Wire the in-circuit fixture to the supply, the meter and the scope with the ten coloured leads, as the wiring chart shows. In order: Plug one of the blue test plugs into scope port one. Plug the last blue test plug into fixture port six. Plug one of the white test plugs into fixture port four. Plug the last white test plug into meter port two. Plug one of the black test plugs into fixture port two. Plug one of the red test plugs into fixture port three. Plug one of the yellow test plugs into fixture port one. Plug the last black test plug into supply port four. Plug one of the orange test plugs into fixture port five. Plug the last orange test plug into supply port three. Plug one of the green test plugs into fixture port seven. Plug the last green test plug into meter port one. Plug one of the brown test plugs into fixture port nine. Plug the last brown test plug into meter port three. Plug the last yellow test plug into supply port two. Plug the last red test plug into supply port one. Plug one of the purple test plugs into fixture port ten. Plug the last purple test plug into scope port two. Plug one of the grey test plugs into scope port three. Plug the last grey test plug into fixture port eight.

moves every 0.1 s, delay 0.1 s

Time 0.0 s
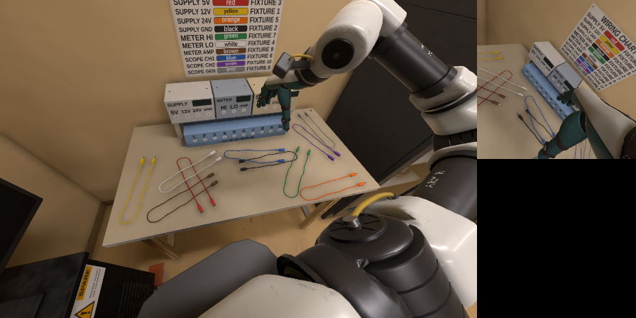C551 R525568345500600500451500587096t515488623i521606624m504606625r487607622l472604602e606547298 E471548

R497498500
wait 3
Re501493498
hold
R497497499e502489497
Re502494499
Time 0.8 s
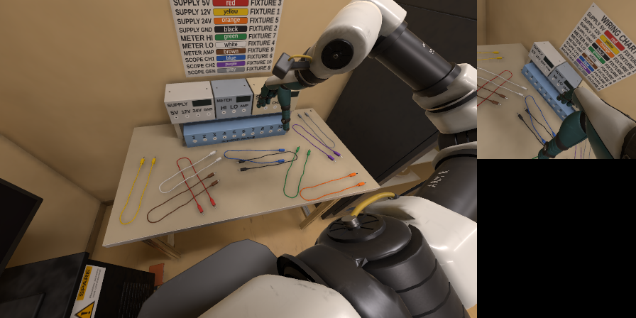C551 R525569345500600500451500587096t515488623i521606624m504606625r487607622l472604602e606546297 E471548

R497497500
hold
hold
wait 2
R497494499e501491498
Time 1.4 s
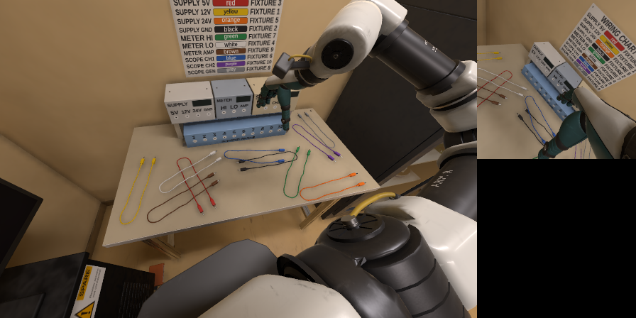C551 R525568345500600500451500587096t515488623i521606624m504606625r487607622l472604602e607544297 E471548

R497487499e502475493
R497479499e503458489
R497473499e502450488
R497469500e500446488
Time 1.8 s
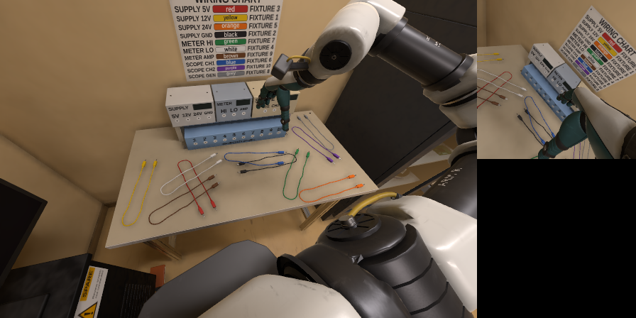C550 R524569346500600500451500587096t515488623i521606624m504606625r487607622l472604602e607538295 E471548

R497467501e499449489
R497471501e499462494
R497474501e500470497
R497476501e501475499
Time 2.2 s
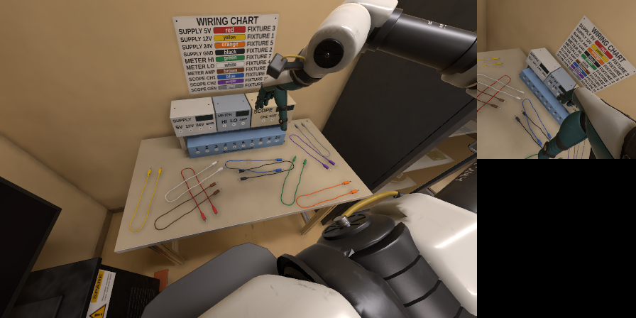C549 R522568349500600500451500587096t515488623i521606624m504606625r487607622l472604602e604526293 E471548

R497476500e500475499
R497476500e500476499
R497477500e500478499
R498479500e501482501
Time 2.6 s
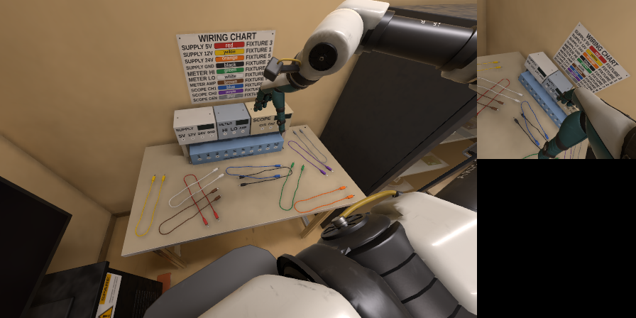C548 R521568351499600500451500587096t515488623i521606624m504606625r487607622l472604602e603523293 E471548

R498479500e501483501
R498480500e502484502
R497484500e503489504
R497491500
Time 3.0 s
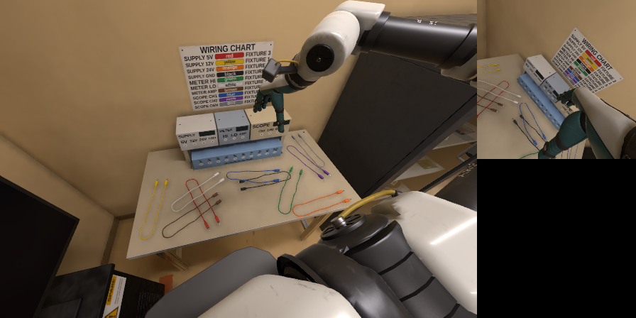C548 R521569352500600500451500587096t515488623i521606624m504606625r487607622l472604602e602522293 E471548

hold
hold
hold
hold
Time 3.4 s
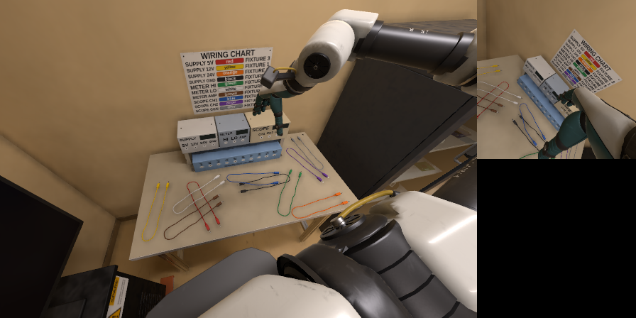C548 R520571352499600500451500587096t515488623i521606624m504606625r487607622l472604602e602524295 E471548

R498497500
E498505
E492524
E484548
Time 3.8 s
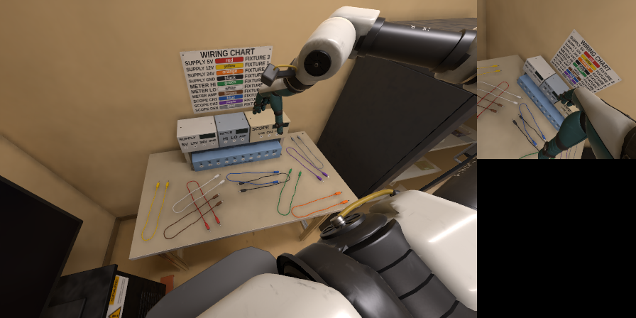C548 R520571353499600500451500587096t515488623i521606624m504606625r487607622l472604602e602523295 E470548

E480562
E482555
hold
hold
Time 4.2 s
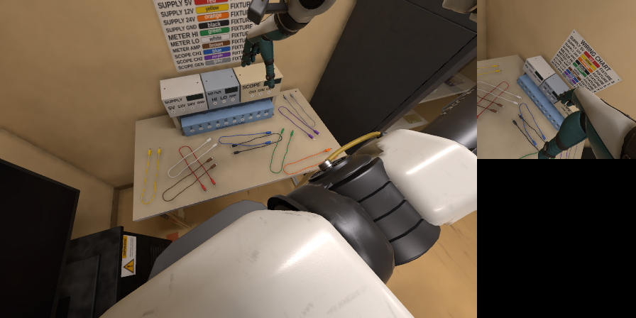C561 R511566357499600500445500583096t515488623i521606624m504606625r487607622l472604602e597519305 E466561

hold
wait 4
Rm500499500
Ri498500500m500485500r500492501l500499501
Ri496500500m500453485r500462496l502480507
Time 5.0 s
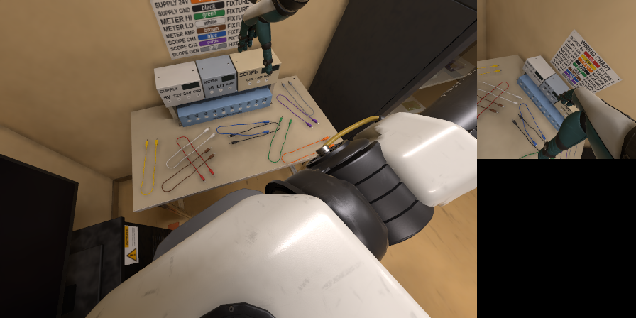C563 R510566358499600500444500583096t515488623i521606624m504606625r487607622l472604602e596519307 E466563

Ri495500500m501444465r502437471l505448499
Rm502456453r502445450l507437472
Ri498500500m502481463r502471450l505456452
Rr501494471l502485459
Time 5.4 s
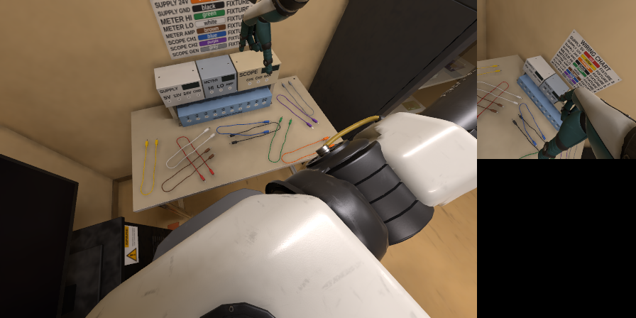C563 R510566358499600500444500583074t515488623i516605624m505549594r489546596l476554602e596519307 E466563

Rl500500480
Rr501501497
Rt500511501i499489501m500500499l501500498
hold
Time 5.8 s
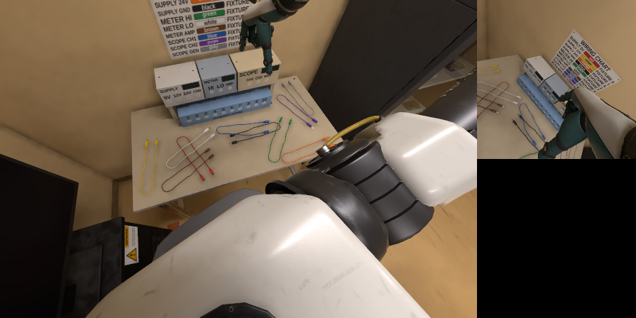C563 R510566358499600500444500583072t515488623i516605624m506544575r490540567l478539561e596519307 E466563

Rt500513501i500487501
Rt500512500i500487500
Rt500513500i500487500
Rt500513500i500488500
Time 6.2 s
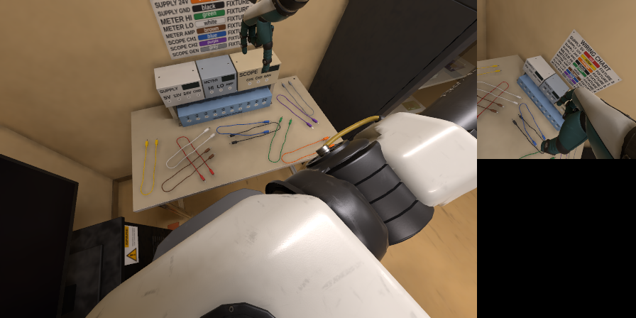C563 R510566358499600500444500583050t515502624i515590625m506544574r491541566l479539560e596519307 E466563

Rt500512500i500488500
Rt500511500i500488500
Rt500509500i500488500
Rt500509500i500495500
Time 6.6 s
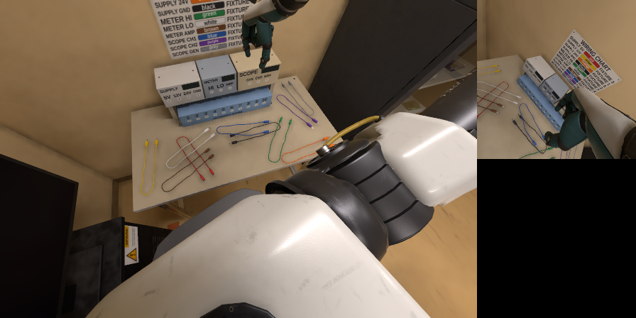C563 R510566358499600500444500583027t515517624i515574625m506544574r491541566l479539560e596519307 E466563

Rt500509500i500495500
Rt500503499i500494499
Rt501515495i502480494m500500498r499500498l500501498
Rt500505499i500495499m500500499r499500500l500500499
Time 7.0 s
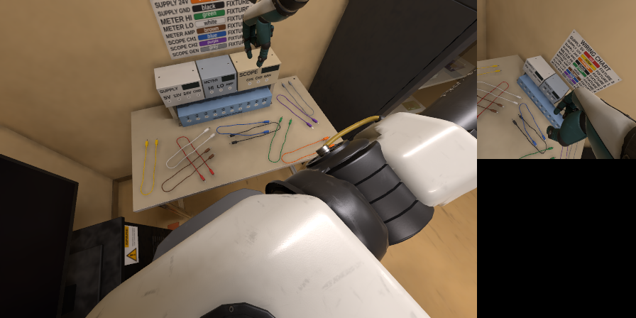C563 R510566358499600500444500583013t515527624i515566625m506544574r491541566l479539560e596519307 E466563

Rt501517496i502487496m500500498r500500498l500500498
Rt500496502i499505502m500500501r500500501l500500501
Rt500494502i499508502
Rt499490503m500500502
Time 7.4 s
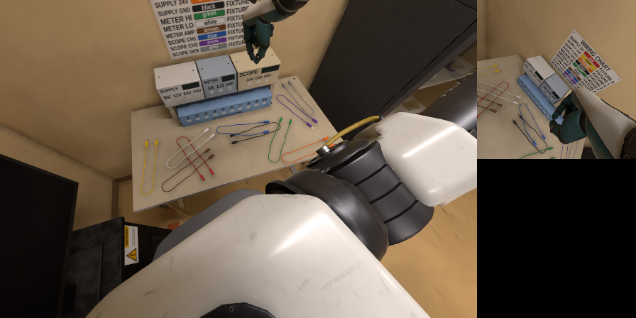C563 R510566358499600500444500583000t516539621i517553622m506544573r490541565l479539558e596519307 E466563

Ri499507502
hold
hold
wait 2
R497498500
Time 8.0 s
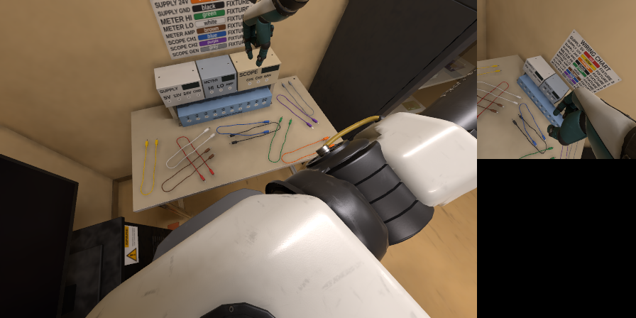C563 R510566358499600500444500583010t515529624i515565626m506544574r490541566l478539559e596519307 E466563

R495497500
hold
hold
hold
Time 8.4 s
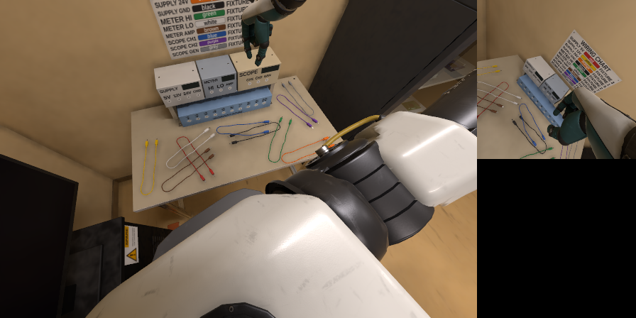C563 R509565358500600500444500583010t515529624i515565626m506544574r490541566l478539559e595516306 E466563

hold
B501500499
B507501491
B517502477
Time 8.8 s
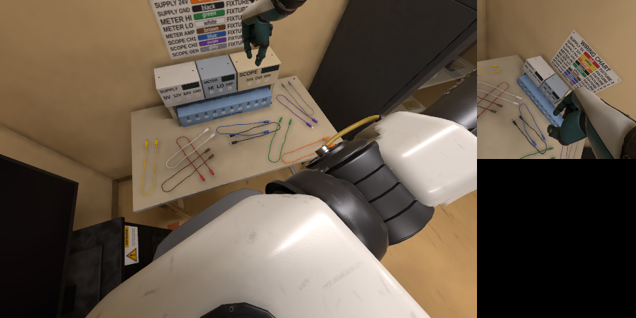C563 R509565358499600500444500583010t515529624i515565626m506544574r490541566l478539559e595516307 E466563

B528503463
B536503452
R494500504 B541503445
B543504443
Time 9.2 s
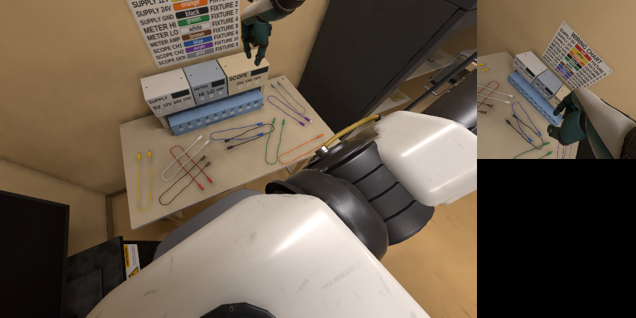C563 R509565358500600500444500583010t515529624i515565626m506544574r490541566l478539559e594515308 E466563

B540504446
B535503453
B527502464
B516502478
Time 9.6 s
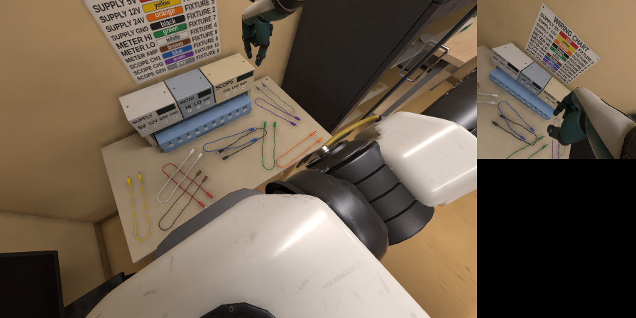C563 R509566358500600500444500583010t515529624i515565626m506544574r490541566l478539559e597517306 E466563

hold
hold
hold
hold
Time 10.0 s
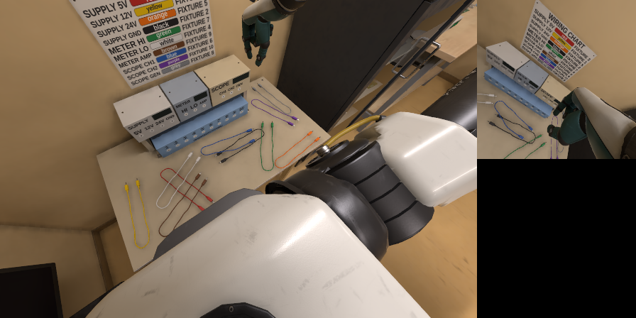C563 R509565357499600500444500583010t515529624i515565626m506544574r490541566l478539559e596517306 E466563

hold
hold
hold
hold
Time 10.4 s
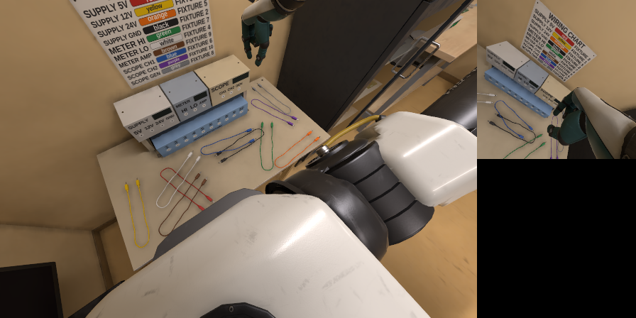C563 R509566358500600500444500583010t515529624i515565626m506544574r490541566l478539559e595516306 E466563

hold
hold
hold
R496499501500501502500
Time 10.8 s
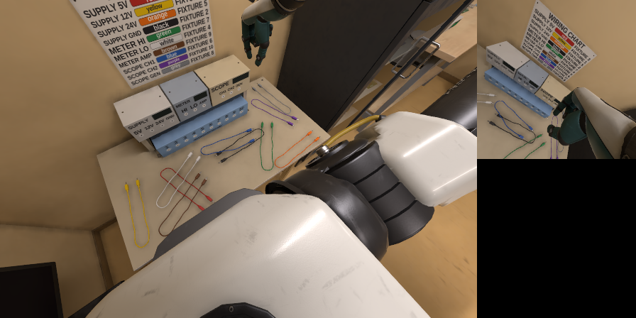C563 R509565358499600500444500583010t515529624i515565626m506544574r490541566l478539559e595516306 E466563

R493499503500501504500
R491499504500502506500
R489498505499503508500
R486498506499504510500
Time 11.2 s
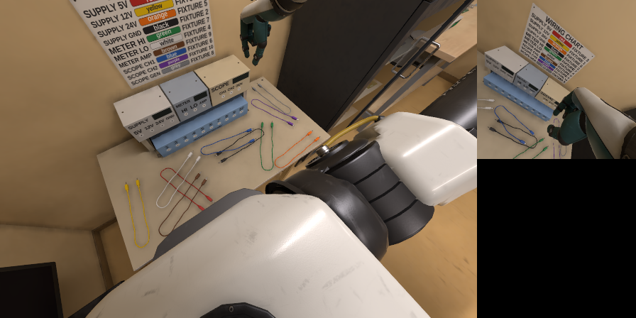C563 R507566359493600500446497584010t515529624i515565626m506544574r490541566l478539559e596518307 E466563

R484498508499504512500
R482497509499505515500
R480496511498506517500
R479495512497507520500
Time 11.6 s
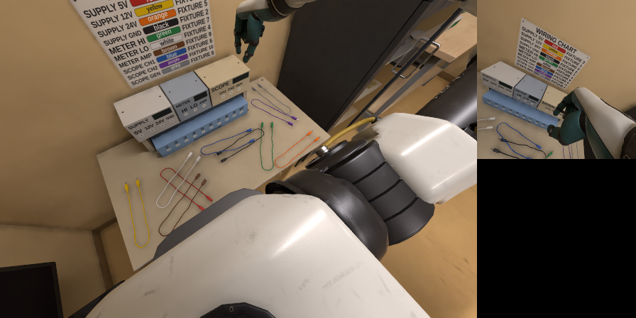C563 R501565362475597499452489587010t515529624i515565626m506544574r490541566l478539559e596522309 E466563

R479494513497507521500
R477492513496507524500
R478491515495508526500
R478489515494508528500
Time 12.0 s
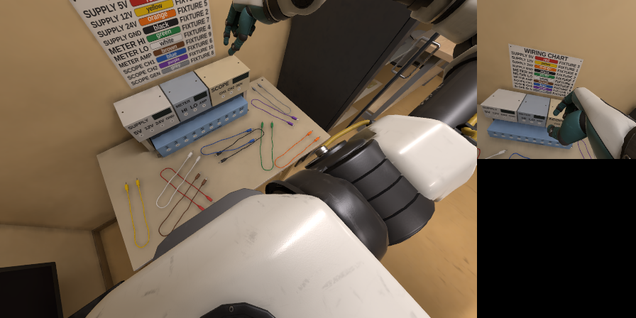C563 R492562367447585497465481592010t515529624i515565626m506544574r490541566l478539559e597531312 E466563

R479487516493508530500e499535508
R481486516491508531500e499529504
R484485517490508533500
R487484517489507535500
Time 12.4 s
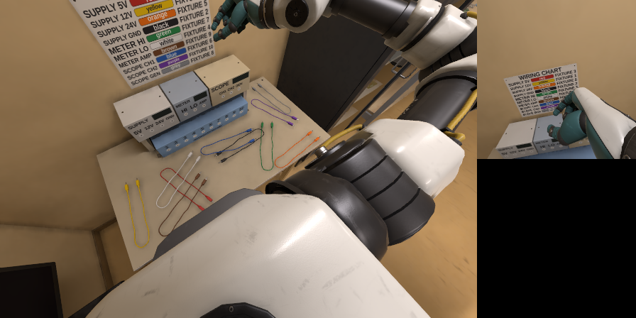C563 R484557373417556497484481597010t515529624i515565626m506544574r490541566l478539559e597544315 E466563

R492484517488507537500
R497484517487506539500
R503484517486505540500
R508486517485504540500e491541498
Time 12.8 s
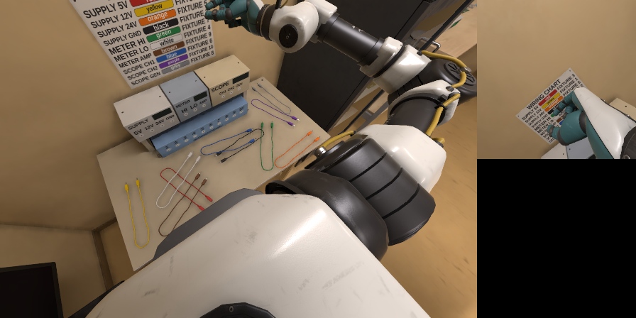C563 R482549381400507500499494600010t515529624i515565626m506544574r490541566l478539559e595559316 E466563

R513488516485503540500e491538496
R517490514485501541500
R522494513485500542500
R526497512486499542500
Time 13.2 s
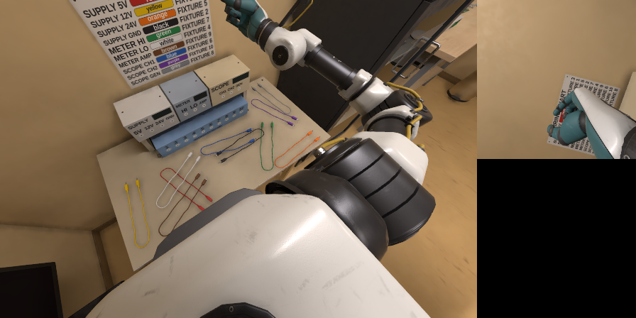C563 R489542388412453507499516599010t515529624i515565626m506544574r490541566l478539559e591576315 E466563

R529502511486497542500
R531506511487495542500
R533510509489494542500
R534515508490494543500
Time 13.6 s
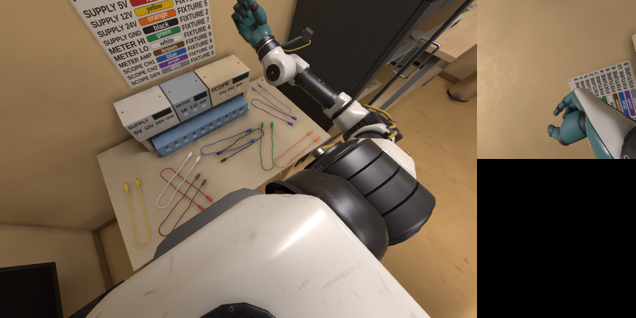C563 R503543394451414516481529594010t515529624i515565626m506544574r490541566l478539559e585590311 E466563

R535520505492493543500
R533524502494491542500
R532528500496491542500
R531532498498490542500
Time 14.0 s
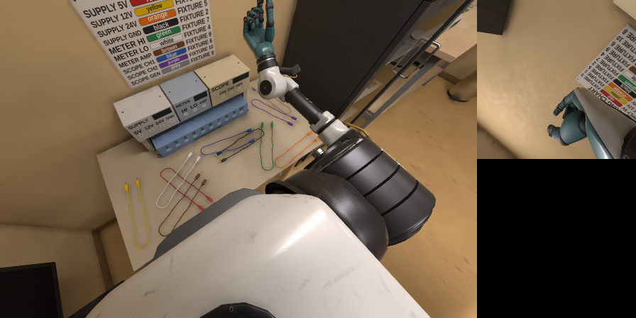C563 R519551396504403524456519588010t515529624i515565626m506544574r490541566l478539559e578602307 E466563

R528534495500490541500
R526537492502490541500
R524538491504491541500
R521539490506491541500
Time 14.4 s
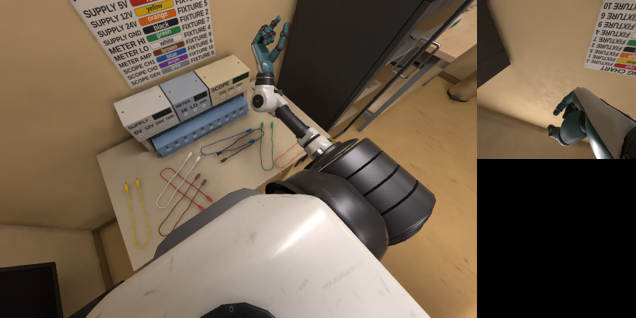C563 R532566394553420527442489580010t515529624i515565626m506544574r490541566l478539559e570612301 E466563

R518539490508491540500
R517539490510491540500
R515538490511493539500
R513537492512494540500
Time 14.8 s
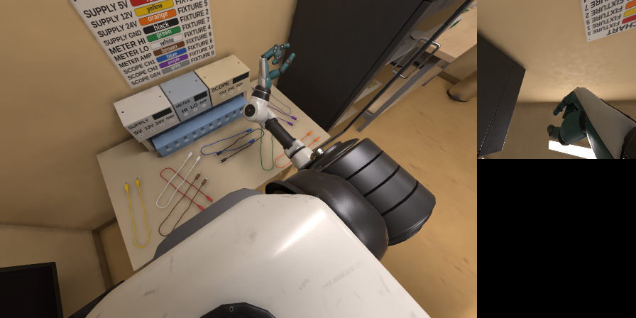C563 R542584391585455529449449570010t515529624i515565626m506544574r490541566l478539559e560619296 E466563

R510536494513495540500
R508534496514496539500
R506534497514498539500
R504534499515499539500
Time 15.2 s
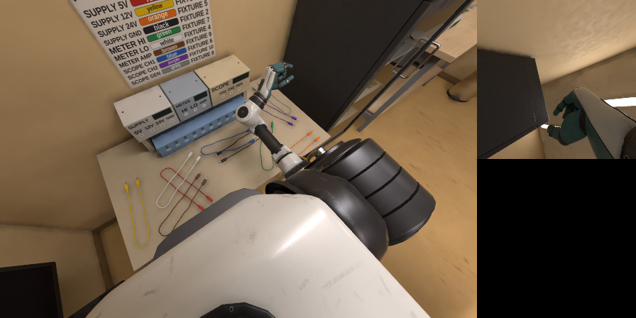C563 R547601389595500531482418555010t515529624i515565626m506544574r490541566l478539559e550623293 E466563

R500532500516501538500
R498532501515503537500
R495531502515504536500
R492529502514506535500
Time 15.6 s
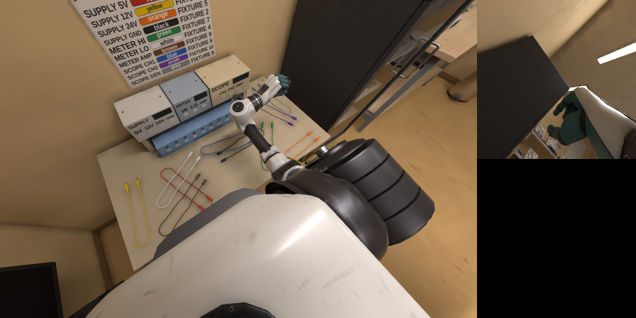C563 R547616389584541534529411536010t515529624i515565626m506544574r490541566l478539559e540625294 E466563

R489528501514508533500
R487526500513509532500
R485525500512510530500
R483522499511511528500
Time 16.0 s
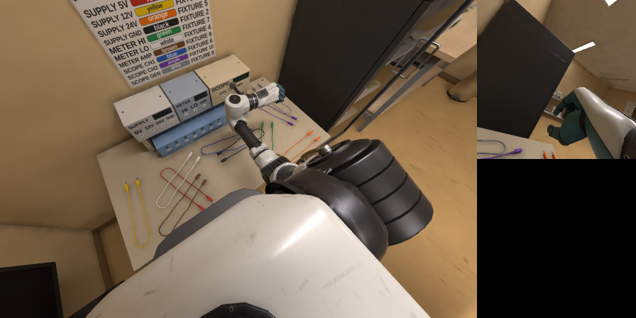C563 R542629390563568537569429514010t515529624i515565626m506544574r490541566l478539559e531624297 E466563

R482521498510512525500
R481519497508512523500
R480517497507512521500
R480515496506511519500
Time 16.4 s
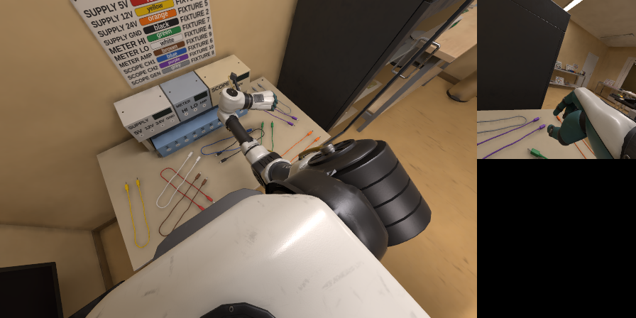C563 R534639390543582539590456493010t515529624i515565626m506544574r490541566l478539559e524622300 E466563

R480513496506511517500
R481511495505511516500
R481509495503511514500
R482508494502510512500
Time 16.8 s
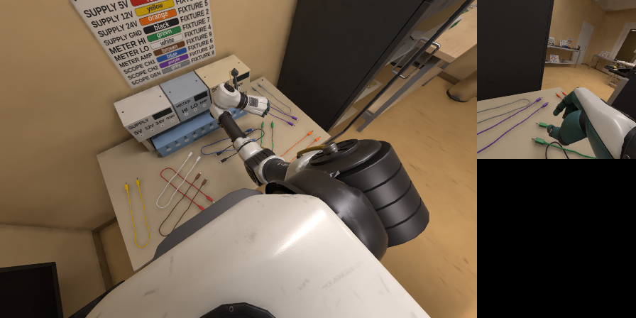C563 R525645388529587540595479476010t515529624i515565626m506544574r490541566l478539559e518620302 E466563

R483506495502509511500
R485505495502508509500
R487503495501506508500
R489503495501505506500
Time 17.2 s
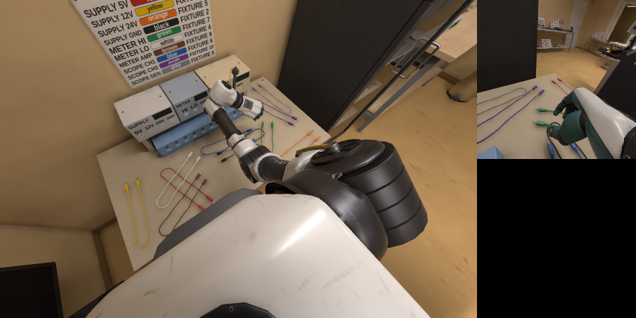C563 R519648387522590539593493464010t515529624i515565626m506544574r490541566l478539559e514618304 E466563

R491501496501505505500
R493500497500504504500
R496500498
R498500498500501501500
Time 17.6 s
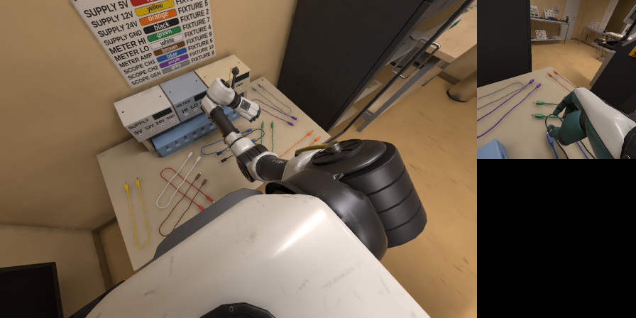C563 R515649386518591538591500459010t515529624i515565626m506544574r490541566l478539559e512617305 E466563

hold
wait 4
R501498498
R502498498
hold
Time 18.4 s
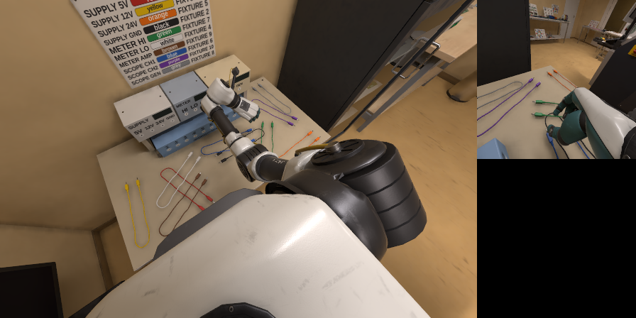C563 R515650386518591538591500458010t515529624i515565626m506544574r490541566l478539559e511617305 E466563

hold
hold
R496505495
R492514491
R488527485
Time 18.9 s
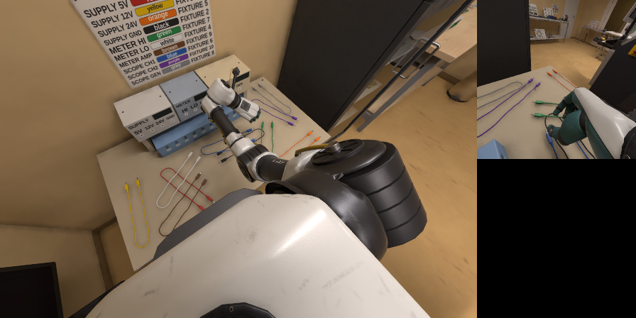C563 R515650385518591538591500458010t515529624i515565626m506544574r490541566l478539559e512617304 E466563

R485534483
R487537486
R492534493
R497526499
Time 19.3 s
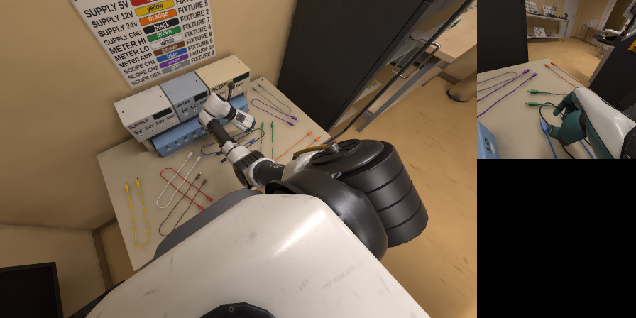C563 R510663380518591538591500458010t515529624i515565626m506544574r490541566l478539559e509619299 E466563

R500517502
R501507501
R501501500
hold
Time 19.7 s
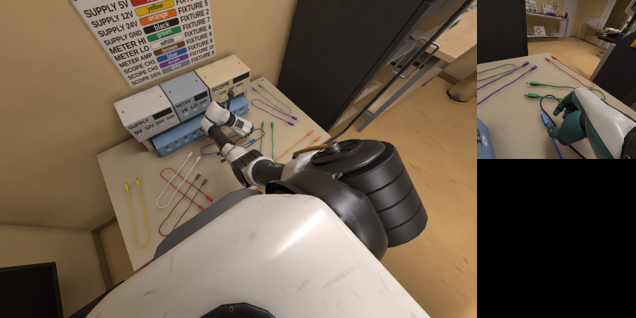C563 R510672380518591538591500458010t515529624i515565626m506544574r490541566l478539559e508618300 E466563

hold
R504501503t500495500i500505500
R509504508500501500500
R509509508
R506513506
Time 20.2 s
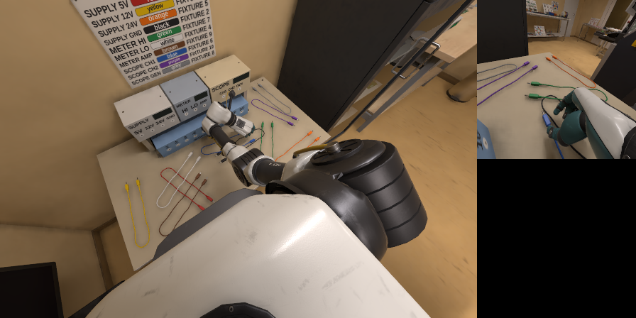C563 R511673382518591538591500458015t515526624i515568626m506544575r490541566l478539559e508617302 E466563

R503515501
R501511500
R500506498
hold
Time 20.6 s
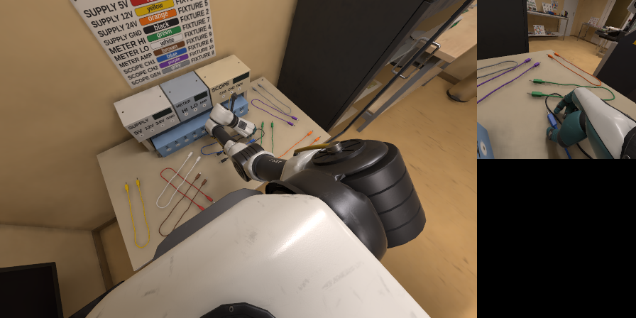C563 R513679384518591538590500457018t515524624i515569626m506544575r490541566l478539559e508615305 E466563

hold
hold
R500500499500500500500t500505500i500495500
hold
Ri500494500
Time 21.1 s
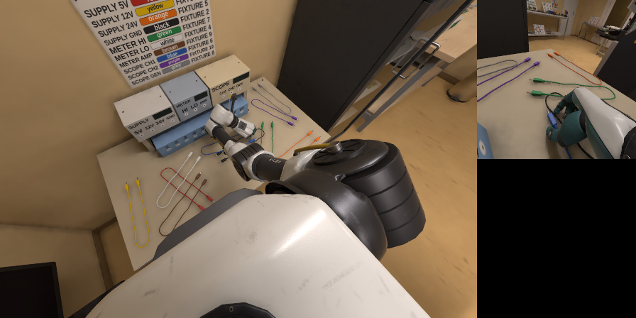C563 R513679384518591538590500457017t515525624i515569626m506544574r490541566l478539559e508615305 E466563

Rt500506500i500494500
Ri500494500
Rt500506500i501493500
Rt500508499i501494499
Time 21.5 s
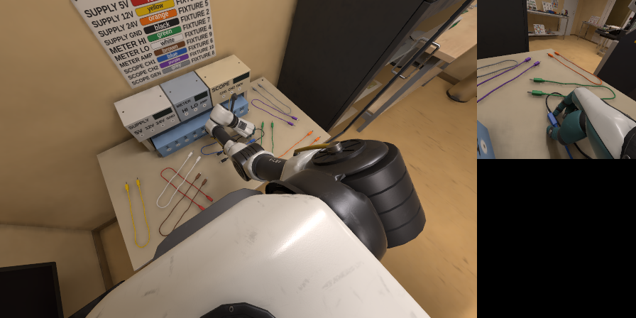C563 R513679384518591539590501457011t515527625i515563626m506544574r490541566l478539559e508615305 E466563

hold
Rt499509499
Rt500516495i502486495m500500498r500500499l501500499
Rt502529488i505473487m500500497r500500497l501500497
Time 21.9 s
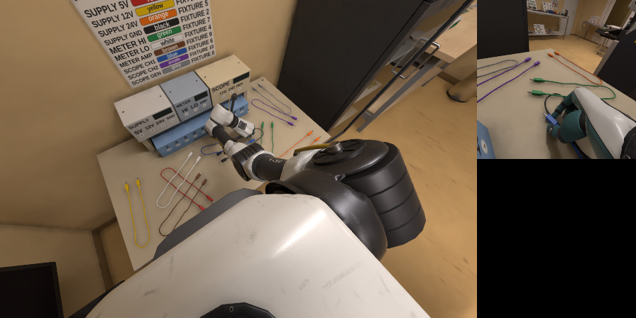C563 R513679384518591539590501457005t516530625i516558625m506544574r490541566l478539559e508615305 E466563

Rt503535483i506467482m500500497
Rt503531486i506471485m500500497r500500497
Rt502528487m500500497r500500497l500500498
Rt502523491i504477489m500500497l500500498
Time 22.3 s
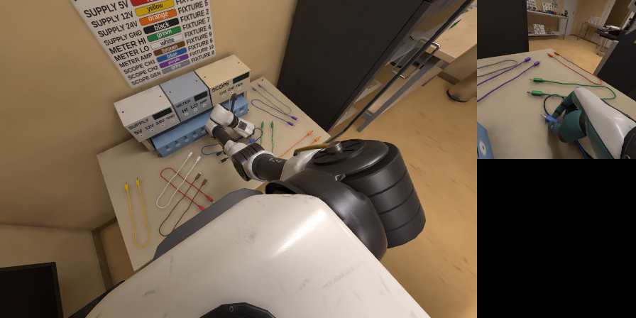C563 R513679384518591538590500457000t516537623i517554625m506544571r490540563l479539557e508615305 E466563

Rt502524490i505476488m500500497r500500497l500501498
Rt502521492i504478490m500500497r500500497l501501498
Rt501518493i503481492m500500497l501501498
Rt501516495i503484494m500500497r500501497l500501498
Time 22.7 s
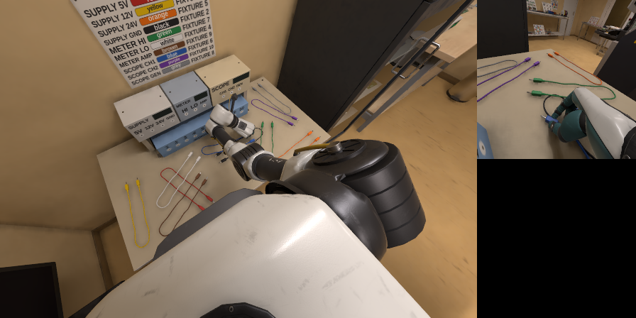C563 R513679384518591538590500457000t516537624i516554625m506544568r490540560l479540554e508615305 E466563

Rt501514496i502486495m500500497l500500498
R500498499t500512496i500488495l500501498
R500491499t500509497i500490496m500501498r500501499
R500482499500499500500t500508498i501492498
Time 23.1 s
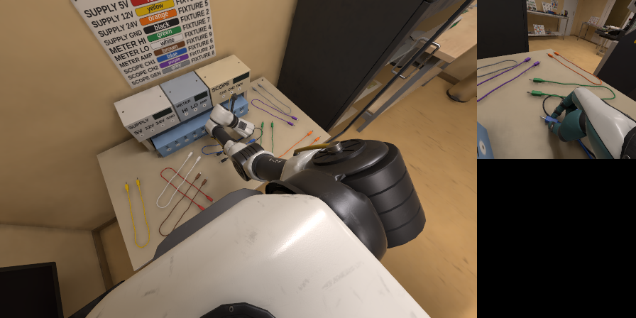C563 R513679384518591538590500457000t515535624i517555626m506544564r490541557l479541552e508615305 E466563

R498468499500497500500t501506499i501494499m500500501l500500501
R496459500500493500500t501506499m500499503r500500502l500499502
R492453501500487500500t501505499i501494498l500499503
R489453502501481500500i501495498m500500503r500500503
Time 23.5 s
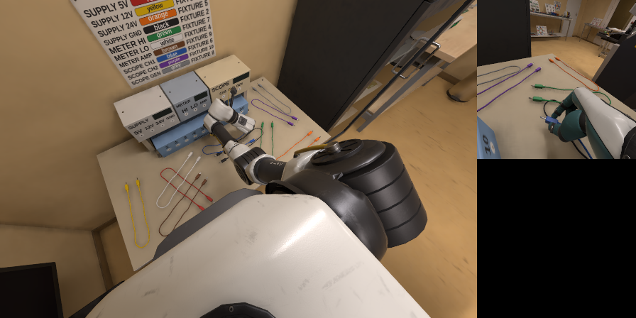C563 R512669384516591539592500461001t515534625i516556626m506544564r490542557l478541552e510618302 E466563

R487458503501476499500t501505499m500500503r500499503l501499502
R485465504500473499500t501504499i500496499m500500504r500499503l501499502
R484474505500471499500r500499503l501499502
R483480506500469500500i500496499m500500503l500500502
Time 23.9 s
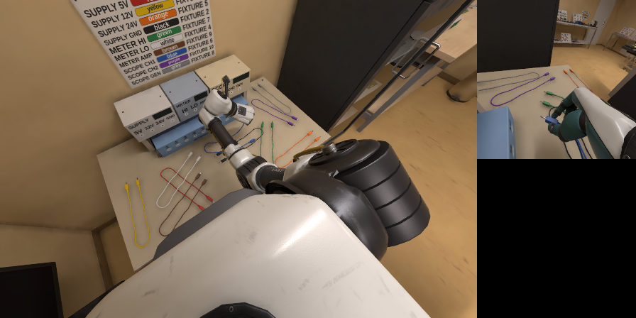C563 R507653386504591542600500491002t515533625i516556626m506544568r490541561l479540555e512621296 E466563

R483481506501469500500t500504499r500500502l500500502
R483479506501470500500
R484479506500473500500m500500501
R485481507500477500500i501497499r500500501l500500501
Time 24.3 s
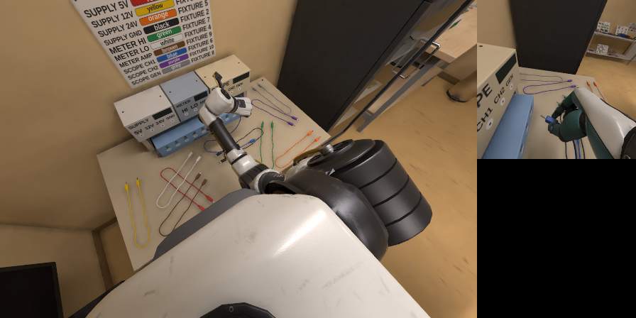C563 R500645389486591540595500533002t515533625i516556626m506544571r490541563l479540557e514624291 E466563

R486490510500484500500m500500501
R487500513501490500500
R486507517
R485509519
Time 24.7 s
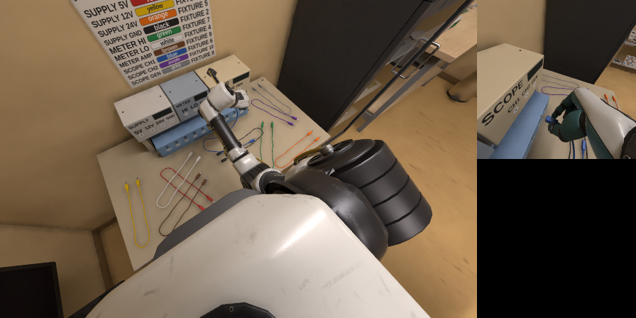C563 R494641393477591535584500555002t515533625i516557626m506544572r490541564l479540558e515624292 E466563

R487506518500500500500
R490502513
R495499506m500500501
R498498501
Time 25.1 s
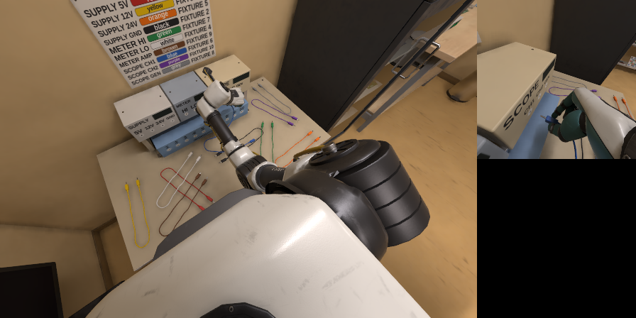C563 R489645400477591535583500556002t515533625i516557626m506544572r490541564l479540558e511620297 E466563

hold
hold
hold
R499498501499499500500
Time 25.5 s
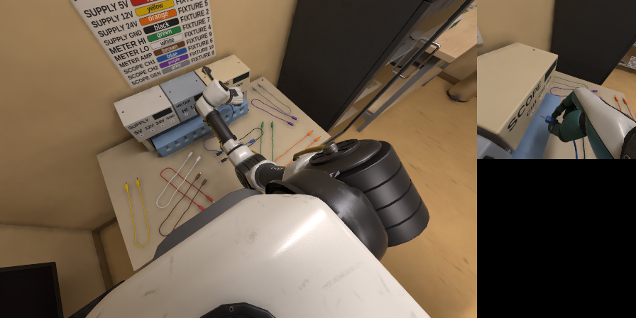C563 R488644401476591535583500556002t515533625i516557626m506544573r490541564l479540558e511620298 E466563

R497498503498499499500
R496498506498499498500
R495498506497499498500
R495497507498498498500
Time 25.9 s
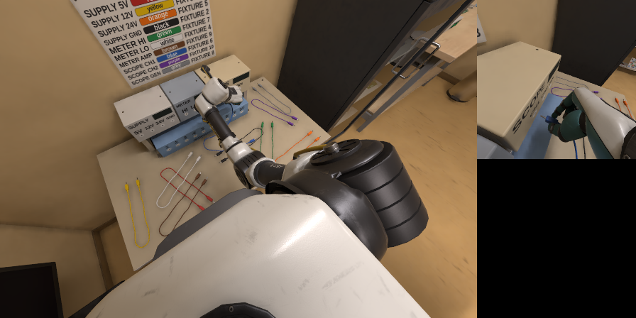C563 R487645403477592532582500557002t515533625i516557626m506544573r490541564l479540558e510619300 E466563

R495498506
R495498506499499499500
R496498504
R497498502500500500500
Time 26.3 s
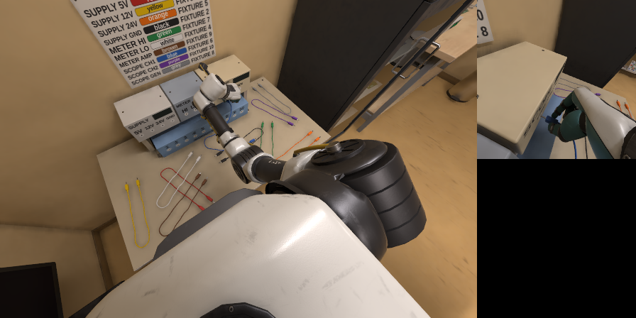C563 R485644405479593530581500558002t515533625i516557626m506544573r490541564l479540558e508616303 E466563

hold
hold
hold
R497498500500501500500t502508498i501492498
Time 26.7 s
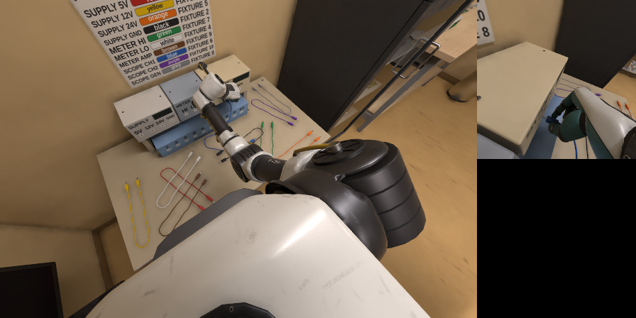C563 R485645406479593530581500558002t514533625i516557626m506544573r490541564l479540558e507615304 E466563

R496497501t503516495i502484494m500500498r500500499l500500499
R494497502t504525491i504475489m500500497r500500497l500500498
R493497503t505534484i507466481m500500497
R491497504t506537481i508463478m500500497r500500497l501501498
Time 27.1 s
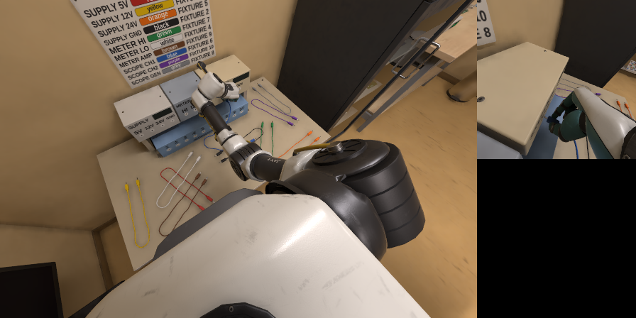C563 R484644407479593530582500557000t514535625i516556626m506544571r490541563l478540557e506614305 E466563

R491497504t507539479i509461475m500500497r499500497l501501498
R490497504t508538478i509459473m500500497l501501498
R488496504m500500497r500500497l500500498
R488496504t510536479i510458472m500500497r500501497l500500498
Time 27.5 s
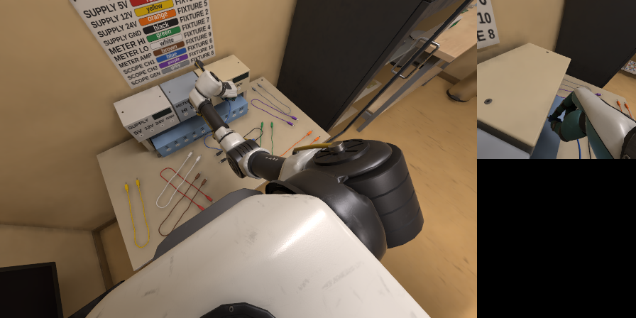C563 R482644408480593530582500557000t512539623i516557626m506544568r490541559l479541554e503613307 E466563

R489497504t510534481m500500497l500500498
R492497504t509532482i510454470m500500497l500501498
R494498504
R498498504t509531483i511452469m500501498r500501499
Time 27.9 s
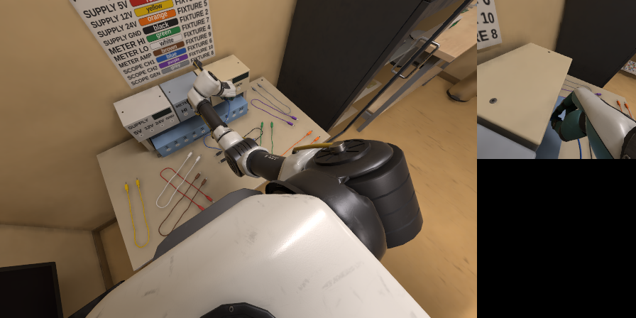C563 R480644409480593530583500556000t512542622i515560627m507544564r490541557l478541552e502612307 E466563

R500498503
R500498502
hold
hold
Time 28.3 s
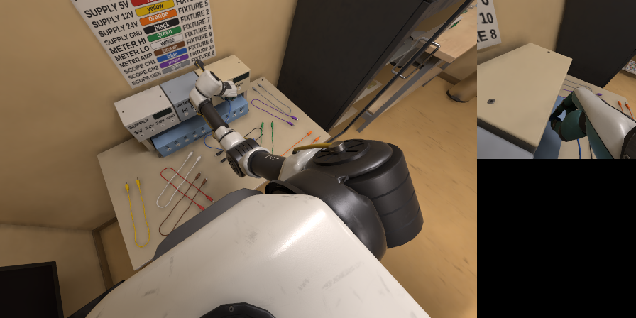C563 R482644409479593530582500557000t513540623i515559627m507545563r490542556l478542551e504612307 E466563

Rt507526488i508462480
Rt502509497i502486496
Rt500499500i500501500
Rt500498500i499504500
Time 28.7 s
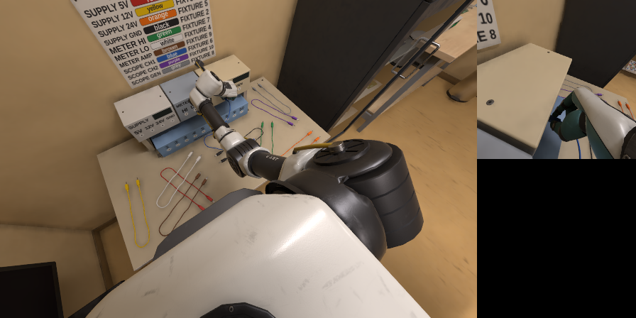C563 R482644409479593530582500557000t512538623i515560627m507545563r490542556l478542551e504612307 E466563

Rt501497499i500505499
Rt502491500i499507498m500499505r500500503l500499501
Rt503490501i500505499m500499504r500499504l501498505
Rt502494501i500502499m500499508r500498507
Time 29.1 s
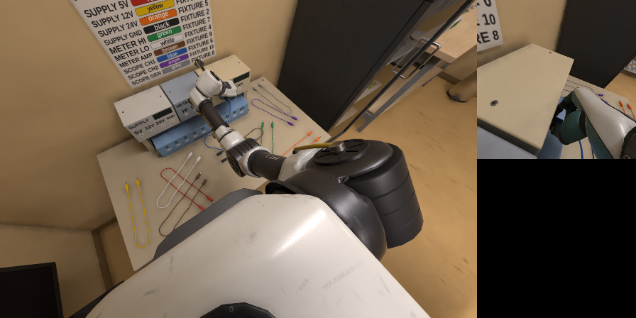C563 R482644409479593530582500557007t513533623i515566626m507544565r490542558l478541552e504612307 E466563

Rt501498501i500498500m500500504l500499503
Rm500500504r500500504l500500502
R501497498m500500502r500500502l500500502
R503492494r500500502
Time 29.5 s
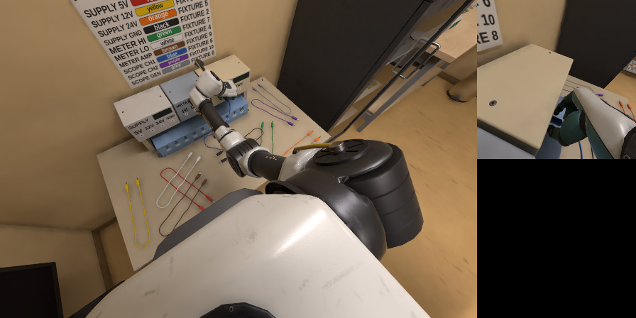C563 R482644409479593530582500557011t515528624i515566625m507544570r490541564l478539557e504612307 E466563

R507487488m499500502r500500502l500500502
R513481479m499500502
R517478472500501500500m500500502
R520483469500503500500m500500502l501500501
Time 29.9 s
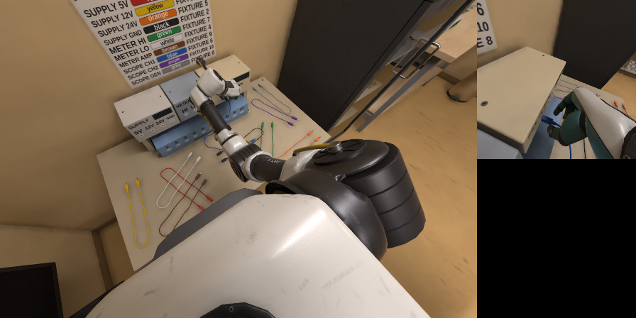C563 R485639403479593530582500557011t515529624i515565625m506543573r490541566l478539559e506615304 E466563

R519491469500505500500
R518504469500511500500
R517513469501517500500
R517523467501524500500
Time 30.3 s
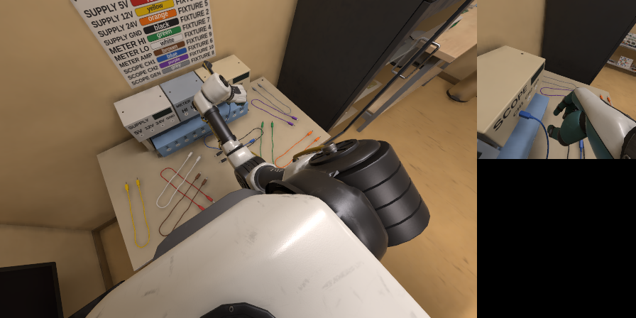C563 R493638392482593533588500548011t515529624i515565625m506543574r490541566l479539560e510621296 E466563

R518528466502528500500
R519531464502530500500
R520532464502531500500
R519531465501530500500
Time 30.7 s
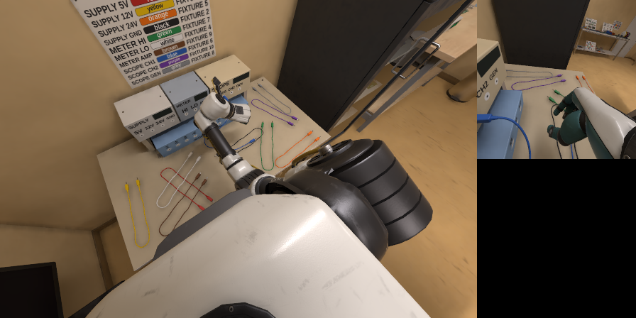C563 R501649378495592540599500511011t515529624i515565625m506543574r490541566l479539560e511625287 E466563

R518530467501529500500
R516528470501526500500
R514526475501522500500
R512525483501517500500
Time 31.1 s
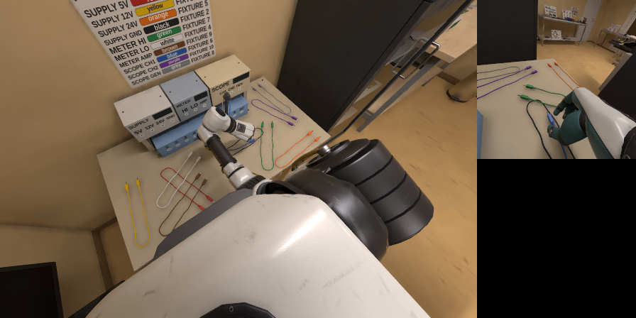C563 R509662366511591540596500473011t515529624i515565625m506543574r490541566l479539560e512626282 E466563

R510523491501512500500
R506519498500507500500
R503514501
hold
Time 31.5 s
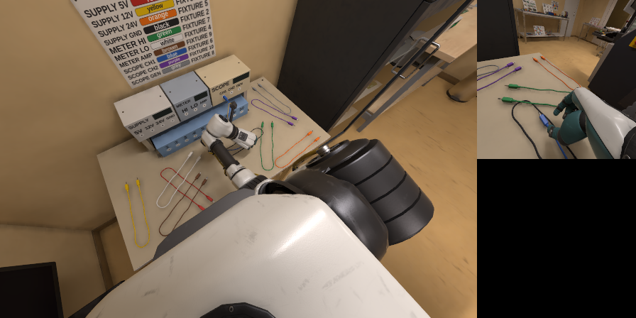C563 R513671363517591539591500459011t515529624i515565625m506543574r490541566l479539560e513627282 E466563

R500501500
hold
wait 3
R499499500
hold
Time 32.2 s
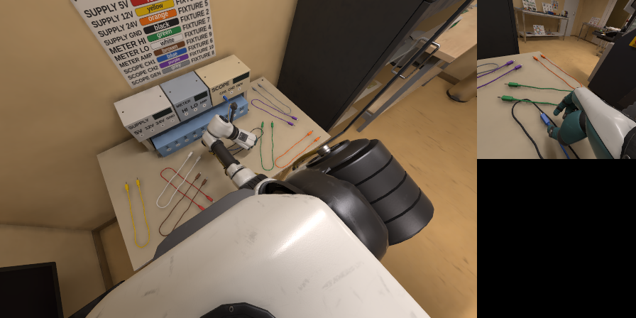C563 R513672363517591539591500459011t515529624i515565625m506543574r490541566l479539560e514626283 E466563

hold
hold
R504500503500499500500t500498500i500502500
R509503508
R510508508500498500500
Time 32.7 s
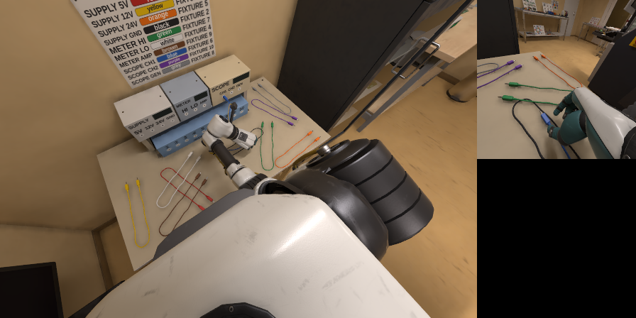C563 R513673364517591539591500460011t515528624i515565625m506543574r490541566l479539560e514626284 E466563

R506513506
R502514501
R500511500
R500506499
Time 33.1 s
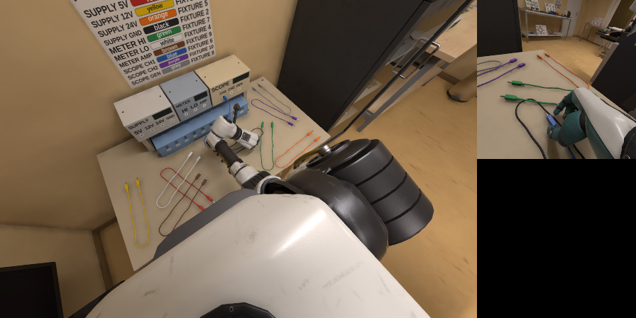C563 R516678367516591539592500461014t515527624i515567625m506544574r490541566l479539560e516626286 E466563

hold
hold
Rt500505500i500495500
hold
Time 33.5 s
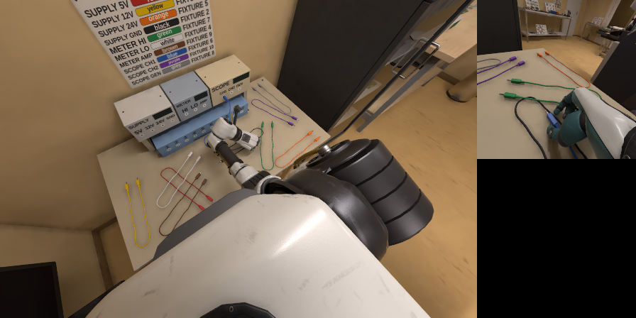C563 R516679367516591539592501461013t515527624i515567625m506544574r490541566l479539560e516626286 E466563

Ri500495500
R500500499500500499500t500505500i501494500
Rt500506500i501494500
hold
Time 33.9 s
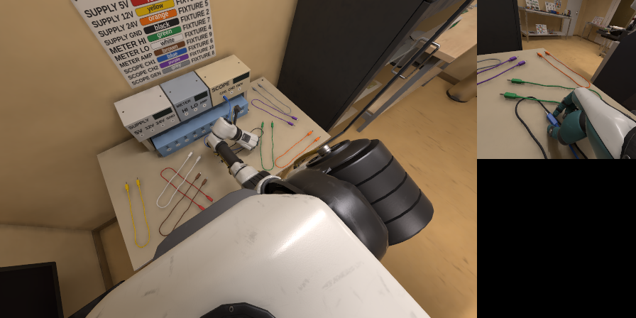C563 R516679367516591539592501461009t515529625i515562626m506544574r490541566l479539560e516626286 E466563

Rt500507499
Rt500511497i501491497
Rt502525491i504477490m500500497r500500497l500500498
Rt503534485i506468484
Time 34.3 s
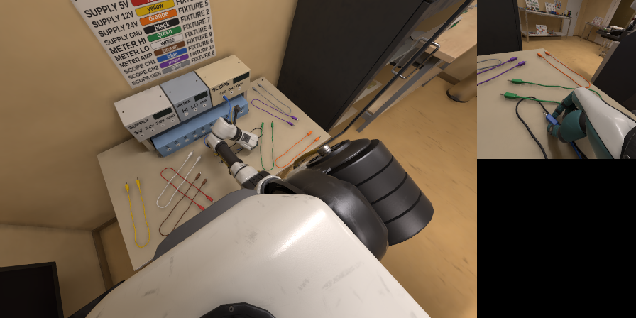C563 R516679367516591539592501461004t515532625i516558626m506544574r490541566l479539560e516626286 E466563

Rt503530487i506472486m500500497l500500497
Rt502528488i505475487m500500497r500500497l501500497
Rt502526490i504476489m500500497
Rt502523491i504479490m500500497r500500497l501501498
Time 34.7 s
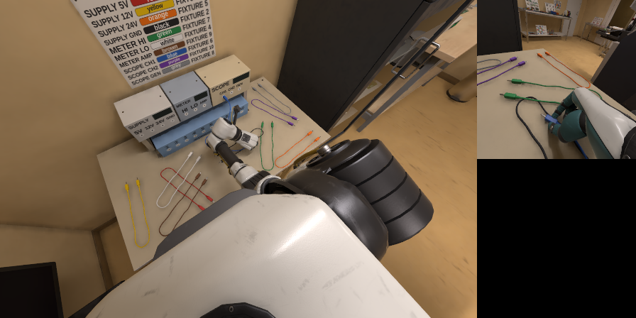C563 R516679367516591539592500461000t516534624i516555625m506544571r490541563l479539557e516626286 E466563

Rt502521493i503481492m500500497r500500497l500500498
Rt501518494i502483493m500500497l500500498
R500498498t501516495i501485494m500500497r499500497l500500498
R500492498t501515496i500486495m500500497l500501498
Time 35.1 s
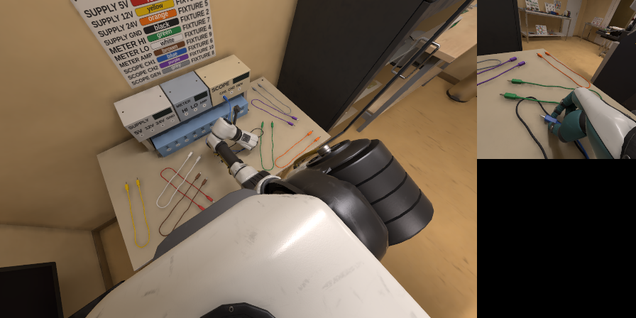C563 R516679367516590539592500461000t515534624i518556626m506544567r491540559l479540554e516626286 E466563

R501482498500499500500t501513496i501487495m500500497r500501498
R504470498500497500500t502509497i502492497m500501498l500501499
R509463497500494500500t502505498i501495498m500501500r500502500
R518460495500489500500m500500502r499501501l500500501
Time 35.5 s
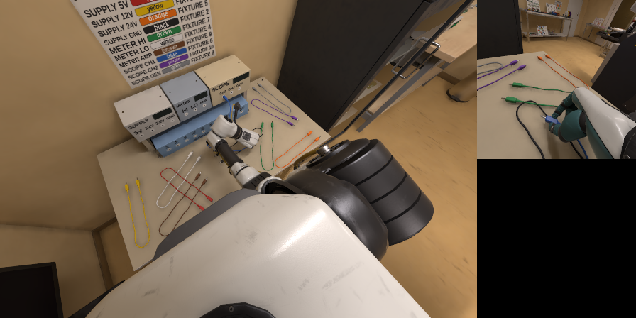C563 R517673366515591539593500463001t514534625i516556626m506544564r490541557l479541552e517627284 E466563

R526459492500484500500t502507498i501493498m500500503r499500502l500500502
R533459490500479499500t501511497i501489497r500500501
R535460490500478499500t502516495i502484494m500500499l501500500
R534462491501479499500t502519494i503482493r500501498l500500499
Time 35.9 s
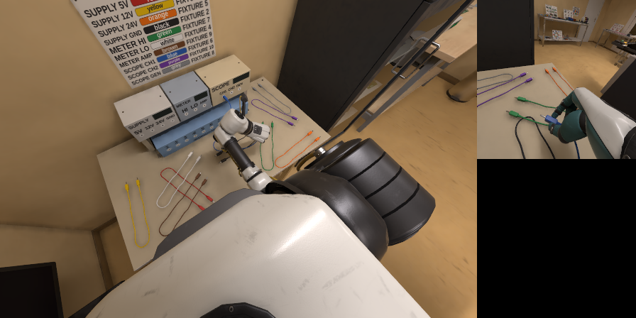C563 R526658364507591541598501483002t514533624i516556626m506544566r490542559l478541553e529630277 E466563

R530466492501480500500t502515495i502485494m500500497l500501498
R524471493500483500500t502508498i501492497r500501498
R519477495500487499500i501493498m500500499
R513483497500491499500t503507499m500500501r500500501l501499501
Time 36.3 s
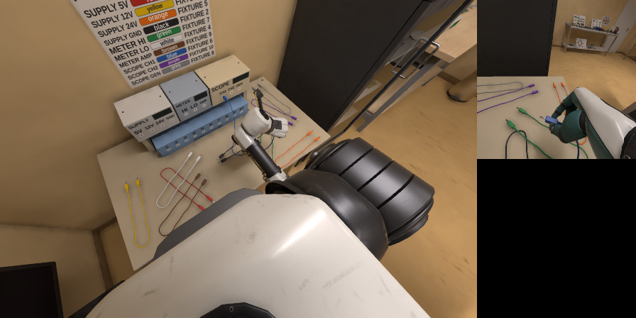C563 R538644361495590542599501510001t513534624i516556626m506545564r490543557l478542552e551629272 E466563

R508488498500494500500i501493498m500500502
R503493498500497500500t502507499i501493498
Rt502506498i501494498m500500502r500499502l500499501
Rt501506498m500499502l500500502
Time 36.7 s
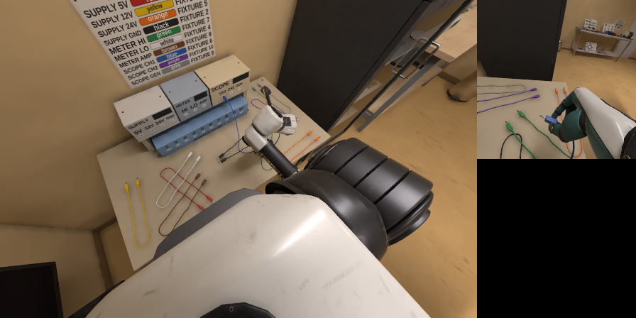C563 R542640360491590542598500520002t514533625i516556626m506545565r490542558l479541553e562625273 E466563

hold
Rm500500502r500500501l501500501
hold
hold
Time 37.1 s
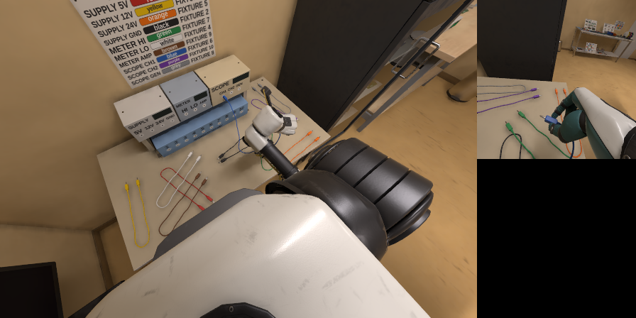C563 R542640360491590542598500520002t514533624i516556626m506544567r490541560l479541554e562625272 E466563

R498499500
hold
hold
R499499500
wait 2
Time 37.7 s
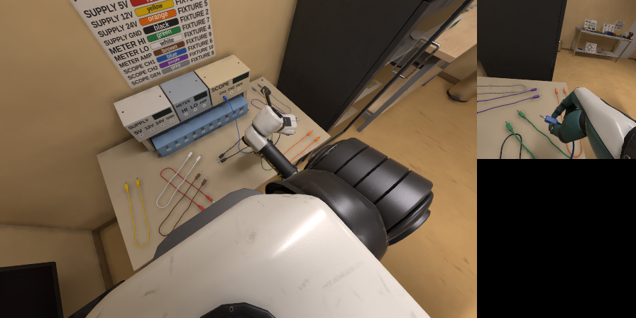C563 R542640360492590542598500520002t514533624i516556626m506544568r490542560l479540554e562625272 E466563

B499501504
B497504516
B494507532
B490511548
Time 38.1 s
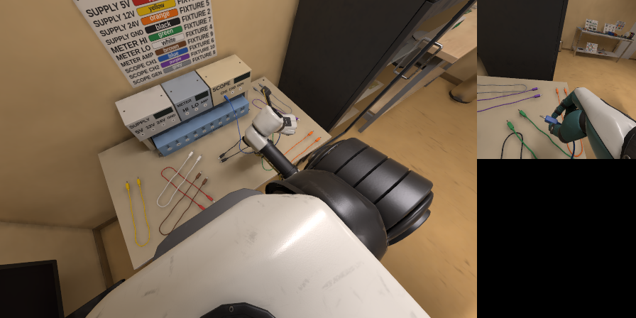C563 R542640360491591542598500520002t514533624i516556626m506544568r490542560l479540554e562625272 E466563

B488513560
B486515568
B486515570
B487515567
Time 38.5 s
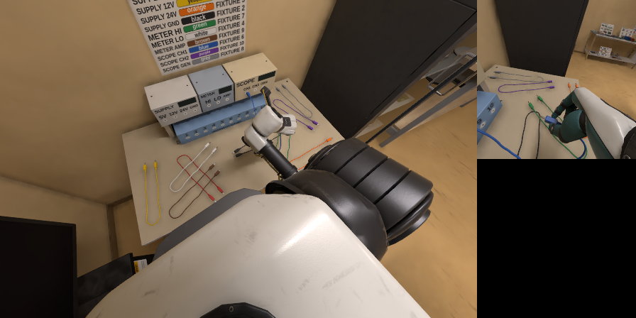C563 R542640360492590542598500520002t514533624i516556626m506544568r490542560l479540554e562625272 E466563

B488513559
B490510547
B494506531
B498503514
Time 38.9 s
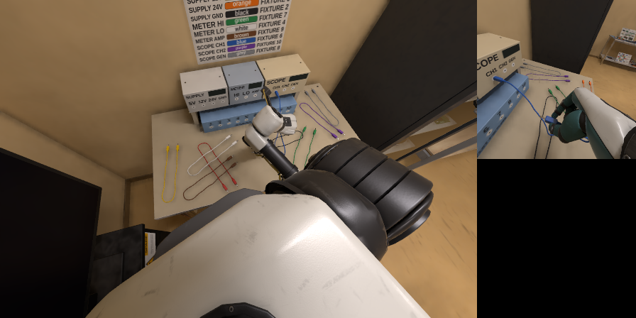C563 R542640360492590542598500520002t514533624i517556626m506544568r490542560l479540554e563625273 E466563

hold
hold
hold
hold
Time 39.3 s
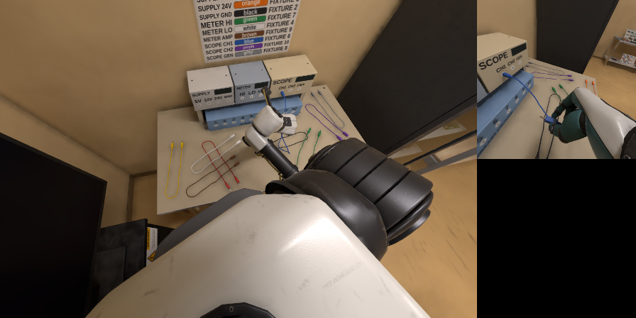C563 R542640360492591542598500520002t514533624i517556626m506544568r490542560l479540554e562625272 E466563

hold
R496504503
R494512509
R490522516
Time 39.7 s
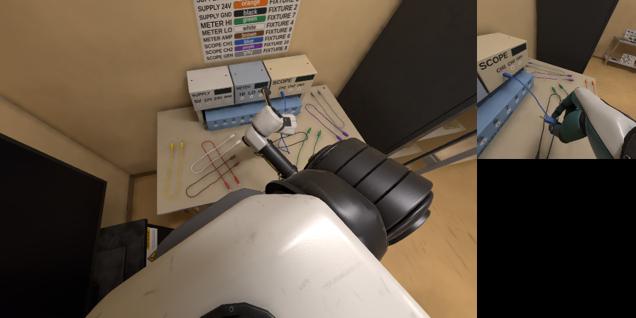C563 R542640361492590542598500520002t514533624i517556626m506544568r490542560l479540554e561625273 E466563

R486528521500499500500
R483536526
R482540529500499500500
R484539531
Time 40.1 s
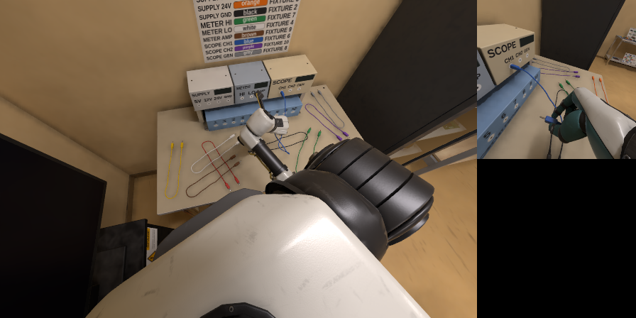C563 R537652368491591541598500521002t513533624i517556626m506544568r490542560l479540554e553628274 E466563

R487535532t502508498i501492497m500500499
R490527528r500500499l500500499
R493521524t502509498i501491497m500500498r500501498
R495513518t502512497i501489496m500500497l500501498
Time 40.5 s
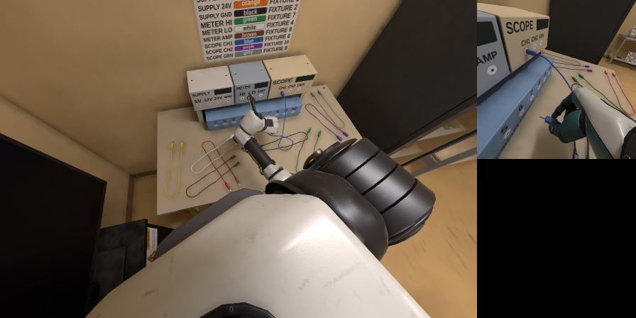C563 R532666381491591541598500521002t513533624i516556626m506544567r490542560l479540554e543628281 E466563

R497507513t503513497i502488496r500501498
R498502507t503512497m500500497r499501498l500501498
Rt502508498i501492497
Rt502505499i500494498m500500501r499500500l500499500
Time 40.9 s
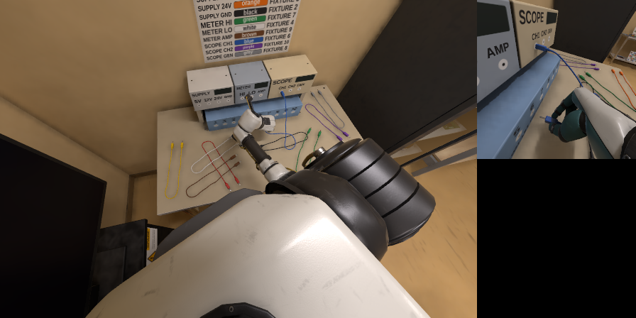C563 R531671387491591541598500521001t513534625i517556626m507544564r490543557l478541552e540628286 E466563

Rm500500503r500499502l501499502
Ri501494498
Ri501495498m500500503r500499502l501500502
Rt502504499i501496499r500499502l500500502
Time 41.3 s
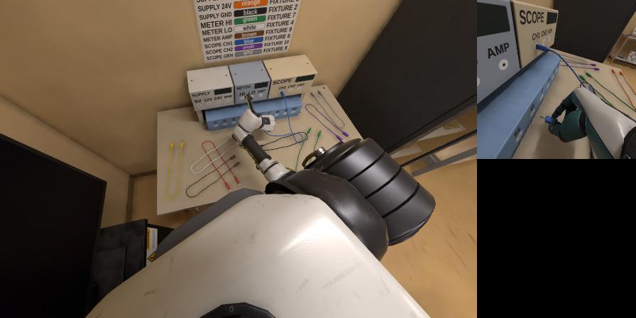C563 R531671387491591541598500521002t514533625i516556626m507544566r490542559l479541553e540628286 E466563

R499498502m500499503r500499503l500499502
R498498506501502500500t502506498i501494498
R498498509t501506498m500500501r500500501
R497498510501502500500
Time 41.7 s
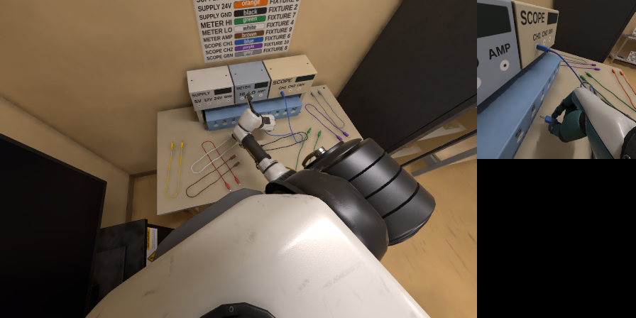C563 R531671388491590542598500520002t514533625i516556626m507544569r490541561l478540555e539627287 E466563

R497498510m500500499r500500499
R497498509t502507498i501493498l501501499
Rt502508498m500500498r500501498
Rt502509498i501492498m500500498r500501498l500501498
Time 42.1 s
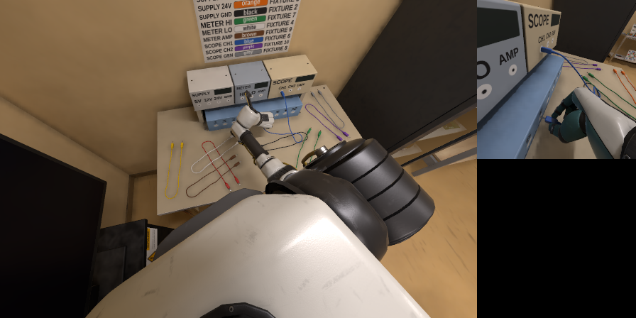C563 R530671392492590542598500519002t513533624i516556626m507544569r490541561l479540555e536626291 E466563

Rt502510498i501490497m500500497r500501498
Rt502510497i501489496m500500497r500501497l500500498
Rt502508498i501492497l500501498
R498498501t503511497i502488496r500500499l500500499
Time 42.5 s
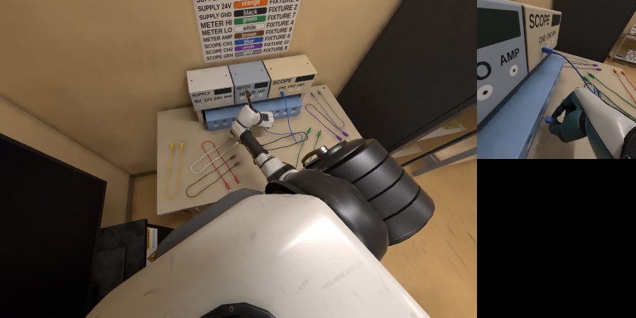C563 R530670392492590543598500519001t513534625i516556626m507544566r490542559l478541553e536626291 E466563

R497498502499501500500t504519494i504481492
R495498503t505528488i505473486
R494498506t506532485i504467481m500501499r500501499l501501499
R492499507t508534483i499465478
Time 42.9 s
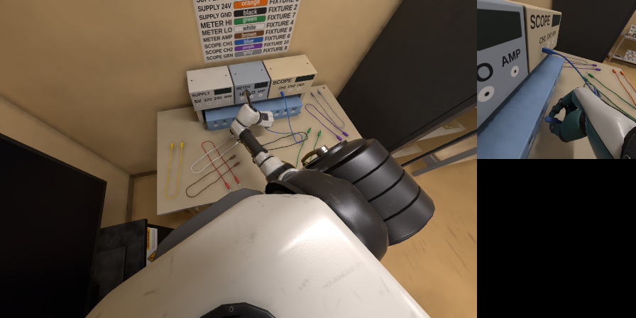C563 R529670393493591542598500517000t512536624i525555626m507544565r490542558l478541552e535626293 E466563

R491499507t511537480i505461474m500501499
R490500508t514538479i508459473m500500499r500500499
R489499510t515538479i509460474
R489499510t515536480
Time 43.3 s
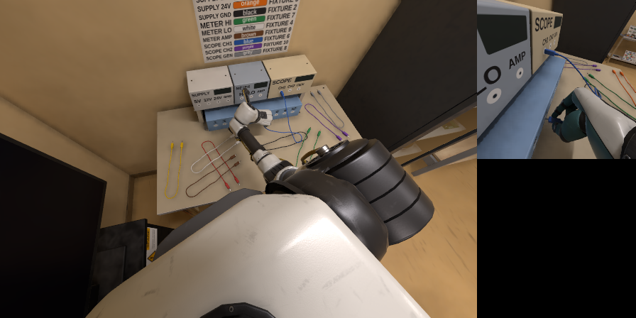C563 R528670395494591542599499517000t508538623i516557626m507545564r490543557l479542551e533625295 E466563

R489499509t512536479
R491499509
R493500509
R496500508
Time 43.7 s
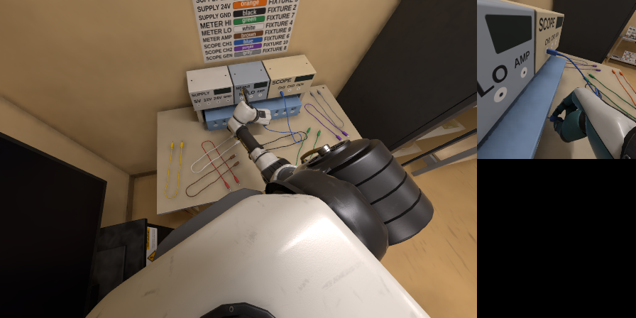C563 R527670396494591541599499516000t506542621i515561627m507545563r490543556l479542551e531624297 E466563

R499500505t514533482
R500500504
R499500504
hold
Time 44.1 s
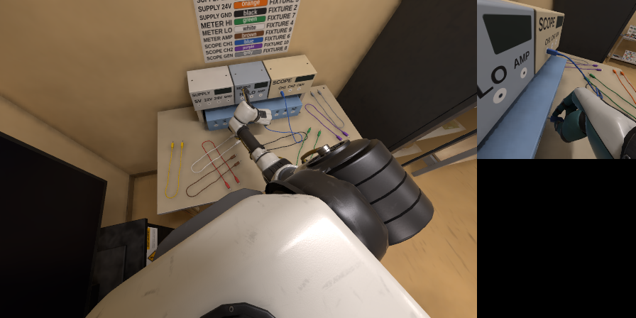C563 R528670396493591541599500516000t505542621i515560626m507545563r490543556l479542551e532625297 E466563

hold
Rt508518493i505475490
Rt500501500i500500501
Rt500498500i500503500
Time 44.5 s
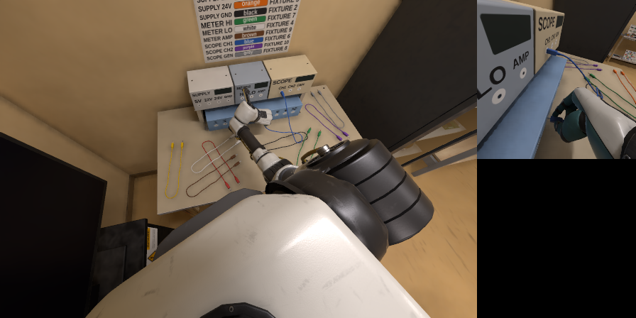C563 R528670396493591542599500517000t505541621i515560626m507545563r490543556l479542551e533625296 E466563

Rt501497500i500504500
Rt504492501i499505499m500500502r500499502l500499501
Rt509491502i500504498m500497504r500499504l500500503
Rt509492502i500501499m500499507l500499503
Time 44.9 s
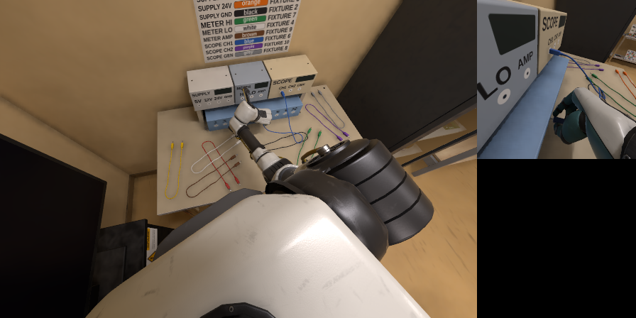C563 R528670397492591542598500518002t505537622i515564626m507545563r490542557l479542551e533624296 E466563

Rt507496502m500500504r500499506l501497504
Rm500500503r500499505l501498505
Ri500499500m500500502r500499505l500500503
R501499497500499500500r500500502l500500503
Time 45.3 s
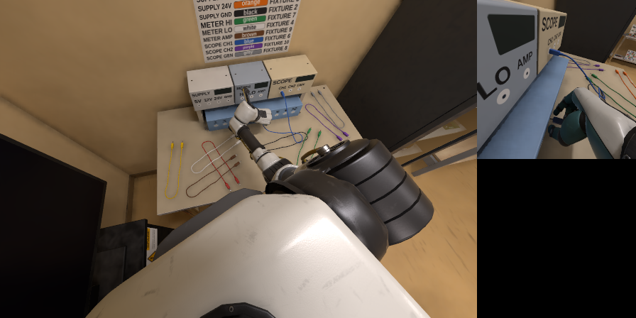C563 R528670397492591542598500518010t514529624i515565625m507543569r490541563l479539556e533624296 E466563

R504500493500498500500t501500500m499500502r500500502
R507501490500498500500m499500502
R507501490500498500500m500500502l500500501
R505500493m500500502
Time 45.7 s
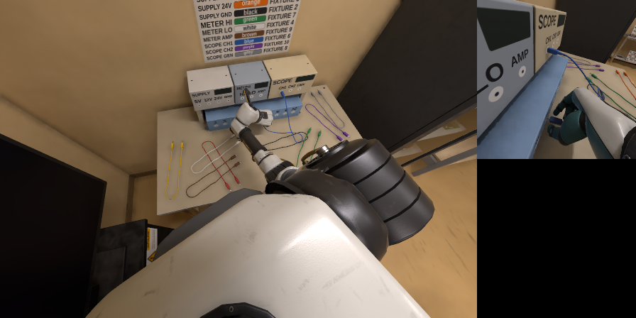C563 R529671394492591542598500520010t515529624i515565625m506543571r490541566l479539559e535625293 E466563

R502499496
Rm500501502
hold
hold
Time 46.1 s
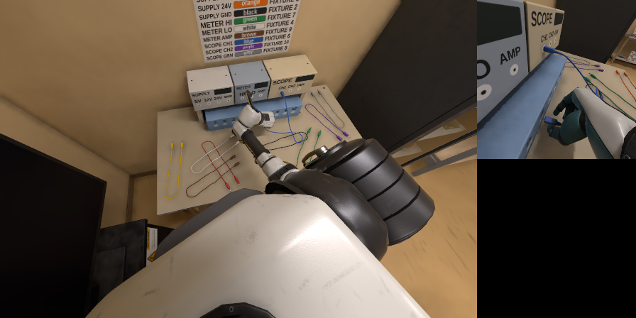C563 R531671393491591541598500521010t515529624i515565625m506543573r490541566l479539560e537626292 E466563

hold
hold
Rt500505500i500495500
hold
Ri500495500
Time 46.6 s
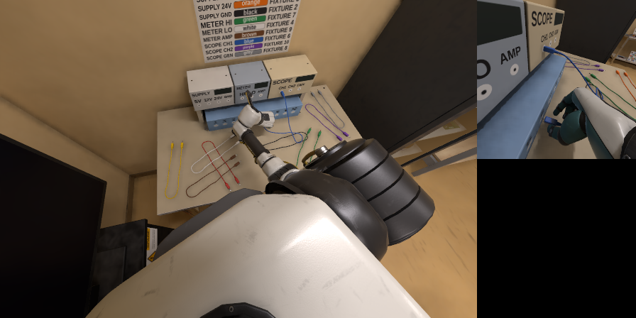C563 R531671393491591541598500521009t515530624i515564626m506544574r490541566l479539560e537626292 E466563

Rt500499500i501494500
Ri501495500
Ri501494500
Ri500494500
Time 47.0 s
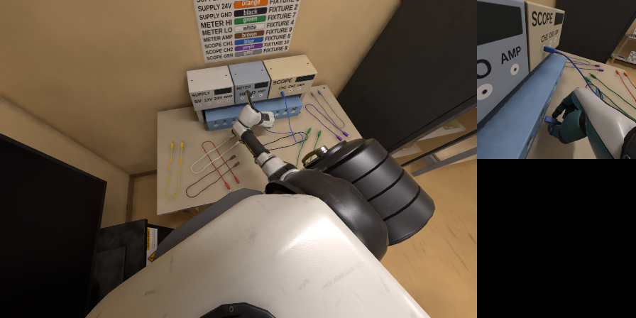C563 R531671393491591541598500521005t515531625i516557626m506544574r490541566l479539560e537626292 E466563

Rt500502500
Rt502518494i503485493m500500498r500500498l500500499
Rt504534486i506471483m500500497r500500497l501500497
Rt506543477i509463474
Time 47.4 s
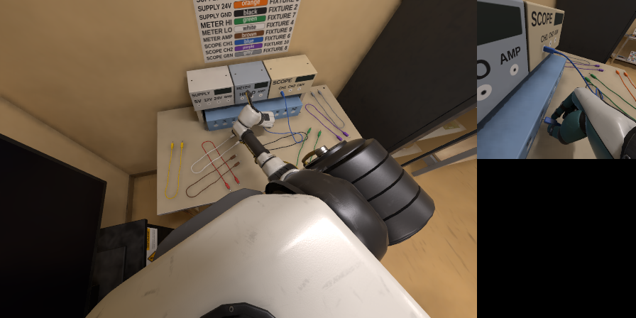C563 R531671393491591541598500521003t515530625i516553626m506544574r490541566l478539560e537626292 E466563

Rt506541478m500500497r500500497
Ri508462474m500500497r500500497l501500497
Rm500500497
Rt506540479m500500497r500500497
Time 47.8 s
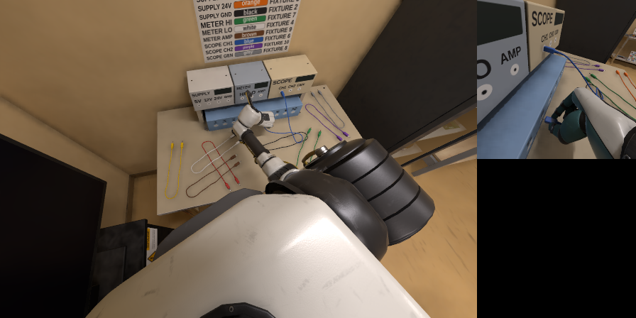C563 R531671393491591541598500521000t515534624i516553625m506544570r490541562l479539556e537626292 E466563

Rm500500497r500500497l500500498
hold
Rm500500497r499501497l500501498
hold
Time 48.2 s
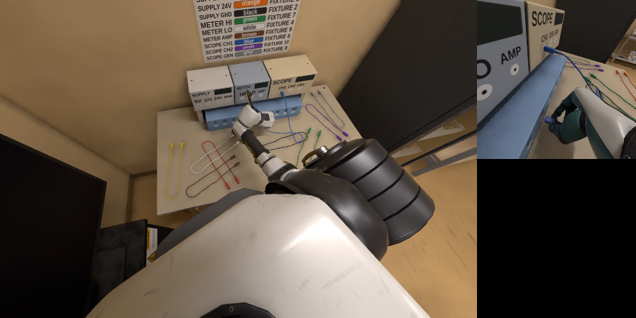C563 R531671393491591541598500521000t514534624i517554625m507544566r491540558l479539553e537626292 E466563

hold
Rm500501498r500501499l500501499
hold
R500498498
Rr500501499l500501499
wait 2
R497498499500503499500
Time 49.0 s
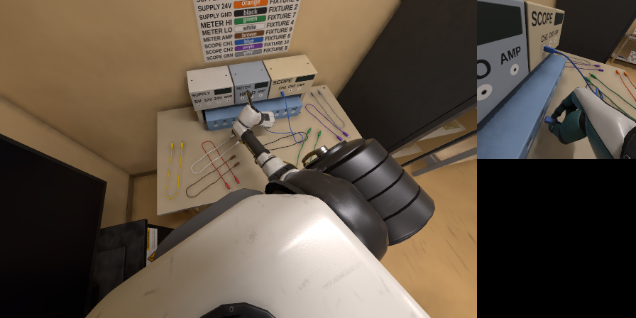C563 R531671393491591541598500521000t515534624i517554625m507545563r490542556l478542551e537626291 E466563

R495497499500506499500
R494497501500505500500
R494497504
R494498506
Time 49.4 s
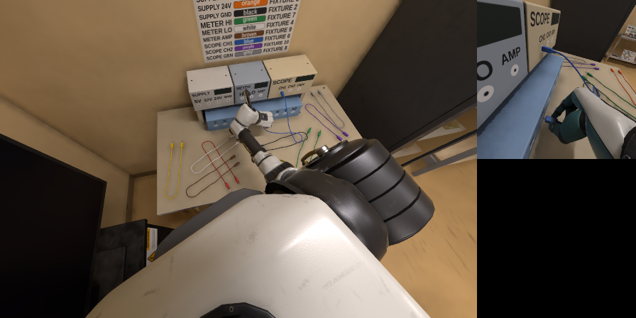C563 R529671393494591541599499515000t514535623i516555626m507545563r490542556l478542551e534625293 E466563

R493497507t507537480i509459473
R492497508
R491496510
R491496510t508535481i510457471
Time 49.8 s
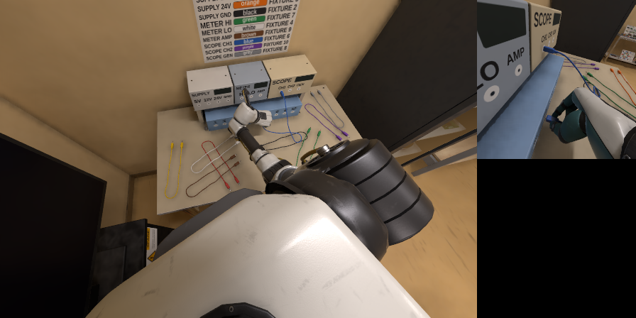C563 R528671395495591541599499514000t513537623i516557626m507545563r490542556l478542551e532625296 E466563

Rt508533483
R494498508
R497498507
R500498504
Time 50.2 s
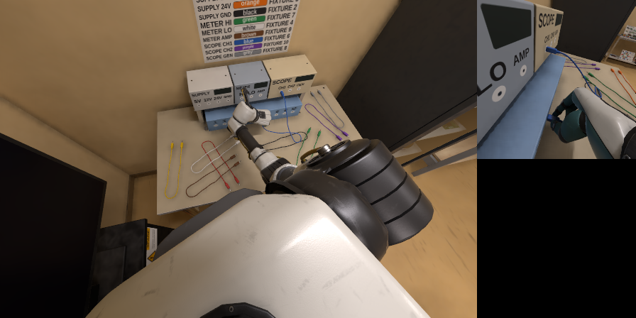C563 R527671396495591541599499514000t513539622i516559626m507545563r490542556l478542551e531624297 E466563

R501498502t509531484i511454470
R501498502
hold
hold
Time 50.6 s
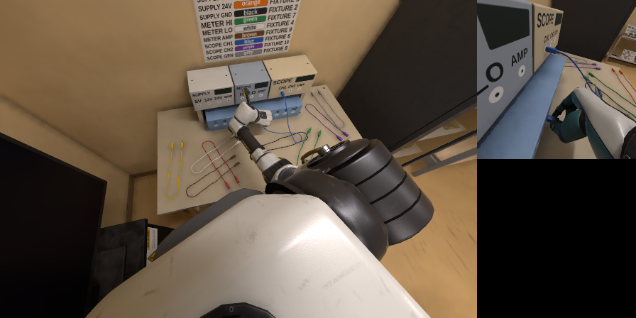C563 R529671395494591541599500515000t513538623i516558626m507545563r490542556l478542551e533625296 E466563

Rt504518493i505475489
Rt500501500i500500501
Rt500498500i500503500
Rt501497500i500505500
Rt502493500i499508498m500500502r500499502l500499501
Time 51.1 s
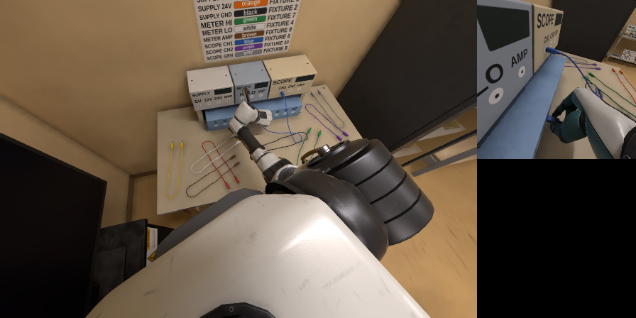C563 R529671396494591541599500515001t512536623i515559627m507545563r490542556l478542551e533625296 E466563

Rt502492501i499507499m500497504r500497503l501497503
Rt502495501i499503499m500500505r500498506l500499504
Rm500498506r500499504l500499503
Rm500499504r500500503l500500506
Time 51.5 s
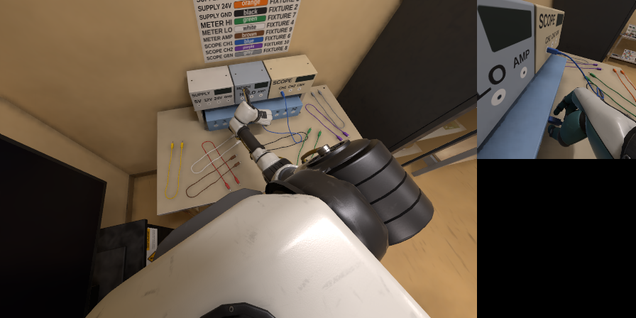C563 R529671396494591542599500515011t514528624i515566625m507543566r490540559l478540553e533624296 E466563

Rt500501500m500500506r500500502
R501496495i500499500r500500502
R502491489r500500502
R504485479r500500502
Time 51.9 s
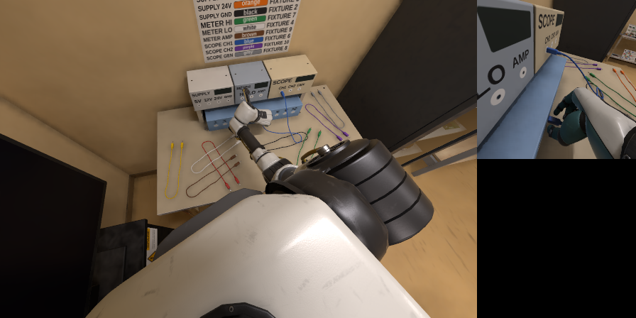C563 R529671395494591542599500515011t515529624i515566625m507543573r490540563l478540559e533625295 E466563

R506480470r500500502
R507479465r500500502
R507480466
R505484472
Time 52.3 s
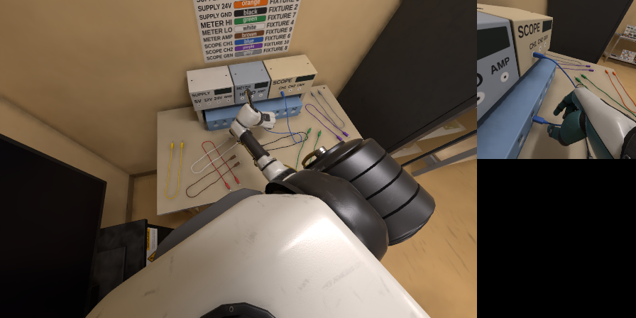C563 R531664385494591542599500515010t515529624i515565625m507543574r490540565l478540559e539627287 E466563

R503489480
R502493488
hold
hold
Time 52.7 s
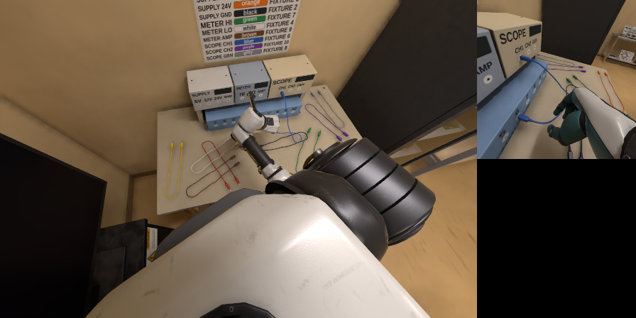C563 R533660377494591542599500515011t515529624i515565625m507543574r490540566l478540559e543629280 E466563

hold
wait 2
R498499500
hold
hold
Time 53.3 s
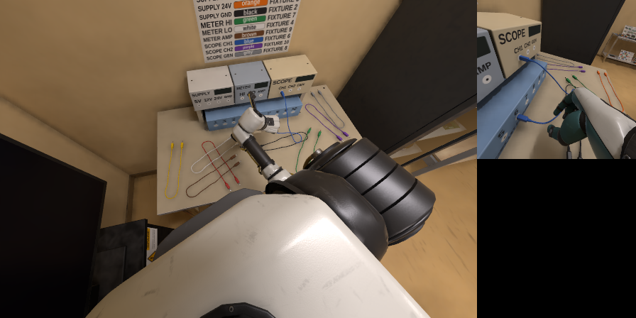C563 R533660377494591542599500515011t515529624i515565625m507543574r490540566l478540559e543629280 E466563

hold
B498503505
B492511516
B485522531
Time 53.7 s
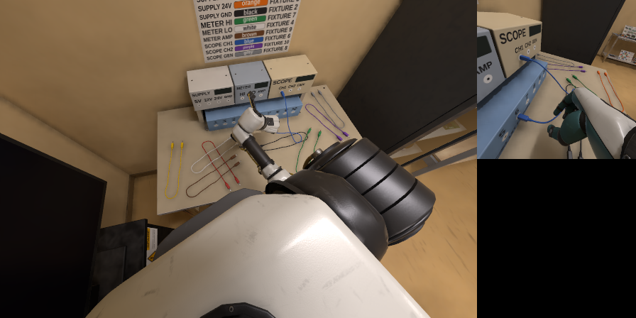C563 R533660376494591541599500515011t515529624i515565625m507543574r490540566l478540559e543629280 E466563

B479529541
B478531542
B482525535
B490515521
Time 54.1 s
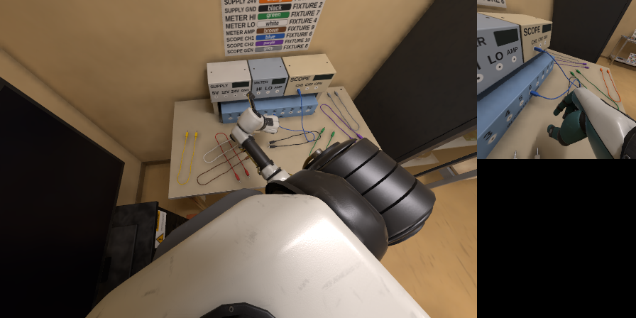C563 R532659376494591542599500515011t515529624i515565625m507543574r490540566l478540559e543629279 E466563

hold
hold
hold
hold
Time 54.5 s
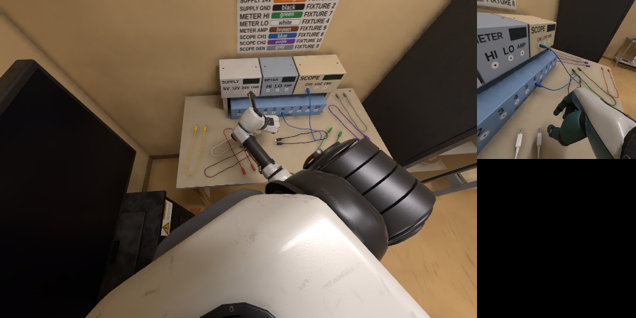C563 R533660377494591542599500515010t515529624i515565625m507543574r490540566l478540559e544629282 E466563

hold
hold
hold
hold
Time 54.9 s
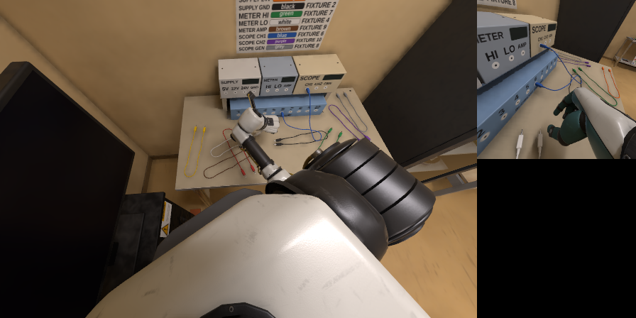C563 R533660377494591542599500515010t515529624i515565625m507543574r490540566l478540559e543629280 E466563

hold
hold
R498498499500501500500
R495498498500505500500
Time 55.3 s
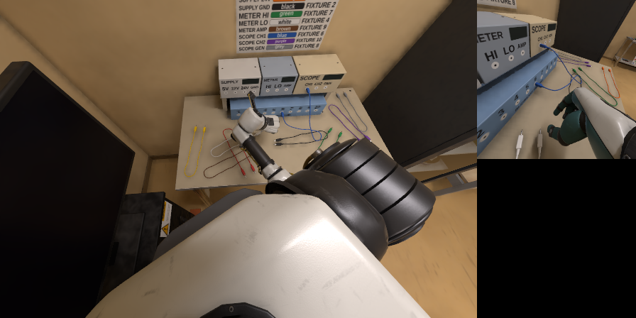C563 R533660377494591542599500515010t515529624i515565625m507543574r490540566l478540559e543629280 E466563

R490498497500510500500
R485499496500517500500
R480502494500523500500
R477508494500527500500
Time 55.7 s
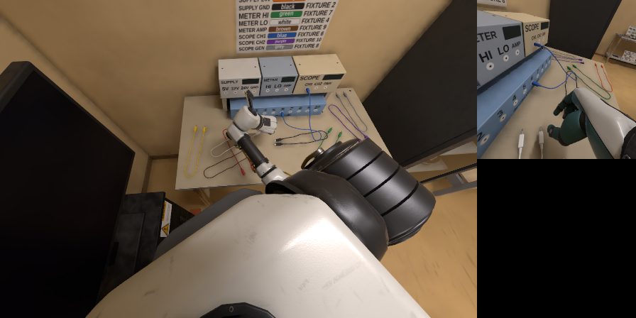C563 R530660376499591542600500502010t515529624i515565625m507543574r490540566l478540559e536629282 E466563

R477514494500528500500
R482520497500523500500
R488523500500516500500
R495521503500509500500
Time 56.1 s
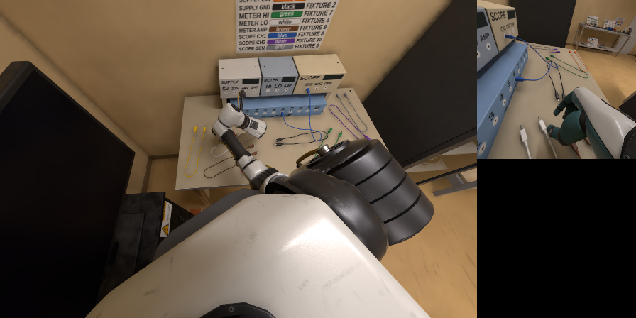C563 R522665374514591540594500467010t515529624i515565625m507543574r490540566l478540559e521626290 E466563

R499516504
R501507502
hold
R500498499
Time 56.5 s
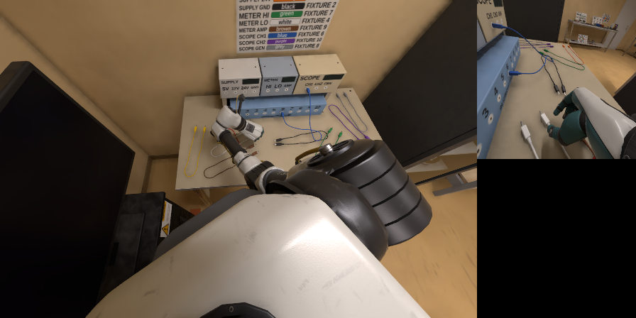C563 R521672375517591538591500459010t515529624i515565625m507543574r490540566l478540559e518624293 E466563

hold
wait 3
R500498498
hold
hold
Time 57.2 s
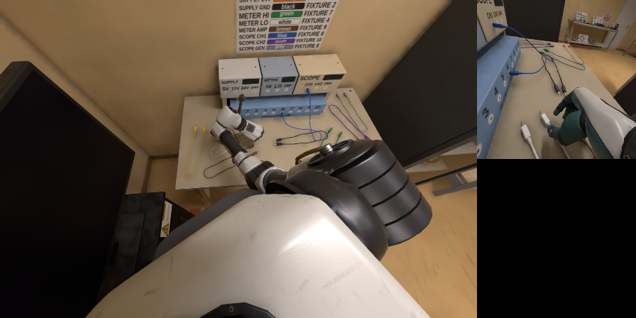C563 R521672375517591539591500460010t515529624i515565625m507543574r490540566l478540559e518624293 E466563

hold
R499498499500505500500t500498500i500501500
R498498500500509500500
R497498501500512500500
R498499502500513500500
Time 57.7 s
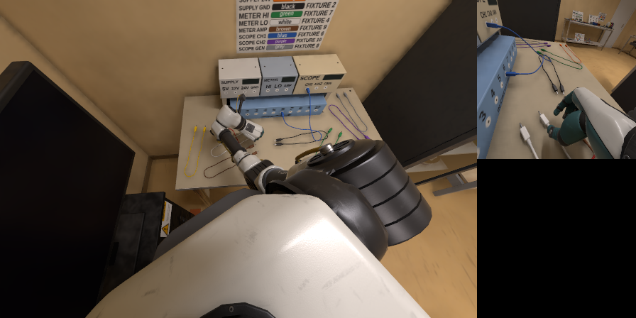C563 R521672375519591538589500454012t515528624i515566625m507543574r490540566l478540559e517623295 E466563

R503500505500510500500
R508502507500505500500
R510508507500502500500
R507512505
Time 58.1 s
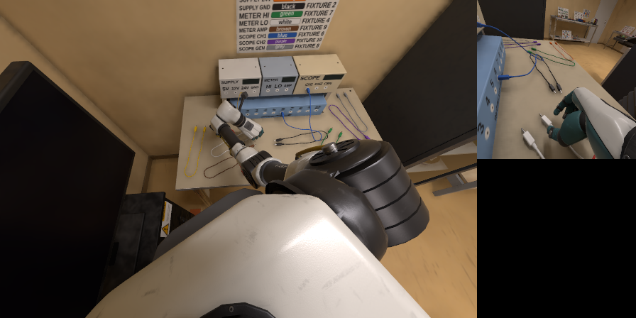C563 R523673377524591534582500443013t515527624i515566625m507544574r490540566l478540559e516620301 E466563

R503514502
R501511499
R500506499
hold
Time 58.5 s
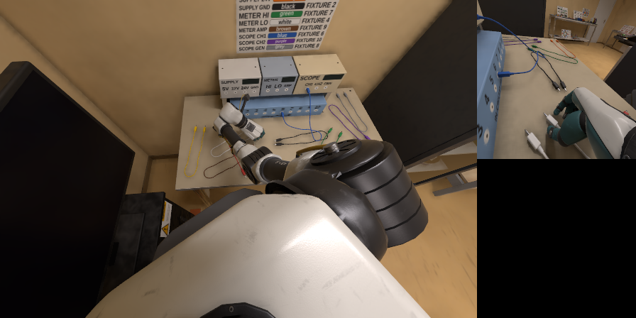C563 R525679379524591534582500442013t515527624i515566625m507544574r490540566l478540559e515618303 E466563

hold
hold
Rt500504500i500496500
hold
Ri500496500
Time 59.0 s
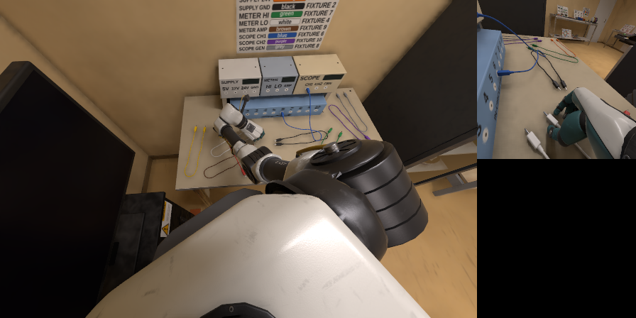C563 R525679379524591534582500442012t515528624i515566625m507544574r490540566l478540559e515618304 E466563

Rt500505500i500495500
Ri501496500
Rt500505500i501495500
Rt500506500
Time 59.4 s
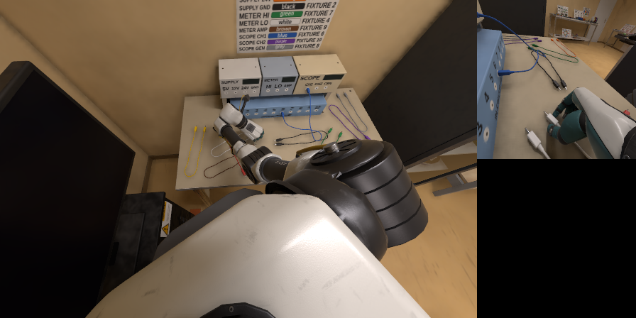C563 R524679379524591535582500442007t515530625i516560625m507544574r490540566l478540559e515618304 E466563

Rt500507500
Rt501510497i501493497
Rt502524491i503479491m500500497r500501498l501500498
Rt503531485i505472485r500500497
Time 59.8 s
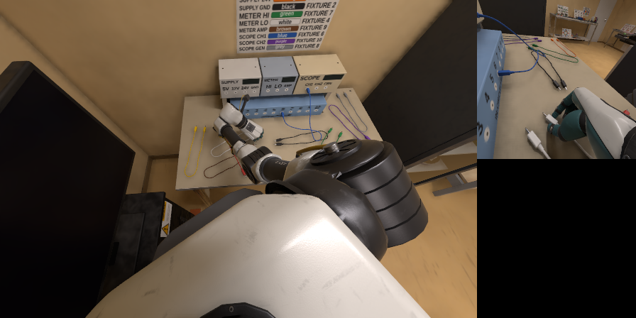C563 R524679379524591535582501442003t515532625i516558625m507544574r490540566l478540559e515618304 E466563

Rt502527488i505475488m500500497l501500497
Rt502527488i505474487m500500497r500500497
Rt502521491i504476489m500500497r500500497l500500498
Rt503524489i505473486m500500497l500500498
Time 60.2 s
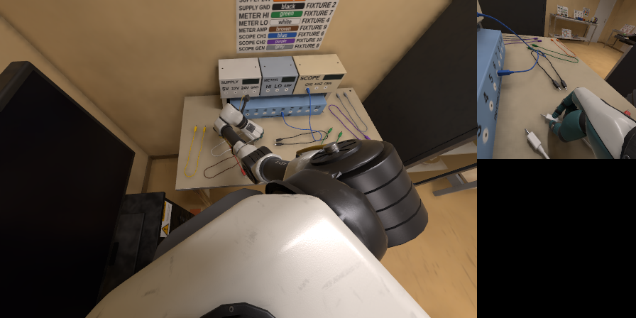C563 R525679379524591534582500442000t515538623i516555624m507544570r490540563l479540556e515618304 E466563

Rt504521491i504476488m500500497r500500497l500500498
R499494498t504517493i503481491m500500497l500501498
R500486498t504512496i502486494m500500497r500501497l500501498
R501473500500497500500t504508498i502490497m500500497r500501497l500501498
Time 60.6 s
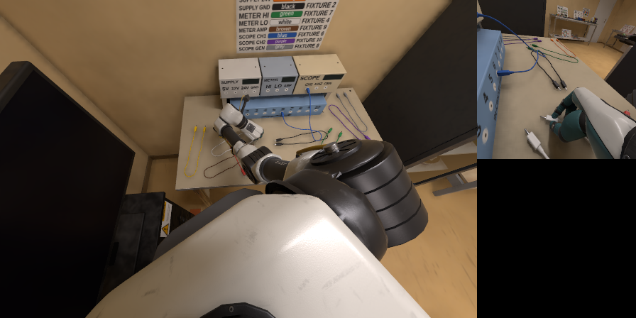C563 R525679379524591534582500442000t513537623i516555625m507544567r491540559l479540554e515618303 E466563

R504462500500494500500t503506499i501493498m500500497l500501498
R509457501500488500500m500501498r499501498
R514457501501482500500t502509498i501492497l500501499
R517464502501477499500t501510497r499502499
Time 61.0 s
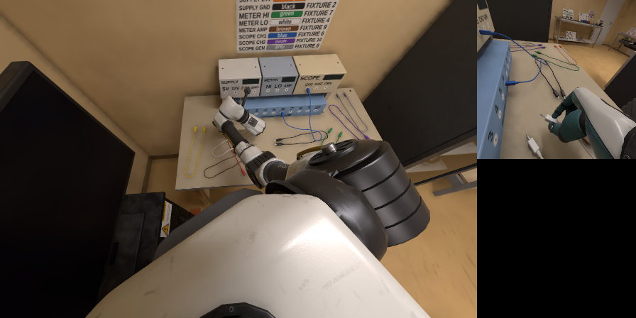C563 R526666379521591536586500449000t515535624i516555625m507544563r490541557l478541552e520621300 E466563

R517475502500475499500t501512496i502489496
R517489503500474499500t501509497i501491497
R517503504500474500500t501506498i501494498r500501501
R515515508500477500500m500500501r500500501l501499501
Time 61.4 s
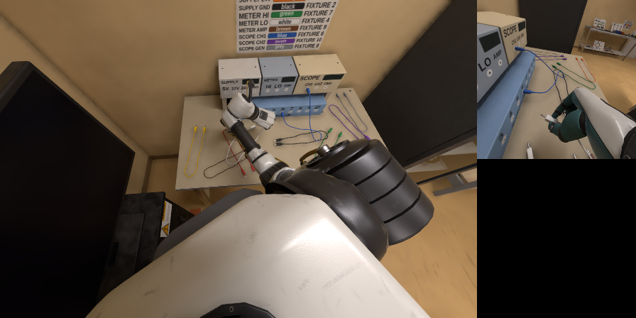C563 R532656381508591541598500480000t515535624i516556625m507545563r490543556l478542551e532626292 E466563

R511521514500482500500t501506499i501494498m500500502r500500502
R506523520501489500500t501509498i501492497
R501523524501495500500t502511497i502490496
R498518524t502512496i502489496m500500499r500500499
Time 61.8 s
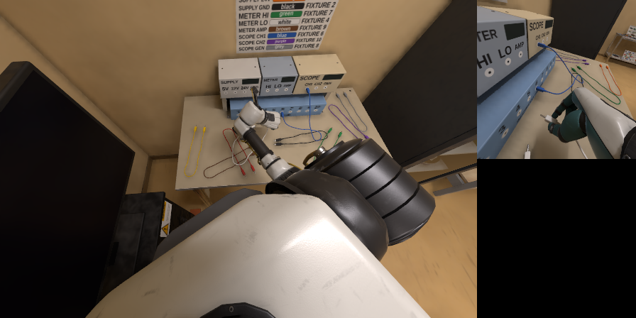C563 R537664386497591542600500506002t515533625i516556625m507545564r490543558l479541552e541626290 E466563

R497512518t502513496i502488496l500501499
R498506511500500500500t501515496i502486495
Rt502516495i503483494r500501499
R500499500t501511497i502488496m500500499r500501499
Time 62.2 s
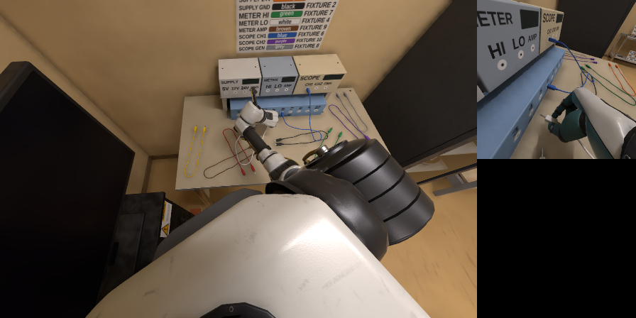C563 R536670394497591542600500507001t515534625i516556626m507545564r490542557l478542551e538625295 E466563

Rt501506498i501494498
Rt501505499i500495498m499500501r500499501l500499501
Rm499499503r500499502l501499502
R499498500m500499504r500499503l501499503
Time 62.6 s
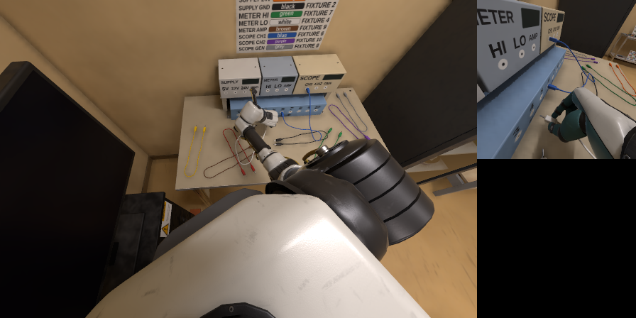C563 R536671394497591542600500507002t515534625i516556626m507545563r490543556l478542551e538624295 E466563

R499498503499500500500
R499497506497501500500
R499497509496501499500
R498497511
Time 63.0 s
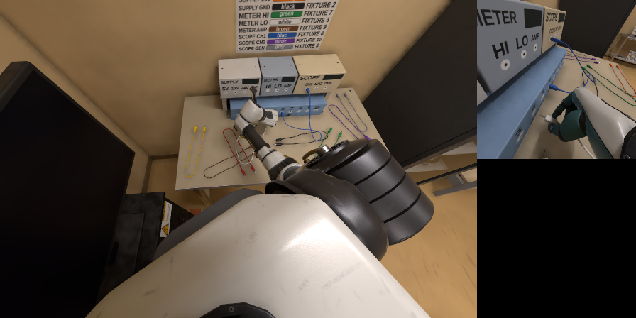C563 R536671395497591540600500507002t515533625i516557626m507544567r490542559l479541554e537624297 E466563

R498498510498500500500
R499498508
R499498505500500500500
hold
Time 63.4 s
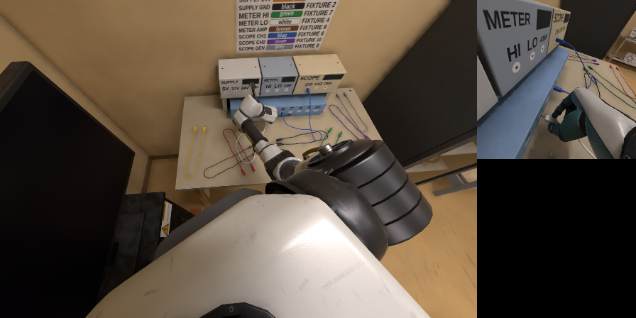C563 R536670399497593537600500507002t515533625i516557626m507544567r490542560l479541554e534621302 E466563

Rm500500501r500499501l500499501
hold
hold
R498498501t503514495i502487495
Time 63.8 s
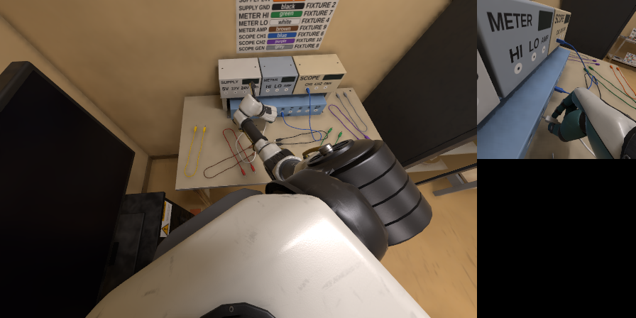C563 R536670400497593538600500507002t515533625i516557626m507544568r490541560l479540555e533621303 E466563

R497498502t504526489i504475488
R496498504t506538480i508464478m500500498r500501498l500501499
R495498507t507541478i509460474m500500497l501501498
R494498509t506539478r500501497
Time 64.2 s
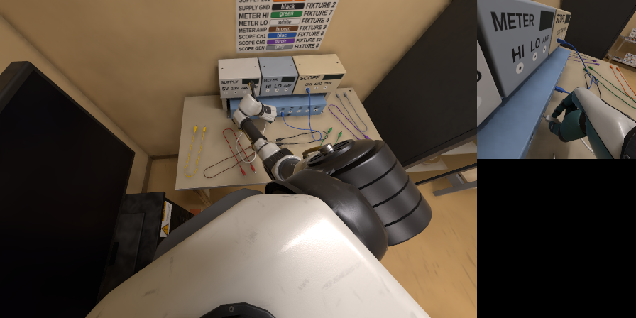C563 R535670401498593537600500506000t515536624i516556625m507544567r490542560l478540554e533621304 E466563

R494498510m500500497l500501498
R492496511t507538479m500501498r500501498
R491495512t508536480r499501498l500501498
R491496511
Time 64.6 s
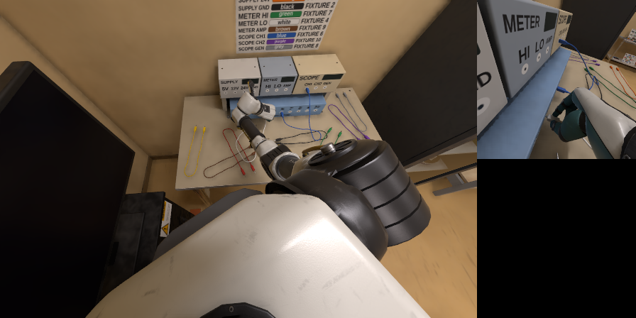C563 R534670403498593537600499506000t513540623i515560626m507545564r490543557l478541552e530619307 E466563

R492496511t508535479m500500499
R494496510
R497497509
R500498506
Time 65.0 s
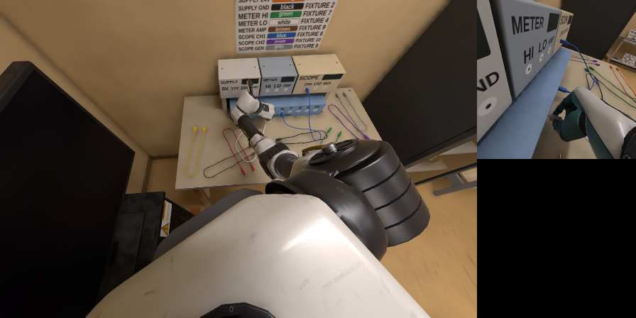C563 R533670404499593536600499505000t509543621i515563627m507545563r489543556l478542551e528618308 E466563

R501497504
R501497503
hold
hold
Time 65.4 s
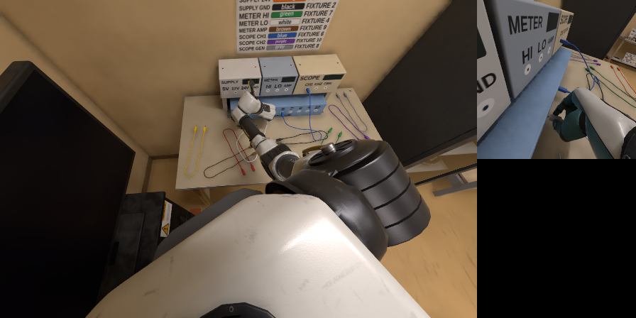C563 R535670404498593537600500506000t509543621i515562626m507545563r489543556l478542551e530619307 E466563

Rt508525487i507464482
Rt503509497i502487496
Rt500499500i500501500
Rt500498500i499504500
Rt501497500i499505500
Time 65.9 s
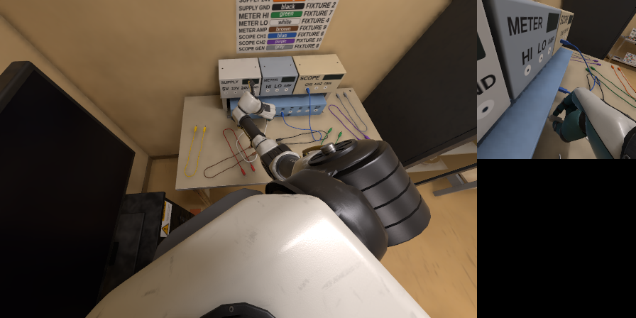C563 R534670404497593537600500506000t508540622i515563627m507545563r489543556l478542551e531619307 E466563

hold
Ri500501500
hold
hold
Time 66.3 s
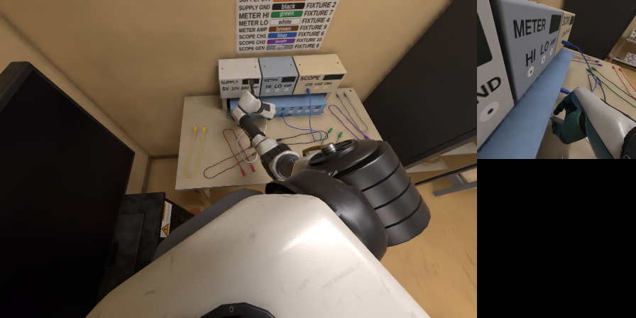C563 R535670404497593538600500507003t509538622i515567626m507545563r489543556l478542551e531619306 E466563

hold
R500499498
R501499494501500500500
R502500489502500500500
R503500486503499500500
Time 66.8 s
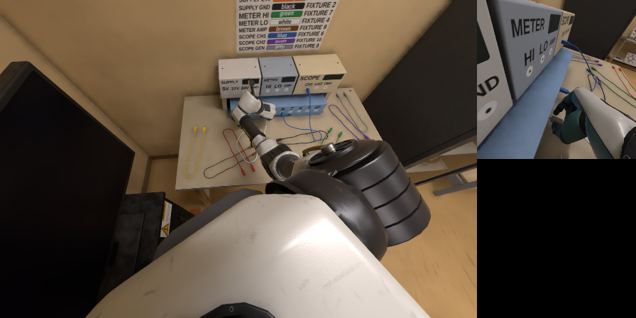C563 R535670404497592538600500507003t509538622i515566626m507545563r489543556l478542551e531619306 E466563

R503500485
R503500486502500500500t500501499
R502500489502500500500
R501500493t501499500m500500501
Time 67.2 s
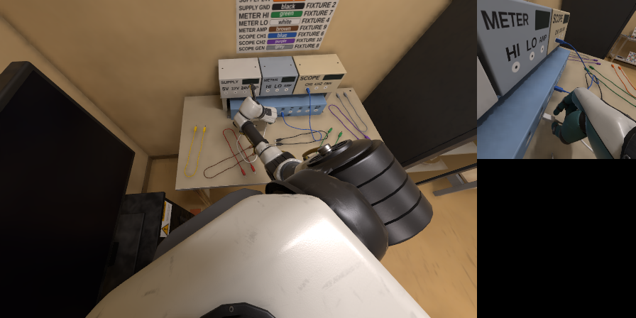C563 R536671399497591541600500507003t509537622i515566626m507545563r489543556l478542551e535622300 E466563

hold
Rt500499500
hold
Rt502498501i500498499m500499504r500498503l500498504
Rt505498503i501490499m499499511r501497510l501497509
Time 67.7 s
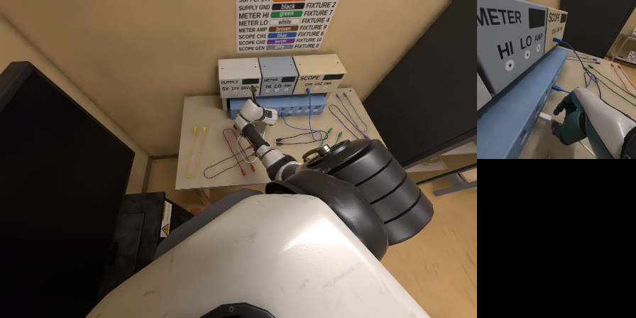C563 R536671397497591542600500508004t510537621i515566626m507545563r489543556l478542551e536623298 E466563

R500500499t505498503i501491499
hold
Rt502503501i501494500
R498499500t501505500
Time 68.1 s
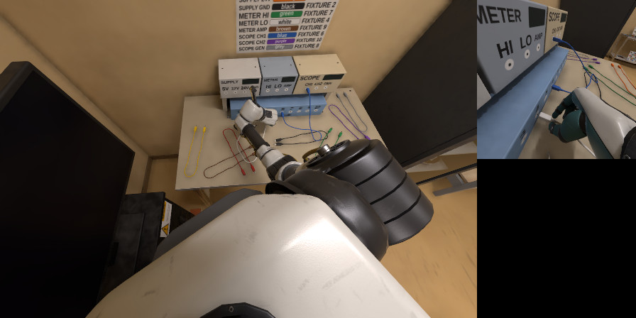C563 R536672397497591542600500508001t514534624i516558625m506543574r490540566l479539560e536623298 E466563

R498499501t500505500i500495500
R497498503t501507497i501492497
R496497505t502518493i504480491m500500497r500500498l500500498
R495496507t505530486i507469483r500500497l500500497
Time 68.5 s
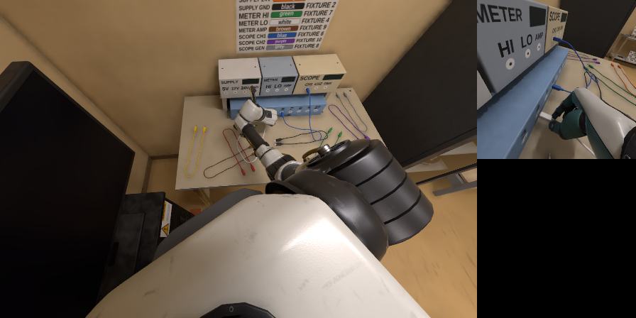C563 R536672398497591542600500507000t514537625i516556627m506544574r490540566l479539560e535623299 E466563

R494494509t506540478i509459475m500500497l501500497
R493494511t507541476i510458473m500500497r500500497l501500497
R492494513m500500497r500500497
R492495512t506537478m500500497l500500497
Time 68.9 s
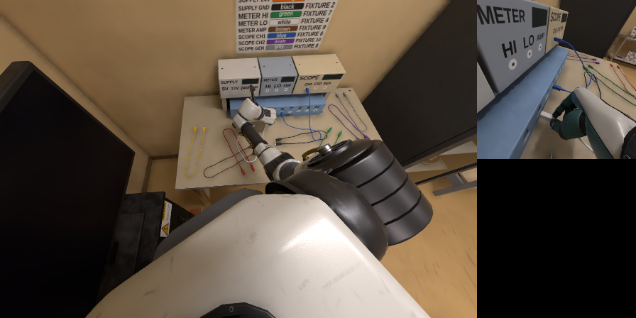C563 R535671399498591541600500507000t515542623i516557627m506544571r491540563l479539557e533622301 E466563

R493494511i510455471m500500497r500500497
R496494508
R501496504m500500497r499501497l500501498
R503497503
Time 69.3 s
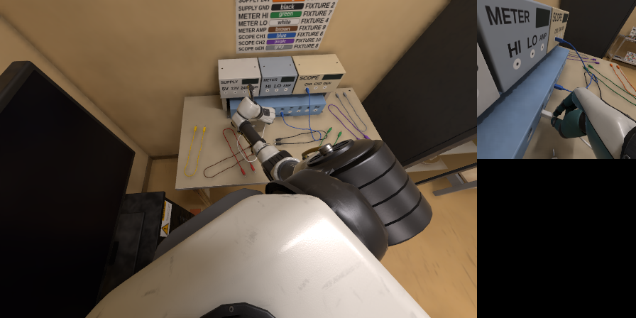C563 R534671400498591540600499506000t514545622i515560627m506544567r491540559l479539554e532622303 E466563

R502497503t506534479m500500497
R500496503
Rm500501498r500501499l500501499
hold
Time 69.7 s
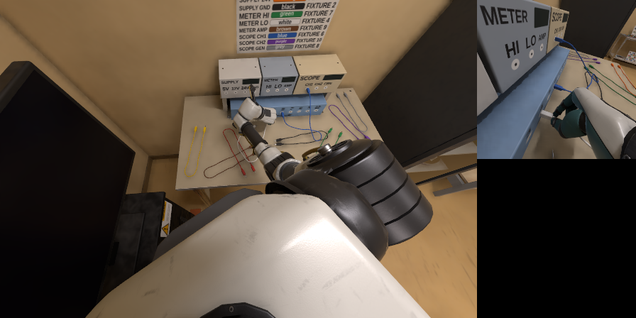C563 R535672399497591541600500507000t514545622i515559627m506544564r490541558l479540552e534622301 E466563

hold
Rt506533480i510456474r500501499
Rt504523487i507464481m500500502r500500501l500500501
Rt502502498i503487494m500498507r500500504l501499505
Rt501487501i500504498m500499509r500498509l500499504
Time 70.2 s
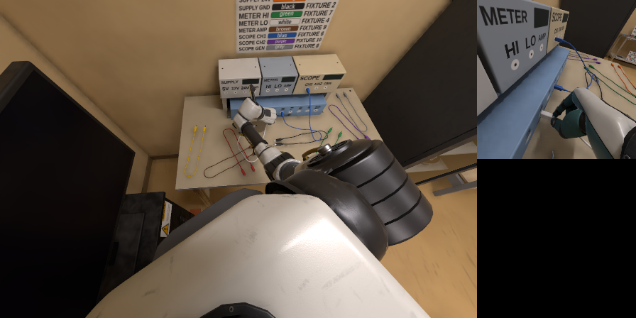C563 R535672399497591541600500507000t514543623i516558627m506545564r490542557l478541552e534622301 E466563

Rt500486502i499508499m500499504l501498506
Rt500486502i499509500m500500502l500499504
Rt500492501i499507500m500500502
Rt500498500i499502500
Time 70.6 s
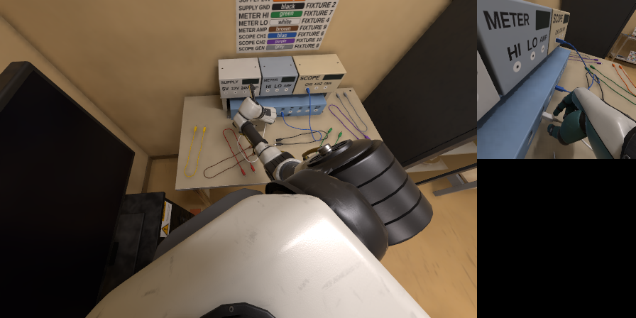C563 R535671400497591542600500507011t515528625i515565625m506544571r490540565l479539558e534622300 E466563

Rt500501500i500499500m500500502l500500501
Rm500500502
R500497498t500501500
R500494492
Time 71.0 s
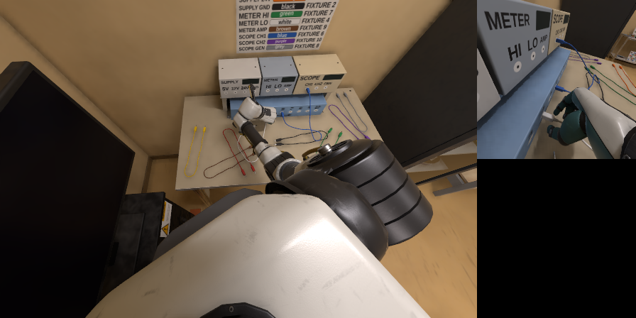C563 R535671400497591542600500508011t515528625i515565625m506543574r490540566l478539559e534622300 E466563

R501489484
R502483473
R502478466
R500479464500502500500
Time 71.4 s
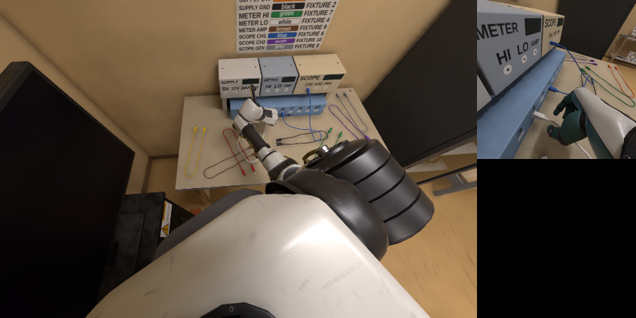C563 R536666392497591542600500508011t515528625i515565625m506544574r490540566l478539560e537624295 E466563

R497482467500504500500
R489486477500508500500
R480491488500512500500
R469497498500518500500
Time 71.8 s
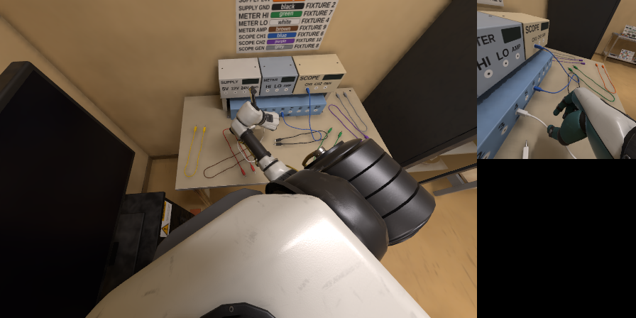C563 R533660382500591542600500500011t515528625i515565625m506544574r490540566l478539560e539627288 E466563

R463503503500522500500
R461510506500523500500
R465516506500522500500
R475520506500517500500
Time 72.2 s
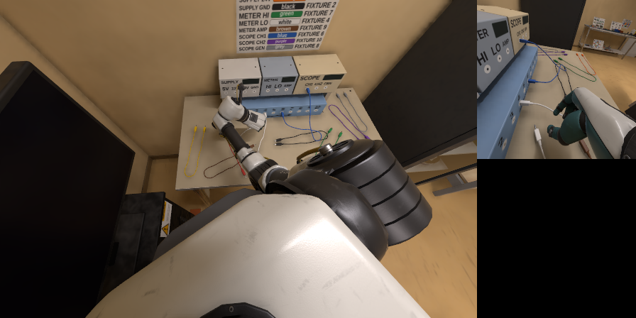C563 R520663383512590541596500471011t515528625i515565625m506544574r490540566l478539560e521624295 E466563

R484521506500511500500
R493518505500506500500
R498513504
R501506502
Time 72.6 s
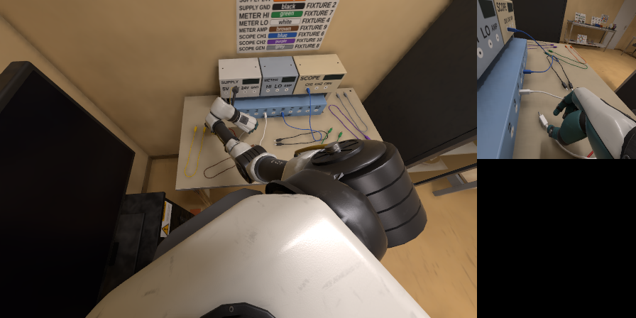C563 R515671385519590538591499457011t515528625i515565625m506544574r490540566l478539560e510617304 E466563

hold
hold
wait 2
R504501504500501500500t500498500i500502500
R508504509500502500500
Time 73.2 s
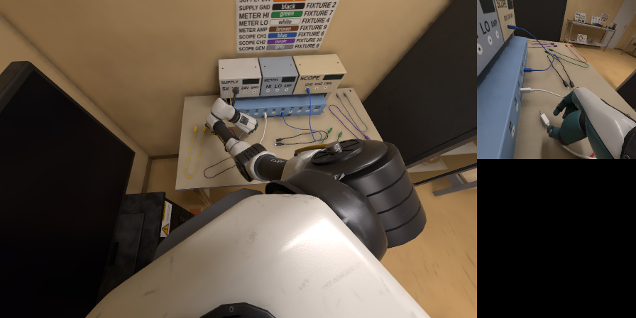C563 R515672386518590538591500458011t515528625i515565625m506544574r490540566l478539560e510616305 E466563

R508508510
R505512506500501500500
R502514502
R501511500
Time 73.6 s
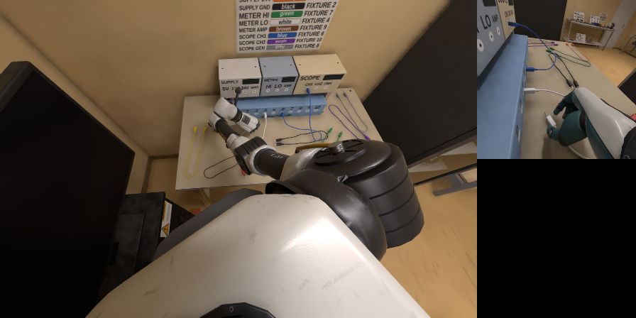C563 R518676389519591538590499456014t515527625i515567625m506544575r490540566l478539560e509613310 E466563

R500506498
hold
hold
hold
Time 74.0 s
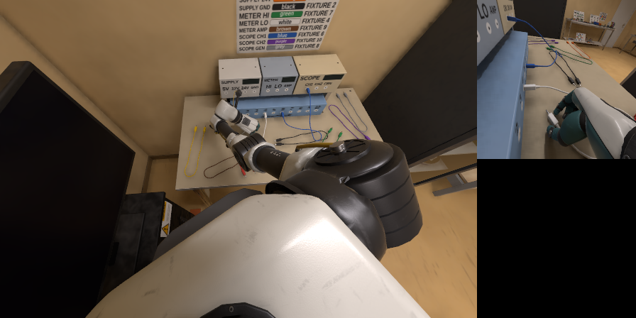C563 R518679390519590538590500456013t516527624i515567625m506544575r490540566l478539560e508611311 E466563

Rt499505500i500496500
hold
Ri500496500
Rt500506500i500495500
Rt500506499
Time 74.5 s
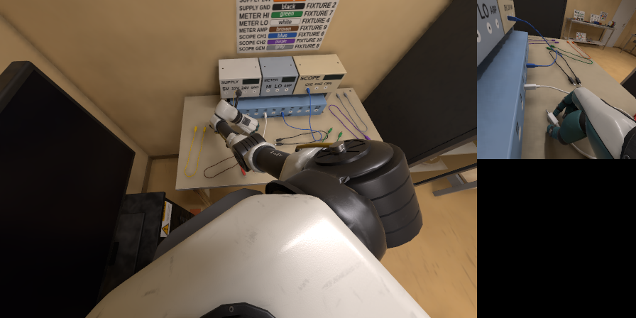C563 R518679390519590538590500456010t515529625i516563625m506544575r490540566l478539560e509611311 E466563

Rt499507499i500495500
Rt500504499i500499500
Rt501519494i503484494m500500498r500501499l501500499
Rt503534485i506471485m500500497r500500497l501500497
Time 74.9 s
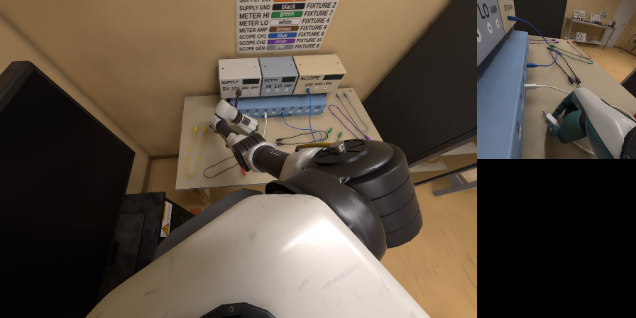C563 R518679390519590538590500456006t515531625i516559626m506544575r490540566l478539560e509611311 E466563

Rt505541479i508465479
Rm500500497r500500497
Ri507466479m500500497r500500497l501501497
Rt504537481i507467480m500500497
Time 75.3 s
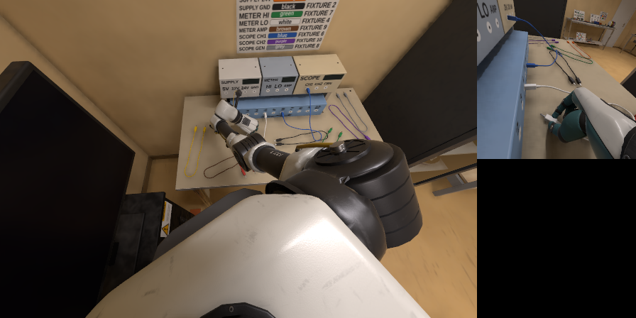C563 R518679390519590538590500456000t516535624i516556624m506544572r490540563l479539557e508611311 E466563

Rt504534482i507469482m500500497r500500497
Rt503532485i506471485m500500497r500500497l500500498
Rt503529486i505474486m500500497l500500498
R500498498t502528488i505475488m500500497r500501498l500500498
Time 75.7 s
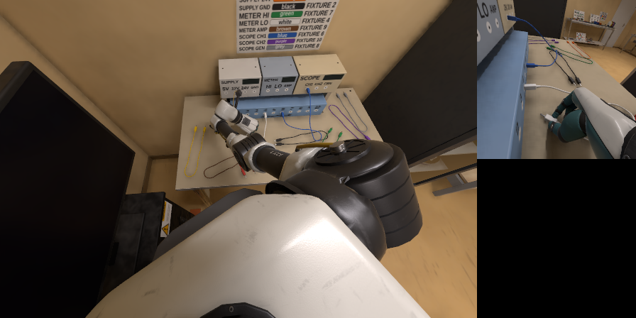C563 R518679390519590538590500456000t516536624i516556624m507544568r490540559l479540554e508611311 E466563

R500491497t502526489i505476488m500500497l500501498
R500482497t502524490i504477489m500500497
R500470497500498500500t502517494i503484493r499501499
R500462495500496500500t502509497i501492497m500501498r499501498l500501499
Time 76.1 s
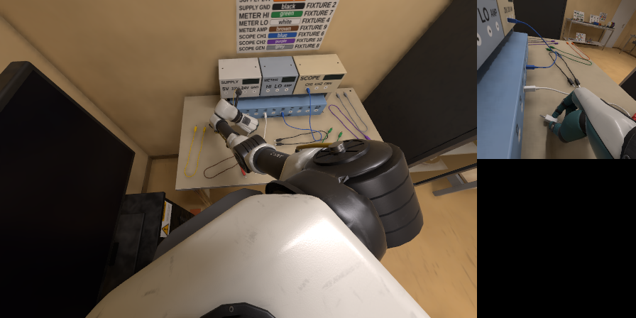C563 R518677389519591538590500456000t514536624i516557625m507544564r491541557l479541552e509612310 E466563

R499457492500492500500t503510497i501490496
R498456489500489500500t504514496i502486495r500501499
R499454487500486500500t504519493i504481492r500502500
R501455487500485500500t504525490i504476489
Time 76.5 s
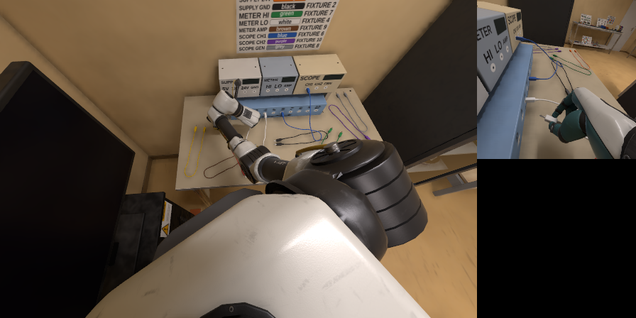C563 R517661387515591539594500465001t515535624i516557625m507545562r490542556l478542551e514619303 E466563

R508461491500485499500t504527488i503474486
R516468497500487499500t506528487i500472484
R527477505500489499500t509527488i503473486
R536484512500490500500t509520492i502481491r500500499
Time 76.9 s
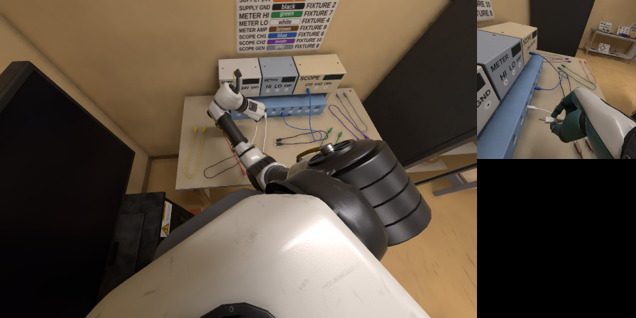C563 R520646384507591541599500484000t512537623i518556625m507545562r490543556l478542551e521623297 E466563

R545488517500490500500t509512496i501489496
R550488520500490500500t507511497i501492497
R547489520500491500500t504511497
R541492520501492500500t501510497
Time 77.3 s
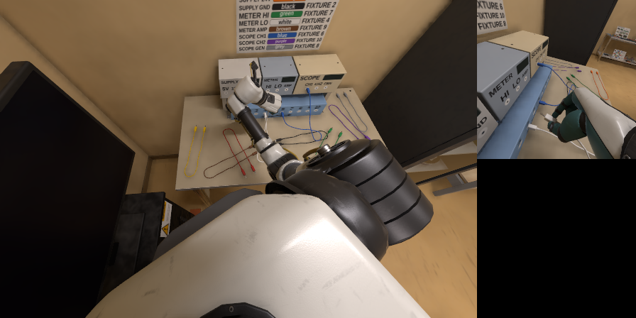C563 R537641391501591542600500498001t518535624i516557625m507545562r490543556l478542550e540622300 E466563

R529499520501494500500i502489496
R518506521500496499500t500513495i502486495
R506510523t501517494i503483493
R499510525t501520492i504480491
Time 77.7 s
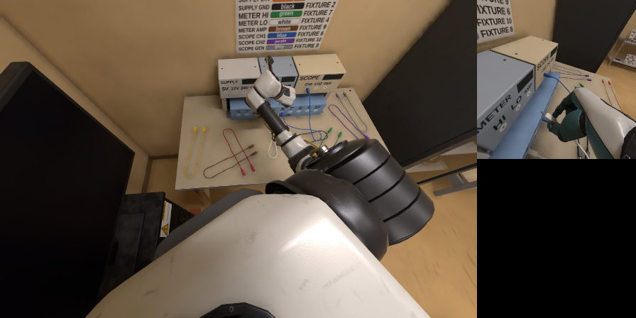C563 R549641399497591542600500507001t518535624i516557625m507545562r490543556l478542550e553617304 E466563

R497507521t502524490i505476489
R498502515t502527488i505474487
R499499507t503529486i506471485
R500498502t502522491i504478490
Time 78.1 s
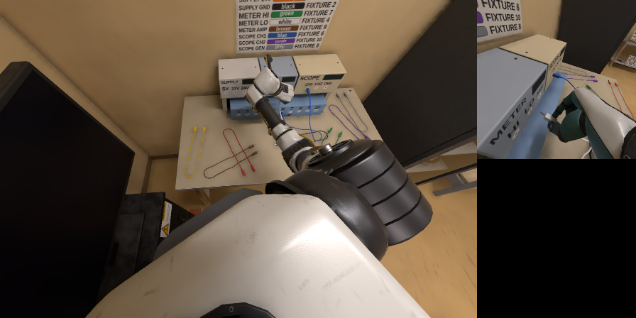C563 R549645408497591541600500507000t517536624i516557625m507545562r490543556l478542550e548615309 E466563

Rt501514495i503486494
Rt500511496i502488495
hold
Rt500511497
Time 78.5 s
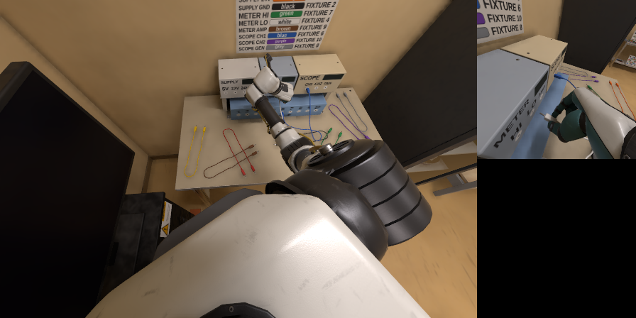C563 R549645409497591542600500507001t517536624i517557625m507545562r490543556l478542550e547615310 E466563

Rt501513496i502486495
R499498500500499500500t502516495i503485494
R499498501499498500500
R499498503498496500500
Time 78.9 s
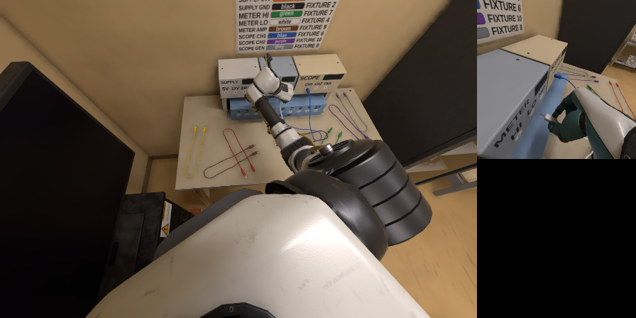C563 R549645409497591542600500508001t516535624i516557625m507545562r490543556l478542550e547615310 E466563

R500498505497495500500t502515495
R499498506497495500500
R499498507497496500500
R498498507t502514495i501486494
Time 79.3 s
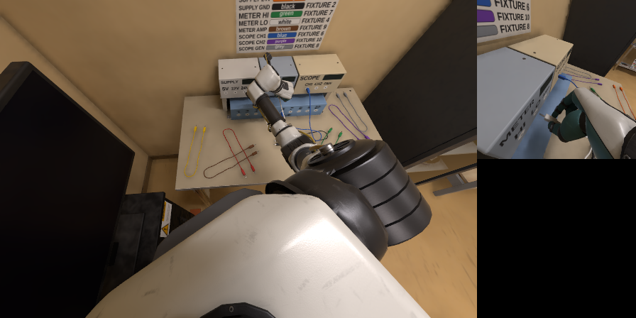C563 R549645411495592538599500514001t516535624i517557625m507545562r490543556l478542550e547614311 E466563

R499498507
R498498505500499500500
hold
hold
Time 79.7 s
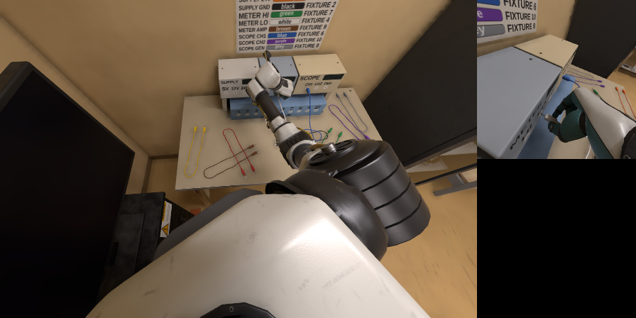C563 R549645414494593536599500516001t516535624i516557624m507545562r490543556l478542550e545612314 E466563

Rt502518493i503482493
Rt502517494i503483494
Rt502515495i503485495
Rt502516494i503483493
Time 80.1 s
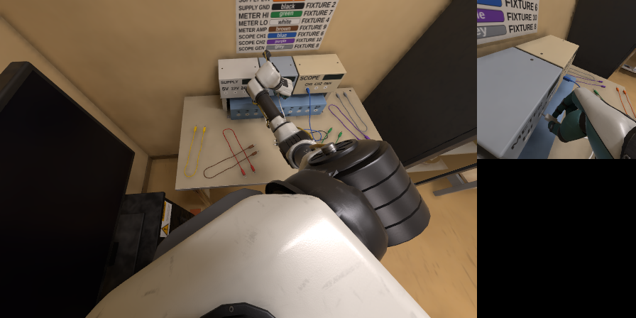C563 R549645414494593536599500516000t516536624i516557625m507545562r490543556l478542550e545612314 E466563

Rt502519493i503480491
Rt502520492i503478490
Rt502518493i503482492
Rt502519492i504480491
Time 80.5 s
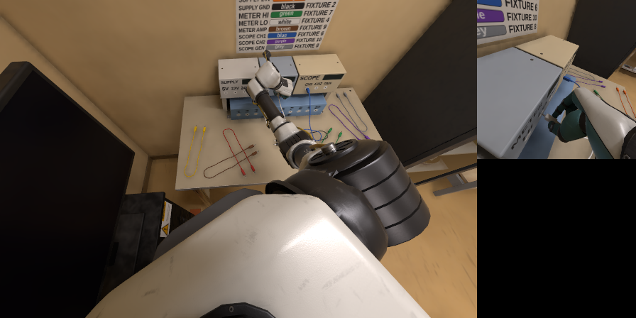C563 R549645414494593536599500516000t516536624i516557625m507545562r490543556l478542550e545612314 E466563

Rt502521491i502477489
Rt501517494i503482493
Rt502519493i504481492
R499498501500498499500t503527489i506474487
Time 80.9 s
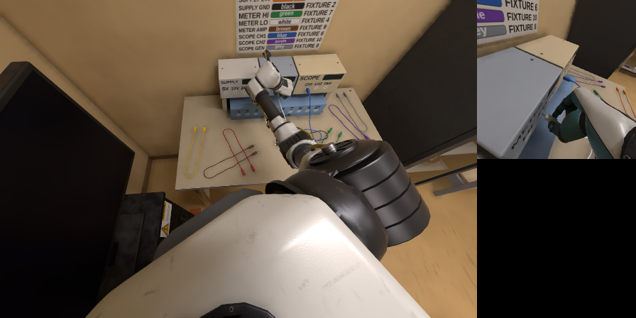C563 R549645414494593536599500516000t517536624i516557625m507545562r490543556l478542550e545612314 E466563

R498497502500497499500t502523490i504476488
R495497505t501527488i500471484
R495498506t503531485i506469482
R494498508t505534482i508466479
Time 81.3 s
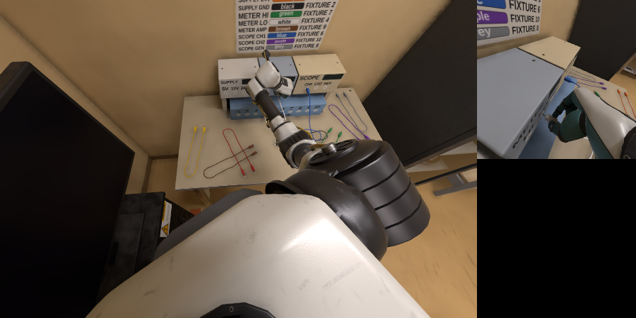C563 R548644415494593536598500519000t516536624i516557625m507545562r490543556l478542550e544612315 E466563

R494498509t505538479i508463476
R492497511501499501500
R491496512t506536480i508463477
R491496512t506537479
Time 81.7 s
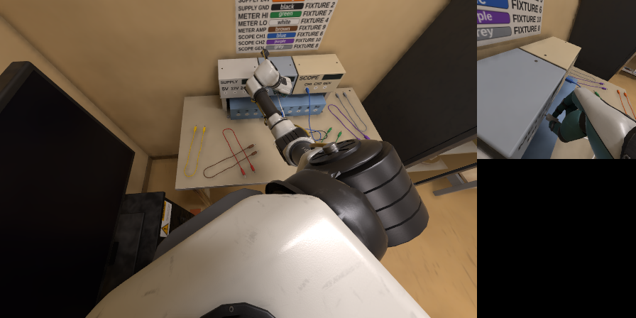C563 R547644417494593535598499518000t515538623i516558625m507545562r490543556l478542550e541611317 E466563

R491497511
R494498510
R496499508
R499499505
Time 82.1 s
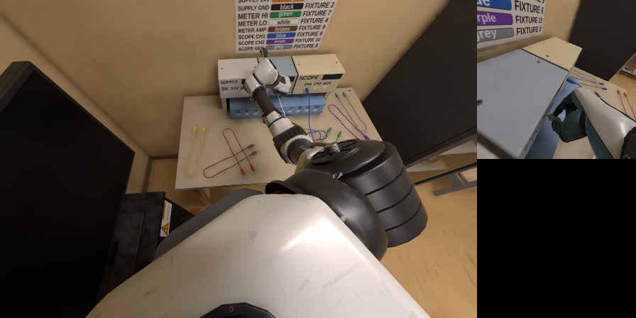C563 R547644419494593535598499518000t510540622i515561625m507545562r490543556l478542550e540610319 E466563

R500499503
hold
hold
hold
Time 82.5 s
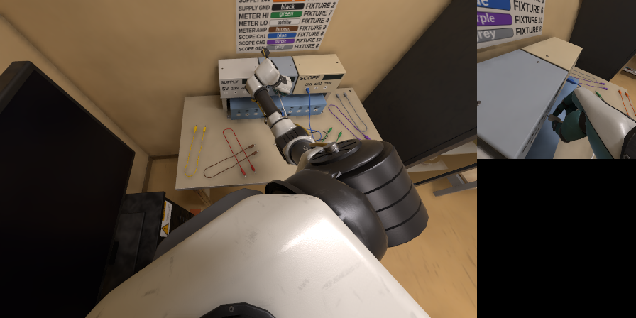C563 R548644418494593536598500518000t510540622i515561625m507545562r490543556l478542550e542610318 E466563

hold
Rt509533482i508461478
Rt504517493i503480492
Rt500499500i500501500
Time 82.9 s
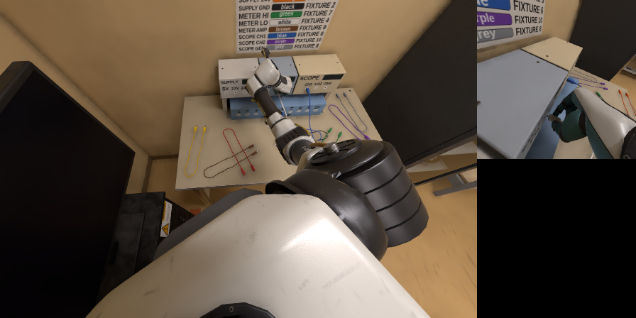C563 R548644418493593536598500518000t510540622i515560625m507545562r490543556l478542550e542611318 E466563

Rt501498500i500503500
R498499503t501498500i500503500
hold
Rt500499500
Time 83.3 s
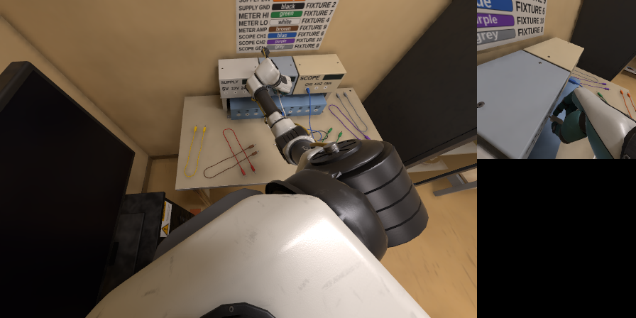C563 R548644418493593536598500519002t510537622i515564626m507545562r490543556l478542550e542610317 E466563

hold
hold
R500498496501501500500
R501499492502504500500
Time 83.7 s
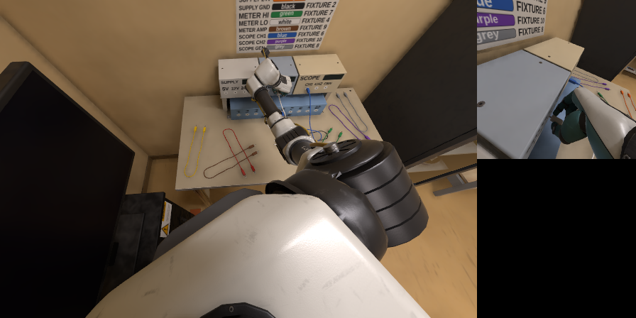C563 R548644418493593536598500519003t510537622i515564626m507545562r490543556l478542550e542610317 E466563

R502500487503506500500t501498500i500499500m500500501r500499501l500500501
R503500485503507500500i500498500
R503500485503506501500r500500501
R502499488502505501500t500499500
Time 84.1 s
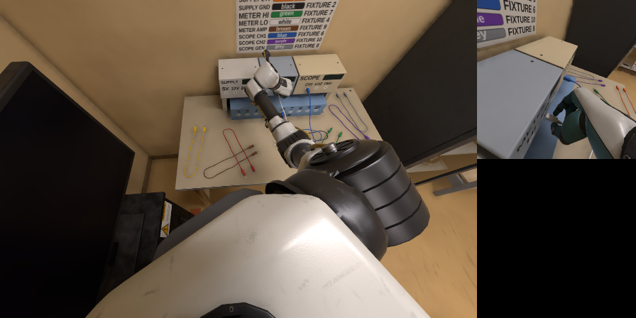C563 R548645415495592540599500512004t511535622i515564626m507545563r490542556l478542551e544613314 E466563

R501499492502503500500t501499501m500499503r500499502l501499502
Rt502498502r500500503l500499503
Rt503498502m500499507r500500504l501498505
Rt503498501m500500505r500499503l500499503
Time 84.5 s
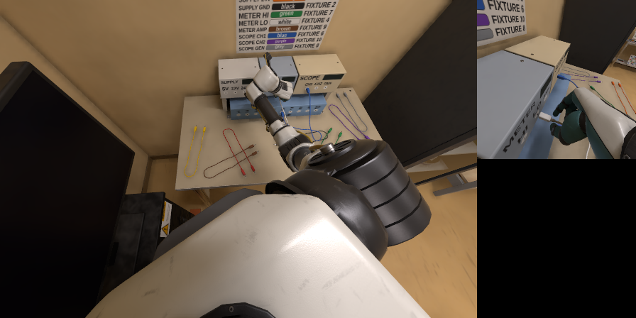C563 R549645412497591542600500508005t512534623i515563626m507544565r490542558l478541553e545614312 E466563

Rr500499502
Rt501505500i500495500m499500505r500498505l500499504
R500499499t501505500
R500499500i501494500
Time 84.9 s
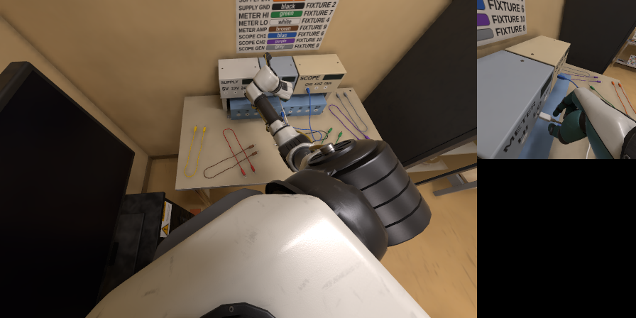C563 R549645412497591542600500508005t514532624i515562626m507544571r490541562l478539556e545614312 E466563

Rt501504500i501494500
R499498500t500499500i501494500
R498499501t501507498i501492497
R497499502t502518492i503482491m500500497r500501498l501501498
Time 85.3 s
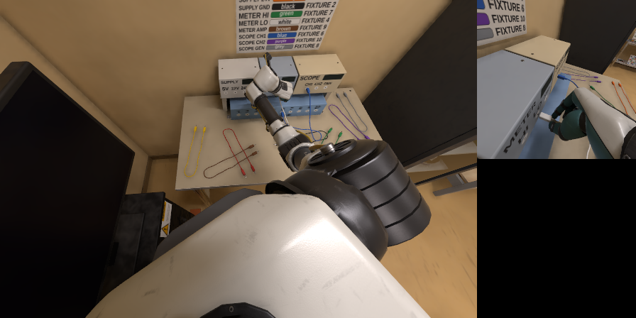C563 R549645412497591542600500508000t515536625i516556627m506544574r490540566l478539560e545614312 E466563

R496498504t505531486i506472484r500500497
R495496506t506538480i508463477l501501497
R494495508t506539478i509460475m500500497r500500497l501500497
R493494510r500500497
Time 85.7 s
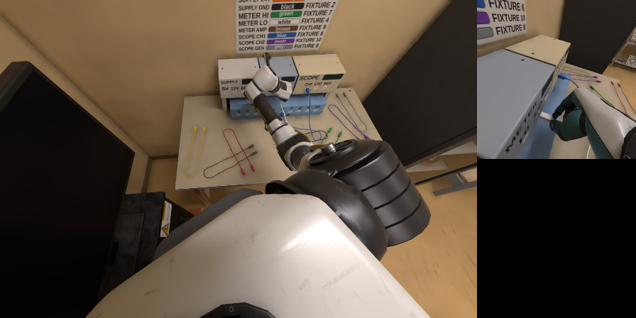C563 R549646413497591542600500507000t514540623i516555625m506544571r490540563l479540557e543614313 E466563

R492495512i509459474m500500497l500500498
R492497512t506528482m500500497r500500497l500500498
R492498511l500500498
R493499510t506524486i508465479m501500497r500501497l500501498
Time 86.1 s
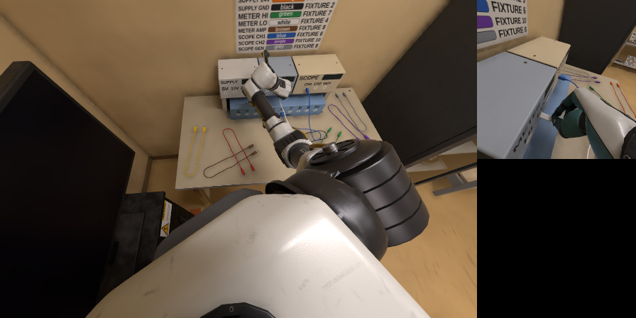C563 R548644415498591541600499506000t514548621i516554625m506544568r490540560l479540555e540612316 E466563

R497500506t505519490i507469483m501500497
R500501503t504515493i505473487
R501502503t503510496i504478491m500501500r499501500
Rt503511495i504477490m500500501r499501501l500500501
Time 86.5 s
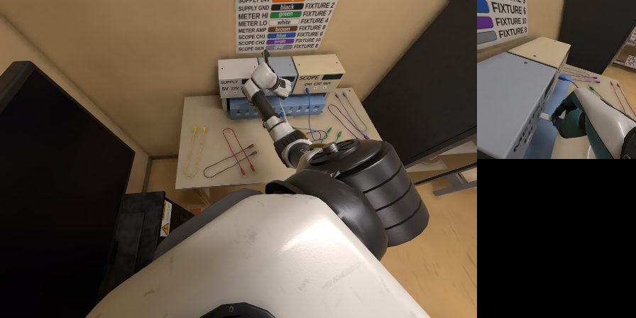C563 R548644415498591542600499507000t514548621i516555626m507544565r490541558l479541553e541613316 E466563

Rt504513494i505476489
Rt503510496i504479491m500499501r500500501
Rt503507498i503482493m500500502r500500501l501500501
Rt503508497i504481492r500500501
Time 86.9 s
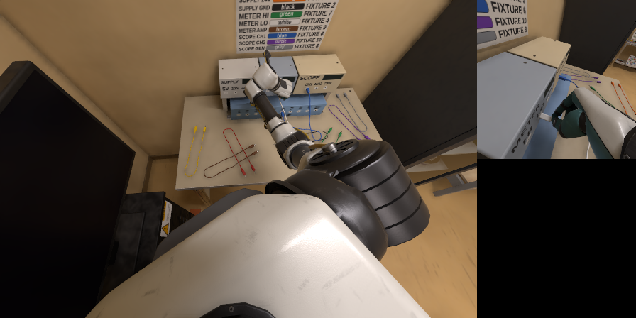C563 R549644414497591542600500507000t514547621i516555626m507544566r490542559l478541553e543613315 E466563

Rt503506498i503484494r500500501
Rt502501500i502489496m499500501r500500501l500500501
Rt502499501i501491497m499500502r500499502
Rt502492502i501499499m500499504r500500502l500500502
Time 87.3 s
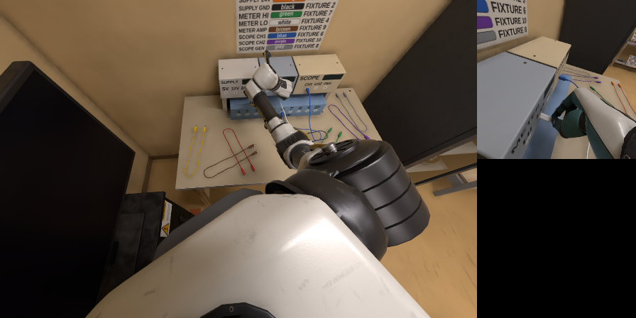C563 R549644414497591542600500507000t514547622i516555626m507544567r490542560l479541554e543613315 E466563

Rt502486502i500507499m500499504r500501503
Rt502484502i499510499m500499504r500501503l500500502
Rt502482503i498511500m500500502r500500502
Rt503485502i499506500m500500502r500500502l500500502
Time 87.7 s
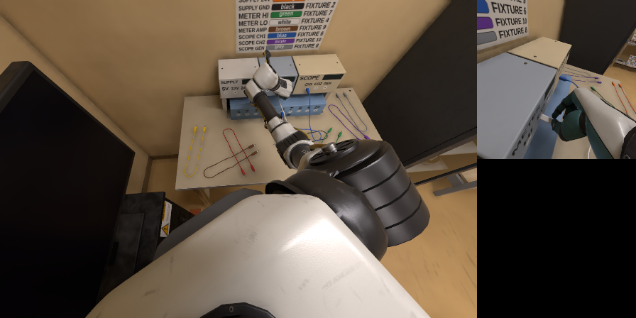C563 R549644415497591542600500507000t513539622i516560625m506543572r490542563l478541556e543613315 E466563

Rt501493501r500499501
R499497498500500500500t500501500r500499501
Rr500499501l500499501
Ri500500501
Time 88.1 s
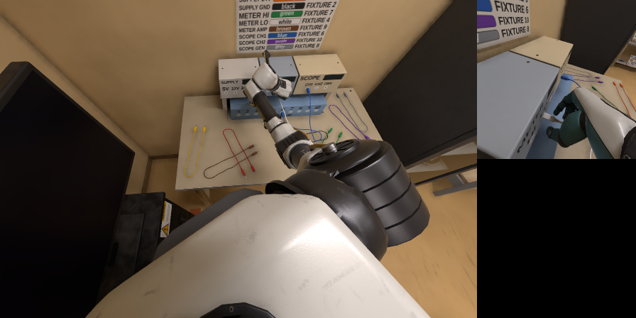C563 R548645415497591542600500508014t515525625i515565625m506543574r490541565l478540558e542613314 E466563

R500495495r500499501
R501491490l501499501
R502485482
R502480474
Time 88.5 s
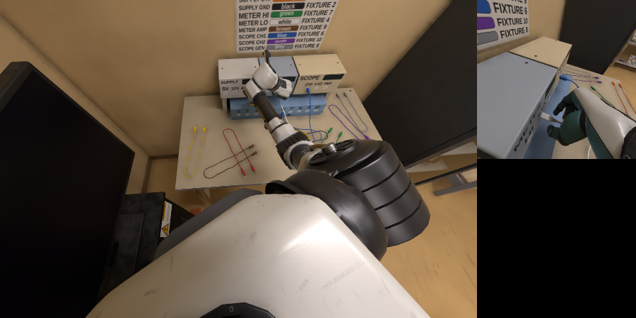C563 R548643413497591542600500508011t515528624i515566626m506543574r490540566l478539559e544613313 E466563

R502480469
R502483469
R501487473
R501491481
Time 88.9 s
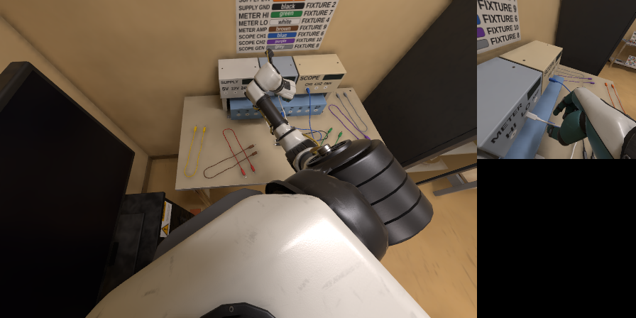C563 R549637402497591542600500508011t515528625i515565626m506543574r490540566l479539560e552616307 E466563

R500494488
hold
R499498498
hold
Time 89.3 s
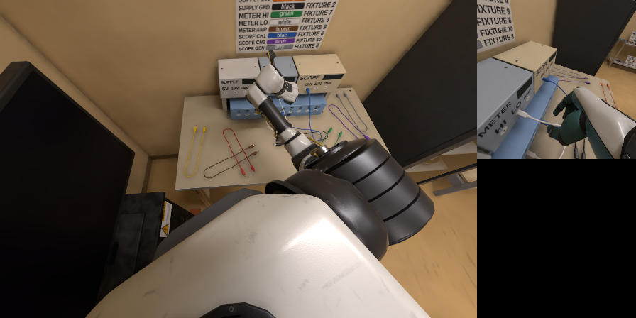C563 R549635397497591542600500508011t515528625i515565626m506543574r490540566l479539560e556616304 E466563

hold
hold
B497495494
B493487485
B488479476
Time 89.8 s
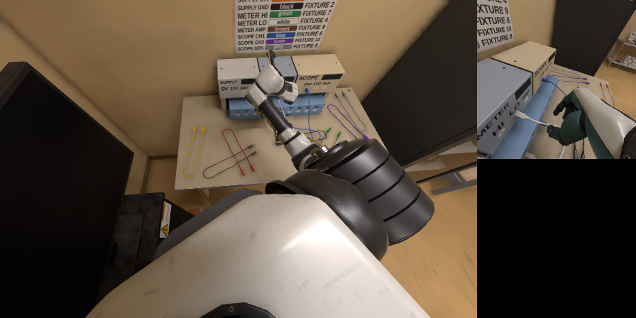C563 R550635397497591542600499508011t515528625i515565626m506543574r490540566l479539560e556616304 E466563

B485473470
B484471468
B485473470
B488479476
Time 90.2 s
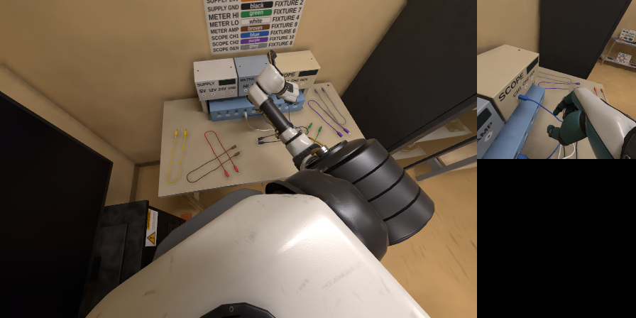C563 R550635397497591542600500508011t515528625i515565626m506543574r490540566l479539560e553616304 E466563

B493488486
hold
hold
hold
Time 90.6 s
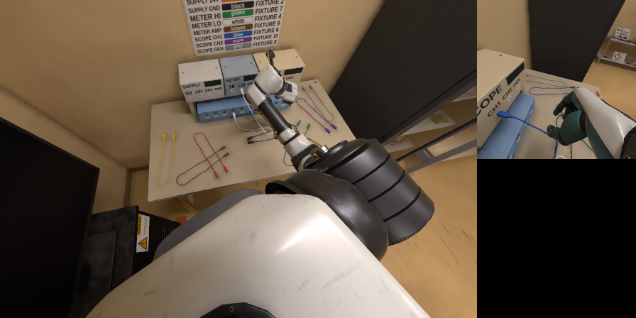C563 R548634397497591542600500508011t515528625i515565626m506543574r490540566l479539560e554617304 E466563

hold
hold
hold
hold
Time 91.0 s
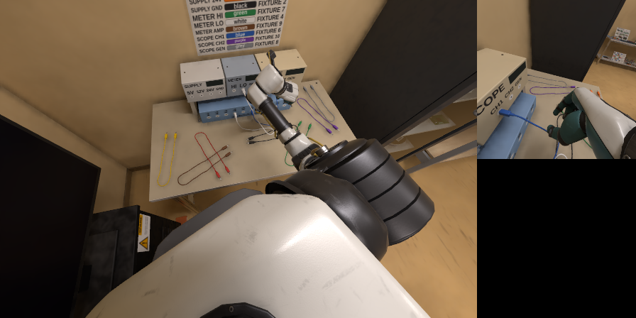C563 R550635397497591542600500508011t515528625i515565626m506543574r490540566l479539560e556616304 E466563

hold
hold
hold
hold
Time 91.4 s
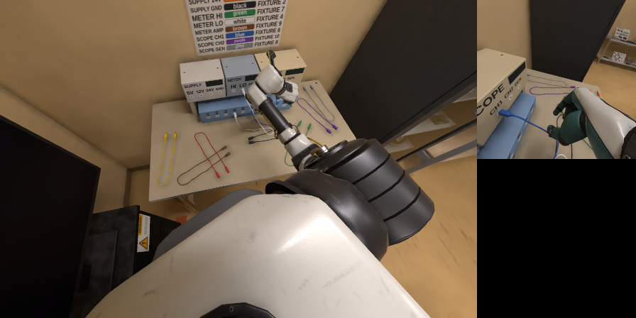C563 R549635397497591542600500508011t515528625i515565626m506543574r490540566l479539560e556616304 E466563

R498501497500495500500
R496504495500490500500
R493509491500482500500
R490512489500476500500
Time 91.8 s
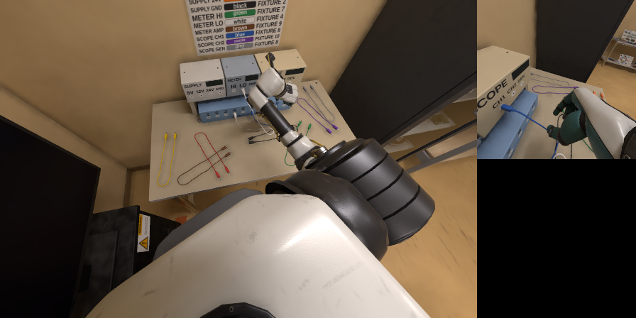C563 R548636396493591542599500517011t515528625i515565626m506543574r490540566l479539560e558617302 E466563

R488515487500471500500
R487516487500469500500
R485517487500467501500
R485517487500466501500
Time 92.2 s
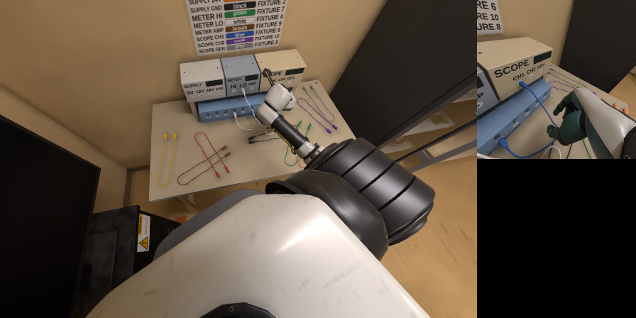C563 R543643391478591535584500554011t515528625i515565626m506543574r490540566l479539560e571615293 E466563

R485517487500466501500
R485517488500467500500
R484518488500467500500
R484518488500467500500
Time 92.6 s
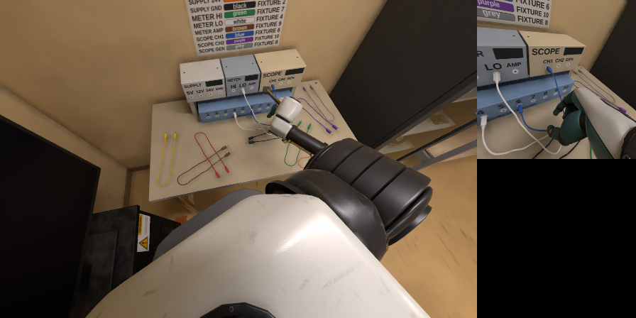C563 R537650386464591522552500585011t515528625i515565626m506543574r490540566l479539560e586606287 E466563

R485517489500468501500
R486515490500470501500
R487513492500473500500
R488512493500476500500
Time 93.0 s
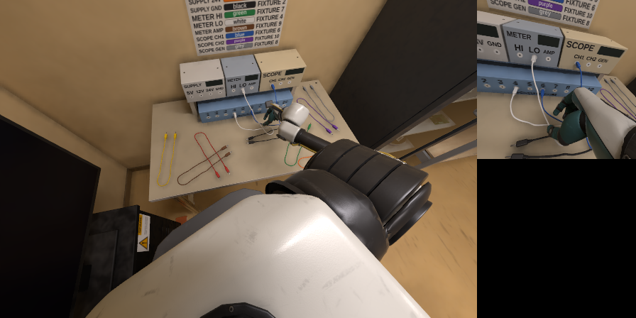C563 R531658381458591505511500599011t515528625i515565626m506543574r490540566l479539560e592601287 E466563

R489511494500479500500
R490510493500481500500
R489510493500481500500
R490512493500482500500
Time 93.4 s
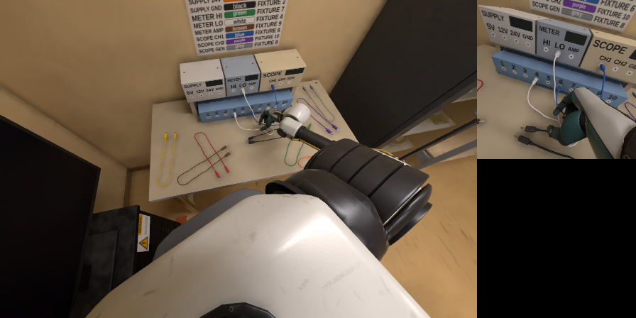C563 R527663377459591493483500598011t515528625i515565626m506543574r490540566l479539560e591601288 E466563

R489515493500484500500
R488518493500486500500
R489517494500491500500
R492514496
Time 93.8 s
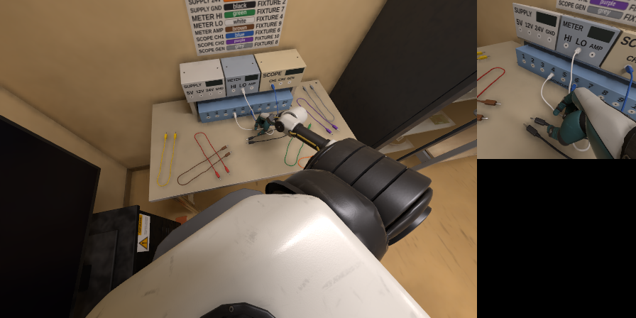C563 R522669375461591484462500593011t515528625i515565626m506543574r490540566l479539560e587605290 E466563

R495507498500499500500
hold
R499499499
R500499499
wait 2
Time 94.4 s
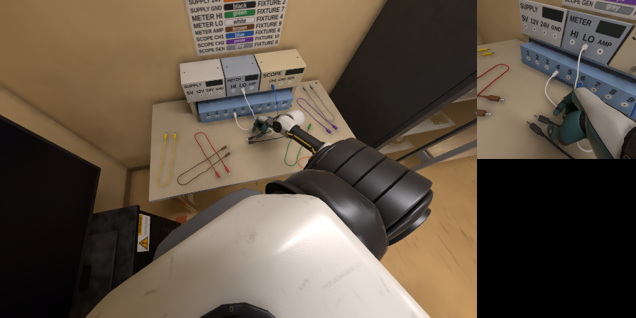C563 R521673374461590483460500592011t515528625i515565626m506543574r490540566l479539560e583608289 E466563

hold
R493501500
R487504500500501499500
R487510500
R491514500
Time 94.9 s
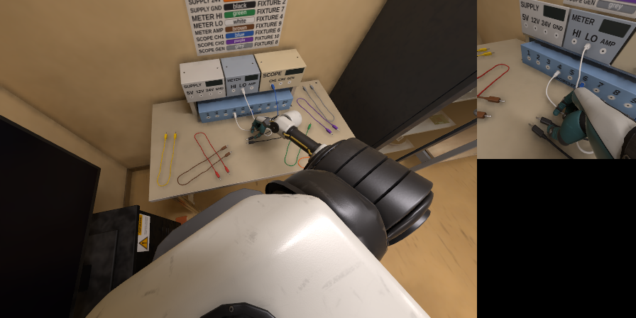C563 R518674374461591483461500592011t515528625i515565626m506543574r490540566l479539560e581610289 E466563

R496514500
R498511500
R499506499
hold
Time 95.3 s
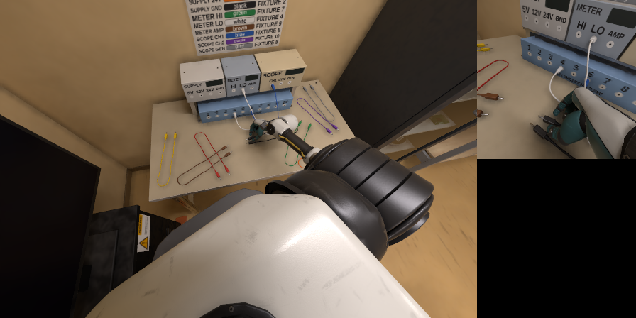C563 R517679374461591484461500592011t515528625i515565626m506543574r490540566l479539560e575615288 E466563

hold
Rt500501500
Ri499499499
Rt500505500i500493500
hold
Rt500505500
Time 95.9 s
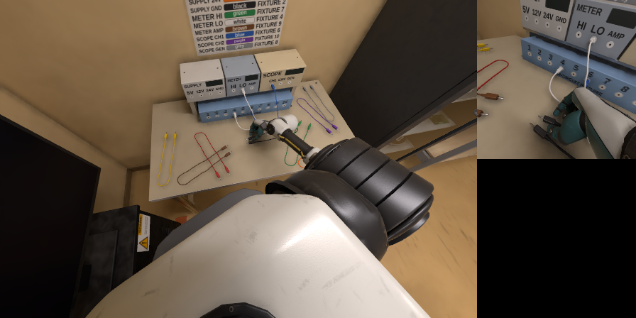C563 R517679374461591484461500592009t515529625i515563626m506543574r490540566l479539560e575615288 E466563

R499502499t500506500i501494499
Rt500505500
Rt501514495i503482494m500500499r500500499l500500499
Rt501519493i504479492m500500497r500500497l501500497
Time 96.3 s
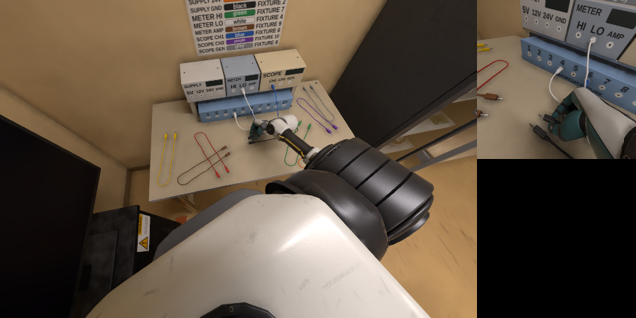C563 R517679374461591484461500592001t516535625i516559626m506543574r490540566l479539560e575615288 E466563

Rt501516494i503481493
Rm500500497r500500497
Rm500500497r500500497l501500497
Rt501515495i503483494m500500497
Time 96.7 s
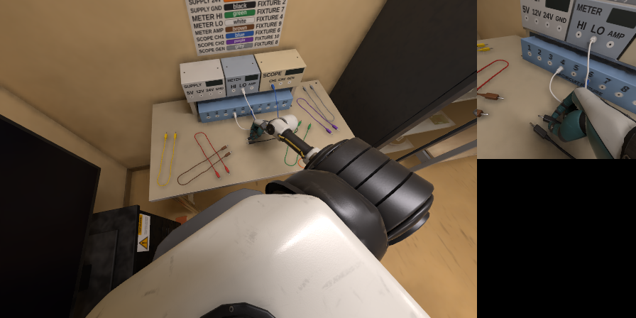C563 R517679374461591484461500592000t516535624i516556626m506543571r490540563l479539557e575615288 E466563

Rt501514495i503485494m500500497r500500497
R499497499t501513496i503486495m500500497r500500497l500500498
R499489499t500512496i502487495m500500497l500500498
R499478500500503500500t500509497i501489496m500500497r500501497
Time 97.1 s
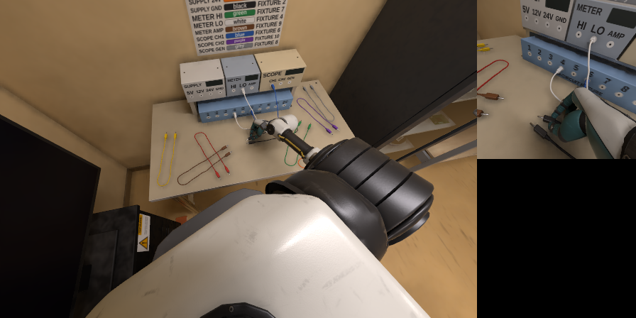C563 R517679374461591483461500592000t516535624i517556626m506543567r490539560l479539554e575615288 E466563

R498470500500507500500t500506499i500493498m500501498r500501499l500501499
R497472499500511500500t501505499i501494498m500501500r499502500
R495477500500515500500m500500502l500501501
R495484500500519500500r499501501
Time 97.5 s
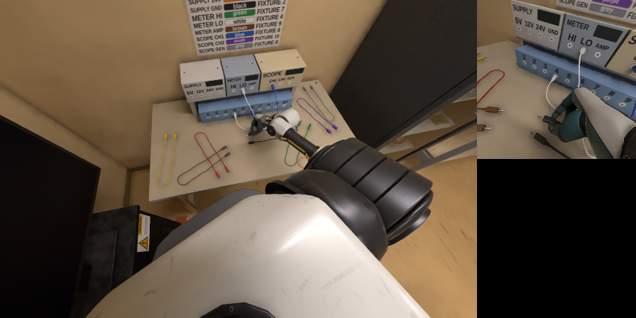C563 R517669374460591488471500596002t515533625i516556626m506544565r490541558l479540553e580612287 E466563

R494488500501523500500t500506498m500500502r500500502
R493490500501525500500
R492490500500527500500l500500501
R492488501500529500500t501509497i501491497r500501500
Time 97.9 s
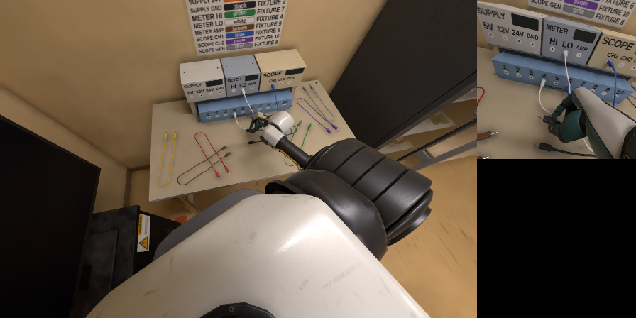C563 R515664375458591501503500600002t515533624i516556626m507544567r490541560l479540554e576617280 E466563

R491488501500530500500t502512497i502488496m500500498r500501498l500501499
R490488501500531500500t502514496i502485495m500500497l501501498
R490489501500532500500t502515495i503484494r500501497
R490489501500531500500t502514496i502486495m500501498l500501498
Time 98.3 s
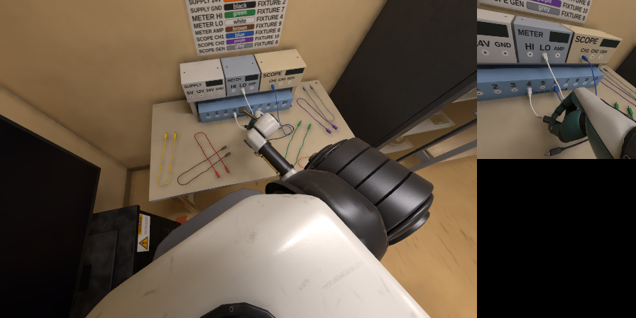C563 R512660376462590518543500590001t515534624i516556626m507544565r490542558l479541553e560626275 E466563

R490489501500531499500t502512497i502488496m500501498r500501498
R491490501500528499500t501510497i501490496
R492492501500524499500t501508498i501492497
R493493501499518500500t501506498i501494498m500499501r500500501l501499501
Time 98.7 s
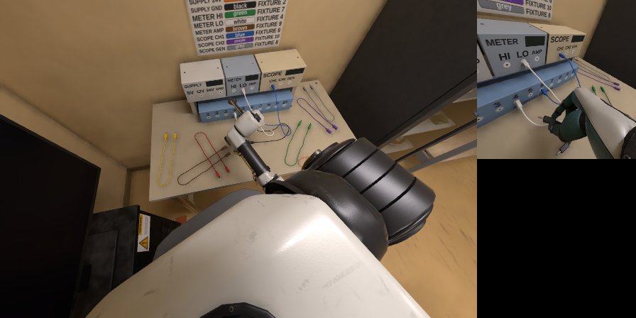C563 R510656377472590532576500566002t515534625i516556626m507545563r490543556l478542551e539630274 E466563

R495494500499513500500m500499503r500499502l501499502
R496496500500508500500r500499503
Rt501506499i501494498m500500503l500499502
hold
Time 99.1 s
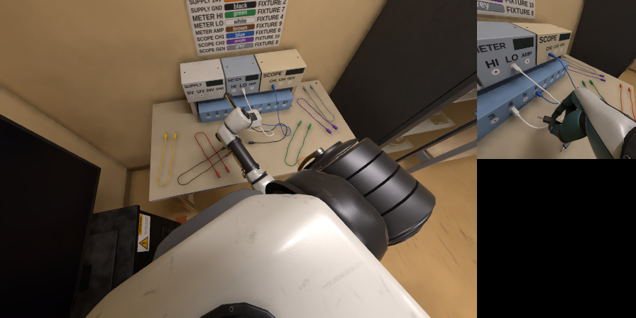C563 R508654378478591536585500552002t515534624i516556626m507544566r490542559l479541553e530630276 E466563

hold
hold
hold
hold
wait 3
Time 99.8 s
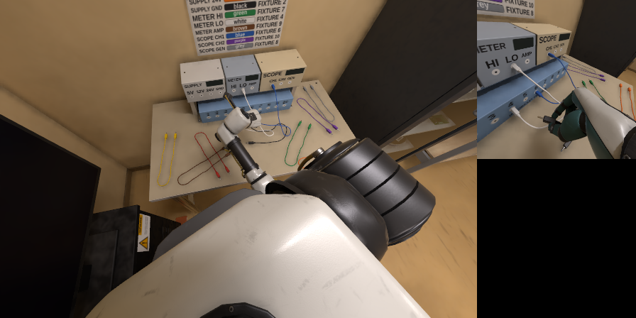C563 R508654378478591536585500552002t514533625i516556626m507544567r490542560l478540554e530630276 E466563

Rm500499501r500499501l501500501
Rt502505498
Ri501495499
Rm500500501r500500501 B501503505
Rt501506499i501494498 B505510519
B509519536
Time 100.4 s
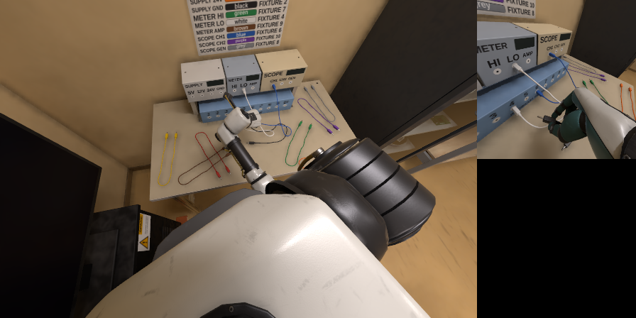C563 R508654378478591536585500552002t515534624i516557626m507544568r490541561l479540555e529630276 E466563

B511523545
Rm500500499r500500499 B509521541
B506514526
hold
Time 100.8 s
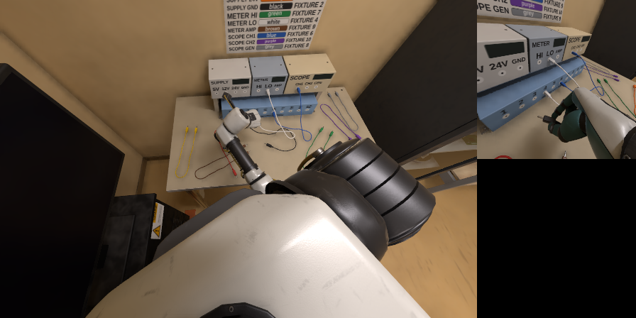C563 R508654378478591536585500552002t515533625i516556626m507544568r490541561l479540555e532630275 E466563

hold
hold
hold
hold
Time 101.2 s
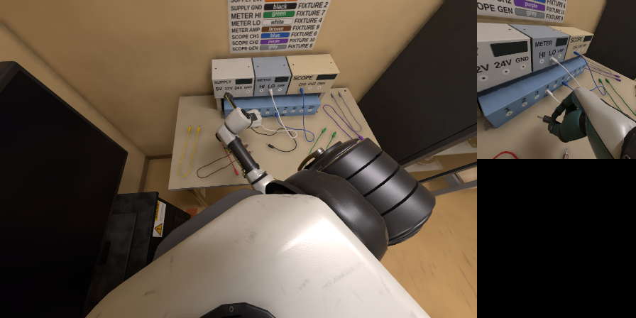C563 R508654378478591536585500552002t515533625i516556626m507544568r490541560l479540555e529630276 E466563

hold
hold
hold
hold
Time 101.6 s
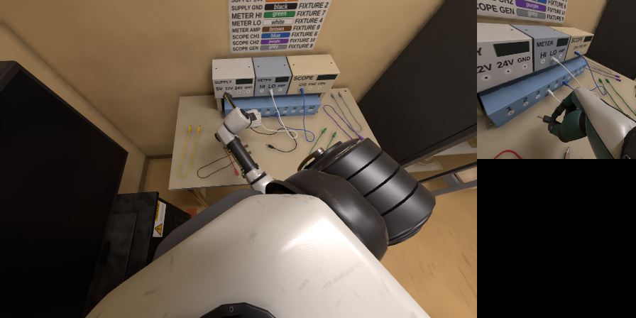C563 R508654378478591536585500552002t515533625i516556626m507544568r490541560l479540555e530630276 E466563

hold
hold
hold
R497497499500505500500
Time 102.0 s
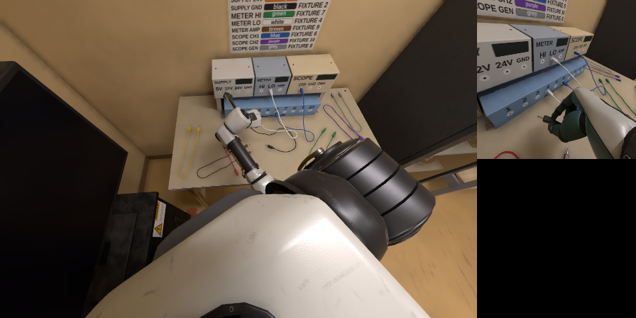C563 R508654378478591536585500552002t515533625i516556626m507544568r490541560l479540555e529630276 E466563

R497495500500510500500
R495496501500516500500
R495500501500521500500
R494511502500524500500
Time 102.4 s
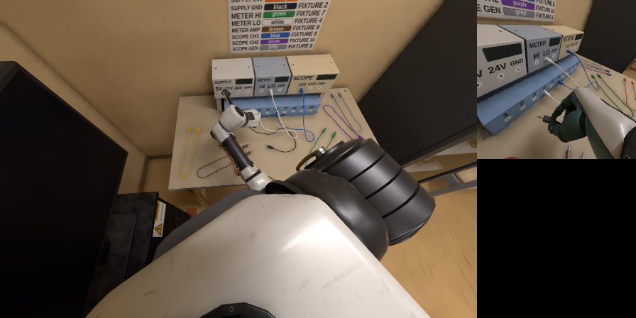C563 R507654378484591539593500538002t515533625i516556626m507544568r490541560l479540555e525630278 E466563

R494520505500523499500
R495527511500518499500
R496528518500512500500
R498525523
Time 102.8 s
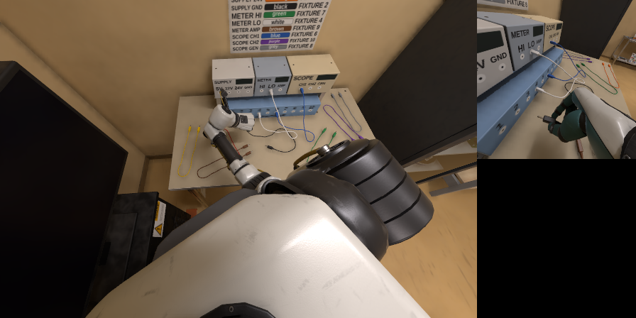C563 R506662382496591542599499510002t515533625i516556626m507544568r490541560l479540555e516627285 E466563

R498520523
R498513518500500500500
R498507513
R499502506
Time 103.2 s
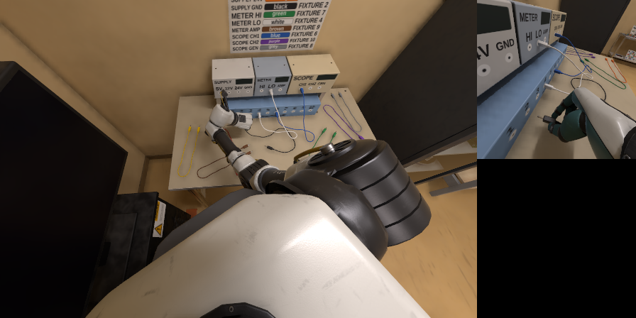C563 R505670390497591542600500507002t515533625i516556626m507544568r490541560l479540555e513623294 E466563

R500500501
hold
hold
R499497501500502500500
R499497503499503500500
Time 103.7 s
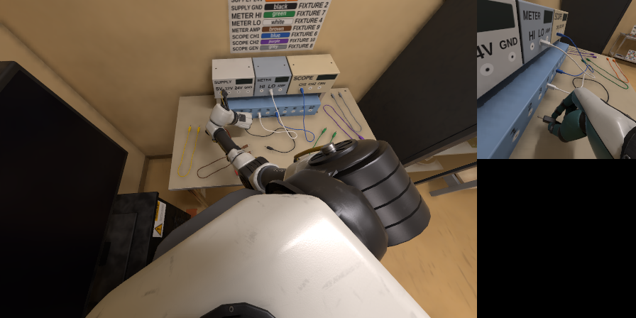C563 R505671392497591542600500508002t515533625i516556626m507544568r490541560l479540555e513622296 E466563

R498497505498505500500
R498498506498505500500
R498497507498505500500
R499498507
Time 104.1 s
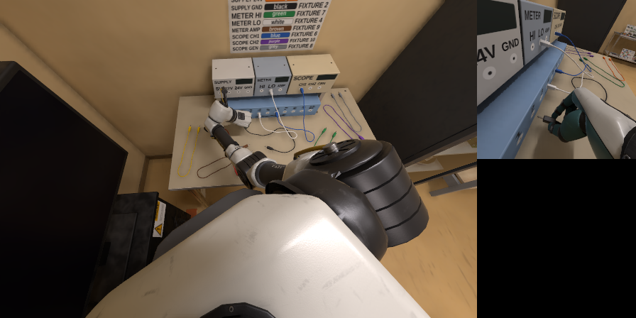C563 R505671394499591540600500502002t515533625i516556626m507544568r490541560l479540555e510619300 E466563

R499498507499502500500
R499498506
hold
hold
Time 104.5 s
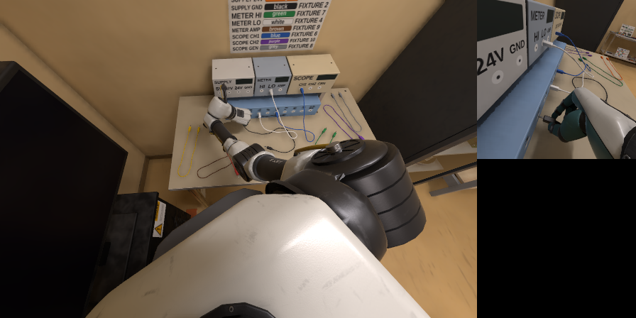C563 R504671397501592539600500498002t515533625i516556626m507544568r490541560l479540555e508615305 E466563

R500498500
hold
hold
hold
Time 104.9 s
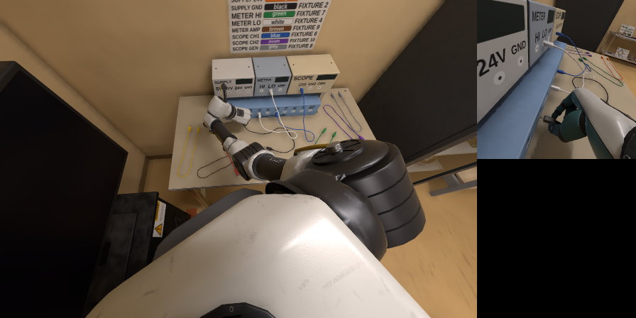C563 R504671397501592539600500498002t514533625i516556626m507544568r490541560l479540555e508615305 E466563

R499498501501499500500t503513496i502488496
R498498502501498500500t504523491i504477490
R497497504t506535483i507466481m500500498r499501498l500501499
R496497506500499500500t507541477i509459473m500500497l500500498
R495497508t507539478r500501497l500500498
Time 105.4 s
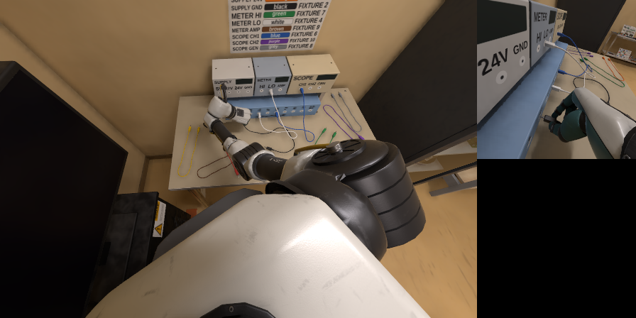C563 R504671398500592539600500500000t514536624i516556626m507544568r490541560l479540555e508615306 E466563

R494498509m500500497l500501498
R493496510m500501498r500501498l500501498
R492495511t507536480i510456471
R493495510t508534482m500501499r500501499
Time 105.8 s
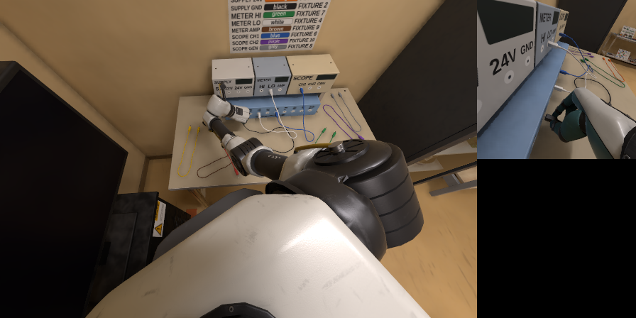C563 R503671400501592538600499500000t513539623i516559626m507544564r490542557l478541552e506612309 E466563

R494496508t509531483
R496497506
R498497506t509529484i511451469
R501498503
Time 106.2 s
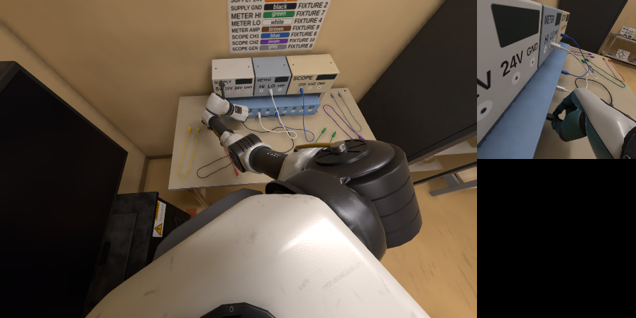C563 R502671401501593538600499500000t512542622i515562627m507545563r490543556l478541551e505610311 E466563

R502498501
R502498501
R501497502
hold
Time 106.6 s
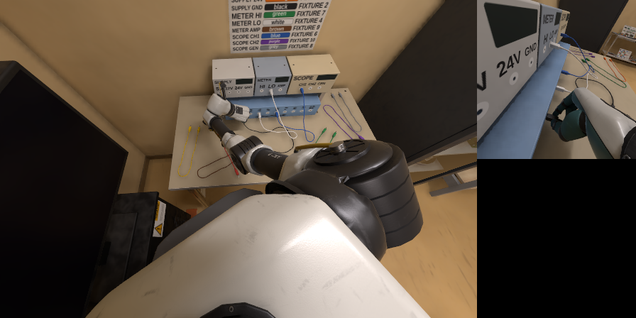C563 R503671401500592539600500500000t513541622i515561626m507545563r490543556l478541551e506612309 E466563

hold
Rt505516494i505473489
Rt500501500i500500501
Rt500498500i500503500
Rt501497499i500505499
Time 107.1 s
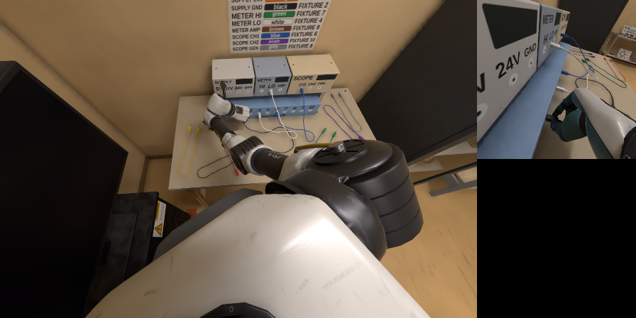C563 R503671401500592539600500500000t512539623i515561627m507545563r490543556l478541551e507612309 E466563

Rt502493500i499506498m500500502r500499502l500499501
Rt503491501i499505499m500501504r500498504l500499504
Ri499501500m500500505r500499504l500499503
Ri500498500m499499508r500499503l501498504
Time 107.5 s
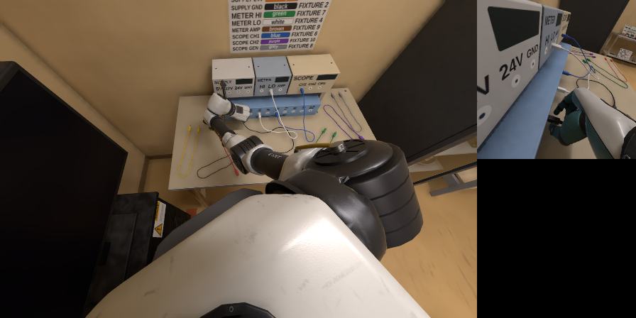C563 R503670401500592539600500500010t514531623i515567626m507545566r490542559l478540554e507612309 E466563

Rr500500502l501499504
Rt500500501r500500502l501499504
R500496495m500500502r500500502
R501491488m500500502r500500502l500500502
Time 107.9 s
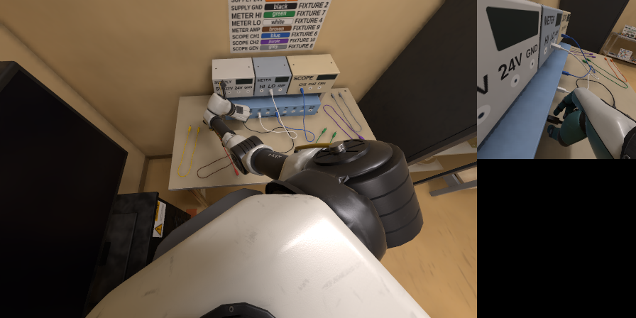C563 R503670401500592539600500500011t515529624i515565626m506544572r490541562l479539558e507612309 E466563

R502485476r500500502
R502479466
R502478462500498500500r500500502
R502480464500495500500r500499501
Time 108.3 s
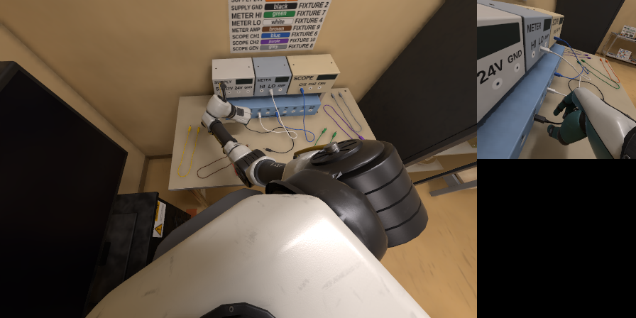C563 R504664392499592539600500501010t515529625i515565626m506544574r490541564l479539560e510618301 E466563

R501485472500489500500
R500490482500481499500r500499501
R499494490500474499500
R499497496501470500500
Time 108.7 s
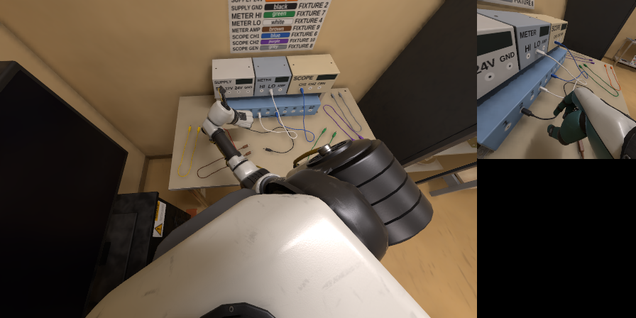C563 R504659382492592538598500520010t515529625i515565626m506544574r490540566l479539560e515625288 E466563

R498498499501468501500
R497499499501467500500
R497498499500466500500
R497498497500466500500
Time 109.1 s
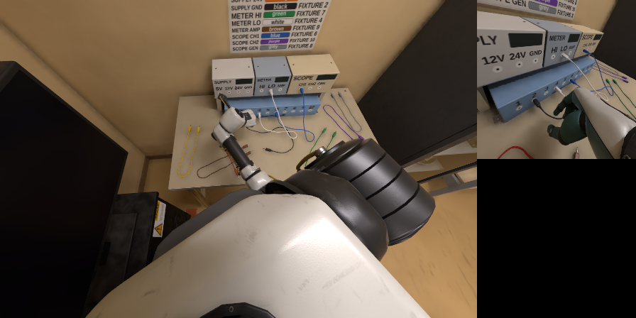C563 R503659382476592532580500560010t515529625i515565626m506544574r490540566l479539560e525629279 E466563

R497498496501467501500
R497499494501467501500
R497499493500467500500
R497498491500467500500
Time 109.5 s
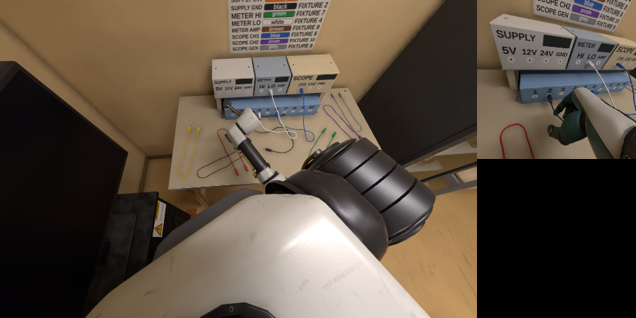C563 R501659380464591518544500590010t515529625i515565626m506544574r490540566l479539560e540630276 E466563

R497498490500467501500
R497499489500467501500
R496499488499467500500
R496499487499466500500
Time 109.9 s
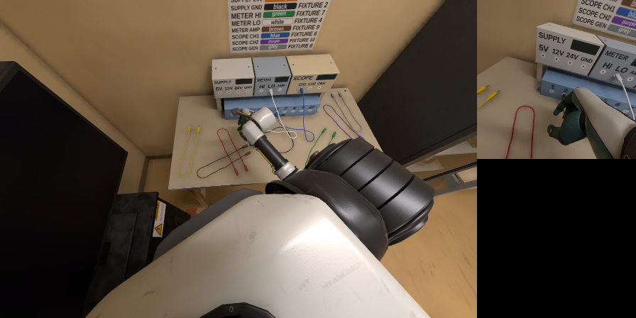C563 R499659375459591500500499600010t515529625i515565626m506544574r490540566l479539560e556626279 E466563

R495499486499466501500
R495499485500467501500
R495500484499467500500
R496500483499467500500
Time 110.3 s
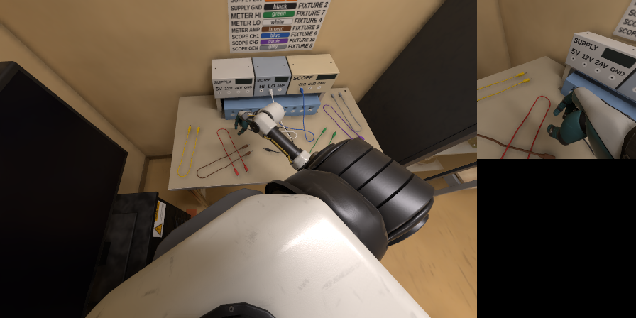C563 R498659368463591482455499589010t515529625i515565626m506544574r490540566l479539560e568620285 E466563

R496501482499467500500
R495502480499467500500
R494502478499467500500
R495502476499467500500
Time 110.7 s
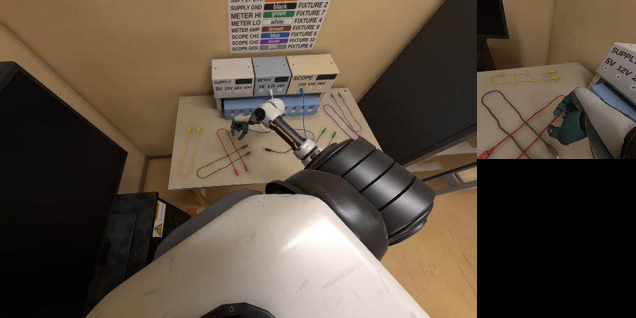C563 R496660360475591468420500561010t515529625i515565626m506544574r490540566l479539560e570616293 E466563

R495503474499466500500
R495505472499466500500
R494506469499467500500
R495506468499467500500
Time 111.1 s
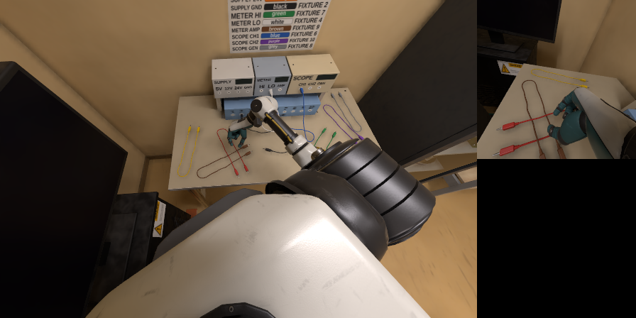C563 R495662349492591460402500519010t515529625i515565626m506544574r490540566l479539560e563618297 E466563

R495506467499467499500
R495507468499468499500
R496509470499473499500
R498513475499479499500
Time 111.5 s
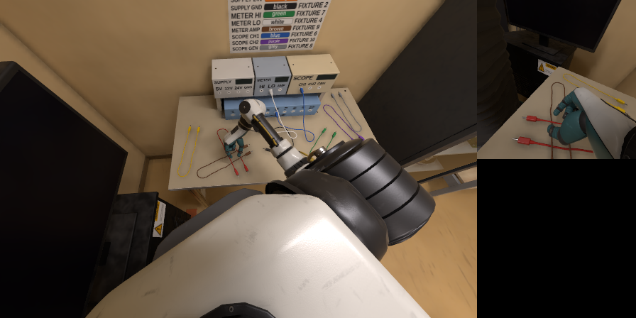C563 R494666337510591460403499475010t515529625i515565626m506544574r490540566l479539560e550622295 E466563

R501515481499486499500
R501515487
R502511492500497499500
hold
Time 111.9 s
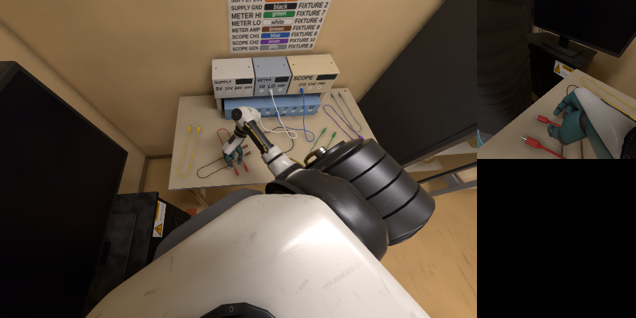C563 R495672330517591461409500459010t515529625i515565626m506544574r490540566l479539560e543625292 E466563

R500500499500500500500
hold
hold
R500502494
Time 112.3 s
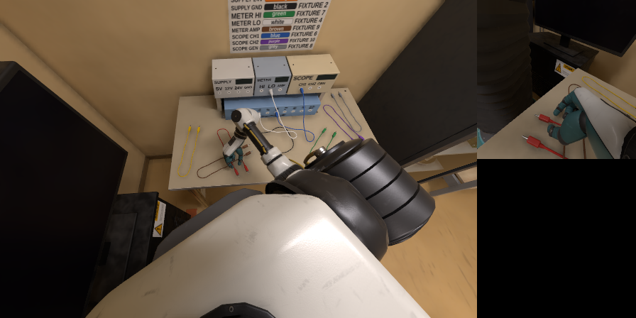C563 R495673330517591461409500459010t515529625i515565626m506544574r490540566l479539560e543626291 E466563

R500506489500499500500
R500511486500498500500
R500513488
R500513492
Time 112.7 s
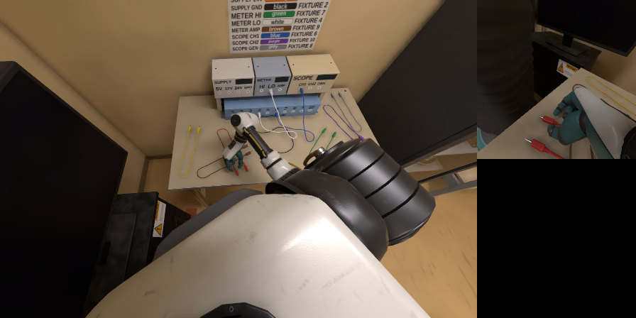C563 R495676326518591462410500457010t515529625i515565626m506544574r490540566l479539560e542627288 E466563

R501510496
R500505499
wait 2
Rt500505500i501494500
hold
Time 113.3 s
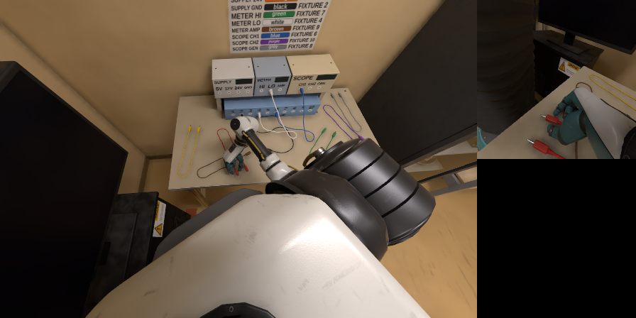C563 R496679325518591462410500457010t515529624i515565626m506544574r490540566l479539560e542627287 E466563

hold
Rt499507499i500492499
R499502498500500500500t500517494i502484494m500500499r500500499l500500499
Rt502532486i505471486m500500497r500500497l501500497
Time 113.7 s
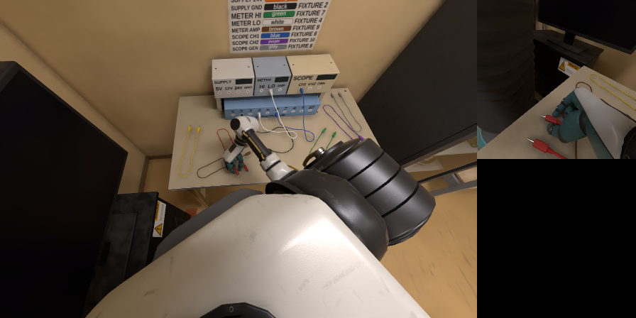C563 R496679325518591462410500457005t516531625i516559626m506544574r490540566l479539560e542627287 E466563

Rt503537483i506470483
Rt502533485i505474486m500500497r500500497
Rt502534484i505472484m500500497r500500497l501500497
Rt502532485i505473485m500500497
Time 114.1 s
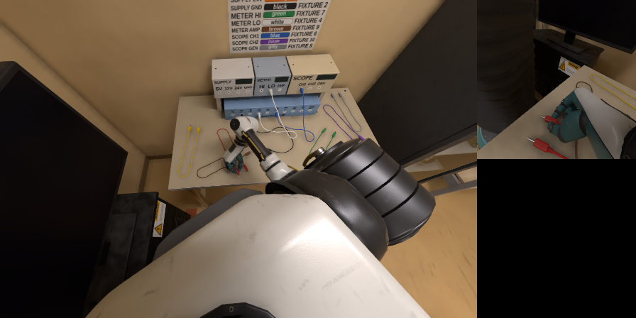C563 R496679325519591462410501457000t517534624i517555624m506544571r491540563l479539557e541627286 E466563

Rt502530487i505475487m500500497r500500497
Rt502528488i504477488m500500497r499500497l500500498
R498499498t501526489i504479490m500500497l500500498
R498492498t501524490i504480491m500500497r500501497
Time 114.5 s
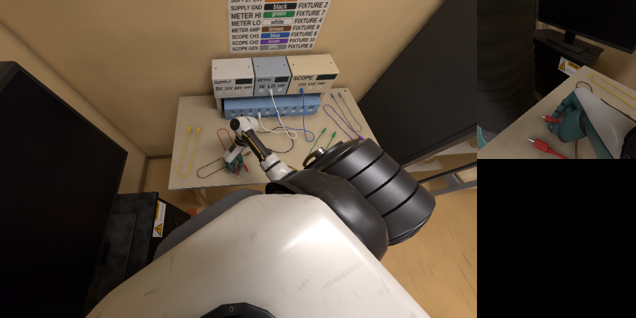C563 R496679325519591462410501457000t517534624i516555624m506544567r490540559l479539554e541627286 E466563

R499482499500501500500t501523491i504481492m500500497r500501498l500501498
R500472505500505500500t501516495i502487495m500500497
R500468511500510500500t500509497i501493497r499501499
R501470518500517500500t501510497i502491497m500501498l500501499
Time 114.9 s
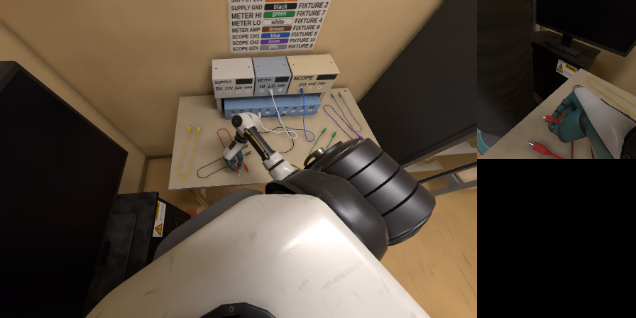C563 R496672326517591462408501461001t516535624i516556625m506544564r490541557l479540552e544627287 E466563

R501476524499522500500t501512496i502489496r500501499
R501480529499527501500t502515495i503485494r500502499l500501500
R501480533500531501500l500501500
R502481533501533500500t502518494i503482493
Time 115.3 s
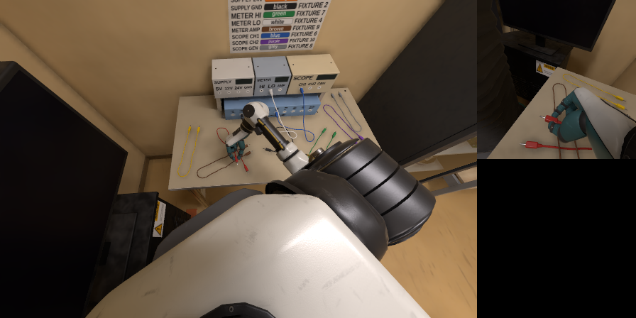C563 R496663336504590458400500492001t516535624i517557625m506545562r490542556l478541551e556622293 E466563

R501482532501533500500t502522492i503479491
R501485530500533500500t503525490i504476488
R502487528500533500500t503526489i504474487
R502488527501533500500t503524490i505476488
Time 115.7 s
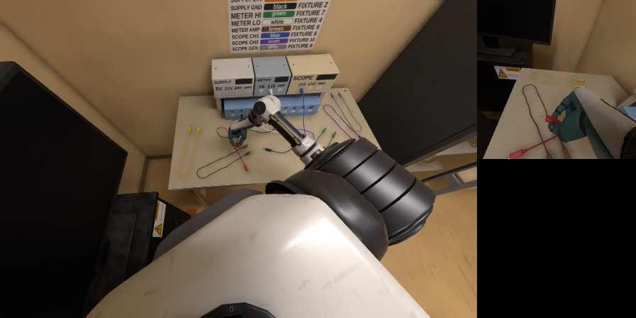C563 R496656349485590460407501536000t516536624i516556625m506545562r490543556l478542551e569616295 E466563

R502490525501533500500i504477489
R501492523501533500500t503523491i504478490
R501493521501533500500t503522491i504479490
R500495520501533500500t503521492i503479491
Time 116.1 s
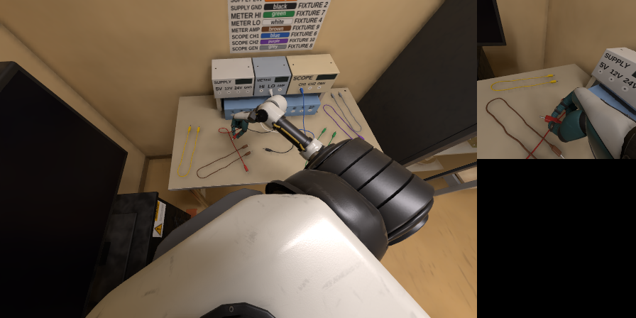C563 R496653360469591471432500574000t516536624i518556625m506545562r490543556l478542551e575613292 E466563

R501497518500533500500i503480491
R501498517500533500500
R501499516501533499500t503520493i504481492
R500500515501533499500
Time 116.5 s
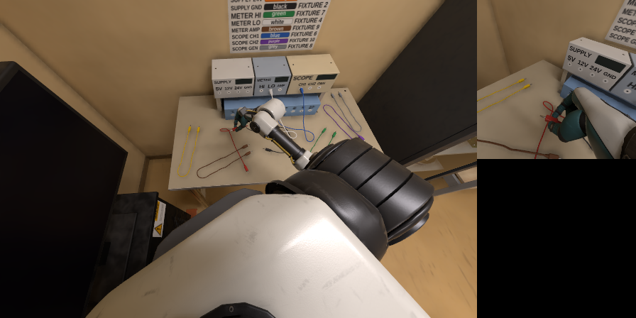C563 R497652368459590487471500596000t516536624i516557625m506545562r490543556l478542551e570619285 E466563

R500500514500533499500t502519493
R500500512500533499500
R499500511500534499500t505516494
R499501510500534499500t508515494i495481491
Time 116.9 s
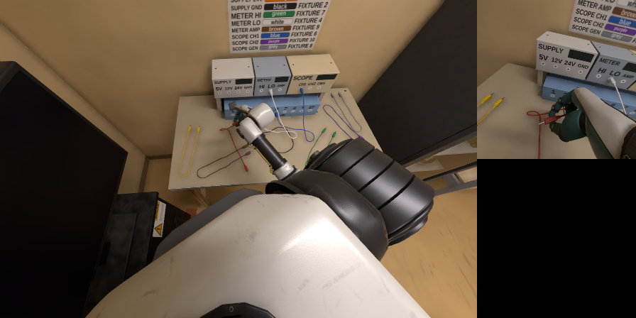C563 R497651375458590507516500599000t513537624i525555625m506545562r490543556l478542551e554627279 E466563

R499501509500533499500
R499501507500533499500t509516494i496483492
R499501506500533499500t507519493i502484493
R499502504500533499500t502521492i503482492
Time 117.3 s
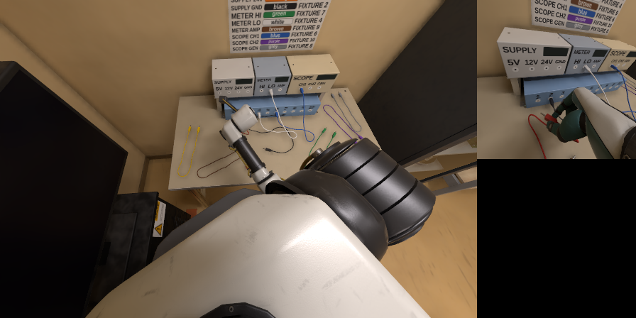C563 R498652379465590525558500582001t520535624i516556625m506545562r490543556l478542551e535630276 E466563

R498502502499533499500t500522491i504481491
R498502501499534499500t499522491i504480491
R499501501500533499500t498522491
R501502500500531499500t498523491i504479490
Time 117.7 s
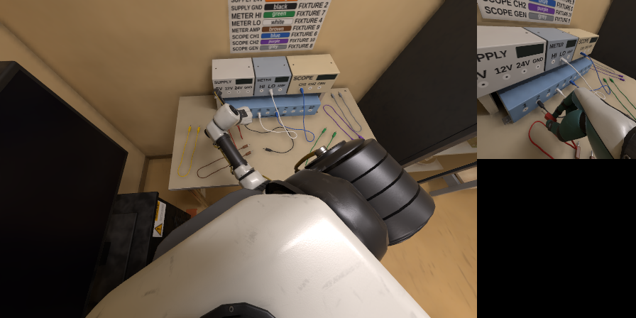C563 R498653381480591537588500547000t522536624i516556625m506545562r490543556l478542551e520629279 E466563

R504503500500528500500t498520493i504481492
R512505500500523500500t497512496i502488495
R522507500500517500500t496509497i501491497
R532511500500510500500
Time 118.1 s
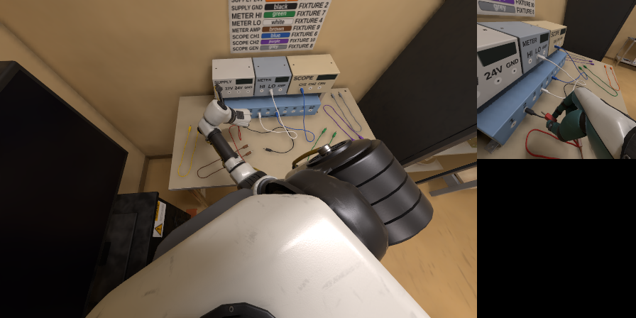C563 R502655381494591542599500513001t520535624i516557625m506545562r490543556l478542551e513625285 E466563

R537515501
R533519506t500509497
R524521513
R511521520
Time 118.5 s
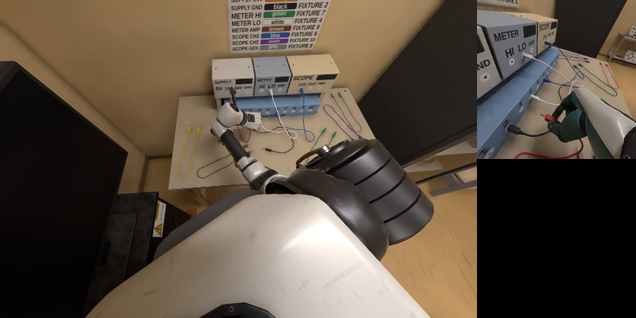C563 R515662384497590542600500507001t518535624i516557625m506545562r490543556l478542551e522627287 E466563

R502520524t500510497i502489496
R498515521t500513496i502486494
R498509515t500516495i503483493
R499503507t501519493i504481491
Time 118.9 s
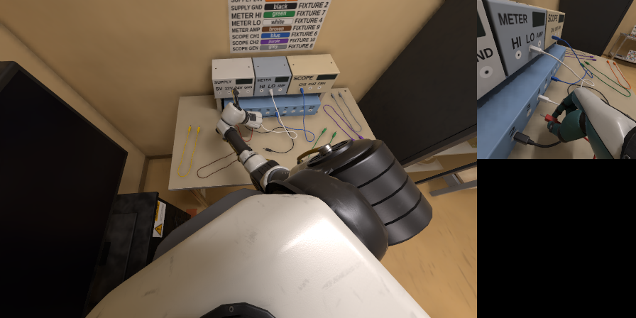C563 R517670392497591542600500507001t518535624i516557625m506545562r490543556l478542551e523624294 E466563

R500500502500500500500t500512496i502488495
R500498499
Rt502512496i496487495
Rt503513496
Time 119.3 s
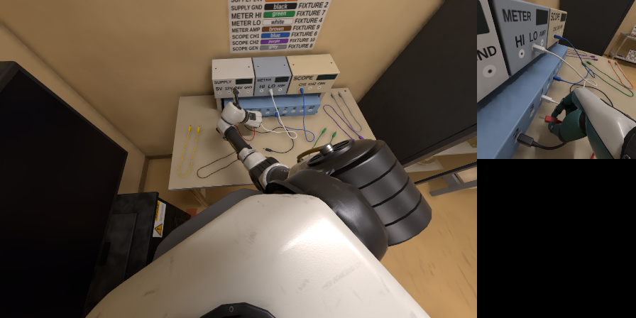C563 R517671394497591542600500507001t516535624i517556625m506545562r490543556l478542551e522623296 E466563

Ri502487495
hold
Ri502488495
R499498500t502513496i502489496
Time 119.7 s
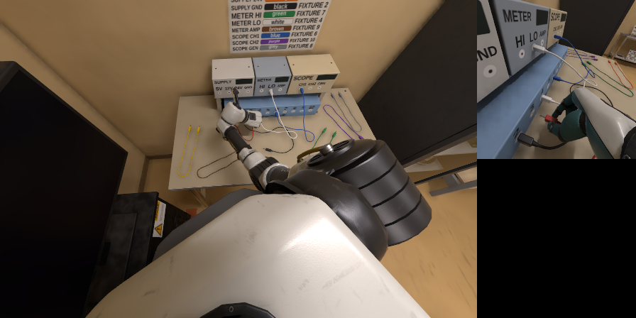C563 R517671394497591542600500507001t517535624i516556625m506545562r490543556l478542551e522623296 E466563

R498498502501502500500
R497498505502503500500
R497498508502503500500
R498498509501502500500
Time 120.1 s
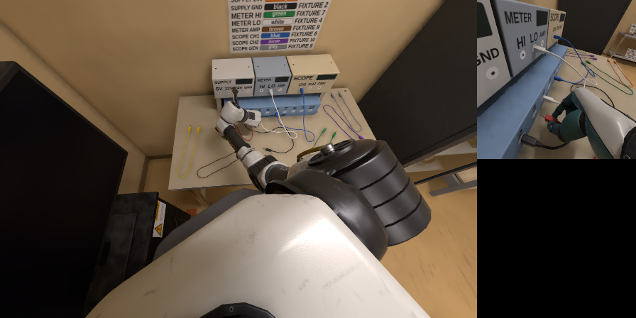C563 R516671395498590543600500505001t517535624i516557625m506545562r490543556l478542551e520622298 E466563

R498497509t501512496
R499498507
hold
hold
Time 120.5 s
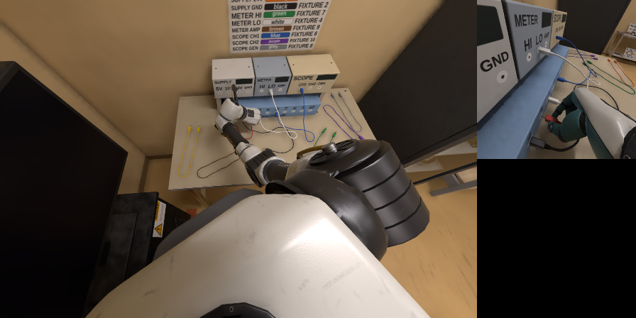C563 R516671399498590544600500503001t517535624i516557625m506545562r490543556l478542551e518620301 E466563

R500498500501500500500t502514495i502486494
hold
hold
R499498500501498500500t503518494i503482493
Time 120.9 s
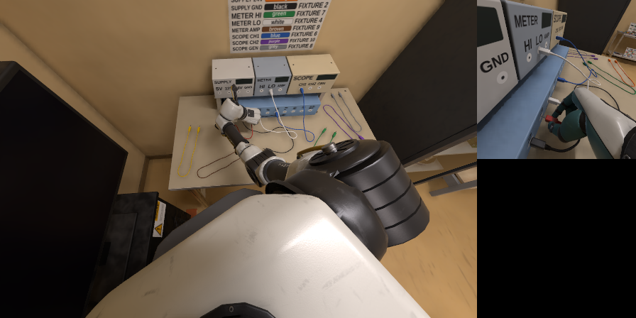C563 R516671399498590544600500503001t516535624i516557625m506545562r490543556l478542551e518620302 E466563

R498499501502496500500t504527488i505474487m500500501
R497499504t505534484i507468482
R496498506t505537481i508464478
R495497509t506538479i509462476
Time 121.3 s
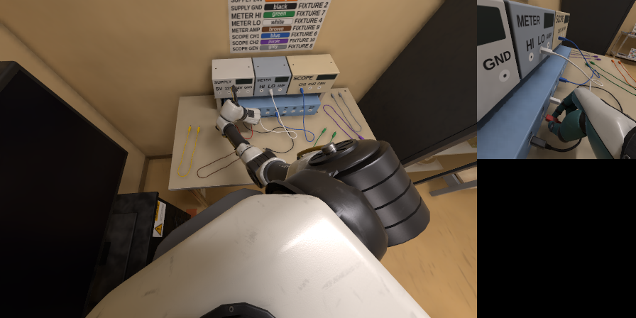C563 R515671400497589545600500507000t517536624i516557625m506545563r490543556l478542551e519621301 E466563

R495498509
R493496511
R492495512
R492496512t507535481
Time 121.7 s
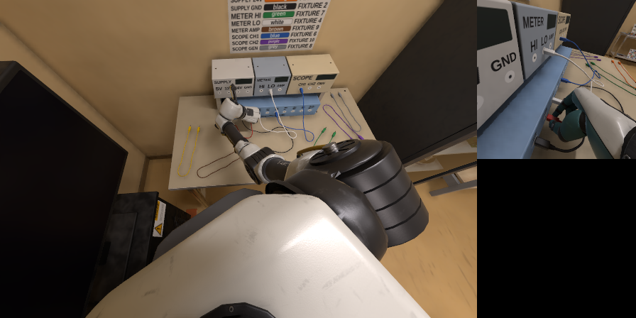C563 R514671402498589545600499506000t515539623i516559625m506545563r490543556l478542551e517619304 E466563

R492496511t506536480i509460476
R494497510
R497498506t506532481i509458475
R500498502
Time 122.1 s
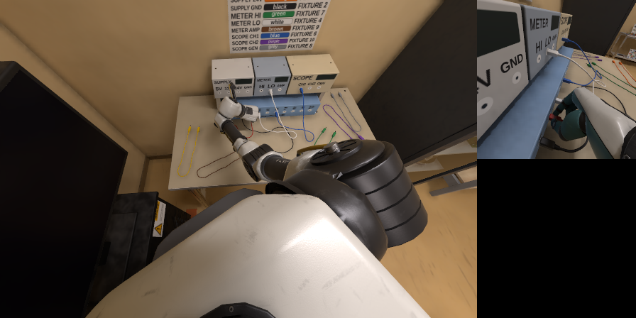C563 R514671404498589545600499506000t513542622i515562626m506545563r490543556l478542551e516618306 E466563

R502498500t507531482i510456474
hold
hold
R500498501
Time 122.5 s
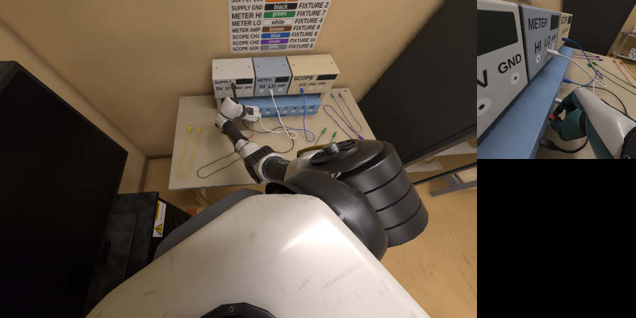C563 R515671403497589545600500507000t514541622i515561626m506545563r490543556l478542551e517618305 E466563

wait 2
Rt503517492i505476490
Rt500501500i500500501
Rt500498500i500503500
Rt500497500i499505500
Rt501492500i500505499m500500502r500499502l500499501
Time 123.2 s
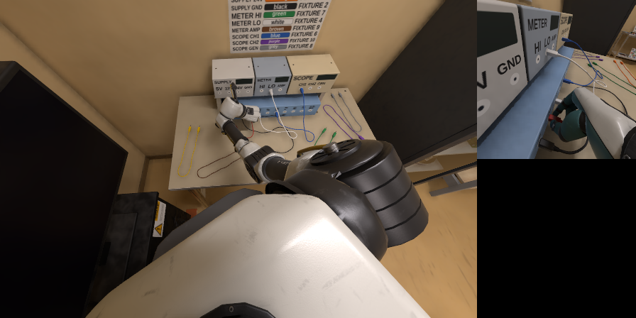C563 R515671403497589546600500507000t513539623i515563626m506545563r490543556l478542551e517619305 E466563

Rt502491501m500498507r500497503l500500503
Ri500500499m500499504r500498506l500499503
Rt501496501i500498500m500499507r500499504l501498506
Rm500500505r500500503
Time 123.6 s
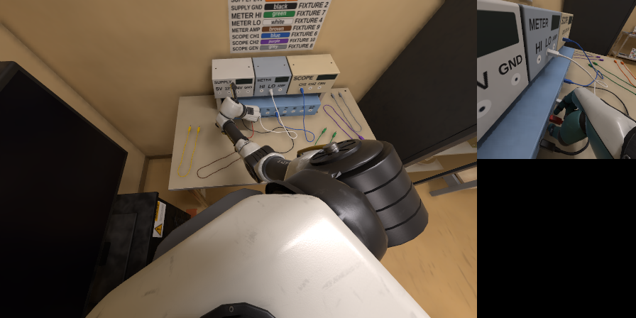C563 R515671403497589546600500507010t515530623i515567625m506544568r490540559l478541553e517618304 E466563

Rm500500505r500500502l500500503
R500495494r500500502l500500502
R501490487m500500502r500500502
R502484476r500500502
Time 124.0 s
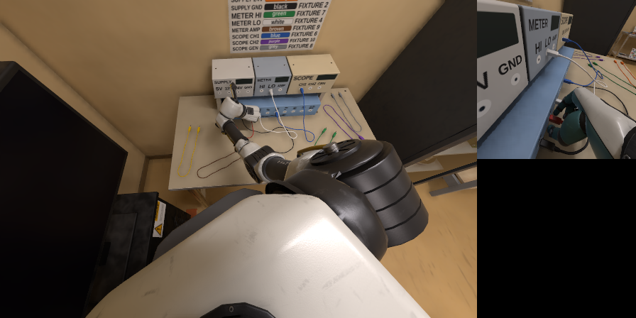C563 R515670403497589546600500507011t515529624i515565626m507544573r490540563l478540558e518619304 E466563

R502479465r500500502l501500501
R502478461r500500502
R502480463
R502485473499500500500
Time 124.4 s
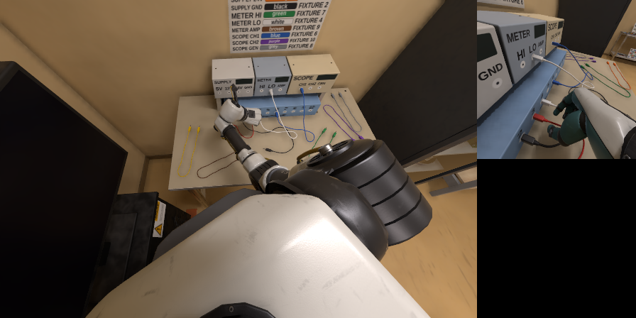C563 R516664391497589546600500507011t515529624i515565626m507543574r490540565l479539559e522625293 E466563

R501490484497500499500
R500494493496500499500
hold
hold
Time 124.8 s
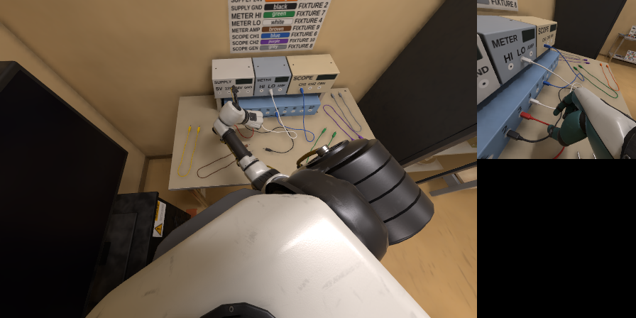C563 R516659384497590543600500507011t515529624i515565626m507543574r490540566l479539560e523627288 E466563

hold
hold
B501501504
B502502516
B504503532
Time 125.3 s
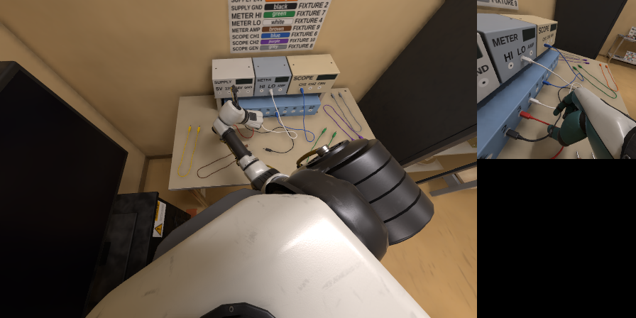C563 R516659383497591542600500507011t515529624i515565626m507543574r490540566l479539560e523627288 E466563

B505505548
B507507560
B508508568
B508508571
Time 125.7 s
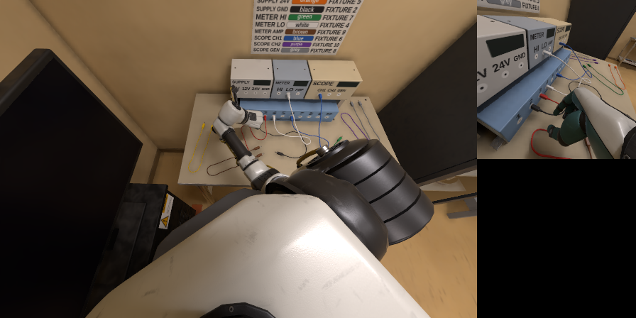C563 R516659383497591542600500507011t515529624i515565626m507543574r490540566l479539560e523627288 E466563

B508507568
B507507561
B506506549
B504504535
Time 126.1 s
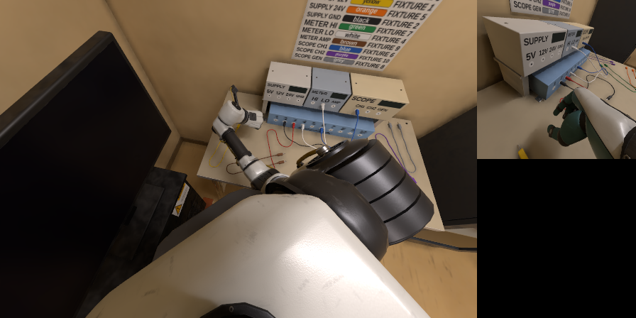C563 R516660383497591542600500507011t515529624i515565626m507543574r490540566l479539560e524627288 E466563

B502501517
hold
hold
hold
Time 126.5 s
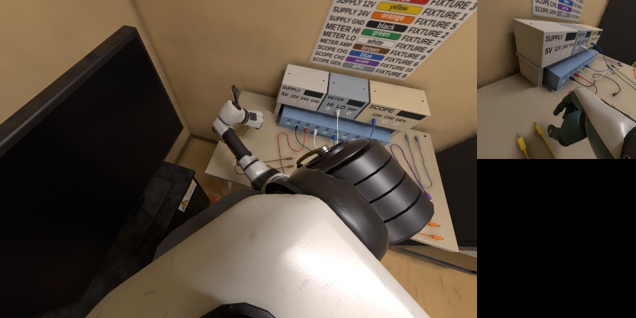C563 R517660383497591542600500507011t515529624i515565626m507543574r490540566l479539560e524627288 E466563

hold
hold
R495498499500505500500
R492500499500511500500
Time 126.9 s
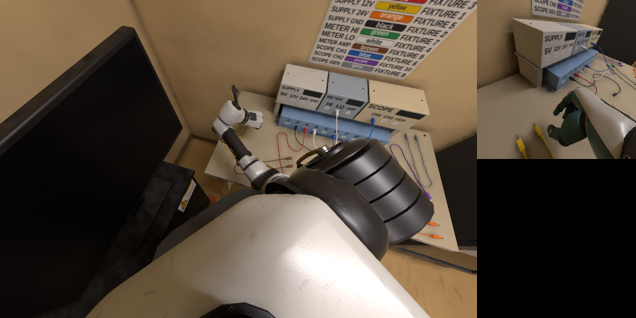C563 R516660383497591542600500507011t515529624i515565626m507543574r490540566l479539560e523627288 E466563

R487505499500518500500
R485513499500521500500
R486521501500519500500
R491525503500514500500
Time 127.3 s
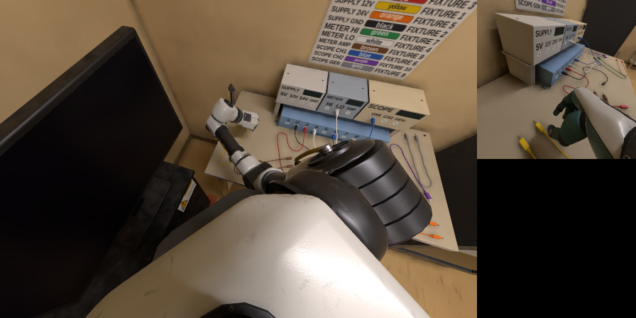C563 R512662383506591542599500486011t515529624i515565626m507543574r490540566l479539560e515623294 E466563

R496523504500508500500
R500516504
R501508502
hold
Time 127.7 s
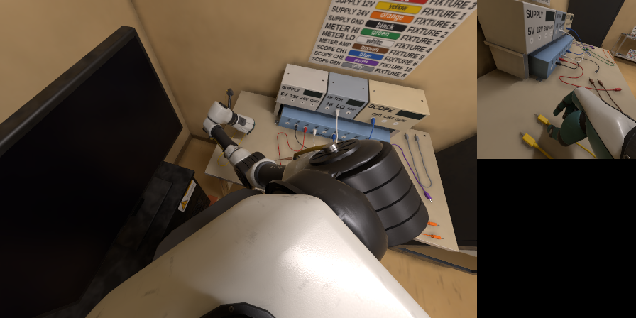C563 R510672385512591540596500473011t515529624i515565626m507543574r490540566l479539560e510619299 E466563

hold
hold
hold
R504500505
R507503511500499500500
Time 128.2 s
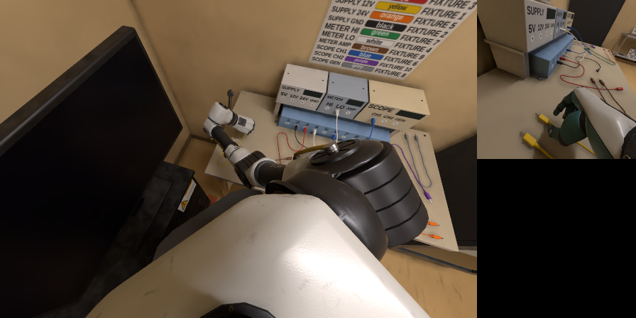C563 R510673385512591541596500473011t515529624i515565626m507543574r490540566l479539560e510619300 E466563

R507508512
R505513507
R502513503
R501511500
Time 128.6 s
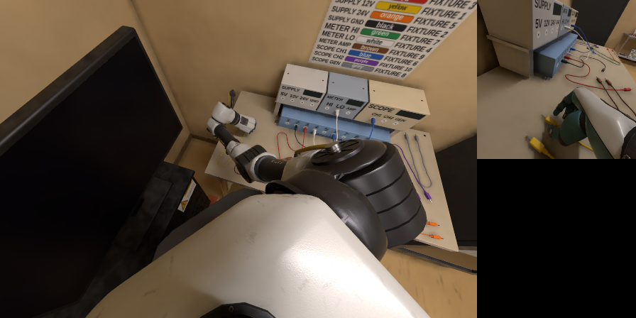C563 R513677390511591540596500474011t515529624i515565626m507543574r490540566l479539560e510617304 E466563

hold
R500501498
Rt500500501
hold
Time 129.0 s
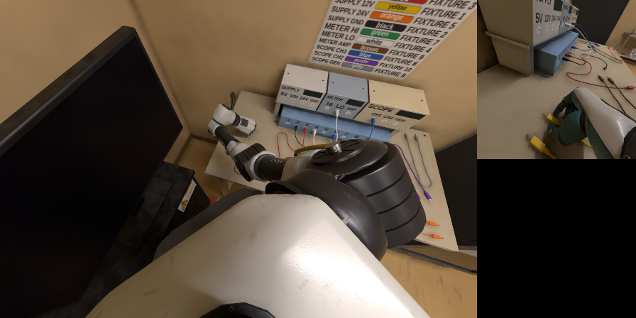C563 R513679390511591541596500474010t515529624i515565626m507543574r490540566l479539560e510616305 E466563

hold
Rt499505500i500494500
hold
Rt500506500i501494500
Rt500506500i501495500
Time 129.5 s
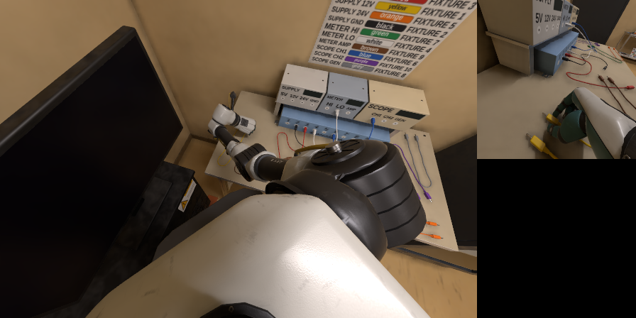C563 R513679390511591541597500474006t515531625i515560626m507544574r490540566l479539560e510616305 E466563

Rt500510497i501491497
Rt502524491i504478491m500500497r500500497l500500497
Rt502525490i504478490
Rt502524491i504482492m500500497r500500497
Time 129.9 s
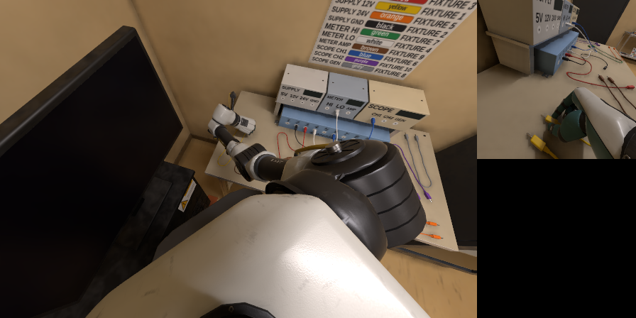C563 R513679390511591541597501474001t516534625i516555625m507544573r490540565l479539558e510616305 E466563

Rt502524491i504480491m500500497r500500497l501500498
Rm500500497r500500497l501501498
R500496496i495480490m500500497l501501498
R499488493t504521492i501480491m500500497r500500497l500500498
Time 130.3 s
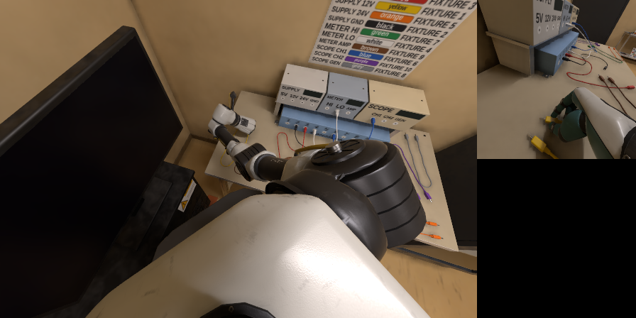C563 R513679390511591541596500474000t514535624i517556625m507544569r490540561l479540555e510616305 E466563

R501476490t505520493i504481492m500500497l500500498
R507465487t505513496i502488496m500500497r500501497l500500498
R518460482t505510497i498490496m500500497l500501498
R530459479500501500500i496489495m500500497l500501498
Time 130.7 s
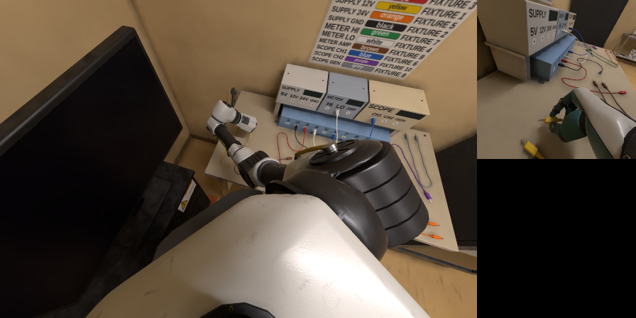C563 R515670386511591541597500474000t514536624i520556626m507544565r490540558l479540553e513619300 E466563

R539463478500502500500t505511497m500501498r499501499
R545469478t504512496i501487495l500501499
R548479477500502499500t503517494i503484494r500501499
R548490477500502499500t502519493i503483493r500501499
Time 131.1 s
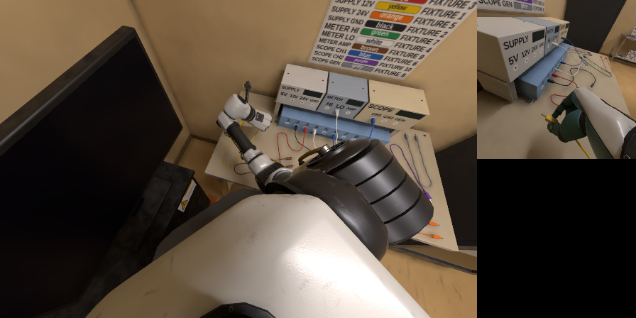C563 R530656378511591541596501472001t517534625i516556625m507545563r490542557l478542551e527625293 E466563

R547502478500502499500t501520493i503482493
R547512480500502499500t501516495i503484494r500501499
R542519486t501510497i502490497m500501499
R534521496500501500500t501508498i501492498
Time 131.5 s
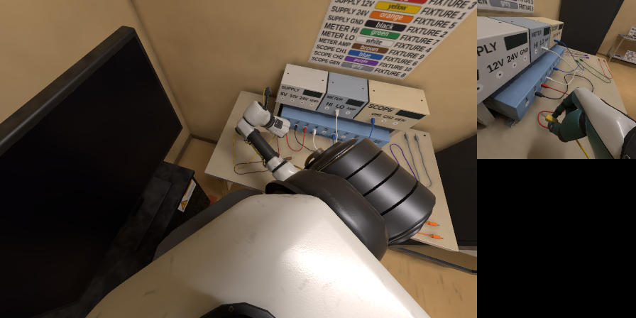C563 R549659369513591540595500470001t517535624i516557625m507545563r490543556l478542551e547627286 E466563

R524522508500501500500i501491497
R515521518t501507498i501491497m500499501
R507518521t500508498
R504512518
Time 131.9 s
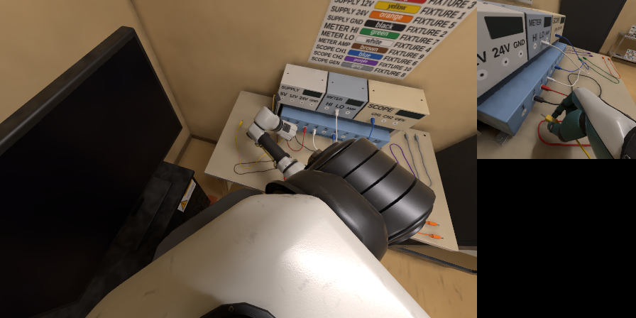C563 R558668374513591540595500469002t517534625i516557626m507545563r490543556l478542551e555625286 E466563

R503506511t500509497i501491497
Rt501508498i501493498
R500499500t500505499i500496499m500500501r500500502l500499501
Ri501495498m500500503r500499503l501499502
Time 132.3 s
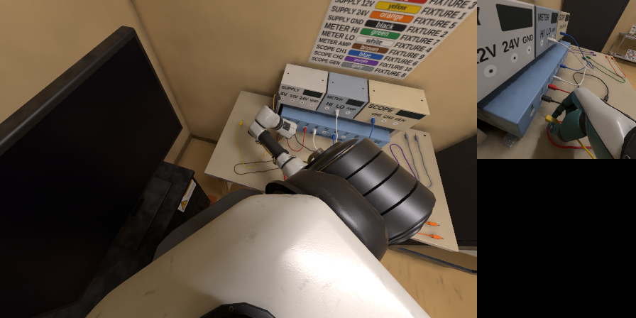C563 R560671377513591540595500469002t516534625i516557626m507544563r490543556l478542551e553624290 E466563

Rr500499503l501499503
Rm500500503r500499503
hold
R499498500
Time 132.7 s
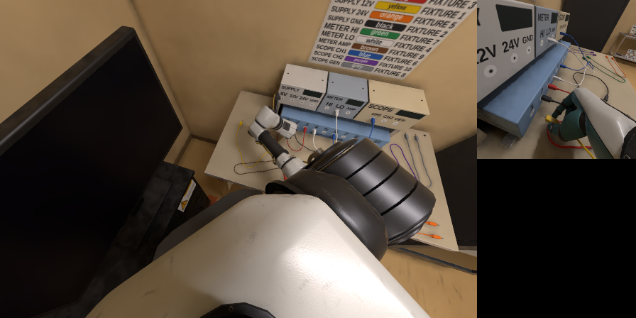C563 R560671377513591540595500469002t516534625i516557625m507544567r490542560l479541554e553624290 E466563

R498499500t501507498i501494498
Rr500500499
Rt500507498m500500499
Ri501493498l500500499
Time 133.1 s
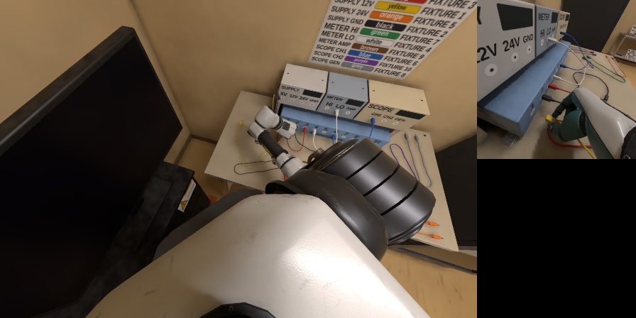C563 R559671378513591540595500469002t516534625i516557625m507544567r490541560l479541554e553624290 E466563

Rt500507498i501492498
R500498500r499501499
R501498502499498500500m500500499
R501498503499497500500
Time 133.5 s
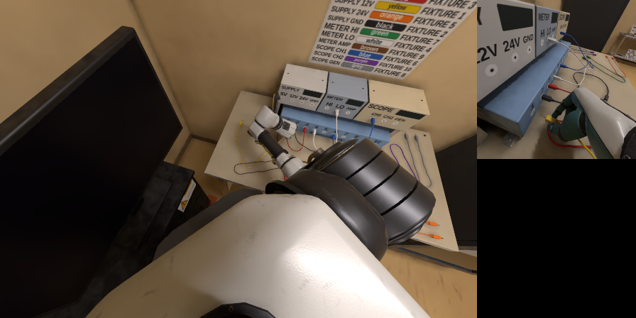C563 R560671378513591540595500469002t516534625i516557626m507544566r490542559l479541553e553624290 E466563

R502497505498495501500t501506498i501495498
R503498506498494501500t501505498m500500501r500500501l500500501
R503498508498495500500r500499501
R503498508499497500500t500506498i501494498m500499502
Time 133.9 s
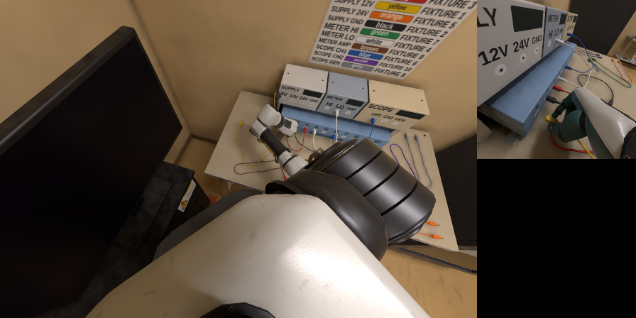C563 R561671380510592539597500476002t516534625i516557625m507544566r490542559l478541554e555623291 E466563

R502497508t500509498i501491497m499500500l501500500
R502498506500499500500t500511497i501489496m500500498r500501498l501500498
R500499504t501512497l500501498
Rt501511497i502489496m500500497r500501497
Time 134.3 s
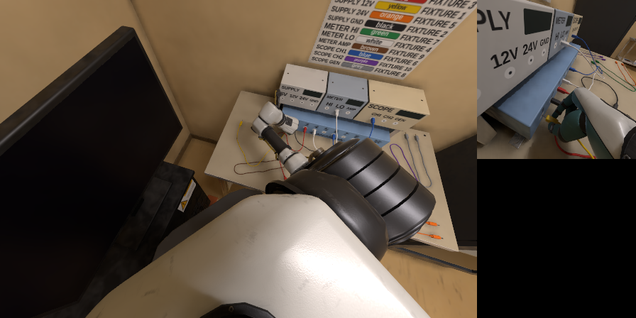C563 R562671383509592538597500478001t515534624i516557625m507544566r490542559l479541553e555622293 E466563

Rt501511497i502488496m500501498r500501498l500501499
Rt501513496i502486495
Rt502514495i503485494
Rt503524491i505476489
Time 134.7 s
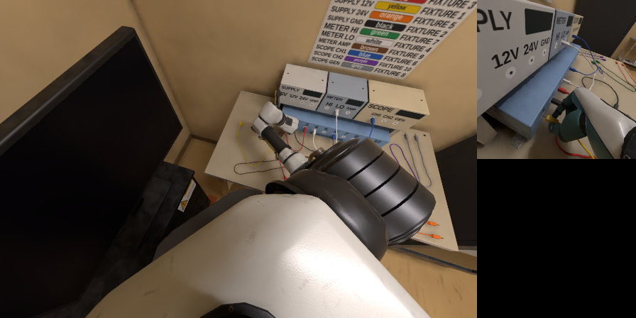C563 R562671383509592538598500478001t515534624i516556625m507545563r490543557l478542552e555622294 E466563

R498499502502500500500t505536483i508465480
R498499505503499499500t506540478i509461474
R498499507
R498498510i509460474
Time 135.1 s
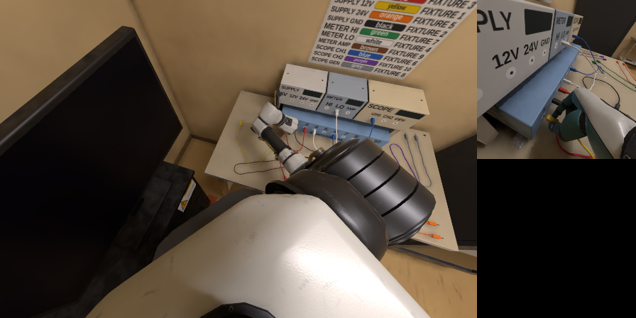C563 R562671384509591540598499478000t516536624i516556625m507545563r490543556l478542552e554622294 E466563

R497498510t505538479l500500499
R497497512i509460474m500500499
R496497514
R496496515
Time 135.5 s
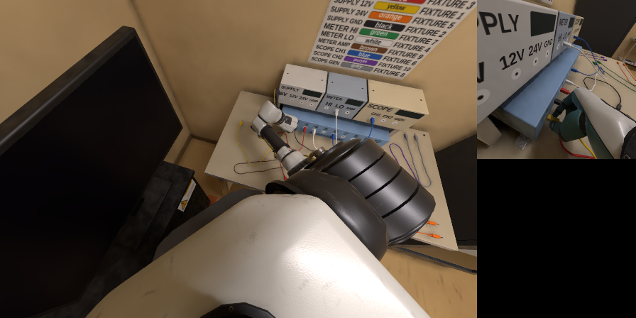C563 R562671387510591540598499478000t515538623i516558626m507545563r490543556l478542551e553622296 E466563

R495496512t506535481
R497496510t507536479
R499497509502499501500
R500498507
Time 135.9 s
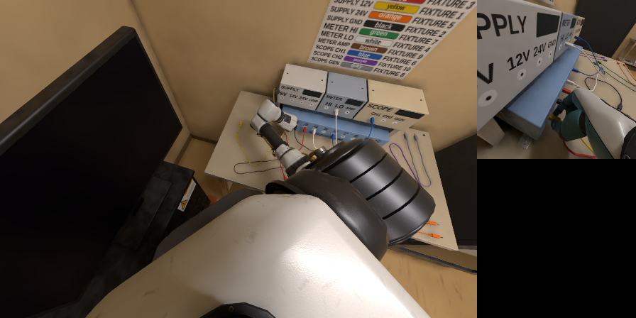C563 R561671388510592539597499478000t512541622i515561626m507545562r490543556l478542551e551622298 E466563

R501498504
R502498502
hold
hold
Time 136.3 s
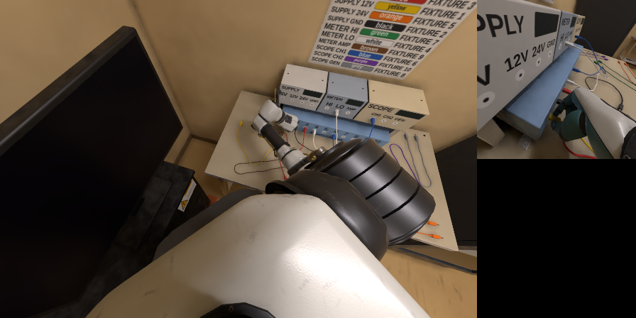C563 R562671388509591540597500478000t512540623i515560626m507545562r490543556l478542551e553621297 E466563

hold
Rt504519492i504476491
Rt500501500i500499500
Rt500498500i499502500
Rt500497499i496504499
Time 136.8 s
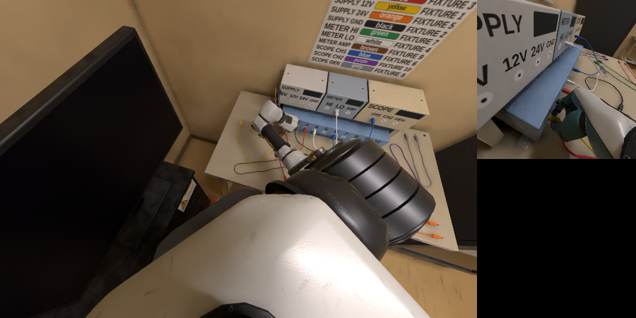C563 R562671387509591540598500478000t512539623i520561627m507545562r490543556l478542551e553622297 E466563

Rt502493500i498506499m500500502r500499502l500499501
Rt503491501m500497504r500500504l501497503
Rm500499505r500498506l500499504
Rt502496501i499503500m499499508r500499503l501499503
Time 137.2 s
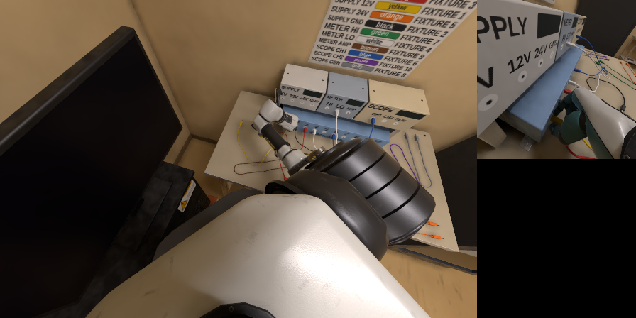C563 R562671388509591540598500478008t513532623i515566625m507545564r490542558l478541552e553621296 E466563

Rr500500502l501500506
Ri500499500r500498503
R498496496i500497500m500500502
R496492490t500501500i500496500m500500502r500499503
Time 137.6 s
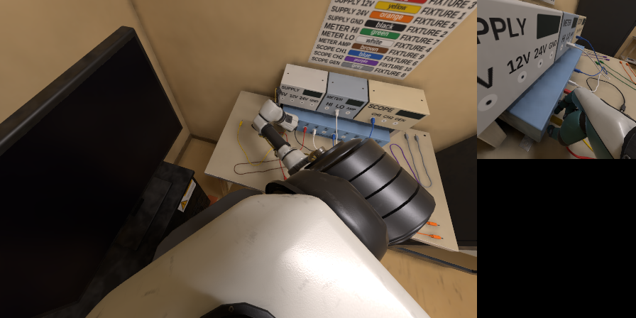C563 R562671388509591541598500478013t515528624i514569626m506543571r490541562l479539558e553621296 E466563

R493486480i500497500m500500502r500500502
R491481471
R488479465500499500500
R486480464500497500500
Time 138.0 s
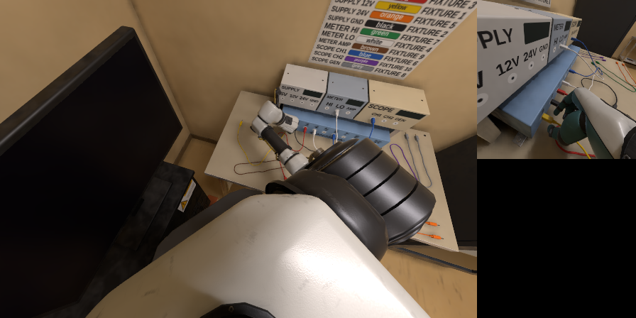C563 R560666381509591541598500478010t515529624i515566626m506543573r490540565l479540559e557622291 E466563

R485485467500492500500
R484491473500486499500
R483497479499480499500
R481501484499474500500
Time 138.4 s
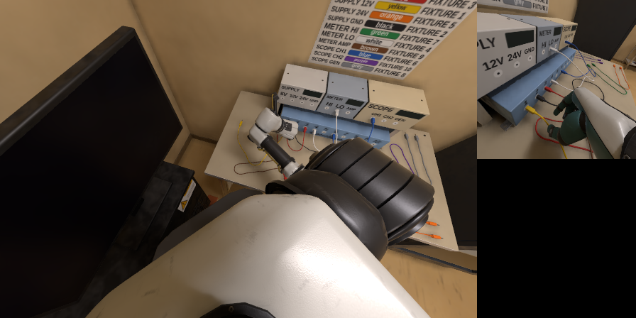C563 R554660369505591542599500489010t515529624i515566626m506543573r490540566l479540559e561624279 E466563

R480503486500470500500
R479504486501469500500
R479504486500470500500
R479504486500470501500
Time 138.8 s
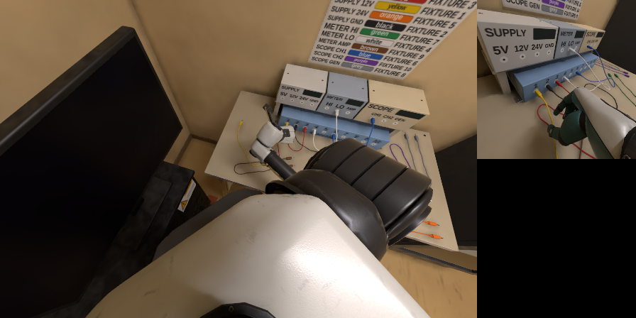C563 R546662363489591540596499527010t515529624i515566626m506543573r490540566l479540559e566624266 E466563

R480503488500470501500
R481503488500472501500
R483503490500475500500
R485502492501479500500
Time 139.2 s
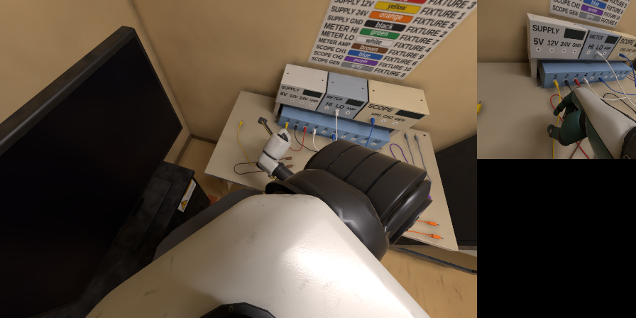C563 R538663357474591532578500563010t515529624i515566626m506543573r490540566l479540559e574620258 E466563

R488501494501484500500
R491500496500489501500
R494500497500493501500
R496500499500497500500
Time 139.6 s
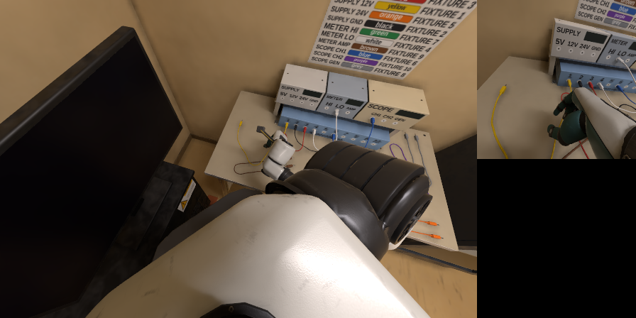C563 R533664354467591526561499579010t515529624i515566626m506543573r490540566l479540559e578617255 E466563

R498499500
hold
hold
hold
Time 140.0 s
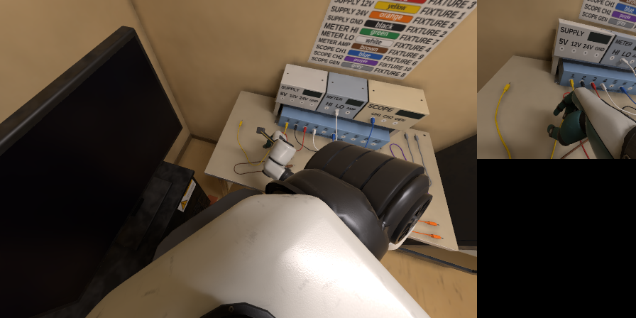C563 R532664354466591525559499581010t515529624i515566626m506543573r490540566l479540559e579616255 E466563

hold
B497496492
B491490477
B485484460
B480479447
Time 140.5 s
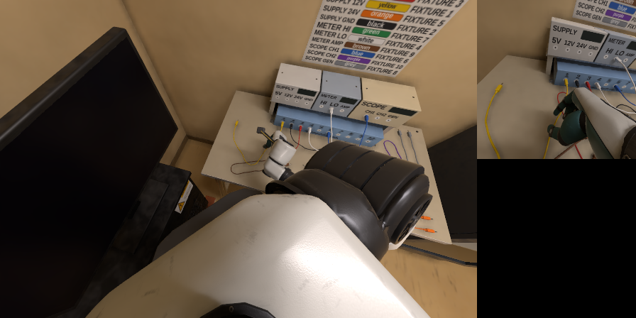C563 R534665354467591525559499581010t515529624i515566626m506543573r490540566l479540559e580616255 E466563

B477475437
B474472432
B474472431
B476475437
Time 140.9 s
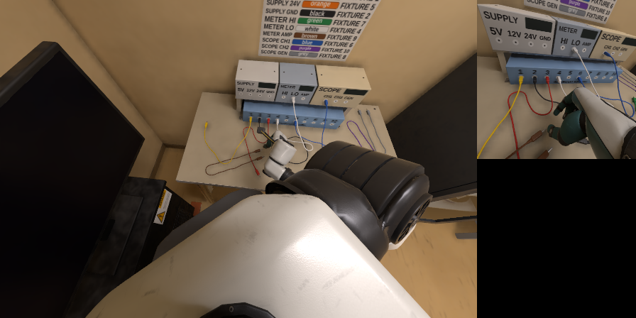C563 R533665354466591525559500581010t515529624i515566626m506543573r490540566l479540559e577616257 E466563

B480479446
B484483458
B491490475
hold
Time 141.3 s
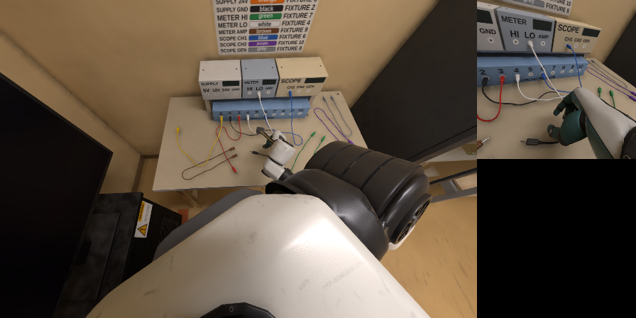C563 R531664354466591525559499581010t515529624i515566626m506543573r490540566l479540559e576617256 E466563

hold
hold
hold
hold
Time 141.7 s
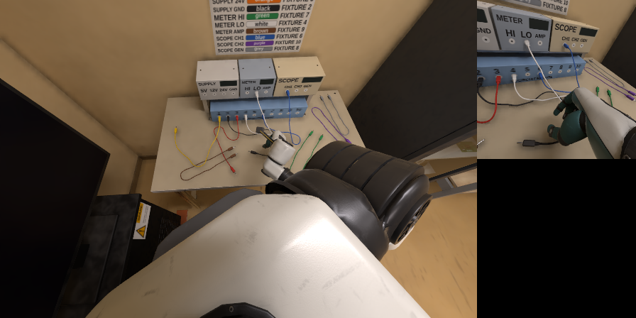C563 R532664354466591525559499581010t515529624i515566626m506543573r490540566l479540559e579617254 E466563

hold
hold
hold
hold
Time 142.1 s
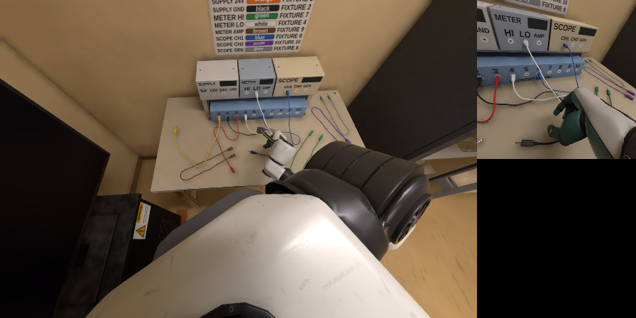C563 R532665354466591525559500581010t515529624i515566626m506543573r490540566l479540559e579616255 E466563

hold
hold
R497496498500496500500
R495494496500492500500
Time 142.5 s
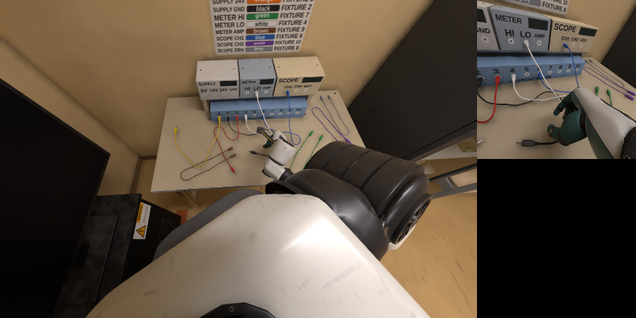C563 R532664354466591525559499581010t515529624i515566626m506543573r490540566l479540559e579616255 E466563

R493493493499487500500
R490495491499483500500
R489502491500481500500
R488510492500482500500
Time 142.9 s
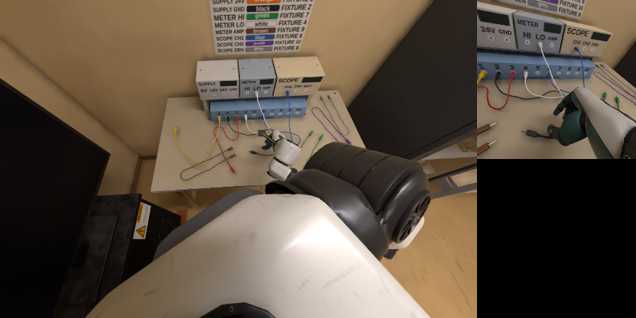C563 R529663351462591518542500591010t515529624i515566626m506543573r490540566l479540559e585612255 E466563

R489518494500486500500
R489520497500491500500
R491518500
R493513501500498500500
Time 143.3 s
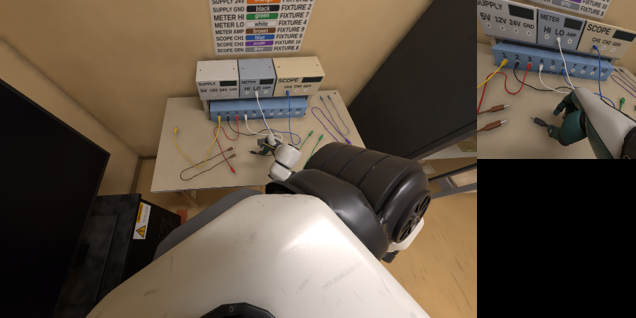C563 R525670348459591511526500597010t515529624i515566626m506543573r490540566l479540559e584612254 E466563

R496507501
hold
R499499500
hold
hold
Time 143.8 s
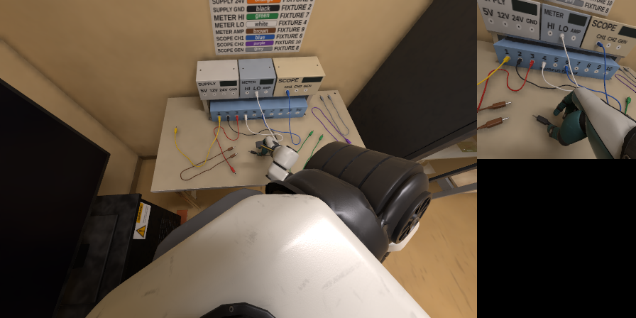C563 R524673349459591511525500597010t515529624i515566626m506543573r490540566l479540559e580615253 E466563

R496499499500503500500
R494500499500506500500
R490503501500506500500
R488507505500504500500
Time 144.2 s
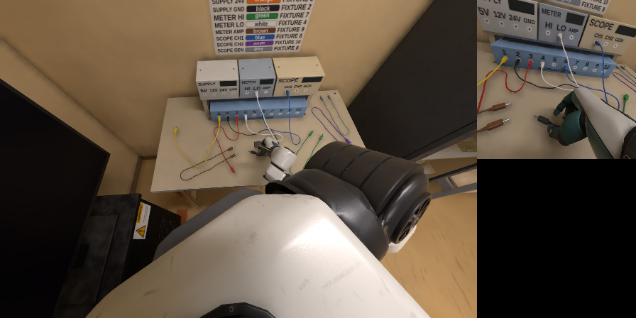C563 R523673348460591513529500596010t515529624i515566626m506543573r490540566l479540559e578617251 E466563

R488511506
R490513506
R494513504
R497510502
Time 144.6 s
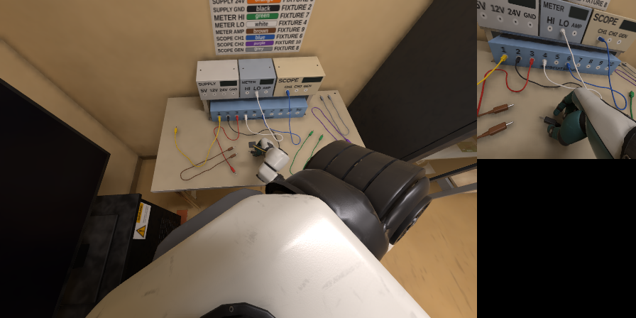C563 R519678351460591514532500595010t515529624i515566626m506543573r490540566l479540559e570621250 E466563

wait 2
Ri500499500
hold
Rt500499501
Rt500504501i501493500
Rt500504500
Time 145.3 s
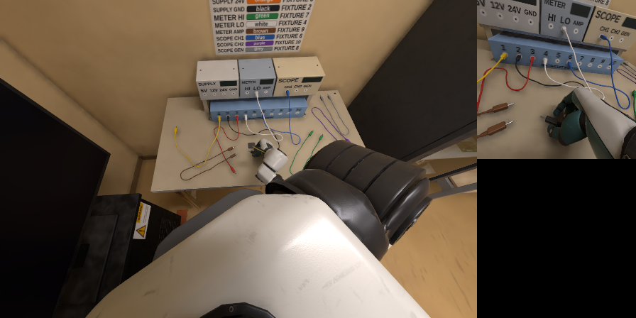C563 R519679351460590514532500595010t515529624i515565626m506543573r490540566l479540559e568622251 E466563

R499502500t500506500i501493500
Rt500503499i500497499
Rt502519494i503484494m500500499r500501499l500500499
Rt503533487i505471486m500500497r500500497l500500497
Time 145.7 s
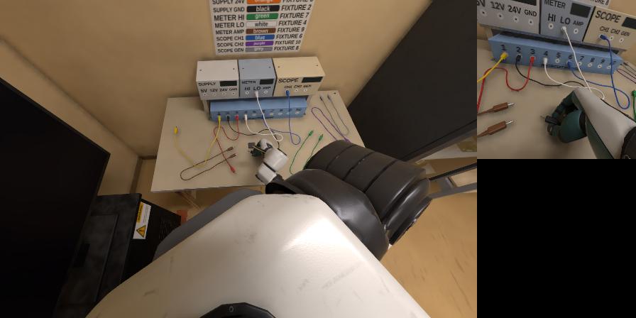C563 R519679351460590513532500595005t515531625i516558626m506543574r490540566l479540559e568622251 E466563

Rt503533486i505473486
Rt503534484i505471484m500500497r500500497
Rt503532486i504474486m500500497r500500497l501501498
Rt503529488i504476488m500500497l501501498
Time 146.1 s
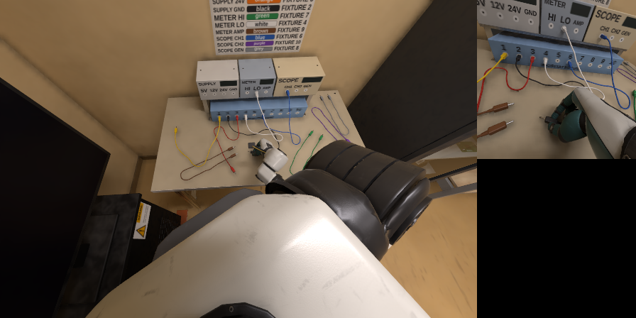C563 R519679351459590513532500595000t515534624i517554625m506543571r490540563l479540557e568622251 E466563

Rt503526489i504478489m500500497r500500497l501501498
Rt502524491i503481491m500500497r500500497l500500498
R499497500t502521492i503483492m500500497l500500498
R499488500t502519493i503485493m500500497r500501498l500500498
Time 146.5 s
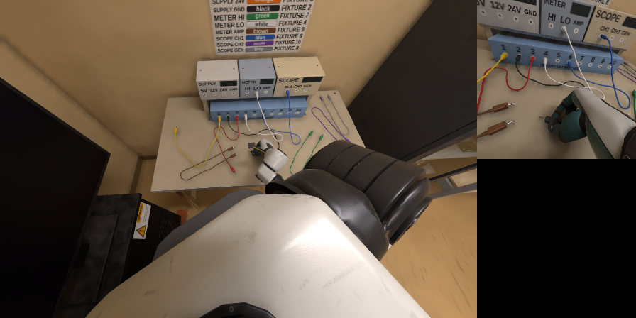C563 R519679351459590513532500595000t516534624i516555625m506543567r490540559l479541554e568622251 E466563

R498475502500502500500t501515495i500488495m500500497r500501498l500501498
R496463505500504500500t503509498i495492497m500501498
R492454509500508499500t506508498r499501499
R487447516500514499500t506511497i502490496m500501499
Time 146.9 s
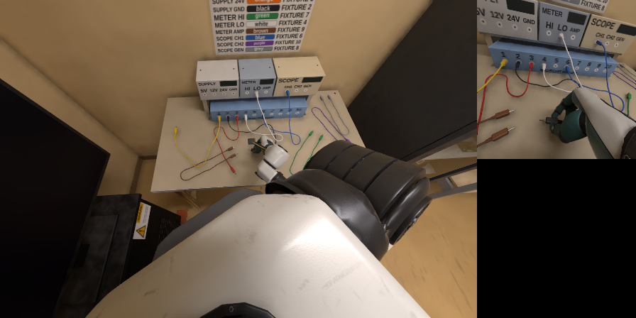C563 R519671351460590514534500594000t513535624i516556625m506544564r490541557l478541552e570621251 E466563

R484445521500519500500t504513496i502488496r500502499
R481448525500522500500t502514495i502487495
R481456527500523500500t501517494i502484494
R480466528500524499500t501519493i503482492
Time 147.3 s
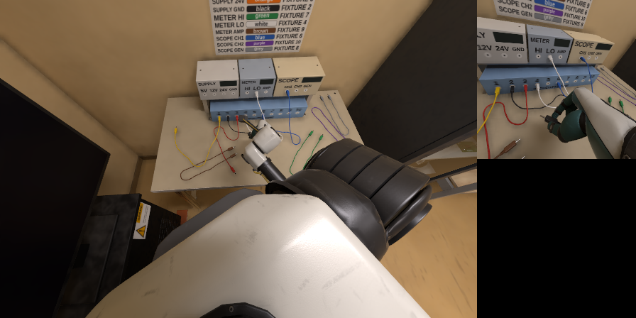C563 R514651359464590523555500583001t516534624i516556625m506545563r490542556l478542551e555628259 E466563

R479475529500525499500t502520493i504480491r499501500
R477483530500527500500
R476489533500528500500t502517494i503483493l500500499
R475493535500530500500t501511497i502489496
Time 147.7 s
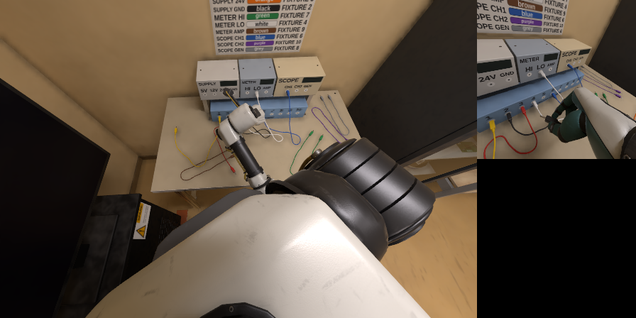C563 R507640371474591534580500560001t516535624i516556625m506545563r490543556l478542551e529631273 E466563

R475496535500530499500t501509498i501492497
R477498533500528500500t501510497i502490496
R480502531500523500500t502512496i502489496
R486508529500517500500t501514495i502487495
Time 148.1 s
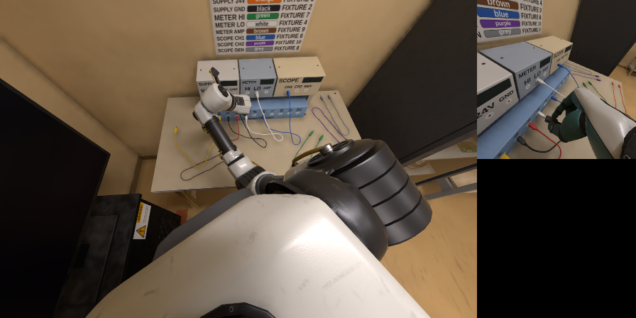C563 R498639385490591541597500523001t516534625i516556625m506545563r490543556l478541551e509623291 E466563

R491512528500511500500t502516495i503485494
R495513527t502519493i503481492
R498510524t502522492i504478490
R499505519
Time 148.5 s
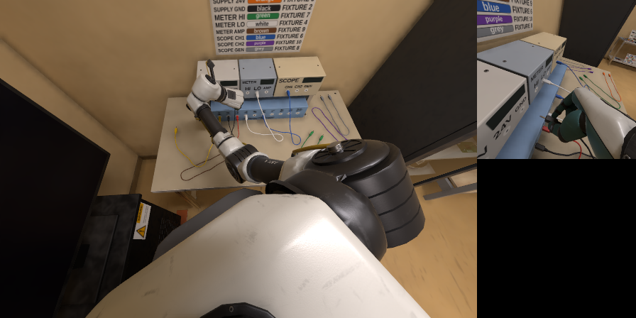C563 R494643398498591542600500506001t516535624i517556625m506545563r490543556l478541550e503614304 E466563

R499500512
Rt502518494i503483493
R499498500t502511496i502490496r500500499
Rt501508497i501492497
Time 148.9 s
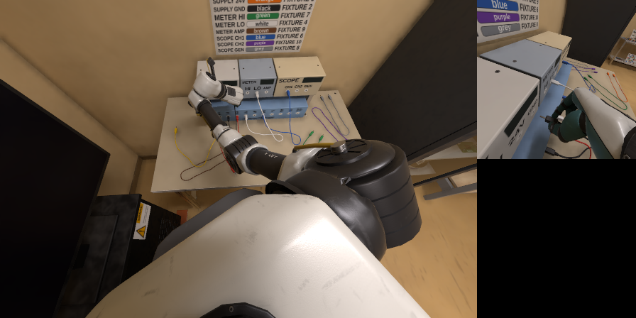C563 R494645403497591542600500506001t515535624i516556625m506545563r490543556l478541550e502610309 E466563

Rt501508498
Rt501509498i501490497
Rt501512497i502488496
R501498498
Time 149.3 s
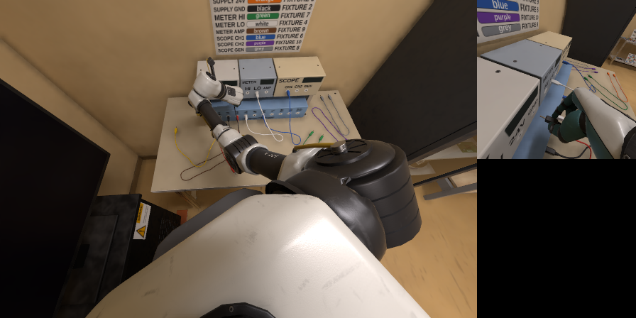C563 R494645404497591542600500506002t515534624i516556625m506545563r490543555l478541550e502610309 E466563

R501498497t501511497i502489496
R501498497t501510497i502490496
Rt501509498i502491497
Rt501508498i501492497
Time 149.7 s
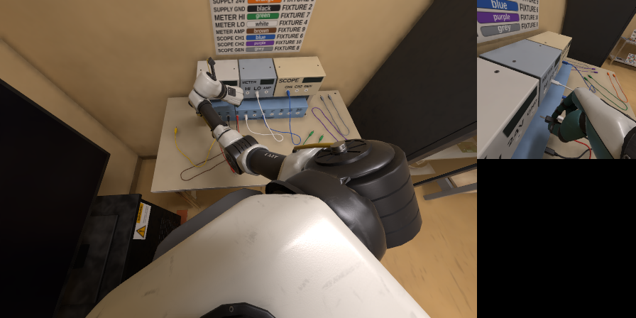C563 R494645403497591542600500506001t515534625i516556625m506545563r490543555l478541550e503610308 E466563

hold
Rl500500501
Rr500500501
Rt501508498i501493498m500500501
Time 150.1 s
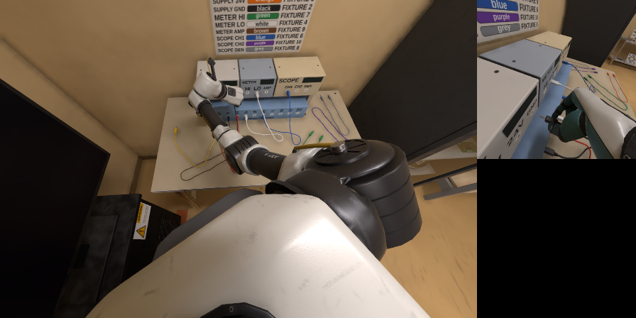C563 R494645403497591542600500506002t515534625i516556625m506545563r490543555l478541550e503610308 E466563

Rl501500501
R500498499
R500498502499501500500t501507498m500500501
R500497505498501500500t500506498r500499501
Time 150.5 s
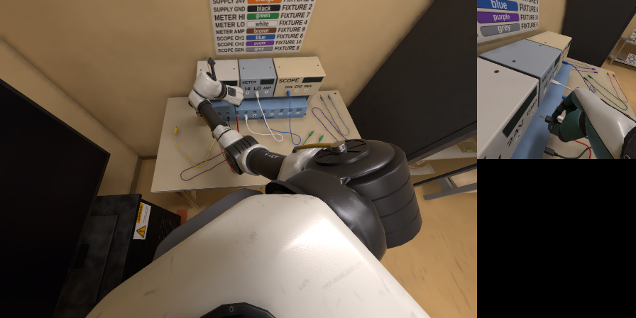C563 R494645403497591542600500506002t515534625i516557625m506545563r490543557l478541551e503610308 E466563

R499496508498501499500i501493497m500500501
R499497510498501499500i501494498m500500501l501500501
R499497510t501507498i501493498
R500497508t501509497i501492497
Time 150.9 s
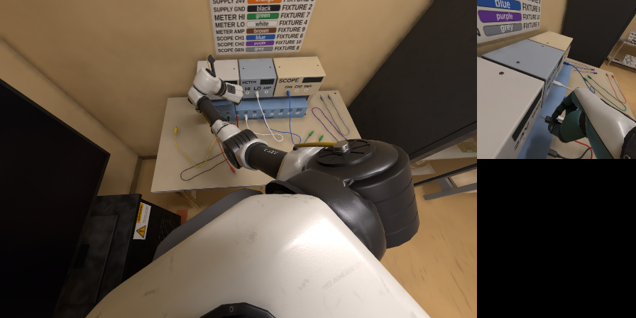C563 R494645406499592539600500505002t515533625i516556625m506545564r490542557l478541552e501606313 E466563

R500498504t502509497i502490496m500500499r500500499
Rl500500499
R499498500500500501500t502510497
Rt502514496i502487495r500501499
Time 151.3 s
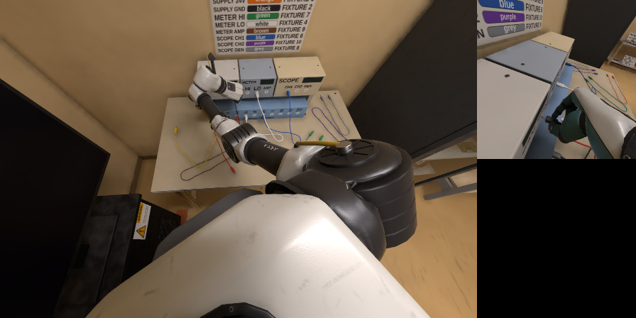C563 R494645409499592539600499504002t515534624i516556625m506545564r490542557l479541552e500604315 E466563

Rt503520493i503482492
Rt503523492i504478490
Rt504525490i505476488m500501499
Rt504527489i505474487
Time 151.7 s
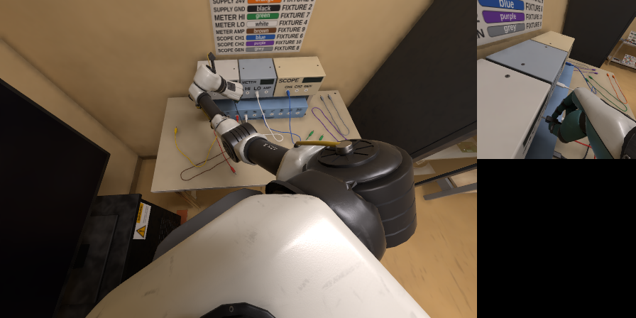C563 R494645409498592539600500504001t515535624i516556625m506545564r490543556l478541551e500604315 E466563

Rr500500499
Ri506473486
R498498500500501500500t507537480i508464477
R496498501500502500500t507539479i509463476
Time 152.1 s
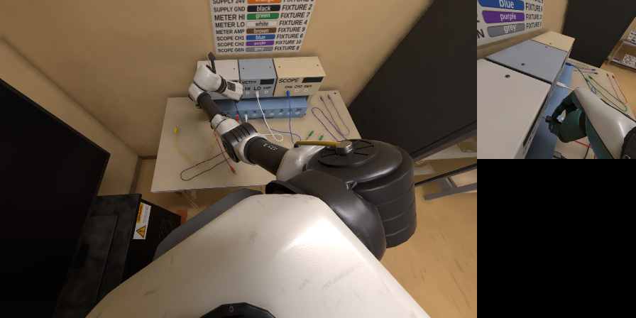C563 R494645409498592539600500504001t514535624i516556625m506546563r490543556l478541551e500604315 E466563

R495497503500502500500i509462476
R495497505i509462475
R495497507500500500500
R495499508i509461474
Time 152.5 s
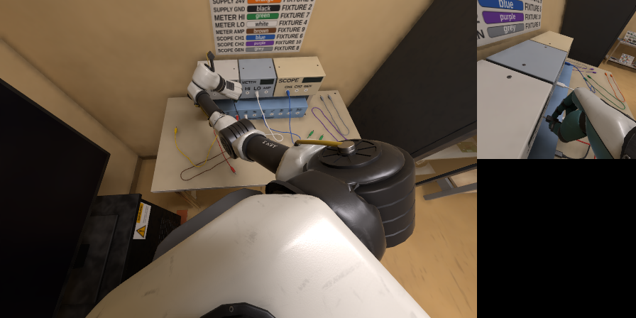C563 R493644410499592538600500502000t515536624i516556625m506546563r490543556l478541551e499601318 E466563

R493497509i509461475
R492497510
R492496511t508535481
R492497510
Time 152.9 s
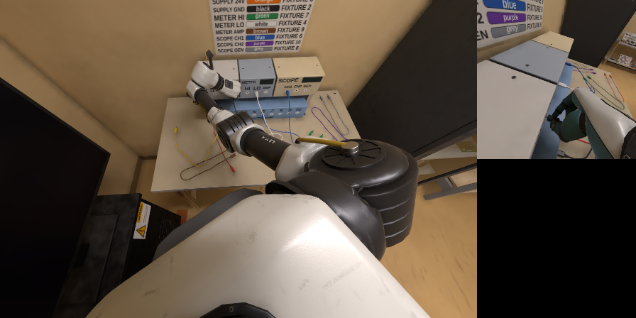C563 R492644413500593537600499501000t513539623i516559625m506546563r490543556l478541551e496596321 E466563

R494498507t509531483i510456472
R497498506t508534480i509457474
R499498504
R501498502
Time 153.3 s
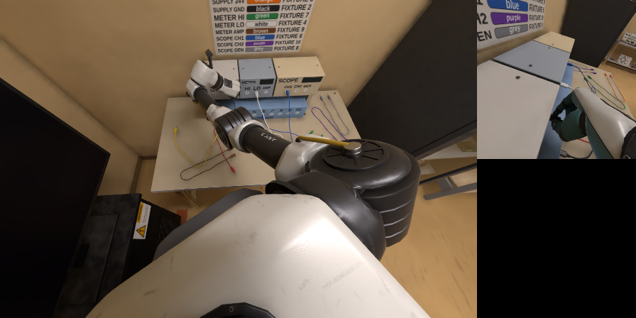C563 R491644414500593537600499501000t511541622i515561626m506546563r490543556l478541551e496594322 E466563

R501499501
R501498501
R500498501
hold
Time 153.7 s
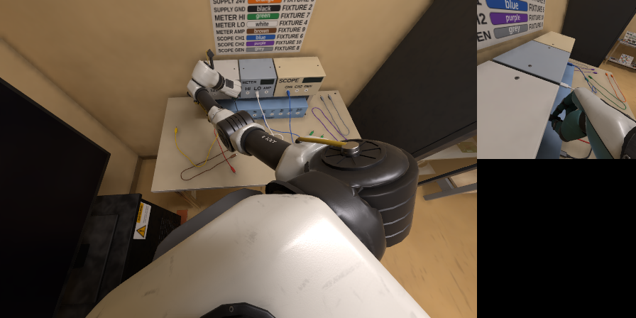C563 R493644413500593538600500501000t511541622i515561626m506546563r490543556l478541551e498597321 E466563

hold
hold
hold
hold
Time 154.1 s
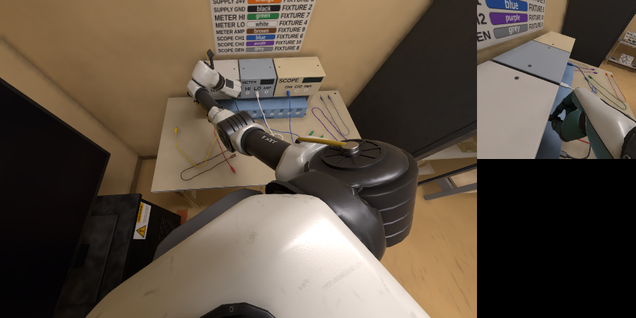C563 R493644413500593538600500502000t511541622i516561626m506546563r490543556l478541551e498597321 E466563

hold
hold
hold
hold
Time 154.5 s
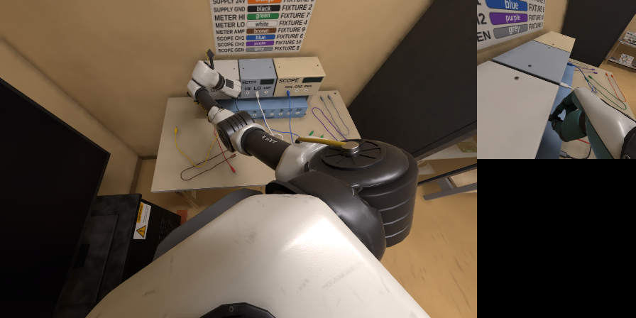C563 R493644413500593538600500502000t511541622i516561626m506546563r490543556l478541551e498597321 E466563

hold
hold
hold
Rt505519492i504476491
Rt500499500i500499500
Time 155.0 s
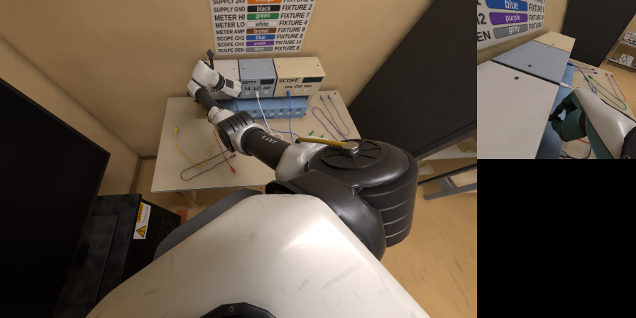C563 R492644413500593538600500502000t511541622i516561626m506546563r490543556l478541551e498597321 E466563

Rt500498500i500502500
Rt500496500i499504500
Rt502492500i500506499m500500502r500499502l500499502
Rt503490501i499505499m500498507r500497503l500499504
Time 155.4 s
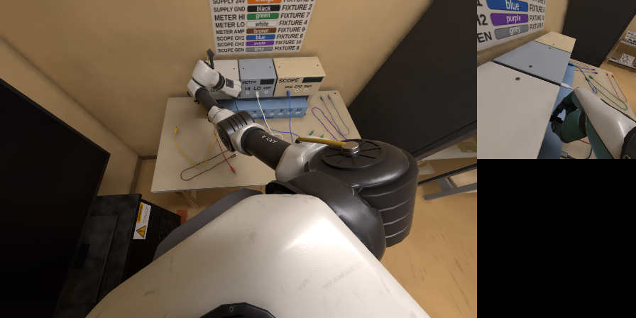C563 R492644413499592538600500502001t511538622i516563626m506545563r490543556l478541551e498596320 E466563

Rt503493502i499501500m500499505r500498506l500499503
Ri500498500m500499507r500499504l501499505
Ri500497500m500501504r500500503l501499504
Rt501500500r500500502l501499504
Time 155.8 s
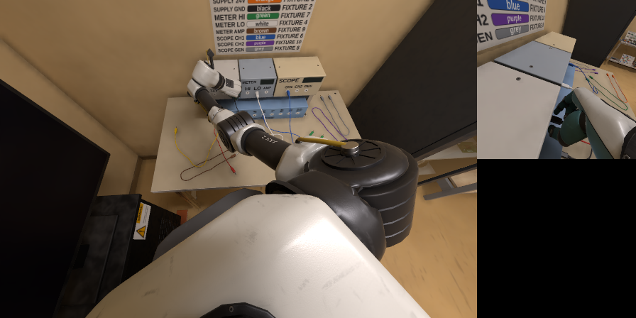C563 R493644413499592538600500502011t514529624i515567626m507544569r490540561l478540555e498597320 E466563

R500495496m500500502r500500502l500500502
R500490490r500500502l500500502
R501484482m500500502r500500502l500500501
R501480473m500500502r500500502
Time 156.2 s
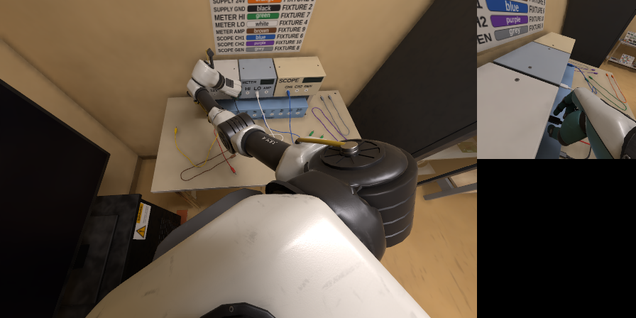C563 R493643412499592538600500502011t515529624i515565626m507544572r490541564l479539559e498599318 E466563

R503480467
R506484465500501500500r500500501
R512491470500503499500
R519499478501505499500
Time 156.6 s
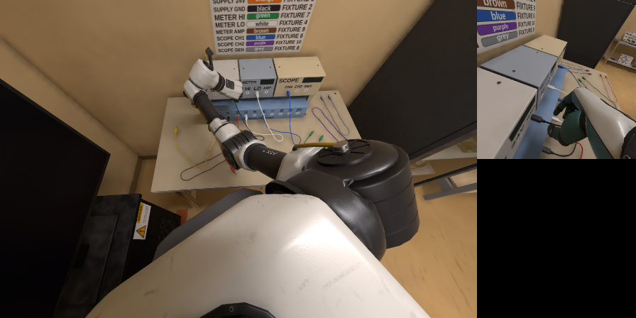C563 R494636400499592538600500502010t515529624i515565626m507544574r490540566l479539560e501608310 E466563

R528506485502507500500
R535510489502509500500
R536511492502510500500
R532509493502509499500
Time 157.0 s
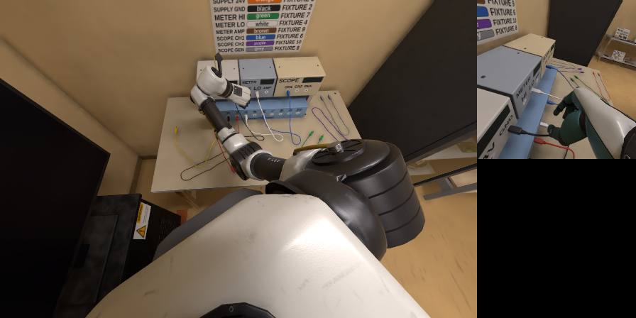C563 R504638394503592540600500493010t515529624i515565626m507544574r490540566l479539560e508615305 E466563

R525506494502507499500
R517505495501505500500
R510502496
R504500497500501500500
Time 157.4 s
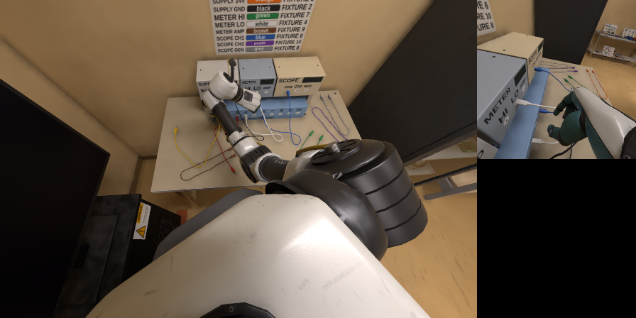C563 R515642392507591542599500483010t515529624i515565626m507544574r490540566l479539560e515618304 E466563

hold
hold
hold
B500500496
B500500485
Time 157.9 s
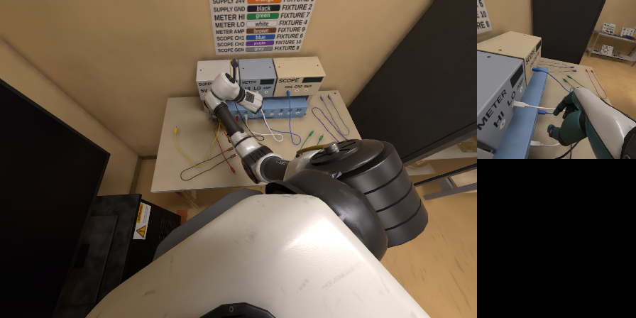C563 R516642392507591542598500482010t515529624i515565626m507544574r490540566l479539560e516618304 E466563

R500498499 B500500468
B500500453
B499500441
B499500432
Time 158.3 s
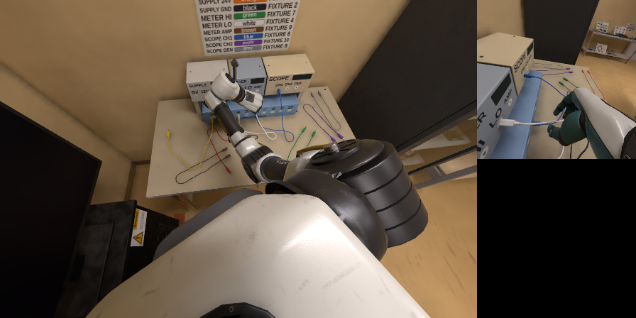C563 R516642392508591542598500482010t515529624i515565626m507544574r490540566l479539560e516618304 E466563

B500500428
B500500430
B500500436
B499501446
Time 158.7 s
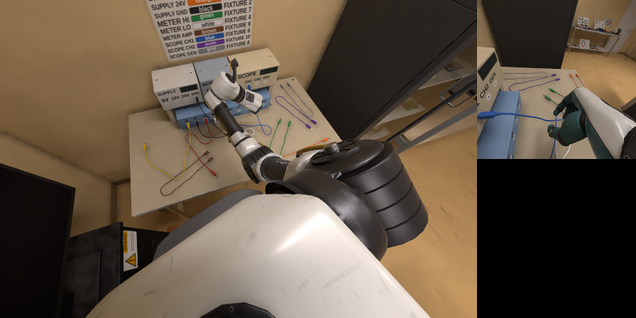C563 R516642392507591542598500482010t515529624i515565626m507544574r490540566l479539560e515618304 E466563

B500501460
B500500476
hold
hold
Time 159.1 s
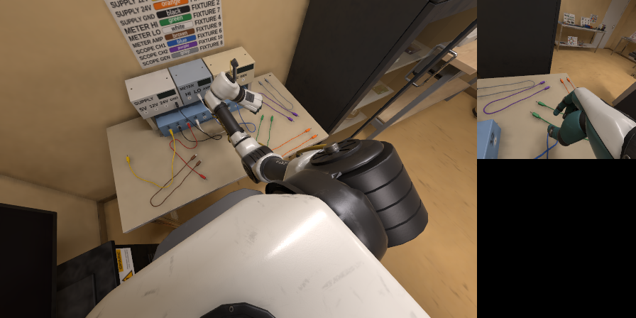C563 R516642392507591542598500482010t515529624i515565626m507544574r490540566l479539560e515618304 E466563

hold
hold
hold
R507500497500502500500
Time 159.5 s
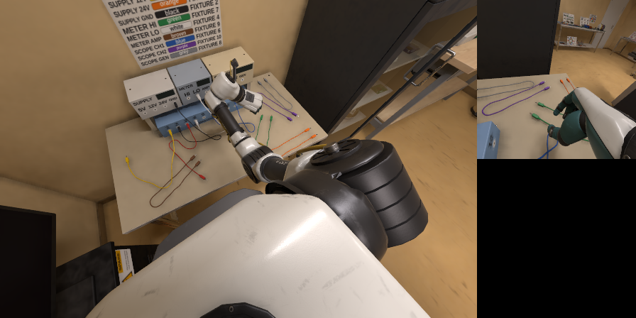C563 R516642392507591542598500482010t515529624i515565626m507544574r490540566l479539560e516618304 E466563

R515503496500504500500
R525507494500506500500
R533510493500508500500
R543514491500511500500
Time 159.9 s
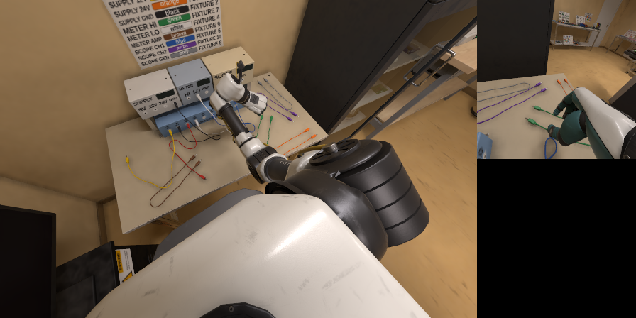C563 R523645390510591541597500476010t515529624i515565626m507544574r490540566l479539560e520619304 E466563

R550515490500513500500
R554517489500514500500
R556517488500515500500
R556518488500515500500
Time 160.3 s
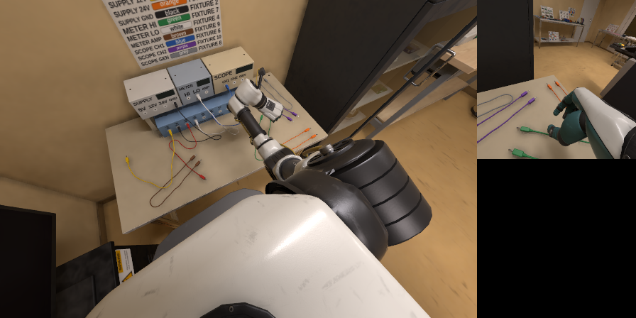C563 R543652387517591538591500459010t515529624i515565626m507544574r490540566l479539560e534621303 E466563

R556517489500515499500
R556517489500515499500
R554517489500514500500
R550517491500513500500
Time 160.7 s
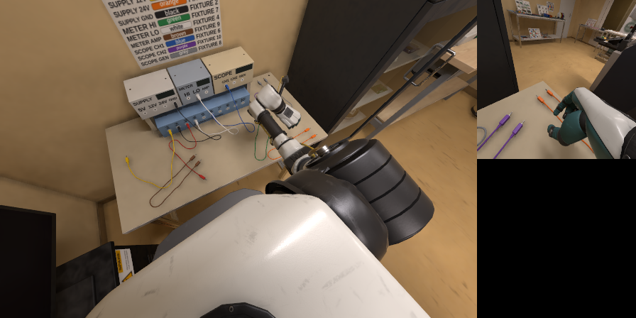C563 R566660382525590534581500441010t515529624i515565626m507544574r490540566l479539560e550619303 E466563

R544517493500511500500
R534517495500508500500
R525517498500506500500
R515515501
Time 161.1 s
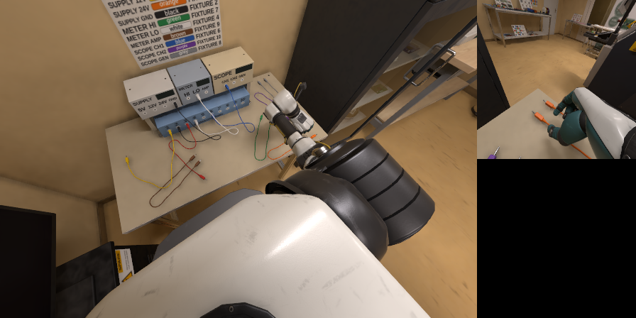C563 R583668380529591531572500431010t515529624i515565626m507544574r490540566l479539560e559615304 E466563

R507512502
R501506501
hold
hold
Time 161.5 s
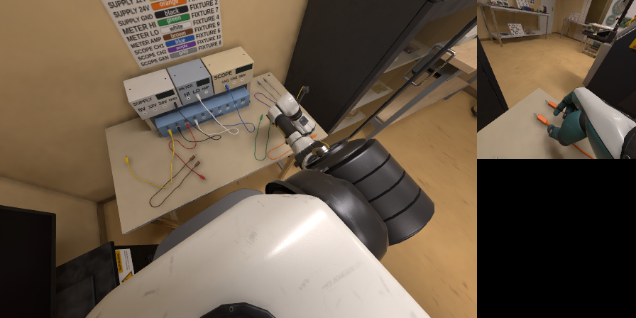C563 R586672381530591530571500429010t515529624i515565626m507544574r490540566l479539560e558615306 E466563

hold
R504500503
R508501506500501500500
R510503508
R509505508500501500500
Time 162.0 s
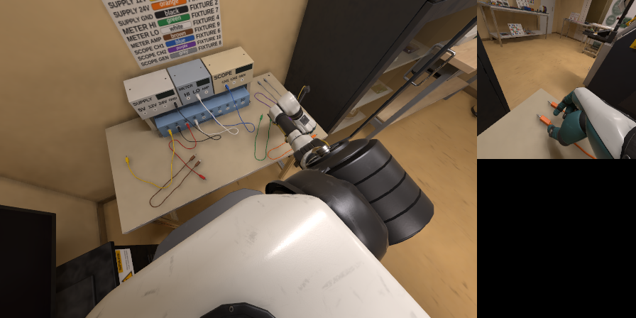C563 R588673382530591530570500429010t515529624i515565626m507544574r490540566l479539560e557614307 E466563

R506509505
R503511502
R500511499
R499508499
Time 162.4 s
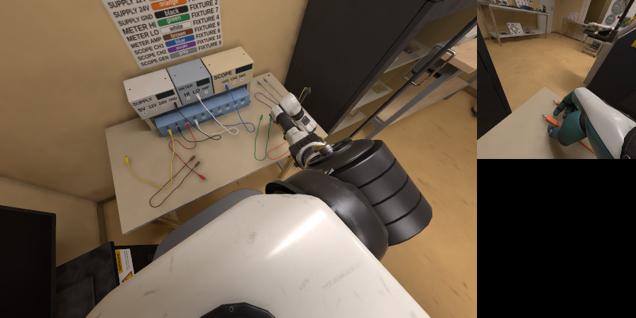C563 R591678385530591529570500428010t515529624i515565626m507544574r490540566l479539560e553612311 E466563

hold
hold
hold
Rt500503501i500495500
hold
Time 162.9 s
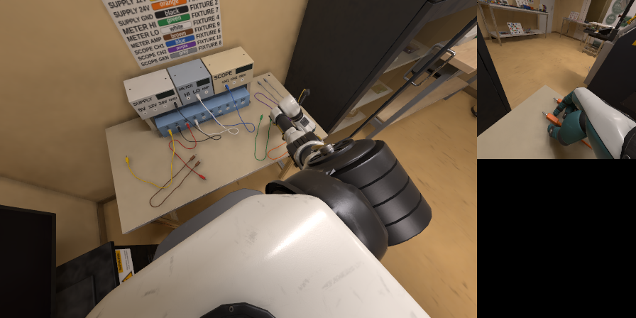C563 R591679385530591530570500428010t515530624i515565625m507544574r490540566l479539560e551612313 E466563

Rt500504500i500494500
Rt500506500i501494500
R501500498t501509497i502492497
Rt502526491i504477490m500500497r500500498l500500498
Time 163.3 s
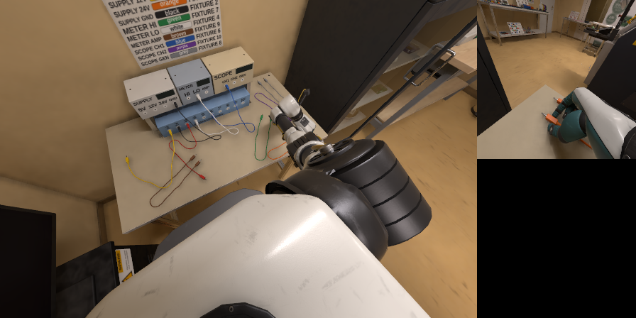C563 R590679385530591530570500428005t515532625i516559626m507544574r490540566l479539560e551612313 E466563

Rt503529488i504476488r500500497l501500497
Rt503530487i504474487m500500497
Rt505533484i502471484m500500497r500500497l501501497
Rt505532485i503471485m500500497r500500497
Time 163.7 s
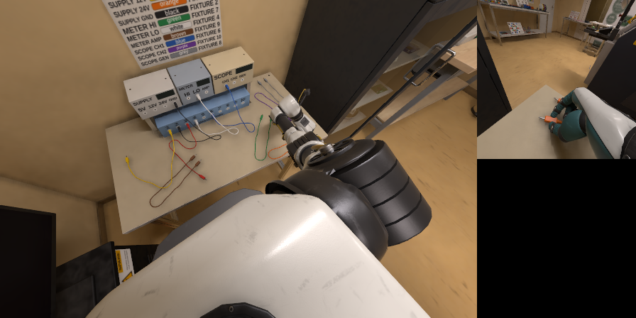C563 R591679385530591530570501428000t514535624i519556625m507544571r490540563l479539557e551612313 E466563

Rt505530486i505473486m500500497l500500498
Rt505528488i505475488m500500497r500500497l500500498
R499495497t505525489i504477489m500500497l500500498
R499486497t504522491i503480491m500500497r500501497l500501498
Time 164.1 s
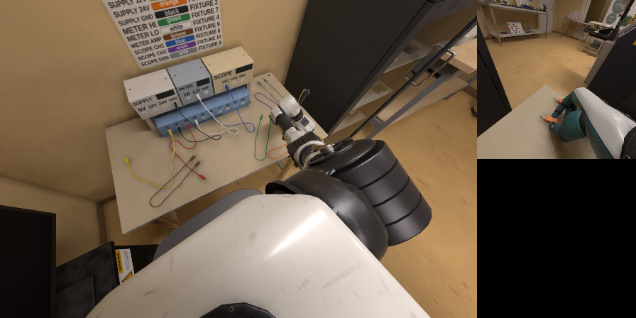C563 R591679385530591530570501428000t514536624i516556625m507544568r490540560l479540555e551612313 E466563

R498477499500498499500t504518494i503484494m500500497l500501498
R494470498500494500500t504510497i500491497m500500497r500501498l500501498
R489472497500487500500t505506498i496493497r499501498
R484477497500481500500t506508498i499491497m500501498l500501499
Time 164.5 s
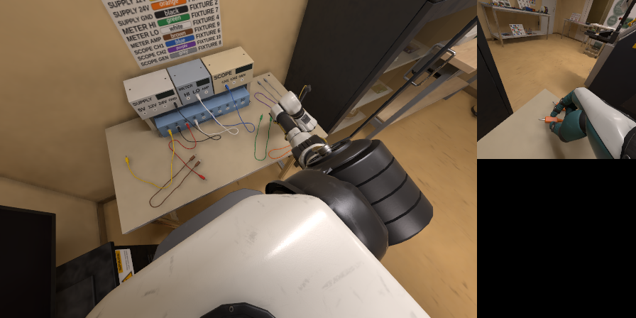C563 R589673384529591530572500431000t513536624i518557626m507544564r491541557l479541552e557613309 E466563

R479484496500476500500t504510497i501489496r499501499
R475487496500472500500t502511497r500502499
R473489496500469500500t501514496i503486495
R473489497500468500500t501516495i503484494r500501500
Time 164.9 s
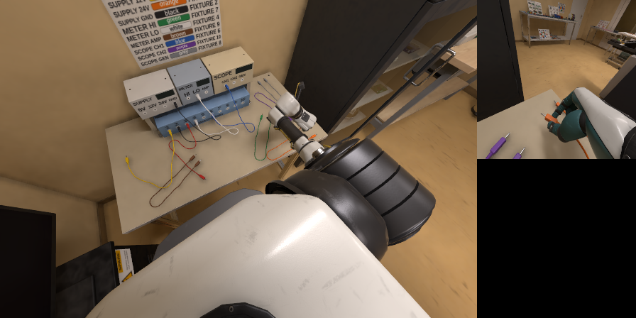C563 R581665384518591538590500456001t517535624i516557625m507545562r490542556l478542551e566615298 E466563

R473489497500468500500t500514496i502486495
R472490497500468500500t501511497i501489496
R472490497500468500500t501512496i501487495
R472490498500468500500t502513496
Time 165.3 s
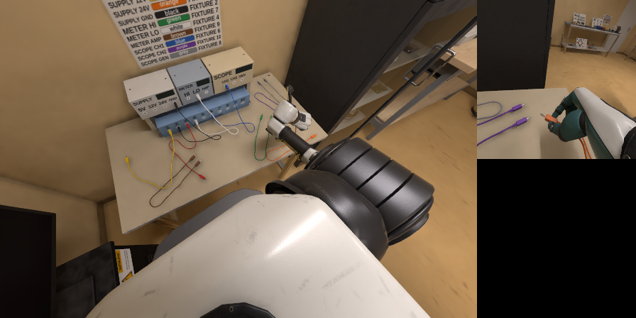C563 R570662383501591542600500499001t516535625i516557625m507545562r490543556l478542551e575615288 E466563

R472490499500468500500t502514495i503486494
R472490499500468501500t502515495i503485494
R473489499500469501500i503484494
R473490499500470500500t502517494i503482493
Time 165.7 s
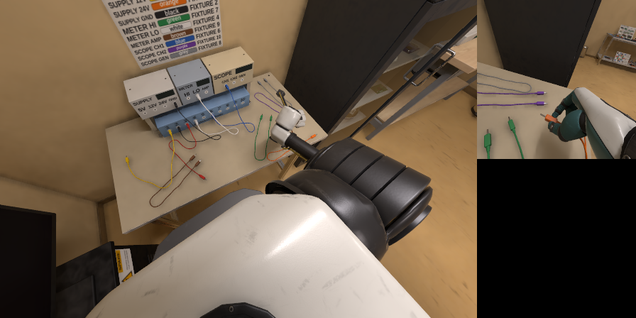C563 R559658382483591538591500542001t516535624i517557625m507545562r490543556l478542551e584610283 E466563

R476491499500474500500t502518493i502481492
R480492499500478500500i502482492
R484494500500483501500t503517494i502483493
R489496500500488501500t503515495i503486495
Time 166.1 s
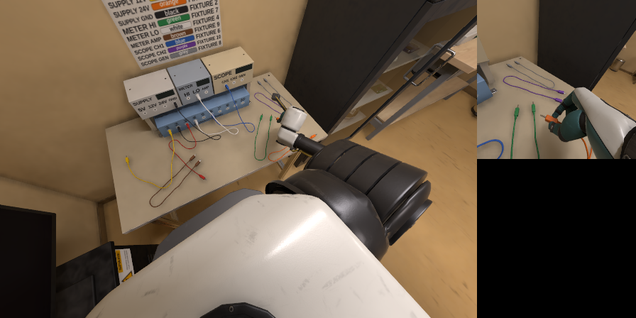C563 R549655382470591529569500572001t515535624i516557625m507545562r490543556l478542551e592601284 E466563

R493497500500493500500t502510497i500491497
Rt502508498i499492497
R498498500500499500500t502507498
Ri501492497m500500501
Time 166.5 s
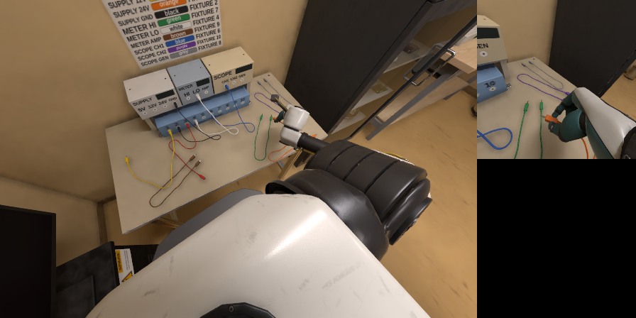C563 R546654381467591526560500580001t515535624i516557625m507545562r490543556l478542551e595598285 E466563

hold
hold
hold
R498499501t502510497i502491497
R498499502
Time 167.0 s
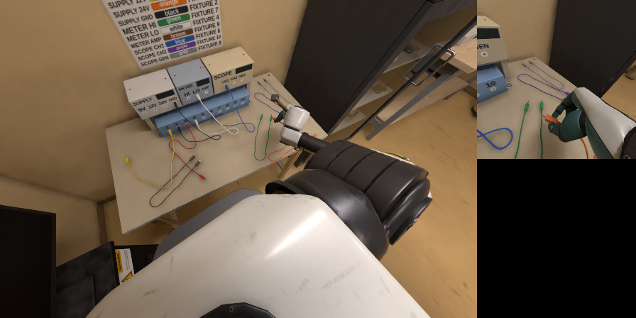C563 R546654381466591526560500580002t516535624i516557625m507545563r490543556l478542551e595598285 E466563

hold
Ri501490497
hold
hold
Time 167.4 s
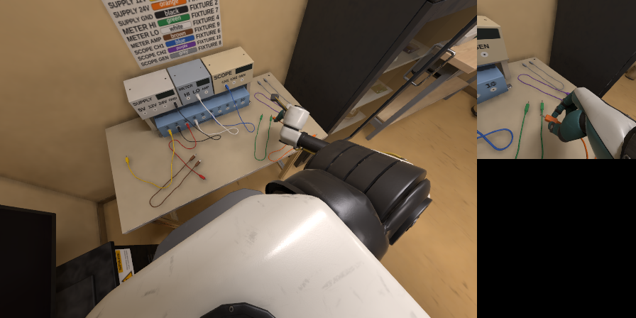C563 R546654382466591526560500580001t516535624i517557625m507545563r490543556l478542551e595598285 E466563

B500501504
B501503515
Rt501508498i501491497 B502505532
Ri501492497 B502508548
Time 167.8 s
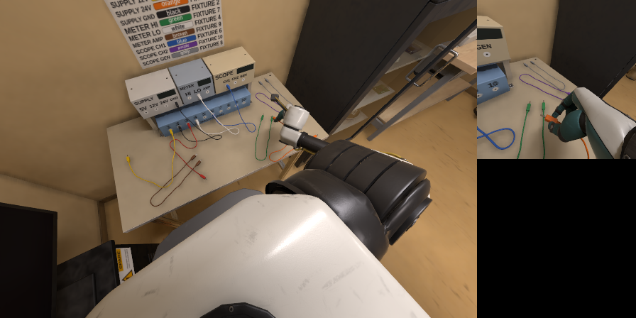C563 R545654382466591526560500580001t516535624i516557626m507545563r490543556l478542551e594598285 E466563

B503510561
B503511568
B503512572
B503512568
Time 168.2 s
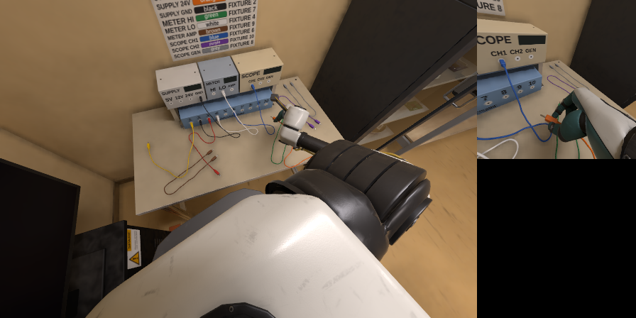C563 R545654382466591526560500580002t515535625i516557625m507545563r490543556l478542551e594599285 E466563

R500499499 B503511561
B502508549
B502505534
B501503517
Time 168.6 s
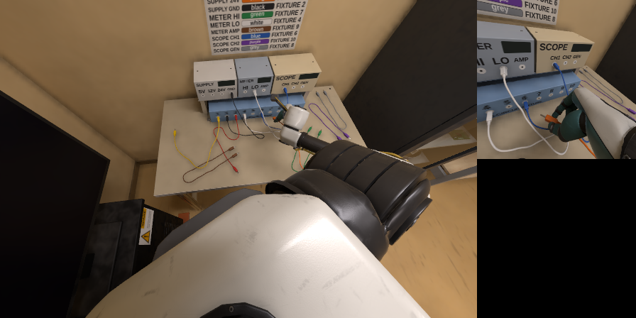C563 R546654382466591525560500580002t515535625i516557625m507545563r490543556l478542551e595598285 E466563

hold
hold
hold
hold
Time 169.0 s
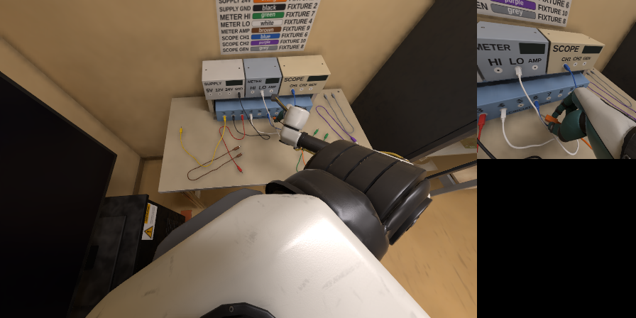C563 R546654382466591525560500580002t515535625i516557625m507545563r490543556l478542551e595598285 E466563

hold
R496496500500504500500
R493493499500508500500
R488492498500515500500
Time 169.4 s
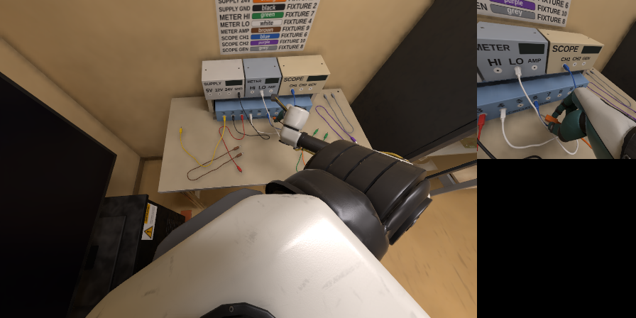C563 R546654382467591526561500579002t515535625i516557625m507545563r490543556l478542551e594599285 E466563

R485494498500520500500
R480497498500525500500t501510497i502491497
R478499498500528499500t501512496i502489496
R475500497500531499500t501514495i502487495
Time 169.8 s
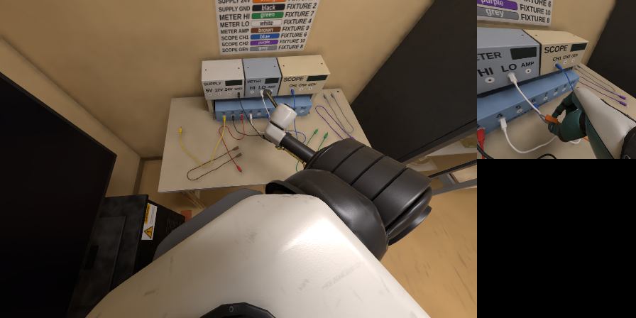C563 R541652382474590534579500561002t515535625i516557625m507545563r490543556l478542551e577615282 E466563

R476501497500530499500t502515495i502485494
R479504498500527500500t503517494i503482493
R483508499500523500500t504520492i504480491
R488513499500516500500t503517494i503483493m500500499
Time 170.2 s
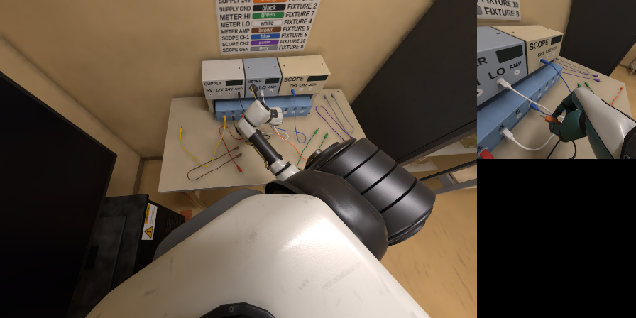C563 R533653381489591541597500525001t515535624i516557625m507545563r490543556l478542551e547627284 E466563

R492518501500510500500t502511497i502489496
R496525508500505500500t502509498i502491497
R497529516
R497527522500501500500t502511497
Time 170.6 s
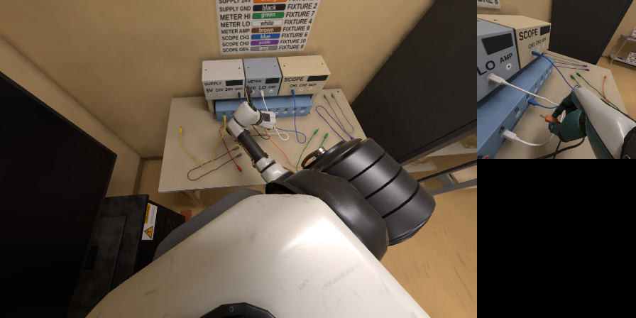C563 R530660382496591542600500509001t515535624i516557625m507545562r490543556l478542551e537628286 E466563

R497521524t502512496i501489496
R497514520t502513495i501487495
R498508514t503514495i502486495
R499502506t502517494i503485494
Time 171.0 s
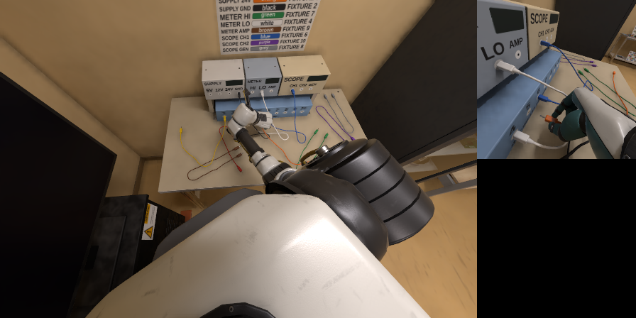C563 R529670391497591542600500508001t515535624i516557625m507545562r490543556l478542551e532625293 E466563

Rt501513496i502488496
Rt501510497i501491497
hold
hold
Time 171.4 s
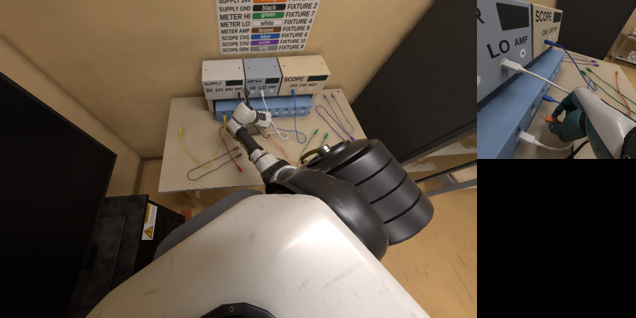C563 R529671393497591542600500508001t514535624i516557625m507545562r490543556l478542551e531625295 E466563

hold
hold
hold
hold
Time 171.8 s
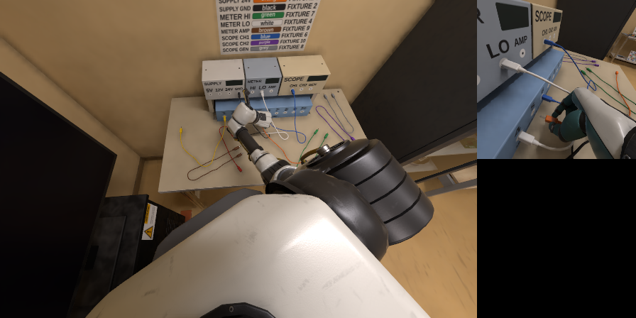C563 R529671393497591542600500508001t514535624i516557625m507545562r490543556l478542551e531625295 E466563

hold
hold
hold
R499498502500502500500
R499498505499504500500
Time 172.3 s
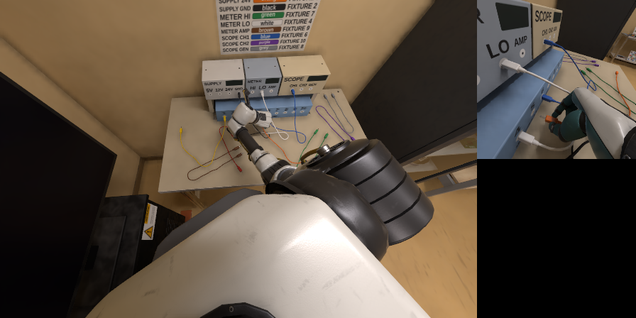C563 R529671393497591542600500508001t514535624i516557625m507545562r490543556l478542551e531625295 E466563

R498497508499505500500
R498498510499505499500
R498498510499504499500
R498498508
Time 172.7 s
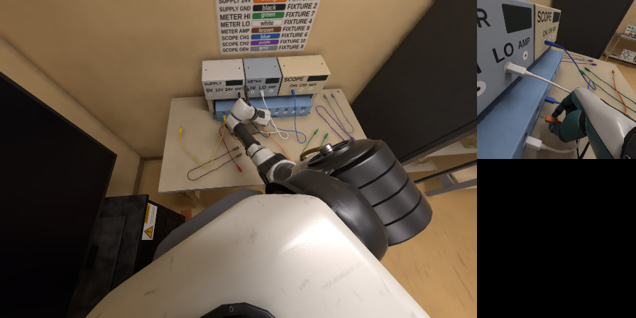C563 R528671397500591541600500501001t514535624i516557625m507545562r490543556l478542551e528623299 E466563

R499497505
hold
R500498500t502510497
Rt503512497i502488496
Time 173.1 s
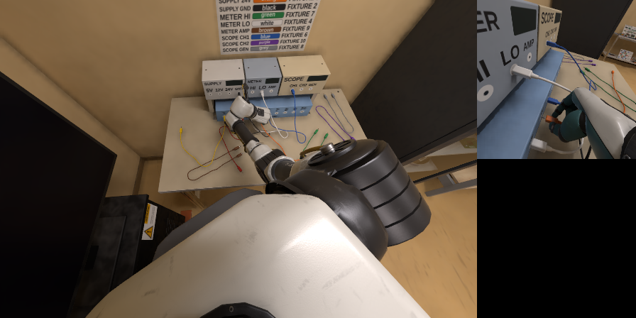C563 R528671398501592540600500500001t514535624i516557625m507545562r490543556l478542551e526621303 E466563

Rt503514496i502486495
Rt503516495i503484494
Rt503517494i503483493
R499498500t504525489i504475488m500500501r500500501
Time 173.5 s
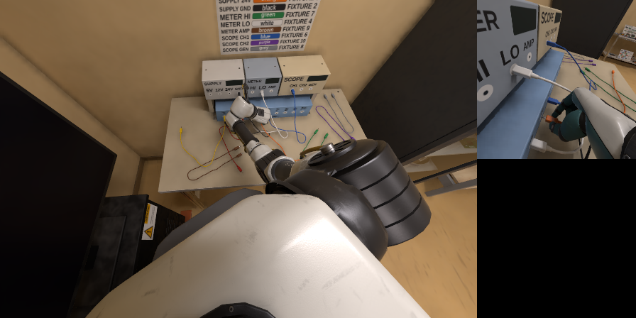C563 R528671398501592540600500500000t514536624i517557626m507545562r490543556l478542551e526621303 E466563

R497497502499500500500t506537480i506463478l500500501
R496497504t507540478i507461475
R495497506
R494498507500500501500t508539478i508460475r500500499l500500499
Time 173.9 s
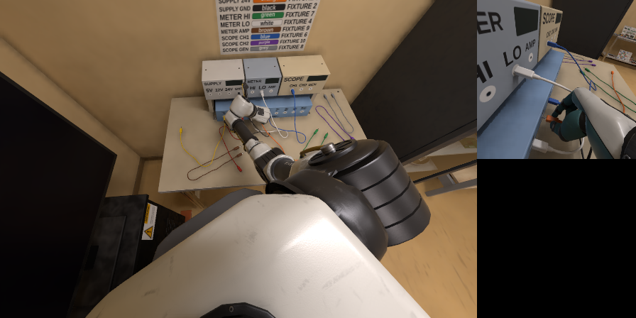C563 R528671399501592539600499499000t512538623i516558625m507545563r490543557l478542552e525620304 E466563

R493498509
R493498509
R492497510
R491496511
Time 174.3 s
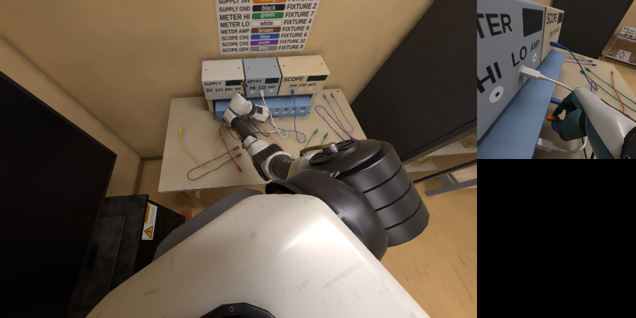C563 R527671402501592539600500499000t511542622i515561626m507545563r490543556l478542551e523619307 E466563

R492496510
R493497509
R496498509
R498498508t511531482i510452473l501500500
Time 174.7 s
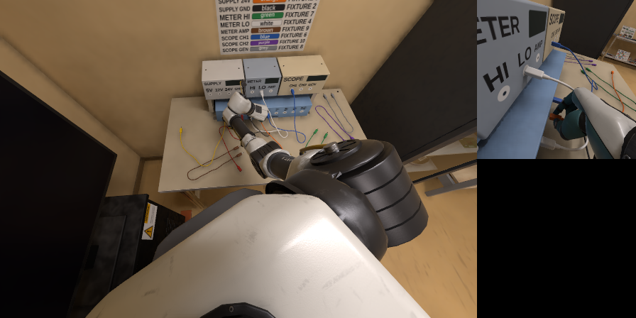C563 R526671403501592538600499498000t509546621i515565627m507545563r490543556l478542551e522617309 E466563

R501498505
R502498503
hold
hold
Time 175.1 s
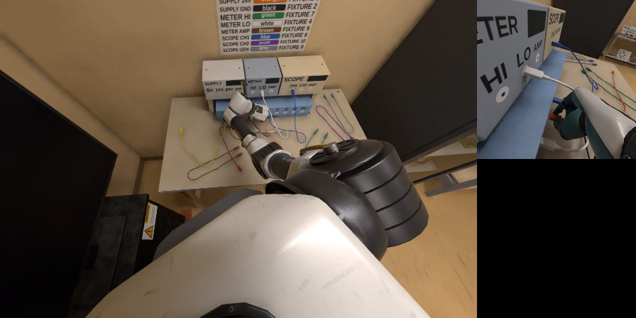C563 R527671402500592539600500499000t508545621i515564626m507545563r490543556l478542551e523618308 E466563

hold
Rt511531482i509455475
Rt510524488i508459480m500499501r500500501l500499501
Rt508507497i504478492m499499505r500499504l501498503
Rt507490502i501495498m499500506r500499506l501498507
Rt507488503i500500499m499499509r500498508l501498507
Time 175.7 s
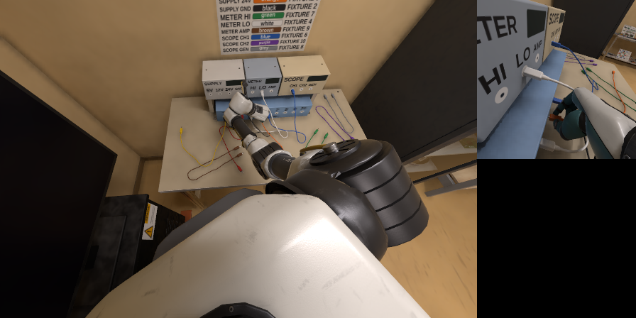C563 R527671402501592539600500499000t508543622i515562626m507544564r490543557l478541552e524618308 E466563

Rt507489502
Ri499502500m500499504r500498503
Rt500498501m500500502r500500502l500500501
R499498497r500500501l500500501
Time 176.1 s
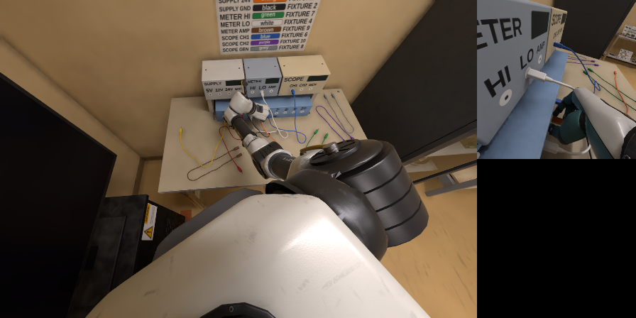C563 R527671403500592539600500499008t515530624i515563625m506543573r490540565l479539559e523618307 E466563

R501499494501499500500t500501500
R502500490501497500500
R503501487501496500500i500499500
R504500486502495500500i500499500
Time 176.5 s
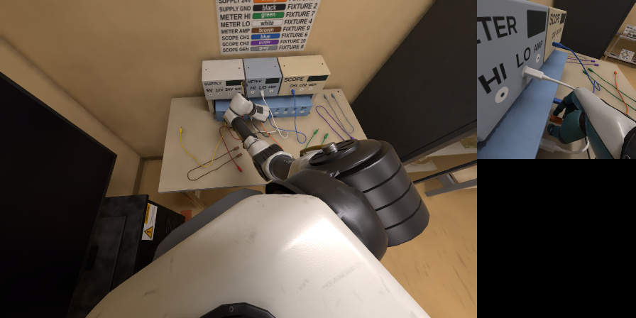C563 R527671401499592540600500501008t515531625i515563625m506543574r490540566l479539560e525619305 E466563

R504500487502496500500
R503499488502496500500
hold
R500499496
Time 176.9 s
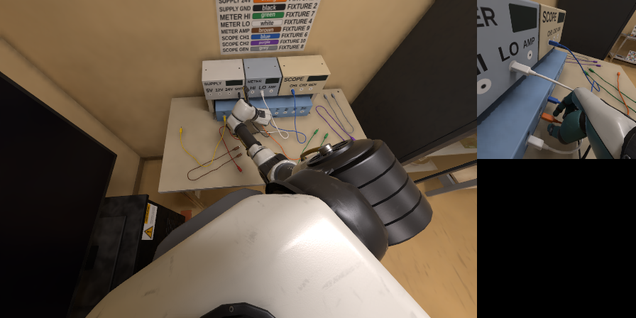C563 R528671397497591542600500507007t515531624i515563625m506543574r490540566l479539560e529623299 E466563

hold
hold
hold
hold
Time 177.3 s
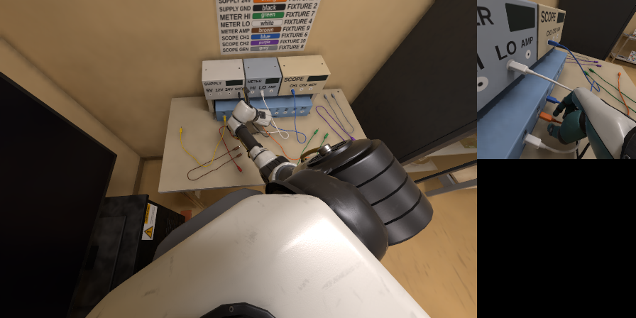C563 R528672396497591542600500508007t515531624i515563625m506543574r490540566l479539560e530624297 E466563

hold
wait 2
R500499499t500505500i501495500
R501499498
R501499498i501495500
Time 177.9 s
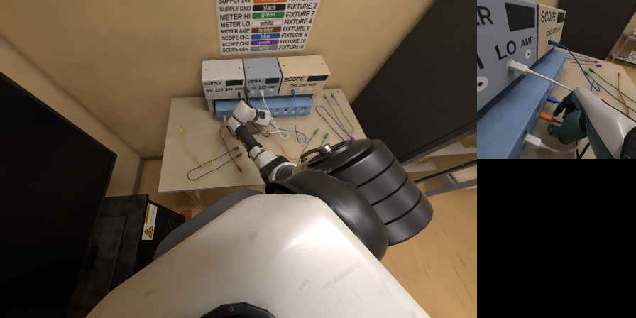C563 R528672396497591542600500508006t515531624i515562626m506543574r490540566l479539560e530624298 E466563

R500499499t499505500i500495500
R498499501i500495500
R497498502t500501500i500495500
R496498504t501510497i502489497
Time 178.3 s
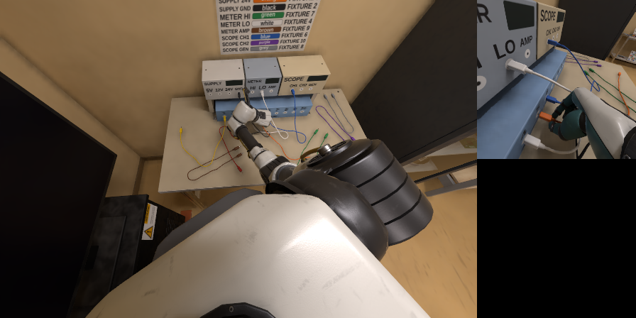C563 R529672396497591542600500508000t514536625i516557626m506543574r490540566l479539560e530624298 E466563

R496497505t503526489i505473487m500500497r500500498l500501498
R494496507t506540479i509460476r500500497l501500497
R493494510t507541476i510458472m500500497
R492493512m500500497r500500497l501501497
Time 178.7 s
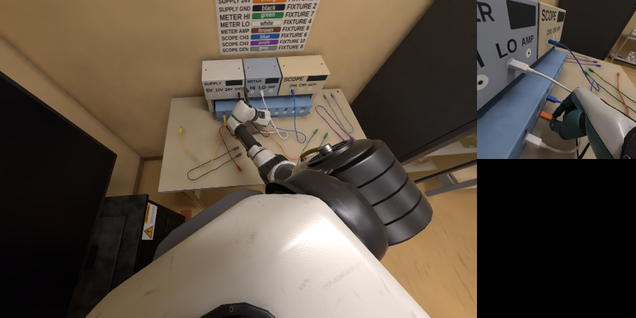C563 R528672397497591541600500507000t514540624i516555626m506543572r490540564l479539558e529623299 E466563

R492494513m500500497r500500497l501500497
R493494511t506536478m500500497
R494494510m500500497r500500497l500500498
R498495506
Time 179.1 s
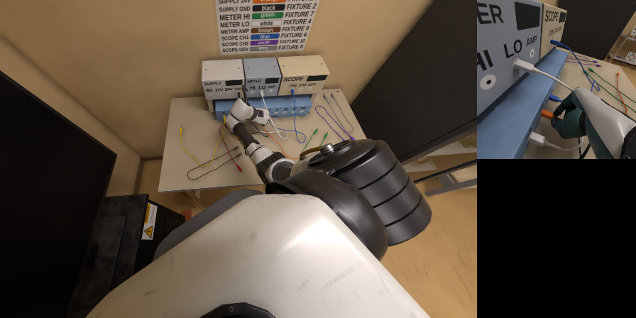C563 R526672398498591540600500506000t514545622i515559627m506544569r490540561l480539555e527622302 E466563

R502496503m500500497r500501497l500500498
R503496503
Rm500500497l500501498
R500495503r499501499
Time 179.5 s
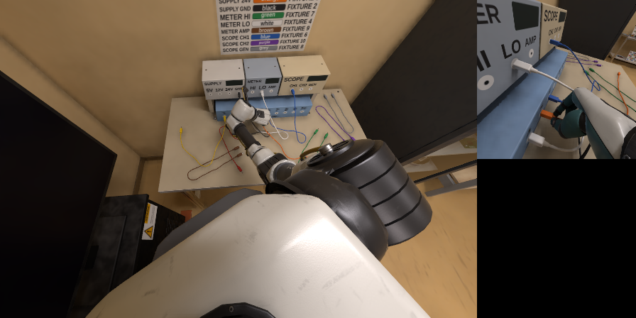C563 R527672398497591541600500507000t515544622i516559627m506544566r491541558l479539553e528623300 E466563

hold
Rm500501498r499501499l500501499
Rt505531482i509459476m500501500r500501500l500501500
Rt503513493i505476489m500501503r500500503l500500503
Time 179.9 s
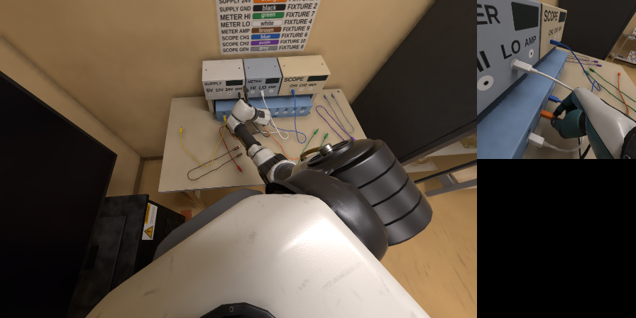C563 R528672398497591541600500507000t515544622i516558627m506544563r490542557l478541551e529623300 E466563

Rt501493500i501498497m500499510r500498508l501498507
Rt500485502i499507499m500499506l500499505
Rt500485502i499509500r500499503l500499503
Rt501486502i499509500m500500502r500500502l500500502
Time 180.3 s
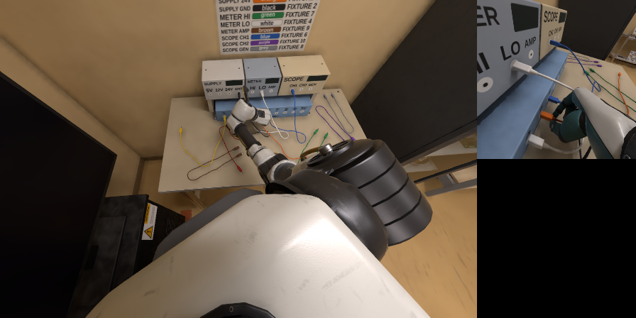C563 R528671398497591542600500508003t515535623i515561625m506544571r490540564l478540557e529623299 E466563

Rt501495500i500504500r500500502
Rt500501500i500500499
Ri500498500m500500502l500500501
Rm500500502
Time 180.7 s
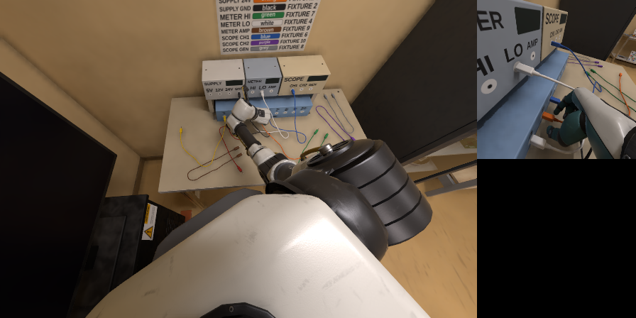C563 R528671398497591542600500508013t515527624i515566625m506544572r490540565l478540558e529623299 E466563

R500496495
R501491488
R501485478
R502479468
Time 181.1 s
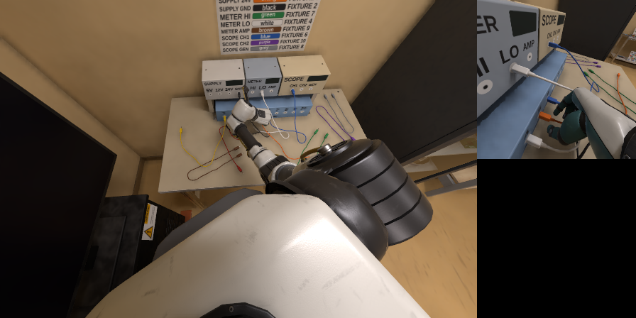C563 R528669395497591542600500508011t515529625i515565625m506544574r490540566l478540559e530623298 E466563

R504478460500501500500
R507480458500503500500
R511486460500508500500
R517493466500514499500
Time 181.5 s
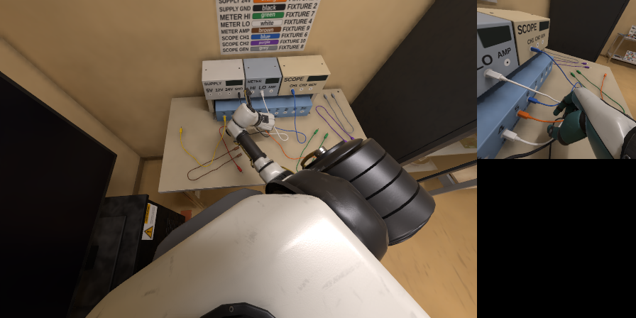C563 R530662381497591542600500505011t515529625i515565625m506544574r490540566l478540559e536628287 E466563

R525499472500519499500
R534503479500521500500
R544504486499522500500
R554504492499523500500
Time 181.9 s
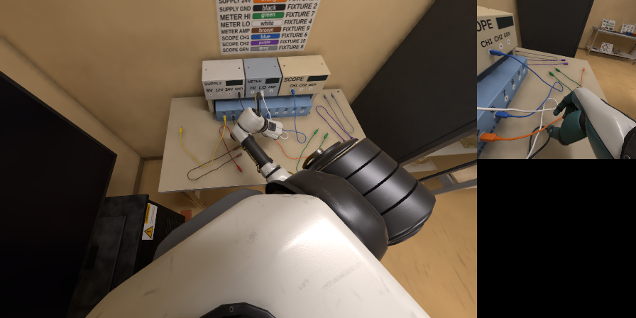C563 R542662370508590542598501480011t515529625i515565625m506544574r490540566l478540559e542629282 E466563

R560504497500523500500
R562503501500522499500
R563502504499520499500
R562502508499518500500
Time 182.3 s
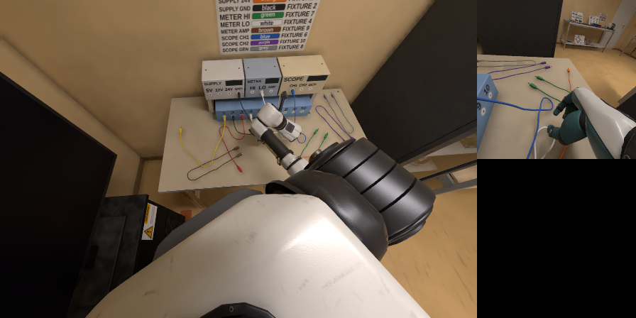C563 R566664369521590537587500451011t515529625i515565625m506544574r490540566l478540559e558623288 E466563

R559502509500516500500
R554501510500514500500
R546500509500511500500
R538499508500509500500
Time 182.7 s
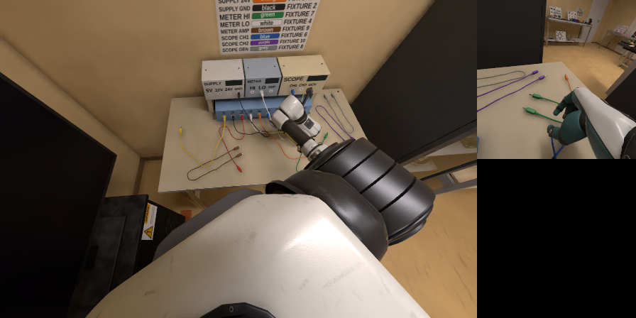C563 R589666373528591531575500434011t515529625i515565625m506544574r490540566l478540559e572613296 E466563

R529499506500507500500
R520499505500505500500
R512498503
hold
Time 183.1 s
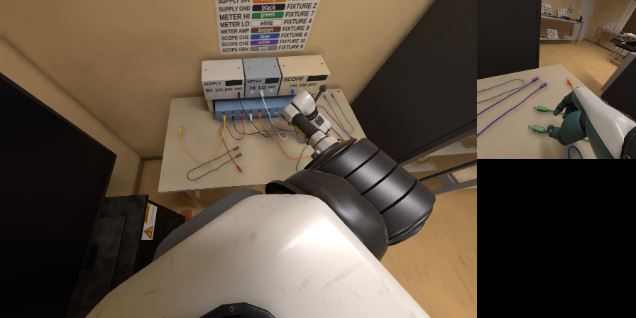C563 R601666375531591529568500427011t515529625i515565625m506544574r490540566l478540559e574609301 E466563

hold
hold
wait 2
B501501496
B505505485
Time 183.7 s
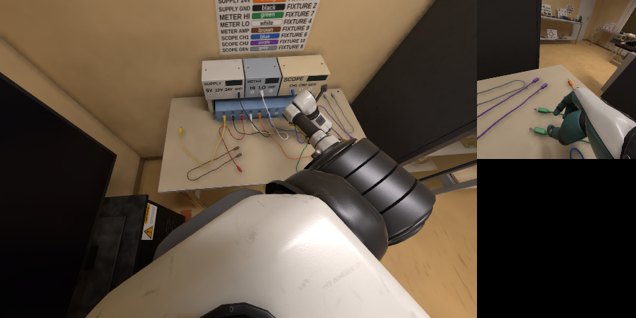C563 R601666375531591529568500427011t515529625i515565625m506544574r490540566l478540559e575608301 E466563

B510509468
B515514452
B519517440
B521519433
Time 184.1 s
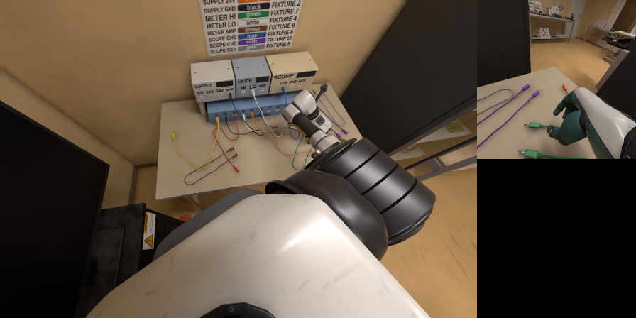C563 R601666375531591529568500427011t515529625i515565625m506544574r490540566l478540559e573608303 E466563

B522519430
B521519432
B519517440
B515514452
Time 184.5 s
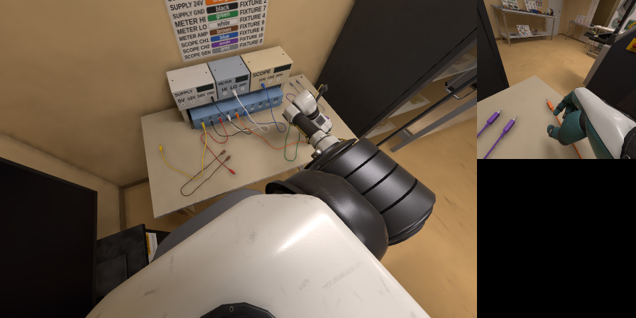C563 R602666375531591529568500427011t515529625i515565625m506544574r490540566l478540559e575608303 E466563

B510509467
B504504485
hold
hold
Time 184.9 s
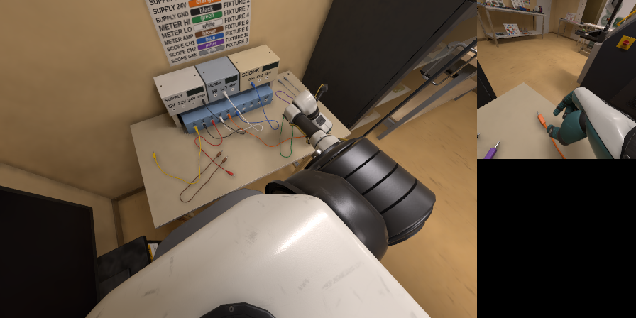C563 R602666375531591529568500427011t515529625i515565625m506544574r490540566l478540559e576608301 E466563

hold
hold
hold
hold
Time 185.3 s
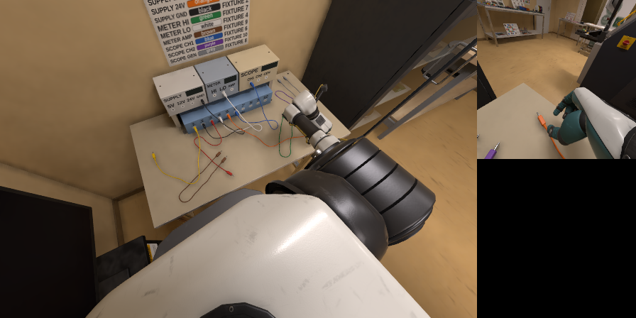C563 R601666375531591529568500427011t515529625i515565625m506544574r490540566l478540559e574608301 E466563

hold
hold
R502500499
R505502499500501500500
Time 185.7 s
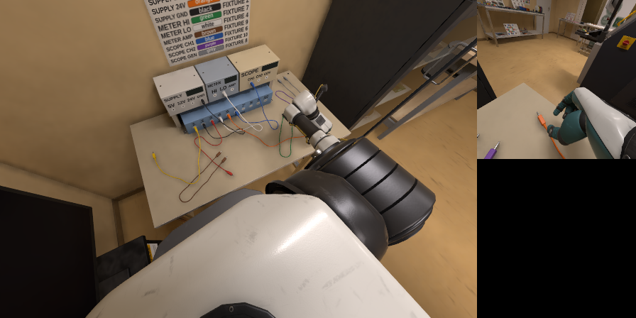C563 R602666375531591529568500427011t515529625i515565625m506544574r490540566l478540559e575608301 E466563

R506507500
R505511502
R503513503
R502510502
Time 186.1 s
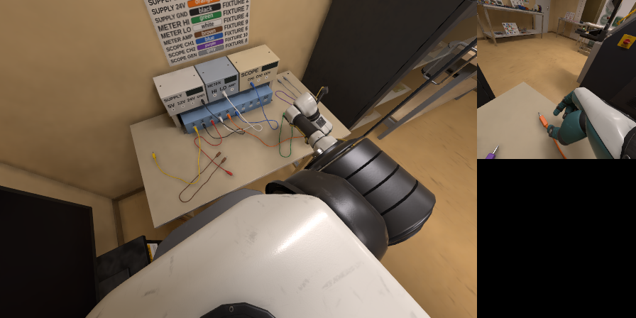C563 R604670376531591528568500426011t515529625i515565625m506544574r490540566l478540559e573609302 E466563

R501504501
hold
R499498499
hold
hold
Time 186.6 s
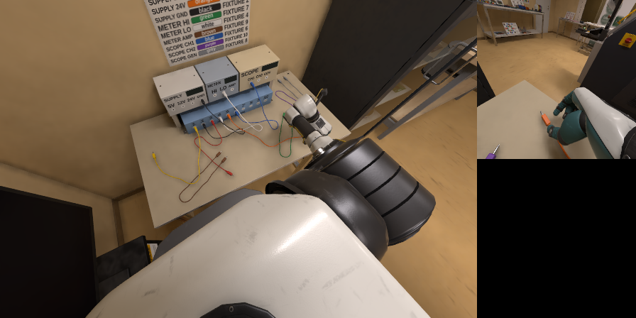C563 R605673376531591528568500426011t515529625i515565625m506544574r490540566l478540559e570610304 E466563

R505500502500501500500t500498500i500502500
R510503505500502500500
R510509505
R506513503500501499500
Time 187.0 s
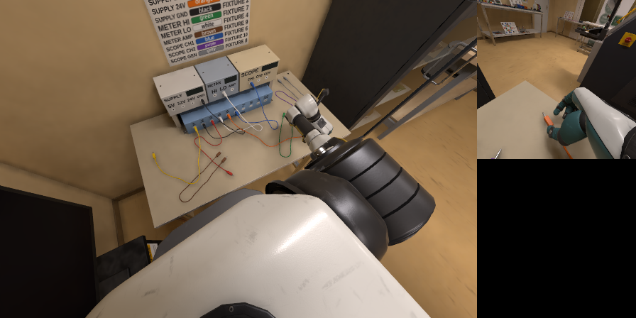C563 R607674378531591528566500425013t515527625i515566625m506544574r490540566l478540559e568609306 E466563

R502513501
R500510500
R499505499
hold
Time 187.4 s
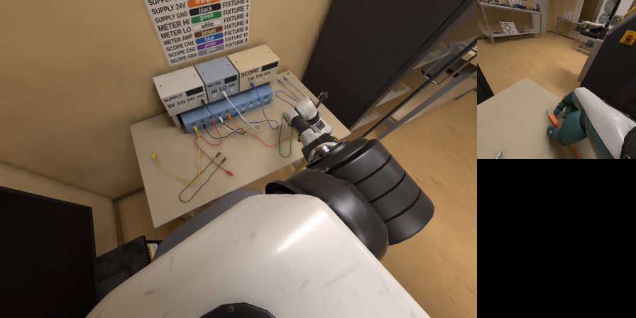C563 R609679379532591528566499425013t515527624i515567625m506544574r490540566l478540559e562610309 E466563

hold
hold
Rt500505500i500496500
hold
Rt500505500i500496500
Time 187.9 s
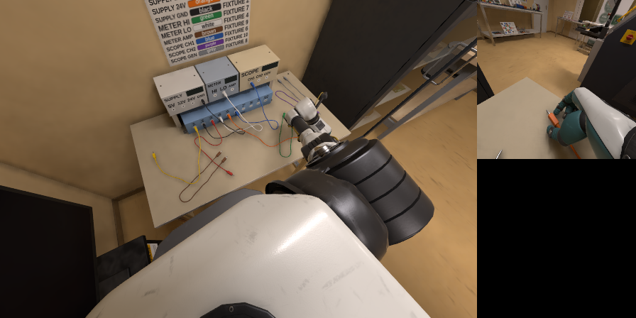C563 R609679379532591528566500425012t515527624i515566625m506544574r490540566l478540559e562610310 E466563

R500500497500501500500t500506500i500496500
Rt499506499i500496500
Rt499507499i500496500
Rt499508499i500495500
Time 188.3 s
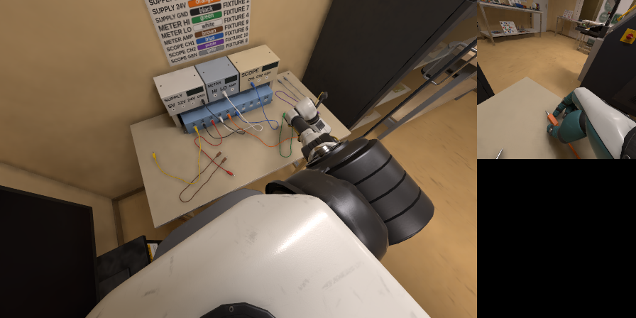C563 R608679379532591528566500425008t516530625i515561625m506544574r490540566l478540559e563610310 E466563

Rt501518494i503486495m500500498r500500499
Rt503533486i505472486m500500497r500500497l501500498
Rt504537481i507468481m500500497
Rt503532484i505471483m500500497r500500497l501501497
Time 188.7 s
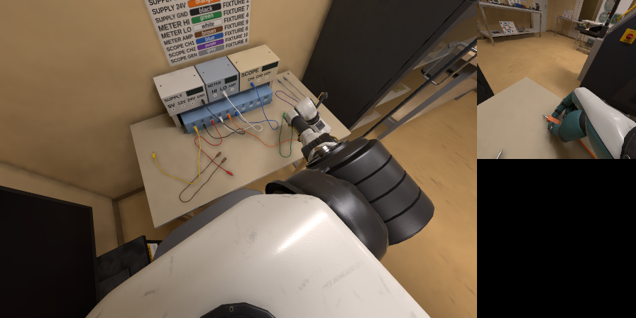C563 R609679379532591528566500425000t516535624i517557625m506544573r490540565l478540559e562610310 E466563

Rt503532484i505470483m500500497r500500497
Rt504531485i506471484m500500497l501500498
Rt503530486i505472485m500500497r500500497l500500498
Rt503529487i505473486m500500497l500500498
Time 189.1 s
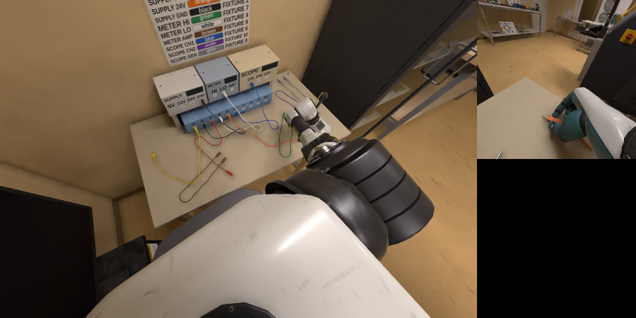C563 R609680379532591528566500424000t516536624i516557625m506544569r490540561l479540556e562610310 E466563

Rt503527488i505475487m500500497r500501497l500500498
R499495499t502526489i504476488m500500497l500501498
R498486499t503523490i504478489m500500497r500501498l500501498
R494475499500498500500t502519492i503481491r500501498l500501498
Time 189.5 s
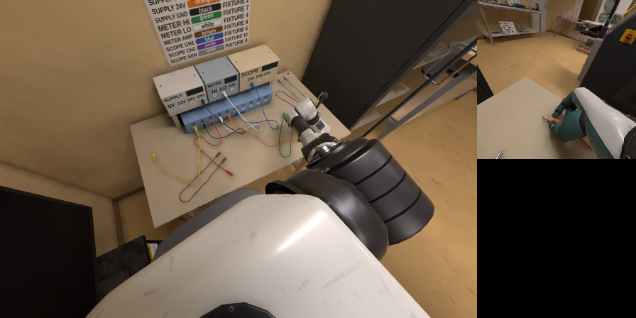C563 R608679379532591528566500424000t516538623i517556624m507544566r490541558l478540553e562610309 E466563

R487468500500496500500t503516494i502483493m500501498
R475468501500494500500t503514495i501485494r500501499
R462472503500491500500t505518493i501482492r500502499
R450478504500488500500t505521491i504479490
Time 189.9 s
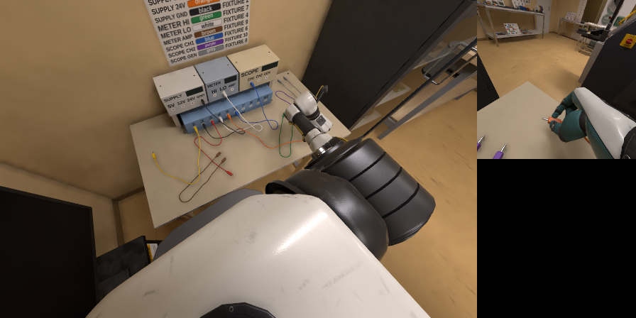C563 R603669379531591529569500428000t514538623i516556624m507545563r490541556l478541551e570609305 E466563

R442481506500486500500t504523490i504478489
R438481507500485500500t504524490i505476488
R436481507500485500500t503521491i503478489
R437482506500485500500t503519492i502481491
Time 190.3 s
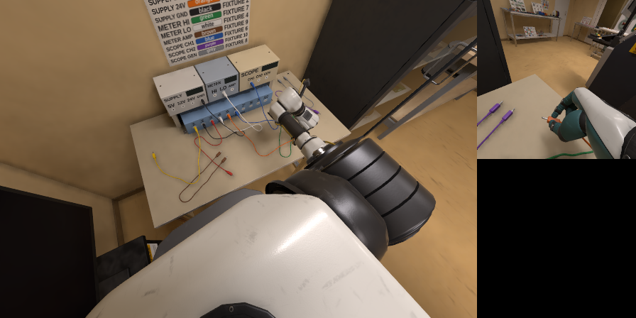C563 R582661382525591535581500441000t516538623i517555624m507545563r490543556l478541551e565614301 E466563

R437482506500484500500t503516494i503484493
R437482507500484500500t503513496i500487495r499500500
R437481507500485500500t505509497i496489495
R438482507500485500500t507510497i498489496
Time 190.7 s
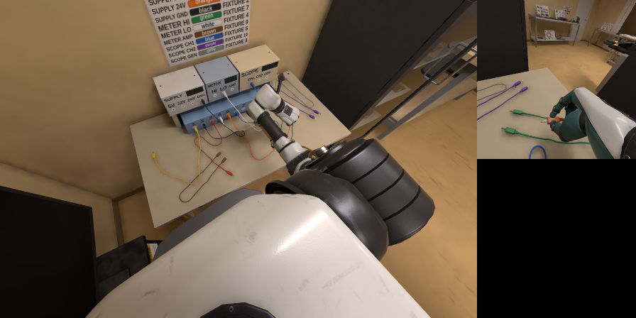C563 R557654384517591539592500460000t513538623i520555624m507545563r490543556l478541551e549620300 E466563

R438482507500484500500t506509497i499491497
R438482507500484500500t504512496
R438481506501485500500t501510497i501492497
R440482506501485500500t500509497
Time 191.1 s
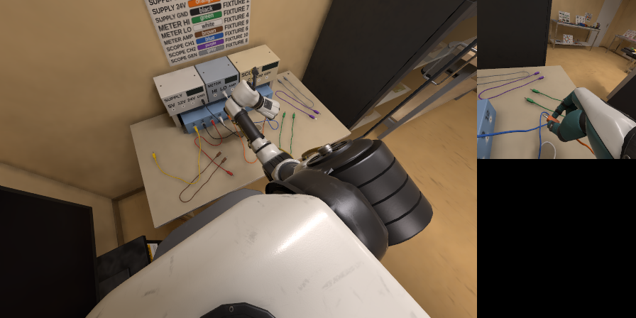C563 R532647388508591541598500480000t519536624i516557625m507545563r490543556l478541551e530622300 E466563

R445484505500486500500t500510497i502490496
R453485505500488500500t500509497i502491496
R461488504500490500500i502490496
R471490502501493501500t500511497i502489496
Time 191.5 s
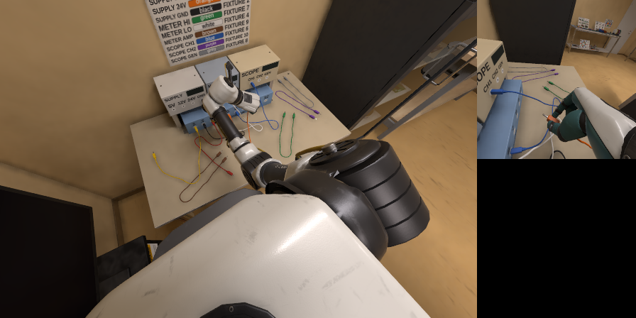C563 R510641391501591542600500499001t518536624i516557625m507545563r490543556l478541551e514620300 E466563

R480493501501495501500t500513496i502487496
R488494500501497500500t500514495i502486495
R494497499500498500500t500515495
Rt500514496
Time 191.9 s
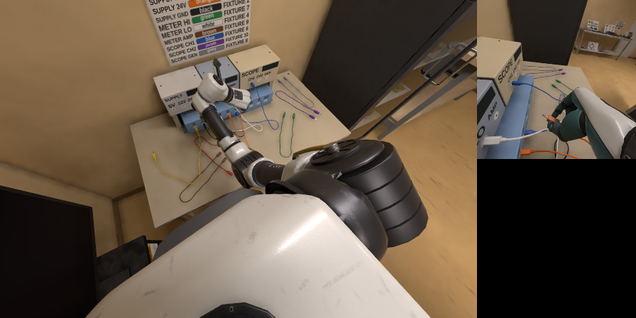C563 R501639392497591542600500507001t518536624i517557625m507545563r490543556l478541551e508618299 E466563

Rt501513496i502487495
hold
R500498499t501511496i501488496
Ri501489496
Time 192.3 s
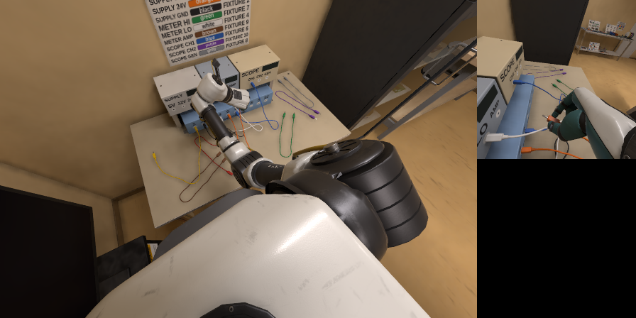C563 R500639392497591542600500508001t517536625i517557625m507545563r490543556l478541551e508618299 E466563

Rt501510497
R501498498i502490496
hold
hold
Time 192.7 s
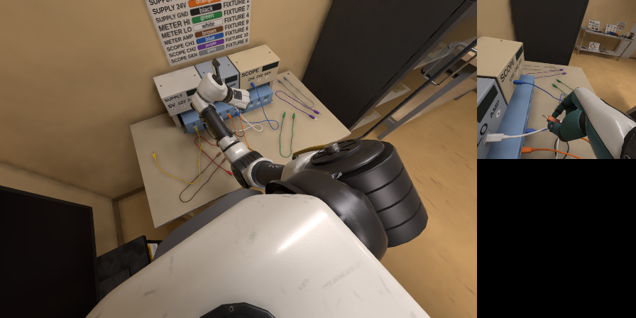C563 R500639392497591542600500508001t517535624i516557625m507545563r490543556l478541551e508618299 E466563

hold
Rt500512496i501488496
R499498499
Rt501513496 B500500501
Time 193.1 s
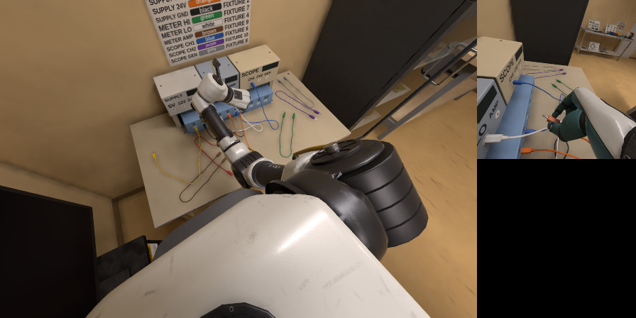C563 R500639392497591542600500508001t517535624i516557625m507545563r490543556l478541551e508618299 E466563

Rt501512496 B498499509
B494497524
B490494541
Rt501511497i502489496 B487492554
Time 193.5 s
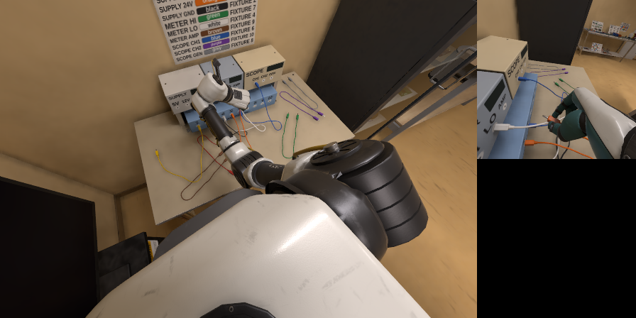C563 R501639392497591542600500508001t516535624i516557625m507545563r490543556l478541551e509618299 E466563

Rt501510497 B485491564
B484490569
B484489570
Ri502490497 B485490565
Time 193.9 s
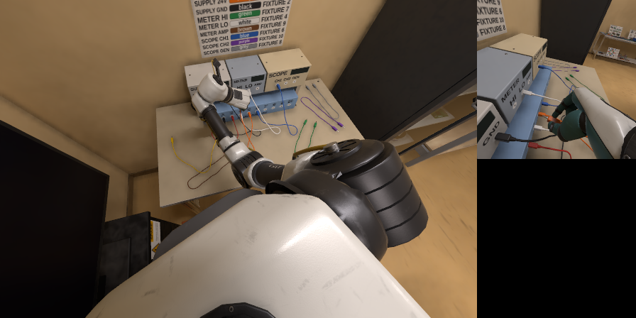C563 R500638392497591542600500508001t516535625i516557625m507545563r490543556l478541551e509618300 E466563

B487493554
B490495541
B494497524
Rt501509497i501491496
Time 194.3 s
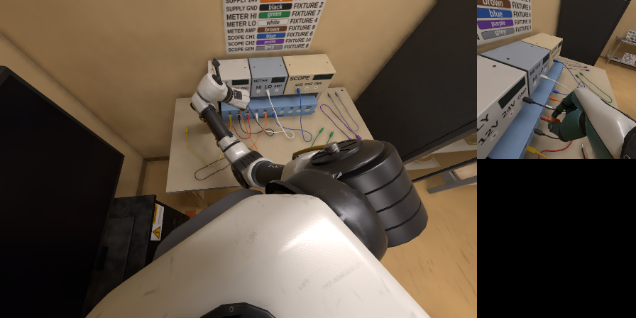C563 R500638392497591542600500508001t516535624i517557625m507545563r490543556l478541551e507618300 E466563

hold
hold
Rt501511497i501490497
Rt501514496i501487496
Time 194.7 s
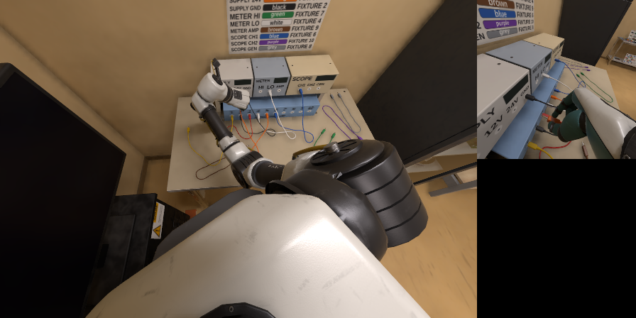C563 R500639392497591542600500508001t516535624i517557625m507545563r490543556l478541551e508618299 E466563

Rt502514495i502486495
Rt502513496
Rt501511496i502488495
Ri501489496
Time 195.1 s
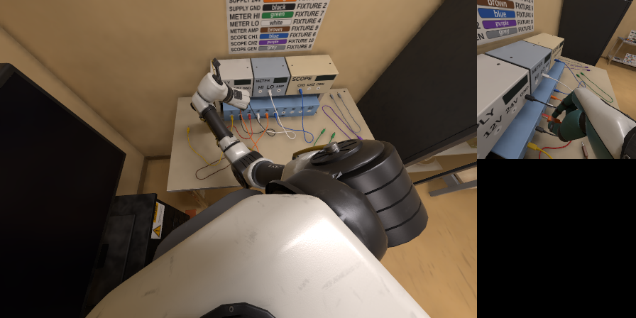C563 R500639392497591542600500508001t516535624i517557625m507545563r490543556l478541551e508618299 E466563

Rt501510497i501490496
Rt502511496
Ri502489496
Rt501512496
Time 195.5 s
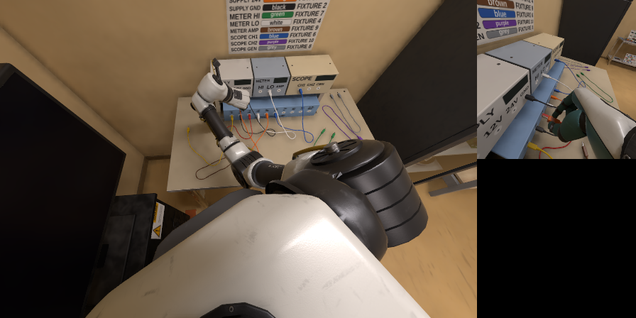C563 R500639392497591542600500508001t516535624i516557625m507545563r490543556l478541551e508618299 E466563

Rt501513496i502488495
R499500500t501515496i502486495
R498504506
R497509513
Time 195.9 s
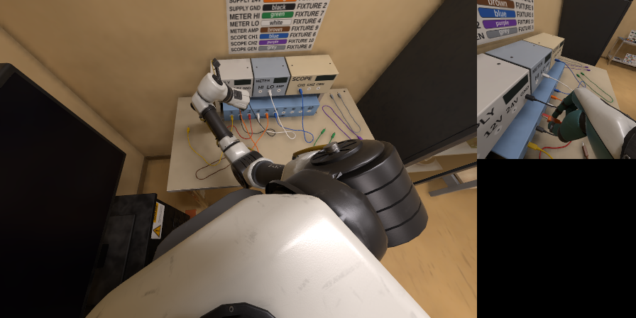C563 R500639392497591542600500508001t516535624i516557625m507545563r490543556l478541551e508618299 E466563

R497512521t501513496i502487495
R497512526t501511496i502488495
R498507523t501512496i502487495
R499502516t502514495i503486495
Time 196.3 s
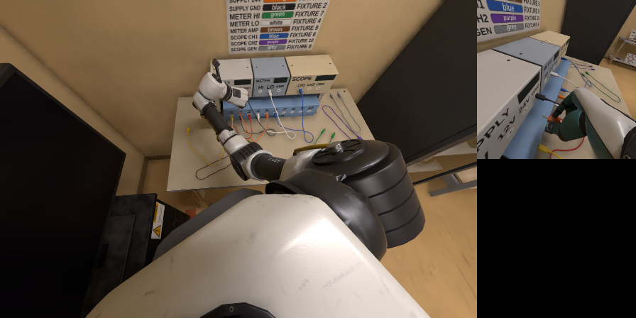C563 R499644401497591542600500508001t516535625i516557625m507545563r490543556l478541551e507615305 E466563

R499499507t502515495
Rt501511497i501490497
Rt501510497
Rt501509497
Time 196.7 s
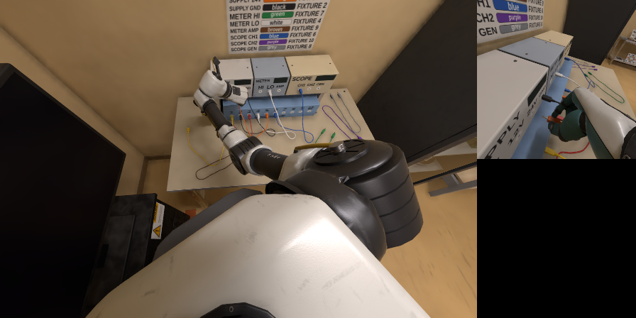C563 R499645404497591542600500508001t516535625i516557625m507545563r490543556l478541551e506612309 E466563

Ri502491496
Rt501508498i501491497
Ri501492497
Rt502510497i502491497
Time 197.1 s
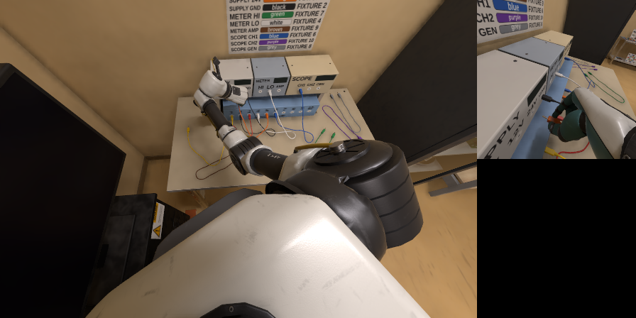C563 R499645404497591542600500508001t516535625i516557625m507545563r490543556l478541551e506612309 E466563

Rt502511496i502490496
R500498499t502510497
R500498502499501500500t501510497
R499497506497501500500t501512496i501489496
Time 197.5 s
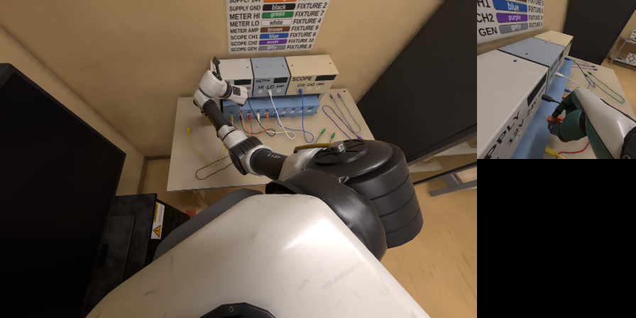C563 R499645404497591542600500508001t516535624i517557625m507545563r490543556l478541551e506612309 E466563

R499497509497501500500t501513496i501488496
R499498509497501500500t502514496
R499498509498501500500
R499497508498501500500t502512496
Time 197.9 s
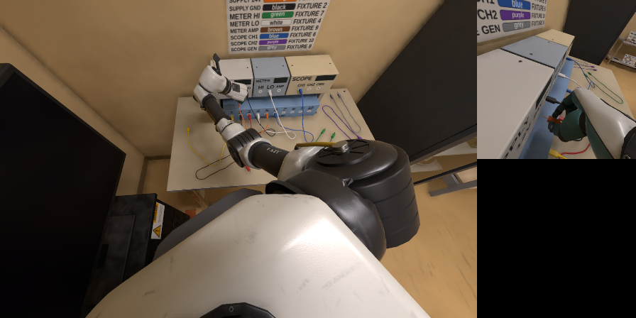C563 R499645408497592538600500506001t516535624i516557625m507545563r490543556l478541551e504608313 E466563

R499497507
R498497505t501510497i502489496
R499498502
Rt502512496i502487495
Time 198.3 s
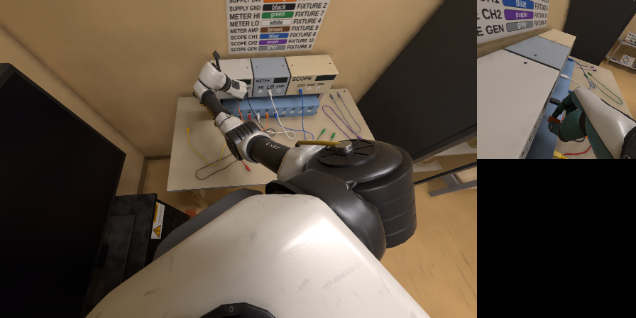C563 R498645411498593536600500505001t515535624i516557625m507545563r490543556l478541551e503604317 E466563

Rt503514495i503485494
Rt503517494i503483493
Rt504520492i504480491
R499498498501499500500t504524490i504477489
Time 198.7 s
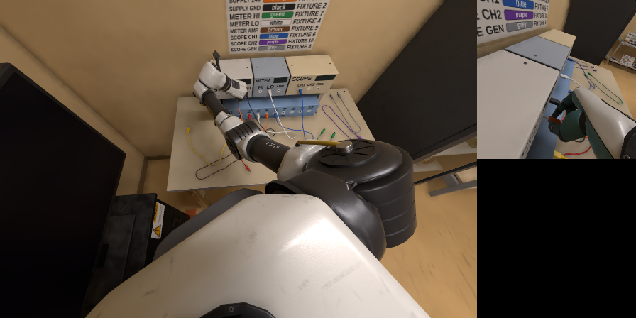C563 R498645411498593536600500505000t515536624i516557625m507545563r490543556l478541551e503603317 E466563

R499498495501498500500
R499499494500497500500i505476489
R499498494500496500500t503518493i503482492
Rt502510497i501489496
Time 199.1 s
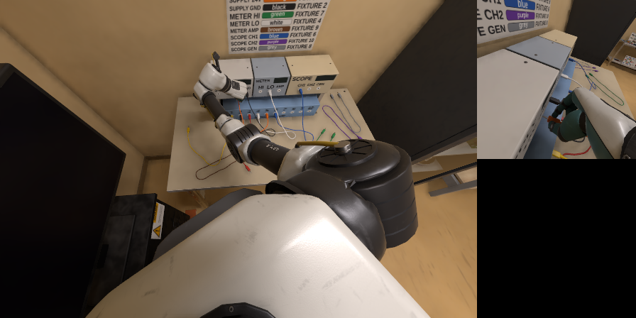C563 R498645410497593537600500508000t516536624i516557625m507545563r490543556l478541551e504605315 E466563

Ri501490496
Ri498489496
Ri500490496
hold
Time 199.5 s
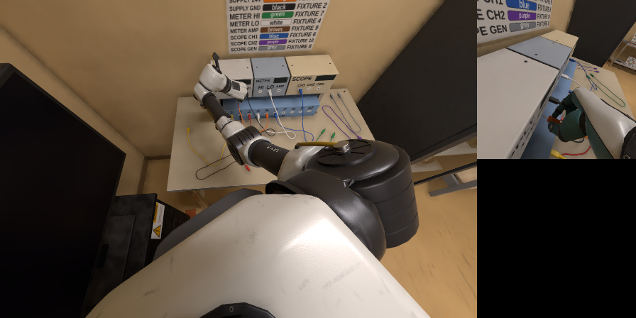C563 R498645409496593537599500510001t516535624i516557625m507545563r490543556l478541551e504607314 E466563

hold
hold
Rt502512496i502489496
hold
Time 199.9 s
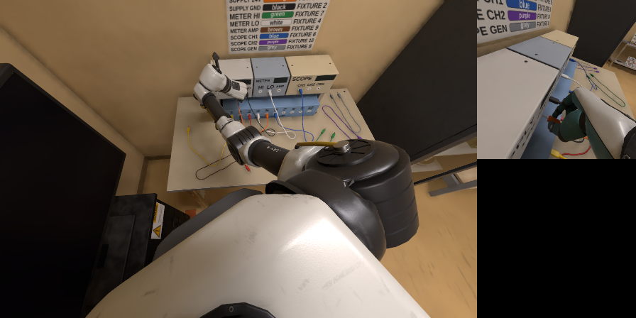C563 R498645409496593537599500510001t516535624i516557625m507545563r490543556l478541551e504606314 E466563

Ri502488496
R500499499
R501499501
R501499503t501512496
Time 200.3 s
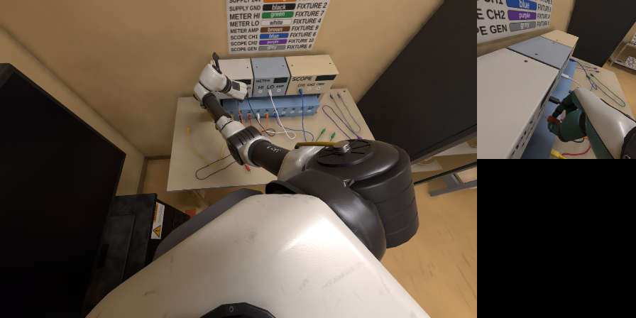C563 R498645409496593537599500510001t517535624i516557625m507545563r490543556l478541551e504606314 E466563

R500498505
R499498504
hold
hold
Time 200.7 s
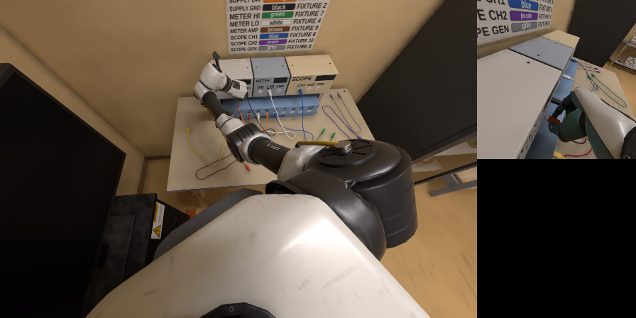C563 R498645411496593537600500510001t516535624i516557625m507545563r490543556l478541551e504605316 E466563

hold
R499497500t503514495i503485494
R498496501500501500500t503522491i504478489
R496496504t505532485i507469483
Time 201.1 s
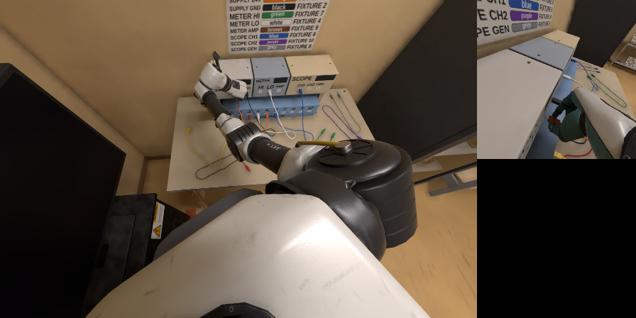C563 R498645412496593537600500510000t516536624i516557625m507545563r490543556l478541551e504605316 E466563

R495497506t505535482i506465479
R494497508t506538479i507462476
R494498508i509463476
R493496509
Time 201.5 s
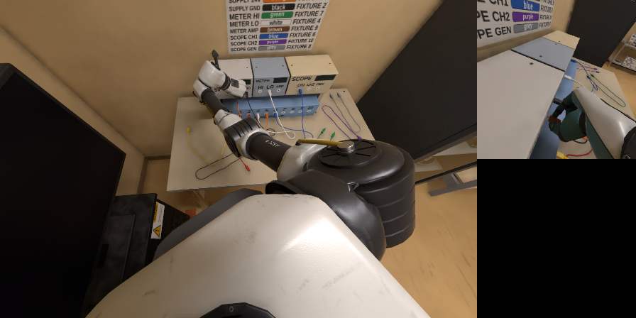C563 R497645414497593536600500509000t515537624i516558625m507545563r490543556l478541551e502601319 E466563

R492496510t507536480i509462476
R492496510
R492497510t507536479i509461476
R494498509
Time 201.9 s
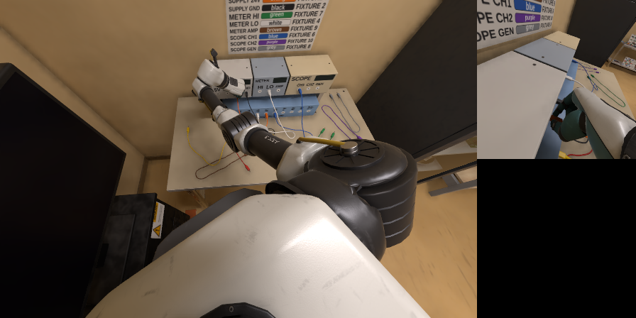C563 R496644416497593536600500508000t513541622i515561625m507545563r490543556l478541551e500598322 E466563

R497498506
R500498502
R502498500
hold
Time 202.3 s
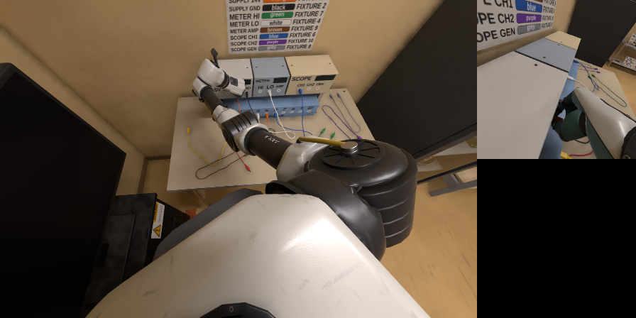C563 R496644416497593536600500508000t512542622i515561625m507545563r490543556l478541551e500598322 E466563

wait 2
Rt504519492i504477491
Rt500501500i500499500
R500498501t500498500i500502500
Rt501496500i500504500
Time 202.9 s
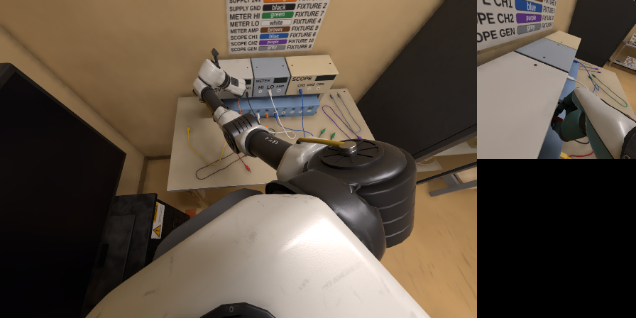C563 R497644416497593536600500509000t512540623i515562625m507545563r490543556l478541551e501599321 E466563

Rt501496499i500504499
hold
Ri500504500
hold
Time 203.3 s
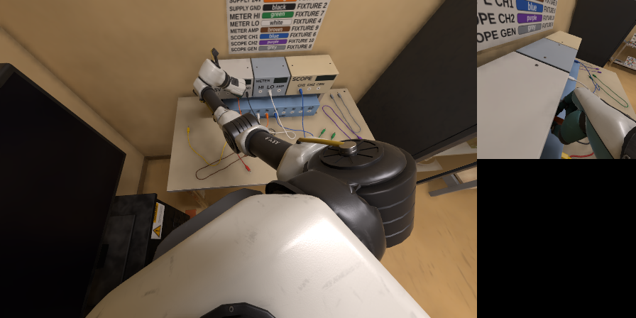C563 R497645416496593536600500509004t512536622i515565625m507545563r490543556l478541551e502599320 E466563

Ri500503501
hold
R501495495
R501489489
R501483480t500499501i500499500m500500501
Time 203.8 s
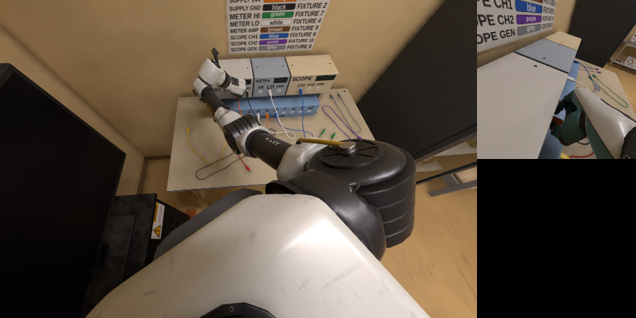C563 R497644415496593537600500509007t512535622i515569626m507545563r490543556l478541551e502600320 E466563

R501478471t501496502i500496500m500499505r500499502l501498503
R504480465t502495502m500498507r500498506l501498505
R509486463500502500500t502495502m500499507r500499505l500499504
R519495466500504499500r501497504l500500502
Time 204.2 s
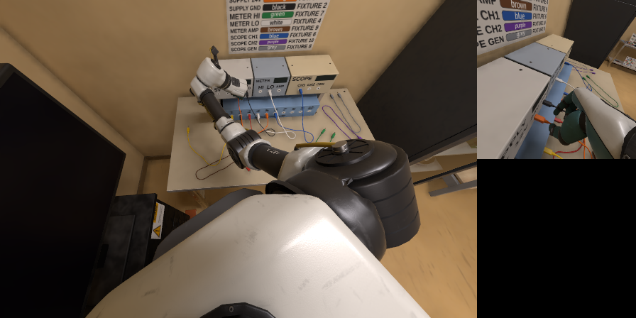C563 R498636404496593537600501509008t514531624i515566626m507543568r490541560l479539555e504608312 E466563

R532502469500507499500m500501504r500498504l500500502
R544508471500509500500t501499500m500500502
R551512472501511500500m500500502r500500502
R555514473501511500500m499500502r500501502l501500502
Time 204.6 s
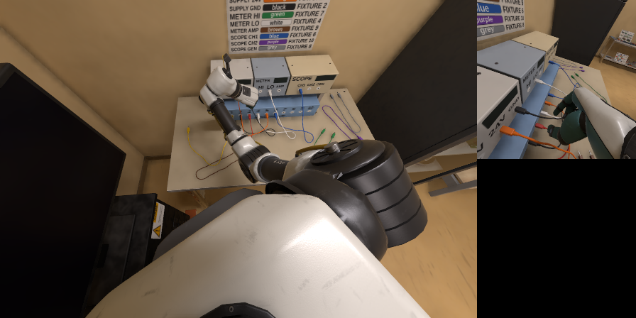C563 R512638392500593538600501499010t515529625i515565626m507544572r490539564l478539557e513618304 E466563

R556515475501512499500
R557515478501512499500
R558516480500513499500l500500501
R558515483500513500500
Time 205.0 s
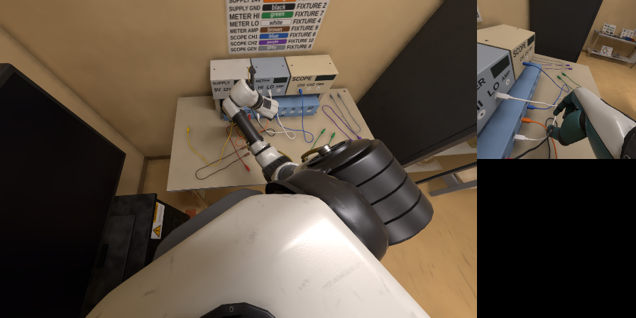C563 R535645383507592539599500483011t515529624i515565626m506544574r490540566l479539559e532624298 E466563

R558515485501512500500
R559515487501512500500
R559516489500513499500
R559515492500513499500
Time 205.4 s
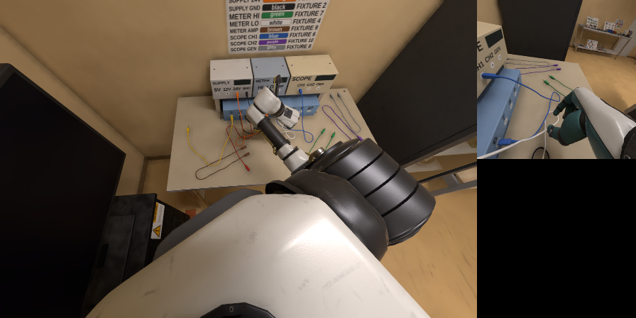C563 R559652377513592538594501466011t515529624i515565626m506544574r490540566l478539559e555622294 E466563

R559516495501513499500
R560516498501513499500
R559516501501513500500
R556515503500512500500
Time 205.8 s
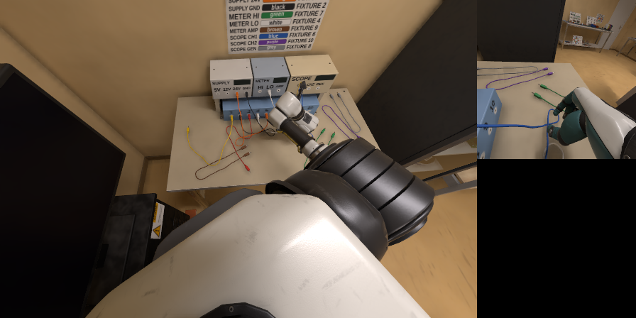C563 R584660375521591536586500450011t515529624i515565626m506544574r490540566l478539559e574613294 E466563

R552515505500511499500
R543516506501509499500
R533517506501507499500
R521517506500504500500
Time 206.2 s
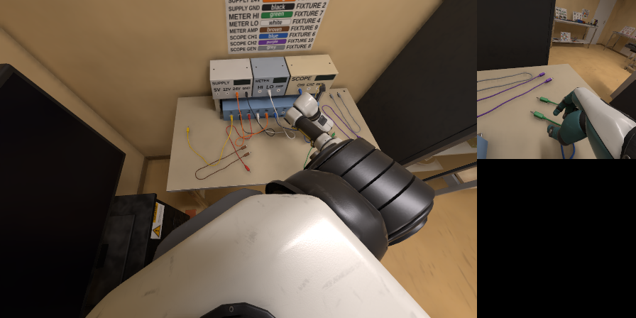C563 R604667377526591533578500437011t515529624i515565626m506544574r490540566l478539559e579607298 E466563

R511515505500502500500
R504510503
hold
hold
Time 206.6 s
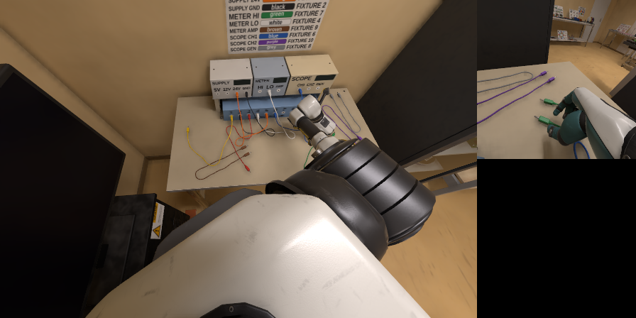C563 R609673379527591532576500435011t515529624i515565626m506544574r490540566l478539559e574608302 E466563

hold
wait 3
R498498500
hold
hold
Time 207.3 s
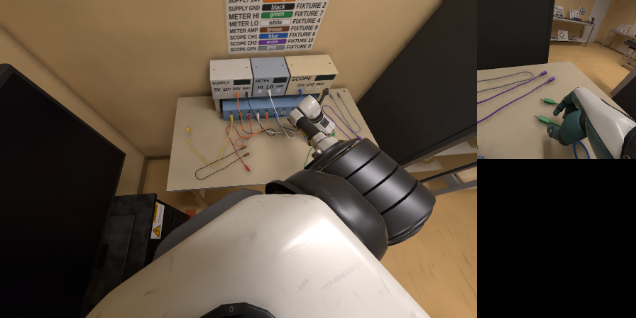C563 R608673379527591532576500435011t515529624i515565626m506544574r490540566l478539559e573609302 E466563

R499498499
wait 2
R503502502
R507506504
R509510506
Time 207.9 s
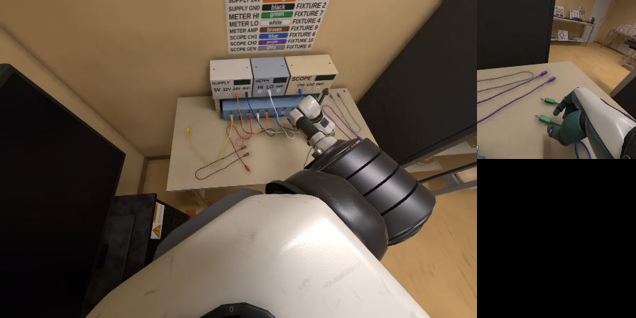C563 R609674380527591532576500435011t515529624i515565626m506544574r490540566l478539559e572609303 E466563

R508512506
R505512503500499500500
R502509500
R500503499
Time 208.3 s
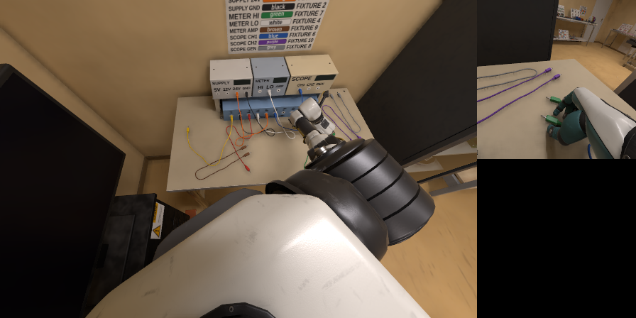C563 R612679382527591532577500436011t515529624i515565626m506544574r490540566l478539559e567609307 E466563

hold
hold
Rt500504500i500494500
hold
Rt500505500i501493500
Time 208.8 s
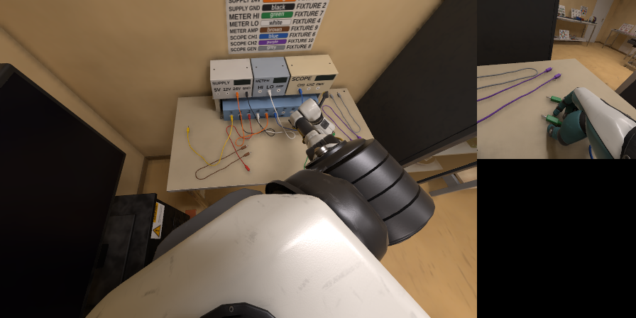C563 R613679383527591533577500436010t515529624i515565626m506544574r490540566l478539559e566609308 E466563

Rt500504500i501493499
Rt500504500
Rt500501500
Rt501510497i502487496m500500499r500500499l500500499
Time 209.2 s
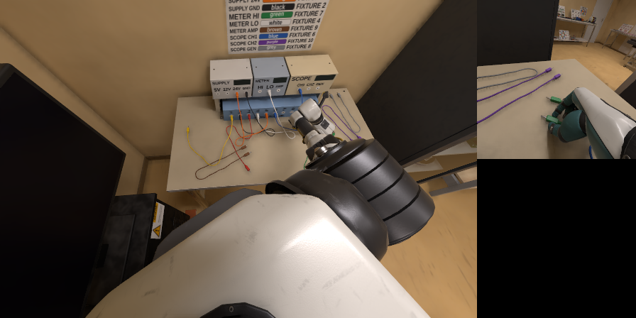C563 R613679382527591533577500436002t515535624i516559626m506544574r490540566l478539559e566609308 E466563

Rt502519492i504477490m501500497r500500497l501500497
Rt503524490i505473488
Rt502522491i504476489m500500497r500500497
Rm500500497r500500497l501500498
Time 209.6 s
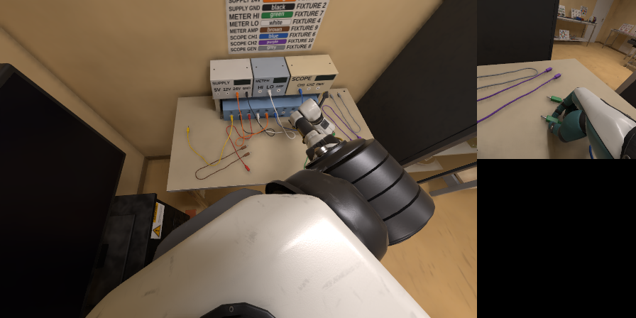C563 R613680382527591533577500436000t515536624i516557625m507544572r490540563l479539557e566609308 E466563

Ri504477490m500500497l500500498
R499498498t502520492i503478490m500500497r500500497l500500498
R499491498t502519493i502479491m500500497r500500497l500500498
R499480498t502518493i503480491m500500497l500501498
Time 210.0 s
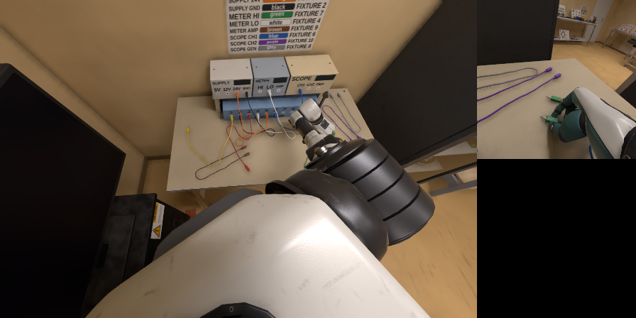C563 R613680382527591533577501436000t515536624i517557626m506544568r490540561l479540555e566609308 E466563

R499465499t501511496i501486495m500500497r500501497l500501498
R498456499500499499500t502509498i499489496m500500497l500501498
R496455499t503511497i502488496
R493460499500498500500t503514496i502486495m500501498r500501499l500501499
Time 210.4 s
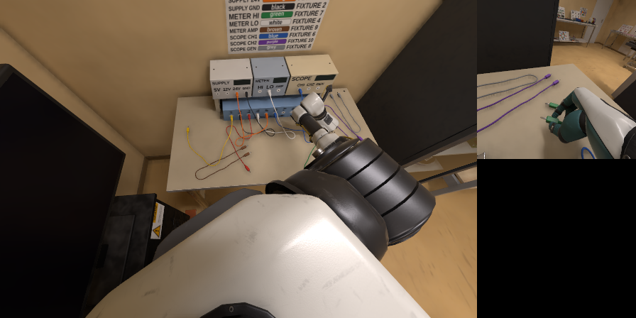C563 R612669382527591533577500436000t514535624i516557626m506544565r490540557l478541552e575606304 E466563

R487467500500495501500t503515495i503485495
R480474500500491500500i503485494r499502499
R469480499499486500500t502513496i502486495
R459486499499482500500t502512496i501488495
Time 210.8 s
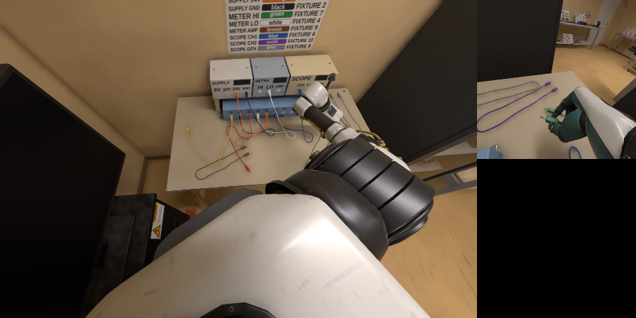C563 R607656382525590535581500442001t515535624i517557626m506545563r490541556l478542551e585599301 E466563

R449491499500477500500t502511497i501489496r500501500
R442495500500474500500
R441499500500474500500t502512496
R444501501500475501500
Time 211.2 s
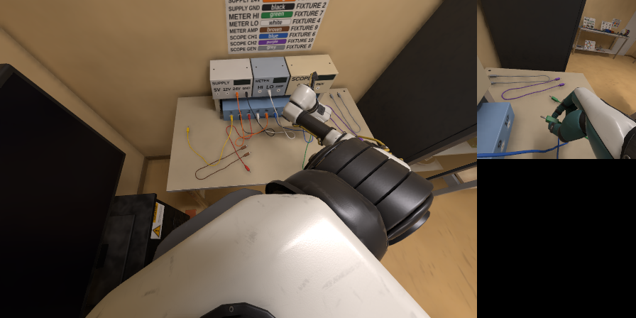C563 R588652382514591540595500468001t515535624i516557626m507545563r490543556l478542551e586602296 E466563

R453504501500478500500
R461506501500482500500
R471511500500487500500t502511496
R480516501500491500500t501507498i501492498
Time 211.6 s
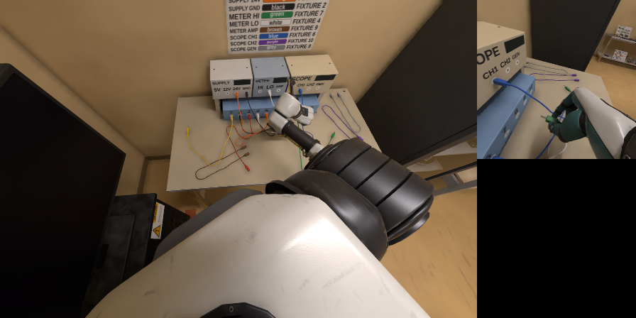C563 R569653383501591542600500498001t515535624i516557626m507545563r490543556l478542551e578612291 E466563

R488524508500495500500t501506498i501494498m500500501r500500501
R492529516501497500500i501493498l501500501
R495528522
R497524525t501508498i501491497
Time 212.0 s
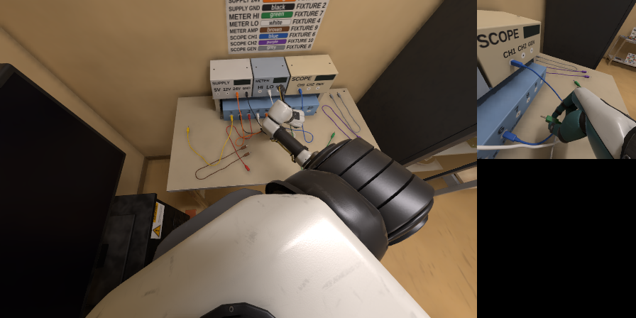C563 R563663386497591542600500507002t515535624i516557626m507545563r490543557l478542551e568618289 E466563

R498516522t502511497i502489496
R498510516t501512496i502487495r500500499
R499503508t502514496i503486495m500500499l500500499
Rt501509497i501491497
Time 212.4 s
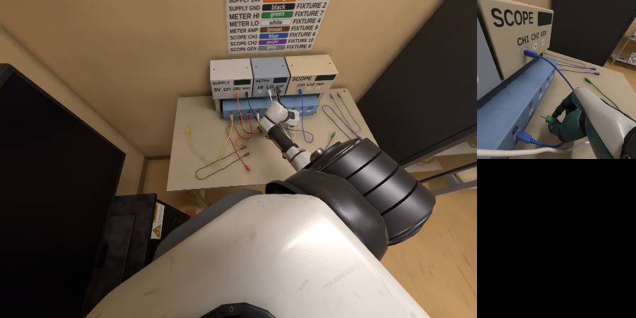C563 R562671395497591542600500508001t516535624i516557626m507545564r490543557l479542552e559620294 E466563

Rt501508498i501493498
hold
Rt501507498m500500501
Rl500500501
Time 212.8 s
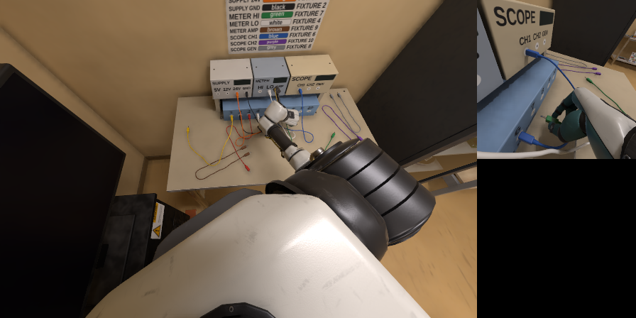C563 R562671396497590542600500508001t516535624i516557626m507545563r490543556l478542551e558620295 E466563

Rt501506498r500500501
R499499503499501500500
R499498506498502500500i501493498m500499501
R499498510497503500500l501499501
R499498511497503500500
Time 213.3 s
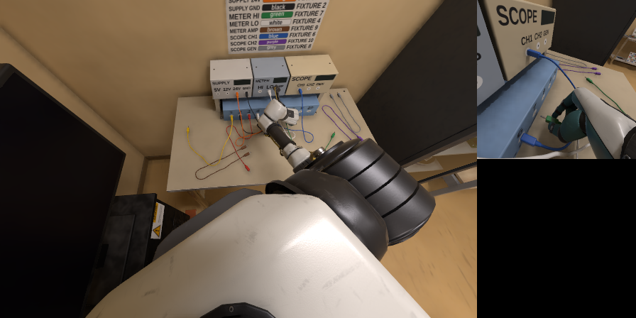C563 R562671397498591541600500506001t516534624i516557626m507544564r490543557l478542552e557620297 E466563

R498498511
R498498509
R499498505
Rt502508498i502491497l500501499
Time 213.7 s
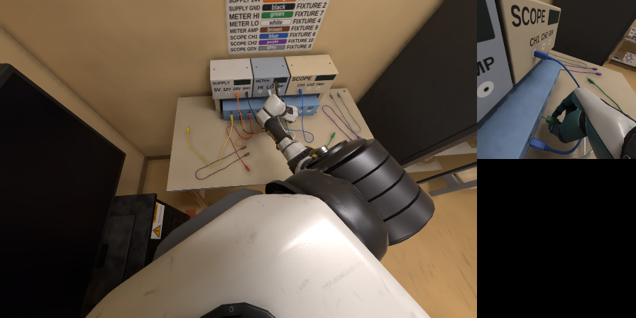C563 R562671401498592539600500504001t515535624i516557626m507544565r490543558l479541552e553618302 E466563

Rt501507498i501492497
Rt501508498i501491497m500501499
Rt502510497i502490496r500500499
Ri502490497
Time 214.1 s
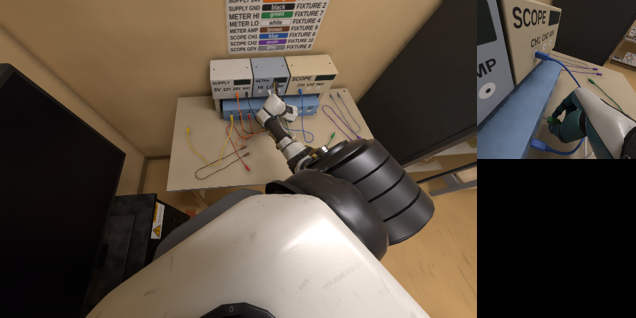C563 R562671402498592539600500504001t515535624i516557626m507545564r490543557l478542552e552618303 E466563

R499498498m500500499
R500498495501500500500t503512496i502487495
R500498494502500500500t502510497i501489496r499501499l500500499
R500498494504501500500t501509498i501491497
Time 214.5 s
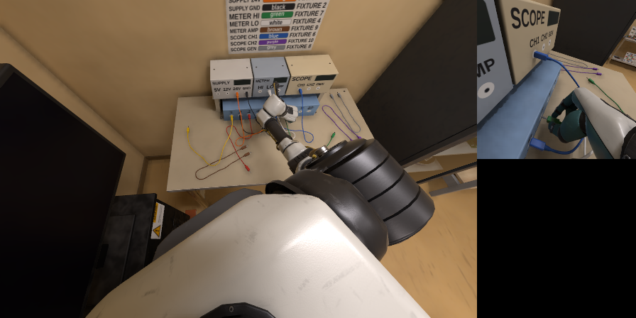C563 R562671401498592539600500504001t516535624i517557626m507545563r490543557l478542551e553619302 E466563

hold
hold
R499498499501500500500t501509497
Rt501508497i501492497
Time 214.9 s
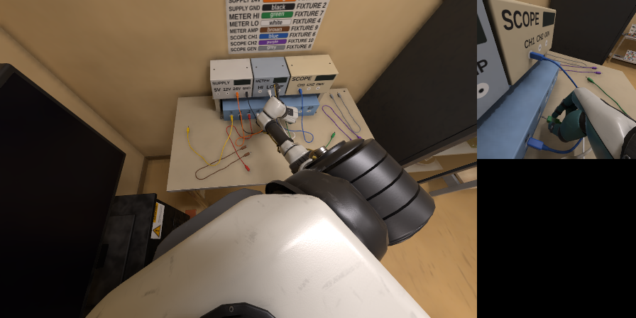C563 R562671400499590543600500503001t515535624i516557626m507545563r489543556l478542551e554619300 E466563

R500499499t501507498l501500501
Rt501506498i501493498m500500501r500499501
R499497501499500500500t501508498i501492498
R498496504498500500500t501509497i501491497
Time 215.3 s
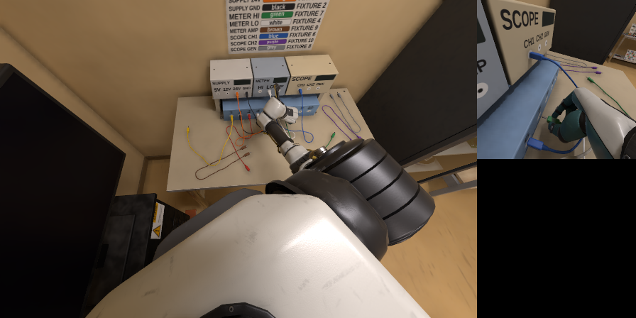C563 R562671400499590543600500503002t515535624i516557626m507545563r489543557l478542551e554619299 E466563

R498496506i501490497m500500499r500500499
R499498506499500500500
Rt501508498i501491497
R499498501
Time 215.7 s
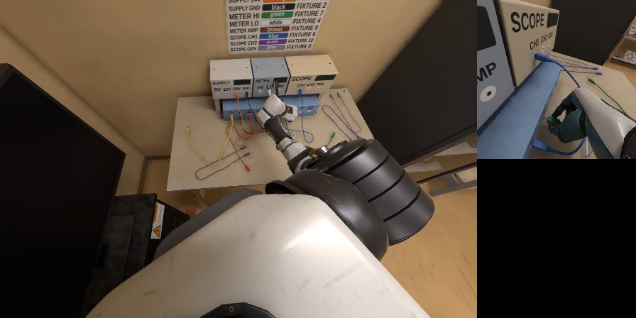C563 R562671402498591541600500503001t515535624i516557626m507545563r490543556l478541551e553619302 E466563

Rt502509498
Rt502508498i501492497
Rt502510497i501491497
R498499500501499500500t503517494i503483493m500500501r500500501
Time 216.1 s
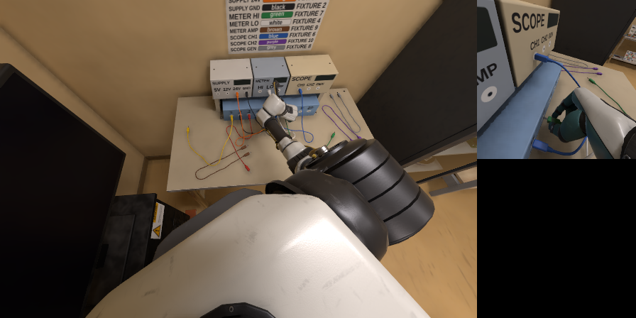C563 R561670402498591541600500503001t515535624i516557626m507545563r490543556l478541551e552618303 E466563

R497499501503499500500t504527488i505473487l500500501
R496499503t506536481i508463479
R496499506502500500500t506539478i509460475r500500499l500500499
R495498508m500500499l500500499
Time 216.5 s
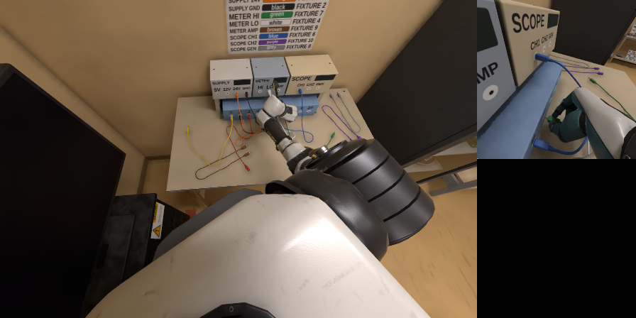C563 R561671403498590543600500504000t515537623i516557626m507545564r490543557l478541552e552619302 E466563

R494498509i509459474
R492497510t507536480r500501499
R491497511
R491496512t508533481i510456472
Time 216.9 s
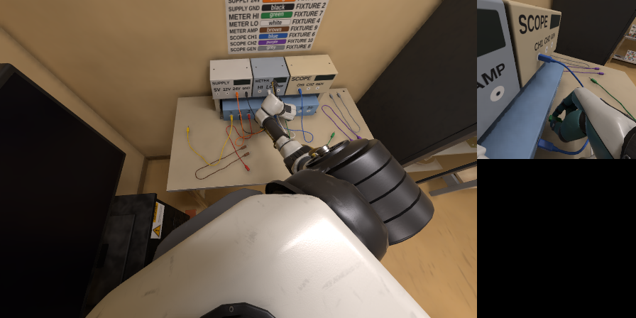C563 R560671405499590543600500503000t514540622i515560626m507545563r490543556l478541551e549618305 E466563

R491496511
R493497510t508532481i510455473
R495498510
R498498508
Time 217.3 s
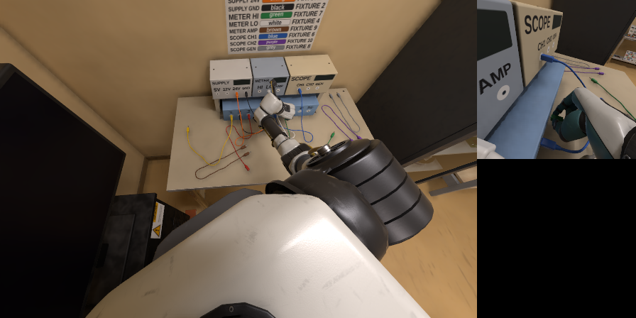C563 R559671406499590543600499503000t511544621i515563627m507545563r490543556l478541551e547618307 E466563

R500498504
R501497501
hold
hold
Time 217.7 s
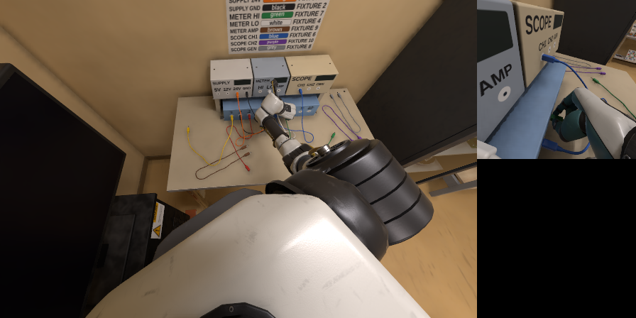C563 R560671406498590543600500503000t512543621i515562627m507545563r490543556l478541551e549618305 E466563

Rt506524488i507463482
Rt502509497i502487496
Rt500499500i500501500
Rt500498500i499504500
Rt501496500i499505500
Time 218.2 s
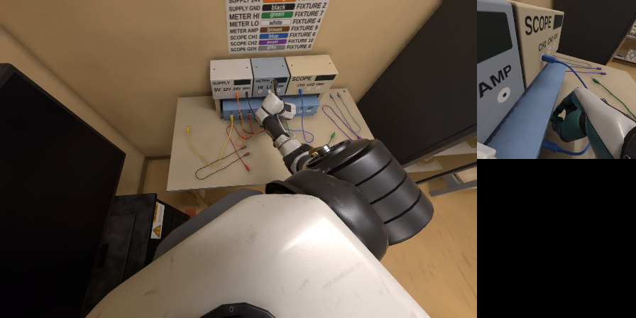C563 R560671406498590544600500504000t510541622i515564627m507545563r490543556l478541551e549618305 E466563

Rt503491501i500504499m500499505r500498503l501499504
Rt504488502i500502498m500499504r500499503l500499503
Rt503492502m499499508r500498506l501498506
Rt502496502i500499499r500499503l500500503
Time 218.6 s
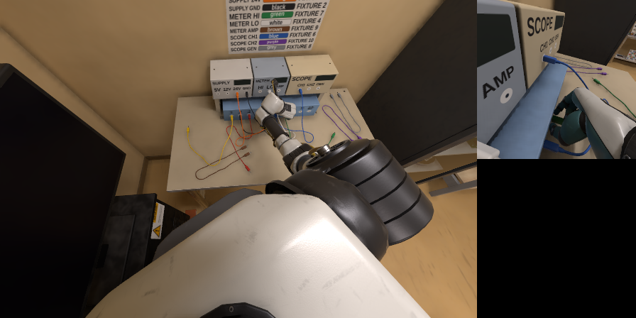C563 R560671407498590544600500504009t513531623i515567625m507544567r490542559l478540554e549618305 E466563

Rt502500501m499500507r500498507l501499505
R499498498t502508498i501491498m500500502r500499503l501500502
R500494492t503511497i502488497m500500497r500501499l501500498
R501488484t502511497m500500497r500500497l501500497
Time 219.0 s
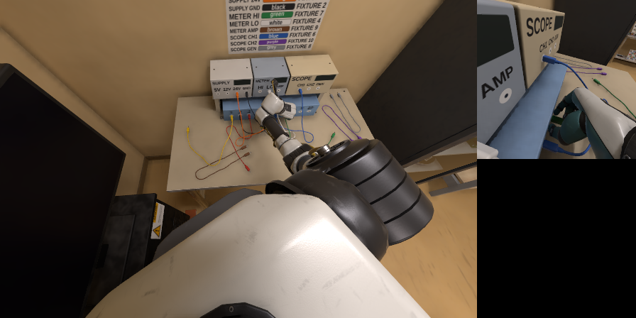C563 R560670406498590544600500504005t515533623i515564624m506543573r490540565l479539559e549618305 E466563

R502482472t501508498i501491498m500500497r500500497
R503477463t500503499i500496499m500500497r500500497l500500498
R504474461500502500500t499488503i498509503m500501505r500499503l500500504
R505473466500504500500
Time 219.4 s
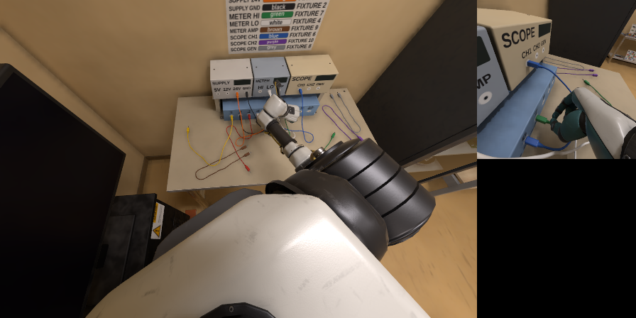C563 R561663395498590544600500504000t516542621i517555622m506543568r490540560l479540555e559619297 E466563

R507472478500509500500t499489503
R511472490499513500500m500500502r500500502
R520476495499516500500r500501501
R530481495499517500500r500501501
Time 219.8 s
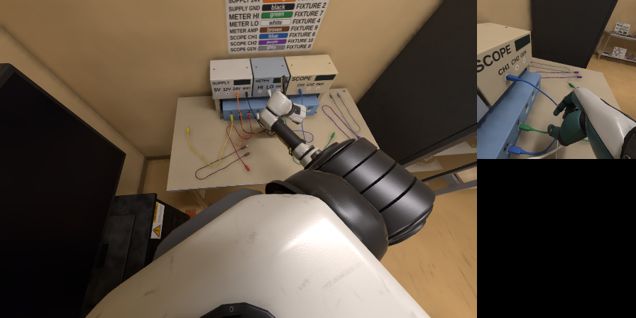C563 R565653387504590544600500490010t515529624i515565625m506544574r490539565l479539560e567617294 E466563

R543490490499518500500
R551497486499518500500
R556505482499517500500
R556512480499515500500
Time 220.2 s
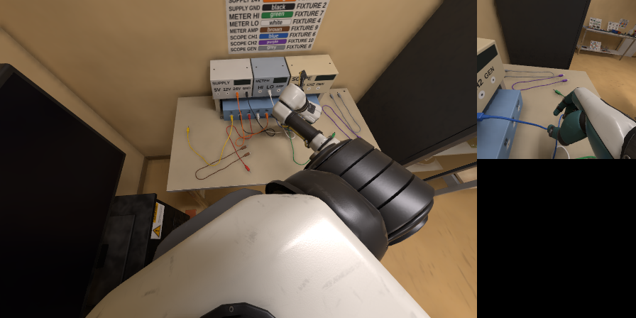C563 R583650383514590541594500467010t515529624i515565625m506543574r490540566l479539560e579608297 E466563

R555519480499513500500
R553523480499511500500
R550525482500509500500
R545525484500508500500
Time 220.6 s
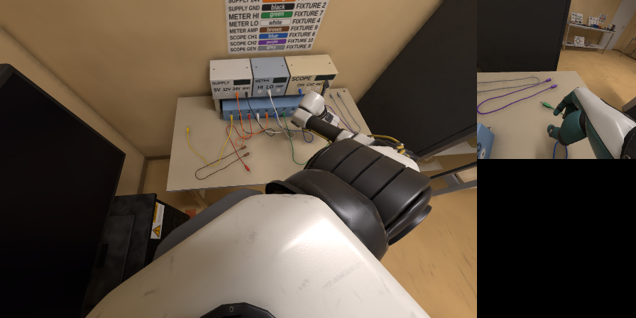C563 R605659375521591537587500451010t515529624i515565625m506543574r490540566l479539560e592595295 E466563

R535524489500506500500
R525523494499505500500
R515519499
R507514502500501499500
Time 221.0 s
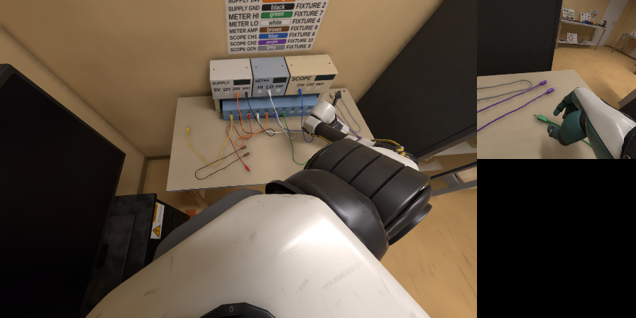C563 R619670371523591535583500444010t515529624i515565625m506543574r490540566l479539560e592596293 E466563

R501506502
hold
R499498500
hold
hold
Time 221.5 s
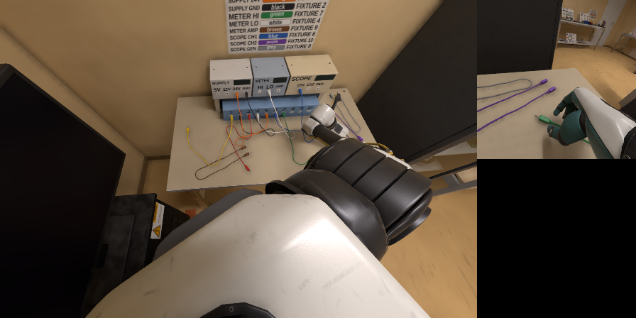C563 R621673372524591535582500443010t515529624i515565625m506543574r490540566l479539560e588601294 E466563

R502501503
R506505506
R509510507
R508513506
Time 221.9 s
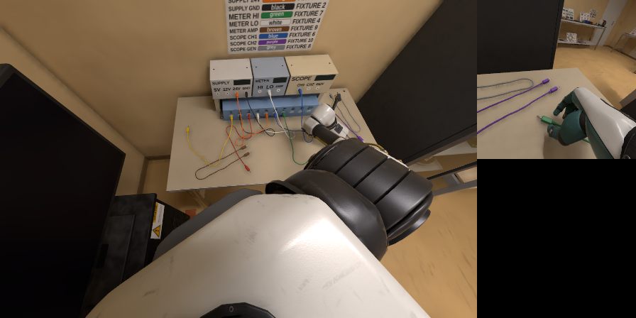C563 R622675374524591535582500443010t515529624i515565625m506543574r490540566l479539560e586602295 E466563

R505512504
R501509501
R499504500
hold
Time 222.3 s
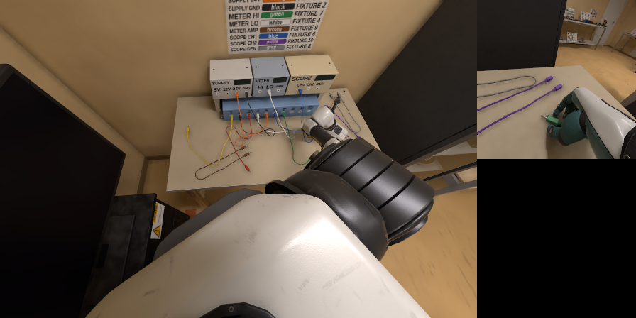C563 R624679375524591535583500444010t515530624i515565625m506543574r490540566l479539560e580606298 E466563

hold
Rt500504500i501496500
hold
hold
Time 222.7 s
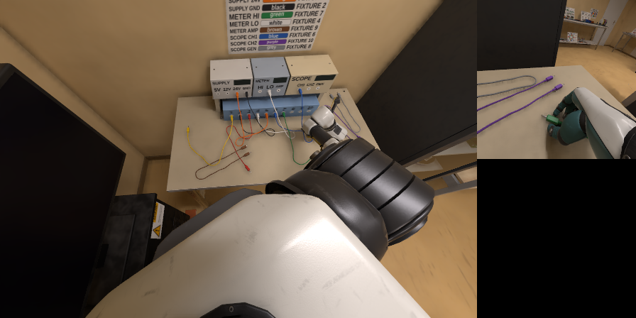C563 R625679376524590535583500444008t515530624i515563625m506543574r490540566l479539560e580606299 E466563

Rt500504500i500496500
Rt500505500i500496500
Ri500496500
Rt500502500i500499500
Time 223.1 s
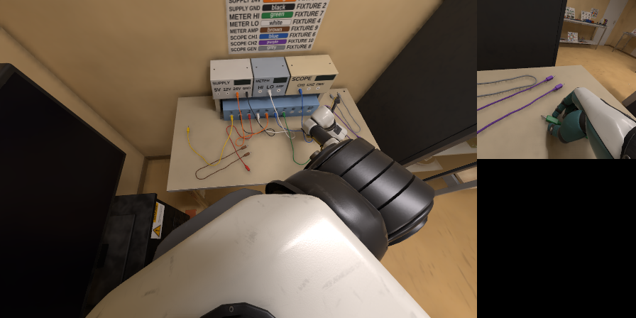C563 R625679376524590536583501444004t515532625i516559625m506543574r490540566l479539560e580606299 E466563

Rt501513496i502490497m500500499r500500499l500500499
Rt503524491i504479491m500500497r500500497l500500497
Rt503532486i505473486
Rt503529487i504475487m500500497r500500497
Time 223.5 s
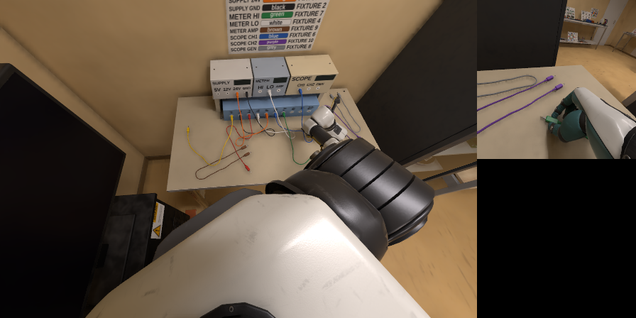C563 R625679376524590536583501444000t515534624i518556625m506543572r490540564l479540558e580606299 E466563

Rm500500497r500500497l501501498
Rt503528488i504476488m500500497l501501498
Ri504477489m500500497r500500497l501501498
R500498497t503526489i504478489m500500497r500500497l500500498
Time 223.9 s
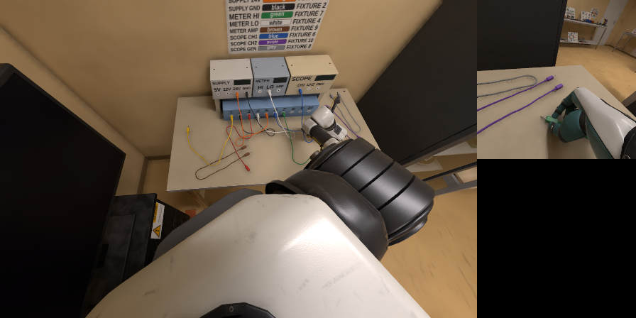C563 R625679376524590536583500444000t515535624i516555625m506544569r490540561l479540555e580606299 E466563

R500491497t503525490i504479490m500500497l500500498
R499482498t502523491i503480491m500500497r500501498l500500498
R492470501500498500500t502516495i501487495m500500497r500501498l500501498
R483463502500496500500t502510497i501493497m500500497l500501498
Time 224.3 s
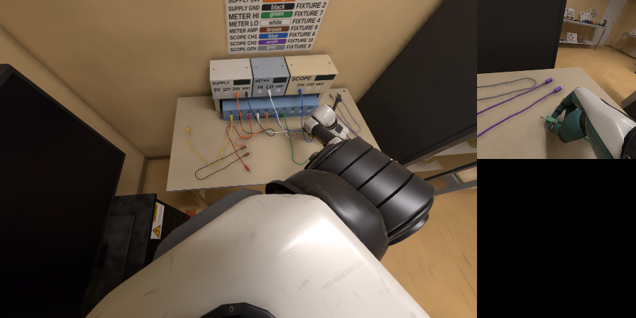C563 R624676375524590535583500444000t515535624i517556625m506544565r491541558l479541553e582605297 E466563

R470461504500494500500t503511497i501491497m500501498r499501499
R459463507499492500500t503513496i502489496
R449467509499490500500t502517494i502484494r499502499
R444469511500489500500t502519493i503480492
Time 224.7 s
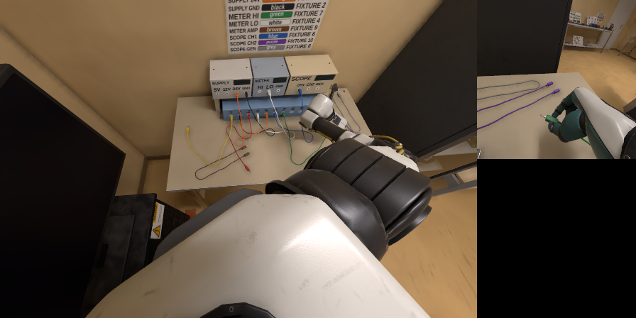C563 R612661378521591537587500452000t516536624i516557625m506545563r490542557l478542551e591596296 E466563

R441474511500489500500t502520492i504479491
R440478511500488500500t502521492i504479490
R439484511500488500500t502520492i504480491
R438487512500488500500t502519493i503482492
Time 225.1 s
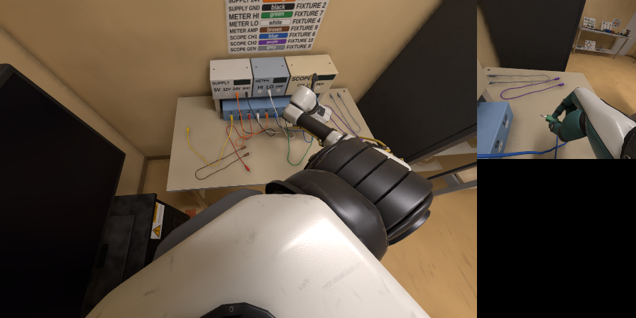C563 R589652382515591540594500466000t515537624i517555625m506545563r490543556l478542551e587601296 E466563

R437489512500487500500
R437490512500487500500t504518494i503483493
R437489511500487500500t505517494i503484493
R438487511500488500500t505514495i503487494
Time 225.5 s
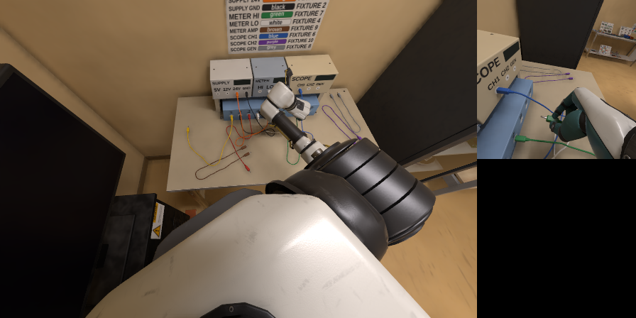C563 R564648387507591542599500483000t514537624i516555625m506545563r490543556l478542551e568615297 E466563

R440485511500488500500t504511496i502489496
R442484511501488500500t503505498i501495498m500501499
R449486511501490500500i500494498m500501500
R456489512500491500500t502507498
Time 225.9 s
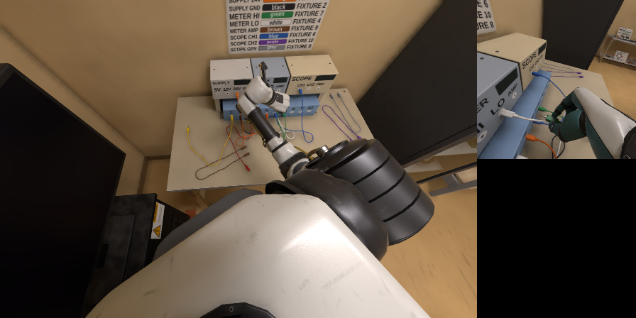C563 R540642392501591542600500499000t515536624i517556625m506545563r490543556l478542551e546621300 E466563

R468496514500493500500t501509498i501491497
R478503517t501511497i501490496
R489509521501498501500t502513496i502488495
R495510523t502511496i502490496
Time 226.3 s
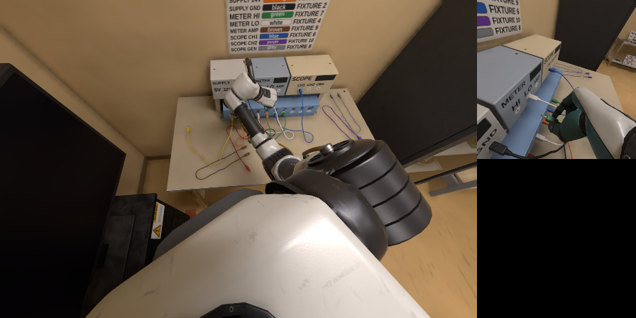C563 R529642398498591542600500507001t515535624i516557625m507546563r490543556l478542551e533621303 E466563

R498506521t502513496i502488496
R499502515500500500500t502515495i502485494
R499498508t502519493i503481492
Rt502512496i502488495m500500499
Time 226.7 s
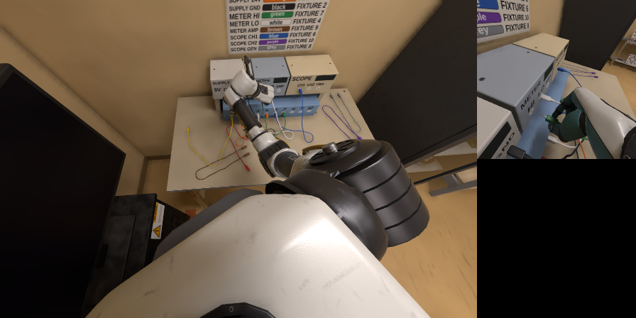C563 R528645406497591542600500508001t516535624i516557625m507546563r490543556l478542551e529617308 E466563

Rt501511497i501489496
Ri500489496
Rt502511497
hold
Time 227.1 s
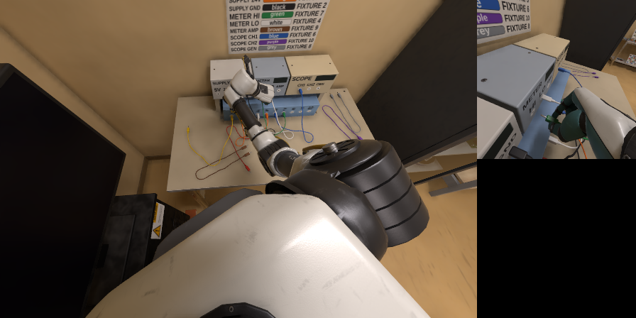C563 R528645407497591542600500508001t515535624i516557625m507546562r490543556l478542551e529617309 E466563

hold
R500499498
hold
Rt502510497i502490496m500499501
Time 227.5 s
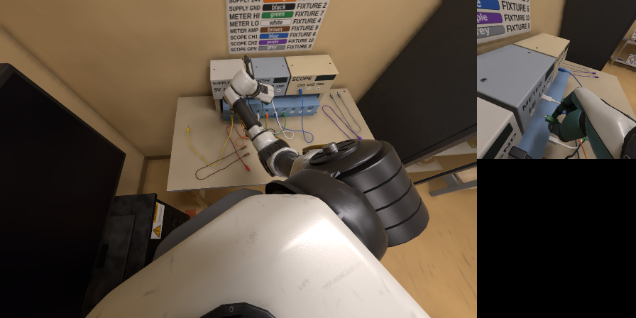C563 R528645407497591542600500508001t516535624i516557625m507546562r490543556l478542551e529617309 E466563

Rt501510497
hold
hold
Rt501511496i501489496
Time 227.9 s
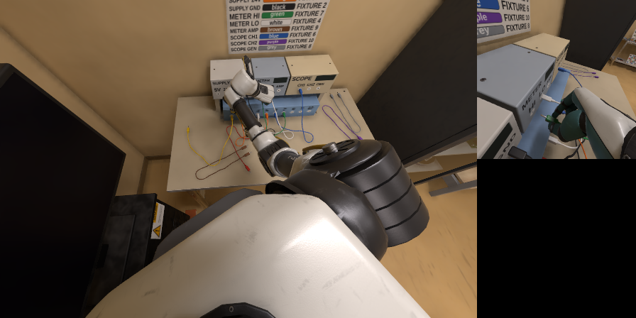C563 R528645407497591542600500508001t515535624i516557625m507545563r490543556l478542551e529617309 E466563

R500498500499500500500t502512496i502488496
R500498502498500500500
R500498505496500499500i502487495
R499498507494500499500
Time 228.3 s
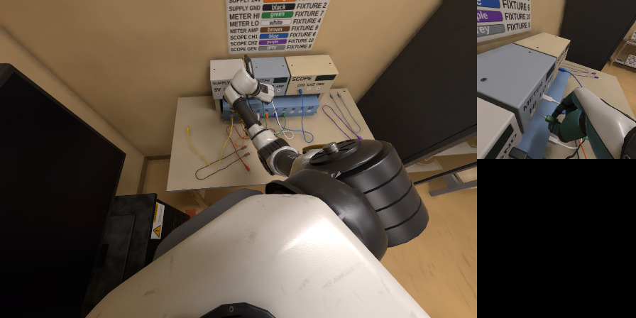C563 R528645407497591540600500508001t516535624i517557625m507545563r490543556l478542551e528616310 E466563

R499498508494500499500
R499498508496500500500i502488496
R499498508497500500500
R499497507
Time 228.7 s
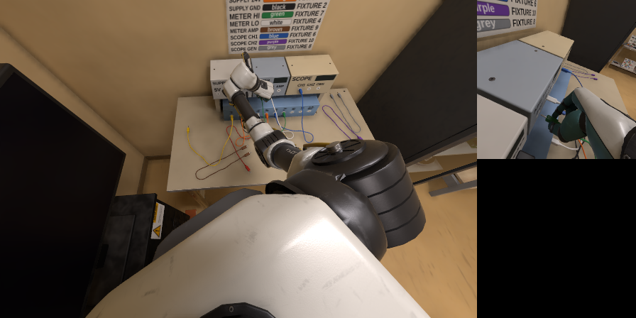C563 R528645411497594534600500508001t516535624i516557625m507545563r490543556l478542551e526612315 E466563

R499497505
hold
Rt502511497i502489496
Rt502513496i502486495
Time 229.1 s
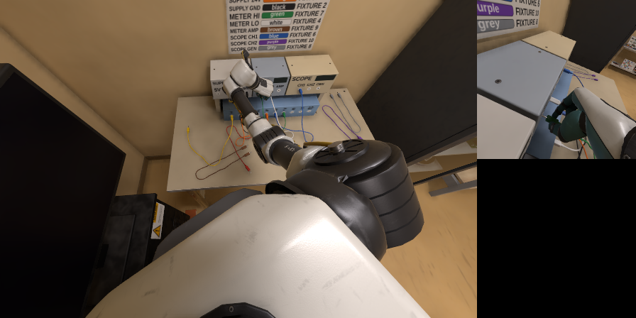C563 R528645413497595532600500508001t515535624i516557625m507545563r490543556l478542551e524610317 E466563

Rt502515495i503484493
R499498500501500500500t503521492i504479490
R498497500503500500500t505532485i507469483
R496497500505501500500t506539478i508463476
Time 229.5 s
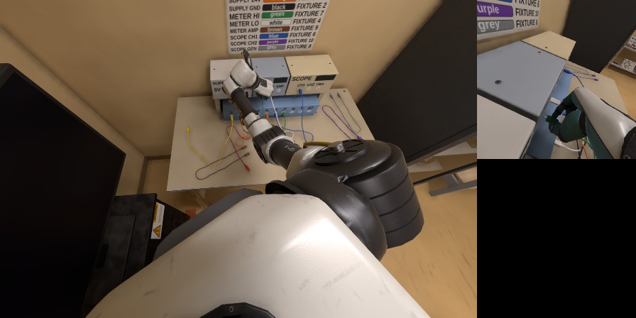C563 R528645413498594533600500508000t515535624i517556625m507545563r490543556l478542551e524610317 E466563

R495496503t507539479
R495497506
R494497508i509462475
R493498508
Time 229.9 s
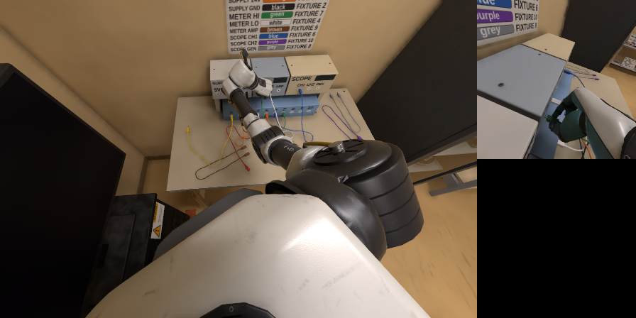C563 R527645414498593536600499506000t515537624i516557625m507545563r490543556l478542551e523610318 E466563

R492497509
R492496511
R492496510t507535481
R493497508t508533482
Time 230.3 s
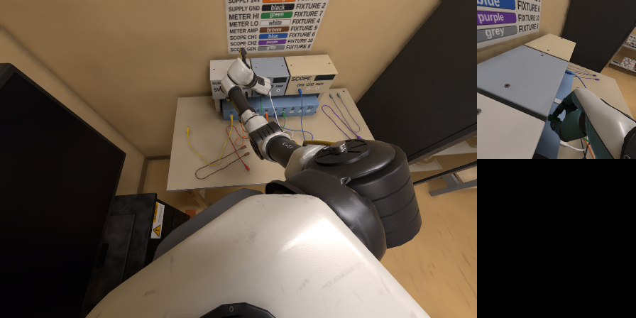C563 R525644417499593536600499506000t513540623i516560625m507545563r490543556l478542551e520608320 E466563

R494498506
R497499506t509531483i510457473
R499499504t508534480i509458475
R501499502
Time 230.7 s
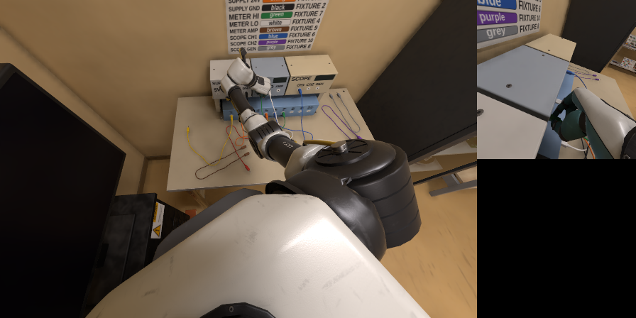C563 R525645417499593536600499506000t512540622i515560625m507545563r490543556l478542551e520607321 E466563

hold
R500498502
hold
hold
Rt506528486i507468484
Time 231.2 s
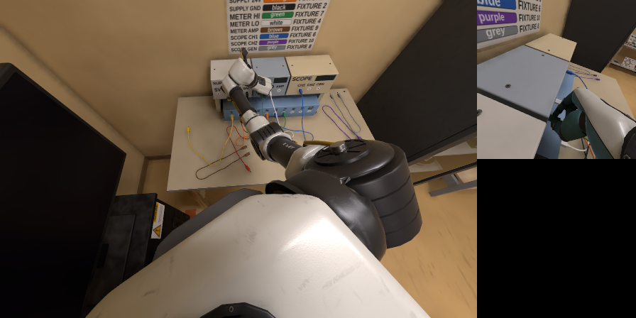C563 R526644417498593536600500506000t512540623i516560625m507545563r490543556l478542551e522608320 E466563

Rt502510496i502488496
Rt500499500i500501500
Rt500497500i499503500
Rt501496500i500505500
Rt503492501i500506500m500500502r500500503l500499502
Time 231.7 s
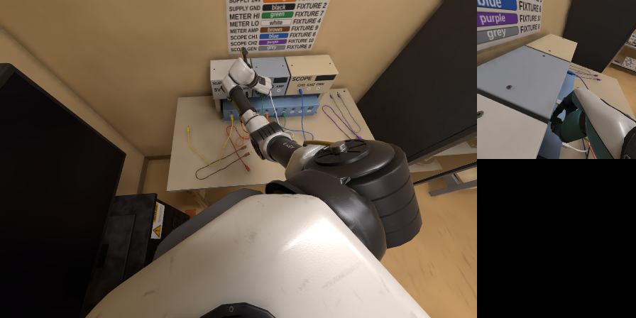C563 R526644417498593537600500507002t511537623i515563626m507545563r490543556l478542551e522608319 E466563

Rt503491501i500504500m500499507r500499504l501498505
Rt502494501i499500500m500499505r500498507l500499504
Ri500498500m500498505
Rm500499504r500500503l501499503
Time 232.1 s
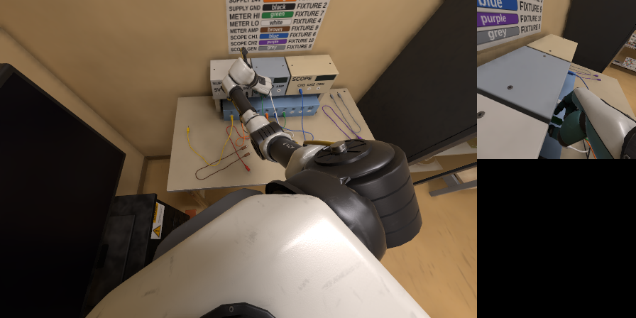C563 R526644417498593537600500507011t514529624i515567626m507544568r490541561l478540555e522608319 E466563

R500498497m500499504r500500502
R500492492r500500502l501499503
R501485484m500501502
R502479473r500500502
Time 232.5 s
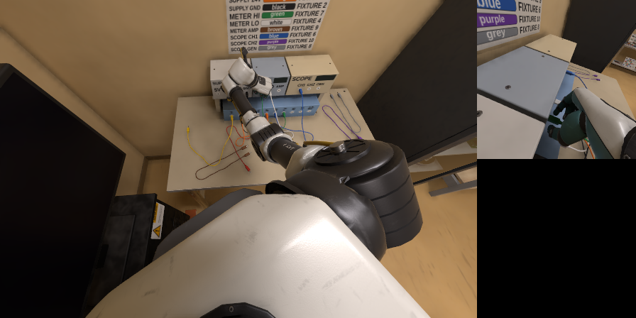C563 R526643415498593537600500507010t514529624i515565626m507542572r490541565l479539558e522609318 E466563

R503477464r500499501l500500501
R502481464501500500500m499501501
R502487469
R500493481503500501500
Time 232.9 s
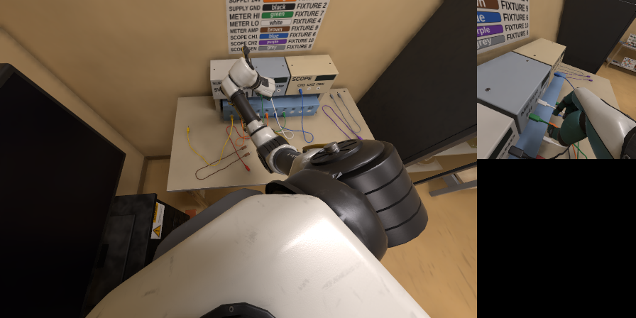C563 R527635403498592538600500507011t514529624i515565626m506543574r490540566l479539559e528615311 E466563

R500496491505500501500
hold
R500499498
hold
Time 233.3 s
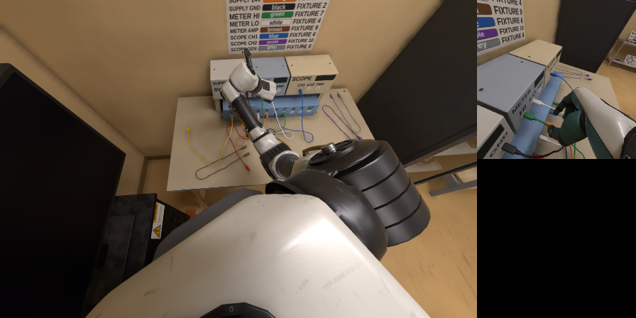C563 R527635399497591542600500507011t514529624i515565626m506544574r490540566l479539559e530619307 E466563

hold
B496500505
B483500518
B468500534
B460500543
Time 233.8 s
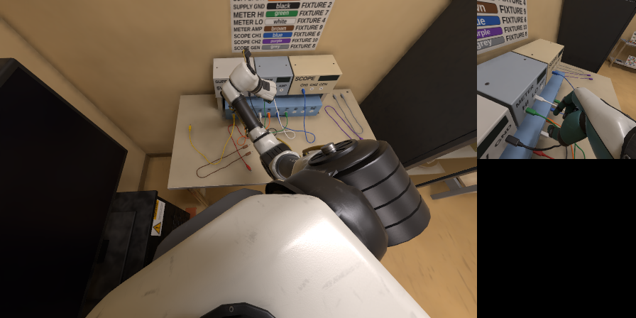C563 R528635398497591541600500507011t514529624i515565626m506544574r490540566l479539559e532619305 E466563

B463501541
B474501528
hold
hold
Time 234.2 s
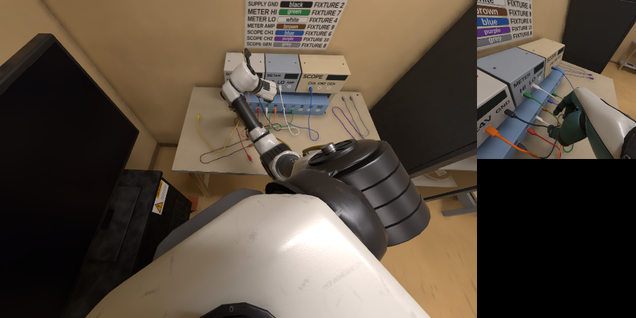C562 R527633401497590543600501507011t514529624i515565626m506544574r490540566l479539559e529619310 E466563

hold
hold
hold
hold
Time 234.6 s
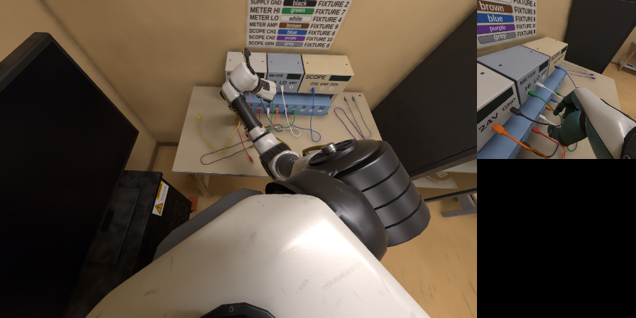C563 R528635399497591542600500507011t514529624i515565626m506544574r490540566l479539559e531618305 E466563

hold
hold
hold
hold
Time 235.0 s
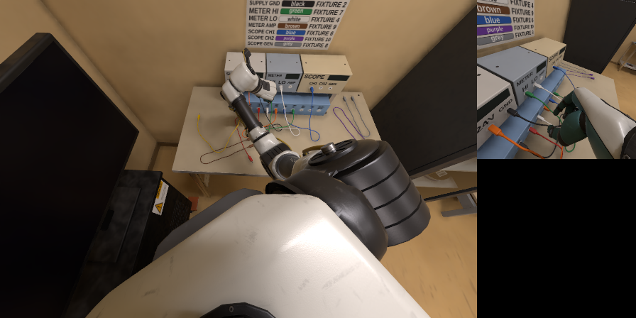C563 R527634400497591542600500507011t514529624i515565626m506544574r490540566l479539559e530619307 E466563

hold
R497503493500502500500
R494508486500505500500
R489516478500508500500
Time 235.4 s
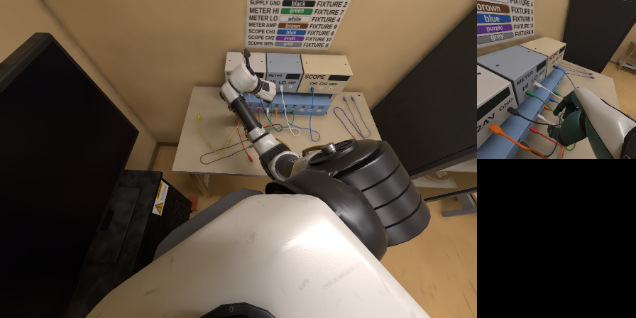C563 R527636398498591542600500505011t514529624i515565626m506544574r490540566l479539559e530619306 E466563

R485521473500511499500
R481529465500514499500
R478533460500516500500
R476537457500517500500
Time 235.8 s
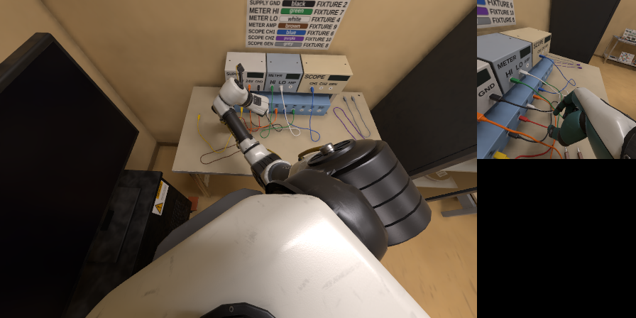C563 R521646387505591542599500489011t514529624i515565626m506544574r490540566l479539559e523622299 E466563

R476537457500517500500
R479534461500516500500
R482532466500514500500
R487530476500511500500
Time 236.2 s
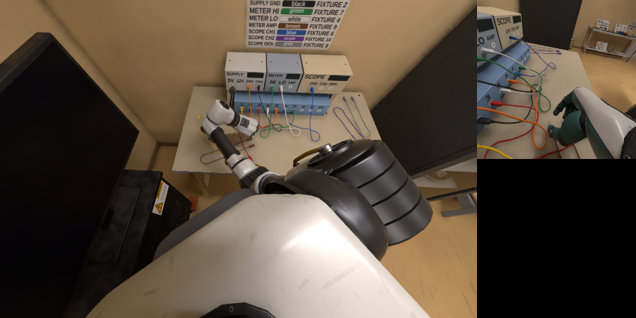C563 R513660371514591540594500467011t514529624i515565626m506544574r490540566l479539559e514625289 E466563

R491528484500508500500
R496522494500505500500
R499515499500502501500
R501507502
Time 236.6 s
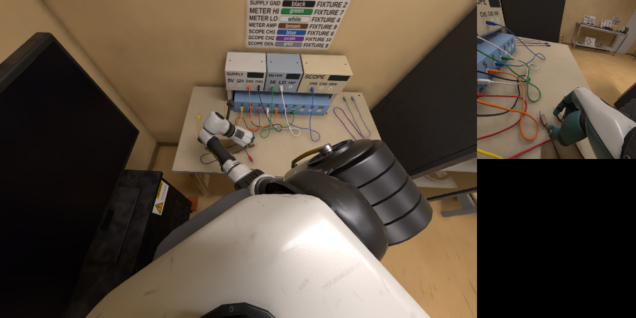C563 R510671366519591538590499457011t514529624i515565626m506544574r490540566l479539559e510625286 E466563

hold
hold
hold
R505500503t501496501i500504500
R509503506
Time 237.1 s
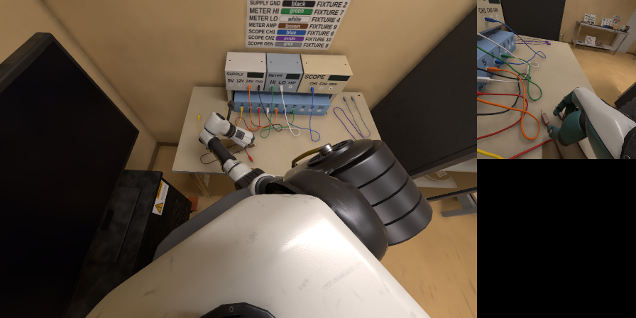C563 R510673366518591538590500457011t514528624i515565626m506544574r490540566l479539559e511624287 E466563

R510509507t500496500
R507513504
R503514501
R501511500
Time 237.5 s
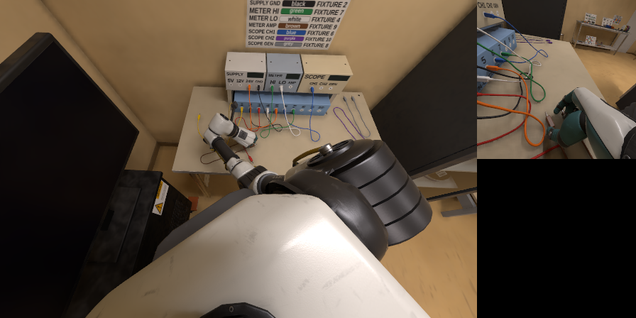C563 R513677369518591538590500457017t515524624i516569626m506544574r490540566l479539559e512624289 E466563

hold
R500501499
hold
R500501499i499501500
hold
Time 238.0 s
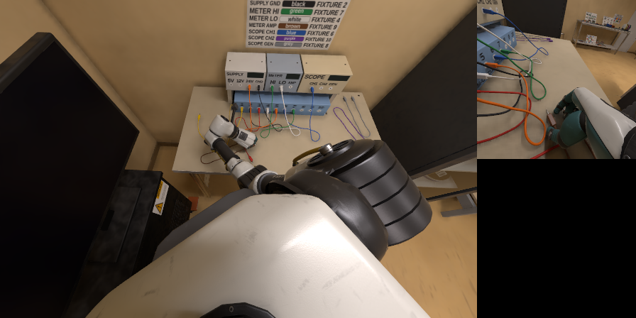C563 R514679369518591539590501457017t515524624i516569626m506544574r490540566l479539559e513624290 E466563

Rt500504501i499495500
hold
Rt500504500i500494500
Rt500507500i501493500
Ri501494500
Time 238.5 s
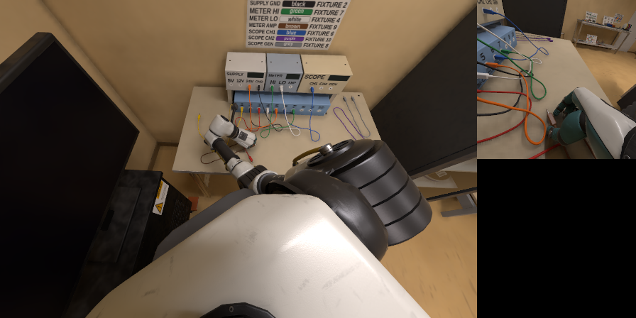C563 R513679369517591539590501457013t515526625i515564626m506544574r490540566l479539559e513624290 E466563

Ri501493500
Rt500504499i500497499
Rt502520494i503484494m500500499r500500499l500500499
Rt503534486i505472486m500500497r500500497l501500497
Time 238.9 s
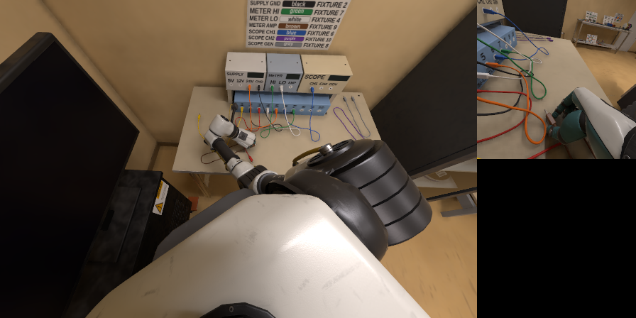C563 R513679370517591539591501457008t515527625i516558626m506544574r490540566l479539559e513624290 E466563

Rt505541480i507468481
Rt504539480i506468480m500500497r500500497
Rt505539480i507467479m500500497r500500497l501501497
Rt505538480m500500497
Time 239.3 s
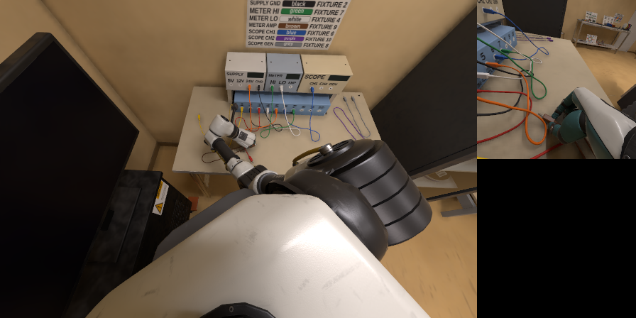C563 R513679369517591539590501457000t515534624i517554624m506544571r490540563l479539557e513624290 E466563

Rt504535482i506469481m500500497r500500497
Rt504532484i506472484m500500497r500501497l500500498
Rt503529487i505474487m500500497l500500498
Rt503527489i504476488m500500497r500501497
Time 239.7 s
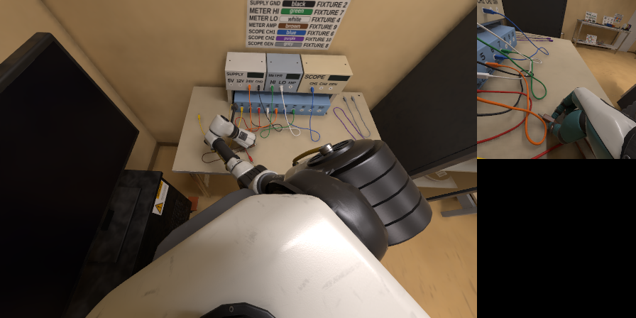C563 R514679369518591539590501457000t515534624i517554624m506544567r490540559l479540553e513624290 E466563

Rt503526489i505477488m500500497l500501498
R501497498t503525490i504478489r500501498
R501491498t503523491i504479490m500501498
R500484499t502520493i503483492r500501499l500501499
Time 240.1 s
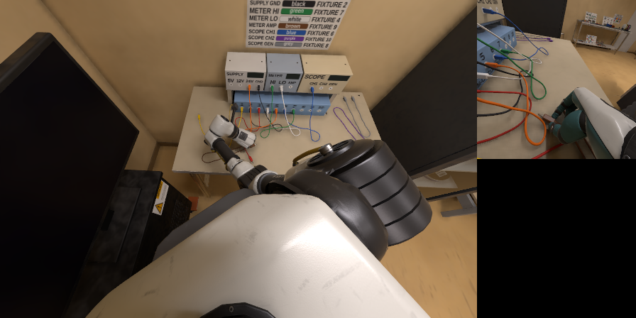C563 R514679369518591538590500457001t515534624i516555625m506544564r490541557l478541551e513624290 E466563

R499478499t502512496i502490496m500501498r499501499
R499478498t502510497i501492497
R499482499t503511497r499502499
R500489499t503512497i502489496r500501500
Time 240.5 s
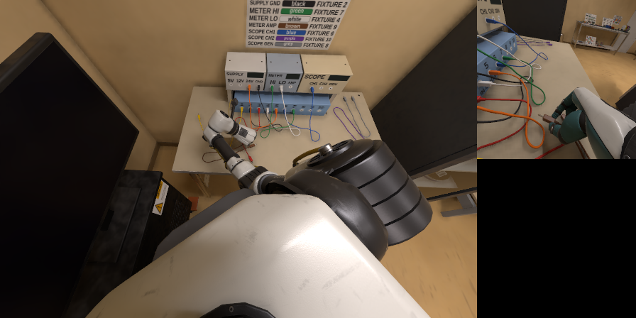C563 R514672369518591538590500457002t514533624i516556625m506546562r490542556l478542551e513624289 E466563

R500494499t503514496i502488495
Rt502515495i502487495m500500501
hold
hold
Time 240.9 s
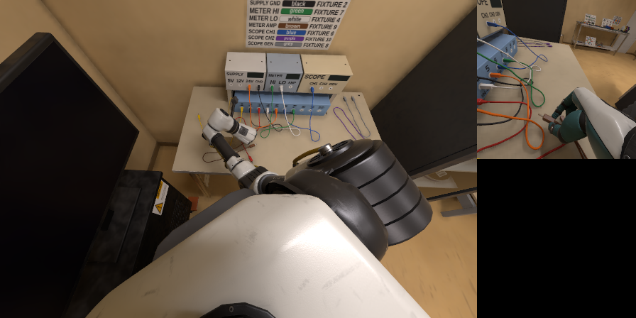C563 R514670369518591538590500457002t515534624i516556625m506546562r490543556l478542551e513625289 E466563

hold
hold
R507494500
R516490501500499500500t503514496
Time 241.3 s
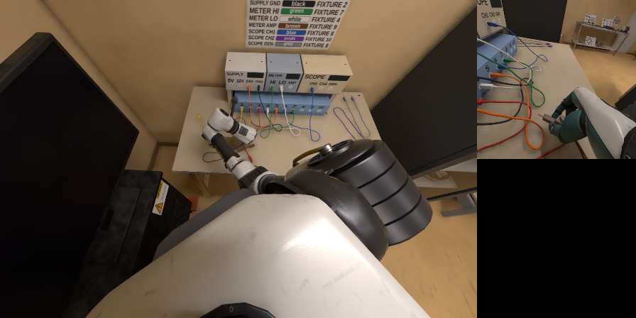C563 R514670369518591538590500457002t514534624i516556625m506546563r490543556l478542551e513624289 E466563

R528484501500497500500
R536480502500496500500
R547476503500495499500
R554474504500495499500
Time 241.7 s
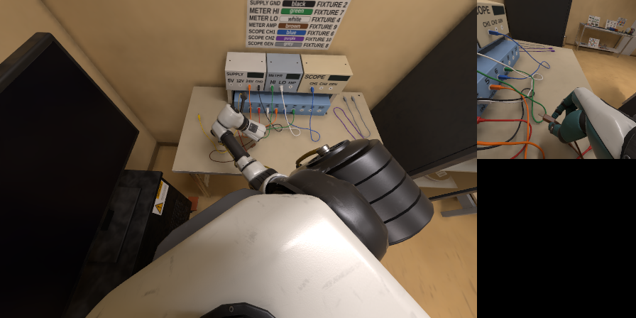C563 R526664370516591539592500461002t515534624i516556625m506546563r490543556l478542551e522627288 E466563

R559475504500494500500
R560476506500494500500
R560480507500494500500
R560484509500493499500t503513496i502488496
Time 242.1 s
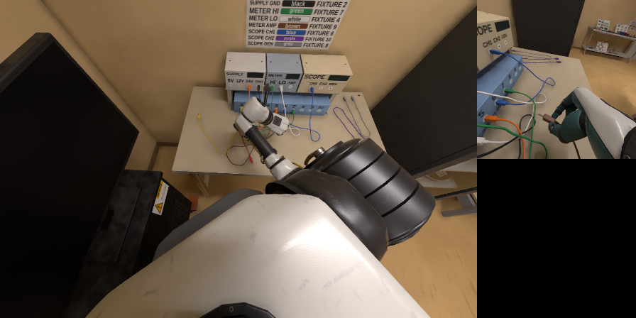C563 R549655372513591540595500469002t515534624i516556625m506546563r490543556l478542551e545626288 E466563

R561491510500492499500
R561496513500492500500
R559501515500492500500t503515495i503485494
R557506517500491500500t503517494i503483493
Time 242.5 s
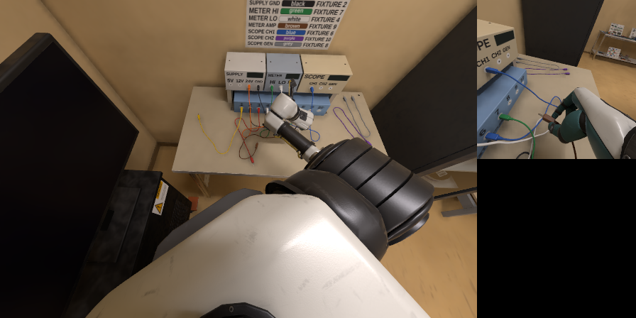C563 R573652377509591541598500479002t515534624i516556625m506546563r490543556l478542551e576614290 E466563

R552514519500491500500t503519493i503481492
R545519522500492500500t503521492i503479491
R534524526500493500500t504523491i505477489
R524525530500495499500t504524490
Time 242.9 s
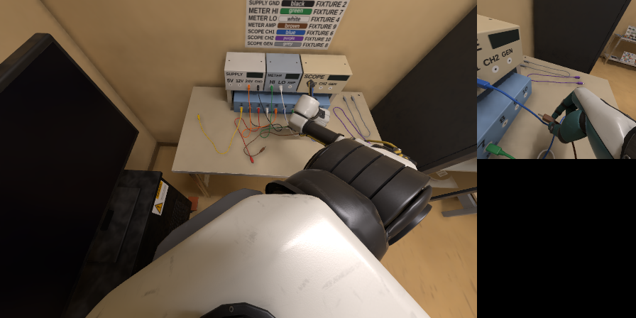C563 R593659385504591542600500491001t515534624i517555625m506546563r490543556l478542551e591598293 E466563

R512525529t504523491
R504522526i504479490
R498516520t502523491i504478490
R497510514t502522492i504479491
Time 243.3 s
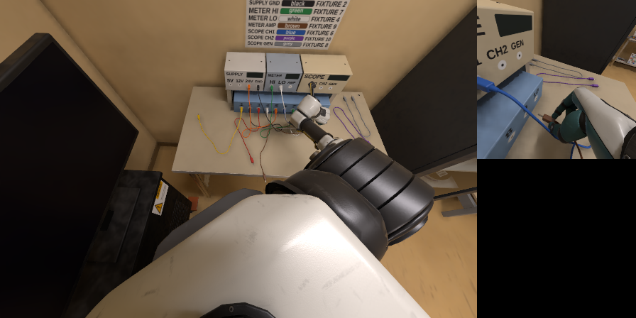C563 R599669396503591542600500494001t515534624i516555625m506546563r490543556l478542551e580606298 E466563

R497505507t502521492i503480491
Rt503517494i502483493
Rt503510497i501490496m500500499
Rt503508498i500492497
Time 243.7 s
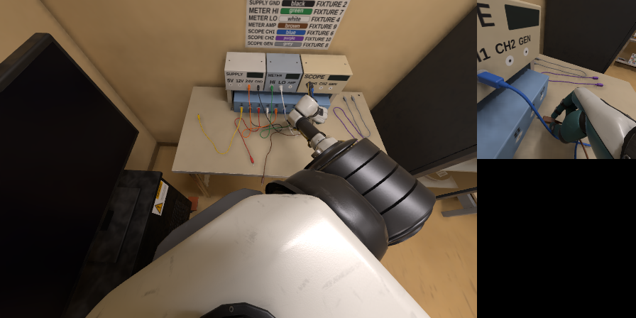C563 R599671399503591542600499494001t513535624i516555625m506546563r490543556l478542551e573609301 E466563

R499498499500499500500m500499500
Rl500500501
hold
R498498500501501500500
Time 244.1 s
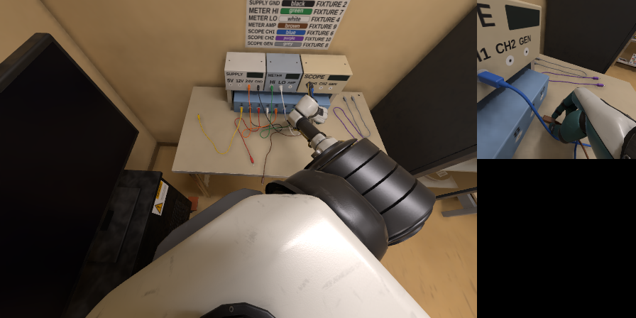C563 R598671399503591542600500495002t513534624i516556625m506545563r490543556l478542551e574609301 E466563

R498497500501503500500
R498497501502504500500
R499497502503505500500
R499498504502505500500
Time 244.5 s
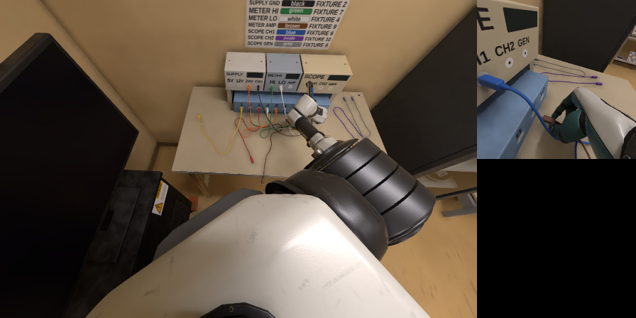C563 R598671400504590544600500491002t513534624i516556625m506545563r490543556l478542551e573609302 E466563

R499497506502504500500
R498497507501503500500
R499498506
R499498505
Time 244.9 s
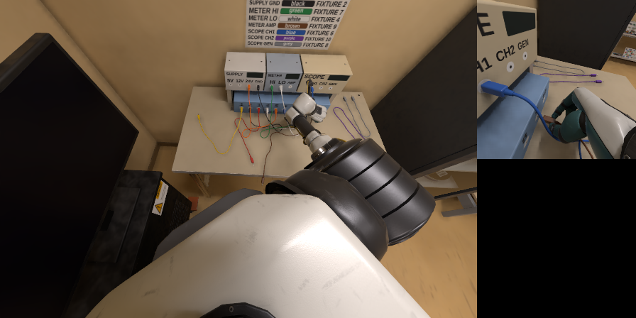C563 R598670403506589545599500486002t513534624i516556625m506545563r490543556l478542551e569610305 E466563

hold
Rt503511497i502490496l501500500
Rt503513496i502487495
Rt504515496i503486495
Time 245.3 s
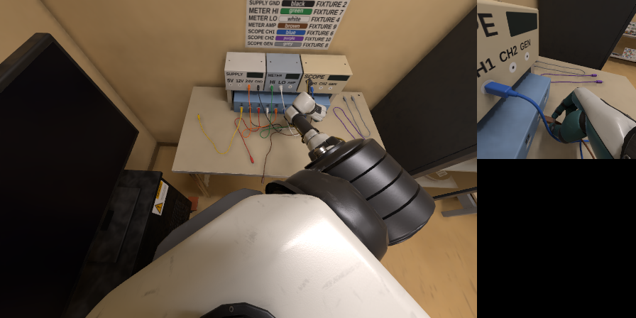C563 R598671404506589545599500485001t513534624i516556625m506545563r490543556l478542551e567610306 E466563

Rt504521493i503480492
R499498501501498499500t506533485i506469483m500500501r500500501
R498498503502496499500t507540478i505461474
R496498506502496500500i502460474r500500499
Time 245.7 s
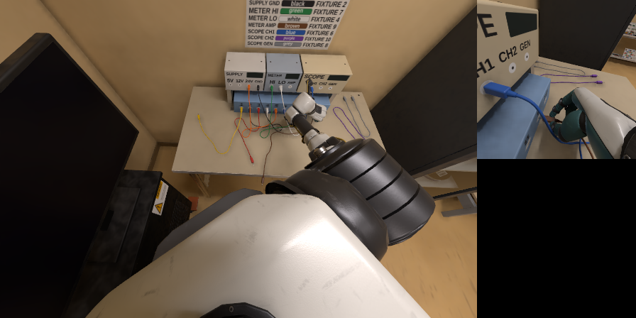C563 R599670404507589546599499487000t512537623i520556626m506545563r490543557l478542551e567610306 E466563

R495498507i506460474m500500499r500500499
R494498509i508459474
R493498511t511538479
R493498511
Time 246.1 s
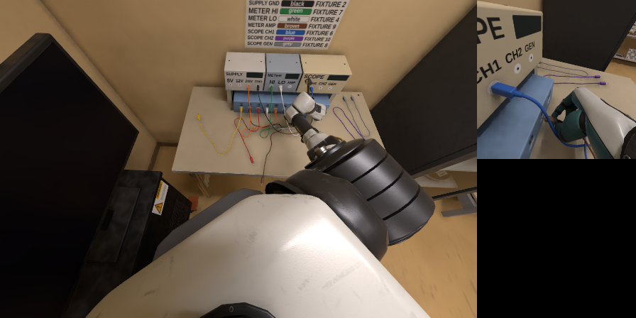C563 R598670406506588546599499488000t509539623i516558626m506545563r490543556l478542551e566610308 E466563

R491497513
R492497512
R492497512
R495498511t513533481i510453472
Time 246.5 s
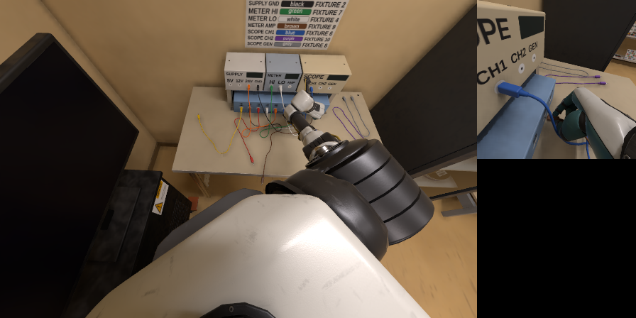C563 R597670408506589546599499488000t506543621i515561627m506545563r490543556l478542551e563609311 E466563

R497499510
R499499506
R500499504
R500499504
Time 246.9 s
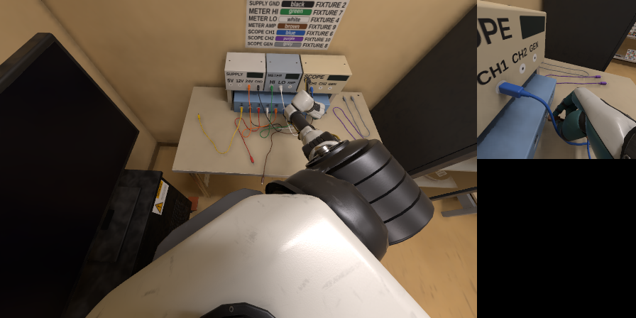C563 R598670408506589546599499488000t504544621i515562627m506545563r490543556l478542551e563609312 E466563

R499498504
hold
hold
Rt514532483i509456475
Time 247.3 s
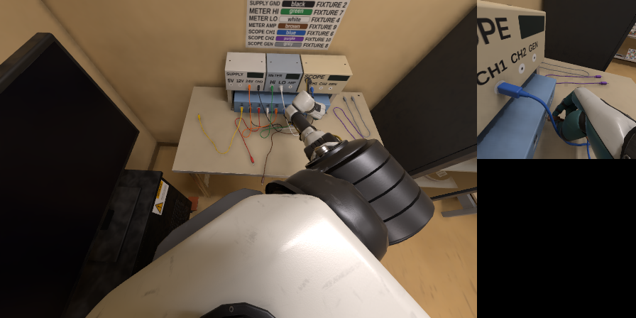C563 R598670408506588546599500488000t505543621i515561627m506545563r490543556l478542551e564609310 E466563

Rt513522490i507463482m500500502r500499502l500499501
Rt511503499i503485494m500499507r500498506l501497503
Rt509489503i500501499l501498507
Rt510488503i499505499m500499509r500499507
Rt508490502i498507500l500500505
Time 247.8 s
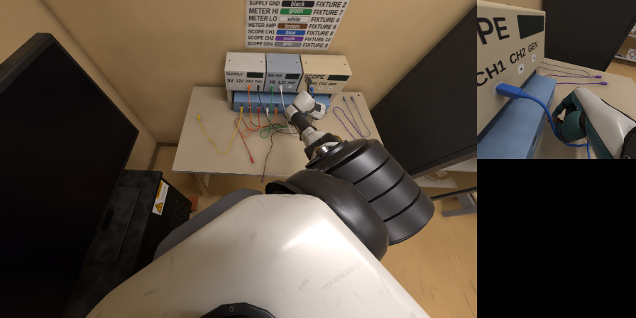C563 R598670408505588547599500489000t510537623i516559626m506544568r490541561l479539554e564609310 E466563

Rt505493501r500499503l500500502
Rt501498500i500501500r500500502l500500501
Rt499501500m500500501l500500501
hold
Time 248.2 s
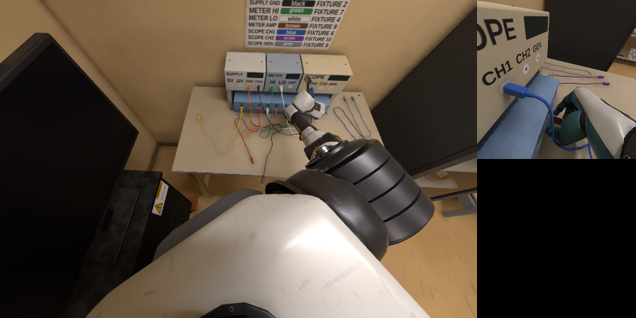C563 R598670408505588547599500489012t517528625i515565625m506543574r490540565l479539559e564609309 E466563

Rt499501500
R502500497498498500500
R504501495497497500500
R504501494496496500500
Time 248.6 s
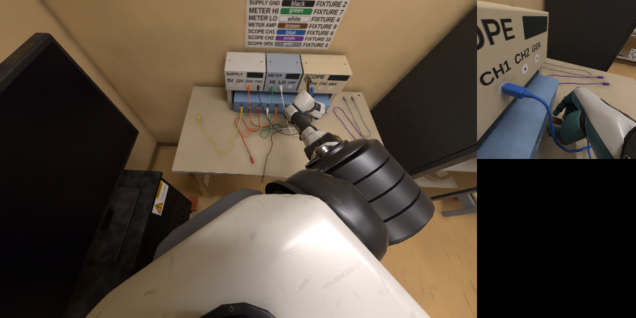C563 R598671408505589546600500490010t515529625i515564625m506543574r490541566l479539560e564609309 E466563

R503500494497497500500
R502498496498498500500
hold
hold
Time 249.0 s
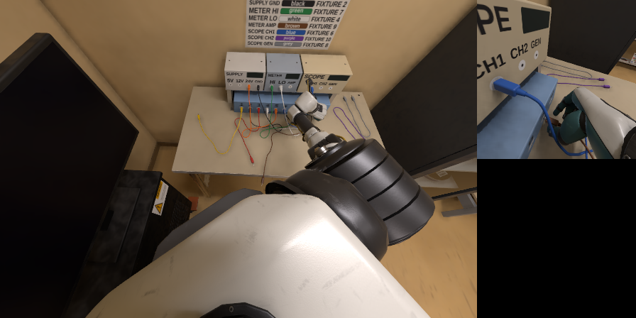C563 R600672406503590543600500494010t515529624i515564625m506543574r490541566l479539560e567609308 E466563

hold
Rt500505500i500495500
hold
Rt500501500i500495500
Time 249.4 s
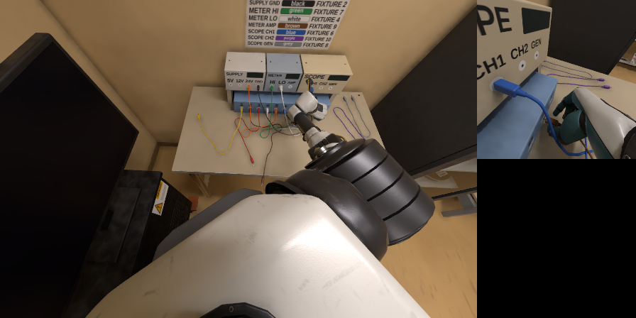C563 R600672406503591542600500495008t515530625i515562626m506543574r490541566l479539560e567608308 E466563

Ri501495500
Ri501495500
Ri501495500
Ri500495500
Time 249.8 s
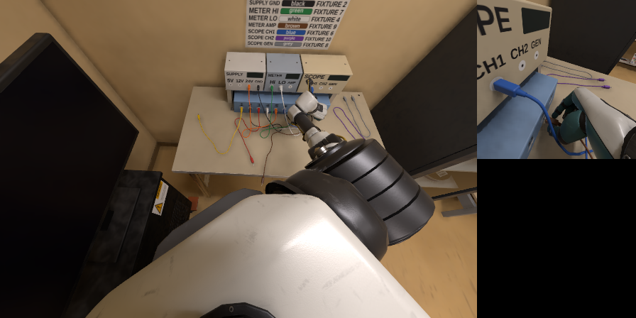C563 R600672406503591542600500495005t515530625i516556626m506543574r490541566l479539560e567608308 E466563

Ri500495500
Rt501509498i501492497
Rt503526491i505476489m500500497r500500497l500500498
Rt505541481i508464477l501500497
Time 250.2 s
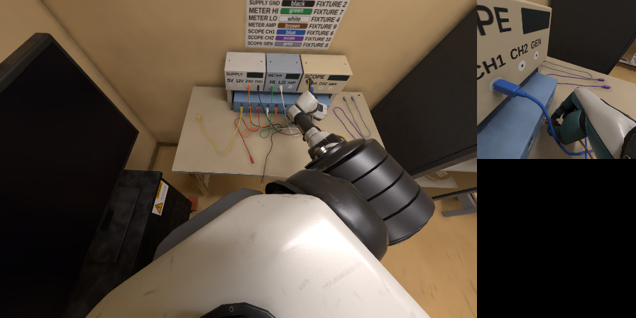C563 R600671406503591542600500494003t515530625i516552626m506543574r490541566l479539560e567609308 E466563

Rt506545477i509460473m500500497r500500497
Rm500500497r500500497l501501497
Rm500500497r500500497
Rt506543477m500500497l500500498
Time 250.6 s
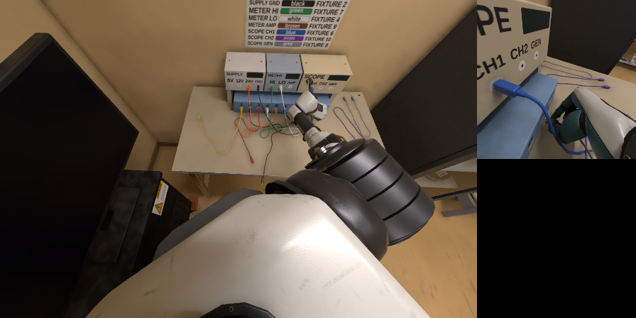C563 R600671406503591542600500494000t515533624i517553626m506543570r490541562l479540556e567608308 E466563

Rt506543477i509458472m500500497r500500497l500500498
hold
Rm500500497r500501497l500501498
hold
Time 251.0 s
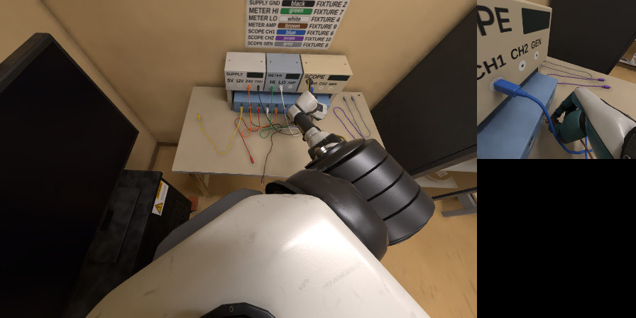C563 R600671406503591542600500494000t514534624i517553626m506543567r490541559l479540554e567609308 E466563

Rt507543477m500500497r500501498l500501498
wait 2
R497498500500503500500i510456471m500501499r499501499l500501499
R495498501499505500500
R494498503499505500500
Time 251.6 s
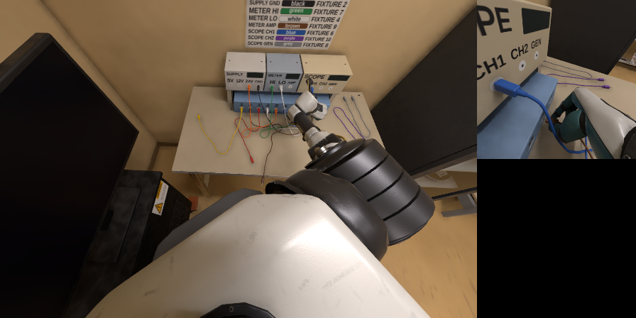C563 R599671406503591542600500493000t514534624i516554626m506544564r490542557l478541552e566609309 E466563

R495498505500502500500
R495498507
R495498508
R494497510
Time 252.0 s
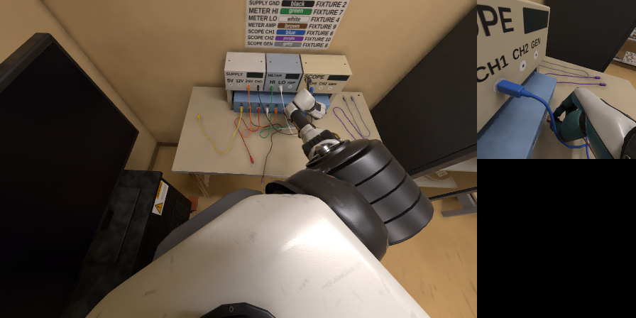C563 R599671407505591541599499488000t512538623i516557627m506544563r490542556l478542551e562608312 E466563

R493496512
R493496512
hold
R496497509t511534480i511449469m500501499r500501499
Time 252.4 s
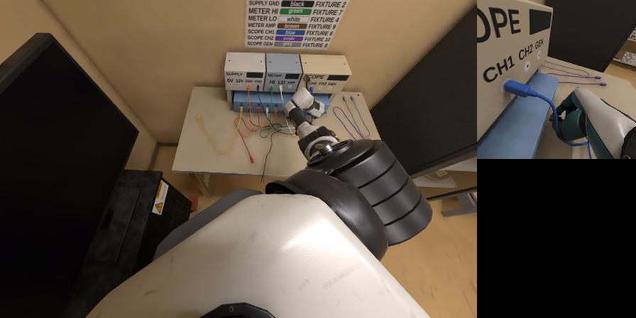C563 R598671409506591540599499488000t509542622i515560628m506544563r490542556l478542551e559607315 E466563

R498498508
R500498505
R501498502
R501498502
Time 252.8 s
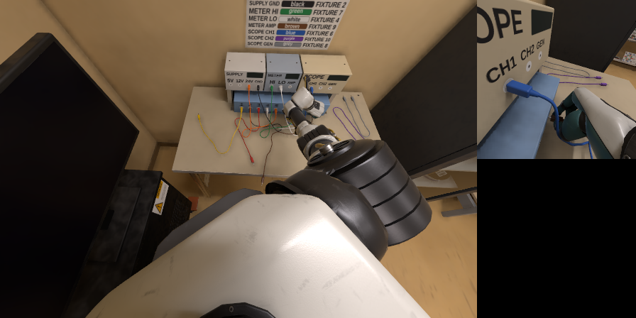C563 R598671410506591541599499488000t507542621i515561628m506545562r490543556l478542551e559607316 E466563

hold
hold
R500498503t512531483i510454474m500499501r500500501l500500501
Rt510515494i506470487m500500502r500500503
Rt508497501i501494497m500497507r500497509l501499504
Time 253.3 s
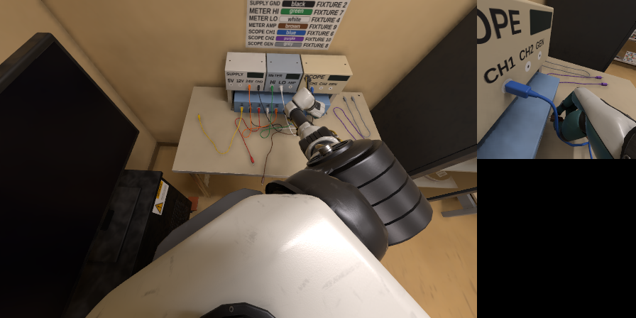C563 R599671409505591541599500488000t507542622i515560628m506545563r490543556l478542551e560607315 E466563

Rt508491502i500504498m500499510r500499506l501498505
Rt509492502i500505498r500499504
Rt506494501i500505498r500500502
Rt503495501i499503500m500500502r500500502l500500502
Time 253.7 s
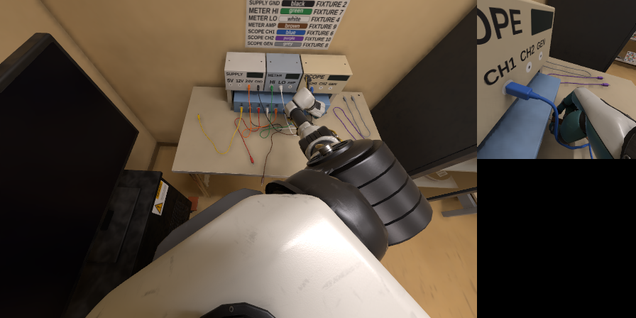C563 R598672409505591542599500489004t515533624i516561625m507543572r490541563l479540556e560607314 E466563

Ri500501501r500500502
Ri500500501r500500502l500500502
Ri500499500
R500498495500499500500t500501500r500499501
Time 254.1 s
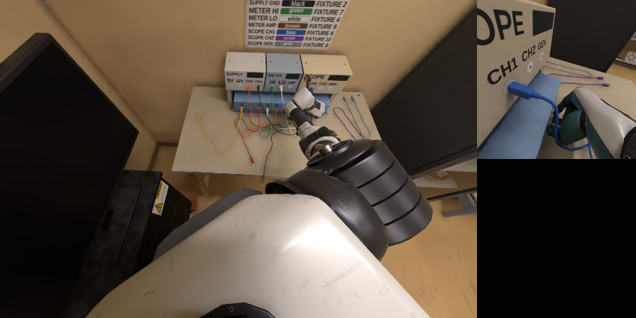C563 R598671409505591542599500489010t517529625i516564626m507543574r490541565l478540558e560607314 E466563

R500498488500498500500t499501500
R501499482500497500500t499502500l501499501
R500499481500496500500t498502500
R500498485
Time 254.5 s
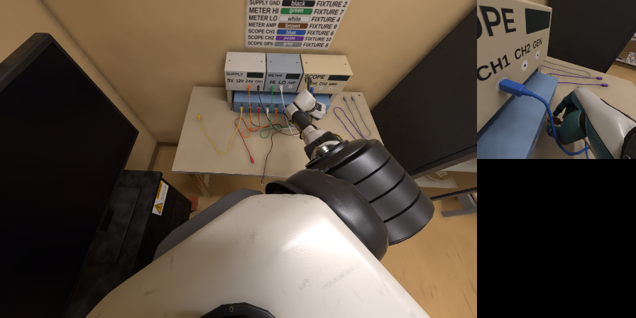C563 R599672406504591542600500492009t516529625i515563625m507543574r490540566l478540559e566609308 E466563

hold
hold
R498499500500499500500
hold
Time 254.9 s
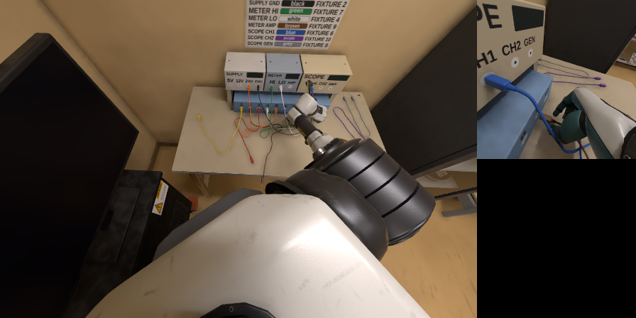C563 R599671403503591542600500494007t515531625i515563625m507543574r490540566l479539559e570609305 E466563

hold
R499499498t500506500i500496500
hold
hold
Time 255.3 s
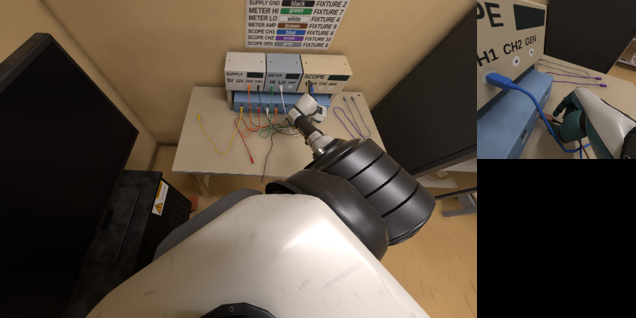C563 R598672402502591542600500495004t515533625i515561625m507543574r490540566l479539559e570609304 E466563

R499499499t500506499i501496500
R498499501t500501499i501496500
R498499502i501496500
R497497504t501508497i501493497r500500499
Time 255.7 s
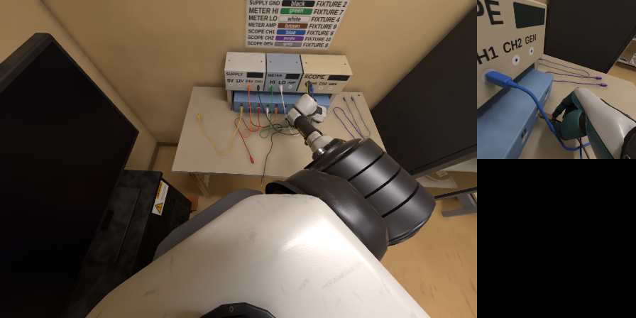C563 R598672403502591542600500495000t514537624i516558626m507543574r490540566l479539559e570609304 E466563

R496496506t503525490i504477489m500500497r500500497l500500498
R496495507t506538480i507465479
R495494509t508541477i509462476m500500497r500500497l501500497
R494493512m500500497r500500497l501501497
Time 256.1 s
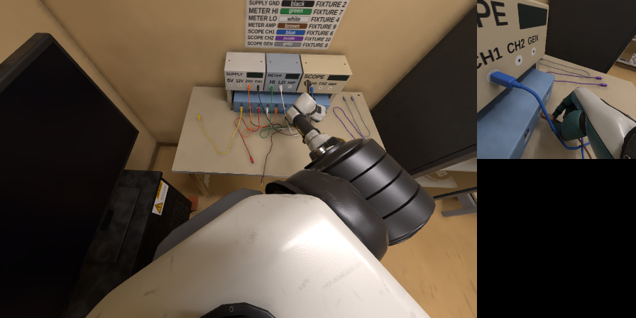C563 R598672404503591541600500494000t512539623i516557625m507544572r490540564l479539558e568609306 E466563

R493493514m500500497r500500497
R493494514t509537478i509461476m500500497r500500497l500500498
R494495511i509459475m500500497r500500497l500500498
R497496505
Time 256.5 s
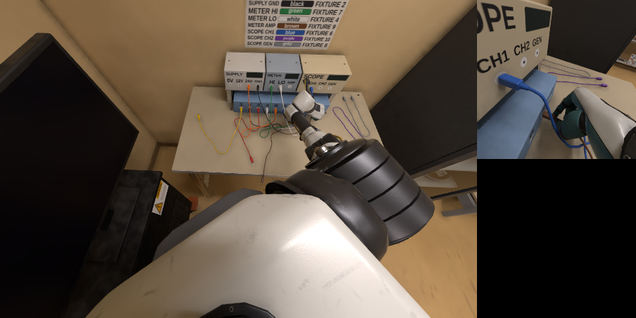C563 R597672406503591541600499493000t510543622i515561626m507544568r490540561l479540555e564609310 E466563

R501496500m500500497r500501497l500501498
R501496500
Rm500500497l500501498
hold
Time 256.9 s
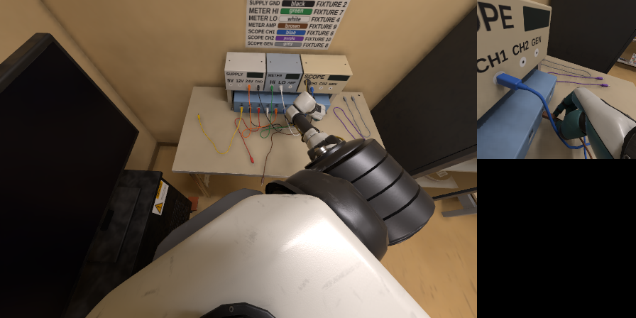C563 R597672405503591542600500494000t511543622i515560626m507544565r490541558l479541552e567609307 E466563

Rm500501498r500501499l500501499
R499496502
Rt508531482i508462478m500501500r500501500
Rt506514493i504477490m500500502r500499502l500500502
Rt504494500i501497498m499500506r500499505l501497505
Rt503487502i498505500m499499506r499501506l500498505
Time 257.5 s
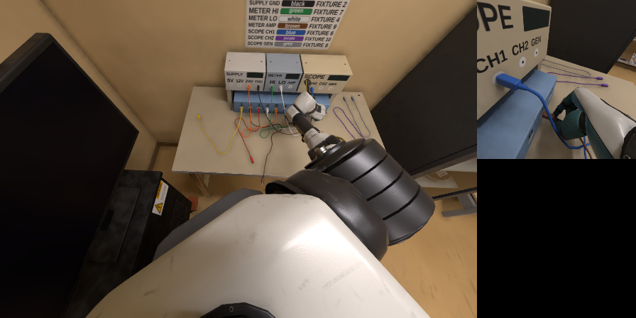C563 R598672405503591542600500494000t512542622i516560626m507545564r490541557l478542552e567609307 E466563

Rt503486502i496506500m500500506r500500507l500499503
Rt503487502i497506500l500500502
Rt501495501i499502500m500500502r500499503
Rt500501500m500500502l500500502
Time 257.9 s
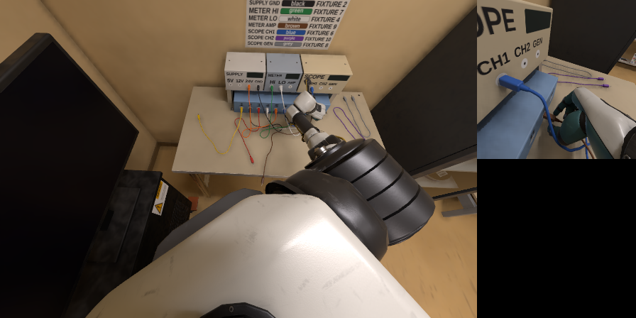C563 R597671406502591542600500495012t515528624i515565625m507544571r490541565l478540556e567609307 E466563

Ri500499500l500500502
Rm500500502
R499495495l501500501
R499491489l501500501
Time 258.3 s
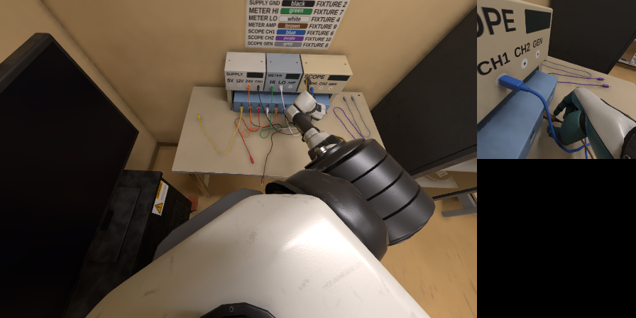C563 R597671406502591542600500495011t515529624i515565625m507544573r490540566l478539559e567609307 E466563

R499485479m500499501
R498481471
R497479465
R497479464
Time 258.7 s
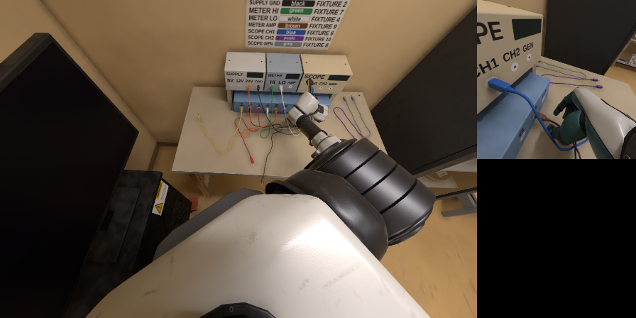C563 R597667398503591542600499495010t515529624i515565625m507543574r490540566l479539560e578607300 E466563

R495483468500499501500
R493488477500497501500
R489494484499494500500
R484497489499491500500
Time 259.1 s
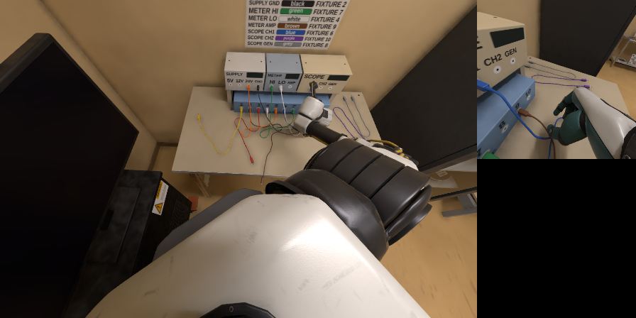C563 R595660387502590543600500496010t515529624i515565625m507543574r490540566l479539560e593596293 E466563

R477499490499486500500
R471500489500482500500
R463500486500477500500
R457500483500473500500
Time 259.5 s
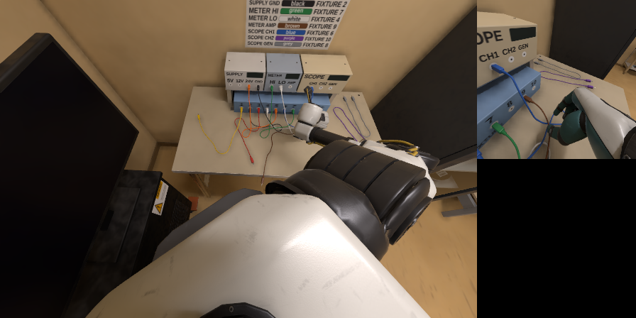C563 R587660382494591542599500514010t515529624i515565625m507543574r490540566l479539560e598591289 E466563

R453501482500470500500
R453501482499469501500
R456501484499471501500
R459501486500474500500
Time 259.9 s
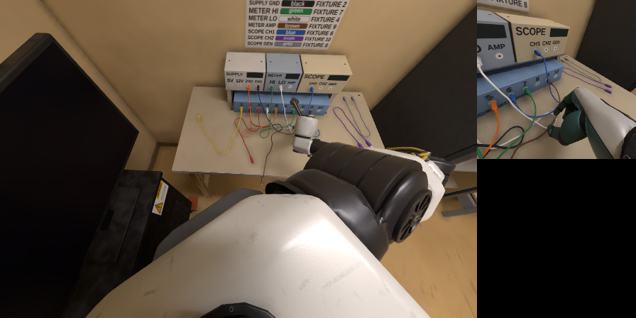C563 R569661375479591537586500551010t515529624i515565625m507543574r490540566l479539560e601589284 E466563

R465501488500478500500
R471500490500482500500
R478500493500486500500
R484500495500490501500
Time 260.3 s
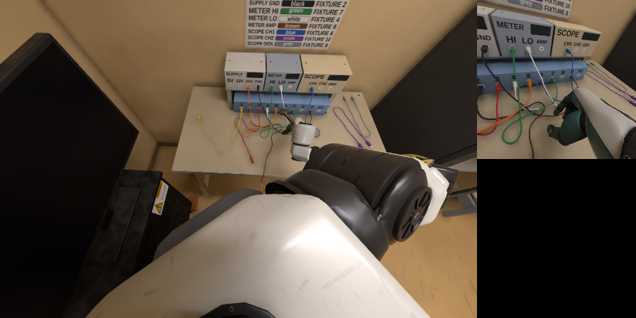C563 R555661370469591528566500575010t515529624i515565625m507543574r490540566l479539560e602590279 E466563

R490499497500494501500
R495499499
hold
hold
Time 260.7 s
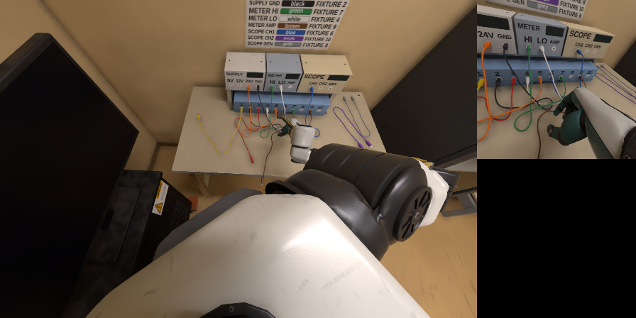C563 R551662368466591525558500581010t515529624i515565625m507543574r490540566l479539560e602591278 E466563

hold
hold
hold
R498499501
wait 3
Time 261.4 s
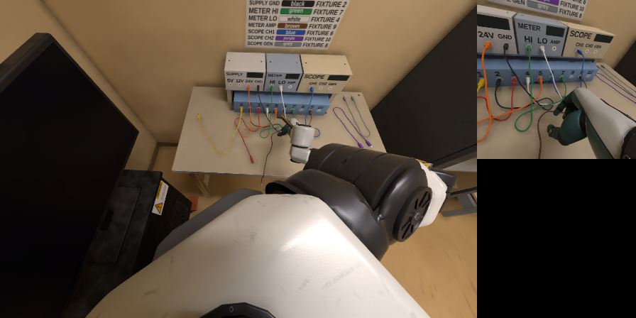C563 R551662368465590525559500581010t515529624i515565625m507543574r490540566l479539560e601592278 E466563

B498498500
B494492500
B489485501
R502500500 B486481501
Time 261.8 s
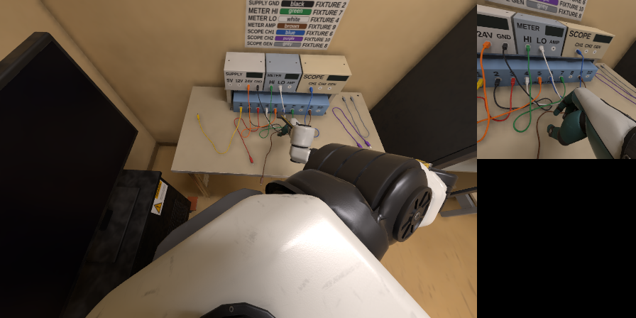C563 R552662368466591525559500581010t515529624i515565625m507543574r490540566l479539560e602592278 E466563

B486482501
B490487501
hold
hold
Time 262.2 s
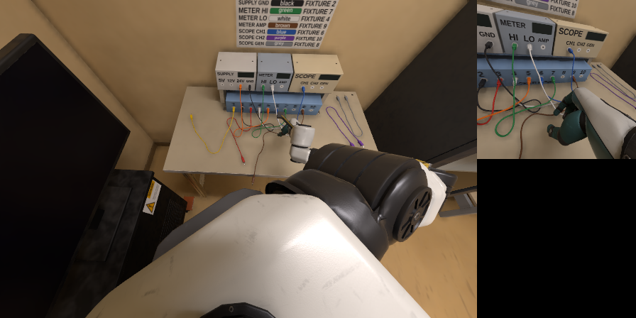C563 R550662368465590525559500581010t515529624i515565625m507543574r490540566l479539560e598592278 E466563

hold
hold
hold
hold
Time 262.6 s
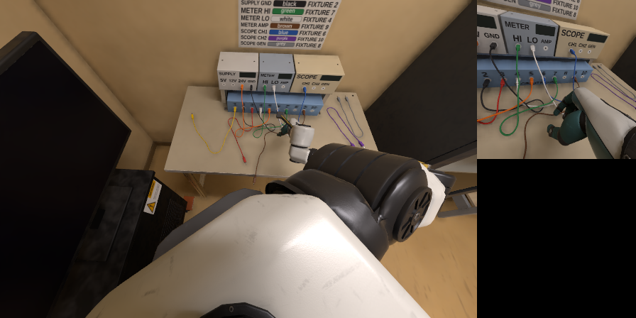C563 R551662368466591525559500581010t515529624i515565625m507543574r490540566l479539560e602592277 E466563

hold
hold
hold
hold
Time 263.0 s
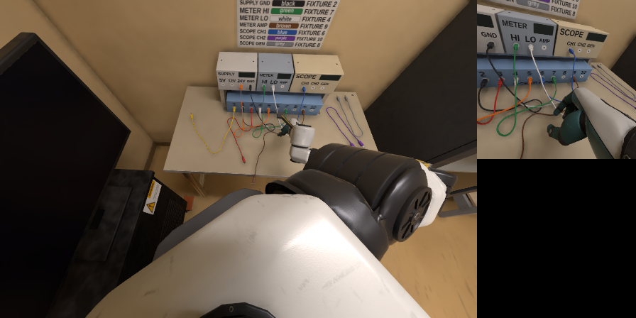C563 R550662368465590525559500581010t515529624i515565625m507543574r490540566l479539560e601592278 E466563

hold
R494498499500496499500
R489498497499491498500
R481497495499484498500
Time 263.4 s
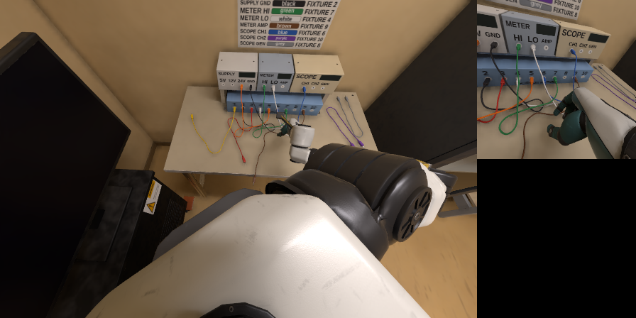C563 R549662368465591524556500583010t515529624i515565625m507543574r490540566l479539560e601592278 E466563

R475496493498479497500
R469494490498474496500
R467494488498471495500
R468495487499470495500
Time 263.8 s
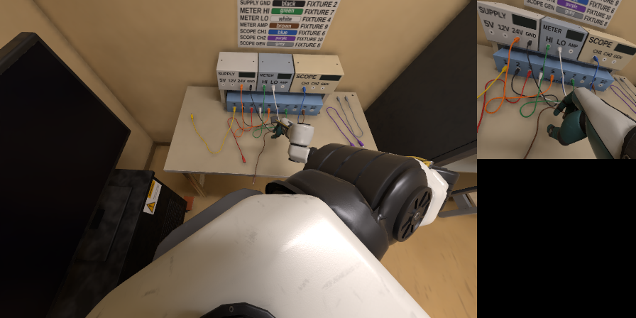C563 R540660364464593511528500596010t515529624i515565625m507543574r490540566l479539560e602591279 E466563

R470496486500471495500
R473496485500471495500
R476497483500471495500
R479498483501472496500
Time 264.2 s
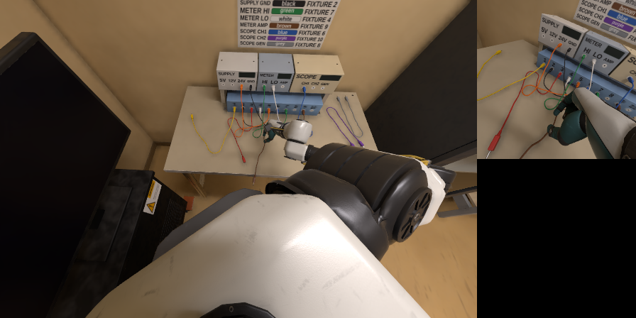C563 R529659358470595497488500599010t515529624i515565625m507543574r490540566l479539560e601591280 E466563

R480499481501472496500
R483500480501473496500
R485500479502473496500
R488503478502474496500
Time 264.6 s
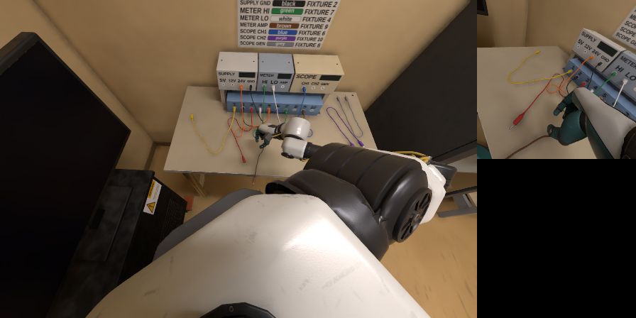C563 R522660350478597488452500588010t515529624i515565625m507543574r490540566l479539560e601590282 E466563

R489505477502474496500
R491507476503474497500
R494508475503475497500
R497511474503475497500
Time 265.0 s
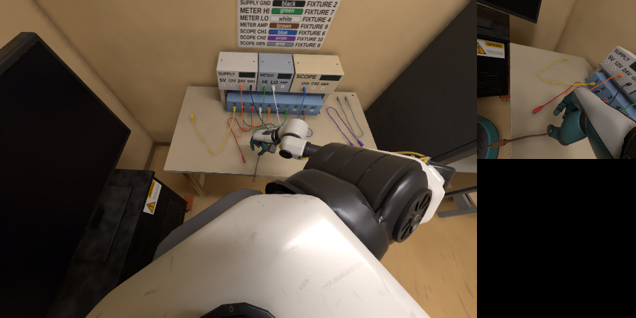C563 R519662340487598486424500565010t515529624i515565625m507543574r490540566l479539560e601591282 E466563

R499514473503476498500
R500516472503476498500
R501518472503477498500
R501520475503480499500
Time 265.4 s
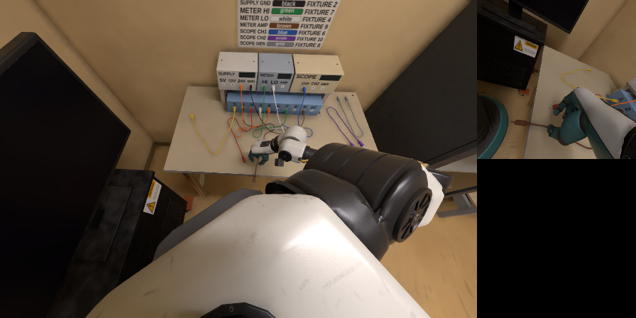C563 R519668329495599488407500537010t515529624i515565625m507543574r490540566l479539560e600593278 E466563

R500521479502486499500
R498518486501492499500
R498514491
R498508496500499500500
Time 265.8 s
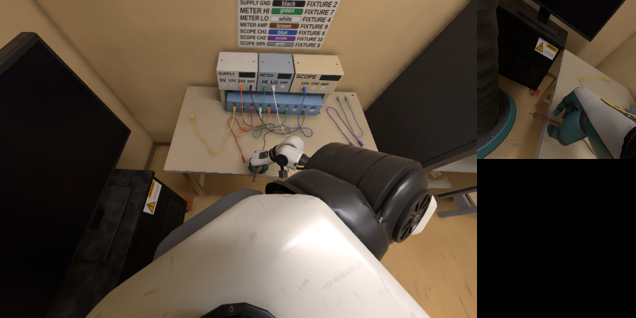C563 R520676322498599490402500521010t515529624i515565625m507543574r490540566l479539560e596601270 E466563

hold
hold
hold
R497500496
R494502491
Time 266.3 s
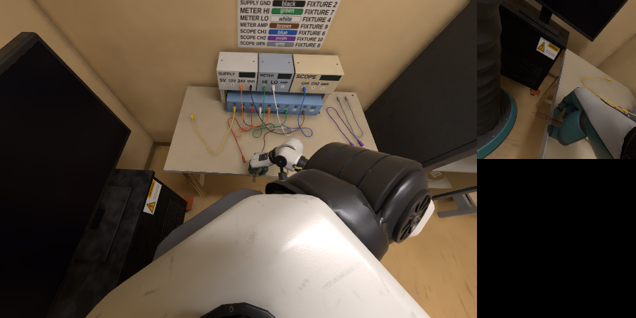C563 R519678321498599490402500520010t515529624i515565625m507543574r490540566l479539560e595603268 E466563

R492505487500501500500
R492508487
R494511491
R496513496
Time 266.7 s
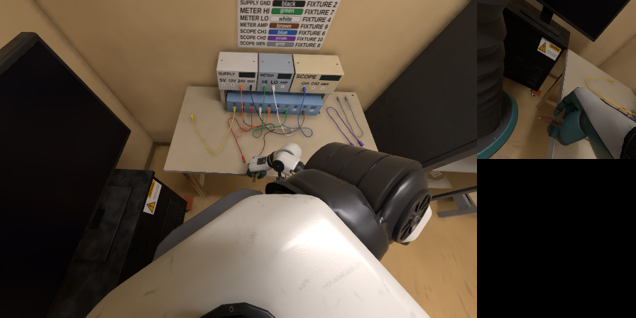C563 R517680317498599490402500521010t515529624i515565625m507543574r490540566l479539560e591607262 E466563

R498513500
R499510501
R499505500
hold
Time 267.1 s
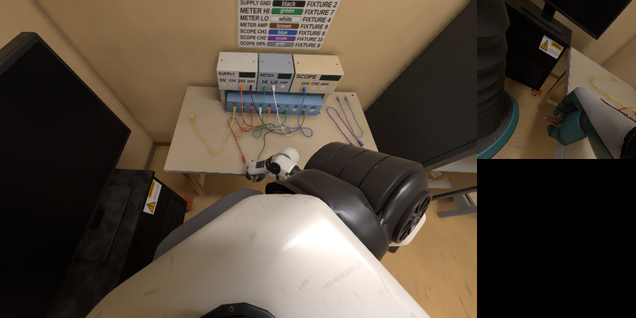C563 R517685316498599490402500521010t515529624i515565625m507543574r490540566l479539560e587611259 E466563

hold
hold
Rt500505500i501495500
hold
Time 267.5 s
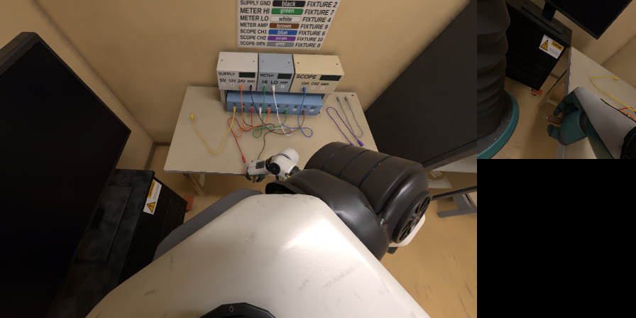C563 R517686316498599490402500521010t515529624i515565625m507543574r490540566l479539560e586611258 E466563

hold
Rt499504500i500495500
Rt500503499i500497499
Rt501517494i502483494m500500498r500500498l500500498
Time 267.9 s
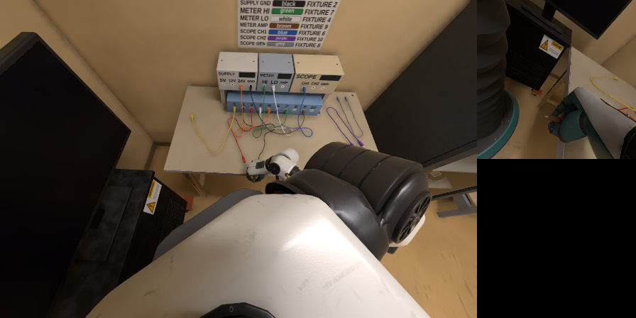C563 R517686316498599490402500521002t515534625i516559626m507543574r490540566l479539560e586611258 E466563

Rt504530486i506471485m500500497r500500497
Rt504530485i506472485m500500497l501500497
Rt504525487m500500497r500500497
Rt504524488i505478488m500500497r500500497l501501498
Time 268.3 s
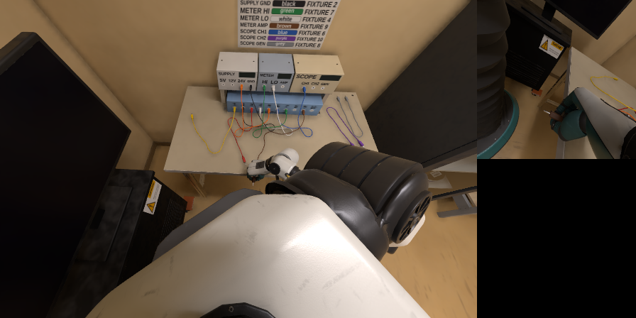C563 R517686316498599490402500521000t515543622i517551623m507543571r490540563l479539557e586611258 E466563

Rt504523489m500500497l500500498
Rt503521490i504480489m500500497r500500497l500500498
R499496501t503519492i504481491m500500497l500500498
R499490501t503517493i503483492m500500497r500501497l500501498
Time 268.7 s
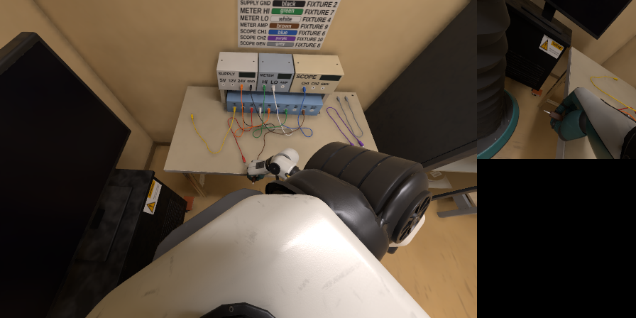C563 R517686316498599490402500521000t515543622i517551623m507543568r490540560l479540555e586611258 E466563

R499483500t503515494i503485493m500500497l500501498
R498478500t502509497i502491497m500500497r500501497l500501498
R498479500t501503499i500496499l500501498
R498484500i500497499m500501498r500501498
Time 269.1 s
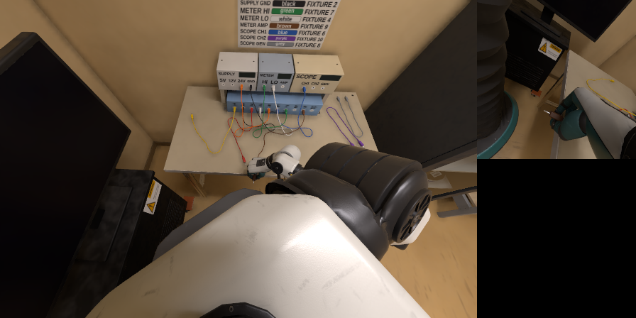C563 R517679316498599490402500521000t515542622i517552624m507544564r490541557l478541552e590607260 E466563

R499490500t501503499i500497499
Rt501503499i500498499m500501500r499502500
R499498500m500500501l500500501
Rr500501501
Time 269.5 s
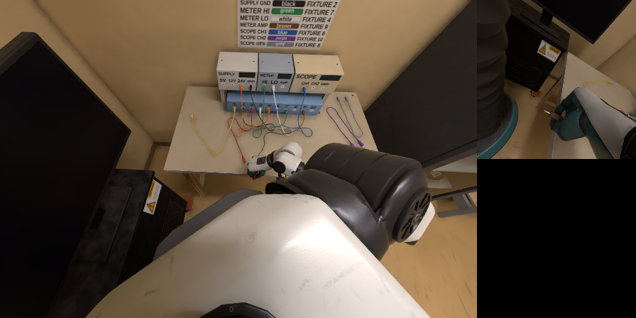C563 R517676316498599490402500521000t515541623i517553624m507545563r490542556l478542551e594604263 E466563

Rm500500501r500500501
Ri501496499
R498498501500501500500t501504499
R498495505499504500500m500500499r500500499
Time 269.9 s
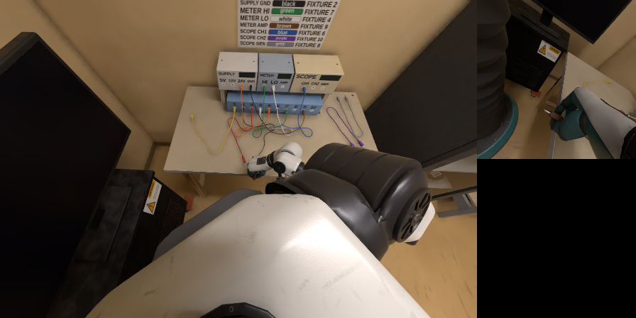C563 R517676316498599490402500521000t515541623i517553624m507545564r490543557l478542552e594604263 E466563

R499491511499508500500l501500499
R499486519499514500500t501503499i500497499
R499482524498518500500m500500501l501500500
R499480528498521501500t501502499i500498499r500500501
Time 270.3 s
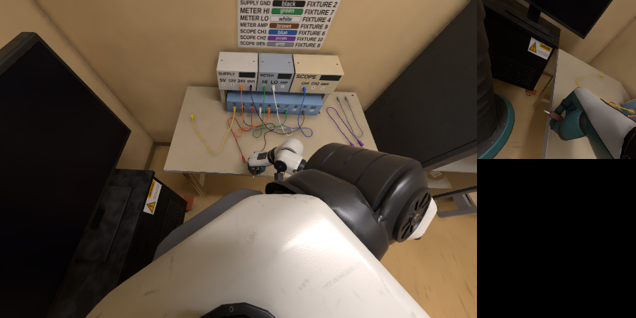C563 R517672321496599489406500535000t515541623i517553624m507545563r490542556l478542551e595602265 E466563

R500480529498522501500t500502500m500500502l500499501
R500480529498523501500r500500502l500499501
R501481528498523501500t501505499i501496499r500500501
R501482528499524502500t501507498i501494498m500500499r500500499l500501500
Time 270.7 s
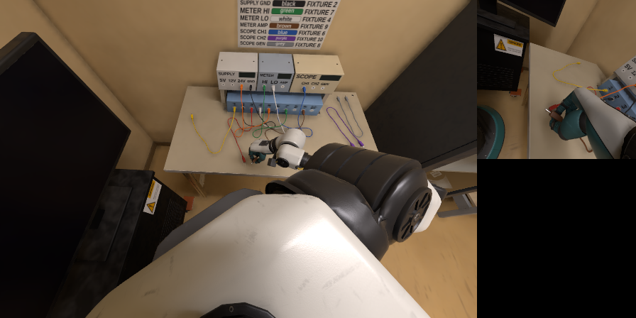C563 R517664333491599487421500561000t515540623i517553624m507545565r490542558l478541552e599597272 E466563

R502482529499525502500l500501499
R503483531499526502500m500500498r500501498
R504483532499527502500t501505498
R506484534499530502500t501503499i501496499
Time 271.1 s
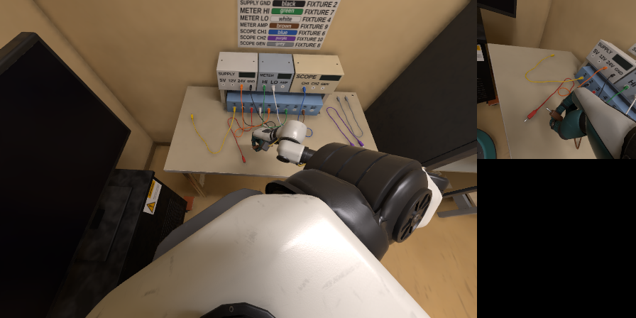C563 R519657345484598490446500584000t515541623i517553624m507545564r490543556l478542551e600594277 E466563

R507485535499532503500i500497499m499500501r500500501
R509488535499533503500t500502499i500498499r500499501l501500501
R510490534499533504500t500502500i500499500m500500502r500499502l501499502
R511493533500533503500t500501500m500499503r500499502
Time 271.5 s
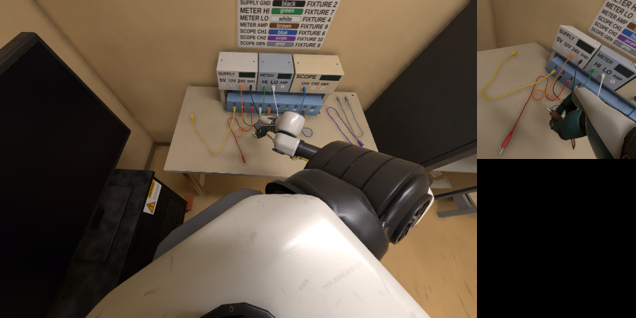C563 R522652359476597497487500599000t515541623i517553624m506545564r490542557l478542552e596598280 E466563

R512495533501533503500t500503499i500497499r500499502l500499502
R514496531501533503500t500502499i500498499
R515496530501533503500t500501500m500500501r500500501
R516495529502533503500i500499500m500500502r500500502l501500501
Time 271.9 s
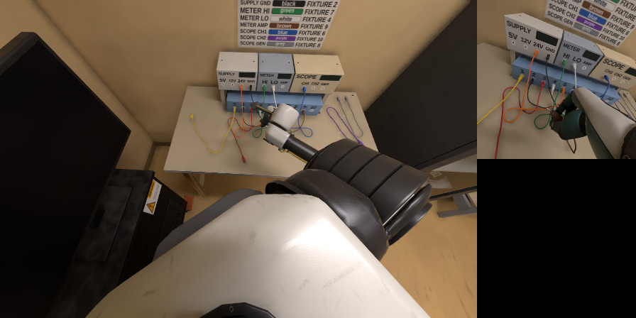C563 R528650372472596509532500595000t515540623i517553624m506544567r490541559l478540554e586609281 E466563

R517494529502534503500l501500502
R518493528502533502500t501500500i500501500m500500502
R519492527502533502500r500499501
R521491526503533502500t500499500i500501500m500500502r500499501l500499501
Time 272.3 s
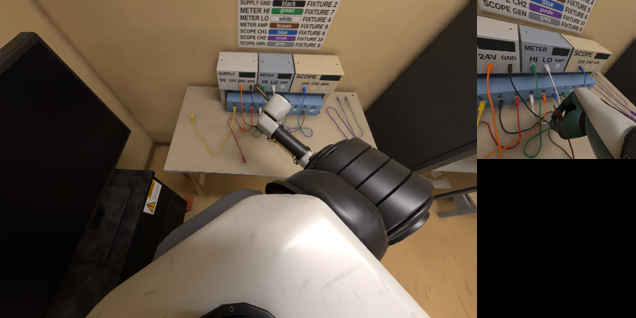C563 R535648384476594524570500571000t515540624i516554625m506544569r490541561l479540556e573616286 E466563

R523489525503533501500r500499502l500499501
R524487524503533501500
R524486524503533501500t500498501i500502501m500500502r500500502l500500502
R523487523503531500500m500500502r500500502
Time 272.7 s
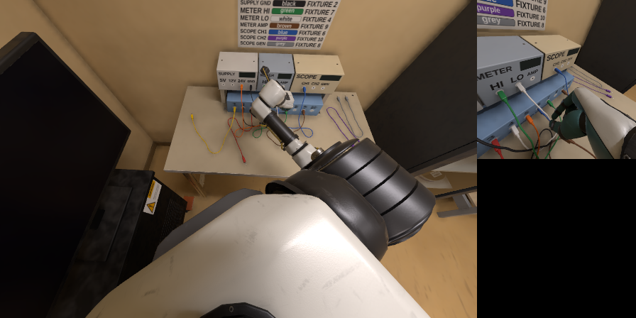C563 R546644395487592536595501532000t515539624i516555625m506544571r490540563l479539557e562618296 E466563

R521489522503527500500m500500502l500500502
R516495521502521499500m500500502r500500502
R511502522502514499500m500500502l500500501
R506509524501508500500
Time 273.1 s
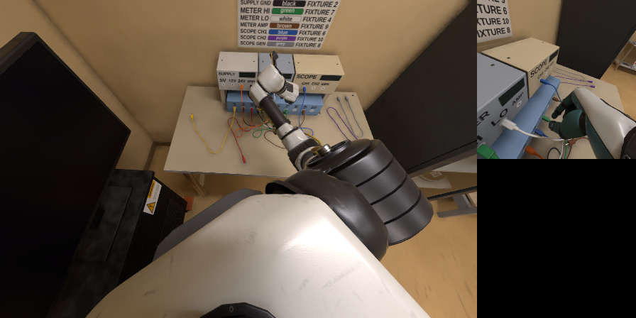C563 R554641404501591541600500499000t515537625i516557626m506544573r490540565l478539559e553615308 E466563

R503511526501503500500
R501507523
R500503517
R500499509
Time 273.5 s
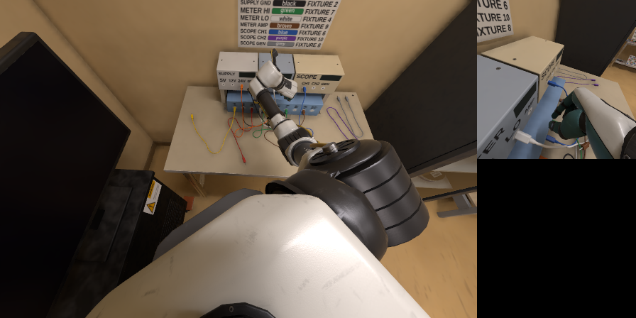C563 R556645414503591542600500494000t515537625i516557626m506544574r490540566l478539559e544611316 E466563

hold
hold
hold
hold
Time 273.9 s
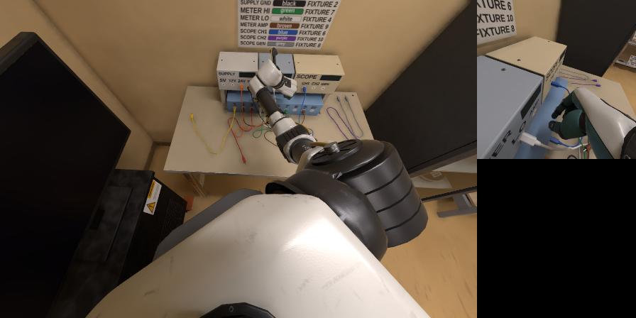C563 R556645416502591542600500494000t515537625i516557626m506544574r490540566l478539559e542610318 E466563

hold
R500498498
R501497497
hold
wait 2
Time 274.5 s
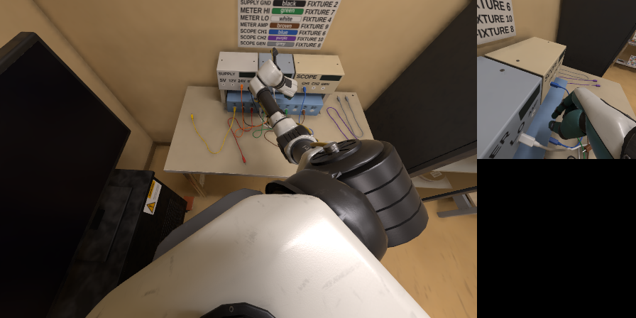C563 R556645416503591542600500494000t515537625i516557626m506544574r490540566l478539559e543610317 E466563

R499496491t500495500i499505500
R499493482500499500500t500491500i499508500
R500494472501496500500
R502497466502493500500
R505505463503487500500
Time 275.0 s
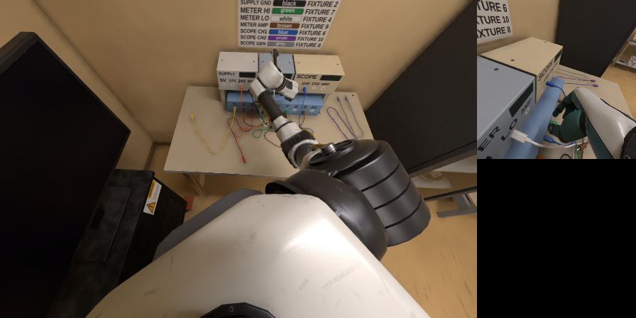C563 R556643410502590543600500496008t515530625i516563626m506544574r490540566l478539559e548613312 E466563

R508512463503482500500
R510518464504478501500
R510521465504476501500
R509522466504476502500
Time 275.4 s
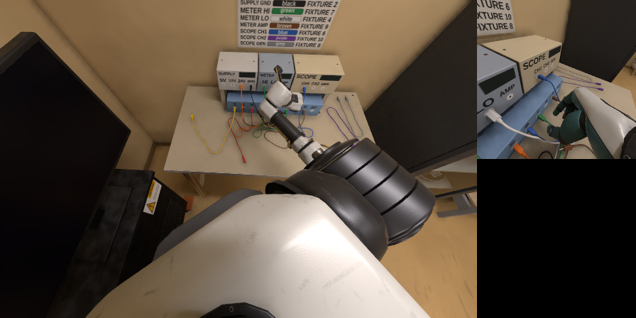C563 R559648396492588546598499518011t515529625i516564626m506544574r490540566l478539559e570615295 E466563

R509522466504475502500
R508522468504476502500
R507522472503478503500
R504523479502483503500
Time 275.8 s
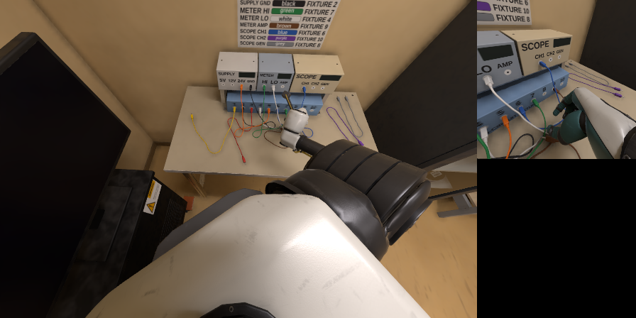C563 R561657383475585546587499549011t515528625i516564626m506544574r490540566l478539559e594600282 E466563

R501523487502487502500
R498520495501493501500
R497515500
R497507502
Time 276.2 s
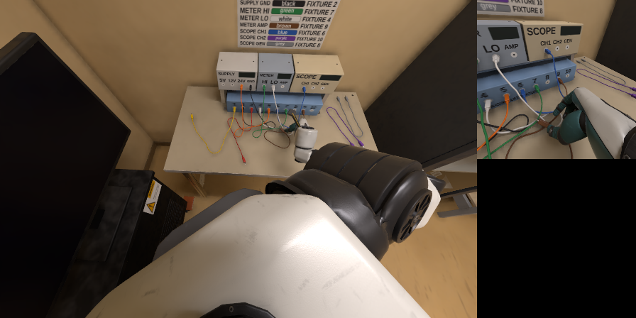C563 R562666376464583542576500565011t515528625i516564626m506544574r490540566l478539559e598597276 E466563

hold
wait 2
R499499500
hold
R498500501
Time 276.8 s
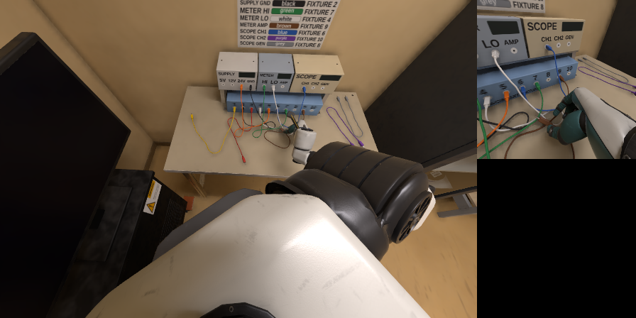C563 R562669377464583542576500565011t515528625i516564626m506544574r490540566l478539559e596600275 E466563

hold
R498499501
hold
hold
R496500505500501499500
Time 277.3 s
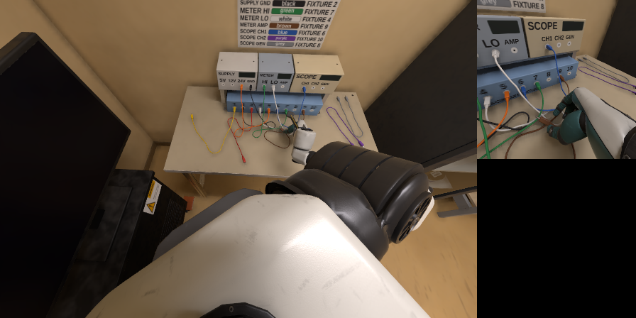C563 R562669377464583542576500565011t515528625i516564626m506544574r490540566l478539559e596600275 E466563

R494501509499503498500
R491504512498504498500
R492506511498504498500
R493510508
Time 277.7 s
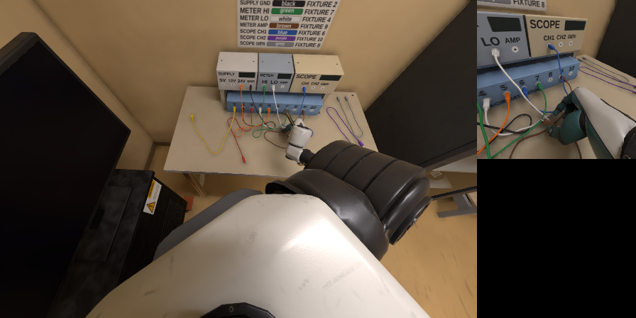C563 R560670381467585542578500562011t515528625i516564626m506544574r490540566l478539559e591605276 E466563

R496513504499502499500
R498512501
R499509500500500500500
hold
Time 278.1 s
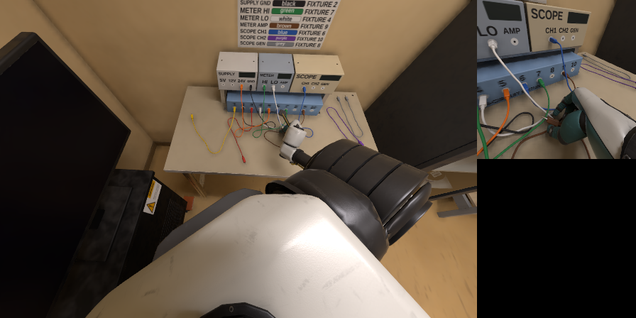C563 R559675382469585542580500560011t515528625i516564626m506544574r490540566l478539559e584612276 E466563

R499501500
hold
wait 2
Rt500507500i500494500
hold
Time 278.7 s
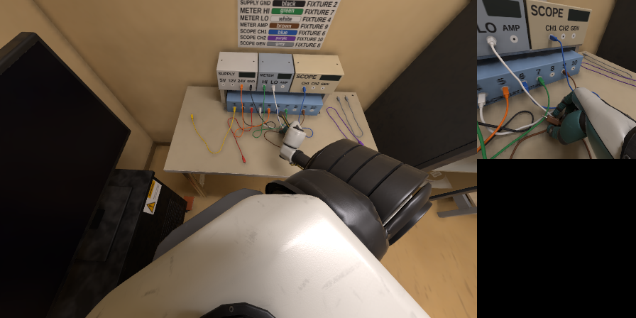C563 R559677382469585542580500561011t515528625i516564626m506544574r490540566l478539559e583613275 E466563

Rt500507500i500494500
Rt500509497i501492497
Rt502520492i504480492m500500497r500500497l501500498
Rt503526488i505474487
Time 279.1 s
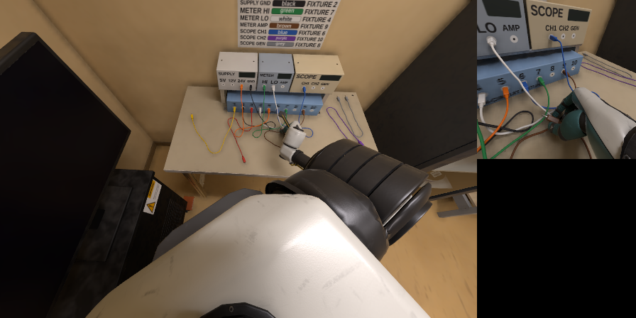C563 R559677382469585542580500560002t515535625i516559626m506544574r490540566l478539559e583613275 E466563

Rt502523490i504476489m500500497l501500497
Rt503524489i504473486m500500497r500500497
Rt503526488i504471485m500500497l500500498
Rm500500497r500500497l500500498
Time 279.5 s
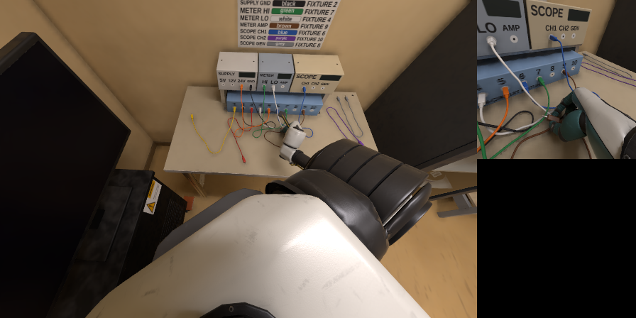C563 R559677382469585542580500560000t515538623i517558625m506544571r491540563l479539556e583613275 E466563

R499495500i505472486m500500497r499500497l500500498
R499489500t504525489i504473487m500500497l500501498
R499483500t504524490i504474488m500500497r500501497l500501498
R499478500
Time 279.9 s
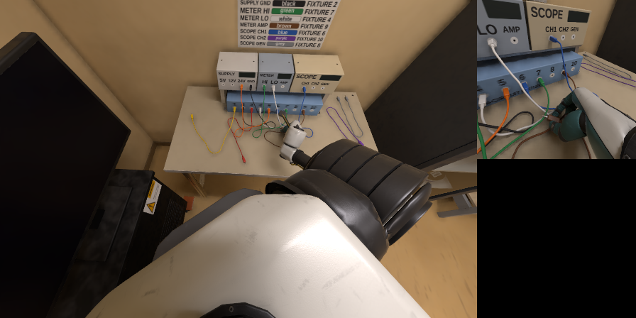C563 R559675382469585542580500560000t515537623i516558625m507544567r490540559l479540554e584612276 E466563

R499479499t504523491i504475489m500500497r500501498l500501498
R499482500t504522491i505476489r500501498
R499489500t503521492i504477490m500501498
R498494500t503519493i504479491r499501499l500501499
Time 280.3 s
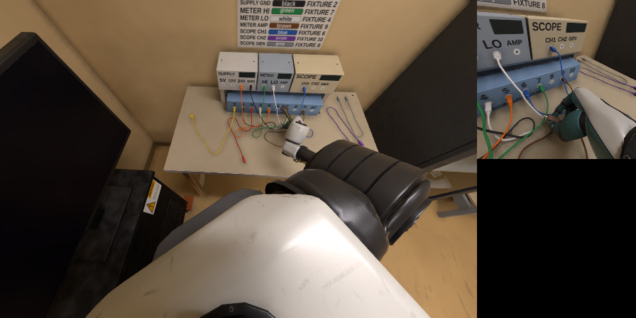C563 R559668382469585542580500560000t515537624i516558625m507544564r490541557l478541552e589607277 E466563

Rt503518493i504480491r499502499
hold
Rt502517494i502481492
Rt502519493i500479491
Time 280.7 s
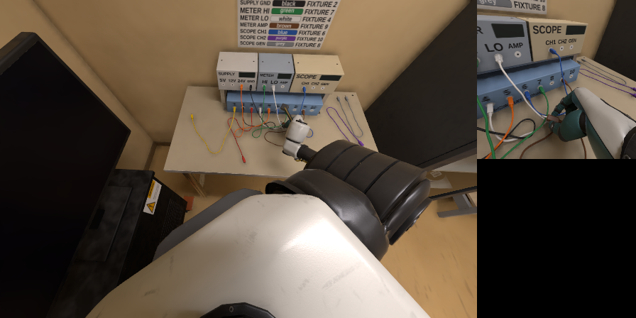C563 R558666382469585542580500560000t516537624i520558625m507545563r490543556l478542551e590606278 E466563

Rt503521492i501477490
Rt504521491i504478490
hold
R499496502500502500500t503519492i502480491
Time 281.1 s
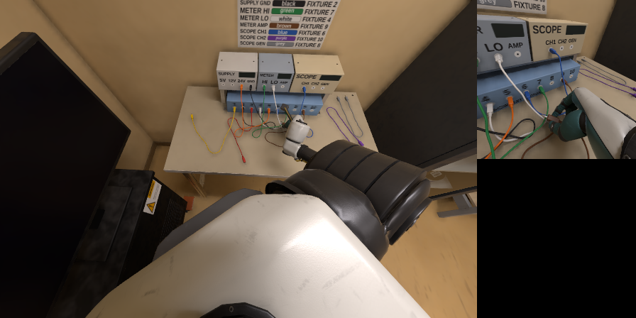C563 R559666382469585542580500560000t516537624i517558625m507545563r490543555l478542551e590606278 E466563

R498491505499505500500i501479491
R496485510499510499500t503520492i503478490
R495478515498514498500t503521492i504477490
R493472519497518498500
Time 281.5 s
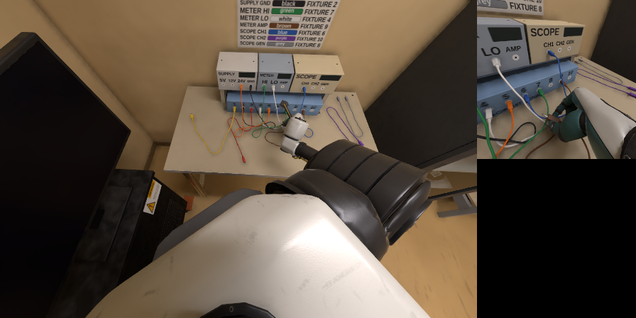C563 R558664384472586543583500555000t516537624i516558625m507545563r490543555l478542551e588607280 E466563

R493467524497522498500
R492465526497525498500i501476489
R492464527496526499500
R492467526496525499500
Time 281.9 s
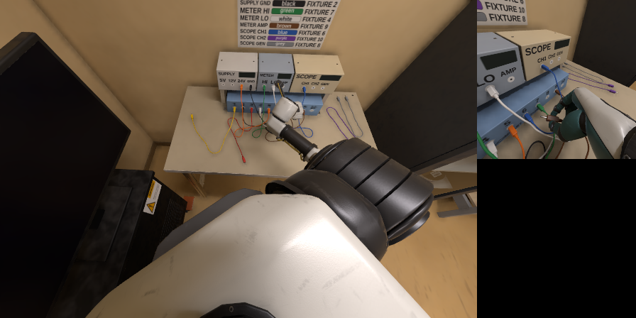C563 R557652393486588546596500529000t515537624i520558626m507545563r490543555l478542551e574614291 E466563

R493472525496522499500t505520492i502478490
R495482523497517499500
R497493522498511499500
R499503522499506500500
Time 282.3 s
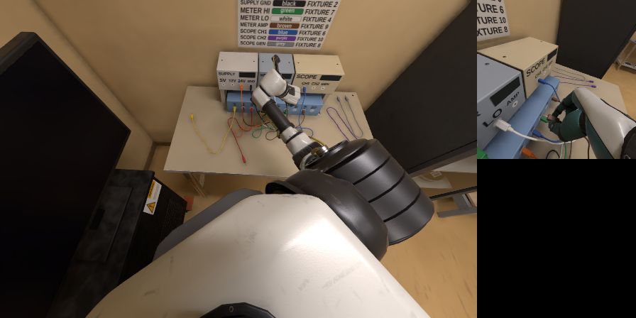C563 R555642403500590543600500500000t517537624i516558625m507545563r490543555l478542551e555615307 E466563

R500508524
R501507522
R501503518t501520492
R501500511
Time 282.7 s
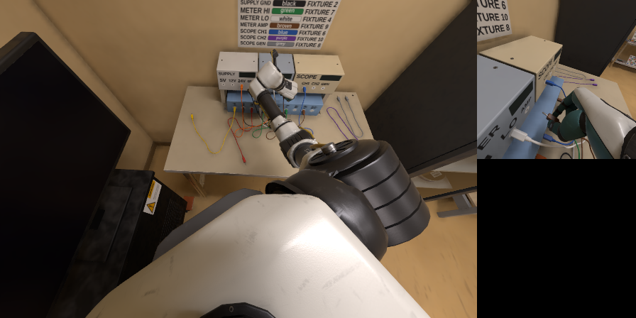C563 R555645412502591541600500494000t518537624i516558625m507545563r490543555l478542551e545611315 E466563

R500498504
hold
hold
hold
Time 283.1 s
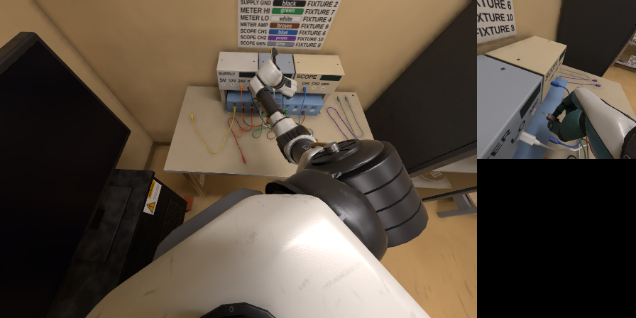C563 R556645416502591542600500494000t518537624i516558625m507545563r490543555l478542551e543610317 E466563

hold
Rt500520492
hold
R501497498
hold
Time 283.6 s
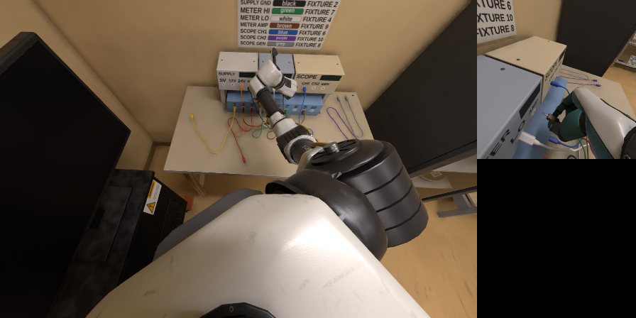C563 R556645416502591542600500494000t517537624i516558625m507545563r490543555l478542551e543610317 E466563

hold
hold
hold
R500499501499499500500
R500499503498497500500
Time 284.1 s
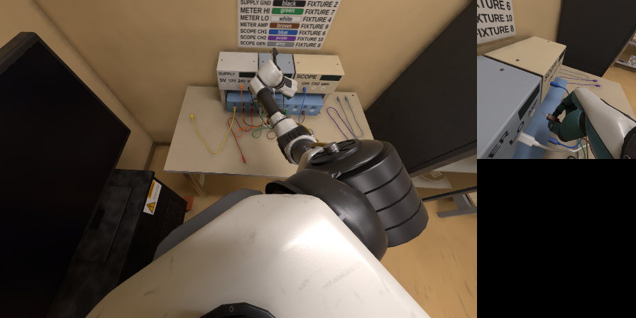C563 R556645415502591542600500495000t517537624i516558625m507545563r490543555l478542551e543610317 E466563

R500500505496496500500t499520492
R500500506495495500500
R500500508496495500500
R500499508497496500500
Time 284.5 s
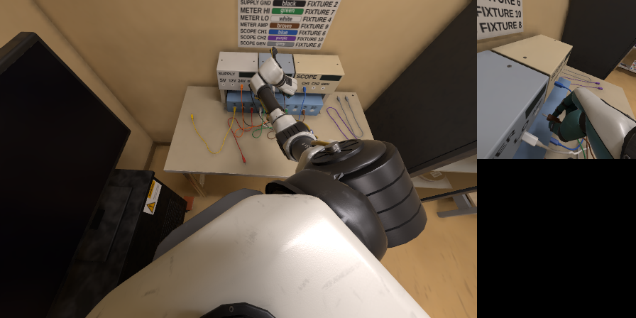C563 R556646418500593537600500500000t515537624i516558625m507545563r490543555l478542551e542608319 E466563

R500499508
R499498507t502519493
hold
R499497501
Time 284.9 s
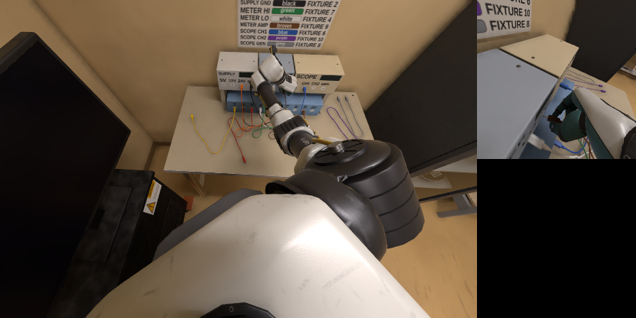C563 R556646421499594534600500503000t513537624i516558625m507545563r490543555l478542551e540605323 E466563

hold
Rt505519493
hold
R499498498
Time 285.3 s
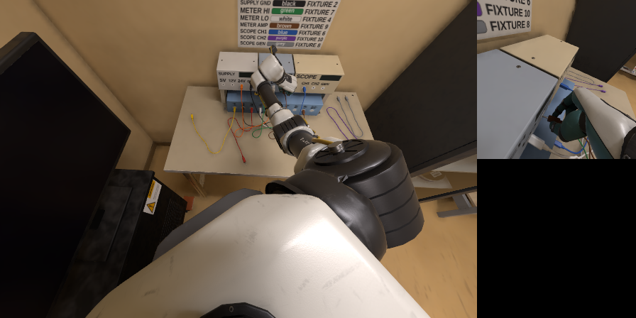C563 R556646421499594534600500503000t513537624i516558625m507545563r490543555l478542551e539605323 E466563

R499498495501501500500
R499498494501502500500
R500498494502504500500
R501498495502506500500
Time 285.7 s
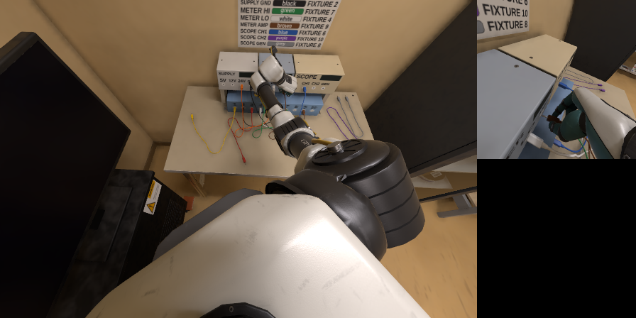C563 R556646420499594535600500501000t515536624i516558625m507545563r490543555l478542551e540606322 E466563

R501498497502506500500
R501498498501504500500
hold
R500498498500501499500
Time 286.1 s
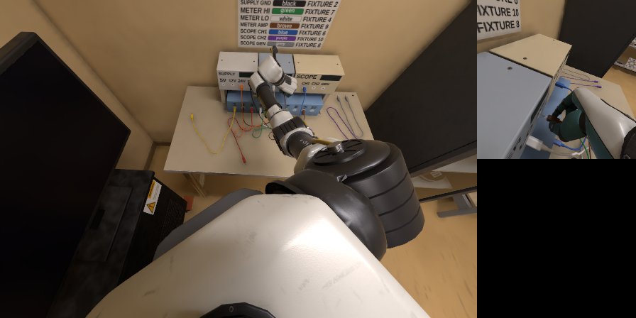C563 R557646419502593537600500494000t515536624i516558625m507545563r490543555l478542551e539606322 E466563

hold
hold
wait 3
R499497499500502501500
R498496500499503501500
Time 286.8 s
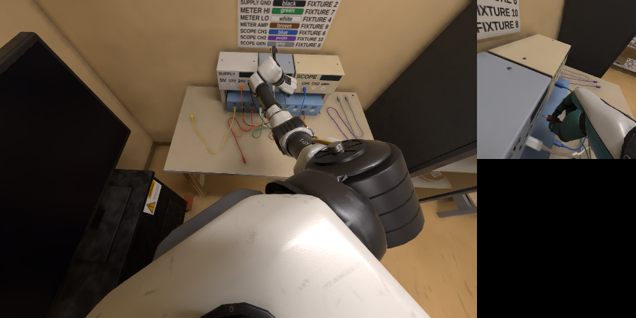C563 R557646419503593537600499494000t515536624i516558625m507545563r490543555l478542551e539605322 E466563

R498495501498504500500
R498495502498505500500
R498496504
R498497504
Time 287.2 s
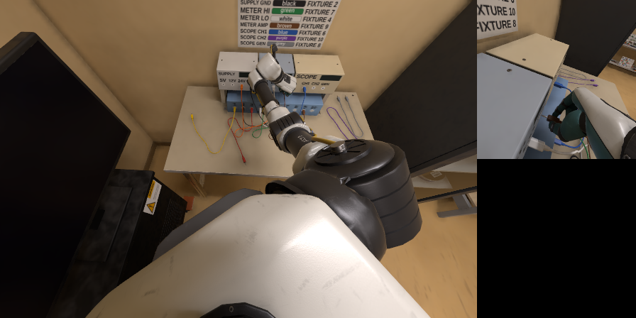C563 R556646420504594535599500489000t515536624i516558625m507545563r490543555l478542551e536602325 E466563

R499498502
Rt505518493i504479491
hold
hold
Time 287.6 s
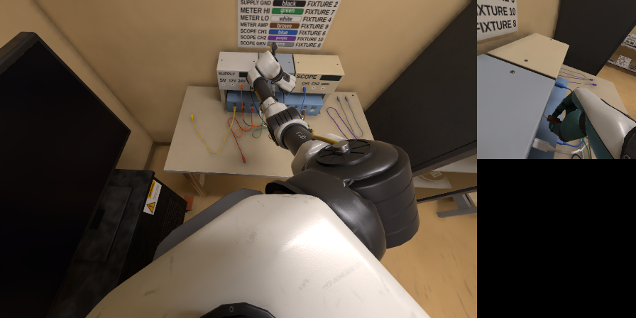C563 R556645422504594534599500487000t515536624i516558625m507545563r490543555l478542551e534600327 E466563

R499497501502500500500t506529487i507470484r500500501
R498497502503501499500t507537480i509463476
R497496504t507537479i509462475
R496496507501500500500t507538479i509461475
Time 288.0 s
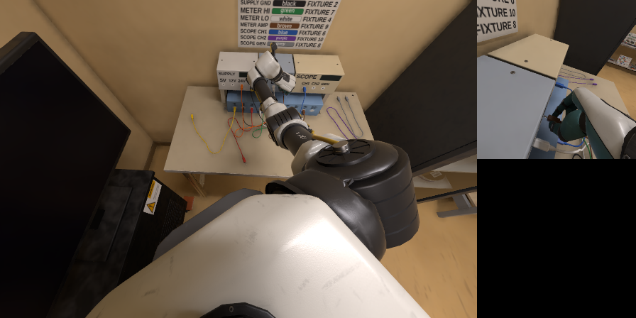C563 R556645422505593536599500487000t515537624i516557625m507545563r490543556l478542551e533600327 E466563

R496496509r500500499
R496497509t507536480
R495496511
R494495512t508534481i510458473
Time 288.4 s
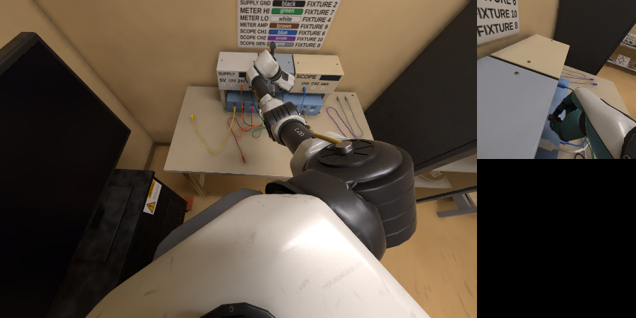C563 R555645424505593535599500486000t514540623i516560625m507545563r490543556l478542551e530597330 E466563

R494494512
R494495509t508531483
R496496507t507533480i509457475
R498497506
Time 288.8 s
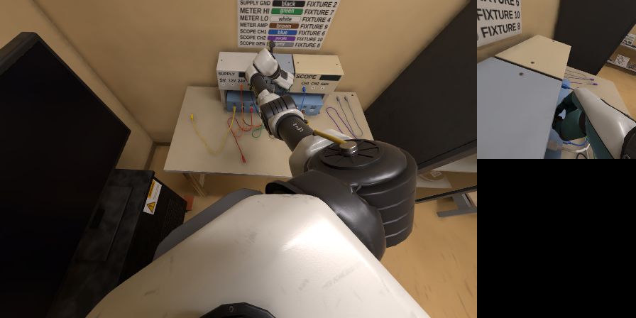C563 R554645426506594535599499485000t512542622i515562626m507545563r490543556l478542551e528593333 E466563

R500497504
R502497501
hold
R501497501
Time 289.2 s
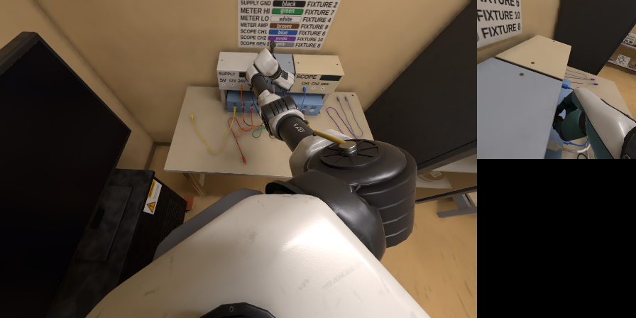C563 R555645426505593536599500486000t511543622i515562626m507545563r490543556l478542551e529594332 E466563

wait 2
Rt507526487i507466484
Rt502509497i502488497
Rt500499500i500501500
Rt500497500i500503500
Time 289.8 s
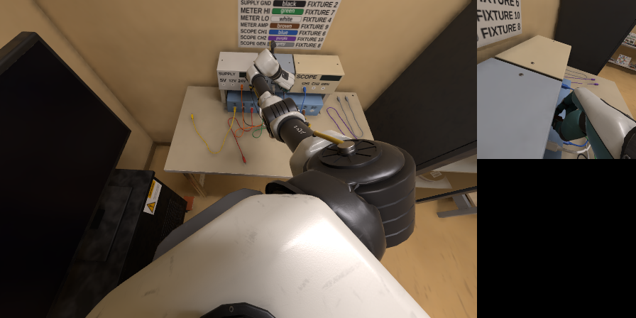C563 R555645426505593536599500486000t511542622i515562626m507545563r490543556l478542551e530595331 E466563

Rt501496500i500505500
Rt503490501i500504499m500498503r500498504l501498503
Rt505488502i500501500m500498505r500499504l500499503
Rt503492502i500498500m500499507r500498507l501498506
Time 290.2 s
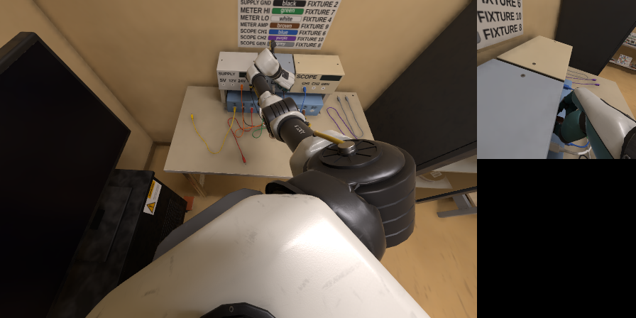C563 R555645426505593536599500486004t511537622i515567626m507545563r490543556l478542551e530595331 E466563

Ri500498500m500500504
Rt502499501r500500504l500499502
R500497498m500500502r500500502l500500502
R499493494i500499500r500500502
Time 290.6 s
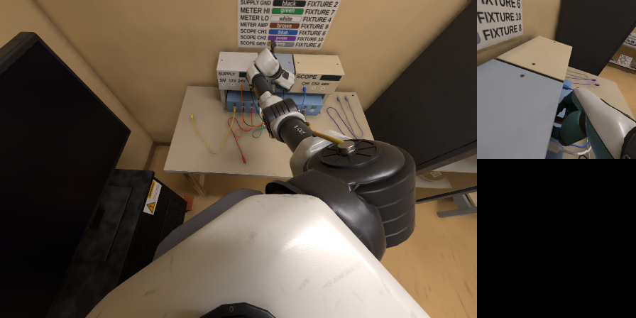C563 R555645426505593537599500487010t514529624i515565626m507543569r490541563l478540557e530595331 E466563

R499488488t502499500m500500502
R499483481m500500502r500500502l501500501
R499482476t499500500m499500502r500499501l501500501
R498482470t499500500m499500502
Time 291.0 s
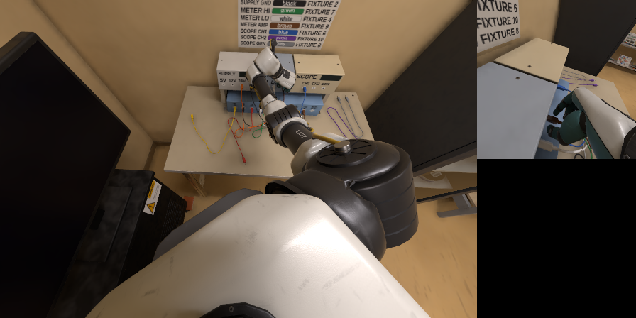C563 R555642422505593537599500487011t516528625i515565626m507543572r490541565l478540558e534600327 E466563

R497485467m500501502l500499501
R493488469501500500500
R490493473
R484498478502500500500
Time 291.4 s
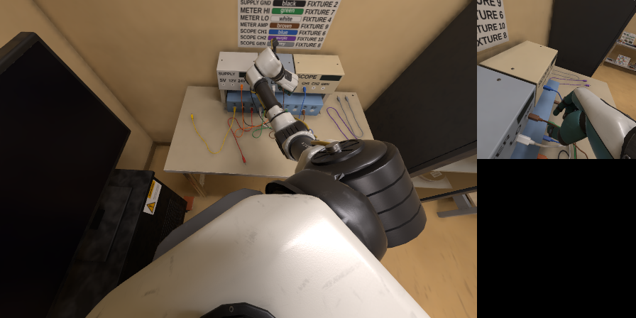C563 R554636411505593538599500487011t515528625i515565626m506543574r490540566l479539559e542608319 E466563

R481502483503500499500
R483502487503500499500
R487502491502500500500
R493500495
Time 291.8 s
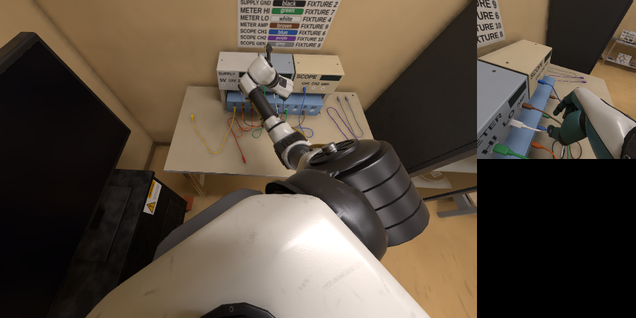C563 R547636404506591541599500487011t515528625i515565626m507544574r490540566l478539560e541614313 E466563

hold
hold
B500500501
B505501509
B513504524
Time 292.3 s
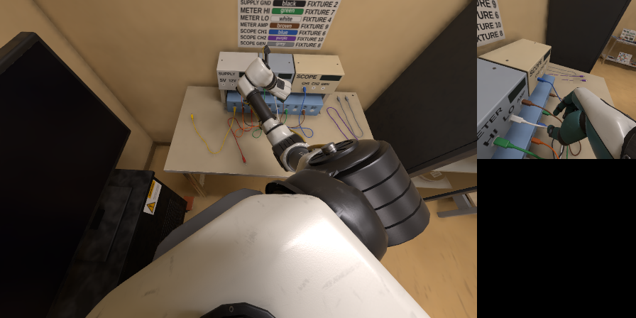C563 R546637403505591541599500487011t515528625i515565626m507544574r490540566l479539560e540614312 E466563

B522508541
R495500502500500499500 B530511554
B535512564
R497499501 B538514570
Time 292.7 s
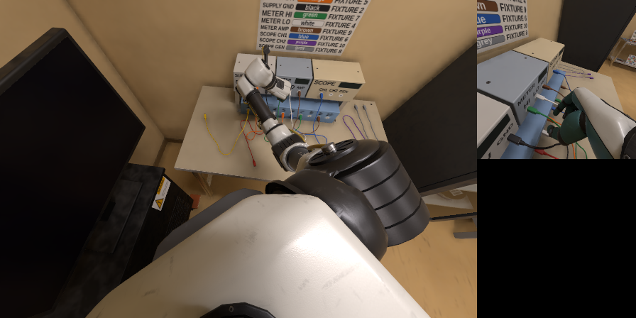C563 R545637404505591542599500487011t515528625i515565626m507544574r490540566l479539560e538614313 E466563

B538514571
B535513566
B530511556
B522508542
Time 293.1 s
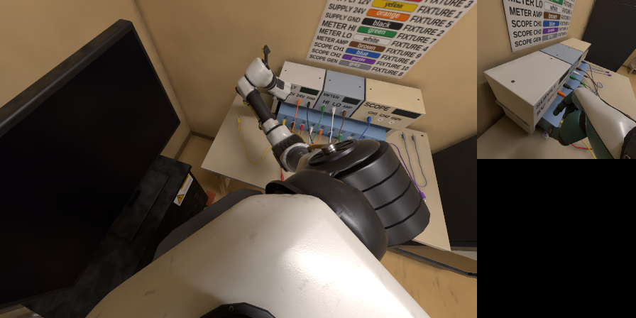C563 R546637403506591542599500487011t515528625i515565626m507544574r490540566l479539560e540614311 E466563

B513504525
hold
hold
hold
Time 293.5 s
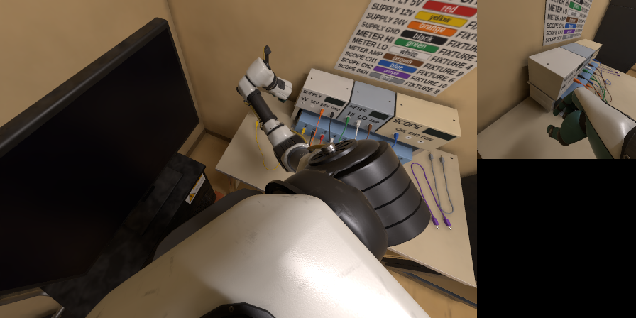C563 R547637402506591542599499487011t515528625i515565626m507544574r490540566l479539560e543615311 E466563

hold
hold
hold
hold
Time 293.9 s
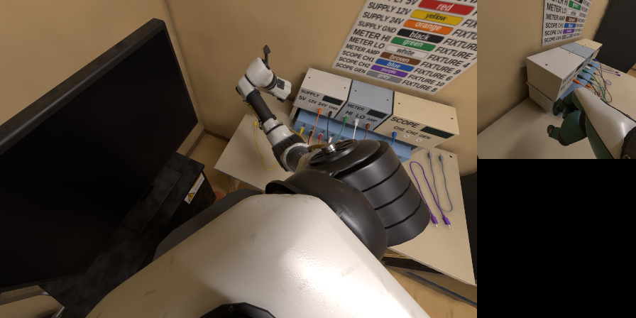C563 R546637404506591542599500487011t515528625i515565626m507544574r490540566l479539560e540614312 E466563

hold
hold
R495504495
R488511492
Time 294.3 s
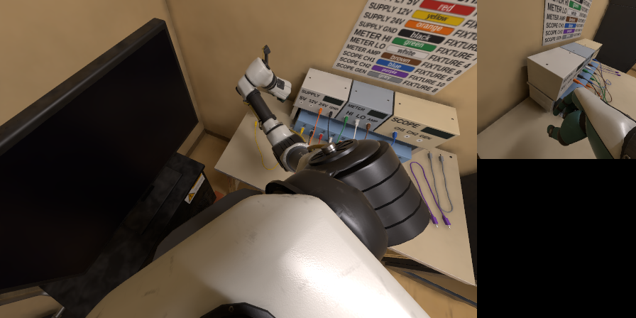C563 R546637403506591542599500487011t515528625i515565626m507544574r490540566l479539560e540614312 E466563

R480521487
R474528483
R468535478500501500500
R464540476
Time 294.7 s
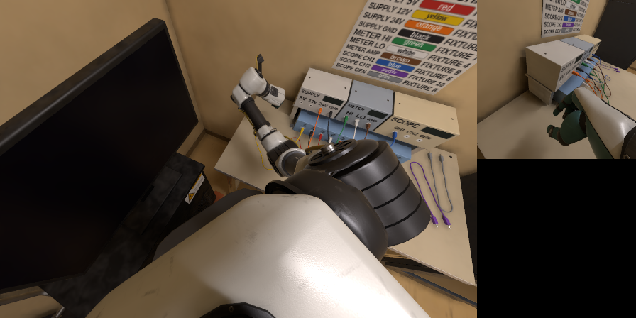C563 R539645399506591542599500487011t515528625i515565626m507544574r490540566l479539560e535618308 E466563

R465541477
R468539480
R476536486
R484531493
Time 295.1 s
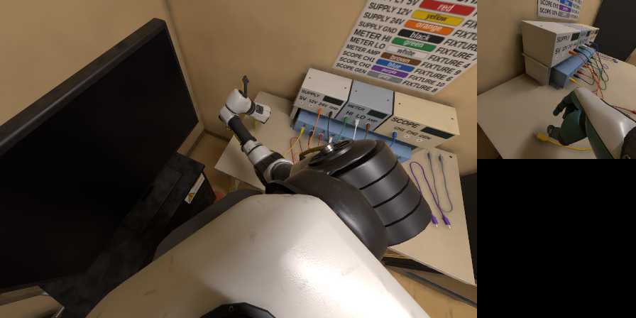C563 R526661391506591542599500486011t515528625i515565626m507544574r490540566l479539560e524622299 E466563

R492523499
R497515502
R499506502
hold
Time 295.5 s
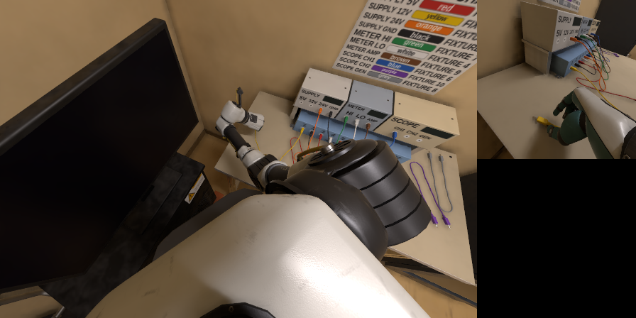C563 R521672390506591541599500486011t515528625i515565626m507544574r490540566l479539560e520622299 E466563

hold
R500498498
hold
R501500501
R503503507
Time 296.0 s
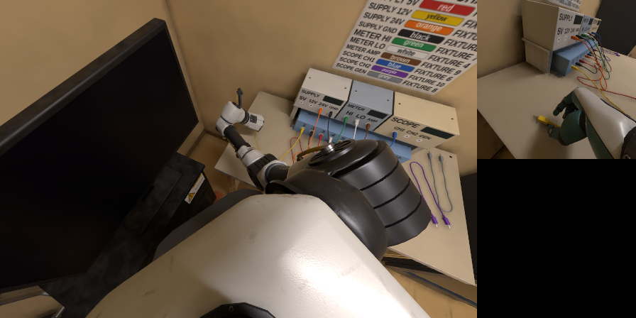C563 R521673390506591542599500486011t515528625i515565626m507544574r490540566l479539560e520622299 E466563

R504508510
R504512511
R503513508
R502511504
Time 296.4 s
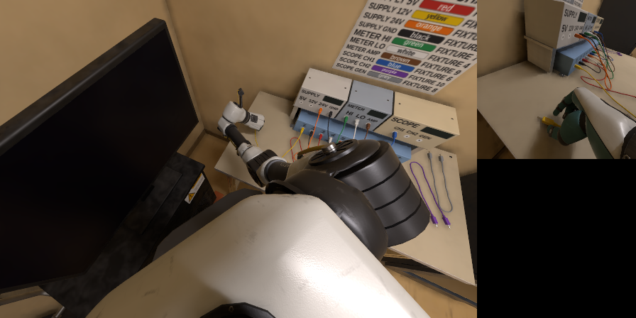C563 R523676394506591542599500486011t515528625i515565626m507544574r490540566l479539560e519620302 E466563

R501506500
R500502499
hold
hold
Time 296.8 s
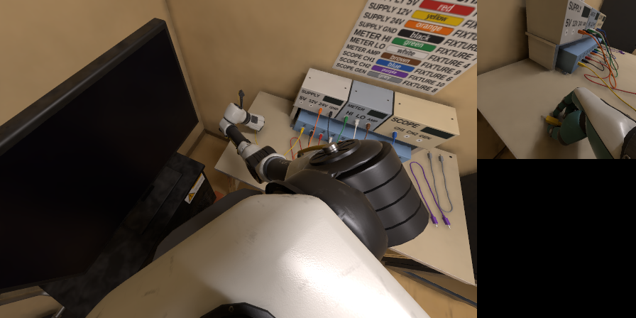C563 R523679395506591542599500486010t515529624i515565626m507544574r490540566l479539560e519619304 E466563

Rt499505500i500494500
Rt500505500
R501501498500500500500i501493500
R501501498t500506500
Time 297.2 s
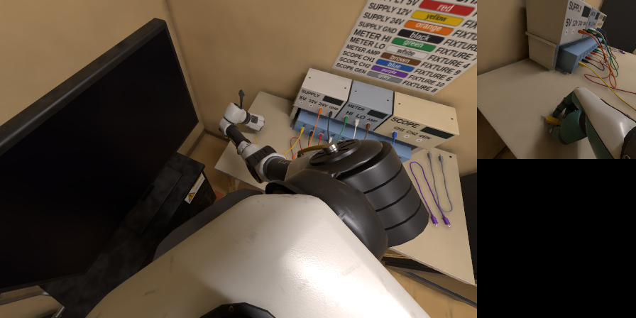C563 R523679396506591542599500486007t515530625i515561626m507544574r490540566l479539560e519619305 E466563

Rt500506500i500497500
Rt500509498i501492498
Rt501517494i502485494m500500497r500500497l501501498
Rt501514496i502487496
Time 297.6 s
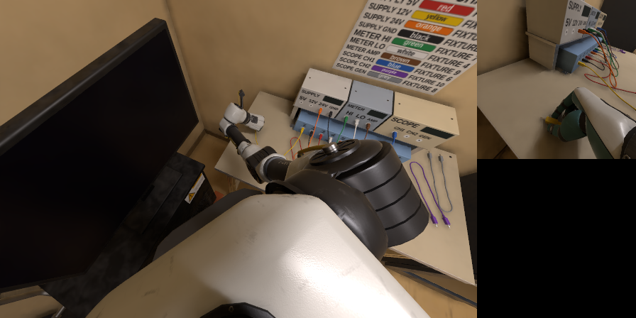C563 R523679396505590542599501486004t515532626i516556626m507544574r490540566l479539560e519619304 E466563

Rt500511497i501491498m500500497r500500497l501501497
Rt501513496i502490497m500500497r500500497l501500497
R501500498t501512497i502491497m500500497r500500497
R500494496t500510497i501493497m500500497r500500497l500500498
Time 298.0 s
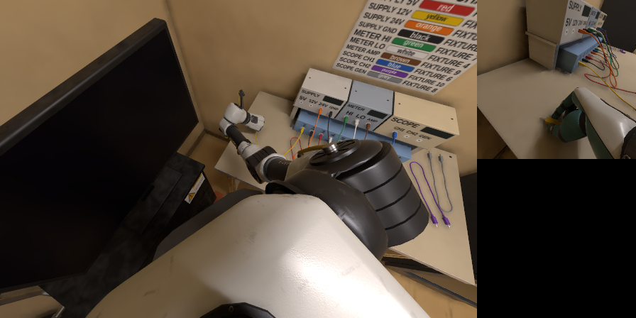C563 R523679396505590542599501486002t515532625i516554626m507544571r490540562l479540556e519619304 E466563

R499485494t500508498i500495498m500500497l500500498
R497472492t500506498i500495498r500501499l500501499
R495461491500499500500t501505499i501495499m499500500r500502500
R494452492500498500500i501496499m500500502r500501501l500500501
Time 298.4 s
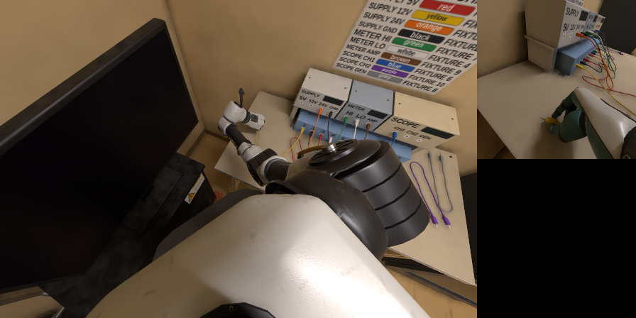C563 R523674394506591542599500486002t515533625i516556626m507544567r490540560l479540554e520620302 E466563

R494445495500497500500i501495499r500501502l500500502
R496446497500497499500m500500502
R497450499500497499500t500504499i500495499
R497458499500497500500i500496498m500500502r500500501l500499501
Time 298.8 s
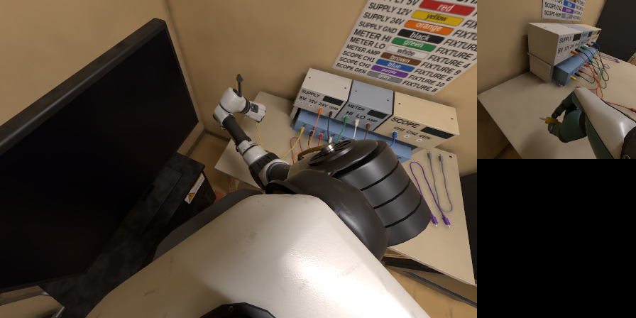C563 R521654392504591542599500490002t515533625i516556626m507544569r490541561l479540556e522622300 E466563

R497465499r500499502
R498475499500499500500m500500502l500499501
R498482500500499499500i501497499l501500501
R499489499t501507498i501493498
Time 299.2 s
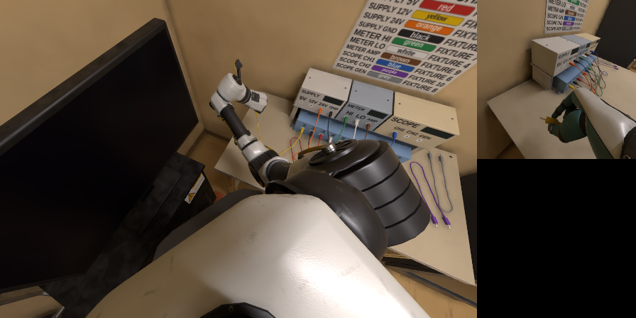C563 R520641392503591542600501493002t515532625i516556626m507544571r490540563l478539557e521620302 E466563

Rm500500499r500501499l500501499
Rm500500498r500501498
Rm500500497
hold
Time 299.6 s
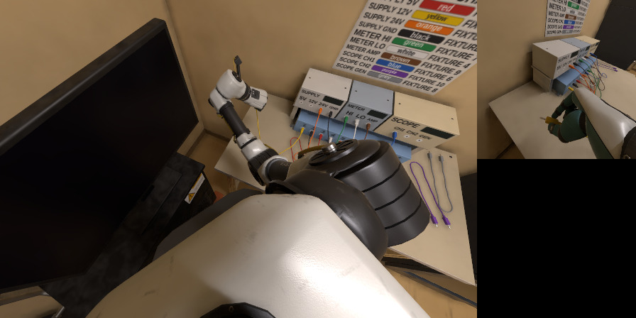C563 R520638392503591542600500493002t515533625i516556626m506544570r490541562l478540556e521620303 E466563

hold
hold
R499499499
hold
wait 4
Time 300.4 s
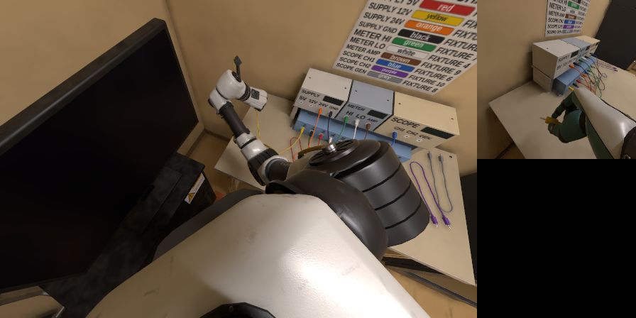C563 R519639392503591542600500493002t515533625i516556626m506544569r490541562l478540556e521620302 E466563

B500500496
B500500484
B500500468
R500498498 B501500452
B501501440
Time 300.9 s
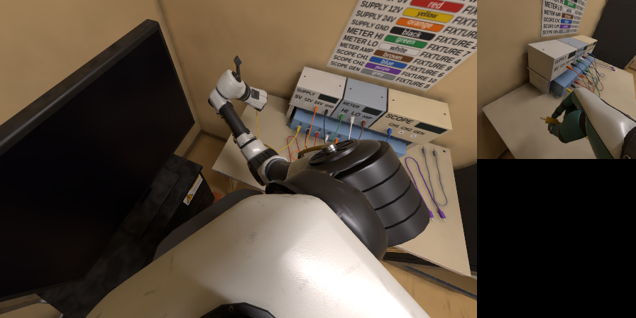C563 R519639392503591542600500493002t515533625i516556626m506544569r490541562l478540556e521620302 E466563

B501501432
B500500430
B501500431
B501500439
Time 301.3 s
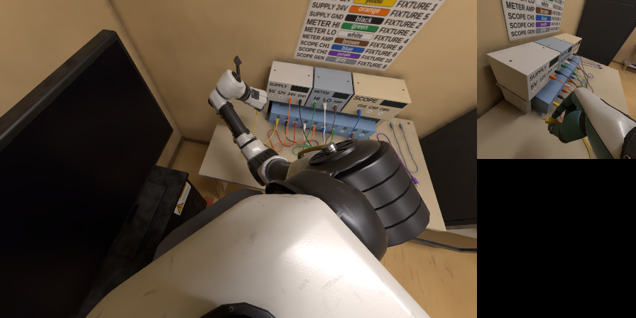C563 R519639392503591542600500493002t515533625i516556626m506544569r490541562l478540556e521620302 E466563

B501501450
B500500466
B500500484
hold
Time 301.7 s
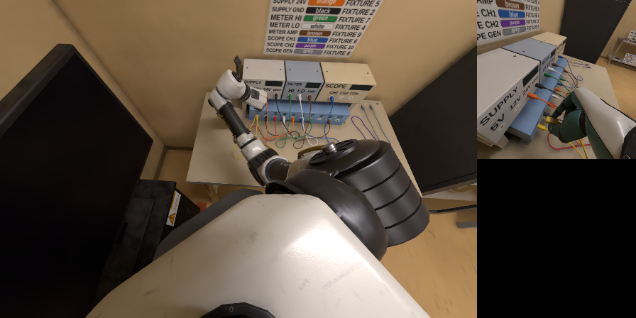C563 R519639392503591542600500493002t515533625i516556626m506544569r490541562l478540556e520620302 E466563

hold
B500500500
hold
hold
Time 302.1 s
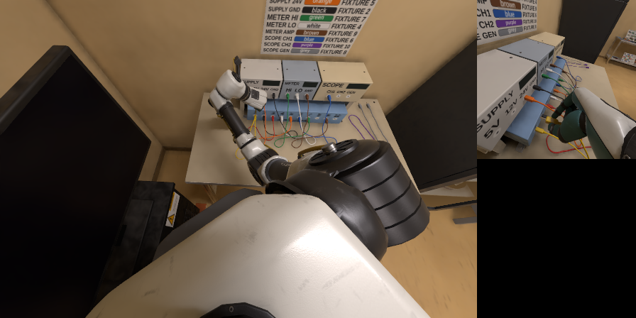C563 R519639392503591542600500493002t515533625i516556626m506544569r490541562l478540556e521620302 E466563

hold
R497499501
R495502503500499500500
R496506509
R499510514
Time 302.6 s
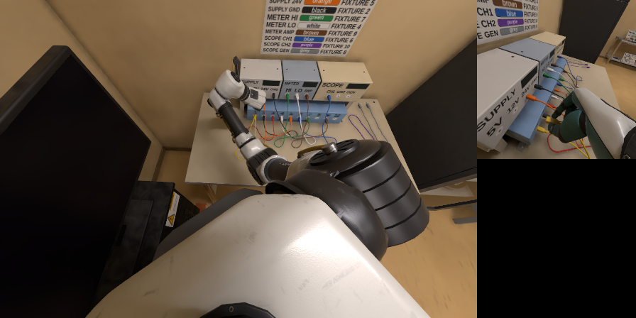C563 R518640393503591542600500494002t515533625i516556626m506544569r490541562l478540556e520620303 E466563

R501511520
R501510522
R501505520
R501501514
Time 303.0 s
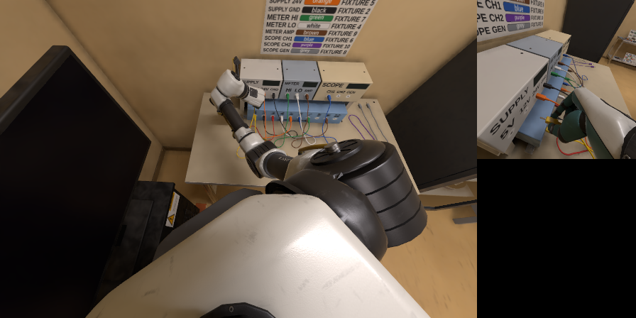C563 R518645401503591542600500494002t515533625i516556626m506544569r490541562l478540556e519617308 E466563

R500498507
R500497501
hold
hold
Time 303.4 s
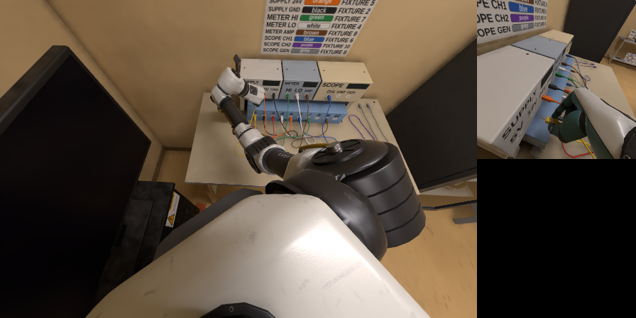C563 R519645404503591542600500494002t515533625i516556626m506544569r490541562l478540556e518614311 E466563

hold
hold
R500498501500501500500
R500498503498503500500
R500498506497504500500
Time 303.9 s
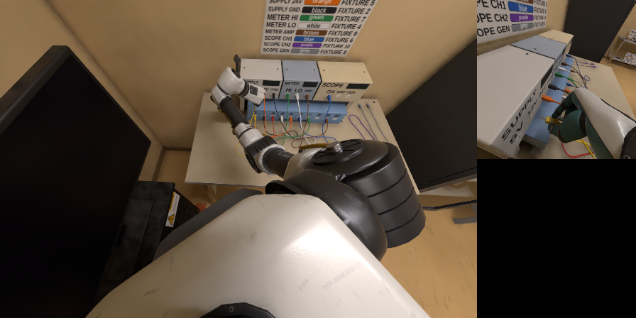C563 R519645405503591542600500493002t515533625i516556626m506544569r490541562l478540556e518614311 E466563

R500497507497505500500
R501497508497505501500
R501497508
R500498507499502500500
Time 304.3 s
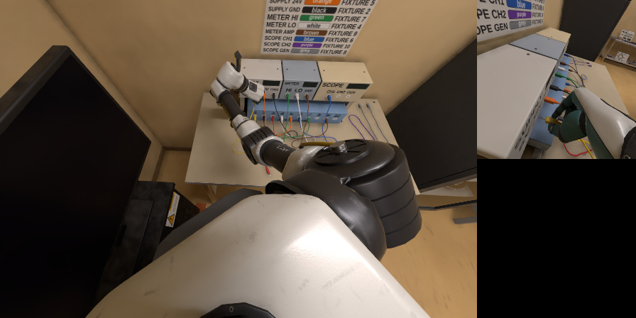C563 R519645408505593537599500487002t515533625i516556626m506544569r490541562l478540556e515609316 E466563

R500498506
R499497503500500500500
hold
R500498499
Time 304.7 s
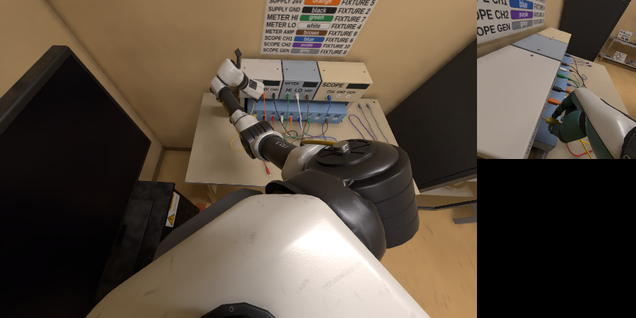C563 R519645410505593536599500486002t514533625i516556626m506544569r490541562l478540556e514606319 E466563

hold
hold
hold
hold
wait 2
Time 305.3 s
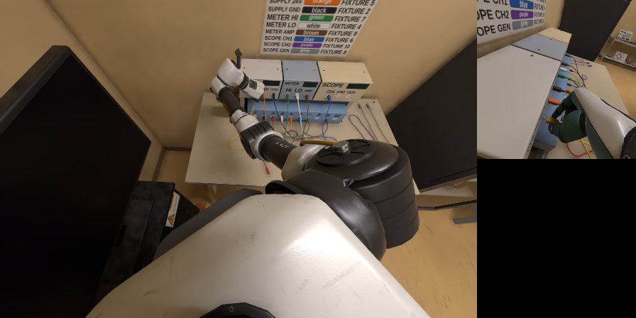C563 R519645410505593537599500486001t514533625i516555626m506544569r490541562l478540556e514606319 E466563

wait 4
R499498500
R498498502500499500500t503510498i502489497r499500499l501500499
R497498504t504517495i503483493m500500499r499500498l501500498
R497497506t505525491i505474488m500500497r500500497
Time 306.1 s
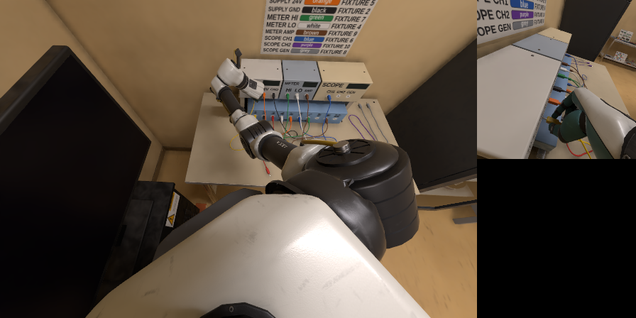C563 R519645411505593536599500486001t514534624i516555626m506544569r490541562l478540556e514606320 E466563

R497497508t506531487i506469483l500501498
R497498508t506535483i507466480m500500497r500501497l500501498
R495497509t508537481i508463476m500500497l500501498
R494496510t509539478i509459472l500501498
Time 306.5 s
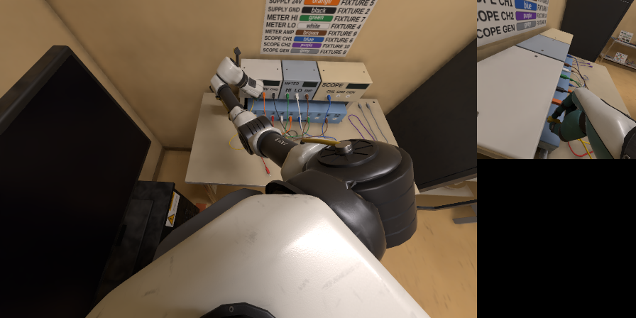C563 R518644413505593536599499486000t513536624i516555626m506544566r490541559l478541553e512603322 E466563

R493497509t510538479i510459472m500501498r500501498
R494497507
R496498506t510534481
R499498506t510532482i511454470
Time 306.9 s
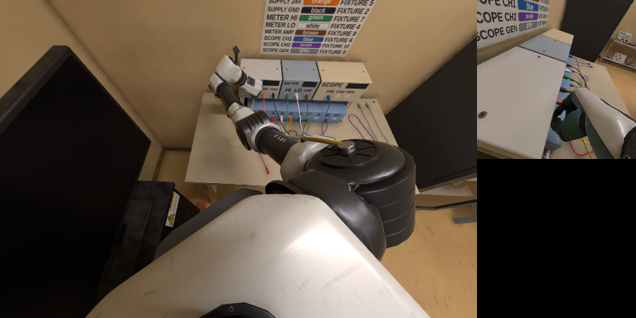C563 R517644415506593535599499486000t512540623i516559627m506545563r490543556l478542551e510600324 E466563

R501498503
R502498501t511532483i512453469
R502498501
R501498501
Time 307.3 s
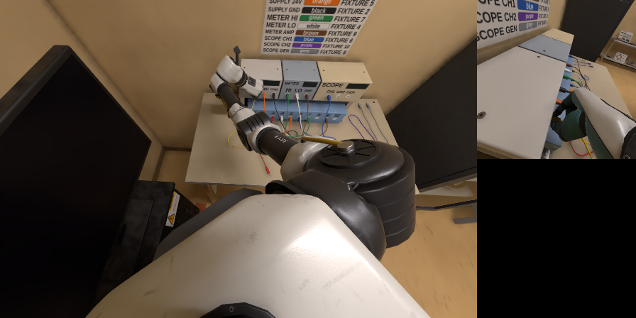C563 R518644415505593536599500486000t513540623i516559626m506545563r490543556l478542551e511601324 E466563

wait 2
Rt508527487i508463480
Rt503510497i502486496
Rt500499500i500501500
Rt500497500i499504500
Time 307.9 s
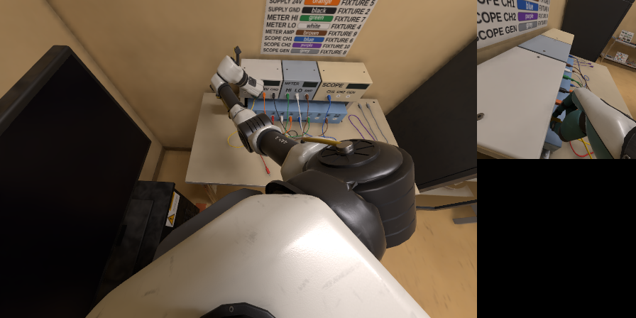C563 R519644415505593536599500487000t513538624i516559627m506545563r490543556l478542551e512602323 E466563

Rt501496499i500505499
Rt502492500i499507499m500498503r500500503l501498502
Rt503492501i500505499m500499504r500499504l500499503
Rt502495501i500502500m500499508r500498507l501498506
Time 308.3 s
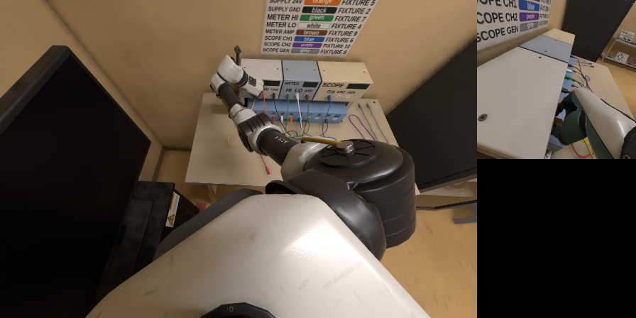C563 R519644415505593536599500487008t513532623i515565626m507544564r490542557l478541552e512601322 E466563

Ri500499500r500499504
Rm500500503r500501504l500499502
R500497498m500500502r500500502l500500502
R499492492m500500502r500500502
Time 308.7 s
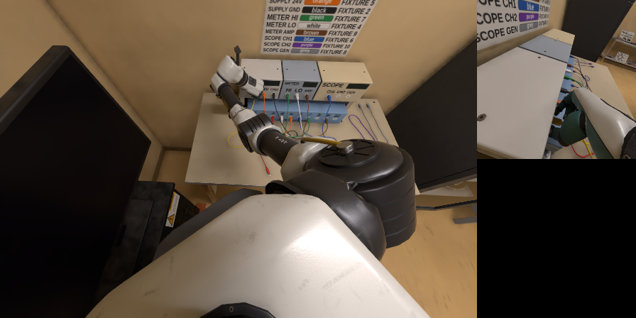C563 R519644415505593537599500487011t515528624i515565626m507543571r490542563l478539557e512602323 E466563

R499486485
R498481474m500500502r500499501l500500502
R498478467m500500502r500499501
R497482465500497500500
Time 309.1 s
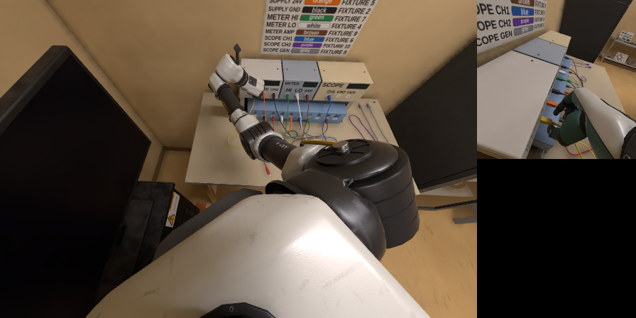C563 R518639408505593537599500487011t515528624i515565626m507543573r490541565l478539559e514606319 E466563

R497489468500493500500r500500501
R497497473500485499500
R496502478500477499500
R495506482500471500500
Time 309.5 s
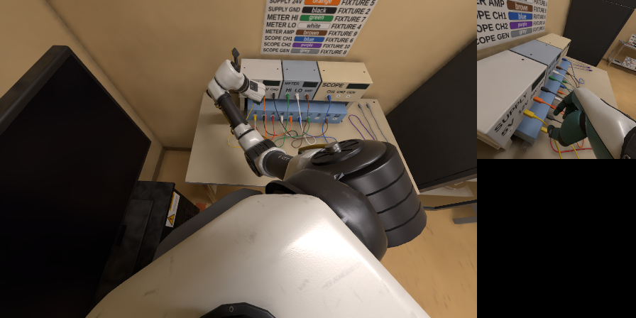C563 R517636396500593537600500501011t515528624i515565626m507543574r490540566l478539560e518616309 E466563

R495508484500469501500
R495508486501468500500
R496508486501467500500
R496508486501467500500
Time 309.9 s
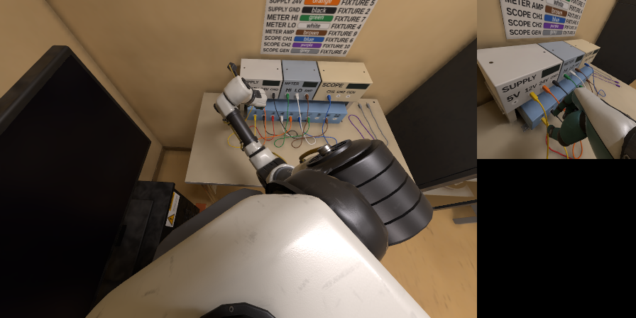C563 R514640391484593534590500543011t515528624i515565626m507543574r490541566l478539560e528624296 E466563

R497508485500467501500
R498508485500468501500
R500508484501468501500
R501509484501468501500
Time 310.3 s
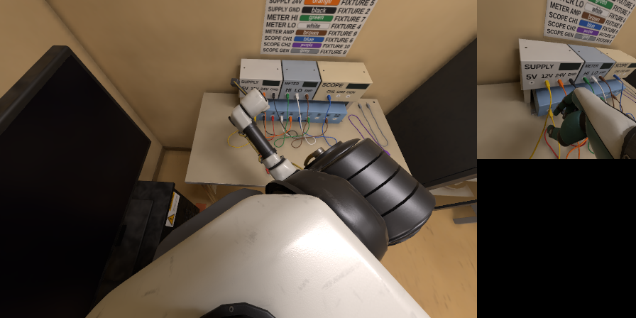C563 R513644385470592524562500578011t515528624i515565626m507543574r490541566l478539560e545627287 E466563

R501509484500468501500
R501509484500468501500
R502508483500468501500
R503509482500468501500
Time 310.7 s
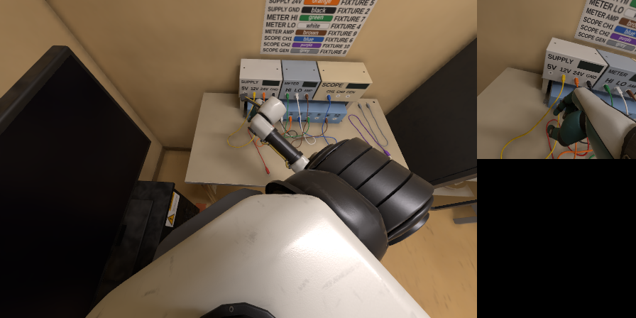C563 R513648378462592509522499598011t515528624i515565626m507543574r490541566l478539560e568621283 E466563

R504508482499468501500
R504508483499469501500
R504508484499470501500
R504508486500472501500
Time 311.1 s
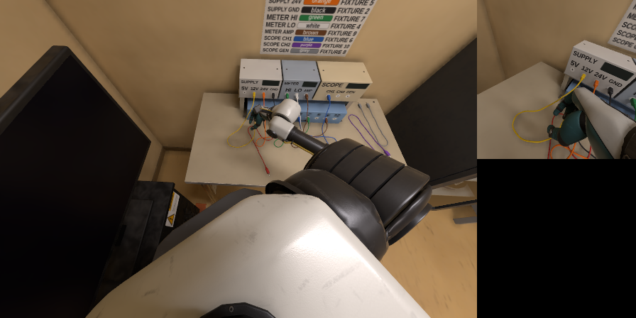C563 R514651370461592491478500598011t515528624i515565626m507543574r490541566l478539560e588605286 E466563

R504507487500475500500
R505506488500477500500
R505505487499479500500
R505505488499480500500
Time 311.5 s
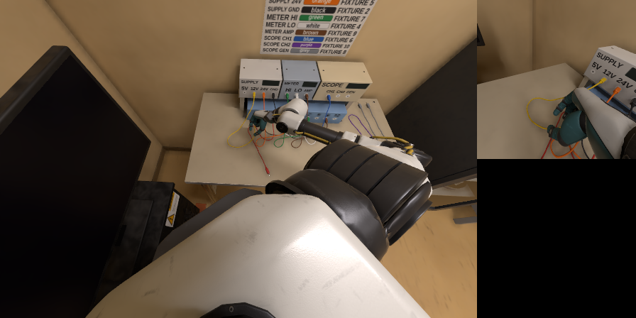C563 R516655364466592479446500584011t515528624i515565626m507543574r490541566l478539560e596593292 E466563

R504505487499480500500
R504505487500479500500
R505505485500477500500
R506506482499475500500
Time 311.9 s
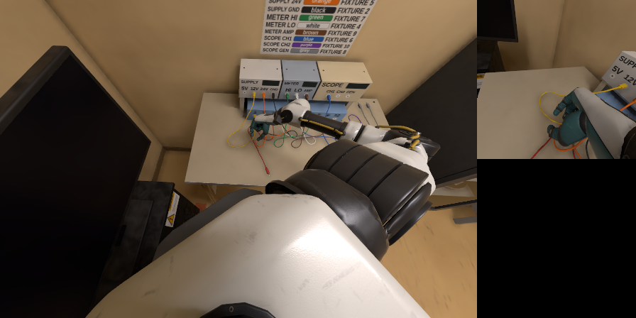C563 R519657358473591470425500566011t515528624i515565626m507543574r490541566l478539560e597587297 E466563

R507506480499473500500
R509507477499470500500
R511508475499468500500
R513509474499468500500
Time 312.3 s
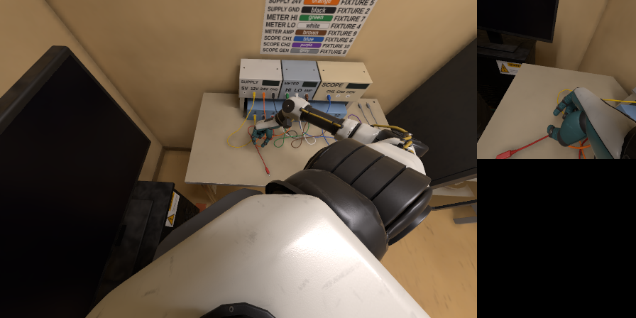C563 R523660349487591461405500533011t515528624i515565626m507543574r490541566l478539560e594590299 E466563

R513509473499468500500
R513509473499469500500
R512510475499471500500
R510513478500477499500
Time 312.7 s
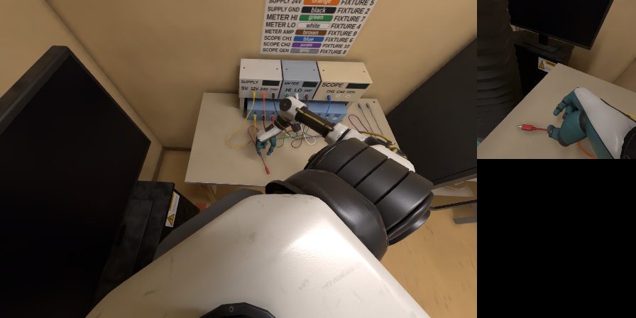C563 R529665339504591458401499490011t515528624i515565626m507543574r490541566l478539560e589598298 E466563

R507516481500484499500
R505516486500491499500
R503513491
R501507496
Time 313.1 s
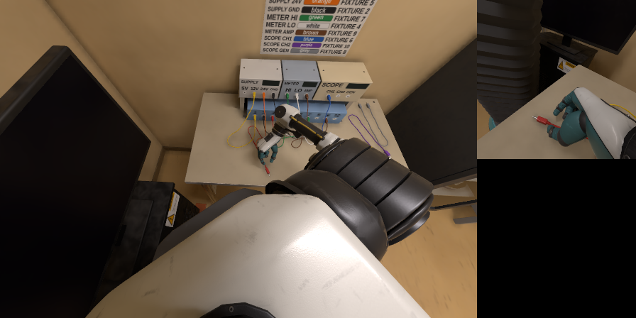C563 R532671332512591460405500470011t515528624i515565626m507543574r490541566l478539560e584605295 E466563

hold
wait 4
R499499500
R499499501
hold
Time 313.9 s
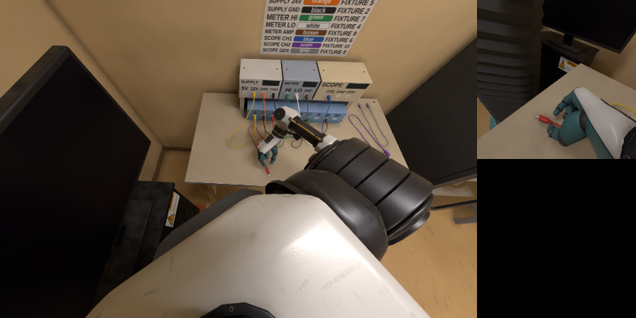C563 R533672332513591460405500470011t515528624i515565626m507543574r490541566l478539560e583606294 E466563

hold
R499499499500499500500
hold
R499500497
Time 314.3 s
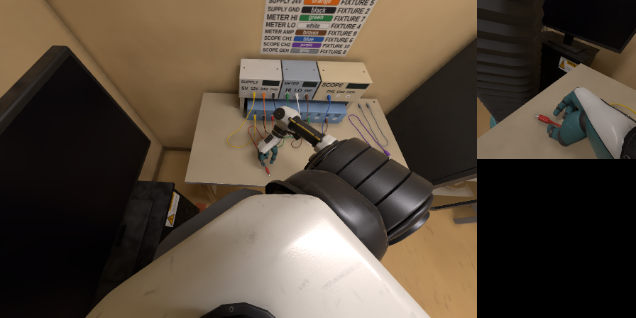C563 R532673332513591460405500469011t515528624i515565626m507543574r490541566l478539560e583606294 E466563

R500504493
R500509489
R500513487
R499513490500501500500
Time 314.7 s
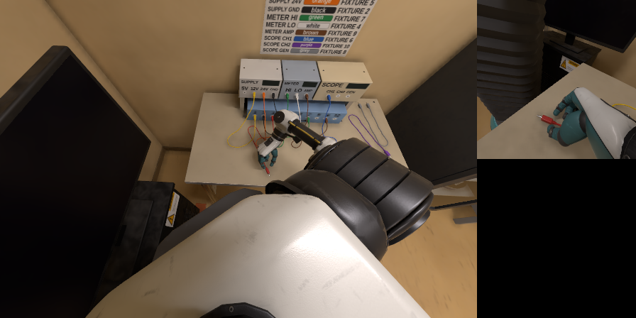C563 R533675329513591460405500469011t515528624i515565626m507543574r490541566l478539560e583607292 E466563

R499511494
R499507498
R499503499
Rt500501500
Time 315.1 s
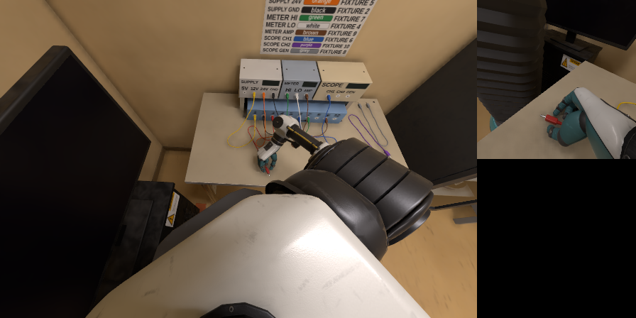C563 R533679327512591460405500470011t515528624i515565626m507543574r490541566l478539560e582609290 E466563

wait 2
Rt499505500i500495500
hold
Rt500505500i501494500
Rt500506500i501493500
Rt500505500
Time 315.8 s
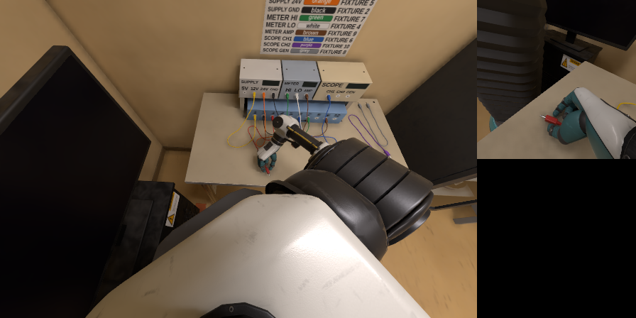C563 R533679327512591460405500470007t515531624i515563626m507543574r490541566l478539560e582609290 E466563

Rt499505500i500494499
Rt500508498i501487496l501500499
Rt500510497i502484495m500500497r500500497l501500497
Rt501507497i502487496
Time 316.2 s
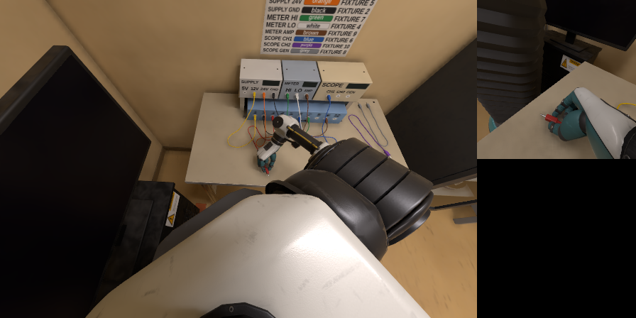C563 R532679327512591460405499470001t515536625i515560627m507543574r490541566l478539560e582609290 E466563

Ri502489497m500500497
Rt500505498i501490497m500500497r500500497l500500498
Rt501507498i502490497m500500497l500500498
R501496499t501510497i502488496m500500497r500500497l500500498
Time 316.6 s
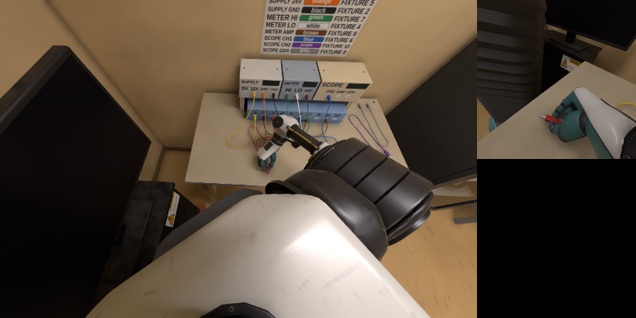C563 R532679327512591460405499470000t515535624i516558626m507543571r490540563l479540557e582609290 E466563

R501488500m500500497r500500497l501501498
R498478502500502499500t501509498i502490497m500500497l501501498
R495470506500506499500t501506499i501493498m500500497r499501498l500501498
R491468511500512500500t500505499m500501499
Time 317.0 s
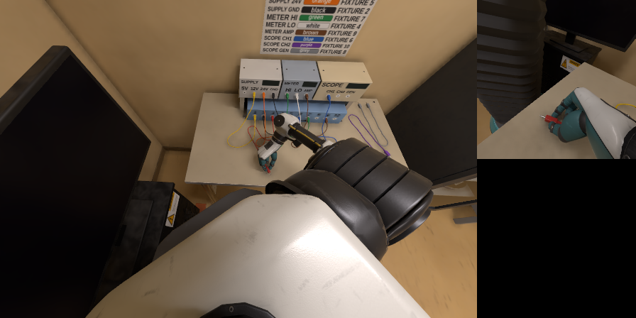C563 R533675327512591460404500471000t515535624i516557626m507544567r491540559l479540554e584606291 E466563

R488473516500519500500i500494498m500501501r499501500l500500501
R485478521500524500500m500500502r500501501
R483480525500529500500
R481481527500531501500
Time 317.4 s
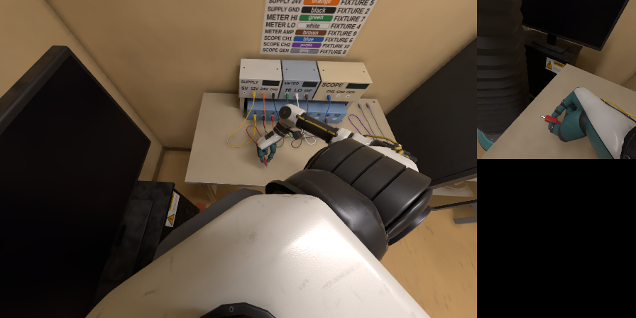C563 R528665333503591458400501494001t515535625i516558626m507544567r490541559l479541554e592595296 E466563

R481483527500532501500
R482484525500531500500t501505499m500500501r500500501
R485486523501529500500l500499501
R487488520501526500500
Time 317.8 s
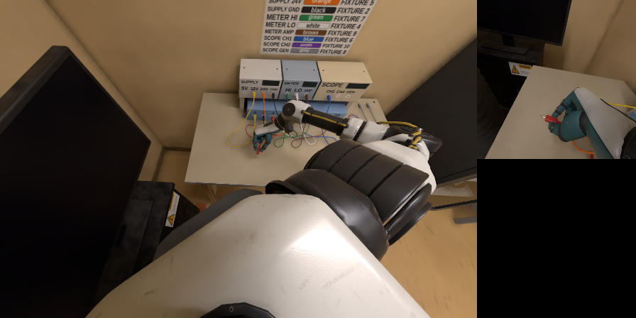C563 R521658344485590460407501536001t515535625i516558626m507544567r490542560l479541554e597585299 E466563

R488490517501524500500t501505499i501495499r500500501
R489492515500522500500t501504499m500500501
R490493514500520500500l501500501
R491493513500520500500m500500502r500499501
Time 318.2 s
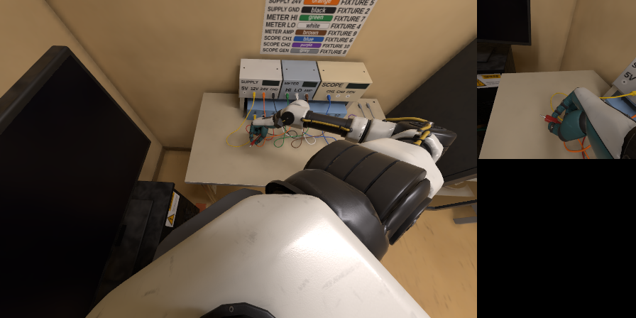C563 R516654352473591468424500565001t515535625i516558626m507544568r490541561l478540555e600581298 E466563

R491493514501521500500t500503499i500496499r500499502
R492494514501522500500m499500502l500500501
R491494515500523500500t500503499r500500502l500500501
R491494516500526500500m500500502l500500502
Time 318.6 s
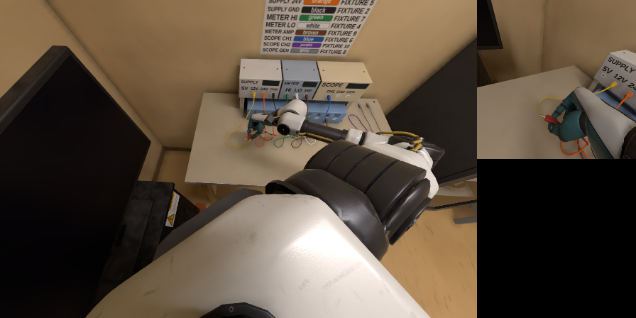C563 R513652358465591477445500583002t516534625i516558627m507544570r490540563l479540556e598589292 E466563

R490494517501528500500
R490495518501530500500t500503499
R490495518500532500500r500500501
R491496518500532500500
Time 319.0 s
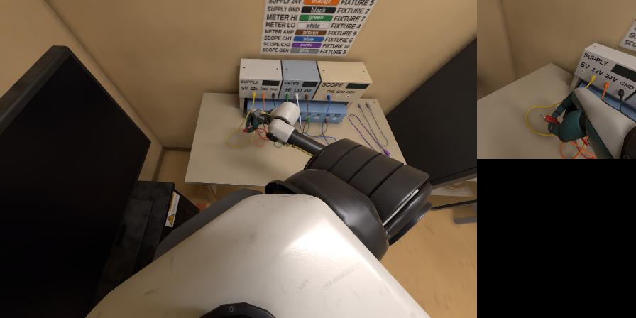C563 R509650365458591491479500598002t516534625i516558626m507544572r490541564l479540558e587607284 E466563

R491496518500532499500
R491496518500532499500
R492495517500533499500
R493494516500533499500
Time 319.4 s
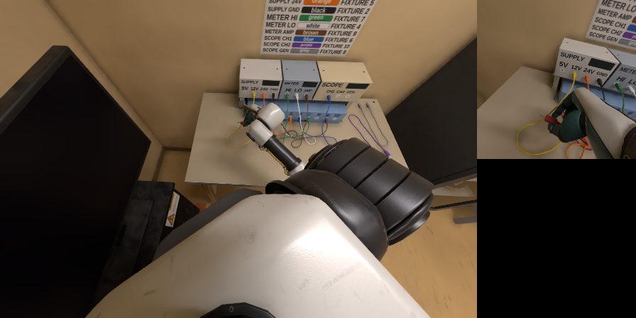C563 R506648373458590510523500597002t516534625i516557626m507544572r490541565l479540558e563624278 E466563

R494494515500532499500r500500499
R495493515500532499500
R496493515500532499500l500500499
R497491515500532499500
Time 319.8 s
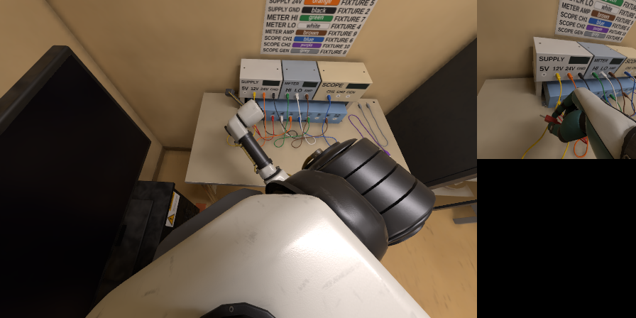C563 R505646380467590527563500577002t516534625i516557626m507544572r490541564l479540558e538629279 E466563

R498491514500532499500
R499490513500532499500m500500499
R500490513500531500500
R500490513500530500500t500504499
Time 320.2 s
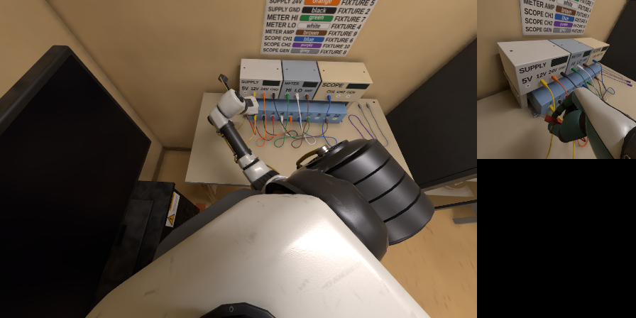C563 R505643387482591538591500542002t515534625i516557626m507544572r490541564l478540557e521627288 E466563

R501491513500529500500
R500495515500525499500
R501502517500518499500
R501507521500511500500
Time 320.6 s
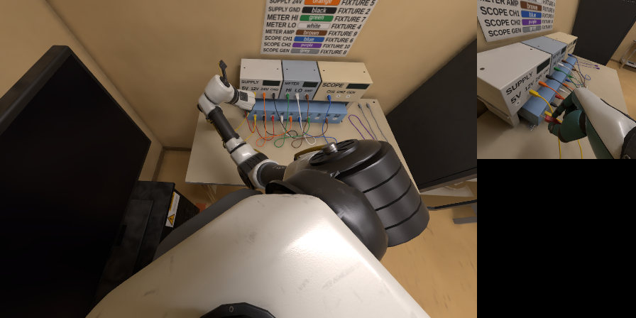C563 R506640393498591542600500504002t515534625i516557626m507544571r490541564l478540557e512619300 E466563

R502511523
R501508523
R501505519
R501500512
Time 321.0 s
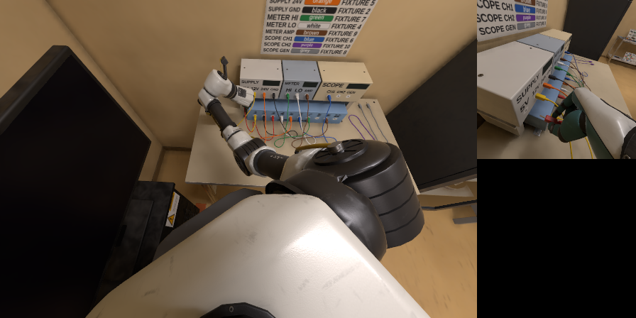C563 R507645402503591542600500494002t515534625i516557626m507544571r490541564l478540557e509613309 E466563

hold
hold
R499497498
hold
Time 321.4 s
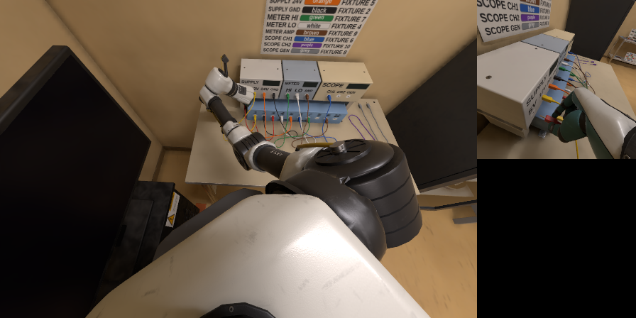C563 R507645405502591542600500494002t515534625i516557626m507544571r490541564l478540557e509611312 E466563

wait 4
R500498498
hold
hold
hold
R500498501498500500500
R500498504497501500500
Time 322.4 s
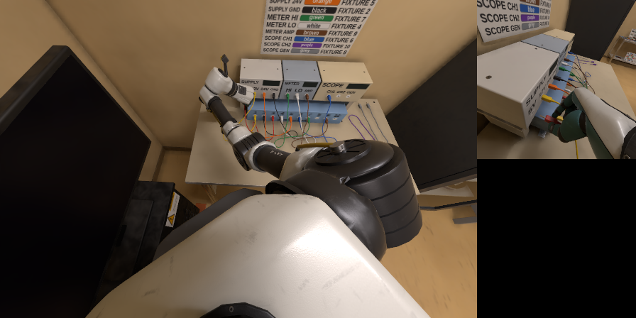C563 R507645405502591542600500494002t515534625i516557626m507544571r490541564l478540557e509611312 E466563

R500497508496501500500
R500497510496501500500
R501497510
R501497508
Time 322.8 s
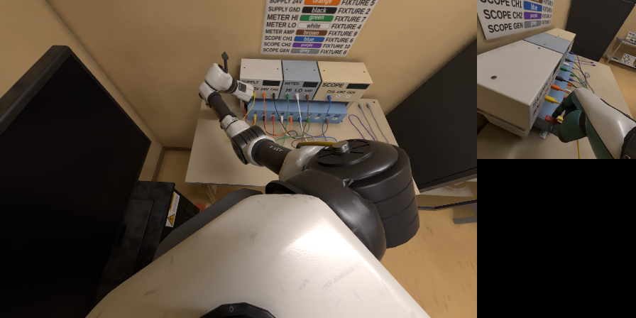C563 R507645408503593537600500493002t515534625i516557626m507544571r490541564l478540557e507606316 E466563

hold
hold
hold
hold
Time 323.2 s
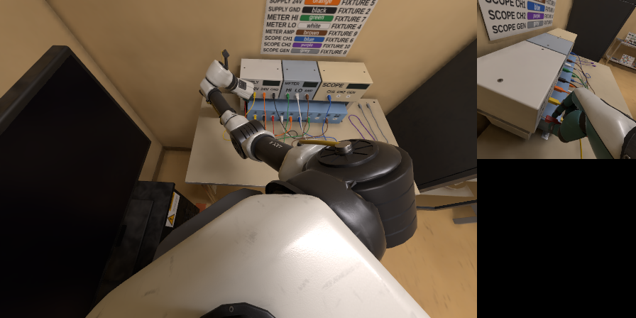C563 R507645410503593537600500493002t515534625i516558626m507544571r490541564l478540557e507604318 E466563

R498498501t501506499i501495499m500500501
R497497503t502512496i502490496m499500500r500500499
R496497505t503519493i503482493m500500497r500500497l500500498
R497497506t504524491i504476490l501501498
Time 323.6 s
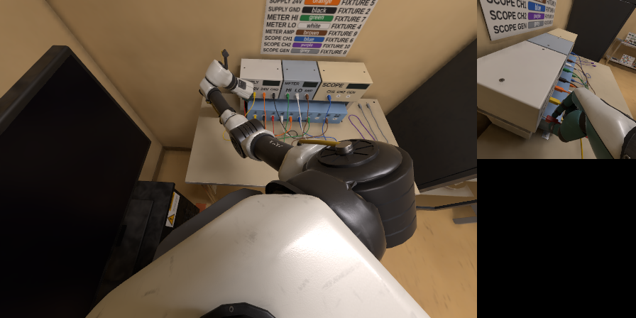C563 R507645411503593537600500493001t514535624i516558627m506544572r490541563l478540557e506603319 E466563

R497498508t505526489i506472487m500500497r500500497l501501498
R497498508t505529487i507468484m500500497r500500497l501501498
R496497509t506531484i507463479m500500497l500500498
R495496510t508534481i509460476m500500497r500501497l500500498
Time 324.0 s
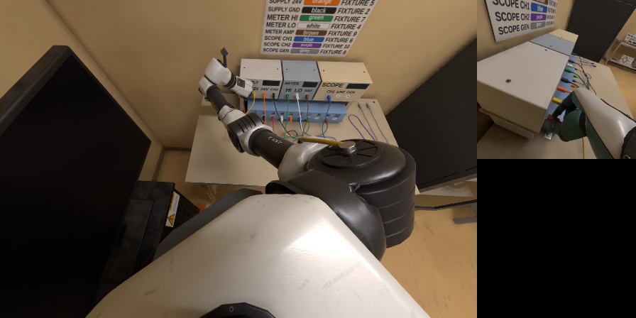C563 R506645414503593536600499493000t513539623i516558627m506544568r490541560l479541555e504599322 E466563

R494496511t509537478i510457472m500500497l500500498
R494497510t508536479i510456472l500501498
R496498508t507534480i510454471m500501498r499501499
R498498506t508531482i511452470m500501498r499501499l500501499
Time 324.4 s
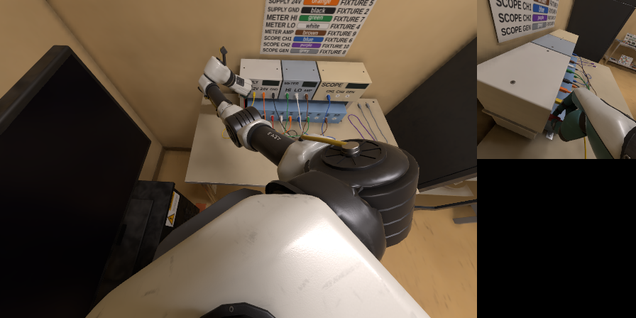C563 R505644416504593536600499492000t512543622i515562627m507544564r491541557l479541552e503596325 E466563

R501498503
R503498500501499501500
hold
R502498501
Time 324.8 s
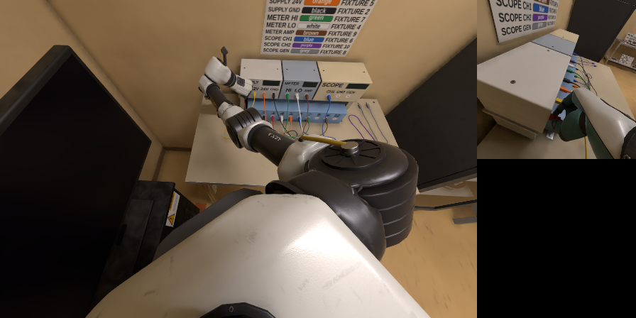C563 R506644415503593536600500492000t513543622i515562627m507545563r490542556l478542551e504597324 E466563

R501497501
hold
hold
Rt504517493i505473490
Rt500501500i500500501
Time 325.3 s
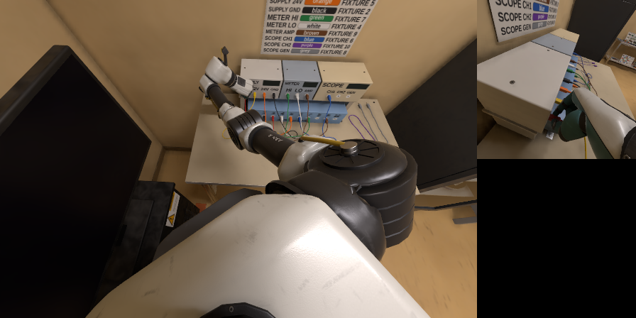C563 R506644415502593536600500493000t513542622i515562627m507545562r490542556l478542551e505598323 E466563

Rt500498500i500503500
Rt501497499i500505499
Rt502492500i500506498m500500502r500499502l500499501
Rt503490501i499504498m500499507r500499504l500500503
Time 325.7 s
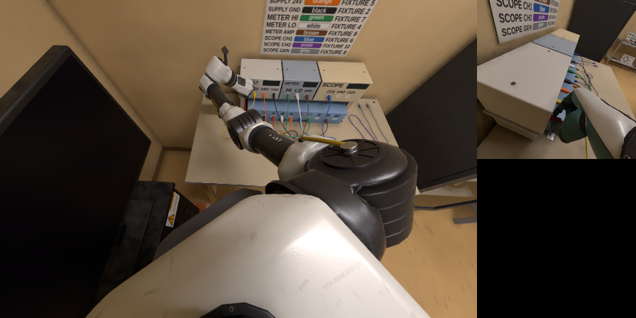C563 R506644415502593536600500493002t512538622i515565626m507545562r490542556l478542551e505598323 E466563

Rt503491502i500500499m500499505l500499504
Rt502495502m500499507r500499507
Ri500497500m500500505r500499505l501497504
Rm500500505r500499505l501498503
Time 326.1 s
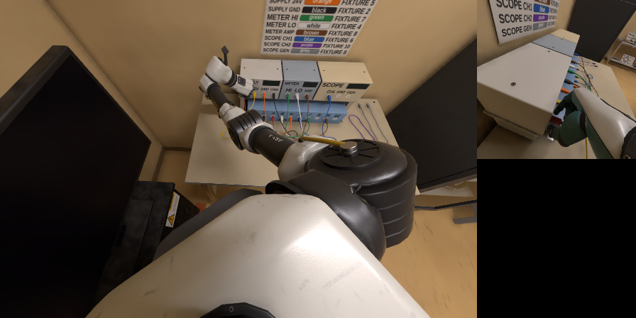C563 R506644415502593537600500493012t515528624i515567625m507543569r490540562l478541555e505598323 E466563

R499496495r500500502l501499503
R499489489m499500502
R499483480l500500502
R498478470l500500501
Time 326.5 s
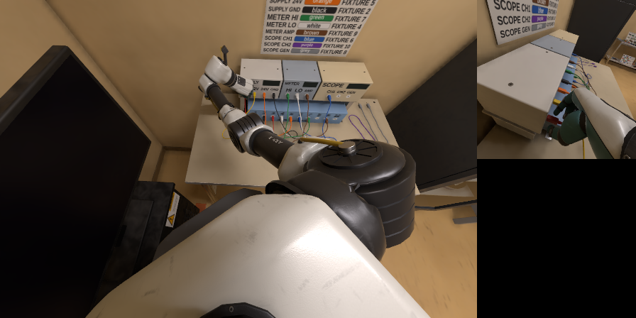C563 R506642413502593537600500493011t515528624i515565625m506543573r490540566l479539559e505600321 E466563

R499480465500499500500m500500501
R501485465500496500500
R505493470500490499500
R511500475501482499500
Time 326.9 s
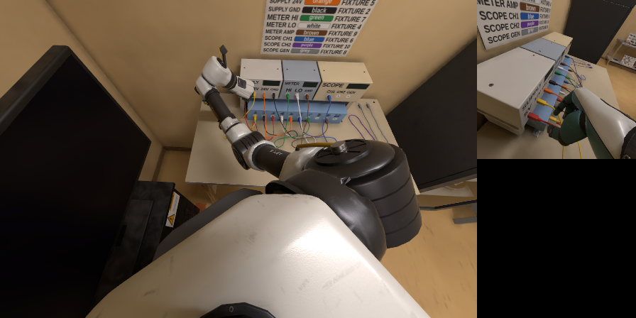C563 R506636400501593537600501497011t515528624i515565625m506543574r490540566l478539559e508610312 E466563

R516505480502476500500
R520508482502471501500
R520508484502470501500
R520508485502470500500
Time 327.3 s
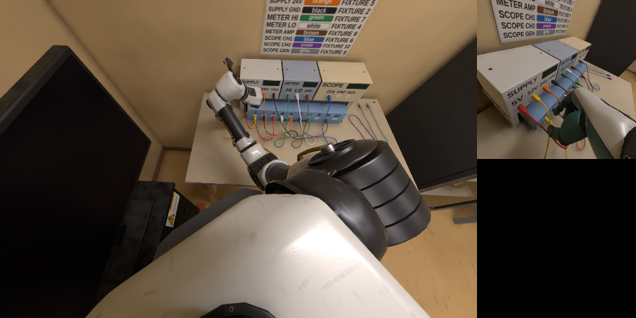C563 R512638393487592537595501531011t515528624i515565625m506543574r490540566l478539559e521622299 E466563

R517507487502473500500
R514506489502477501500
R510504492501482501500
R507502494501487501500
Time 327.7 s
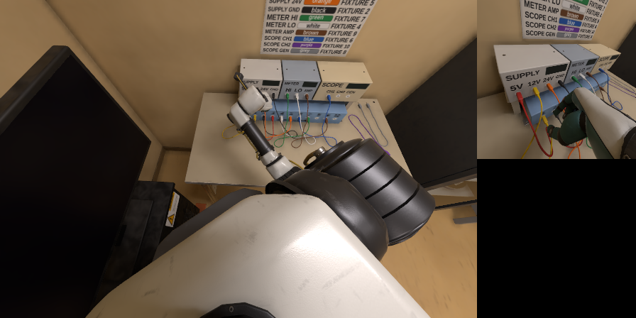C563 R518642388474591533578500562011t515528624i515565625m506543574r490540566l478539559e542626289 E466563

R503501496500492501500
hold
hold
R499498500
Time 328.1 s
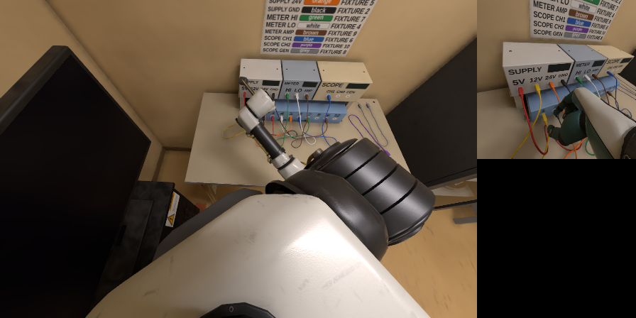C563 R519642386470591530572501570011t515528624i515565625m506543574r490540566l478539559e552625287 E466563

hold
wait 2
B499499500
B498497500
B496495501
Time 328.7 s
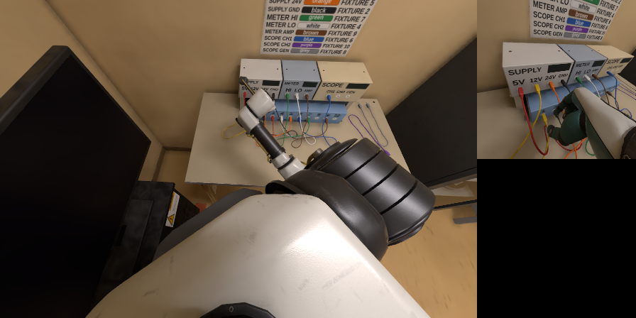C563 R520642387470591530572501570011t515528624i515565625m506543574r490540566l478539559e552625287 E466563

B493492502
B490489502
B488486503
R501498498 B486483503
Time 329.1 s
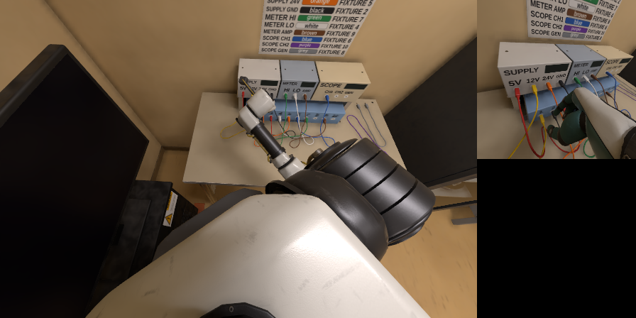C563 R520642387470591530572500569011t515528624i515565625m506543574r490540566l478539559e553625287 E466563

B483480504
B481478504
B479476504
B478473504
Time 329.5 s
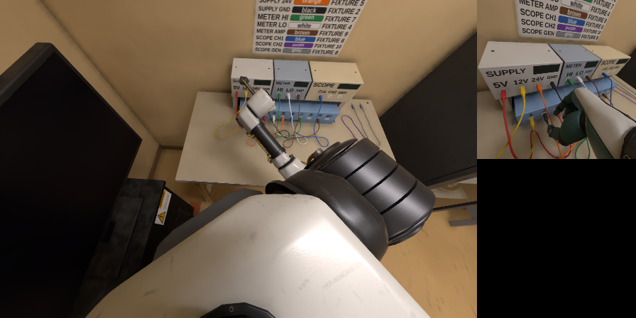C563 R520642387470591530572501569011t515528624i515565625m506543574r490540566l478539559e553625287 E466563

B476471505
B474469506
B473468506
B472466506
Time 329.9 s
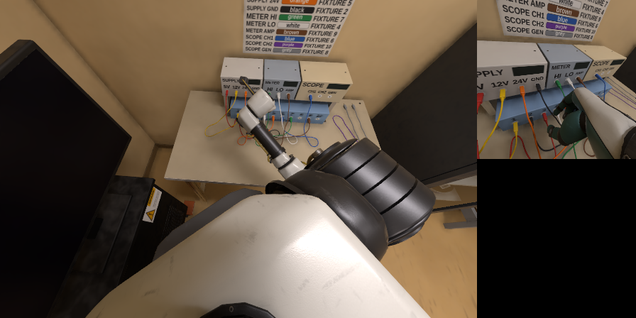C563 R520642387470591530572501570011t515528624i515565625m506543574r490540566l478539559e553625287 E466563

B471466506
B470464507
B469463507
B469463507
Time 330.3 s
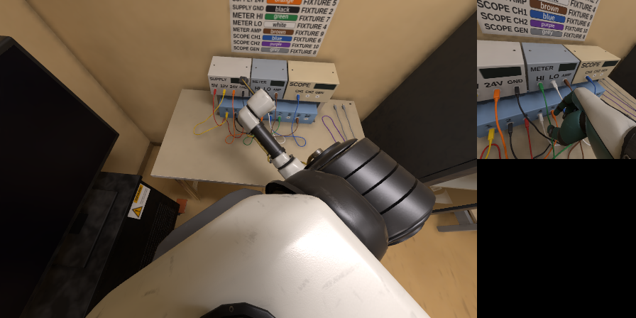C563 R520642387470591530572501570011t515528624i515565625m506543574r490540566l478539559e553625287 E466563

B468463506
B469463506
B469463507
B469463507
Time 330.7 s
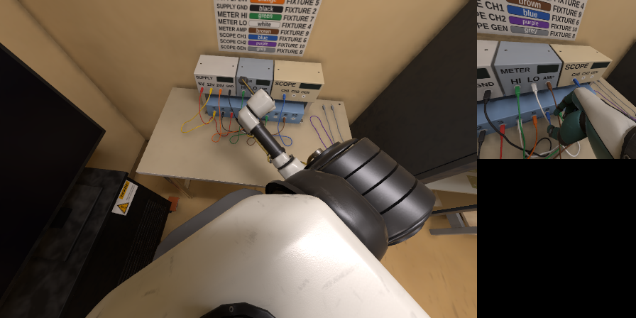C563 R519642387470591530572501570011t515528624i515565625m506543574r490540566l478539559e552625287 E466563

B469464507
B470464506
B471465506
B472467506
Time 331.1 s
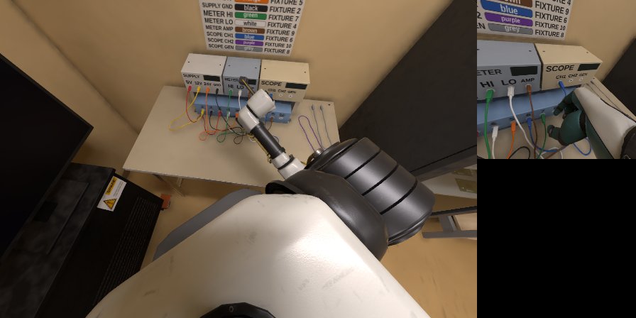C563 R519642387470591530572501570011t515528624i515565625m506543574r490540566l478539559e552625287 E466563

B474469506
B475470506
B477472505
B478474504
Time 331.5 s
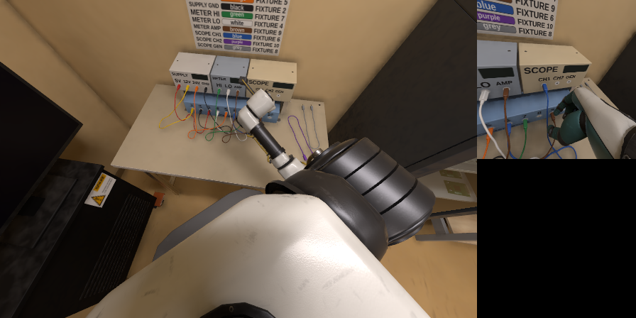C563 R519642387470591530572501570011t515528624i515565625m506543574r490540566l478539559e552625287 E466563

B480477504
B482479504
B484482504
B487484503
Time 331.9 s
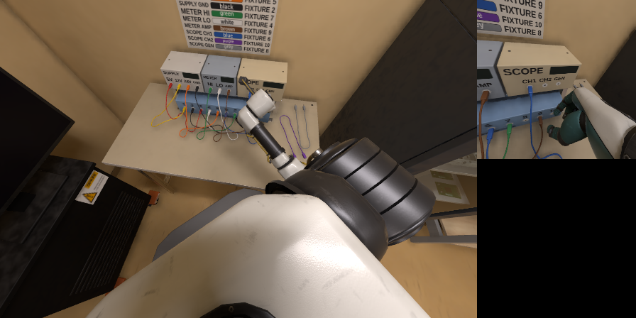C563 R519642387470591530572501570011t515528624i515565625m506543574r490540566l478539559e551625287 E466563

B489487502
B491490502
B494493501
B497495501
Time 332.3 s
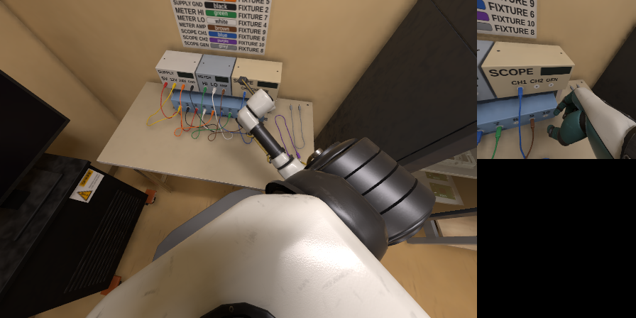C563 R519642386470591530572501570011t515528624i515565625m506543574r490540566l478539559e552625287 E466563

hold
hold
hold
hold
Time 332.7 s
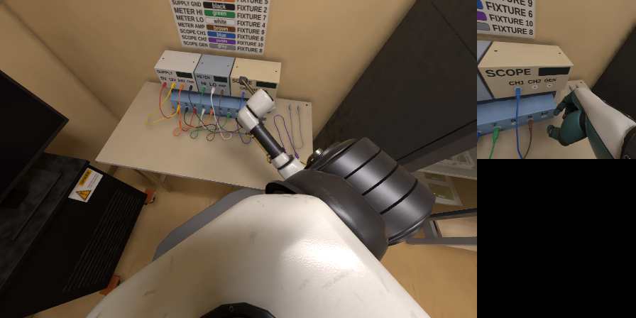C563 R519642386470591530572501570011t515528624i515565625m506543574r490540566l478539559e552625287 E466563

hold
R501500502500495500500
R503502505500489500500
R505505509500481500500
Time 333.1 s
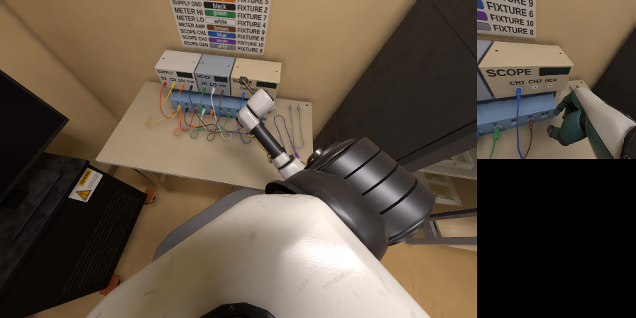C563 R520642387470591529570501571011t515528624i515565625m506543574r490540566l478539559e554625287 E466563

R507507512500475500500
R509508513501471500500
R510509512501468500500
R511509510500467500500
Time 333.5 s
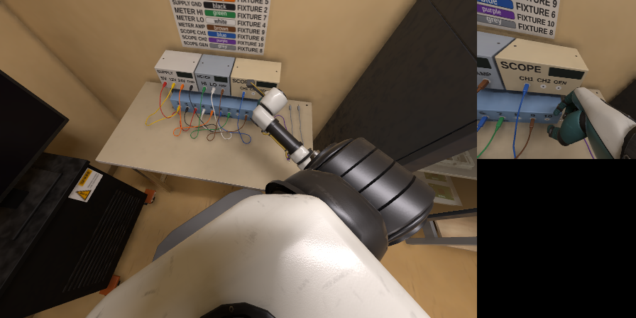C563 R522646391462591519545500589011t515528624i515565625m506543574r490540566l478539559e570617291 E466563

R511508507500469500500
R510507504500473500500
R509506502500475500500
R509505500500478500500
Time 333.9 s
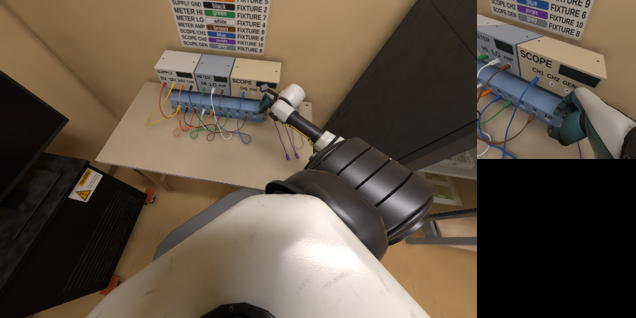C563 R526650393458591502505500600011t515528624i515565625m506543574r490540566l478539559e584604296 E466563

R509505499500480500500
R508505497500481500500
R508503496500482501500
R508504495500482500500
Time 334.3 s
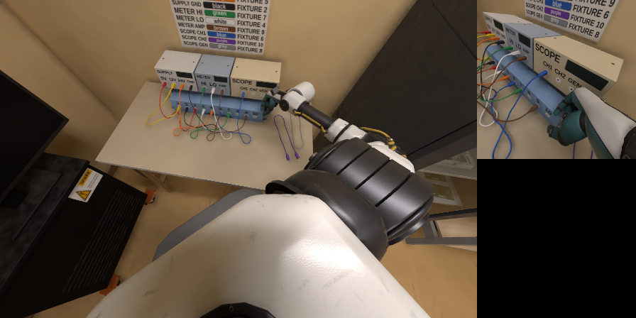C563 R530653393459591490476500597011t515528624i515565625m506543574r490540566l478539559e588596301 E466563

R509504493500481500500
R509504491500480500500
R510505490500480500500
R511505488500478500500
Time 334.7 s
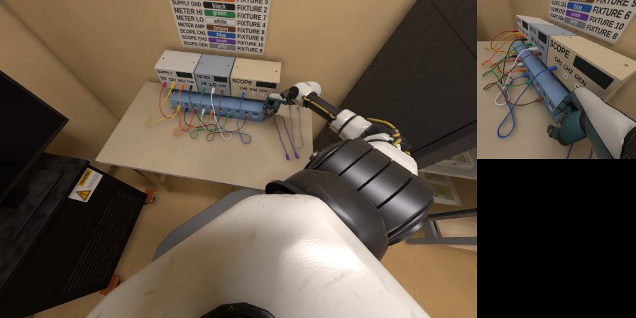C563 R534655390463591480452500588011t515528624i515565625m506543574r490540566l478539559e589592305 E466563

R513506485500476500500
R515507480500473500500
R518508475500470500500
R520508469500468500500
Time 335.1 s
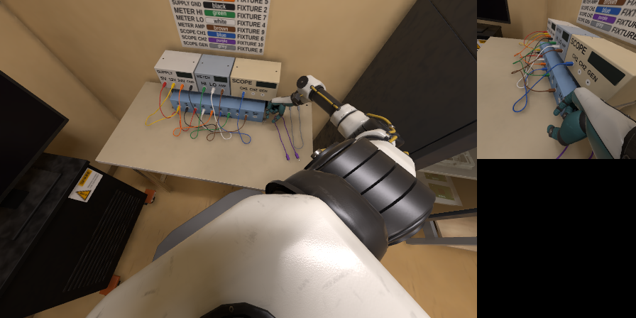C563 R539658384471591469426500568011t515528624i515565625m506543574r490540566l478539559e586592308 E466563

R522509465500467500500
R524509459500467499500
R525509456499467499500
R524509457499470499500
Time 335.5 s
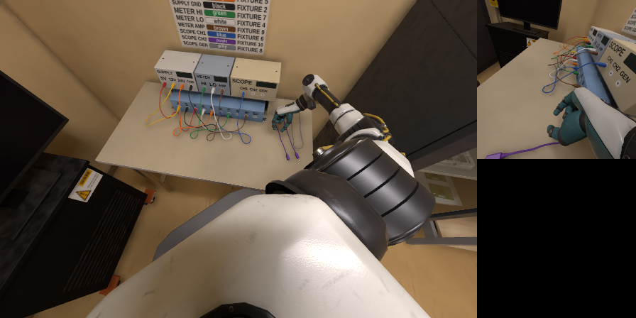C563 R549662370487591460404499529011t515528624i515565625m506543574r490540566l478539559e583593310 E466563

R521510460499474499500
R517512466500480499500
R512514473500485499500
R507515482500491500500
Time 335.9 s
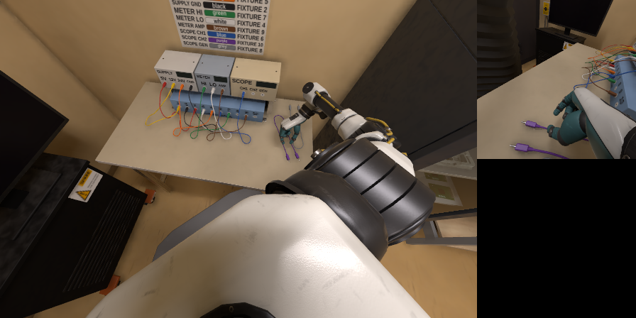C563 R558667355502591458400500494011t515528624i515565625m506543574r490540566l478539559e586594307 E466563

R502513489
R500508495
hold
hold
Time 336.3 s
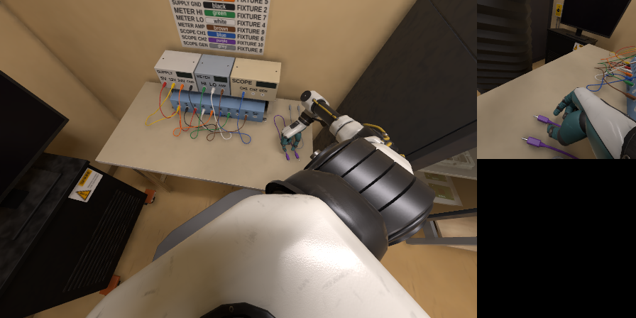C563 R560673350505591458401499486011t515528624i515565625m506543574r490540566l478539559e585597305 E466563

hold
R499501494500499499500
R499505488
R499510485500498500500
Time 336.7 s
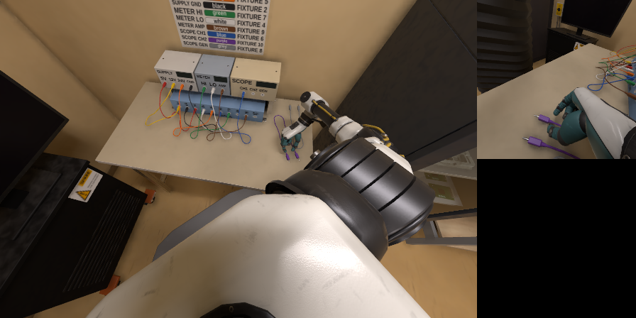C563 R560673349506591458401500485011t515528624i515565625m506543574r490540566l478539559e585597305 E466563

R499513487
R499513491500499500500
R499510495
R499504499
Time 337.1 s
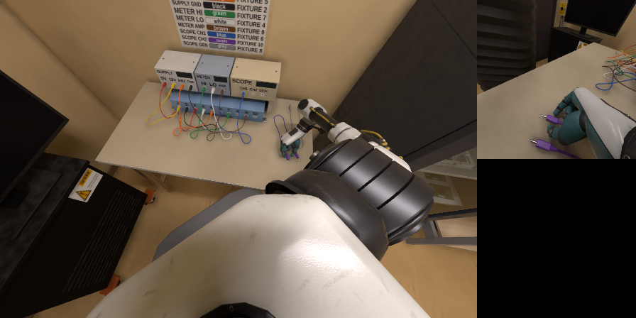C563 R560679345507591459401500483011t515528624i515565625m506543574r490540566l478539559e585599302 E466563

hold
hold
Rt499505500i501496500
hold
hold
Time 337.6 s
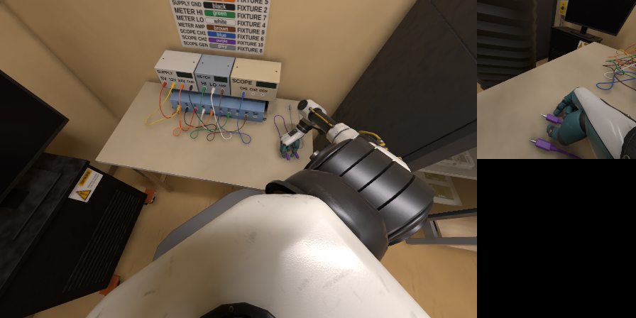C563 R560679345507591459401500483011t516528624i515565625m506543574r490540566l478539559e584600302 E466563

Rt499506499i500496500
R498501498t499506499i500496500
Rt499506499i500496500
Rt499506499i500496500
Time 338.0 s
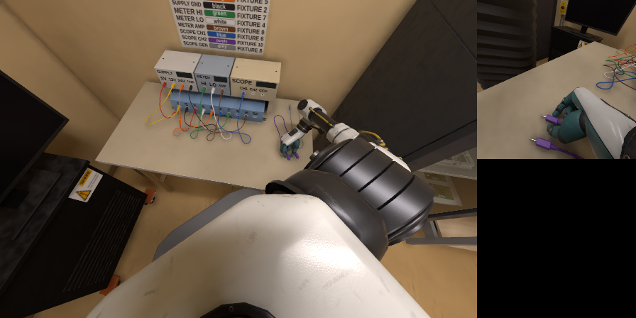C563 R560679345508591459401501483006t516531625i516560625m506543574r490540566l478539559e584600302 E466563

Rt499511497i501492497m500500499
Rt501527490i504478490m500500497r500500498l500501498
Rt502533486i505473486r500500497l501500497
Rt502534485i505474486m500500497l501501497
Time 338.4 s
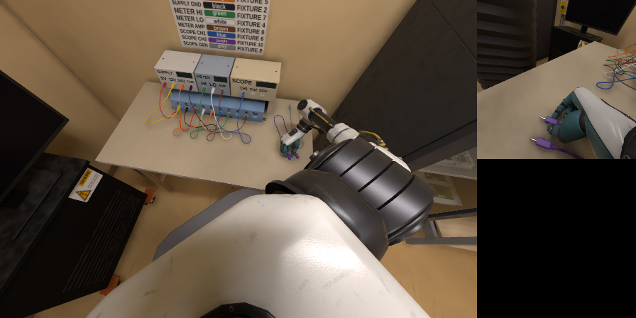C563 R560679345508591459401501483002t516532625i516554624m506543573r490540565l478539559e584600302 E466563

Rt503535484i506472485m500500497r500500497l501501498
Rt503534484i505473485m500500497r500500497l501501498
Rt503533485i505474486m500500497l500500498
R498499499t502530487i505477488m500500497r500500497l500500498
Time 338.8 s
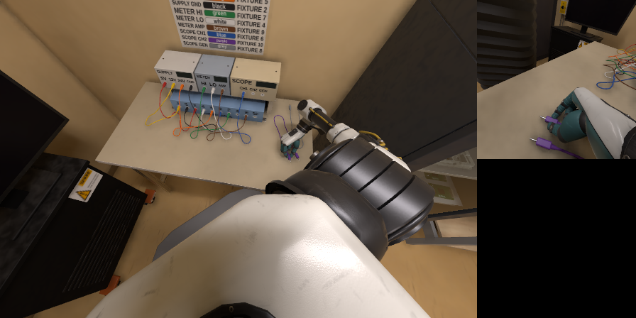C563 R560679345508591459401501483000t517534624i516554624m506544570r490540562l479540556e584600302 E466563

R498491499t501527489i504479490m500500497l500500498
R498482499t501525490i504480491m500500497r500501497l500501498
R497472501500502500500t502521492i503484493m500500497l500501498
R494468503500505500500t501512496i501491497m500500497r500501498l500501498
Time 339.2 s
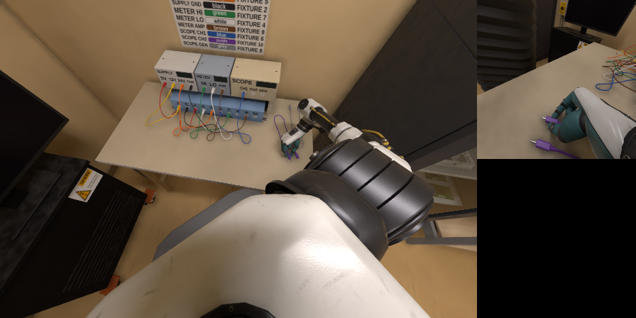C563 R560677345507591459401500483000t516534624i516555625m506544566r490540559l479541553e586597302 E466563

R490472506500509500500t501510497i501493497r500501498
R485481509499512500500m500501498
R479486514500518501500t501508498r500501499
R474488518500523501500t501510497i502490496r499502499
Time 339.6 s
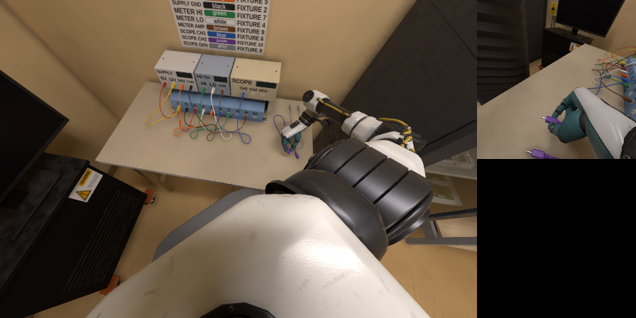C563 R557667347503591458400501494001t516534624i516557625m506544563r490542556l478541551e593588303 E466563

R470489521500528500500t502514496i503487495
R468491523500530500500t502519493i503483493
R468491523501531500500t503523492i504479491
R469492523501531500500t503525490i504476489
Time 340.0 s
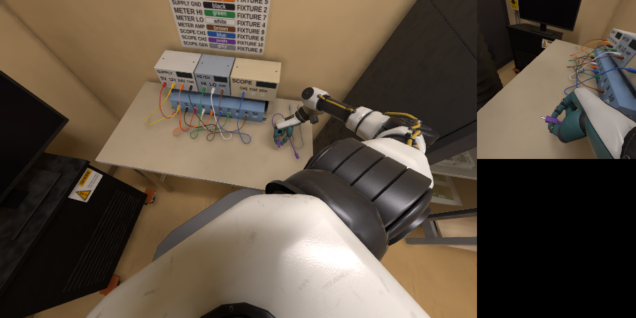C563 R545663355488590459404500529001t516535624i517556625m506545563r490543556l478542551e596583303 E466563

R473492521501529500500t503527488i505474487
R476493518500526500500t504528488i506472486
R480494516501522500500t503526489i505475488
R481494515501520500500t503522491i504479490
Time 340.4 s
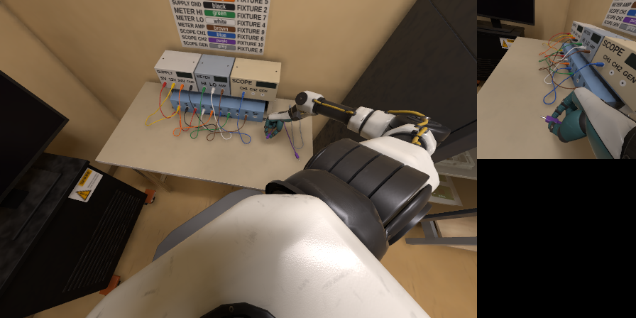C563 R534660364474590467423501563000t516535624i516556625m506545562r489543556l478542551e598581302 E466563

R483494513501518500500t502519493i503483493
R484494512500518500500t502518493
R486494512500518500500t502515495i502486495
R488493511500518500500t502516495i503484494
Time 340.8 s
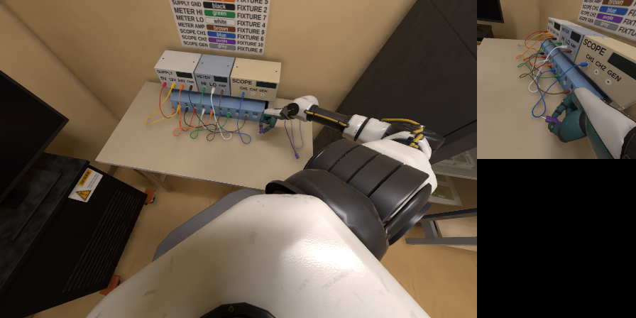C563 R527658370466591475441500581000t516535624i516556625m506545562r489543556l478542551e597585299 E466563

R491492510501518500500t502517494i503482492
R493492508501518500500t502511496i502488495
R496493505500519500500t502512496
R497493504500520500500t502514495i503486494
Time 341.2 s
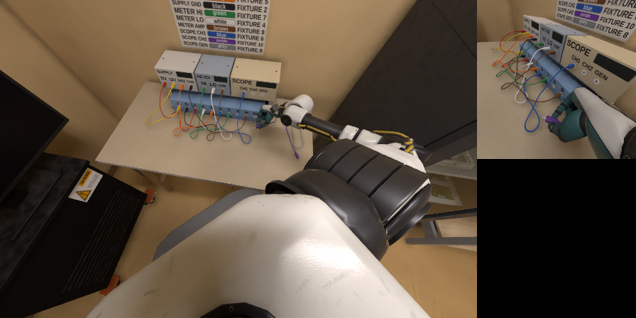C563 R524656375461591484463500593001t516535624i516556625m506545562r489543556l478542551e595592295 E466563

R497495503500522500500t501512497i502488496
R496497504501524500500t502517495i503484494
R496498504501528500500t502520493i503481492
R496498504500530500500t502522491i503479490
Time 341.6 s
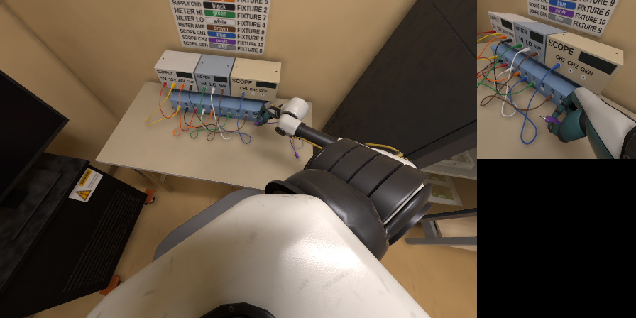C563 R523654377458591496492500600001t517535625i517556625m506545562r489543556l478542551e592600289 E466563

R496498503500532500500t502522491i502478490
R495499502500532499500t502521492i500479490
R495499501500532499500t504520493i499480491
R494499500500533499500
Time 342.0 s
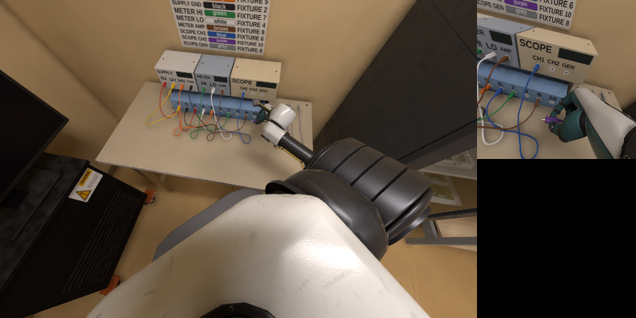C563 R522654379460590514534500594000t515536624i520556625m506545562r489543556l478542551e577616281 E466563

R495500499500533499500t506519493i501481492
R494500498500532500500t506517494i499482492
R494500497500532500500
R494500496500532499500t507515495
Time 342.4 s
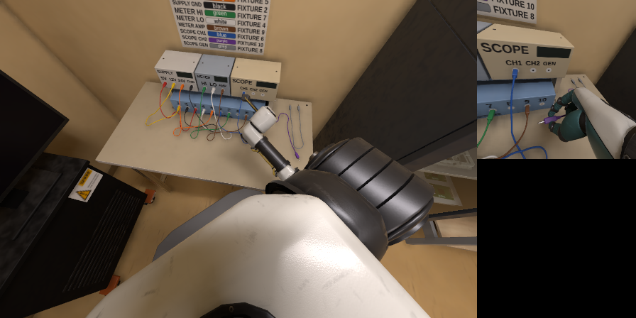C563 R521654380470590530572500570000t515536624i527554625m506545562r489543556l478542551e554627277 E466563

R493500495500533499500i498484493
R493501495499532499500i500486494
R493503495499532500500t503516495
R494506495500531500500t500513496i501489496
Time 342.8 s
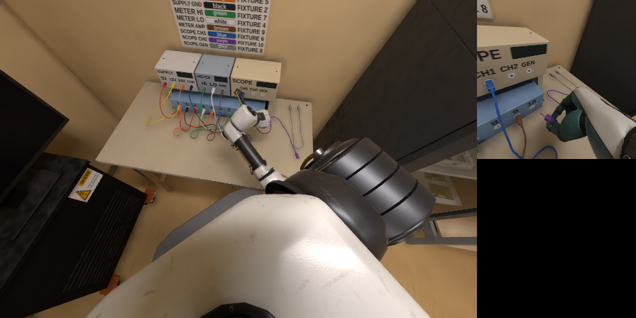C563 R519654378486590540595500532001t520534625i516556625m506545562r489543556l478542551e534630280 E466563

R494511495500529500500t497508498i501492498
R495516497500525499500t496507498i501494498m500500501r500500501
R498520505500518500500t497506498
R501523513500511500500t499506498i501494498m500500502r500499502l501500501
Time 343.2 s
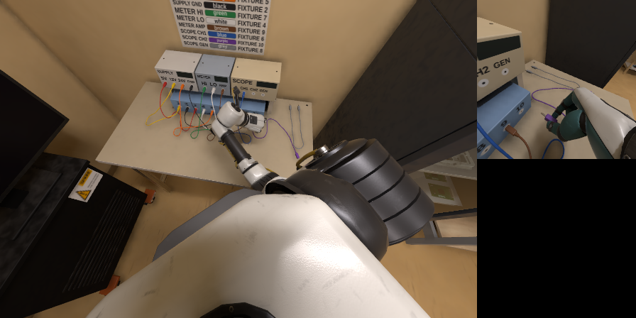C563 R518659377503590542600500492001t518534625i516557626m506545562r489543556l478542551e522627286 E466563

R503522521499505500500t500505499m500500502l501499502
R504521523499502500500t500508498i501491497
R504515520t501511497i502488496l501500500
R503509514t501512496i502487495m500500499r500501499l500501499
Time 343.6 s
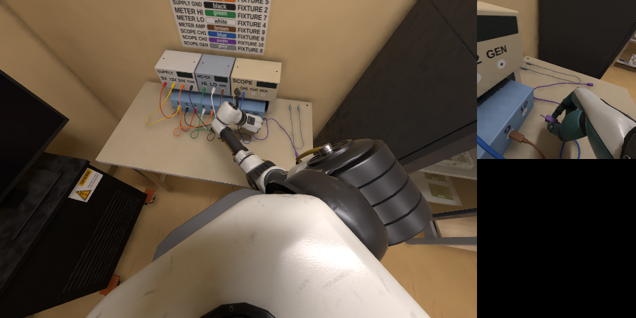C563 R519668384508591541598500482002t517534625i516557625m506545565r490542558l479541553e519624295 E466563

R501503507t501513496r500501498
Rt500508497i501492497m500500498l500501499
Rt500507498i501494498m500500499
Rm500500501r500500501l500499500
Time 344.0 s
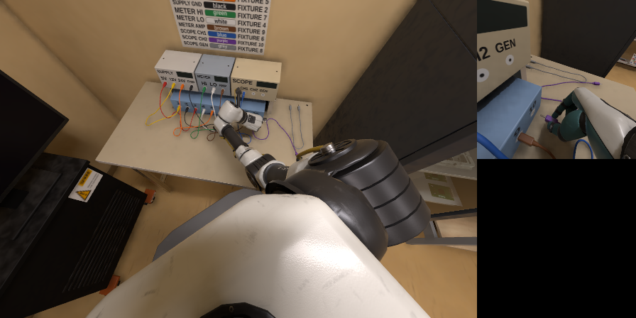C563 R520671388508591541598500482001t517534625i516556625m506545564r490543557l478542552e519622298 E466563

Rt500508498i501492498
R500498500t500509497i501491497m500500501r500499500
R501497503498498500500m500500499r500500499
R501497507497497501500t500508498l501501500
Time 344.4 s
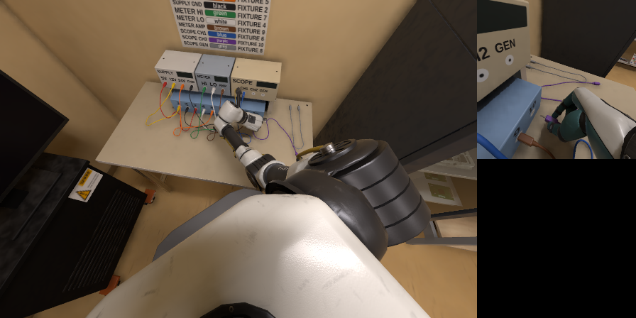C563 R520671388507591541598500482002t517534625i516557626m507545564r490543557l478541552e519622299 E466563

R502497510496497501500i501492497
R502498510
R501497510498499500500
R500498506
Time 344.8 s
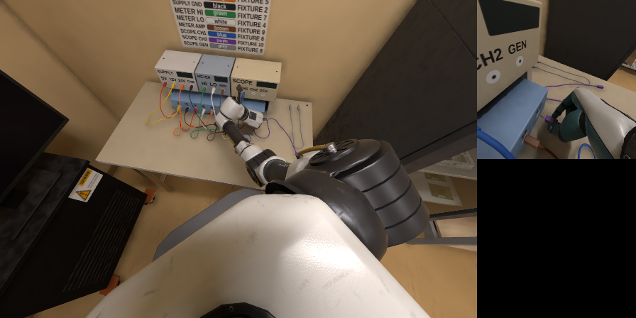C563 R521671392505593537599500485002t517533625i516556625m507545563r490543557l478542551e519620302 E466563

R500497503
R500498500501500500500
R500498500t501510497i502491497
Rt501511497i502489496
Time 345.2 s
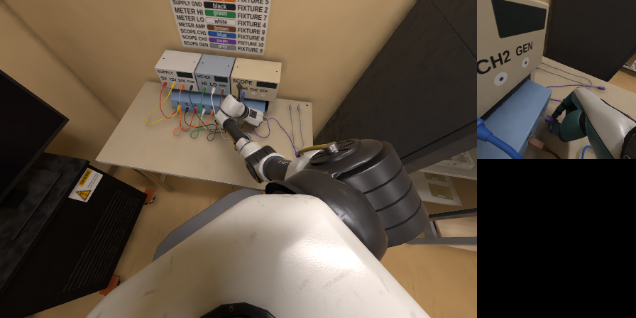C563 R521671394505593536599500486002t516534625i516556625m507545563r490543557l478542551e518619304 E466563

Rt502516495i503485494
R499498502500498500500t503527489i505474487m500500501r500500501
R499498503500497500500t505539480i508463477
R499497506500497500500t505540478i508461475r500500499
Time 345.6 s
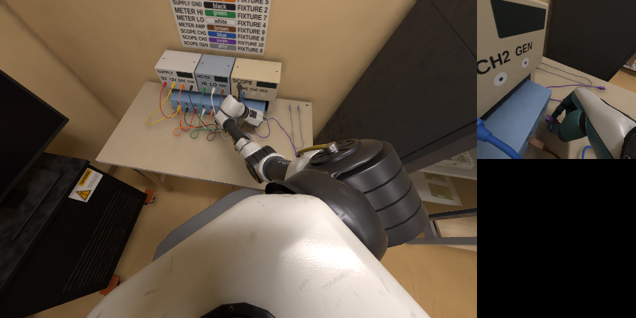C563 R521671394505593537599500486001t517535625i517556625m507545563r490543557l478542552e518619304 E466563

R498497508t505540478m500500499r500500499
R498497510i509461474l500500499
R497498510t505538479
R496497512i509461475
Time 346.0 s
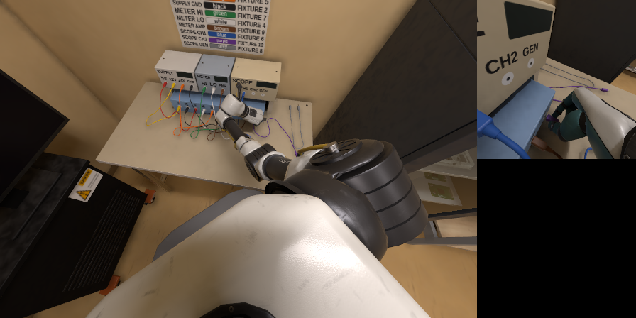C563 R520671396504593536599500489000t516537624i516557625m507545563r490543556l478542551e518618306 E466563

R495496514
R495496513
Rt506534481
R497497509t506536479
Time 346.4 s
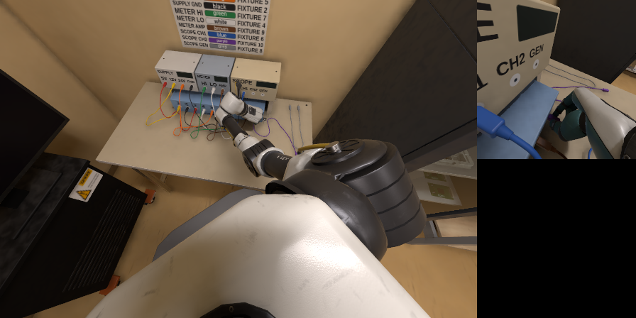C563 R520671399505593535599499488000t514540623i515560626m507545563r490543556l478542551e516615310 E466563

R499497508
R501497505
R503498502
hold
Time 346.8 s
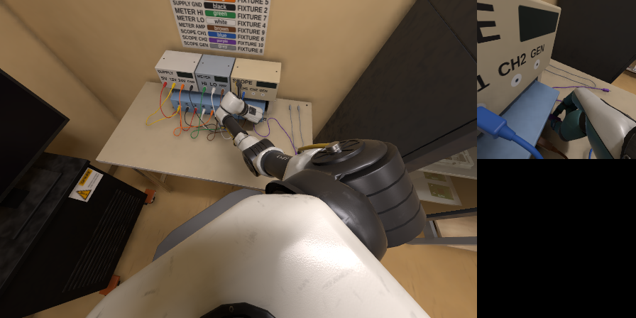C563 R520671399504593536599500488000t513540623i515561626m507545563r490543556l478542551e516616309 E466563

hold
hold
Rt503520492i504476491
Rt500501500i500499500
R501497503t500498500i499502500
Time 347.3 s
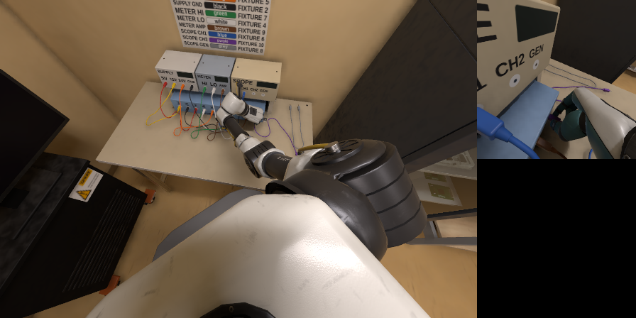C563 R521671398504593536599500488000t513540623i517560626m507545563r490543556l478542551e518616308 E466563

Rt500497499i496504499
Rt502493500i498506499m500499503r500499502l500499501
Rt503492500m500499505r500498504l501497503
Rt502492501m500499504r500499503l501498505
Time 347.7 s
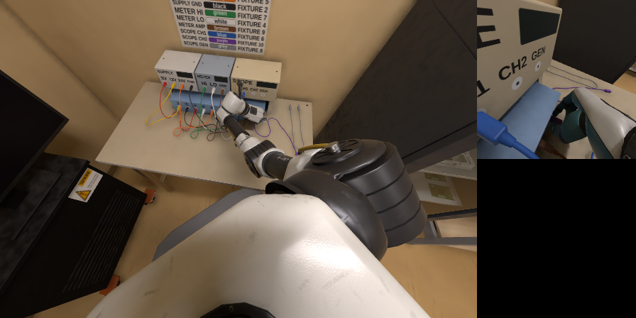C563 R521671399504593536599500489004t513535623i516563626m507545564r490543557l478542551e517616308 E466563

Rt502497501i499502500m500500507r500499506
Rt500499501i499500500r500499505l500500502
Ri500498500r500499505l500500503
R499496495i500497500m499500502r500500502
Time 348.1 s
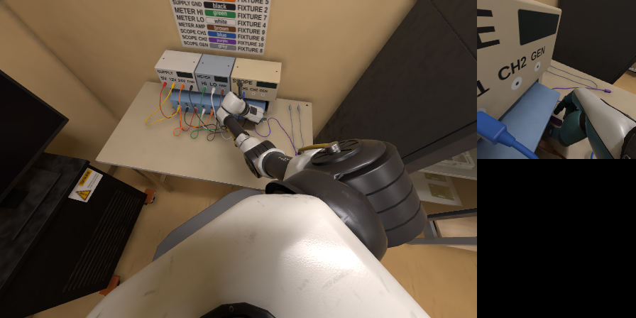C563 R521671399504593537599500489012t515528624i515568626m507543571r490541563l479539556e517616308 E466563

R498491488m499500502r500500502l500500503
R496485477
R494479467
R493476462500499500500m500500501
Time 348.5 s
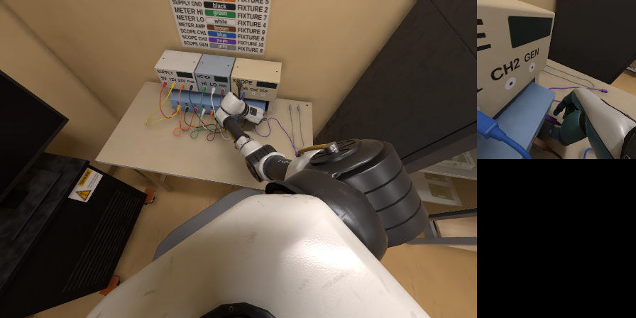C563 R520668394504593537599500489011t515528624i515565626m506543573r490540566l478539559e519619303 E466563

R493476463500497500500
R496479471500494500500
R499482484500489499500
R503485496501482499500
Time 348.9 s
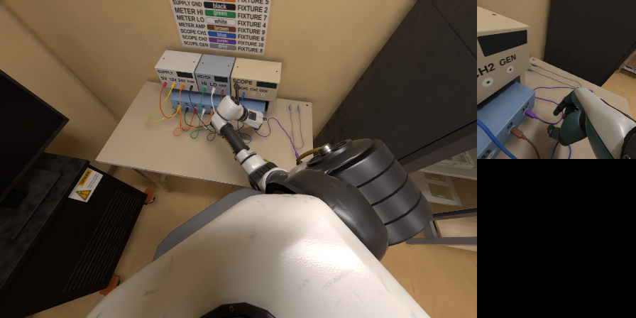C563 R518659381502593537600501493011t515528624i515565626m506543574r490540566l478539559e521625292 E466563

R505488502501476500500
R506491504501472500500
R506493504501469500500
R506495504502467501500
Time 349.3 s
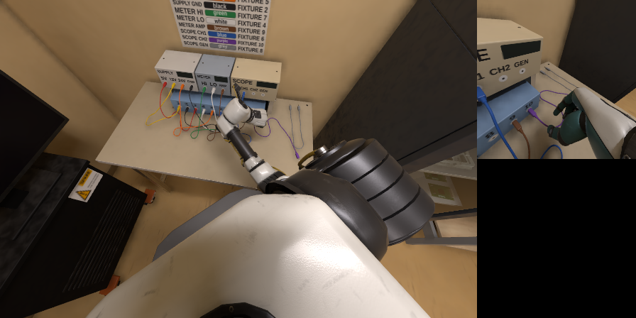C563 R519655381491593537597500523011t515528624i515565626m506543574r490540566l478539559e530628285 E466563

R506496504502467501500
R506497504501468501500
R506497504501468501500
R506497504501468501500
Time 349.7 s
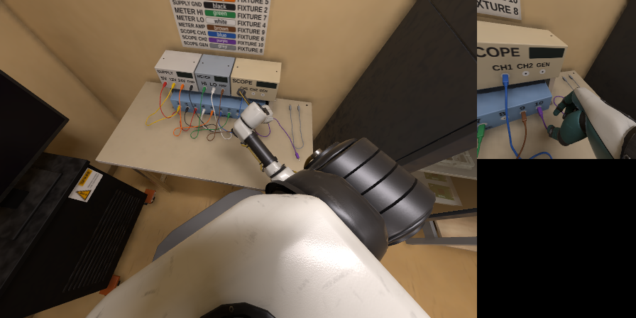C563 R521654383475592531577500563011t515528624i515565626m506543574r490540566l478539559e548628281 E466563

R506497503501468501500
R507498503500468501500
R507498502500467501500
R506498502500468501500
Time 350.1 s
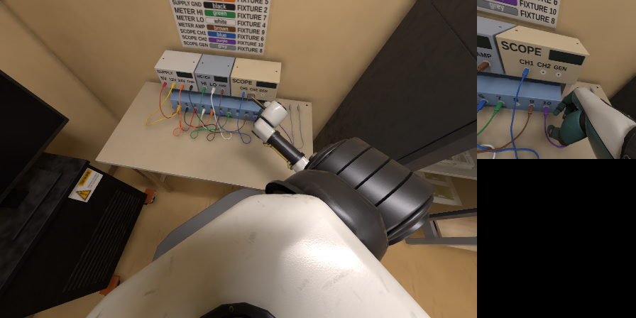C563 R523653384463591517542500591011t515528624i515565626m506543574r490540566l478539559e572618283 E466563

R506498501500469501500
R506498501500472501500
R506498501500475501500
R505499501500477501500
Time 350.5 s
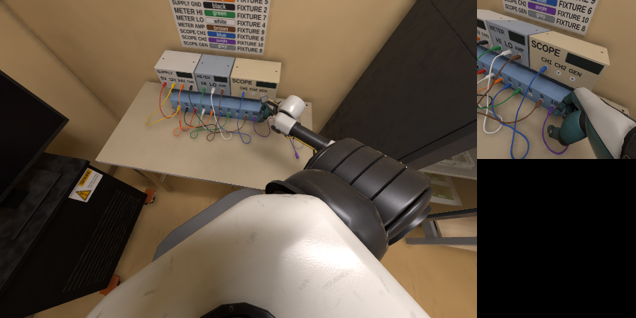C563 R525653383458591500501500600011t515528624i515565626m506543574r490540566l478539559e589602291 E466563

R505499501500480500500
R505499499500482500500
R506498498500482500500
R507499496499483500500
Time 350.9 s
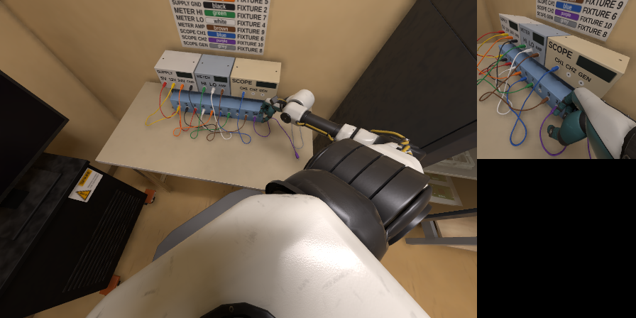C563 R527653383460591488472500596011t515528624i515565626m506543574r490540566l478539559e594591297 E466563

R508499495500484500500
R510500492500484500500
R512500491500483500500
R512500491499482500500
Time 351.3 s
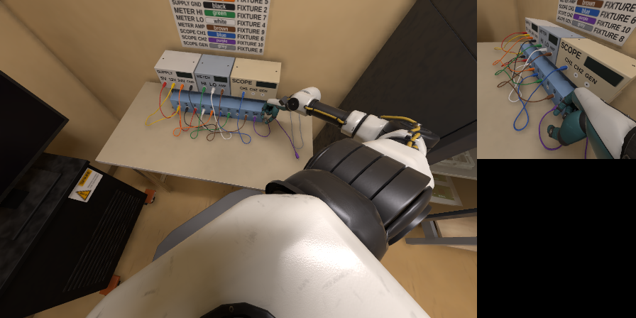C563 R531654381463591480451500587011t515528624i515565626m506543574r490540566l478539559e596584302 E466563

R513500490499481500500
R516501489500478500500
R519504487500476500500
R522507484500473500500
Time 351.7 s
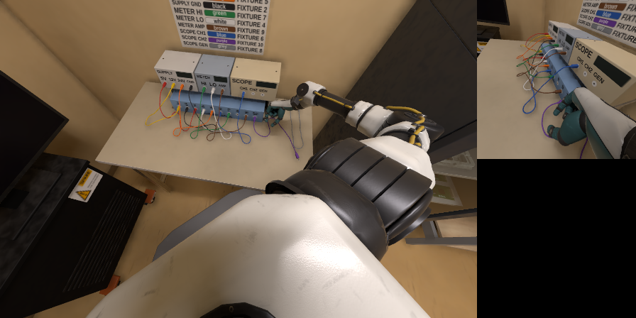C563 R537655377470591470430500571011t515528624i515565626m506543574r490540566l478539559e596581305 E466563

R526510481500470500500
R531511478500468500500
R534513476500467499500
R535513475500468499500
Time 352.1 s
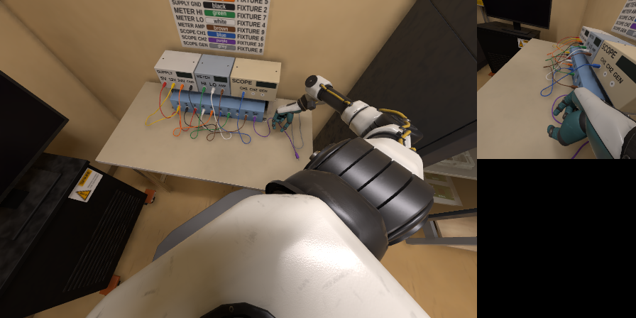C563 R548659370483591462408499539011t515528624i515565626m506543574r490540566l478539559e590587308 E466563

R535511474499469499500
R534510475499472499500
R530508478500476499500
R524510481500481499500
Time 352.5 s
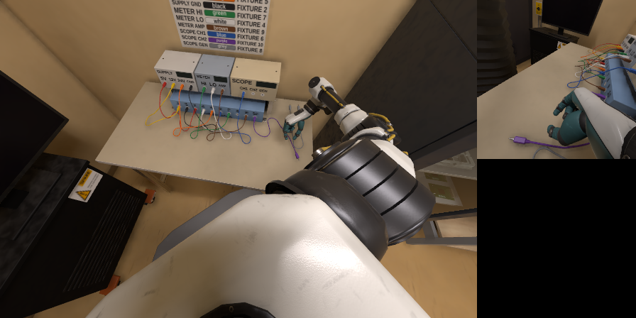C563 R563664360500591458400499498011t515528624i515565626m506543574r490540566l478539559e584592310 E466563

R517514484500487499500
R510516486499492499500
R505515489
R502510493
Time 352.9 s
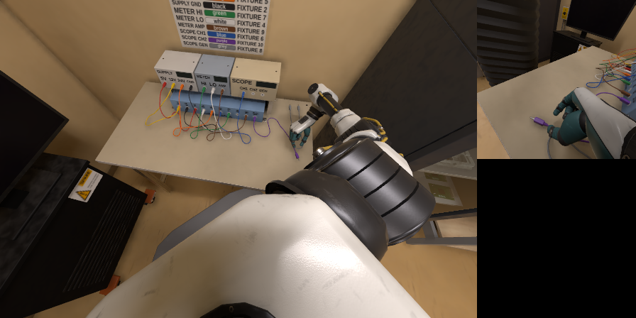C563 R571670354508591459402499478011t515528624i515565626m506543574r490540566l478539559e581595310 E466563

hold
R499499499501500499500
hold
hold
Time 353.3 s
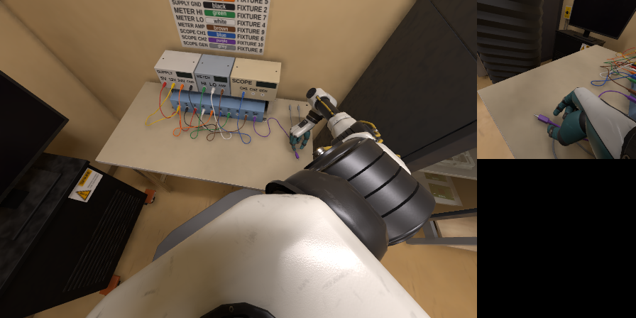C563 R571673352509591459403500477011t515528624i515565626m506543574r490540566l478539559e580597310 E466563

R500501494500501500500
R500505489500502500500
R500510486500503500500
R499512487500503500500
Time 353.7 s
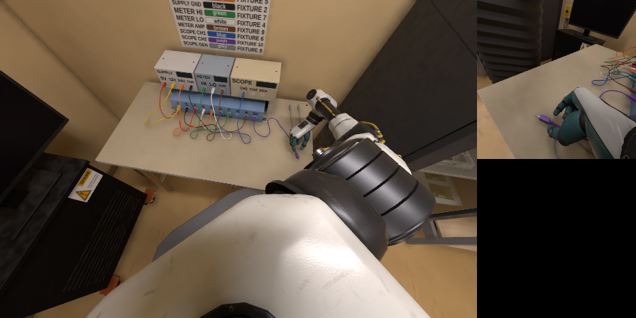C563 R572674350509591459402500478011t515528624i515565626m506543574r490540566l478539559e582597308 E466563

R499512491
R499510495
hold
hold
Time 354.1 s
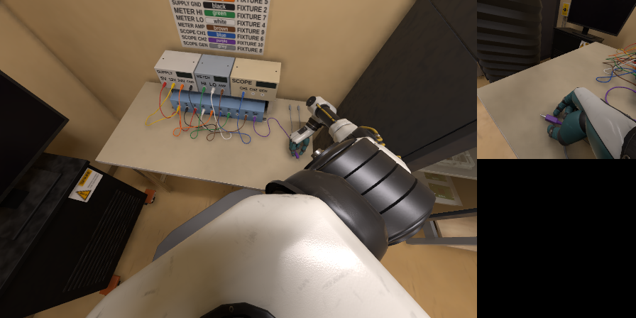C563 R572679347508591458402500481011t515529624i515565626m506543574r490540566l478539559e581599306 E466563

R498501498
hold
hold
Rt500505500i501494500
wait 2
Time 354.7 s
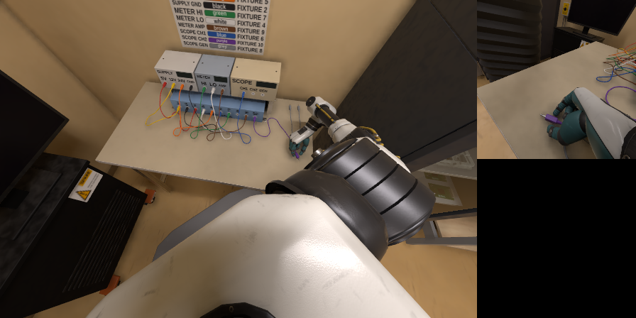C563 R572679348508591459402500481010t515528625i515564626m506543574r490540566l478539559e581599307 E466563

R499501498500501500500t499507499i500493499
hold
Rt499506500
R497501497t499506500i500499500
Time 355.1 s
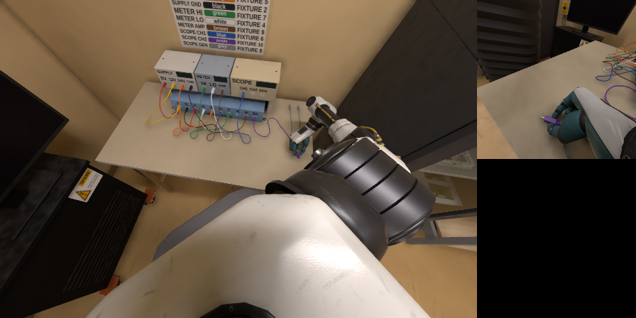C563 R572679348508591459402501482004t516531625i516557625m506543574r490540566l478539559e581599306 E466563

Rt500513496i502489496m500500499r500500499
Rt501524490i504478490m500500497r500500497l501500497
Rt502525489
Rt501522492i503482493m500500497r500500497
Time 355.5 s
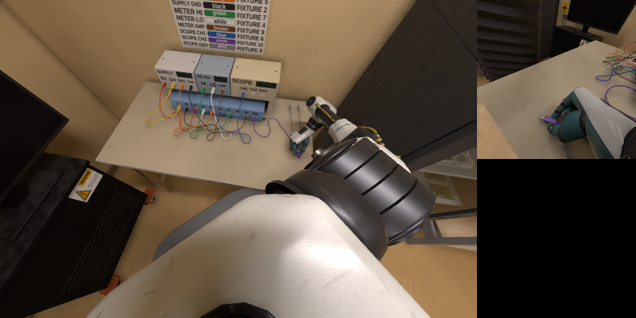C563 R572679348509591459402501482001t516533625i517554625m506543573r490540564l479539558e582599306 E466563

Rt501524491i502480491m500500497r500500497l501501498
Rt502527489i503477489m500500497r500500497l501501498
Rt502526490i504479489m500500497r500500497l500501498
R497496498t502523492i502481491m500500497r500500497l500500498
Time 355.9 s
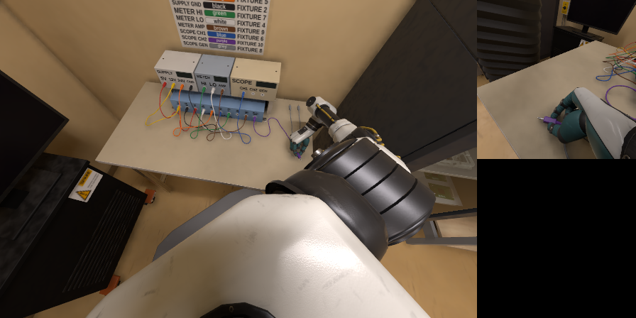C563 R572679348508591459402501482001t516533624i518554625m506543569r490540561l479540555e582599306 E466563

R497487498t501521492i502483492m500500497l500500498
R497476499500501500500t501517495i502487495m500500497r500501497l500501498
R494467501500503500500t501511497i501493497m500500497l500501498
R489469503500506500500t503509498
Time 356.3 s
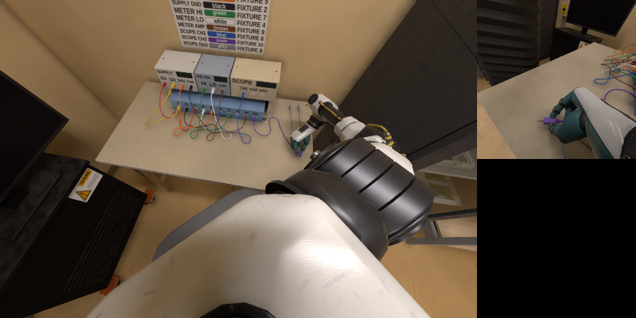C563 R571674347508591459402501482000t514534624i519555625m506544565r490541558l479541552e586595305 E466563

R483477506500510501500t504510497i500491497m500501498r499501499l500501499
R475485510500516501500t503512496i501489496
R468487514500521501500t502509497i501492497r499501499
R463488517500525500500i501491497r500502499
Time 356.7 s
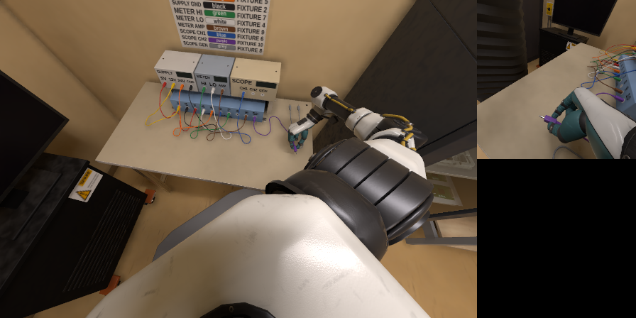C563 R563666351500591458400500499001t517534624i516556625m506545563r490541556l478542551e593587304 E466563

R458490520500529500500t501511497i502489496
R456491521500531500500t501516495i503485494
R458491521501532500500t501519494i503482492
R462492520501530500500t501520493i503480491
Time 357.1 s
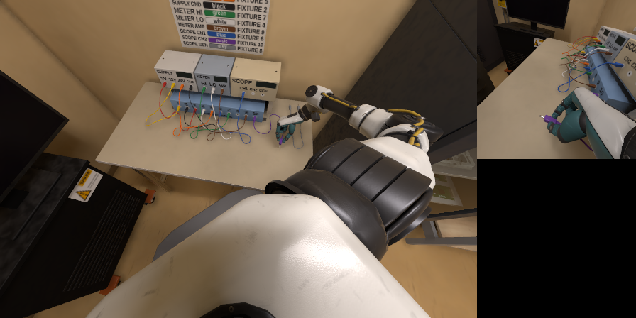C563 R547662359484590460407501537001t517534624i517556625m506545563r490543556l478542551e596582304 E466563

R468493518501527500500t502522492i504478490
R472494516501524500500t502521492i504479491
R476494514501521500500t502520493
R478494512501519500500t502519493i502481491
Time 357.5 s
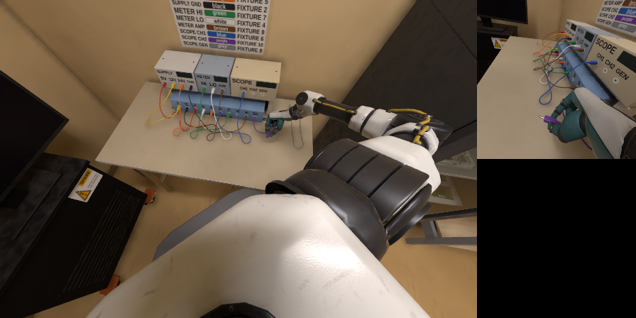C563 R534660366472591468426501568001t516534624i517555625m506545563r490543556l478542551e598580303 E466563

R480494511501518500500t502518494i503482492
R482494511500517500500t501515495i501485494
R483494512500517500500t503516495i499484493
R487493511500517500500t503514496i502487495
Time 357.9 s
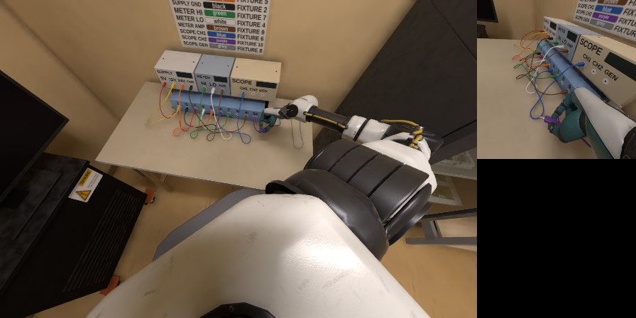C563 R527658372465591476445501583001t516534624i516555625m506545563r490543556l478542551e597585299 E466563

R490492509501518500500t503511497i502489496
R493492508501519500500t502509497i501491496
R495492507501519500500t501508498i501493498
R496492506500521500500t500509497i501491497
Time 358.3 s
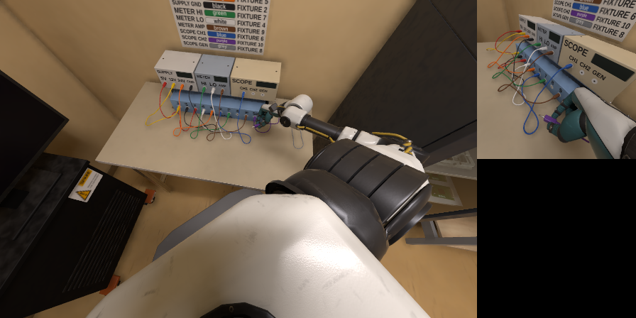C563 R523655376460591486467500594002t518533625i517555625m506545563r490543556l478542551e595592295 E466563

R497493506500523500500t500512496i501488495
R496494507500526500500i502488496
R495493508501529500500t501512496i502487495
R494492508501531500500t501516495i503485494
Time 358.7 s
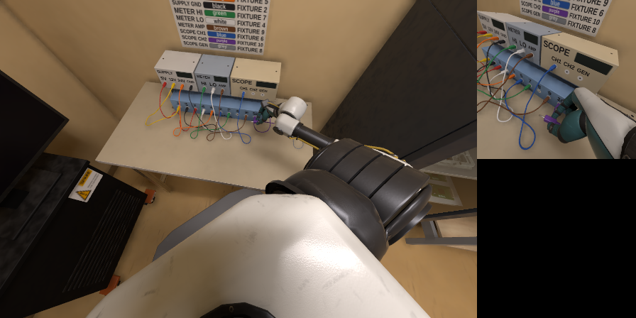C563 R522653379458591499499500600002t517533624i516555625m506545563r490543556l478542551e591600290 E466563

R494492507500532500500t501518494i503482492
R493492507500533500500
R493492507500534499500
R492492506500533499500
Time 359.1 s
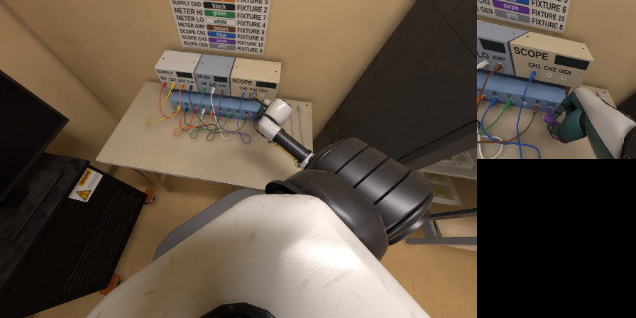C563 R520650383461590518543500590001t517534624i516555625m506545563r490543556l478542551e575616284 E466563

R492491506500532499500
R492490506500532500500
R491490506500533500500
R491490505499533499500
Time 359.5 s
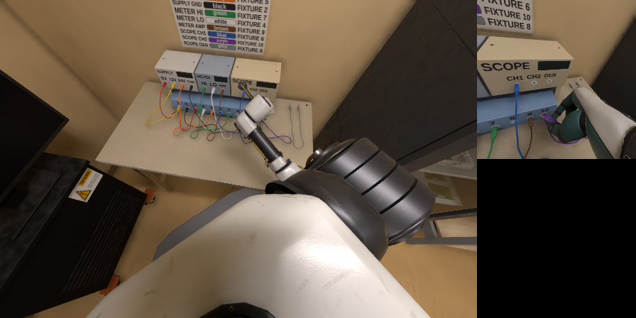C563 R519646386473590534578500563001t517533624i516555625m506545563r490543556l478542551e550626285 E466563

R490490505499533499500
R490489505499533499500
R490488505500532500500
R491488505500530500500
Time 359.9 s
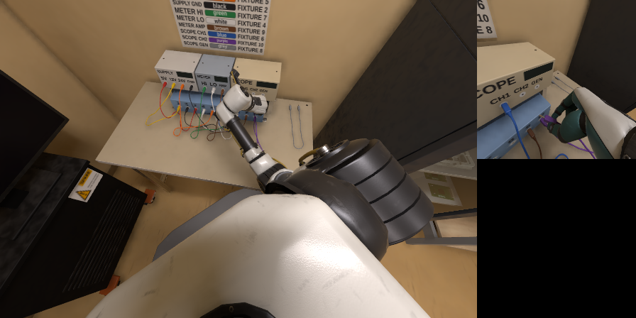C563 R516643389491591541598500522001t517533624i516555625m506545563r490543556l478542551e528626292 E466563

R493490504500527500500t501515495i503485494
R495494507500522499500t500509497i501490496
R497501511500516500500t500508498i501492497
R500507517499509500500
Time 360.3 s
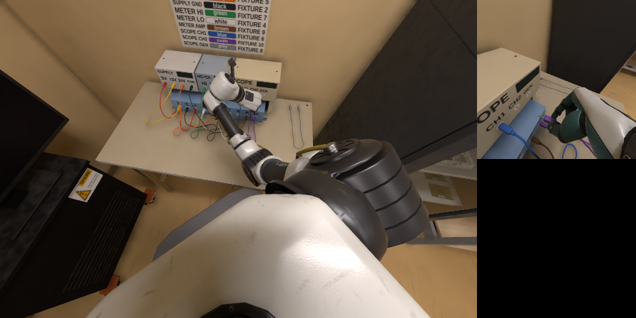C563 R514640392506590542599500487002t517533624i516555625m506545563r490543556l478542551e516619302 E466563

R503512523i501491497
R505511524t501511497i502490496
R505505520t501513496i502488495
R502500512t501514496i502486495
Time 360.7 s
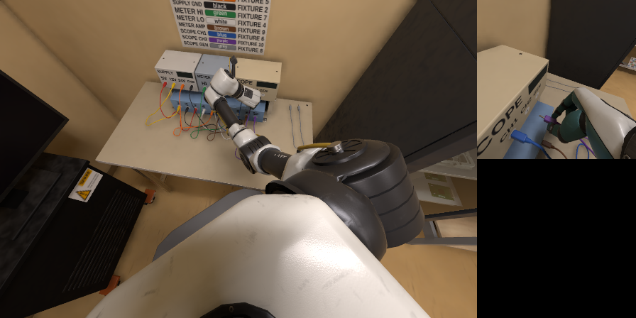C563 R516645401508591541598500482002t517533625i516555625m506545563r490543556l478542551e513613310 E466563

Rt501512497i502489496
Rt500510498i501491497
R500497498501500500500t500509498
Rt500508498i501492497
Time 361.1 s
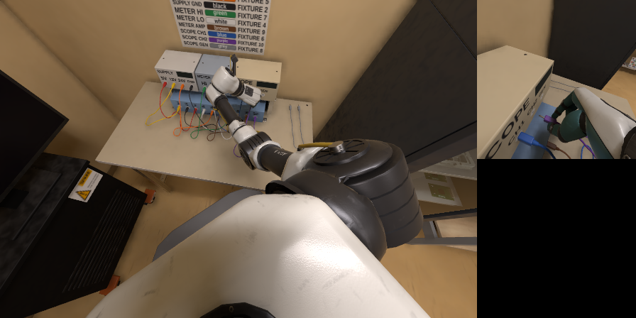C563 R516645403508591541598500482002t516533625i516555625m506545563r490543556l478542551e513611313 E466563

Rt500507498i501493498r500500501
R500499499i501494498m500500501l500499501
Rt500506498i501495498m500500502r500499502l501499502
R501498502498500500500t500505498i501495498m500500503r500499502
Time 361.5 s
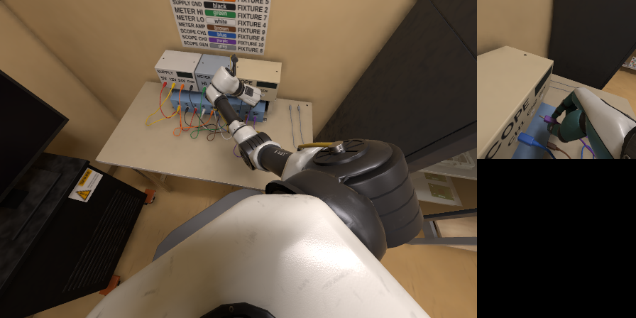C563 R516645403508591542598500482002t516533625i516555626m506545563r490543557l478542551e513612312 E466563

R502496504497499501500m500500503r500499502l501499502
R502496507496499501500t500507498i501494498
R502497509497499501500t500510498i501491497m501500500
R502497509t501511497i502489496m500500498r500501498l500501499
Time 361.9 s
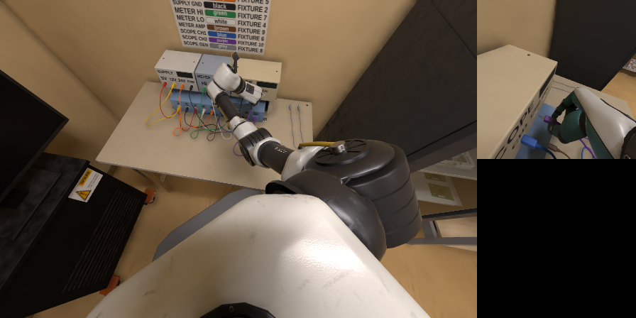C563 R517645405506592538598500483002t516533624i516556625m506544566r490542559l479540554e513610315 E466563

R501497507t501511497m500500497l500501498
R501498503t501510497
R500497501500500500500i501490496r499501498
Rt501511497i501489496
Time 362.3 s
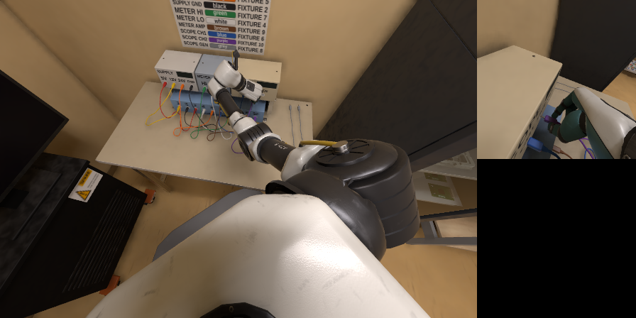C563 R517645408506593537599500483002t516533625i517555625m506545564r490543557l478541552e512607318 E466563

Rt502513496i502487495m500501499
Rt502514495i503486494l500500499
Rt502516495i503484494
R500498500501500500500t503527489i505474487m500499501r500499500l500500501
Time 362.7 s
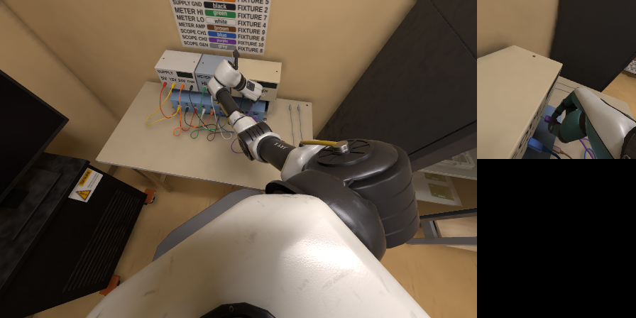C563 R517645408506593536599500483002t516534624i517555625m506545563r489543556l478541551e512606318 E466563

R499499501502499500500t506539480i508462476l500500501
R498499503503499499500t506539479i508461474
R497498506t506539479i509461474m500500499r500501500l501500500
R497497509501500500500
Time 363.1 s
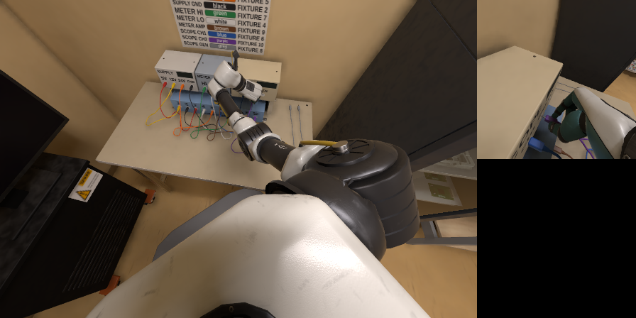C563 R517645409507592538599500483000t516535624i516555625m506544564r490542556l478541552e512607318 E466563

R498498509m500501499l501500499
R497497510
R496496512
R496496513t507536481i510459473r500500499
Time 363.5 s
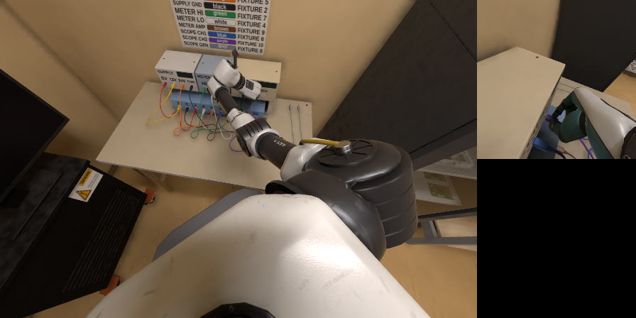C563 R516645412507592538599500483000t514537623i516557626m507545563r490543556l478541551e511604321 E466563

R496497510
R496497508t507536480i509458474
R499498508
R501498506
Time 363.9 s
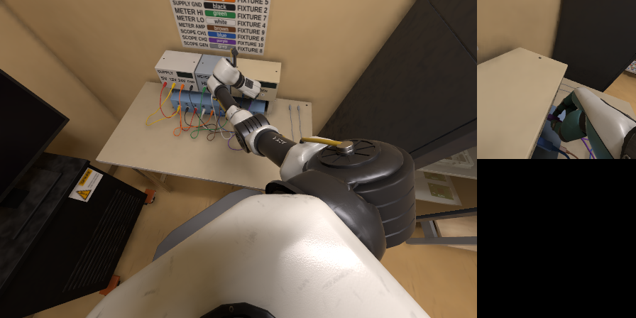C563 R516645413507592537598499482000t512540622i515560626m507545563r490543556l478541551e509601323 E466563

R503498502
R503498500
hold
hold
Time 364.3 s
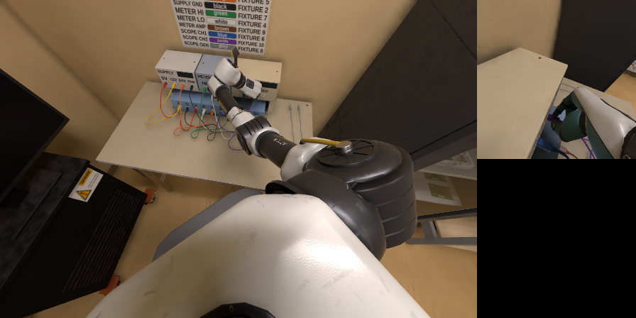C563 R517645412506592538599500483000t512540622i515560626m507545563r490543556l478541551e511603322 E466563

hold
Rt504519492i504476490
Rt500501500i500500501
Rt500498500i499502500
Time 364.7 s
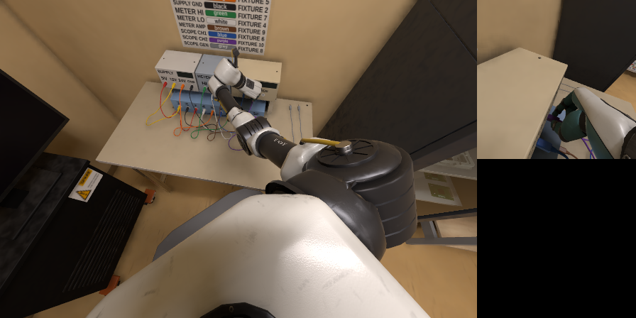C563 R517645412506592538599500483000t512539623i519560626m507545563r490543556l478541551e511603321 E466563

Rt500497499i497504499
Rt502493500i498506499m500500502r500499502l500499501
Rt503492501i498506499m500498506r500497503l500498505
Rt504492502i499502500m500499504r500499505
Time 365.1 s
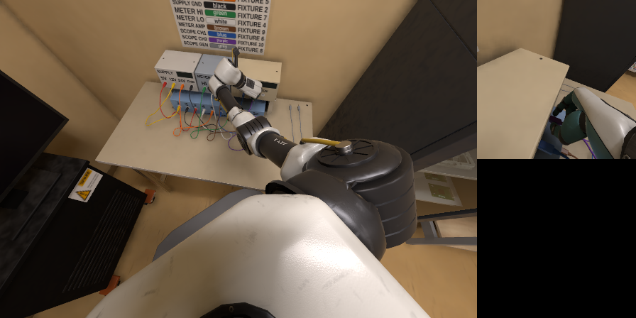C563 R517645413506592539599500483007t512533623i516565626m507545564r490542557l478541551e511603321 E466563

Rt503496501m500499507r500499503
Rt501499501i500498500m500501504r500501505
Rt500501500m500501504r500499505l501500502
R499495496m500500502r500499505
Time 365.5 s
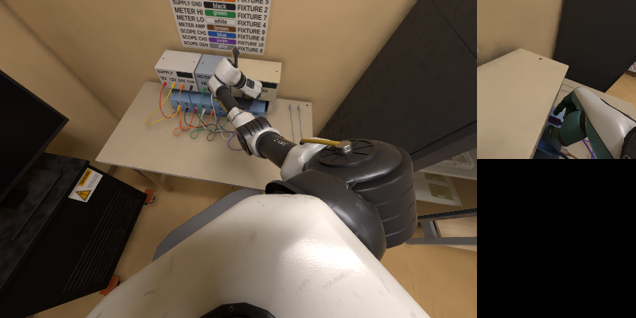C563 R517645412506592539599500483012t515528624i515566626m507544571r490541562l478539556e511603321 E466563

R498490490m500500502
R497484481l500500502
R495479471m499500502
R494479467l500500502
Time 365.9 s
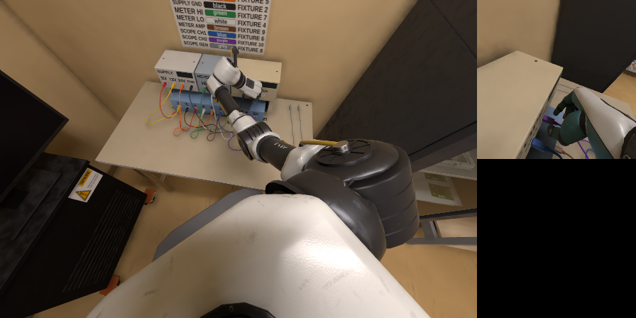C563 R516641408506592539599500484011t515529624i515565626m507544573r490540566l479539558e512606318 E466563

R494483467
R495489473501500500500
R497493482502500499500
R498497491503500499500
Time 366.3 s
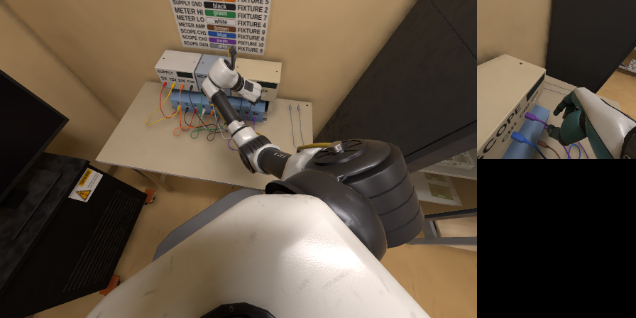C563 R514635397506591540599501484011t515529624i515565626m506544574r490540566l478539559e513613311 E466563

R499498496
hold
hold
B501499499
B505496489
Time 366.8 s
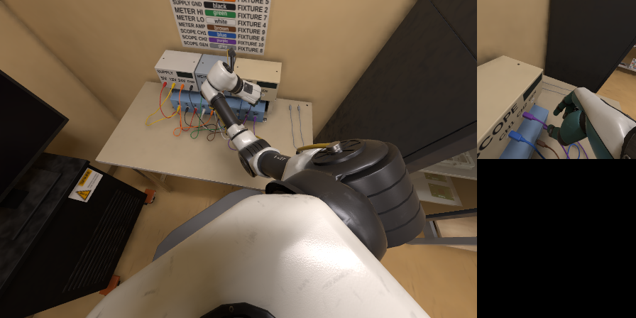C563 R514635395507591542599500484011t515529624i515565626m506544574r490540566l478539559e513615308 E466563

B511490472
B516484459
B517483458
B513488469
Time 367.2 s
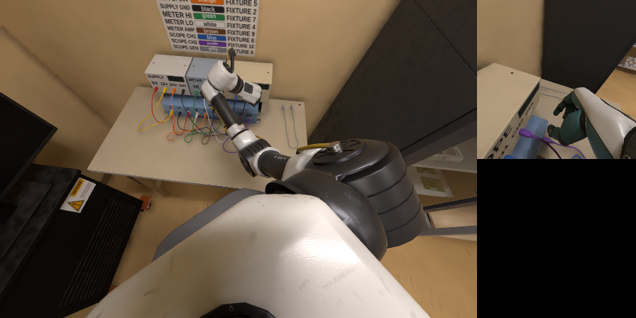C563 R514634396507590542599500484011t515529624i515565626m506544574r490540566l478539559e514615310 E466563

hold
hold
hold
hold
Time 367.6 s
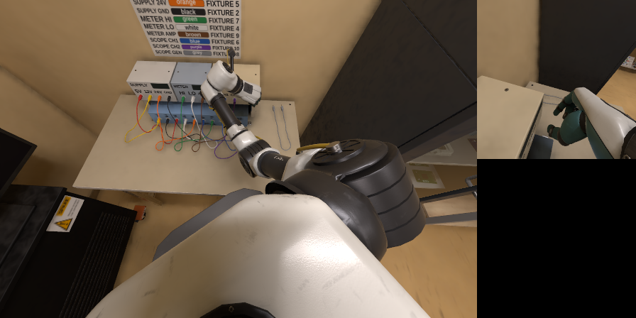C563 R514635394507591542599500484011t515529624i515565626m506544574r490540566l478539559e512615305 E466563

hold
hold
hold
hold
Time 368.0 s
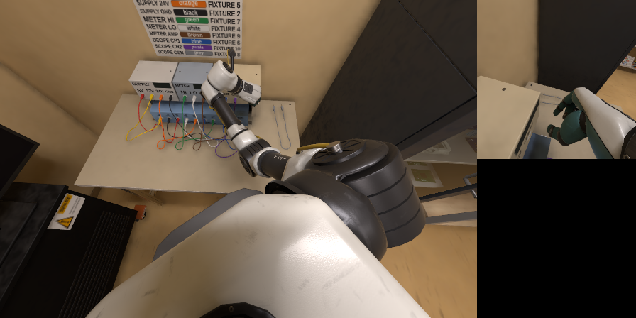C563 R514635396507591542599500484011t515529624i515565626m506544574r490540566l478539559e513615309 E466563

hold
R499497497
hold
R503500500500499500500
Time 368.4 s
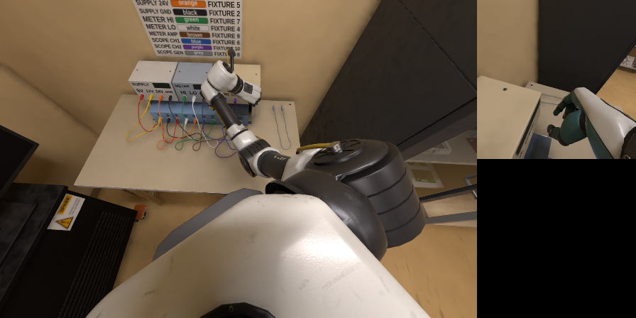C563 R514635395507591542599500484011t515529624i515565626m506544574r490540566l478539559e513615308 E466563

R509502501500497500500
R518506501500495500500
R528510503500492500500
R538515505500488500500
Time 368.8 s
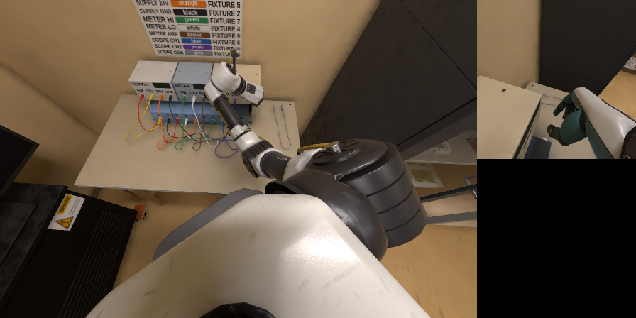C563 R517636396505591542599500487011t515529624i515565626m506544574r490540566l478539559e517616307 E466563

R546519508500485500500
R551524512500482500500
R552527516501479500500
R549530519501477500500
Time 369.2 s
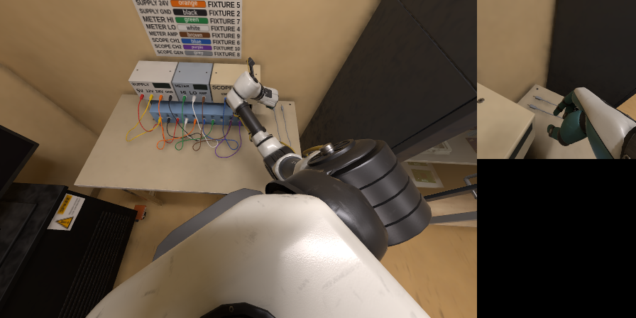C563 R534644400497591542600500507011t515529624i515565626m506544574r490540566l478539559e537620304 E466563

R541531522500476500500
R532531525500477500500
R522530526500479500500
R513528525501482500500
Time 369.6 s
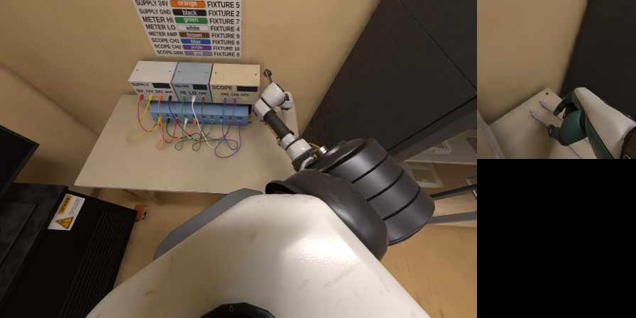C563 R550657409484591539593500538011t515529624i515565626m506544574r490540566l478539559e557617302 E466563

R505526521501486500500
R500523516501491500500
R496519510
R495512505
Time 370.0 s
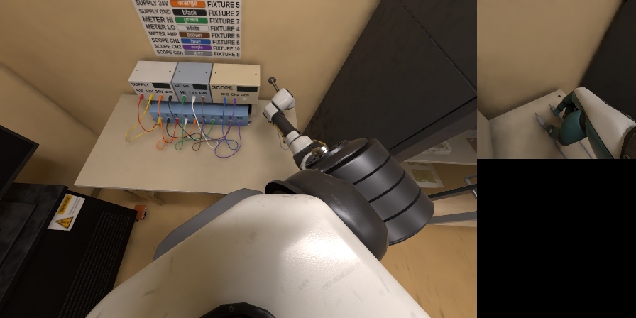C563 R554669417476591535583500556011t515529624i515565626m506544574r490540566l478539559e556615306 E466563

R497505501500500500500
hold
hold
hold
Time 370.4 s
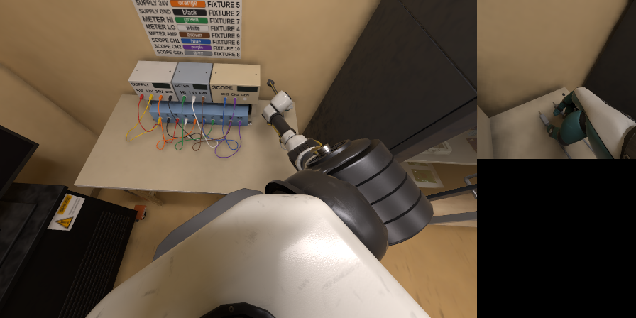C563 R553672419476591535582500557011t515529624i515565626m506544574r490540566l478539559e553615308 E466563

R496500505t500498500i500502500
R494503511
R494508512500499500500t500498500
R497513508
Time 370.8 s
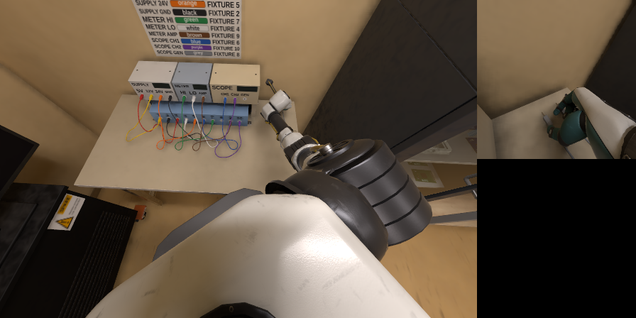C563 R552674422476591535582500557013t515527624i515566626m506544574r490540566l478539559e549614311 E466563

R498514503
R499511500
R500505498
hold
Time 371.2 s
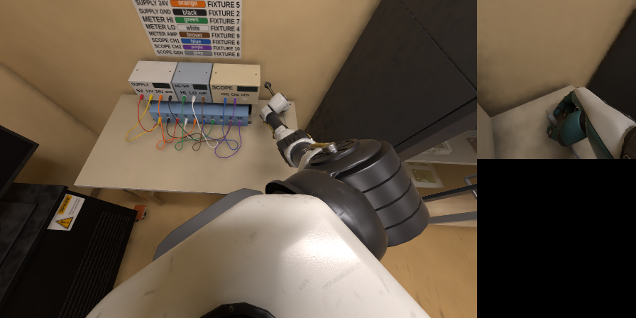C563 R551679424476591534582500558014t515526624i515566626m506544574r490540566l478539559e543612315 E466563

hold
hold
Rt500505500i500494500
hold
Ri500493499
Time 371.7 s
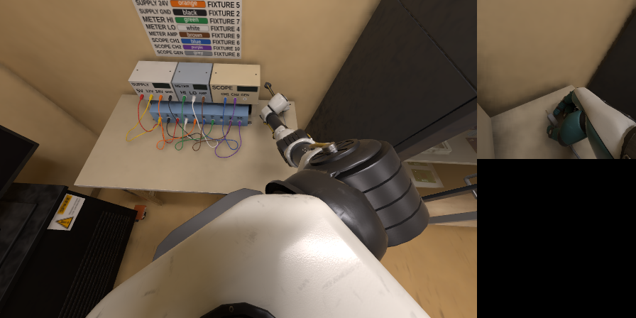C563 R551679424476591535582500557011t515529624i515566626m506544574r490540566l478539559e543612315 E466563

R499500498t500504500i501491499
Rt500504500
hold
Rt501513496i502487495m500500499r500500499l501500499
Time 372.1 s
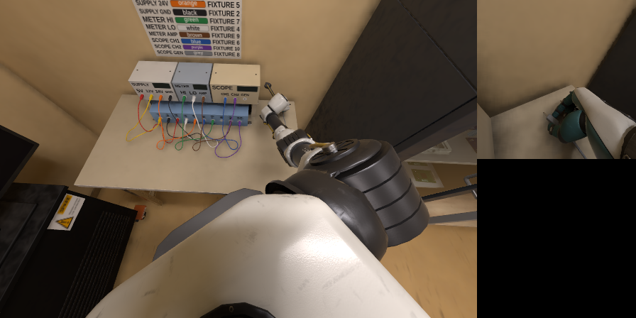C563 R551679424476591535582500557004t515533624i516559626m506544574r490540566l478539559e543612315 E466563

Rt503527488i505473486m501500497r500500497l501500497
Rt504535483i507467481
Rt504532484i506471484m500500497r500500497
Rt504535482i507468482m500500497r500500497l501500498
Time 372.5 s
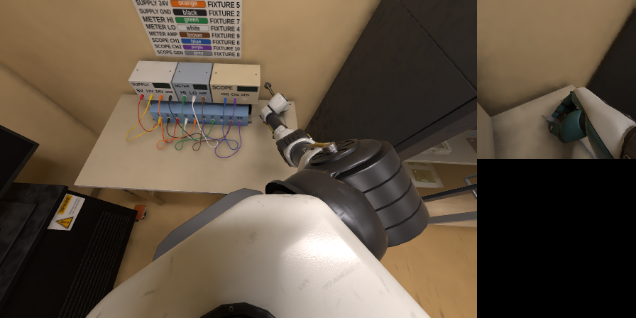C563 R551679424475591534582500557000t516535624i516555624m507544572r490540563l479539557e543612315 E466563

Rt504534483i507469482m500500497l501501498
Rt503531485i506469483m500500497r500500497l500500498
Rt503524489i505475487m500500497r500500497l500500498
R500494497m500500497l500500498
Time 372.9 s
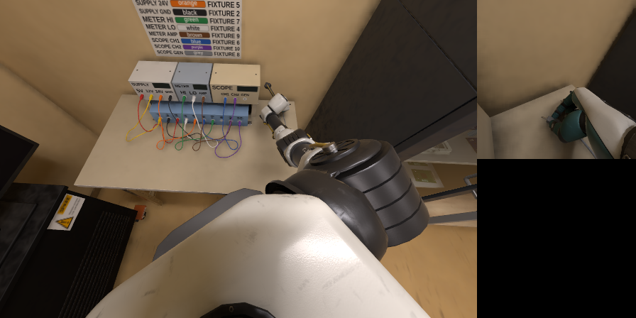C563 R551680424475591534582500557000t515538623i517555624m506544568r490540560l479540554e543612315 E466563

R499486494t503519492i504479490m500500497r500501497l500501498
R499475490501501500500t503517494i503482492m500500497l500501498
R498467485501502500500t502512496i502486494m500500497
R495461478500505500500t503515495i503484494r500501499l500501499
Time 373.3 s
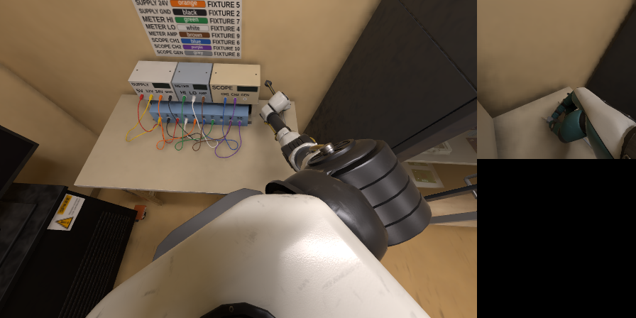C563 R551674421476590535583500557000t515537623i517555625m506544565r490541557l479541552e547614311 E466563

R492457472500508500500t503517493i503483492m500501498
R488458467500511500500t503520492i503481491r499501499l500501499
R483461463500514500500t503519492r499501499
R475467461499516500500t506521492i498479490r499502499
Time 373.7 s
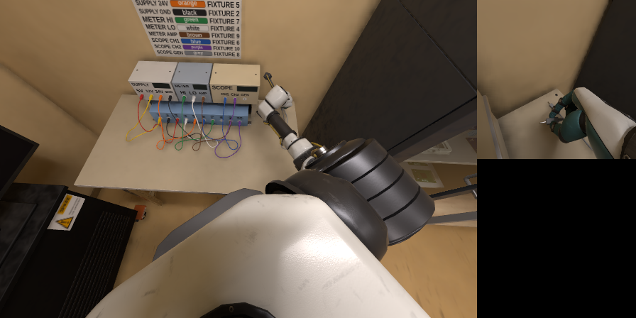C563 R548658410480590538589500546000t512539622i523553624m507545562r490542556l478542551e557617303 E466563

R466475461499518500500t510521491i498478488
R457481461499519500500t512521491
R449483462500519500500t513521492i502479490
R444482466500518500500t513519493i503483493
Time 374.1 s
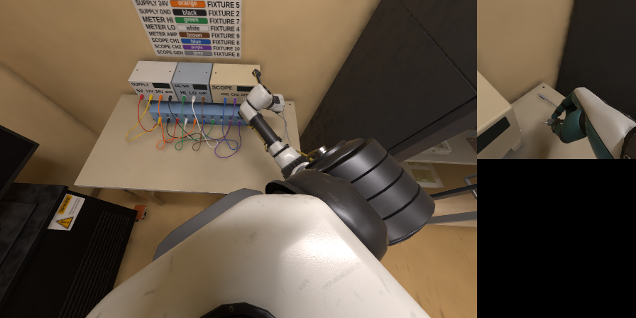C563 R535649395490591541597500523000t511537623i516554625m507545562r489543556l478542551e548622297 E466563

R444481471500517500500t510518493i502485494
R448482478500514500500t506516494i501486494
R455485485499511500500t502514495i502488495
R465491493499509500500t499512496
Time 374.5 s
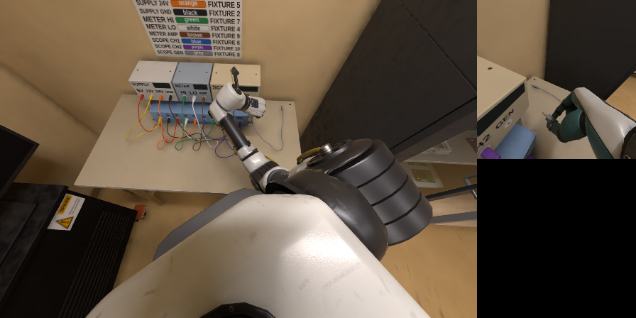C563 R515642384499590543600500502000t520536624i516556625m507545562r489543556l478542551e522625294 E466563

R476498501500506500500t499511497i502488496
R486505510500504500500t499508498i502491497
R495510519t499508498i501492497
R499509522
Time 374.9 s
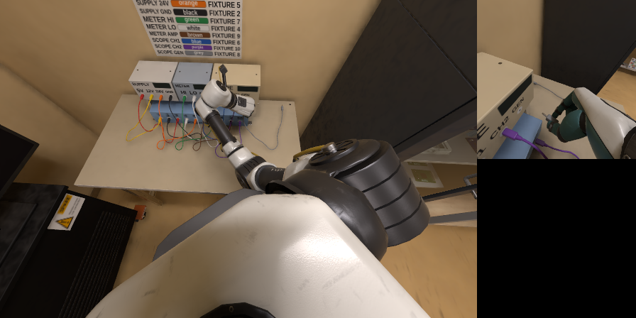C563 R506642386503591542600500494001t519535624i516557626m507545562r489543556l478542551e511621296 E466563

R501505520
R500500512t500511497i501490497m500500501
R500498504t500510497i501491497
hold
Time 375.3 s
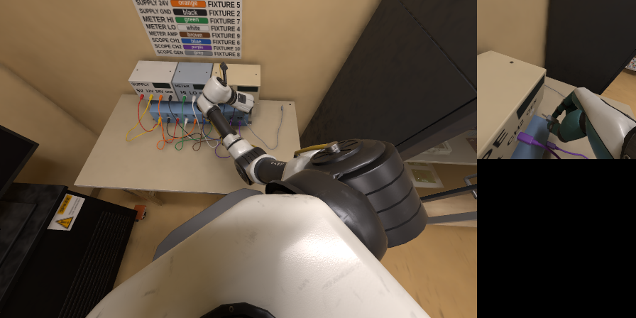C563 R507645393503591542600500494001t518535624i516557626m507545562r489543556l478542551e510618302 E466563

Rt500508497
R500498499
hold
hold
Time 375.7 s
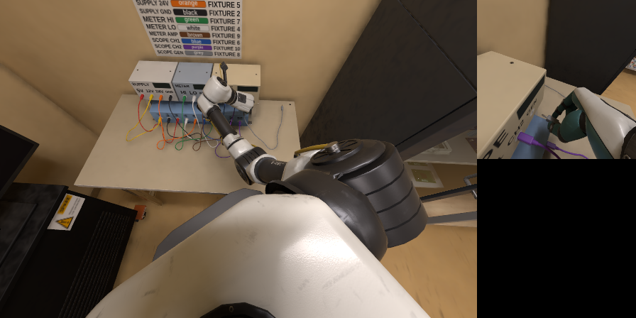C563 R507645394503591542600500494002t517535624i516557625m507545563r489543556l478542551e510617303 E466563

R500498501500498500500t501510497i502490497
R500498503499496500500t501511497i502489496
R501498505497494500500
R501498507496493500500
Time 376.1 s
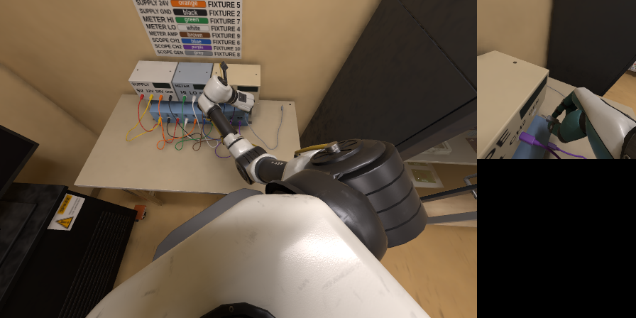C563 R507645395501591541600500497001t517535624i516557625m507545563r489543556l478542551e511617303 E466563

R501498509497494500500
R500498509498496500500
R500498508499498500500
R500498507
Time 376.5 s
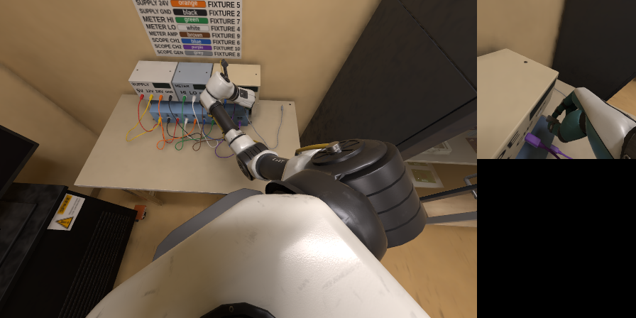C563 R507645398498593537600500504001t517535624i516557625m507545563r489543556l478542551e512616306 E466563

R500498504
hold
Rt501512496i502488496
Rt501514495i502486495
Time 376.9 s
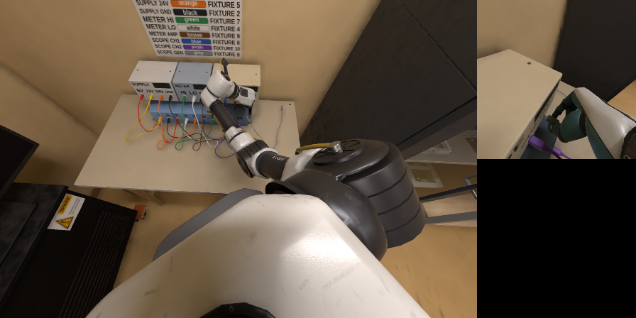C563 R507645400498593537600500505001t517535624i516557625m507545563r489543556l478542551e511615308 E466563

Rt501516494i503484493
R499498500t502526489i505473487r500500501l500500501
R498498501t505537480i509462477
R497498503t505538479i508461476
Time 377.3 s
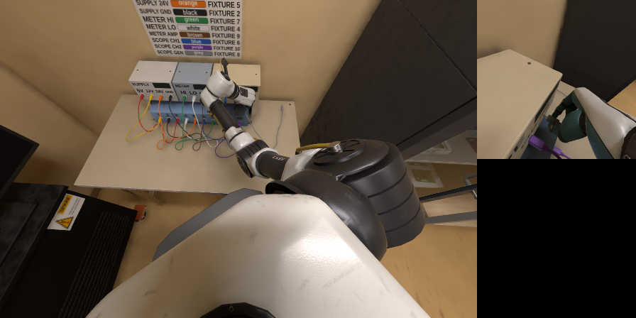C563 R507645400498593537600500505000t516536624i516557625m507545563r490543556l478542551e511615308 E466563

R496497506t505538479r500500499
R495497508i509461475
R495498509l501500499
R495498510
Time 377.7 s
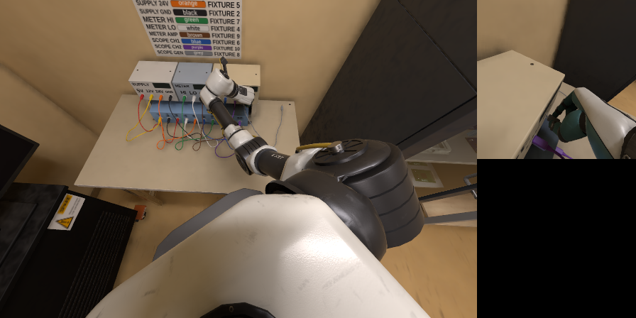C563 R506645402499593536600500504000t516538623i516558626m507546563r490543556l478542551e510613310 E466563

R494496512
R493496512t505534481
R493497510
Rt506534480
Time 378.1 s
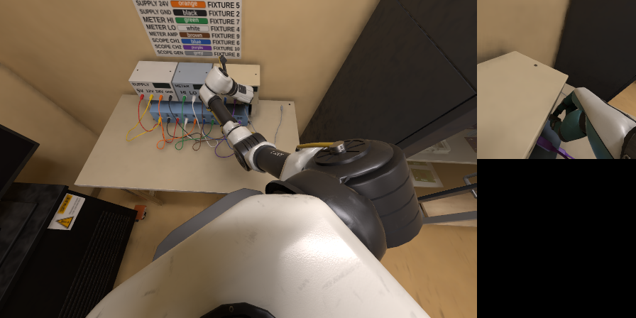C563 R505645405499593536600499504000t514541622i515561626m507546563r490543556l478542551e509611312 E466563

R496498508
R499499506
R501499503
R502498501
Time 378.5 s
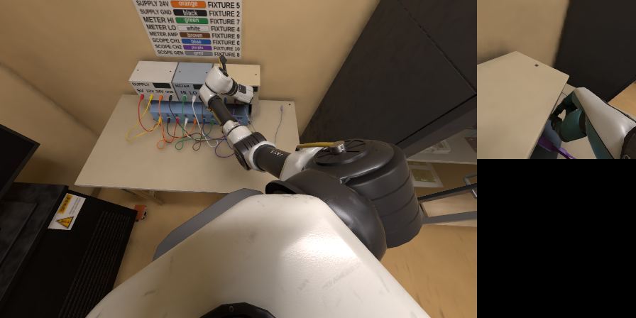C563 R506645405499593536600500504000t513541622i515561626m507546563r490543556l478542551e509611313 E466563

hold
hold
R500498502501499500500
hold
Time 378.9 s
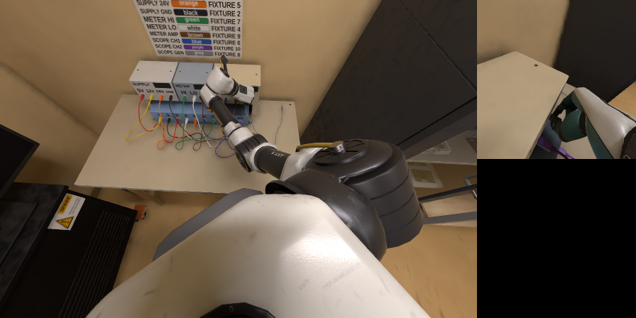C563 R506645404499593536600500504000t513541622i515561626m507546563r490543556l478542551e510612311 E466563

Rt505526487i507466483
Rt501509496i502487496
Rt500499500i500501500
Rt500498500i499504500
Rt501496500i500506500
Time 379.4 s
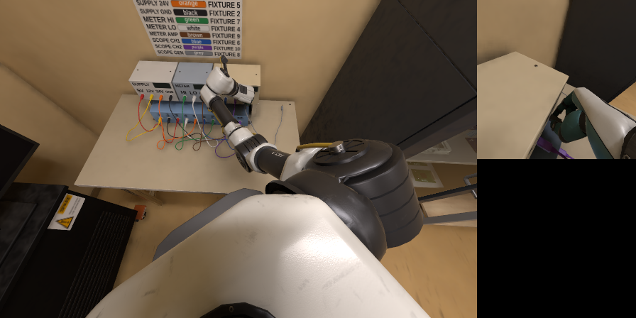C563 R506645404498593537600500505000t513538622i515561626m507546563r490543556l478542551e510612311 E466563

Rt502492501i500505499m500498503r500498504l500498504
Rt503491501m500499504r500499504l500499503
R500498499t502494502i500504500m500499507r500498507l501498506
Rm500500504l501499503
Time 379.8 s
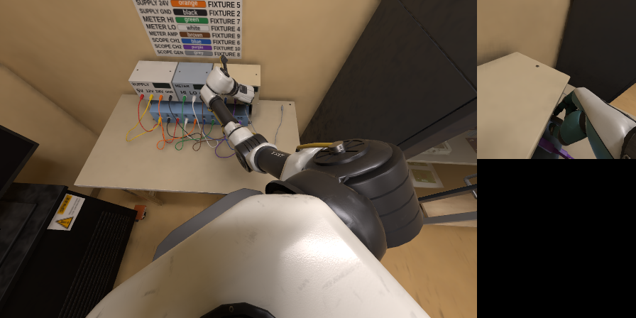C563 R506645404498593537600500505008t514531623i515565625m507544565r490541559l478540553e510612311 E466563

Rt500500501r500500504l500500502
R500497498m500500502r500500502l500500502
R499492492r500500502l501499502
R499485484r500500502l501499503
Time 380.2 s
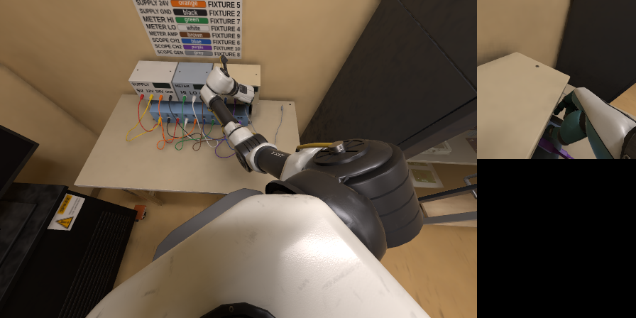C563 R506645404498593537600500505011t515529625i515567625m507544570r490541564l478540557e510612311 E466563

R498480472i500498500m499500502r500500502
R498477464i500497500
R497481464m500500502
R498486469501500500500m500500502
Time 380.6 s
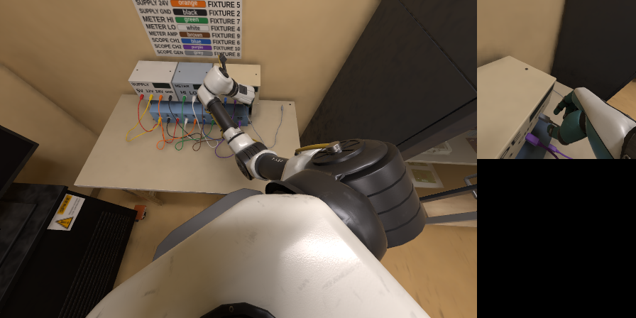C563 R506638395498593537600500505011t515529625i515567625m506544572r490541566l479539559e511616304 E466563

R498493480503500500500m500500502
R499497490505500500500
R499498497504500500500
hold
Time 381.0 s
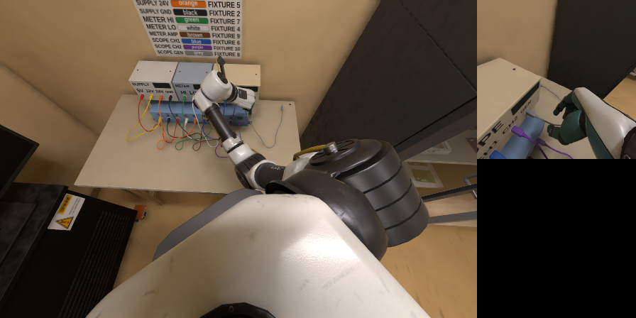C563 R505635387498591541600500505010t515529625i515565625m506543574r490541566l479539559e511620298 E466563

hold
B500500505
B501500518
B501500537
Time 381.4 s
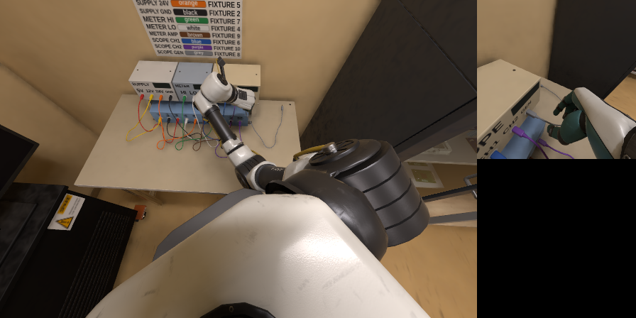C563 R505635387498591542600500505010t515529625i515565625m506543574r490541566l479539559e511620297 E466563

B501499552
B501499561
B502500560
B502500554
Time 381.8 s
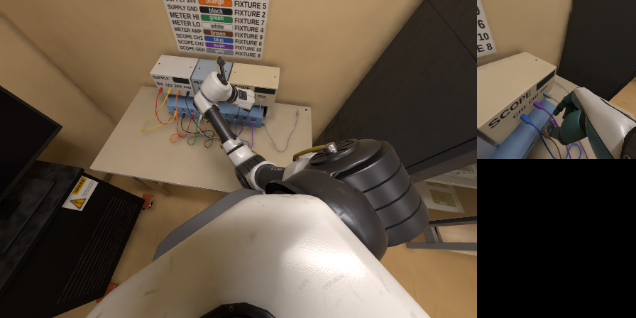C563 R505635387498591542600500505010t515529625i515565625m506543574r490541566l479539559e511620297 E466563

B501500539
B500500520
hold
hold
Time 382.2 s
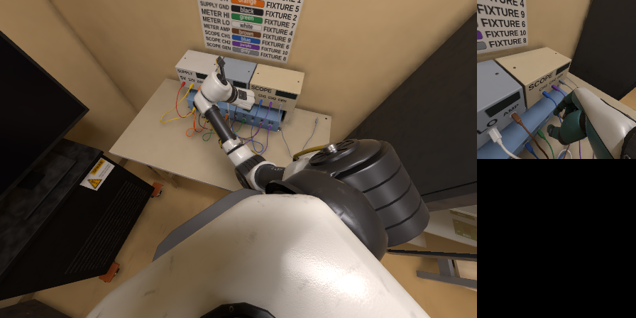C563 R505635387498591542600500505010t515529625i515565625m506543574r490541566l479539559e511620297 E466563

hold
hold
hold
hold
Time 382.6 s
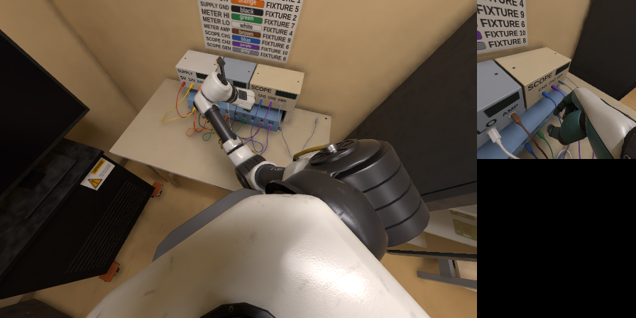C563 R505635387498591542600500505010t515529625i515565625m506543574r490541566l479539559e510620297 E466563

hold
R508498496
R519498493500501500500
R533498490500502500500
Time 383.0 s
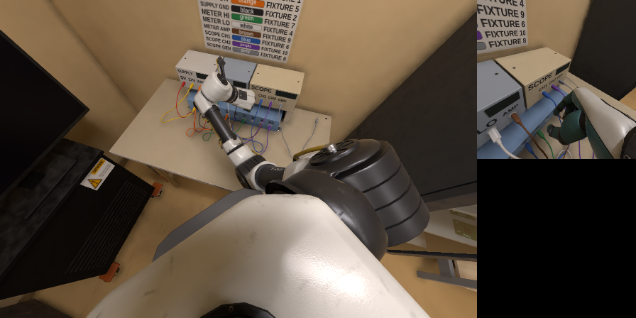C563 R506635387498591542600500505010t515529625i515565625m506543574r490541566l479539559e511621297 E466563

R543499488500503500500
R553501488500504500500
R560503488500504500500
R564506490500504500500
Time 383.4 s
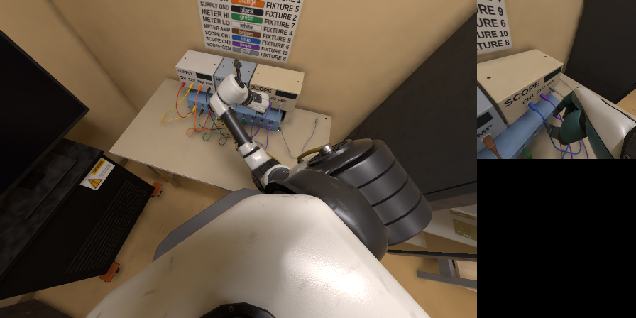C563 R522635383499591542600500502010t515529625i515565625m506543574r490541566l479539559e526624295 E466563

R564508493500504499500
R563512497500504499500
R562515501500504500500
R561518504500504500500
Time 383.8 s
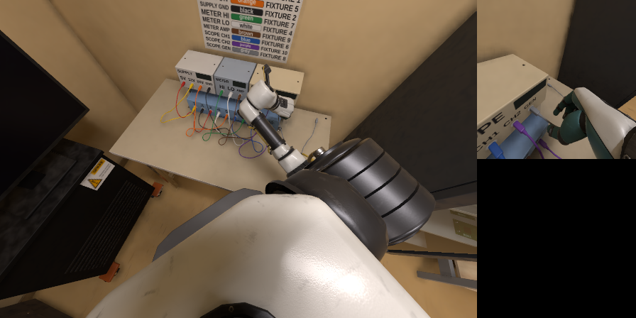C563 R548639381502591542600500496010t515529625i515565625m506543574r490541566l479539559e556622293 E466563

R560519507500504500500
R559522509500504500500
R558524511500504500500
R556526513500503500500
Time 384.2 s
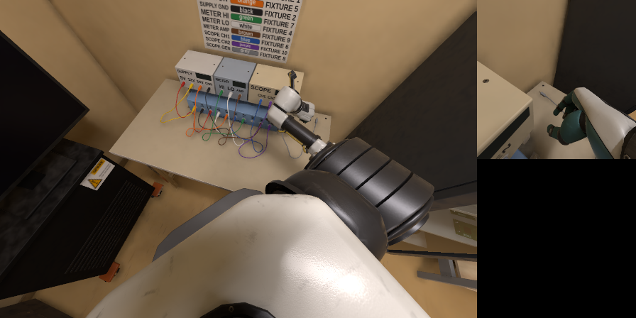C563 R572648383504590542600500491010t515529625i515565625m506543574r490541566l479539559e582607294 E466563

R555527516500503499500
R551528517500503499500
R545528516
R535527515500502500500
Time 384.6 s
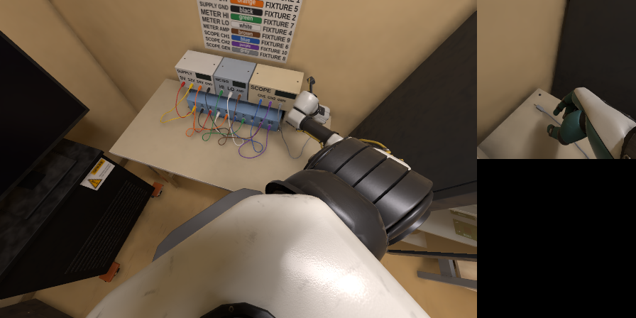C563 R595659389506591542599500486010t515529625i515565625m506543574r490541566l479539559e587601295 E466563

R525524513
R513520510
R504515506
R498508502
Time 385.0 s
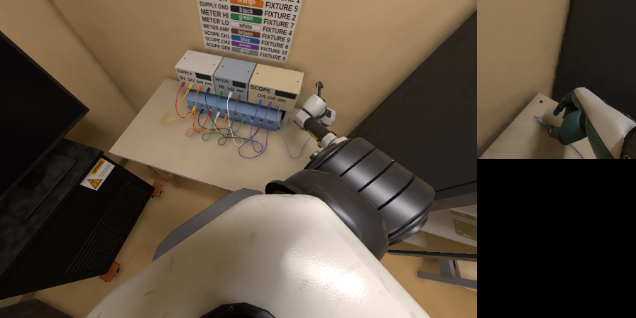C563 R607670395506591542599501484010t515529625i515565625m506543574r490541566l479539559e580605300 E466563

R497502500
hold
hold
hold
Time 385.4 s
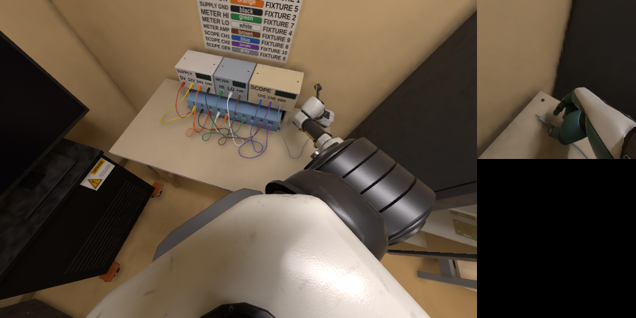C563 R607672395506591542599500484010t515529625i515565625m506543574r490541566l479539559e577607301 E466563

R501500505
R504503511
R504508512
R502513508
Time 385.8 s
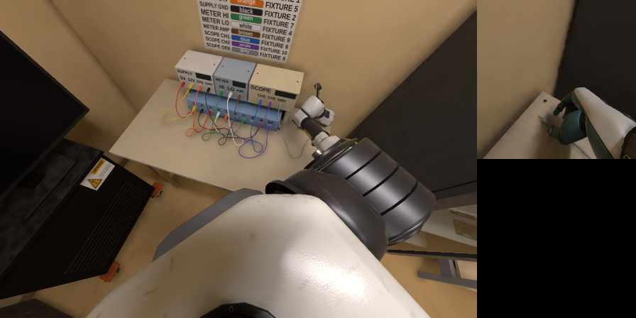C563 R608674398506591542599500484010t515529625i515565625m506543574r490541566l479539559e574608303 E466563

R500514503
R499511500
R499505499
hold
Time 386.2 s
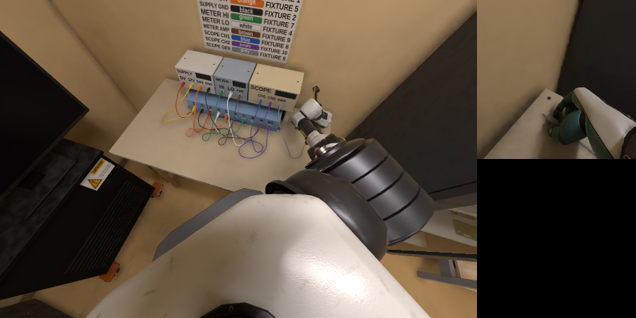C563 R609679400506591542599500484010t515529625i515565625m506543574r490541566l479539559e567609308 E466563

hold
Rt499505500i500495500
hold
Rt500505500i500495500
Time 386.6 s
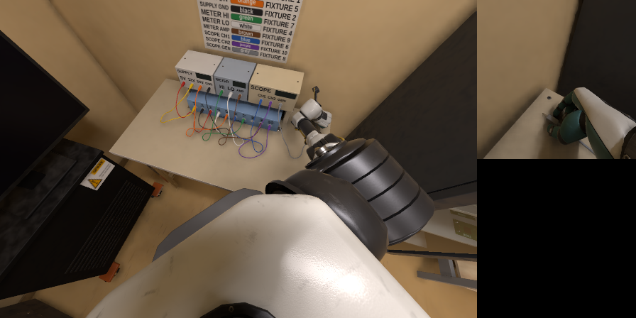C563 R609679400506591542599500485008t515530625i515563626m506543574r490541566l479539559e566609309 E466563

Rt500507500i500494500
Rt501512497i502490497m500500499r500500499l500500499
Rt502527490i504477490m500500497r500500497l500500498
Rt502524491i504480492l501500497
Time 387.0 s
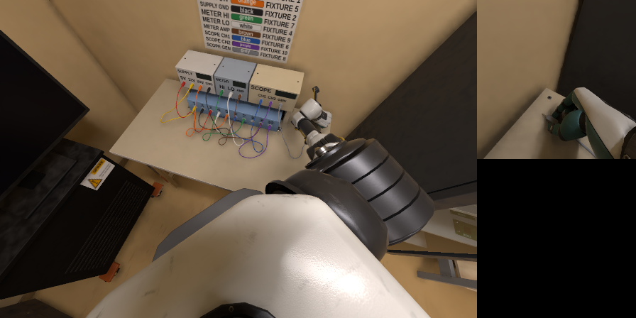C563 R609679401506591542599501485002t515534625i516557625m506544574r490541566l479539559e566609309 E466563

Rt501521492i501483493m500500497r500500497
R500499497t503521492i497481491m500500497r500500497l501501497
Rt505520492i498481491m500500497
R500498496t505518493i500482492m500500497r500500497l500500498
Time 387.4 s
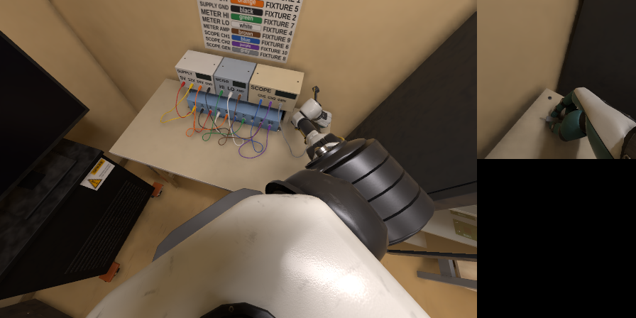C563 R609679400506590542599500485000t514536624i521556625m506544570r490541562l479539556e566609309 E466563

R499491494t505517494m500500497r500500497l500500498
R497481492t506516494m500500497l500500498
R492471489t507515495i501486495m500500497r500501497l500501498
R486467484t506518494i502485494m500500497
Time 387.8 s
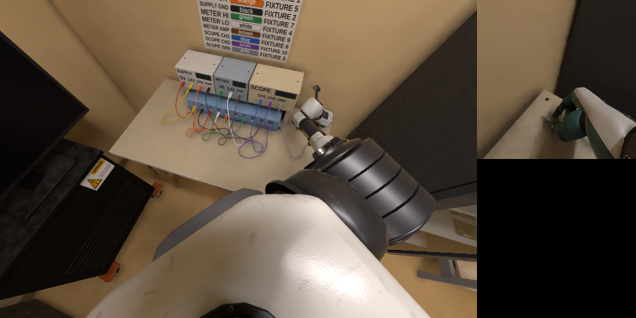C563 R608675398507591542599500484000t515535624i516557625m506544566r490540559l479540553e570609305 E466563

R477467478500501500500i503484494r500501498l500501499
R469468474m500501498r500501498l500501499
R459469469500502500500t502517494i503485494
R453470467499502500500
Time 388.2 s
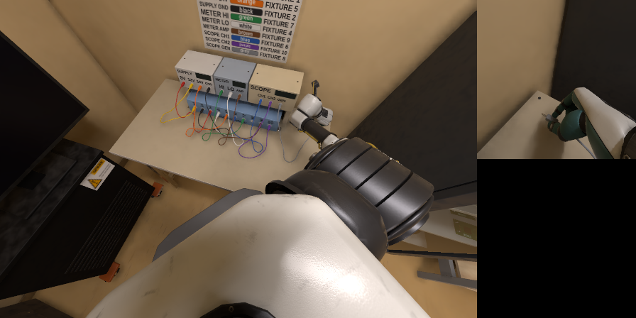C563 R598663390507590542599500483000t517536624i516557625m506544563r490542556l478541551e583604297 E466563

R447474467499503500500t502515495i502486494r499501499l500501499
R443478469499503501500
R439484473500503501500i502485494
R436489476500503500500t502517494i502482493
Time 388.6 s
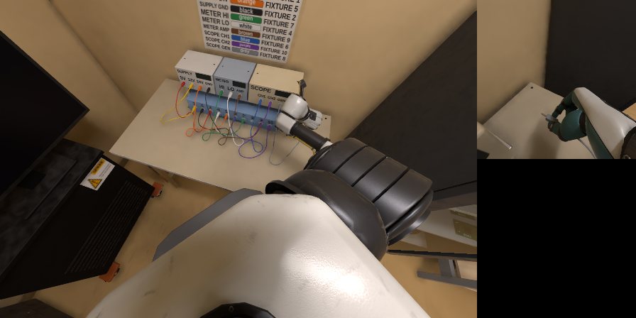C563 R578654377509590542598500479000t517536624i517558625m506545563r490543556l478542550e585605291 E466563

R434494480500503500500t502519493i503480492
R432497482499503500500t502520493
R432501486500503500500t502519493
R430504489500503500500t503518493i501482492
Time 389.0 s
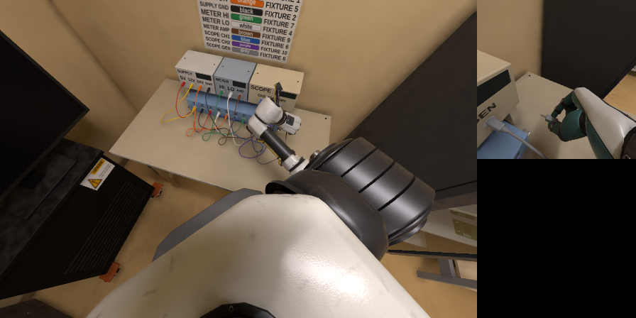C563 R553652369510591541597500476000t516536624i519557625m506545563r489543555l478542550e561623286 E466563

R431506493500503500500
R432508497500503500500t502515495i500486495
R435510501500502500500t501510497i501491497
R438512504500502500500t501509498i501493498
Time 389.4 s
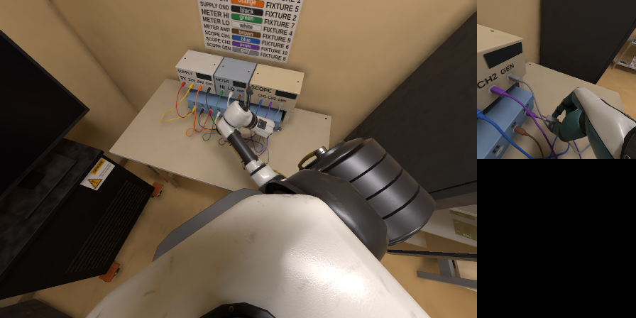C563 R526655367512591540596500471000t515536624i516557625m506545563r489543555l478542550e529629283 E466563

R448513508t501508498r500500501l501500501
R460515512500501501500m500500501
R479518517500501501500
R497519520t501508498i501493498r500500501l500499501
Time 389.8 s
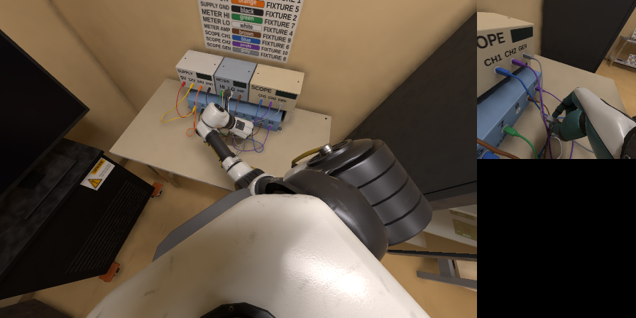C563 R507661371513591540595499469001t514536625i516558626m506545563r490543556l478542551e511624287 E466563

R511519522i501492497m500500501
R518518521t502509497i502491497
R517513515t502510497r500500499
R514508508t502509497m500500499l501501499
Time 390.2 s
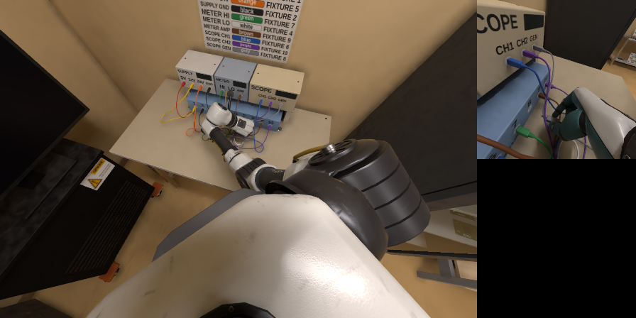C563 R511669380513591540595500469001t514536625i516558626m506545564r490543557l478541552e511622295 E466563

R507502503501500500500i501491497
Rt501507498i500493498m500501500l501500500
R500498499t502507498m500500501r500500501
Rt502508498i501492498
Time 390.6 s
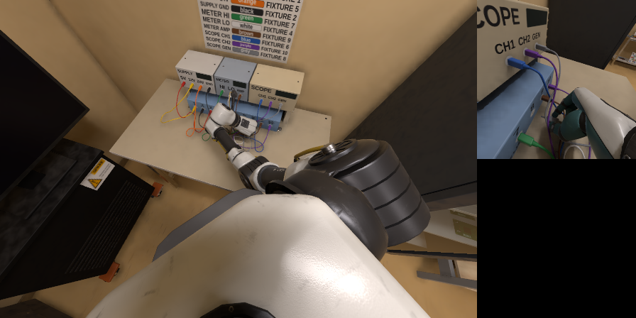C563 R514671381513591540595500469001t513536624i516558626m506545563r490542556l478542551e513621297 E466563

hold
hold
Rt502507498m500500501l500500501
Ri501493498r500500501
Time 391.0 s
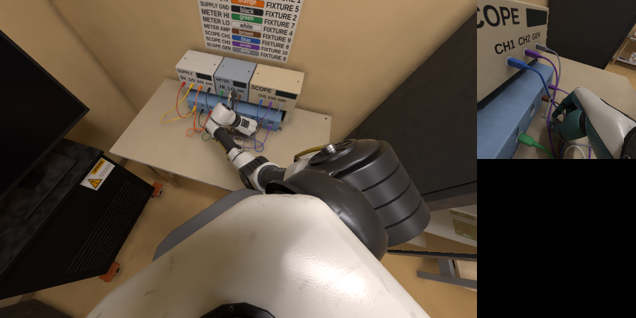C563 R514671381513591540595500469001t513536624i516558626m506545564r490542557l478541552e513621297 E466563

Rt502506498i501494498m500500502
R500498500501501500500t502506499r500499502l501499502
R500499502502503499500m500499502
R500499505503505499500
R499498507503506499500
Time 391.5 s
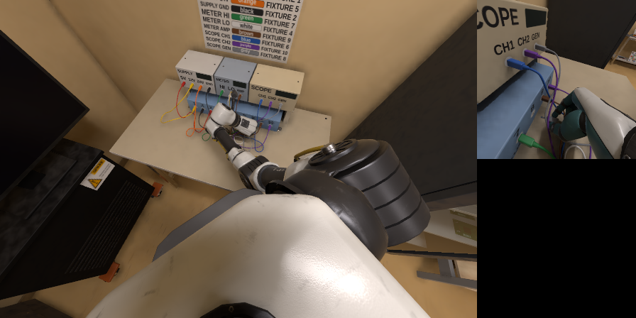C563 R514671382514590541594500467001t513535625i516558626m506544566r490542559l479540554e513621297 E466563

R500498507503506499500m500500501
R500498506503505499500r500500501
R500499505503504499500
R500499504503504499500
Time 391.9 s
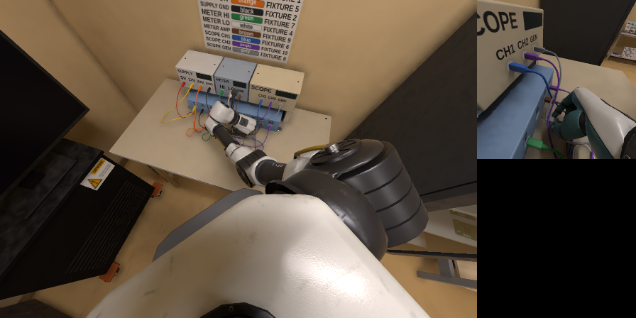C563 R515671385519588543592500460000t513536625i516558626m506544568r490541560l479540554e511618301 E466563

hold
hold
hold
hold
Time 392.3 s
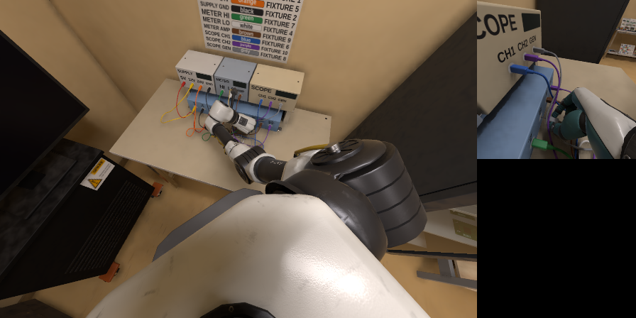C563 R515671386521587545590500457000t513536625i516558626m506544568r490541560l479540554e510617303 E466563

R501499501500499500500
R503499504
R503499506501499500500m500500501l500500501
R503498506
R502498505
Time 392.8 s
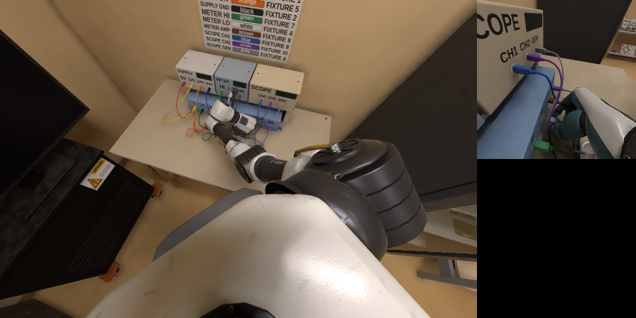C563 R516671388521587545591500458000t513536625i516558626m506544568r490541561l479540555e510617304 E466563

hold
hold
hold
hold
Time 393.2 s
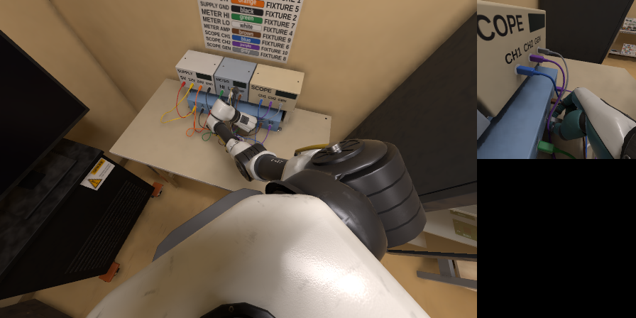C563 R516671389521587545591500458000t513536625i516558626m506544569r490541561l478540555e510616305 E466563

hold
hold
R499499500500498500500t503513495i502486495
R499498502500497500500t504526489i504474489m500500499l500500499
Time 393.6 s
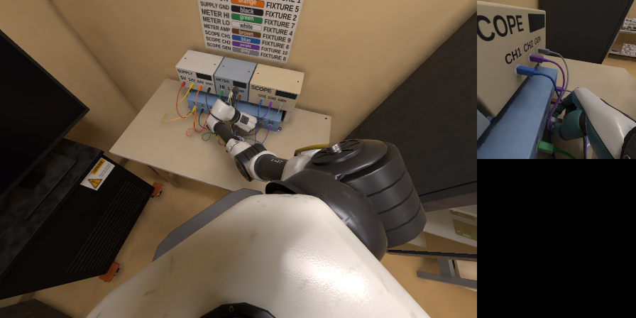C563 R516671389521587546591500458000t513536625i516558626m506544569r490541561l478540555e510616305 E466563

R499498505500497500500t507539479i508462478m500500498r500500498
R499498507t507541477i508459475m500500497r500501497l501501498
R499498510i509459474m500500497l501501498
R498498511m500500497r500501497l501501498
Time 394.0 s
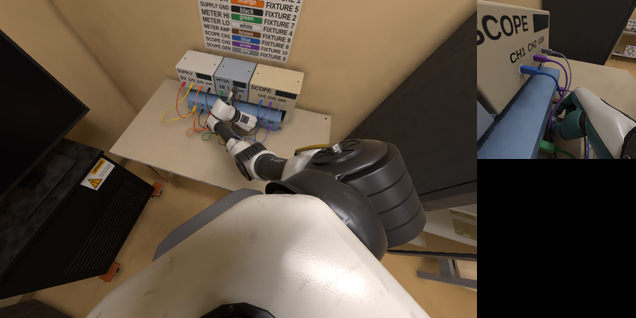C563 R516671391520587545592500460000t511540623i516559626m507544566r490542559l479541554e510616306 E466563

R498497513l500501498
R497497513i510455473m500501498
R498497512
R498497511501499500500t512531481
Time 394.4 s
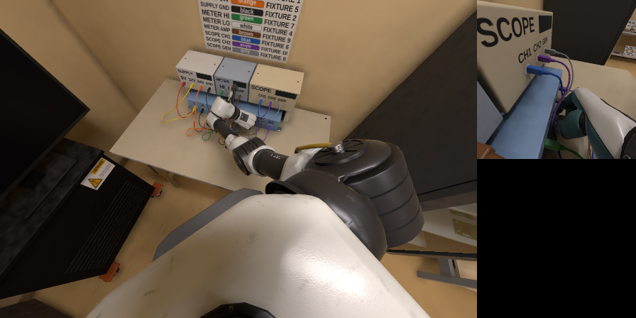C563 R515671393520587545592500460000t508547621i515565627m507544564r490543557l478542551e509613310 E466563

R501498509
R503499508
R504499504
R505499502
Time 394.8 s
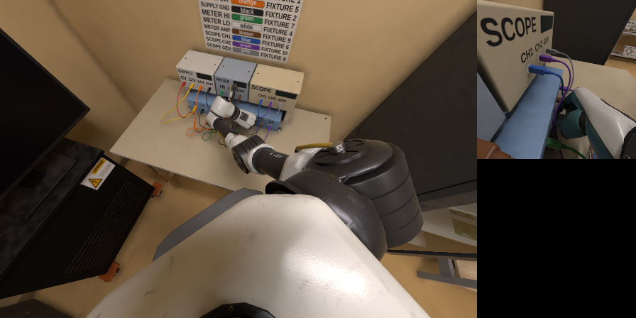C563 R516671394520587545592500460000t507548620i515566627m507545563r490543556l478542551e508612311 E466563

R505499501
hold
hold
Rt512529483i510454475r500501499
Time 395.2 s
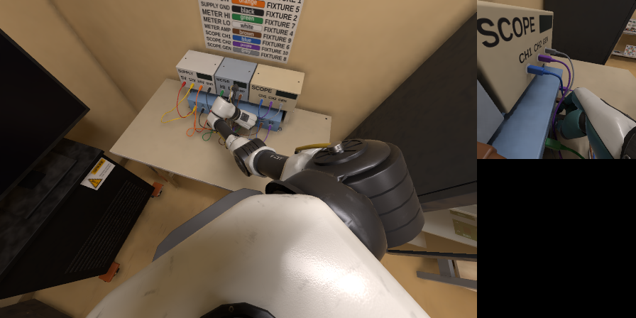C563 R516671393519587545592500460000t508547620i515565627m507545563r490543556l478542551e510614309 E466563

Rt510520490i507461482m500500502r500500501l501499501
Rt508500500i503481494m500499507r500497504l501498505
Rt507485503i501497498m500499506r500496507l500499505
Rt508484503i500501499m500499508r500498508l500499504
Rt507486502i500503499
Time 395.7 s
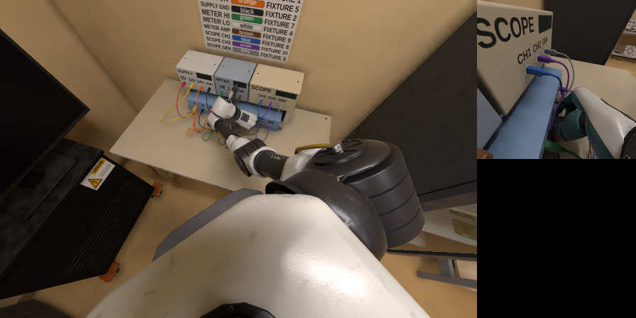C563 R517671393520587545592500460000t510540622i515561626m507544568r490540560l479540555e510614309 E466563

Rt507487502i499504500l500500502
Rt508488502m499500502l500500502
Rt510489503i500503501
Rt508494502l501499502
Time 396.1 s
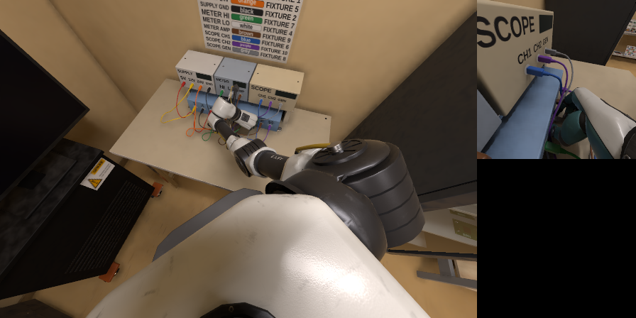C563 R517671393519587545592500461007t511531623i515564625m507543573r490540566l478540558e510614308 E466563

Rt506505500i501494499m500500499r500500499l501499500
R500497498498497501500t505513497i502486496m500500497r500500497l500500498
R500496492496495502500t505515496i502484495l501500497
R501495488495494502500t504510498i501490497m500500497r500500497
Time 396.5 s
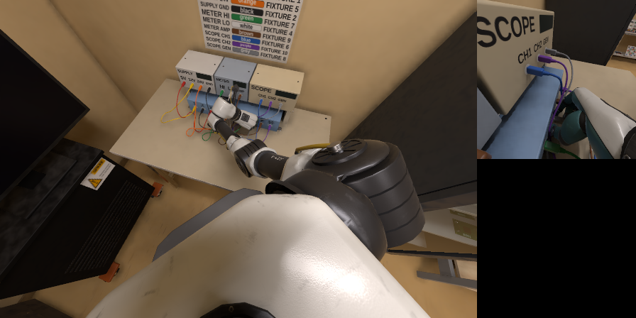C563 R516671392518587545593500462003t512534623i516561625m506543573r490540565l479539558e510615307 E466563

R500495487495495501500t502502500i500497499m500500497r500500497l501501498
R500496489497497501500t500495501i499505501m500500497l500500498
Rt499497501i499504501m500501498r500501499l500501499
Rt500498501m500500501r500501501l500500501
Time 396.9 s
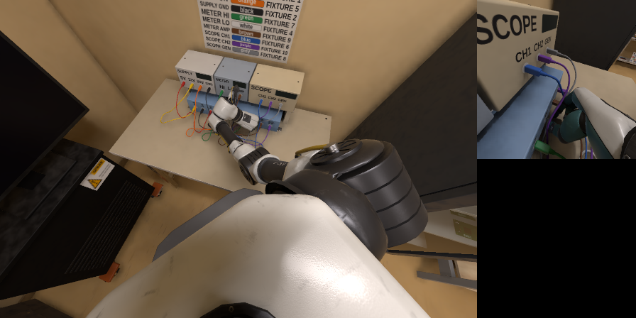C563 R516670388513590541595500469002t515535623i516559624m506543569r490540561l479540555e513618302 E466563

Rt500496501i500503501m500500502r500499503l500499502
Rr500499503l500500502
Rt500497500m500500502r500500502l500500502
Rm500500502r500500502l500500502
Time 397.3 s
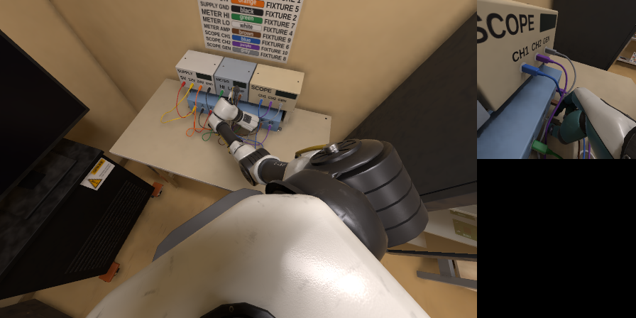C563 R517670388513591540595500469008t515530624i516564625m506543570r491539563l479539557e514619302 E466563

Rt500506500i500495500m500500504r499501502l500499503
Rt500505500
Rt500505500i500495500l500500501
Rt500505500i500494500
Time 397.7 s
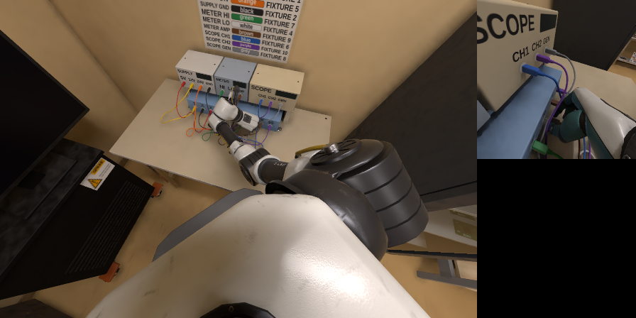C563 R517670388513590541595500469003t515533624i516560626m506543574r490540566l479539560e514619302 E466563

Rt500499500
Rt500502499i500497499
Rt502519494i503481493m500500498r500500499l501500499
Rt504535485i506468483m500500497r500500497l501500497
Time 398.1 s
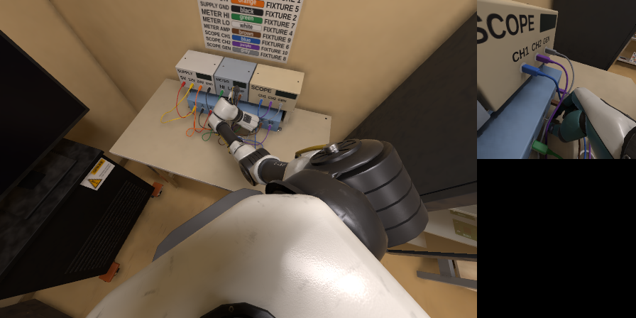C563 R517670388513590541595500469002t515533625i516557626m506543574r490540566l478539560e514619302 E466563

Rt506543476i509460474
Rm500500497r500500497
Rm500500497r500500497l501500498
Rt506535479i508464476m500500497l501500498
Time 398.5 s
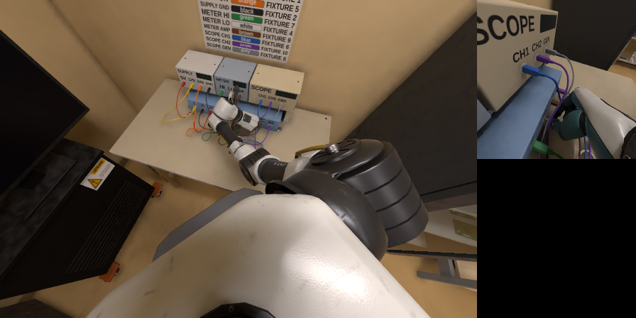C563 R517670388513590541595500469000t515542622i517553625m506544571r490540563l479539557e514619302 E466563

Rm500500497r500500497l500500498
Rm500500497r500501497l500500498
hold
Ri508463475m500500497r500501497l500501498
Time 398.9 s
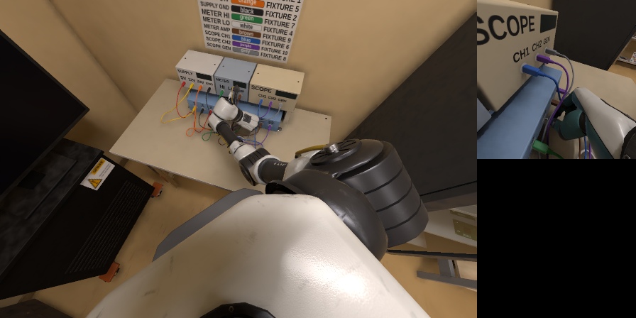C563 R517670388513590541595500469000t515543622i517553625m506544567r490540559l479539554e514619302 E466563

hold
hold
R497502498507501497500m500501498r500501499l500501499
R495504497513503495500
R495503498512502496500
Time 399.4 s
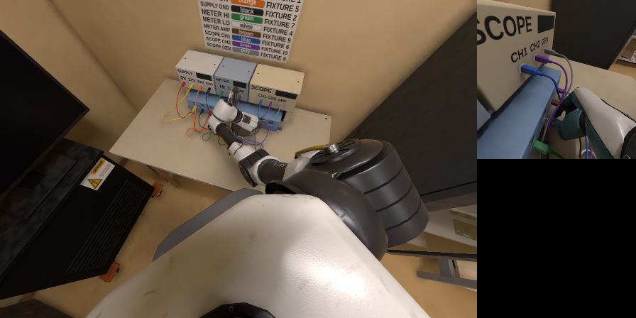C563 R516671388516588545595500468000t515543622i517553625m506544564r490541557l478541552e513619302 E466563

R497501501r500501499l500501499
R498500503501500500500
R498499506
R498500508
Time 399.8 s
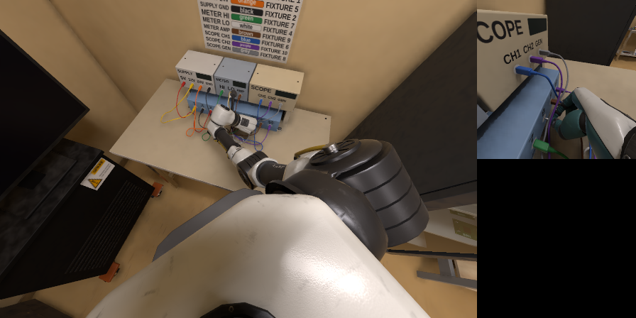C563 R516671389519584551594499466000t515544622i517554625m506545563r490542556l478542551e512619301 E466563

R498500510
R497499511
R497498513
R496498514
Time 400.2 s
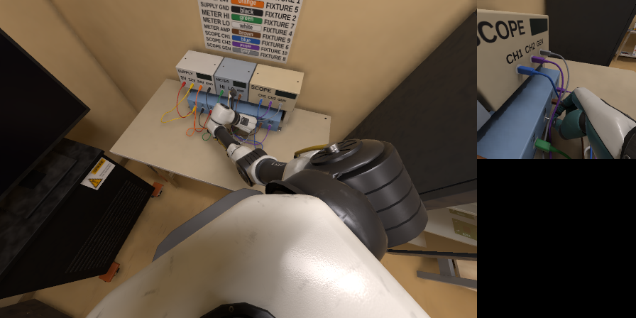C563 R516671390520584550594499465000t514545621i516555625m506545563r490542556l478542551e511618303 E466563

hold
R498500512
R501502510t507527483i510457473r499501500
R503502506
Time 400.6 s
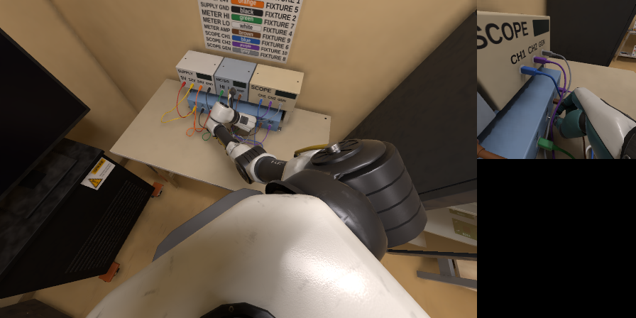C563 R515670391520584550594499465000t513550619i516558626m506545563r490542556l478542551e510617305 E466563

R504502503
hold
hold
hold
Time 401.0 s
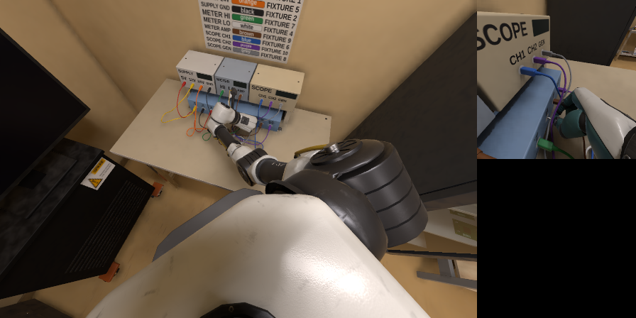C563 R516670390519584551594500465000t513549620i516558626m506545563r489543556l478542551e512618303 E466563

hold
R501499501t507524486i509461477l500499501
R500497499501500500500t504507497i504478490m500499504r501498503l501498503
R499497499t502486504i500500498m500497506r501497507l501498506
Rt502479504i499509499m500499506r500498509l501498507
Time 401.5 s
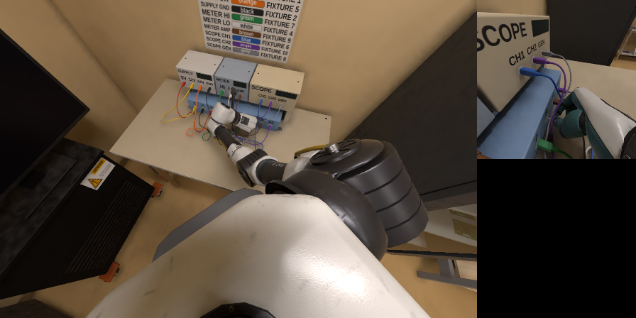C563 R516670390519584551594500466000t513548620i516557626m506545564r490543557l478541552e512619302 E466563

R499497500t502477504i498511500m500500506r500499507
Rt501482502i498512500m500501505r500501503
Rt500491501i499504501m500500504r500500502l501500501
Rr500500501
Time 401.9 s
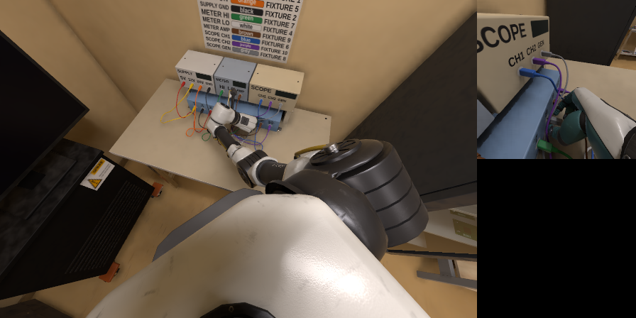C563 R516670389519584552594500466013t516527624i516567625m506543572r490540565l478539559e512619301 E466563

Ri500498500
Rt500499500i500498500
R500499497497499501500t500501500
R500499495495499502500
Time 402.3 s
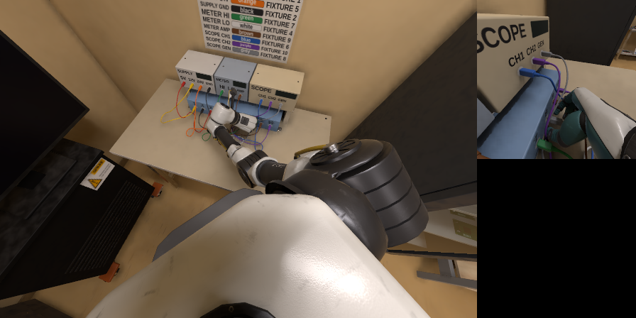C563 R515670389519584551594500466016t515524625i515567625m507543574r490540566l479539559e512619301 E466563

R500500493493498502500t500502500
R500500492492498502500
R501500493493498502500t500502500
R501499494495499502500
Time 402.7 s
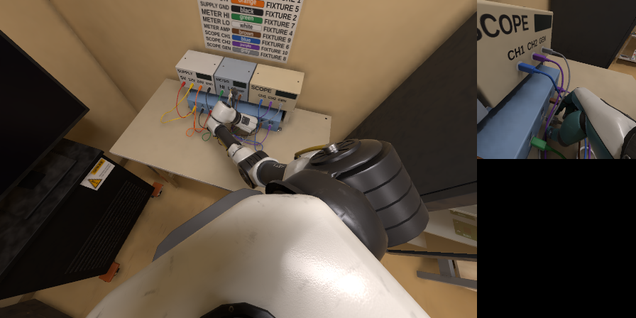C563 R515671387515589543595500468014t515526625i515567626m507543574r490540566l479539559e513619300 E466563

hold
hold
hold
R499500499t499505500i500494500
R499501499
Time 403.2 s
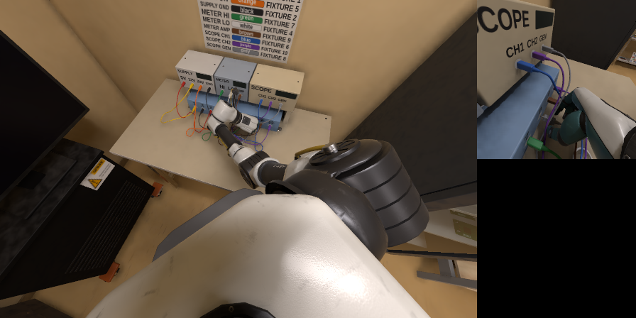C563 R516671386513590540595500469013t515527625i515566626m507543574r490540566l479539559e513620300 E466563

Rt500505500i501494500
Rt500505500i501493500
Rt500505500i501493500
Rt500505500i500499500
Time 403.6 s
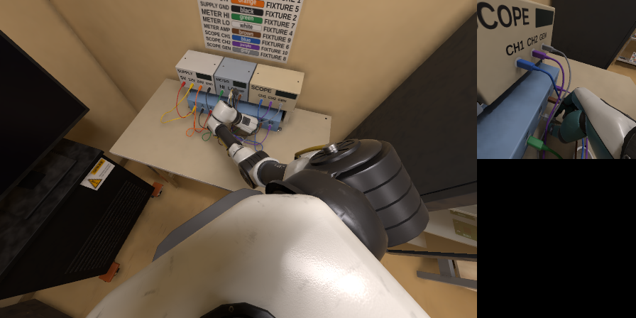C563 R515672386513590540595500469005t515532625i516561626m507543574r490540566l479539559e513620300 E466563

Rt502517494i503481493m500500499r500500499l500500499
Rt504533485i507466483m500500497r500500497l500500498
Rt506543476i510456473l500500497
Rm500500497r500500497
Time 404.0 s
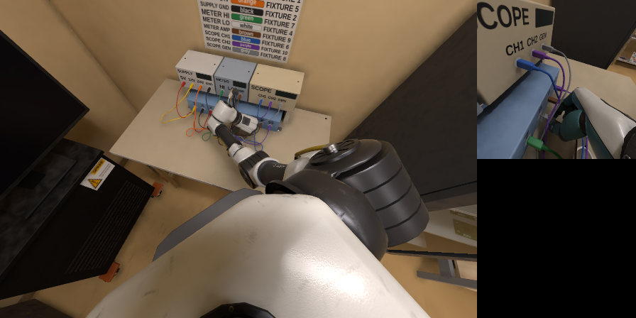C563 R515672386513590540595500469000t515535624i516557626m507543573r490540565l479539558e513620300 E466563

Rm500500497r500500497l501501497
Rm500500497r500500497
Rm500500497r500500497l501501498
Rm500500497r500500497l500500498
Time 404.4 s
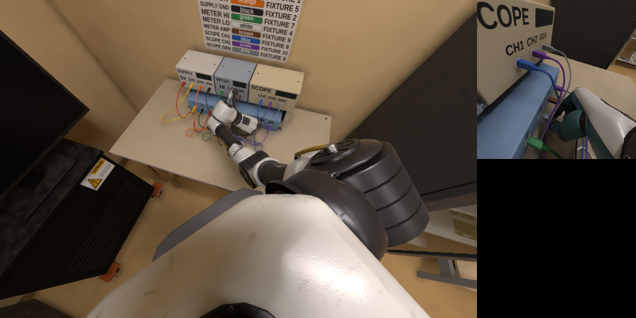C563 R515672386513590540595500469000t515536624i516557626m507543569r490540561l479540555e513620300 E466563

hold
R500498499500499500500m500500497r500501497l500500498
R499498500500498500500
R499498503
R499498506500499500500m500501498r499501499l500501499
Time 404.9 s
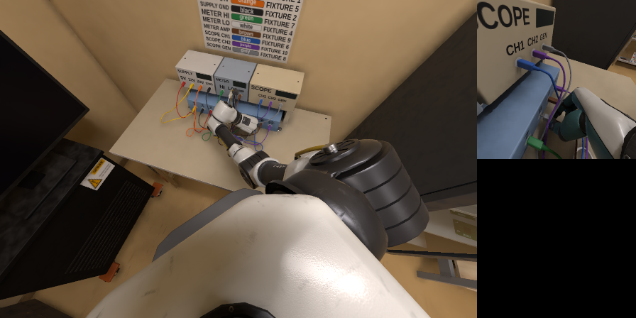C563 R515672386513591540595500470000t515536624i516557626m507544565r490541557l479540552e513620300 E466563

R499497508
R498498509
R498497512m500501499r500501499l500501499
R498496514
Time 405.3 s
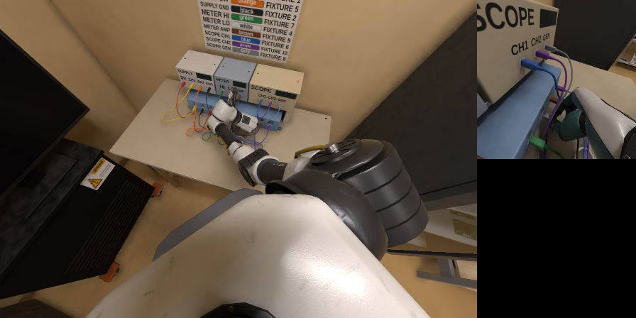C563 R515672388513591540595500470000t513538624i516558626m507545563r490542557l478541551e512618303 E466563

R498495514
R498496512
R500497510
R501498506
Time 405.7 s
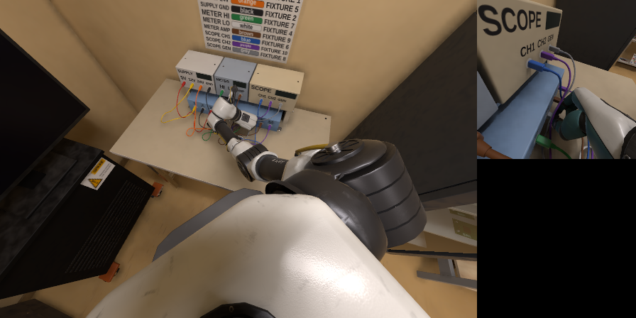C563 R515672391513591539595500470000t511543622i515563627m507545563r490542556l478542551e511616306 E466563

R502498504t510533480i511451471r500501500
R504498500
R504498499
hold
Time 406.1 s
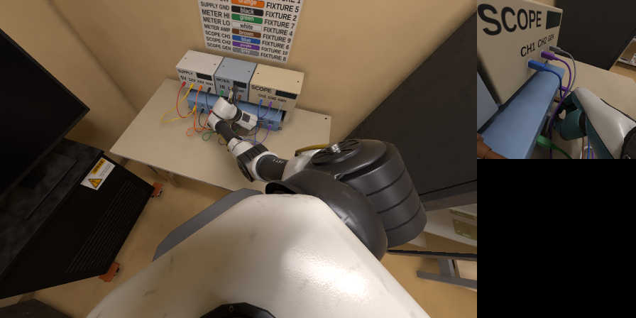C563 R515672390512591540595500470000t511543622i515562627m507545563r490543556l478542550e512617305 E466563

hold
Rt509533481i510455474
Rt507522489i507464482m500500502r500499502l500499501
Rt504498500i502489495m500498506r500499504l501499503
Rt504481502i500508498m500497508r500497507l501498508
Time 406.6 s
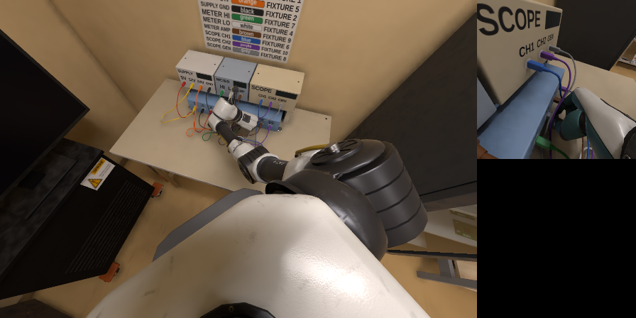C563 R516672389512591540596500470000t511542622i515562627m507545563r490543556l478542551e513618304 E466563

Rt504481502i499513499m499499508r500498508l500498505
Rt503482501i499515500l500499503
Rt500492500i499511500m500501503r500500502l500500502
Rt500496500i500507500m500500502r500500501
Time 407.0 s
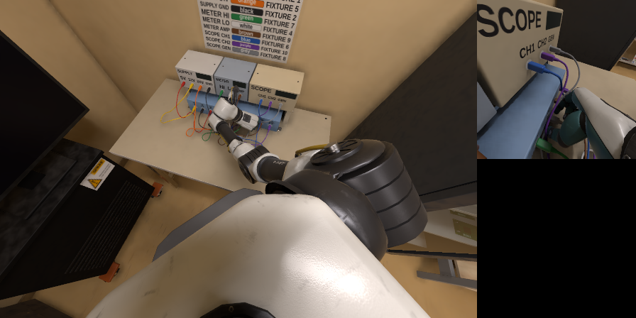C563 R516672390512591540596500471019t515523624i515571625m506543572r490540565l478539557e513618304 E466563

Ri500504500m500500502r500500501
Rt500503500l500500501
R499498497t500514498i501489499m500500499r500500499
R498494492t502526493i503475495m500500497r500500497l500500498
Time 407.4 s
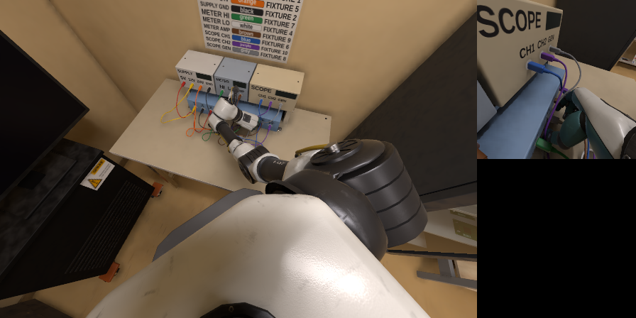C563 R516671390513591540596500471024t515521624i515577625m506544574r490540566l478540559e513618304 E466563

R495488485t504536486i505464488
R492482475t500489502i499505501m500500502r500500501l501500501
R489479466t498477505i497517504m500500503l500500502
R491476464500498500500t498476506i497518505l500500502
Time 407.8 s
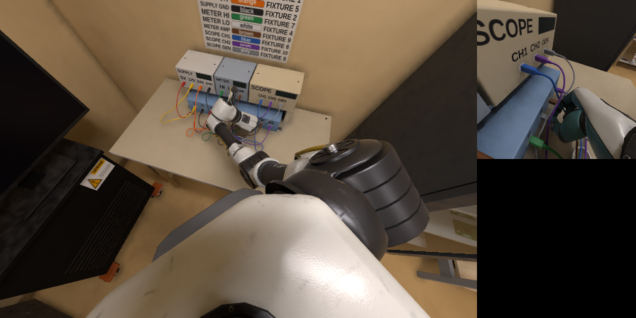C563 R514668384512591540596500471000t517544619i520555621m506543572r490540564l478540557e513620298 E466563

R495476468500496500500t499490502i498507502
R503473477500491500500i499501500
R511470485500486499500
R520466493500480499500
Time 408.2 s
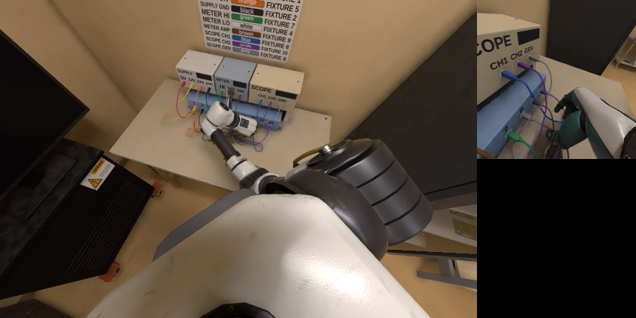C563 R512659373509591541597501477022t515521625i515573626m506543574r490540566l478540559e515626287 E466563

R524465496500476500500
R523465495500473500500
R519467491500471499500
R513473487500470499500
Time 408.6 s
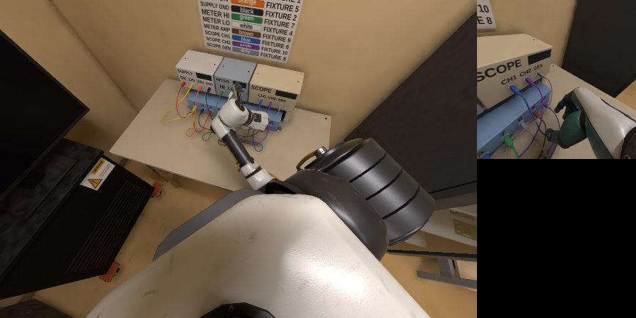C563 R520645370496591542600501508021t515521625i515572625m506544575r490540566l478540559e527629279 E466563

R508477484500469500500
R502484480500469500500
R497489477500469500500
R491495475500472500500
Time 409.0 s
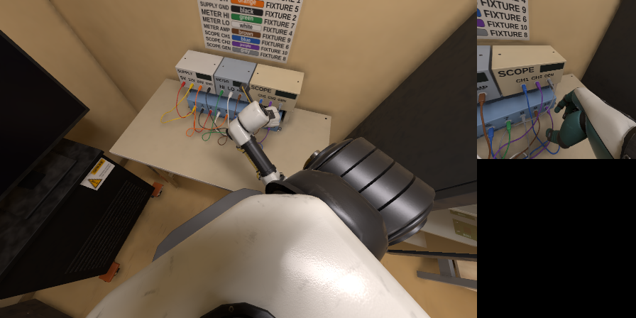C563 R524636364479591537587500549021t515521625i515572625m506544575r490540566l478540559e545630271 E466563

R488498475500474500500
R486501478500478500500
R488502482500483500500
R490502487500488501500
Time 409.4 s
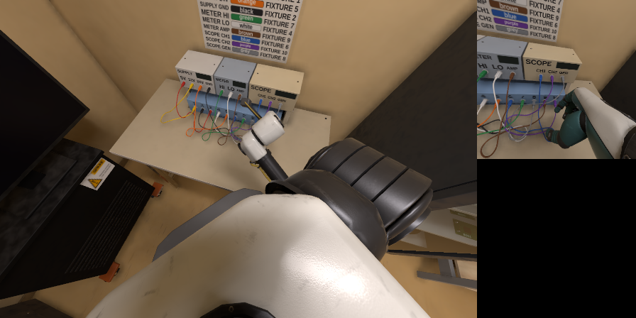C563 R519636355468591527564500577021t515521625i515572625m506544575r490540566l478540559e556628261 E466563

R493501491500492500500
R495500495500495500500
hold
hold
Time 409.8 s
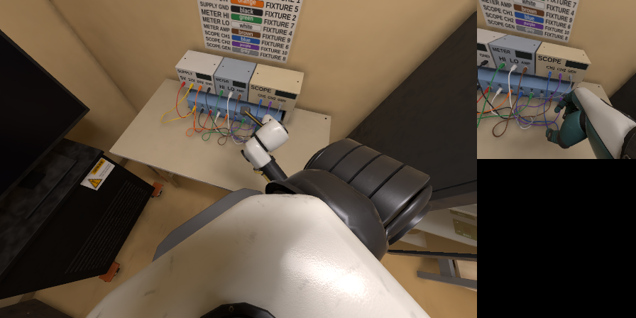C563 R517636350465591523554500584021t515521625i515572625m506544575r490540566l478540559e558627256 E466563

hold
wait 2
R498499501
hold
R498500501
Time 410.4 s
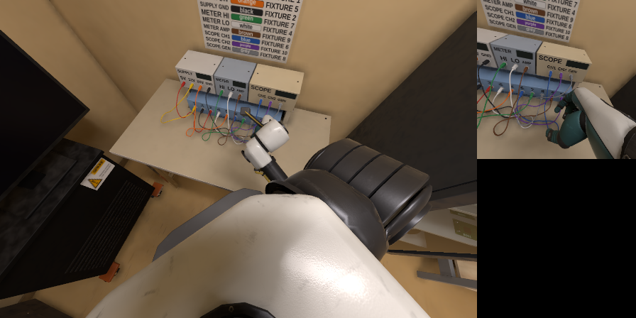C563 R517637350464591523554500584021t515521625i515572625m506544575r490540566l478540559e559627256 E466563

hold
hold
hold
hold
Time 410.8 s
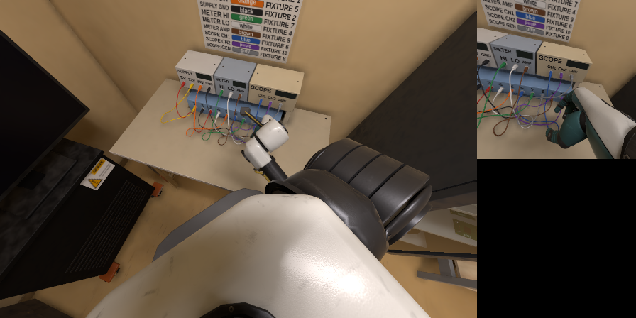C563 R516637351464591523554500584021t515521625i515572625m506544575r490540566l478540559e559627256 E466563

hold
hold
hold
hold
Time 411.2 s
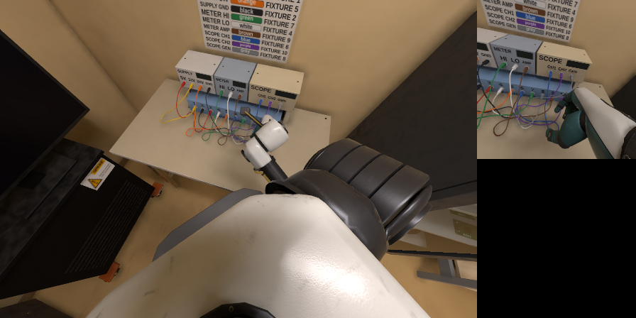C563 R516637351464591523554500584021t515521625i515572625m506544575r490540566l478540559e559627256 E466563

hold
hold
hold
hold
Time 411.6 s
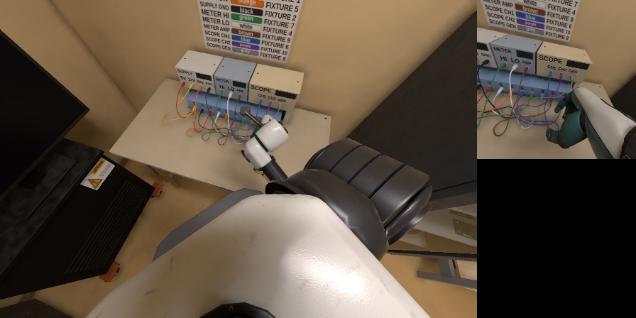C563 R516637351464591523554500584021t515521625i515572625m506544575r490540566l478540559e559627256 E466563

done
